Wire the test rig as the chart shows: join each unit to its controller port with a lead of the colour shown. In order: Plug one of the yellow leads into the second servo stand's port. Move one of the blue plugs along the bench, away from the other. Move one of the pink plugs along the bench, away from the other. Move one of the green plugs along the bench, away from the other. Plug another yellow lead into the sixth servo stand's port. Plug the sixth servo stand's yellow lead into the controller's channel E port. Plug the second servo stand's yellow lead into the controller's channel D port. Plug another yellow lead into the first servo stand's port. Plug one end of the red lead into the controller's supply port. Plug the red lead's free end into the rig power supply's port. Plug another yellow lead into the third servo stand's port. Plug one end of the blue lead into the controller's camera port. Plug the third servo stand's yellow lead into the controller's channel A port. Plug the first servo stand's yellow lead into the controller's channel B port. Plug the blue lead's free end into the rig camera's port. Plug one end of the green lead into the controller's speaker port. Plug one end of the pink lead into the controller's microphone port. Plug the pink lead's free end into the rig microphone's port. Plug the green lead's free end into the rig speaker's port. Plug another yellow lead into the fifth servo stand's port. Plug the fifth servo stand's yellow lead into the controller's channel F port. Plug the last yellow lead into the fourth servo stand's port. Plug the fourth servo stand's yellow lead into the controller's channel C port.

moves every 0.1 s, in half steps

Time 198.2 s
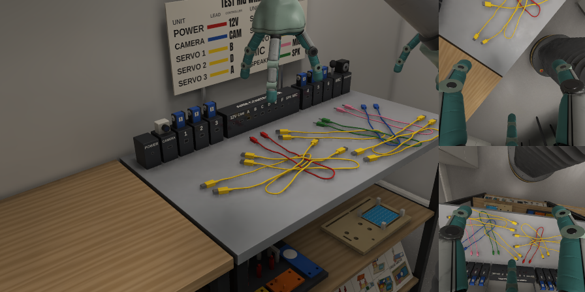C527 R617580477500600500403500475142t500418647i571541647m429541647e687525477 L522567435500600500597500526142t500582647i571459647m429459647e519493366

R504498498 L504496498
B501500503
B503501510
L502498499 B506501519
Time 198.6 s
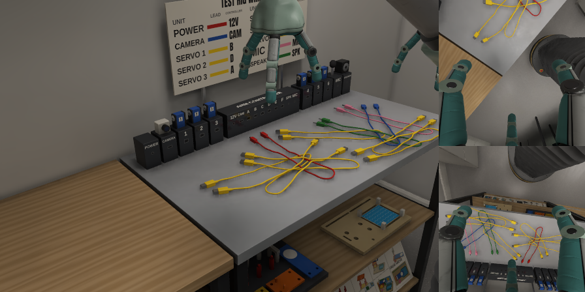C527 R615580477500600500404500473142t500418647i571541647m429541647e686525478 L521566434500600500596500528142t500582647i571459647m429459647e519493365

B509502529
B512503539
B515504549
B518505557
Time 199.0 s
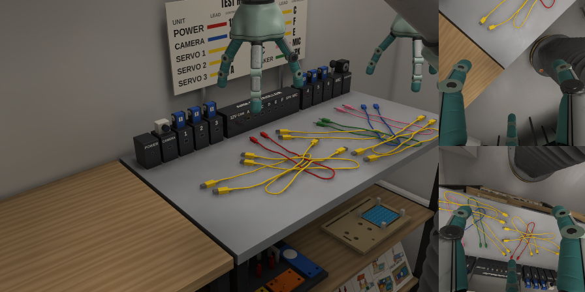C527 R599580477500600500408500461142t500418647i571541647m429541647e671526487 L511567423500600500592500539142t500582647i571459647m429459647e518493356

B520505564
B522506570
B523506575
B524507579
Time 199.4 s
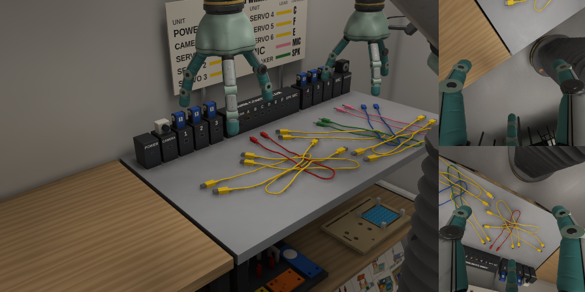C527 R572580474500600500418500443142t500418647i571541647m429541647e641525497 L497567403500600500582500557142t500582647i571459647m429459647e517493339

B525507582
B526508583
B526508583
B525507583
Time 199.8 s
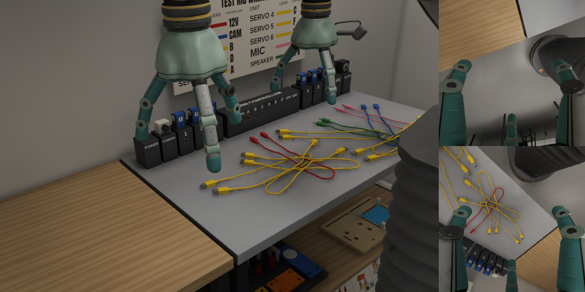C527 R541580462500600500434500425142t500418647i571541647m429541647e604525502 L486567375500600500566500575142t500582647i571459647m429459647e521493319

B524507581
B524507577
B523506572
B520505566
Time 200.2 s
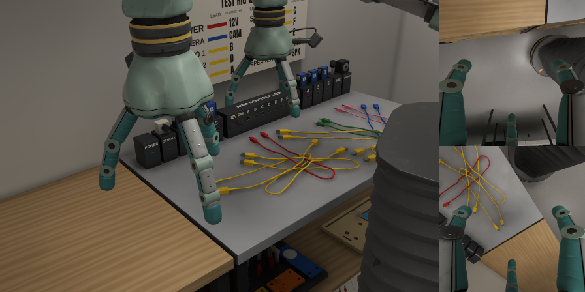C527 R517580446500600500452500412142t500418647i571541647m429541647e568525499 L482567349500600500547500588142t500582647i571459647m429459647e530493301

B518505559
B516504551
B513503543
B510503534
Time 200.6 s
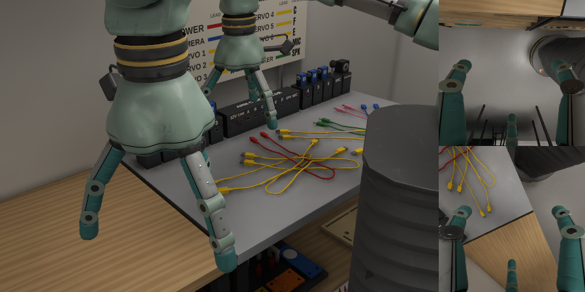C527 R504580433500600500465500406142t500418647i571541647m429541647e545525492 L483567332500600500534500594142t500582647i571459647m429459647e538493290

B508502524
B505501514
hold
hold
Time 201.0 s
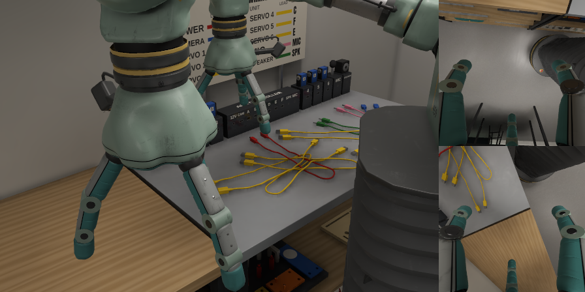C527 R501580429500600500469500405142t500418647i571541647m429541647e538525489 L484567327500600500531500595142t500582647i571459647m429459647e540493287

hold
hold
hold
Rt500503500i497499500m503499500
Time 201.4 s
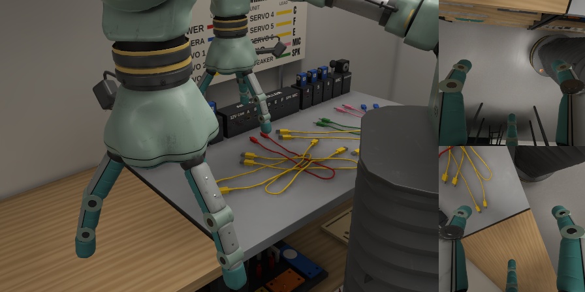C527 R501580429500600500469500405142t500418647i571541647m429541647e538525489 L484567328500600500531500595142t500582647i571459647m429459647e540493287

Rt500504501i493496502m507496502
Rt500525507i480489506m520489506
Rt500529507i480488505m520488505
Rt500530505i480488504m520488504
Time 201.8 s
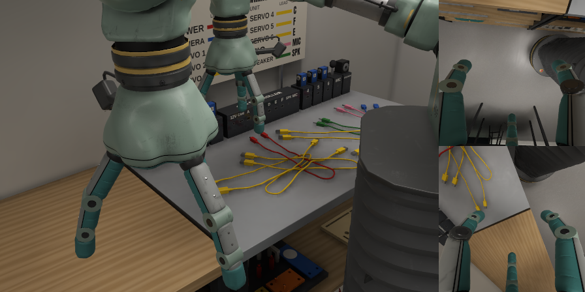C527 R501580429500600500469500405103t500443653i553531652m447531652e538525489 L484567328500600500531500595142t500582647i571459647m429459647e540493287

Rt500534499i480488501m520488501
Rt500536494i480488500m520488500
Rt500536489i480489498m520489498
Rt500533485i483490497m517490497
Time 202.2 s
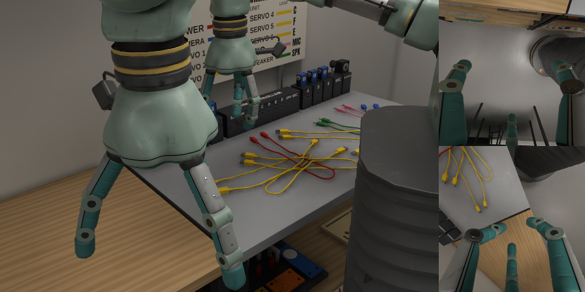C527 R501580429500600500469500405040t500485646i530517652m470517652e538525489 L484567328500600500531500595142t500582647i571459647m429459647e540493287

Rt500530480i488493496m512493496
Rt500527477i491495496m509495496
Rt500522478i494497497m506497497
Rt500517481
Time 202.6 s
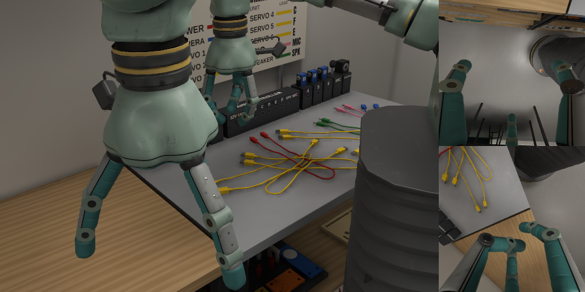C527 R501580429500600500469500405026t500519620i519511647m481511647e538525489 L484567328500600500531500595142t500582647i571459647m429459647e540493287

Rt500513481
Rt500508485
R505496502t500504491
Rt500501495
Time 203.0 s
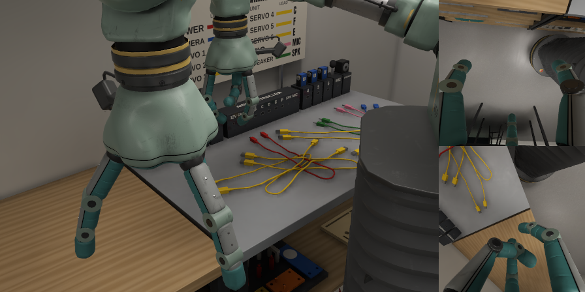C527 R501580429500600500469500405031t500528604i518511647m482511647e538525489 L484567328500600500531500595142t500582647i571459647m429459647e540493287

Rt500500497
R504496503
Rt500499500
Rt500500501
hold
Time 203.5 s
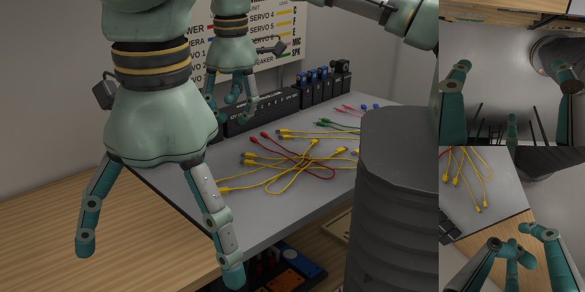C527 R501580430500600500469500405031t500528602i518511647m482511647e539525489 L484567328500600500531500595142t500582647i571459647m429459647e540493287

R504500507500498500500
R506504517503494501500
R512514539507486501500
R517524565512474501500
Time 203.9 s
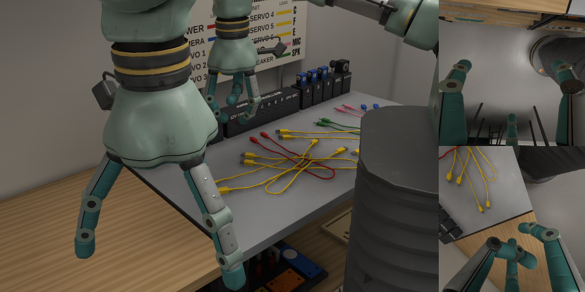C527 R502581434500600503474503404031t500528602i518511647m482511647e540525491 L484567328500600500531500595142t500582647i571459647m429459647e540493287

R523534591516464501500
R526544612519456502500
R528548625521452503500
R530550630523450502500
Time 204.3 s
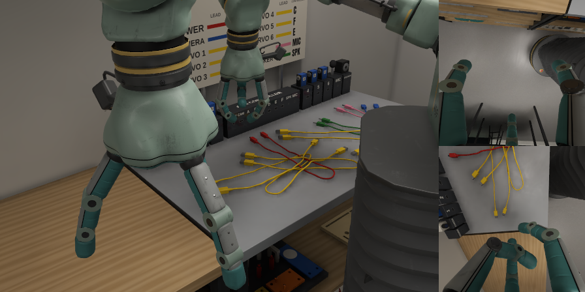C527 R506590454497599514500514401031t500528602i518511647m482511647e547526502 L484567328500600500531500595142t500582647i571459647m429459647e540493287

R530550630523450502500
R530550630523450502500
R530548624523452502500
R528544611521456503500
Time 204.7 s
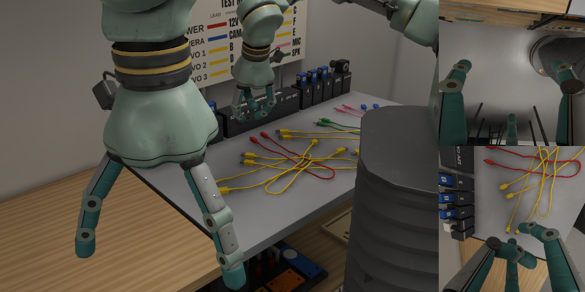C527 R511599477490596526530527409031t500528602i518511647m482511647e559527514 L484567328500600500531500595142t500582647i571459647m429459647e540493287

R524534589517466503500
R516524564512476501500
R510512538507486501500
hold
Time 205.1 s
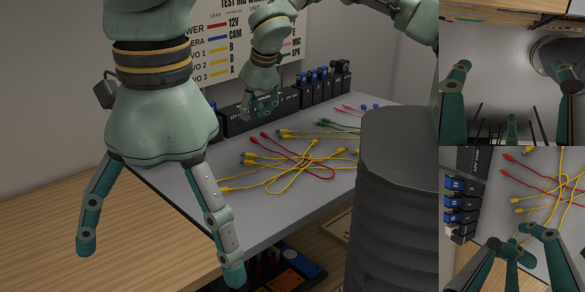C527 R514603488485594530542534416031t500528602i518511647m482511647e567529521 L484566328500600500531500595142t500582647i571459647m429459647e540493287

hold
hold
R503498501500500500500
hold
hold
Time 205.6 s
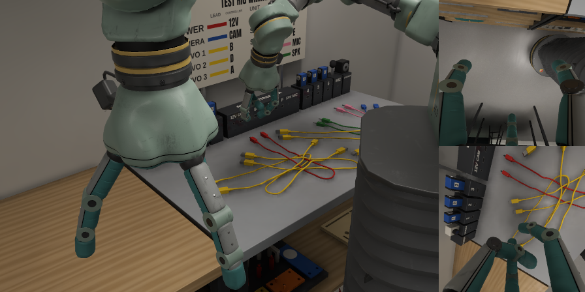C527 R514603488485594530543534416031t500528602i518511647m482511647e568529521 L484567328500600500531500595142t500582647i571459647m429459647e540493287

R503506501501494502500
R504518500501486502500
R508538503504470505500
R511556504505456506500
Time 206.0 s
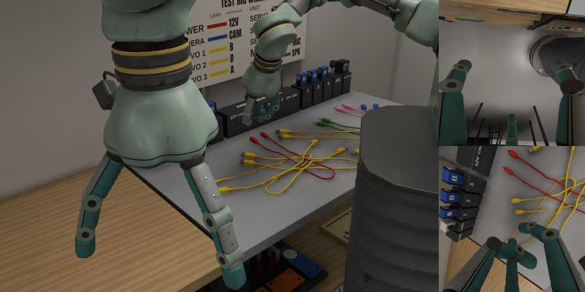C527 R514608488480593530552536422031t500528602i518511647m482511647e568531522 L484567328500600500531500595142t500582647i571459647m429459647e540493287

R514580506508442507500
R517592507509432509500e530556530
R516592505507432510500e534556528
R513578505507440510500
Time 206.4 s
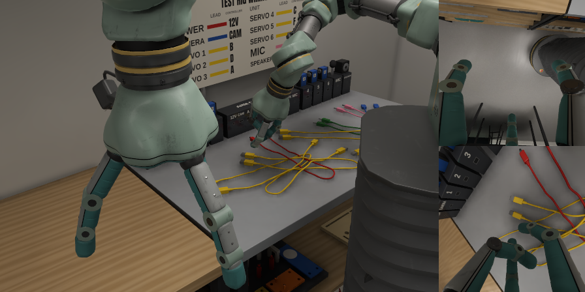C527 R516624489464591523575542450031t500528602i518511647m482511647e573540527 L484567328500600500531500595142t500582647i571459647m429459647e540493287

R511556504504456507500
R508534503503470505500
R504516500
hold
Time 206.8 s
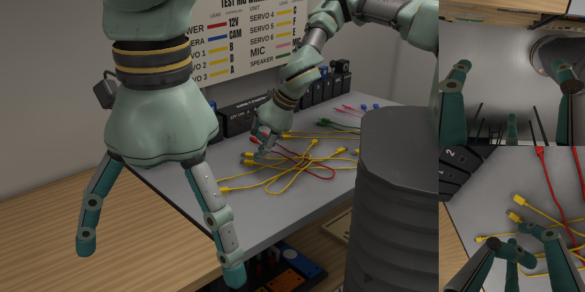C527 R517630489458589518582545464031t500528602i518511647m482511647e578546530 L484566328500600500531500595142t500582647i571459647m429459647e540493287

hold
hold
hold
hold
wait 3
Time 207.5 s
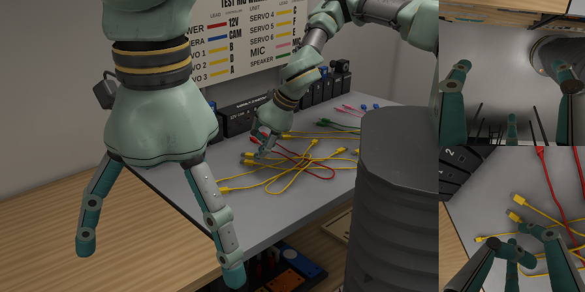C527 R517630489458589518582545464031t500528602i518511647m482511647e578546530 L484567328500600500531500595142t500582647i571459647m429459647e540493287

R500498500
hold
hold
hold
R498502505
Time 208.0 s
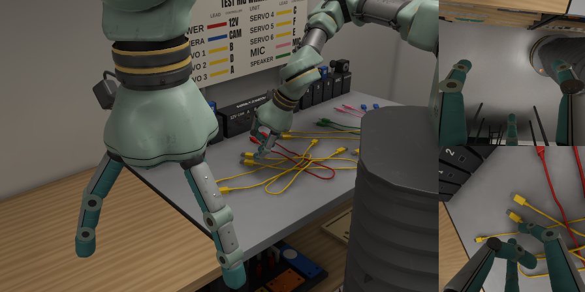C527 R516630489458589518582545464031t500528602i518511647m482511647e578546530 L484567328500600500531500595142t500582647i571459647m429459647e540493287

R495508512
R486520520502498499500
R481528525
R484534521
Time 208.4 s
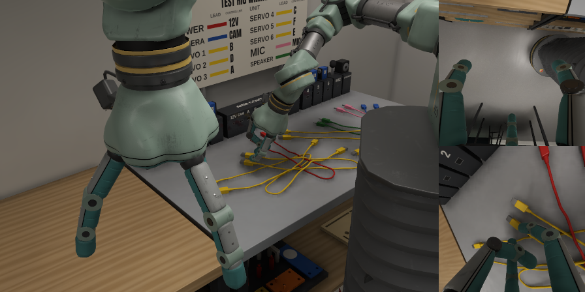C527 R514634493459589518582545465031t500528602i518511647m482511647e578548530 L484566328500600500531500595142t500582647i571459647m429459647e540493287

R491536513
R498530505
R501524502e492514497
Re495506498
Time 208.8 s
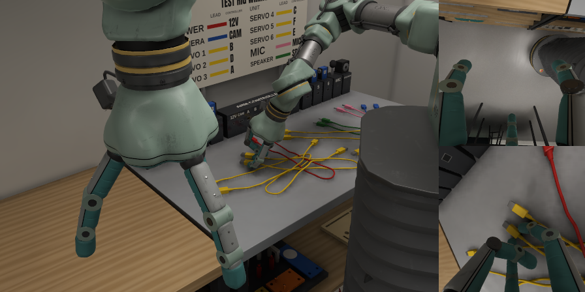C527 R513640494459589518582545465031t500528602i518511647m482511647e577552529 L484566328500600500531500595142t500582647i571459647m429459647e540493287

R503506501
R502500499
hold
Ri500500499
Rm499500499
hold
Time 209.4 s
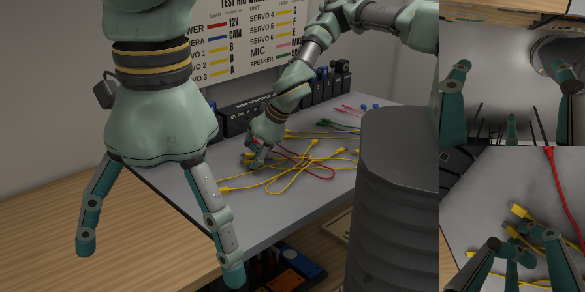C527 R513640494459589518582545465030t500528602i518510646m482510646e576552529 L484567328500600500531500595142t500582647i571459647m429459647e540493287

R501496502m498501500
Ri500500501m499501501
hold
Rm501500500
Ri497498500m503499500
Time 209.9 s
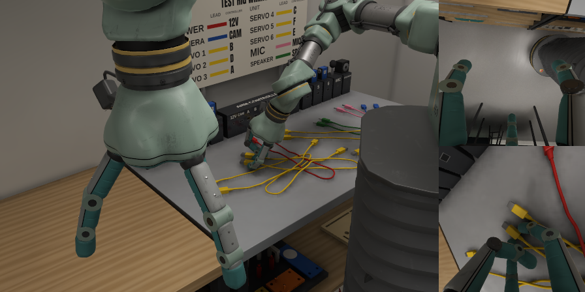C527 R513640494459589518582545465031t500528602i518510647m481511647e577552529 L484567328500600500531500595142t500582647i571459647m429459647e540493287

Ri485491493m514492495
Ri485491493m514492494
Ri485492492m514492493
Ri483494491m517493491
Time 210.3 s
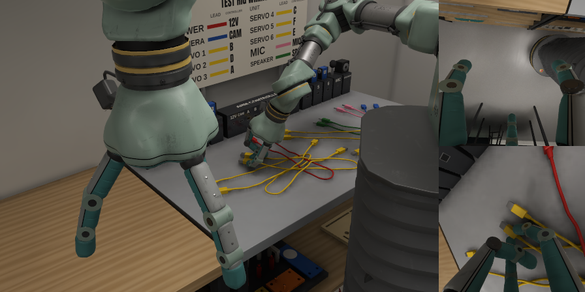C527 R513640494459589518582545465021t500528602i512503644m486505645e577552529 L484567328500600500531500595142t500582647i571459647m429459647e540493287

Ri483496490m517494490
Ri483498491
Rm517497491
Rt500500498i484500492
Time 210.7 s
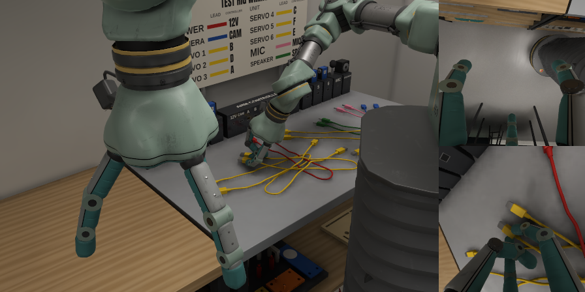C527 R513640494459589518582545465020t500528602i511501643m486503644e577552529 L484567328500600500531500595142t500582647i571459647m429459647e540493287

hold
hold
hold
R502486499
R502470499
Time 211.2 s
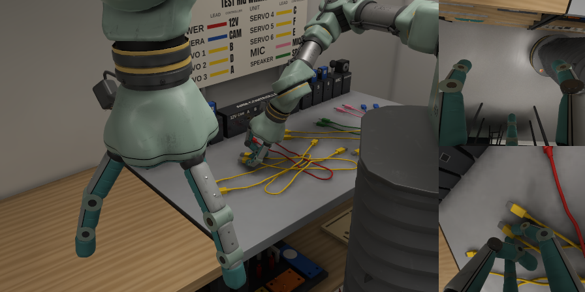C527 R513640494459589518582545465020t500528600i511501643m486503644e577552529 L484567328500600500531500595142t500582647i571459647m429459647e540493287

R496440502
R488420508500504500500
R458418523500524500500e483450488
R425434539500546500500e450456471
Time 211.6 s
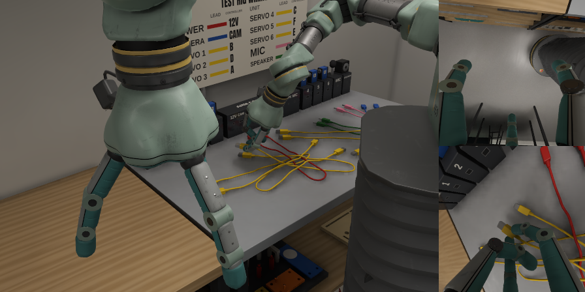C527 R510628496459589520581545462020t500528600i511501643m486503644e578545530 L484566328500600500531500595142t500582647i571459647m429459647e540493287

R395460549500564500500
R388486553498568501500
R410518553493560504500
R441542553489546505500
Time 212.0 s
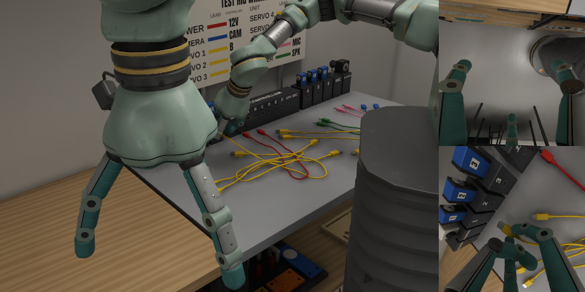C527 R492625506469590532560545434020t500528600i511501643m486503644e564543522 L483567328501600500531500595142t500582647i571459647m429459647e540493287

R471546545489528505500
R485534534
R493516517499504503500
hold
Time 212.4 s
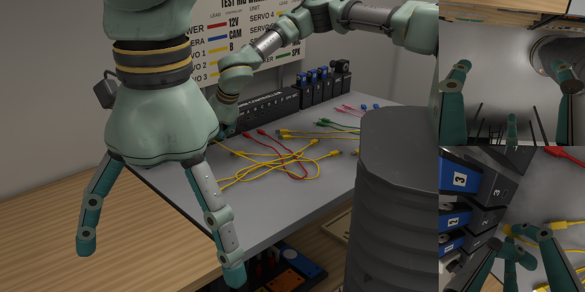C527 R487632512472590532550542424020t500528600i511501643m486503644e563550521 L484566328500600500531500595142t500582647i571459647m429459647e540493287

hold
hold
hold
R500496504497498499500
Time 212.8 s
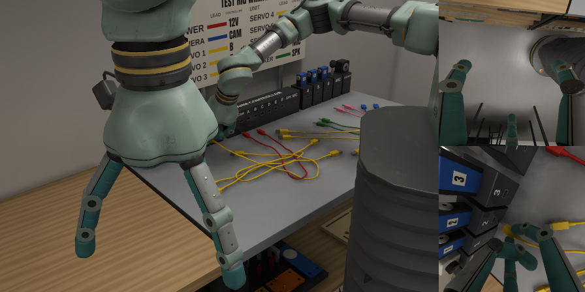C527 R487632512471590532550543425020t500528600i511501643m486503644e562550521 L484567328500600500531500595142t500582647i571459647m429459647e540493287

R495496507
R493496508495500498500
R495496507
R495496507497500499500
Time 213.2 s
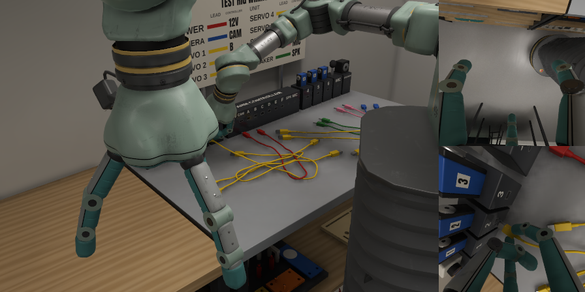C527 R486632513472591530551540424020t500528600i511501643m486503644e562550521 L484567328500600500531500595142t500582647i571459647m429459647e540493287

R494496510
R495496512
R495496512
R495496512
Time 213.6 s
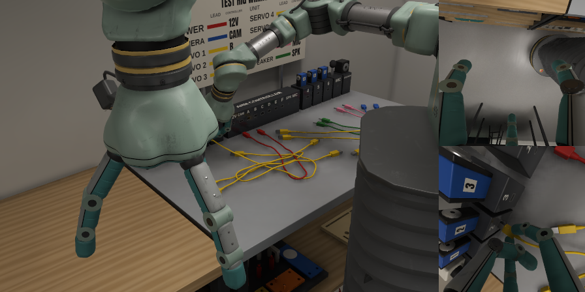C527 R485632515472591530551540424020t500528600i511501643m486503644e562550521 L484567328500600500531500595142t500582647i571459647m429459647e540493287

R494496510
R492496511
R491498513
hold
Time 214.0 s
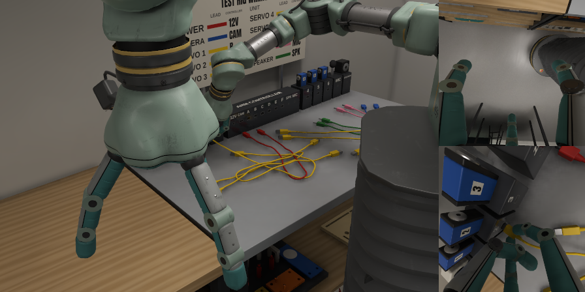C527 R483631517472592529551540424021t500528600i512503644m487505644e562551521 L484567328500600500531500595142t500582647i571459647m429459647e540493287

hold
R502498504
R504498503
R504498503
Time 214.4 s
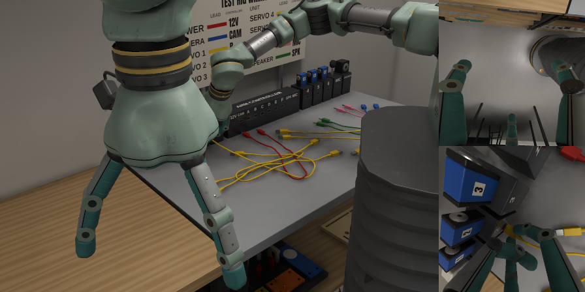C527 R483631517472591529551540424021t500528600i512504644m487506645e561551521 L484567328500600500531500595142t500582647i571459647m429459647e540493287

hold
hold
hold
Ri508505499m492505500
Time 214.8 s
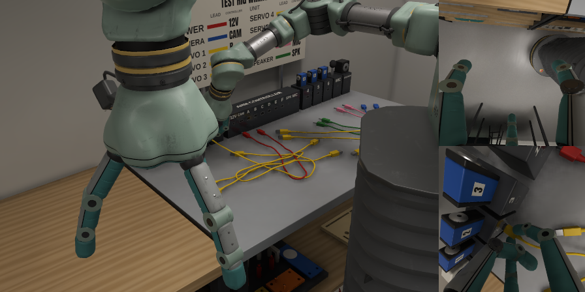C527 R483631517472591529551540424021t500528600i512504644m487505645e562551521 L484567328500600500531500595142t500582647i571459647m429459647e540493287

Rm492505499
Rt500500501i508505499
Ri508505500m494503500
Rt500500502i501502503m501500502
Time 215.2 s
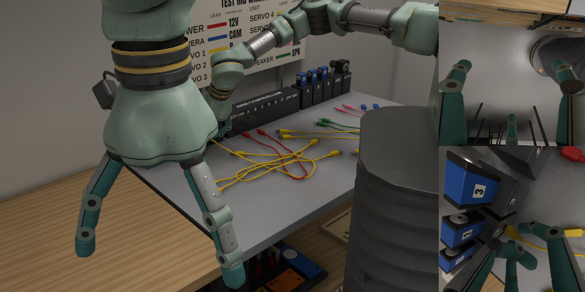C527 R483631517472591530551540424034t500528601i521509642m479510644e562551521 L484567328500600500531500595142t500582647i571459647m429459647e540493287

Ri498501503m503499502
Ri495499502m505499502
Ri496499501
Ri498500501m502500501
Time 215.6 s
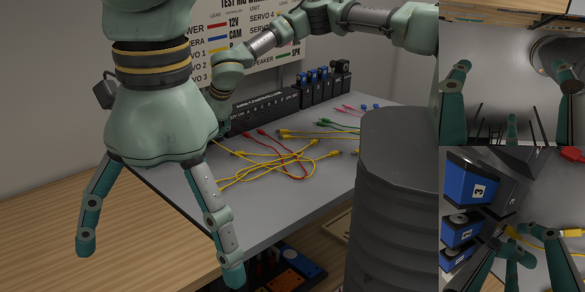C527 R483631517472591530551540424029t500529602i517509646m483510646e562551521 L484567328500600500531500595142t500582647i571459647m429459647e540493287

hold
hold
R507498492504498498500
R513498485505496497500
R516500479509494496500
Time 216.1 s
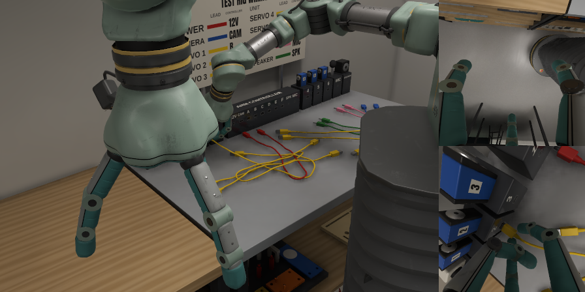C527 R484632516473591531552541425029t500528602i517510646m483510647e561550520 L484567328500600500531500595142t500582647i571459647m429459647e540493287

R514500480509496496500
R513500485
hold
hold
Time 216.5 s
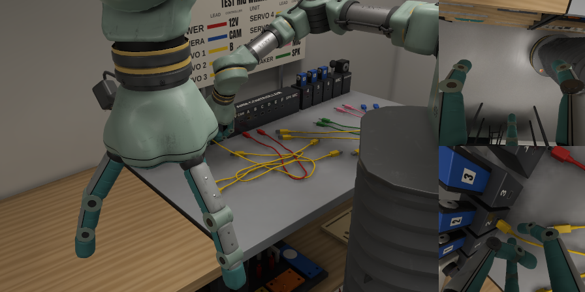C527 R486632513474590534554543428029t500529602i517510646m483510647e560549520 L484567328500600500531500595142t500582647i571459647m429459647e540493287

hold
Ri492495500m508495500
Rm509495499
Ri491495500m510495499
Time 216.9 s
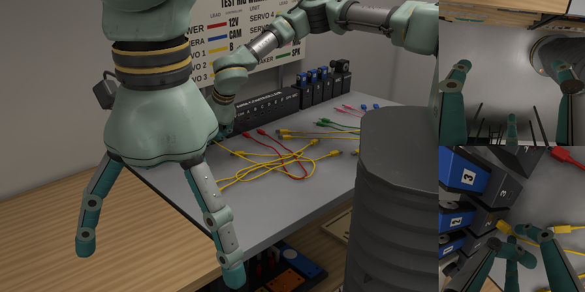C527 R486632513474591534554543428020t500528602i511506647m489506647e560549520 L484567328500600500531500595142t500582647i571459647m429459647e540493287

Ri493496498m507496498
Ri495497499
Ri492496497m507496497
Ri488494495m510495496
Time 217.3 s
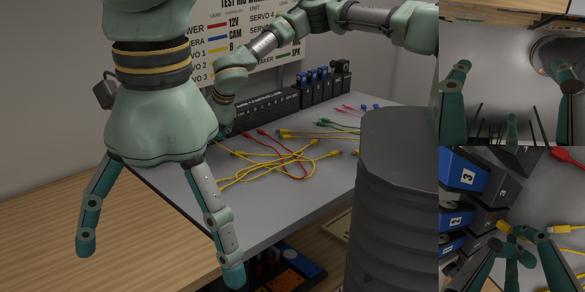C527 R486632513474591534554542427016t500528602i509505647m491504647e560549520 L484567328500600500531500595142t500582647i571459647m429459647e540493287

Ri486493494m513494495
Ri485493492m514494494
Ri483493489m517494491
Ri483494489m518495489
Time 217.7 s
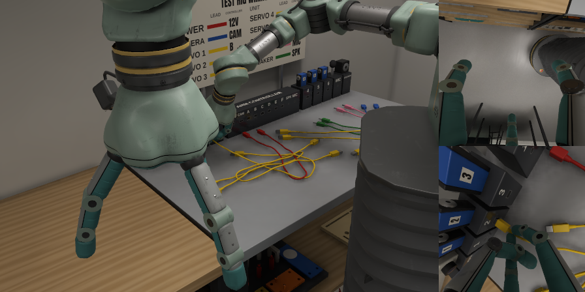C527 R486632513474591534554542427014t500529602i508503647m492503647e560549520 L484567328500600500531500595142t500582647i571459647m429459647e540493287

hold
hold
R494498510500498500500
R487498515
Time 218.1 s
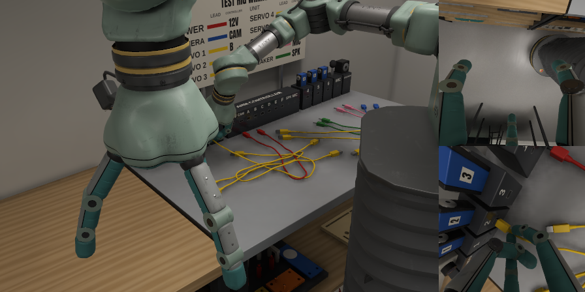C527 R486632513475591533555542428014t500528602i509504647m493503647e560550520 L484567328500600500531500595142t500582647i571459647m429459647e540493287

R485498519t500499498i496500498m502501498
R484496521i493498496m504499497
R485496523t500500499i490495494m506496495
R487496520i486490491m509492493
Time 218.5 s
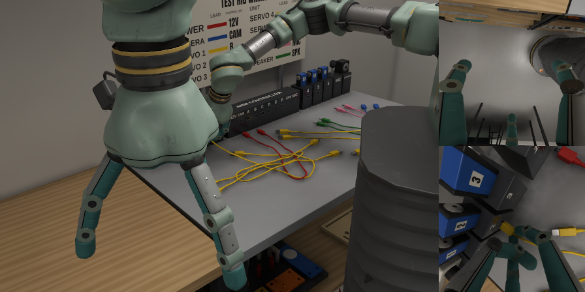C527 R484632515475591533555541428019t500528601i509509647m491509647e559550519 L484567328500600500531500595142t500582647i571459647m429459647e540493287

R488496521t500501501i485487489m512487491
R486496522t500500502i487484490m511484491
R486498522
R491498518
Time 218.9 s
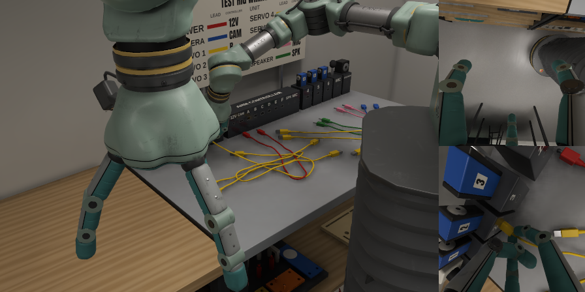C527 R483632516475591532556541428018t500528603i509507647m491506646e559551519 L484567327500600500531500595142t500582647i571459647m429459647e540493288

R499500507
R507502496e496492497
R507502496e496492497
Re496496497
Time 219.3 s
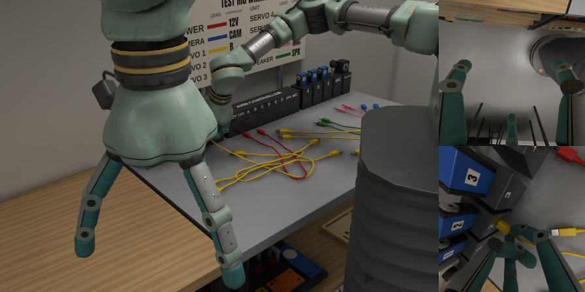C527 R484633515475591533555541428015t500528603i509500645m491500645e559550519 L483567328500600500531500595142t500582647i571459647m429459647e540493288

hold
hold
hold
Ri508505500m492505500
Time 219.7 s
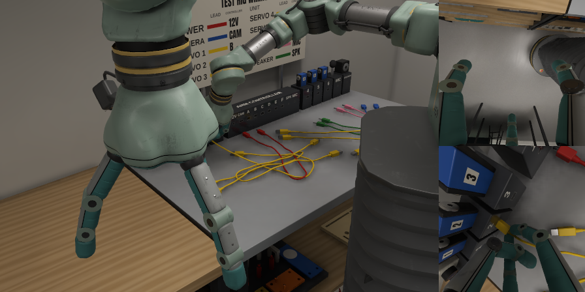C527 R485633514475591533555542428015t500528603i509500645m491499645e559550519 L484567328500600500531500595142t500582647i571459647m429459647e540493287

hold
Rm492505499
Rt500500498i508504499m492504499
Rt500500497i506505500m494506501
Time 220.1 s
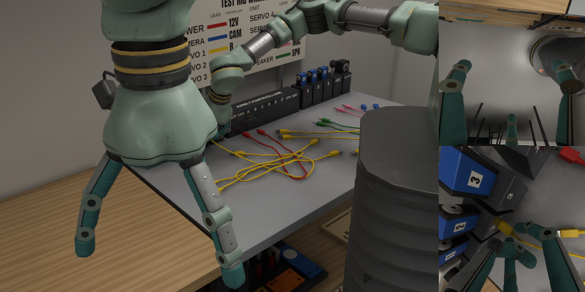C527 R484633515474591533555542428027t500528602i517505644m482505643e559549519 L484567328500600500531500595142t500582647i571459647m429459647e540493287

R504496500i503505501m497505502
Rt500500499i500504502m500504503
hold
Rt500500501i499501501m502501501
Rt500500502
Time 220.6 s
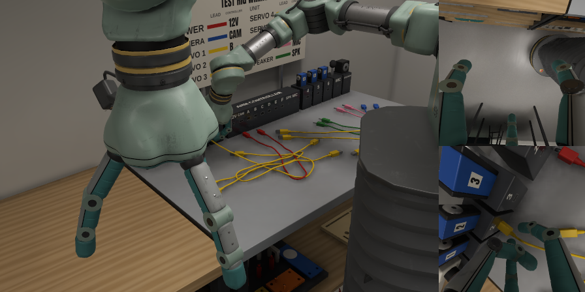C527 R484632515474591533555542428031t500528601i519510646m481510646e559549519 L484567328500600500531500595142t500582647i571459647m429459647e540493287

Rm501501500
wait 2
R506488495
R513476489
R531456487500504500500
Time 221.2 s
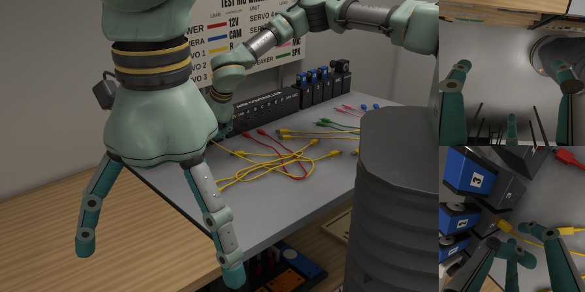C527 R485630514474591533555542428031t500528602i519510647m482510646e560548519 L484567328500600500531500595142t500582647i571459647m429459647e540493287

R556446492500506500500
R586456516500512500500
R609476545502518499500
R622492563502522499500
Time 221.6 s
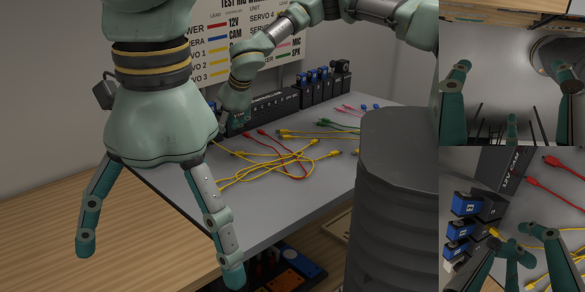C527 R501624518477590536549543424031t500528602i519510647m482510646e570543525 L484567328500600500531500595142t500582647i571459647m429459647e540493287

R626498570502522499500
R627498569500522500500
R627498569500524500500e610504537
R627498567500524500500
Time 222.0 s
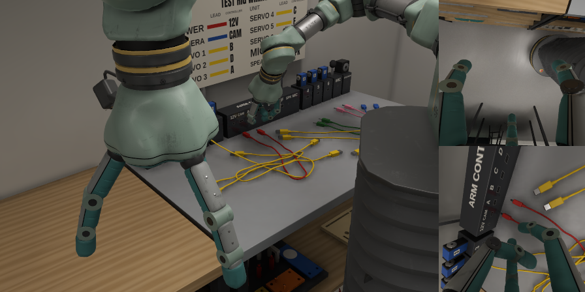C527 R523624530482590539538543418031t500528602i519510647m482510646e590543534 L484566328500600500531500595142t500582647i571459647m429459647e540493287

R627498567502524499500
R627498567502522499500
R627498567502522499500
R625498568502522499500e633546504
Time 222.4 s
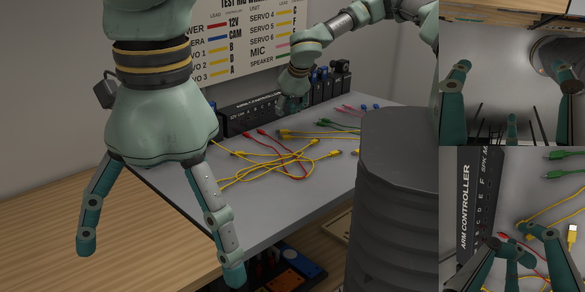C527 R546624542487590542526543414031t500528602i519510647m482510646e614547537 L484566328500600500531500595142t500582647i571459647m429459647e540493287

R625498568502522499500e634546492
R627498567502524499500e630546483
R627496567503524501500e624540477
R625496568503524501500e615540466
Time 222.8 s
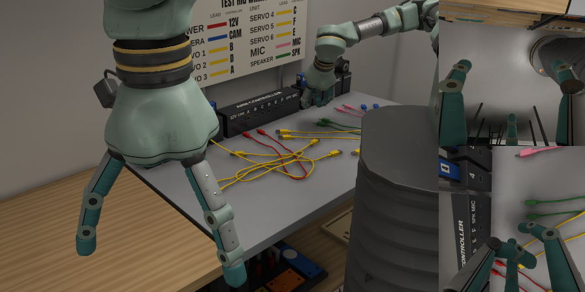C527 R569624554493590543513544411031t500528602i519510647m482510646e639556534 L484566328500600500531500595142t500582647i571459647m429459647e540493287

R627498569502522499500
R625496568502522499500
R627498567502522499500
R627500567502524499500e581510456
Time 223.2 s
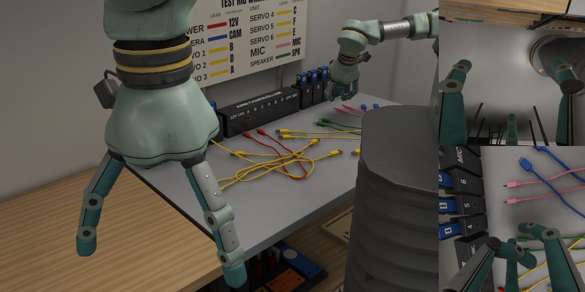C527 R592624566499590544501544410031t500528602i519510647m482510646e658562526 L484566328500600500531500595142t500582647i571459647m429459647e540493288

R624504566502522499500
R611516559502520499500
R594526550502518499500
R569528535502514499500e522496485
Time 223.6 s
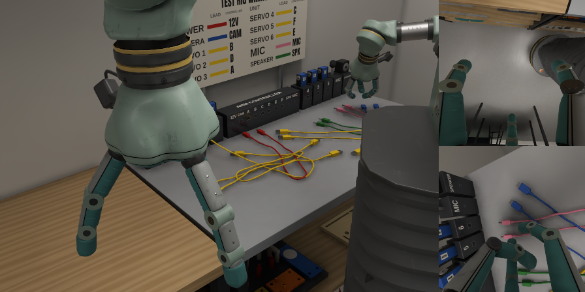C527 R611628576505589544490545411031t500528602i519510647m482510646e669563519 L484566328500600500531500595142t500582647i571459647m429459647e540493288

R545520523503510501500e512492492
R523510511
hold
hold
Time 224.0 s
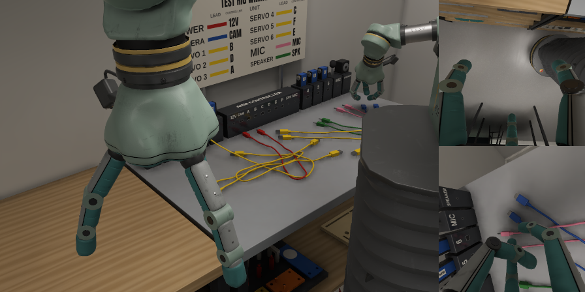C527 R615630579506589545487545412031t500528602i519510647m482510646e671562518 L484566328500600500531500595142t500582647i571459647m429459647e540493288

hold
R501496497
hold
R500496496
hold
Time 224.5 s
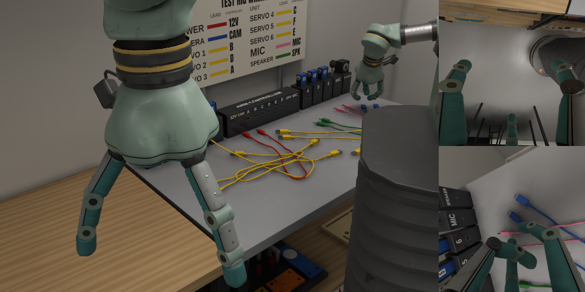C527 R615630578506589545487546412031t500528602i519510647m482510646e671562518 L484566328500600500531500595142t500582647i571459647m429459647e540493288

hold
R501496497
hold
hold
R506502504
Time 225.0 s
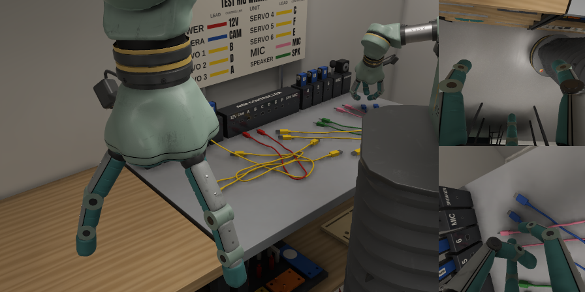C527 R615630578506589545487546412031t500528602i519510647m482510646e671562518 L484566328500600500531500595142t500582647i571459647m429459647e540493288

R510508511500502500500
R517520521499504498500
R518528527499506498500
R516534523
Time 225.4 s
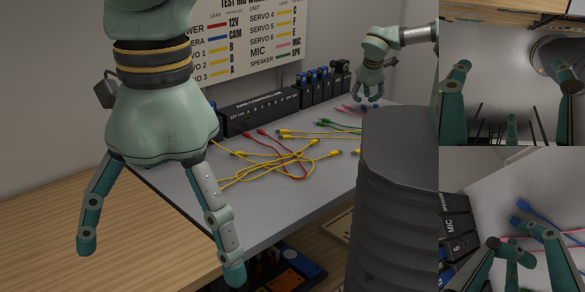C527 R617633581508589544486545412031t500528602i519510647m482510646e670563519 L484566328500600500531500595142t500582647i571459647m429459647e540493288

R510534515e486494512
R505530506e487488511
R503524501e487486511
R504512498
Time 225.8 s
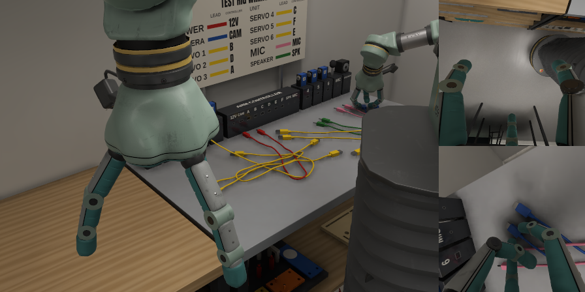C527 R618639584509589544485545412031t500528602i519510647m482511646e668561520 L484566328500600500531500595142t500582647i571459647m429459647e540493288

R501504497
hold
hold
hold
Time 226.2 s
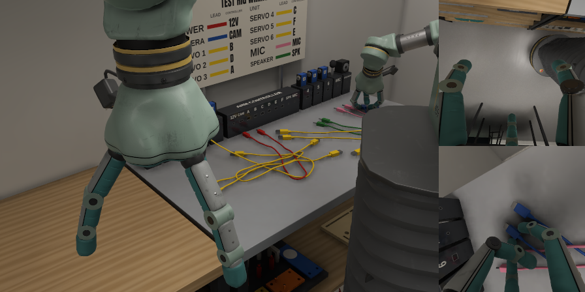C527 R618640584509589544485545412031t500528602i519510647m482511646e667561521 L484566328500600500531500595142t500582647i571459647m429459647e540493288

Ri488494497m513493496
Ri486493495m514492495
Ri486493495m513492495
Ri484493492m515493493
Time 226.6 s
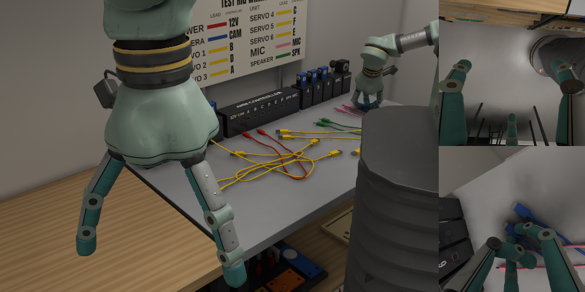C527 R618640584509589544485545412022t500528602i514505646m487505645e667561521 L484566328500600500531500595142t500582647i571459647m429459647e540493288

Ri484495492m516495492
hold
Ri484498493m515498493
hold
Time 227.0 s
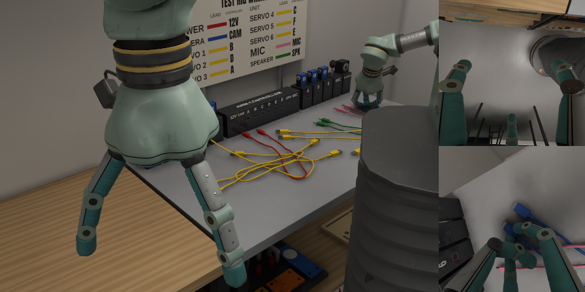C527 R618640584509589544485545412021t500528602i514503645m487502645e667561521 L484566328500600500531500595142t500582647i571459647m429459647e540493288

Rt500500498
hold
hold
hold
R502484499
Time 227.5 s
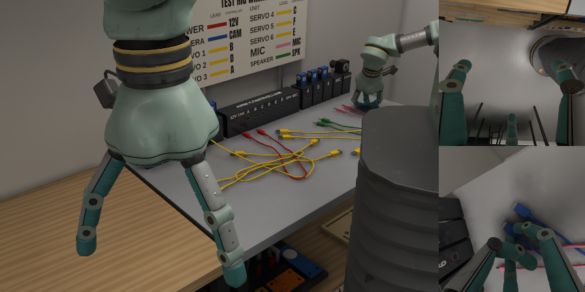C527 R618640584509589544485545412021t500528600i514503645m487502645e667561521 L484566328500600500531500595142t500582647i571459647m429459647e540493288

R499470498501498502500
R486448498501486502500
R466434494501472502500
R437440489500452500500
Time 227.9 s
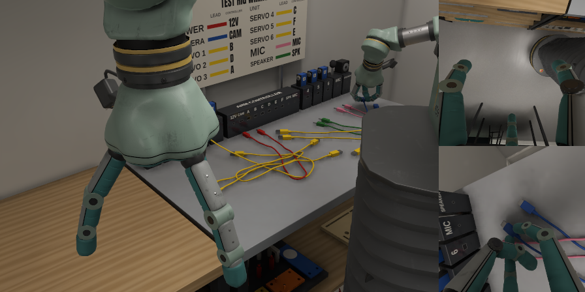C527 R616633584504589545491545411021t500528600i514503645m487502645e669559520 L484566328500600500531500595142t500582647i571459647m429459647e540493288

R414458480500438500500
R400480473500432500500e478498515
R398492470501432502500e475502517
R409498469501444502500e471502519
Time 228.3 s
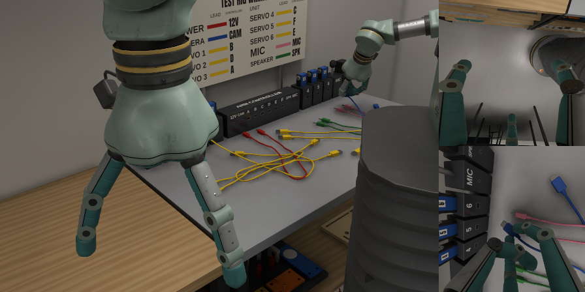C527 R599628580487589543526545415021t500528600i514503645m487502645e666558522 L484567328500600500531500595142t500582647i571459647m429459647e540493288

R425500470501456502500e473498518
R444508472500470500500e474502515
R456518475500480500500
R471530481500486500500
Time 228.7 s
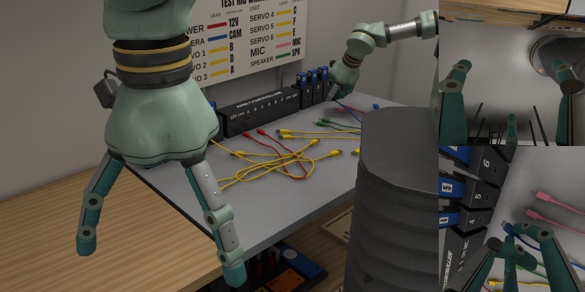C527 R587630575478589540544546423021t500528600i514503645m487502645e662558525 L484566328500600500531500595142t500582647i571459647m429459647e540493288

R483540488498488501500
R495540494499490503500
R497532495501492502500
R500518496
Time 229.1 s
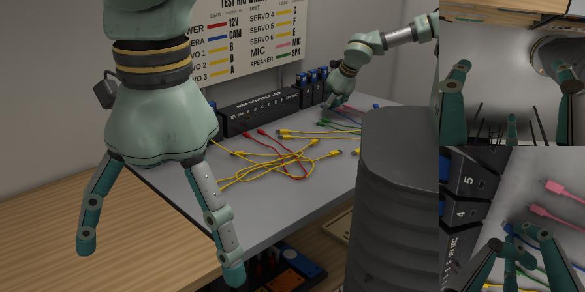C527 R584637574475589538549546426021t500528600i514503645m487502645e659558526 L484566328500600500531500595142t500582647i571459647m429459647e540493288

R501506497500498500500
hold
hold
hold
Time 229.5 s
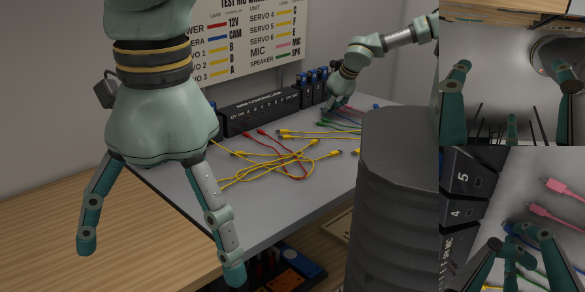C527 R584639574474589537550545426021t500528600i514503645m487502645e659558526 L484566328500600500531500595142t500582647i571459647m429459647e540493288

R500498500
R499502498
R499506498502500499500
R499506498
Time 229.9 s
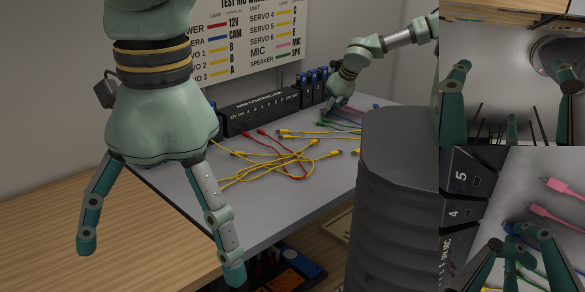C527 R584640574475589538550546426021t500528600i514503645m487502645e658558526 L484566328500600500531500595142t500582647i571459647m429459647e540493288

hold
R502500499
hold
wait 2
Rt500500502i508505499m492505499
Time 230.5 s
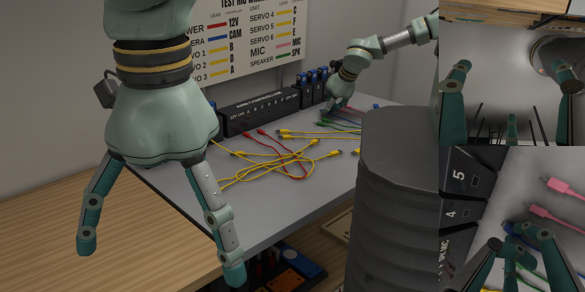C527 R584640574475589538550546426021t500528600i514503645m487502645e658558527 L484566328500600500531500595142t500582647i571459647m429459647e540493288

hold
hold
Ri507504500m492505500
Rt500500499i501503502m498503502
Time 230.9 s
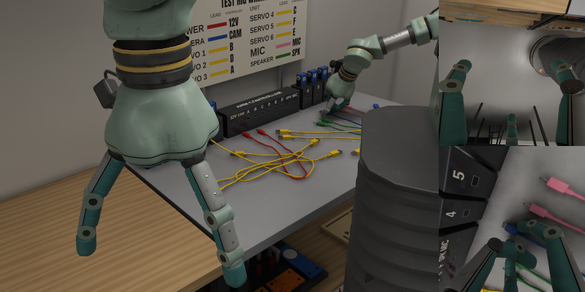C527 R584640574475589538550546426032t500528602i521508644m479507644e658558527 L484566328500600500531500595142t500582647i571459647m429459647e540493288

Rt500500498i498502502m501503502
Ri496501502m504501502
hold
Ri498500500
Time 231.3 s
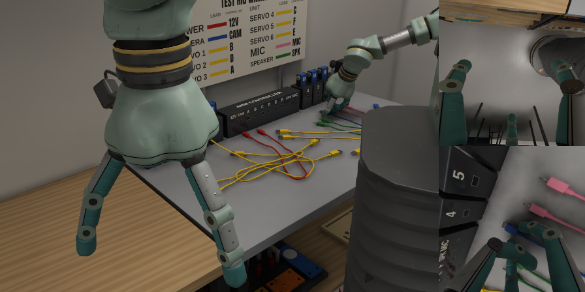C527 R584640574475589538550546426032t500528600i519510647m481510646e658558527 L484566328500600500531500595142t500582647i571459647m429459647e540493288

Rt500500501
Rt500500502m500501501
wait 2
R501486497
R501470497
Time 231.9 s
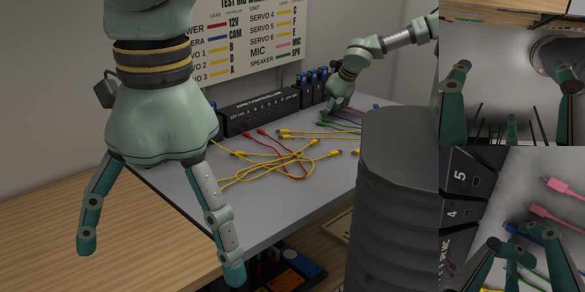C527 R584639574475589538550546426031t500528602i519510646m481511647e658558527 L484566328500600500531500595142t500582647i571459647m429459647e540493288

R506442499
R516420501
R552418510500496500500e557500466
R587434518500492500500
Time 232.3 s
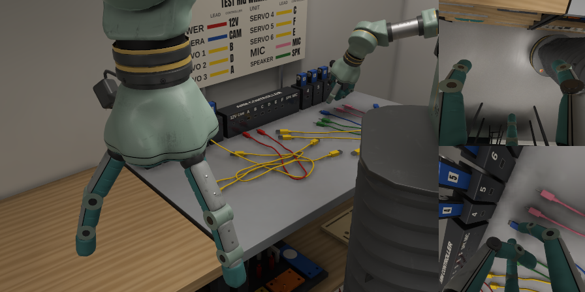C527 R589627575474589538551546427031t500528602i519510646m481511647e663557524 L484566328500600500531500595142t500582647i571459647m429459647e540493288

R607466523500490500500
R604496520500490500500
R579510515
R552510510500496500500
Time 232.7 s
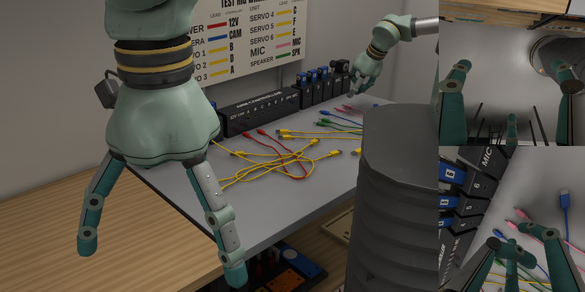C527 R605626578472589536554546430031t500528602i519510646m481511647e675558515 L484566328500600500531500595142t500582647i571459647m429459647e539492287

R525504506
hold
R504498498
hold
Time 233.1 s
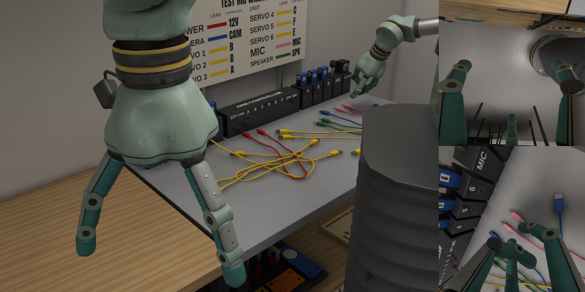C527 R607626579472589536555545430031t500528602i519510646m481511647e676558514 L484566328500600500531500595142t500582647i571459647m429459647e539492288

hold
R500504504
R497514513500502500500
R494532525
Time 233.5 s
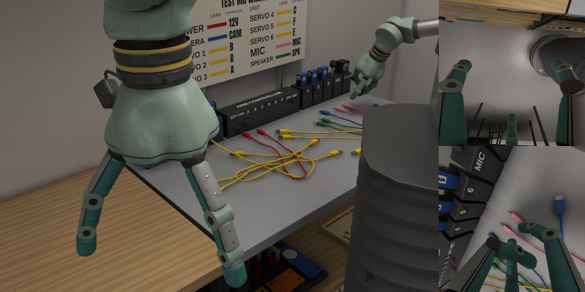C527 R607628580472589536555545429031t500528602i519510646m481511647e676558514 L484566328500600500531500595142t500582647i571459647m429459647e539492287

R494544532500504500500e469520524
R495548527e474520519
R495544518e478520515
R499534507
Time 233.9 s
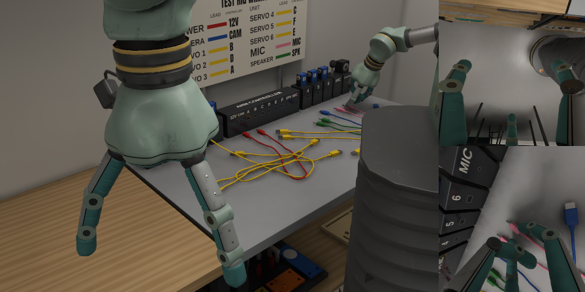C527 R606637585473589536553545429031t500528602i519510646m481511647e671561518 L484566328500600500531500595142t500582647i571459647m429459647e540493288

R501526502
R503516496
hold
hold
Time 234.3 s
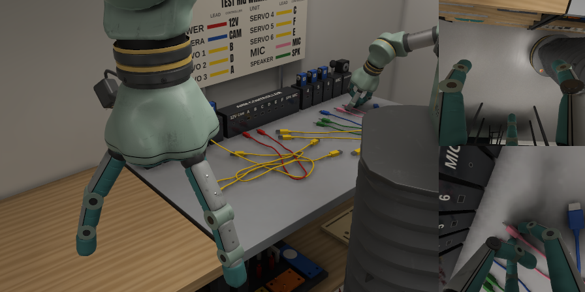C527 R606640585473589536553545429031t500528602i519510646m481511647e670562519 L484566328500600500531500595142t500582647i571459647m429459647e540493288

Rm501500499
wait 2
Ri492496500m508495500
Ri484492493m515491493
Ri484491492m515491492
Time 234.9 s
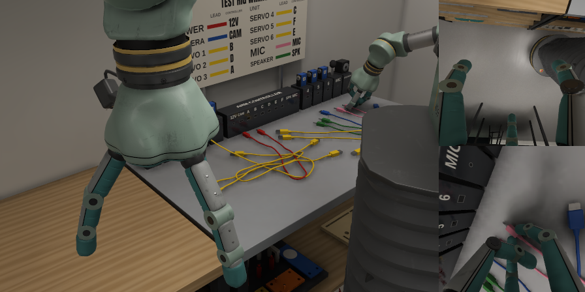C527 R606640585473589536554545429020t500528602i512506645m488506645e670562519 L484566328500600500531500595142t500582647i571459647m429459647e540493288

Ri483491490m516491490
Ri483493489m517493489
Ri482496489m519496489
Ri482498490m519499489
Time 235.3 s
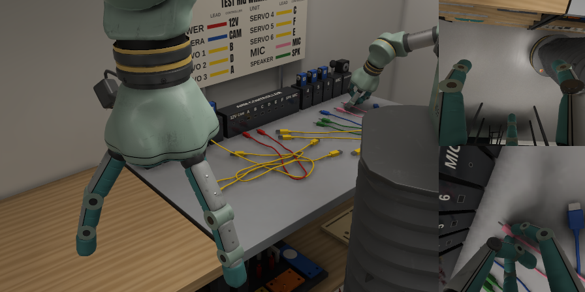C527 R606640585473589536554545429018t500528602i511501643m489501643e670562519 L484566328500600500531500595142t500582647i571459647m429459647e540493288

Rm519500490
Rt500500499i482499491
Rt500500498
hold
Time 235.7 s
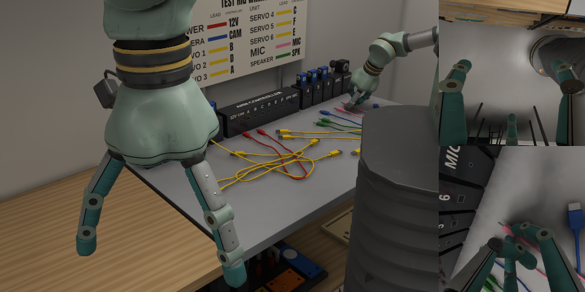C527 R606640585473589536554545429018t500528601i511501643m489501643e670562519 L484566328500600500531500595142t500582647i571459647m429459647e540493288

hold
hold
R500484500
R503468501500502500500
R514438502500506500500
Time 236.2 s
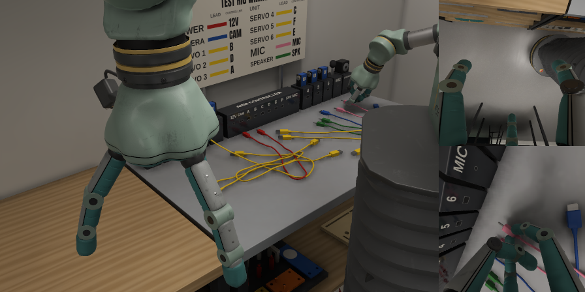C527 R606637585473589536553545428018t500528600i512501643m489502643e670562518 L484566328500600500531500595142t500582647i571459647m429459647e540493288

R533416504500512500500
R561406510500518500500e536476473
R588412517500524500500e541482466
R614440524500528500500
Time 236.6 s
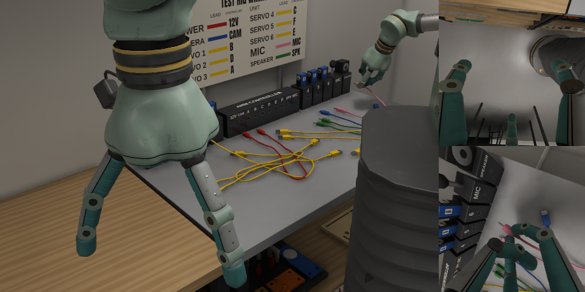C527 R618622588478589539544545423018t500528600i512501643m489502643e676558514 L484566328500600500531500595142t500582647i571459647m429459647e540493288

R629472528500526500500
R629514532500510500500
R613540531502490499500e520530477
R575552521502478499500e506538490
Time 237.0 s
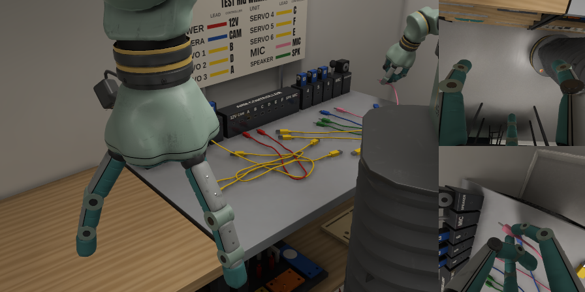C527 R639625593479589540542545421018t500528600i512501643m489502643e682558508 L484566328500600500531500595142t500582647i571459647m429459647e539493288

R538552508502474499500
R511548499500478500500
R503548496500484500500
R500542496500488500500
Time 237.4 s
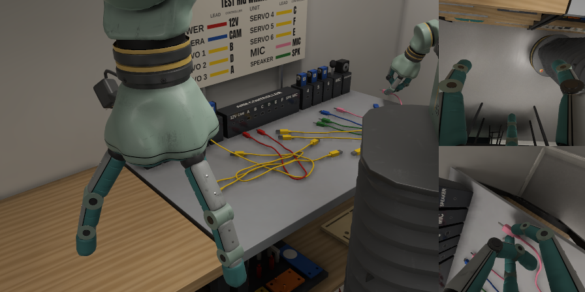C527 R642634594474589537551545427017t500528600i512501643m489502643e681564508 L484566328500600500531500595142t500582647i571459647m429459647e539493288

R501534497502492499500
R499520498
R501508497500498500500
hold
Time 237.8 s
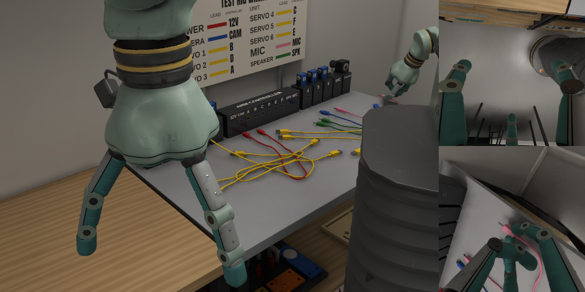C527 R642638593473589536553545429018t500528600i512501643m489502643e681567508 L484566328500600500531500595142t500582647i571459647m429459647e539493288

hold
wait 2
R501500497
R501504497
R501506497
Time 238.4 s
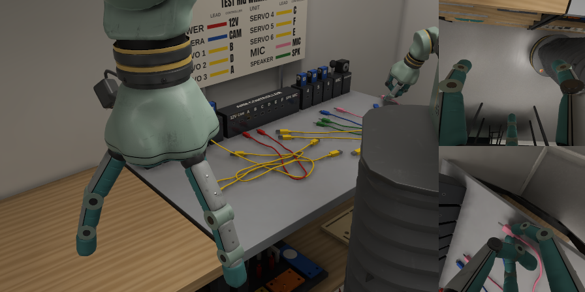C527 R642639593473589536553545429017t500528600i512501643m489502643e680567508 L484566328500600500531500595142t500582647i571459647m429459647e539493288

R501504497
R501502497
hold
hold
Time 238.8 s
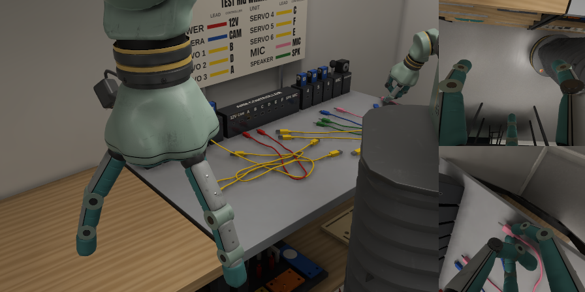C527 R642640593473589536553545429018t500528600i512501643m489502643e680567508 L484566328500600500531500595142t500582647i571459647m429459647e539493288

R502496499
hold
Rt500500502i500503498m500503498
Ri508505499m492505499
hold
Ri508504498m491504498
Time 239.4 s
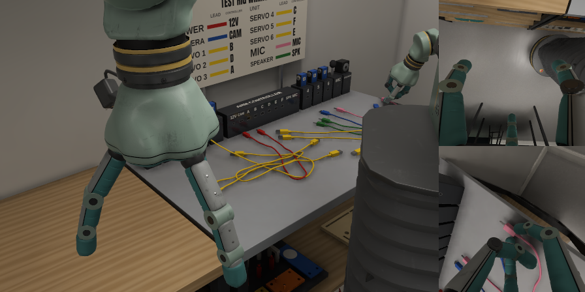C527 R642640593473589536553545429025t500528602i516504642m485505641e680567508 L484566328500600500531500595142t500582647i571459647m429459647e539493288

Rt500500498i508505501m492505501
Ri502504503m497504504
Ri498503503m502502503
Ri496501503m504501503
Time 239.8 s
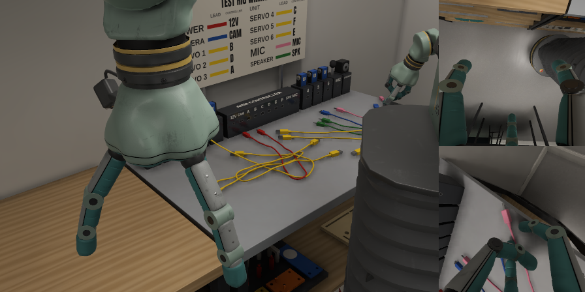C527 R642640593473589536553545429034t500528600i521509644m479510644e680567508 L484566328500600500531500595142t500582647i571459647m429459647e539493288

Ri497501502m503500502
Rt500500501
Rt500500502
Ri499500501
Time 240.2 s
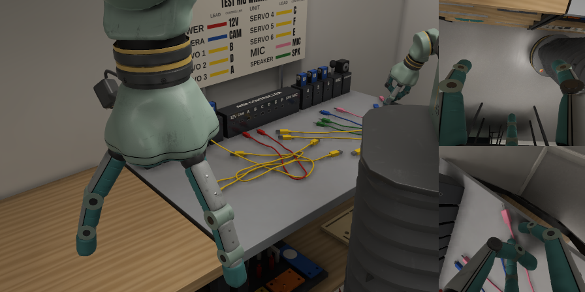C527 R642640593473589536553545429031t500528602i519510646m482510646e680567508 L484566328500600500531500595142t500582647i571459647m429459647e539493288

hold
hold
R501486497
R501470497
R497444495
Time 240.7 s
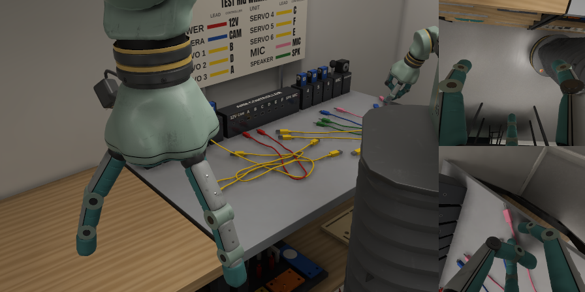C527 R642637593473589536553545429031t500528602i518510647m482510646e681566508 L484566328500600500531500595142t500582647i571459647m429459647e539493288

R488426488e513468494
R457430467500496500500
R424446446501494502500
R400470429500492500500
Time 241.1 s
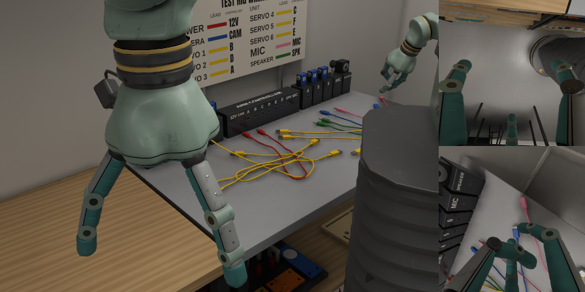C527 R633626587472589536555546430031t500528602i518510647m482510646e683560507 L484566328500600500531500595142t500582647i571459647m429459647e539493288

R392484421500494500500e502490499
R389490419500494500500
R389492419501494502500
R389492419499492503500
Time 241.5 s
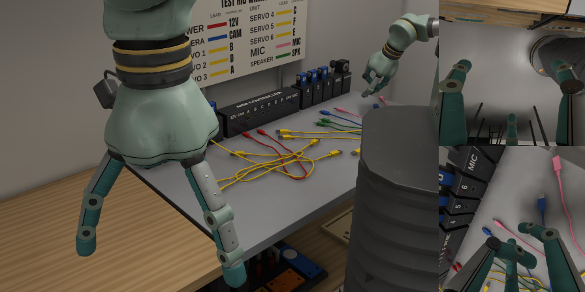C527 R613625573471589535558546432031t500528602i518510647m482510646e682558507 L484566328500600500531500595142t500582647i571459647m429459647e539493288

R389494419499492503500e470500530
R390496421498492501500e459506538
R391502422500492500500
R403514430500494500500
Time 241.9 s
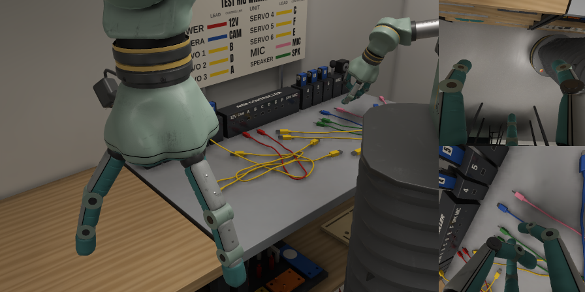C527 R592625560469589534561546435031t500528602i518510647m482510646e676559514 L484566328500600500531500595142t500582647i571459647m429459647e539492288

R419526440500494500500
R443524457
R464516471
R483508484
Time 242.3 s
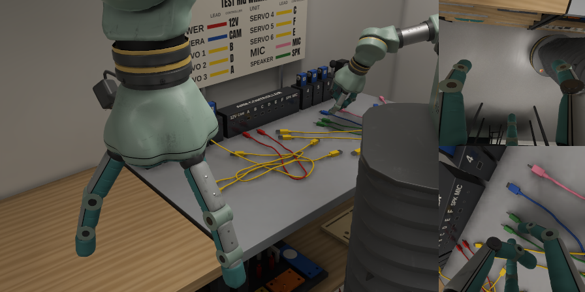C527 R582629553469589533562546436030t500528602i518510647m482510646e668559520 L484566328500600500531500595142t500582647i571459647m429459647e539492287

hold
hold
hold
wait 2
R500498500
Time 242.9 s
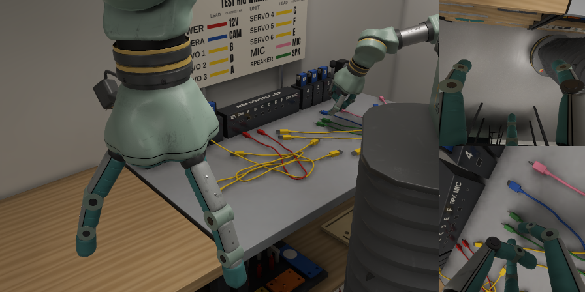C527 R582630552468589533562546436031t500528602i518510647m482510646e667559521 L484566328500600500531500595142t500582647i571459647m429459647e539492287

R501498502
hold
hold
hold
R500502504500498500500
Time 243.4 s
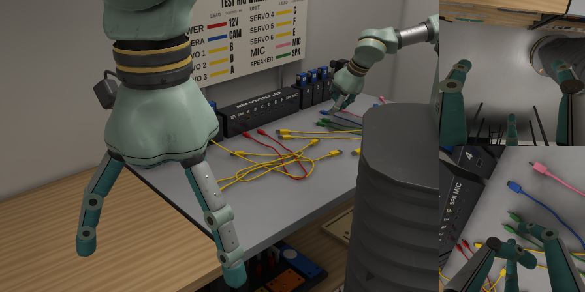C527 R582630553468589533562546436031t500528602i518510647m482510646e667559521 L484566328500600500531500595142t500582647i571459647m429459647e539492287

R497508513
R494520523500496500500
R492528529
R494534525
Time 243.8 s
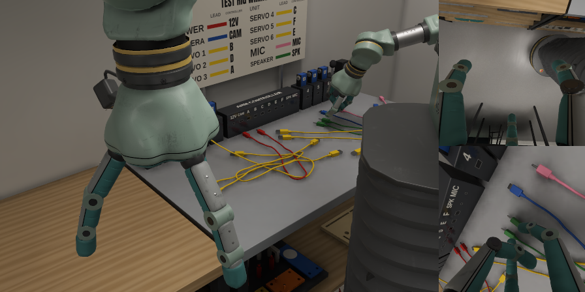C527 R580633556468589532563545437030t500528602i518510647m482510646e665559522 L484566328500600500531500595142t500582647i571459647m429459647e539492287

R496534515501498502500
R501530506
R503524501
R501514497500500500500
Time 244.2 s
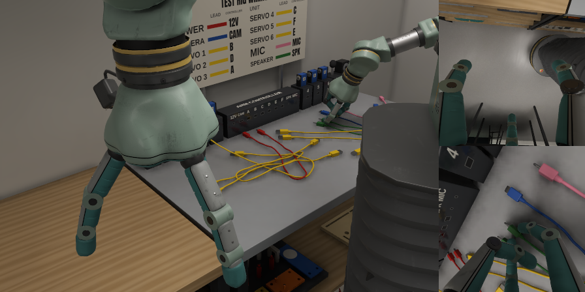C527 R580639558467589532563546438031t500528602i518510647m482510646e662559524 L484566328500600500531500595142t500582647i571459647m429459647e539492287

R501504497m500501501
hold
hold
hold
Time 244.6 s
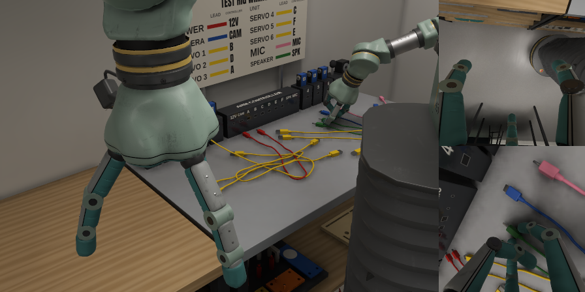C527 R580640558467589532563546438031t500528602i518510647m482511647e662559524 L484566328500600500531500595142t500582647i571459647m429459647e539492287

Ri492495500m508495500
Ri485491493m515491493
Ri484491492m516491492
Ri483491490m517491490
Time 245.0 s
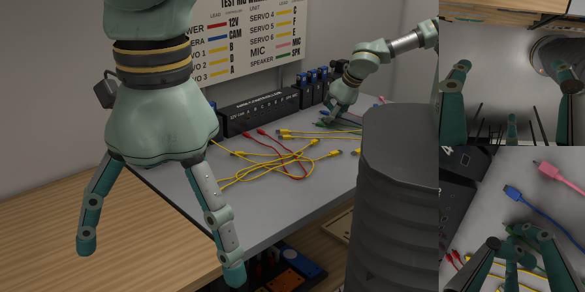C527 R580640558467589532563546438019t500528602i512504645m488505645e662559524 L484566328500600500531500595142t500582647i571459647m429459647e539492287

Ri482494489m518493489
Ri481497489m519496489
Ri481499490
hold
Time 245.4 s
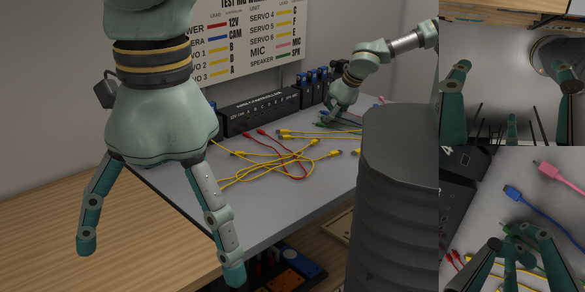C527 R580640558467589532563546438018t500528602i511500643m489502644e662559524 L484566328500600500531500595142t500582647i571459647m429459647e539492287

Rt500500499i482500490m518498490
Rt500500498
hold
hold
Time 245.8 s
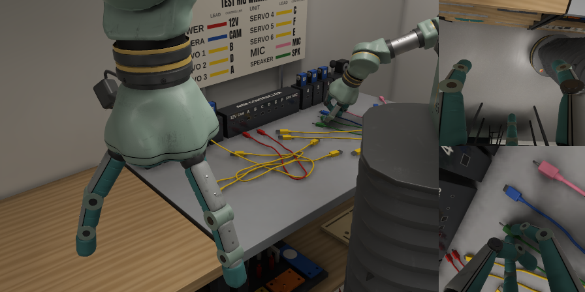C527 R580640558467589532563546438018t500528600i511501643m489502644e662559524 L484566328500600500531500595142t500582647i571459647m429459647e539492287

hold
R500484500
R503470501500502500500
R514444511500512500500
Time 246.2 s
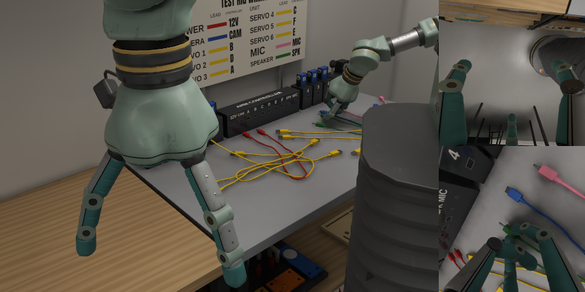C527 R580637559468589532563546437018t500528600i511501643m489502644e662559524 L484566328500600500531500595142t500582647i571459647m429459647e539492287

R531426523500524500500e527500482
R560424544500540500500
R584436561500552500500
R603462574500558500500
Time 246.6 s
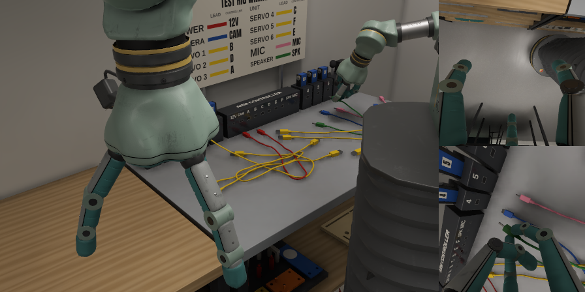C527 R591625567476589539545545423018t500528600i511501643m489502644e669559520 L484566328500600500531500595142t500582647i571459647m429459647e539492287

R610486579500560500500
R609510582500556500500e519512484
R602524581500548500500
R588530570500536500500
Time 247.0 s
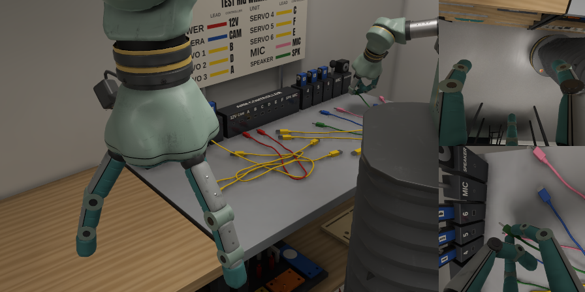C527 R611628582490589544518545413018t500528600i511501643m489502644e673560516 L484566328500600500531500595142t500582647i571459647m429459647e539492287

R569528555502526499500
R543534533
R520540514
R506540504
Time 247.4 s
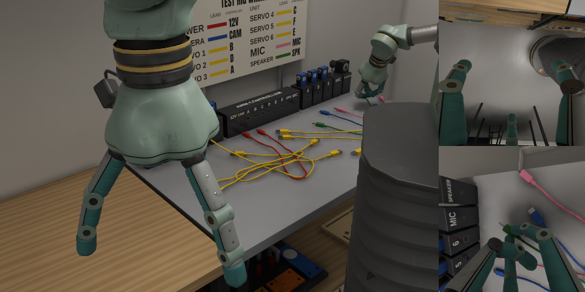C527 R618635588494589545511545411018t500528600i511501643m489502644e672562516 L484566328500600500531500595142t500582647i571459647m429459647e539492287

R502532499e493518504
R502518499500500500500
hold
hold
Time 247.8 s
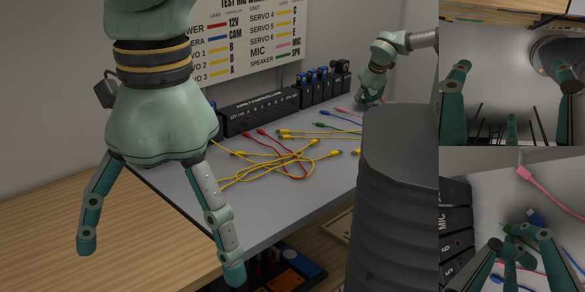C527 R618638588494589545511545411018t500528600i511501643m489502644e672564517 L484566328500600500531500595142t500582647i571459647m429459647e539492287

R501498497
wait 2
R501500497
R501504497
R501506497
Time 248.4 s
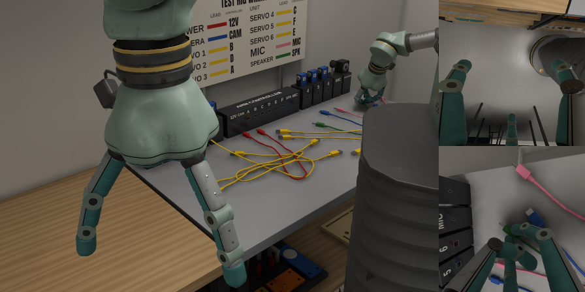C527 R618639588494589545511545411018t500528600i511501643m489502644e672564517 L484566328500600500531500595142t500582647i571459647m429459647e539492287

R501506497
hold
hold
hold
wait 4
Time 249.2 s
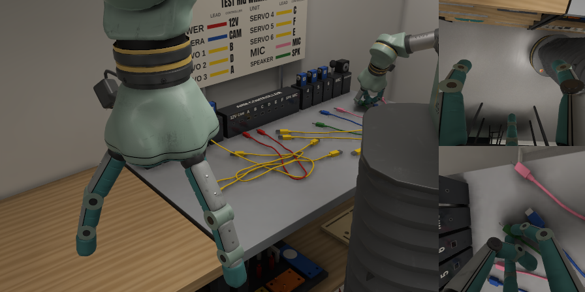C527 R618640588494589545511545411018t500528600i511501643m489502644e671564517 L484566328500600500531500595142t500582647i571459647m429459647e539492287

hold
Rt500500502i501503498m499502498
Rt500499500i508505499m492505499
Rt500500499
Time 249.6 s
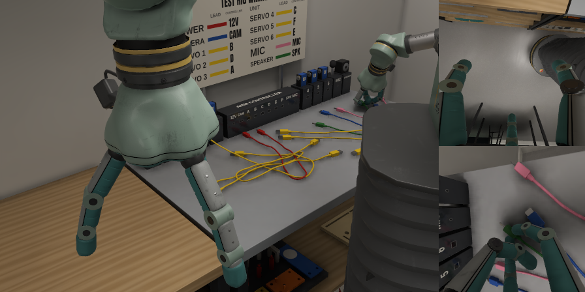C527 R618640588494589545511545411021t500528601i513503642m487503643e671564517 L484566328500600500531500595142t500582647i571459647m429459647e539492287

Rt500500499i508504499m492504499
Ri508505502m494505502
Ri503505503m498504503
Rt500500501i499503504m501503504
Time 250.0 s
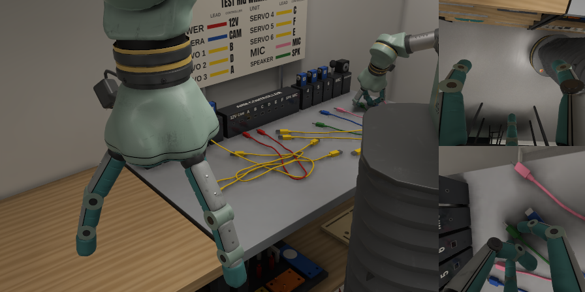C527 R618640588494589545511545411034t500528600i522508643m479509644e671564517 L484566328500600500531500595142t500582647i571459647m429459647e539492287

Ri497502503
Rt500500502m503500501
hold
hold
hold
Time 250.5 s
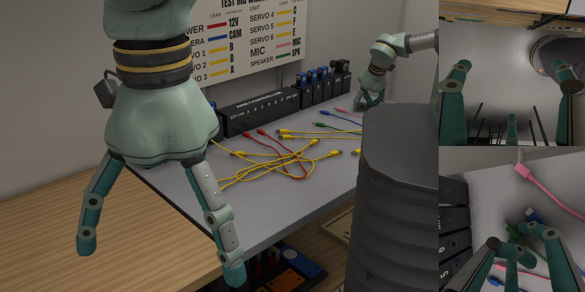C527 R618640588494589545511545411031t500528602i519510646m482510646e671564517 L484566328500600500531500595142t500582647i571459647m429459647e539492287

R503486496
R501470497
R497444495
R488424488500496500500
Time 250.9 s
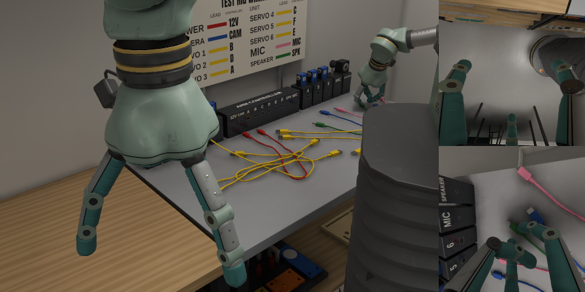C527 R618634587494589545511545411031t500528602i519510646m482510646e672563516 L484566328500600500531500595142t500582647i571459647m429459647e539492287

R460428468502478499500
R428446444502456499500e505486497
R404468427500442500500e495492504
R396482420500438500500e487494511
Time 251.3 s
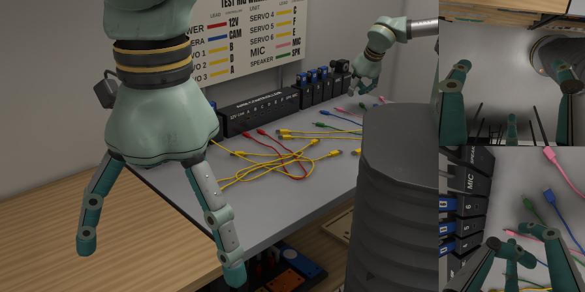C527 R605626578483589542533546417031t500528602i519510646m482510646e673559516 L484566328500600500531500595142t500582647i571459647m429459647e539492287

R393490419500436500500e479494517
R393490419500436500500e471492523
R393490419498438501500e464496527
R393490419500438500500
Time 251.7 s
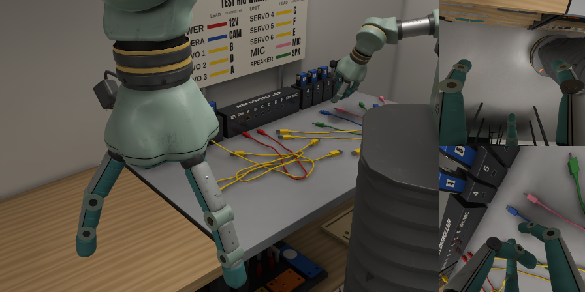C527 R585624563469589533562545436031t500528602i519510646m482510646e669558520 L484566328500600500531500595142t500582647i571459647m429459647e539492287

R391490420500438500500
R392492417500436500500
R393494419498436501500
R394496421498438501500
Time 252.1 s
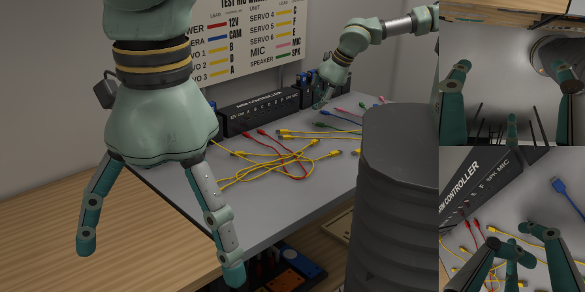C527 R565623549459589518582545465031t500528602i519510646m482510646e659556526 L484566328500600500531500595142t500582647i571459647m429459647e539492287

R405504429498444501500
R418512438500452500500
R442514455501464502500
R461510470501476502500
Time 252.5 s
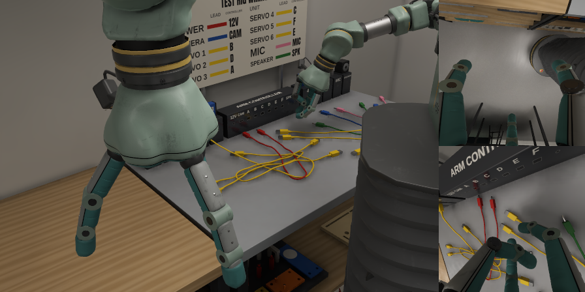C527 R550626539455589506589545490031t500528602i519510646m482510646e645554532 L484566328500600500531500595142t500582647i571459647m429459647e539492287

R483506484
hold
R501498497
hold
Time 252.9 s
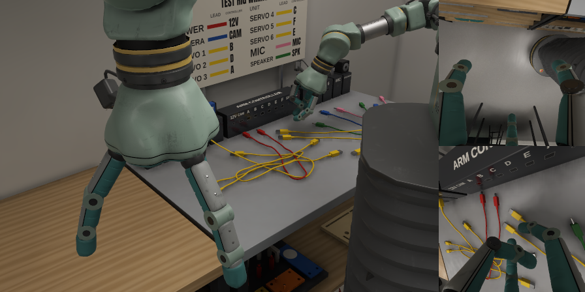C527 R549627537455589505589545492031t500528602i519510646m482510646e643554533 L484566328500600500531500595142t500582647i571459647m429459647e539492287

hold
hold
R495504503
R490514507500498500500
R480532514498498501500
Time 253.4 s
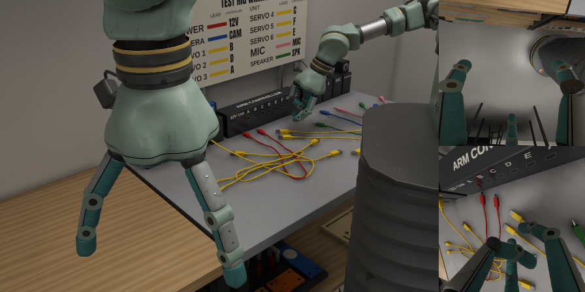C527 R548628538455589505589545492031t500528602i519510646m482510646e642554534 L484566328500600500531500595142t500582647i571459647m429459647e539492287

R473544518
R477550516
R485544510
R495536504500500500500
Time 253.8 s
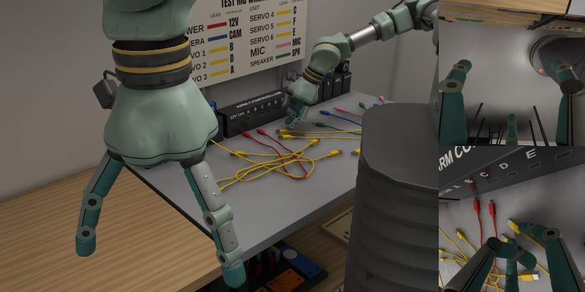C527 R544636541455589503589546493031t500528602i519510646m482510646e635555535 L484566328500600500531500595142t500582647i571459647m429459647e539492287

R500526500
R502516499
hold
hold
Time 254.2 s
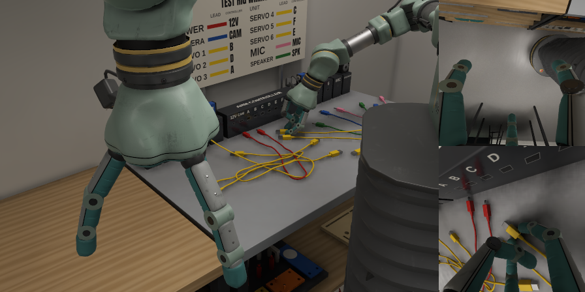C527 R543640541455589503589546493031t500528602i519510646m482510646e633555536 L484566328500600500531500595142t500582647i571459647m429459647e539492287

Rm500501501
hold
Ri491496501m505498501
Ri486492495m505497500
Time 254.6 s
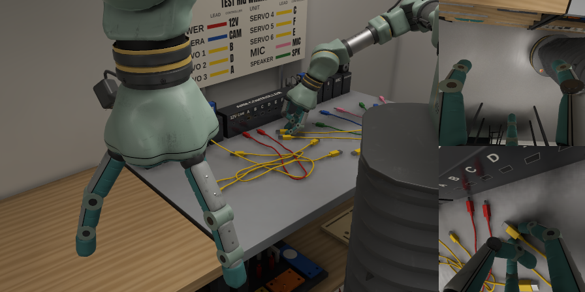C527 R543640541455589503589546493030t500528602i518510646m482510647e633555536 L484566328500600500531500595142t500582647i571459647m429459647e539492287

Ri485492494m515491493
Ri483491490m517490490
Ri483493489
Ri481496489m516494492
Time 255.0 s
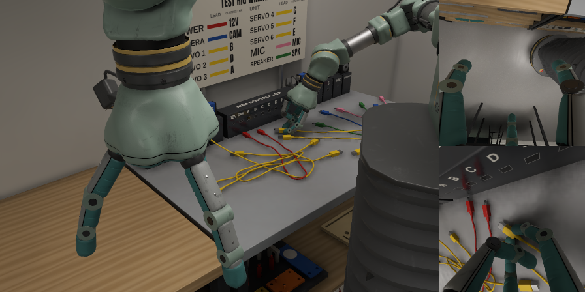C527 R543640541455589503589545493020t500528602i511501644m485504645e633555536 L484566328500600500531500595142t500582647i571459647m429459647e539492287

Ri482499490m516497493
Ri483500491
hold
hold
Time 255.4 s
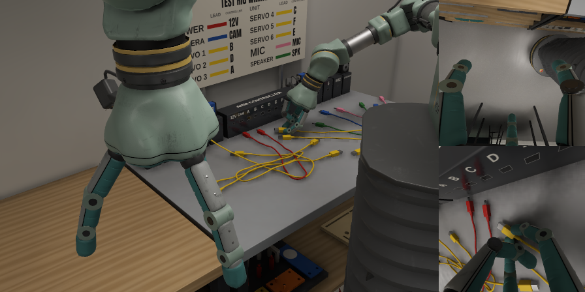C527 R543640541455589503589546493020t500528602i510500643m485503646e633555536 L484566328500600500531500595142t500582647i571459647m429459647e539492287

R501484497
R501468497
R502436499
R503414501500502500500
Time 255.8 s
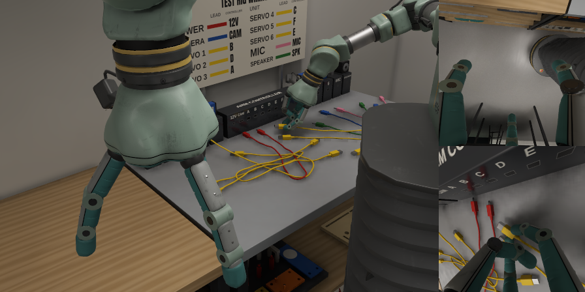C527 R543636541455589504589546493020t500528602i510500643m485503646e635555535 L484566328500600500531500595142t500582647i571459647m429459647e539492287

R515408508500518500500
R527420518500536500500
R540442527500556500500
R548462534502568499500e532506489
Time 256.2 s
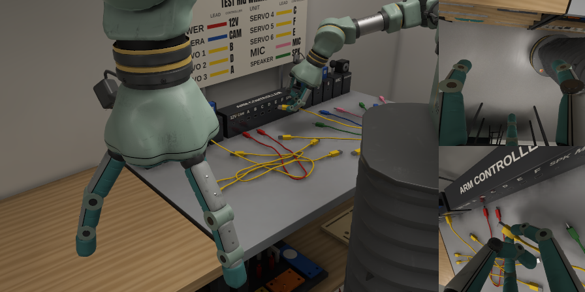C527 R547621544456589512586546477020t500528602i510500643m485503646e642553533 L484566328500600500531500595142t500582647i571459647m429459647e539492287

R562476545502572499500e538510486
R579480557502572499500e545512482
R596480569500570500500e554512478
R608482574500568500500
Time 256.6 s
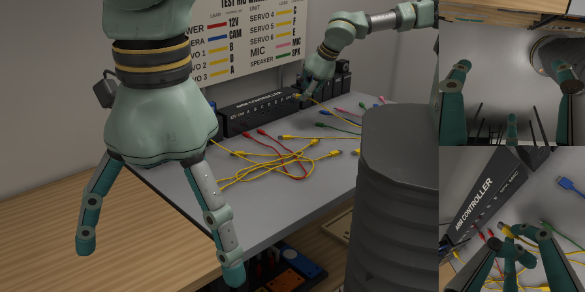C527 R561618554466589530568546442020t500528602i510500643m485503646e650555530 L484566328500600500531500595142t500582647i571459647m429459647e539492287

R615486580500566500500
R618486580500566500500
R618492580502564499500
R618496578502560499500e538510477
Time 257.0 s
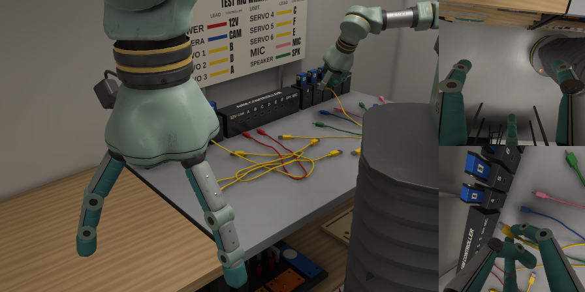C527 R582616569480589541539545420020t500528602i510501643m485503646e661557525 L484566328500600500531500595142t500582647i571459647m429459647e539492287

R620504577502556499500
R621508574500552500500
R621512574500548500500
R620514572499544498500e520508486
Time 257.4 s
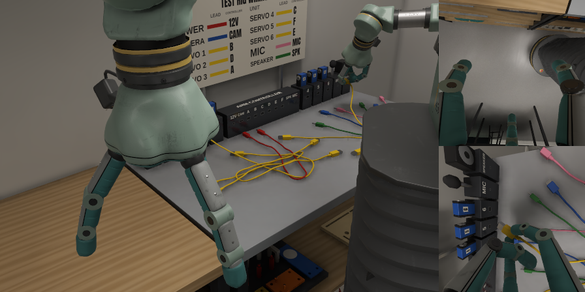C527 R604618583494589545510545411020t500528602i510501643m485503646e667558521 L484566328500600500531500595142t500582647i571459647m429459647e539492287

R612518570501526497500e522514482
R594522565502502499500
R544520545502470499500
R491516522500446500500
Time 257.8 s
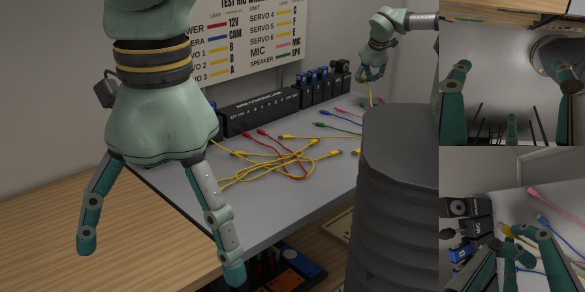C527 R621622594497589545506545411020t500528602i510501643m485503646e671561518 L484566328500600500531500595142t500582647i571459647m429459647e539492287

R445512507502430499500
R425514501499428503500e475510517
R418530500489438510500
R422540505479454517500
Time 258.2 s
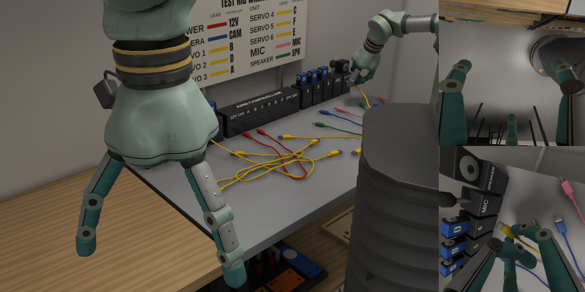C527 R609626595478590538541544420020t500528602i510501643m485503646e667562521 L484567328500600500531500595142t500582647i571459647m429459647e539492287

R441538511481474516500
R464526513
R485512510
hold
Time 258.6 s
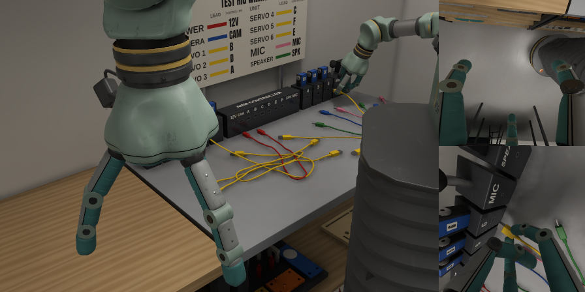C527 R600632598468591527547540421020t500528602i510501643m485503646e659562526 L484566328500600500531500595142t500582647i571459647m429459647e539492287

hold
hold
R501496497
R501496497500498500500
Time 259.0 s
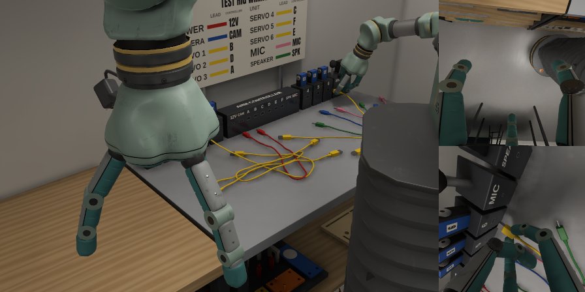C527 R600632598468591527547540421020t500528602i510501643m485503646e658562526 L484566328500600500531500595142t500582647i571459647m429459647e539492287

R497496499498498501500
R495496503498498501500
R492498506498498501500
R492498506
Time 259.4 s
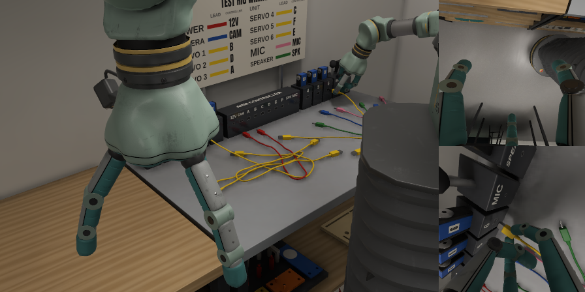C527 R599632599467591526548539422020t500528602i510501643m485503646e657562527 L484566328500600500531500595142t500582647i571459647m429459647e539492287

R492498506500498500500
R493496508
R493494508
R493494508
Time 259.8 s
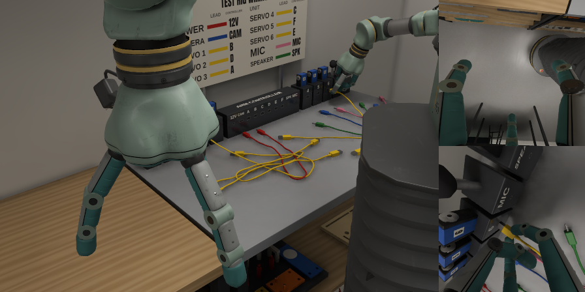C527 R597632600467591526549539422020t500528602i510501643m485503646e654561528 L484566328500600500531500595142t500582647i571459647m429459647e539492287

R495496507
R493496508500500500500
R491494509
R490494512
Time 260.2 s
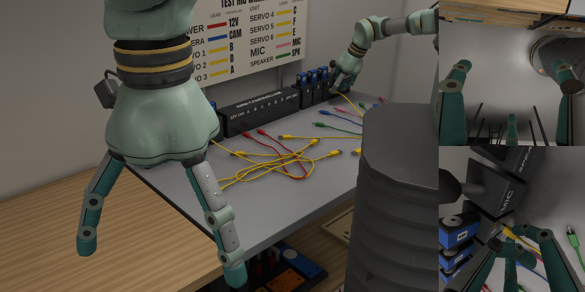C527 R596632602468591525549539422020t500528602i510503644m485505646e652560529 L484566328500600500531500595142t500582647i571459647m429459647e539492287

hold
hold
R498496501
R501496497
hold
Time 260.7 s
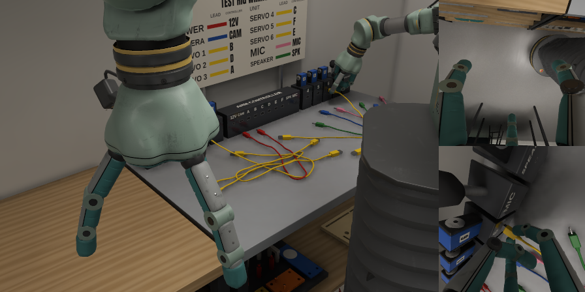C527 R596632602468591525549539422021t500528602i510503644m485506646e651560530 L484566328500600500531500595142t500582647i571459647m429459647e539492287

hold
hold
R499496498
hold
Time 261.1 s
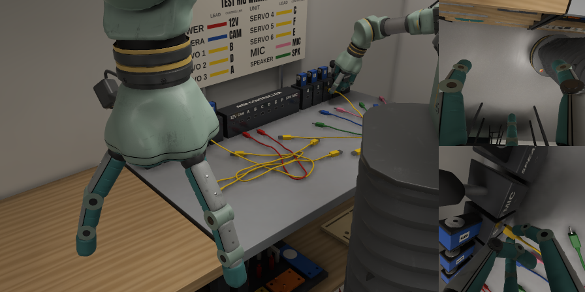C527 R596632602468591525549539422021t500528602i510503644m485506646e651560530 L484566328500600500531500595142t500582647i571459647m429459647e539492287

Rt500500498i501502498m498501500
Rt500500499i508505499m497502500
Rm496503500
Rt500500501i508504498m497503500
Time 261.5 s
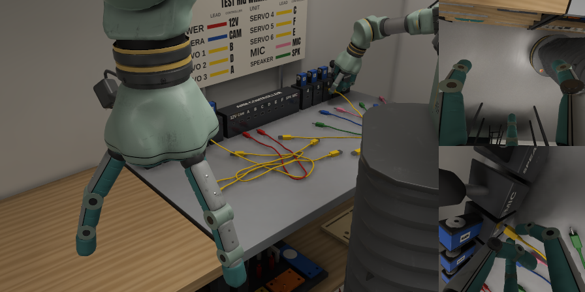C527 R596632602467591525549539422028t500528601i516507642m482508646e651560530 L484566328500600500531500595142t500582647i571459647m429459647e539492287

Ri507504501m500501500
Rt500500501i502502503
Ri498501503m502500500
Ri496500503
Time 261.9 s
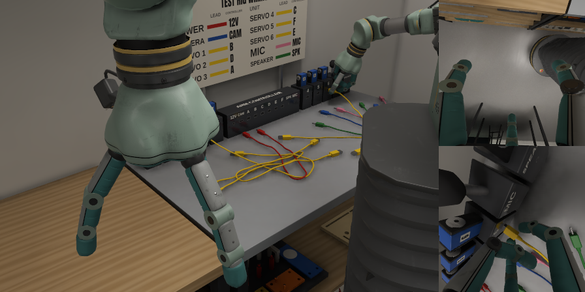C527 R596632602467591525549539422030t500528602i519510645m482508646e651560530 L484566328500600500531500595142t500582647i571459647m429459647e539492287

Rm501501500
hold
Ri499500501
hold
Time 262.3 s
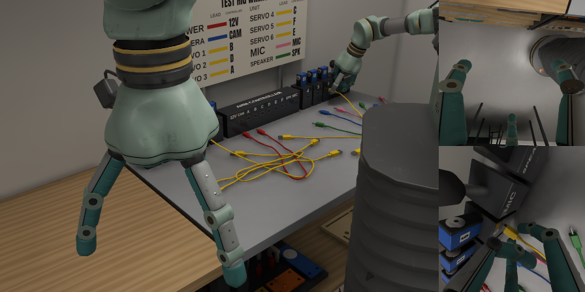C527 R596632602467591525549539422029t500528602i517510647m483509646e651560530 L484566328500600500531500595142t500582647i571459647m429459647e539492287

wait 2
R504496494501500497500
R506496490505498496500
R509498482511496490500
R512498479514496488500
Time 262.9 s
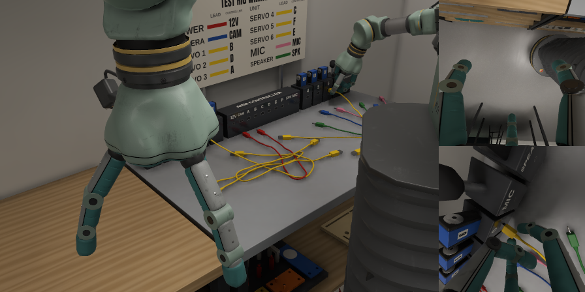C527 R597632601470591527550540423029t500528602i517510647m483509646e653560529 L484566328500600500531500595142t500582647i571459647m429459647e539492287

R510496479514496488500
R508496485512496492500e521508488
hold
R502498495
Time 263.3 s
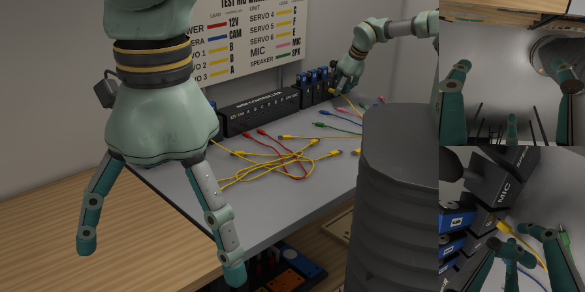C527 R598632599474591533555542428029t500528602i517510647m483509646e657561527 L484566328500600500531500595142t500582647i571459647m429459647e539492287

hold
hold
hold
Ri492495500m509496500
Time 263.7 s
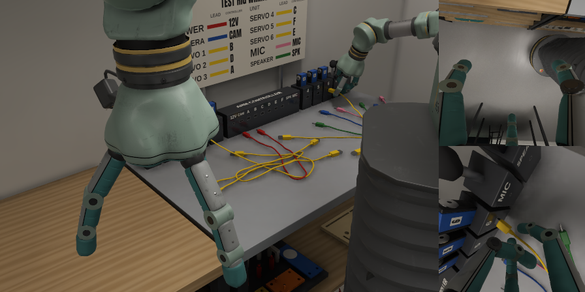C527 R598632598474591533555542428029t500528602i517510647m483509646e657562526 L484566328500600500531500595142t500582647i571459647m429459647e539492287

Ri491495499
Ri490494499m509495500
Ri493496498m507496498
Ri495497499m506496498
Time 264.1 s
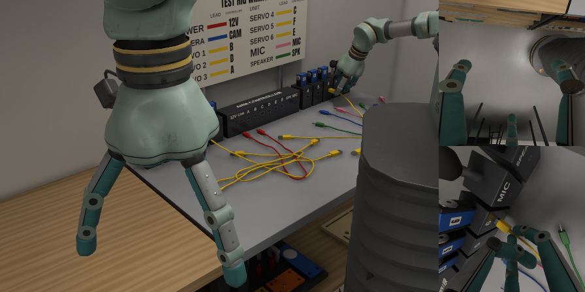C527 R598632598474591533555542428017t500528602i509505647m491506647e657562526 L484566328500600500531500595142t500582647i571459647m429459647e539492287

Ri492496497m509494496
Ri490495496m513492494
Rt500500499i487494493m514492492
Ri485494491m516492490
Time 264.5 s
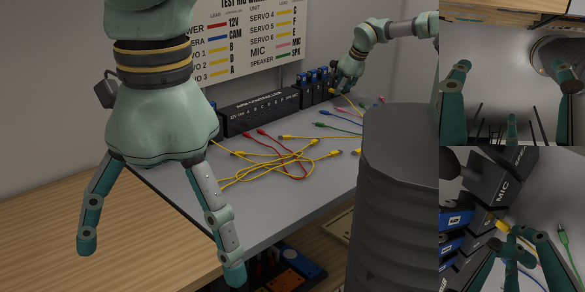C527 R599632598474591533555542427014t500528602i508503647m492503647e658562526 L484566328500600500531500595142t500582647i571459647m429459647e539492287

Ri483494490m517492489
Rt500500501i483496490m518493489
hold
hold
hold
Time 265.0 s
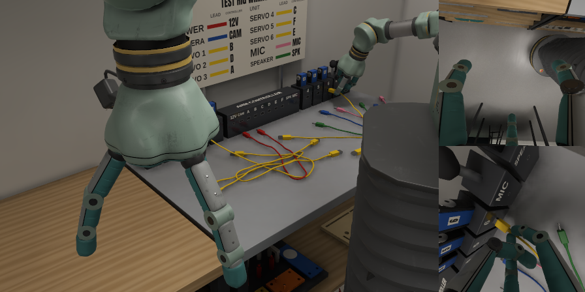C527 R599632598475591533555542427014t500528603i508502646m492503647e658562526 L484566328500600500531500595142t500582647i571459647m429459647e539492287

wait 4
R493494508503500501500
R488494512
R484494517
R482492518i496499498m503498498
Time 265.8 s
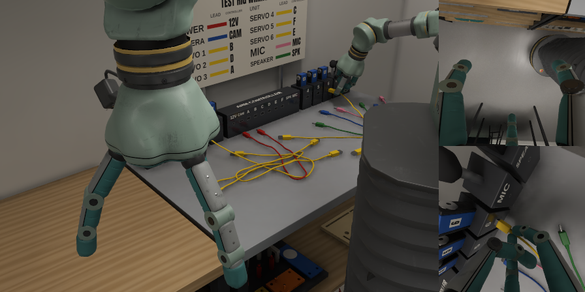C527 R598632599475591533554542427015t500528602i508505647m493505647e656561527 L484566328500600500531500595142t500582647i571459647m429459647e539492287

R481492520i494497496m504496496
R481494520i491493494m506491494
R485496519t500500498i488489491m510487491
R482496518i487485490m511482490
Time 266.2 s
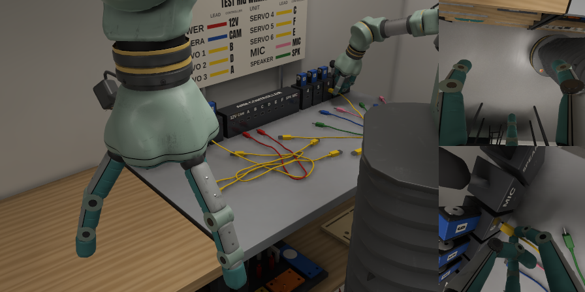C527 R597632601475591533554541427019t500528602i508509647m491509647e653560529 L484567328500600500531500595142t500582647i571459647m429459647e539492288

R482494518i489483490m509480491
R483494515505498502500
R491498504
R501500493
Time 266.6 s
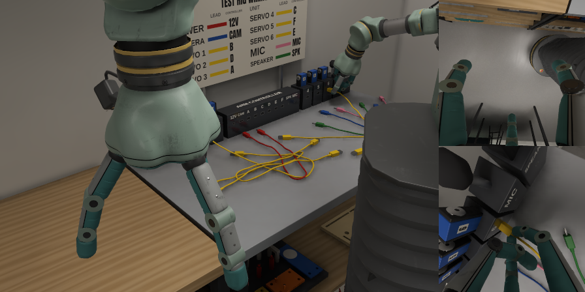C527 R597632601476591533555541427016t500528601i508504645m490504646e653560529 L484566327500600500531500595142t500582647i571459647m429459647e539492288

R502500495
R499496498
hold
hold
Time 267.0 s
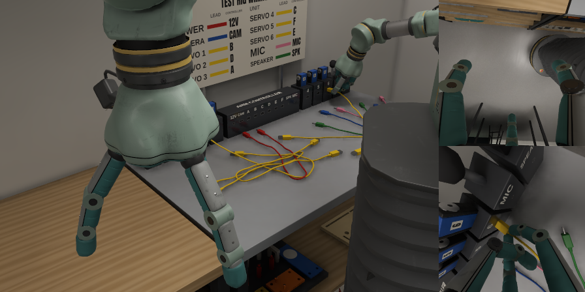C527 R597633600475591534555542428015t500528601i508498644m490498645e655561528 L484566328500600500531500595142t500582647i571459647m429459647e539492288

Ri497507502m509490493
Rt500500499i508508502m496501499
Ri507506500m492505500
Ri508504499
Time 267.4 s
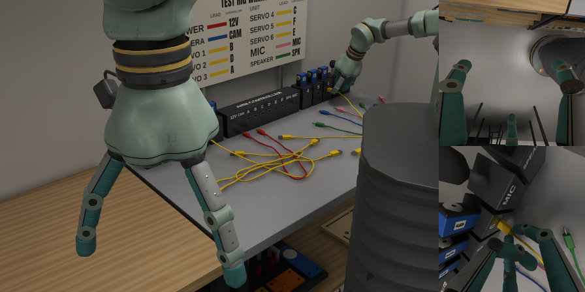C527 R596632600475590534555543428021t500528600i513504645m486501644e655561528 L484566328500600500531500595142t500582647i571459647m429459647e539492287

Rt500500501i509503499m491503499
Ri507504501m491506500
Rt500500502i504504502m496506501
Rt500500502i500504502m500506503
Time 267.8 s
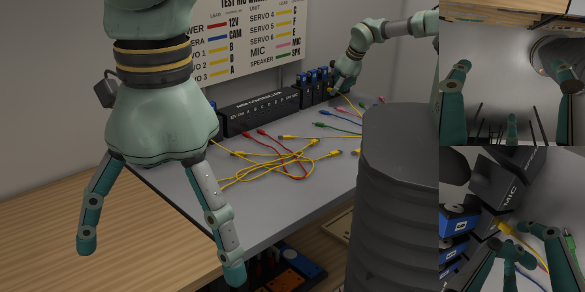C527 R597632600475590534555543428032t500528601i520508646m478507645e655561528 L484566328500600500531500595142t500582647i571459647m429459647e539492287

Rm503504502
Ri498502501
hold
hold
R505486493
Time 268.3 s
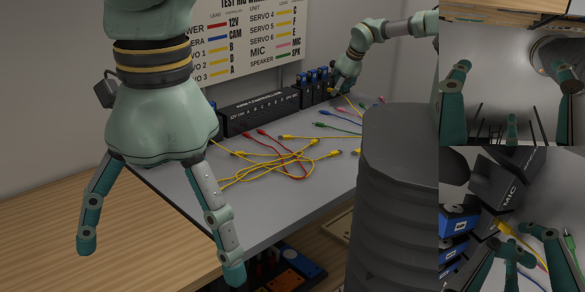C527 R597633600475590534555543428031t500528602i518510647m481510646e655561528 L484566328500600500531500595142t500582647i571459647m429459647e539492287

R509472482
R507456459500494500500
R492446435500486500500e542504477
R467458409500476500500e540506476
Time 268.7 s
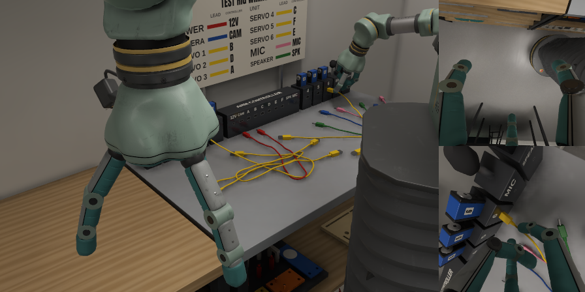C527 R597627595473590534557543430031t500528603i518510647m481510646e661561525 L484566328500600500531500595142t500582647i571459647m429459647e539492287

R440476391501466502500
R421492380499458503500
R414498380499456503500
R413498378498456501500e488498508
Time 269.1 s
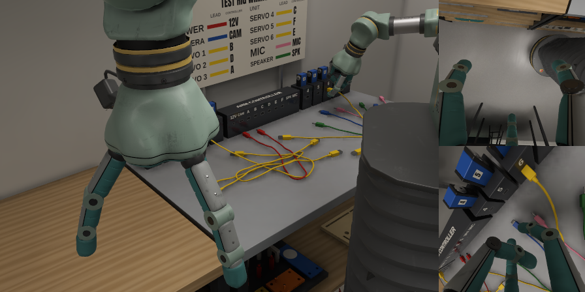C527 R584624575466590527571544445031t500528603i518510647m481510646e664561523 L484566328500600500531500595142t500582647i571459647m429459647e539492287

R413498378499456503500e478500513
R415496377499456503500e469500518
R416496379499456503500
R416498379501456502500
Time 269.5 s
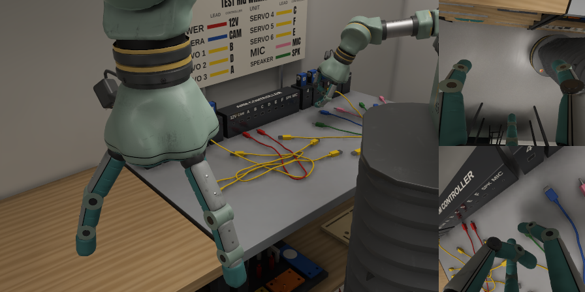C527 R568624553459590517583544466031t500528602i518510647m481510646e659560526 L484566328500600500531500595142t500582647i571459647m429459647e539492287

R417504380501456502500
R424516390499460503500
R435526405498464501500
R452528430498472501500
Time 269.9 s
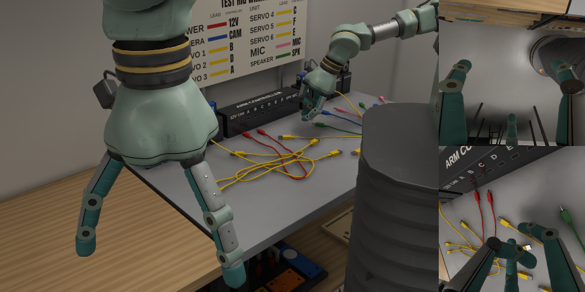C527 R553627533455589506588545488031t500528603i518510647m481510646e648557531 L484566328500600500531500595142t500582647i571459647m429459647e539492287

R470520452498482501500
R486510476
hold
R501498497501498502500
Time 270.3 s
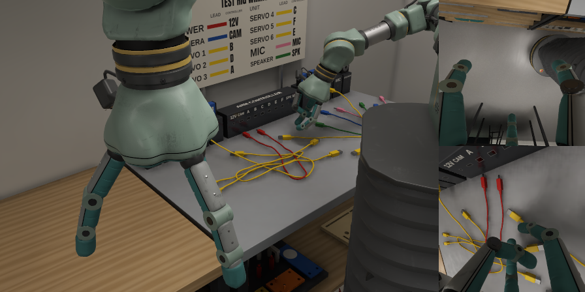C527 R549630527455589502589545495031t500528602i518510647m481510646e642555533 L484566328500600500531500595142t500582647i571459647m429459647e539492287

hold
hold
R495504504
R488510508
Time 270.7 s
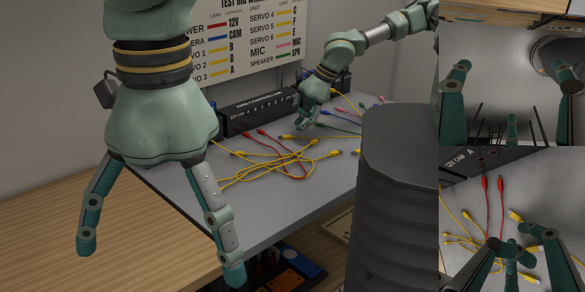C527 R549630528454589502589546496031t500528603i518510647m481510646e642555533 L484566328500600500531500595142t500582647i571459647m429459647e539492287

R479520512
R474530515
R478536515
R487536509
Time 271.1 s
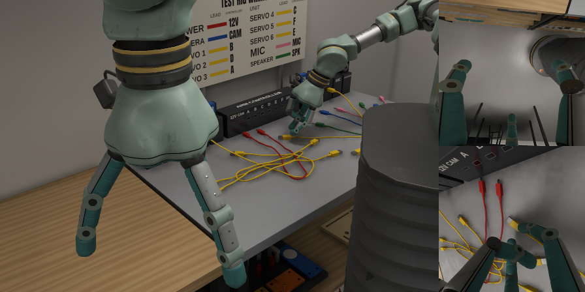C527 R545635530455589502589545496031t500528602i518510647m481510646e636555535 L484566328500600500531500595142t500582647i571459647m429459647e539492287

R495530504
R500522500
R502512499
R501504497
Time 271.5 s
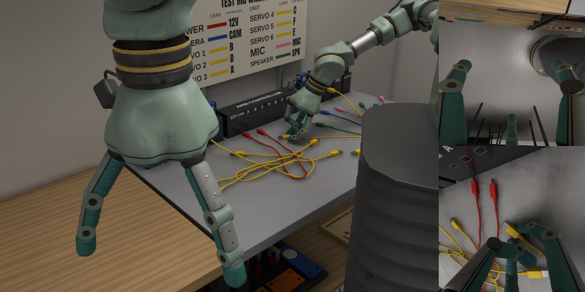C527 R544640531455589502589546495031t500528603i518510647m481510646e633555536 L484566328500600500531500595142t500582647i571459647m429459647e539492287

hold
hold
Ri500501500
hold
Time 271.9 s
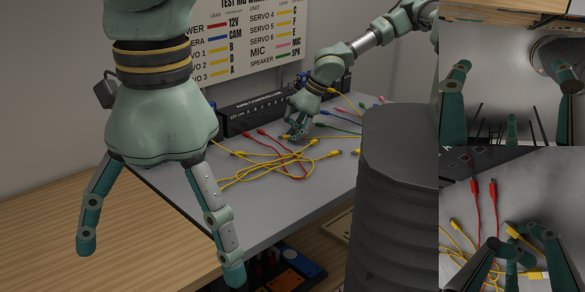C527 R544640531454589502589546496031t500528603i518510647m481510646e633555536 L484566328500600500531500595142t500582647i571459647m429459647e539492287

R502496499i501502500
hold
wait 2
Ri492495500m508496501
Ri486491494m514493495
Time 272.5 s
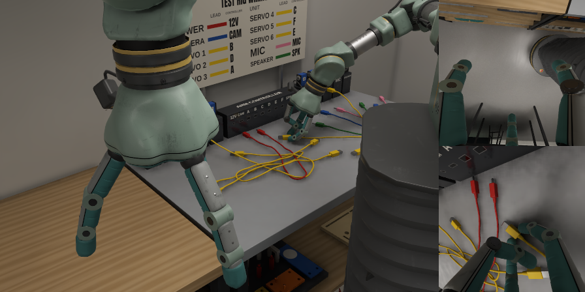C527 R544640531454589502589546496028t500528602i516510647m484509647e633555536 L484566328500600500531500595142t500582647i571459647m429459647e539492287

Ri485491494m515492494
Ri483490490m517491490
Ri482493490m518494490
Ri482495490m519497490
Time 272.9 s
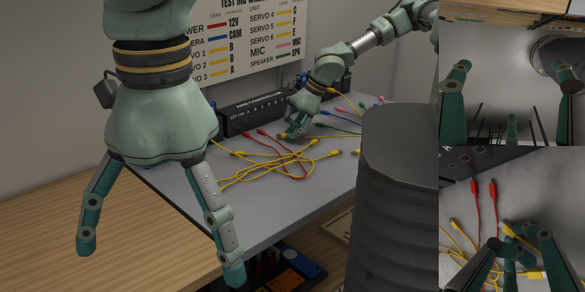C527 R544640531454589502589546495020t500528603i513502645m487501645e633555536 L484566328500600500531500595142t500582647i571459647m429459647e539492287

Ri482498491
Rt500500499m519499491
Rt500500498
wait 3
R502486499
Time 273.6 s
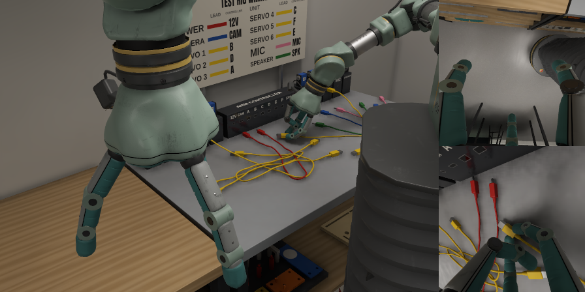C527 R544640531454589502589546496020t500528601i513502645m487502645e633555536 L484566328500600500531500595142t500582647i571459647m429459647e539492287

R502470499
R500444500
R502424504500502500500
R503422516500520500500
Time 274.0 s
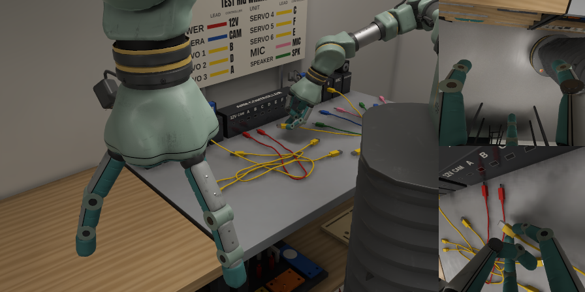C527 R544631532454589503589546495020t500528601i513502645m487502645e636554535 L484566328500600500531500595142t500582647i571459647m429459647e539492287

R506436530500540500500
R509456545500558500500
R510472553500566500500
R514484556500570500500
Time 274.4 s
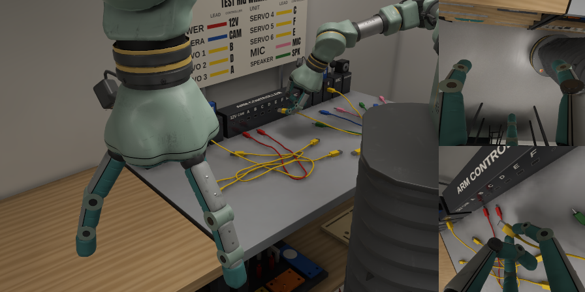C527 R546623540458589518582545464020t500528601i513502645m487502645e639554534 L484566328500600500531500595142t500582647i571459647m429459647e539492287

R517492556500572500500
R518500554500572500500
R517508552501568497500
R504526549497550495500
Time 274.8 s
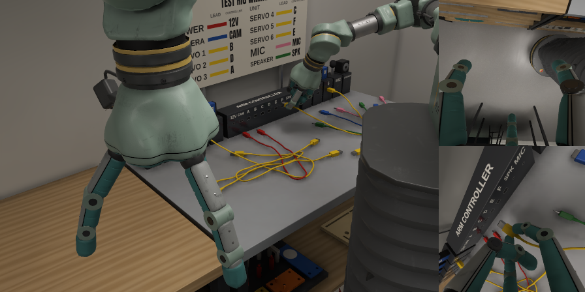C527 R549624550470589533560545433020t500528601i513502645m487502645e636553535 L484566328500600500531500595142t500582647i571459647m429459647e539492287

R490542547496532491500
R483542537
R484530526
R493514512
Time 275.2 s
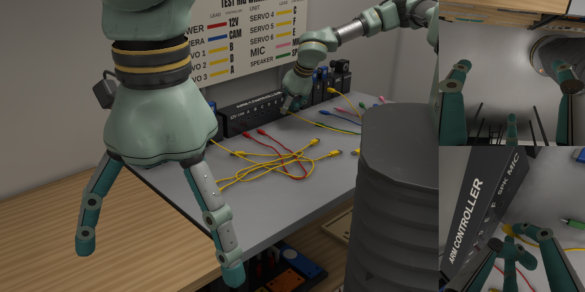C527 R546631557476591534554541427020t500528601i513502645m487502645e627553537 L484566328500600500531500595142t500582647i571459647m429459647e539492287

hold
hold
hold
hold
R498496501
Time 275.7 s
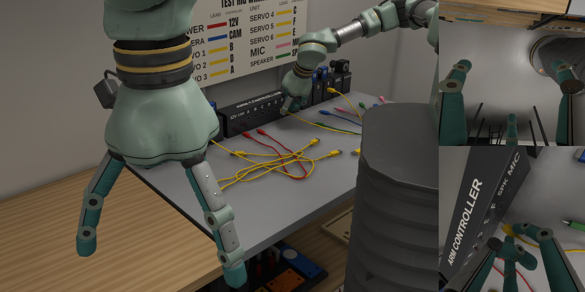C527 R546632557476591534555541427020t500528601i513502645m487502645e626553537 L484566328500600500531500595142t500582647i571459647m429459647e539492287

R495496504500502500500
R495496507
R495496507
R495496507501500502500
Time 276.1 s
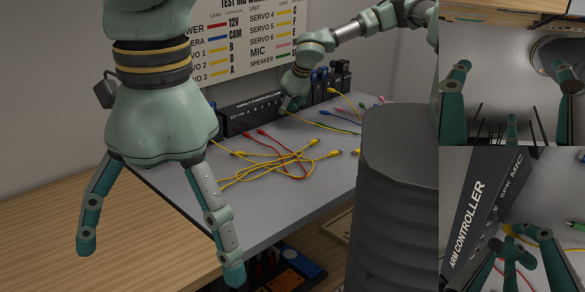C527 R545632559477591534554541426020t500528601i513502645m487502645e625553537 L484566328500600500531500595142t500582647i571459647m429459647e539492287

R495496507
R493498508
R493496508
R493496508
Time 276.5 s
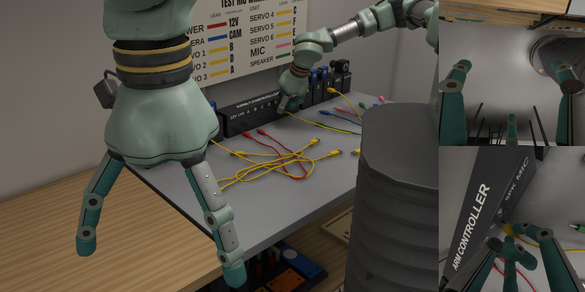C527 R544632560476591534554542427020t500528601i513502645m487502645e624553537 L484566328500600500531500595142t500582647i571459647m429459647e539492287

R494494510
R492494511
R491496513
hold
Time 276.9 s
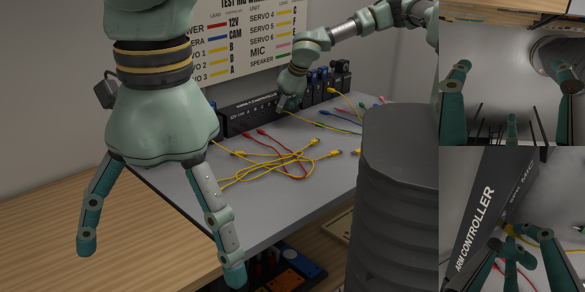C527 R543631562476591534554541426020t500528601i513504645m488504645e623553537 L484566328500600500531500595142t500582647i571459647m429459647e539492287

hold
R498496501
R502496499
hold
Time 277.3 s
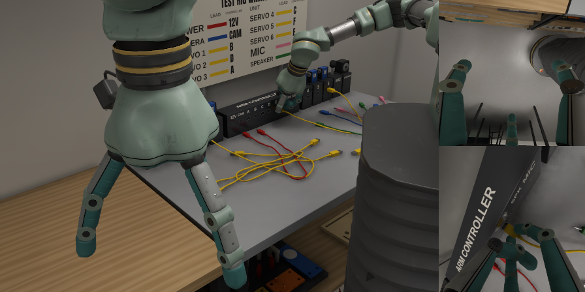C527 R543631562476591534554541427021t500528601i513505645m488505645e623553537 L484566328500600500531500595142t500582647i571459647m429459647e539492287

hold
hold
Rt500500501i501502499m500502498
Rt500500502i508505499m492505499
R500498500
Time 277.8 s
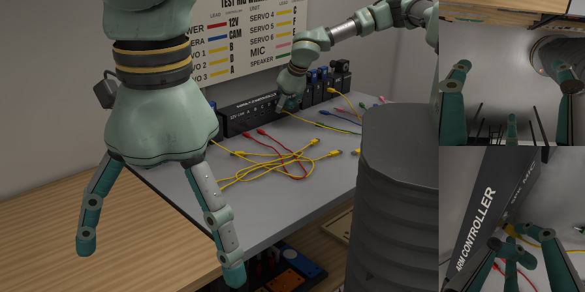C527 R543631562476591534554542427024t500528601i515506645m486506644e623553537 L484566328500600500531500595142t500582647i571459647m429459647e539492287

Ri508505498m492504498
Rt500500498i502502501m496503501
Ri498500502m501501502
Ri495499503m504500503
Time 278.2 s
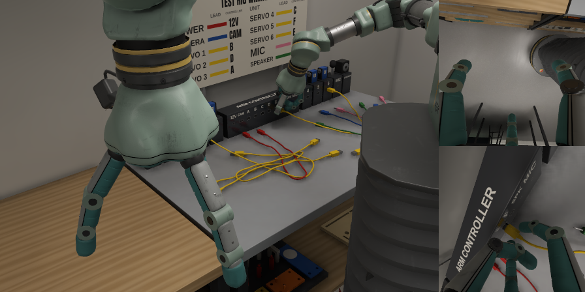C527 R543631562476591534554542427034t500528601i521510645m479510644e623553537 L484566328500600500531500595142t500582647i571459647m429459647e539492287

Ri496499502m504499502
Ri497500501
Rt500500501
Rt500500502
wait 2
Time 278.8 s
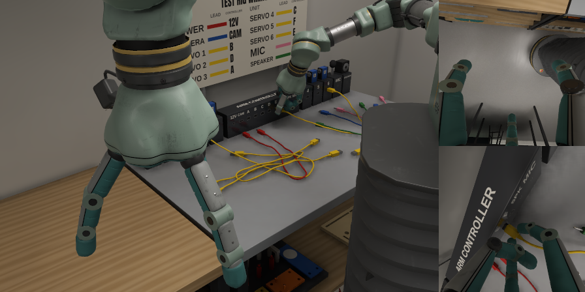C527 R543631562476591534554542427029t500528602i517510647m483509646e623553537 L484566328500600500531500595142t500582647i571459647m429459647e539492287

R507496492
R514496487498498501500
R518498482
R518500482499496503500
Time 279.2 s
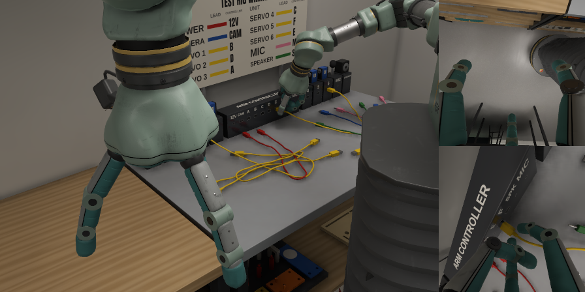C527 R545631560475591533554541427029t500528602i517510647m483509646e625553537 L484566328500600500531500595142t500582647i571459647m429459647e539492287

R514500487
hold
hold
hold
Ri492495500m508496501
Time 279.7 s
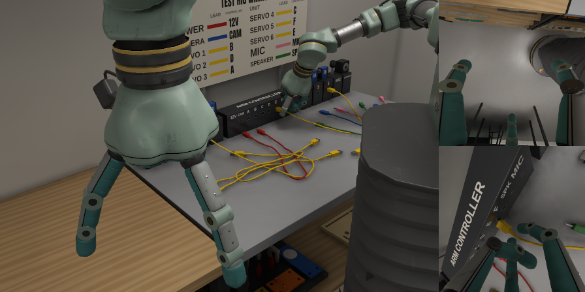C527 R546632559474591533555542427028t500528602i517509647m483509646e627554537 L484566328500600500531500595142t500582647i571459647m429459647e539492287

Ri491495499m509495500
Ri490494498m510495499
Rm507496498
Ri495497499m507496497
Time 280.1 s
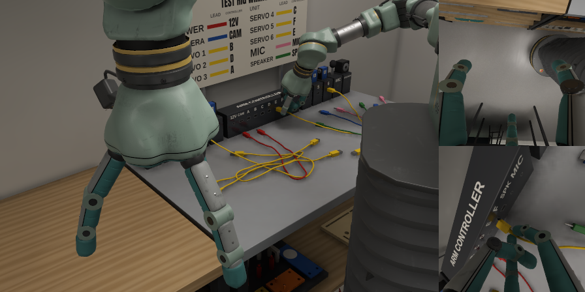C527 R546632559474591533555542427017t500528602i509505647m491505647e627554537 L484566328500600500531500595142t500582647i571459647m429459647e539492287

Ri492496498m510495496
Ri489495496m513493493
Ri486494494m515493492
Rt500500499i484494492m517492490
Rt500500498i483494490m518493489
Ri484496490m519495489
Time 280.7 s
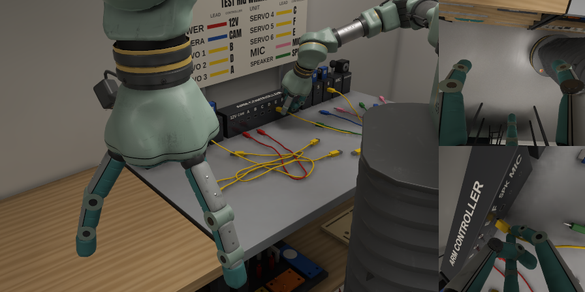C527 R546632558475591533555541427014t500528601i507502647m491503647e627554537 L484566328500600500531500595142t500582647i571459647m429459647e539492287

hold
hold
R492498506503500501500
R487498511
R485498514
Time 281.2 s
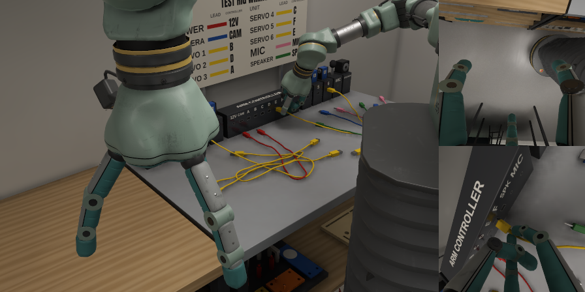C527 R546632559475591533555542427015t500528600i508504647m492505647e626554537 L484566328500600500531500595142t500582647i571459647m429459647e539492287

R485496519503500501500
R483494520
R482494522i495494496m504493496
R482494522i492489494m506487494
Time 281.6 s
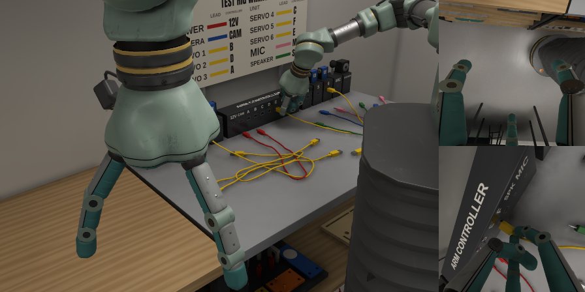C527 R544632560475591533555542427019t500528600i509508648m492509648e624553537 L484566328500600500531500595142t500582647i571459647m429459647e539492287

R484496521i489485491m508482491
R486496520i489481490m510478489
R486496518i490478490
R496500506t500500501i491479489
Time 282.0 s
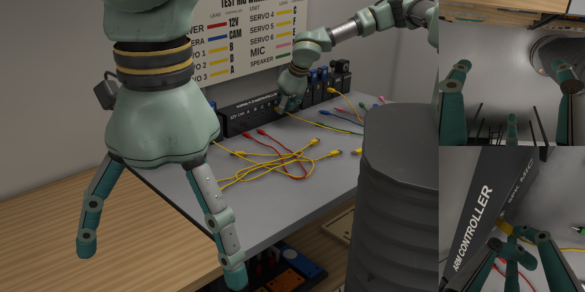C527 R544632561476591533555541427017t500528600i509505646m491505646e623553537 L484567327500600500531500595142t500582647i571459647m429459647e539492287

R503500496
R503500496
hold
hold
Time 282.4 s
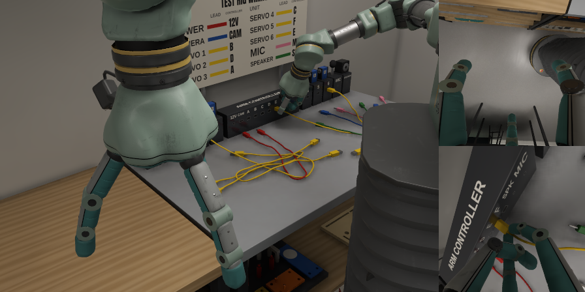C527 R545633559476591533555541427016t500528601i510496644m491497644e624554537 L484566328500600500531500595142t500582647i571459647m429459647e539492287

hold
hold
R495492507t500499499i509505501m494503501
Ri508505500m492505500
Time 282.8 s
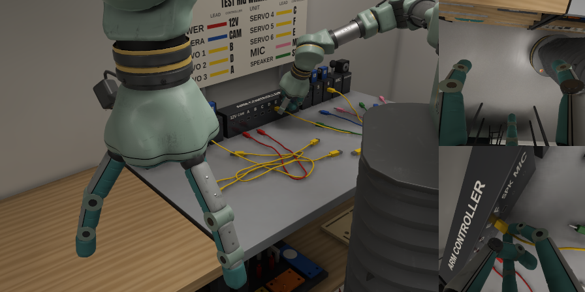C527 R545633559475591534555542427016t500528601i510496644m491497644e624554537 L484566328500600500531500595142t500582647i571459647m429459647e539492287

hold
Rt500500501i508504499m491503499
Ri508506501m490506501
Rt500501502i503507502m495507502
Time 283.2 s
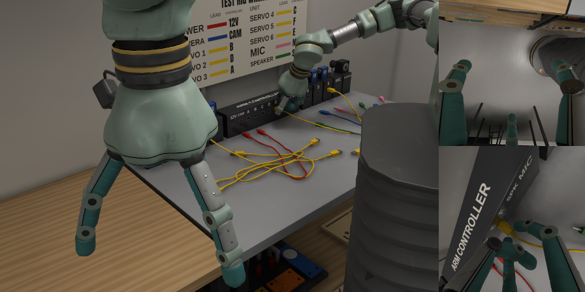C527 R544633560475590534555543428029t500528601i520502644m481502644e624554537 L484566328500600500531500595142t500582647i571459647m429459647e539492287

Ri499507503m500507503
Ri497505502m503505502
Rm503503501
hold
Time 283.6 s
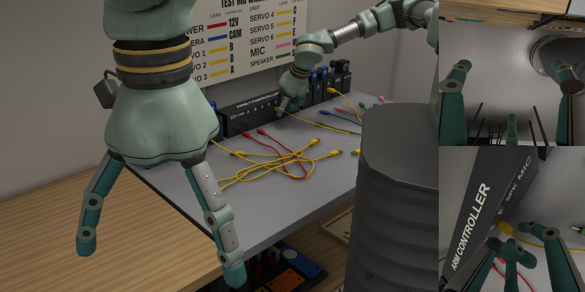C527 R544633560475590534555543428031t500529602i519510646m481510647e625554537 L484566328500600500531500595142t500582647i571459647m429459647e539492287

Ri499501500
hold
hold
R505486493
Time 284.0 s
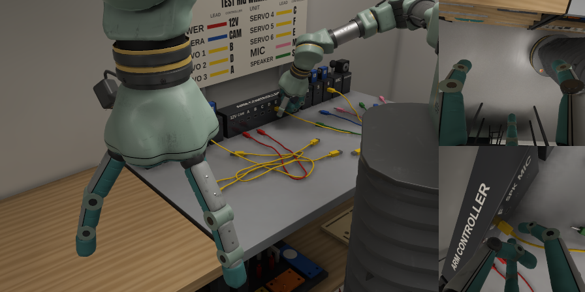C527 R544633560475590534555543428031t500528602i519510646m482510647e625554537 L484566328500600500531500595142t500582647i571459647m429459647e539492287

R510472484
R510454462500494500500
R500446436501486502500
R475456408501474502500
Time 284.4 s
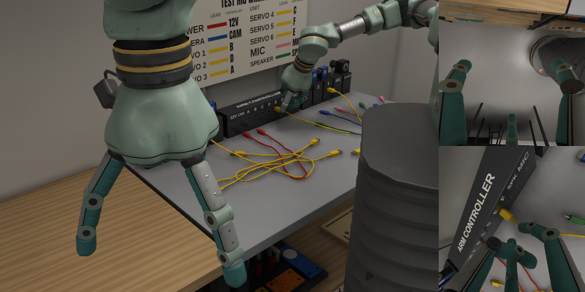C527 R544625553472590533558543431031t500529602i518510646m482510647e628553537 L484566328500600500531500595142t500582647i571459647m429459647e539492287

R449474387501464502500
R432488375500456500500e432488507 Le495502503
R428494371500454500500e419486504
R428494371501454502500e411484501
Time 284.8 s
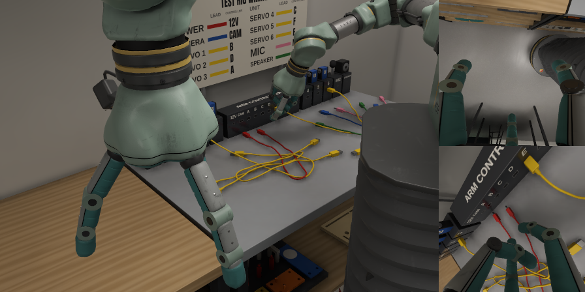C527 R532623531464590525574544448031t500529602i518510646m482510647e619551538 L484567328500600500531500595142t500582647i571459647m429459647e539492287

R429494370501454502500
R429494370499454503500
R430498372499454503500
R434506383499456503500
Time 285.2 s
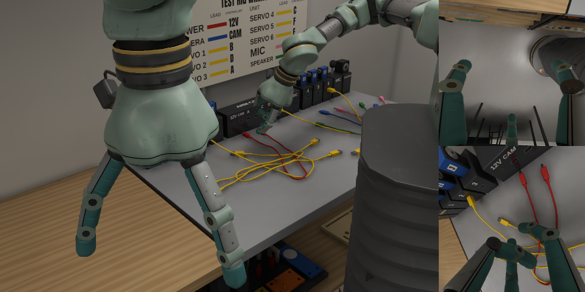C527 R518623508458589515585545471031t500528602i518510646m482510647e602550537 L484566328500600500531500595142t500582647i571459647m429459647e540492287

R443516399499462503500e407500479
R458518425499472503500e429500482
R474514451500482500500e452506488
R488506475500490500500e476510492
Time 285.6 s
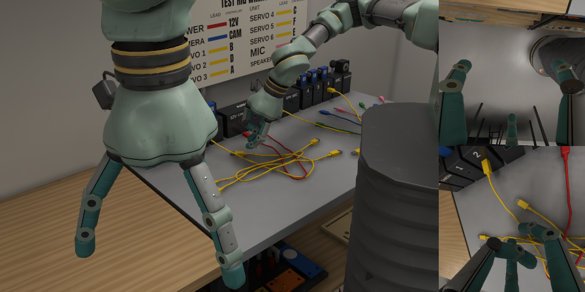C527 R511626495455589507588545486031t500529602i518510646m482510647e588550534 L484567328500600500531500595142t500582647i571459647m429459647e539492287

Re489506496
hold
hold
hold
hold
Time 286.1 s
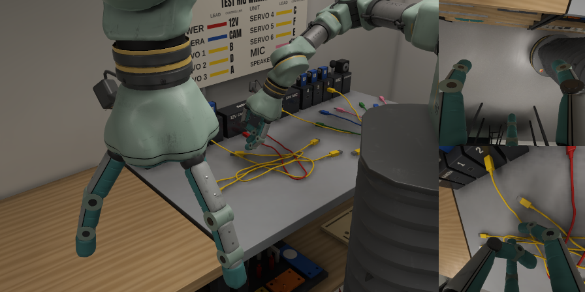C527 R510626494455589507588545487031t500529602i518510646m482510647e587551533 L484566328500600500531500595142t500582647i571459647m429459647e540493287

hold
R503498501
hold
R503500501
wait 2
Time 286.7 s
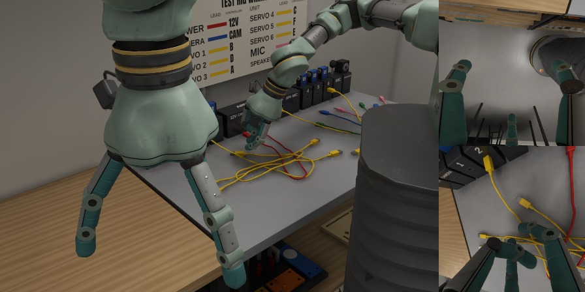C527 R510627495455589507588545487031t500528603i518510646m482510647e588551534 L484566328500600500531500595142t500582647i571459647m429459647e540493287

hold
R497496513
R494494528
R488492553500498500500
R483494566
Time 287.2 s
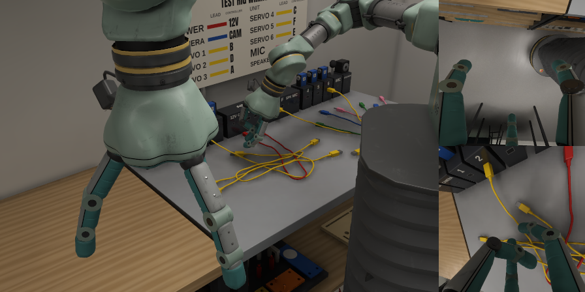C527 R509626499455589507588545487031t500529602i518510646m482510647e589551534 L484567328500600500531500595142t500582647i571459647m429459647e540493287

R485500561501498502500
R489508541
R496520520
R499532507500500500500
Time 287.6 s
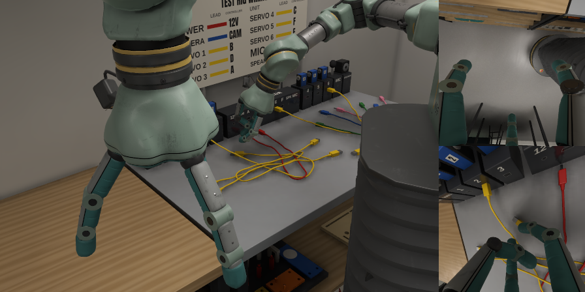C527 R507628508455589506588546488031t500529602i518510646m482510647e592552535 L484566328500600500531500595142t500582647i571459647m429459647e540493287

R501546502e484520495
R502556499e481524494
R502552499e484524495
R504542498e487520495
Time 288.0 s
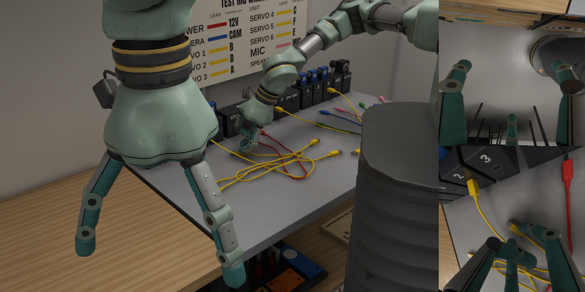C527 R507637508455589506588545488031t500529602i518510646m482510647e590555534 L484567328500600500531500595142t500582647i571459647m429459647e539492287

R504522498
hold
hold
hold
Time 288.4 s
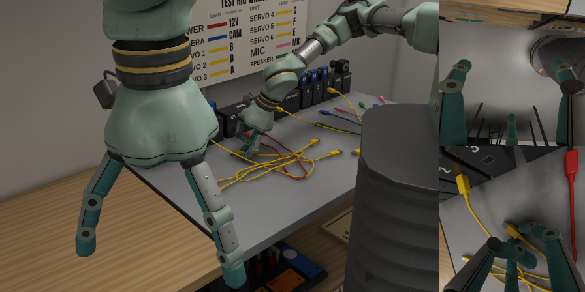C527 R507640508455589506588546488031t500529602i518510646m482510647e589557534 L484566328500600500531500595142t500582647i571459647m429459647e540492287

hold
Ri488493497m512494497
Ri485492494m515492494
Ri485492494m515492493
Ri483492490m517492490
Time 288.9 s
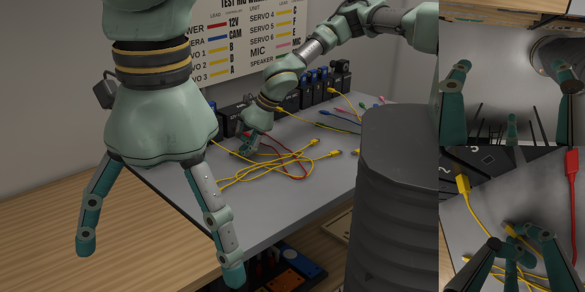C527 R507640508455589506588546488022t500528603i513505645m487505645e589557534 L484566328500600500531500595142t500582647i571459647m429459647e540492287

Ri483494490m517494490
Rm517496491
Ri483498492m517498492
Rt500500499
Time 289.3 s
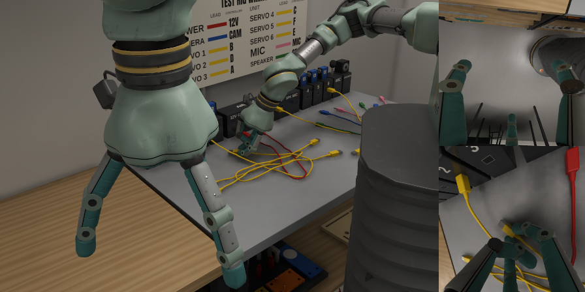C527 R507640508455589506588546488020t500528603i513502644m487502644e589557534 L484566328500600500531500595142t500582647i571459647m429459647e540492287

Rt500499498
hold
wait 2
R501486502
R501470502
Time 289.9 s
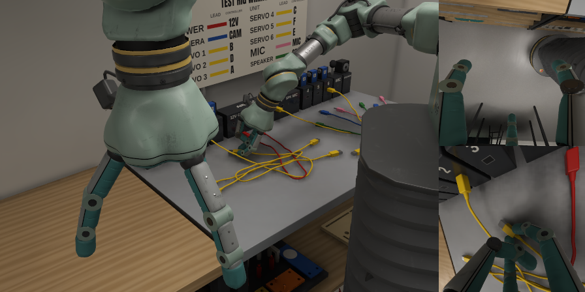C527 R507640508455589506588545488020t500527600i513502644m487502644e589557534 L484567328500600500531500595142t500582647i571459647m429459647e540492287

R500444500
R502428499
R501430497
R502446499
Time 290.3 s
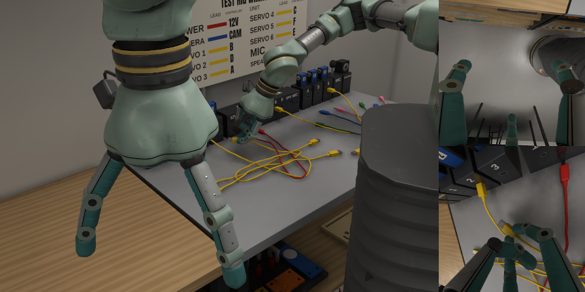C527 R507629508455589506588546488019t500527601i513502644m487502644e592552535 L484566328500600500531500595142t500582647i571459647m429459647e540492287

R502470499
R502486499
hold
hold
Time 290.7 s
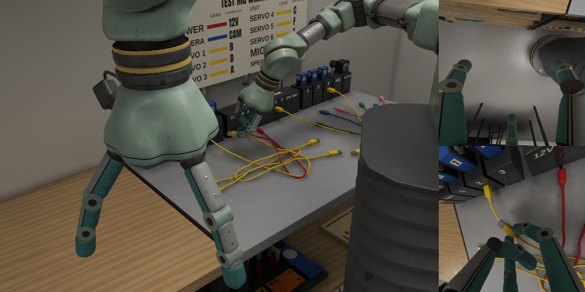C527 R507626508455589506588546488019t500527600i513502644m487502644e592550535 L484567328500600500531500595142t500582647i571459647m429459647e540492287

hold
hold
hold
R507494501500504500500
R514492502500512500500
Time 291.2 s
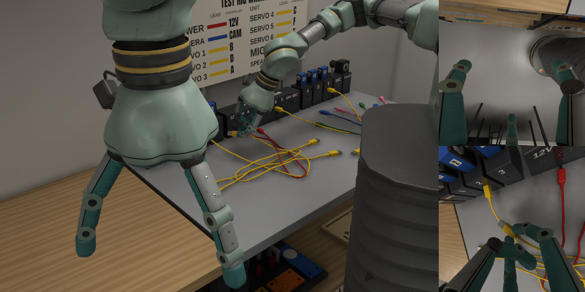C527 R507626508455589507588545487019t500527601i513502644m487502644e592550535 L484567328500600500531500595142t500582647i571459647m429459647e540492287

R529490504500526500500
R544490503500540500500
R558488505500556500500
R567488505500566500500e505492502
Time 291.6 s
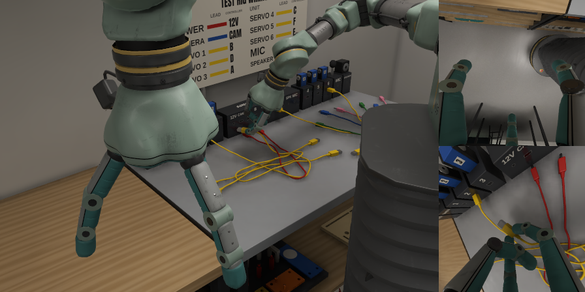C527 R515624509458589518582545464019t500527600i513502644m487502644e595550536 L484566328500600500531500595142t500582647i571459647m429459647e540492287

R572488507500570500500
R572488507500572500500
R572490511500572500500
R571490517500568500500
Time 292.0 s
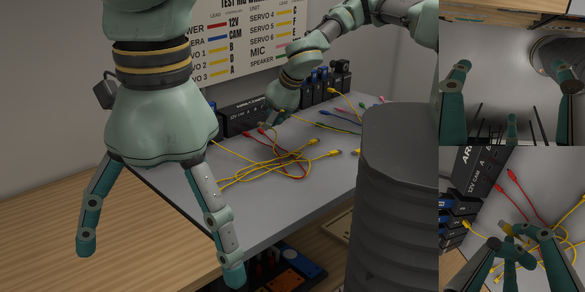C527 R528622511470589534558546432019t500527600i513502644m487502644e596549536 L484567328500600500531500595142t500582647i571459647m429459647e539492287

R579492535502552499500
R593494553501532497500
R602496572
R600498587500500500500
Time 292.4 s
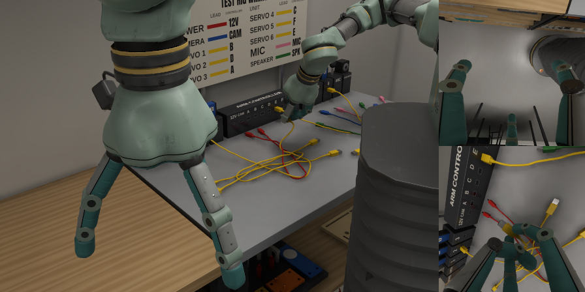C527 R544622521478589539544545423019t500527601i513502644m487502644e609550537 L484567328500600500531500595142t500582647i571459647m429459647e539492287

R581500601500494500500
R552504610500490500500
R497506613502488499500
R454512605502486499500
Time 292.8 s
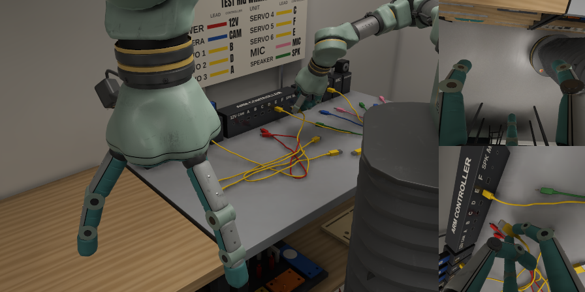C527 R551623540475589538549545426019t500527600i512502644m487502644e631553536 L484566328500600500531500595142t500582647i571459647m429459647e539492287

R435528585502486499500
R442544564502488499500
R464544540
R478532524501496502500
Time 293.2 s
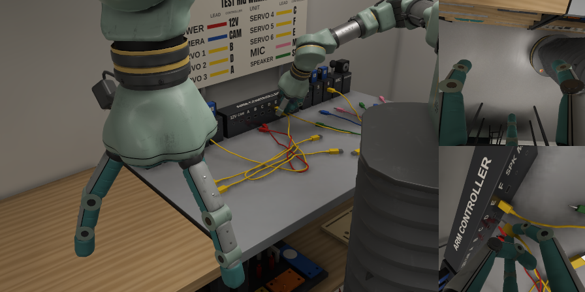C527 R541630552474589537554545429019t500527601i512502644m487502644e624553537 L484567328500600500531500595142t500582647i571459647m429459647e539492287

R490514512e481498503
Re490496503
hold
hold
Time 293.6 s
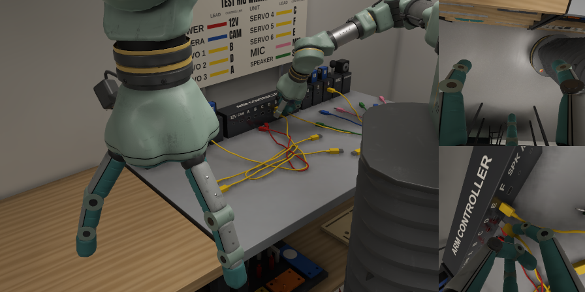C527 R541632553473589536554545429019t500527600i512502644m487502644e622553537 L484567328500600500531500595142t500582647i571459647m429459647e539492287

hold
hold
R499496503500498500500
R496496506502496499500
R495496507502494499500
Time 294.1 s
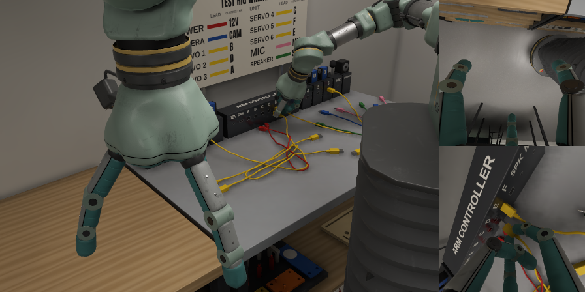C527 R540632553472589536555546430019t500527601i512502644m487502644e622553537 L484566328500600500531500595142t500582647i571459647m429459647e539492287

R495496507
R495496509
R495496509
R495496509
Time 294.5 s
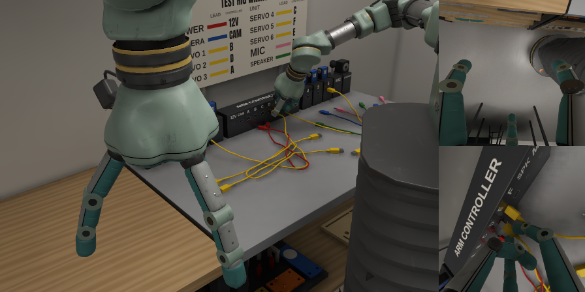C527 R539632555472589536556546431019t500527600i512502644m487502644e621553537 L484566328500600500531500595142t500582647i571459647m429459647e539492287

R494496510
R492496511
R492496511
R492496511
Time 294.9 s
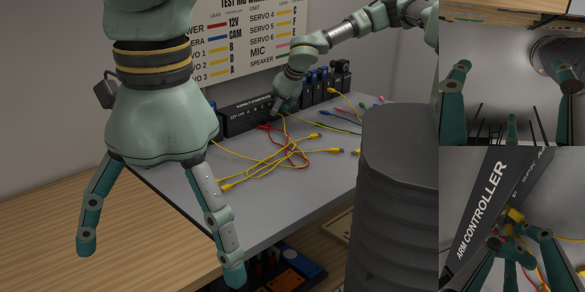C527 R538631556472589536557545431020t500527600i512504645m487503645e620553538 L484566328500600500531500595142t500582647i571459647m429459647e539492287

R492496511
R494496510
hold
R499496503
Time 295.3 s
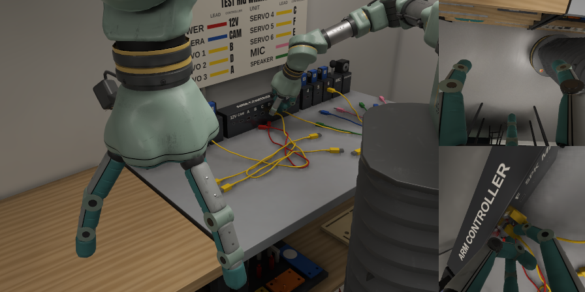C527 R537631557472589536557545431020t500527601i512505645m487504645e619553538 L484567328500600500531500595142t500582647i571459647m429459647e539492287

R501498502
R503498501
hold
hold
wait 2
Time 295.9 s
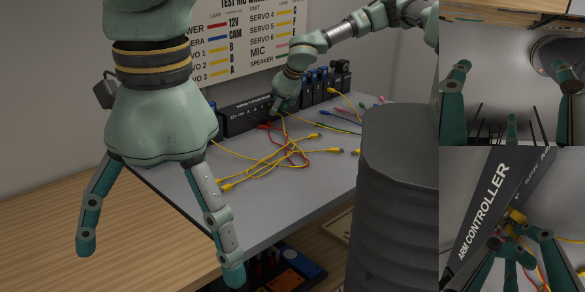C527 R537631557472589536557545431020t500527600i512505645m487504645e619553538 L484566328500600500531500595142t500582647i571459647m429459647e539492287

hold
hold
Rt500501502i502502499m498502499
Rt500501500i508505499m492505499
Rt500500499
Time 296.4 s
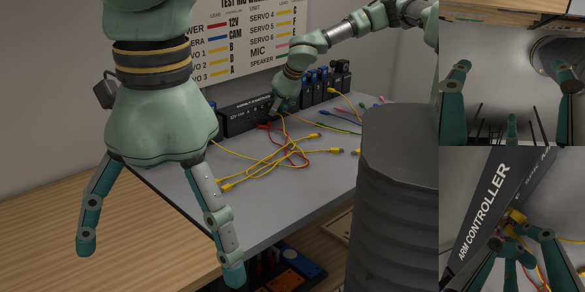C527 R537631557472589536556546431023t500528602i513506644m484505644e619553538 L484566328500600500531500595142t500582647i571459647m429459647e539492287

R502498499i509503498m492505498
Ri512503500m497502500
Ri514502502m501499501
Rt500500501i512500505m504498502
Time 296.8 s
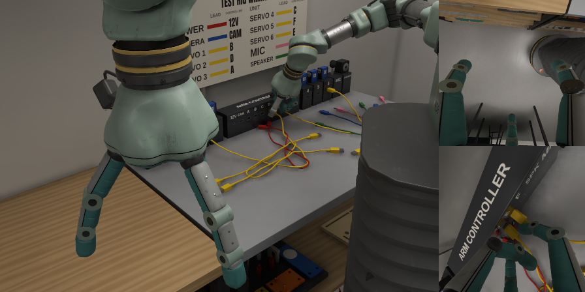C527 R537631557472589536556546431033t500528600i520511642m478509644e619553538 L484566328500600500531500595142t500582647i571459647m429459647e539492287

Rt500501502i505494503
Rt500501502i497490501m503498500
Ri496488501
Ri496488501
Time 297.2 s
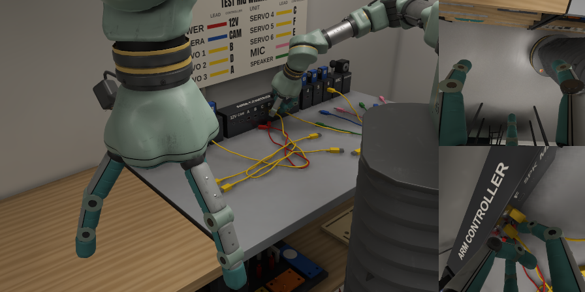C527 R537631557473589536556545431029t500529602i518508644m481507645e619553538 L484567328500600500531500595142t500582647i571459647m429459647e539492287

Ri497489501
Ri501492500m502500500
R501498502i507499501m501500500
R505500496497500499500i507508500
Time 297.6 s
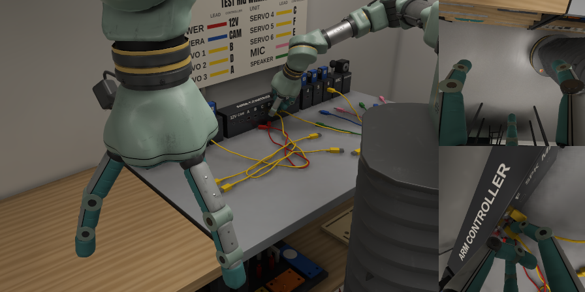C527 R537631557472589536556546431026t500529602i514498644m482507645e619553538 L484567328500600500531500595142t500582647i571459647m429459647e539492287

R509500487497502499500i503514499
R511502481495504498500i501517499
R509504482495504498500i502518499
R505502488i502505502m500501501
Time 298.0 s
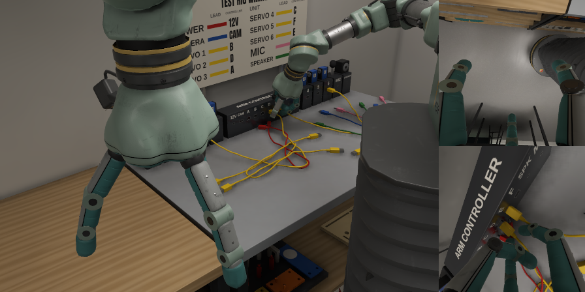C527 R538632555474590534555543429030t500529602i516514643m482507645e619553538 L484566328500600500531500595142t500582647i571459647m429459647e539492287

Ri501497503m501502501
Ri499492503
R501498497i499494502m501502501
Ri499496501
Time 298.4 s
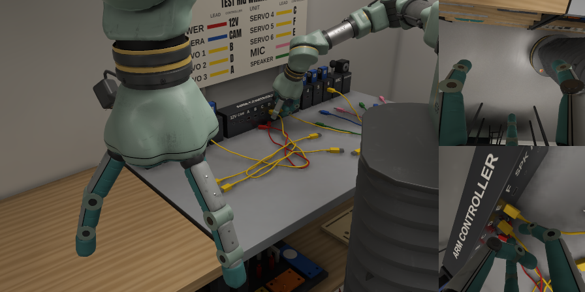C527 R538632554474591534555542428030t500529602i517511646m483509646e619553538 L484566328500600500531500595142t500582647i571459647m429459647e539492287

hold
hold
Ri491495500m509495500
hold
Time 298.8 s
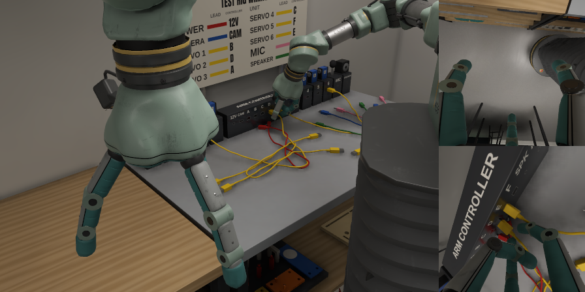C527 R538632554474591534555542428028t500529602i516509647m484509647e619553538 L484566328500600500531500595142t500582647i571459647m429459647e539492287

Ri490495499m510495499
Ri493496498m507496498
Ri494497498m510495496
Ri491495497m514493494
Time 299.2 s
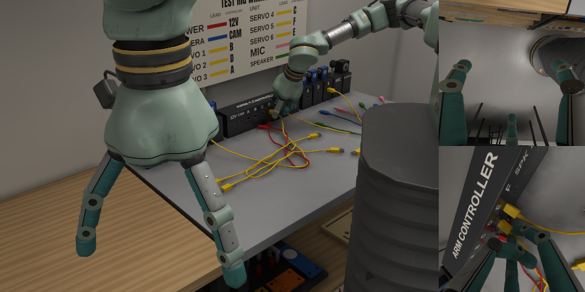C527 R538632554474591534555542428017t500529602i509505647m490505647e619553538 L484566328500600500531500595142t500582647i571459647m429459647e539492287

Ri488494495m514493493
Rt500500499i485494493m516493491
Ri483494491m518493489
Ri481495489
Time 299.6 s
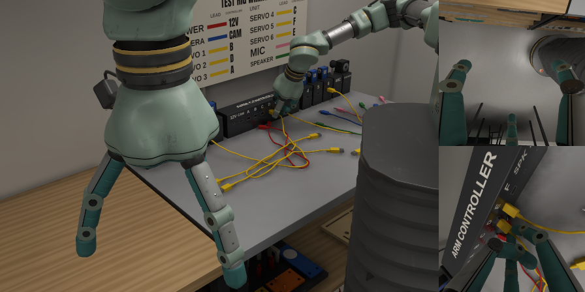C527 R539632554474591534555542428015t500529601i508503647m492503647e619553538 L484566328500600500531500595142t500582647i571459647m429459647e539492287

Rt500500501i481496489m519495489
hold
hold
R499494507501502502500
R497494513
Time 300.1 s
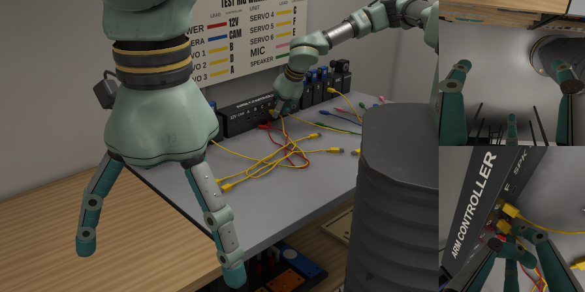C527 R539632554474591534555542428015t500529602i508503647m492503647e619553538 L484566328500600500531500595142t500582647i571459647m429459647e539492287

R495492516
R491494518501502502500
R487494520
R486496520
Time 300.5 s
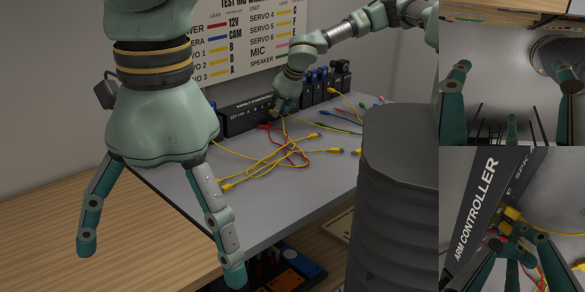C527 R538632555475591533554542427017t500529602i508507647m492507648e619553538 L484566328500600500531500595142t500582647i571459647m429459647e539492287

R484494521t500499499i497495497m504495497
R485494523i495490495m507490494
R488496517t500500501i493486492m509486491
R493496512t500500501i489481489m511480489
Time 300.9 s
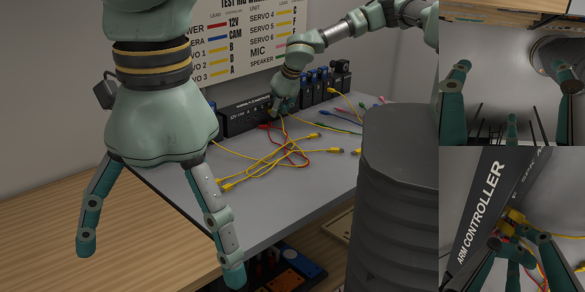C527 R537632557475591533554541427020t500528602i509509647m491509647e617553538 L484567328500600500531500595142t500582647i571459647m429459647e539492287

R499498503i490478489m510478489
R505498493i491479490
R505496496
R500492500
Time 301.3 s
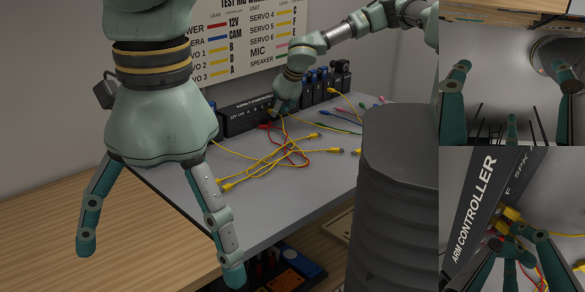C527 R539633555475591533554542427015t500528602i509498645m491498645e618553538 L484567328500600500531500595142t500582647i571459647m429459647e539492287

hold
hold
hold
Ri509505501m491505501
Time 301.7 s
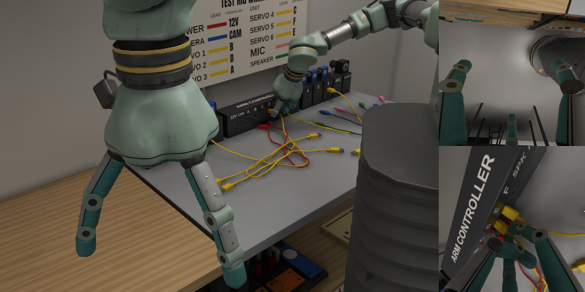C527 R539633555475591533554542427015t500528602i509497644m491497645e619553538 L484566328500600500531500595142t500582647i571459647m429459647e539492287

Ri508505500m492505500
hold
Ri509504499m491504499
Ri503504501m497504501
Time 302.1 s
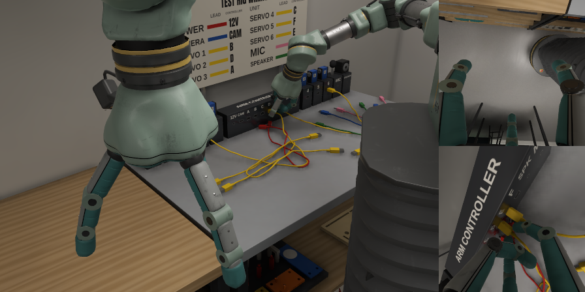C527 R538632556474590534554543427025t500528603i516502644m483502644e619553538 L484566328500600500531500595142t500582647i571459647m429459647e539492287

Rt500500498i502504503m500502502
Ri496503503m503500502
Ri492501501m503499501
Ri491500501
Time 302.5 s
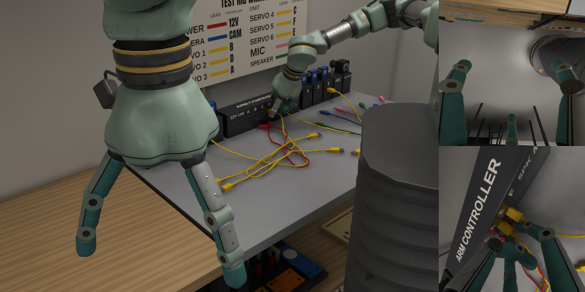C527 R538632556474590534554543428025t500528601i515505647m483504646e619553538 L484566328500600500531500595142t500582647i571459647m429459647e539492287

Ri497500500m502501500
Rt500500501i501501500m502503500
Ri504502499
Rt500500502
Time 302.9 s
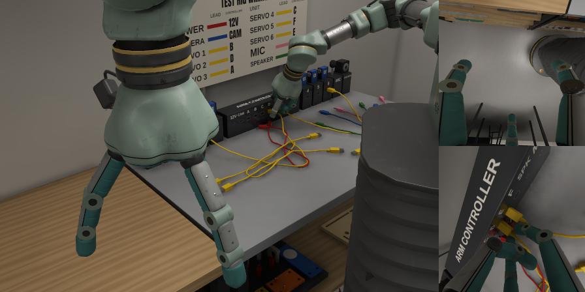C527 R538632556474590534554543427022t500528601i512506646m485506646e619553538 L484566328500600500531500595142t500582647i571459647m429459647e539492287

Ri502501500m501501500
Ri500501501
Rm501501500
hold
R503496496
hold
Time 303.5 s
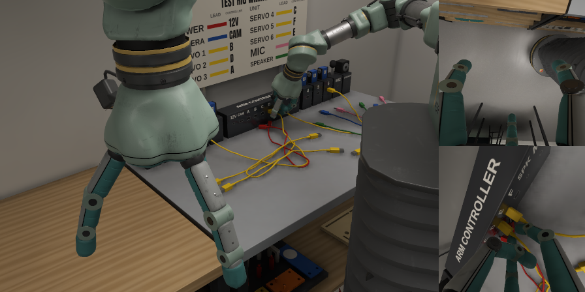C527 R538632556474590534554543427023t500528603i513507647m486508646e619553538 L484566328500600500531500595142t500582647i571459647m429459647e539492287

hold
hold
R505488493
R508476485500498500500
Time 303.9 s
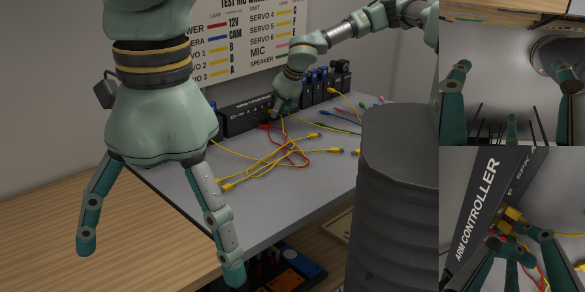C527 R538631555474590534554543427023t500528603i513507647m486508646e619553538 L484566328500600500531500595142t500582647i571459647m429459647e539492287

R510456466500492500500
R504446445500484500500
R484456417501466502500
R457478394501448502500e471486501 Le495500504
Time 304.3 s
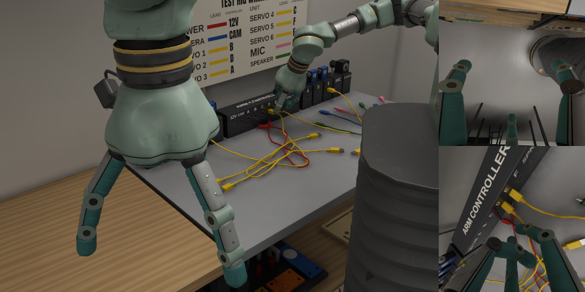C527 R537624544469590531563543436023t500528603i513507647m486508646e622552537 L484566328500600500531500595142t500582647i571459647m429459647e539492287

R439492381500436500500
R433498377500432500500
R433498377500432500500
R435498376499432503500
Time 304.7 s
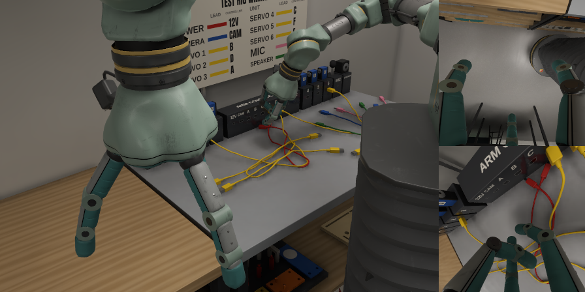C527 R524624522460590516584543467023t500528603i513507647m486508646e612550538 L484567328500600500531500595142t500582647i571459647m429459647e539492287

R435496376499432503500e415490490
R436498378499432503500
R434498379499432503500
R432500380498432501500
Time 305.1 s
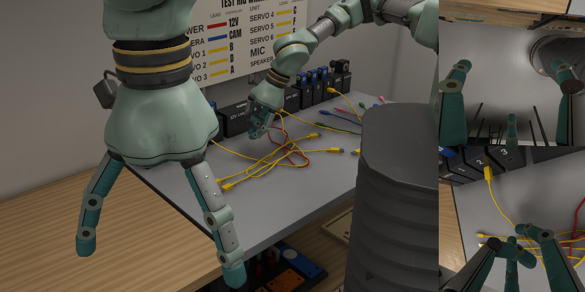C527 R512624500456590498590544504023t500528603i513507647m486508646e597548536 L484566328500600500531500595142t500582647i571459647m429459647e540492287

R431500378500432500500e394494470
R435504381501432502500e389494461
R442516390499438503500e400500460
R451526408499446503500
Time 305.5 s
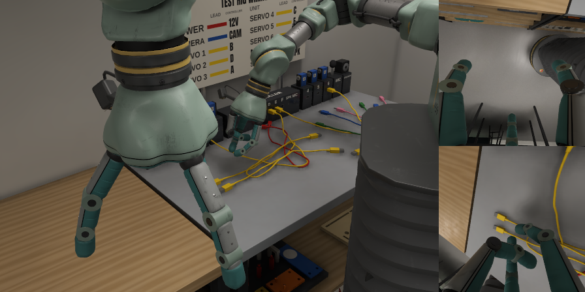C527 R500626479460590481581545539023t500528603i513507647m486508646e579547530 L484567328500600500531500595142t500582647i571459647m429459647e540492287

R464526435498460501500
R477518458499474503500
R490508480
hold
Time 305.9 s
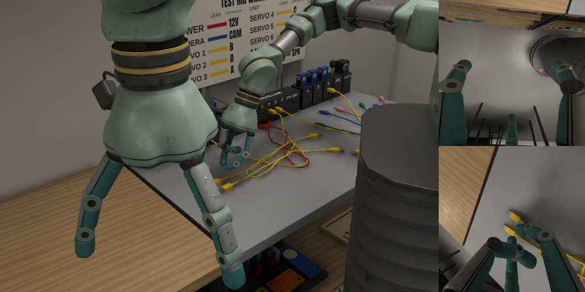C527 R495630472463589474573545551023t500528603i513507647m486508646e570549526 L484567328500600500531500595142t500582647i571459647m429459647e540492287

R502498499500498500500
hold
R502498499
hold
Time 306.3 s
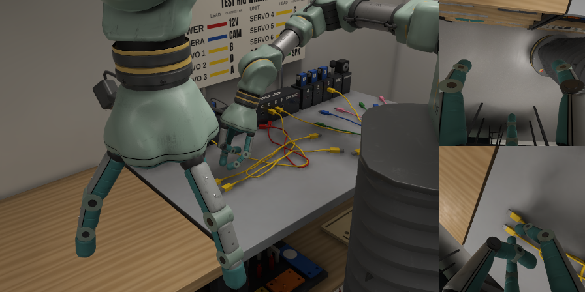C527 R495630472463589474573545551023t500528603i513507647m486508646e569550526 L484567328500600500531500595142t500582647i571459647m429459647e540492287

hold
hold
R503498501
R504498503
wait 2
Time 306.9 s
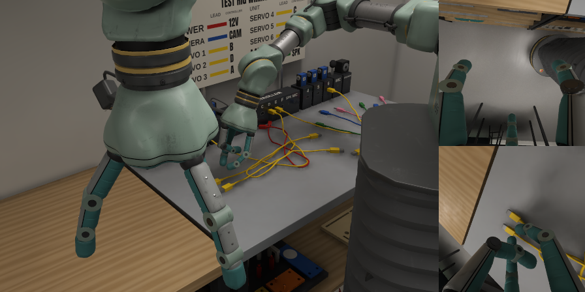C527 R496630472463589474573545551023t500528603i513507647m486508646e570550526 L484567328500600500531500595142t500582647i571459647m429459647e540492287

hold
Ri505503500m495503500
hold
hold
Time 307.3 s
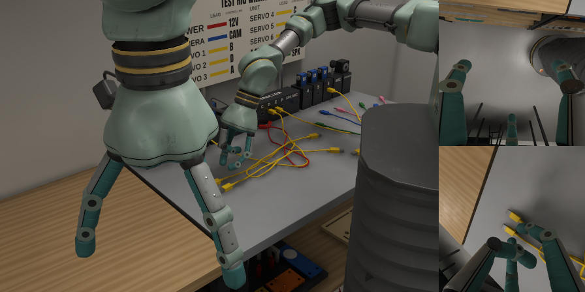C527 R496630472463589474573545551029t500528603i517509647m483510646e570550526 L484567328500600500531500595142t500582647i571459647m429459647e540492287

hold
hold
hold
hold
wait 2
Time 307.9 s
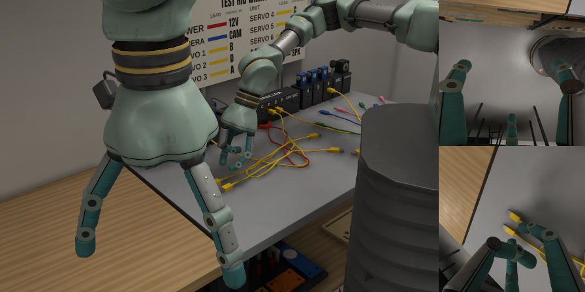C527 R496630472463589474573545551031t500528603i518510647m482510646e570550526 L484567328500600500531500595142t500582647i571459647m429459647e540492287

R496502497
R487510497
R477522494500498500500
R471530494
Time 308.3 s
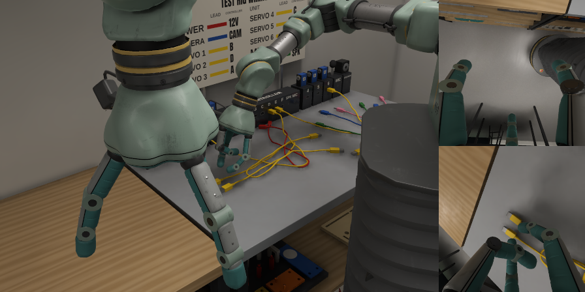C527 R493632472463589474573545552031t500528603i518510647m482510646e568551525 L484566328500600500531500595142t500582647i571459647m429459647e540492287

R475536494498498501500
R486534498
R496530500
R500522500
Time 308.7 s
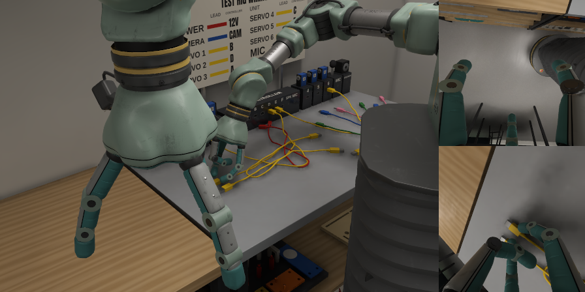C527 R490638471463589473572546552031t500528603i518510647m482510646e564555523 L484567328500600500531500595142t500582647i571459647m429459647e540492287

R502514499
hold
Rm499502502
Rm497503503
Rm496505504
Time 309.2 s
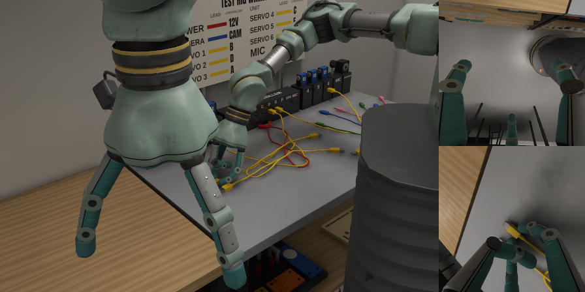C527 R489640471463589473572546552029t500528603i518510647m484509646e564557522 L484567328500600500531500595142t500582647i571459647m429459647e540492287

Rm494506504
R500500504502500499500m493508503
R498498510m492508502
R491498518503498501500m494505499
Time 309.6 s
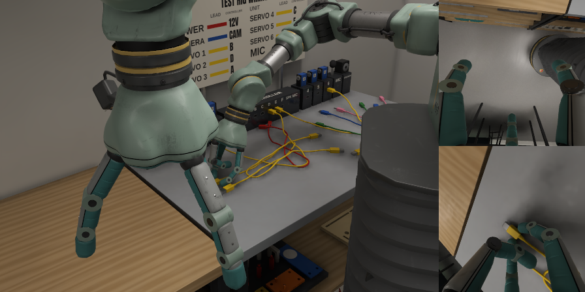C527 R489640472464589473572545552033t500528603i518510647m479512649e564556522 L484567328500600500531500595142t500582647i571459647m429459647e540492287

R490500521m498504498
R494504514m502502497
R502504504m508498496
R505504497m512495496
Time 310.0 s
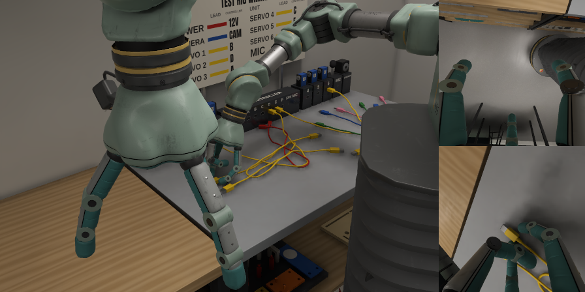C527 R488640474464589473572545553033t500528603i518510647m479513646e564557522 L484567328500600500531500595142t500582647i571459647m429459647e540492287

Rm513494498
Ri500501500m504496501
Ri500503500m497500503
Ri500504500m491502503
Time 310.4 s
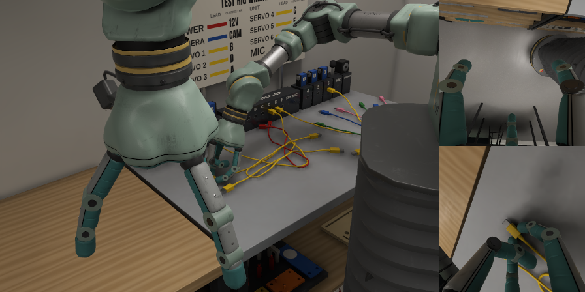C527 R488641474463589474572545553027t500528603i518509646m487508645e564557522 L484567328500600500531500595142t500582647i571459647m429459647e540492287

Ri499505500m494502502
Ri499506501
R502498499500502500500i500506502m497503501
R503498501499506498500m496504501
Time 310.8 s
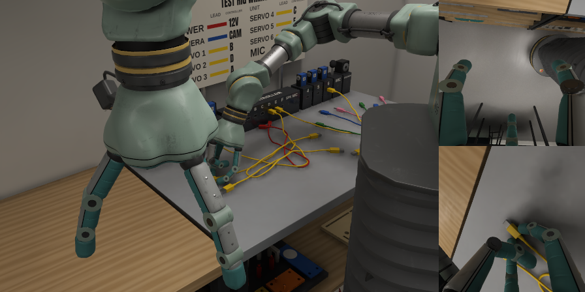C527 R488640474463589474572545553030t500528603i517511646m482510647e564557522 L484567328500600500531500595142t500582647i571459647m429459647e540492287

R503498501499512498500i502504503m496504501
R503500501497514499500i503503502m498504501
R501500502498516501500i504502502m499502501e496500497
R501500502i505500501m502500500
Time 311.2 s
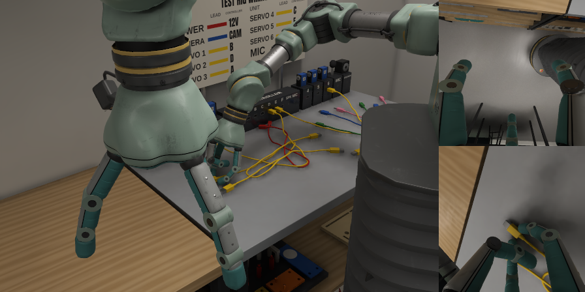C527 R488640474462589476576545547032t500528603i517511647m480512647e564557522 L484567328500600500531500595142t500582647i571459647m429459647e540492287

R501500502500506500500
Ri500498498m504496499
Rm504495499
Ri498499497m504495499
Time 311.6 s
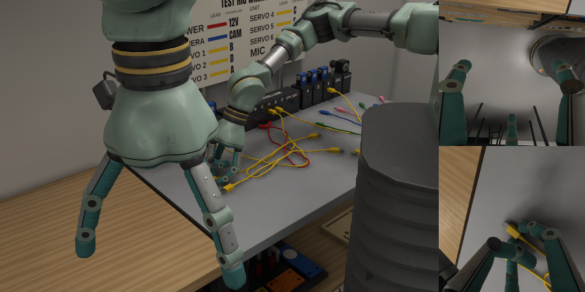C527 R487640474461589477577545545030t500528603i519510646m483510646e564556522 L484567328500600500531500595142t500582647i571459647m429459647e539492287

Ri491496500m508494500
Ri485492494m516492492
Ri486492494m517492491
Ri483492490m518493490
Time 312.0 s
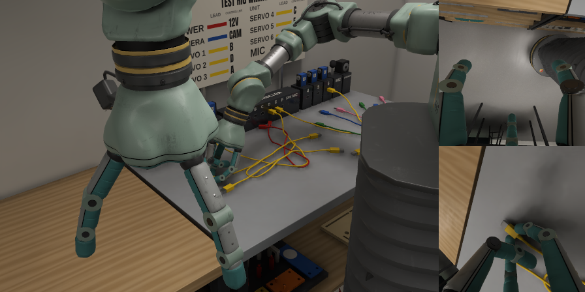C527 R487640474461589477577545545021t500528603i514505645m488502645e564556522 L484567328500600500531500595142t500582647i571459647m429459647e540492287

Rm520497489
Rm522501489
Rm521502489
hold
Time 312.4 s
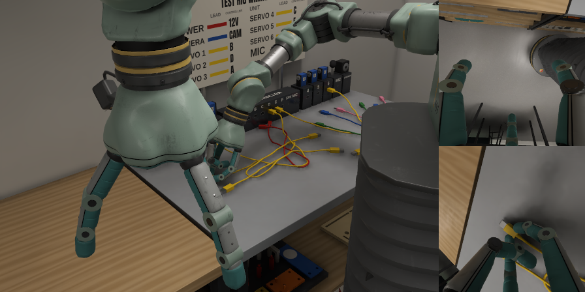C527 R487640474461589477577545545020t500528603i515503645m490501644e564556522 L484567328500600500531500595142t500582647i571459647m429459647e540492287

Rt500500498
hold
hold
hold
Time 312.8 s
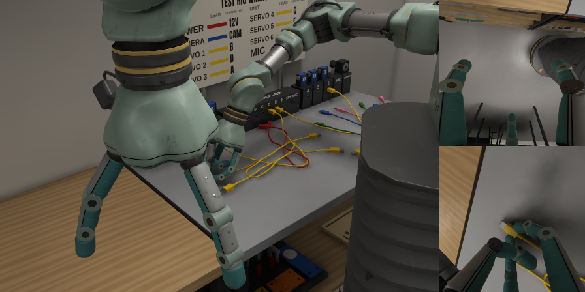C527 R487640474461589477577545545020t500528601i516503645m491502644e564556522 L484567328500600500531500595142t500582647i571459647m429459647e540492287

R503486501
R501472497
R492452484500498500500
R480440468
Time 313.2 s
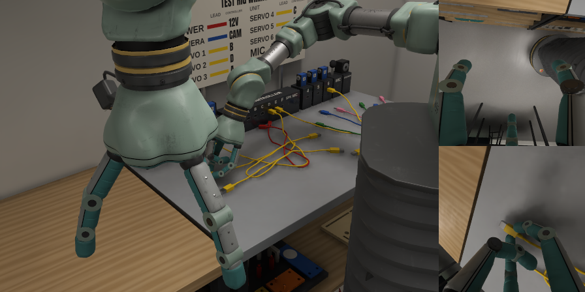C527 R487637474461589477577545545020t500528601i516503645m491502644e564554522 L484567328500600500531500595142t500582647i571459647m429459647e540492287

R457442445500500500500
R438454432500510500500
R429468437500530500500
R432474457501552502500
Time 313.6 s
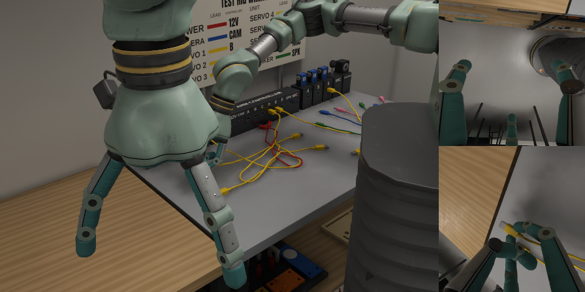C527 R477628463460589479579545541020t500528601i516502645m491503644e554550515 L484567328500600500531500595142t500582647i571459647m429459647e540492287

R442478486501566502500e447488446
R456480510501572502500e457488454
R474484542500574500500e475490472
R489488563500574500500e489492487
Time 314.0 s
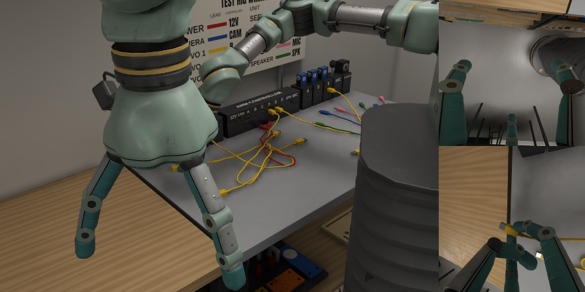C527 R468625464455589497589545505020t500528601i517501645m492504644e546548507 L484567328500600500531500595142t500582647i571459647m429459647e540492287

R499488580500574500500
R508490585501572502500
R518494591500572500500
R528496593500572500500
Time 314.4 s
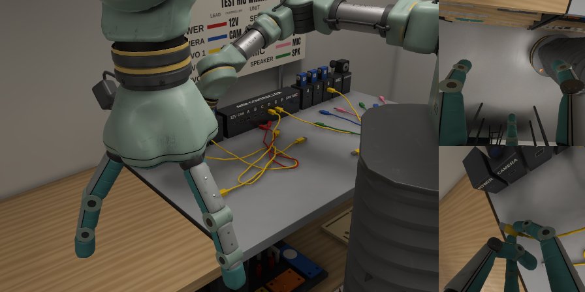C527 R469624480458589517582545465020t500528601i517501645m492504644e547546508 L484567328500600500531500595142t500582647i571459647m429459647e540492287

R536502596502574499500
R538508595502572499500
R530524583500566496500
R516536568496554493500
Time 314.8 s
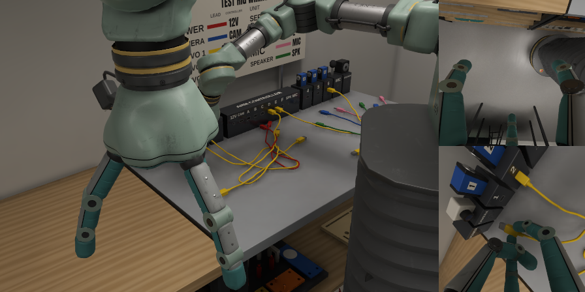C527 R475626497470589533560545433020t500528601i517501645m492504644e549547510 L484567328500600500531500595142t500582647i571459647m429459647e540492287

R503538547496534493500
R495528531498516496500
R496514515
R499502507
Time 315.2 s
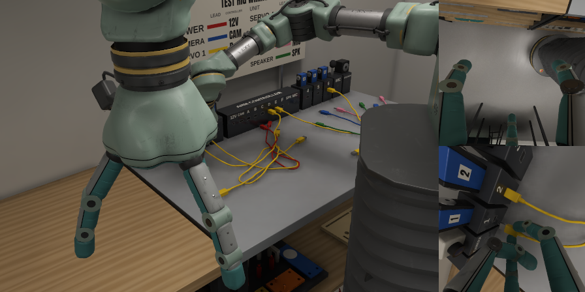C527 R475632504479591536550542424020t500528601i517501645m492504644e548552509 L484567328500600500531500595142t500582647i571459647m429459647e540492287

hold
hold
hold
R497498504498514501500
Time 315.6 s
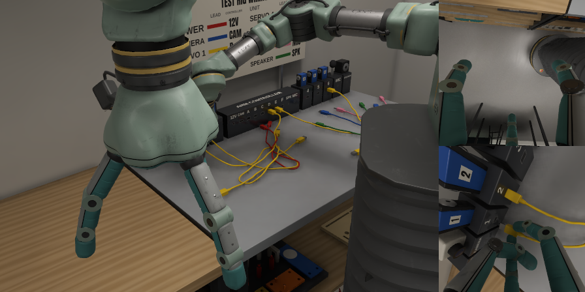C527 R475632504478591536550542424020t500528601i517501645m492504644e548552509 L484567328500600500531500595142t500582647i571459647m429459647e540492287

R492498506498526501500
R490498507498530501500
R492498506497522499500
R495496509498514501500
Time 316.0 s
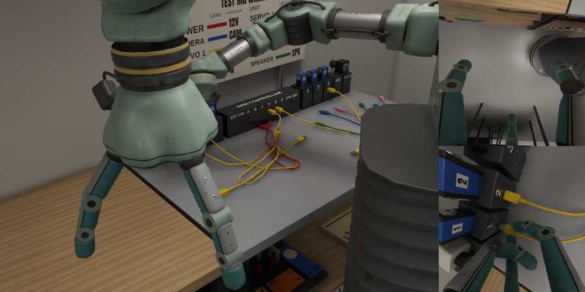C527 R473632505484591538537541417020t500528601i517501645m492504644e545553505 L484567328500600500531500595142t500582647i571459647m429459647e540492287

R494496510
R495496512
R495496512
R495496512
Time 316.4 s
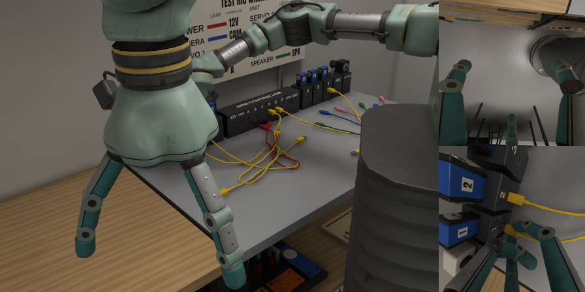C527 R472632507485591538535541416020t500528601i517501645m492505644e544553505 L484567328500600500531500595142t500582647i571459647m429459647e540492287

R495496512
R493496512
R492496515
hold
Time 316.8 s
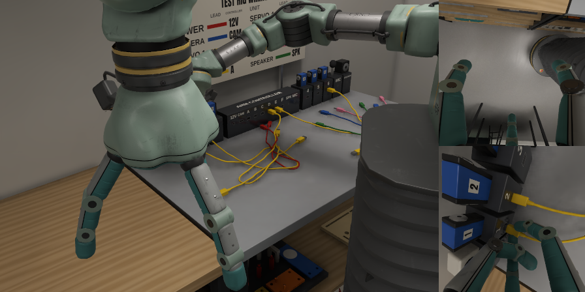C527 R471631508485591537535540416021t500528601i518503645m493506644e544554504 L484567327500600500531500595142t500582647i571459647m429459647e540492287

hold
R500498504
R504498503
hold
hold
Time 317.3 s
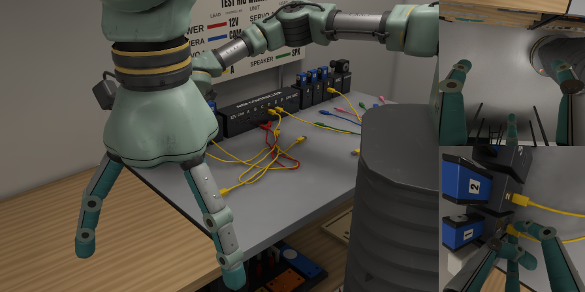C527 R471631508485591538535541416021t500528601i518503646m493506644e544554504 L484567328500600500531500595142t500582647i571459647m429459647e540492287

hold
hold
hold
Rt500500499i503502500m492505499
Ri504502500
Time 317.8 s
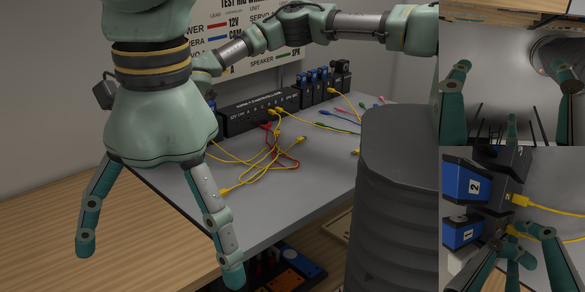C527 R471631508485591538535541416024t500528600i519504646m491508643e544554504 L484567328500600500531500595142t500582647i571459647m429459647e540492287

R501498502t500500501i505503500m492505499
Ri505502500m491505499
Rt500500502i499502501m495502502
Ri496502501m498499503
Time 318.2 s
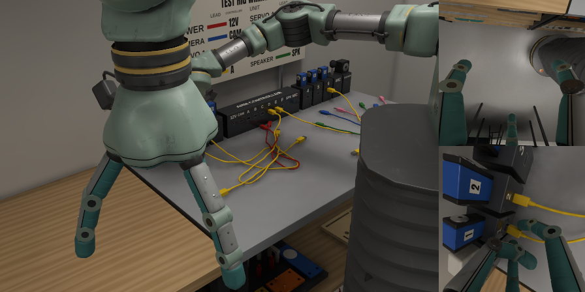C527 R470631508484591538535541416033t500528602i522507646m482513643e544554504 L484567328500600500531500595142t500582647i571459647m429459647e540492287

Rt500500501i494502501m502497503
Ri495502500m502497502
Ri494503499
Ri492503499
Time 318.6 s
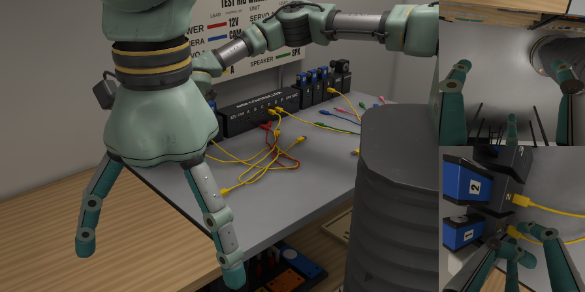C527 R471631508484591538535541416029t500528602i517510647m483510646e544554504 L484567328500600500531500595142t500582647i571459647m429459647e540492287

Ri492503499
Ri493501499
Ri495499499
R502498499500498500500i497497498
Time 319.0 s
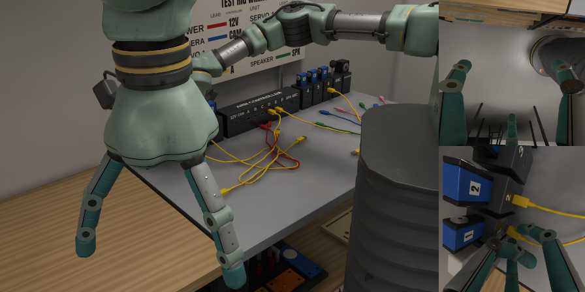C527 R471631509485591538535541416028t500528602i515510647m484510646e544554504 L484567328500600500531500595142t500582647i571459647m429459647e540492287

R505498496500494500500i499495498
R508498489500486500500i501495497
R514498484501474502500i502495497
R521500479501466502500i503498498
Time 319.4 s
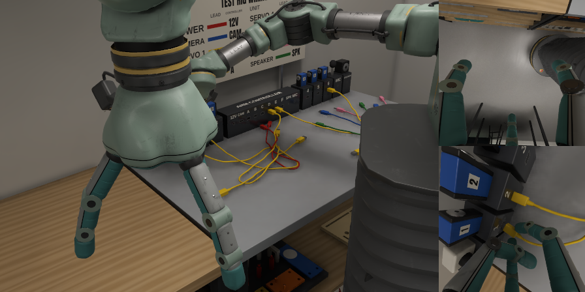C527 R472632506480591536544541420027t500528602i517505644m484510646e546553506 L484567328500600500531500595142t500582647i571459647m429459647e540492287

R519502480501466502500i503503501
R514504487501474502500i501504502
R507502492i499504503m500500501
hold
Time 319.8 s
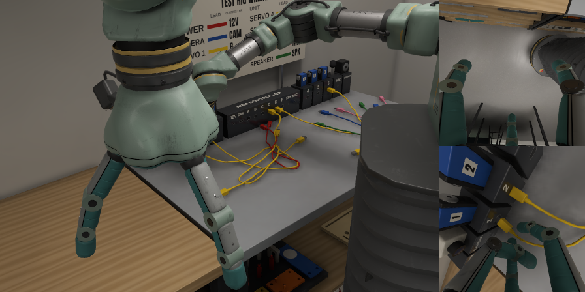C527 R473632504475591534555542428029t500528602i518509646m483510646e549553510 L484567328500600500531500595142t500582647i571459647m429459647e540492287

Ri498501501
R503498501
R503498501500500500500
Ri492496500m508495500
Ri490495499m509494499
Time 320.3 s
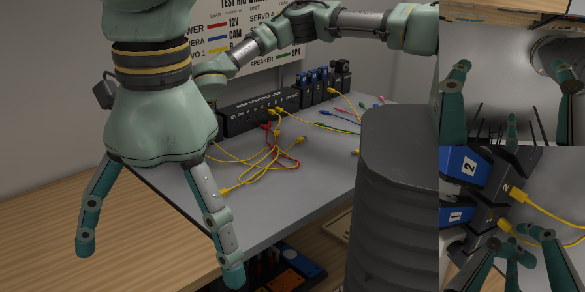C527 R473633504475591534555542428024t500528603i514508647m486508647e549553510 L484567328500600500531500595142t500582647i571459647m429459647e540492287

Ri490494498m510494498
hold
Ri493496497m505497499
Ri489495496m508496498
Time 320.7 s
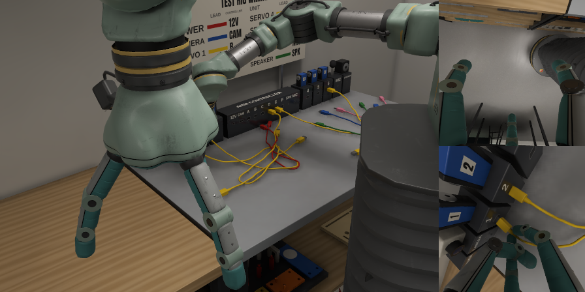C527 R474633504475591534555542428016t500528603i509505647m491504647e549553510 L484567328500600500531500595142t500582647i571459647m429459647e540492287

Ri487494494m511495496
Rt500500499i485494493m513494494
Ri483493491m515494492
Ri482493489m516495490
Rt500500501i482495489m516496490
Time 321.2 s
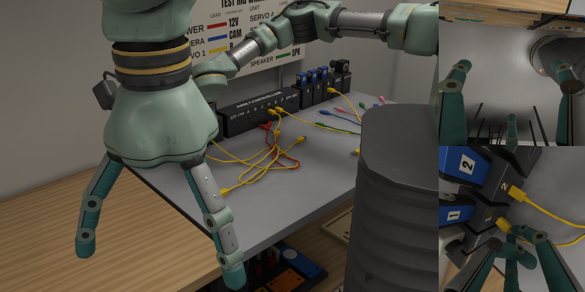C527 R474633503475591533555542428014t500528601i508503647m492503647e549553510 L484567328500600500531500595142t500582647i571459647m429459647e540492287

hold
hold
hold
R500494513
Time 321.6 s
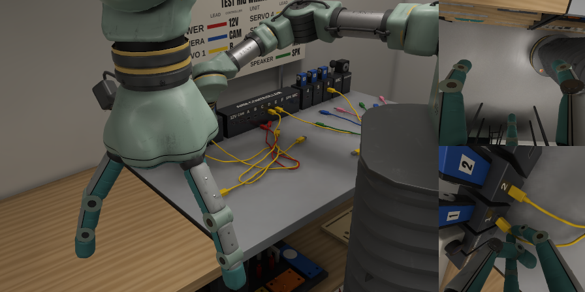C527 R474633503475591533555542428014t500528603i508503647m492503646e549553510 L484567328500600500531500595142t500582647i571459647m429459647e540492287

R500494522
R498492528
R494494528
R491494527t500500499i497497498m504497498
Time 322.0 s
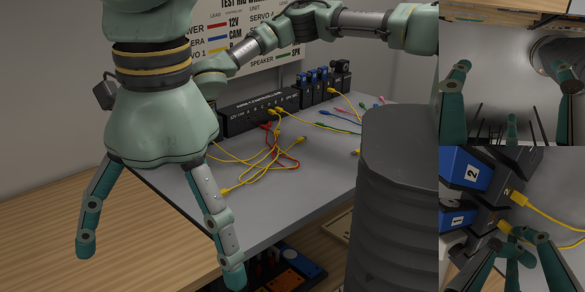C527 R474632505475591533555541428017t500528603i507507647m491507647e550553510 L484567327500600500531500595142t500582647i571459647m429459647e540492287

R488496526i496493496m507493496
R485496528i494488494m510489494
R487496524t500500501i491483491m512485492
R490496521t500500501i489480489m512483490
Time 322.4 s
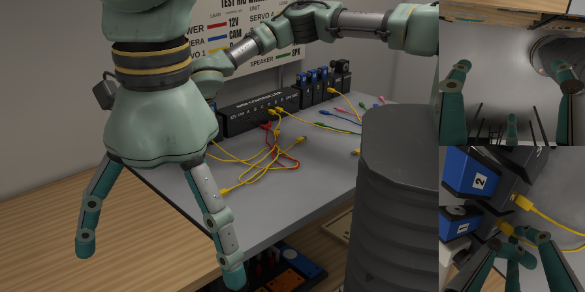C527 R472632508476591533555541427018t500528602i509508647m492508647e549554510 L484567327500600500531500595142t500582647i571459647m429459647e540492287

R493494517i490479489m511481489
R500496509
R506498499e500494500
R506496499e500492500
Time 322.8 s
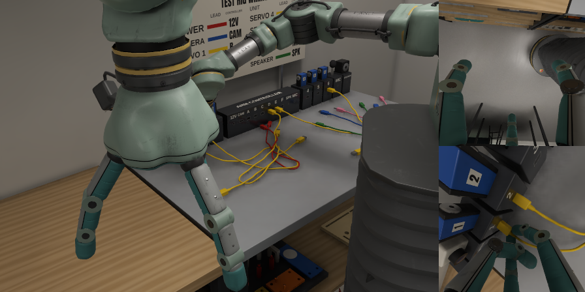C527 R473633506476591533556541428015t500528603i509501646m492501646e549554510 L484567327500600500531500595142t500582647i571459647m429459647e540492287

hold
hold
hold
hold
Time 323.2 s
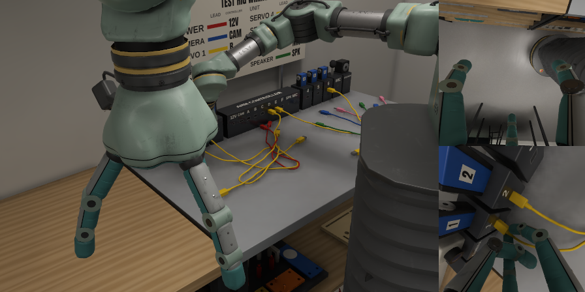C527 R474634506475591533555541428015t500529603i509497645m492497645e549553510 L484567328500600500531500595142t500582647i571459647m429459647e540492287

Ri510505501m490505501
Ri508505500m492505500
Rm492505500
Rt500500498i508504499m492504499
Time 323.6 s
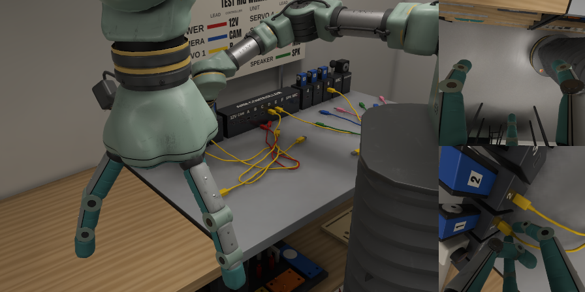C527 R473632507475591534555542428023t500528603i516501645m485501645e549552510 L484567328500600500531500595142t500582647i571459647m429459647e540492287

Ri507506501m492506501
Ri503507502m496506502
Ri500506502m500506502
Ri498504501
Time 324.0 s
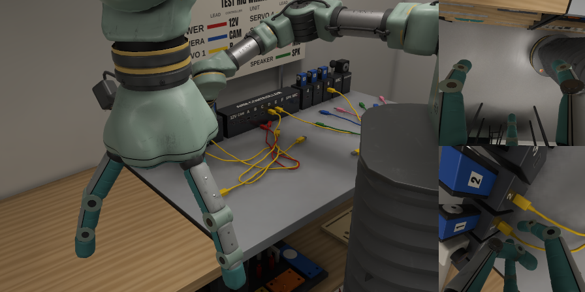C527 R473632507475591534555542428032t500528601i521508646m479508646e550552510 L484567328500600500531500595142t500582647i571459647m429459647e540492287

Rt500500501i498502501
hold
Rt500500501
Rt500500501i499500500m501501501
hold
R504496500
R506488495
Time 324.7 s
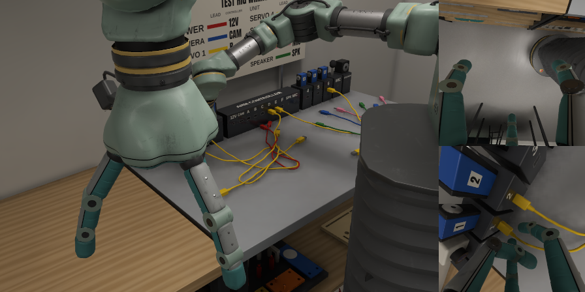C527 R473632507475591534555542428031t500529602i518510647m482511647e550552510 L484567328500600500531500595142t500582647i571459647m429459647e540492287

R513474491
R531456485498506501500
R553442485497514499500
R586446502492530497500
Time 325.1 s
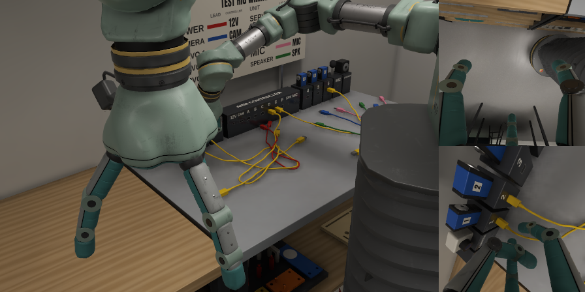C527 R479625504476591534551541425031t500528602i518510647m482511647e552548513 L484567328500600500531500595142t500582647i571459647m429459647e540492287

R612458523488546495500
R627474545486556494500
R628480555485560492500
R618490573481560494500
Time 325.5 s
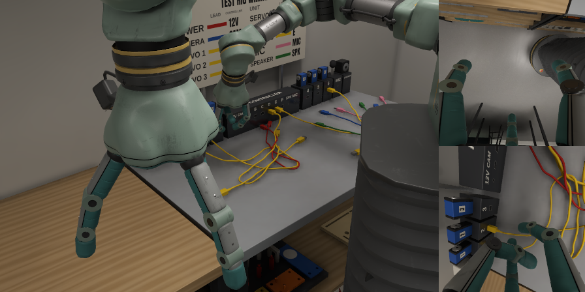C527 R501620512490594532524533409031t500529602i518510647m482511647e565543522 L484567328500600500531500595142t500582647i571459647m429459647e540492287

R607500590476560496500
R597510606475560499500e599520552
R589516612475558499500e592522542
R577516607478552500500e578520531
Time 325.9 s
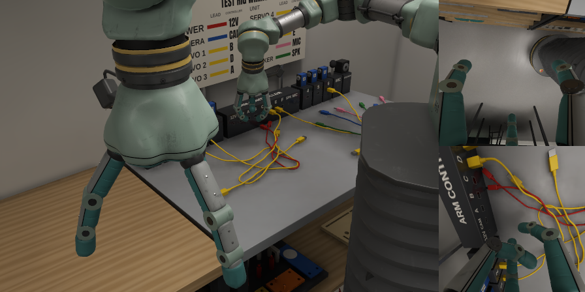C527 R518622529500598518490518402031t500529602i518510647m482511647e583545532 L484566328500600500531500595142t500582647i571459647m429459647e540492287

R566516593480546501500e564518522
R549510567485534501500
R533506544491522500500
R517500521496510500500
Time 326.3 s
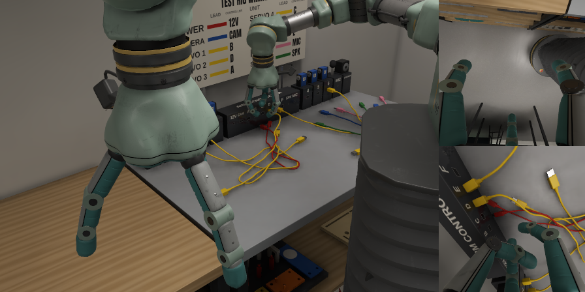C527 R527625541502600509470509405031t500529602i518510647m482511647e593548535 L484566328500600500531500595142t500582647i571459647m429459647e540492287

R508498507
hold
hold
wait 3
R501496497
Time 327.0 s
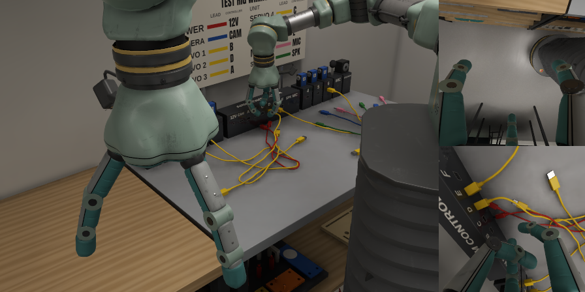C527 R527625541503600509469509405031t500529602i518510647m482511647e594548535 L484566328500600500531500595142t500582647i571459647m429459647e540492287

hold
hold
hold
R504510498
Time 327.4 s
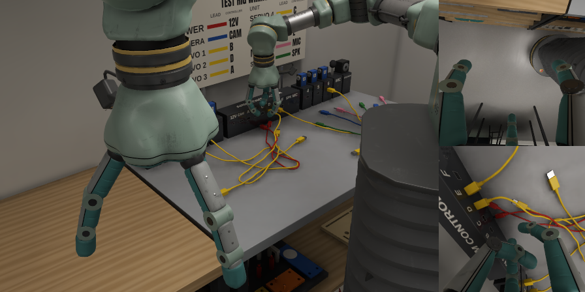C527 R527625541503600509470509405031t500529602i518510647m482511647e594548535 L484566328500600500531500595142t500582647i571459647m429459647e540492287

R504524498
R505546496
R505558496
R505560496
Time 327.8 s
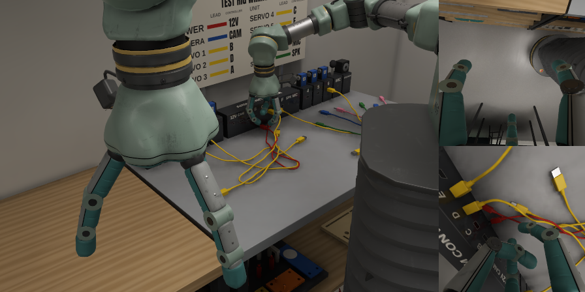C527 R528633541503600509470509405031t500528602i518510647m482511647e593551535 L484566328500600500531500595142t500582647i571459647m429459647e540492287

R501550497
R494536496500502500500
R487526491500506500500
R477516480500512500500
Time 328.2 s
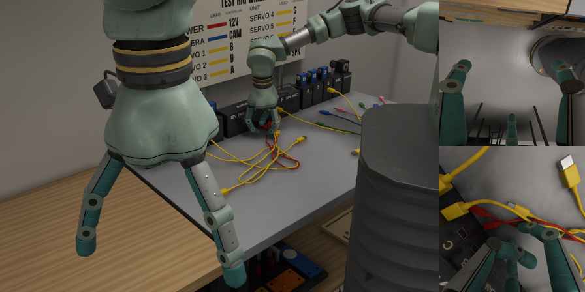C527 R526640540503600508467509406031t500529602i518510647m482511647e591555534 L484566328500600500531500595142t500582647i571459647m429459647e540492287

R467506469501516502500
R460500459500520500500
R457498450500524500500
R459498444500526500500
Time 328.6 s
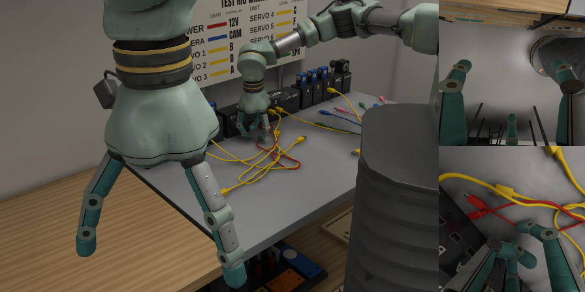C527 R519641533504600508456509411030t500528602i518508646m482511647e583557532 L484566328500600500531500595142t500582647i571459647m429459647e540492287

R460498442501528502500m500500499
R462498441500528500500
R463498442500526500500
R461496443500524500500
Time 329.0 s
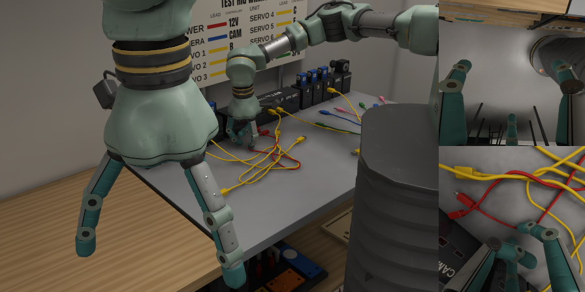C527 R512641523506600507441509420030t500529602i518509646m482511646e575558528 L484566328500600500531500595142t500582647i571459647m429459647e540492287

R462496445500522500500
R468498453501518502500
R475498463501514502500
hold
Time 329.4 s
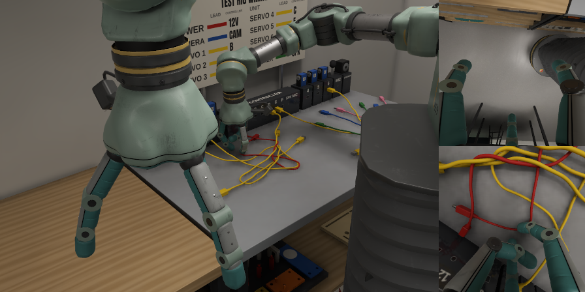C527 R506641515506600507433509426030t500529602i518509646m482511646e568559525 L484567328500600500531500595142t500582647i571459647m429459647e540492287

R495496489498504501500
hold
R502498499
hold
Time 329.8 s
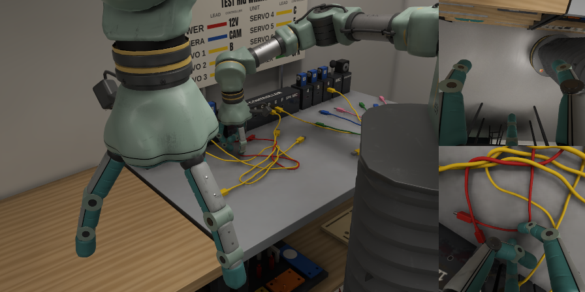C527 R505641514506600506432509427030t500529602i518509647m482511646e567559524 L484566328500600500531500595142t500582647i571459647m429459647e540492287

hold
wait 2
R501498502
hold
hold
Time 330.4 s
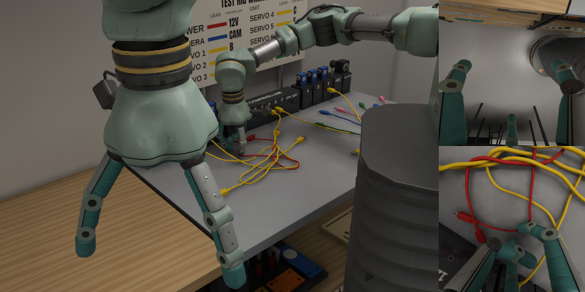C527 R505641514506600506432509427031t500529602i518510647m482511646e567560524 L484567328500600500531500595142t500582647i571459647m429459647e540492287

hold
R502484499
R503466501
R504436505500498500500e502456504
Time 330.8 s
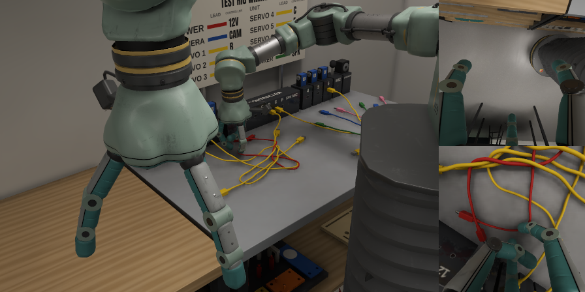C527 R505639514506600506432509427031t500529602i518510647m482511646e568558524 L484567328500600500531500595142t500582647i571459647m429459647e540492287

R505418506502492499500e505446506
R507430510508462498500
R512460510513428498500
R511482513516404497500
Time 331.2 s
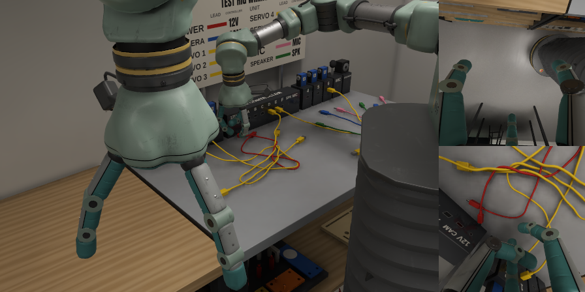C527 R506628516505599511448512415031t500529602i518510647m482511646e569550526 L484567328500600500531500595142t500582647i571459647m429459647e540492287

R512490516519396497500
R513496518519396497500
R516496519519396497500
R514496520518396500500
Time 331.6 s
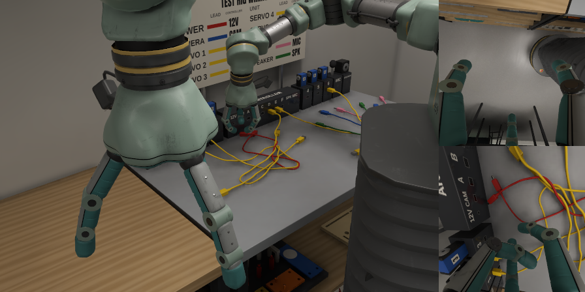C527 R508627519495597523509523403031t500529602i518510647m482511646e574546528 L484567328500600500531500595142t500582647i571459647m429459647e540492287

R515496522517396503500
R515496522513396509500e570494530
R517498521511396513500e579500530
R518498522510396515500e588508530
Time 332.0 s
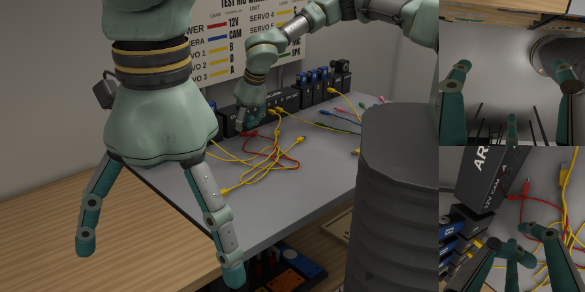C527 R509627523476594522564533431031t500528602i518510647m482511646e585545533 L484566328500600500531500595142t500582647i571459647m429459647e540492287

R518498522510398515500e588512526
R515494522510404515500e581512520
R511496519507414514500e564510513
R508498516505436511500e539510507
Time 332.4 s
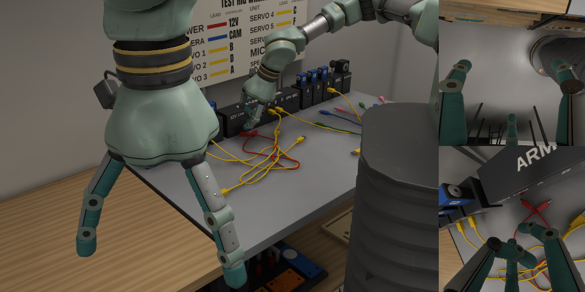C527 R512627527458591507588542480031t500529602i518510647m482511646e600547536 L484567328500600500531500595142t500582647i571459647m429459647e540492287

R505496511504456509500e524502504
Re510502502
R503496501501490502500
R502498499500498500500
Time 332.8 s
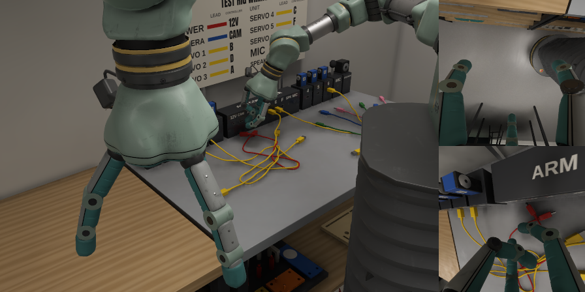C527 R512626528454589500589546498031t500528602i518510647m482511646e604548537 L484566328500600500531500595142t500582647i571459647m429459647e539492287

hold
hold
hold
hold
hold
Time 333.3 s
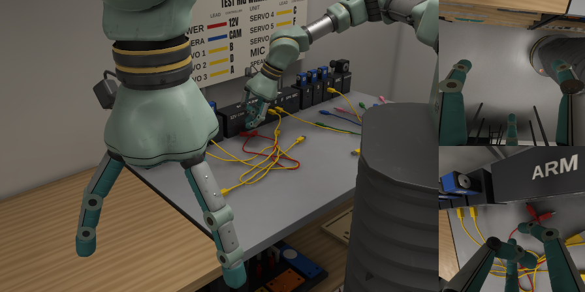C527 R512626528454589500589546498031t500529602i518510647m482511646e604548537 L484566328500600500531500595142t500582647i571459647m429459647e539492287

R503496496
hold
hold
hold
R502502504501506502500
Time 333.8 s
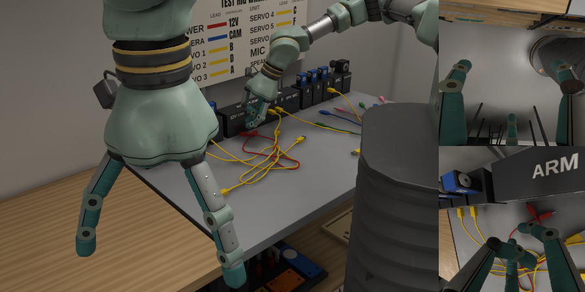C527 R512626528454589500589546498031t500529602i518510647m482511646e604548537 L484566328500600500531500595142t500582647i571459647m429459647e540492287

R501508511502514504500
R503518523501528506500
R502526535503540510500
R502532541503548512500
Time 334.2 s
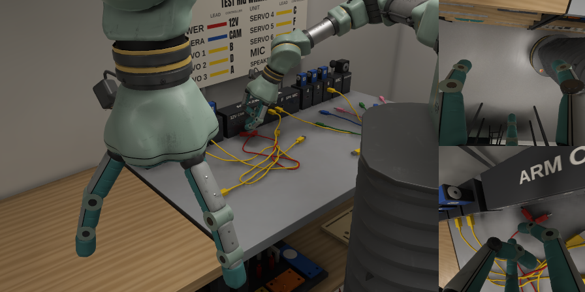C527 R512629532452587508586549486031t500528602i518510647m482511646e604550537 L484566328500600500531500595142t500582647i571459647m429459647e540492287

R502534539503550512500
R502534530503538510500
R501534520502524508500
R501532511502512504500
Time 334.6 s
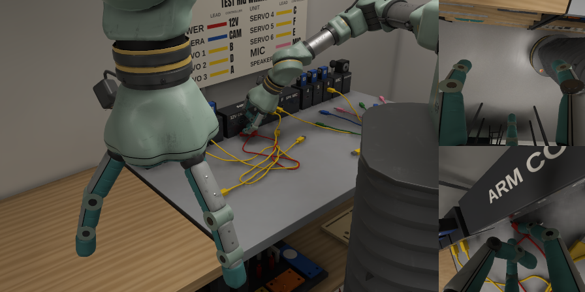C527 R512636538451584521577554467031t500529602i518510647m482511646e603554537 L484566328500600500531500595142t500582647i571459647m429459647e540492287

R501528502
R502518499
hold
Ri500502500
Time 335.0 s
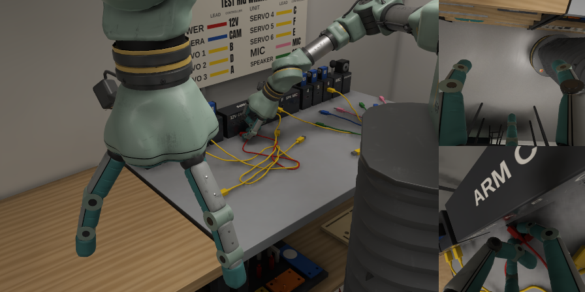C527 R512640539451584523576555465030t500529602i518508646m482511646e602556537 L484566328500600500531500595142t500582647i571459647m429459647e540492287

Ri500505500
Ri500507501
Ri501509501
R504498498i501510502
R504498498i502511502
hold
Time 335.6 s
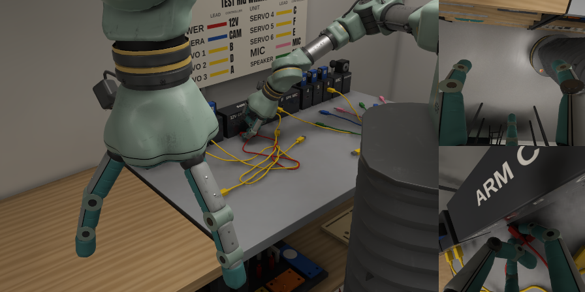C527 R512639539450584523576555466031t500528602i518513647m482511646e602556537 L484567328500600500531500595142t500582647i571459647m429459647e539492287

Ri502507502
Ri502503501
Ri501499500
Ri501496499
Ri503498499m508495501
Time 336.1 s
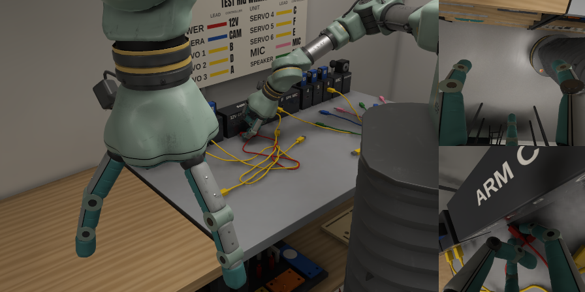C527 R512639539451584523576554466032t500529602i519512647m482511646e602556537 L484566328500600500531500595142t500582647i571459647m429459647e539492287

Ri500498499m515491493
Ri488494497m515491492
Ri488494498m516490490
Rm514492491
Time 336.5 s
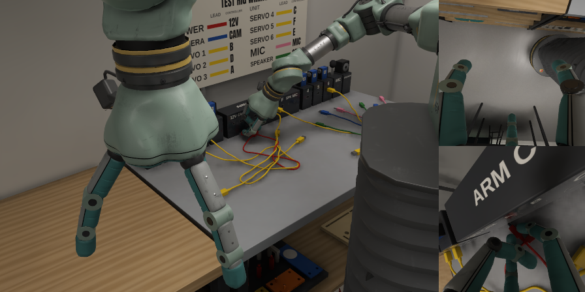C527 R512640539451584523576554465020t500529602i516508647m493502642e602556537 L484566328500600500531500595142t500582647i571459647m429459647e539492287

Rm516494490
Rm515498491
Rt500500499i490496496m512500493
Rt500499498i495498498m506499495
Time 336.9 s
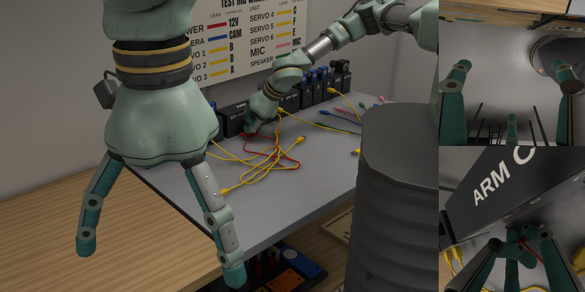C527 R512640539451584523576554465016t500528602i511506646m506497633e602556537 L484566328500600500531500595142t500582647i571459647m429459647e539492287

hold
hold
hold
Rt500501501
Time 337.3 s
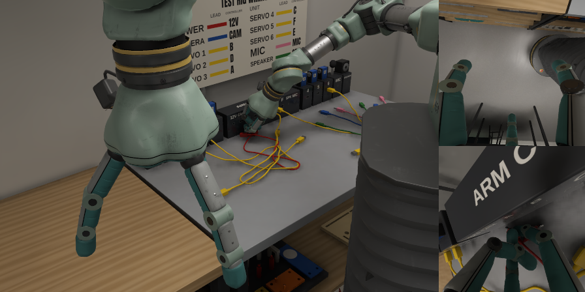C527 R512640539451584523576554465015t500528600i509505645m508496631e602556537 L484566328500600500531500595142t500582647i571459647m429459647e540492287

hold
Rt500501502
Ri509506501m499501504
Ri509506502m485509512
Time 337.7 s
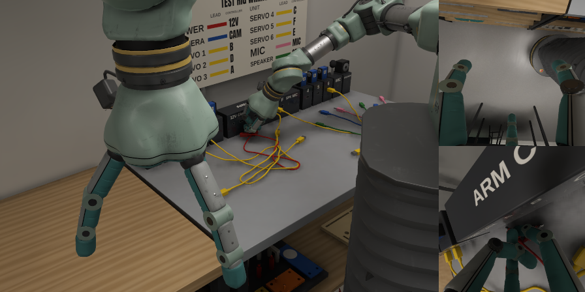C527 R512640539451584523576554465018t500529603i512507645m508496633e602556537 L484566328500600500531500595142t500582647i571459647m429459647e540492287

Rt500499499m484508512
Rt500499498i505503501m485508509
Ri506504501m485508506
Ri506504501m485509507
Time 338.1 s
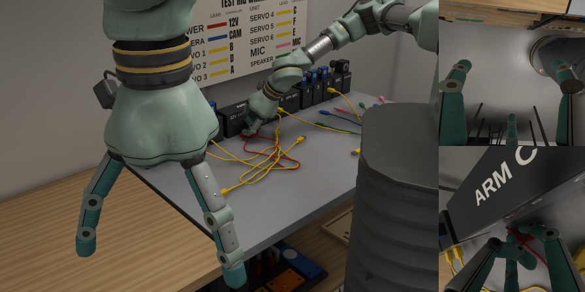C527 R512639539450584523576555465023t500528601i519511647m492503643e602556537 L484566328500600500531500595142t500582647i571459647m429459647e540492287

Ri505504501m484511507
Rt500500501i502502501m484514507
Ri498500500m485516506
Rt500501502i494497499m486518506
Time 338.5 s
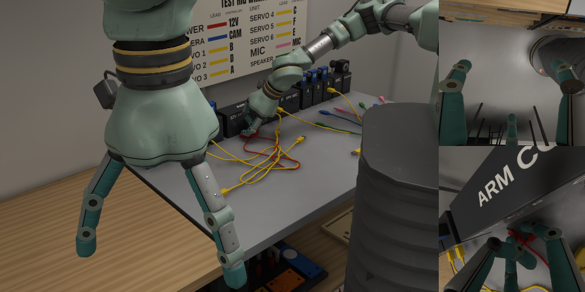C527 R512638539450584523576555465029t500528601i521513647m486506645e602556537 L484566328500600500531500595142t500582647i571459647m429459647e539492287

Ri491495498m487520505
Ri491495498m488522505
Ri497498499m489524504
Ri502501501m490523504
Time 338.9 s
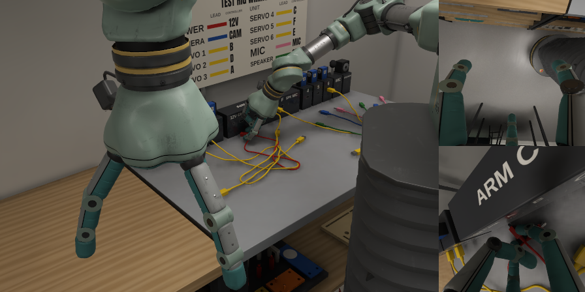C527 R512639539450584523576555465033t500529603i514508646m478519648e602556537 L484567328500600500531500595142t500582647i571459647m429459647e539492287

Ri504502501m499503501
Ri504502501m502497501
R506500499
R504492500e496490500
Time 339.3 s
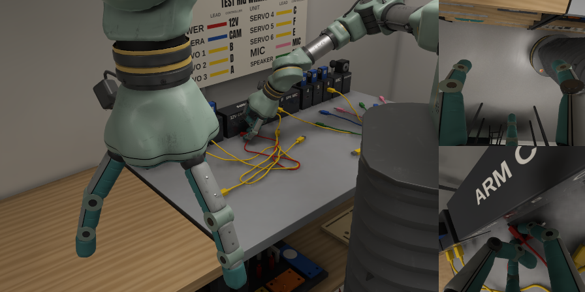C527 R512639538451584523576554465034t500529603i518510647m479516648e602556537 L484566328500600500531500595142t500582647i571459647m429459647e539492287

R504482498
R503476496m500499500
R505478496m500499500
R503484496
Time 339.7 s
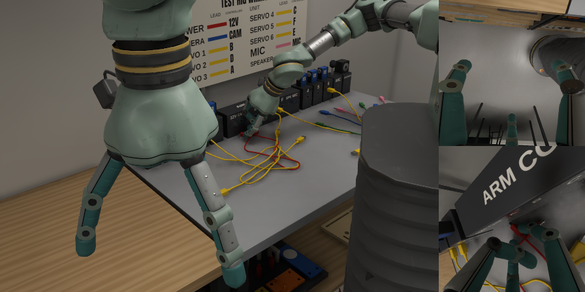C527 R512636538451584523576554465034t500529603i518511647m479515649e603554537 L484566328500600500531500595142t500582647i571459647m429459647e539492287

hold
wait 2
Rm501498499
Rm502496499
Rm502496498
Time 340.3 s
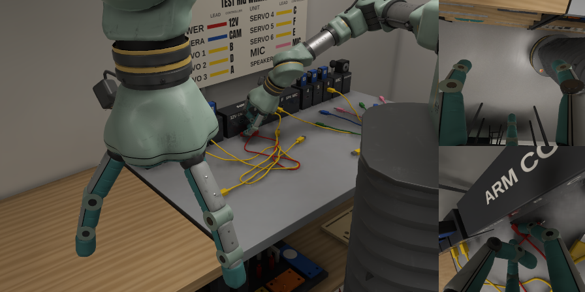C527 R512636538451584523576554465033t500529603i518511647m480514648e603554537 L484566328500600500531500595142t500582647i571459647m429459647e539492287

hold
Rm501498499
hold
hold
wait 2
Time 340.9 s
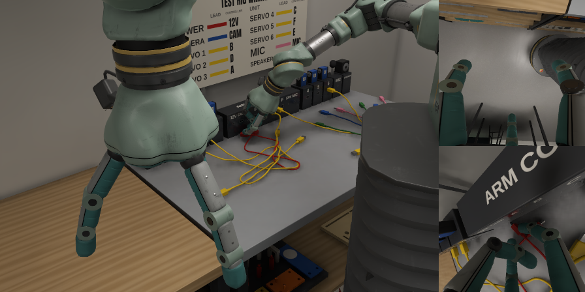C527 R512636538451584523576554465031t500529603i518511647m482511647e603554537 L484566328500600500531500595142t500582647i571459647m429459647e539492287

R500506500499502498500
R498512501498504496500
R494516496497502495500
R488514488498496496500
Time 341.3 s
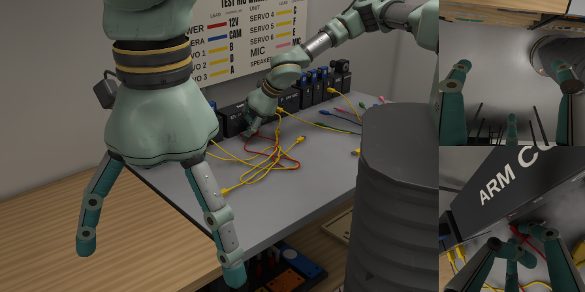C527 R512638538453585522577552464031t500529603i518511647m482511647e601554537 L484566328500600500531500595142t500582647i571459647m429459647e539492287

R484508481499488498500
R482502478500484500500
R487500482500484500500
R493500490500488500500
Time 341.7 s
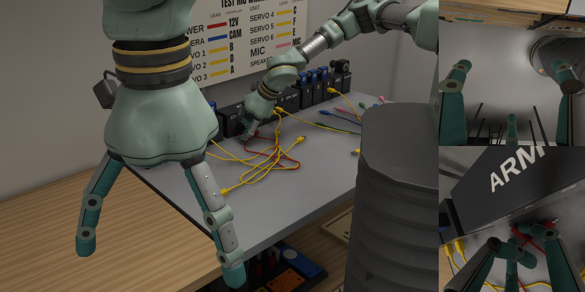C527 R508639535452586518580552471031t500529603i518511647m482511647e598555536 L484566328500600500531500595142t500582647i571459647m429459647e540492287

hold
hold
hold
hold
R502496499499496498500
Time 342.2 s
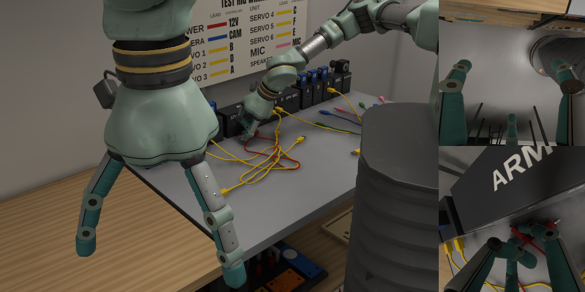C527 R508639535451586517581552472031t500529603i518511647m482511647e598555536 L484566328500600500531500595142t500582647i571459647m429459647e540492287

R504496500498494496500
R505496502496490493500
R508496503497486490500
R506498504497488490500
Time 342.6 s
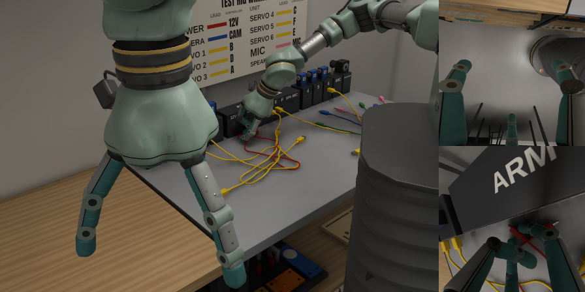C527 R509639535454588513584548476031t500529603i518511647m482511647e597554536 L484566328500600500531500595142t500582647i571459647m429459647e540492287

R505502502499492494500
R504502500498496496500
hold
hold
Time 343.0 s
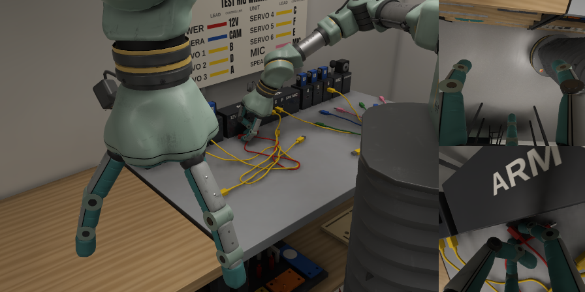C527 R510640535456589510587545479031t500529603i518510647m482511647e597553536 L484566328500600500531500595142t500582647i571459647m429459647e540492287

hold
Ri492495500m508495500
Ri484491492m516491492
Ri484491492m516491492
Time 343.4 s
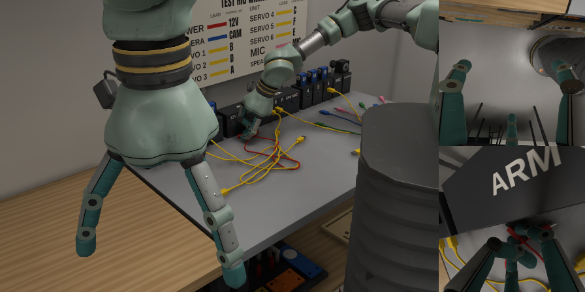C527 R510640535456589510587545479020t500529603i512505645m488505645e597553536 L484566328500600500531500595142t500582647i571459647m429459647e540492287

Ri483491490m517491490
Ri482494489m518494489
Ri481496489m519497489
Ri482498490
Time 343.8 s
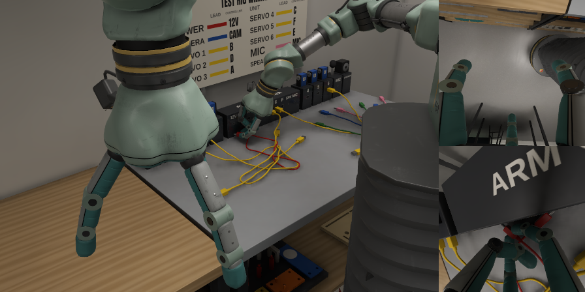C527 R510640535456589510587545479018t500529603i511501644m489501643e597553536 L484566328500600500531500595142t500582647i571459647m429459647e540492287

Rt500499499m518499490
Rt500499498
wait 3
R503486496
R504476494500502500500
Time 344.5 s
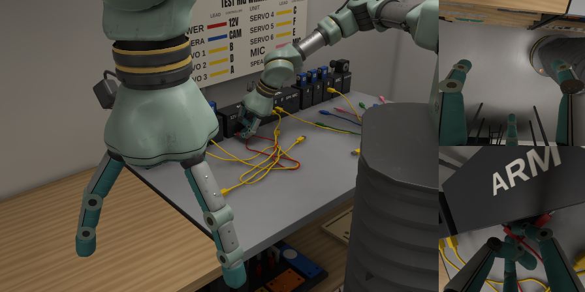C527 R510640535456589510587545479017t500528601i511501644m489501643e597553536 L484566328500600500531500595142t500582647i571459647m429459647e540492287

R505464488500512500500
R507462483500526500500
R509460478500544500500e485482496
R509464473501558497500e470478493
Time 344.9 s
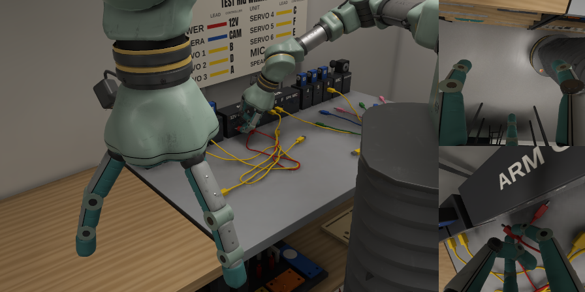C527 R511634533458589516583545467017t500528601i511501644m489501643e598551536 L484566328500600500531500595142t500582647i571459647m429459647e540492287

R508468471501566497500
R505474473502566499500
R501486484501560502500
R495502494501550502500
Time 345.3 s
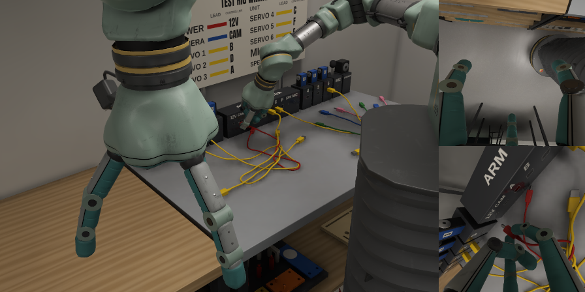C527 R512629529468589531564545438017t500528601i511501644m489501643e591548534 L484566328500600500531500595142t500582647i571459647m429459647e540493287

R491512504501534502500
R489514510
R494508510
hold
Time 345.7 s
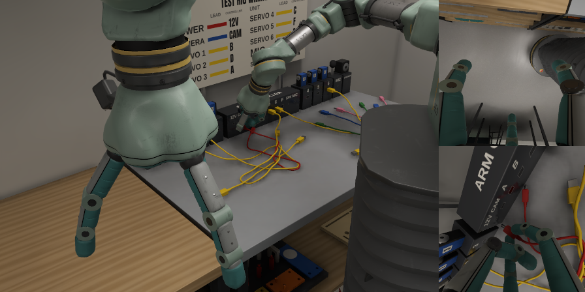C527 R510632530472589536554546429017t500528601i511501644m489502643e586549533 L484567328500600500531500595142t500582647i571459647m429459647e540493287

hold
hold
hold
hold
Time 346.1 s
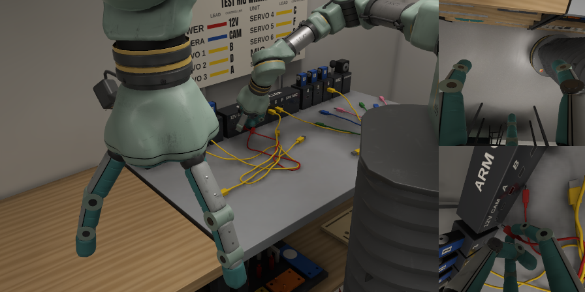C527 R510632531472589536554546429017t500528601i511501644m489502643e586550533 L484566328500600500531500595142t500582647i571459647m429459647e540493287

hold
hold
hold
hold
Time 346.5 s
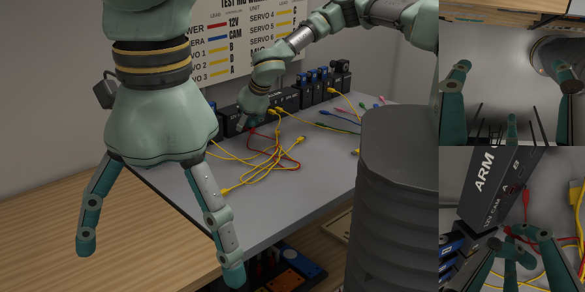C527 R510632531472589536554546429017t500528601i511501644m489502643e586550533 L484566328500600500531500595142t500582647i571459647m429459647e540493287

hold
hold
hold
hold
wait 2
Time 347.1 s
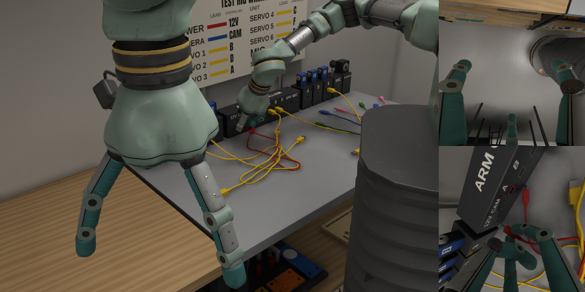C527 R510632531472589536554546429017t500528601i511501644m489502643e586550533 L484566328500600500531500595142t500582647i571459647m429459647e540493287

hold
hold
hold
hold
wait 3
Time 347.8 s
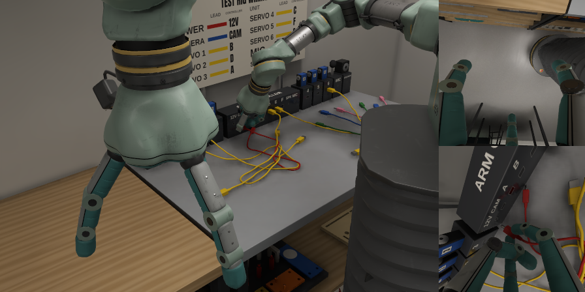C527 R510632531472589536554546429017t500528601i511501644m489502643e586550533 L484566328500600500531500595142t500582647i571459647m429459647e540493287

hold
hold
hold
hold
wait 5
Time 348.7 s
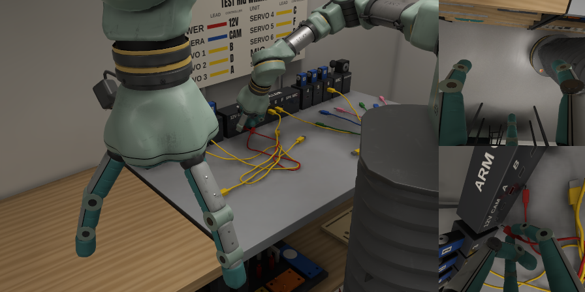C527 R510632531472589536554546429017t500528601i512501644m489502643e586550533 L484566328500600500531500595142t500582647i571459647m429459647e540493287

hold
hold
hold
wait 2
R497498504496508497500
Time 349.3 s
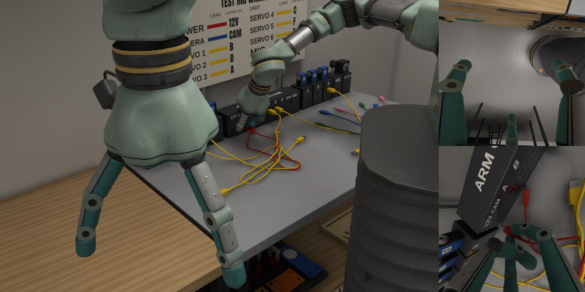C527 R510632531472589536554546429017t500528601i512501644m489502643e586550533 L484566328500600500531500595142t500582647i571459647m429459647e540493287

R494498510496514495500
R490498512493514495500
R492498511496512495500
R494496510
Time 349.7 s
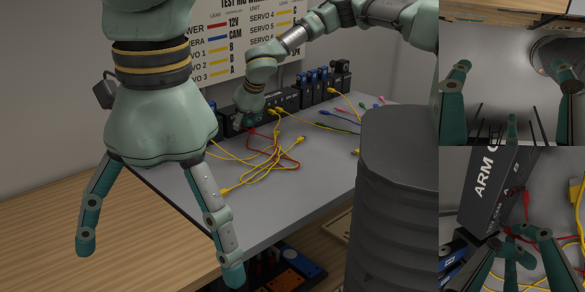C527 R508632533478591535549541423017t500528601i512501644m489502643e583550532 L484567328500600500531500595142t500582647i571459647m429459647e540493287

R494496510
R494496510
R494496510
R494496510
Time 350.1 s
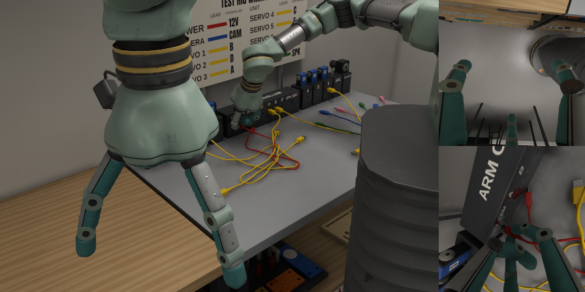C527 R507632534479591535549541423018t500528601i512501644m490503643e582550531 L484566328500600500531500595142t500582647i571459647m429459647e540493287

R492496511
R493496512
R491496513
hold
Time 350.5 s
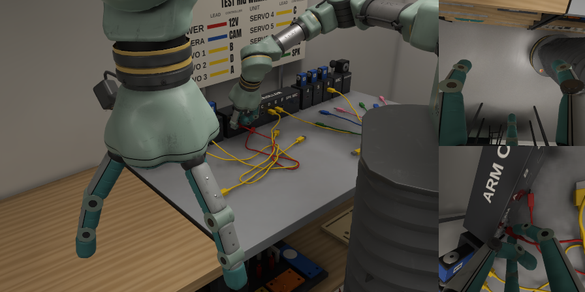C527 R506632536479591535549541423019t500528601i512504644m490506643e581550531 L484567328500600500531500595142t500582647i571459647m429459647e540493287

hold
R499500503
R502500499
hold
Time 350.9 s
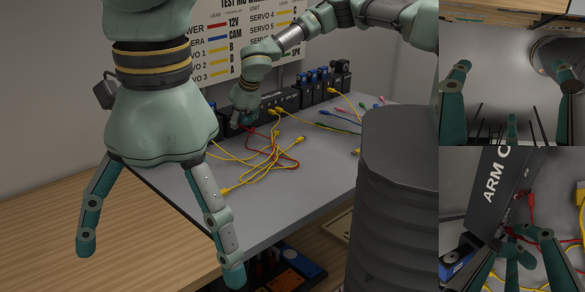C527 R506632535479591535549541423018t500528601i512504644m490506643e581550531 L484567328500600500531500595142t500582647i571459647m429459647e540493287

R503498501
hold
hold
hold
hold
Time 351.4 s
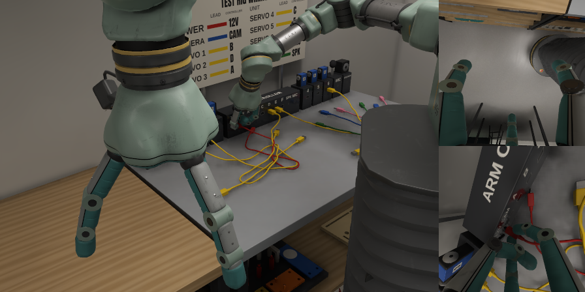C527 R506632535479591535549541423018t500528601i512503644m490505643e581550531 L484566328500600500531500595142t500582647i571459647m429459647e540493287

hold
Rt500501501i500502498m500501497
Rt500501502i508505499m492505499
hold
Rt500500499i508505498m492504498
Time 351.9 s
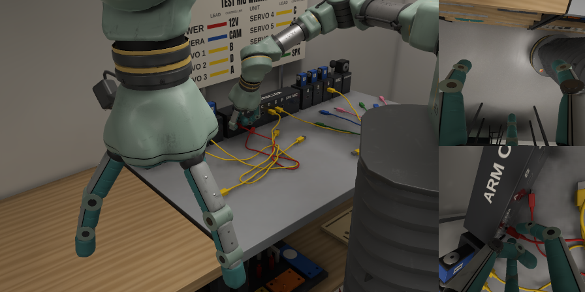C527 R506632536478591535549541423028t500529603i518507643m484509642e581550531 L484567328500600500531500595142t500582647i571459647m429459647e540493287

Rt500499498i504503501m493504501
Ri499502503m498501503
Ri496500503m503499503
Ri496500502m505498502
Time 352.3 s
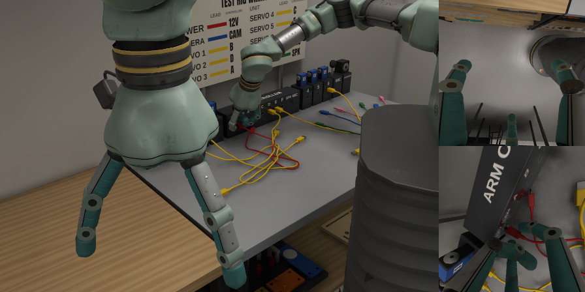C527 R506632536478591535549541423031t500528600i519509645m482510644e582550531 L484566328500600500531500595142t500582647i571459647m429459647e540493287

R502498499t500500501i497500502m503499503
hold
Rt500501502i499500501
hold
hold
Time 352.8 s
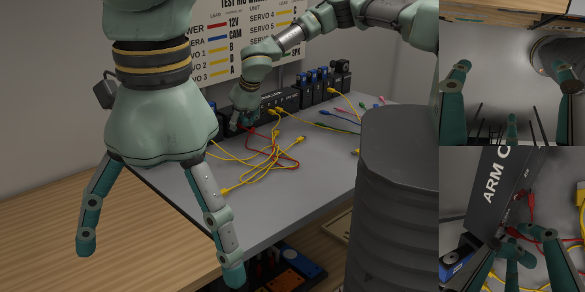C527 R506632536478591535549541423029t500529603i517510647m483510647e582550531 L484566328500600500531500595142t500582647i571459647m429459647e540493287

R509498491499496503500
R517498485499490503500
R523500480501486502500
R524500481501486502500e516494505
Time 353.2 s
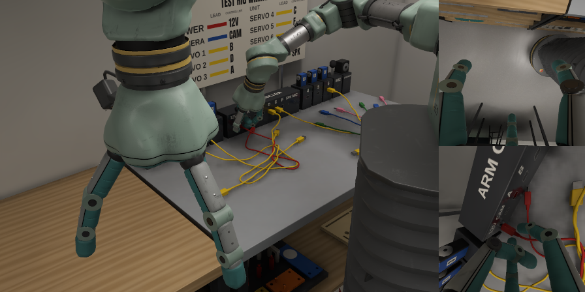C527 R509632533475591534553542426029t500529603i517509647m483510647e584550532 L484566328500600500531500595142t500582647i571459647m429459647e540493287

R518500487e511494504
hold
hold
hold
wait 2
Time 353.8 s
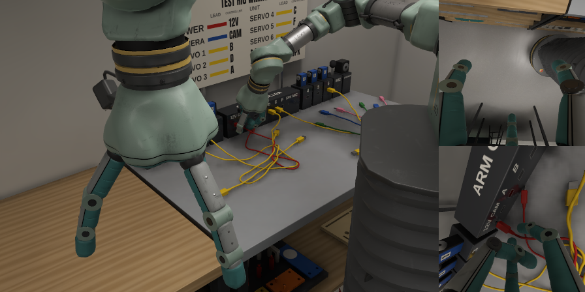C527 R510632532474591533554542427029t500529603i517509647m483510647e586549533 L484567328500600500531500595142t500582647i571459647m429459647e540493287

hold
R503498501
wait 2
Ri490495499m510494499
hold
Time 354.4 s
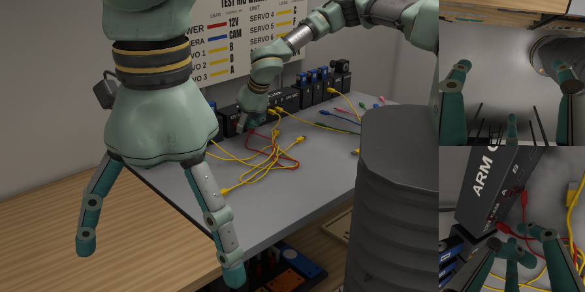C527 R510633532474591533554542427027t500529603i516509647m484509647e586549533 L484566328500600500531500595142t500582647i571459647m429459647e540493287

Ri490495499m510494498
Ri494497499
Ri493496498m507496497
Ri490494496m511494496
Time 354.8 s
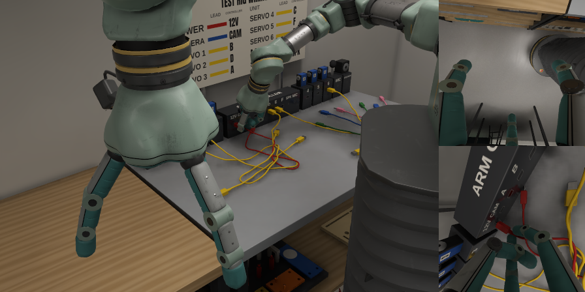C527 R510633532474591533554542427017t500529603i509505647m490505647e586549533 L484566328500600500531500595142t500582647i571459647m429459647e540493287

Ri487493494m513493494
Ri485492492m515493493
Rt500499498i483492489m518493490
Ri483493490m519495489
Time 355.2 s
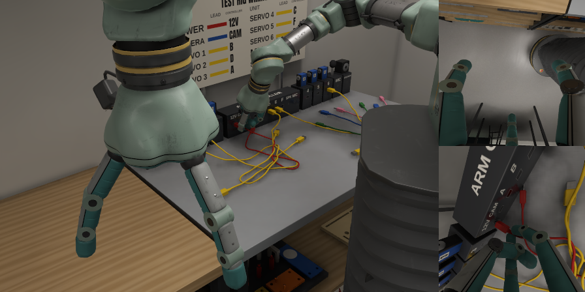C527 R511633532474591533554542427015t500529602i508503647m492503647e586549533 L484566328500600500531500595142t500582647i571459647m429459647e540493287

hold
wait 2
R490494507503498501500
R483494511
R480492514
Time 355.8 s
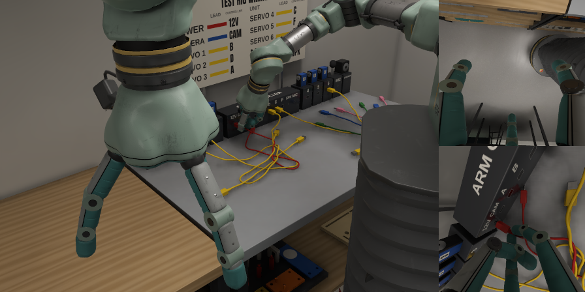C527 R510633532475591533555542428015t500528601i509504648m493504647e585549533 L484566328500600500531500595142t500582647i571459647m429459647e540493287

R482492518t500501502i494499496m504498497
R483494520i492497495m504495496
R484494521t500500499i491495493m504491494
R486496520i487491492m507488493
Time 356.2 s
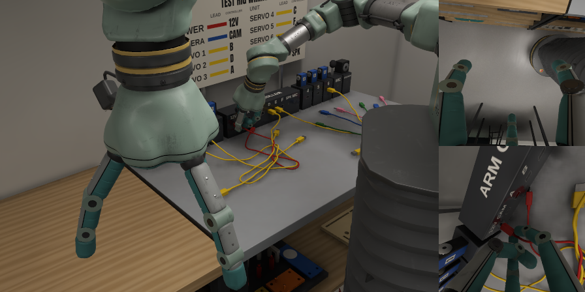C527 R508632534475591533555542428020t500528602i509509647m491509647e584549532 L484567328500600500531500595142t500582647i571459647m429459647e540493287

R486494520i486486489m511483490
R486494518i488483490m510480490
R490494512
R497496504t500500501i497494499m506494498
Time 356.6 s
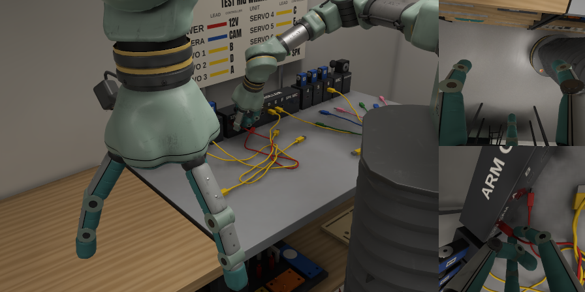C527 R508632534475591533555541428017t500528600i508507646m490506646e584549532 L484567327500600500531500595142t500582647i571459647m429459647e540493287

R505496496t500500502i494491498m510493498
R506498495i492489496m509493498
Ri490488494m510492496
Ri486489492m514492493
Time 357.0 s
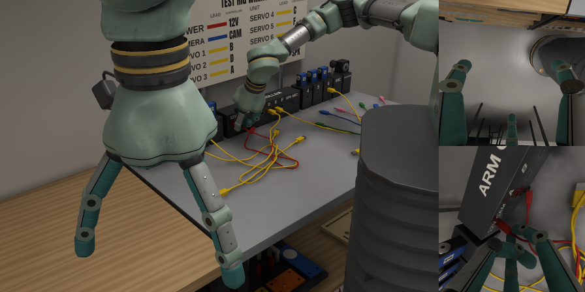C527 R508633533474591533555542428015t500528602i509502647m491502648e584550533 L484567328500600500531500595142t500582647i571459647m429459647e540493287

Rt500500498i484491489m516494490
hold
Ri509505500m491505500
Ri508505500m492505500
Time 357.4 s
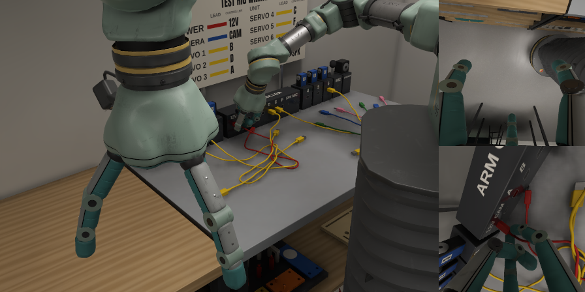C527 R508633533474591533555542428015t500528600i509501646m491501647e585550533 L484567328500600500531500595142t500582647i571459647m429459647e540493287

R499494503i508505500m492505500
Rt500500501i509506500m491506500
Ri505505500m495505500
R502496499t500500502i502504500m498504500
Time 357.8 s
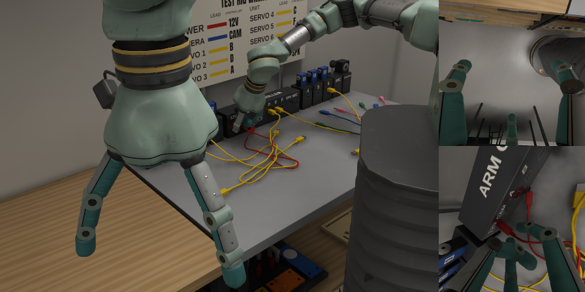C527 R508633533474590534555543428030t500528601i519508646m481508647e585550533 L484566328500600500531500595142t500582647i571459647m429459647e540493287

hold
Ri499501500m501501500
Ri499501500
hold
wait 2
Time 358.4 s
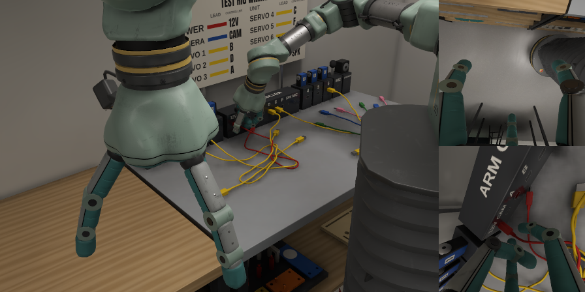C527 R508632533474590534555543428031t500528602i518510646m481510647e585549533 L484566328500600500531500595142t500582647i571459647m429459647e540493287

R505486493
R511474486500502500500
R519458475499508498500
R522452467495516498500
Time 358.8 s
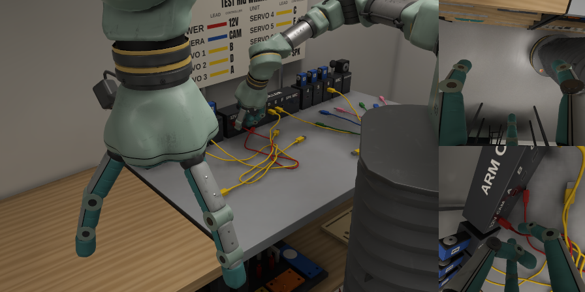C527 R510628531475591534553542426031t500528602i518510646m481510647e586548533 L484566328500600500531500595142t500582647i571459647m429459647e540493287

R517458467490536498500
R511474472483554497500
R504488476479568494500
R503496479477572494500
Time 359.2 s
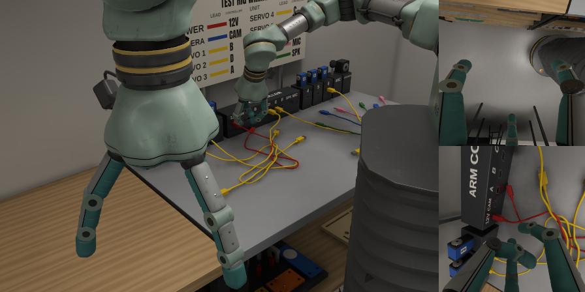C527 R512624526488594531526533409031t500528602i518510646m481510647e583545532 L484567328500600500531500595142t500582647i571459647m429459647e540493287

R503498479477574494500e458502483
R505502482477572494500
R505518484476566496500
R508538485477558498500
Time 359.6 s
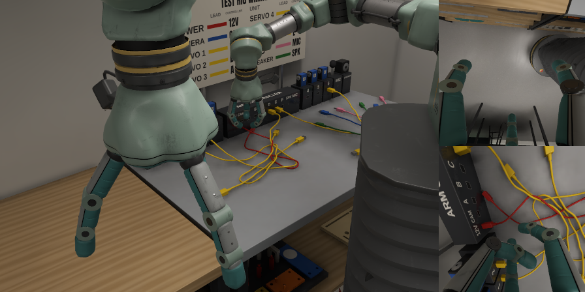C527 R513626522502598519485519403031t500528602i518510646m481510647e577547529 L484567328500600500531500595142t500582647i571459647m429459647e540492287

R508554489478542500500
R507558496483526502500
R505556502490512503500
R503546501495506503500
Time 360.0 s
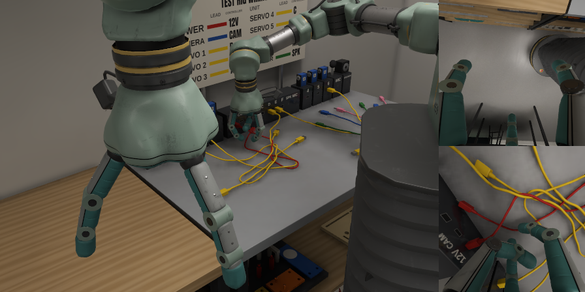C527 R513636521503600509470509405031t500528602i518510646m481510647e577554530 L484567328500600500531500595142t500582647i571459647m429459647e540492287

R495536494498508501500
R485524487501514502500
R475512481501524502500
R471504477500534500500
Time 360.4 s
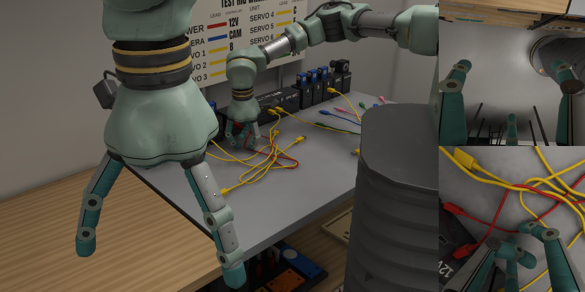C527 R510641519504600508460509409031t500528602i518510646m481510647e574558528 L484566328500600500531500595142t500582647i571459647m429459647e540492287

R465498470500548500500
R464498467500560500500
R465498461501566502500m500501500
R473498458500566500500
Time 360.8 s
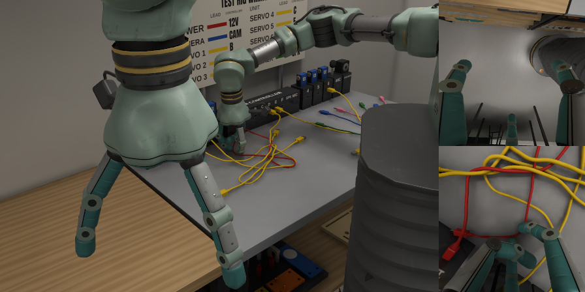C527 R504641513506600506430509429030t500528602i518510646m482510647e567560524 L484567328500600500531500595142t500582647i571459647m429459647e540492287

R484496459500554500500
R495498462500542500500
R506498466500528500500
R513498471500520500500
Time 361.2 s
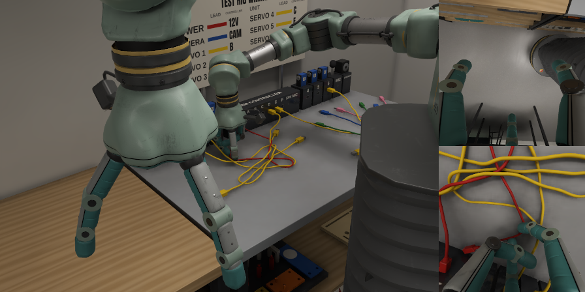C527 R503641506508600504415509449030t500528602i518510646m482511647e563562521 L484567328500600500531500595142t500582647i571459647m429459647e540492287

R511498481
hold
R504498498
hold
hold
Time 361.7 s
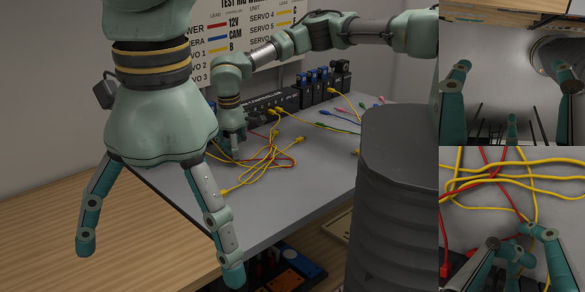C527 R503641505508600504413509451030t500528602i518510646m482511647e564562521 L484567328500600500531500595142t500582647i571459647m429459647e540492287

R504498505501494502500
R505498511501488502500
R509496522501476502500
R510496533500464500500
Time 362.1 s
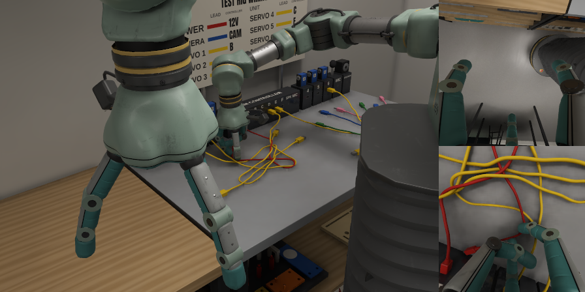C527 R504641507507600505418509444030t500528602i518510646m482511647e565562522 L484567328500600500531500595142t500582647i571459647m429459647e540492287

R510496538503452496500
R506498539506444495500e495480498
R502496541508440494500
R500496540510438493500
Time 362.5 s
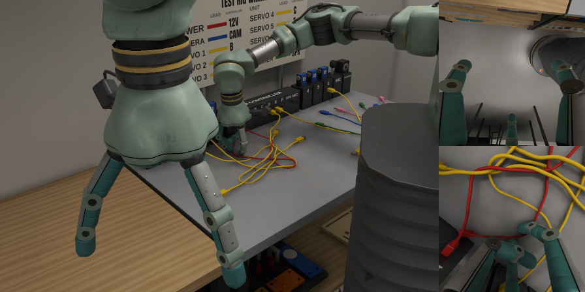C527 R505641514508599511442513420030t500528602i518510646m482511647e565559523 L484566328500600500531500595142t500582647i571459647m429459647e540492287

R499496534518440491500
R497496526525442492500
R497496521530444492500
R497496521531446491500
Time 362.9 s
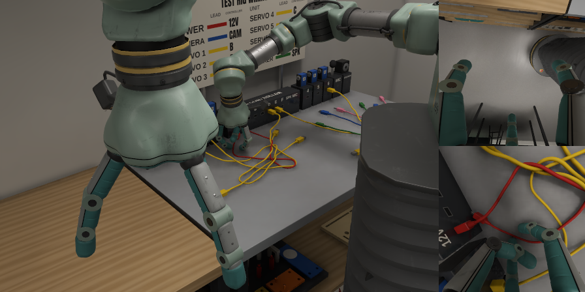C527 R504641520506596528475528407030t500528602i518510646m482511647e563556522 L484567328500600500531500595142t500582647i571459647m429459647e540492287

R496496520535448494500
R498496519536448496500m500499500
R499496516533452499500
R500496513530458501500
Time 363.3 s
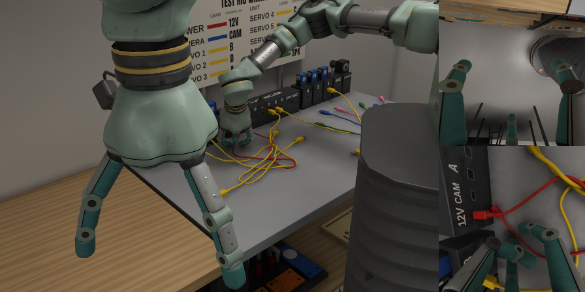C527 R503640524497588548505548412030t500528602i518510646m482510647e561553520 L484567328500600500531500595142t500582647i571459647m429459647e540492287

R500498509523470502500
R501498506514480502500
R502498504507490501500
hold
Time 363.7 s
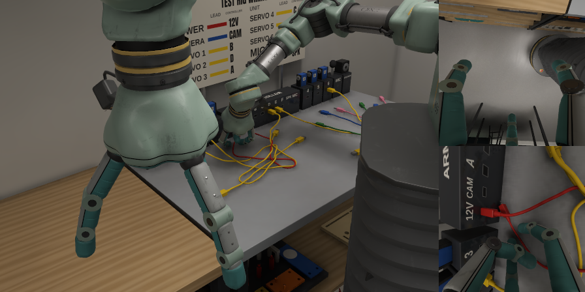C527 R503640525490583555515555418030t500528602i518510646m482510647e561552520 L484567328500600500531500595142t500582647i571459647m429459647e540492287

hold
hold
hold
R502496504502506499500
R502496508503512501500
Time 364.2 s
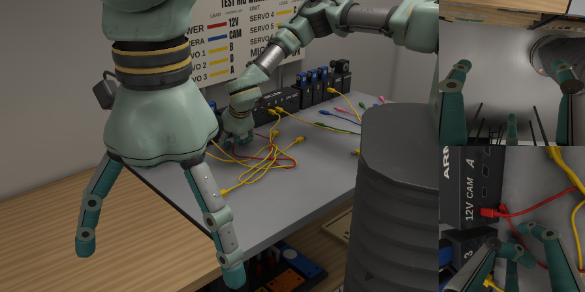C527 R503640525490583555514556418030t500528602i518510646m482510647e561552520 L484567328500600500531500595142t500582647i571459647m429459647e540492287

R503498516504522500500
R506498522507530501500
R506498526509536500500
R507498528509536500500
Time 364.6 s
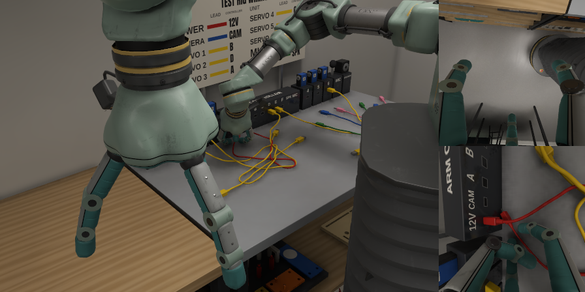C527 R504640529500581559501559419030t500528602i518510646m482510647e558553518 L484567328500600500531500595142t500582647i571459647m429459647e540492287

R506498522506530499500
R505498515504520500500
R504496507503510501500
hold
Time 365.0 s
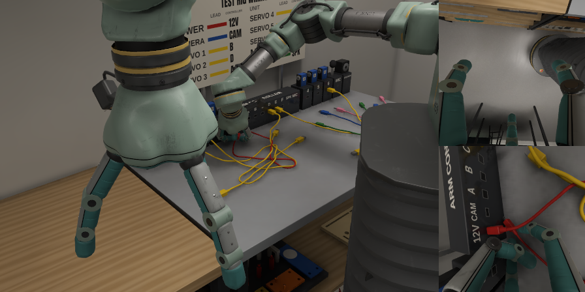C527 R505640532509579561489561422030t500528602i518510646m482510647e555554516 L484567328500600500531500595142t500582647i571459647m429459647e540492287

hold
hold
hold
Ri494497500m506497500
hold
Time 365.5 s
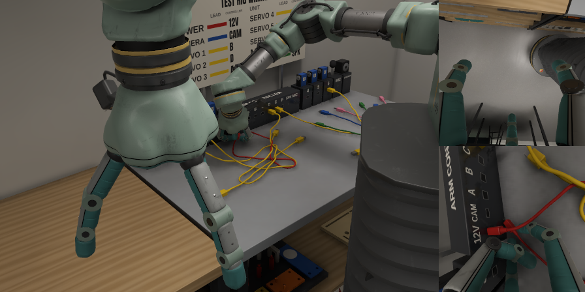C527 R505640532509579561489562422029t500528602i517510647m483510647e555554516 L484567328500600500531500595142t500582647i571459647m429459647e540492287

hold
Ri497498500
hold
hold
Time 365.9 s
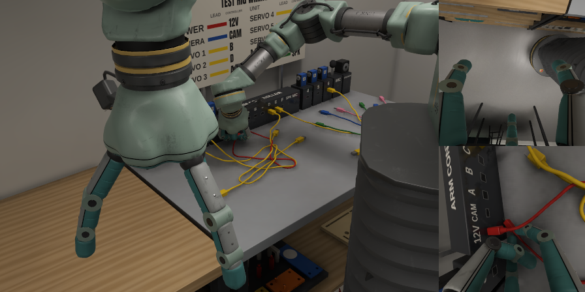C527 R505640532509579561489562422021t500528602i512507647m488507647e555554516 L484567328500600500531500595142t500582647i571459647m429459647e540492287

hold
hold
hold
R501502502
R501504502
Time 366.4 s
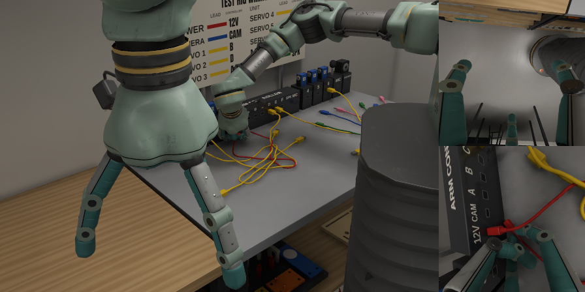C527 R505640532509579561489562422021t500528602i512507647m488507646e555554516 L484567328500600500531500595142t500582647i571459647m429459647e540492287

R503504501
hold
hold
R503498501m501500500
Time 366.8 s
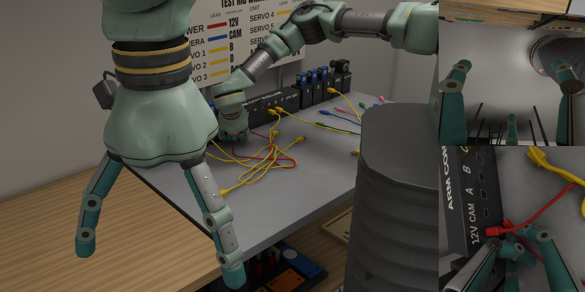C527 R505641532509579561489562422021t500528602i511507647m488507646e555555516 L484567328500600500531500595142t500582647i571459647m429459647e540492287

Rt500500499
Rt500500498i487492492m514492492
hold
Rt500500499i486492491m513492492
Rt500500501i483492488m517493488
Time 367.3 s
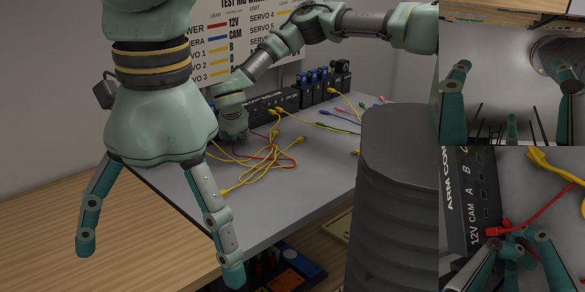C527 R505641532509579561489562422013t500528600i508502644m493501644e555555516 L484567328500600500531500595142t500582647i571459647m429459647e540492287

Ri484494489
Rt500500502i484496490m517496489
Rm517498489
hold
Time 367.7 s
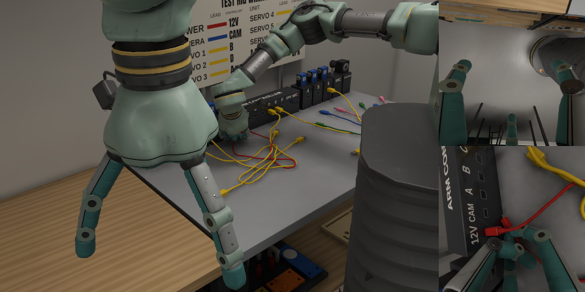C527 R505641532509579561489561422012t500528602i507500643m493499643e555555516 L484567328500600500531500595142t500582647i571459647m429459647e540492287

Rt500500498
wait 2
R500498491500496500500
R499498480498492501500
R498496468496484500500
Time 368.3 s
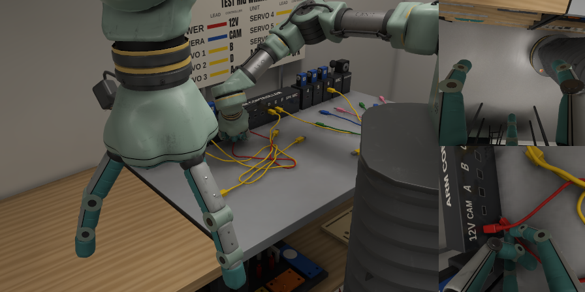C527 R504641530507579561491561421012t500528600i507500643m493498643e555555516 L484567328500600500531500595142t500582647i571459647m429459647e540492287

R497494462494476501500
R498492459493468499500
R498490461491464500500
R500490469493468499500e509486509
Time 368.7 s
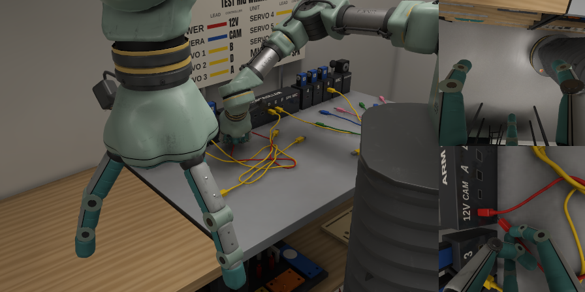C527 R503640523496582557507557418011t500528600i507500643m493498642e557553517 L484567328500600500531500595142t500582647i571459647m429459647e540492287

R501492479494476501500e509490509
Re504494503
hold
hold
hold
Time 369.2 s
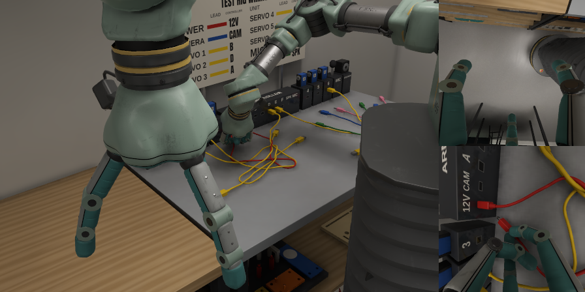C527 R503639521491583555513556418012t500528600i507500643m493498642e559551518 L484566328500600500531500595142t500582647i571459647m429459647e540492287

R503488496497496499500
R501474493495490498500
R497454484490478498500
R491442478487466497500
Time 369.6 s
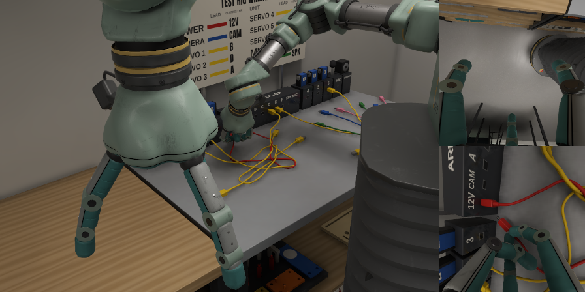C527 R502636520489585552518553417011t500528600i507500643m494498642e560548520 L484567328500600500531500595142t500582647i571459647m429459647e540492287

R483442470489450496500
R476450465491438495500
R471460459493432495500
R469466455494430496500
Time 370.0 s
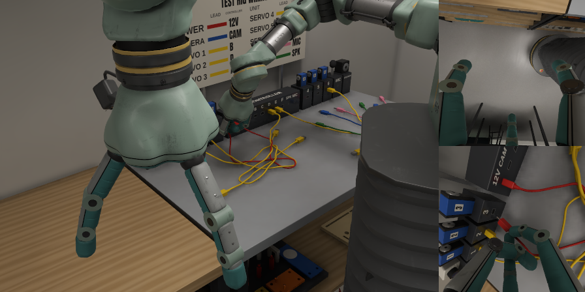C527 R498627514475588541547548426012t500528600i507500643m494498642e566543523 L484567328500600500531500595142t500582647i571459647m429459647e540492287

R469472451496428497500e512484505
R471480450497428499500e508486503
R474486446497428499500
R475492445497428499500
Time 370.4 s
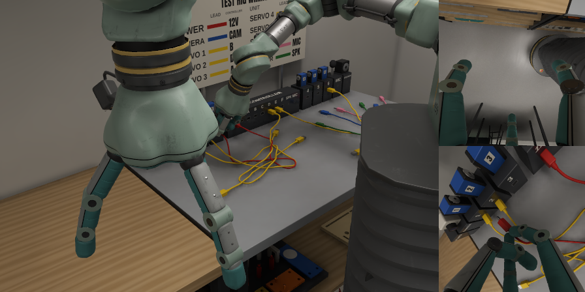C527 R491624504462589525576545453012t500528600i507500642m493498642e568540524 L484567328500600500531500595142t500582647i571459647m429459647e540492287

R475498445499428498500
R477504444499428498500
R477510440499428498500
R480518436497428499500
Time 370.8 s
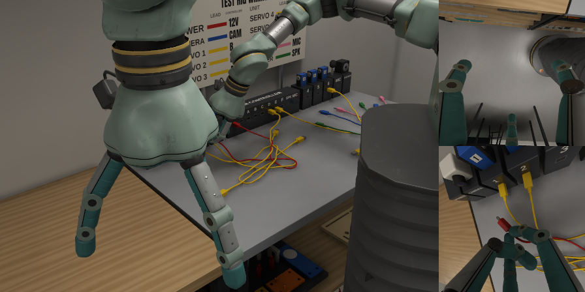C527 R487624494457590505589544490012t500528600i507500642m493498642e567541523 L484566328500600500531500595142t500582647i571459647m429459647e540492287

R483528435498430501500e469518482
R485536434498432501500
R489538441501440502500
R491538451501450502500
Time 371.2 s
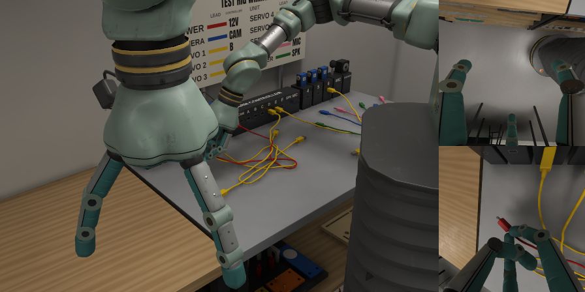C527 R483630481458590487586544527012t500528600i507500642m493498642e562544520 L484566328500600500531500595142t500582647i571459647m429459647e540492287

R492538461500464500500
R491538469498476501500
R492536475498486501500
R495530480498490501500
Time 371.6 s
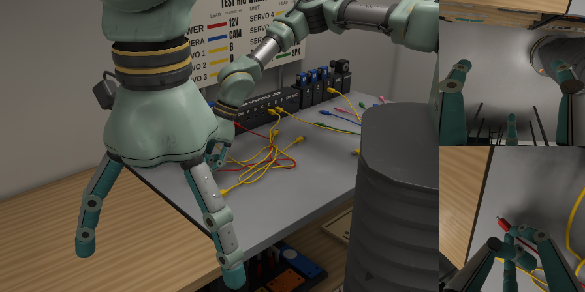C527 R481638475461590479579544542012t500528600i507500642m493498642e557549517 L484567328500600500531500595142t500582647i571459647m429459647e540492287

R498516487
hold
R502498499501500502500
hold
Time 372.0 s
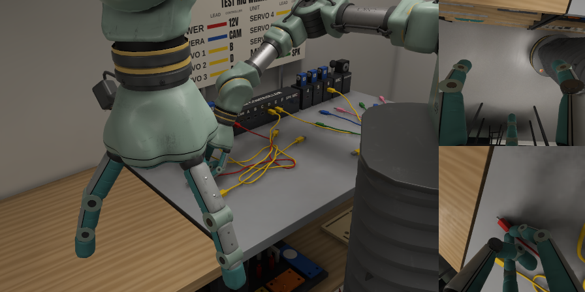C527 R481640473462590478578544544012t500528600i507500642m493498642e556551517 L484567328500600500531500595142t500582647i571459647m429459647e540492287

hold
hold
Rt500500501i505503501m495504501
Ri508505500m492505500
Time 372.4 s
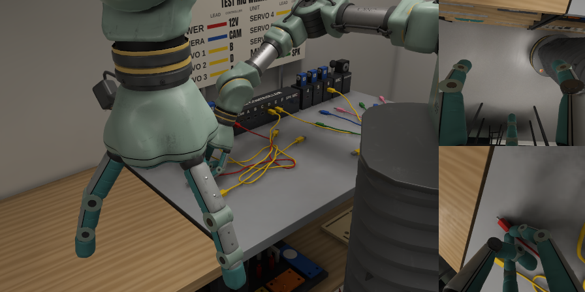C527 R481640474461590478578544544012t500528600i507500642m493499642e556551517 L484567328500600500531500595142t500582647i571459647m429459647e540492287

Rt500500502i508504499
Ri509505500m491505500
Ri509507503m491507503
Rt500500499i506506505m495507504
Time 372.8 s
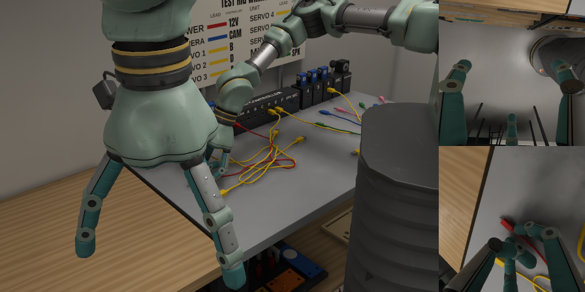C527 R481640474461590478578544544026t500528602i516506642m483505643e556551517 L484567328500600500531500595142t500582647i571459647m429459647e540492287

Rt500500498i502505504
hold
Rm501501501
hold
Rt500500501
hold
Rt500500502
R500498500
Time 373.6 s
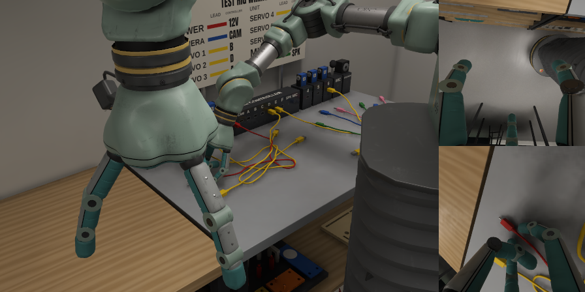C527 R481640474461590478578544544031t500528602i519511646m481510647e556551517 L484567328500600500531500595142t500582647i571459647m429459647e540492287

R495498498
R486498494500502500500
R482496491
R482496491499502503500
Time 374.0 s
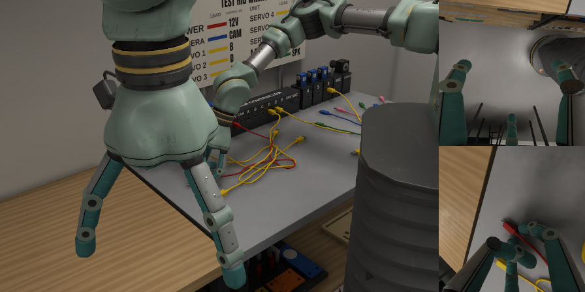C527 R478640473461590479579544543031t500528603i519511646m482510647e554552515 L484567328500600500531500595142t500582647i571459647m429459647e540492287

R488496495499502503500
hold
hold
hold
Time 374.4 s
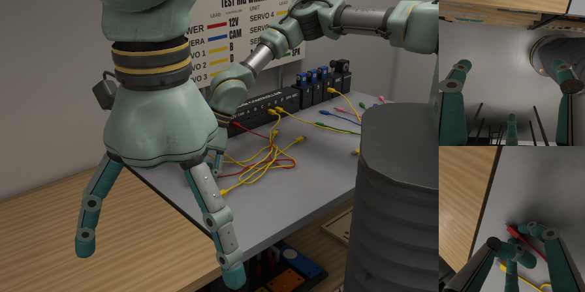C527 R476640472460589479578545542031t500528603i519511646m482510647e554552514 L484567328500600500531500595142t500582647i571459647m429459647e540492287

Ri492495500m508495500
Ri486492494m515492494
Ri485492494m515491493
Ri484491491m516491490
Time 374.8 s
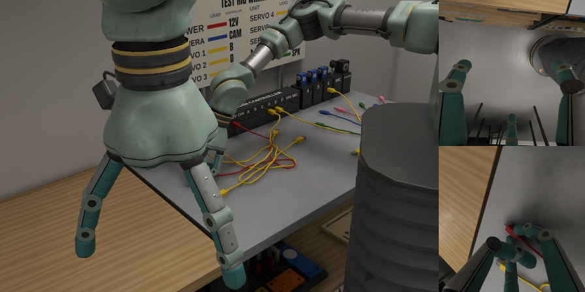C527 R476640472460589479578545542019t500528603i512504645m488504645e554552514 L484567328500600500531500595142t500582647i571459647m429459647e540492287

Ri483493489m517493489
Ri482495490m518496490
Ri483498490m518498490
Rm518499491
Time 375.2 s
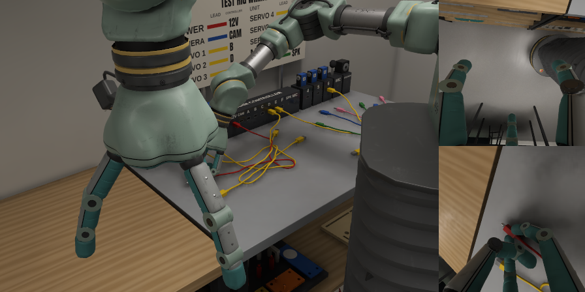C527 R476640472460589479578545542018t500528603i511501643m489501643e554552514 L484567328500600500531500595142t500582647i571459647m429459647e540492287

Rt500500498i483499491
hold
hold
R503486501
R503472501
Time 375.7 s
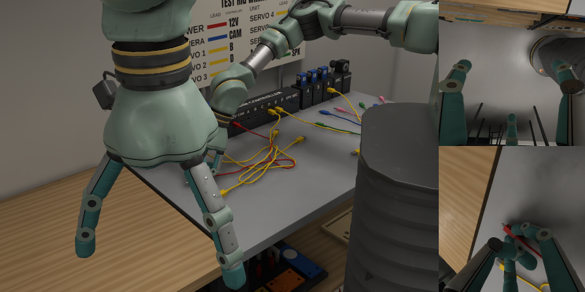C527 R477640472460589479578545542018t500528601i511501643m489501643e554552514 L484567328500600500531500595142t500582647i571459647m429459647e540492287

R498444501
R496424502500504500500
R487426506500522500500
R482442509500542500500e488454484
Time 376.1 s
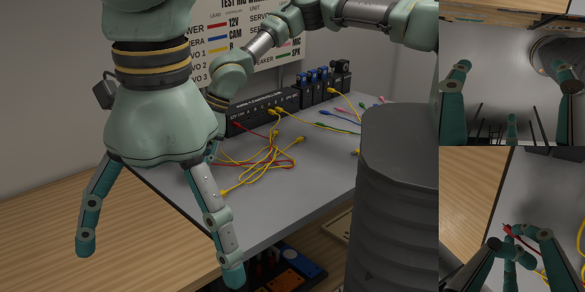C527 R475629473459589480580545539018t500528601i511501643m489501643e555545515 L484567328500600500531500595142t500582647i571459647m429459647e540492287

R471464510500560500500e475468472
R466474512500568500500e467478465
R463484511500570500500e463490460
R462486514500572500500e457496454
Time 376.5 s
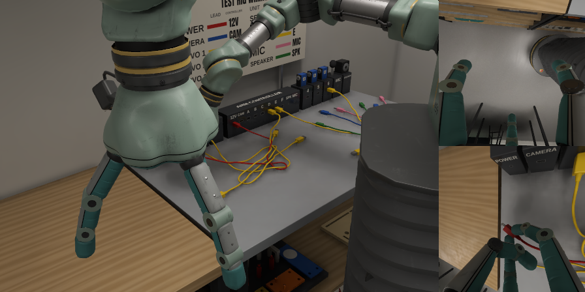C527 R469624475455589497589545506018t500528601i511501643m489501643e550540510 L484566328500600500531500595142t500582647i571459647m429459647e540492287

R464492513500572500500e455500449
R464494513500572500500e455502444
R463496511501572502500
R464500513501572502500
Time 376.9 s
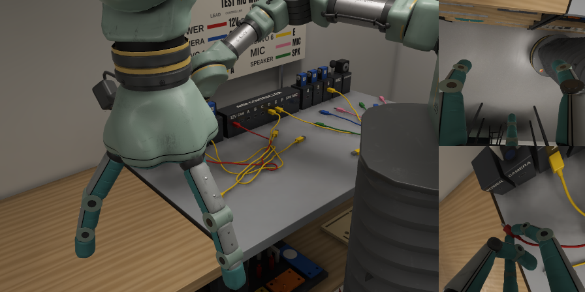C527 R462623478458589516583545467018t500528601i511501643m489501643e542540501 L484567328500600500531500595142t500582647i571459647m429459647e540492287

R468504511501572502500
R469508515503568501500
R471526528507558501500
R473542540511544499500
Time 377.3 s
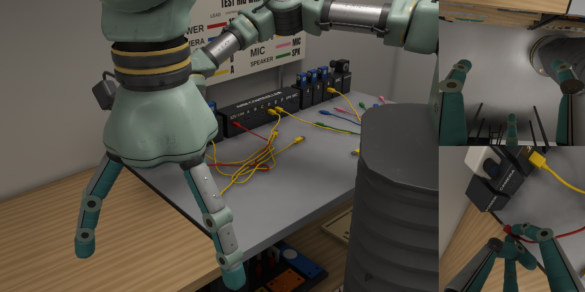C527 R456625482468589533562546437018t500528601i511501643m489502643e534544489 L484567328500600500531500595142t500582647i571459647m429459647e540492287

R479544539511526499500
R485530529
R493514517
hold
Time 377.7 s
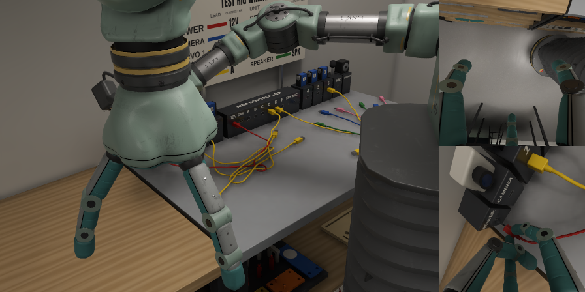C527 R453632488473587541555549432018t500528601i511501643m489502643e531551483 L484567328500600500531500595142t500582647i571459647m429459647e540492287

hold
hold
hold
hold
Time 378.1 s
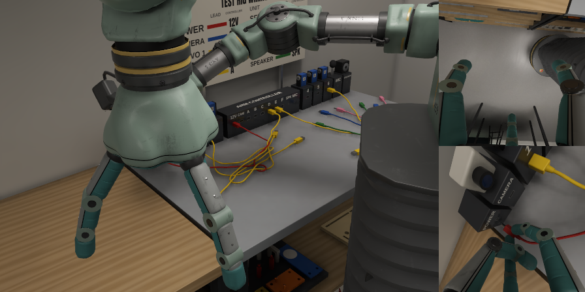C527 R453632488473587541555549432018t500528601i511501643m489502643e531552483 L484567328500600500531500595142t500582647i571459647m429459647e540492287

hold
hold
R500496504497502499500
R495494509496506497500
R494496510496506495500
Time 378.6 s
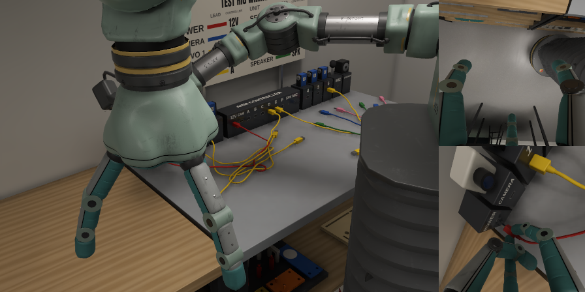C527 R452632488474588540554548431018t500528601i511501643m489502643e531552482 L484567328500600500531500595142t500582647i571459647m429459647e540492287

R495496509496506497500
R497498508497502499500
R496496511
R496496511
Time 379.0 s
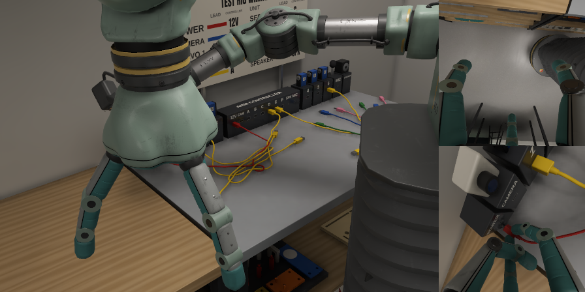C527 R451632490476589539554546429018t500528601i511501643m489502643e530554481 L484567328500600500531500595142t500582647i571459647m429459647e540492287

R495496512
R495496512
R495496512
R494496514
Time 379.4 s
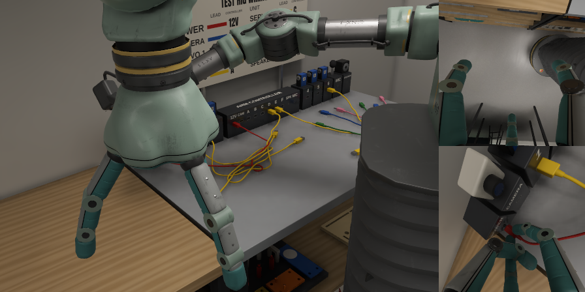C527 R450631491476589539554545429018t500528601i512503644m490503644e530555480 L484567327500600500531500595142t500582647i571459647m429459647e540492287

R494496514
R496498515
R499498512
R501498506
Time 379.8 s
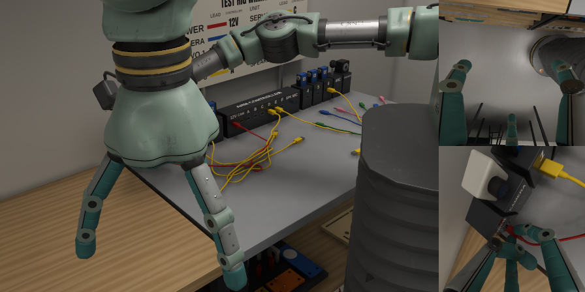C527 R449631492477589539554545429019t500528601i512505644m490505644e529556479 L484567327500600500531500595142t500582647i571459647m429459647e540492287

R504498503
R505498502
hold
hold
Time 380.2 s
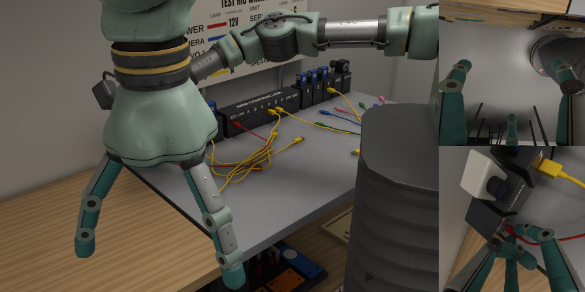C527 R450631492476589539554545429019t500528601i512504644m490504644e530555480 L484567328500600500531500595142t500582647i571459647m429459647e540492287

hold
hold
hold
Ri508505499m492505499
hold
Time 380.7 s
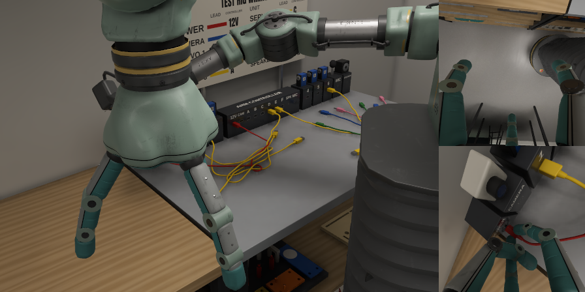C527 R450631492476589539554546429021t500528601i514505643m488506643e530555480 L484567328500600500531500595142t500582647i571459647m429459647e540492287

Rt500500501i508505499
Ri508505499m491505500
Rt500500502i501502502m497502502
Ri498500503m500500503
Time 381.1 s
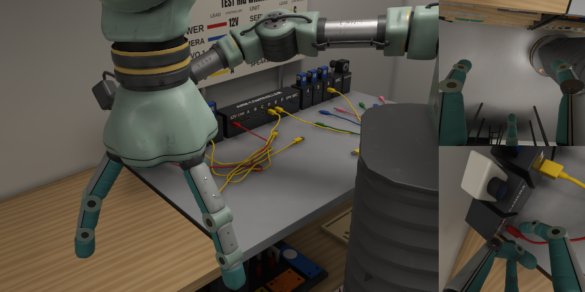C527 R449631492476589539554546429034t500528602i522511643m480511644e530555480 L484567328500600500531500595142t500582647i571459647m429459647e540492287

Ri494498503m504499503
Ri496499502m503499502
hold
Rm501500501
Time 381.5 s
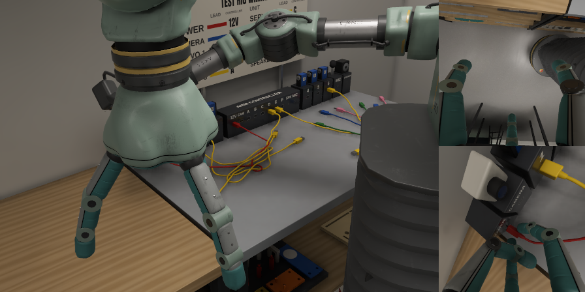C527 R449631492476589539554546429029t500528603i517509646m483510646e530555480 L484567328500600500531500595142t500582647i571459647m429459647e540492287

hold
hold
hold
hold
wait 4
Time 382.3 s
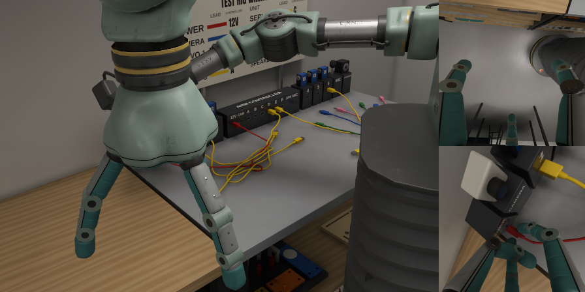C527 R449631492476589539554546429029t500528603i517509646m483510647e530555480 L484567328500600500531500595142t500582647i571459647m429459647e540492287

R513498494496500500500
R521500488494498501500
R527502487492498502500
R526504489492496502500
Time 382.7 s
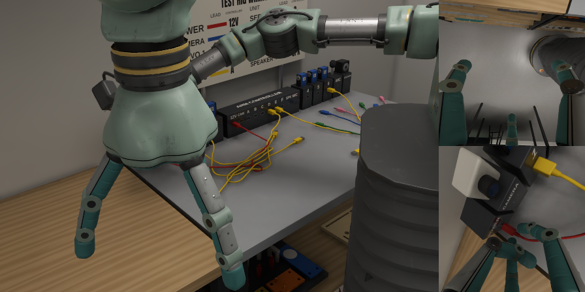C527 R452632490475590537554544428029t500528603i517510646m483510647e531553483 L484567328500600500531500595142t500582647i571459647m429459647e540492287

R519502493492498502500
hold
hold
hold
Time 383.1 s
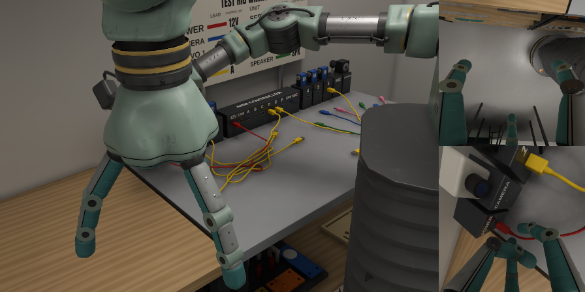C527 R454633489474591533554542427029t500528603i517510646m483510647e532552486 L484567328500600500531500595142t500582647i571459647m429459647e540492287

hold
Ri491495501m508495500
Ri491495500m509494499
Ri490495499m510494498
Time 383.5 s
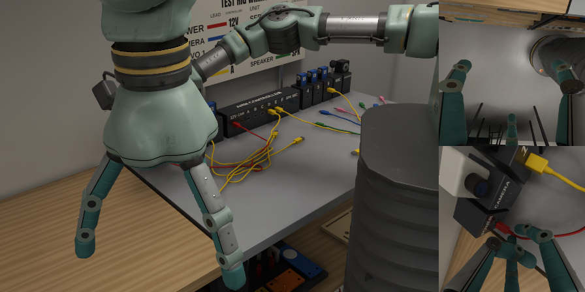C527 R454633489475591533554542427019t500528603i511506647m489506647e532553486 L484567328500600500531500595142t500582647i571459647m429459647e540492287

Ri493496498m507496498
Rm506497498
Ri492496497m510496497
Ri489495495m513495495
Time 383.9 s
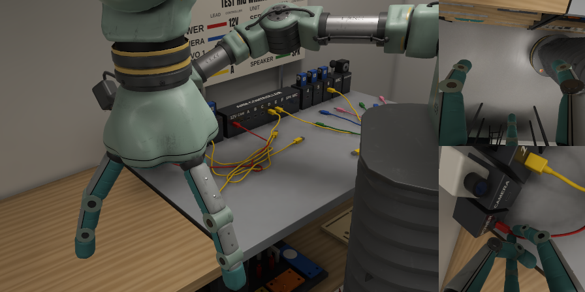C527 R454633489475591533555542427015t500528603i509504647m492504647e532553486 L484567328500600500531500595142t500582647i571459647m429459647e540492287

Rt500500499i486494493m514494494
Ri483493491m516494491
Ri481494489m517494490
Ri481495489m516496491
hold
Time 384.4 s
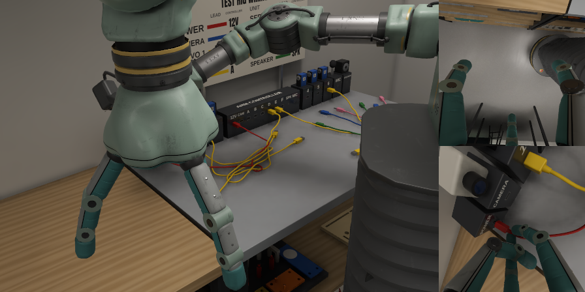C527 R454633489475591533555542427014t500528602i508503647m493503647e532553486 L484567328500600500531500595142t500582647i571459647m429459647e540492287

hold
R493494508503500501500
R486492512
R483492515
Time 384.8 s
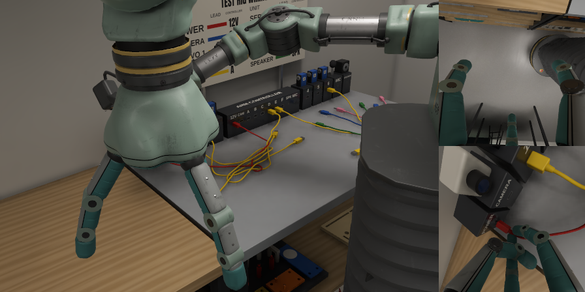C527 R453632489475591534555542428015t500528602i509506647m493505647e532553485 L484567327500600500531500595142t500582647i571459647m429459647e540492287

R486492520t500500498i496498497m503498497
R487494524t500500499i493494495m504495495
R486494527i491490493m504492495
R488496521t500500501i487486490m507489492
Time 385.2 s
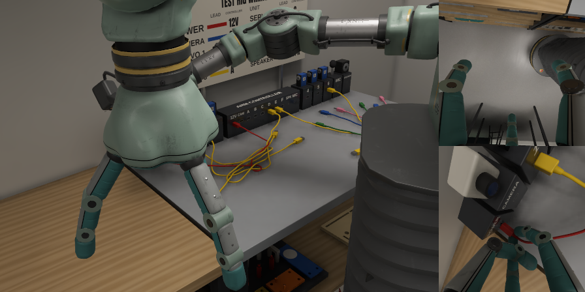C527 R451632490475591533555541428019t500528601i508509647m491508647e531555483 L484567328500600500531500595142t500582647i571459647m429459647e540492287

R489494523t500500502i488483490m511485491
R491494522i490481490m511484491
R494492519
R502492508
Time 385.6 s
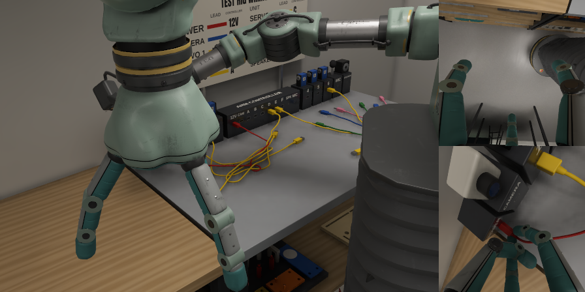C527 R451633491476591533555541427016t500528603i509505646m492505646e531556482 L484567327500600500531500595142t500582647i571459647m429459647e540492287

R509494500
R509494500
hold
hold
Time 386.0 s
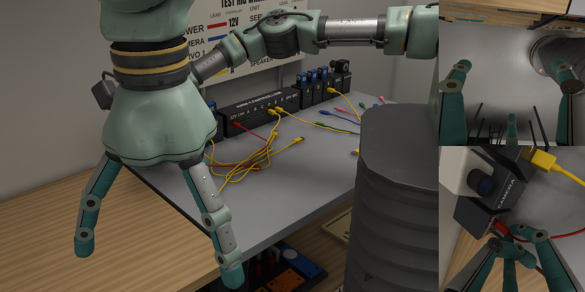C527 R452634490475591533555542428014t500528603i508498645m491498645e531554484 L483567328500600500531500595142t500582647i571459647m429459647e540492287

hold
hold
hold
Ri510505501m490505501
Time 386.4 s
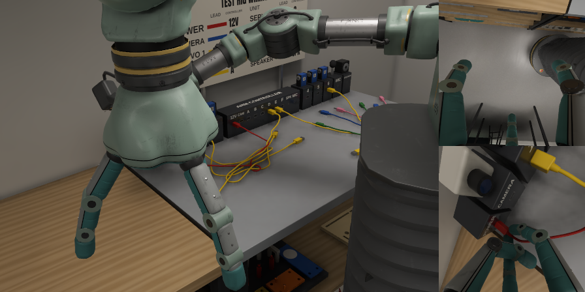C527 R452633489475591533555542428015t500528603i508498645m491498645e531554484 L484567328500600500531500595142t500582647i571459647m429459647e540492287

Ri508505500m492505500
Rt500500498m492504499
Ri508505500m492505499
Ri506507501m494507501
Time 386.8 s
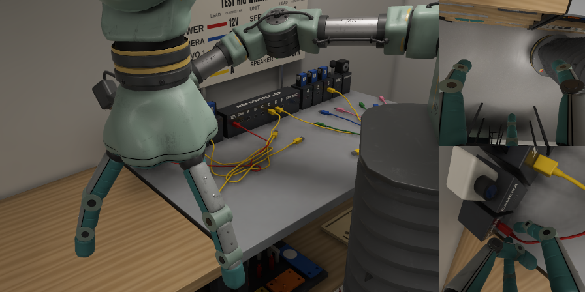C527 R451633491475591534554542428027t500528601i517504645m482503644e531554484 L484567328500600500531500595142t500582647i571459647m429459647e540492287

Ri503507502m497507503
Ri500505502m501505503
Rt500500501
Ri499501500m502501500
Rt500500502
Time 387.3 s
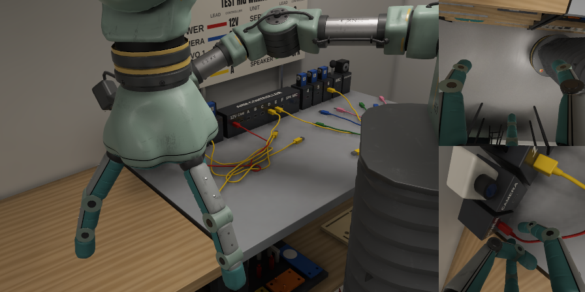C527 R451633491475590534554543428031t500528602i518510646m482510646e531554484 L484567328500600500531500595142t500582647i571459647m429459647e540492287

Rt500500501
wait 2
R506486495
R515474490
R533456490500506500500
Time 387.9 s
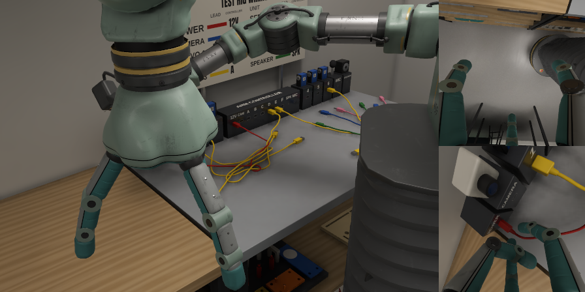C527 R452630489474590534554543428031t500528602i518510646m482510646e532552485 L484567328500600500531500595142t500582647i571459647m429459647e540492287

R555448499500514500500
R581456529500528500500
R602474559500538500500
R616490581502546499500e548464570
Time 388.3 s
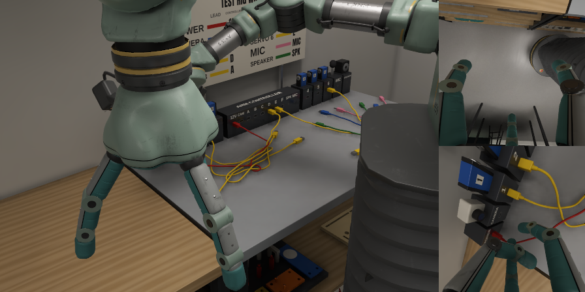C527 R467624495480590538541543420031t500528602i518510646m482510646e538542495 L484567327500600500531500595142t500582647i571459647m429459647e540492287

R618494587502548499500
R616494586502548499500
R616494586502550499500
R616494586502550499500e569502573
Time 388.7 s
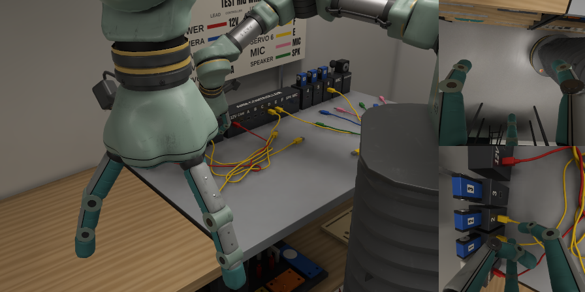C527 R488623510493590544515544412031t500528602i519510646m482510646e548537508 L484567328500600500531500595142t500582647i571459647m429459647e540492287

R617496588502550499500
R617498588502548499500
R614500587502548499500
R605508578502544499500
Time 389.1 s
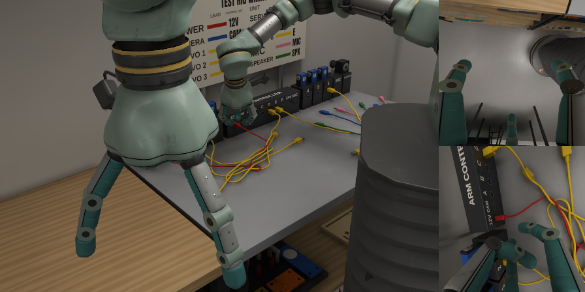C527 R509623526506589545488545411031t500528602i518510646m482510646e562537520 L484567328500600500531500595142t500582647i571459647m429459647e540492287

R591516567502540499500e561524543
R567516550500530500500e544528532
R545512533500520500500
R524506517
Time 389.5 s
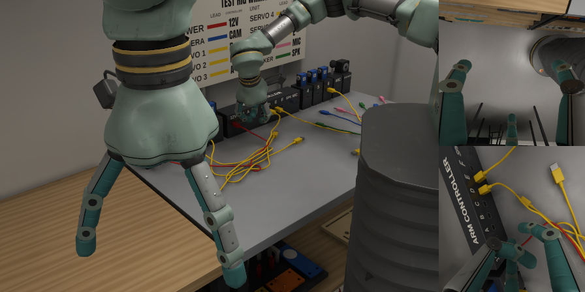C527 R521626534513589543473545415031t500528602i518510646m482510646e572541527 L484566328500600500531500595142t500582647i571459647m429459647e540492287

R510502506502504499500
hold
hold
hold
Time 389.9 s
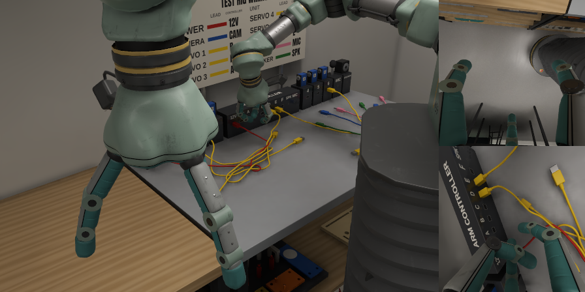C527 R521626534514589543472546415031t500528602i518510646m482510646e573541527 L484567328500600500531500595142t500582647i571459647m429459647e540492287

hold
hold
hold
R501498497
hold
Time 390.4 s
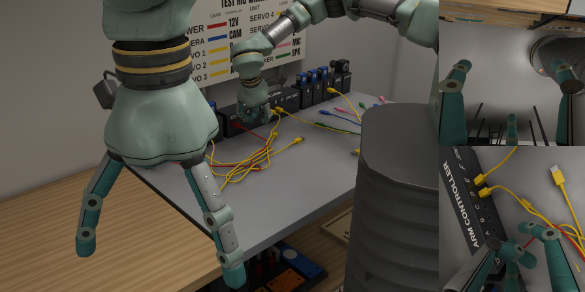C527 R521626534514589543472546415031t500528602i518510646m482510646e573541527 L484566328500600500531500595142t500582647i571459647m429459647e540492287

hold
hold
hold
R510498511
R518500522500502500500
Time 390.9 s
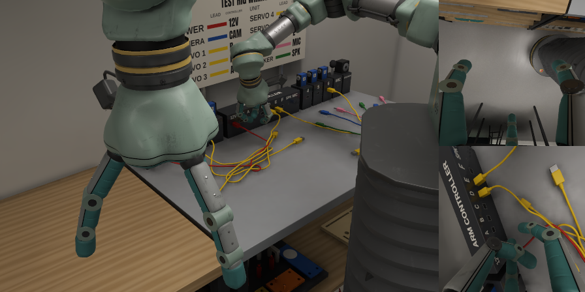C527 R521627534514589543472546415031t500528602i518510646m482510646e573541527 L484567328500600500531500595142t500582647i571459647m429459647e540492287

R528510540498504501500
R535520548498506501500
R530538539
R520548517
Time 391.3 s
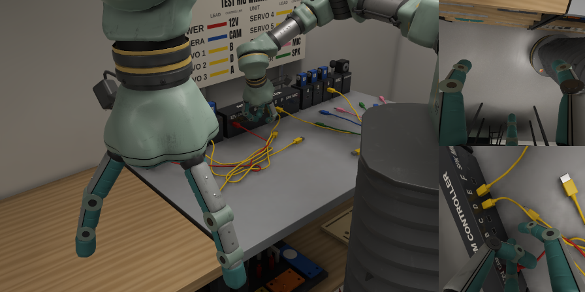C527 R526630542515589542470545416031t500528602i518510646m482510646e578544530 L484566328500600500531500595142t500582647i571459647m429459647e540492287

R518544496
R521530483
R531514476
R535504472501500502500
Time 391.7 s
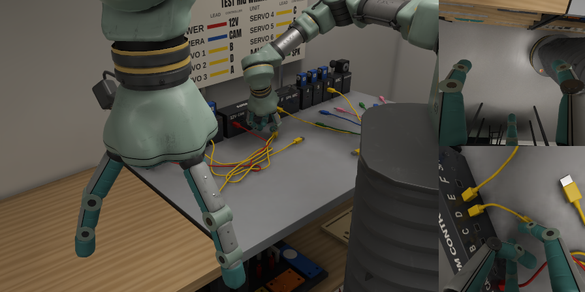C527 R530637540515589542470545416031t500528602i518510646m482510646e579548530 L484567328500600500531500595142t500582647i571459647m429459647e540492287

R535502472
R528504475
R517510485
R507516492i501502501
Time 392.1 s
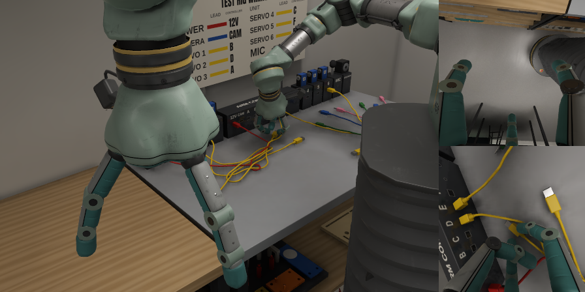C527 R534638536515589543470545416029t500528602i517508645m482510646e582548532 L484566328500600500531500595142t500582647i571459647m429459647e540492287

R503514496
hold
hold
hold
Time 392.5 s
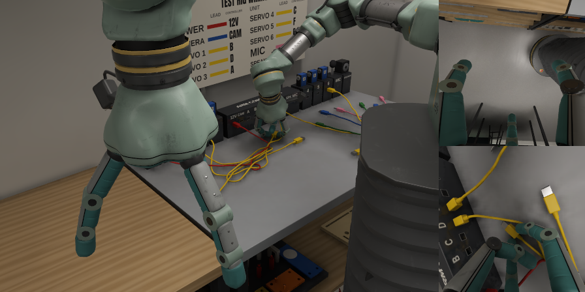C527 R535640536515589543470545416028t500528602i516507645m482510646e581549531 L484566328500600500531500595142t500582647i571459647m429459647e540492287

R496496500500502500500
R490494503
R487494504
R488494503
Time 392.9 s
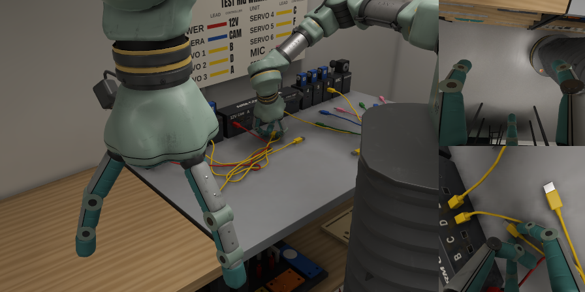C527 R533640536516589542469545416029t500528602i517509646m482510646e580549531 L484566328500600500531500595142t500582647i571459647m429459647e540492287

R494498501
R502500499500500500500
hold
hold
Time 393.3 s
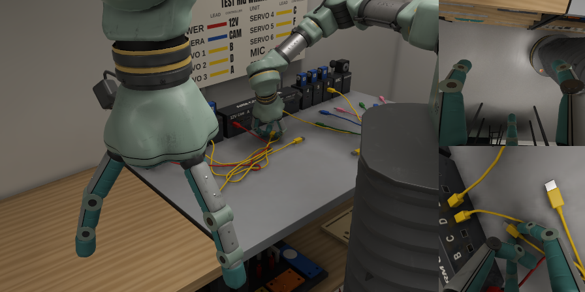C527 R532640536516589542469545416030t500528602i517509646m482510646e580549531 L484566328500600500531500595142t500582647i571459647m429459647e540492287

R504498498
hold
hold
R502498499i491496501m508496501
Ri485492494m515492494
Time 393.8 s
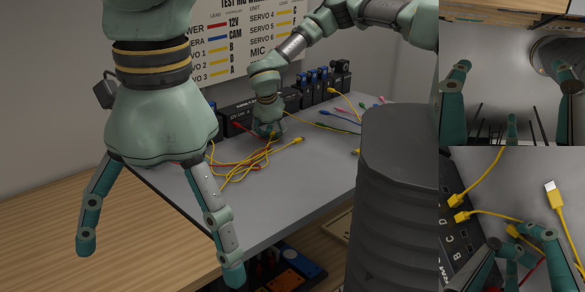C527 R533640536516589542469545416029t500528602i516509646m482510647e580549531 L484566328500600500531500595142t500582647i571459647m429459647e540492287

Ri485492493m515492493
Ri483491490m517491490
Ri481495489m519494489
Ri480498489m520498489
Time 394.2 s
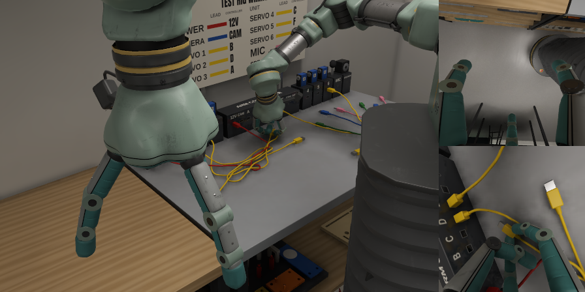C527 R533640536516589542469545416020t500528602i512501645m486502645e580550531 L484566328500600500531500595142t500582647i571459647m429459647e540492287

Rm520499490
Ri481500490
Rt500500498
hold
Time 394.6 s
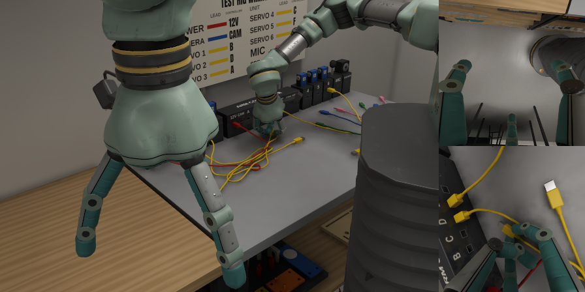C527 R533640536516589542469545416020t500528602i512502644m487503645e580550531 L484566328500600500531500595142t500582647i571459647m429459647e540492287

hold
hold
hold
R502486499
R502472499
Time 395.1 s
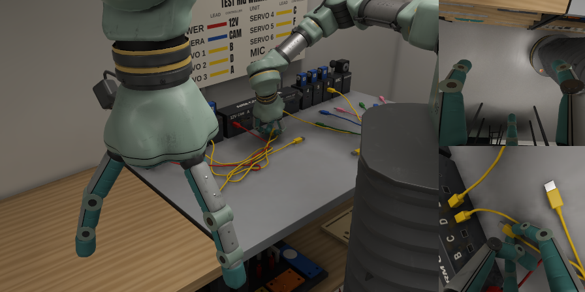C527 R533639536516589542469545416020t500528600i512502644m487503645e580549531 L484567328500600500531500595142t500582647i571459647m429459647e540492287

R499450498500494500500
R498436496502486499500
R494440492502466499500e514456502
R490454485502446499500
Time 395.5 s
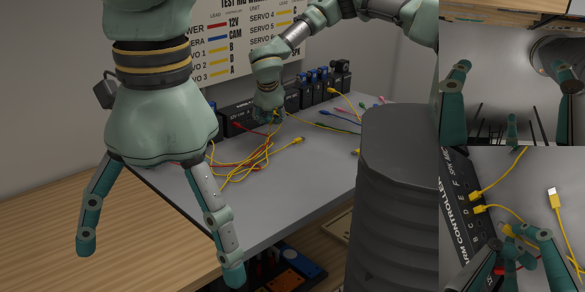C527 R531629535510589545480546413020t500528600i512502644m487503645e582543531 L484567328500600500531500595142t500582647i571459647m429459647e540492287

R482470478500432500500
R475478472500428500500
R469484468500426500500
R465486466500426500500e520508508
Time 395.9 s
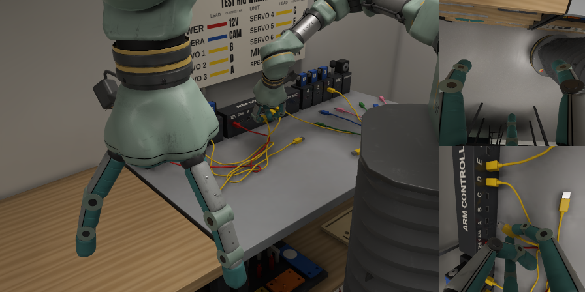C527 R526626531490589545520546413020t500528600i512502644m487503645e586540532 L484566328500600500531500595142t500582647i571459647m429459647e540492287

R465486466500428500500
R461488466500428500500
R441492458500428500500
R421496448498432501500
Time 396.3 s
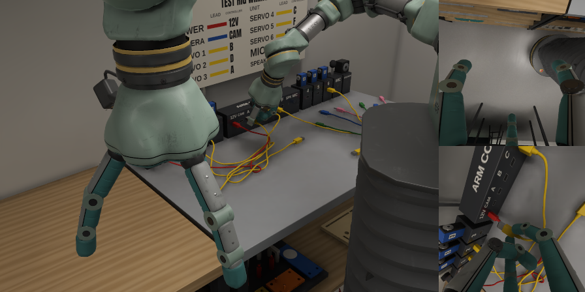C527 R516625524472589536556546431020t500528601i512502644m487504645e589541533 L484566328500600500531500595142t500582647i571459647m429459647e540492287

R411506450498460501500
R416516465498496501500
R431524483499526503500e409512460
R448528494499540503500
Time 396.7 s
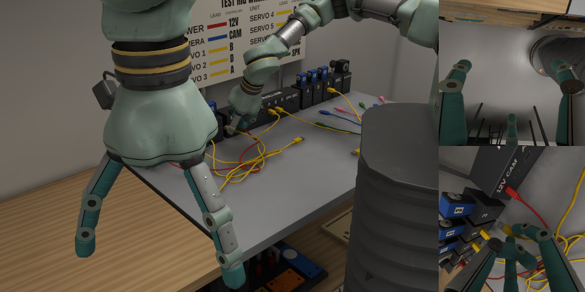C527 R502628518471589535557545432020t500528600i512502644m487504645e576542529 L484567328500600500531500595142t500582647i571459647m429459647e540492287

R465524506499534503500
R478518513
R490510512
hold
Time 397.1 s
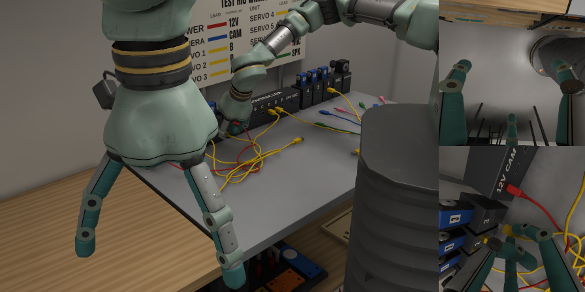C527 R498631520474589537549545425020t500528600i512502644m487504645e569545525 L484566328500600500531500595142t500582647i571459647m429459647e540492287

hold
hold
hold
hold
hold
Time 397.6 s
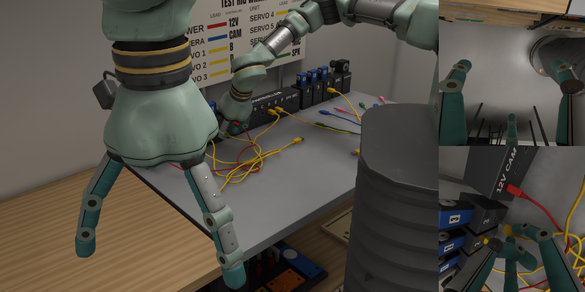C527 R498632520474589537549545425020t500528600i512502644m487504645e569545525 L484567328500600500531500595142t500582647i571459647m429459647e540492287

hold
hold
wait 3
R498498505499506498500
R495496509496512495500
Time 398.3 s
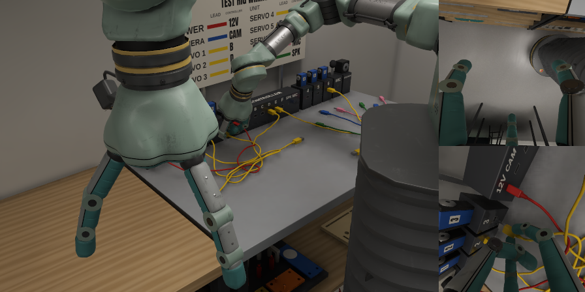C527 R498632520475589537548545425020t500528601i512502644m487505645e569545525 L484567328500600500531500595142t500582647i571459647m429459647e540492287

R494496510494514496500
R493496508495510498500
R493496508497506499500
R494496510
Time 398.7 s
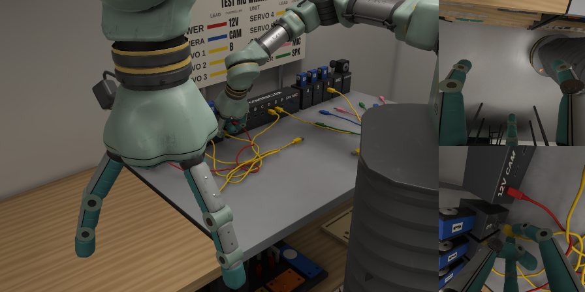C527 R496632522479591536544542421020t500528600i512502644m487505645e567546524 L484567328500600500531500595142t500582647i571459647m429459647e540492287

R495496512
R495498512
R494496510
R492496511
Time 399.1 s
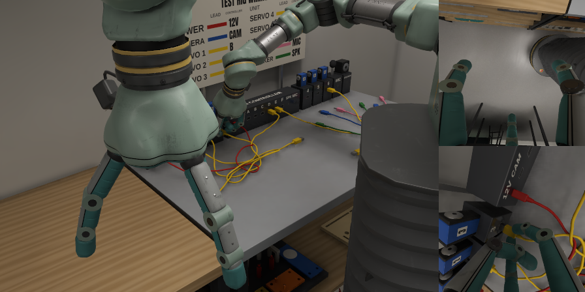C527 R495631524479591536544542420020t500528600i512502645m487506645e567546524 L484566328500600500531500595142t500582647i571459647m429459647e540492287

R493496512
R492498515
R493498512
hold
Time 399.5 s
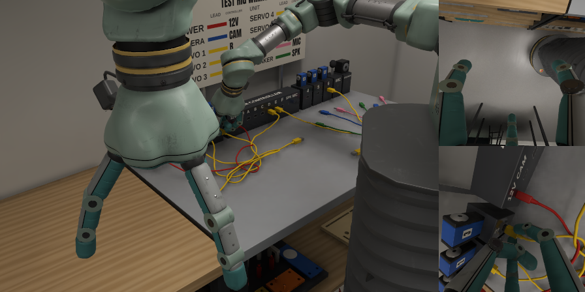C527 R494631525480591536544541420021t500528600i513505645m488508645e566546523 L484567328500600500531500595142t500582647i571459647m429459647e540492287

R500498504
R503498501
hold
hold
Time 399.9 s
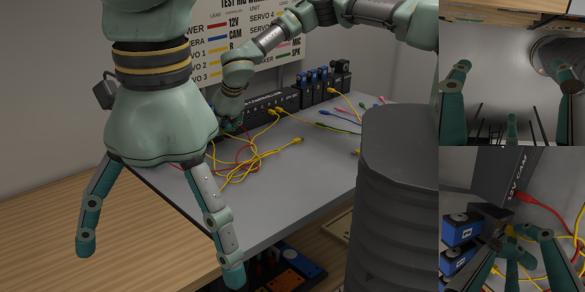C527 R494631525479591536544542420021t500528600i513504645m488507645e566546524 L484567328500600500531500595142t500582647i571459647m429459647e540492287

hold
hold
hold
Rt500500502i500502499m499501499
Rt500499500i508505499m492505499
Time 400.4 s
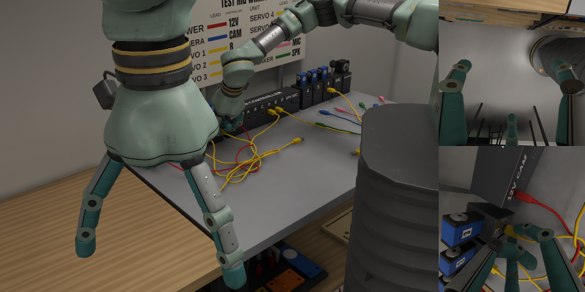C527 R494631525479591536544542420022t500528601i513504645m488508645e566546524 L484567328500600500531500595142t500582647i571459647m429459647e540492287

Rt500500499
Ri508505498m492504498
Ri504502500m498501500
Rt500500501i499500502m501499502
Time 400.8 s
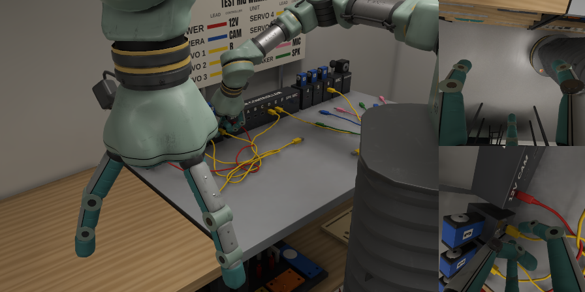C527 R494631525479591536544542420034t500528600i522510643m480512643e566546524 L484567328500600500531500595142t500582647i571459647m429459647e540492287

Ri496499503m503498503
Rt500500502i495500502
Ri496500501m502498501
hold
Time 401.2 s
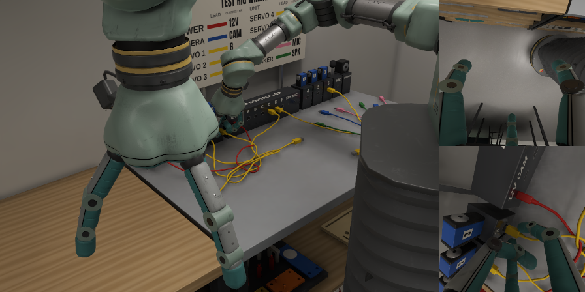C527 R494631525479591536544542420030t500528602i518509646m483510646e566546524 L484567328500600500531500595142t500582647i571459647m429459647e540492287

Ri497500500
Ri495500500
hold
Ri495499499
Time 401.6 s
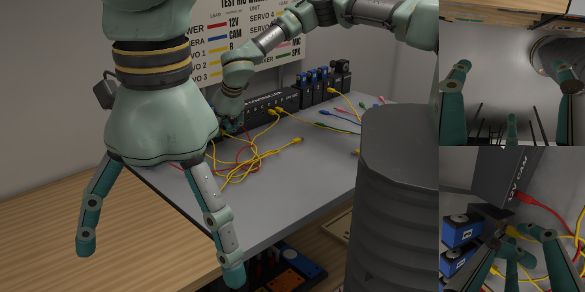C527 R494631525479591536544542420028t500528602i516510647m483510646e566546524 L484566328500600500531500595142t500582647i571459647m429459647e540492287

hold
Ri498498498
Ri499498498
Ri501498497
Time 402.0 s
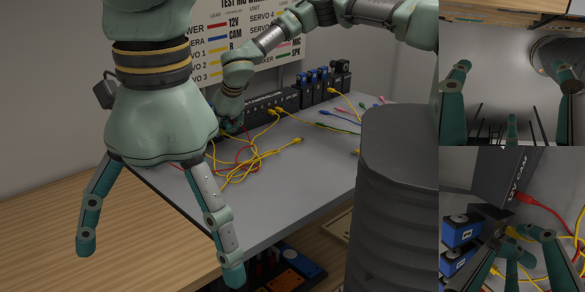C527 R494631525479591536544542420027t500528602i515509646m483510646e566546524 L484567328500600500531500595142t500582647i571459647m429459647e540492287

R505498496500496500500i503499498
R509498491500492500500i504500499
R515500486500486500500i504502501
R518500482500480500500i502503503
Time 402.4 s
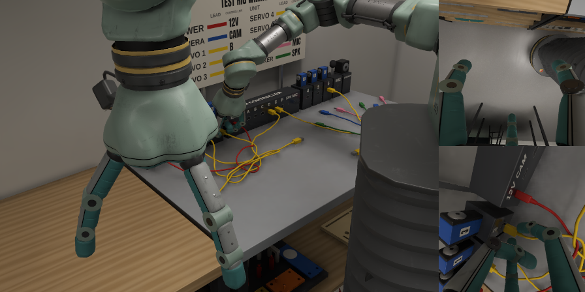C527 R495631524478591535547542422029t500528602i519508645m483510646e567546524 L484567328500600500531500595142t500582647i571459647m429459647e540492287

R516504483502480499500i499502503
R513504489502486499500i497501501
R508504494500492500500i497499500
hold
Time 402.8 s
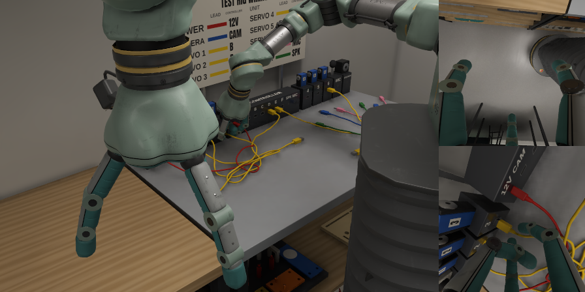C527 R497633522475591534555542427029t500528602i518510647m483510646e570546526 L484566328500600500531500595142t500582647i571459647m429459647e540492287

hold
hold
hold
Ri490495499m509495500
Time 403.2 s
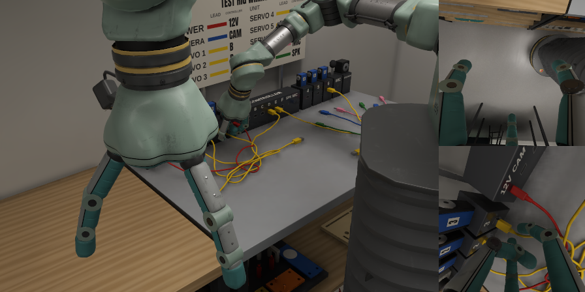C527 R497633521475591533555542428028t500528602i517509647m483509646e570546526 L484567328500600500531500595142t500582647i571459647m429459647e540492287

hold
Ri490494498m510495499
Rm507496498
Ri495496498
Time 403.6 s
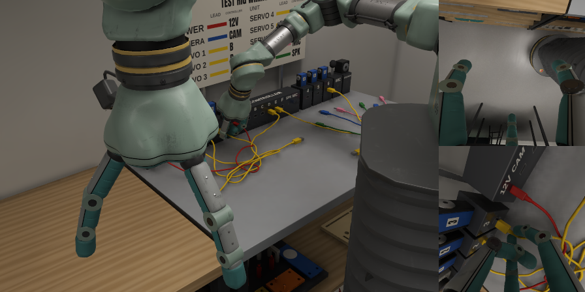C527 R497633521475591533555542428017t500528602i509506647m491505647e570546526 L484566328500600500531500595142t500582647i571459647m429459647e540492287

Ri491494496m508496497
Ri488492495m510495496
Rt500500499i488492494m513494494
Ri486492493m515494492
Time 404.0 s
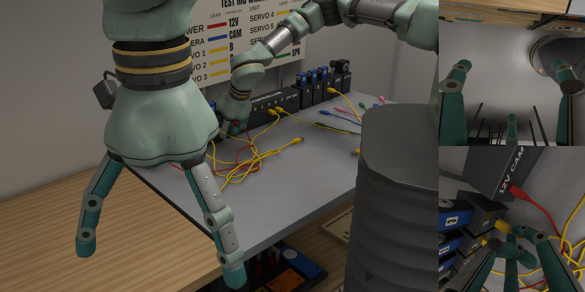C527 R497633521475591533555542428014t500528602i508504647m492503647e570546526 L484567328500600500531500595142t500582647i571459647m429459647e540492287

Ri484491490m517495490
Ri483492489m517496490
hold
hold
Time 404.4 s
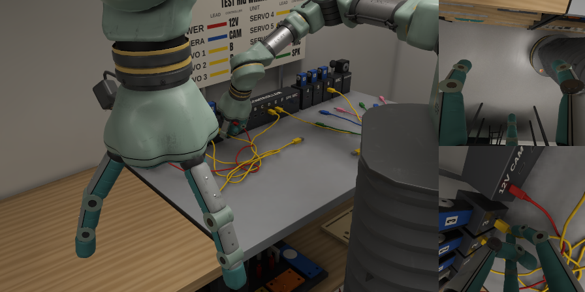C527 R497633521475591533555542428014t500528601i508503647m492502647e570546526 L484567328500600500531500595142t500582647i571459647m429459647e540492287

R492496511503500501500
R486494516504502503500
R483492520
R484492521t500500499i496498498m503500498
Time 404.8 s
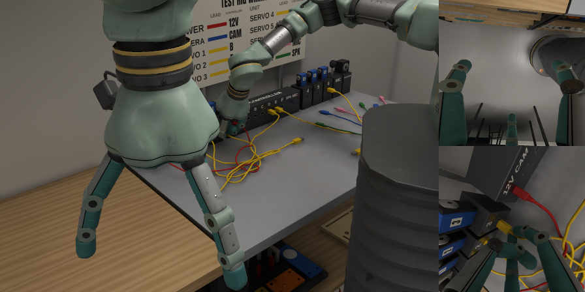C527 R496632522475591534555542428016t500528601i508507647m492506647e569546525 L484567327500600500531500595142t500582647i571459647m429459647e540492287

R485494523i494495496m505497496
R486496525i491490493m507493494
R488498521i487486490m510488492
R487496520t500500501i487484489m512484490
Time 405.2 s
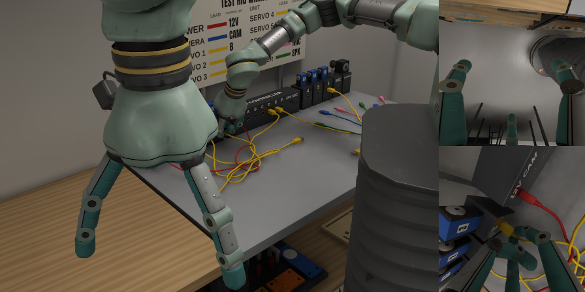C527 R494632524475591534555542428018t500528600i509508647m492508647e568547525 L484567328500600500531500595142t500582647i571459647m429459647e539492287

R489494519i488482489m511483490
R490494516
R499496507
R505498497
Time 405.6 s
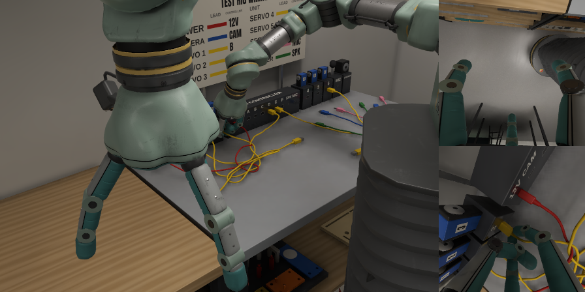C527 R495633524475591534555542428016t500528601i509505646m491505646e568547525 L484567327500600500531500595142t500582647i571459647m429459647e539492287

R505498497
hold
hold
hold
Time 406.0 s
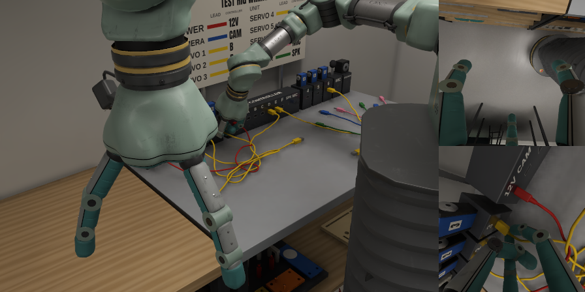C527 R496633523475591534555542428014t500528601i508499645m491499645e569547525 L484567328500600500531500595142t500582647i571459647m429459647e540492287

hold
Ri508505500m492505500
Rt500500501
Ri508505499m492505499
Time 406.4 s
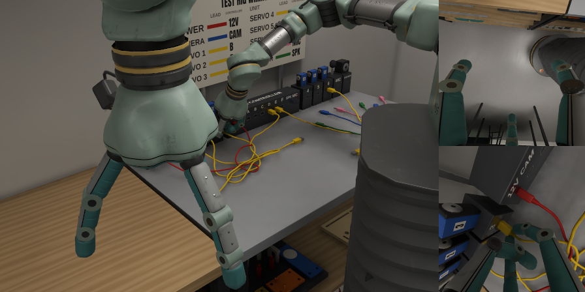C527 R495633524474590535554543428022t500528602i514503645m486503644e569547525 L484567328500600500531500595142t500582647i571459647m429459647e540492287

Ri509503499m491504499
Ri508505500m493504500
Rt500500499i504505502m497504502
Rt500500498i500504503m500504503
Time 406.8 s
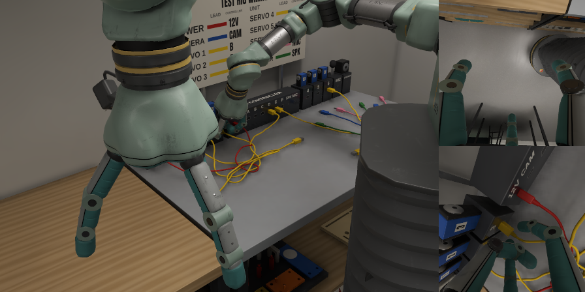C527 R495633524474590535554543428032t500528602i521508645m480508645e569547525 L484567328500600500531500595142t500582647i571459647m429459647e540492287

Ri498502502m502503502
Ri497501501m502502501
hold
Rt500500501
Rt500500502
hold
R504496498
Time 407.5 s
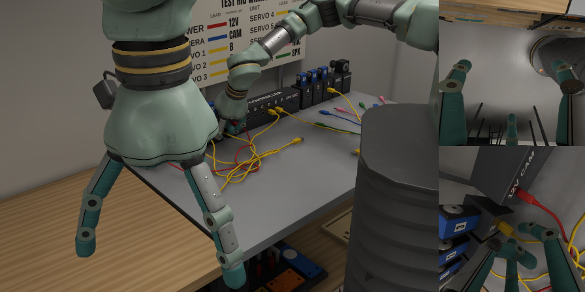C527 R495633524474590535554543428031t500528602i518510647m482510646e569547525 L484567328500600500531500595142t500582647i571459647m429459647e540492287

R506488495
R513476489
R527458487e517470507
R548446490500498500500e537464517
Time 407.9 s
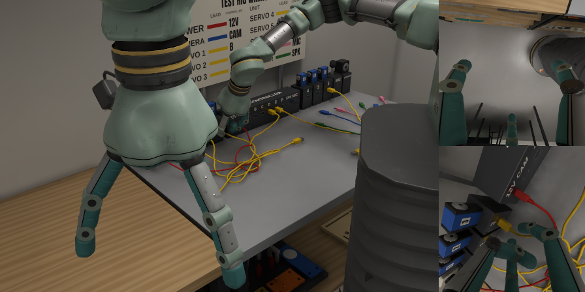C527 R498628522474590535554543428031t500528602i518510647m482510646e571545526 L484567328500600500531500595142t500582647i571459647m429459647e540492287

R576456514500496500500e569466531
R602474544500494500500e602486544
R616492563500494500500e629514550
R621496570500494500500e643528546
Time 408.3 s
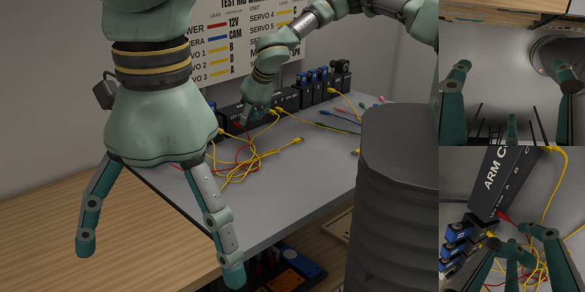C527 R515624529473590534556544430031t500528602i518510647m482510646e587541533 L484566328500600500531500595142t500582647i571459647m429459647e540492287

R619496571500494500500e646532535
R619496571500494500500e655538524
R619496571501494502500
R621496570503494501500
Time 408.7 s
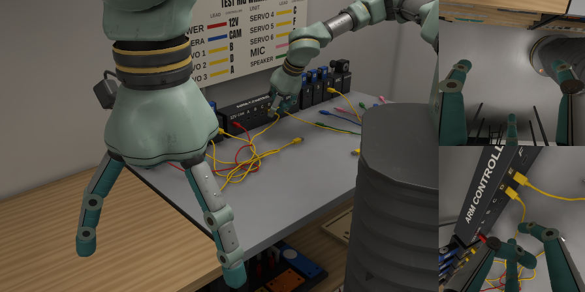C527 R537624542471590533559544432031t500528602i518510647m482510646e616548538 L484567328500600500531500595142t500582647i571459647m429459647e540492287

R619494571503494501500
R618494569502494499500
R618496569500494500500
R618496569500494500500
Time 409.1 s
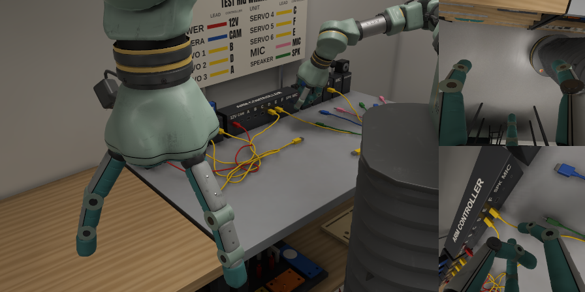C527 R558623554469590532561544435031t500528602i518510647m482510646e642555533 L484566328500600500531500595142t500582647i571459647m429459647e539492287

R619498571500494500500e617540452
R618500567502494499500e602536450
R606508562503494501500e582532453
R590514552e561524461
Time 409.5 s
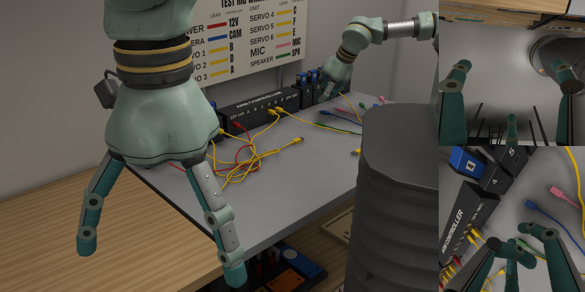C527 R578624565468589531564545437031t500528602i518510647m482510646e661562524 L484566328500600500531500595142t500582647i571459647m429459647e539492287

R565516537
R543512524500498500500
R521506512
R511500504
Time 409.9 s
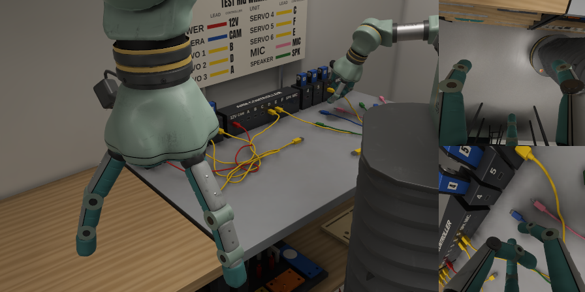C527 R585627570467589531564545438031t500528602i518510647m482510646e667564520 L484566328500600500531500595142t500582647i571459647m429459647e539492287

hold
hold
hold
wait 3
R498496496
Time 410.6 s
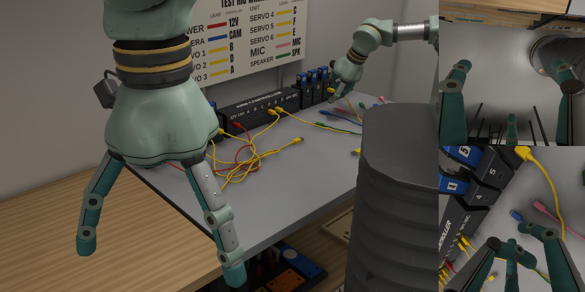C527 R585627570467589531564545438031t500528602i518510647m482510646e667564520 L484566328500600500531500595142t500582647i571459647m429459647e539492287

hold
hold
hold
hold
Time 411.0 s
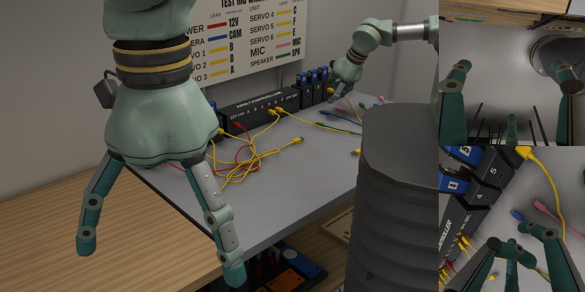C527 R585627570467589531564545438031t500528602i518510647m482510646e667564520 L484566328500600500531500595142t500582647i571459647m429459647e539492287

R500506504
R499516512
R494532523502500499500
R493544530
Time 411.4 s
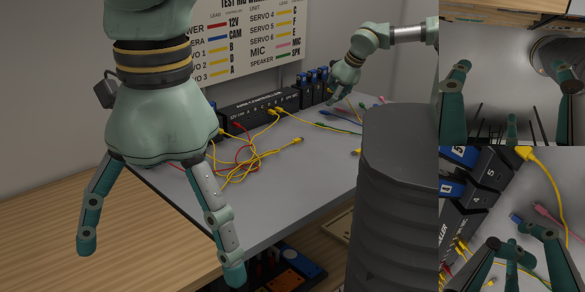C527 R584631572467589531564545438031t500528602i518510647m482510646e665564521 L484566328500600500531500595142t500582647i571459647m429459647e539492287

R493548526
R497544517
R499534507
R501526502
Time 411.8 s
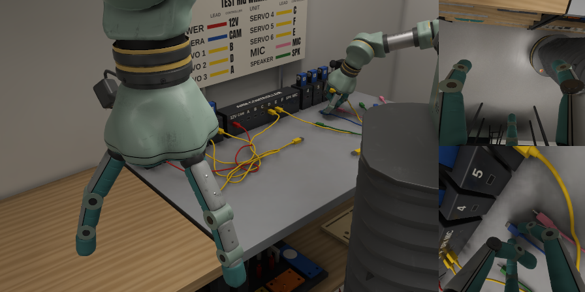C527 R583639576468589531565545438031t500528602i518510647m482510646e661564524 L484566328500600500531500595142t500582647i571459647m429459647e539492287

R502514499
hold
R501500497
hold
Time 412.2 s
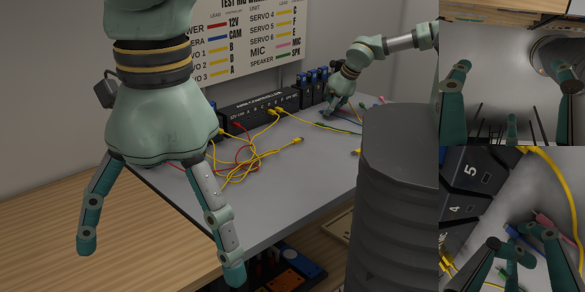C527 R583640576468589531564545438031t500528602i518510647m482510646e660564524 L484566328500600500531500595142t500582647i571459647m429459647e539492287

hold
Ri491495500m502499500
Ri486492494m513492495
Ri485492494
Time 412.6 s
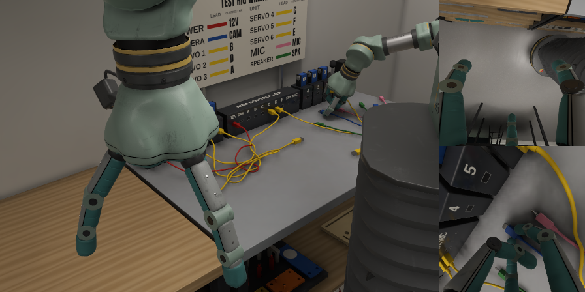C527 R583641576468589532564545438023t500528602i512505646m484507646e660564524 L484566328500600500531500595142t500582647i571459647m429459647e539492287

Ri483491490m514493494
Ri482494489m516495493
Ri482497490
Ri484500492m517496493
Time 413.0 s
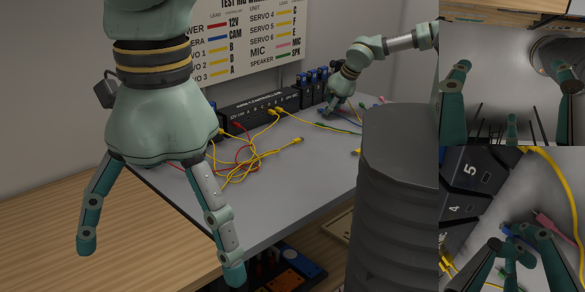C527 R583641576468589532564545438021t500528602i511500644m484505646e660564524 L484566328500600500531500595142t500582647i571459647m429459647e539492287

Ri484502493
Rt500500498m517495492
hold
hold
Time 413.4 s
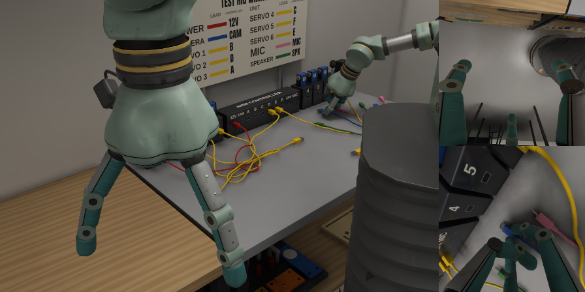C527 R583641576468589532564545438021t500528600i511501644m485505646e660564524 L484566328500600500531500595142t500582647i571459647m429459647e539492287

hold
Rt500500502i508505499m492505500
Rm492505498
Ri508504499
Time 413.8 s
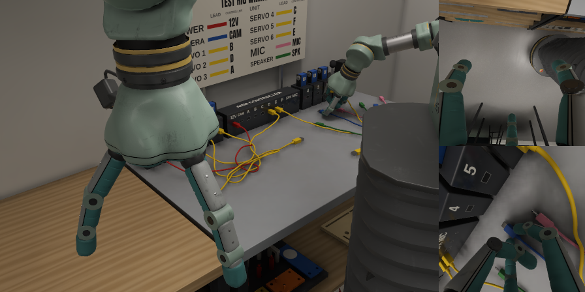C527 R583641576468589532564545438028t500528602i516504643m480508645e660564524 L484566328500600500531500595142t500582647i571459647m429459647e539492287

Ri509505500m495503500
Rt500500499i504505502m501501502
Rt500500498i501504503m503501502
Ri498503503m505500501
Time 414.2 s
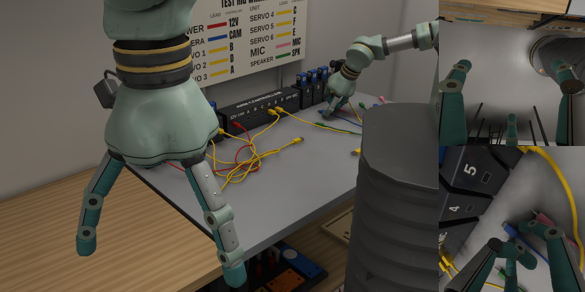C527 R583641576468589532564545438034t500528601i521510645m479510646e660564524 L484566328500600500531500595142t500582647i571459647m429459647e539492287

Ri497501502
hold
Rt500500501
Ri498500500
Rt500500502i499500500m500501501
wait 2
R499496498500502500500
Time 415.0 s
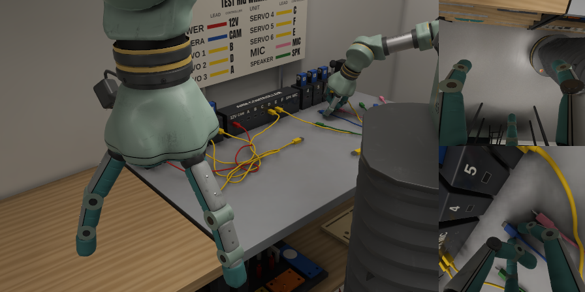C527 R583640576467589532564545438030t500528602i518510646m482510647e660564524 L484566328500600500531500595142t500582647i571459647m429459647e539492287

R498496501501506502500e492490506
R495496503501508502500m500501500e490488507
R494498501500508500500e488488508
R497498499500506500500e490488507
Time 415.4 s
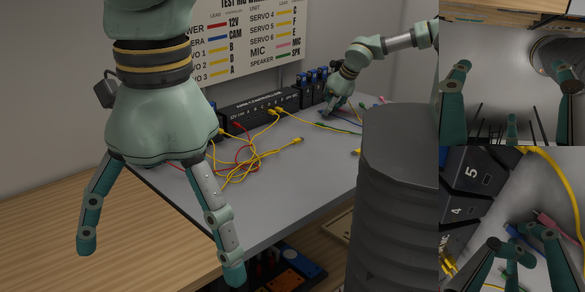C527 R582640576468589533562546436030t500528602i518510646m482511647e659563525 L484566328500600500531500595142t500582647i571459647m429459647e539492287

Rm500499500e494492505
hold
Rm499500500
R500496500
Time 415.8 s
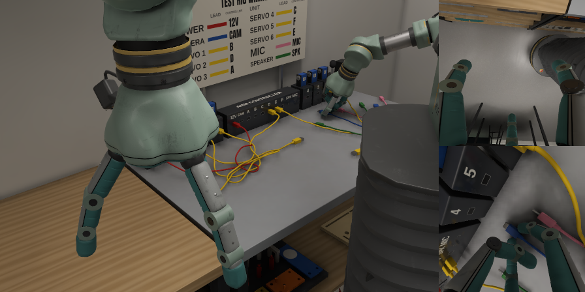C527 R582640576469589533561546435030t500528602i518510646m482510647e659562526 L484566328500600500531500595142t500582647i571459647m429459647e539493287

Ri491495500m508495500
Ri486492495m514493495
Ri486492494m514492494
Ri483491490m517492490
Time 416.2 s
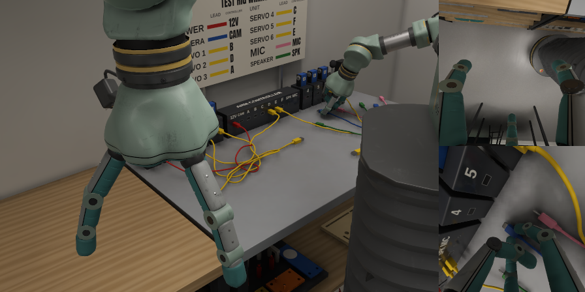C527 R582640576469589533561546435022t500528602i513505646m486505646e658562526 L484566328500600500531500595142t500582647i571459647m429459647e539492287

Ri482494490m519494490
Ri483495491m519497490
Ri483498492m519499491
hold
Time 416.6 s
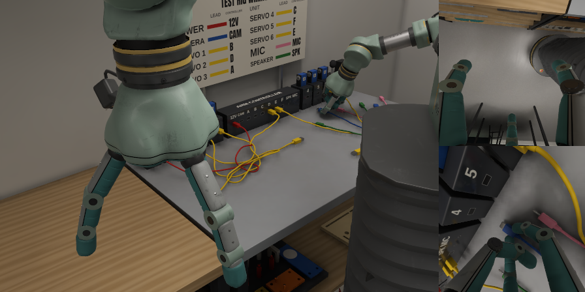C527 R582640576469589533561546435021t500528603i513502645m487502645e658562526 L484566328500600500531500595142t500582647i571459647m429459647e539492287

Rt500500499m518499491
hold
hold
R501484497
R501470497
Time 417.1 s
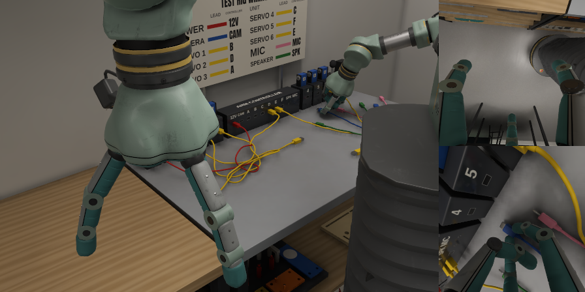C527 R582640576469589533561546435021t500528601i513502645m487503645e659562526 L484566328500600500531500595142t500582647i571459647m429459647e539493287

R502442495
R498420487500496500500
R490416465500480500500e521498488
R478430437500460500500
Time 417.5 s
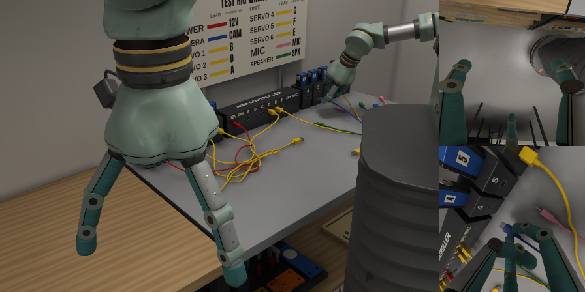C527 R582628574468589532563546437021t500528602i513502645m487503645e662561524 L484566328500600500531500595142t500582647i571459647m429459647e539492287

R467454414500442500500
R460472400499432498500
R452482394499428498500
R443484397498432501500e478496513
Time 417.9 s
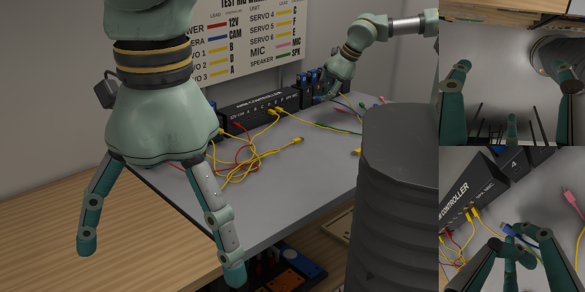C527 R574622558459589518582545466021t500528601i513502645m487503645e664559523 L484566328500600500531500595142t500582647i571459647m429459647e539492287

R426486400498448501500
R410488404498466501500
R397492408500476500500
R392494412500482500500
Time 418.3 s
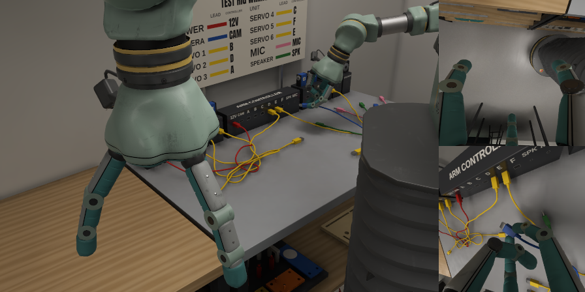C527 R559621540455589506589545488021t500528602i513502645m487503645e654557529 L484566328500600500531500595142t500582647i571459647m429459647e539492287

R388494417500482500500
R385494420498486501500
R380496428498504501500
R378500437500524500500
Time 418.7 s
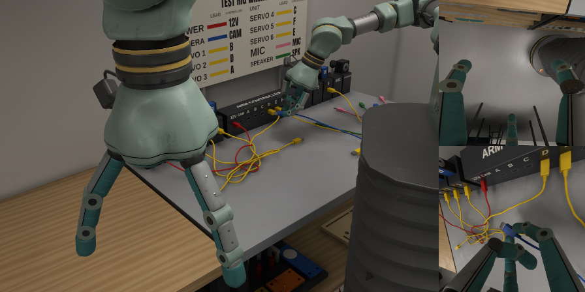C527 R538620527455589502589545495021t500528601i513502645m487503645e632553536 L484566328500600500531500595142t500582647i571459647m429459647e539492287

R382502455501544502500e340476510
R396506475501556502500e352480499
R433506500501566502500e385486492
R468510520501570502500
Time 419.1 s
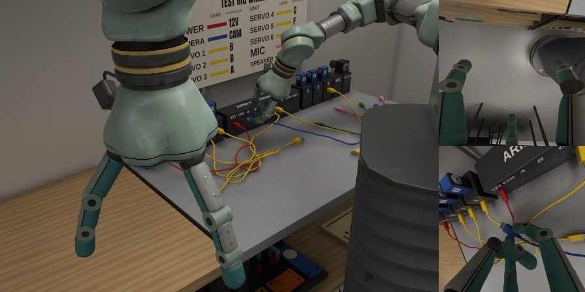C527 R519622522458590516584545468021t500528601i513502645m487503645e606549537 L484567328500600500531500595142t500582647i571459647m429459647e540493287

R493512537500574500500
R500520545497572499500
R496532546496566495500
R489540546492556493500
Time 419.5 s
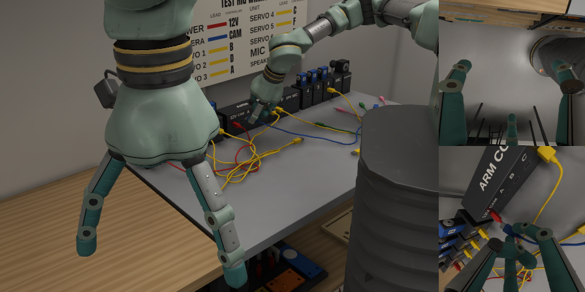C527 R518626530470590531562543435021t500528602i513502645m487503645e598550536 L484566328500600500531500595142t500582647i571459647m429459647e540493287

R486538536495536494500
R486526527
R494514514499504498500
hold
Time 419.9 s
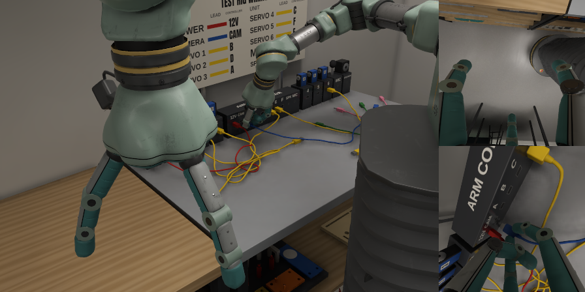C527 R516632535478592533552540424021t500528601i513502645m487503645e592552535 L484567328500600500531500595142t500582647i571459647m429459647e540493287

hold
R502496499
hold
hold
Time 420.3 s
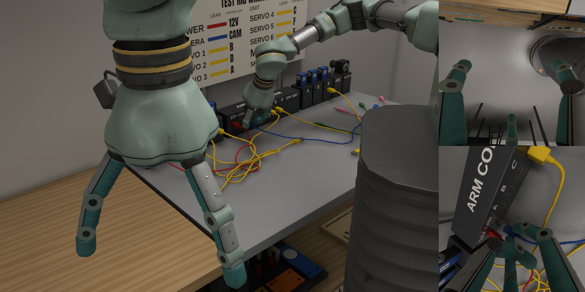C527 R515632535478592532552539424021t500528602i513502645m487503645e592553535 L484566328500600500531500595142t500582647i571459647m429459647e540493287

R499496503501502502500
R496496506501504502500
R495496509501506502500
R495496507
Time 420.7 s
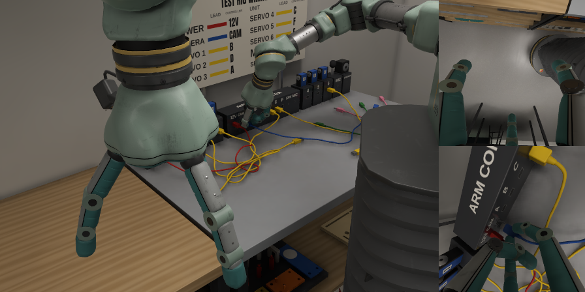C527 R515632536478592533551540424021t500528601i513502645m487503645e592553535 L484566328500600500531500595142t500582647i571459647m429459647e540493287

R495496507
R495496507
R495496509
R494496510
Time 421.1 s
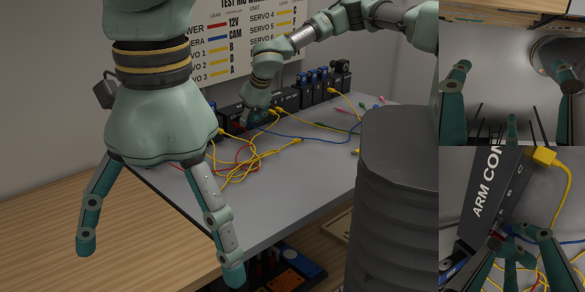C527 R514631538478592533550540423021t500528601i513502645m487503645e591553534 L484566328500600500531500595142t500582647i571459647m429459647e540493287

R494496510
R492496511
R490496512
R489496514
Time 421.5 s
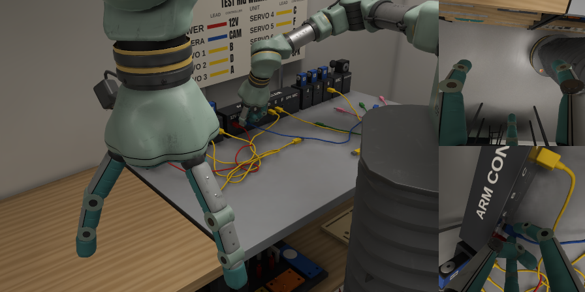C527 R513631539478592533550540423021t500528602i514504646m488506645e590553534 L484566328500600500531500595142t500582647i571459647m429459647e540493287

hold
hold
R499498503
R502498499
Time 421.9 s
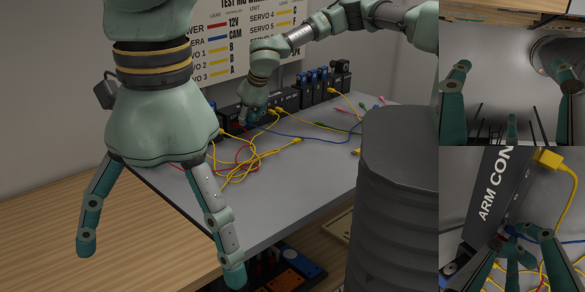C527 R512631540479592533550539423022t500528601i515505646m489508645e590553534 L484567328500600500531500595142t500582647i571459647m429459647e540493287

R502498499
hold
hold
hold
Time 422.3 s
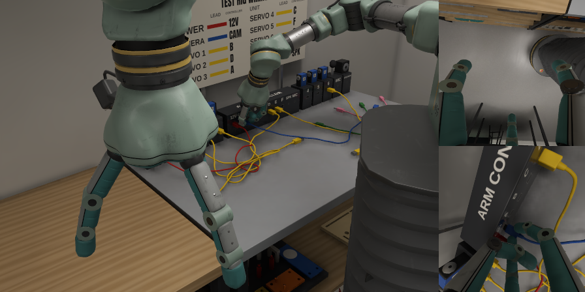C527 R513631539478592533550540423022t500528602i515504646m489507645e590553534 L484566328500600500531500595142t500582647i571459647m429459647e540493287

Rt500500501i501502499m498502499
Rt500500499i509505500m492505499
Ri508505499
Ri508505498m492504498
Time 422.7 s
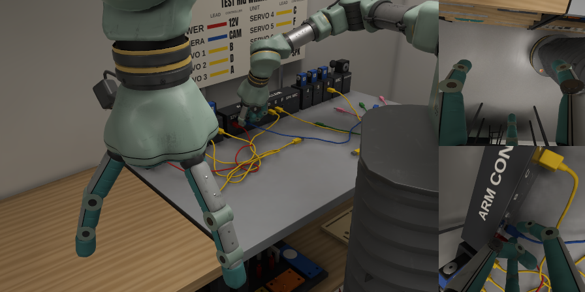C527 R512631540478592533550540423029t500528601i521508646m486510643e590553534 L484566328500600500531500595142t500582647i571459647m429459647e540493287

Ri502501500m489504500
Rt500500501i498499501m487502502
Rm487500505
Rt500500502i497498501m494495504
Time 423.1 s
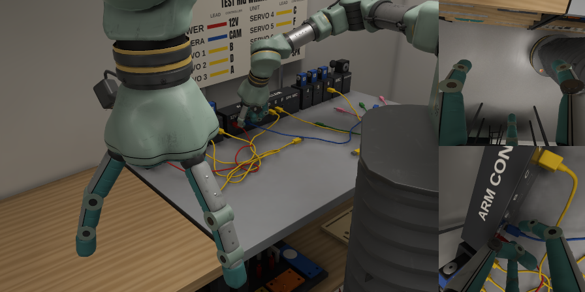C527 R513631540478592533550540423035t500528601i522508646m479513643e590553534 L484566328500600500531500595142t500582647i571459647m429459647e540493287

Rm501490502
Rm504488501
Rm504488501
Rm504489500
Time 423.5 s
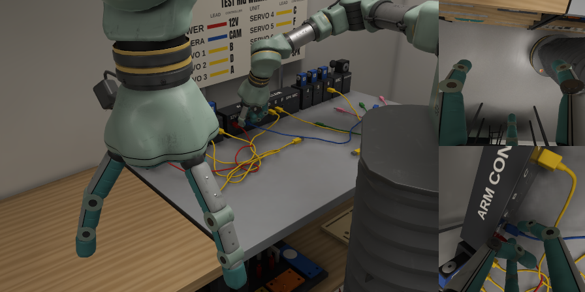C527 R513631539478592533550540423029t500528603i521507647m485508645e590553534 L484567328500600500531500595142t500582647i571459647m429459647e540493287

Rm501493500
R502498499i499500500m496501500
R510500493502498499500m495510499
R520502486503494501500i498499500m498515499
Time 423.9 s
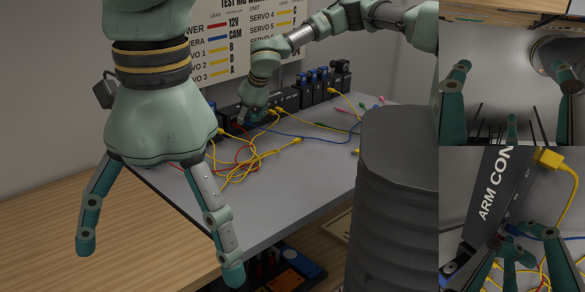C527 R513631540478592534550540423027t500528603i520507647m485503644e590553534 L484566328500600500531500595142t500582647i571459647m429459647e540493287

R523506484504490503500m499517498
R525508488504490503500i499500500m498510500
R517506494i500502500m498499502
Ri500503500m499493503
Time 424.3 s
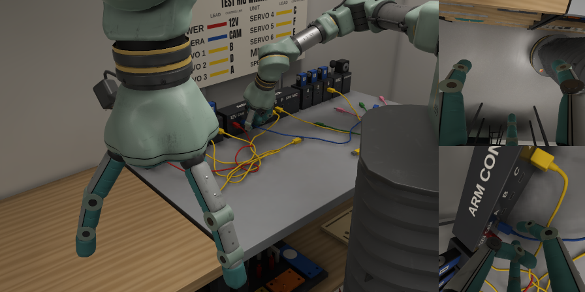C527 R516633537475591534554542427033t500528603i519507647m483517643e594554535 L484566328500600500531500595142t500582647i571459647m429459647e540493287

R502498499500498500500i499503500m500493503
R502498499m501495502
hold
hold
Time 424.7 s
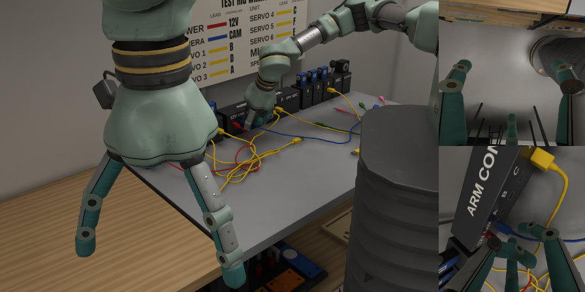C527 R516633537475591534555542428030t500528603i518510647m483510647e594554535 L484566328500600500531500595142t500582647i571459647m429459647e540493287

hold
R504498500
Re497496499
hold
hold
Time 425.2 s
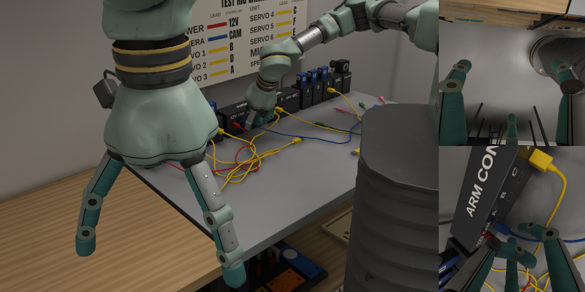C527 R517633537475591534554542427030t500528603i518510647m483510647e595553535 L484566328500600500531500595142t500582647i571459647m429459647e540492287

R502498499
hold
hold
Ri491495500m510495499
hold
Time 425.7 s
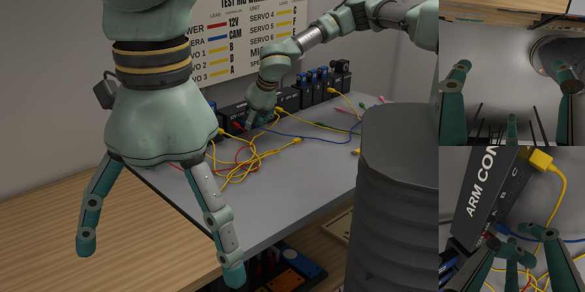C527 R517633537475591534554542428028t500528603i517510647m484509647e595553535 L484567328500600500531500595142t500582647i571459647m429459647e540492287

Ri491495500m510494499
Ri492496499m506496499
Ri494497498m506496498
Ri490495496m508495496
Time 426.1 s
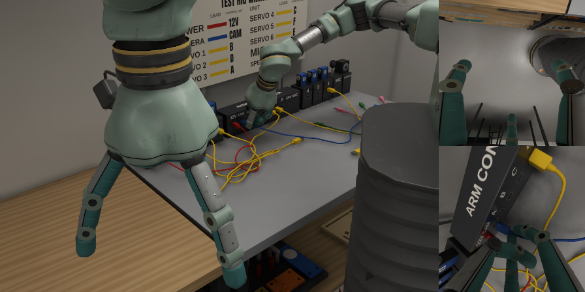C527 R517633537475591534555542427017t500528603i510505648m491505647e595553535 L484566328500600500531500595142t500582647i571459647m429459647e540492287

Ri487493493m511493494
Rt500500498i484492491m514493492
Ri483492489m516492490
Ri482493489m518493489
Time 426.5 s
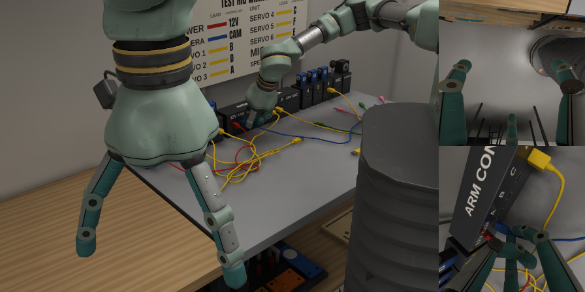C527 R517633537475591534555542427014t500528601i509503647m492502647e595553535 L484566328500600500531500595142t500582647i571459647m429459647e539492287

Ri481494489m519495489
hold
hold
hold
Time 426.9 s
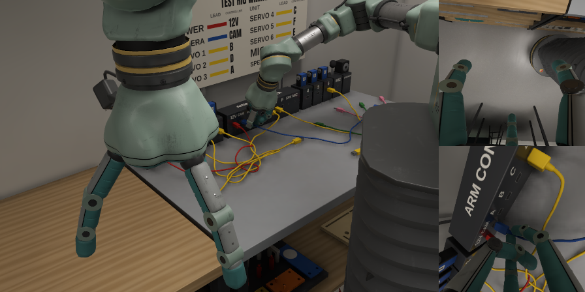C527 R517633537475591534555542427014t500528601i508503646m492502646e595553535 L484566328500600500531500595142t500582647i571459647m429459647e539492287

hold
hold
R488494503501500502500
R479490503
R477490507
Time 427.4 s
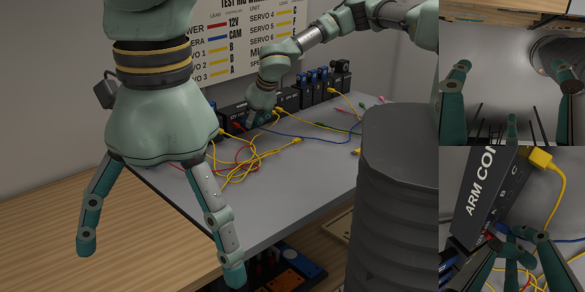C527 R516633537475591533555542427015t500528601i509504647m493503646e594553535 L484566328500600500531500595142t500582647i571459647m429459647e539492287

R478490513502500504500t500500499i496498498m503500498
R482494518i493496496m504498497
R484496521t500500501i490491494m506494495
R486498520i486487491m509489494
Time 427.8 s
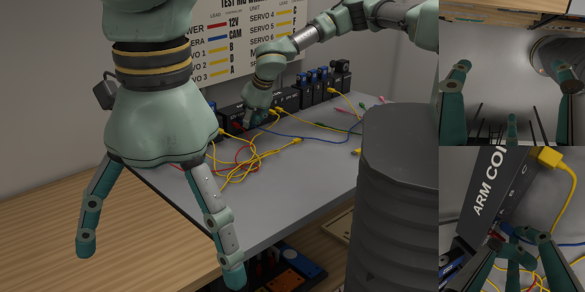C527 R514632538475591533554542427020t500528600i509509648m492510647e592553535 L484567328500600500531500595142t500582647i571459647m429459647e539492287

R486496520i487483490m510483492
R488496517t500500501i488482489m509482492
R489494514
R498496505
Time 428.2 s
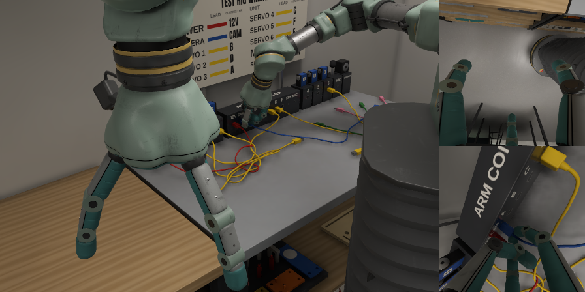C527 R513632539475591533555541427018t500528602i508507647m491507647e592553535 L484567327500600500531500595142t500582647i571459647m429459647e539492287

R505498496
R505498496
hold
hold
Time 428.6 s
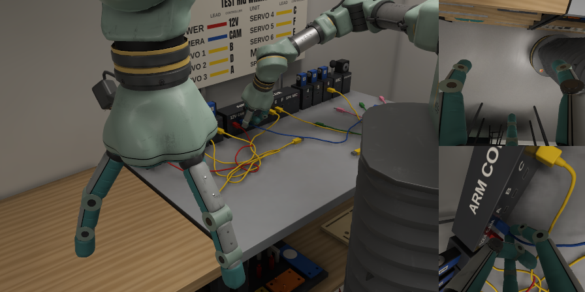C527 R514633537475591533554542427014t500528602i508500645m491499645e593554535 L484567328500600500531500595142t500582647i571459647m429459647e539492287

hold
hold
hold
Ri507504500m493504500
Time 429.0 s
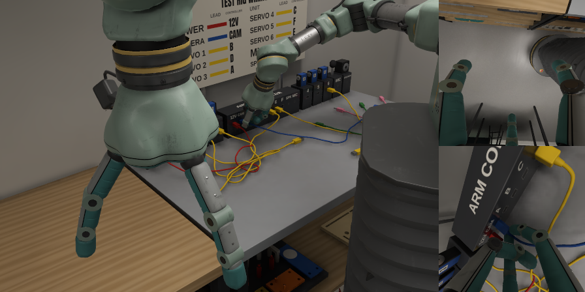C527 R515633537475591534554542427014t500528602i508499645m491499645e593554535 L484566328500600500531500595142t500582647i571459647m429459647e539492287

Ri508505500m492505500
hold
Rt500500499i509503499m491503499
Rt500500498i505502500m496502500
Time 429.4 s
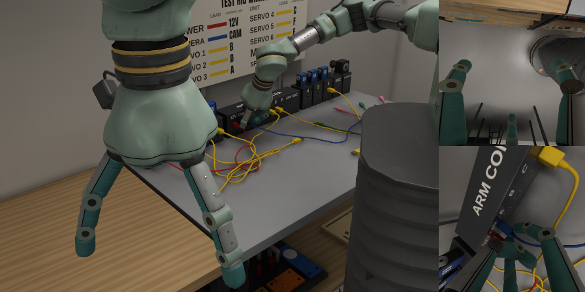C527 R514633538474590534554543428024t500528602i516504645m484503645e593553535 L484567328500600500531500595142t500582647i571459647m429459647e539492287

Ri500501501m500502501
Ri497500501m504502502
Ri496500501m510501501
Rt500500501m505501501
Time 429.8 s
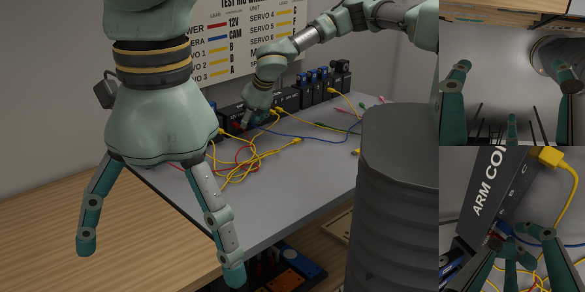C527 R514632538474590534554543428024t500528600i516505645m486506646e593553535 L484566328500600500531500595142t500582647i571459647m429459647e540492287

Rt500500502i498502501m501501501
Rt500500502
hold
Ri499501500
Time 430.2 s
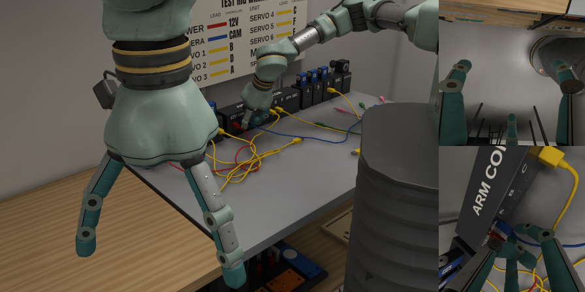C527 R514632538474590534554543428023t500528602i514507646m488507647e593553535 L484566328500600500531500595142t500582647i571459647m429459647e540492287

R504496498t500500499m499501500
R506488495t500500498
R512476488
R523460478500506500500
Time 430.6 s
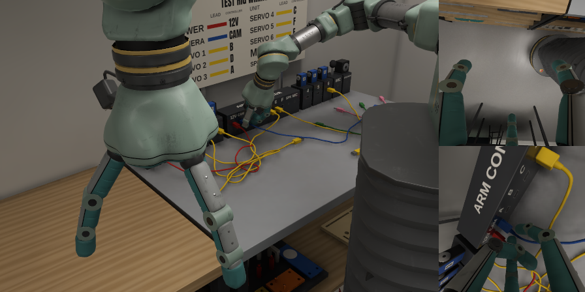C527 R515630537474590534554543428023t500528600i514507646m487507647e594553535 L484566328500600500531500595142t500582647i571459647m429459647e540492287

R533450468500518500500
R544458467500546500500t500500501e489474496
R548474470502572499500t500500502
R551490473502592499500
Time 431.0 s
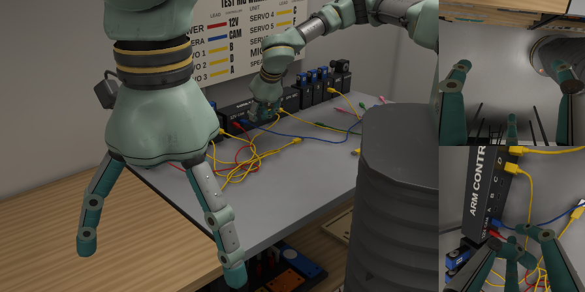C527 R523624531485590541530543415023t500528602i514507646m487507647e593549535 L484566328500600500531500595142t500582647i571459647m429459647e540492287

R552496474502598499500
R555502475502600499500
R554506478502600499500
R554512478502600499500
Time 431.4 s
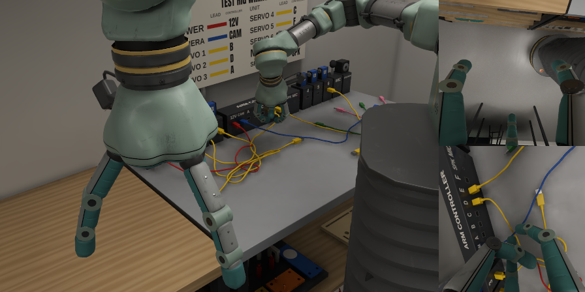C527 R533625527512590542475544414023t500528602i514507646m487507647e586549533 L484566328500600500531500595142t500582647i571459647m429459647e540492287

R550518480501598497500
R547520482501590497500
R539520485501578497500
R530514489502558499500
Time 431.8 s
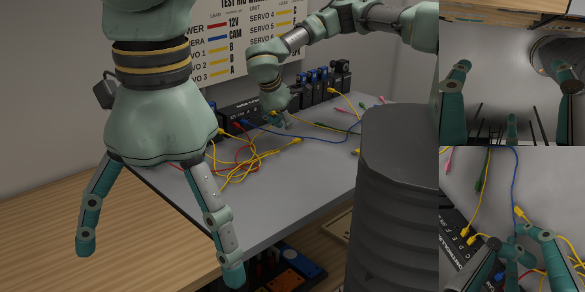C527 R541629524533589531435545439023t500528602i514507646m487507647e583554532 L484567328500600500531500595142t500582647i571459647m429459647e540492287

R521508492500538500500
R512502497500520500500
hold
hold
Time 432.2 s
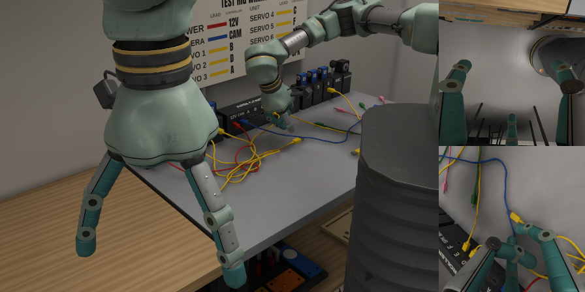C527 R543630523537589526428545448023t500528602i514507646m487507647e584556532 L484566328500600500531500595142t500582647i571459647m429459647e540492287

hold
Ri504503500m495503500
hold
hold
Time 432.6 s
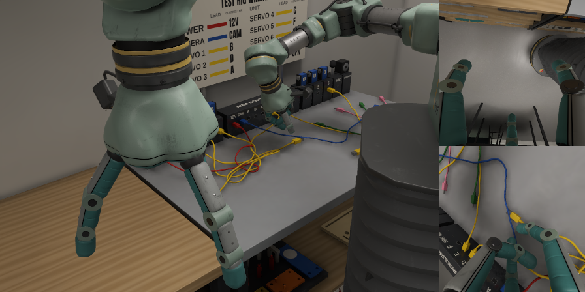C527 R543630523537589526428545448029t500528602i517509646m483509647e584556532 L484566328500600500531500595142t500582647i571459647m429459647e540492287

hold
Ri501501500
hold
hold
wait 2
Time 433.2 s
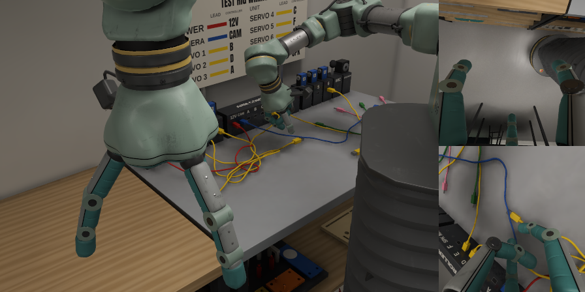C527 R543630523537589526428545448031t500528602i518510646m482510647e584556532 L484566328500600500531500595142t500582647i571459647m429459647e540492287

hold
R504506494
R505516488
R505530484500498500500
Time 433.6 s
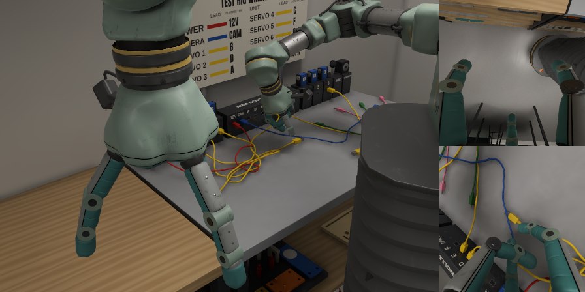C527 R543631522537589526428545448031t500528602i518511646m482510647e583557532 L484566328500600500531500595142t500582647i571459647m429459647e540492287

R507540483
R505544487
R505540493e490522494
R512526505501500502500e502512499
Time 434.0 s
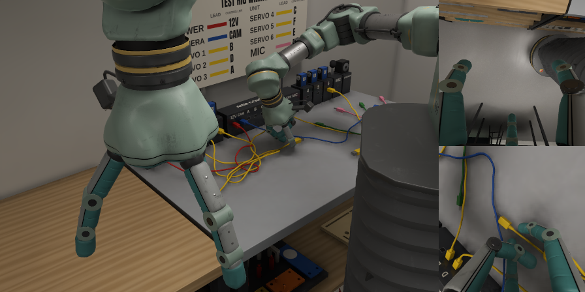C527 R544639520537589527428546447031t500528602i518511646m482510647e582561531 L484566328500600500531500595142t500582647i571459647m429459647e540492287

R523512515e516502505
R531502523
R533498522
R523498515
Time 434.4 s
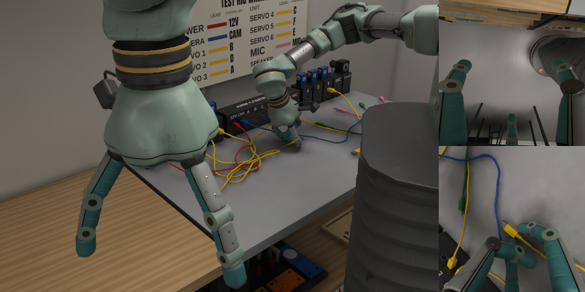C527 R549640523536589527428545447031t500528602i518511646m482510647e587561533 L484566328500600500531500595142t500582647i571459647m429459647e540492287

R510498506
hold
hold
hold
Rm500501500
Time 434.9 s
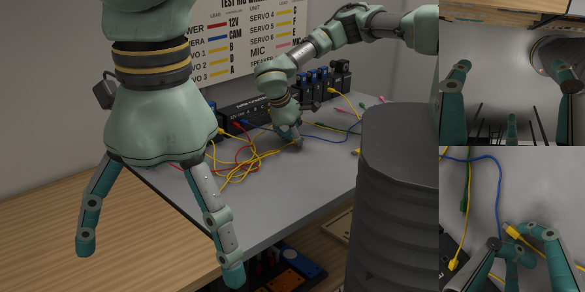C527 R549640524536589527428545447031t500528602i518510646m482510647e588561533 L484567328500600500531500595142t500582647i571459647m429459647e539492287

hold
Ri492495500m509496500
Ri487492495m514492494
Ri486492494m515491493
Ri484491491m517491490
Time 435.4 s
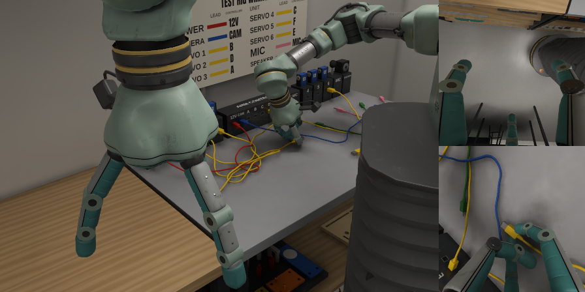C527 R549640524536589527428545447022t500528602i514505646m487505645e588561533 L484566328500600500531500595142t500582647i571459647m429459647e539492287

Ri482494490m518493489
Rm519496489
Rm518498490
Rt500500499i483498492m518499491
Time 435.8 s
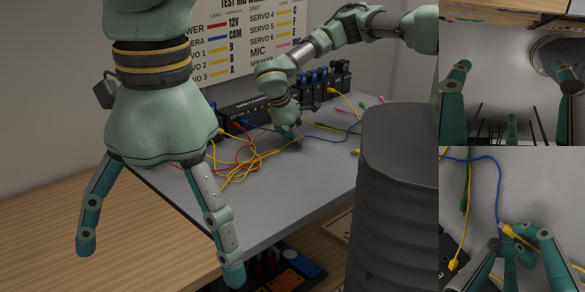C527 R549640524536589527428545447020t500528602i513501645m488502644e588561533 L484566328500600500531500595142t500582647i571459647m429459647e539492287

Rt500500498
hold
hold
hold
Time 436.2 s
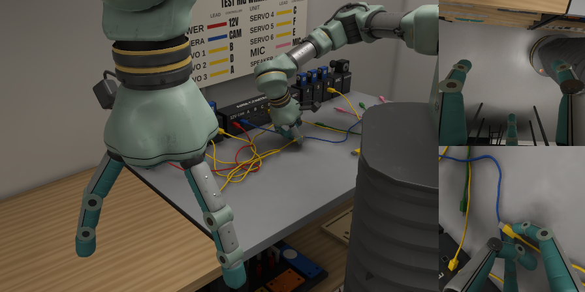C527 R549640524536589527428545447020t500528600i513502645m488502644e588561533 L484566328500600500531500595142t500582647i571459647m429459647e539492287

R502484499
R502468499
R498440501
R494422505500496500500
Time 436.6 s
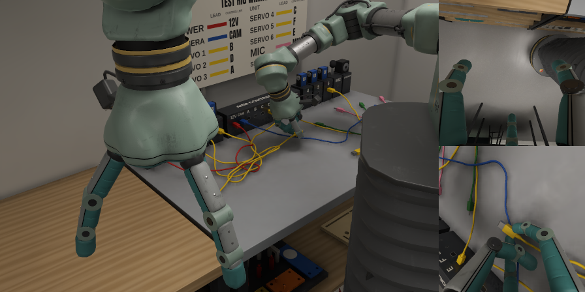C527 R549634524536589527428545447020t500528600i513502645m488502644e588558534 L484566328500600500531500595142t500582647i571459647m429459647e539492287

R486426512500474500500
R481446516500450500500
R475468521501432497500
R469478524501428497500
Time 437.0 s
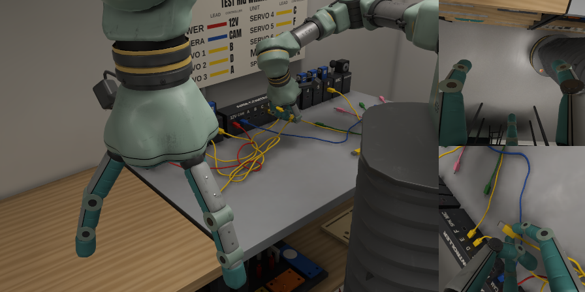C527 R545625527527589537447545428020t500528600i513502645m488502644e590551534 L484566328500600500531500595142t500582647i571459647m429459647e539492287

R467486527502426499500
R463490529500426500500
R463494529500426500500
R461496530500426500500
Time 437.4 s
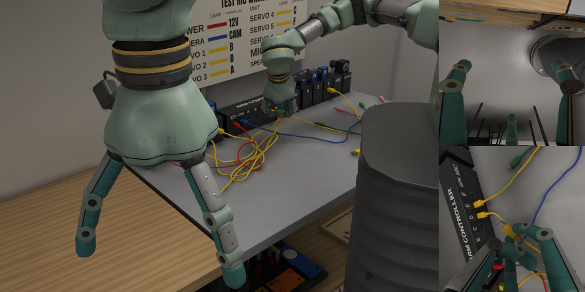C527 R537624533508589545485546412020t500528600i513502645m488502644e592549535 L484566328500600500531500595142t500582647i571459647m429459647e539492287

R461500530501426502500
R461506526500426500500
R461514517498426501500e529506506
R461520510496426500500e521504503
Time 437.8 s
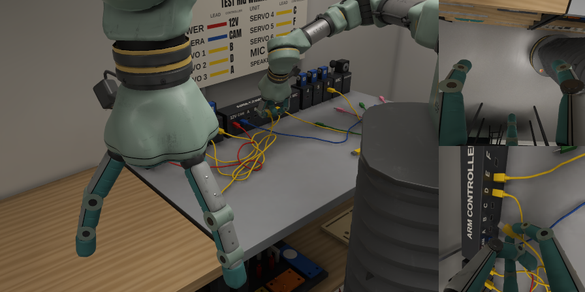C527 R529626537488589543526545414020t500528600i513502645m488502644e598550536 L484566328500600500531500595142t500582647i571459647m429459647e539492287

R464524504496432500500e521510506
R470524502496442500500e513514503
R478524504497462499500e503512501
R483520511
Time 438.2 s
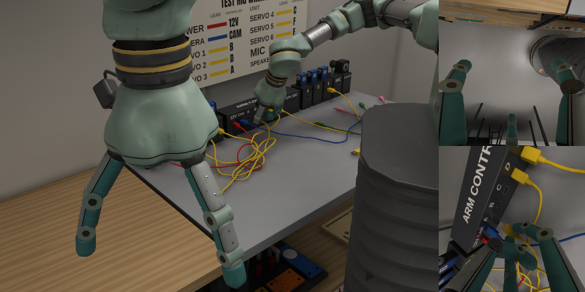C527 R523631538476590535552543426020t500528600i513502645m488502644e601552537 L484566328500600500531500595142t500582647i571459647m429459647e540492287

R488512508
R495504504
hold
hold
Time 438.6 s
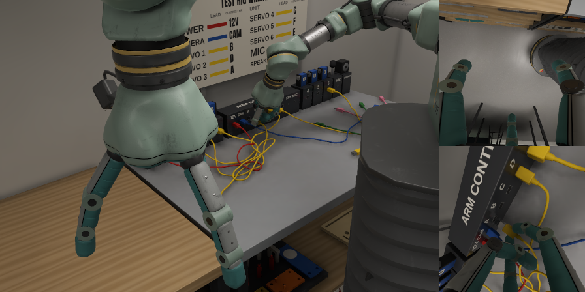C527 R522632539476590535553543426020t500528600i514502645m488502644e600552536 L484566328500600500531500595142t500582647i571459647m429459647e540492287

hold
hold
hold
hold
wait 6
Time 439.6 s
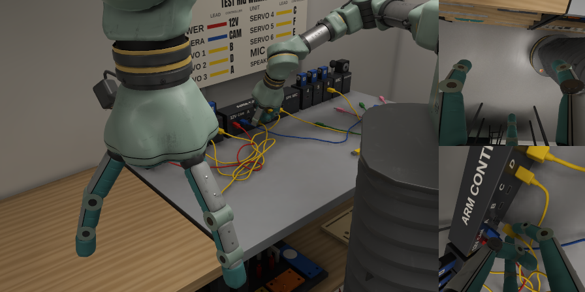C527 R522632539476590535553543426020t500528600i514502645m488502644e600552536 L484566328500600500531500595142t500582647i571459647m429459647e540492287

hold
hold
hold
hold
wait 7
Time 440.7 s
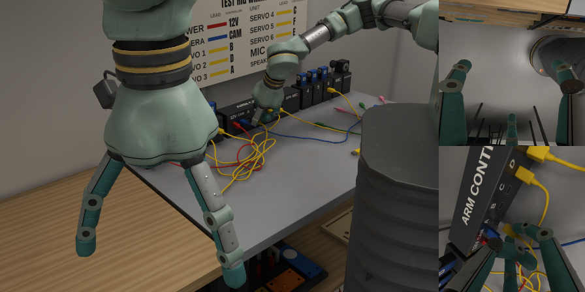C527 R522632539476590535553543426020t500528600i514502645m488502644e600552536 L484566328500600500531500595142t500582647i571459647m429459647e540492287

hold
hold
hold
hold
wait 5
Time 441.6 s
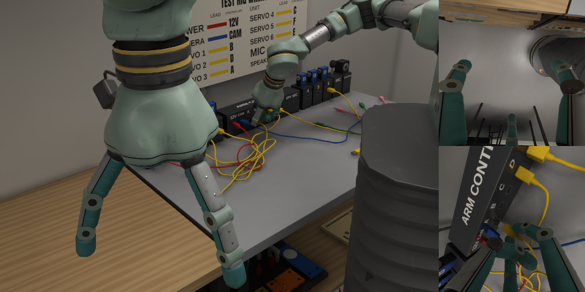C527 R522632539476590535553543426020t500528600i514502645m488502644e600552536 L484566328500600500531500595142t500582647i571459647m429459647e540492287

hold
hold
hold
hold
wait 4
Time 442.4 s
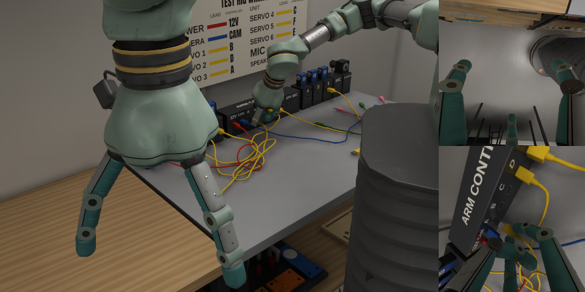C527 R522632539476590535553543426020t500528600i514502645m488502644e600552536 L484566328500600500531500595142t500582647i571459647m429459647e540492287

R499496503497498499500
R496496506496498497500
R495496509494498496500
R495496507
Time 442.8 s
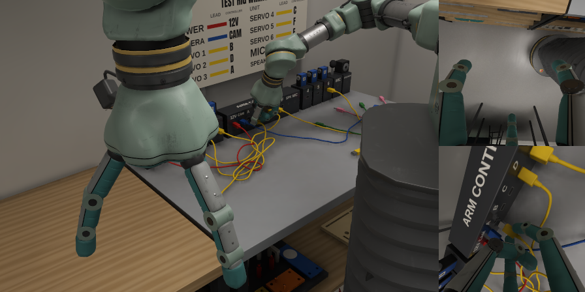C527 R522632540477592532554540426020t500528600i514502645m488502644e599552536 L484566328500600500531500595142t500582647i571459647m429459647e540492287

R495496507
R493496508
R494496510
R494498510
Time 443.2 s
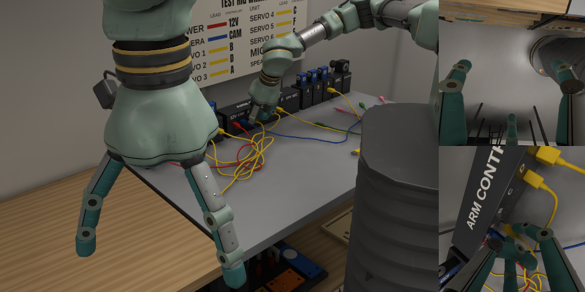C527 R520632542477592532554539426020t500528600i514502645m488502644e598552536 L484566328500600500531500595142t500582647i571459647m429459647e540492287

R494498510
R495496512
R493494512
R493496512
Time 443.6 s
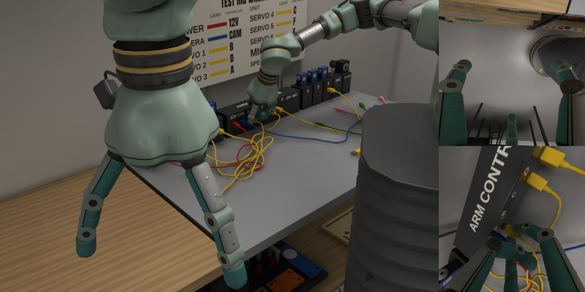C527 R519631543477592531554539426021t500528600i514504645m489505644e598552536 L484566328500600500531500595142t500582647i571459647m429459647e540492287

R492498511
R495498509
R499496503
R502496499
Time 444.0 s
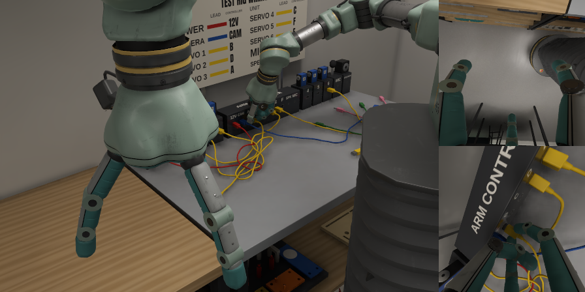C527 R519631544477592532554539426021t500528600i514504645m489505644e597552536 L484567328500600500531500595142t500582647i571459647m429459647e539492287

hold
hold
hold
hold
Rt500500502i501502499m499502499
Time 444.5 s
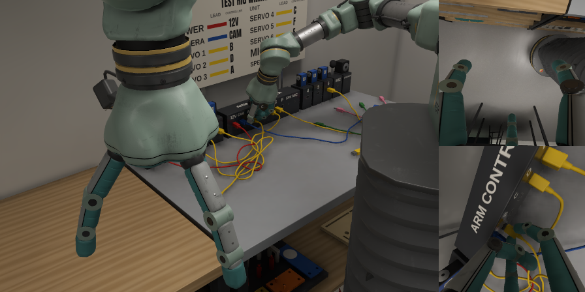C527 R519632544477592532554539426021t500528600i514504645m489505644e597552536 L484566328500600500531500595142t500582647i571459647m429459647e540492287

Ri508505499m492505499
hold
Rt500500499i508505498m492504498
Rt500500498i503501501m489503500
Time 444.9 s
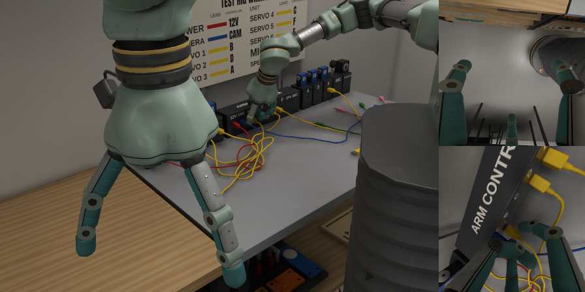C527 R519631544477592532554539426032t500528602i522509644m483510642e597552536 L484566328500600500531500595142t500582647i571459647m429459647e540492287

Ri499499501m489502501
Ri497498501m490500504
Ri496498501m496495504
Rt500500501m503491502
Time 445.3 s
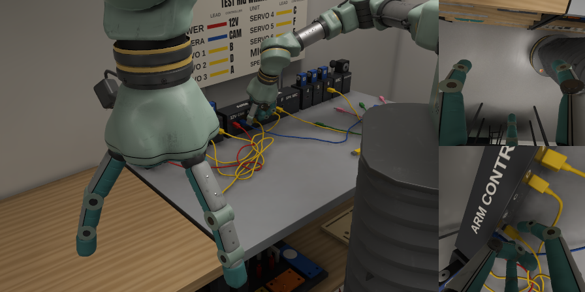C527 R519631544477592532554539426032t500528600i520507645m479511644e598552536 L484566328500600500531500595142t500582647i571459647m429459647e540492287

Rt500500502m505490501
Rm505489501
R499498503500500500500m504490500
Rm500492500
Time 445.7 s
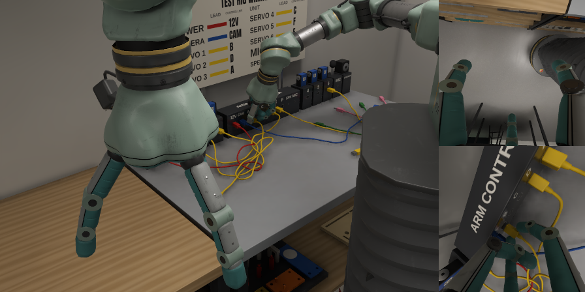C527 R519631544477592531555539426025t500528602i519507646m487504645e598552536 L484566328500600500531500595142t500582647i571459647m429459647e539492287

Rm495497498
Rm490502498
Rm491504499
Rm493506498
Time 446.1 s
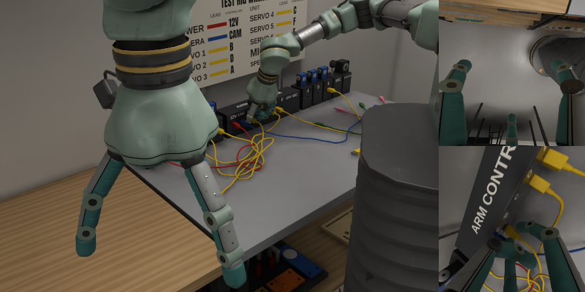C527 R519631544477592531555539426027t500528602i519507646m483505642e598552536 L484566328500600500531500595142t500582647i571459647m429459647e539492287

R501498497m492510501
Rm491513503
Rm493512505
Rm500506504
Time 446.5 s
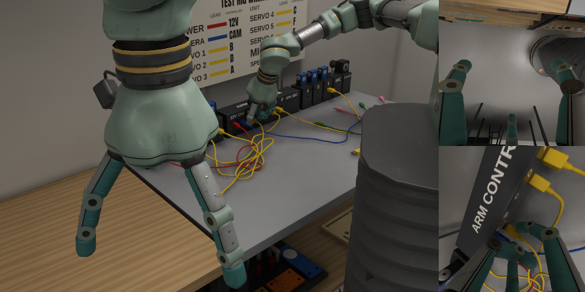C527 R519631544477592531554539426034t500528602i519507646m478516644e598552536 L484566328500600500531500595142t500582647i571459647m429459647e540492287

Rm506498502
Rm506492502
Rm506489501
Ri499501500m502494500
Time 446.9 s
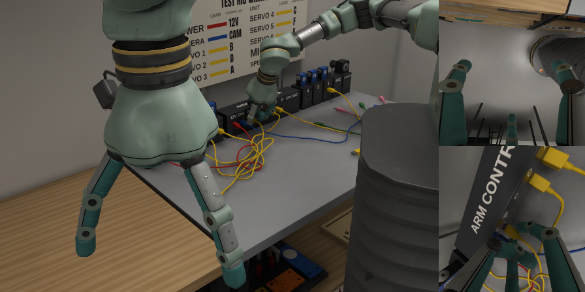C527 R519632544477592531555539426028t500528602i519507646m485510646e597552536 L484566328500600500531500595142t500582647i571459647m429459647e540492287

R505496496503500501500m500495499
R508496489504500503500m498496498
R514498484504498503500m496496498
R517500480504498505500m495499498
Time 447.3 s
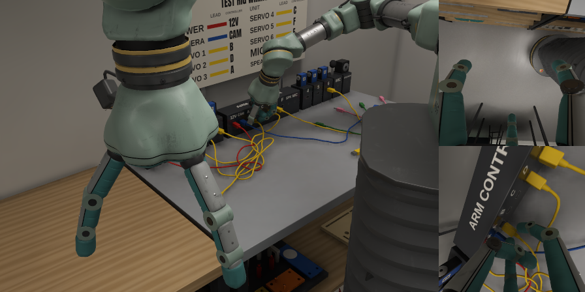C527 R520631542476591533554541427028t500528602i518508646m483505644e599552536 L484566328500600500531500595142t500582647i571459647m429459647e540492287

R514502484i500501500m498502500
Ri499501500m501504502
Ri499501501
Ri499501501m502502502
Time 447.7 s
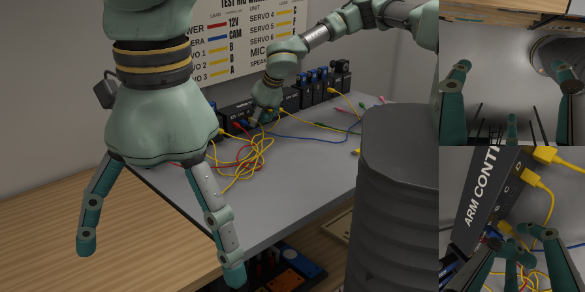C527 R521632540474590534554543428029t500528602i517509646m482508645e600553536 L484566328500600500531500595142t500582647i571459647m429459647e540492287

hold
Rm501501501
Ri498499500m502500501
Ri490495499m509496500
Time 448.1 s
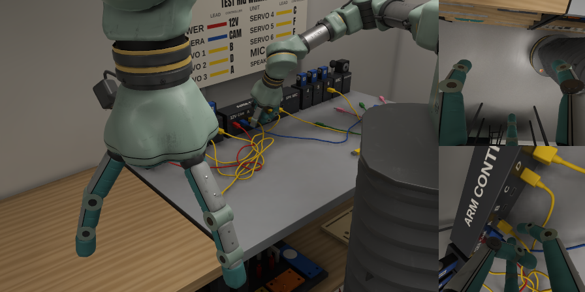C527 R521632540474591534554542428027t500528602i516509647m484508647e600553536 L484566328500600500531500595142t500582647i571459647m429459647e540492287

Rm510496499
Ri491495498m510495498
Ri495497499
Ri493496498m509495497
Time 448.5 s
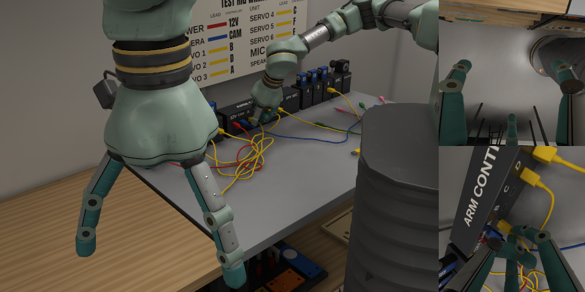C527 R521632540475591534554542428017t500528602i509505647m491505647e600553536 L484566328500600500531500595142t500582647i571459647m429459647e540492287

Ri490495496m511494496
Rt500500499i487494495m512494496
Rt500500498i485494493m514493494
Ri483494490m516493491
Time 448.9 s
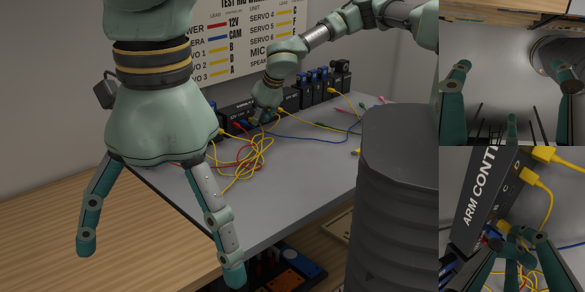C527 R521632540475591534554542427015t500528601i508503648m491503648e600553536 L484566328500600500531500595142t500582647i571459647m429459647e540492287

Ri482495490m517494490
hold
hold
R497498508
R494498514501498502500
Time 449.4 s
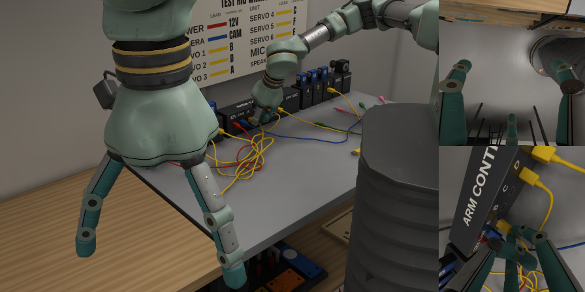C527 R521632540475591534554542427015t500528600i508503647m491503648e600553536 L484566328500600500531500595142t500582647i571459647m429459647e539492287

R491496518
R487496520
R486496520i496497496m506497495
R485496523i497495496m507494495
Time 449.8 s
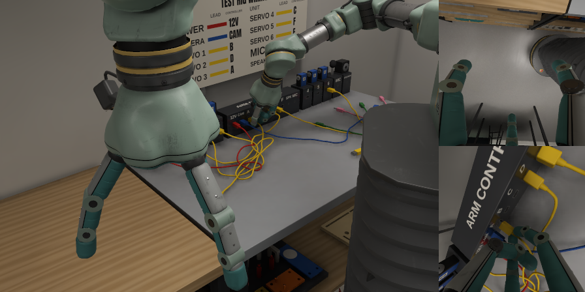C527 R520632542475591533555542428019t500528600i508508648m490508648e599553536 L484567327500600500531500595142t500582647i571459647m429459647e539492287

R485498523i498491495m509491493
R485498523i495485493m511487492
Ri491479490
R489496519t500500501
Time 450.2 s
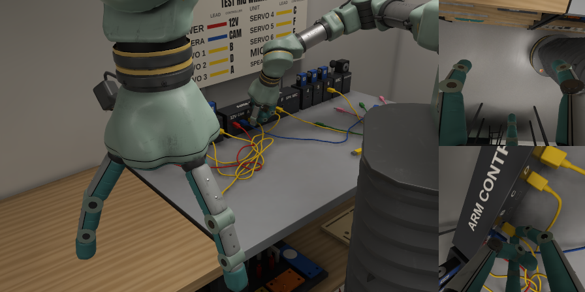C527 R520632543475591533555541427020t500528600i510509647m492510647e598553536 L484567327500600500531500595142t500582647i571459647m429459647e539492287

R497500508
R507502496
R507502496
R504498500
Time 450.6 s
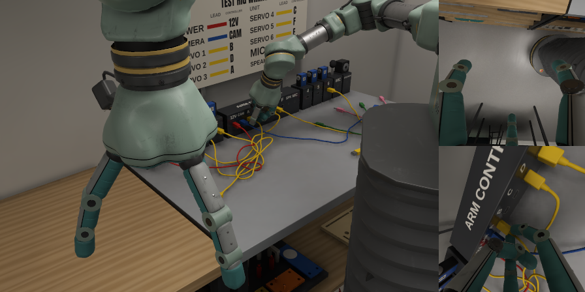C527 R520633542475591533555542428015t500528601i509500645m491501646e599553536 L484567328500600500531500595142t500582647i571459647m429459647e539492287

Rt500500499i491488491m511495494
Ri491487491m511497495
Ri491486491
Ri503500499m494504500
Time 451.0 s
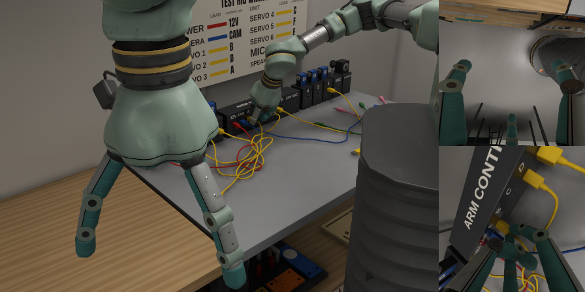C527 R521633542474591533555542428015t500528600i510498644m491500645e600553536 L484566328500600500531500595142t500582647i571459647m429459647e539492287

Ri507506500m492505500
Rt500500501
Rt500500502i507506499m492504499
Ri504504501m497502500
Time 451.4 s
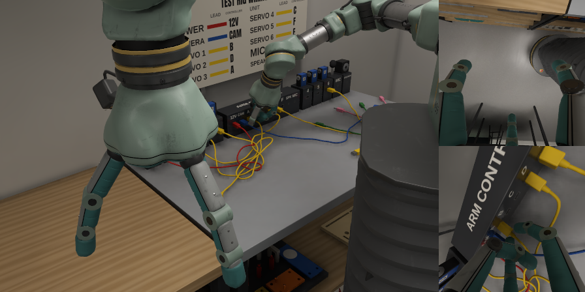C527 R520633543474590534555543428026t500528602i516504644m483505645e600553536 L484566328500600500531500595142t500582647i571459647m429459647e539492287

Ri500503502m501502501
Ri497502503m503502502
Rt500500499
Rt500500498i497501501m502501501
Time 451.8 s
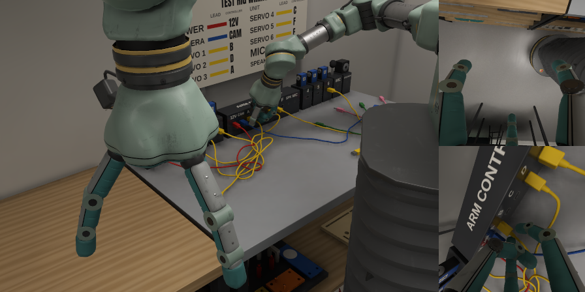C527 R520632543474590534555543428025t500528602i515507647m485507646e600553536 L484566328500600500531500595142t500582647i571459647m429459647e540492287

hold
Rm501501500
hold
Rt500500501
Rt500500502
R501496497
R505486493
R510474484500498500500
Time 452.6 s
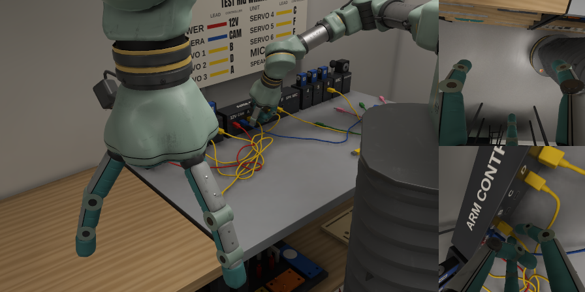C527 R520632542474590534555543428024t500528602i514507647m486508646e600553536 L484566328500600500531500595142t500582647i571459647m429459647e540492287

R515456466500490500500
R513448445500474500500
R499458420500446500500e513478500
R483476401501418502500
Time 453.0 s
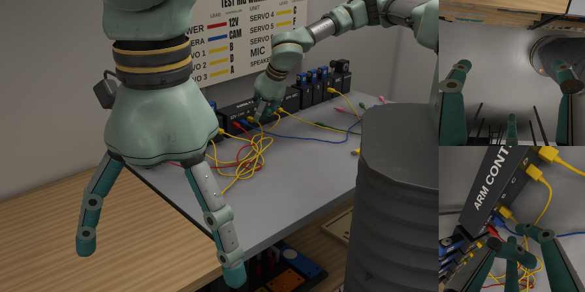C527 R522625534469590530565543437024t500528602i514507647m486508646e604550537 L484566328500600500531500595142t500582647i571459647m429459647e540492287

R470492390501402502500
R466498385501396502500
R463498384500394500500
R464498386498394501500e459492493
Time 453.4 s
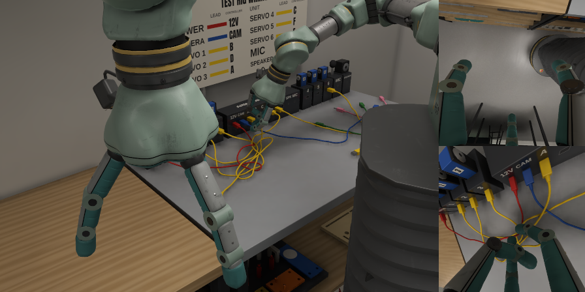C527 R515624513457590507589543487024t500528602i514507647m486508646e601549537 L484566328500600500531500595142t500582647i571459647m429459647e540492287

R464496386499394503500e446488489
R464496386499394503500e432488484
R463498384499394503500e414492475
R461498383499398503500
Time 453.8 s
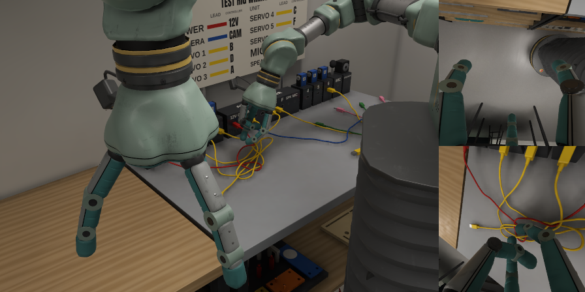C527 R508624492462590479579544544024t500528602i514507647m486508646e590547534 L484566328500600500531500595142t500582647i571459647m429459647e539492287

R457500376499422503500
R456500370499446503500
R461514375498468501500
R469526391498476501500
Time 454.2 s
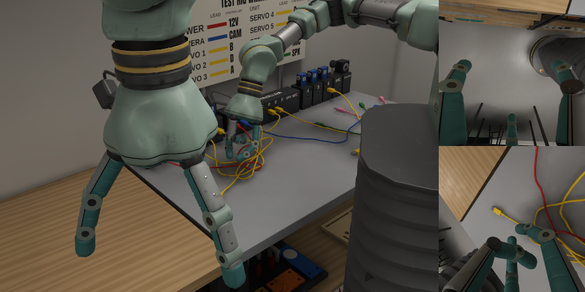C527 R500625469472589465555545571024t500528602i514507647m486508646e572548527 L484566328500600500531500595142t500582647i571459647m429459647e540492287

R478528419498484501500
R486522449498490501500
R494510474e476506483
hold
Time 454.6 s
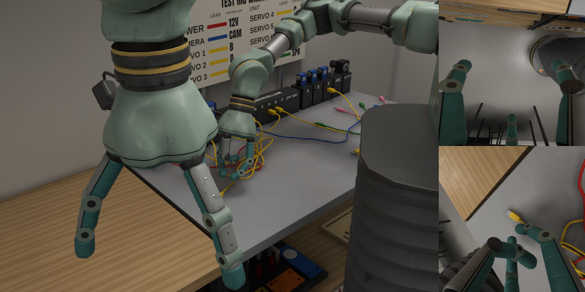C527 R496630458475589462549545574024t500528602i514507647m486508646e562551521 L484567328500600500531500595142t500582647i571459647m429459647e540492287

R502498499
hold
hold
hold
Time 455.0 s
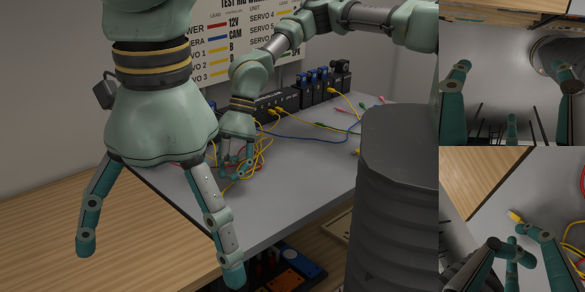C527 R496630458475589462549545574024t500528602i514507647m486508646e562551521 L484567328500600500531500595142t500582647i571459647m429459647e540492287

hold
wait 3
Ri504503500m495503500
hold
Ri504503500
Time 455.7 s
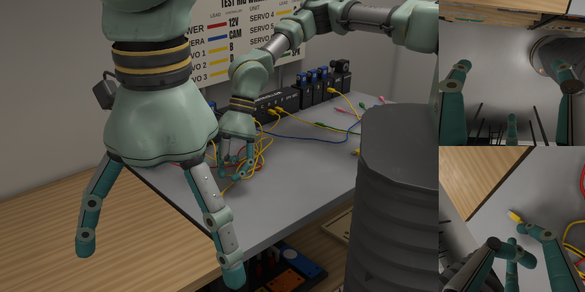C527 R496630458475589462549545574029t500528602i517510647m483510646e562551521 L484567328500600500531500595142t500582647i571459647m429459647e540492287

hold
hold
R503498501
hold
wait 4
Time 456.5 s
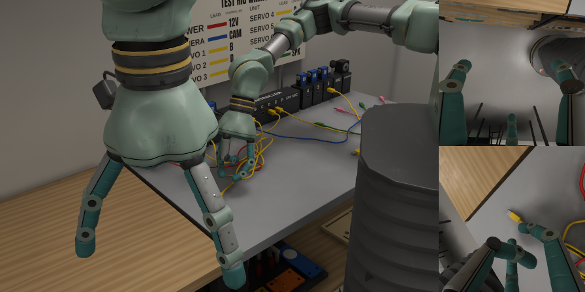C527 R496630458475589462549545574031t500528602i518511647m482511646e562551521 L484567328500600500531500595142t500582647i571459647m429459647e540492287

R496502497500498500500
R490508494
R480520487500496500500
R474530484
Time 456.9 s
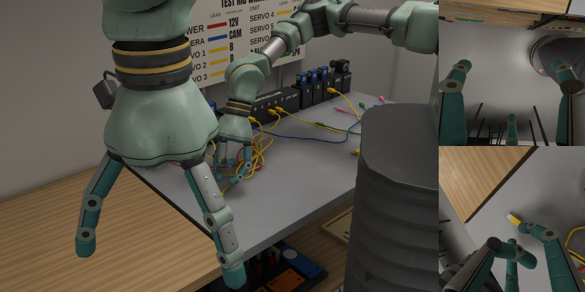C527 R494632457476589462548545575031t500528602i518511647m482511646e560552520 L484567328500600500531500595142t500582647i571459647m429459647e540492287

R478536486
R487534491
R496530495
R500524500
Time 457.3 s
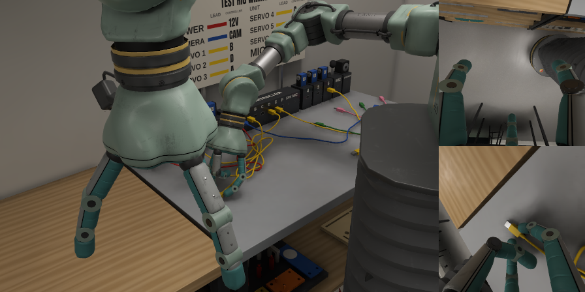C527 R491639455476589462548545575031t500528602i518511647m482511646e556556517 L484567328500600500531500595142t500582647i571459647m429459647e540492287

R503514501
hold
hold
hold
Ri488493497m511493498
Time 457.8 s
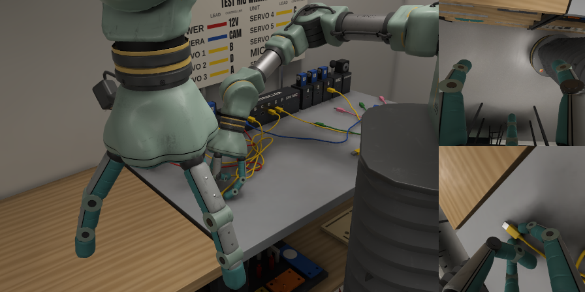C527 R491640455476589462548545575031t500528602i518511647m482511646e556558516 L484567328500600500531500595142t500582647i571459647m429459647e540492287

Ri486492494m513492495
Ri486492494m514492495
Ri484492492m516493492
Ri483494491m517495491
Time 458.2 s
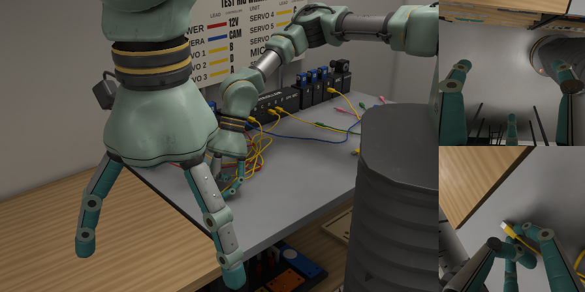C527 R491640455476589462548545575021t500528602i513503645m487504645e556558516 L484567328500600500531500595142t500582647i571459647m429459647e540492287

Ri483496491m516496492
Ri484498492m516498492
Rt500500499i484499492
Rt500500498
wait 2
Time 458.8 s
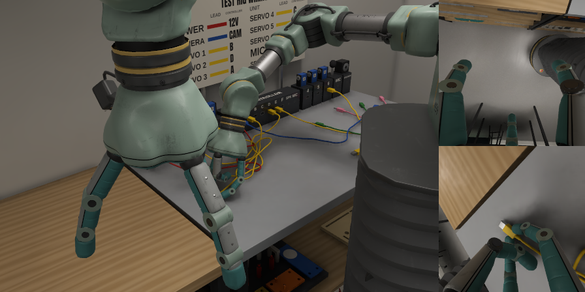C527 R491640455476589462548545575020t500528600i512502645m487503645e556558516 L484567328500600500531500595142t500582647i571459647m429459647e540492287

hold
R498490496
R496482491
R487476478
R483476466
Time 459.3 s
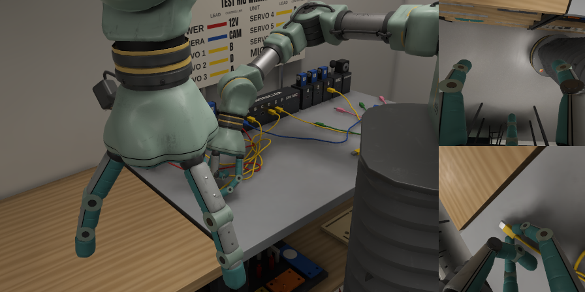C527 R489638453476589462548545575020t500528600i512502645m487503645e555557516 L484567328500600500531500595142t500582647i571459647m429459647e540492287

R476480456500502500500
R473482455500504500500
R473484453500504500500
R473486455501504502500
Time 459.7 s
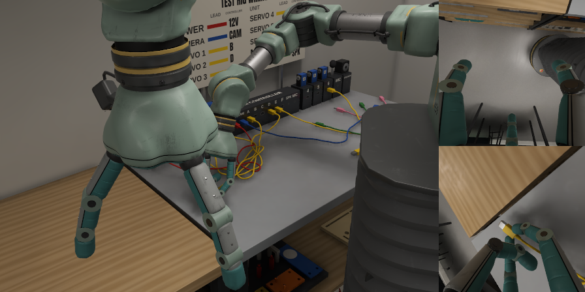C527 R484635445475589462550545574020t500528600i512502645m487503645e549555510 L484567328500600500531500595142t500582647i571459647m429459647e540492287

R479488461501504502500
R486490471
R494492483
hold
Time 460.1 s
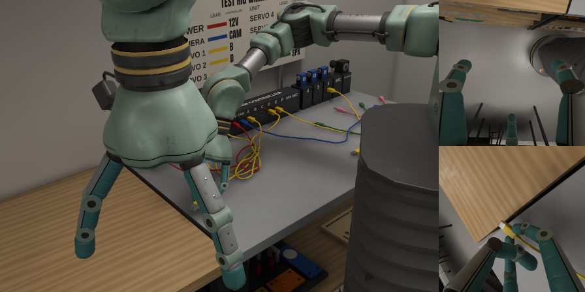C527 R481634440474589463550545574020t500528600i512502645m487503645e545555506 L484567328500600500531500595142t500582647i571459647m429459647e540492287

hold
hold
R502492508500508500500
R500482518500516500500
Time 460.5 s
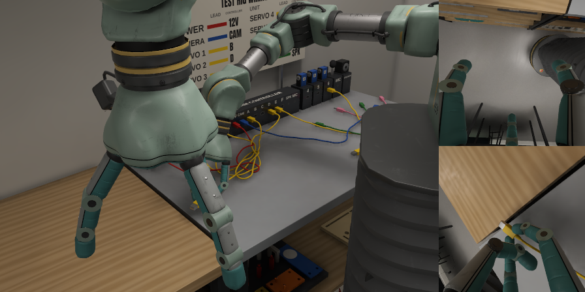C527 R481633440473589464552545572020t500528600i512502645m487503645e545555506 L484567328500600500531500595142t500582647i571459647m429459647e540492287

R496466538500532500500e513474518
R493454555498548501500e520464523
R491440571498562501500
R492434580498572501500
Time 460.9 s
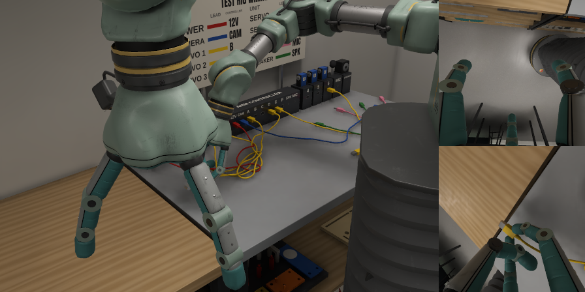C527 R479625450463589473571546553020t500528600i512502645m487503645e549549510 L484567328500600500531500595142t500582647i571459647m429459647e540492287

R499434583500576500500
R509440582500578500500
R523450578500578500500
R533458577500578500500
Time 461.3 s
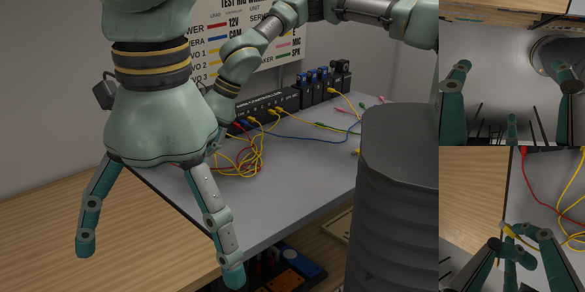C527 R481615465455589492588546514020t500528600i512502645m487503645e556541515 L484567328500600500531500595142t500582647i571459647m429459647e540492287

R542466575500578500500
R546468575500578500500e525470514
R548470575500578500500
R549468576500578500500
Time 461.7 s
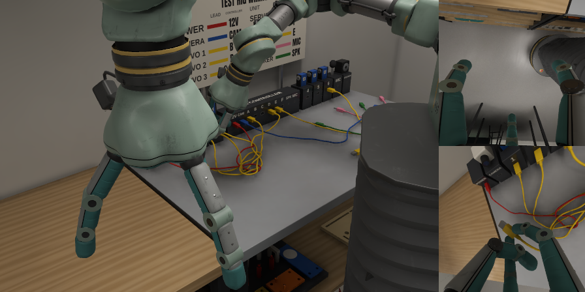C527 R489610479456589514584546472020t500528600i512502645m487503645e561536519 L484567328500600500531500595142t500582647i571459647m429459647e540492287

R550474575501578497500
R552480575501578497500
R560488577502578499500
R570496579500578500500
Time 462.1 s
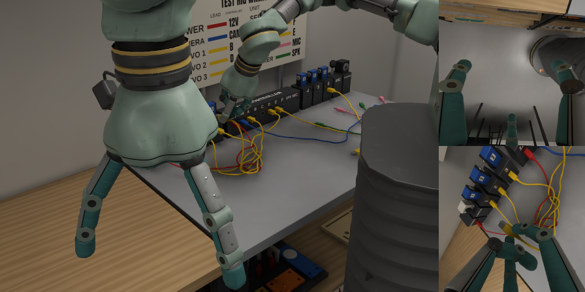C527 R499607494468589533562546436020t500528600i512502645m487503645e565533521 L484567328500600500531500595142t500582647i571459647m429459647e540492287

R578504582500576500500e531496518
R581508583500576500500
R583512582502578499500
R583514582502576499500
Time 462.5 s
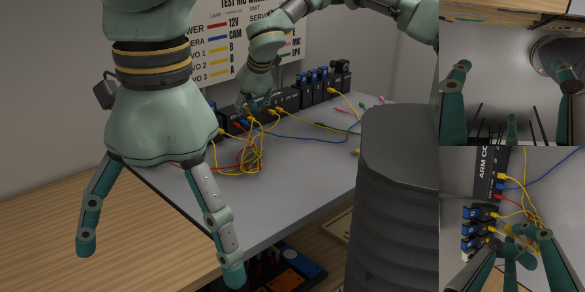C527 R514609508487589544525546415020t500528600i512502645m487503645e572533525 L484567328500600500531500595142t500582647i571459647m429459647e540492287

R581518587502570499500
R579522593500560500500
R577532603500540500500
R575542612
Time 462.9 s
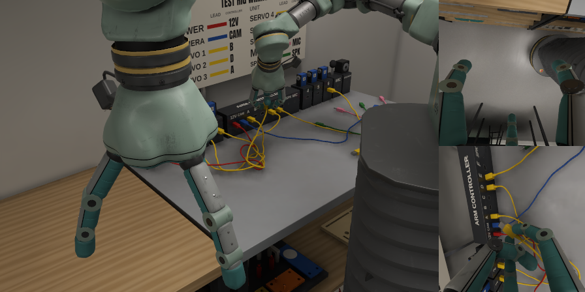C527 R528614525502589545495546411020t500528600i512502645m487503645e583537531 L484567328500600500531500595142t500582647i571459647m429459647e540492287

R573550618
R564550611502496499500
R539540575502472499500
R510526535500446500500e557516512
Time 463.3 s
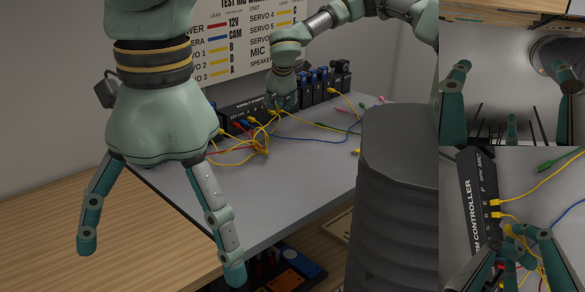C527 R538622543499589546503546411020t500528600i512502645m487503645e600544536 L484566328500600500531500595142t500582647i571459647m429459647e540492287

R489514501500428500500e541508507
R478514491501424502500
R470528493504430503500
R464538500505438506500
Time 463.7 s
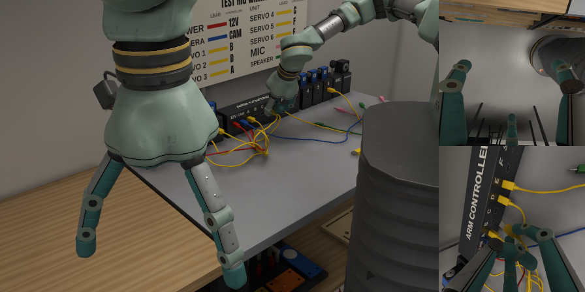C527 R533627542478588541541547422020t500528600i512502645m487503645e607546537 L484567328500600500531500595142t500582647i571459647m429459647e539492287

R469538509505460506500
R478530513502478504500
R487514511
hold
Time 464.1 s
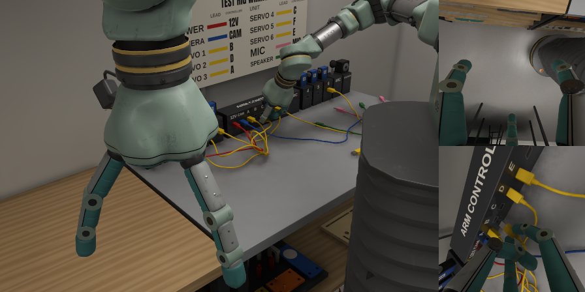C527 R529632544471587539551548429020t500528600i512502645m487503645e607549537 L484566328500600500531500595142t500582647i571459647m429459647e539492287

R500498500
hold
hold
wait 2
R499498503503498501500
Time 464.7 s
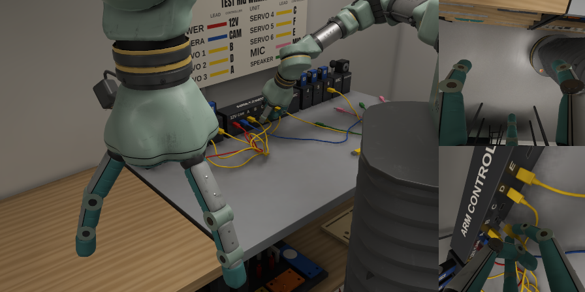C527 R528632544471587539550548429020t500528600i512502645m487503645e607549537 L484566328500600500531500595142t500582647i571459647m429459647e539492287

R498498505503494501500
R496498506503494501500
R496496506
R495496507501498502500
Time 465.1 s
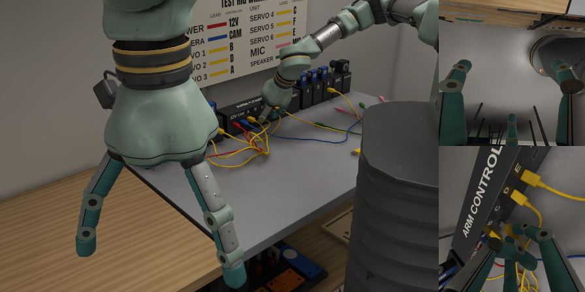C527 R528632545470587539552550431020t500528600i512502645m487503645e607549537 L484566328500600500531500595142t500582647i571459647m429459647e539492287

R493496508
R494498510
R494496510
R494496510
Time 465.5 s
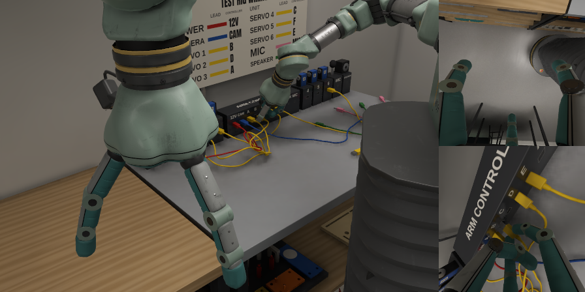C527 R526632547469587539552550431020t500528600i512503645m486503645e606549537 L484566328500600500531500595142t500582647i571459647m429459647e539492287

R494496510
R493496512
R491496513
hold
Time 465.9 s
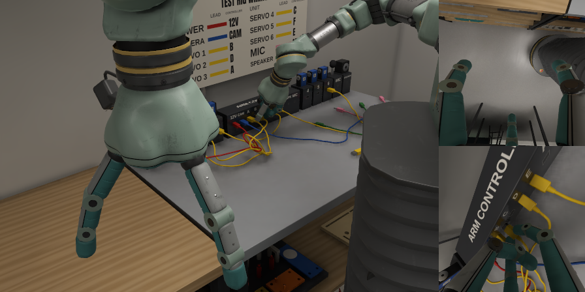C527 R525631548469587539552550431021t500528600i512505645m486505645e606549537 L484566328500600500531500595142t500582647i571459647m429459647e539492287

hold
R499496503
R501496502
hold
hold
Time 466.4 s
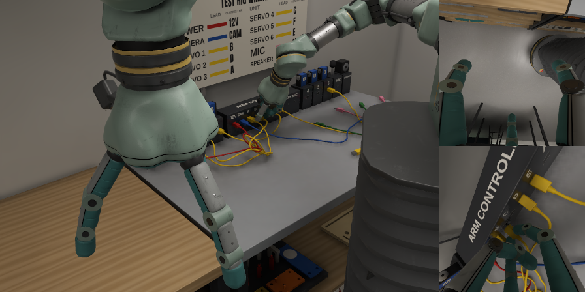C527 R525631548469587539552550431021t500528600i512505645m486505645e606549537 L484566328500600500531500595142t500582647i571459647m429459647e539492287

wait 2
Ri508505499m492505500
Rm492505499
R500498500t500500501
Ri507504500m490504499
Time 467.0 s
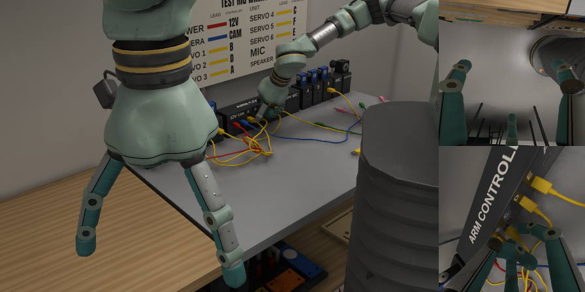C527 R525631549469587539552550431030t500528601i519509644m482509643e606549537 L484566328500600500531500595142t500582647i571459647m429459647e539492287

Rt500500502i502501501m490503501
R501496497i499499501m490502504
Rm496498504
Rm502494502
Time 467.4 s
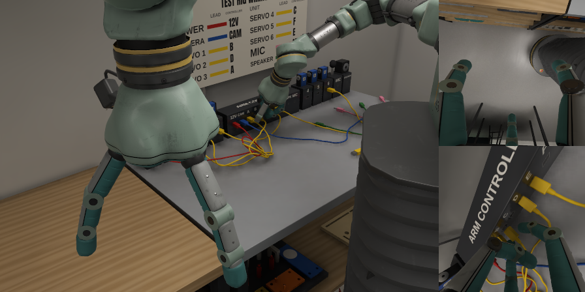C527 R525631549469587539552550431032t500528602i519509645m479509645e606549537 L484566328500600500531500595142t500582647i571459647m429459647e539492287

Rm506492501
Rm506492501
Rm506492500
Rm503493499
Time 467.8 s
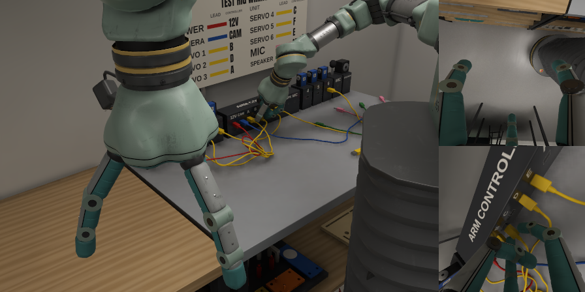C527 R525631548469587539553550431027t500528602i518509645m485506647e606549537 L484567328500600500531500595142t500582647i571459647m429459647e539492287

Rm500496498
Rm495499498
Rm491502499
Rm491503498
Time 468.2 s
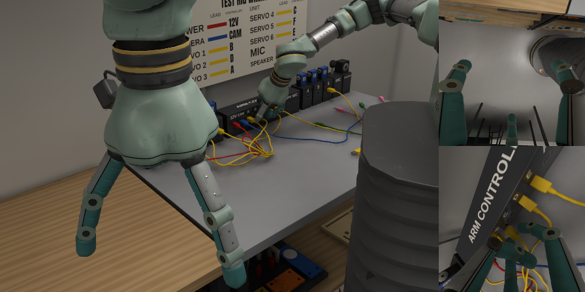C527 R525632549469587539552550431029t500528602i518509645m483507645e606549537 L484566328500600500531500595142t500582647i571459647m429459647e539492287

Rm491503498
Rm491504499
Rm493503502
Rm497501504
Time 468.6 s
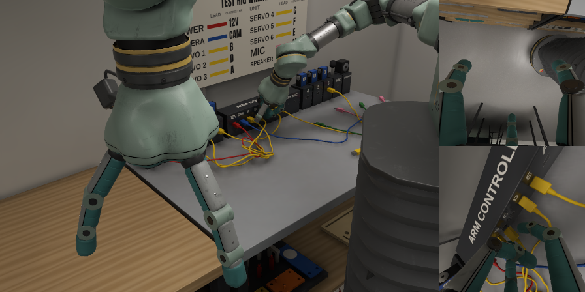C527 R525631549469587539552550431032t500528602i518509645m479510643e606549537 L484566328500600500531500595142t500582647i571459647m429459647e539492287

Rm505497502
Rm507495501
R501498497m507494501
R505498493498500496500m507493501
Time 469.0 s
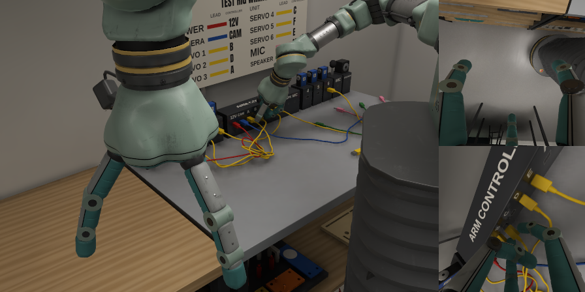C527 R525631548469587539553550431028t500528602i518509645m484508646e606549537 L484567328500600500531500595142t500582647i571459647m429459647e539492287

R509500487494500492500m504493501
R511502481491502491500m501495499
R510504479491502491500m498500498
R508502485493502495500m494508499
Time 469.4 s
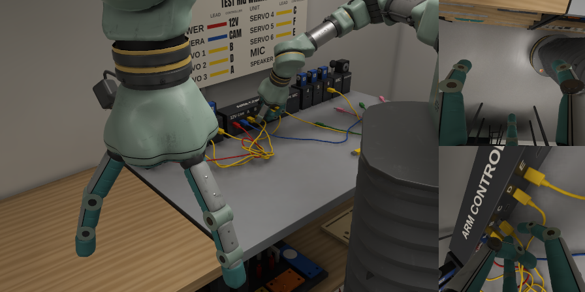C527 R526632545474590535554544428027t500528602i518509645m484502645e605549537 L484566328500600500531500595142t500582647i571459647m429459647e539492287

R505498491m495510499
Ri499500501m497507501
Rm500503501
Ri498501501m501501502
Ri499501501m502501501
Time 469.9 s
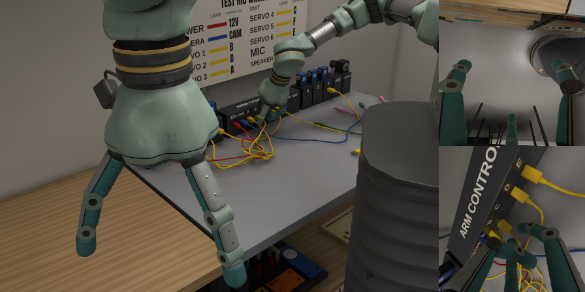C527 R527632545474590534554543428029t500528602i518509646m482509645e605549537 L484566328500600500531500595142t500582647i571459647m429459647e539492287

Rm501501501
hold
R501498497
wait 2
R502498499
hold
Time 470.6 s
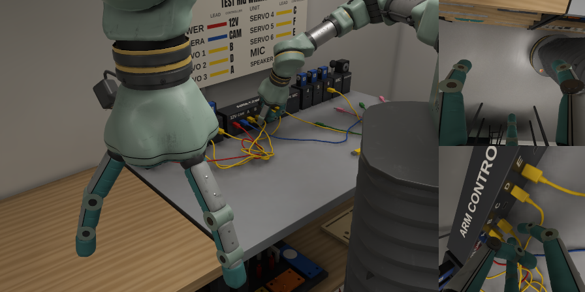C527 R527632544474590534554543428028t500528602i517510646m484509646e604549537 L484566328500600500531500595142t500582647i571459647m429459647e539492287

hold
Ri491495500m509496500
hold
Ri490495499m509495499
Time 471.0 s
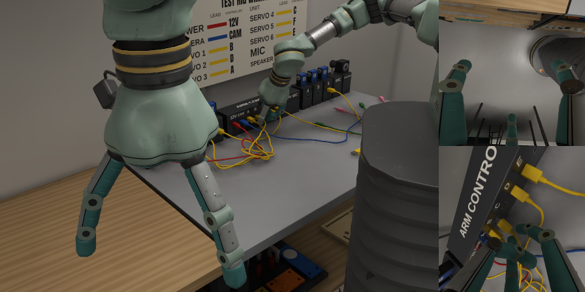C527 R527632544474591534554543428021t500528602i512507647m488507647e604549537 L484566328500600500531500595142t500582647i571459647m429459647e539492287

Ri493496498m506496498
Ri495497498m508494497
Ri492496497m512493496
Ri489495495m512493495
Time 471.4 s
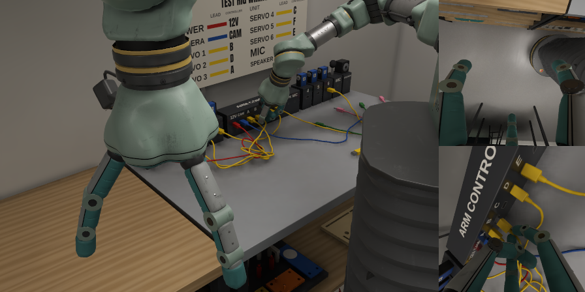C527 R527632544474591534554542428016t500528603i509504647m491505647e604549537 L484566328500600500531500595142t500582647i571459647m429459647e539492287

Rt500500498i486494493m514492493
Ri484494491m516492490
Rt500500499i482495490m517492489
Rt500500501i481496489m517494490
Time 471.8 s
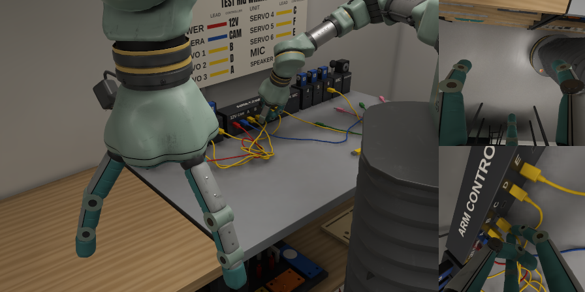C527 R527632544475591534555542428014t500528601i508502647m492503647e604549537 L484567328500600500531500595142t500582647i571459647m429459647e539492287

hold
hold
R499496512e492492497
R498496519e490492498
R494494525e490496498
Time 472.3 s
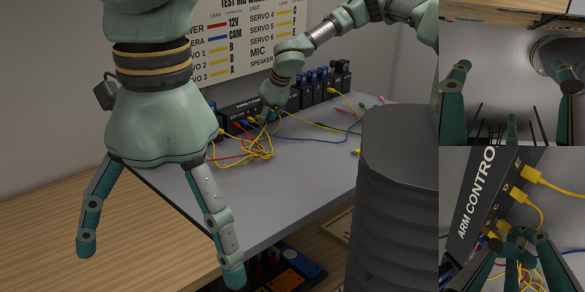C527 R527633545475591533555542428015t500528602i507504647m491504648e604548537 L484567328500600500531500595142t500582647i571459647m429459647e539492287

R489492523
R487494524t500499499i497497498m507497496
R485496523i496493496m509493493
R486496525i495488494m512491492
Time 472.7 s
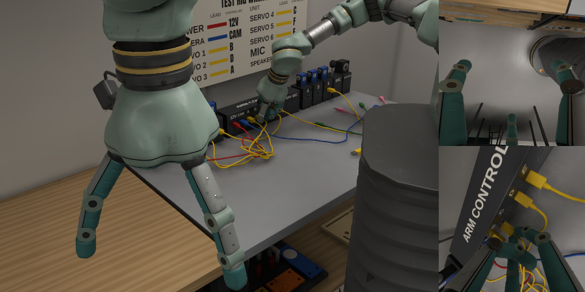C527 R526632547475591533555541427020t500528601i508509647m490509648e603548537 L484567327500600500531500595142t500582647i571459647m429459647e539492287

R485498523i493483491m514486490
R486498522t500501501i490478489
R487498520i491479490
R496500511
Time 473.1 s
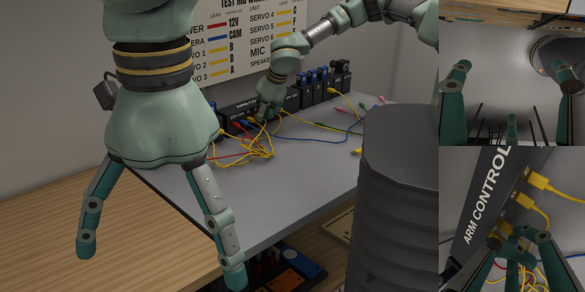C527 R526632547476591533555541427017t500528602i509505646m491506647e602548537 L484567327500600500531500595142t500582647i571459647m429459647e539492287

R505502497
R505500497
R503498501
Rt500499499i491490493
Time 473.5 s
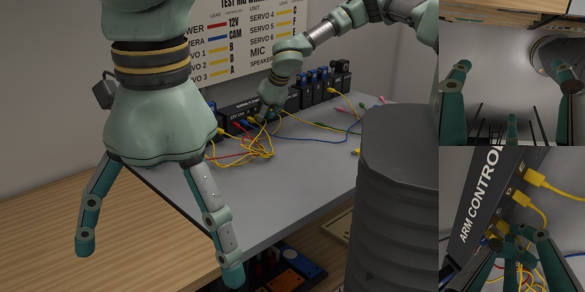C527 R526633546475591533555542427015t500529602i509499645m491500645e604548537 L484567328500600500531500595142t500582647i571459647m429459647e539492287

Ri492492494
Ri493492496
Ri506503500m496503500
Rt500501501i508505500m492505500
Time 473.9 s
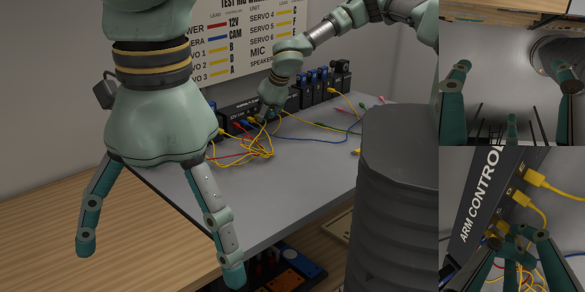C527 R526633546475591534555542428016t500528601i511500645m490501645e604548537 L484566328500600500531500595142t500582647i571459647m429459647e539492287

hold
Ri509504499m491503499
Ri503502500m495502500
Rt500500499i499502501m499502501
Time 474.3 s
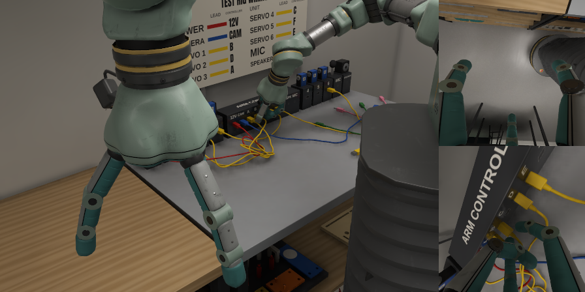C527 R526633547474590534554543428028t500529602i519504644m483505644e604548537 L484566328500600500531500595142t500582647i571459647m429459647e540492287

Rt500499498i496502502m502502502
Ri495502502m503502502
Ri497502501m503502501
Rt500500501
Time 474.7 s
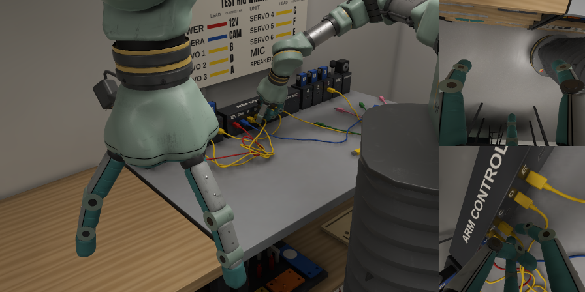C527 R526632547474590534554543428024t500528600i514507646m486507646e604548537 L484566328500600500531500595142t500582647i571459647m429459647e540492287

Ri499501500
hold
Rt500500501
Rt500500501
R504496498
R506488495
R513476489
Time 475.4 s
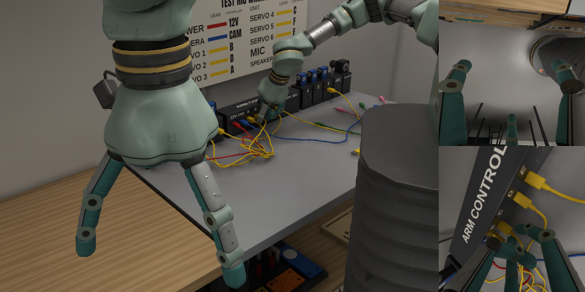C527 R527632547474591534554543428023t500528602i514508646m487507646e604548537 L484566328500600500531500595142t500582647i571459647m429459647e540492287

R527458482500504500500
R548448483500510500500e549500505
R580456503502522499500
R607476528502536499500
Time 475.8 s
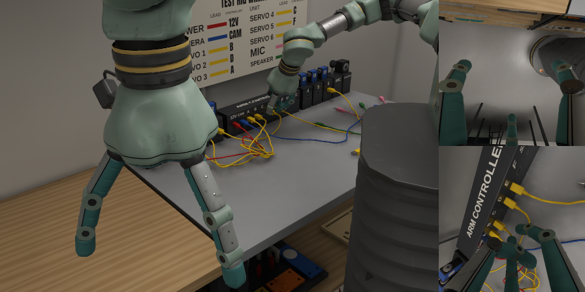C527 R536624546477590536548543424023t500528602i514508646m487507646e613548538 L484566328500600500531500595142t500582647i571459647m429459647e540492287

R624492544502546499500
R627498549502548499500
R628498551502548499500
R627498549502548499500
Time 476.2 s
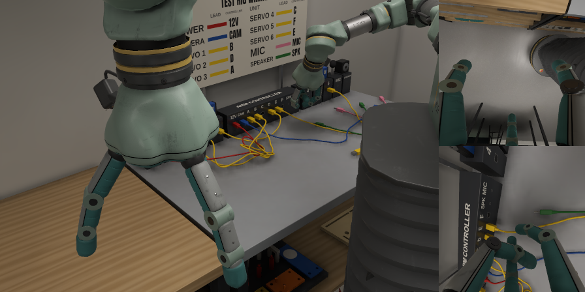C527 R559624554489590542524543413023t500528602i514508646m487507646e631552536 L484566328500600500531500595142t500582647i571459647m429459647e539492287

R627496549502548499500
R627496549502550499500
R628496551502550499500
R628498551502548499500
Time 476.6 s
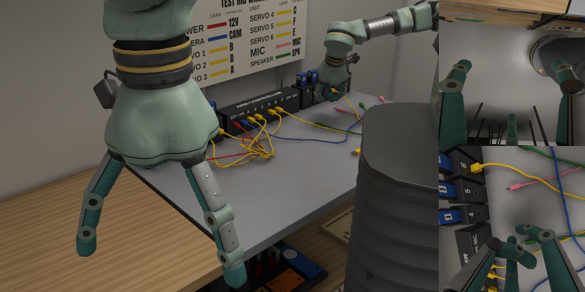C527 R582624563502590544497544410023t500528602i514508646m487507646e648556531 L484566328500600500531500595142t500582647i571459647m429459647e539492287

R627498549502548499500
R627500549502548499500
R625500550503548501500
R623506551502548499500e548492474
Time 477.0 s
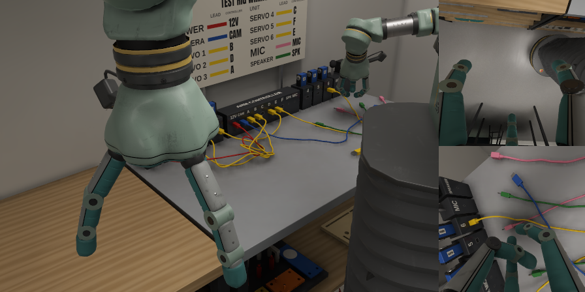C527 R605624572515590542471544415023t500528602i514508646m487507646e661559525 L484566328500600500531500595142t500582647i571459647m429459647e539492287

R611516544502544499500e533486481
R594526536502538499500e514478493
R566526526502528499500
R544518516502518499500
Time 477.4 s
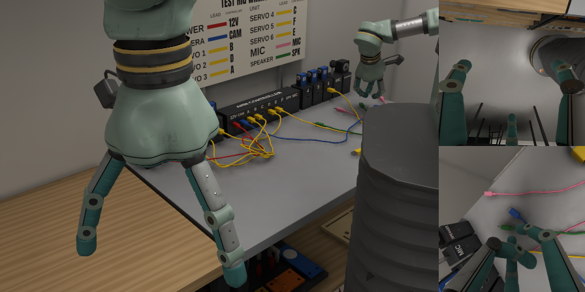C527 R621629578524589538453545424023t500528602i514508646m487507646e665556522 L484566328500600500531500595142t500582647i571459647m429459647e539492287

R521508507
R510502502502504499500
hold
R501496497
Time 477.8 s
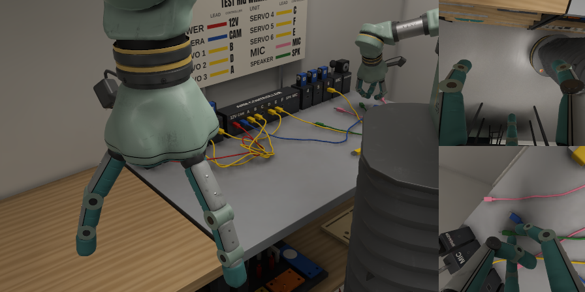C527 R623630579526589538451546426023t500528602i514508646m487507646e665556522 L484566328500600500531500595142t500582647i571459647m429459647e539492287

hold
Ri505503500m495503500
hold
hold
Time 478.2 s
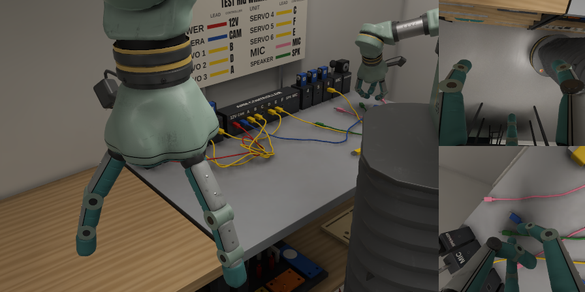C527 R623630579526589538451546426029t500528602i517510646m483510646e665556522 L484566328500600500531500595142t500582647i571459647m429459647e539492287

hold
hold
hold
hold
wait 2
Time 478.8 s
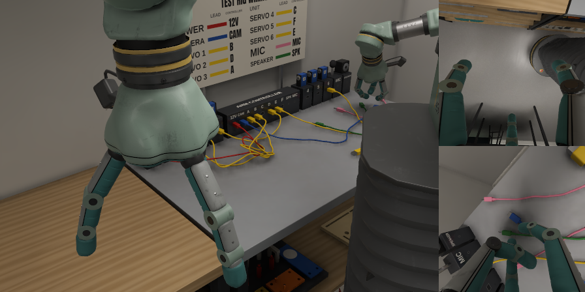C527 R623630579526589538451546426031t500528602i519511646m482510646e665556522 L484566328500600500531500595142t500582647i571459647m429459647e539492287

hold
R505502502
R512510505
R521520512498500501500
R528530515499500503500
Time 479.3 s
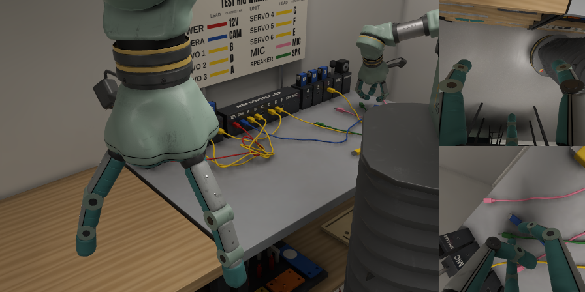C527 R625632580526589538451546426031t500528602i519511646m482510646e666556522 L484566328500600500531500595142t500582647i571459647m429459647e539492287

R524534513
R515534508e490496507
R507528501e488494508
R502522499
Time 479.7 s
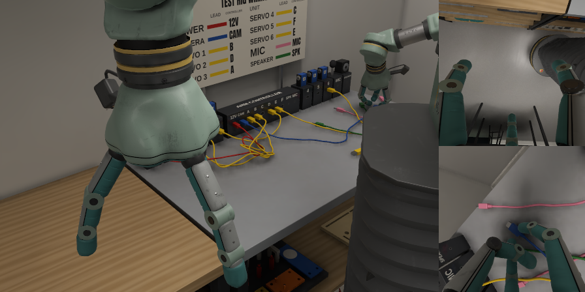C527 R628638582525589537451545426031t500528602i519511646m482510646e665556523 L484566328500600500531500595142t500582647i571459647m429459647e539492287

R501512497
hold
hold
hold
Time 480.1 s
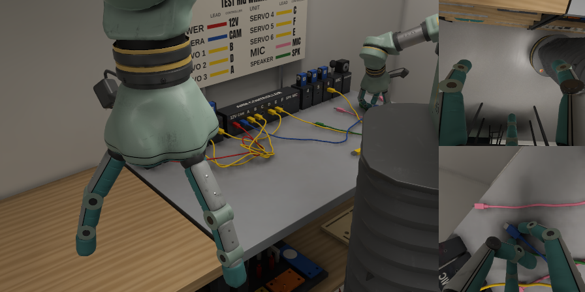C527 R628640582525589537451545426031t500528602i519511646m482510646e664557523 L484566328500600500531500595142t500582647i571459647m429459647e539492287

hold
Ri492495500m508496501
Ri487492495m513492495
Ri486492495m514492495
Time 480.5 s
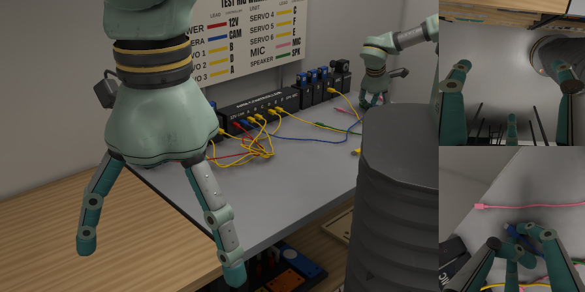C527 R628640582525589538451545426024t500528602i514507646m486508647e664557523 L484566328500600500531500595142t500582647i571459647m429459647e539492287

Ri484492491m517491490
Ri482494490m518494490
Ri482496490m519496490
Ri482498491m518499491
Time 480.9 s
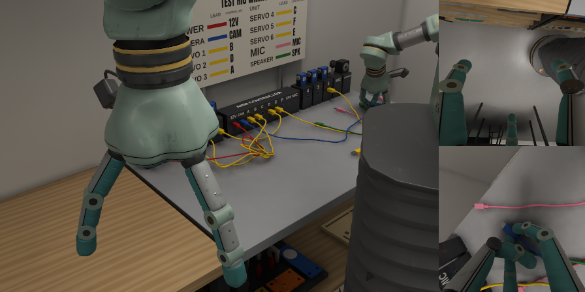C527 R628640582525589538451545426021t500528602i513502645m487502645e664557523 L484566328500600500531500595142t500582647i571459647m429459647e539492287

hold
Rt500500499
hold
hold
R502484499
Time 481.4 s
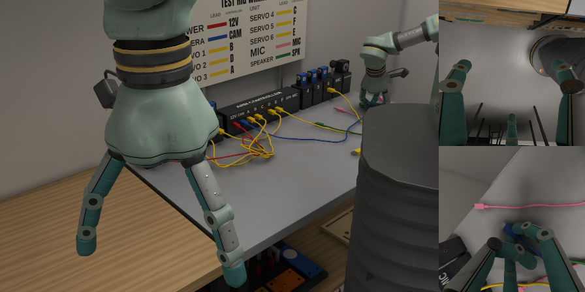C527 R628640582525589538451545426021t500528601i513502645m487502645e664557523 L484566328500600500531500595142t500582647i571459647m429459647e539492287

R502466499
R499434498
R496408493500498500500
R482398482500484500500e524476486
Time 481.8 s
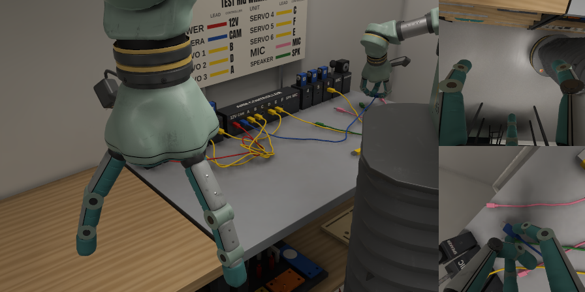C527 R627629582524589538451545425020t500528601i513502645m487502645e667554521 L484566328500600500531500595142t500582647i571459647m429459647e539492287

R468406467500468500500e529482481
R449432451500448500500
R438456441502434499500
R431474436502424499500
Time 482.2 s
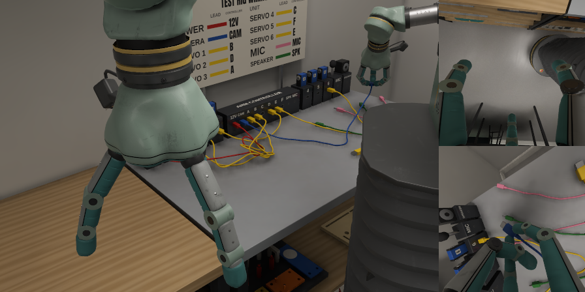C527 R617617574511589544478545414020t500528601i513502645m487502645e672551517 L484566328500600500531500595142t500582647i571459647m429459647e539492287

R426480432500422500500
R421480425500422500500e513498489
R412480416500422500500e501500497
R406478413500422500500e494500505
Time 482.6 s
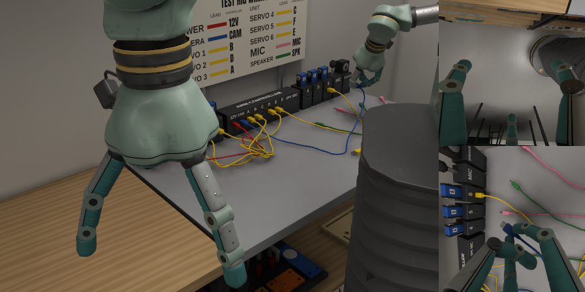C527 R602614561490589545521546414020t500528601i513502645m487502645e675550515 L484567328500600500531500595142t500582647i571459647m429459647e539492287

R404476409498422501500e487498511
R401476408498422501500e476498519
R401476408498420501500e469498524
R403478407500420500500e457500530
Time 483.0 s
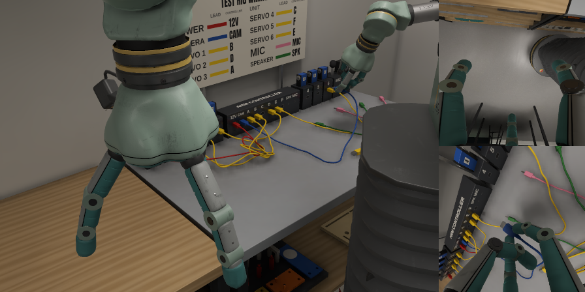C527 R583610544470589534560545434020t500528601i513502645m487502645e671549518 L484566328500600500531500595142t500582647i571459647m429459647e539492287

R403476407500422500500e452502535
R401476408499422503500
R400478409498424501500
R397482408498436501500
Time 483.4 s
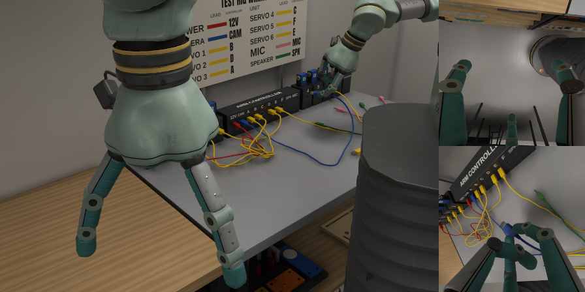C527 R565607528458589516583545468020t500528601i513502645m487503645e661550525 L484566328500600500531500595142t500582647i571459647m429459647e539492287

R392490408500452500500
R388496408498468501500
R385500407498478501500
R384502405499484503500
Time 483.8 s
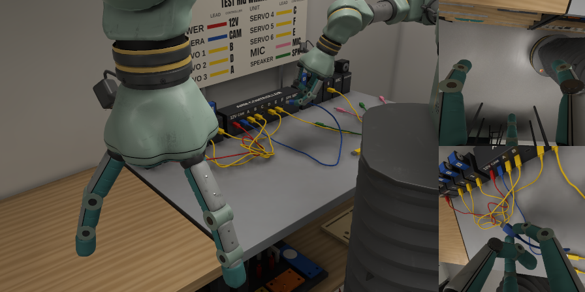C527 R544606512456589507588545486020t500528601i513502645m487503645e638552535 L484566328500600500531500595142t500582647i571459647m429459647e539492287

R384504405501484502500
R384506405501484502500e325512506
R385504407500486500500
R385504407500486500500
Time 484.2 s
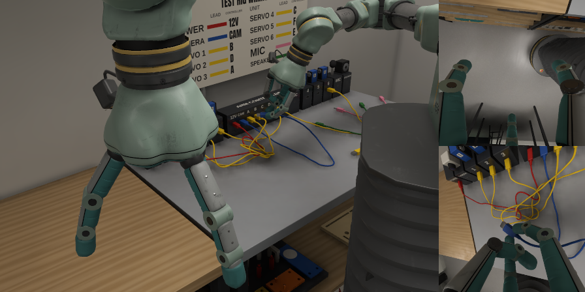C527 R522608495455589503589545494020t500528601i513502645m487503645e608554537 L484566328500600500531500595142t500582647i571459647m429459647e539492287

R383504408500486500500
R383508411499486503500
R379512417
R375520428499508503500
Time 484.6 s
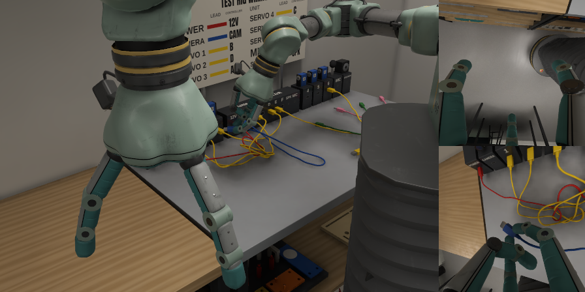C527 R500610480455589499589545500020t500528601i513502645m487503645e580557531 L484567328500600500531500595142t500582647i571459647m429459647e540492287

R371528441500524500500
R366536454500536500500e366518410
R368540471501544502500
R392538502501554502500
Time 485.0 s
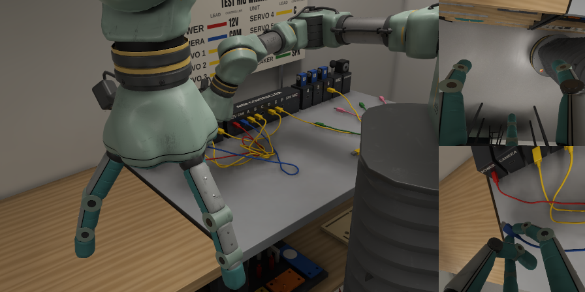C527 R476617473456589509587545481020t500528601i513502645m487503645e556560516 L484567328500600500531500595142t500582647i571459647m429459647e540492287

R419534535501566502500
R447530568501574502500e454504451
R465532587501576502500e464488462
R476538592497572499500e471494468
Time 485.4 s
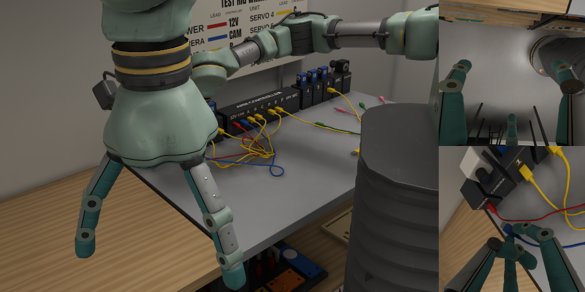C527 R466623484465589527571545445020t500528601i513502645m487503645e547561507 L484567328500600500531500595142t500582647i571459647m429459647e540492287

R483548584494562496500e476514469
R487544564494542496500
R490534543496522497500
R495516522
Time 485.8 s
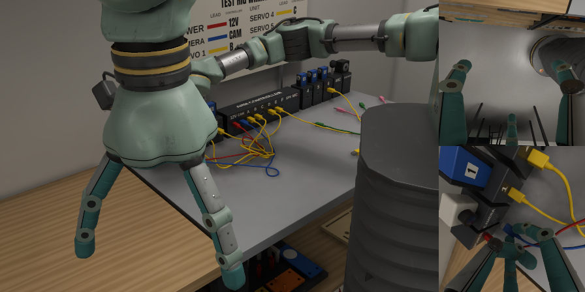C527 R464631495474591532556541428020t500528601i513502645m487503645e544563503 L484567328500600500531500595142t500582647i571459647m429459647e540492287

hold
R501498502
hold
hold
R500498504503502501500
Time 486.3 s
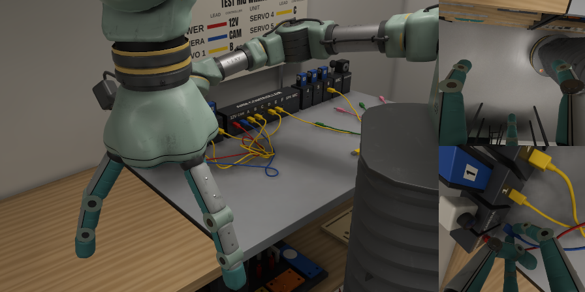C527 R464631496474591532556541428020t500528601i513502645m487503645e544564502 L484567328500600500531500595142t500582647i571459647m429459647e540492287

R499496507503504501500
R498496510503504501500
R498496510
R496498511501502502500
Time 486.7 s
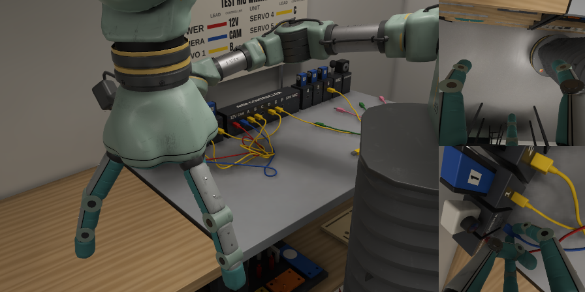C527 R463631498475591534554542427020t500528601i513502645m487503645e543564502 L484567328500600500531500595142t500582647i571459647m429459647e540492287

R496498511
R495496512
R495496512
R495496512
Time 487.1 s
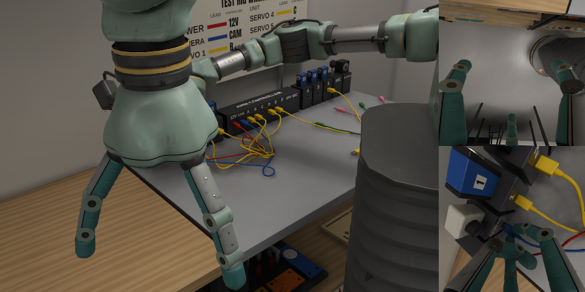C527 R461631499474590534554543427021t500528601i513503645m487504645e543564501 L484567328500600500531500595142t500582647i571459647m429459647e540492287

R493496512
R494496514
R492498515
R494498514
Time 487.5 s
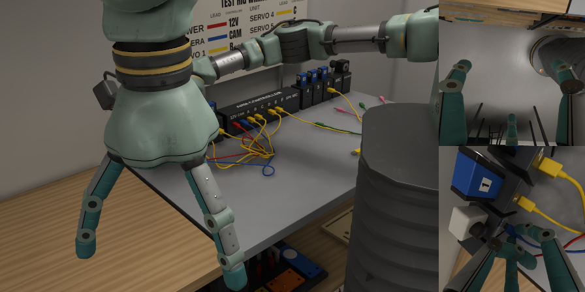C527 R461631500475591534554542427022t500528601i513506645m487507646e542564500 L484567327500600500531500595142t500582647i571459647m429459647e540492287

hold
R501498506
R503498501
hold
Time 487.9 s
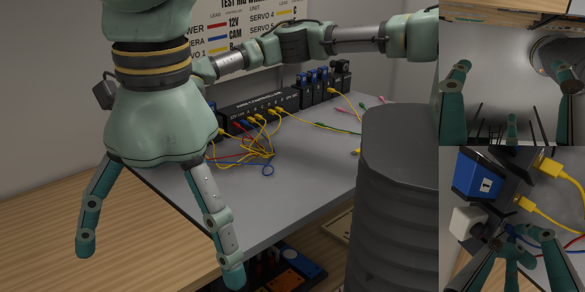C527 R461631500474591534554542427022t500528601i513506645m487506646e542564500 L484567328500600500531500595142t500582647i571459647m429459647e540492287

hold
R502498504
hold
hold
Rt500500501i500501498m499502498
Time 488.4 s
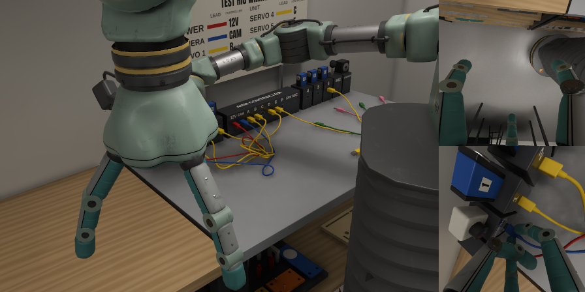C527 R461631500474590534554543427022t500528601i513506645m487506645e542564501 L484567328500600500531500595142t500582647i571459647m429459647e540492287

Ri508505499m492505499
hold
Ri508505498m492505498
Rt500500499i504502501m496502501
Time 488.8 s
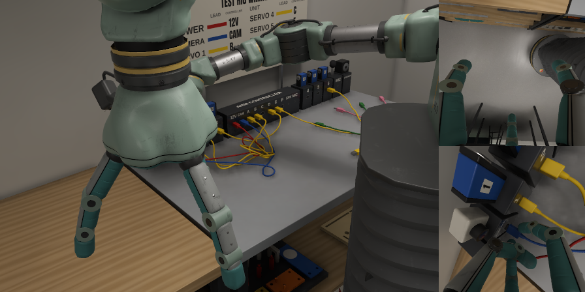C527 R460631501474590534554543427033t500528602i520510644m480511644e542564501 L484567328500600500531500595142t500582647i571459647m429459647e540492287

Rt500500498i500500501m500500501
Ri497499503m502499503
Rm503499502
Rt500500501
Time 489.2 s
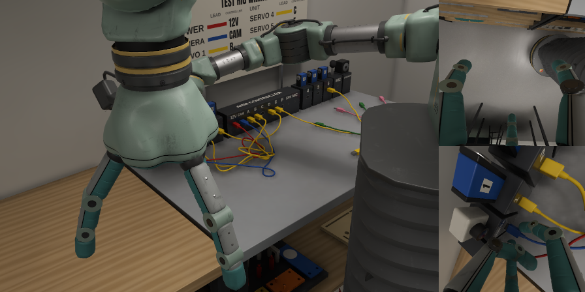C527 R461631500474590534554543427033t500528600i520510646m480511646e542564501 L484567328500600500531500595142t500582647i571459647m429459647e540492287

Rm502500500
Rt500500502
Ri499500500
hold
hold
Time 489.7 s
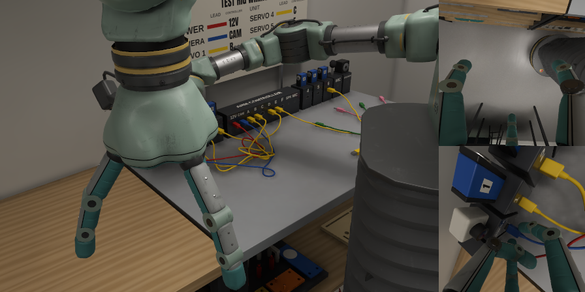C527 R461631500474590534554543427032t500528602i519510646m481511646e542564501 L484567328500600500531500595142t500582647i571459647m429459647e540492287

hold
hold
R505496502
hold
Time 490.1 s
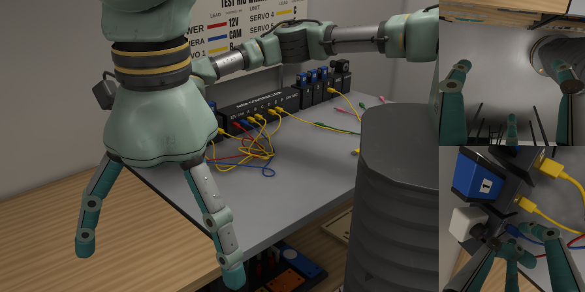C527 R461631500474590534554543427031t500528602i519510646m481511646e542564501 L484567328500600500531500595142t500582647i571459647m429459647e540492287

hold
hold
R510498493
R518500487500498500500
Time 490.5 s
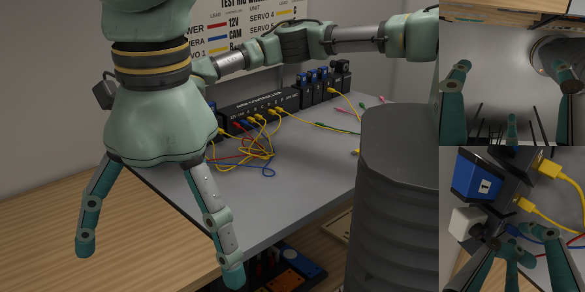C527 R461631500474590534554543427031t500528602i519510646m481511646e543564501 L484567328500600500531500595142t500582647i571459647m429459647e540492287

R523506484499498498500
R523510489
R516508492
hold
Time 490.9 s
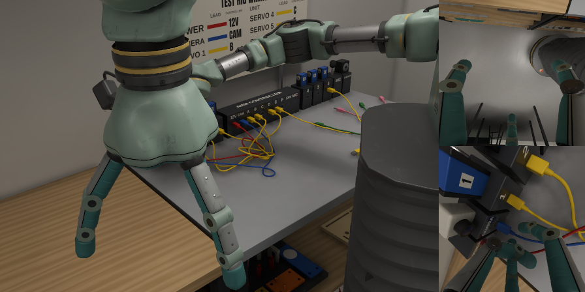C527 R464633498475591534554542428031t500528602i519510646m481511646e544565503 L484567328500600500531500595142t500582647i571459647m429459647e540492287

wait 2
Ri492496501m508495501
hold
Ri491495500m509495500
Ri491495498m509495498
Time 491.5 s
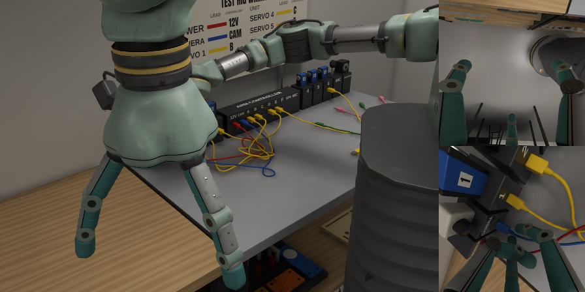C527 R464633498475591534555542428021t500528602i512507647m488507647e544565503 L484567328500600500531500595142t500582647i571459647m429459647e540492287

hold
Ri494497498m505497498
Ri491495496m508496496
Ri488494494m511494495
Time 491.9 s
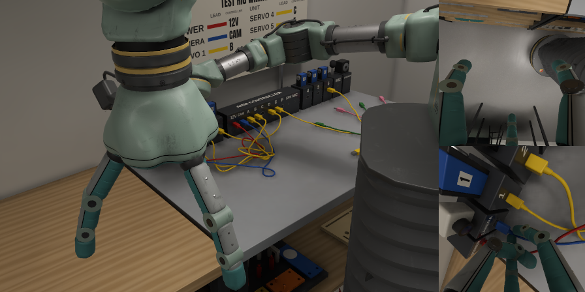C527 R465633497475591534555542428016t500528602i509505647m491505647e544565503 L484567328500600500531500595142t500582647i571459647m429459647e540492287

Rt500500499i485493492m514493493
Rt500500497i483493490m516493491
Rt500500498i482493489m518494489
Ri481494489m519495489
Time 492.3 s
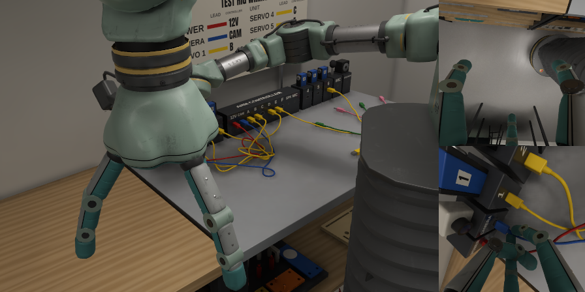C527 R465633497475591533555542428014t500528600i508503647m492502647e544565503 L484567327500600500531500595142t500582647i571459647m429459647e540492287

hold
hold
R493494508
R486492512501500502500
R483492515
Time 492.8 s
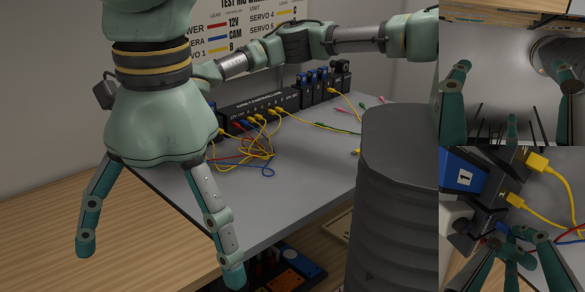C527 R464633497475591533555542428014t500528600i508504647m492503647e543565502 L484567327500600500531500595142t500582647i571459647m429459647e540492287

R484492521
R486494525
R487494529i496495497m505496497
R488496526i494492495m507493495
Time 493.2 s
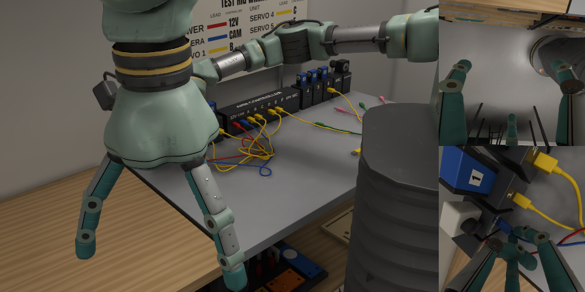C527 R462632498475591533555541428017t500528600i508508647m492507647e542565501 L484567327500600500531500595142t500582647i571459647m429459647e540492287

R488496526i491487492m509489492
R490496521i488483489m511485490
R494494519504500503500t500500501i489481489m511481489
R502496508i490480489m510480489
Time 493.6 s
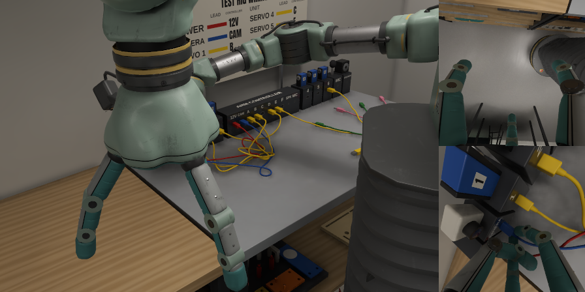C527 R461632499475591533555541427017t500528600i509507647m492507646e542565500 L484567327500600500531500595142t500582647i571459647m429459647e540492287

R507498501
R507498501
hold
hold
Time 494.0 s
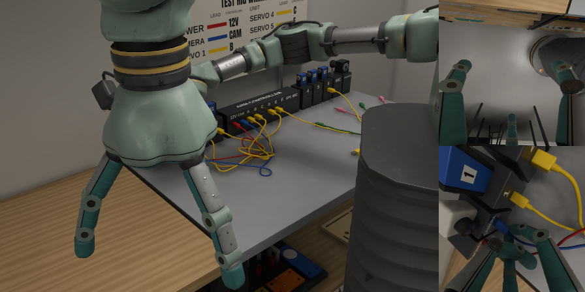C527 R463633498475591533555542428014t500528601i509498644m492498644e543565501 L483567328500600500531500595142t500582647i571459647m429459647e539492287

hold
R499490512
Rt500500499i505503500m491505501
Ri508505500m492505500
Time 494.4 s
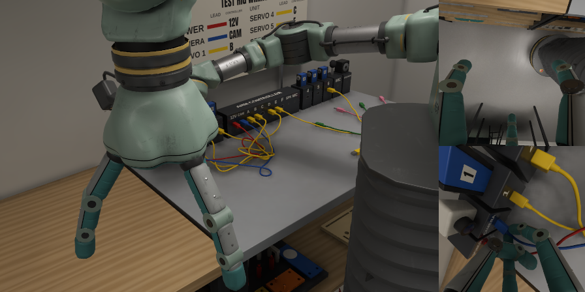C527 R463633498475591534555542428015t500528601i509498644m491498644e543565501 L484567327500600500531500595142t500582647i571459647m429459647e540492287

Rt500500501
Ri509503499m491503499
Rt500500502i510504500m491503498
Ri506504501m491505501
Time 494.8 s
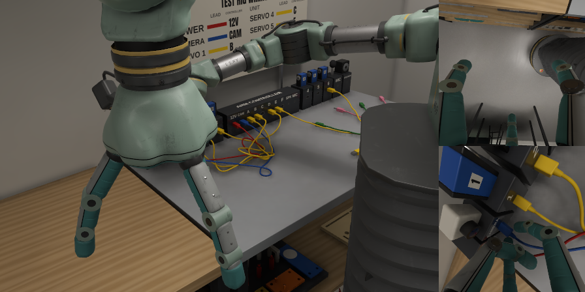C527 R462633499474590534555543428028t500528602i519503643m481503643e543565502 L484567328500600500531500595142t500582647i571459647m429459647e540492287

Ri501505503m498505503
Rt500500499i497505503m502505504
Rt500500498m505504503
Ri497502501m504502501
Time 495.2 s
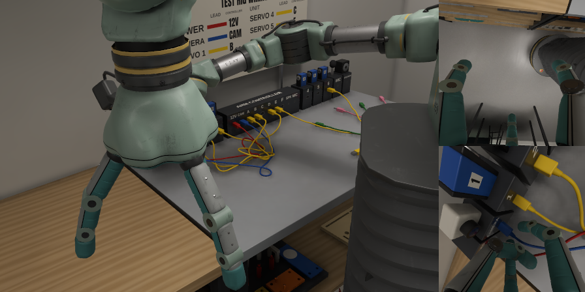C527 R462632499474590534555543428032t500528601i520509646m479509646e543565502 L484567328500600500531500595142t500582647i571459647m429459647e540492287

Ri498501500
Ri499501500
Rt500500501
hold
R502496499t500500502m500501500
R506486495
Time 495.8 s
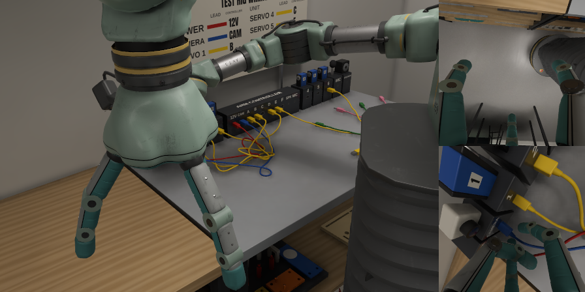C527 R462632499474590534555543428031t500528602i518510647m482510647e543565501 L484567328500600500531500595142t500582647i571459647m429459647e540492287

R513474491
R535456490
R559446493500498500500
R589458514500496500500
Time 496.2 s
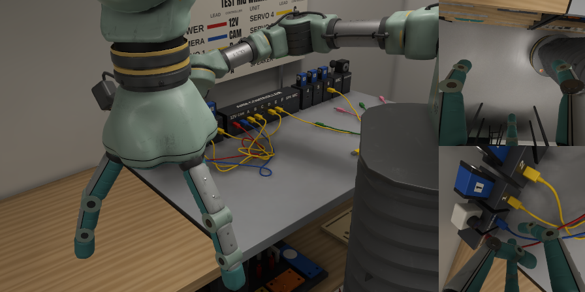C527 R469625497474590534555543429031t500528603i518510647m481511647e546560506 L484567328500600500531500595142t500582647i571459647m429459647e540492287

R613476540500494500500
R631492558500492500500
R635496565500492500500
R635496565500492500500
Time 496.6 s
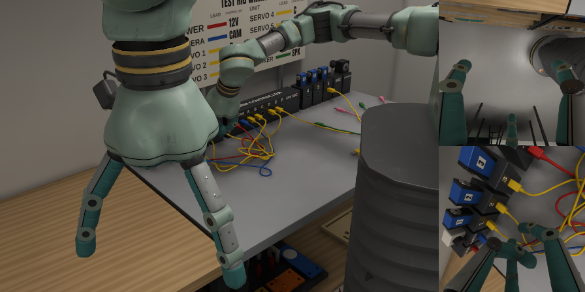C527 R491624506472590533558544431031t500528603i518510647m481511647e564557522 L484566328500600500531500595142t500582647i571459647m429459647e540492287

R634496564500492500500
R633496562500492500500
R633498562500492500500
R633496562500492500500
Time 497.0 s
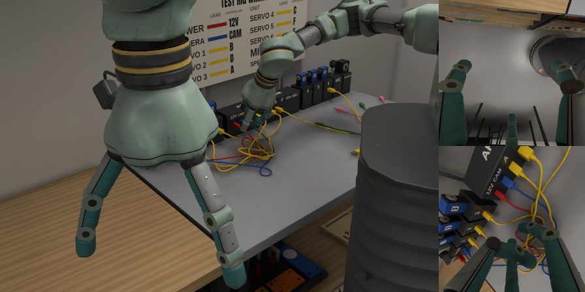C527 R515623517469590532561544435031t500528603i518510647m481511647e588556534 L484567328500600500531500595142t500582647i571459647m429459647e540492287

R633496562500490500500
R633496562500492500500
R633496562500492500500
R633496562502492499500
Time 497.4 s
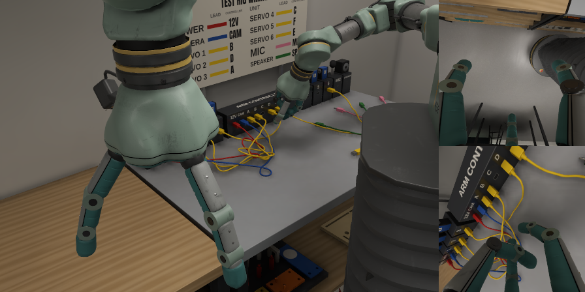C527 R539623528467590530565545438031t500528603i518510647m481511647e617555538 L484566328500600500531500595142t500582647i571459647m429459647e540492287

R633496562502492499500
R633498562500492500500
R630500561500492500500e651484457
R619506555500492500500e633488453
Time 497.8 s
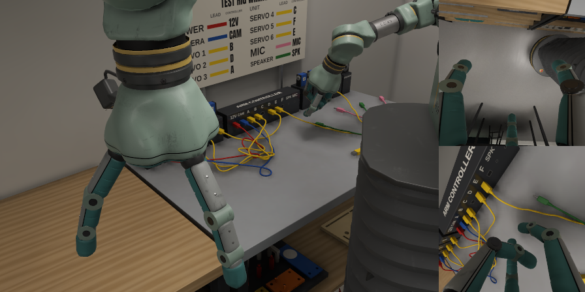C527 R562623539466589529568545442031t500528603i518510647m481511647e646552532 L484566328500600500531500595142t500582647i571459647m429459647e539492287

R603514547500492500500e607492454
R578516535e574496466
R552512524e544496476
R526508512
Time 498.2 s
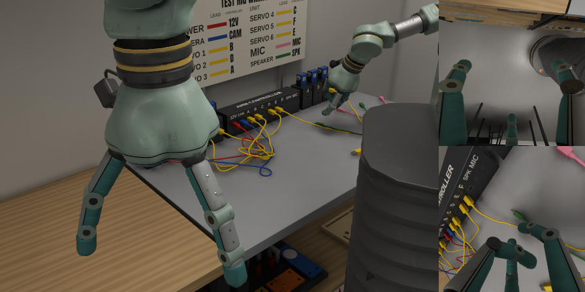C527 R575626545465589528569545444031t500528603i518510647m481511647e662551525 L484566328500600500531500595142t500582647i571459647m429459647e539492287

R511502504
hold
hold
hold
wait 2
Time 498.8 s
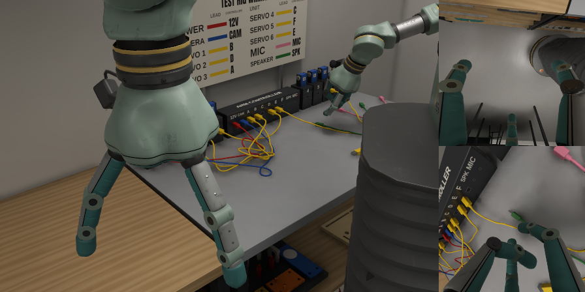C527 R576626545465589528569545444031t500528603i518510647m481511647e663551524 L484566328500600500531500595142t500582647i571459647m429459647e539492287

hold
R499498498
hold
R501498497
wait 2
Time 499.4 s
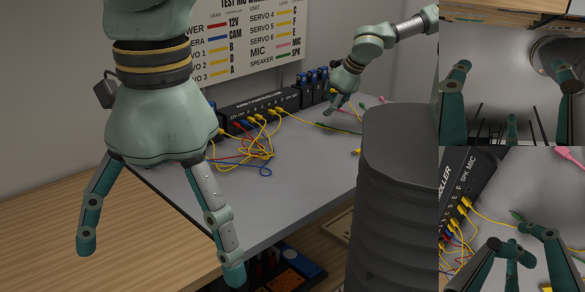C527 R576627545465589528569545444031t500528603i518510647m481511647e663551524 L484566328500600500531500595142t500582647i571459647m429459647e539492287

R494496510501498502500
R486494520
R474492537503496501500
R469494542
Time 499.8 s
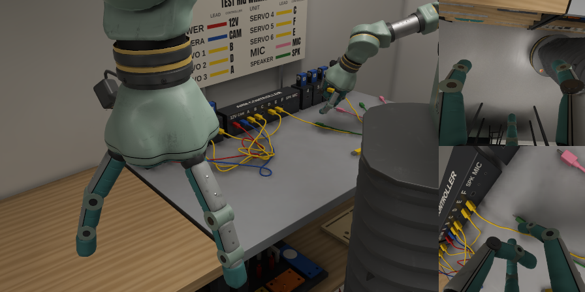C527 R573626550464589528570545445031t500528603i518510647m481511647e661551525 L484566328500600500531500595142t500582647i571459647m429459647e539492287

R478506533
R490520516
R501540502
R502552499
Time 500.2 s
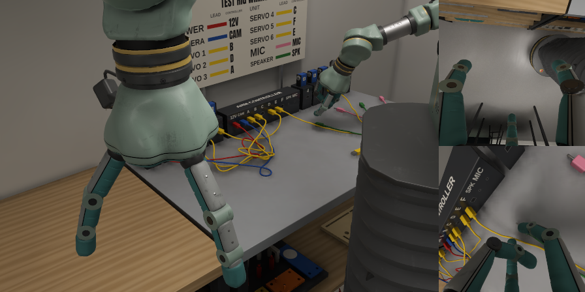C527 R570631553464589528570546445031t500528603i518510647m481511647e657552528 L484566328500600500531500595142t500582647i571459647m429459647e539492287

R503556496
R503552496
R511534490
R522518485
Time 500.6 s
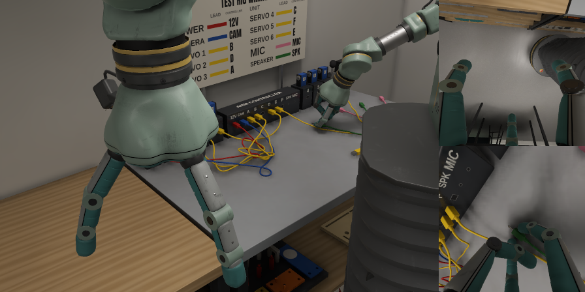C527 R571640552464589528570546445031t500528603i518510647m481511647e653553529 L484566328500600500531500595142t500582647i571459647m429459647e539492287

R520504486
hold
R505498496
hold
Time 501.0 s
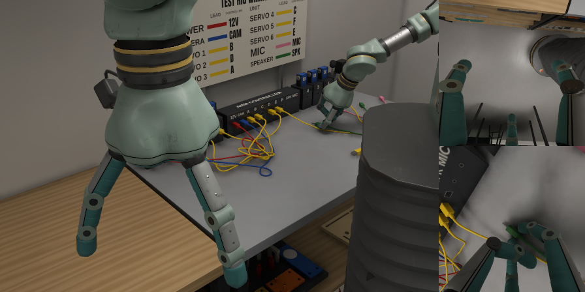C527 R573640551464589528570546445031t500528603i518510647m481511647e655552528 L484566328500600500531500595142t500582647i571459647m429459647e539492287

hold
hold
hold
Ri492495500m508495500
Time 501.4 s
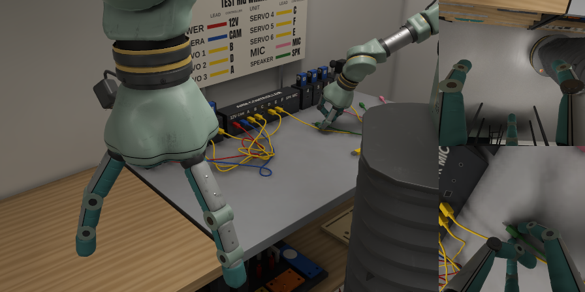C527 R573640551464589528570546445031t500528603i518510647m482511647e655552528 L484566328500600500531500595142t500582647i571459647m429459647e539492287

Ri485492494m514492494
Ri485492493m515491493
Ri484491490m516491491
Ri483493489m517493489
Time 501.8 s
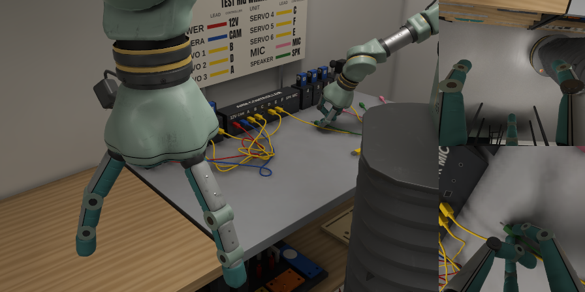C527 R573640551464589528570546445018t500528603i511502644m488502644e655552528 L484566328500600500531500595142t500582647i571459647m429459647e539492287

Ri481496489m518495489
Ri481499490m517498490
hold
hold
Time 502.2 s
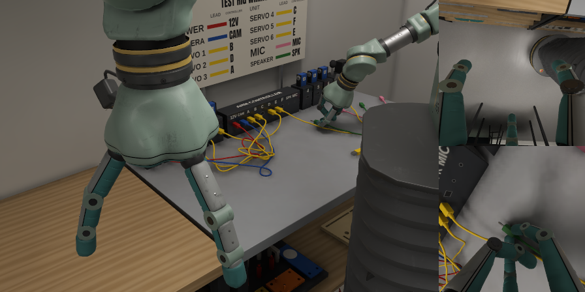C527 R573640551464589528570546445018t500528603i511501643m488501643e655552528 L484566328500600500531500595142t500582647i571459647m429459647e539492287

R502484499500502500500
R500466500499506498500
R494438505496516497500
R482422513494524496500
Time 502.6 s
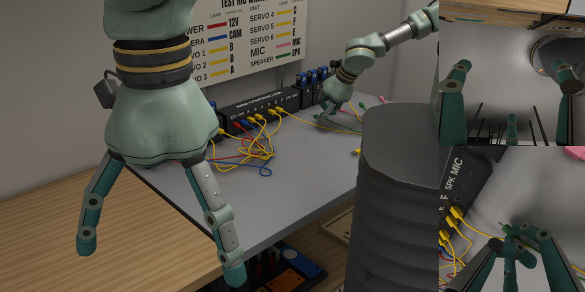C527 R573634551467590529567544441018t500528603i511501643m488501643e656552528 L484566328500600500531500595142t500582647i571459647m429459647e539492287

R458438536494530496500
R436470556493532495500
R431500563496524495500
R442514555496516497500
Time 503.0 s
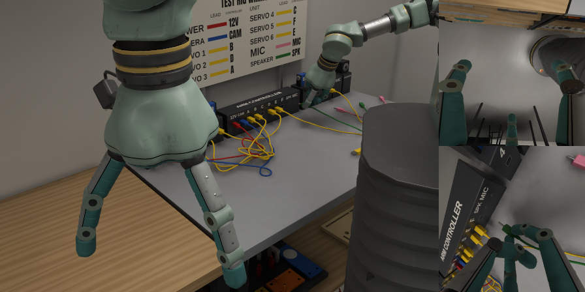C527 R562629561474592530557540428018t500528603i511501643m488501643e645552532 L484567328500600500531500595142t500582647i571459647m429459647e539492287

R464518540499508498500
R479516526
R491508513
hold
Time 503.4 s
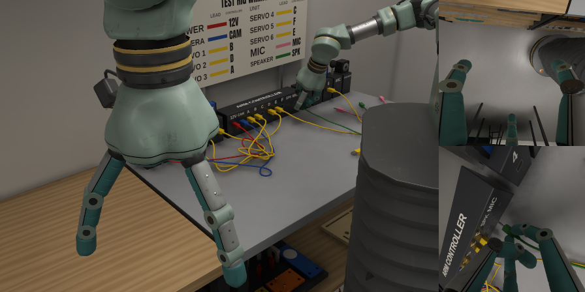C527 R558632566476592530556539427018t500528603i511501643m488501643e638554535 L484566328500600500531500595142t500582647i571459647m429459647e539492287

hold
R500498500
hold
hold
R501496502501502502500
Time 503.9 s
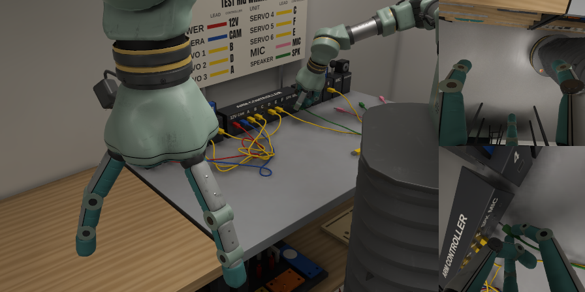C527 R558632566476592531556539427018t500528603i511501643m488501643e638554535 L484566328500600500531500595142t500582647i571459647m429459647e539492287

R498496505504502503500
R496498506
R494498505503502501500
R495498507
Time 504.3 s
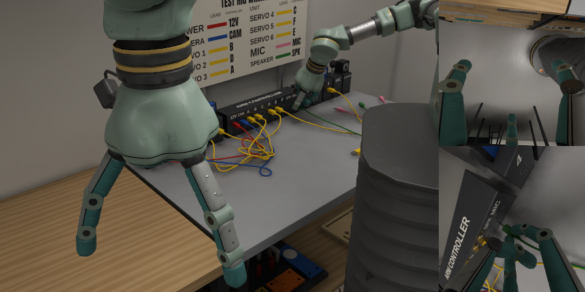C527 R557632568475591532554541427018t500528603i511501643m488501643e637554535 L484566328500600500531500595142t500582647i571459647m429459647e539492287

R493496508
R494496510
R491496509
R491496509
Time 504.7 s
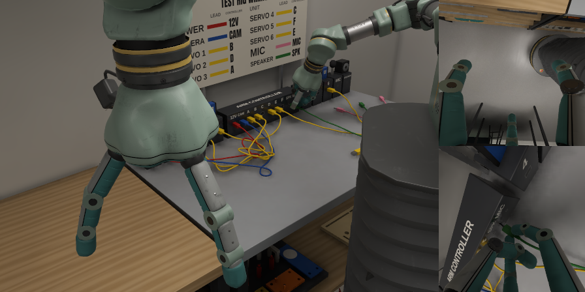C527 R556632569475591532554541427018t500528603i510502643m488502643e635554535 L484566328500600500531500595142t500582647i571459647m429459647e539492287

R492496511
R493496512
R491496513
hold
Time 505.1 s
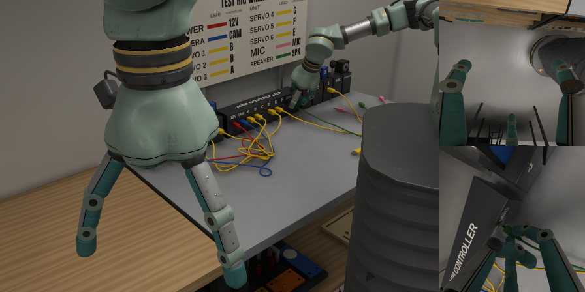C527 R555632571475591532554541426019t500528603i510504644m488504644e634554536 L484566328500600500531500595142t500582647i571459647m429459647e539492287

hold
R499496503
R500496500
hold
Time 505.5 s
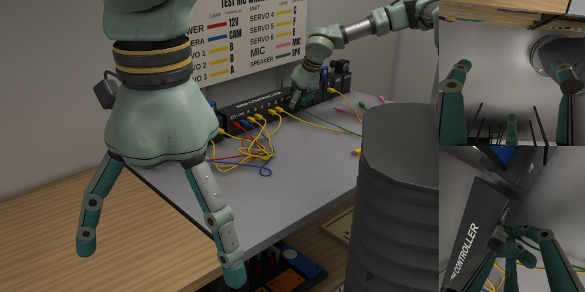C527 R555632571475591532554541427019t500528603i510504644m488504644e634554536 L484566328500600500531500595142t500582647i571459647m429459647e539492287

hold
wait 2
Rt500500499i508505499m492505499
hold
Rm492505499
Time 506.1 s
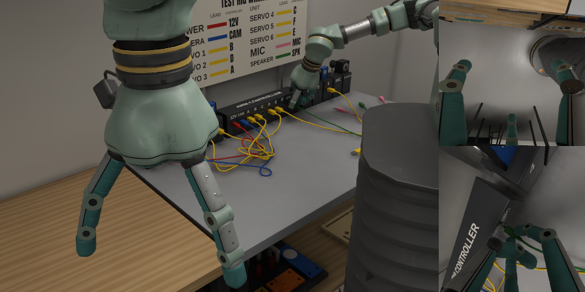C527 R555632571475591533554541427024t500528602i513506642m484507643e634554536 L484566328500600500531500595142t500582647i571459647m429459647e539492287

Rt500500501i509505499m493504500
Rt500500501i503502502m499501502
Ri500501503m503500503
Ri496499503m505499503
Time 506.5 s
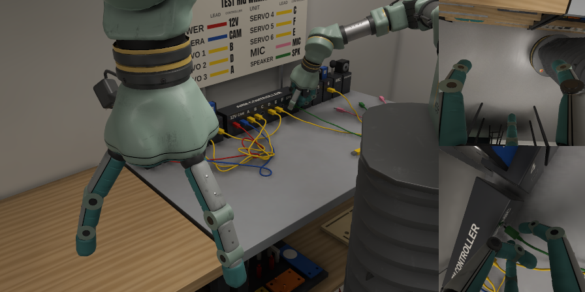C527 R555632571475591533554541427033t500529602i520510644m480510644e634554536 L484566328500600500531500595142t500582647i571459647m429459647e539492287

Ri497499502m504500502
Rm502500501
Ri499500501
hold
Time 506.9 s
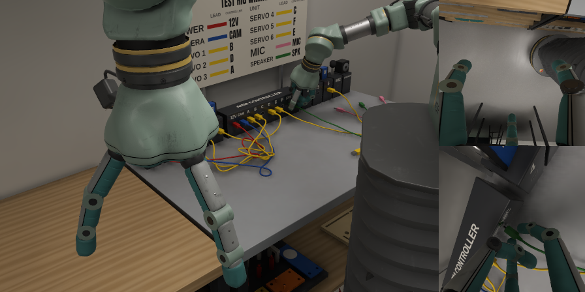C527 R555632571475591533554541427029t500528603i517510646m483510646e634554536 L484566328500600500531500595142t500582647i571459647m429459647e539492287

hold
hold
R507498492
R513498485501498502500
R516498479
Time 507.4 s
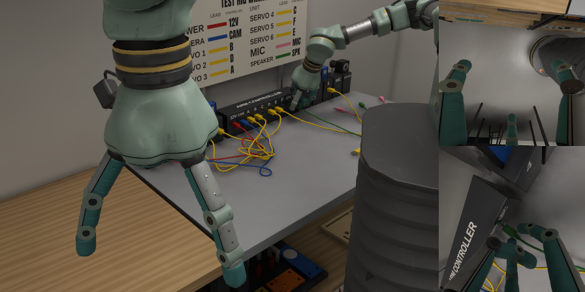C527 R556632570475591533555541427029t500529602i517510646m483510646e635554535 L484566328500600500531500595142t500582647i571459647m429459647e539492287

R516498479503498501500
R512500483
hold
R503498496
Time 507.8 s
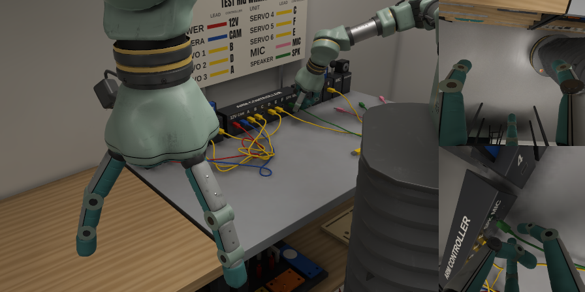C527 R557632567474591533555542428029t500529602i517510646m483510646e637554535 L484566328500600500531500595142t500582647i571459647m429459647e539492287

hold
hold
Ri492495501m508495501
Ri491495500m509495500
Ri490494499m510495499
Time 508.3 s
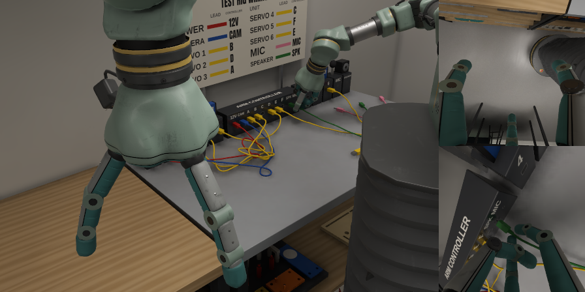C527 R557632567474591533555542428019t500528603i510506647m489506647e637554535 L484566328500600500531500595142t500582647i571459647m429459647e539492287

Ri493496498m507496498
Ri495497498m506497498
Ri492495496m509495496
Ri489494494m512493494
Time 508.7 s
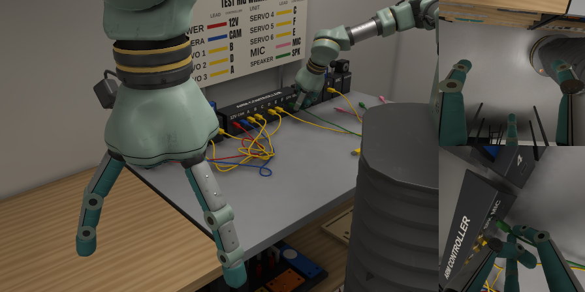C527 R558632567474591533555542428016t500528603i509504647m492504647e637554535 L484566328500600500531500595142t500582647i571459647m429459647e539492287

Rt500500498i486493492m514492492
Ri484493491m516493491
Ri482494490m517493490
Ri481496489m518495489
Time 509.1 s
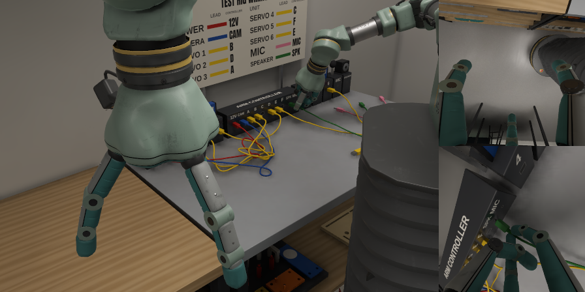C527 R558632567475591533555542428014t500528601i508502646m492502646e637554535 L484566328500600500531500595142t500582647i571459647m429459647e539492287

hold
hold
hold
R493496508
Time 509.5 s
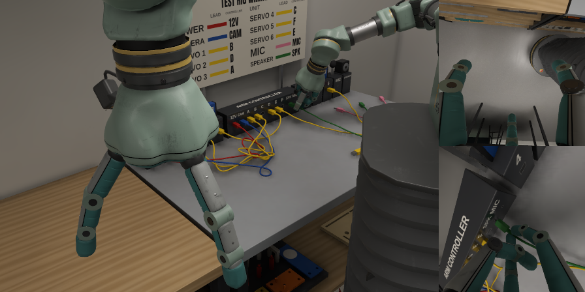C527 R558632567475591533555542428014t500528601i508502646m492502646e637554535 L484566328500600500531500595142t500582647i571459647m429459647e539492287

R489494514
R486494518
R486494520
R484494521i496496498m505496498
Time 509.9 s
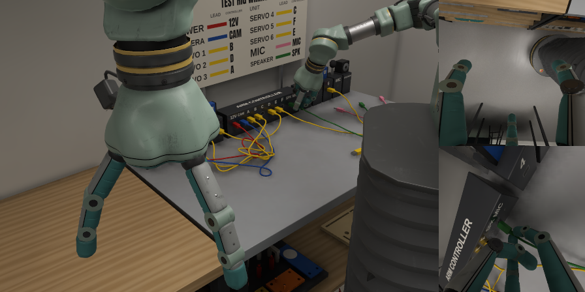C527 R557632569475591533555541427017t500528601i508507647m492508647e636554535 L484566328500600500531500595142t500582647i571459647m429459647e539492287

R482496522504500503500i494493496m507492495
R482496522i492488494m509488493
R486496518i489486491m513485490
Rt500500501i488484490m513483489
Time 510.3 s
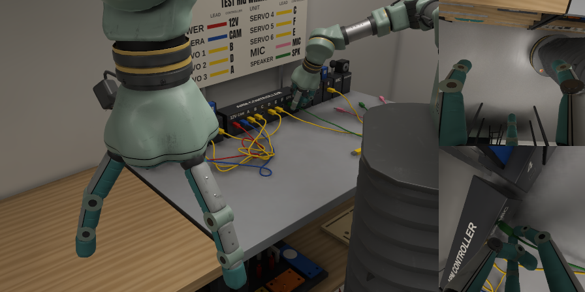C527 R555632570475591533555541427018t500528601i508507647m491508647e634554536 L484566328500600500531500595142t500582647i571459647m429459647e539492287

Ri488482489m512482489
R497496504
R504498494
R504496494
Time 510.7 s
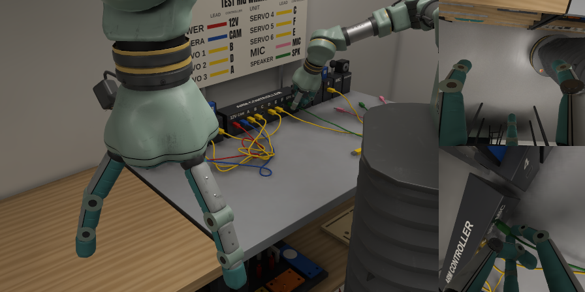C527 R556633569475591533555542427015t500528602i508500646m491501646e635554535 L484567328500600500531500595142t500582647i571459647m429459647e539492287

hold
hold
R497490504
hold
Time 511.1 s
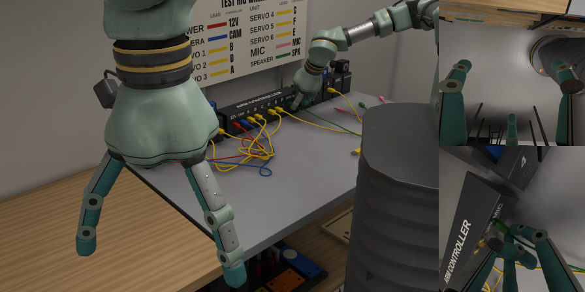C527 R556633569475591533555542428015t500529602i508498645m491498645e635554535 L484566328500600500531500595142t500582647i571459647m429459647e539492287

Ri510506502m492505500
Ri508505500
Rt500500501
Ri508505499m492505499
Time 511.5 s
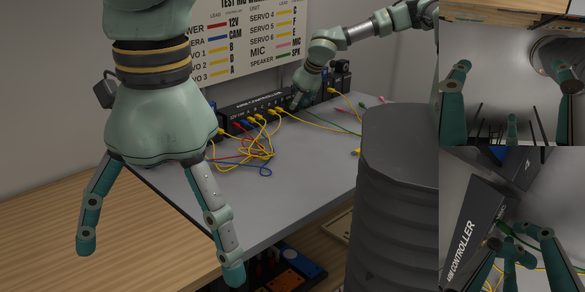C527 R556633570474590534555543428024t500529602i515502645m484503645e636554535 L484566328500600500531500595142t500582647i571459647m429459647e539492287

Ri507507501m494506501
Ri504507501m498506501
Rt500500499i500505502
Rt500499498m502503501
hold
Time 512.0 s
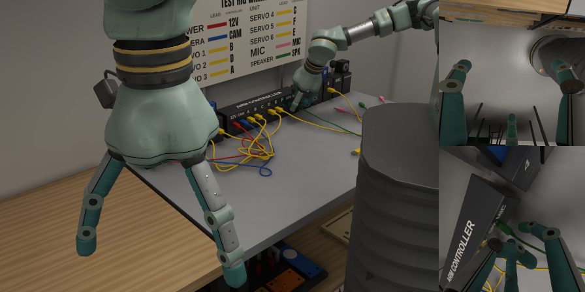C527 R556633570474590534555543428031t500528601i519510647m481510646e636554535 L484566328500600500531500595142t500582647i571459647m429459647e539492287

hold
R505486493
R512474488t500500501
R529456481t500501501
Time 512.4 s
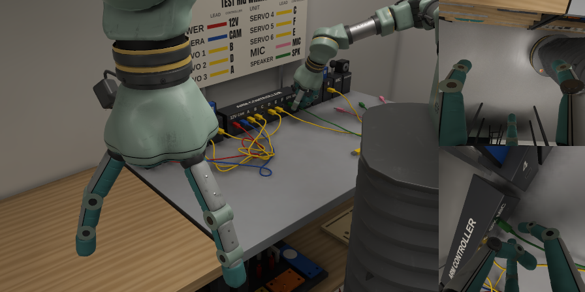C527 R557630568474590534555543428031t500528601i519510647m482510646e637554535 L484566328500600500531500595142t500582647i571459647m429459647e539492287

R553446481t500501502
R589454494500498500500e589494472 Le496502502
R616472510501496502500
R632488524501494502500
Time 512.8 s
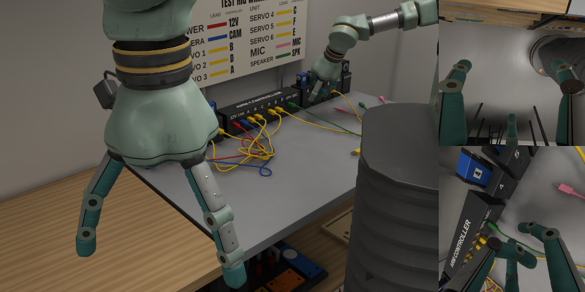C527 R573623568473590534555544429031t500529603i519510647m482510646e651552530 L484566328500600500531500595142t500582647i571459647m429459647e539492287

R636496527503494501500
R624504526503496501500e589494450
R606514521503496501500e571500454
R577516516
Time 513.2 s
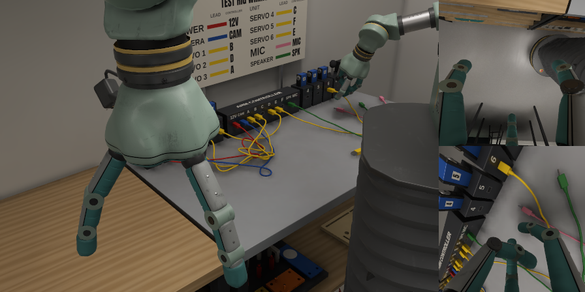C527 R594625572471589535557545431031t500529603i519510647m482510646e668551520 L484566328500600500531500595142t500582647i571459647m429459647e539492287

R552512510
R527504505
hold
hold
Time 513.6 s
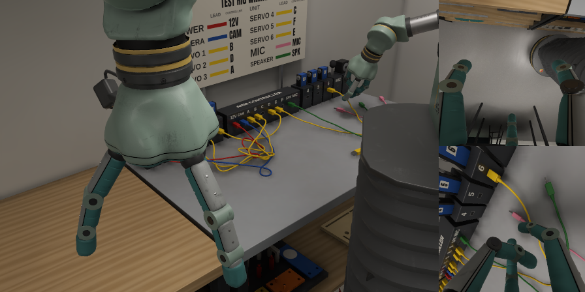C527 R599627573471589535557545432031t500529603i519510647m482510646e672551518 L484566328500600500531500595142t500582647i571459647m429459647e539492287

hold
hold
R495496509500498500500
R489496523
R478494542501494502500
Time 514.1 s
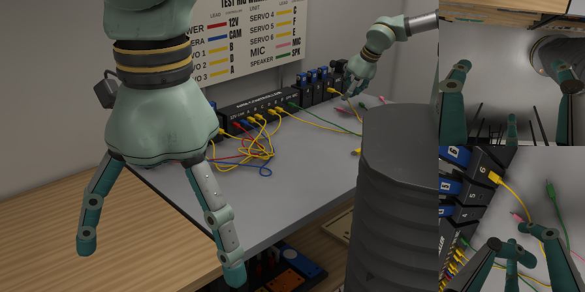C527 R598626575471589534558545432031t500529603i519510647m482510646e671551518 L484566328500600500531500595142t500582647i571459647m429459647e539492287

R475494553501494502500
R477500545
R487510529
R496526511
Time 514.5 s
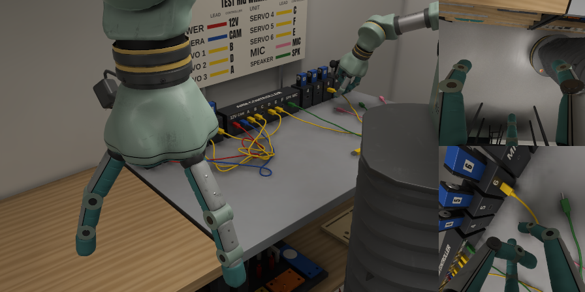C527 R594627583470589534559545434031t500529603i519510647m482510646e665552523 L484566328500600500531500595142t500582647i571459647m429459647e539492287

R501536502
R501548497
R503552496e484514508
R505546493e491512504
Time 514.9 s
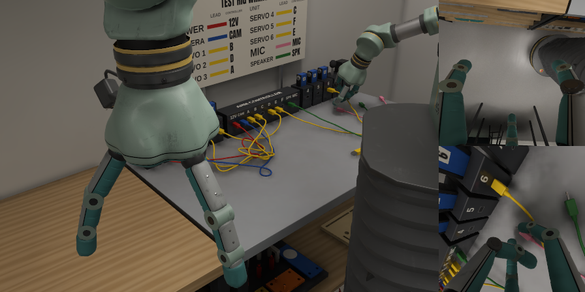C527 R594635584469589534559545434031t500529603i519510647m482510646e662553524 L484566328500600500531500595142t500582647i571459647m429459647e539492287

R510534488e496510502
R519518480e513506491
R524506472e522500487
R523498478
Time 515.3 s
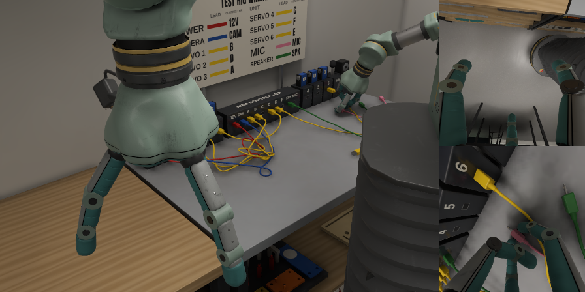C527 R596640581469589534559546434031t500529603i519510647m482510646e664555523 L484566328500600500531500595142t500582647i571459647m429459647e539492287

hold
hold
R499498498500498500500
hold
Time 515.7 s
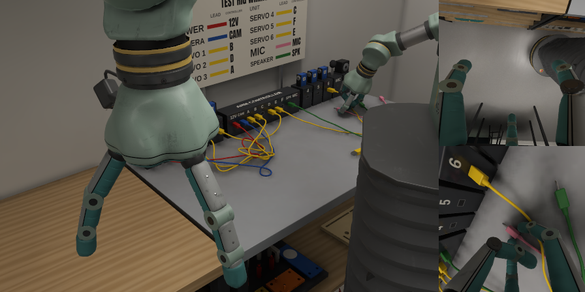C527 R598640580469589534559546434031t500529603i519510647m482510646e665554522 L484566328500600500531500595142t500582647i571459647m429459647e539492287

hold
hold
Ri491496500m507496500
Ri485492494m514492495
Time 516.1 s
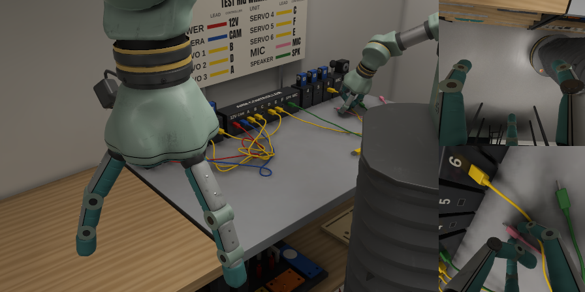C527 R598640579469589534560546434030t500529603i518509647m482510646e665554522 L484566328500600500531500595142t500582647i571459647m429459647e539492287

Ri484492493m515492494
Ri483491490m516491491
Ri482494489m517493489
hold
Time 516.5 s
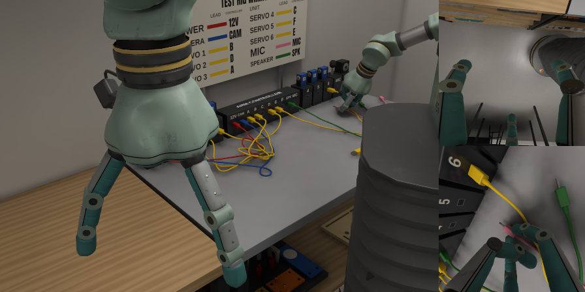C527 R598640579469589534560546434018t500529603i511501644m488502644e665554522 L484566328500600500531500595142t500582647i571459647m429459647e539492287

Ri483499490m517497490
hold
Ri483500491m517498492
hold
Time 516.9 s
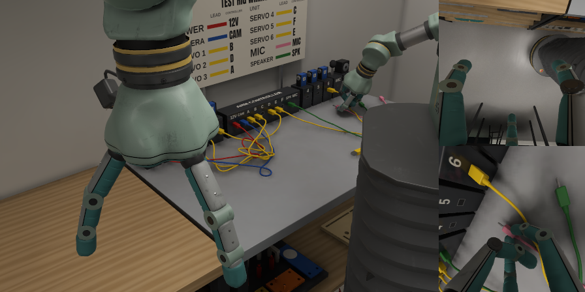C527 R598640579469589534560546434018t500529603i510500643m488502644e665554522 L484566328500600500531500595142t500582647i571459647m429459647e539492287

hold
hold
hold
R501484497
R501470497
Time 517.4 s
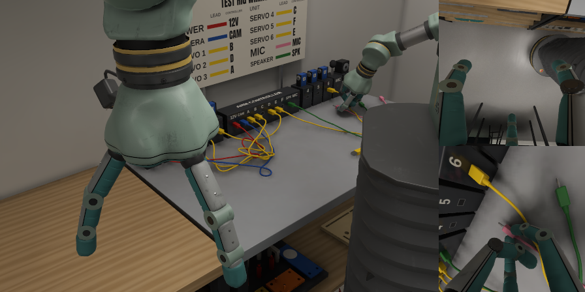C527 R597640579469589534560546434018t500529603i510501643m488502644e665554522 L484566328500600500531500595142t500582647i571459647m429459647e539492287

R496444495
R487426491500496500500
R466426481500476500500
R441440471500454500500
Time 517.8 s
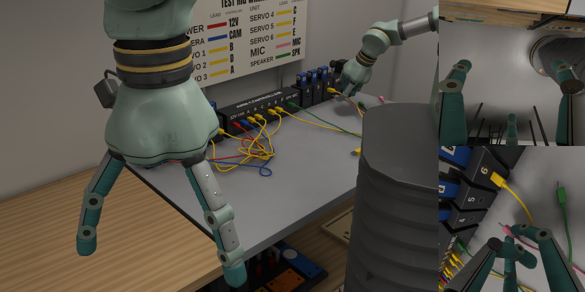C527 R595629578468589533562546437018t500529603i510501643m488502644e667551521 L484566328500600500531500595142t500582647i571459647m429459647e539492287

R414462457500452500500e470500521
R397474448500464500500e454506529
R387486442500480500500
R389494446500496500500
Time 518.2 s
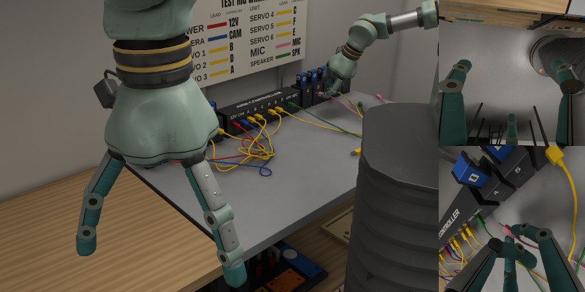C527 R578624570461589524576545453018t500529603i510501643m488502644e661551525 L484566328500600500531500595142t500582647i571459647m429459647e539492287

R416510465496522497500
R448522490493546495500
R478528511492556493500
R489528519492552493500
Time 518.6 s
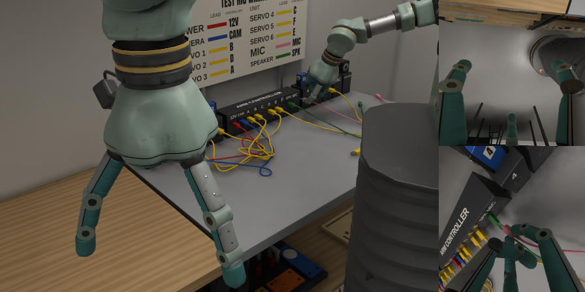C527 R566628567469591528566542437018t500529603i510501643m488502644e648552531 L484566328500600500531500595142t500582647i571459647m429459647e539492287

R492524520495534494500
R490520516
R494510510
R498502505
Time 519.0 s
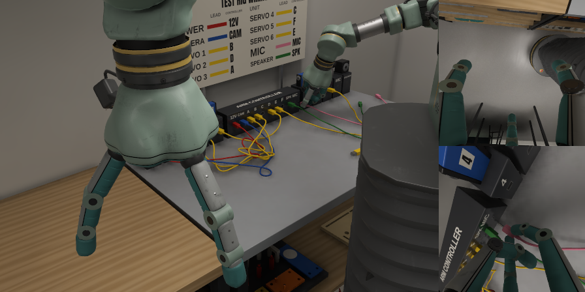C527 R565632571476593530557538427018t500529603i510501643m488502644e642553534 L484566328500600500531500595142t500582647i571459647m429459647e539492287

R500496500501500502500
hold
hold
R498496501500502500500
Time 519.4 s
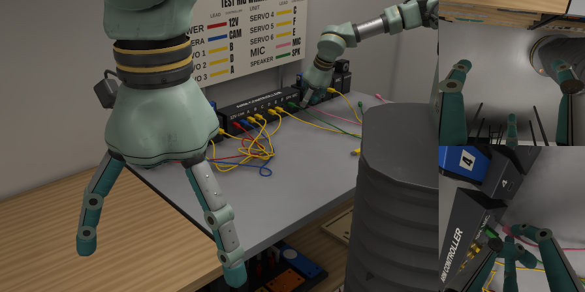C527 R564632571476592530557538427018t500529603i510501643m488502644e642553533 L484566328500600500531500595142t500582647i571459647m429459647e539492287

R495496504500504500500
R495496507
R495496507500504500500
R495496507
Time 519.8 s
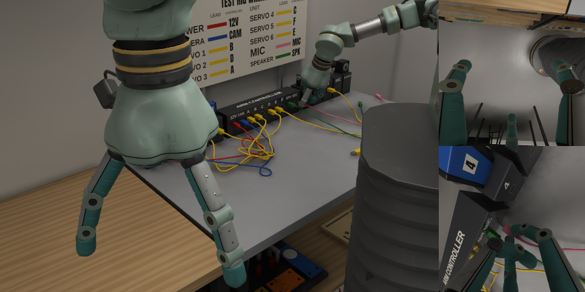C527 R563632572476592530555538426018t500529603i510501643m488502644e641553534 L484566328500600500531500595142t500582647i571459647m429459647e539492287

R495496507
R494496510
R494496510
R491496509
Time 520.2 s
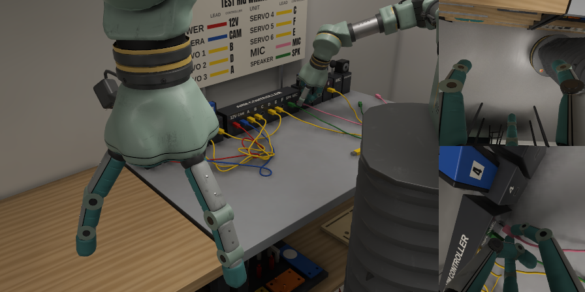C527 R562632574477592530555538425018t500529603i510501643m488502644e639554534 L484566328500600500531500595142t500582647i571459647m429459647e539492287

R491496509
R492494511
R491494513
hold
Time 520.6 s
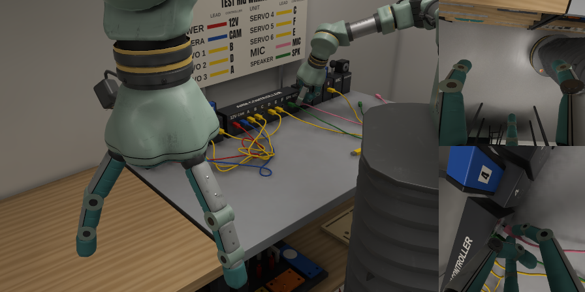C527 R561631575477593530555538425019t500529603i511503644m488504644e637554535 L484566328500600500531500595142t500582647i571459647m429459647e539492287

hold
R498498501
R502498499
R502498499
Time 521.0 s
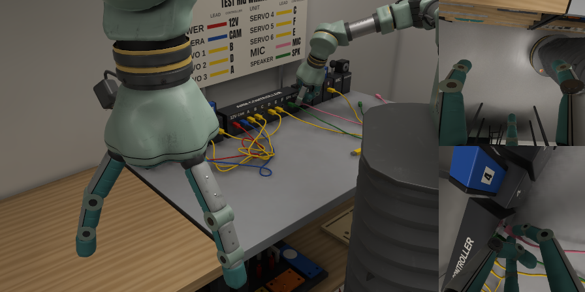C527 R561631576477593530555538425019t500529603i511503644m488505645e637554535 L484566328500600500531500595142t500582647i571459647m429459647e539492287

hold
hold
Rt500499498i501502499m499502499
Ri508505499m492505499
hold
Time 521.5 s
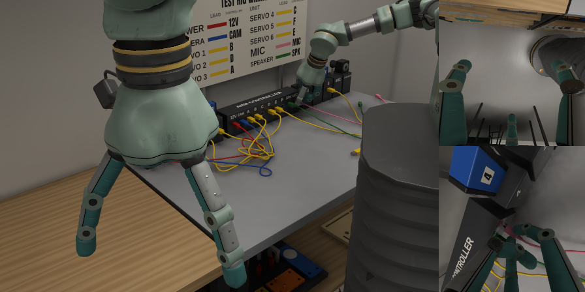C527 R561631576477592530555538425022t500528601i513505643m486506644e637554535 L484566328500600500531500595142t500582647i571459647m429459647e539492287

Ri508504498m492504498
Rt500501501i506503500m492503500
Rt500501502i502501501m494501502
Ri499500502m498498504
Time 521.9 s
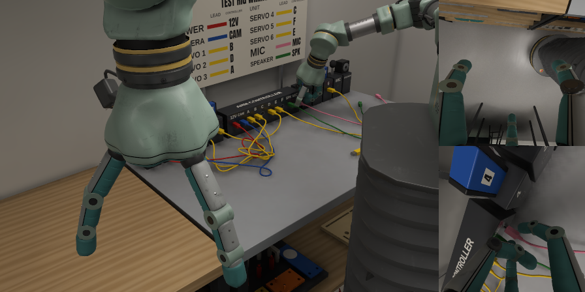C527 R561632576477592530555538425033t500528602i520509642m480510643e637554535 L484566328500600500531500595142t500582647i571459647m429459647e539492287

Ri498499501m505494502
Rm507493501
Rm507493501
Rm507493500
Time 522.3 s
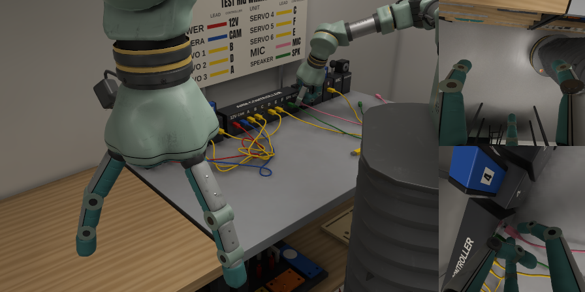C527 R561632576477592530555538425027t500529603i519508643m486505645e637554535 L484566328500600500531500595142t500582647i571459647m429459647e539492287

Rm504497499
Rm500500497
Rm493506499
Rm494508499
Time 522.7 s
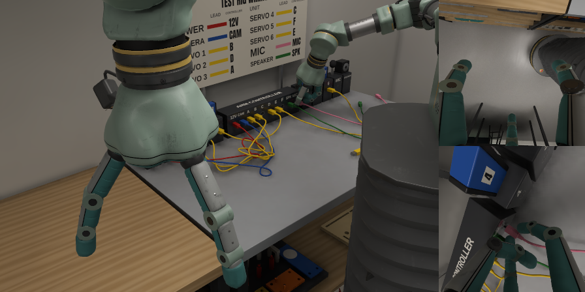C527 R561632576477592530555538425026t500529603i519508643m487504644e637554535 L484566328500600500531500595142t500582647i571459647m429459647e539492287

Rm494508499
R503496496m494507499
R507498492503498501500i499500501m499501501
R513498485505498502500i499501502m503497503
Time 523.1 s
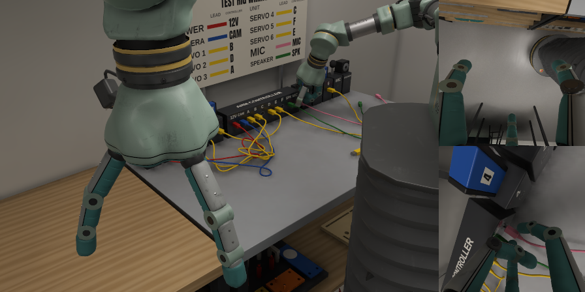C527 R561631576476592531555539426032t500529603i518508644m481512643e637554535 L484566328500600500531500595142t500582647i571459647m429459647e539492287

R519500480506498504500m507493502
R519502480506500504500m504497502
R515500486i499500501
Ri499500501m499501501
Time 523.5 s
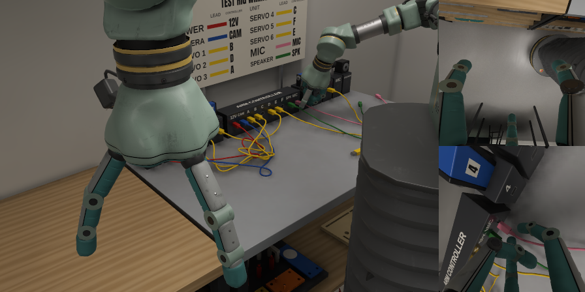C527 R564632573475591534554542427027t500529603i518509646m485507646e642553534 L484566328500600500531500595142t500582647i571459647m429459647e539492287

hold
Rm500501500
hold
Ri491496501m510495499
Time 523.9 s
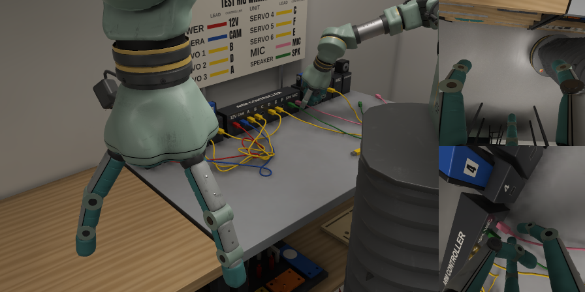C527 R564632573475591534554542427027t500529603i517509646m485508647e642553534 L484566328500600500531500595142t500582647i571459647m429459647e539492287

Ri491496500
Ri490495499
Ri493496498m508495498
Ri495497498m510494495
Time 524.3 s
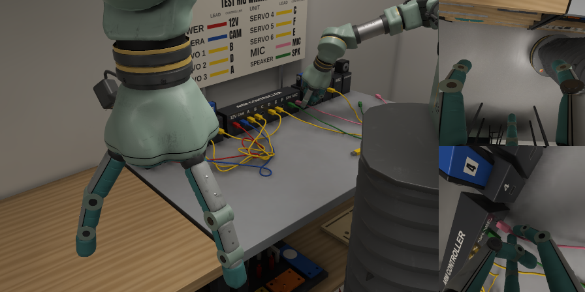C527 R564632572475591534554542427017t500529603i509505647m491505647e642553534 L484566328500600500531500595142t500582647i571459647m429459647e539492287

Ri491495496m513492493
Rt500500499i488494494m515491491
R501498502t500499498i484493492m516491490
Ri483493490m516492489
Ri481494489m517494490
Ri481495489m518496490
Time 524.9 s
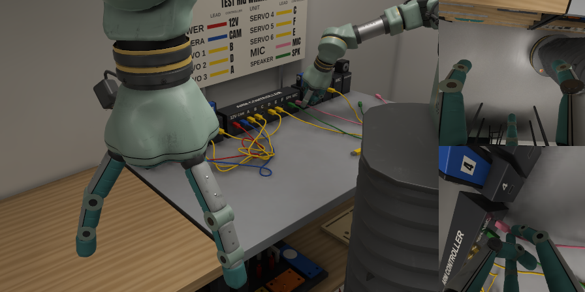C527 R564632572475591533555542427013t500528601i508503647m492502647e642553533 L484566328500600500531500595142t500582647i571459647m429459647e539492287

hold
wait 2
R493496508503498501500
R486496512
R481494516
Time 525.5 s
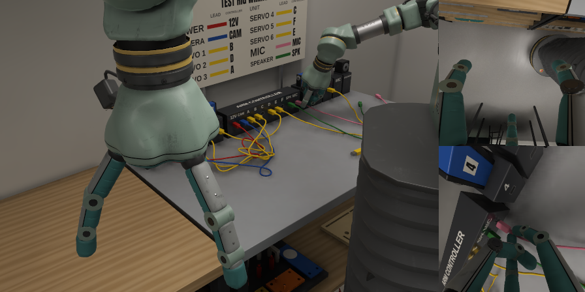C527 R564632572475591534555542428015t500528601i508505647m493505647e641553534 L484566328500600500531500595142t500582647i571459647m429459647e539492287

R480494519t500500499i495498497m504499497
R482494522i492494495m506495495
R482496522i490490492m507490493
R485498519t500500501i487487490m511485491
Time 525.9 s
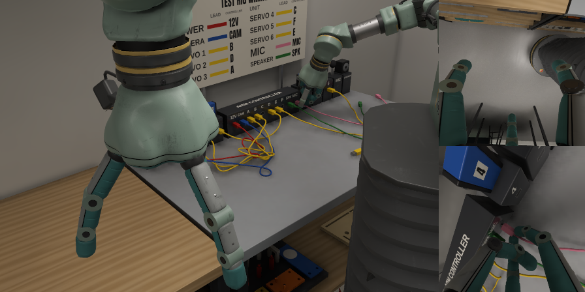C527 R562632574476591533555541427019t500528600i509509647m491509647e639554534 L484567328500600500531500595142t500582647i571459647m429459647e539492287

R483496520i487483489m511482490
Rt500501502i489481490m509480491
R486496518
R498500505
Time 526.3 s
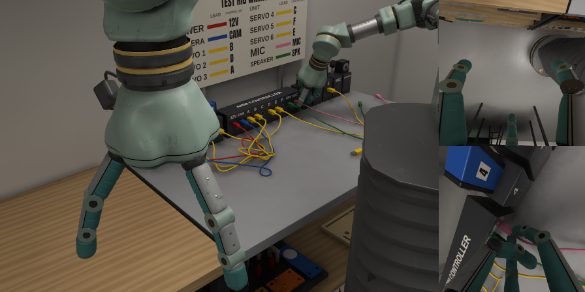C527 R562632575476591533555541427016t500528602i508504646m490505646e638554535 L484567327500600500531500595142t500582647i571459647m429459647e539492287

R505500496
R505500496
hold
hold
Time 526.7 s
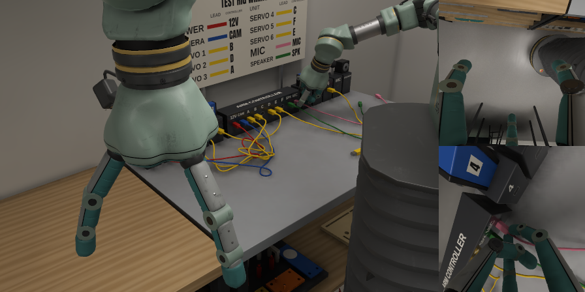C527 R562633573475591533555542428016t500529602i508497644m490498645e640554534 L484566328500600500531500595142t500582647i571459647m429459647e539492287

hold
Rt500499499i509505501m493504500
Ri508505500m492505500
Rt500500501
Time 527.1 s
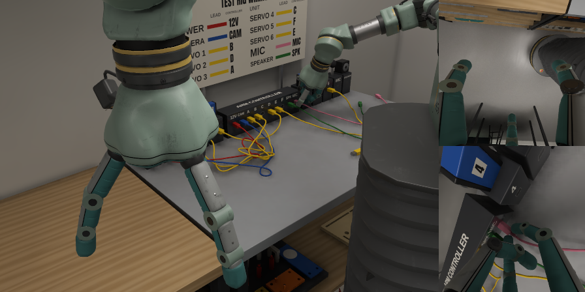C527 R562632574474590534555543428022t500528601i514501644m485501644e639554534 L484566328500600500531500595142t500582647i571459647m429459647e539492287

Ri509505500m492505499
Ri503503501m497505501
Ri500502502m498506503
Rt500500498m502505503
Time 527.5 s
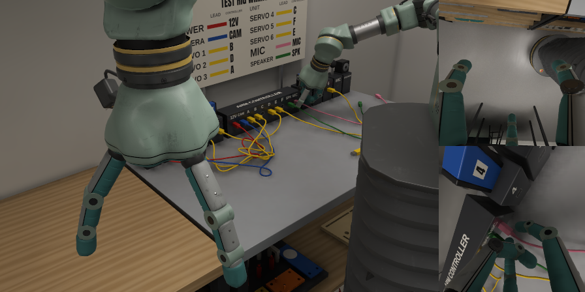C527 R562632574474590534555543428027t500528603i518504646m483505645e640554534 L484566328500600500531500595142t500582647i571459647m429459647e539492287

Rt500499498i497499501m506502503
R501498497m506500502
Ri498501500m503500500
Ri498503500m500500499
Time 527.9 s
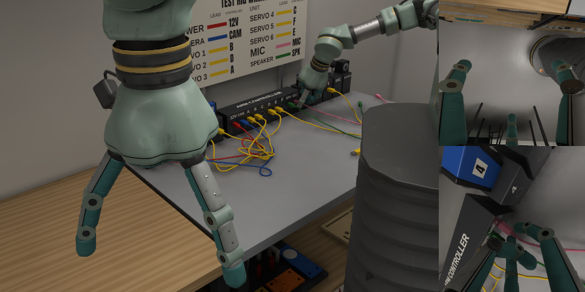C527 R562632574474590534555543428022t500528601i515504646m488506647e640554534 L484566328500600500531500595142t500582647i571459647m429459647e539492287

Rm499501499
Rt500501501i499502500
Rt500501502
R501494497i500501500
R505486493m500502501
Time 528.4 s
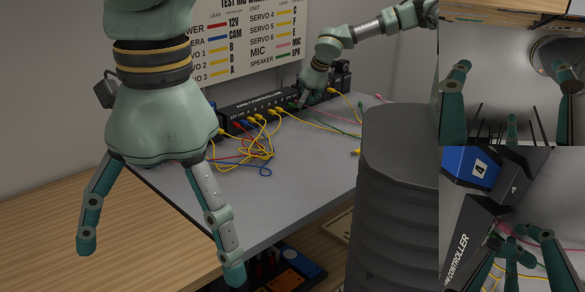C527 R562632574474590534555543428023t500529603i514507646m487506646e640554534 L484566328500600500531500595142t500582647i571459647m429459647e539492287

R512474488
R531458485501502502500
R552446488501506502500
R584454508501514502500t500500499e572496474 Le498500501
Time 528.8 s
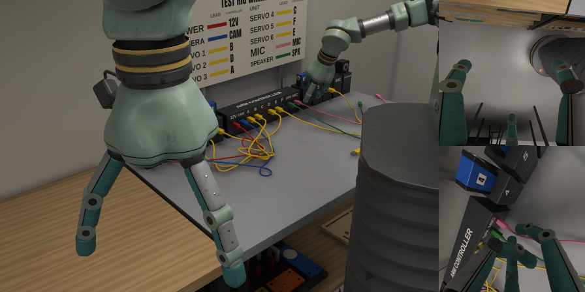C527 R568625572475590535553543427024t500529603i514507646m487508647e646552532 L484566328500600500531500595142t500582647i571459647m429459647e539492287

R609472531500520500500e576500469
R625490550500526500500
R628496557502526499500
R628496557503526501500t500500501
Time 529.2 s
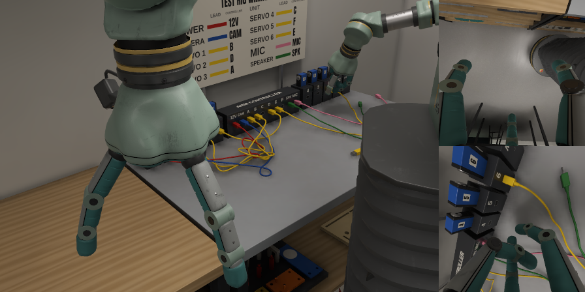C527 R590624581480590539542544420024t500529602i514507646m487508647e660552526 L484566328500600500531500595142t500582647i571459647m429459647e539492287

R628494557503526501500
R630494556503526501500e553500467
R629494555503528501500e545502469
R629496555503528501500e539506474
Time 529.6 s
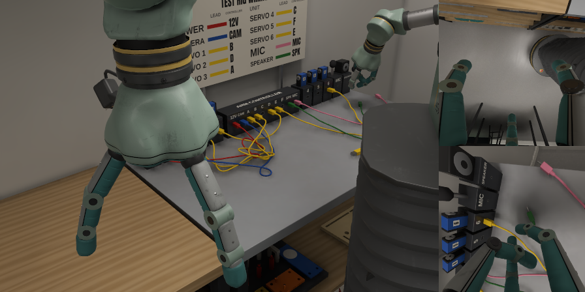C527 R613623591486589543528545415024t500529603i514507646m487508647e669551520 L484566328500600500531500595142t500582647i571459647m429459647e539492287

R625498555501526502500e528504480
R614506551502524499500e517508485
R599514543502520499500
R573516531502516499500
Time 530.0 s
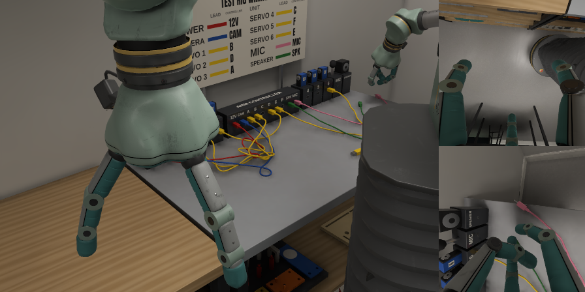C527 R633625600492589545515545412024t500529603i514507646m487508647e673552516 L484567328500600500531500595142t500582647i571459647m429459647e539493287

R550510520
R524504508500506500500
hold
hold
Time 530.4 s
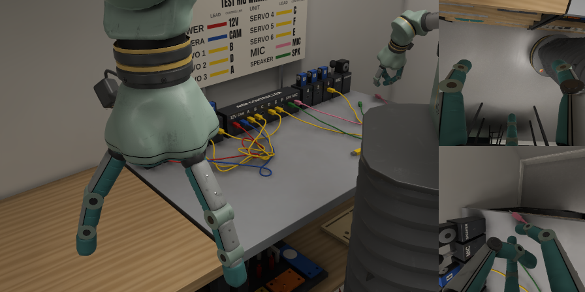C527 R637626602494589545512545412024t500529603i514507646m487508647e674553516 L484566328500600500531500595142t500582647i571459647m429459647e539493287

hold
Ri504503500m495503499
Rm495503500
Ri504503500m496502500
R502496499
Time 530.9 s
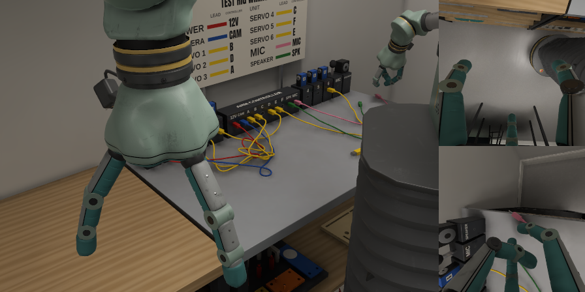C527 R637627601494589545512545412030t500529603i517510646m483510647e674553516 L484566328500600500531500595142t500582647i571459647m429459647e539493287

hold
hold
hold
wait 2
R504506503
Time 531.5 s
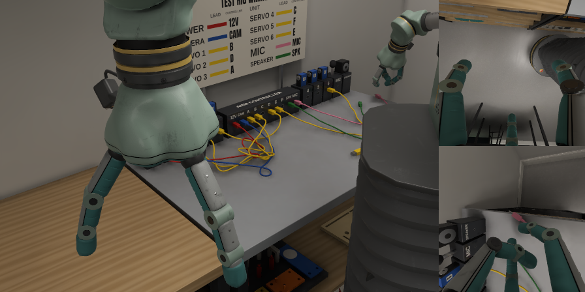C527 R637626602494589545512545412031t500529603i518511646m482510647e674553516 L484566328500600500531500595142t500582647i571459647m429459647e539493287

R505516511502498499500
R508532521502496499500
R510542529501494502500
R508546525
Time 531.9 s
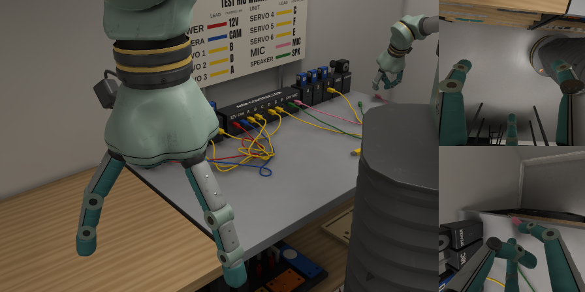C527 R638632605493589545514546412031t500529603i518511646m482510647e671556518 L484566328500600500531500595142t500582647i571459647m429459647e539493287

R506542517
R503534505502498499500
R504526500e490518507
R503514496e496514502
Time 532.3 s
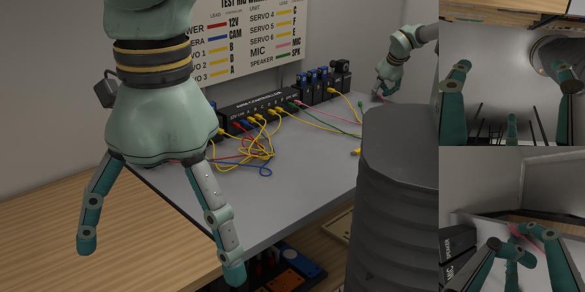C527 R639639607492589545515546412031t500529603i518511646m482510647e668559520 L484566328500600500531500595142t500582647i571459647m429459647e539493287

R501504497
hold
hold
hold
Ri492495501m509495500
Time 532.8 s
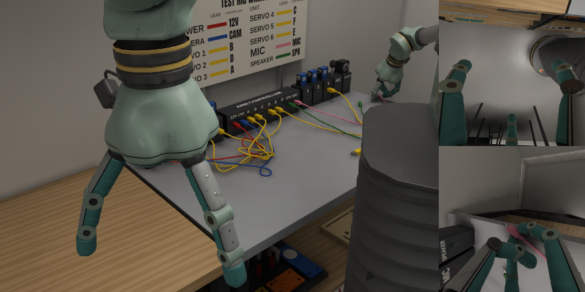C527 R639640607492589545515546413031t500529603i518511646m482510647e668560520 L484566328500600500531500595142t500582647i571459647m429459647e539492287

Ri486492494m515491493
Ri485491493m516491492
Ri483490490m517491490
Ri482493489m518494489
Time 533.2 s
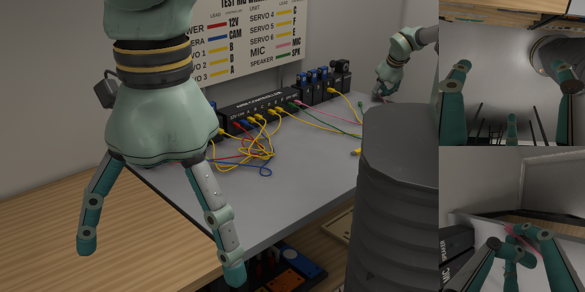C527 R639640607492589545515546413019t500529603i512503645m489502644e668560520 L484566328500600500531500595142t500582647i571459647m429459647e539492287

Ri481496489m519497489
Ri481499490
Rm519500490
hold
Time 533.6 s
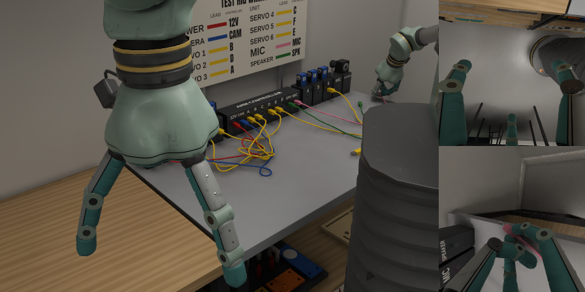C527 R639640607492589545515546413018t500529603i512502644m490500643e668560520 L484566328500600500531500595142t500582647i571459647m429459647e539492287

hold
R502488499
R501474497
R499450498
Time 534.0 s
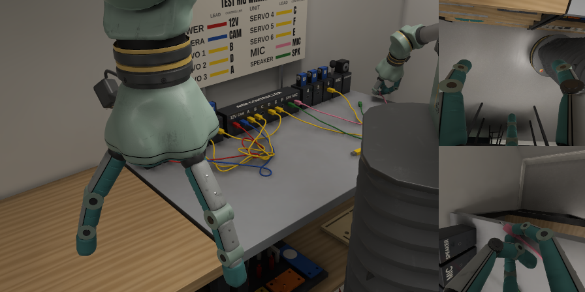C527 R639638607492589545515546413018t500529603i512502644m490501643e668559520 L484566328500600500531500595142t500582647i571459647m429459647e539492287

R494430496500498500500
R479428494500480500500
R462440490498460501500
R442458486498446501500e498496501
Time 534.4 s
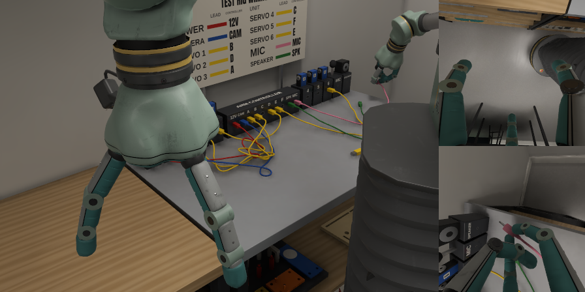C527 R635627606486589543528545415018t500529603i512502644m490501643e670555519 L484566328500600500531500595142t500582647i571459647m429459647e539492287

R427470482498440501500e491504504
R407484474500442500500
R397494472500448500500
R410520484496466495500
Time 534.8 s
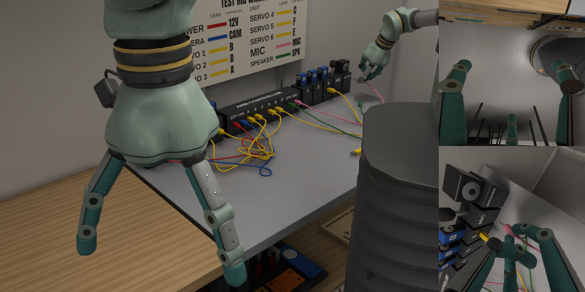C527 R618625603472589536555545429018t500529603i512502644m490501643e667555521 L484566328500600500531500595142t500582647i571459647m429459647e539492287

R434538501493486490500
R460540513494498492500
R477528516
R492512511
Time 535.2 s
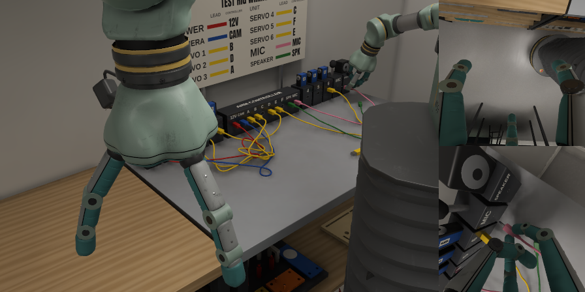C527 R610632605475592532559540430018t500529603i512502644m490501643e657555527 L484566328500600500531500595142t500582647i571459647m429459647e539492287

hold
hold
hold
hold
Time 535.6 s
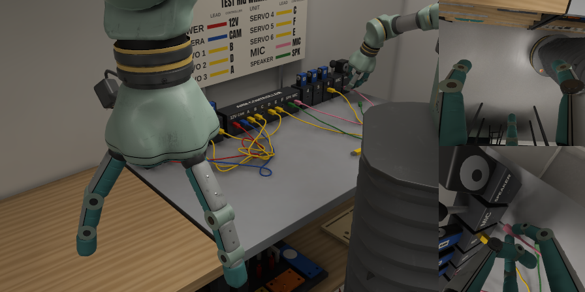C527 R610632605475591532559540430018t500529603i512502644m490501643e656555528 L484566328500600500531500595142t500582647i571459647m429459647e539492287

R496496502499502498500
R494496505
R492496506499502498500
R494496505
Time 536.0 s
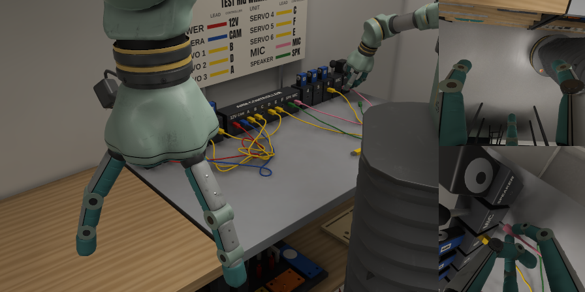C527 R609632606476592531558539429018t500529603i512502644m490501643e654555528 L484566328500600500531500595142t500582647i571459647m429459647e539492287

R495496507
R495496507
R494496510
R491496509
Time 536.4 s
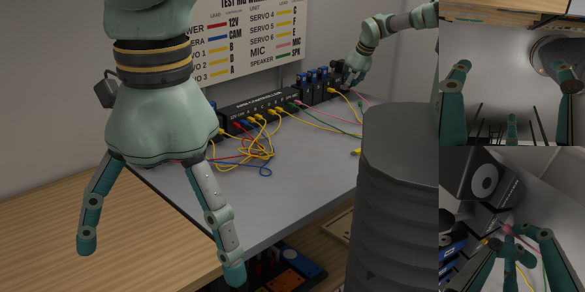C527 R608632608476592531558539429018t500529603i512502644m490501643e652555530 L484566328500600500531500595142t500582647i571459647m429459647e539492287

R491496509
R492494511
R490494512500500500500
R490494512
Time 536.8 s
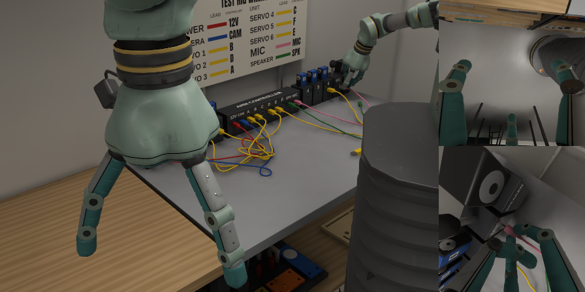C527 R607632610477592531558539429019t500529603i512504645m490504644e649555531 L484566328500600500531500595142t500582647i571459647m429459647e539492287

R490496507
hold
R497498499
R499498498
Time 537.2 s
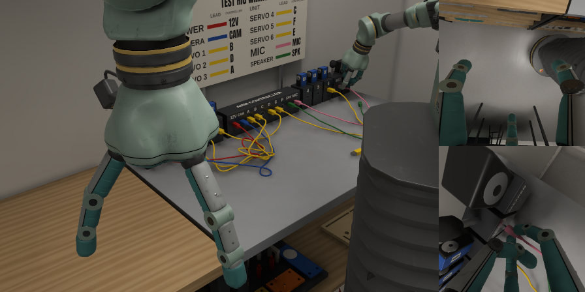C527 R606632610477592531558539428019t500529603i512505645m490504644e648555531 L484566328500600500531500595142t500582647i571459647m429459647e539492287

hold
hold
Rt500500499i500502498m501502498
Ri508504499m492505499
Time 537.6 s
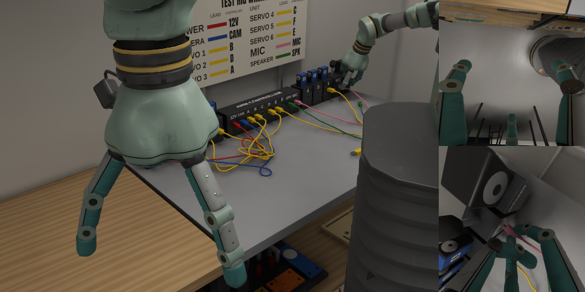C527 R606632610477592531558539429021t500529602i513506644m489505644e648555531 L484566328500600500531500595142t500582647i571459647m429459647e539492287

Ri508504499
Ri508504498m492504498
R503496496i504503501m494503501
Rt500499499i499501502m499501503
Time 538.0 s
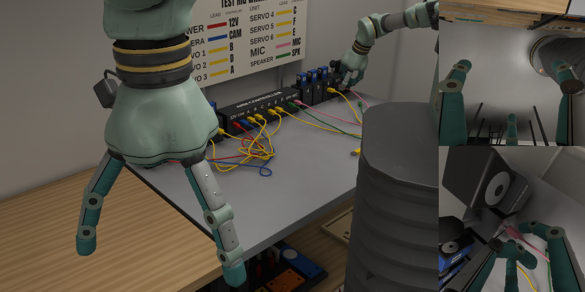C527 R606632610477592531558539429033t500529602i521510643m481510643e648555531 L484566328500600500531500595142t500582647i571459647m429459647e539492287

Ri496499503m502500503
Rt500499499i496499503m503499503
hold
Rm501500501
Rt500500501i499500500
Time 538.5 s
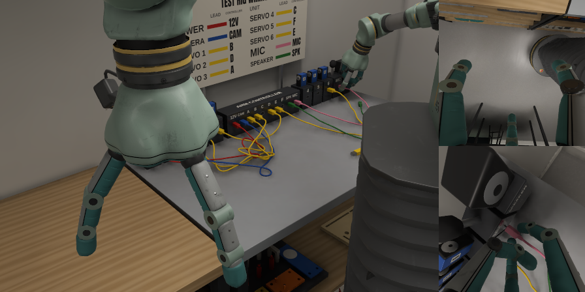C527 R606632610477592531558539429028t500528601i517509647m483510646e648555531 L484566328500600500531500595142t500582647i571459647m429459647e539492287

Rt500501501
Rt500501502
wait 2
R507496492501502502500
R514498484502504504500
R521498479503506505500e540510482
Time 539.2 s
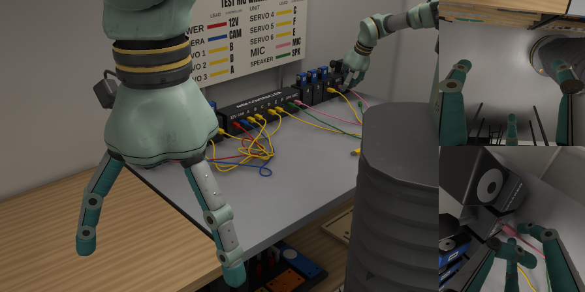C527 R607632609476592532557540428029t500529603i517510647m483510646e650555530 L484566328500600500531500595142t500582647i571459647m429459647e539492287

R519498480503504505500
R513498485
hold
R501498497501500502500
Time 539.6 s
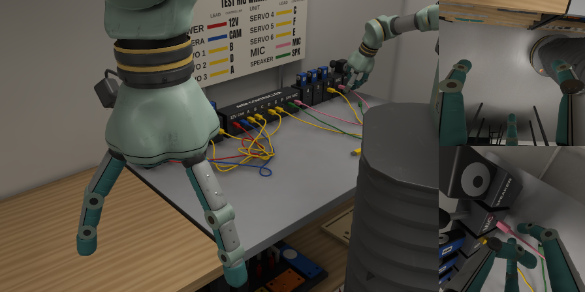C527 R609632607475591533555542428029t500529603i517510647m483510646e655556528 L484566328500600500531500595142t500582647i571459647m429459647e539492287

hold
hold
R501496497i492495500m508495500
Ri490495499m509495500
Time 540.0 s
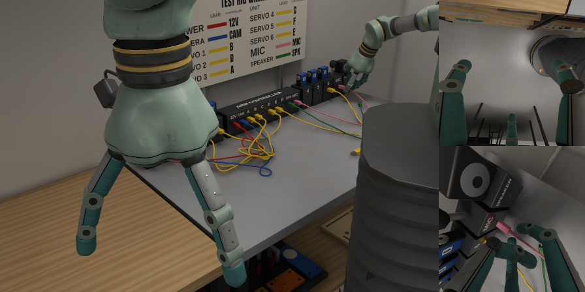C527 R609632607474591533555542428025t500529603i514508647m486508647e655556528 L484566328500600500531500595142t500582647i571459647m429459647e539492287

Ri490494499m509495499
Ri493496498m507496498
Ri495497498m507496498
Ri492496497m510494496
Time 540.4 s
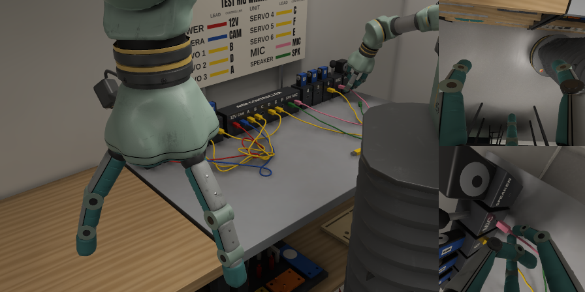C527 R609632607474591533555542428017t500529603i509504647m491505647e655556528 L484566328500600500531500595142t500582647i571459647m429459647e539492287

Ri489495495m513493495
Rt500500499i486494493m514493493
Rt500499498i484494491m516492491
Ri482495489m517493489
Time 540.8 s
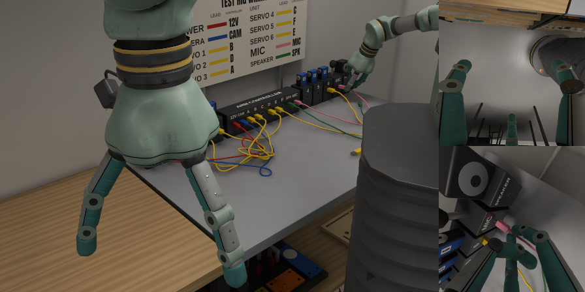C527 R610632607475591533555542427014t500528601i509503647m492503647e656556528 L484566328500600500531500595142t500582647i571459647m429459647e539492287

Ri480496489m517495490
hold
hold
R492494506
R487492511503500501500
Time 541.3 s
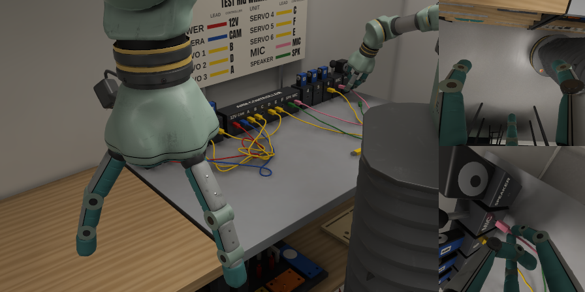C527 R610632607475591533555542427014t500528601i508503647m492503647e655556528 L484566328500600500531500595142t500582647i571459647m429459647e539492287

R483492515
R483492515t500501502i496498497m505498496
R482494518t500500499i494495495m508495494
R482494518i493491494m509490493
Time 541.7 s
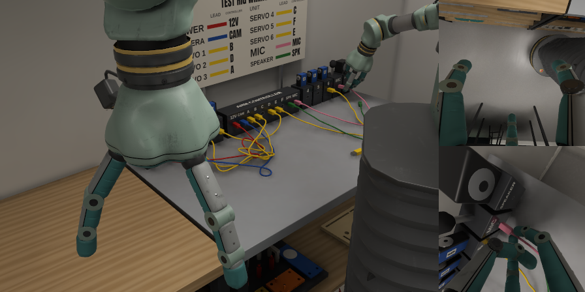C527 R608632609475591534554542427018t500528602i509506647m491508647e653556529 L484566328500600500531500595142t500582647i571459647m429459647e539492287

R484496517i490489492m513487490
R484494517i487485490m513484490
R483494515t500500501i488484490m511481490
R487496511
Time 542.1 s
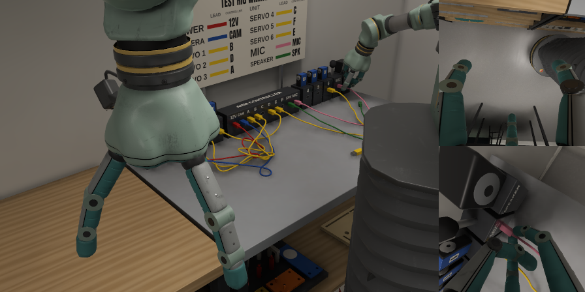C527 R607632610475591533554541427017t500528600i508506646m490507647e650556531 L484566328500600500531500595142t500582647i571459647m429459647e539492287

R496496500
R502498490
R502498490
hold
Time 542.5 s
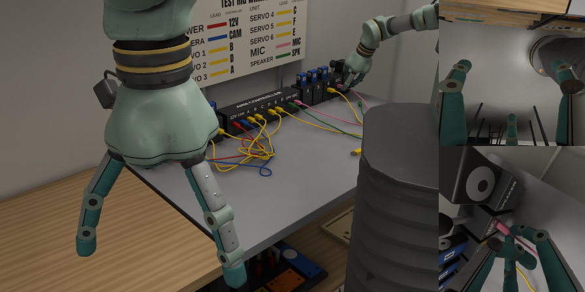C527 R608633608475591533555542427015t500528601i508499645m490500646e653556529 L484566328500600500531500595142t500582647i571459647m429459647e539492287

hold
hold
Rt500500499i510505501m496502499
Ri508505500m492505500
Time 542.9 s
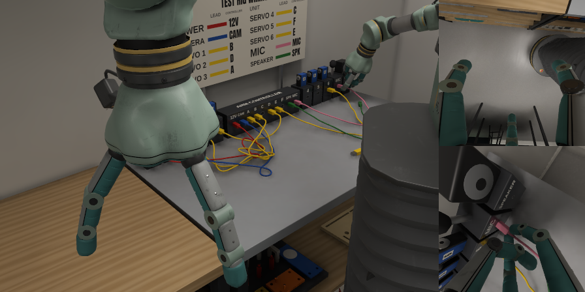C527 R608633608475591534555542428017t500528600i511500645m489500645e653556529 L484566328500600500531500595142t500582647i571459647m429459647e539492287

hold
Rt500500501i508505499m492505499
Ri507507501m493507501
Rt500501502i503506502m497506501
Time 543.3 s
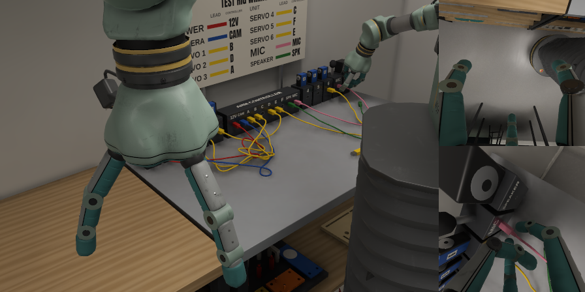C527 R607632609474590534554543428030t500528601i520506645m480506645e653556529 L484566328500600500531500595142t500582647i571459647m429459647e539492287

Ri500505502m500505502
hold
Rm502501501
Ri499501500
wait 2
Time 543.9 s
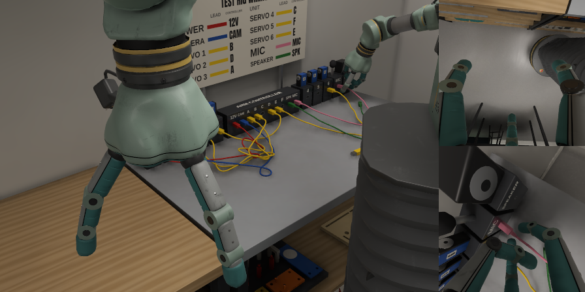C527 R607632609474590534554543428032t500529602i519510646m482510647e653556529 L484566328500600500531500595142t500582647i571459647m429459647e539492287

R507484492
R512472483500502500500
R523458466500512500500
R533454450502526499500e567492465
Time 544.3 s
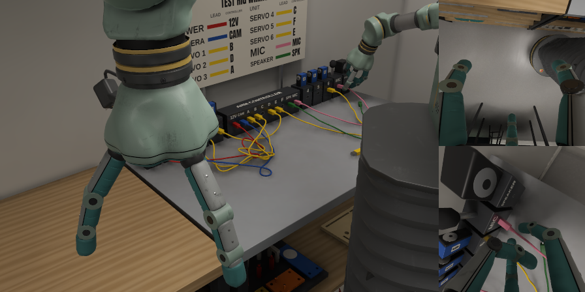C527 R609629606475590534553543427031t500529602i519511646m482510647e657555527 L484566328500600500531500595142t500582647i571459647m429459647e539492287

R537466439502548499500e569496459
R535486436503566501500e553498467
R533502435503578501500e537498475
R533510435505582502500
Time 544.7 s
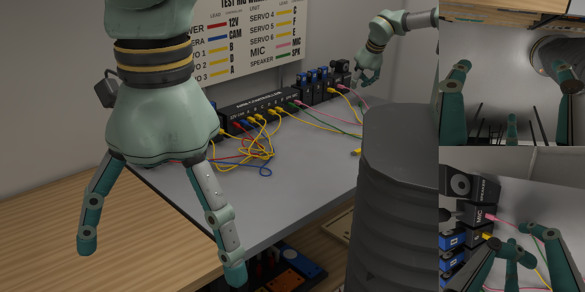C527 R616626596489590542524544413031t500529602i519511646m482510647e668555520 L484566328500600500531500595142t500582647i571459647m429459647e539492287

R529510441504574500500
R523506455503556501500
R515502472501536502500
hold
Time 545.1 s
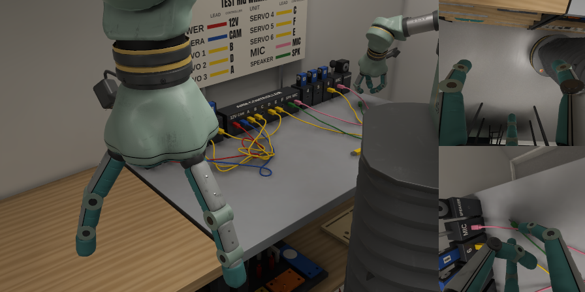C527 R620627587505589545491546411031t500529602i519511646m482510647e670554519 L484566328500600500531500595142t500582647i571459647m429459647e539492287

hold
hold
hold
hold
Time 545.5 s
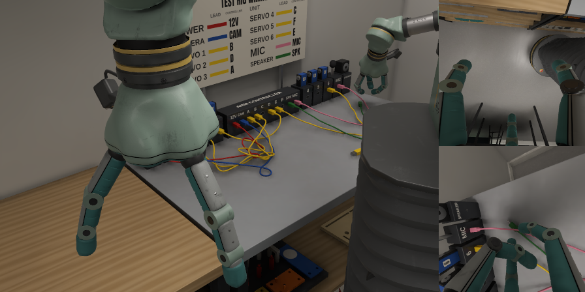C527 R621628587506589545489545412031t500529602i519511646m482510647e670554519 L484566328500600500531500595142t500582647i571459647m429459647e539492287

R509504505500506500500
R516514510500510500500
R524528517500514500500
R525538519500514500500
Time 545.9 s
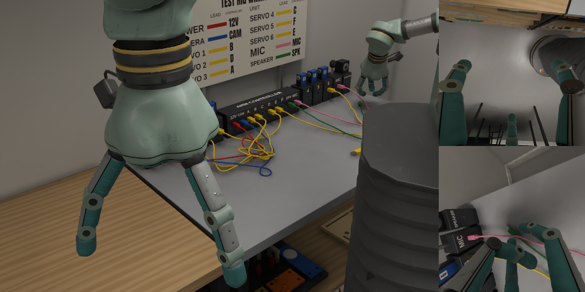C527 R623631589509589544483545412031t500529602i519511646m482510647e669554520 L484566328500600500531500595142t500582647i571459647m429459647e539492287

R512538514
R495532507
R474520502
R463508498
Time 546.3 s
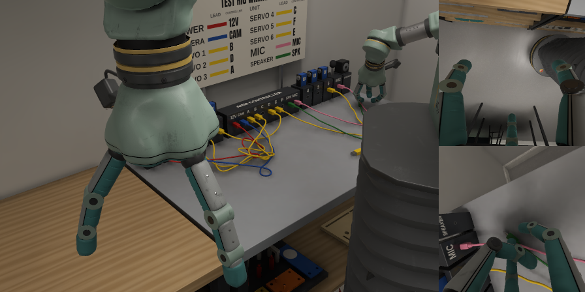C527 R622637591510589544481545413031t500529602i519511646m482510647e665556522 L484566328500600500531500595142t500582647i571459647m429459647e539492287

R462502496
R471504494
R485510496
R496516497m499502500e491510504
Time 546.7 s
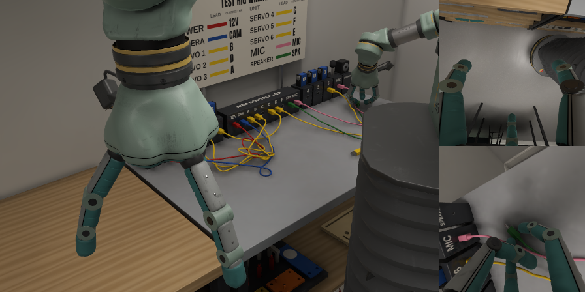C527 R617638590510589544481546413030t500529602i519511646m482507646e661556525 L484566328500600500531500595142t500582647i571459647m429459647e539492287

Rm498505501
Rm499506501
Rm499502500
Rm500500501
Rm500499500
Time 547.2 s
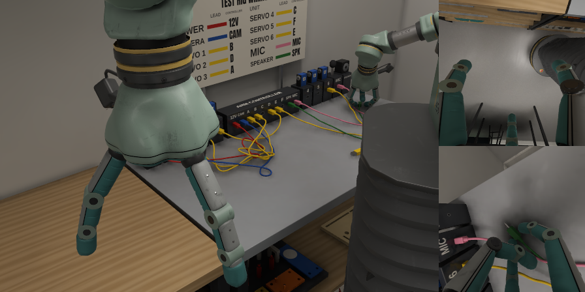C527 R617640590510589544481545413032t500529602i519511646m481511647e661557525 L484566328500600500531500595142t500582647i571459647m429459647e539492287

hold
R501498497m500499500
Ri489494498m512493497
Ri486492495m514491494
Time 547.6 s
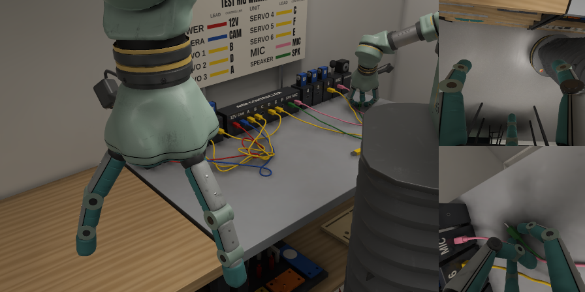C527 R617640590510589544481545413025t500529602i515508646m486508646e661557525 L484566328500600500531500595142t500582647i571459647m429459647e539492287

Ri486492494m515492493
Ri485492491m515491490
Ri483494489m517493489
Ri483496490m516495490
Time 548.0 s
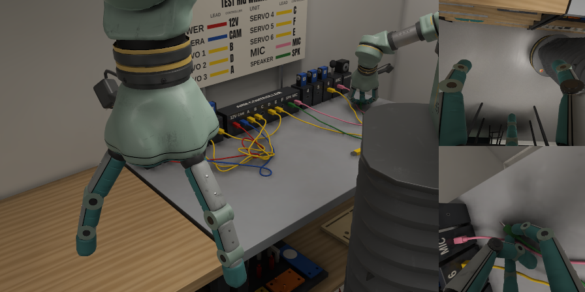C527 R617640590510589544481545413018t500529602i512501643m489501643e661557525 L484566328500600500531500595142t500582647i571459647m429459647e539492287

Ri484498492m516498492
Rt500499499i484499493
Rm516498492
hold
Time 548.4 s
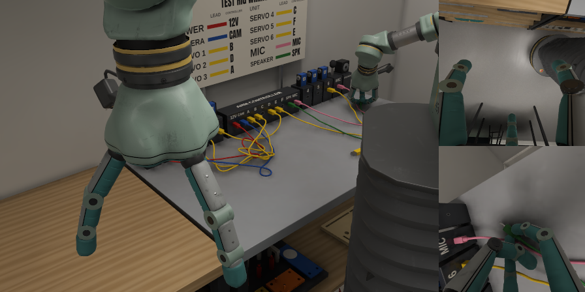C527 R617640590510589544481545413018t500528601i512501643m489501643e661557525 L484566328500600500531500595142t500582647i571459647m429459647e539492287

hold
R501484497
R504470503
R514452520500494500500
R528442544500484500500
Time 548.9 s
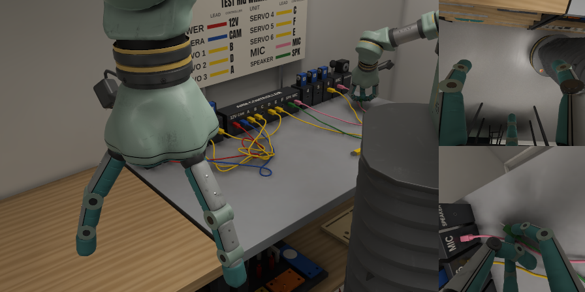C527 R618636591510589544481545413018t500528601i512501643m489501643e662556524 L484566328500600500531500595142t500582647i571459647m429459647e539492287

R542442575500466500500
R546450598500450500500
R540464596500438500500e491510504
R526478581499430498500e473506518
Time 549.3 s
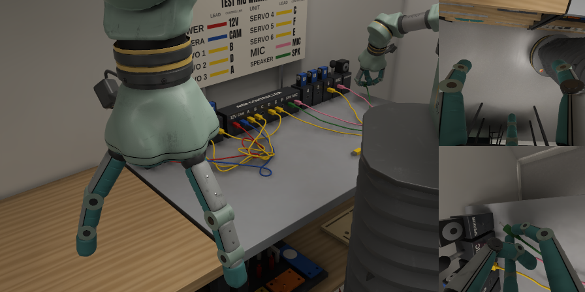C527 R625628606498590544505544410018t500528601i512501643m489501643e663555524 L484566328500600500531500595142t500582647i571459647m429459647e539492287

R506492548497426495500e469502518
R491502522496426491500
R483510502493432490500
R483512497494440492500
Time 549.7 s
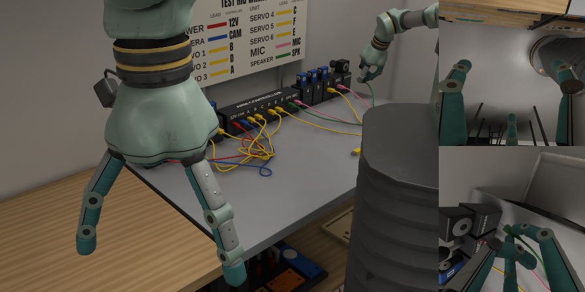C527 R624628613483591537544540420018t500528601i512501643m489501643e657556527 L484566328500600500531500595142t500582647i571459647m429459647e539492287

R482516500497460495500
R486516507498478496500
R488510508
hold
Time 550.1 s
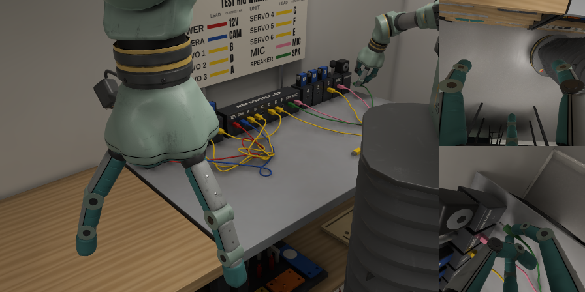C527 R621632614479593531560537429018t500528601i512501643m489501643e651557530 L484566328500600500531500595142t500582647i571459647m429459647e539492287

hold
hold
hold
hold
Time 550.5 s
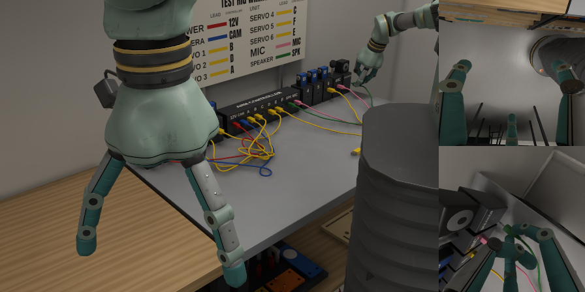C527 R621632614479593531560537429018t500528601i512501643m489501643e650557530 L484566328500600500531500595142t500582647i571459647m429459647e539492287

hold
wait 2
R497496499503498501500
R495496503504498503500
R495498503504498503500
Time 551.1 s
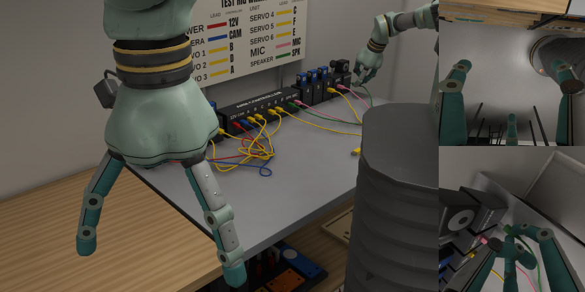C527 R620632614479592532560538430018t500528601i512501643m489501643e650557530 L484566328500600500531500595142t500582647i571459647m429459647e539492287

R495498504504498503500
R494498505
R493496508
R491496509
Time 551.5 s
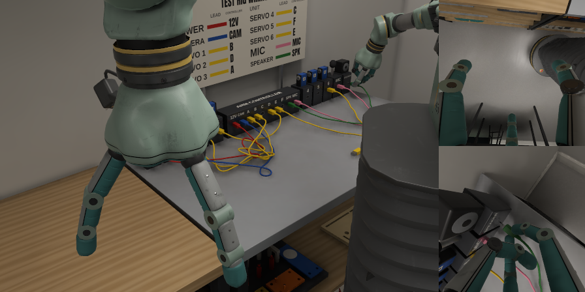C527 R619632616477592533560540431018t500528601i512501643m489501643e649557531 L484566328500600500531500595142t500582647i571459647m429459647e539492287

R493494508
R493494508
R491494509
R492494511
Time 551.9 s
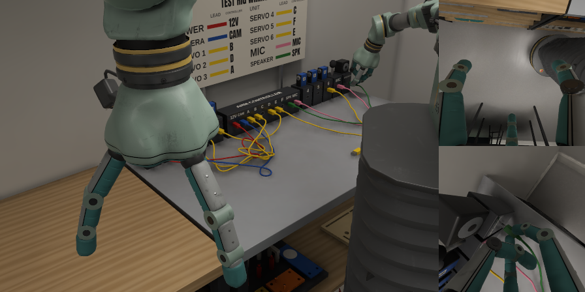C527 R618632617478592533560540431018t500528601i511502644m489502643e645557532 L484566328500600500531500595142t500582647i571459647m429459647e539492287

R489494510
R490496507
hold
R497496499
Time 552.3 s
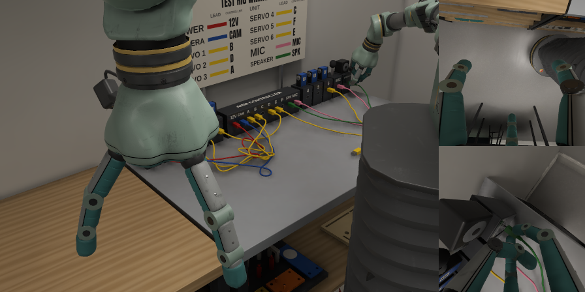C527 R617632619478592533560540431018t500528601i511503644m489504644e642556533 L484566328500600500531500595142t500582647i571459647m429459647e539492287

R499496498
hold
hold
Rt500501501i502502499m499502499
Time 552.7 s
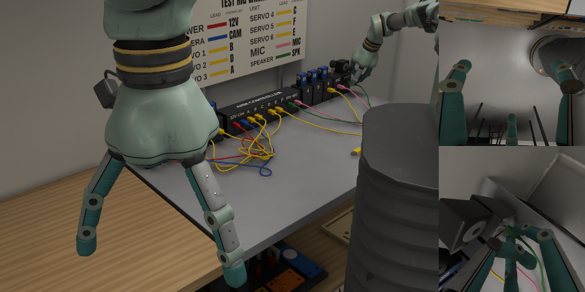C527 R617632619478592533560540431018t500528601i511503644m489504644e643556533 L484566328500600500531500595142t500582647i571459647m429459647e539492287

Ri508505499m492505499
hold
Ri508504498m492504498
Rt500499499i504503502m495503502
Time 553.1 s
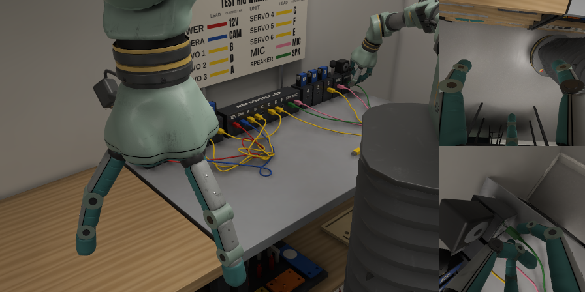C527 R617632619478592533560540431031t500529602i519508642m481509642e642556533 L484566328500600500531500595142t500582647i571459647m429459647e539492287

Rt500499498i500502503m500501503
Ri497500503m503500503
Ri497500502m504500502
hold
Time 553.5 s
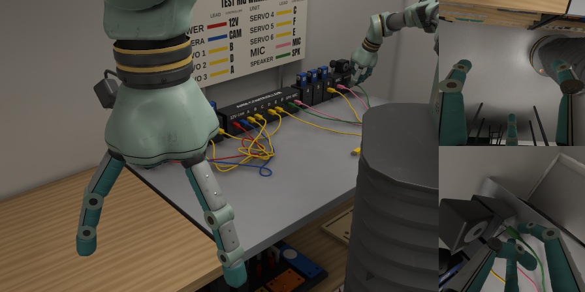C527 R617632619477592533560540431029t500528600i518509646m482510646e642556533 L484566328500600500531500595142t500582647i571459647m429459647e539492287

Rt500500501i499500501m501500501
Ri499500501
Rt500501502
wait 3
R502494495
hold
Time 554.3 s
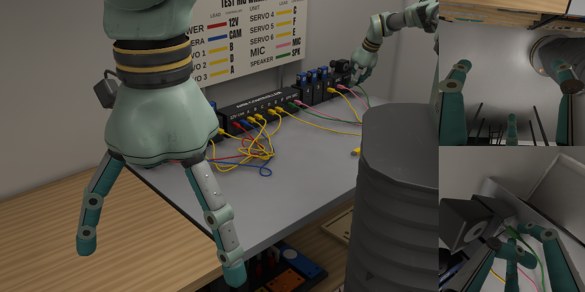C527 R617632619478592533560540431029t500529602i517509647m483510646e643556533 L484566328500600500531500595142t500582647i571459647m429459647e539492287

hold
hold
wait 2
R508498489499504503500
R514498482498506505500
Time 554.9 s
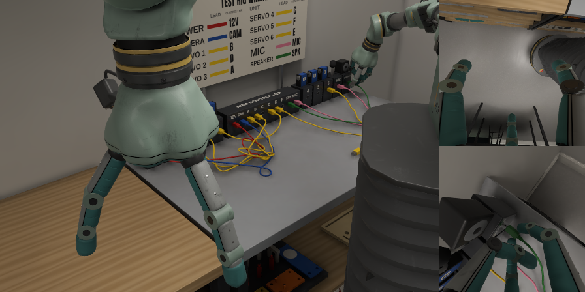C527 R617632618477592533560540430029t500529602i517509647m483510646e644556533 L484566328500600500531500595142t500582647i571459647m429459647e539492287

R518500478499508507500
R517498480499506507500
R513498485501504506500
hold
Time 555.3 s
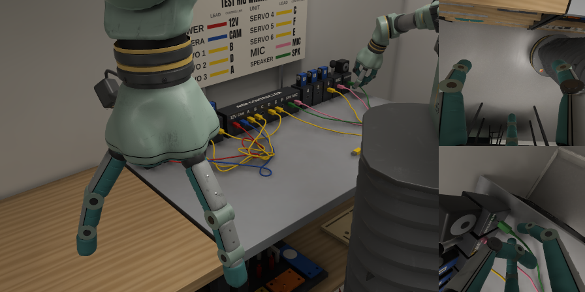C527 R620632615475591534555542428029t500529602i517509647m483510646e651557530 L484566328500600500531500595142t500582647i571459647m429459647e539492287

hold
hold
hold
Ri492495500m508495500
Ri490495499m509495500
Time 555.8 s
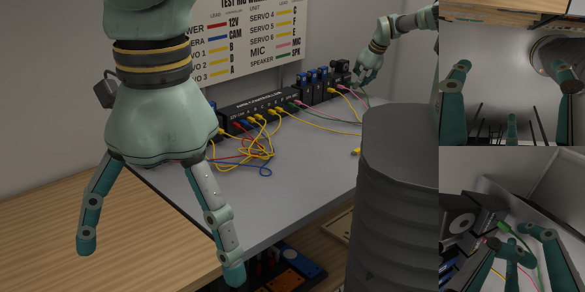C527 R620632615474591534555543428028t500529602i516509647m484509647e651557530 L484566328500600500531500595142t500582647i571459647m429459647e539492287

Ri490494498m509495499
Ri493496498m507496498
Ri495497498m506497498
Ri492496497m510495497
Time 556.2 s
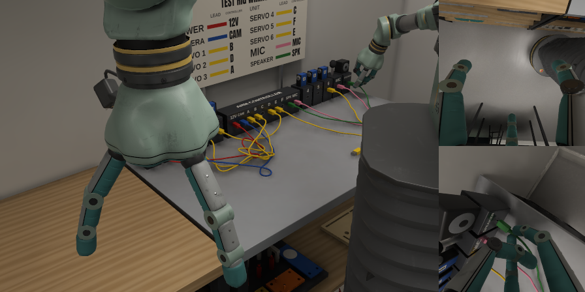C527 R620632615474591534555542428017t500529602i509505647m491505647e651557530 L484566328500600500531500595142t500582647i571459647m429459647e539492287

Ri489495496m512494496
Rt500499499i487494494m513494495
R500496500500500500500t500499498i484494492m515493492
Ri482494489m517493489
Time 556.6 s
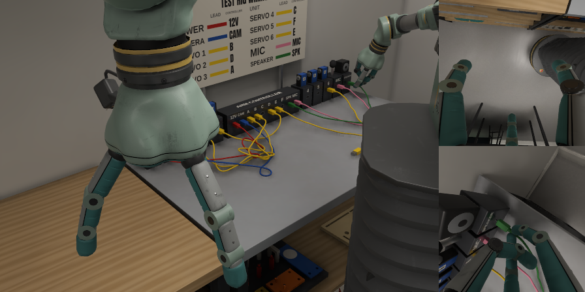C527 R620632615475591534555542428014t500528601i508503647m492503648e652557530 L484566328500600500531500595142t500582647i571459647m429459647e539492287

Ri482495489m516495490
hold
hold
R492496506
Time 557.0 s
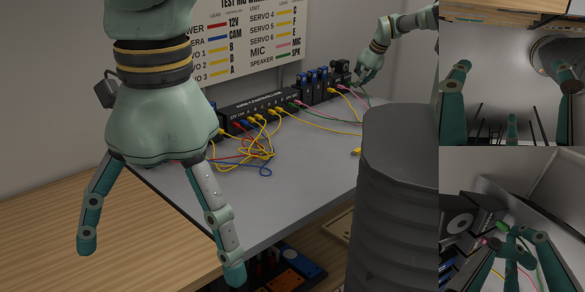C527 R621632615475591534555542427013t500528600i508503647m492503647e651557530 L484566328500600500531500595142t500582647i571459647m429459647e539492287

R486496512
R483496515t500501502i497501498m504500498
R481494516i495499496m506498496
R480494519t500500499i493496495m509495494
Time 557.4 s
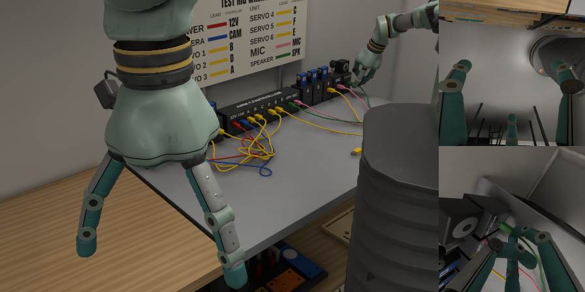C527 R619632617475591533555542427018t500529602i509507647m491507647e647557531 L484566328500600500531500595142t500582647i571459647m429459647e539492287

R484496517i490492492m511491492
R483494515i487488491m514486490
R481496516i488484491m512483490
R481496516
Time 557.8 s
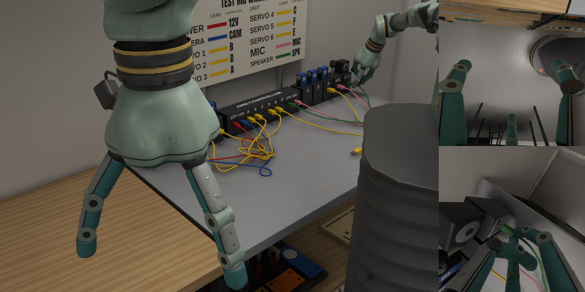C527 R619632618476591533555541427019t500528600i508508646m490510647e643557533 L484566327500600500531500595142t500582647i571459647m429459647e539492287

R482496513
R489498501e513494498
R496500491e534492492
R498500492e529492490
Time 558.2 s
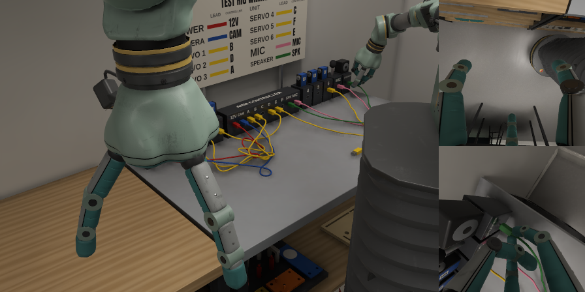C527 R619632617475591533555541427015t500528600i508503646m490504646e645556532 L484566328500600500531500595142t500582647i571459647m429459647e539492287

hold
R492496502
hold
hold
Ri508505499m492505499
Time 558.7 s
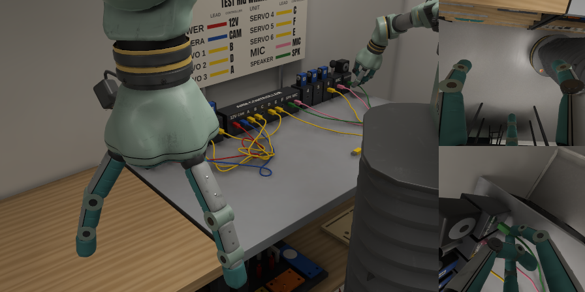C527 R620633616475591533555541427014t500528600i508501645m490502646e647556532 L484566328500600500531500595142t500582647i571459647m429459647e539492287

Rt500500501i508505500
Ri508505499
Rt500500502i508505499m491505499
Ri508505500m495503501
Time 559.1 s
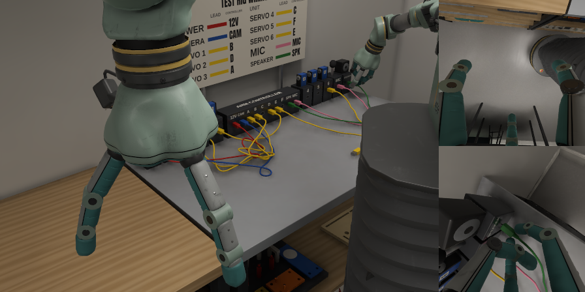C527 R618633617475591534555542428026t500528601i515506644m482507644e646556532 L484566328500600500531500595142t500582647i571459647m429459647e539492287

Ri504504502m498503502
Ri501502503m501502502
hold
Ri498500501m502500501
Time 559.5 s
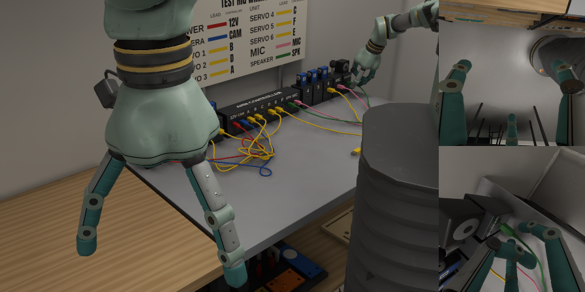C527 R618633617475591534555542428032t500528602i520510646m480510646e646556532 L484566328500600500531500595142t500582647i571459647m429459647e539492287

hold
Ri499501500m501500500
hold
hold
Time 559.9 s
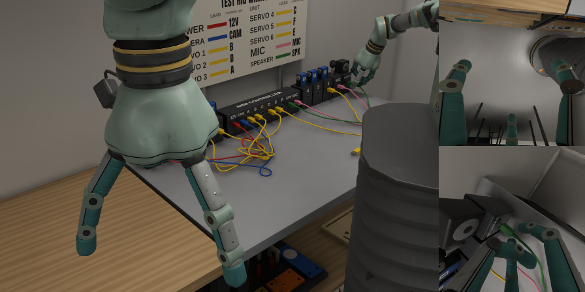C527 R618633617475591534555542428030t500528602i518510646m482510646e646556532 L484566328500600500531500595142t500582647i571459647m429459647e539492287

R504494494
R506494490
R509492487
R509492487
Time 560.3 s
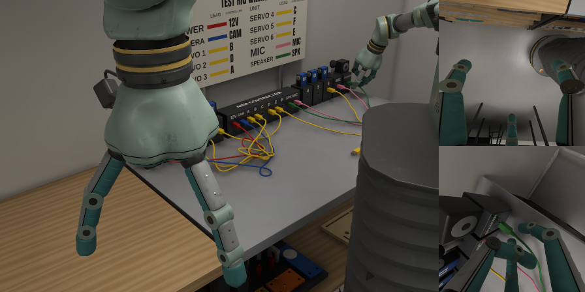C527 R619632616475591534555542428031t500528602i518511646m482510646e648555531 L484566328500600500531500595142t500582647i571459647m429459647e539492287

hold
hold
hold
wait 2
Ri492495501m508496501
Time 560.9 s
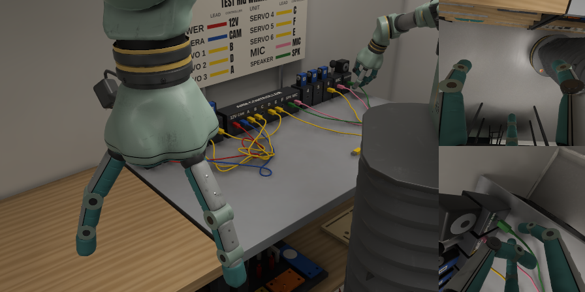C527 R620632615475591534555542428031t500528602i518511646m482510646e650555531 L484566328500600500531500595142t500582647i571459647m429459647e539492287

hold
Ri491495500m509495500
Ri491495498m509495498
hold
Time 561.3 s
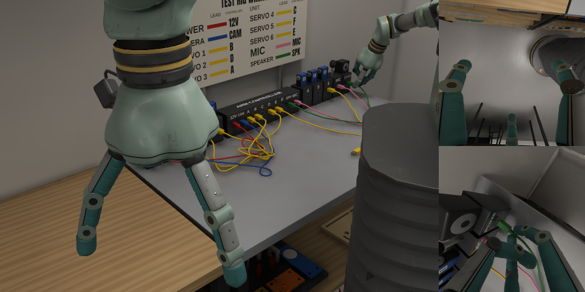C527 R620632615475591534555542428017t500528602i510506647m490506647e650555531 L484566328500600500531500595142t500582647i571459647m429459647e539492287

Ri495497498m506496498
Ri492495495m509495495
Rt500500499i489494493m512493493
Ri486493491m515493491
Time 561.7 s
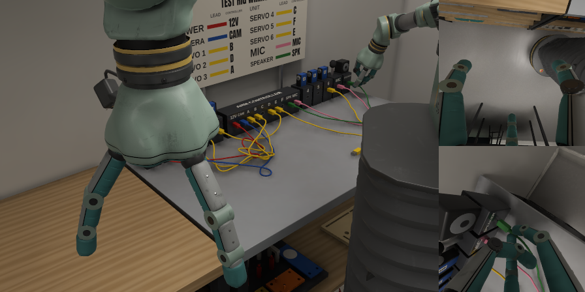C527 R620632615475591534555542428015t500528602i509504647m492504647e650555530 L484566328500600500531500595142t500582647i571459647m429459647e539492287

Ri484494490m517493490
Ri481494489m518494490
Ri481496489m518495489
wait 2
R494498505
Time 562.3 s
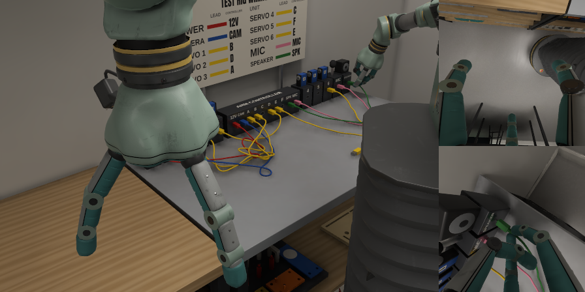C527 R620632615475591534555542428014t500528601i508503646m493503646e650555530 L484566328500600500531500595142t500582647i571459647m429459647e539492287

R490498512
R486496516
R484494517t500500499i496499499m503499499
R482496518i494496498m505496498
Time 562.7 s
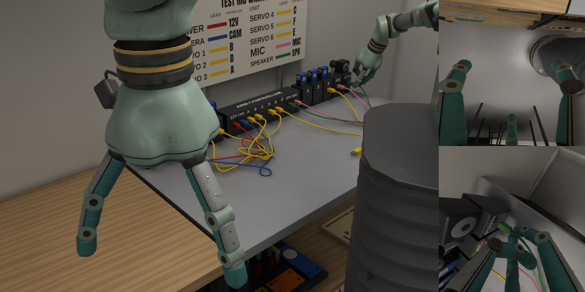C527 R620632616475591533555542427017t500528601i508507647m492508647e647555532 L484566328500600500531500595142t500582647i571459647m429459647e539492287

R480496519i492491496m508491496
R484498517i489488493m512486492
R482498518t500500501i489484491m511483491
R481500516504498503500t500500502i489480489
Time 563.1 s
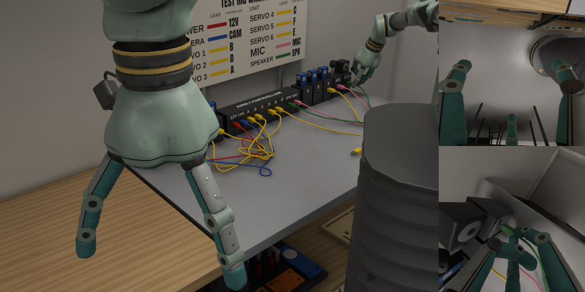C527 R619632618475591533555541427020t500528600i508509648m490510648e642556533 L484567327500600500531500595142t500582647i571459647m429459647e539492287

R484500512
R492502502
R500504491
R499502489
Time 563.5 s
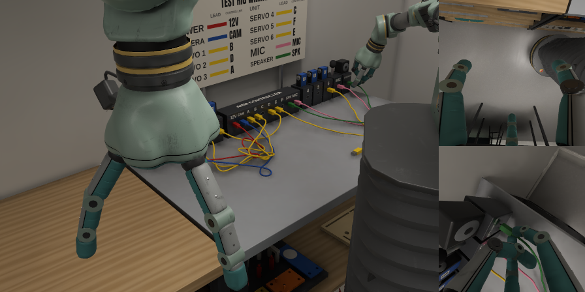C527 R619632617475591533555542428016t500528602i507503646m490505647e644556533 L484567328500600500531500595142t500582647i571459647m429459647e539492287

R496500495
Rt500500498i497504500
Ri495508500m511490493
Rt500500499i493511499m510489492
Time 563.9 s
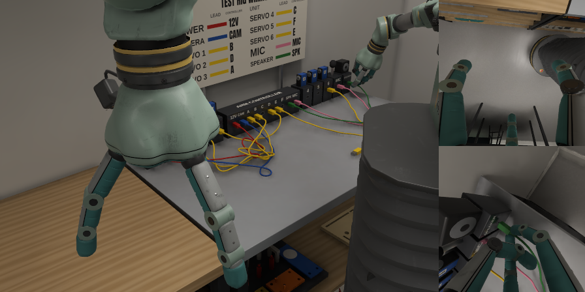C527 R619633616474591534555542428015t500528601i509502646m491502646e647555532 L484566328500600500531500595142t500582647i571459647m429459647e539492287

R495496503501500502500t500500501i489510498
Ri504510500m496501499
Rt500500502i506509500m492504500
Ri508504499m492504499
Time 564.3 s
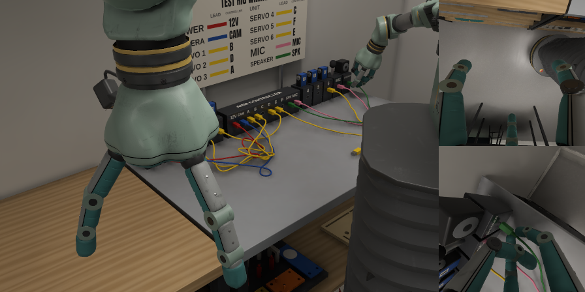C527 R619632617474590534555543428021t500528602i510512647m488504646e647555532 L484566328500600500531500595142t500582647i571459647m429459647e539492287

Ri511500499m492504499
Rt500500498i507498500m493505500
Ri504498501m497504501
Ri500499501m500502501
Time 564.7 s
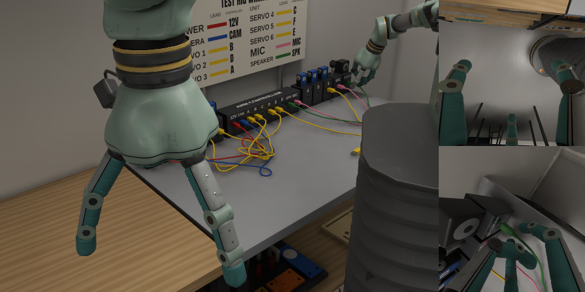C527 R618633617474590534555543428032t500528601i519511646m480509646e647556532 L484566328500600500531500595142t500582647i571459647m429459647e539492287

Rm502501501
hold
Rt500500501
hold
Rt500500502
hold
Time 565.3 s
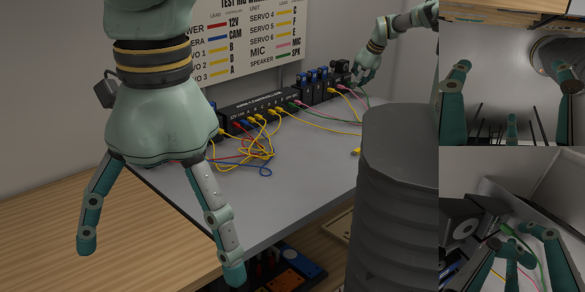C527 R619633617474590534555543428031t500528602i519510647m482510647e647556532 L484566328500600500531500595142t500582647i571459647m429459647e539492287

hold
R504496494
R505496493
R506496490
R506496490499500498500
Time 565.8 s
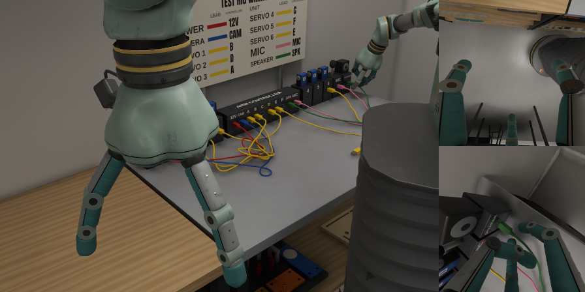C527 R619633616474590534555543428031t500528603i519510647m482510647e648555531 L484566328500600500531500595142t500582647i571459647m429459647e539492287

R505496491
hold
hold
hold
Ri491495500m509495500
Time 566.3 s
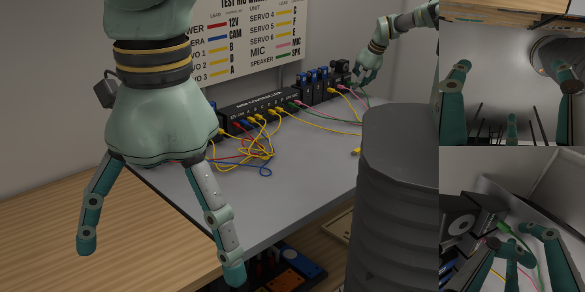C527 R620633615475591533555542428031t500528602i518510647m482510647e649555531 L484566328500600500531500595142t500582647i571459647m429459647e539492287

hold
Ri490495499m509495499
Ri492496498m508496498
hold
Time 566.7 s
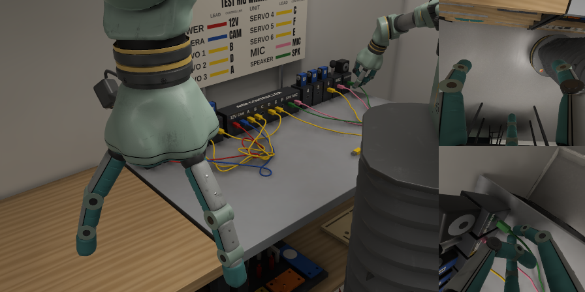C527 R620633615475591533555542428017t500528603i509505647m490505647e649555531 L484566328500600500531500595142t500582647i571459647m429459647e539492287

Ri494497498m507496498
Ri491495497m511494497
Rt500500498i488494495m512494495
Ri486493493m514493493
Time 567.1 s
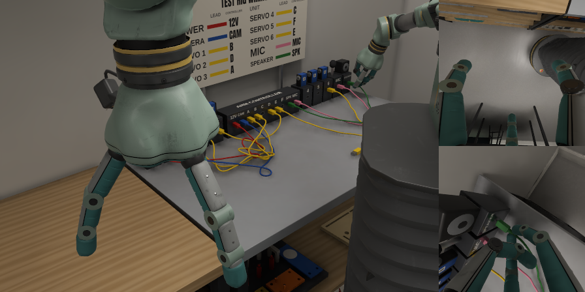C527 R620633615475591533555542428015t500528602i509503648m492504648e649555531 L484566328500600500531500595142t500582647i571459647m429459647e539492287

Ri483493490m516493490
Ri482494489m517494490
hold
hold
R492494506
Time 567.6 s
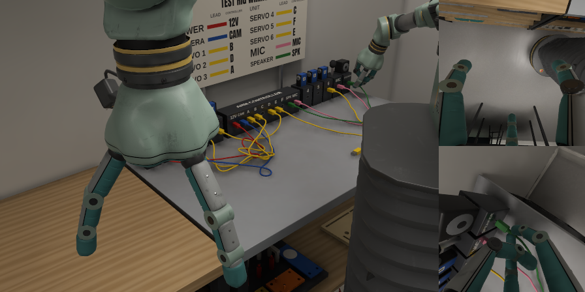C527 R620633615475591533555542428014t500528601i508502647m492503647e649555531 L484566328500600500531500595142t500582647i571459647m429459647e539492287

R486494513503500501500
R482492518
R480492519
R478494520i496496497m505496496
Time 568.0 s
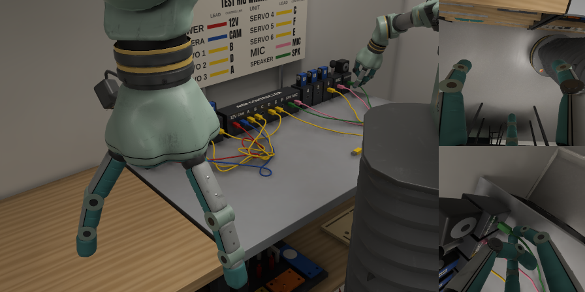C527 R620632617475591534555542427017t500528601i508508648m492508648e646555532 L484566328500600500531500595142t500582647i571459647m429459647e539492287

R477496522t500500499i494491494m506491494
R477496522i493488493m508487493
R482494518i491485491m511483490
R482492513t500500501i489481489m511479489
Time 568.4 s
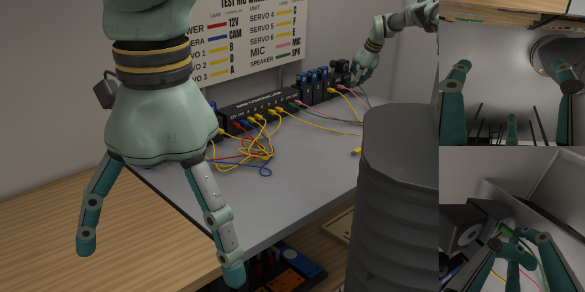C527 R618632619476591533555541427020t500528600i507508647m490510648e641556534 L484566328500600500531500595142t500582647i571459647m429459647e539492287

R485496510i491479489m511479489
R495498498
R503498487
R502496486
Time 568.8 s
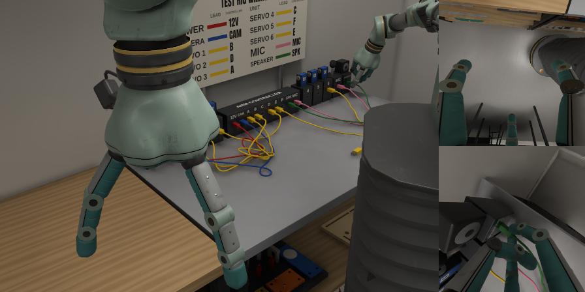C527 R619633618475591533555541428018t500528601i510494644m489505647e643556533 L484566328500600500531500595142t500582647i571459647m429459647e539492287

Rt500500501i493513502m511484490
Rt500500499i495514504m511485490
Rm511485490
R497492499i492513502m511484489
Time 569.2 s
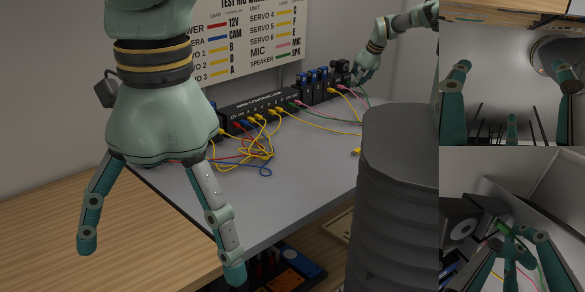C527 R618633617475591534555542428015t500528600i509505648m491499645e647555532 L484566328500600500531500595142t500582647i571459647m429459647e539492287

Ri489510498m510485489
Ri486505494m510485489
Rt500500501i509502500m495504501
Rt500500502i513496501m497514502
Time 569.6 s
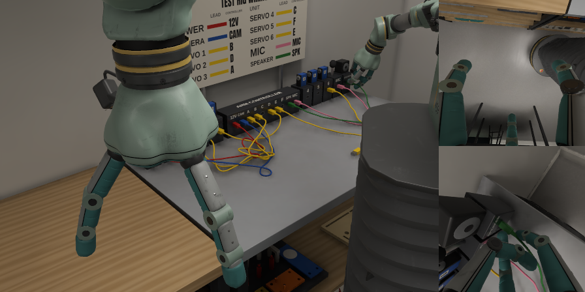C527 R618633617474590534555543428023t500528600i503514647m492486639e646555532 L484566328500600500531500595142t500582647i571459647m429459647e539492287

Ri515492500m499517501
Ri514496500m499517500
Ri503502501m497515500
Rt500500499i498505502m489509504
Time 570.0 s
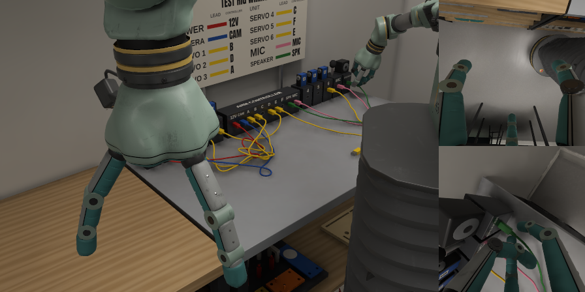C527 R619633617475590534555543428025t500528602i520509648m490507641e647555532 L484566328500600500531500595142t500582647i571459647m429459647e539492287

Rt500500498i494505501m488500504
Ri497501499m493498504
Ri500499498m498499503
Rt500500501i502498498m502501502
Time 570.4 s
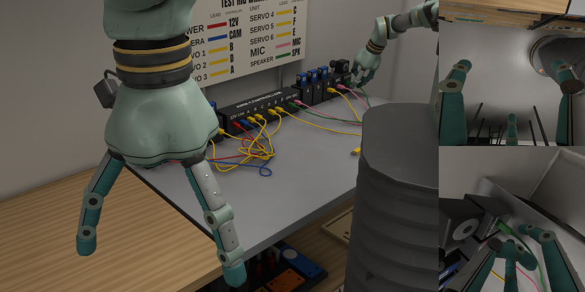C527 R619633617475590534555543428030t500528600i515512648m480509645e647555532 L484566328500600500531500595142t500582647i571459647m429459647e539492287

Ri503498498m502501501
Rt500500502m502501500
Rm501501500
hold
R501494497
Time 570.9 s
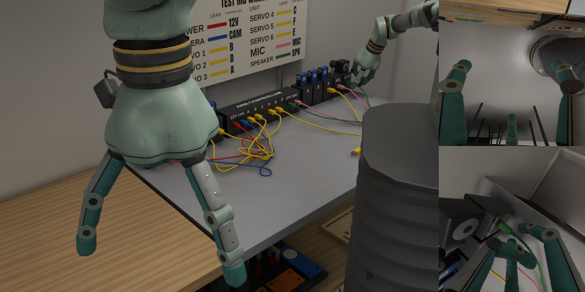C527 R618633617475590534555543428030t500528602i518510647m482510646e647555532 L484566328500600500531500595142t500582647i571459647m429459647e539492287

R505486491
R510474484500502500500e530484489
R520458468500510500500e557472476 Le497498504
R527450455500522500500
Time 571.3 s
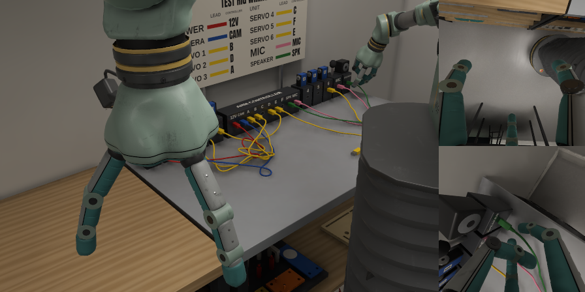C527 R620630615475591534554542427031t500528602i518510647m482510646e652553530 L484566328500600500531500595142t500582647i571459647m429459647e539492287

R527456451501542502500
R524472453501556502500
R517486454501566502500e536470478
R515494453501574502500e523476484
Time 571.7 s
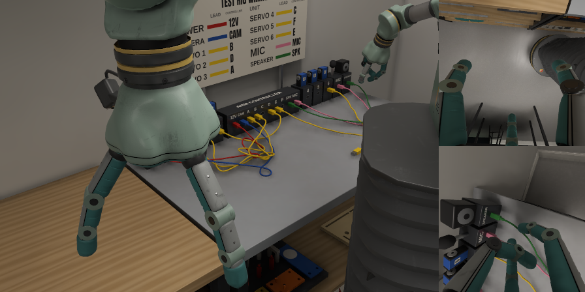C527 R625624606487590541529543415031t500528602i518510647m482510646e662546524 L484566328500600500531500595142t500582647i571459647m429459647e539492287

R516496450503580501500e513482491
R522496445502588499500e503480496
R525496441502596499500e493488504
R527496438500604500500
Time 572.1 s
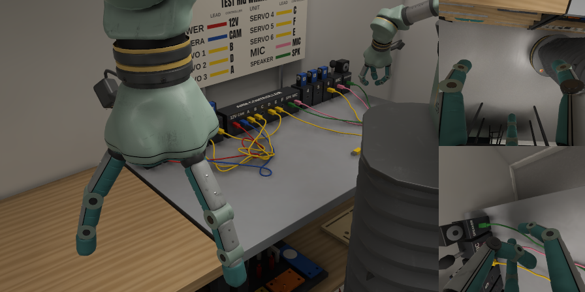C527 R628624597509590543483544412030t500528602i518510647m482510646e664543523 L484566328500600500531500595142t500582647i571459647m429459647e539492287

R526496436501606502500
R526496436502606499500
R526498436502606499500
R532500424502600499500
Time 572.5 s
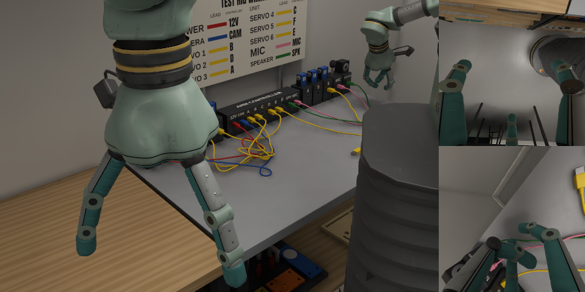C527 R633624586533590530433544440031t500528602i518510647m482510646e661542525 L484566328500600500531500595142t500582647i571459647m429459647e539492287

R544500403502590499500e513496491
R550508389499576498500e531494481
R551520390499564498500e534498479
R540528409499552498500e522506487
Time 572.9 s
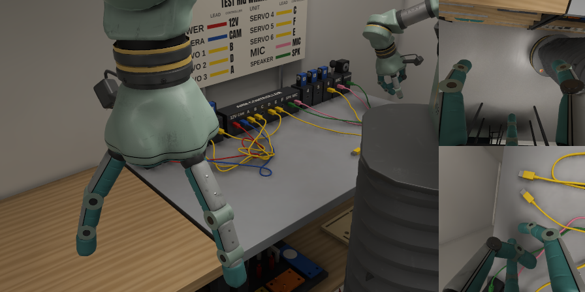C527 R641626567544589511413545480030t500528602i518510647m482510646e665541522 L484566328500600500531500595142t500582647i571459647m429459647e539492287

R529526437499536498500e517504489
R515516463500522500500
hold
R504500494
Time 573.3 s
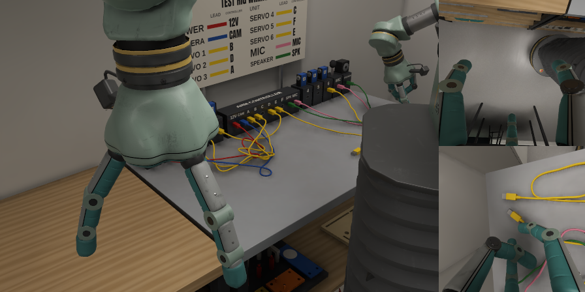C527 R645629559546589503411546496031t500528602i518510647m482510646e667542521 L484566328500600500531500595142t500582647i571459647m429459647e539492288

hold
hold
hold
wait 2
R500498500
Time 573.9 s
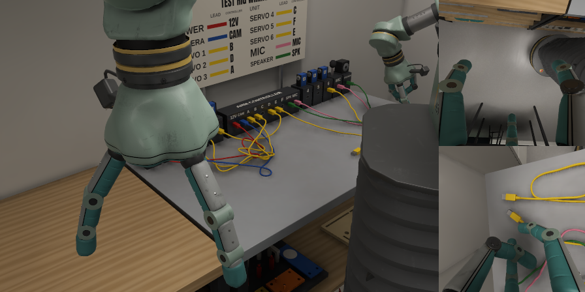C527 R645630559546589503411546496031t500528602i518510647m482510646e667542521 L484566328500600500531500595142t500582647i571459647m429459647e539492288

hold
hold
hold
hold
R507504496
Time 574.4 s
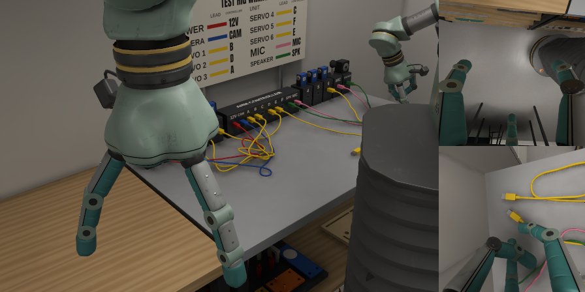C527 R645630559546589503411546496031t500528602i518510647m482510646e667542521 L484566328500600500531500595142t500582647i571459647m429459647e539492287

R515510490
R526520485
R531528482498498501500
R527534487
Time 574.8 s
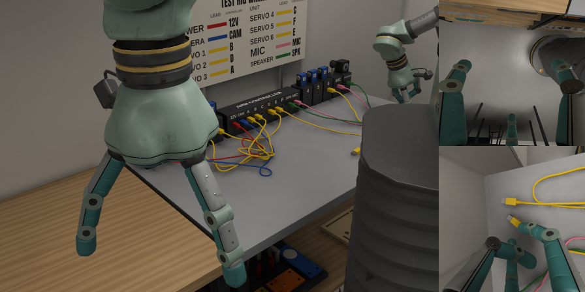C527 R649633557546589503411546495031t500528602i518510647m482510646e668542520 L484566328500600500531500595142t500582647i571459647m429459647e539492287

R518536491
R509532496
R503524496
R501514497
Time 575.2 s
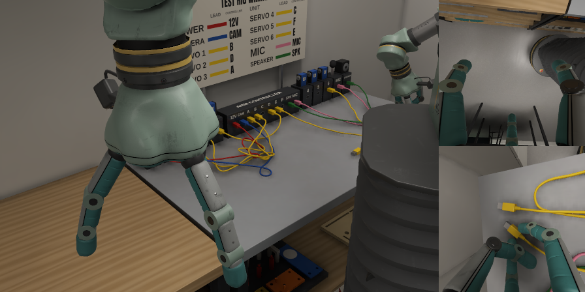C527 R651639556545589502411546495031t500528602i518510647m482510646e668544520 L484566328500600500531500595142t500582647i571459647m429459647e539492288

hold
hold
hold
Ri492495501m508496501
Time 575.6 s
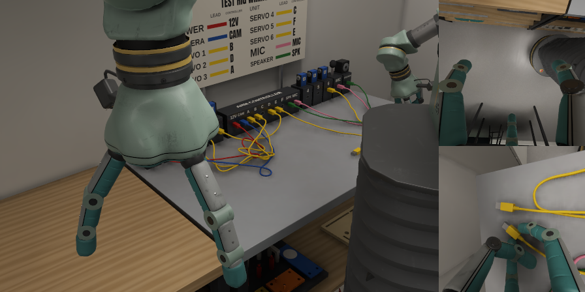C527 R651640556545589502411545495030t500528602i518510646m482510646e668544520 L484566328500600500531500595142t500582647i571459647m429459647e539492288

Ri485492494m514492494
Ri485491493m516491493
Ri483491490m517491490
Ri482494489m518494489
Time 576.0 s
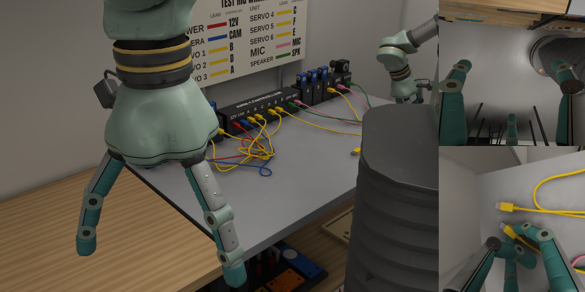C527 R651640556545589502411545495021t500528602i513503645m487503645e668544520 L484566328500600500531500595142t500582647i571459647m429459647e539492288

Ri480497489m519497489
Ri481499490m519499490
hold
Rt500500498
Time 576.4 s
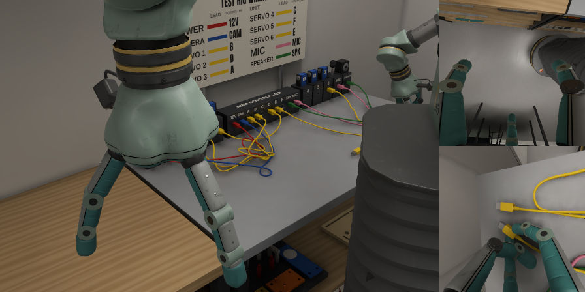C527 R651640556545589502411545495020t500528602i512501644m487502644e668544520 L484566328500600500531500595142t500582647i571459647m429459647e539492288

hold
hold
hold
R502484499
R501470502500498500500
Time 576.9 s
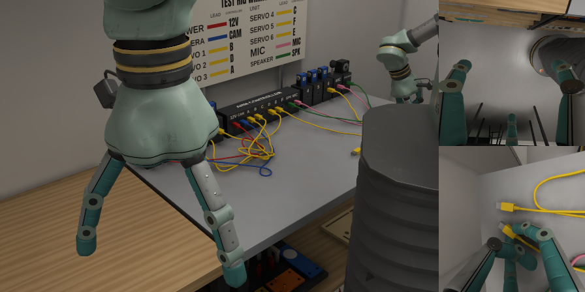C527 R651639556545589502411545495020t500528600i512502644m487502644e668544520 L484566328500600500531500595142t500582647i571459647m429459647e539492288

R501454511500488500500
R497446526500476500500
R489448550500458500500e503484496
R478454573502444499500e495490503
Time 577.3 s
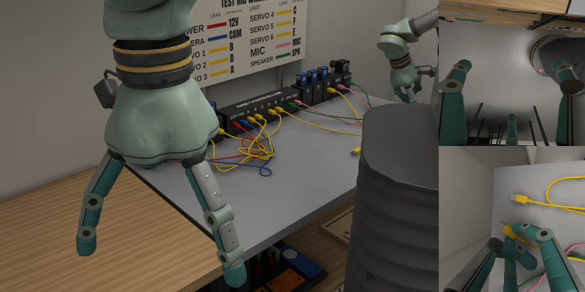C527 R650631562544589510413545479020t500528600i513502644m487502644e669540519 L484566328500600500531500595142t500582647i571459647m429459647e539492288

R456462593502438499500
R437468598500438500500
R423472580500436500500
R424476553501432502500
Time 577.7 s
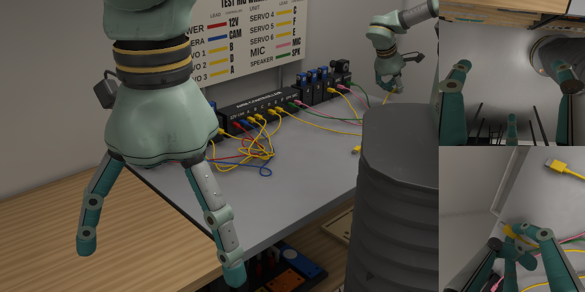C527 R638626579537589526428545447020t500528600i513502644m487503644e664541522 L484566328500600500531500595142t500582647i571459647m429459647e539492287

R427480525503428501500
R432482507503426501500
R432486498500424500500e512498492
R430490494500424500500
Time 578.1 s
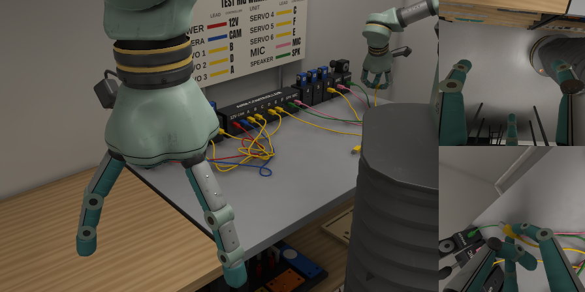C527 R625623582521589540459545421020t500528600i513501644m487503644e664539522 L484566328500600500531500595142t500582647i571459647m429459647e539492287

R428492498500426500500
R428494498501426502500
R429496501501426502500
R429498501501426502500
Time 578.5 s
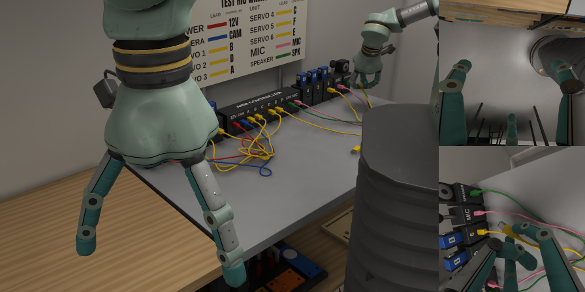C527 R611623582501589545499545411020t500528600i513501644m487503644e665540522 L484566328500600500531500595142t500582647i571459647m429459647e539492288

R430498503500426500500
R429500506500426500500
R430502508500426500500
R433508508499428503500e480518514
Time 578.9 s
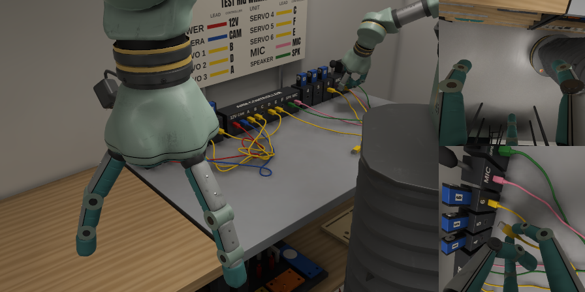C527 R598623583481589541538545419020t500528600i513501644m487503644e662540523 L484566328500600500531500595142t500582647i571459647m429459647e539492287

R439524517497448499500
R450540525496472497500
R462542527
R477532522
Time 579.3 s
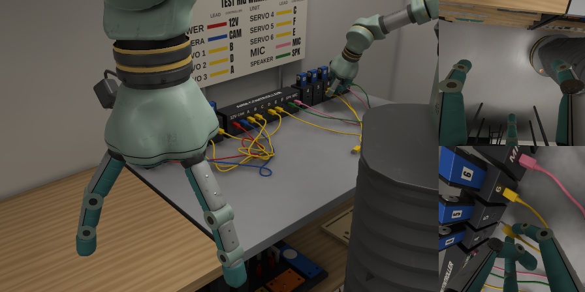C527 R589630588475590535553543427020t500528600i513502644m487503644e655545528 L484566328500600500531500595142t500582647i571459647m429459647e539492287

R489516514500500500500
hold
hold
hold
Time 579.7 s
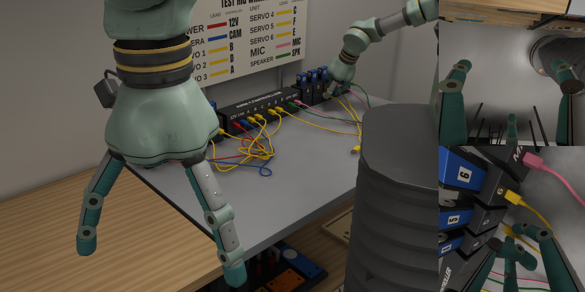C527 R588632589475590535553543427020t500528600i513502644m487503644e652547530 L484566328500600500531500595142t500582647i571459647m429459647e539492287

hold
R498496501500502500500
R493496504500504500500
R492496506500506500500
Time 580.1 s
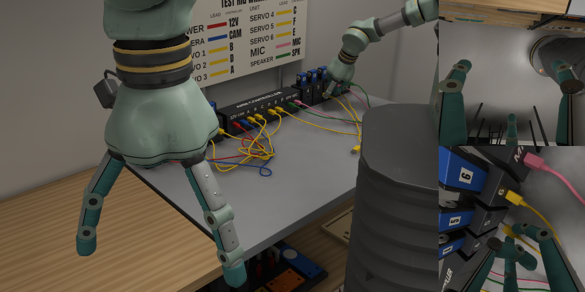C527 R587632590476590535552543426020t500528600i513502644m487503644e652547530 L484566328500600500531500595142t500582647i571459647m429459647e539492287

R494498505
R494498505
R492498506
R493496508
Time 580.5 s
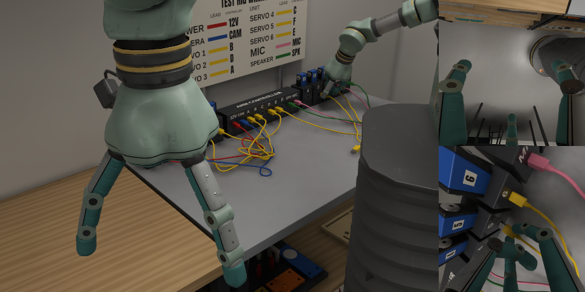C527 R586632591477591535551542425020t500528600i513502644m487503644e650548531 L484566328500600500531500595142t500582647i571459647m429459647e539492287

R494496510
R494494510
R491494509
R491494509
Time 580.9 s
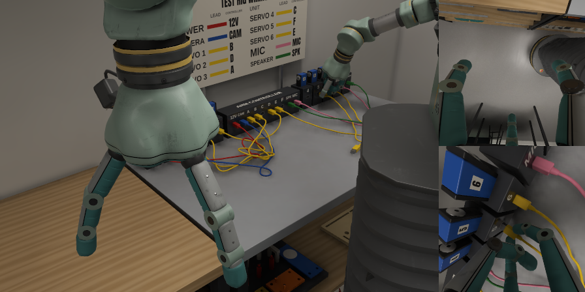C527 R585632593477591535551542425020t500528600i512503645m487505645e648549531 L484566328500600500531500595142t500582647i571459647m429459647e539492287

R492496511
R493496508
hold
R498496501
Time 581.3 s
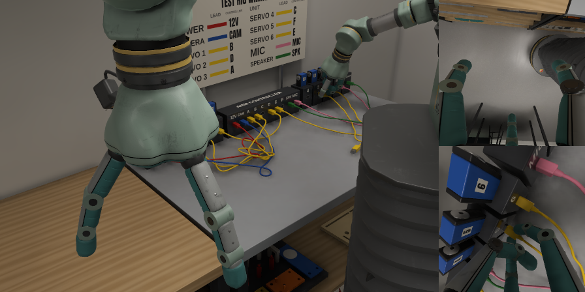C527 R584632594477591535551542425021t500528600i513505645m488506645e647550532 L484566328500600500531500595142t500582647i571459647m429459647e539492287

R502496499
hold
R502498499
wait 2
Rt500500502i501502499m499502499
Ri508505499m492505499
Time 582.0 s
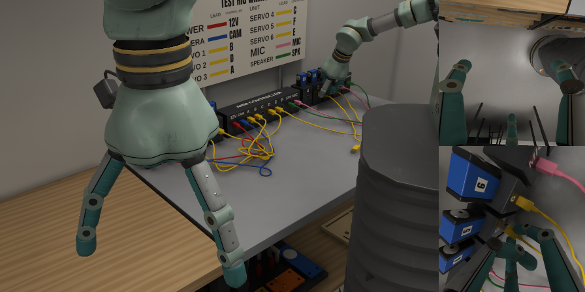C527 R584632594477591535551542425021t500528601i513505645m487506645e647549532 L484566328500600500531500595142t500582647i571459647m429459647e539492287

hold
Ri508505499m492505499
Rt500500498i502502501m498502501
Ri498500502m502500502
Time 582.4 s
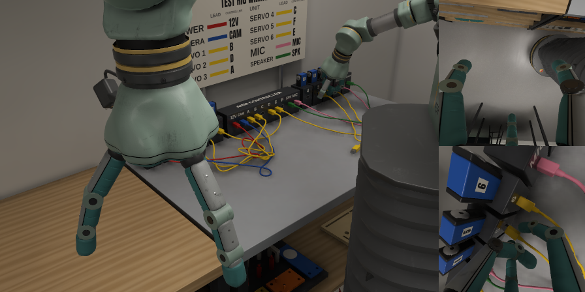C527 R584632594477591535551543425034t500528602i521510644m479511644e647549532 L484566328500600500531500595142t500582647i571459647m429459647e539492287

Rm504499503
Ri496500502
Rt500500501
hold
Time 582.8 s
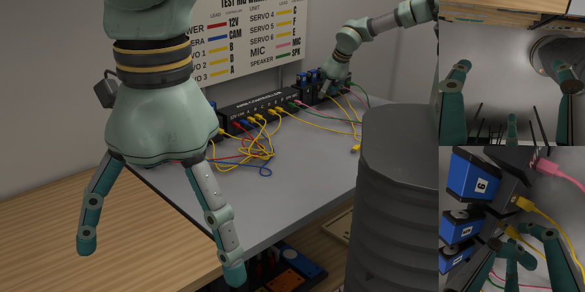C527 R584632594477591535551543425029t500528601i517510647m483510647e647549532 L484566328500600500531500595142t500582647i571459647m429459647e539492287

Rt500500502
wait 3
R506496490500498500500
R514496482500494500500
R518498478500492500500
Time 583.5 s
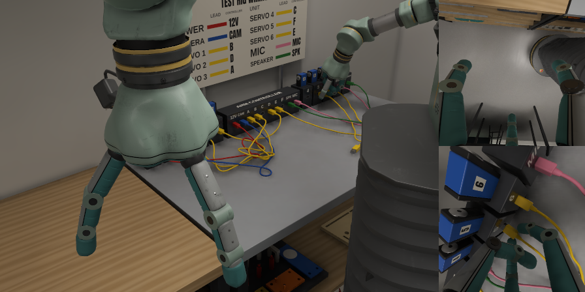C527 R585632593476591535552542426029t500528602i517510647m483510646e649549531 L484566328500600500531500595142t500582647i571459647m429459647e539492287

R518498478500490500500
R512498483
hold
hold
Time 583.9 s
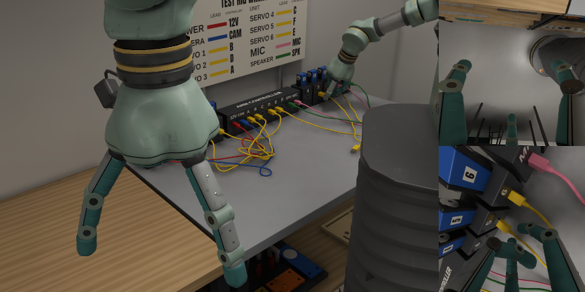C527 R587632590475591534555543428029t500528602i517510647m483510646e651547530 L484566328500600500531500595142t500582647i571459647m429459647e539492287

hold
Ri492495500m508495500
Ri491494499m509495500
Ri490494498m510495499
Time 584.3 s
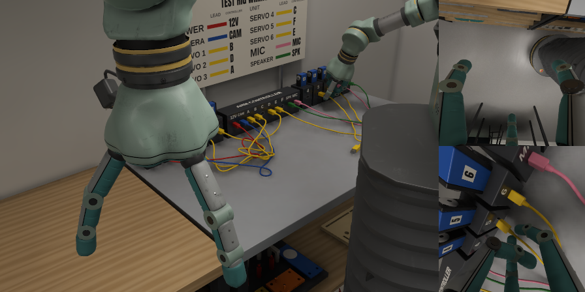C527 R587632590475591534555542428019t500528602i510506647m489506647e651547530 L484566328500600500531500595142t500582647i571459647m429459647e539492287

Rm507496498
Ri495498499m506497498
Ri492496498m509495497
Ri489495497m512493495
Rt500500499i487494495m514492493
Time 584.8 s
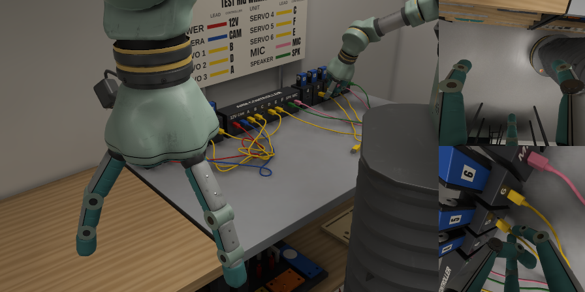C527 R587632590475591534555542428015t500528602i508504647m491504648e651547530 L484566328500600500531500595142t500582647i571459647m429459647e539492287

Rt500500498i485494492m517491490
Ri486495491m517492489
Ri487497492m518494489
hold
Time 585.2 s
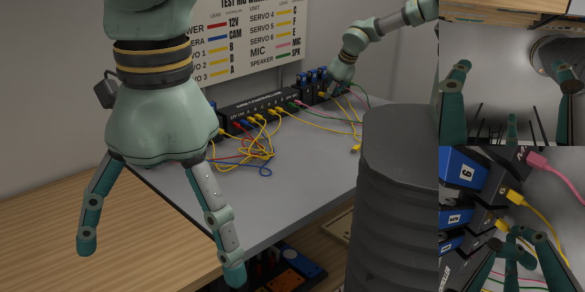C527 R588632589475591534555542428014t500528600i507502647m492503647e651547530 L484566328500600500531500595142t500582647i571459647m429459647e539492287

hold
R494496510501500502500
R488496517
R486496520
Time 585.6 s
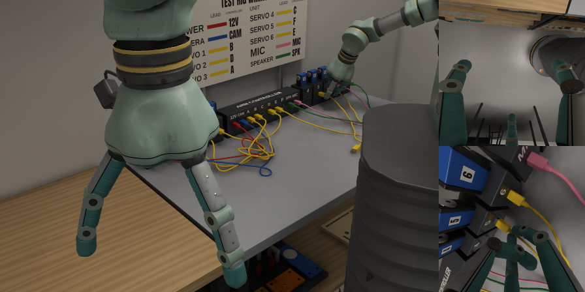C527 R587632590475591533555542427015t500528600i508505647m492505647e651548530 L484566328500600500531500595142t500582647i571459647m429459647e539492287

R483494520
R483494520i495495496m504494496
R482496522t500500499i493490493m506489493
R482498522i490486491m506484492
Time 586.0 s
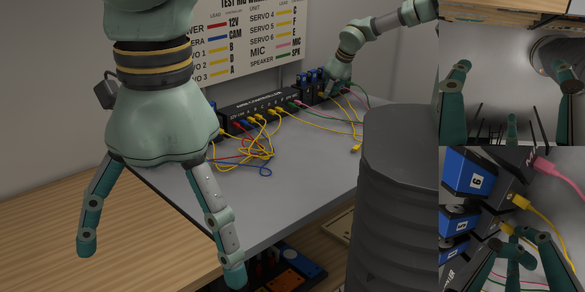C527 R586632592475591533555541427019t500528600i509508647m491509647e648549531 L484566328500600500531500595142t500582647i571459647m429459647e539492288

R484496521i488482489m510480489
R483496520t500500501i490480490m509479490
R486496516t500500502i492479491m508480491
R495500504i496497499
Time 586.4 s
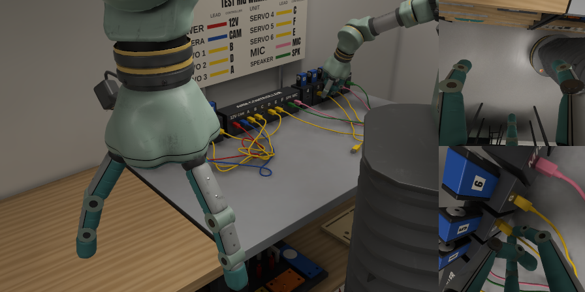C527 R585632593476591533555541427016t500528600i508504646m490505646e647549532 L484566327500600500531500595142t500582647i571459647m429459647e539492288

R503500496t500500502i494496499
R503500496i491496499
R501500497i489496498m508484491
Rt500500498i487498496m509485491
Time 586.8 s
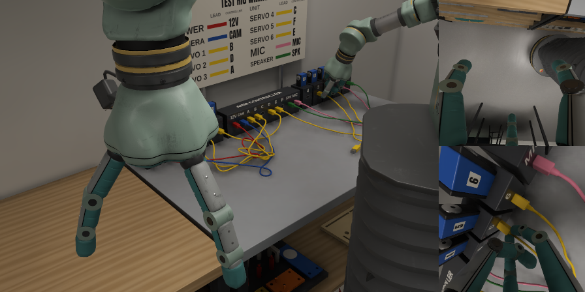C527 R586632592475591534555542427015t500528602i507501647m490500645e649548531 L484566328500600500531500595142t500582647i571459647m429459647e539492288

Ri486500494m509484491
hold
Ri508505500m498499498
Rm493506499
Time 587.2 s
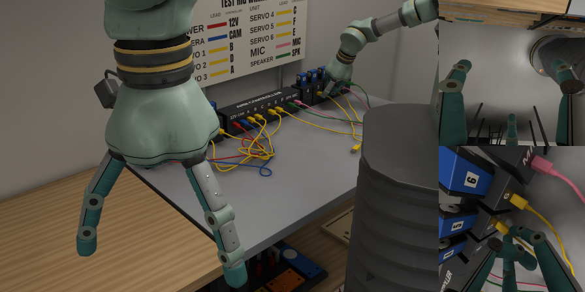C527 R587633592475591534555542428015t500528600i506501646m488498645e649548531 L484566328500600500531500595142t500582647i571459647m429459647e539492288

Rt500500501i508505500
Rt500500502i508504499m492505499
Ri509504499m490505500
R504496498i509504501m495503501
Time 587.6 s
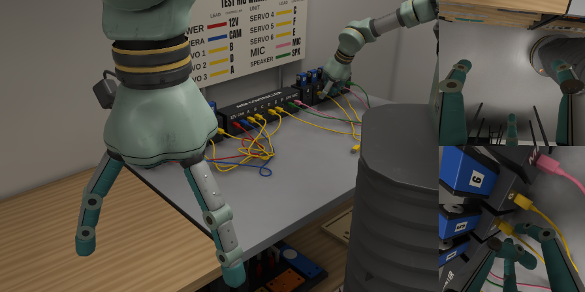C527 R585633592474591534555542428028t500528602i516506646m480504644e649548531 L484566328500600500531500595142t500582647i571459647m429459647e539492287

Ri503503501m499504502
Rt500500498i499502501m503503502
Rm504503502
Ri498501500m503502501
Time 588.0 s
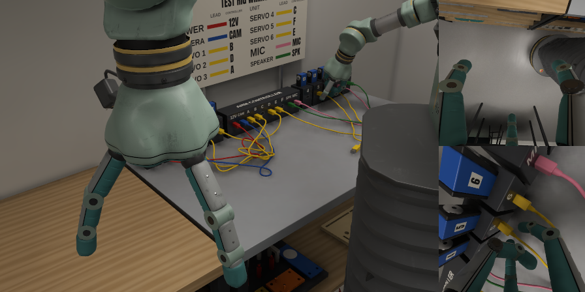C527 R586633592474590534555543428032t500528601i519510647m479509646e649548531 L484566328500600500531500595142t500582647i571459647m429459647e539492287

hold
Rt500500501
hold
Rt500500502
R501494497
R505486493
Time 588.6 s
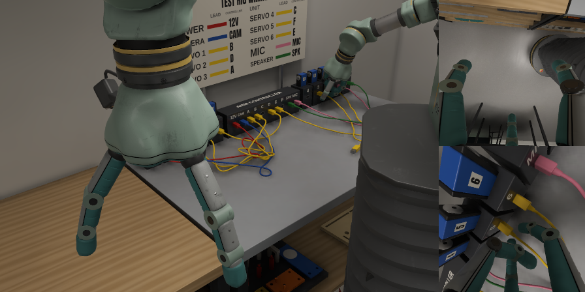C527 R586632592474591534555543428031t500528602i518510647m481510646e649548531 L484566328500600500531500595142t500582647i571459647m429459647e539492287

R511474486
R525458474500508500500
R538448464500522500500e550476475
R552458457500550500500e548482476
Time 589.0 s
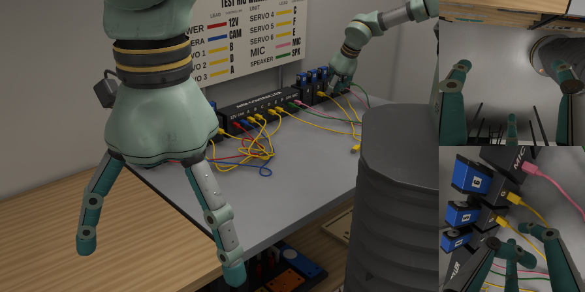C527 R590626588477591536549542424031t500528602i518510647m481510646e654545528 L484566328500600500531500595142t500582647i571459647m429459647e539492287

R560474455501578502500e534492483
R563490456501596502500
R565496459503602501500
R566498458502604499500
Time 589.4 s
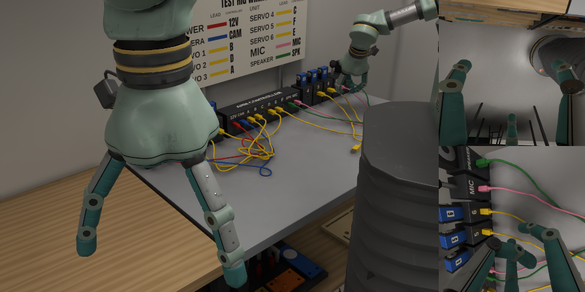C527 R602624580500590543500543410031t500528602i518510647m481510646e660543525 L484566328500600500531500595142t500582647i571459647m429459647e539492287

R569496459502604499500
R569496459500604500500
R569496459500602500500
R575498457500592500500e504506498
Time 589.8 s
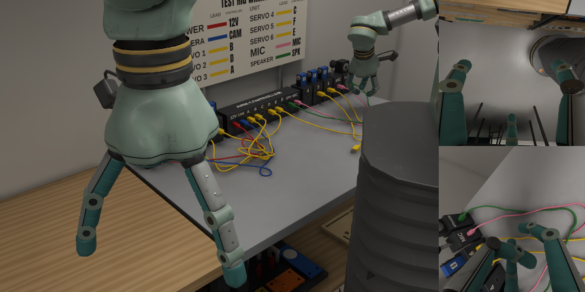C527 R615624573526590535446544428031t500528602i518510647m481510646e659542526 L484566328500600500531500595142t500582647i571459647m429459647e539492287

R584498452501576497500
R601498443501548497500
R615496435501524497500
R627498427
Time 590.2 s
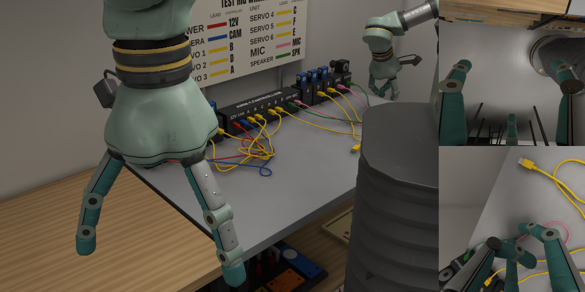C527 R633624562536589527429545446031t500528602i518510647m481510646e667540521 L484566328500600500531500595142t500582647i571459647m429459647e539492287

R625504428e587470424
R612516434
R595526444
R569528459
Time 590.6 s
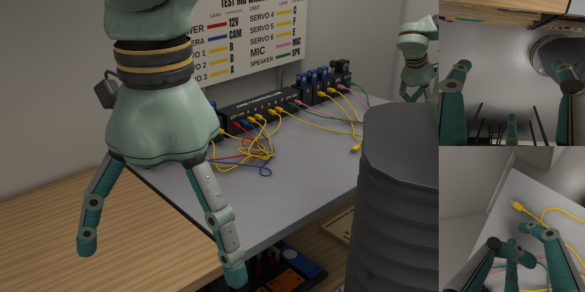C527 R652627551536589527428545447031t500528602i518510647m481510646e681535507 L484566328500600500531500595142t500582647i571459647m429459647e539492287

R545522473
R522510487
R510502493502500499500
hold
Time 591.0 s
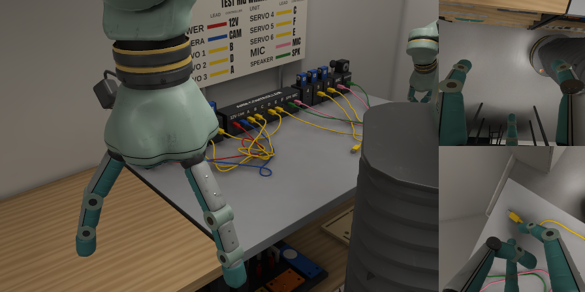C527 R656630549536589528429545447031t500528602i518510647m481510646e684535504 L484566328500600500531500595142t500582647i571459647m429459647e539492288

hold
R502498499
hold
hold
R507504501500498500500
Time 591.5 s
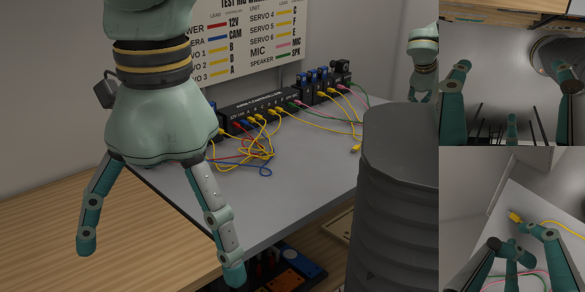C527 R657630549536589528429546447031t500528602i518510647m481510646e684535504 L484566328500600500531500595142t500582647i571459647m429459647e539492287

R514510502
R529522504497496499500
R536530505497494499500
R531536505
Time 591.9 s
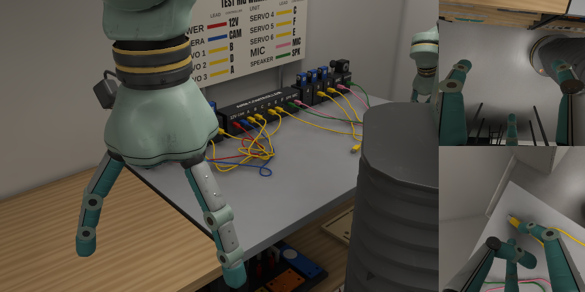C527 R660633549536589528430545445031t500528602i518510647m481510646e685537503 L484566328500600500531500595142t500582647i571459647m429459647e539492287

R520536504500496500500
R508530503
R503524501
R502514499
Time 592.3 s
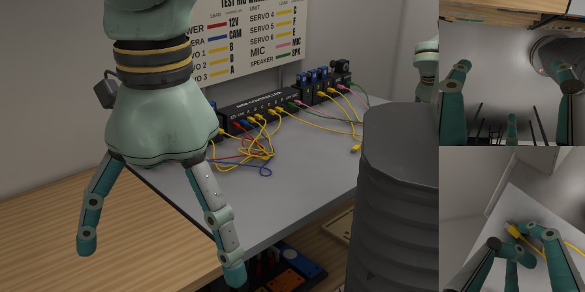C527 R663639550536589528431545443031t500528602i518510647m481510646e685540504 L484566328500600500531500595142t500582647i571459647m429459647e539492287

hold
hold
hold
Ri492495500m509496500
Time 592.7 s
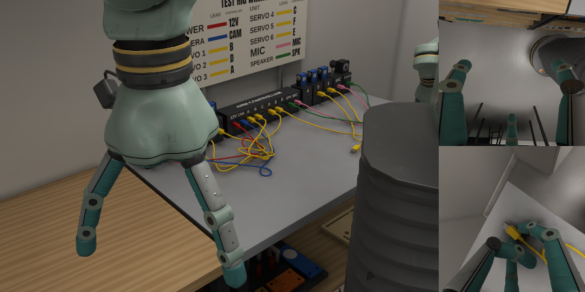C527 R663640550536589528431545443031t500528602i518510647m481510646e685540504 L484566328500600500531500595142t500582647i571459647m429459647e539492287

Ri485492493m515492494
Ri485491493m515492493
Ri483491490m517491490
Ri482494489m518494489
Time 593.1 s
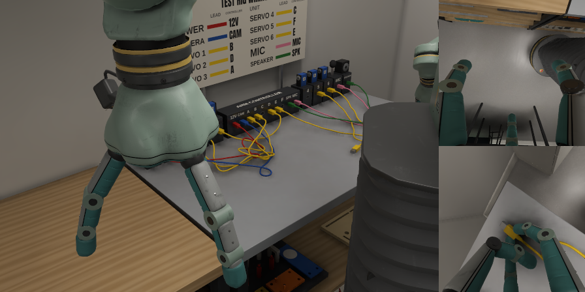C527 R663640550536589528431545443021t500528602i513503645m487503645e685540504 L484566328500600500531500595142t500582647i571459647m429459647e539492287

Ri481497489m520498489
Ri481499490m520500490
Rt500500499
Rt500500498
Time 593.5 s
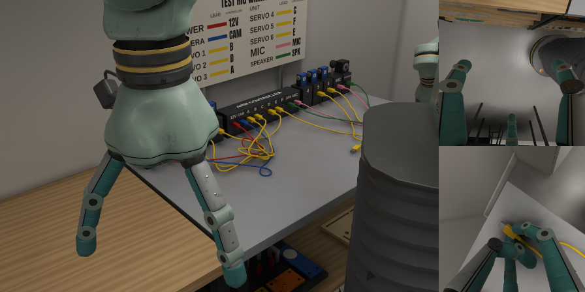C527 R663640550536589528431545443020t500528602i513502644m488502644e685540504 L484566328500600500531500595142t500582647i571459647m429459647e539492287

hold
hold
hold
R500486500
R498472501
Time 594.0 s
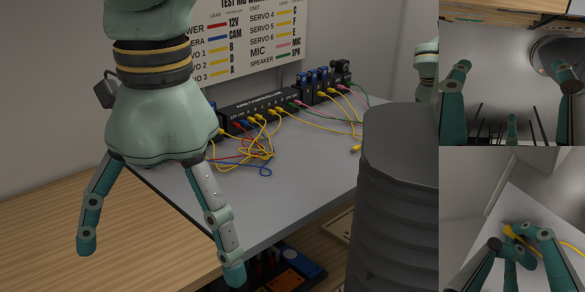C527 R663639550536589528431545443020t500528600i513502644m488503644e685540504 L484566328500600500531500595142t500582647i571459647m429459647e539492287

R489452510501496502500
R474440524501492502500
R446442549501484502500e478484520
R419454567500474500500e462496541
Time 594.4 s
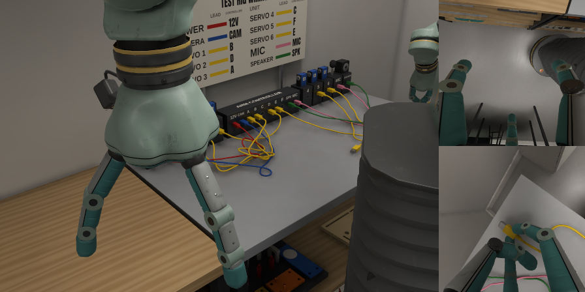C527 R657630556533589531435545439020t500528600i513502644m488503644e684536504 L484567328500600500531500595142t500582647i571459647m429459647e539492287

R395466567500460500500
R383468557500450500500
R376468543503442501500
R374468533503438501500
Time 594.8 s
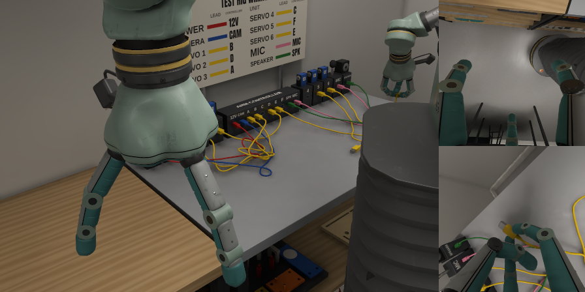C527 R635625567522589539456545422020t500528600i513502644m488503644e676536513 L484566328500600500531500595142t500582647i571459647m429459647e539492288

R374470520501436502500
R375476508500434500500e466514530
R377482494500430500500e469514527
R380488483501428502500
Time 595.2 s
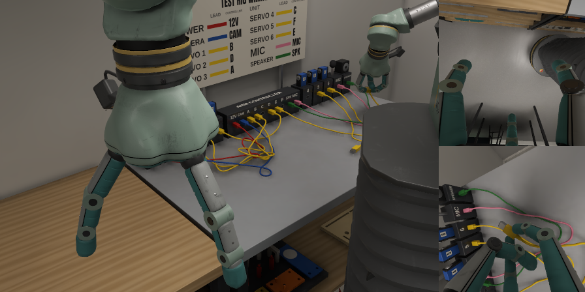C527 R612621569504589545492545411020t500528600i513502644m488503644e669537518 L484566328500600500531500595142t500582647i571459647m429459647e539492287

R383492475501428502500
R383494471501428502500
R382496469500430500500
R380496470500434500500
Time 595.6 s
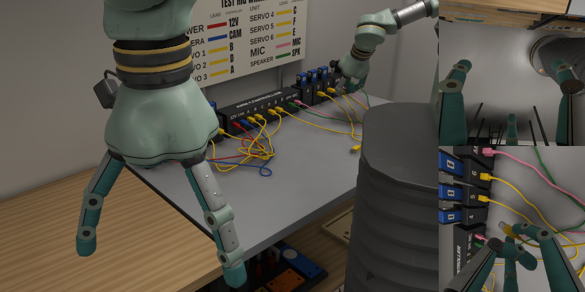C527 R590620564485589542531545416020t500528600i513502644m488503644e663539523 L484566328500600500531500595142t500582647i571459647m429459647e539492287

R374502470500444500500
R372506471501456502500
R370512470499464503500
R374518475498468501500
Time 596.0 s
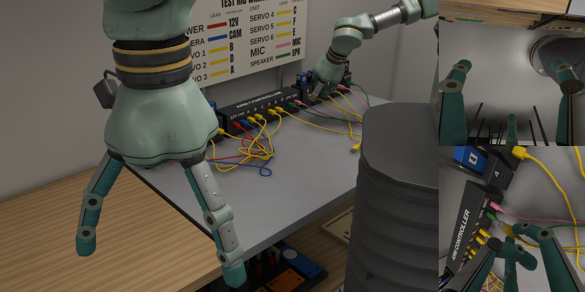C527 R566622559473589536553545428020t500528600i513502644m488503644e650545530 L484566328500600500531500595142t500582647i571459647m429459647e539492287

R395536489500484500500
R424552508500502500500
R453550518500510500500
R474534519
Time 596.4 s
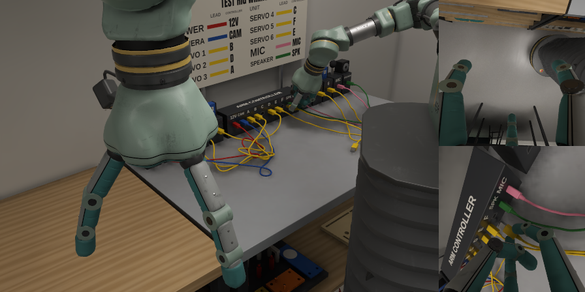C527 R553631561473590535554544428020t500528600i513502644m488503644e636554535 L484566328500600500531500595142t500582647i571459647m429459647e539492287

R490514512
hold
hold
hold
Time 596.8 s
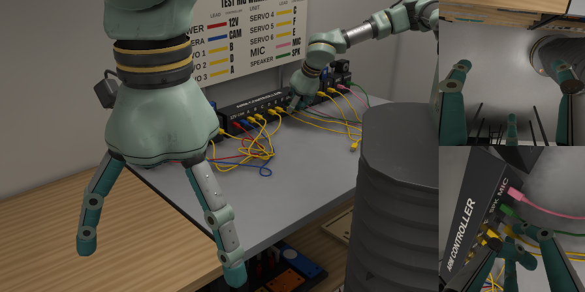C527 R552632562473590535553544428020t500528600i513502644m488503644e634555536 L484566328500600500531500595142t500582647i571459647m429459647e539492287

hold
R497496504500504500500
R495494507500506500500
R493494508500506500500
R495494507500504500500
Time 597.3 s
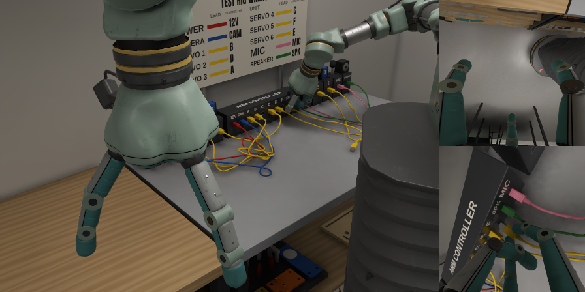C527 R551632563474590536552544427020t500528600i513502644m488503644e633556536 L484566328500600500531500595142t500582647i571459647m429459647e539492287

R495496507
R495496509500502500500
R493496508
R493496508
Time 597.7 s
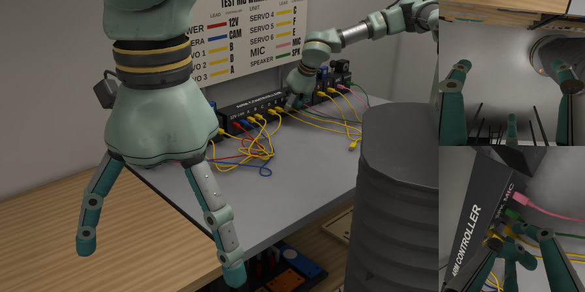C527 R550632565475590536551544426020t500528600i513502644m488503644e631557536 L484566328500600500531500595142t500582647i571459647m429459647e539492287

R493496508
R494496510
R492496511
R490496512
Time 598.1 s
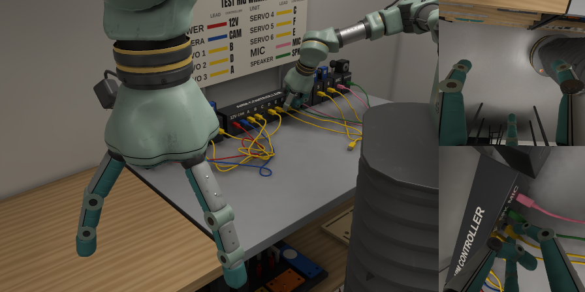C527 R549632566475590536551544426021t500528600i513504644m488506644e630557536 L484566328500600500531500595142t500582647i571459647m429459647e539492287

hold
hold
R499498503
R500498500
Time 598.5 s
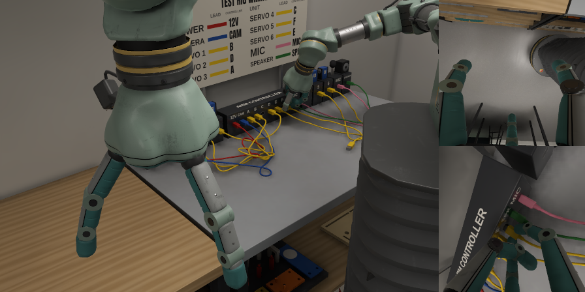C527 R548631567475590536551544426021t500528600i514505645m489507644e629558536 L484566328500600500531500595142t500582647i571459647m429459647e539492287

hold
hold
hold
hold
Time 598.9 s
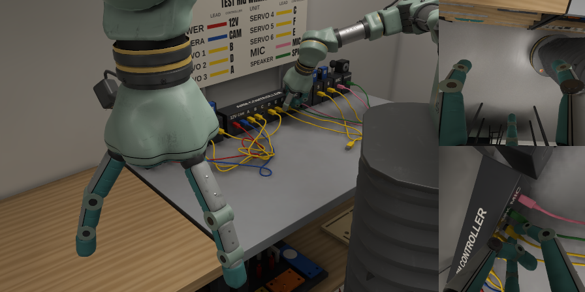C527 R548632567475590536551544426021t500528600i514505645m489507644e630557536 L484566328500600500531500595142t500582647i571459647m429459647e539492287

Rt500500502i508505500m492505499
Ri508505499
Rm492505499
Ri510504499m490504499
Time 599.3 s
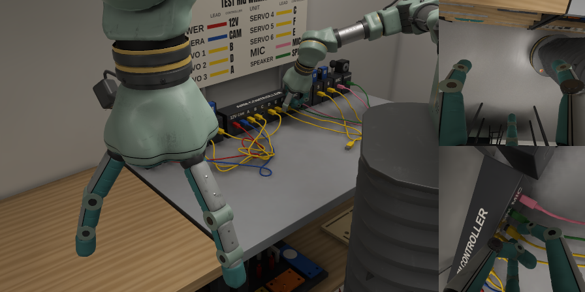C527 R548632567475590536551544426028t500528602i518509643m485511642e630557536 L484566328500600500531500595142t500582647i571459647m429459647e539492287

Rt500500498i510502501m487503501
Ri509501503m485502504
R502498499i504496503m488498504
Ri497492502m494494504
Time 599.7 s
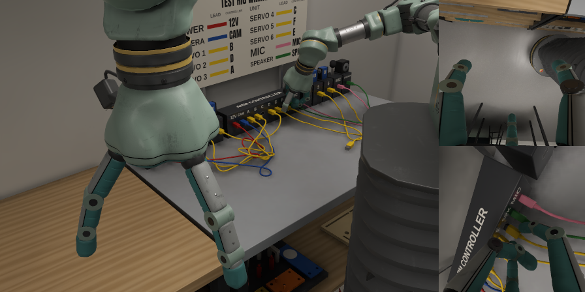C527 R549631567475590536551544426033t500528600i520509644m480513643e630557536 L484566328500600500531500595142t500582647i571459647m429459647e539492287

Ri495490501m500490502
Rt500500501i495490501m504489501
Rt500500502i496492501m504489501
Ri499497501m504490501
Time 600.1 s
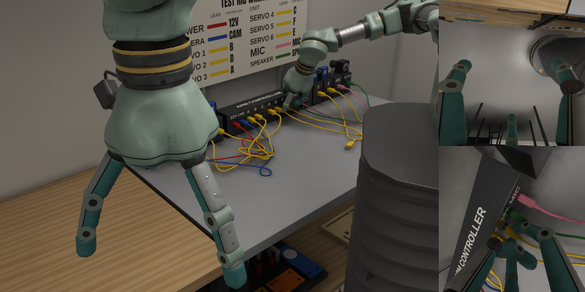C527 R549631566475590536551544426023t500528602i514501645m485507645e630557536 L484566328500600500531500595142t500582647i571459647m429459647e539492287

Ri504504500m501494500
Ri506509499m497498500
Ri504512499m492502498
Rt500500499i503512498m491503498
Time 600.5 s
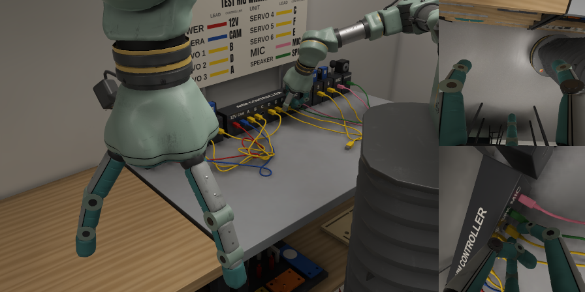C527 R548631567475590536551544426027t500528602i517510644m486508644e630557536 L484566328500600500531500595142t500582647i571459647m429459647e539492287

Ri504510498m492504498
Rt500500499i506506500m490504499
R505498493500498500500i507499503m489505502
R512498488500496500500i505490503m489503504
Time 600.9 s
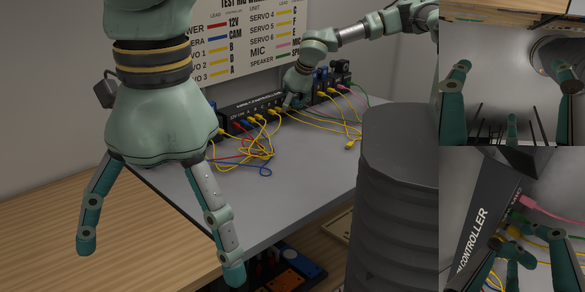C527 R549631566475590536551544426034t500528601i520513643m480512641e630557536 L484566328500600500531500595142t500582647i571459647m429459647e539492287

R519502484499494498500t500500501i499483501m495499504
R522504485499494498500i499483500m503495502
R516506488i498486500m508495502
Ri496495501m507499501
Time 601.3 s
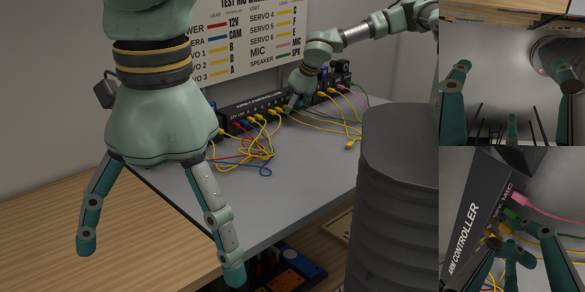C527 R551632564474590535554543428029t500528602i518496644m481508645e633556536 L484566328500600500531500595142t500582647i571459647m429459647e539492287

Ri496507502m503502500
Ri499517501
Ri501516500m499502499
Ri503508500m500501500
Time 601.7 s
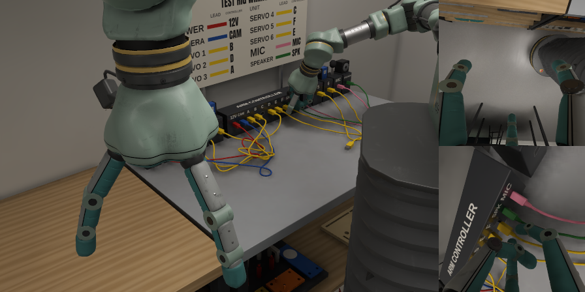C527 R551632564474590535554543428027t500528602i515509644m483510644e633556536 L484566328500600500531500595142t500582647i571459647m429459647e539492287

Ri503502501m500500501
Ri502500502m500499502
Ri496498502m504497502
Ri492496501m508495501
Ri491495500m509495500
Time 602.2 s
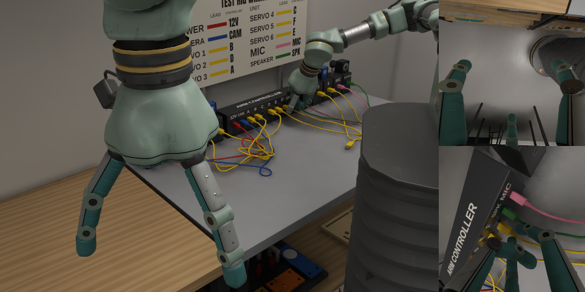C527 R552632564474590535554543428022t500528602i512507647m487507647e633556536 L484566328500600500531500595142t500582647i571459647m429459647e539492287

Ri492495499m509495499
hold
R502496499i493496498m509495497
Ri490495495m513493494
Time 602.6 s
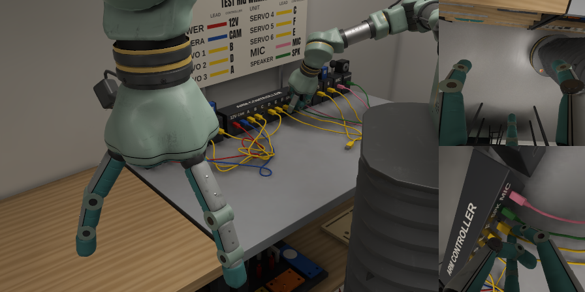C527 R552632564474590535554543428016t500528602i509504647m491505648e633556536 L484566328500600500531500595142t500582647i571459647m429459647e539492287

Rt500500499i487494493m515492492
Rt500500498i484494491m516492490
Ri481494489m517492489
Ri480496489m518493489
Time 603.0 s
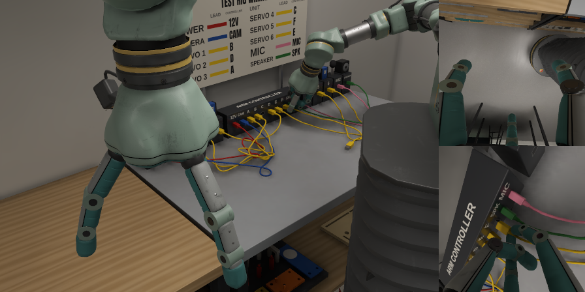C527 R552632564474590534554543428014t500528600i508502646m492502647e633556536 L484566328500600500531500595142t500582647i571459647m429459647e539492287

hold
hold
R493496504500498500500
R487494506498498501500
R485494510
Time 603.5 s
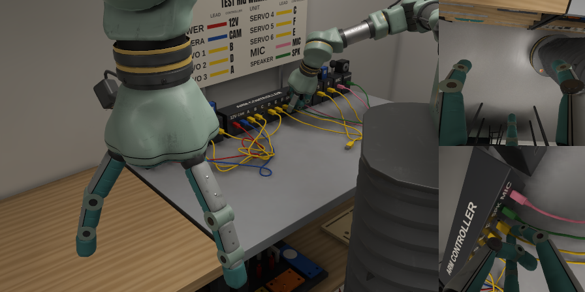C527 R551632564475591533555542428014t500528600i508503646m492503647e632556536 L484566328500600500531500595142t500582647i571459647m429459647e539492287

R485492514t500500502i497501499m503500499
R484494517t500499500i495500497m505499497
R483494520t500500499i493497496m508497495
R485496519t500500499i489492493m511491492
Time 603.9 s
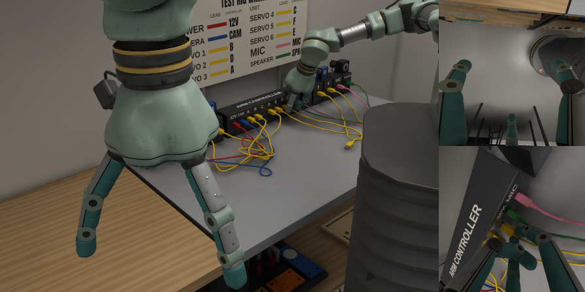C527 R550632565475591533555541427021t500528600i509510648m491511648e631557536 L484566328500600500531500595142t500582647i571459647m429459647e539492287

R485494519i487486491m513485490
R486492518i488482490m511480490
R487494515t500500501
R499496503
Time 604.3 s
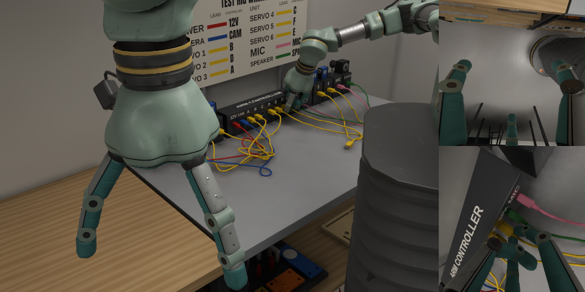C527 R549632566475591532555541427017t500528601i509507647m491507647e630558536 L484567328500600500531500595142t500582647i571459647m429459647e539492287

R505498493
R506496495
hold
hold
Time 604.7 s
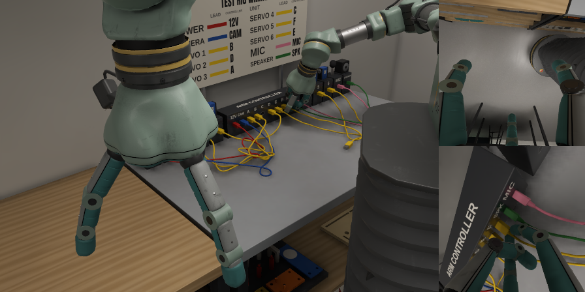C527 R550633564475591533555541427014t500528601i508500645m491500645e631557536 L484566328500600500531500595142t500582647i571459647m429459647e539492287

hold
Rt500500499i508505500m492505500
hold
Rm492505499
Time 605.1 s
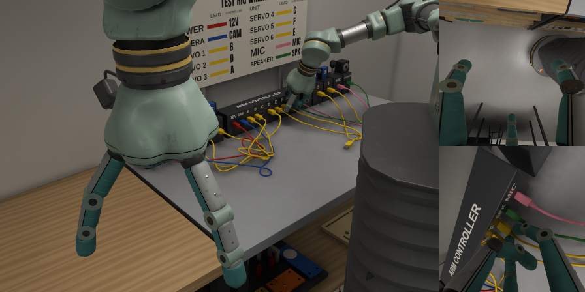C527 R550632565474591533555542428021t500528600i513503645m486503645e631557536 L484566328500600500531500595142t500582647i571459647m429459647e539492287

Rt500500501i509505500m492505500
R501498497t500500502i502503501m499503501
Ri499503502m502502502
Ri497502503
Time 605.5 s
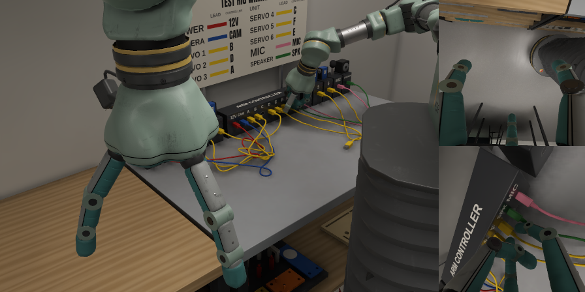C527 R550632565474591533555543428025t500528602i515506646m484506646e631557536 L484566328500600500531500595142t500582647i571459647m429459647e539492287

Ri498502502m503501501
hold
Rm502501500
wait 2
R505486493
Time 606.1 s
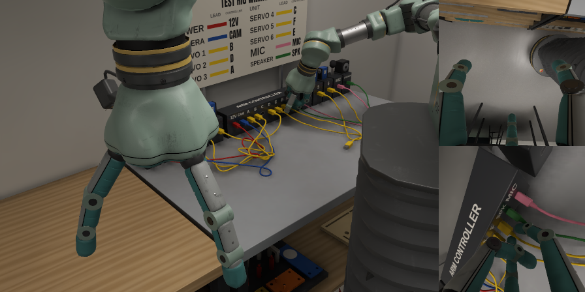C527 R550632565474591533555542428023t500528602i514506647m486507646e631557536 L484566328500600500531500595142t500582647i571459647m429459647e539492287

R513474485500498500500
R524456472500490500500
R535448463500476500500
R542458455500446500500
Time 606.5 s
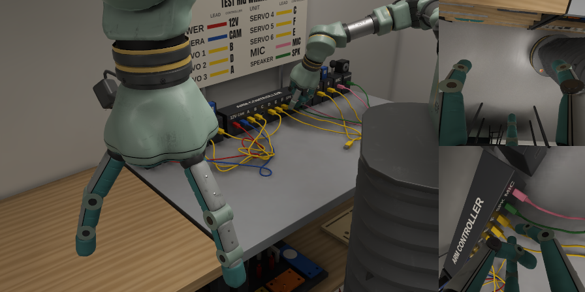C527 R553627561472591532559542431023t500528602i514507647m487508646e637553535 L484566328500600500531500595142t500582647i571459647m429459647e539492287

R546476453501420502500e573462480
R549490454501404502500e573466475
R547496455499402503500e554466478
R544496458499406503500
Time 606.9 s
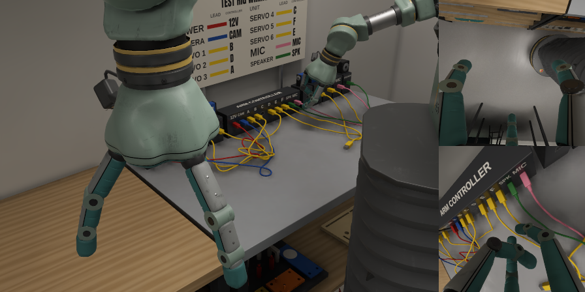C527 R561624552460590514585543470023t500528602i514507647m487508646e649546531 L484566328500600500531500595142t500582647i571459647m429459647e539492287

R541496460499410503500
R541496460501410502500
R540498458501410502500
R541498457500406500500
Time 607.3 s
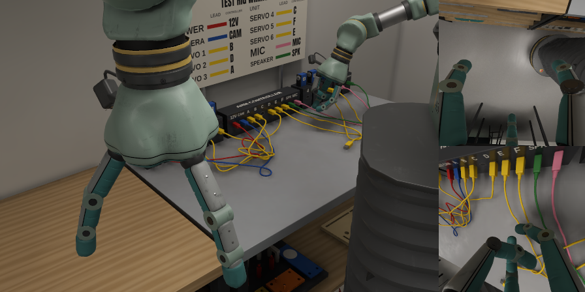C527 R568624544458590491588543520023t500528602i514507647m487508646e654542529 L484566328500600500531500595142t500582647i571459647m429459647e539492287

R542498455498402501500
R548496448498404501500
R565500428499428503500e523494489
R582504413499454503500e545474473
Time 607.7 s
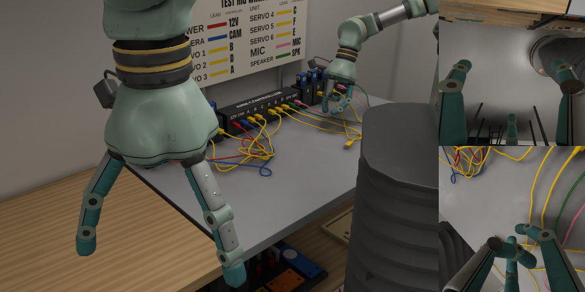C527 R576624534469590469564544563023t500528602i514507647m487508646e654542528 L484566328500600500531500595142t500582647i571459647m429459647e539492287

R586516407499476503500e553468467
R577526416498486501500e544474472
R554526438498492501500
R534520461
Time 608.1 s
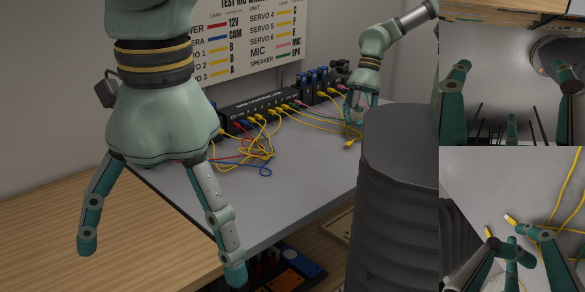C527 R590628519471589465556545570023t500528602i514507647m487508646e663537523 L484566328500600500531500595142t500582647i571459647m429459647e539492287

R518512482
hold
R504498498
hold
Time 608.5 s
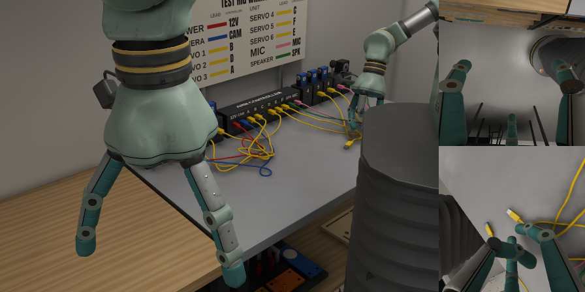C527 R592630517472589465555545570023t500528602i514507647m487508646e664537522 L484566328500600500531500595142t500582647i571459647m429459647e539492287

hold
Ri505503500m495503500
hold
hold
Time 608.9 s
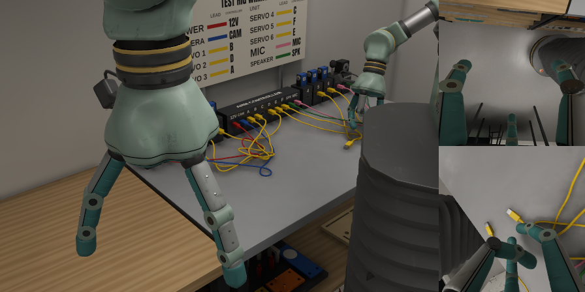C527 R592630517472589465556545570028t500528602i516509647m484509646e664537522 L484566328500600500531500595142t500582647i571459647m429459647e539492287

hold
hold
hold
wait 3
R496504495
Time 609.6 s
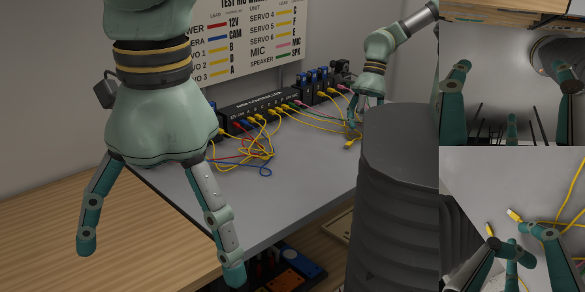C527 R592630517472589465556545570031t500528602i519510647m482510646e664537522 L484566328500600500531500595142t500582647i571459647m429459647e539492287

R488510493
R476520487500502500500
R468528485
R473536486500504500500
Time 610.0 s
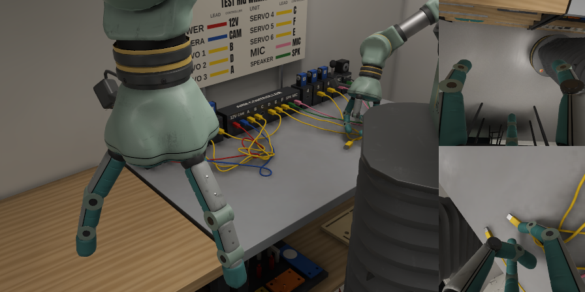C527 R588633516472589465556545569031t500528602i519510647m482510646e660539524 L484566328500600500531500595142t500582647i571459647m429459647e539492287

R484536490
R496532495
R499524498501500502500
R501514497
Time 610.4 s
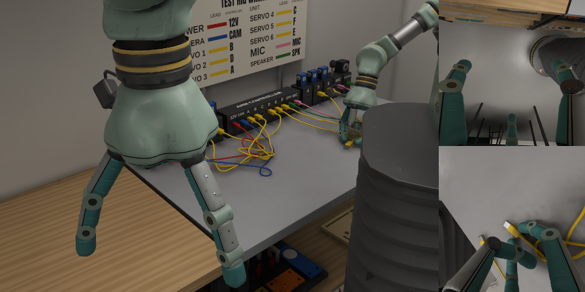C527 R586639515471589465557545568031t500528602i519510647m482510646e657542527 L484566328500600500531500595142t500582647i571459647m429459647e539492287

hold
hold
R502498499
Ri499502499
Ri499503499
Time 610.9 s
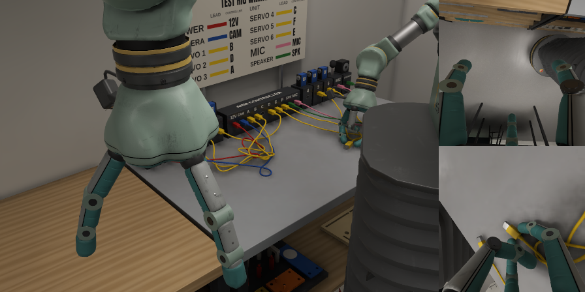C527 R586640515471589465557546569030t500528602i518510646m482510646e656542527 L484566328500600500531500595142t500582647i571459647m429459647e539492287

R502496499m500501501
Ri500500501
Ri501499501
Rm500501501
Rm500501500
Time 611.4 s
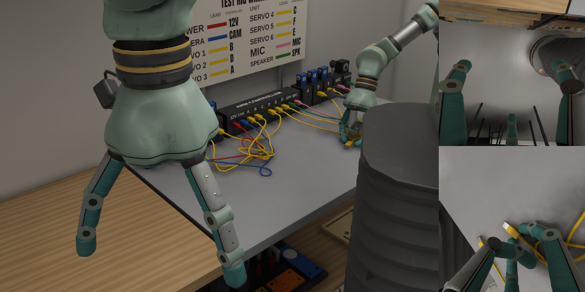C527 R586640515471589465557546569031t500528602i518511647m482511647e656542527 L484566328500600500531500595142t500582647i571459647m429459647e539492287

hold
Rm499501499
Ri492495500m507496499
Ri486492495m514491494
Ri486491494
Ri483491490m515491492
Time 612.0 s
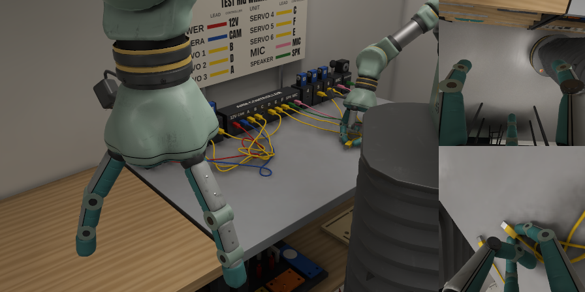C527 R586640515471589465557546569022t500528602i513505646m487505645e656542527 L484566328500600500531500595142t500582647i571459647m429459647e539492287

Ri482493490m517494491
Ri483496491
Ri484498492m517498492
Rt500500499i484499492
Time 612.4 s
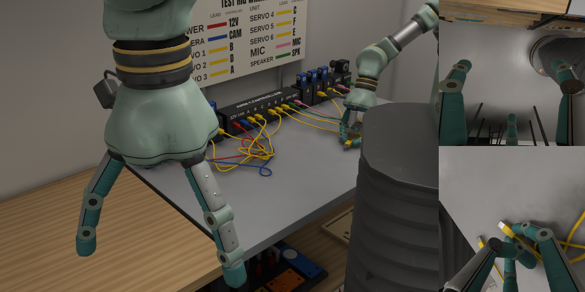C527 R586640515471589465557546569020t500528601i513502645m487502645e656542527 L484566328500600500531500595142t500582647i571459647m429459647e539492287

Rt500500498
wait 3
R499484498
R494472496500502500500
R471464487500514500500
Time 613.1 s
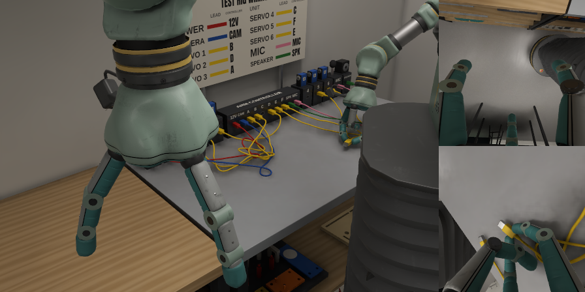C527 R586638515471589465557546568020t500528600i513502645m487502645e657541527 L484566328500600500531500595142t500582647i571459647m429459647e539492287

R445462478500528500500
R429462483500548500500
R429462497500562500500
R444466517500570500500e496508502
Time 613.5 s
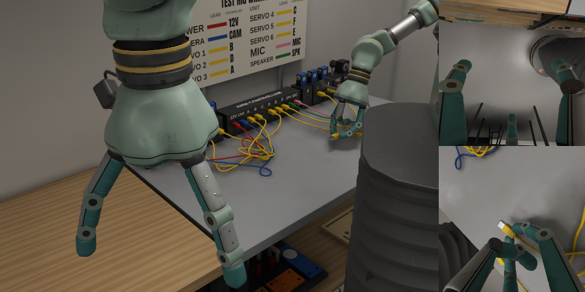C527 R575632513463589474572545553020t500528600i513502645m487502645e655541528 L484566328500600500531500595142t500582647i571459647m429459647e539492287

R458468527500574500500
R468470536500574500500
R475470539498574501500
R478472542498574501500
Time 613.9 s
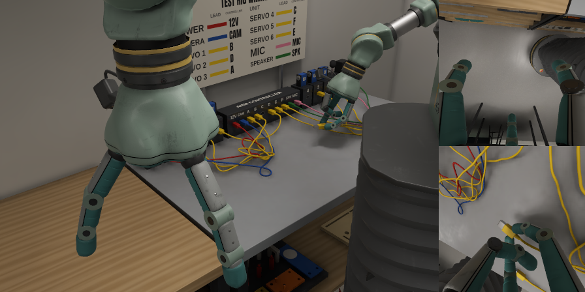C527 R567627519456589492588545516020t500528600i513502645m487502645e656542527 L484566328500600500531500595142t500582647i571459647m429459647e539492287

R484474544500576500500
R489476550501576502500
R498478555501574502500
R507482559500574500500
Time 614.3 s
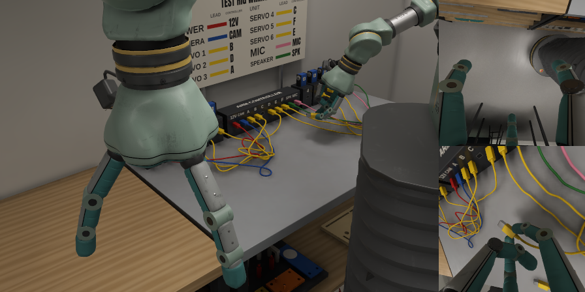C527 R565623529456589512586545475020t500528600i512502645m487502645e656543528 L484566328500600500531500595142t500582647i571459647m429459647e539492287

R515484562500574500500
R518486565500574500500
R522488567502574499500
R524490566502574499500
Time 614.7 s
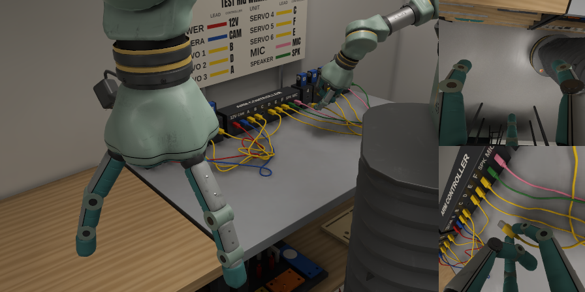C527 R568621541466589530566545440020t500528600i512502645m487502645e654545528 L484566328500600500531500595142t500582647i571459647m429459647e539492287

R524490566502574499500
R524490566500574500500
R525494568500568500500
R533500586500540500500e501510502
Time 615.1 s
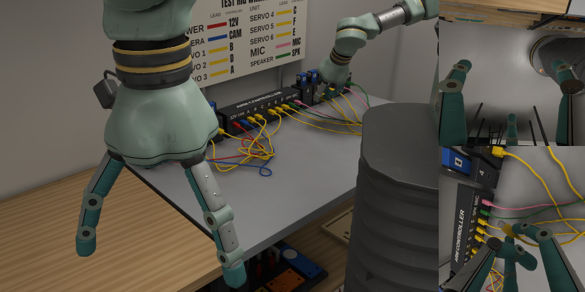C527 R573620554483589542533545417020t500528600i512502645m487502645e650546530 L484566328500600500531500595142t500582647i571459647m429459647e539492287

R542510604502506499500
R546520616502478499500
R540530609503464501500
R517540581504456503500
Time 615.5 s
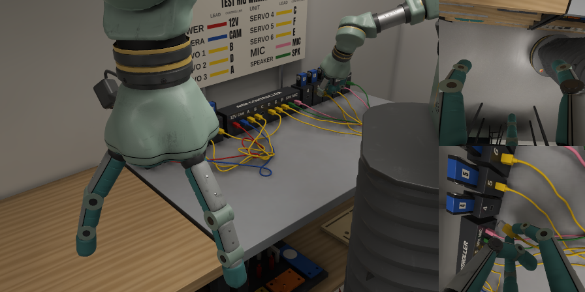C527 R580623573482589541537545419020t500528600i512502645m487502645e654546529 L484566328500600500531500595142t500582647i571459647m429459647e539492287

R493546548505452502500
R479542526504464500500
R481528516
R489512510
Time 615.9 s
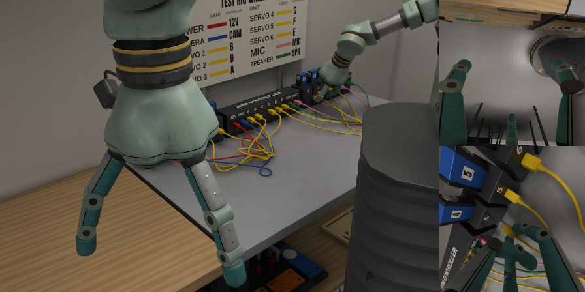C527 R578631580472588538554547430020t500528600i512502645m487502645e651548530 L484566328500600500531500595142t500582647i571459647m429459647e539492287

hold
hold
hold
hold
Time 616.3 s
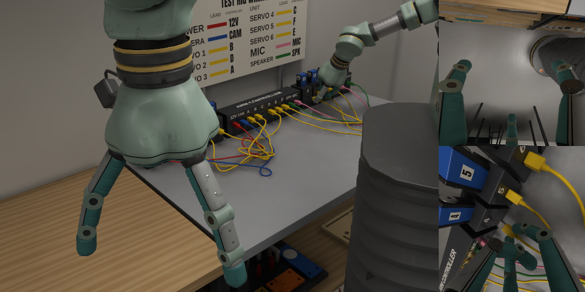C527 R577632581472588538554547430020t500528600i512502645m487502645e650548530 L484566328500600500531500595142t500582647i571459647m429459647e539492287

R498498501498500501500
R495498504499502503500
R492498506499502503500
R494496505
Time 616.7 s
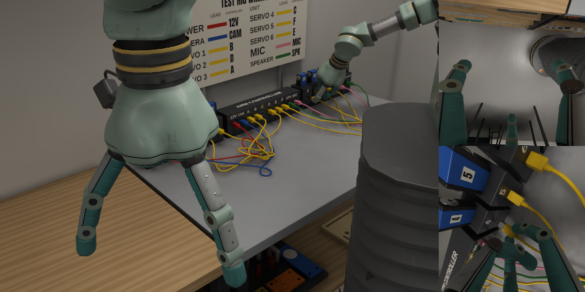C527 R576632582472588537553547429020t500528600i512502645m487502645e650549531 L484566328500600500531500595142t500582647i571459647m429459647e539492287

R494496505
R493496508
R493496508
R492496511
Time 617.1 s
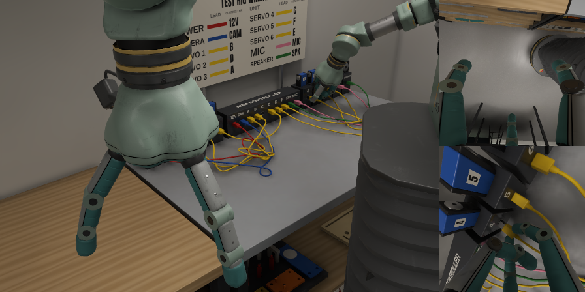C527 R575632583471588537553547429020t500528600i512502645m487502645e648549531 L484566328500600500531500595142t500582647i571459647m429459647e539492287

R494496510500500500500
R494494510
R492494511
R489494510
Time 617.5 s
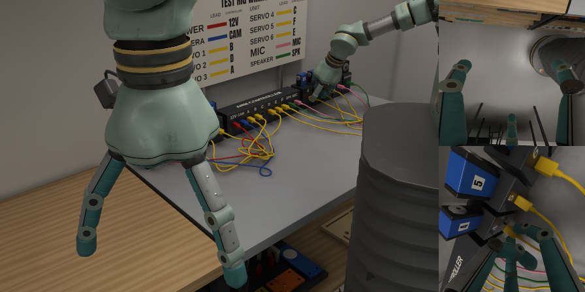C527 R574632585472589537553546429020t500528600i513503645m488505645e647550532 L484566328500600500531500595142t500582647i571459647m429459647e539492287

R491496509
hold
R498496501
R501498497
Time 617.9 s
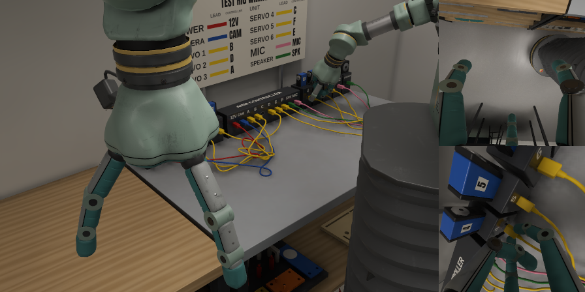C527 R574632585472589537553546429021t500528600i513504645m488505645e646550532 L484566328500600500531500595142t500582647i571459647m429459647e539492287

hold
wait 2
R500496500
hold
Ri503502500m498502499
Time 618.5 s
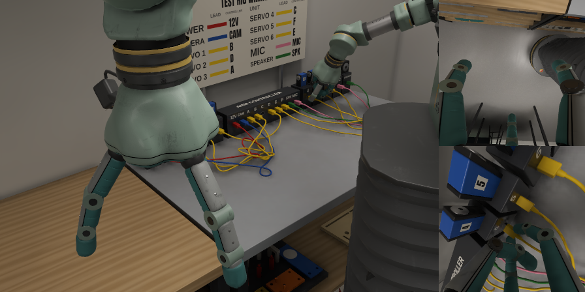C527 R574632585472589537553546429021t500528600i513504645m488505645e646550532 L484566328500600500531500595142t500582647i571459647m429459647e539492287

Ri508505499m492505499
hold
Rt500500501i508505498m492504498
Rt500500502i501502501m497502501
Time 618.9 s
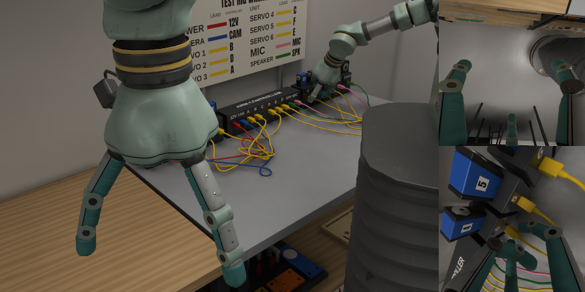C527 R573632585472588537553547429033t500528601i521509644m480509643e646550532 L484566328500600500531500595142t500582647i571459647m429459647e539492287

Ri498501502m501501502
Ri496500503m504500503
Ri496500502
hold
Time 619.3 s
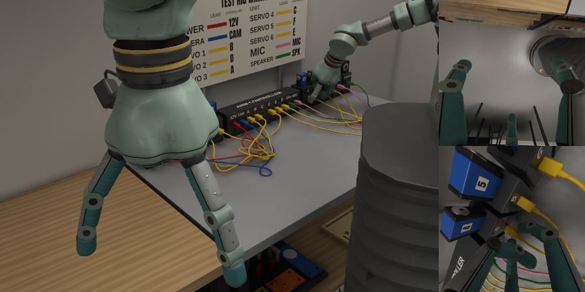C527 R574632585472588537553547429030t500528602i518509647m482510646e646550532 L484566328500600500531500595142t500582647i571459647m429459647e539492287

hold
hold
R507498492497500499500
R511498486496500495500
R516498483495500494500
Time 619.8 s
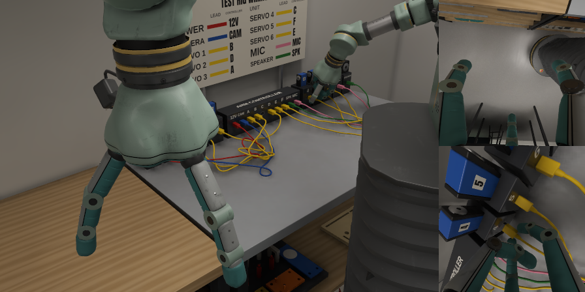C527 R574632584472589536553545428028t500528602i517509647m483510646e647550532 L484566328500600500531500595142t500582647i571459647m429459647e539492287

R515498481495498494500
hold
R507498492
hold
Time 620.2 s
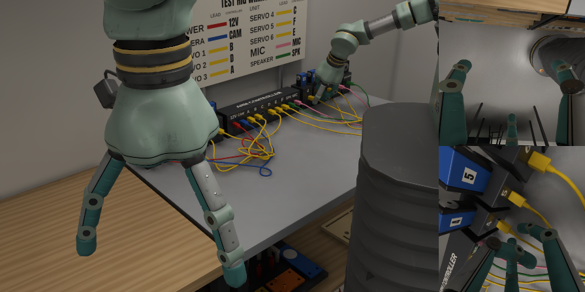C527 R576632582474591533555542428028t500528602i517509647m483510646e648549532 L484566328500600500531500595142t500582647i571459647m429459647e539492287

hold
hold
Ri492496500m508495501
Ri490495499m509495500
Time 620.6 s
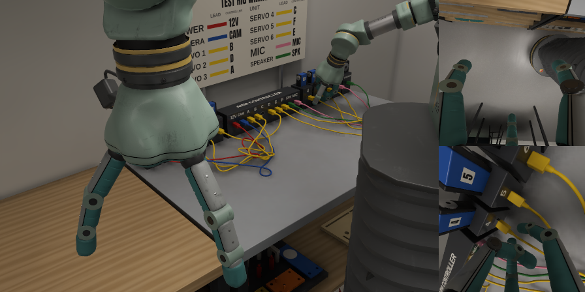C527 R576632582475591533555542428027t500528602i516509647m484509647e648549532 L484566328500600500531500595142t500582647i571459647m429459647e539492287

Ri490494498m509495499
Ri493496498m507496498
Ri495497498m506497498
Ri492496497m510495496
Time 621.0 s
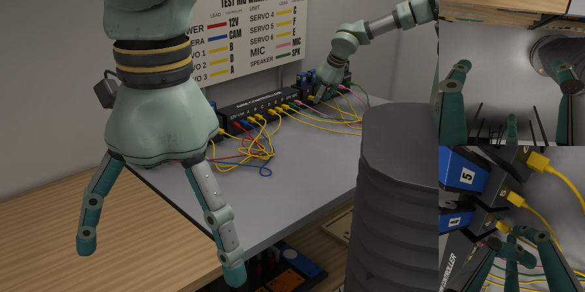C527 R577632582475591533555542428016t500528602i509505647m491505647e648549532 L484566328500600500531500595142t500582647i571459647m429459647e539492287

Ri489494495m513494494
Ri487493494m514494493
Ri485493493m516493492
Ri483494491m517494490
Ri482494489m519494489
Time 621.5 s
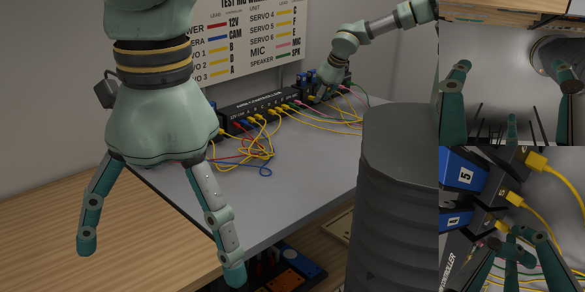C527 R577632582475591533555542428014t500528602i508503647m492503647e648549531 L484566328500600500531500595142t500582647i571459647m429459647e539492287

hold
hold
R490496507
R486496512
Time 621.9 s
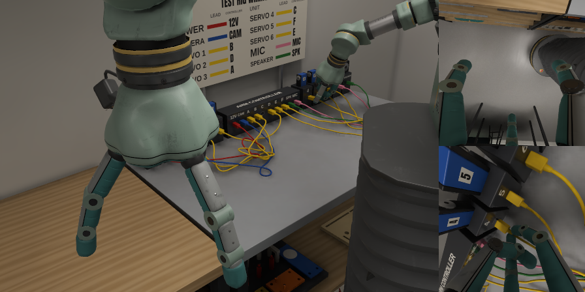C527 R577632582475591533555541427014t500528602i508503647m492503647e648549532 L484566328500600500531500595142t500582647i571459647m429459647e539492287

R483494515
R482494518504500503500t500500499i495499497m504499497
R481494520i493497495m505497495
R481494520i490494493m506493494
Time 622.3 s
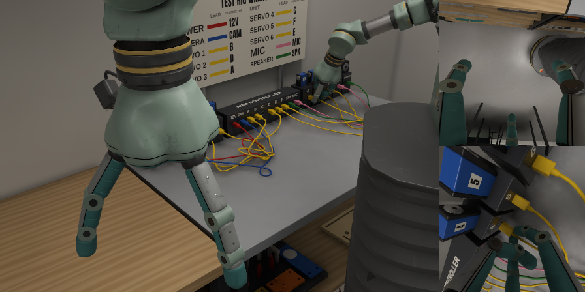C527 R575632584475591534555542427019t500528601i509508647m492509647e645550532 L484566328500600500531500595142t500582647i571459647m429459647e539492287

R484496517t500500501i487490491m509489492
R482494518i487485490m511482491
Ri489483490m509481492
R487494511
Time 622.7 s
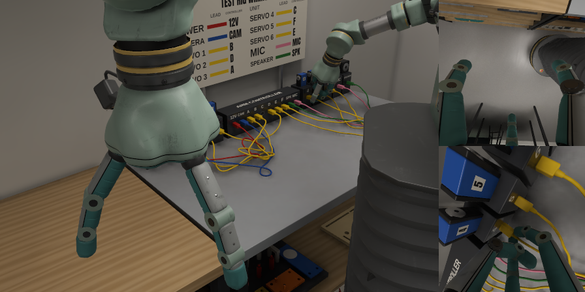C527 R574632585476591533555541427018t500528602i508507646m491508647e644551533 L484566328500600500531500595142t500582647i571459647m429459647e539492287

R496496502
R504498494
R504496494
hold
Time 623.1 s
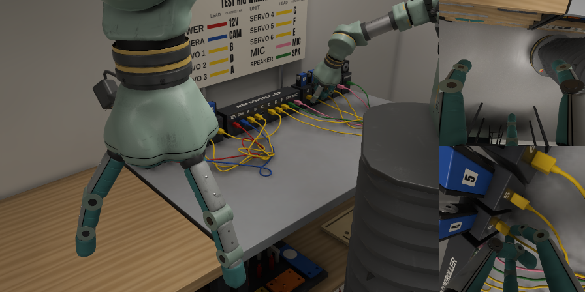C527 R575633583475591534555542427014t500528602i508500645m491500645e645550532 L484566328500600500531500595142t500582647i571459647m429459647e539492288

hold
hold
R495490503i508505500m492505500
hold
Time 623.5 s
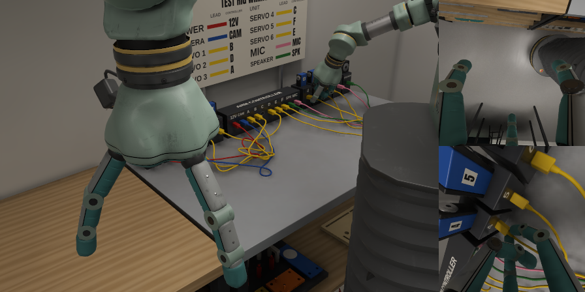C527 R575633584475591534555542428017t500528602i510501644m489501645e646550532 L484566328500600500531500595142t500582647i571459647m429459647e539492287

Ri508505499
Ri508504499m492504499
Rt500500498i507505500m494505500
Ri504505502m497505501
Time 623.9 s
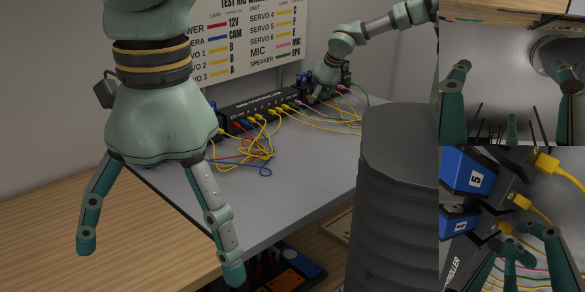C527 R574633584474590534554543428030t500528601i519507644m480507645e646550532 L484566328500600500531500595142t500582647i571459647m429459647e539492287

Ri500504503m500504502
hold
Ri498501501m502501501
Rt500500501
hold
Rt500500502
hold
R503494496
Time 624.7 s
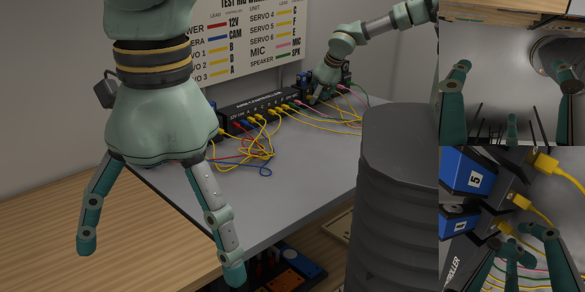C527 R575633584474590534554543428031t500528602i518510646m482510647e646550532 L484566328500600500531500595142t500582647i571459647m429459647e539492287

R505486493
R511474486500498500500
R520458468500490500500
R529448450500476500500e559480475
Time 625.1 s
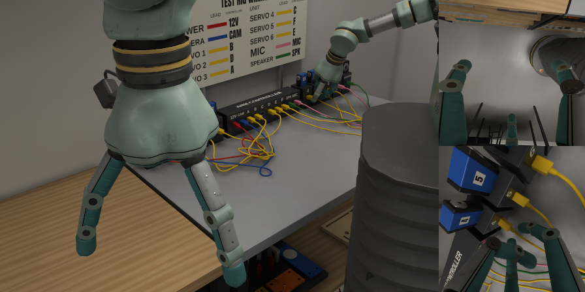C527 R576629582474590534556543429031t500528603i518510646m482510647e649548531 L484566328500600500531500595142t500582647i571459647m429459647e539492287

R533458430499448503500
R533476417500420504500
R531492413500406504500
R529496414500402504500
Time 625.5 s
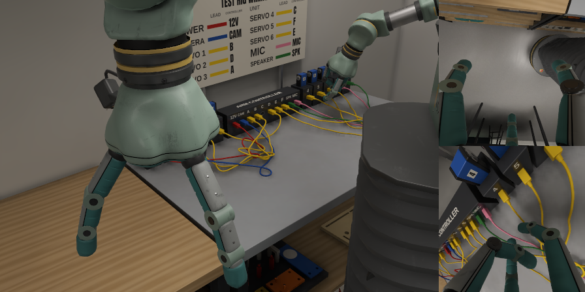C527 R581624568461590521579544457031t500528602i518510646m482510647e661544525 L484566328500600500531500595142t500582647i571459647m429459647e539492287

R526498416500404504500e536498478
R525498414500404504500e531504481
R526498412500406504500e527506482
R528496404500412504500e523502484
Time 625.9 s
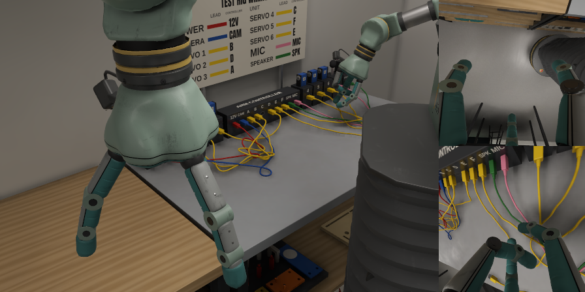C527 R585624552454589495588546507030t500528603i518510646m482510647e667543521 L484567328500600500531500595142t500582647i571459647m429459647e539492288

R533496390501432506500
R536496373499462507500
R539498363496486506500
R541496357496496506500e559476444
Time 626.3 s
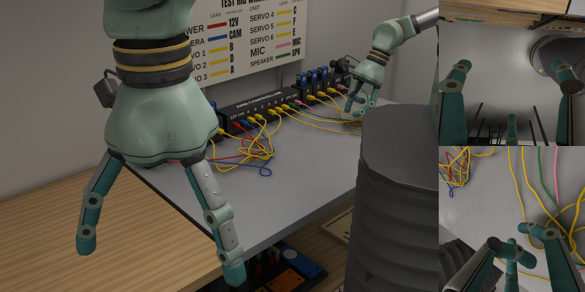C527 R591624531454587482581549533031t500528602i518510646m482510647e675541514 L484566328500600500531500595142t500582647i571459647m429459647e539492288

R541498357e557478443
R540500355496500506500
R539510365
R535522380496500506500
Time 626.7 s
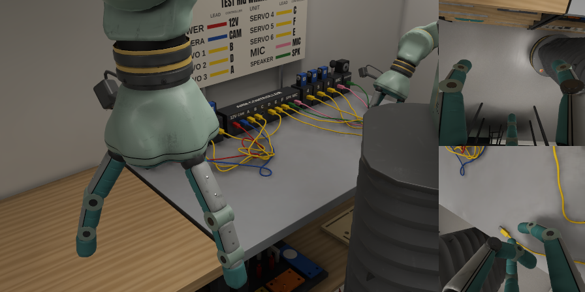C527 R598625505452585481579552532030t500528603i518510646m482510647e684536504 L484567328500600500531500595142t500582647i571459647m429459647e539492287

R527528411
R516522447497500504500
R507510479
R504502494
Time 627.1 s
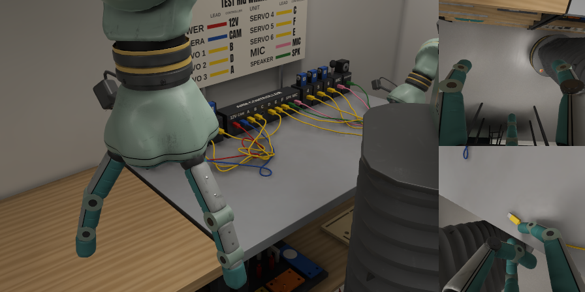C527 R601629493450584480578554532031t500528602i518510646m482510647e686537501 L484566328500600500531500595142t500582647i571459647m429459647e539492288

hold
hold
hold
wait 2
R495504498500498500500
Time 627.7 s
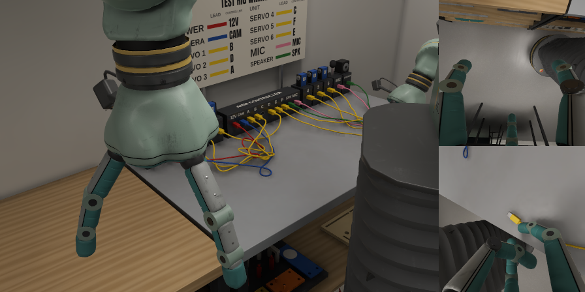C527 R601629493450584479578554532031t500528602i518510646m482510647e686537501 L484566328500600500531500595142t500582647i571459647m429459647e539492288

R487512497
R475524494500496500500
R468532494
R472538494
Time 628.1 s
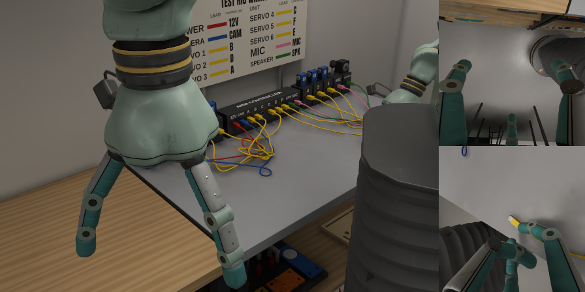C527 R597633492450584478577554533030t500528603i518510646m482510647e683542506 L484566328500600500531500595142t500582647i571459647m429459647e539492288

R483538497500498500500
R495532498
R499524498
R502514499
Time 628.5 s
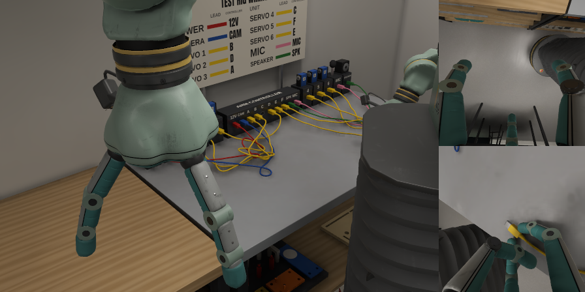C527 R595639492451584478577554534031t500528602i518510646m482510647e680548510 L484566328500600500531500595142t500582647i571459647m429459647e539492288

hold
hold
hold
Ri492496501m508496500
Ri487493496m514492495
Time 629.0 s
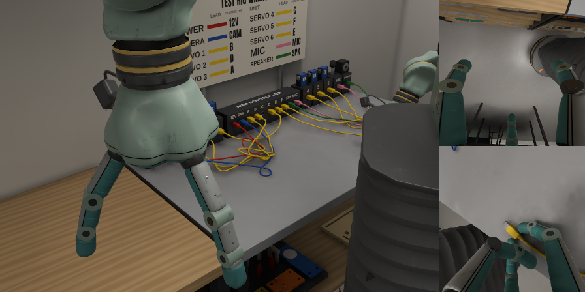C527 R595640492451584478577554534029t500528602i517510647m483510647e680548510 L484566328500600500531500595142t500582647i571459647m429459647e539492288

Ri486492494m515492494
Ri483491490m517491491
Ri482494490m518494490
hold
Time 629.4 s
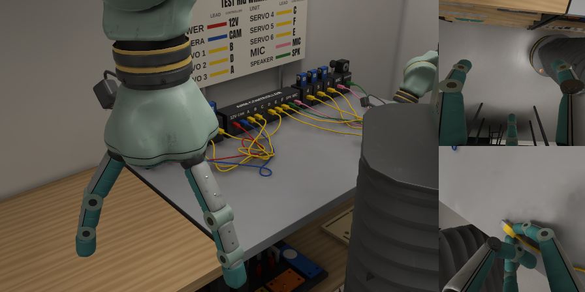C527 R595640492451584478577554534020t500528603i513502645m488502645e680548510 L484566328500600500531500595142t500582647i571459647m429459647e539492288

Ri483498492m517498491
hold
hold
hold
hold
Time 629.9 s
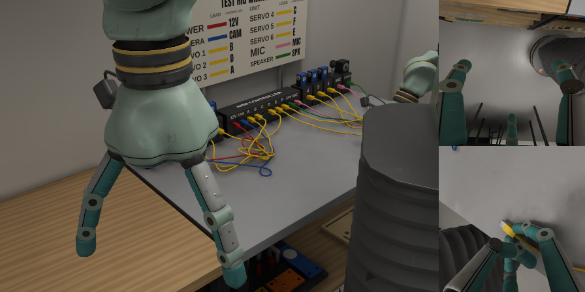C527 R595640492451584478577554534020t500528603i513502645m488502645e680548510 L484566328500600500531500595142t500582647i571459647m429459647e539492288

R502486499e509500491
R498470501e508492489
R481450507501506502500e507486492
R458442518498512501500e496494506
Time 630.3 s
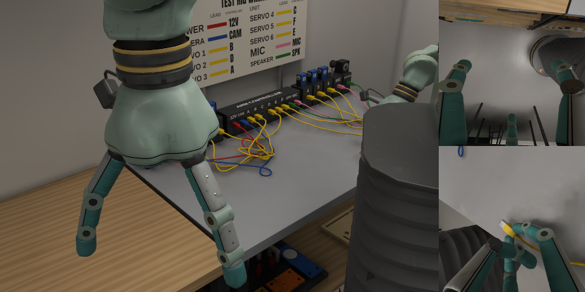C527 R593635493450584479577554533020t500528602i513502645m488502645e681547509 L484566328500600500531500595142t500582647i571459647m429459647e539492287

R423446533498520501500
R393458546500528500500
R377468558501536502500
R374470566501544502500
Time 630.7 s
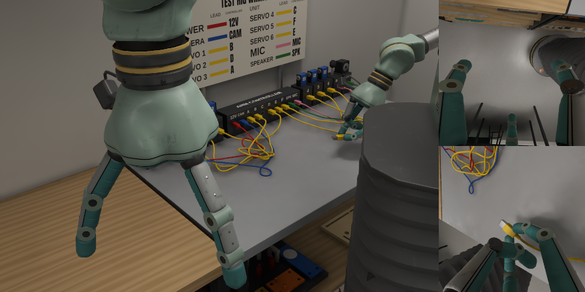C527 R574628502447584487582555518020t500528603i513502645m488502645e673553517 L484567328500600500531500595142t500582647i571459647m429459647e539492287

R381468574501550502500
R387466578503554501500
R396472582503560501500
R405480587501566502500
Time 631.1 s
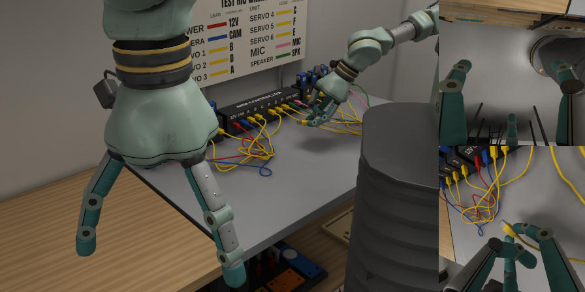C527 R554623517446584506583554490020t500528602i513502645m488502645e654556528 L484566328500600500531500595142t500582647i571459647m429459647e539492287

R415490591501572502500
R423498593501574502500
R430506594502576499500
R438516591501576497500
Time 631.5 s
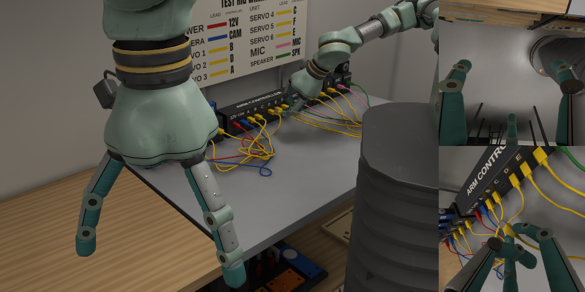C527 R540623535454584529570554455020t500528602i513502645m488502645e635554535 L484566328500600500531500595142t500582647i571459647m429459647e539492287

R454530578500572496500
R470544562498562492500e393494510
R484542544498540492500e422496505
R488530530500520496500
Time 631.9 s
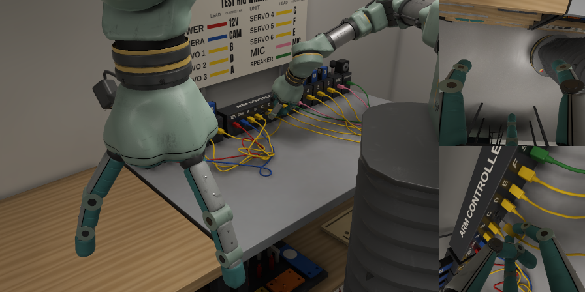C527 R535630547470586541553551433020t500528603i513502645m488502645e617552538 L484567328500600500531500595142t500582647i571459647m429459647e539492287

R495514516
R498504505
hold
hold
R499498503
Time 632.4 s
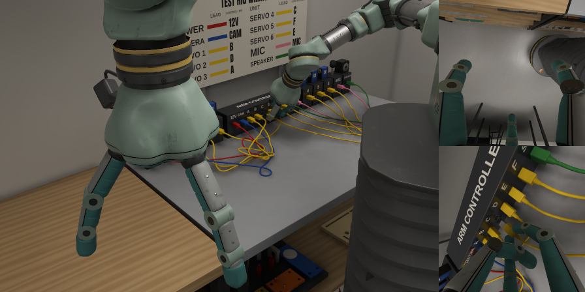C527 R534632548471586542552551432020t500528602i513502645m488502645e614552538 L484566328500600500531500595142t500582647i571459647m429459647e540492287

R495498504497500499500
R495496507
R495496504497500499500
R495496507
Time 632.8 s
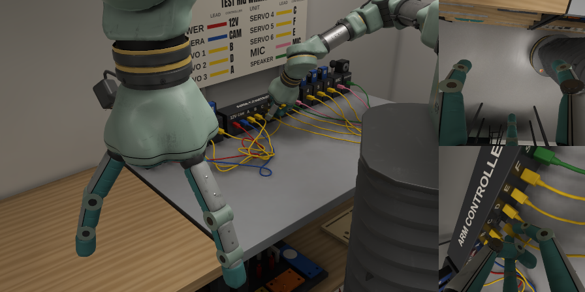C527 R533632549471586541553550431020t500528603i513502645m488502645e614552538 L484566328500600500531500595142t500582647i571459647m429459647e540492287

R495496507
R494496510
R494496510
R494496510
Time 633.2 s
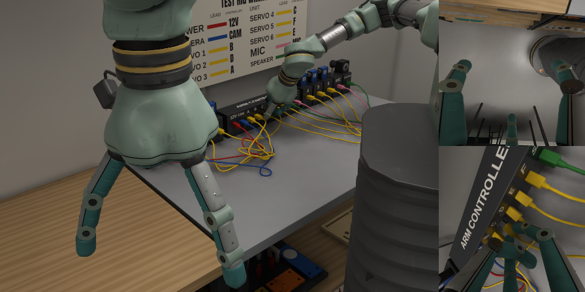C527 R532632551471587541553550431020t500528602i513502645m488502645e613552538 L484566328500600500531500595142t500582647i571459647m429459647e540492287

R494496510
R492496511
R491496513
hold
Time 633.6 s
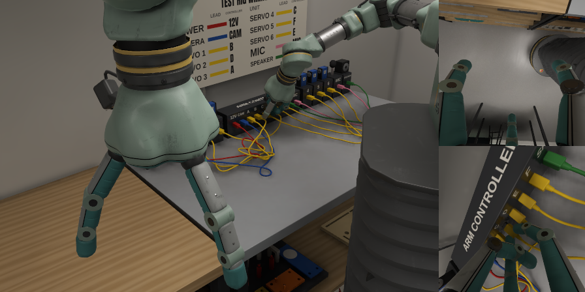C527 R531631552472587541553550431020t500528603i513504645m488503645e612552538 L484566328500600500531500595142t500582647i571459647m429459647e539492287

hold
R499498503
R500498500
hold
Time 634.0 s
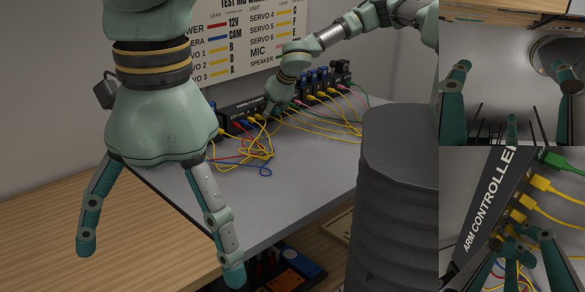C527 R531631552471587541553550431021t500528602i513504645m488504645e612552538 L484566328500600500531500595142t500582647i571459647m429459647e539492287

hold
hold
Rt500500499i502502499m498502499
Ri508505499m492505499
Rt500500501
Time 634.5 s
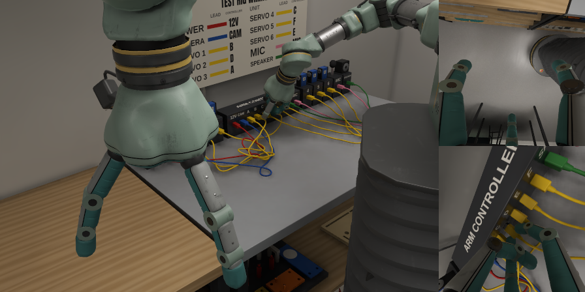C527 R531631553471587541553550431025t500528602i516507644m486507644e612552538 L484566328500600500531500595142t500582647i571459647m429459647e539492287

Rt500500501i509504499m491504499
Ri510503501m488503501
Rt500500498i510501502m486503502
Ri506497504m485502505
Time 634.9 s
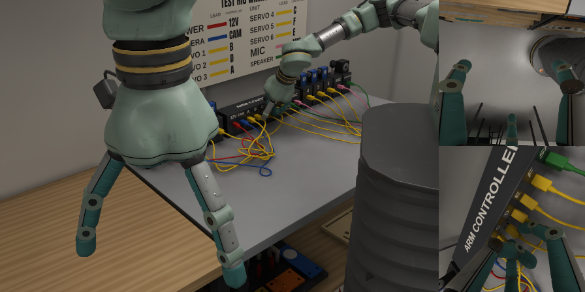C527 R531631553471587541553550431031t500528602i519510643m482509642e612552538 L484566328500600500531500595142t500582647i571459647m429459647e540492287

Ri501493502m490498504
R502498499i497489501m495495503
Ri496488500m498493502
Rt500500501i497489501m501493502
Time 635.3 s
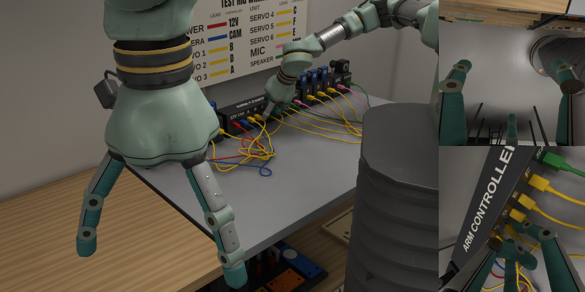C527 R531631552471587541553550431026t500528601i515501645m481506644e612552538 L484566328500600500531500595142t500582647i571459647m429459647e539492287

Ri501494501m503494502
Rt500500502i505503502m502496502
Rt500500501i506512501m500499501
R500498500500500500500i502516500m496503500
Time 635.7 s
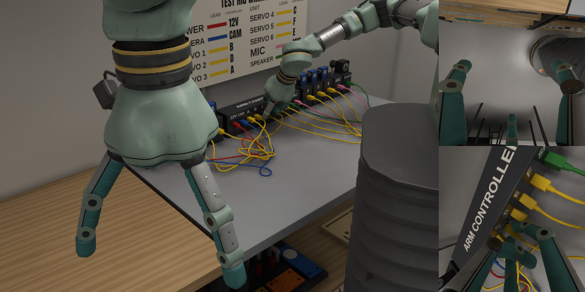C527 R531631552471587541553550432024t500528603i515503645m486505646e612552538 L484566328500600500531500595142t500582647i571459647m429459647e539492287

R505500496495500498500i501517499m492505499
R508500489491500495500t500500499i502515498m492505499
R511500486488500495500t500500498i502500500m492505498
R513502485488500495500i502494501m493504498
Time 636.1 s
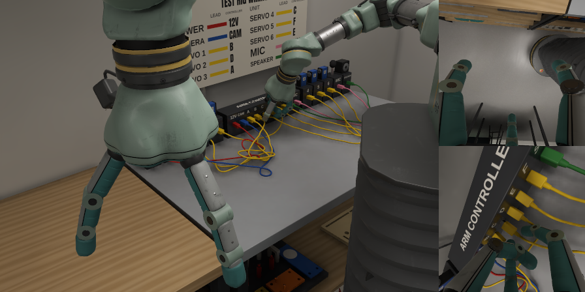C527 R532632551473589536554545429034t500528601i517516644m479509644e612552538 L484566328500600500531500595142t500582647i571459647m429459647e540492287

R510500488i501491502m500501501
Ri499495501m504500502
Rt500500501i499499501m507499502
Rt500500502m505499502
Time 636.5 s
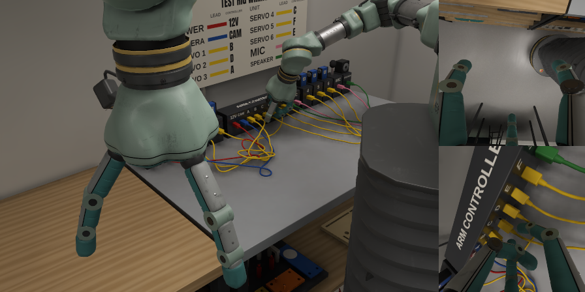C527 R533632550474590534555543428030t500528601i517509646m482510645e613552538 L484566328500600500531500595142t500582647i571459647m429459647e540492287

hold
Ri492496501m508496501
Ri491495500m509495500
Ri490495499m510495499
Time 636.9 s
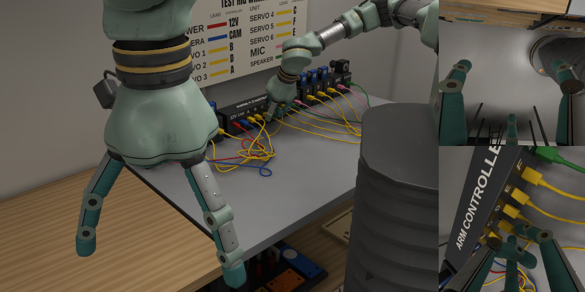C527 R533632550474590534555543428020t500529602i511506647m489506647e613552538 L484566328500600500531500595142t500582647i571459647m429459647e540492287

Ri493496498m507496498
Ri493496498m506497498
Ri490495496m509495497
Ri487493494m513494495
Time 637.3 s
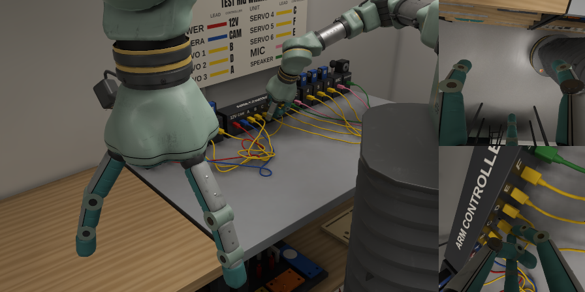C527 R533632549474591534555542428016t500528603i509504647m491504647e613552538 L484566328500600500531500595142t500582647i571459647m429459647e540492287

Ri484492491m514494494
Ri482493489m516494491
Ri481494489m518494489
Ri481496489m518496489
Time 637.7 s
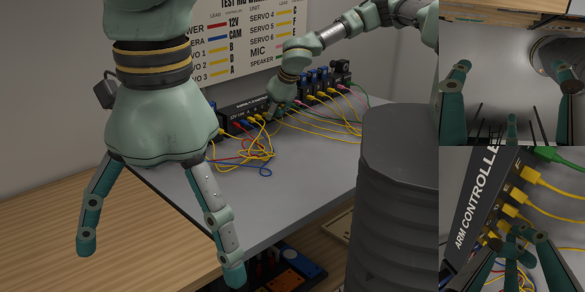C527 R533632549475591534555542428015t500528602i508503647m492503647e613552538 L484566328500600500531500595142t500582647i571459647m429459647e539492287

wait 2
R497498508
R495496513
R493496517
R489494519
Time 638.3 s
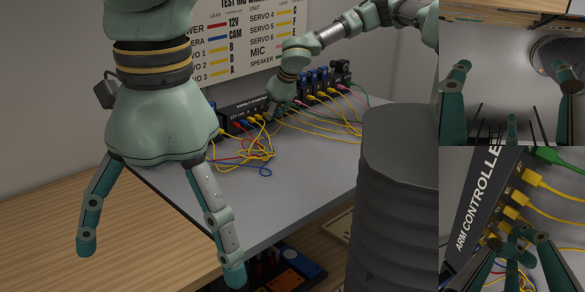C527 R533632550475591533555542428017t500529602i508506647m492506647e613552538 L484566328500600500531500595142t500582647i571459647m429459647e539492287

R487496520501500502500
R486496520i495494496m505494496
R485496523i493489494m508489494
R483496524i491484491m511483491
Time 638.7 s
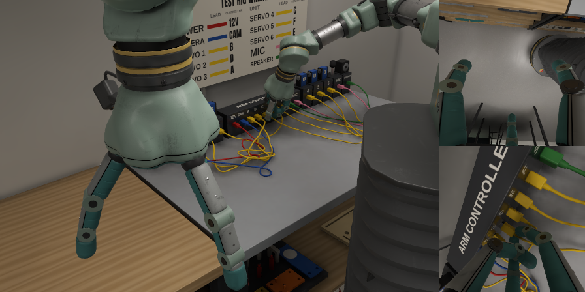C527 R532632552475591533555541427021t500528603i509510648m491510648e611552538 L484567327500600500531500595142t500582647i571459647m429459647e539492287

Rt500500498i490479489m510479489
R488496517i490478489m510478489
R495498509
R505500497
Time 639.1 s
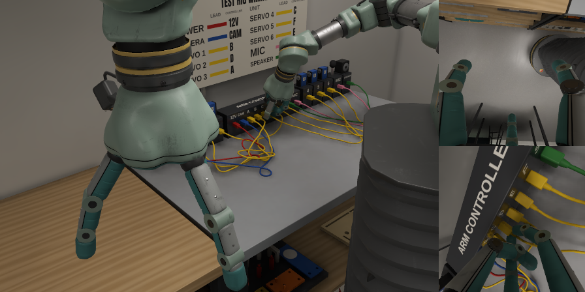C527 R532633551475591533555541427016t500528601i509502646m491503646e611552538 L484567327500600500531500595142t500582647i571459647m429459647e539492288

R505500497
hold
hold
hold
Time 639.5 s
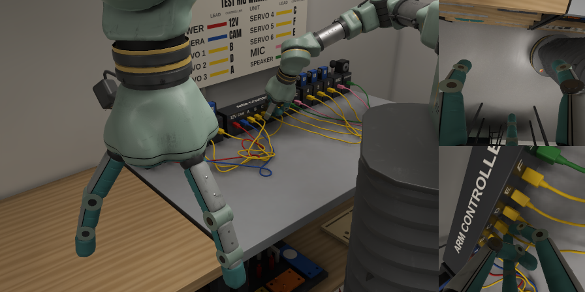C527 R533633550475591533555542427016t500528601i509497644m491497644e612552538 L484566328500600500531500595142t500582647i571459647m429459647e539492287

Rt500500502i506503500m495503500
Ri508505500m492505500
Rt500500499
Ri509504499m491504499
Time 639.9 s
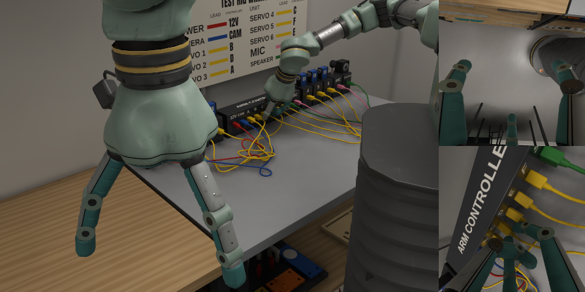C527 R532633552474591534555542428024t500528601i515501644m484502644e612552538 L484566328500600500531500595142t500582647i571459647m429459647e539492287

Ri505504501m494504501
Ri501503502m499503502
Rt500500501i496503503m502502503
Ri492502502m508501502
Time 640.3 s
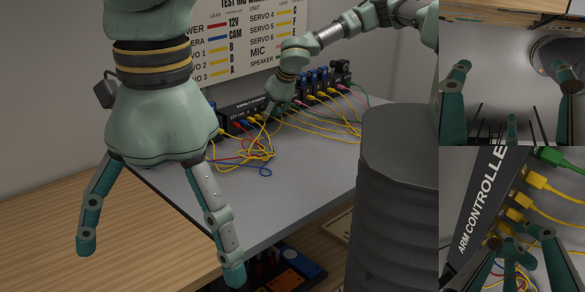C527 R532632552474590534555543428026t500528600i516504646m482504646e612552538 L484566328500600500531500595142t500582647i571459647m429459647e540492287

Rt500500502i492503502m504501502
Ri498502501m502501501
Ri502502500m500502500
hold
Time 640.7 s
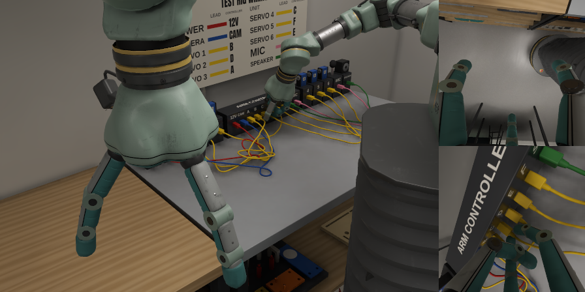C527 R532633552474591534555542428022t500528602i512506646m486506647e612552538 L484566328500600500531500595142t500582647i571459647m429459647e540492287

Ri502502500
Rt500500499m500501500
R503496496t500500498
R505486493
R511472486
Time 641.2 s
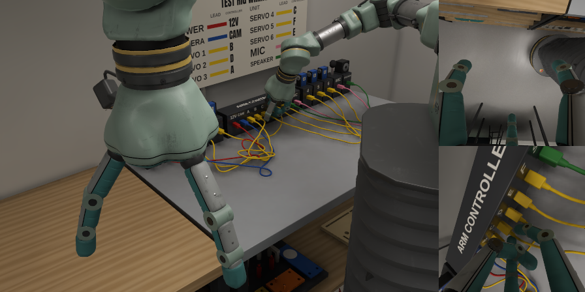C527 R532632551474591534555542428023t500528600i513507646m487507647e613552538 L484566328500600500531500595142t500582647i571459647m429459647e540492287

R523446471497500499500t500500501
R536426456496500497500
R551408437493500495500t500500502
R560402422491500491500
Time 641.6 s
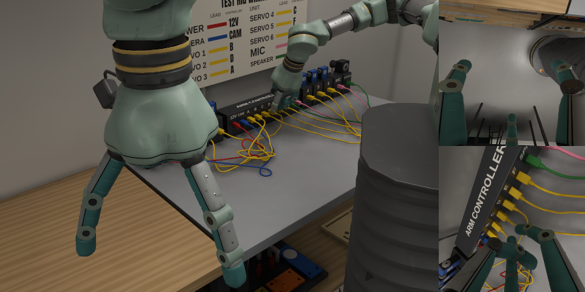C527 R538621544475592532555540427023t500529602i513507646m487507647e620550537 L484566328500600500531500595142t500582647i571459647m429459647e540492287

R567400414488500490500
R568402411486500489500
R565408419486500489500
R558420427488500490500
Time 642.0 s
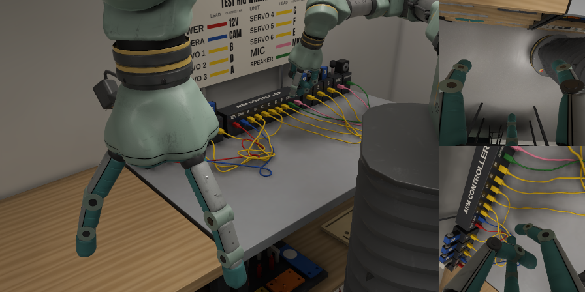C527 R549604529480595525557532424023t500529602i513507646m487507647e627548537 L484566328500600500531500595142t500582647i571459647m429459647e539492287

R544438445491500491500
R528458462
R515478481496502495500
R507490492
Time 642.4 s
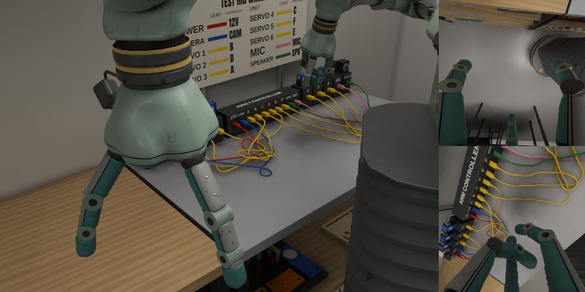C527 R555596521484596521558527423023t500529602i513507646m487507647e629547536 L484566328500600500531500595142t500582647i571459647m429459647e539492287

hold
hold
hold
Rt500469537i504503500m496503500
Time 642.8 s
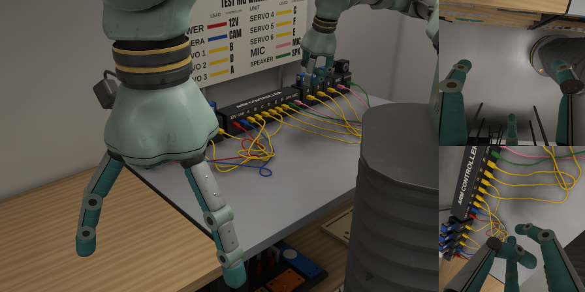C527 R555596521485597520558526423023t500528603i513507646m486507647e629547536 L484566328500600500531500595142t500582647i571459647m429459647e539492287

Rt500450542i512507500m489507500
Rt500442537i515509500m485509500
Rt500455514i520512500m480512500
Rt500461504i523513500m477513500
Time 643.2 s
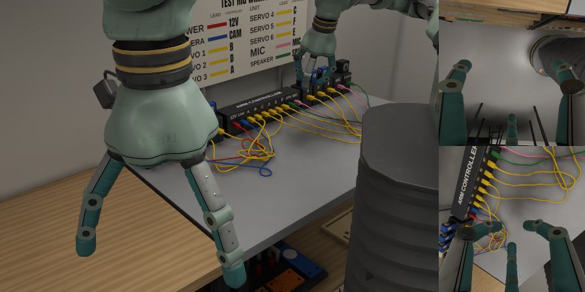C527 R555596521485597520558526423052t500467646i530517647m470517647e629547536 L484566328500600500531500595142t500582647i571459647m429459647e539492287

Rt500474502i527516500m473516500
Rt500470501i528516500m474515500
Rt500469500i525514500m477513500
Ri517510500m483510500
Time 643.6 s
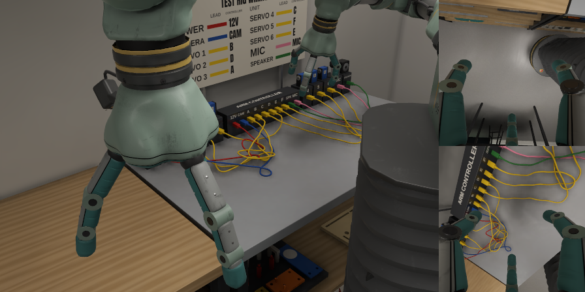C527 R555596521485597520558526423125t500429648i561535647m440534648e628547536 L484566328500600500531500595142t500582647i571459647m429459647e539492287

Rt500484498i509505500
Rt500494499i507504499m491505499
hold
Rt500499500
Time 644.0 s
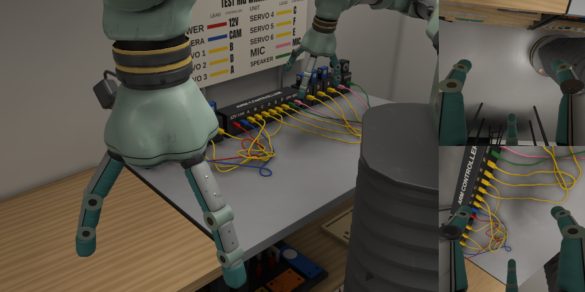C527 R555596521485597520558526423142t500419647i570540647m429541647e628547536 L484566328500600500531500595142t500582647i571459647m429459647e539492287

Rt500498500
Rt500499500
hold
Rt500501500
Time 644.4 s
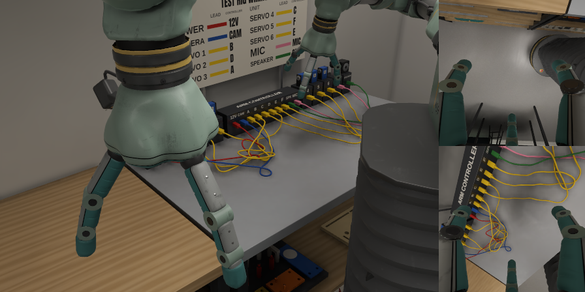C527 R555596521485597520558526423142t500417647i570541646m429541646e628547536 L484566328500600500531500595142t500582647i571459647m429459647e539492287

hold
hold
hold
hold
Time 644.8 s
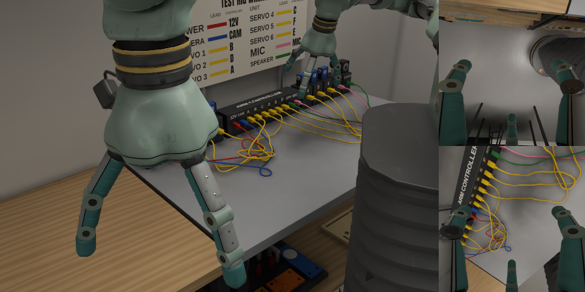C527 R555596521485597520558526423142t500418647i570541646m429541646e628547536 L484566328500600500531500595142t500582647i571459647m429459647e539492287

done
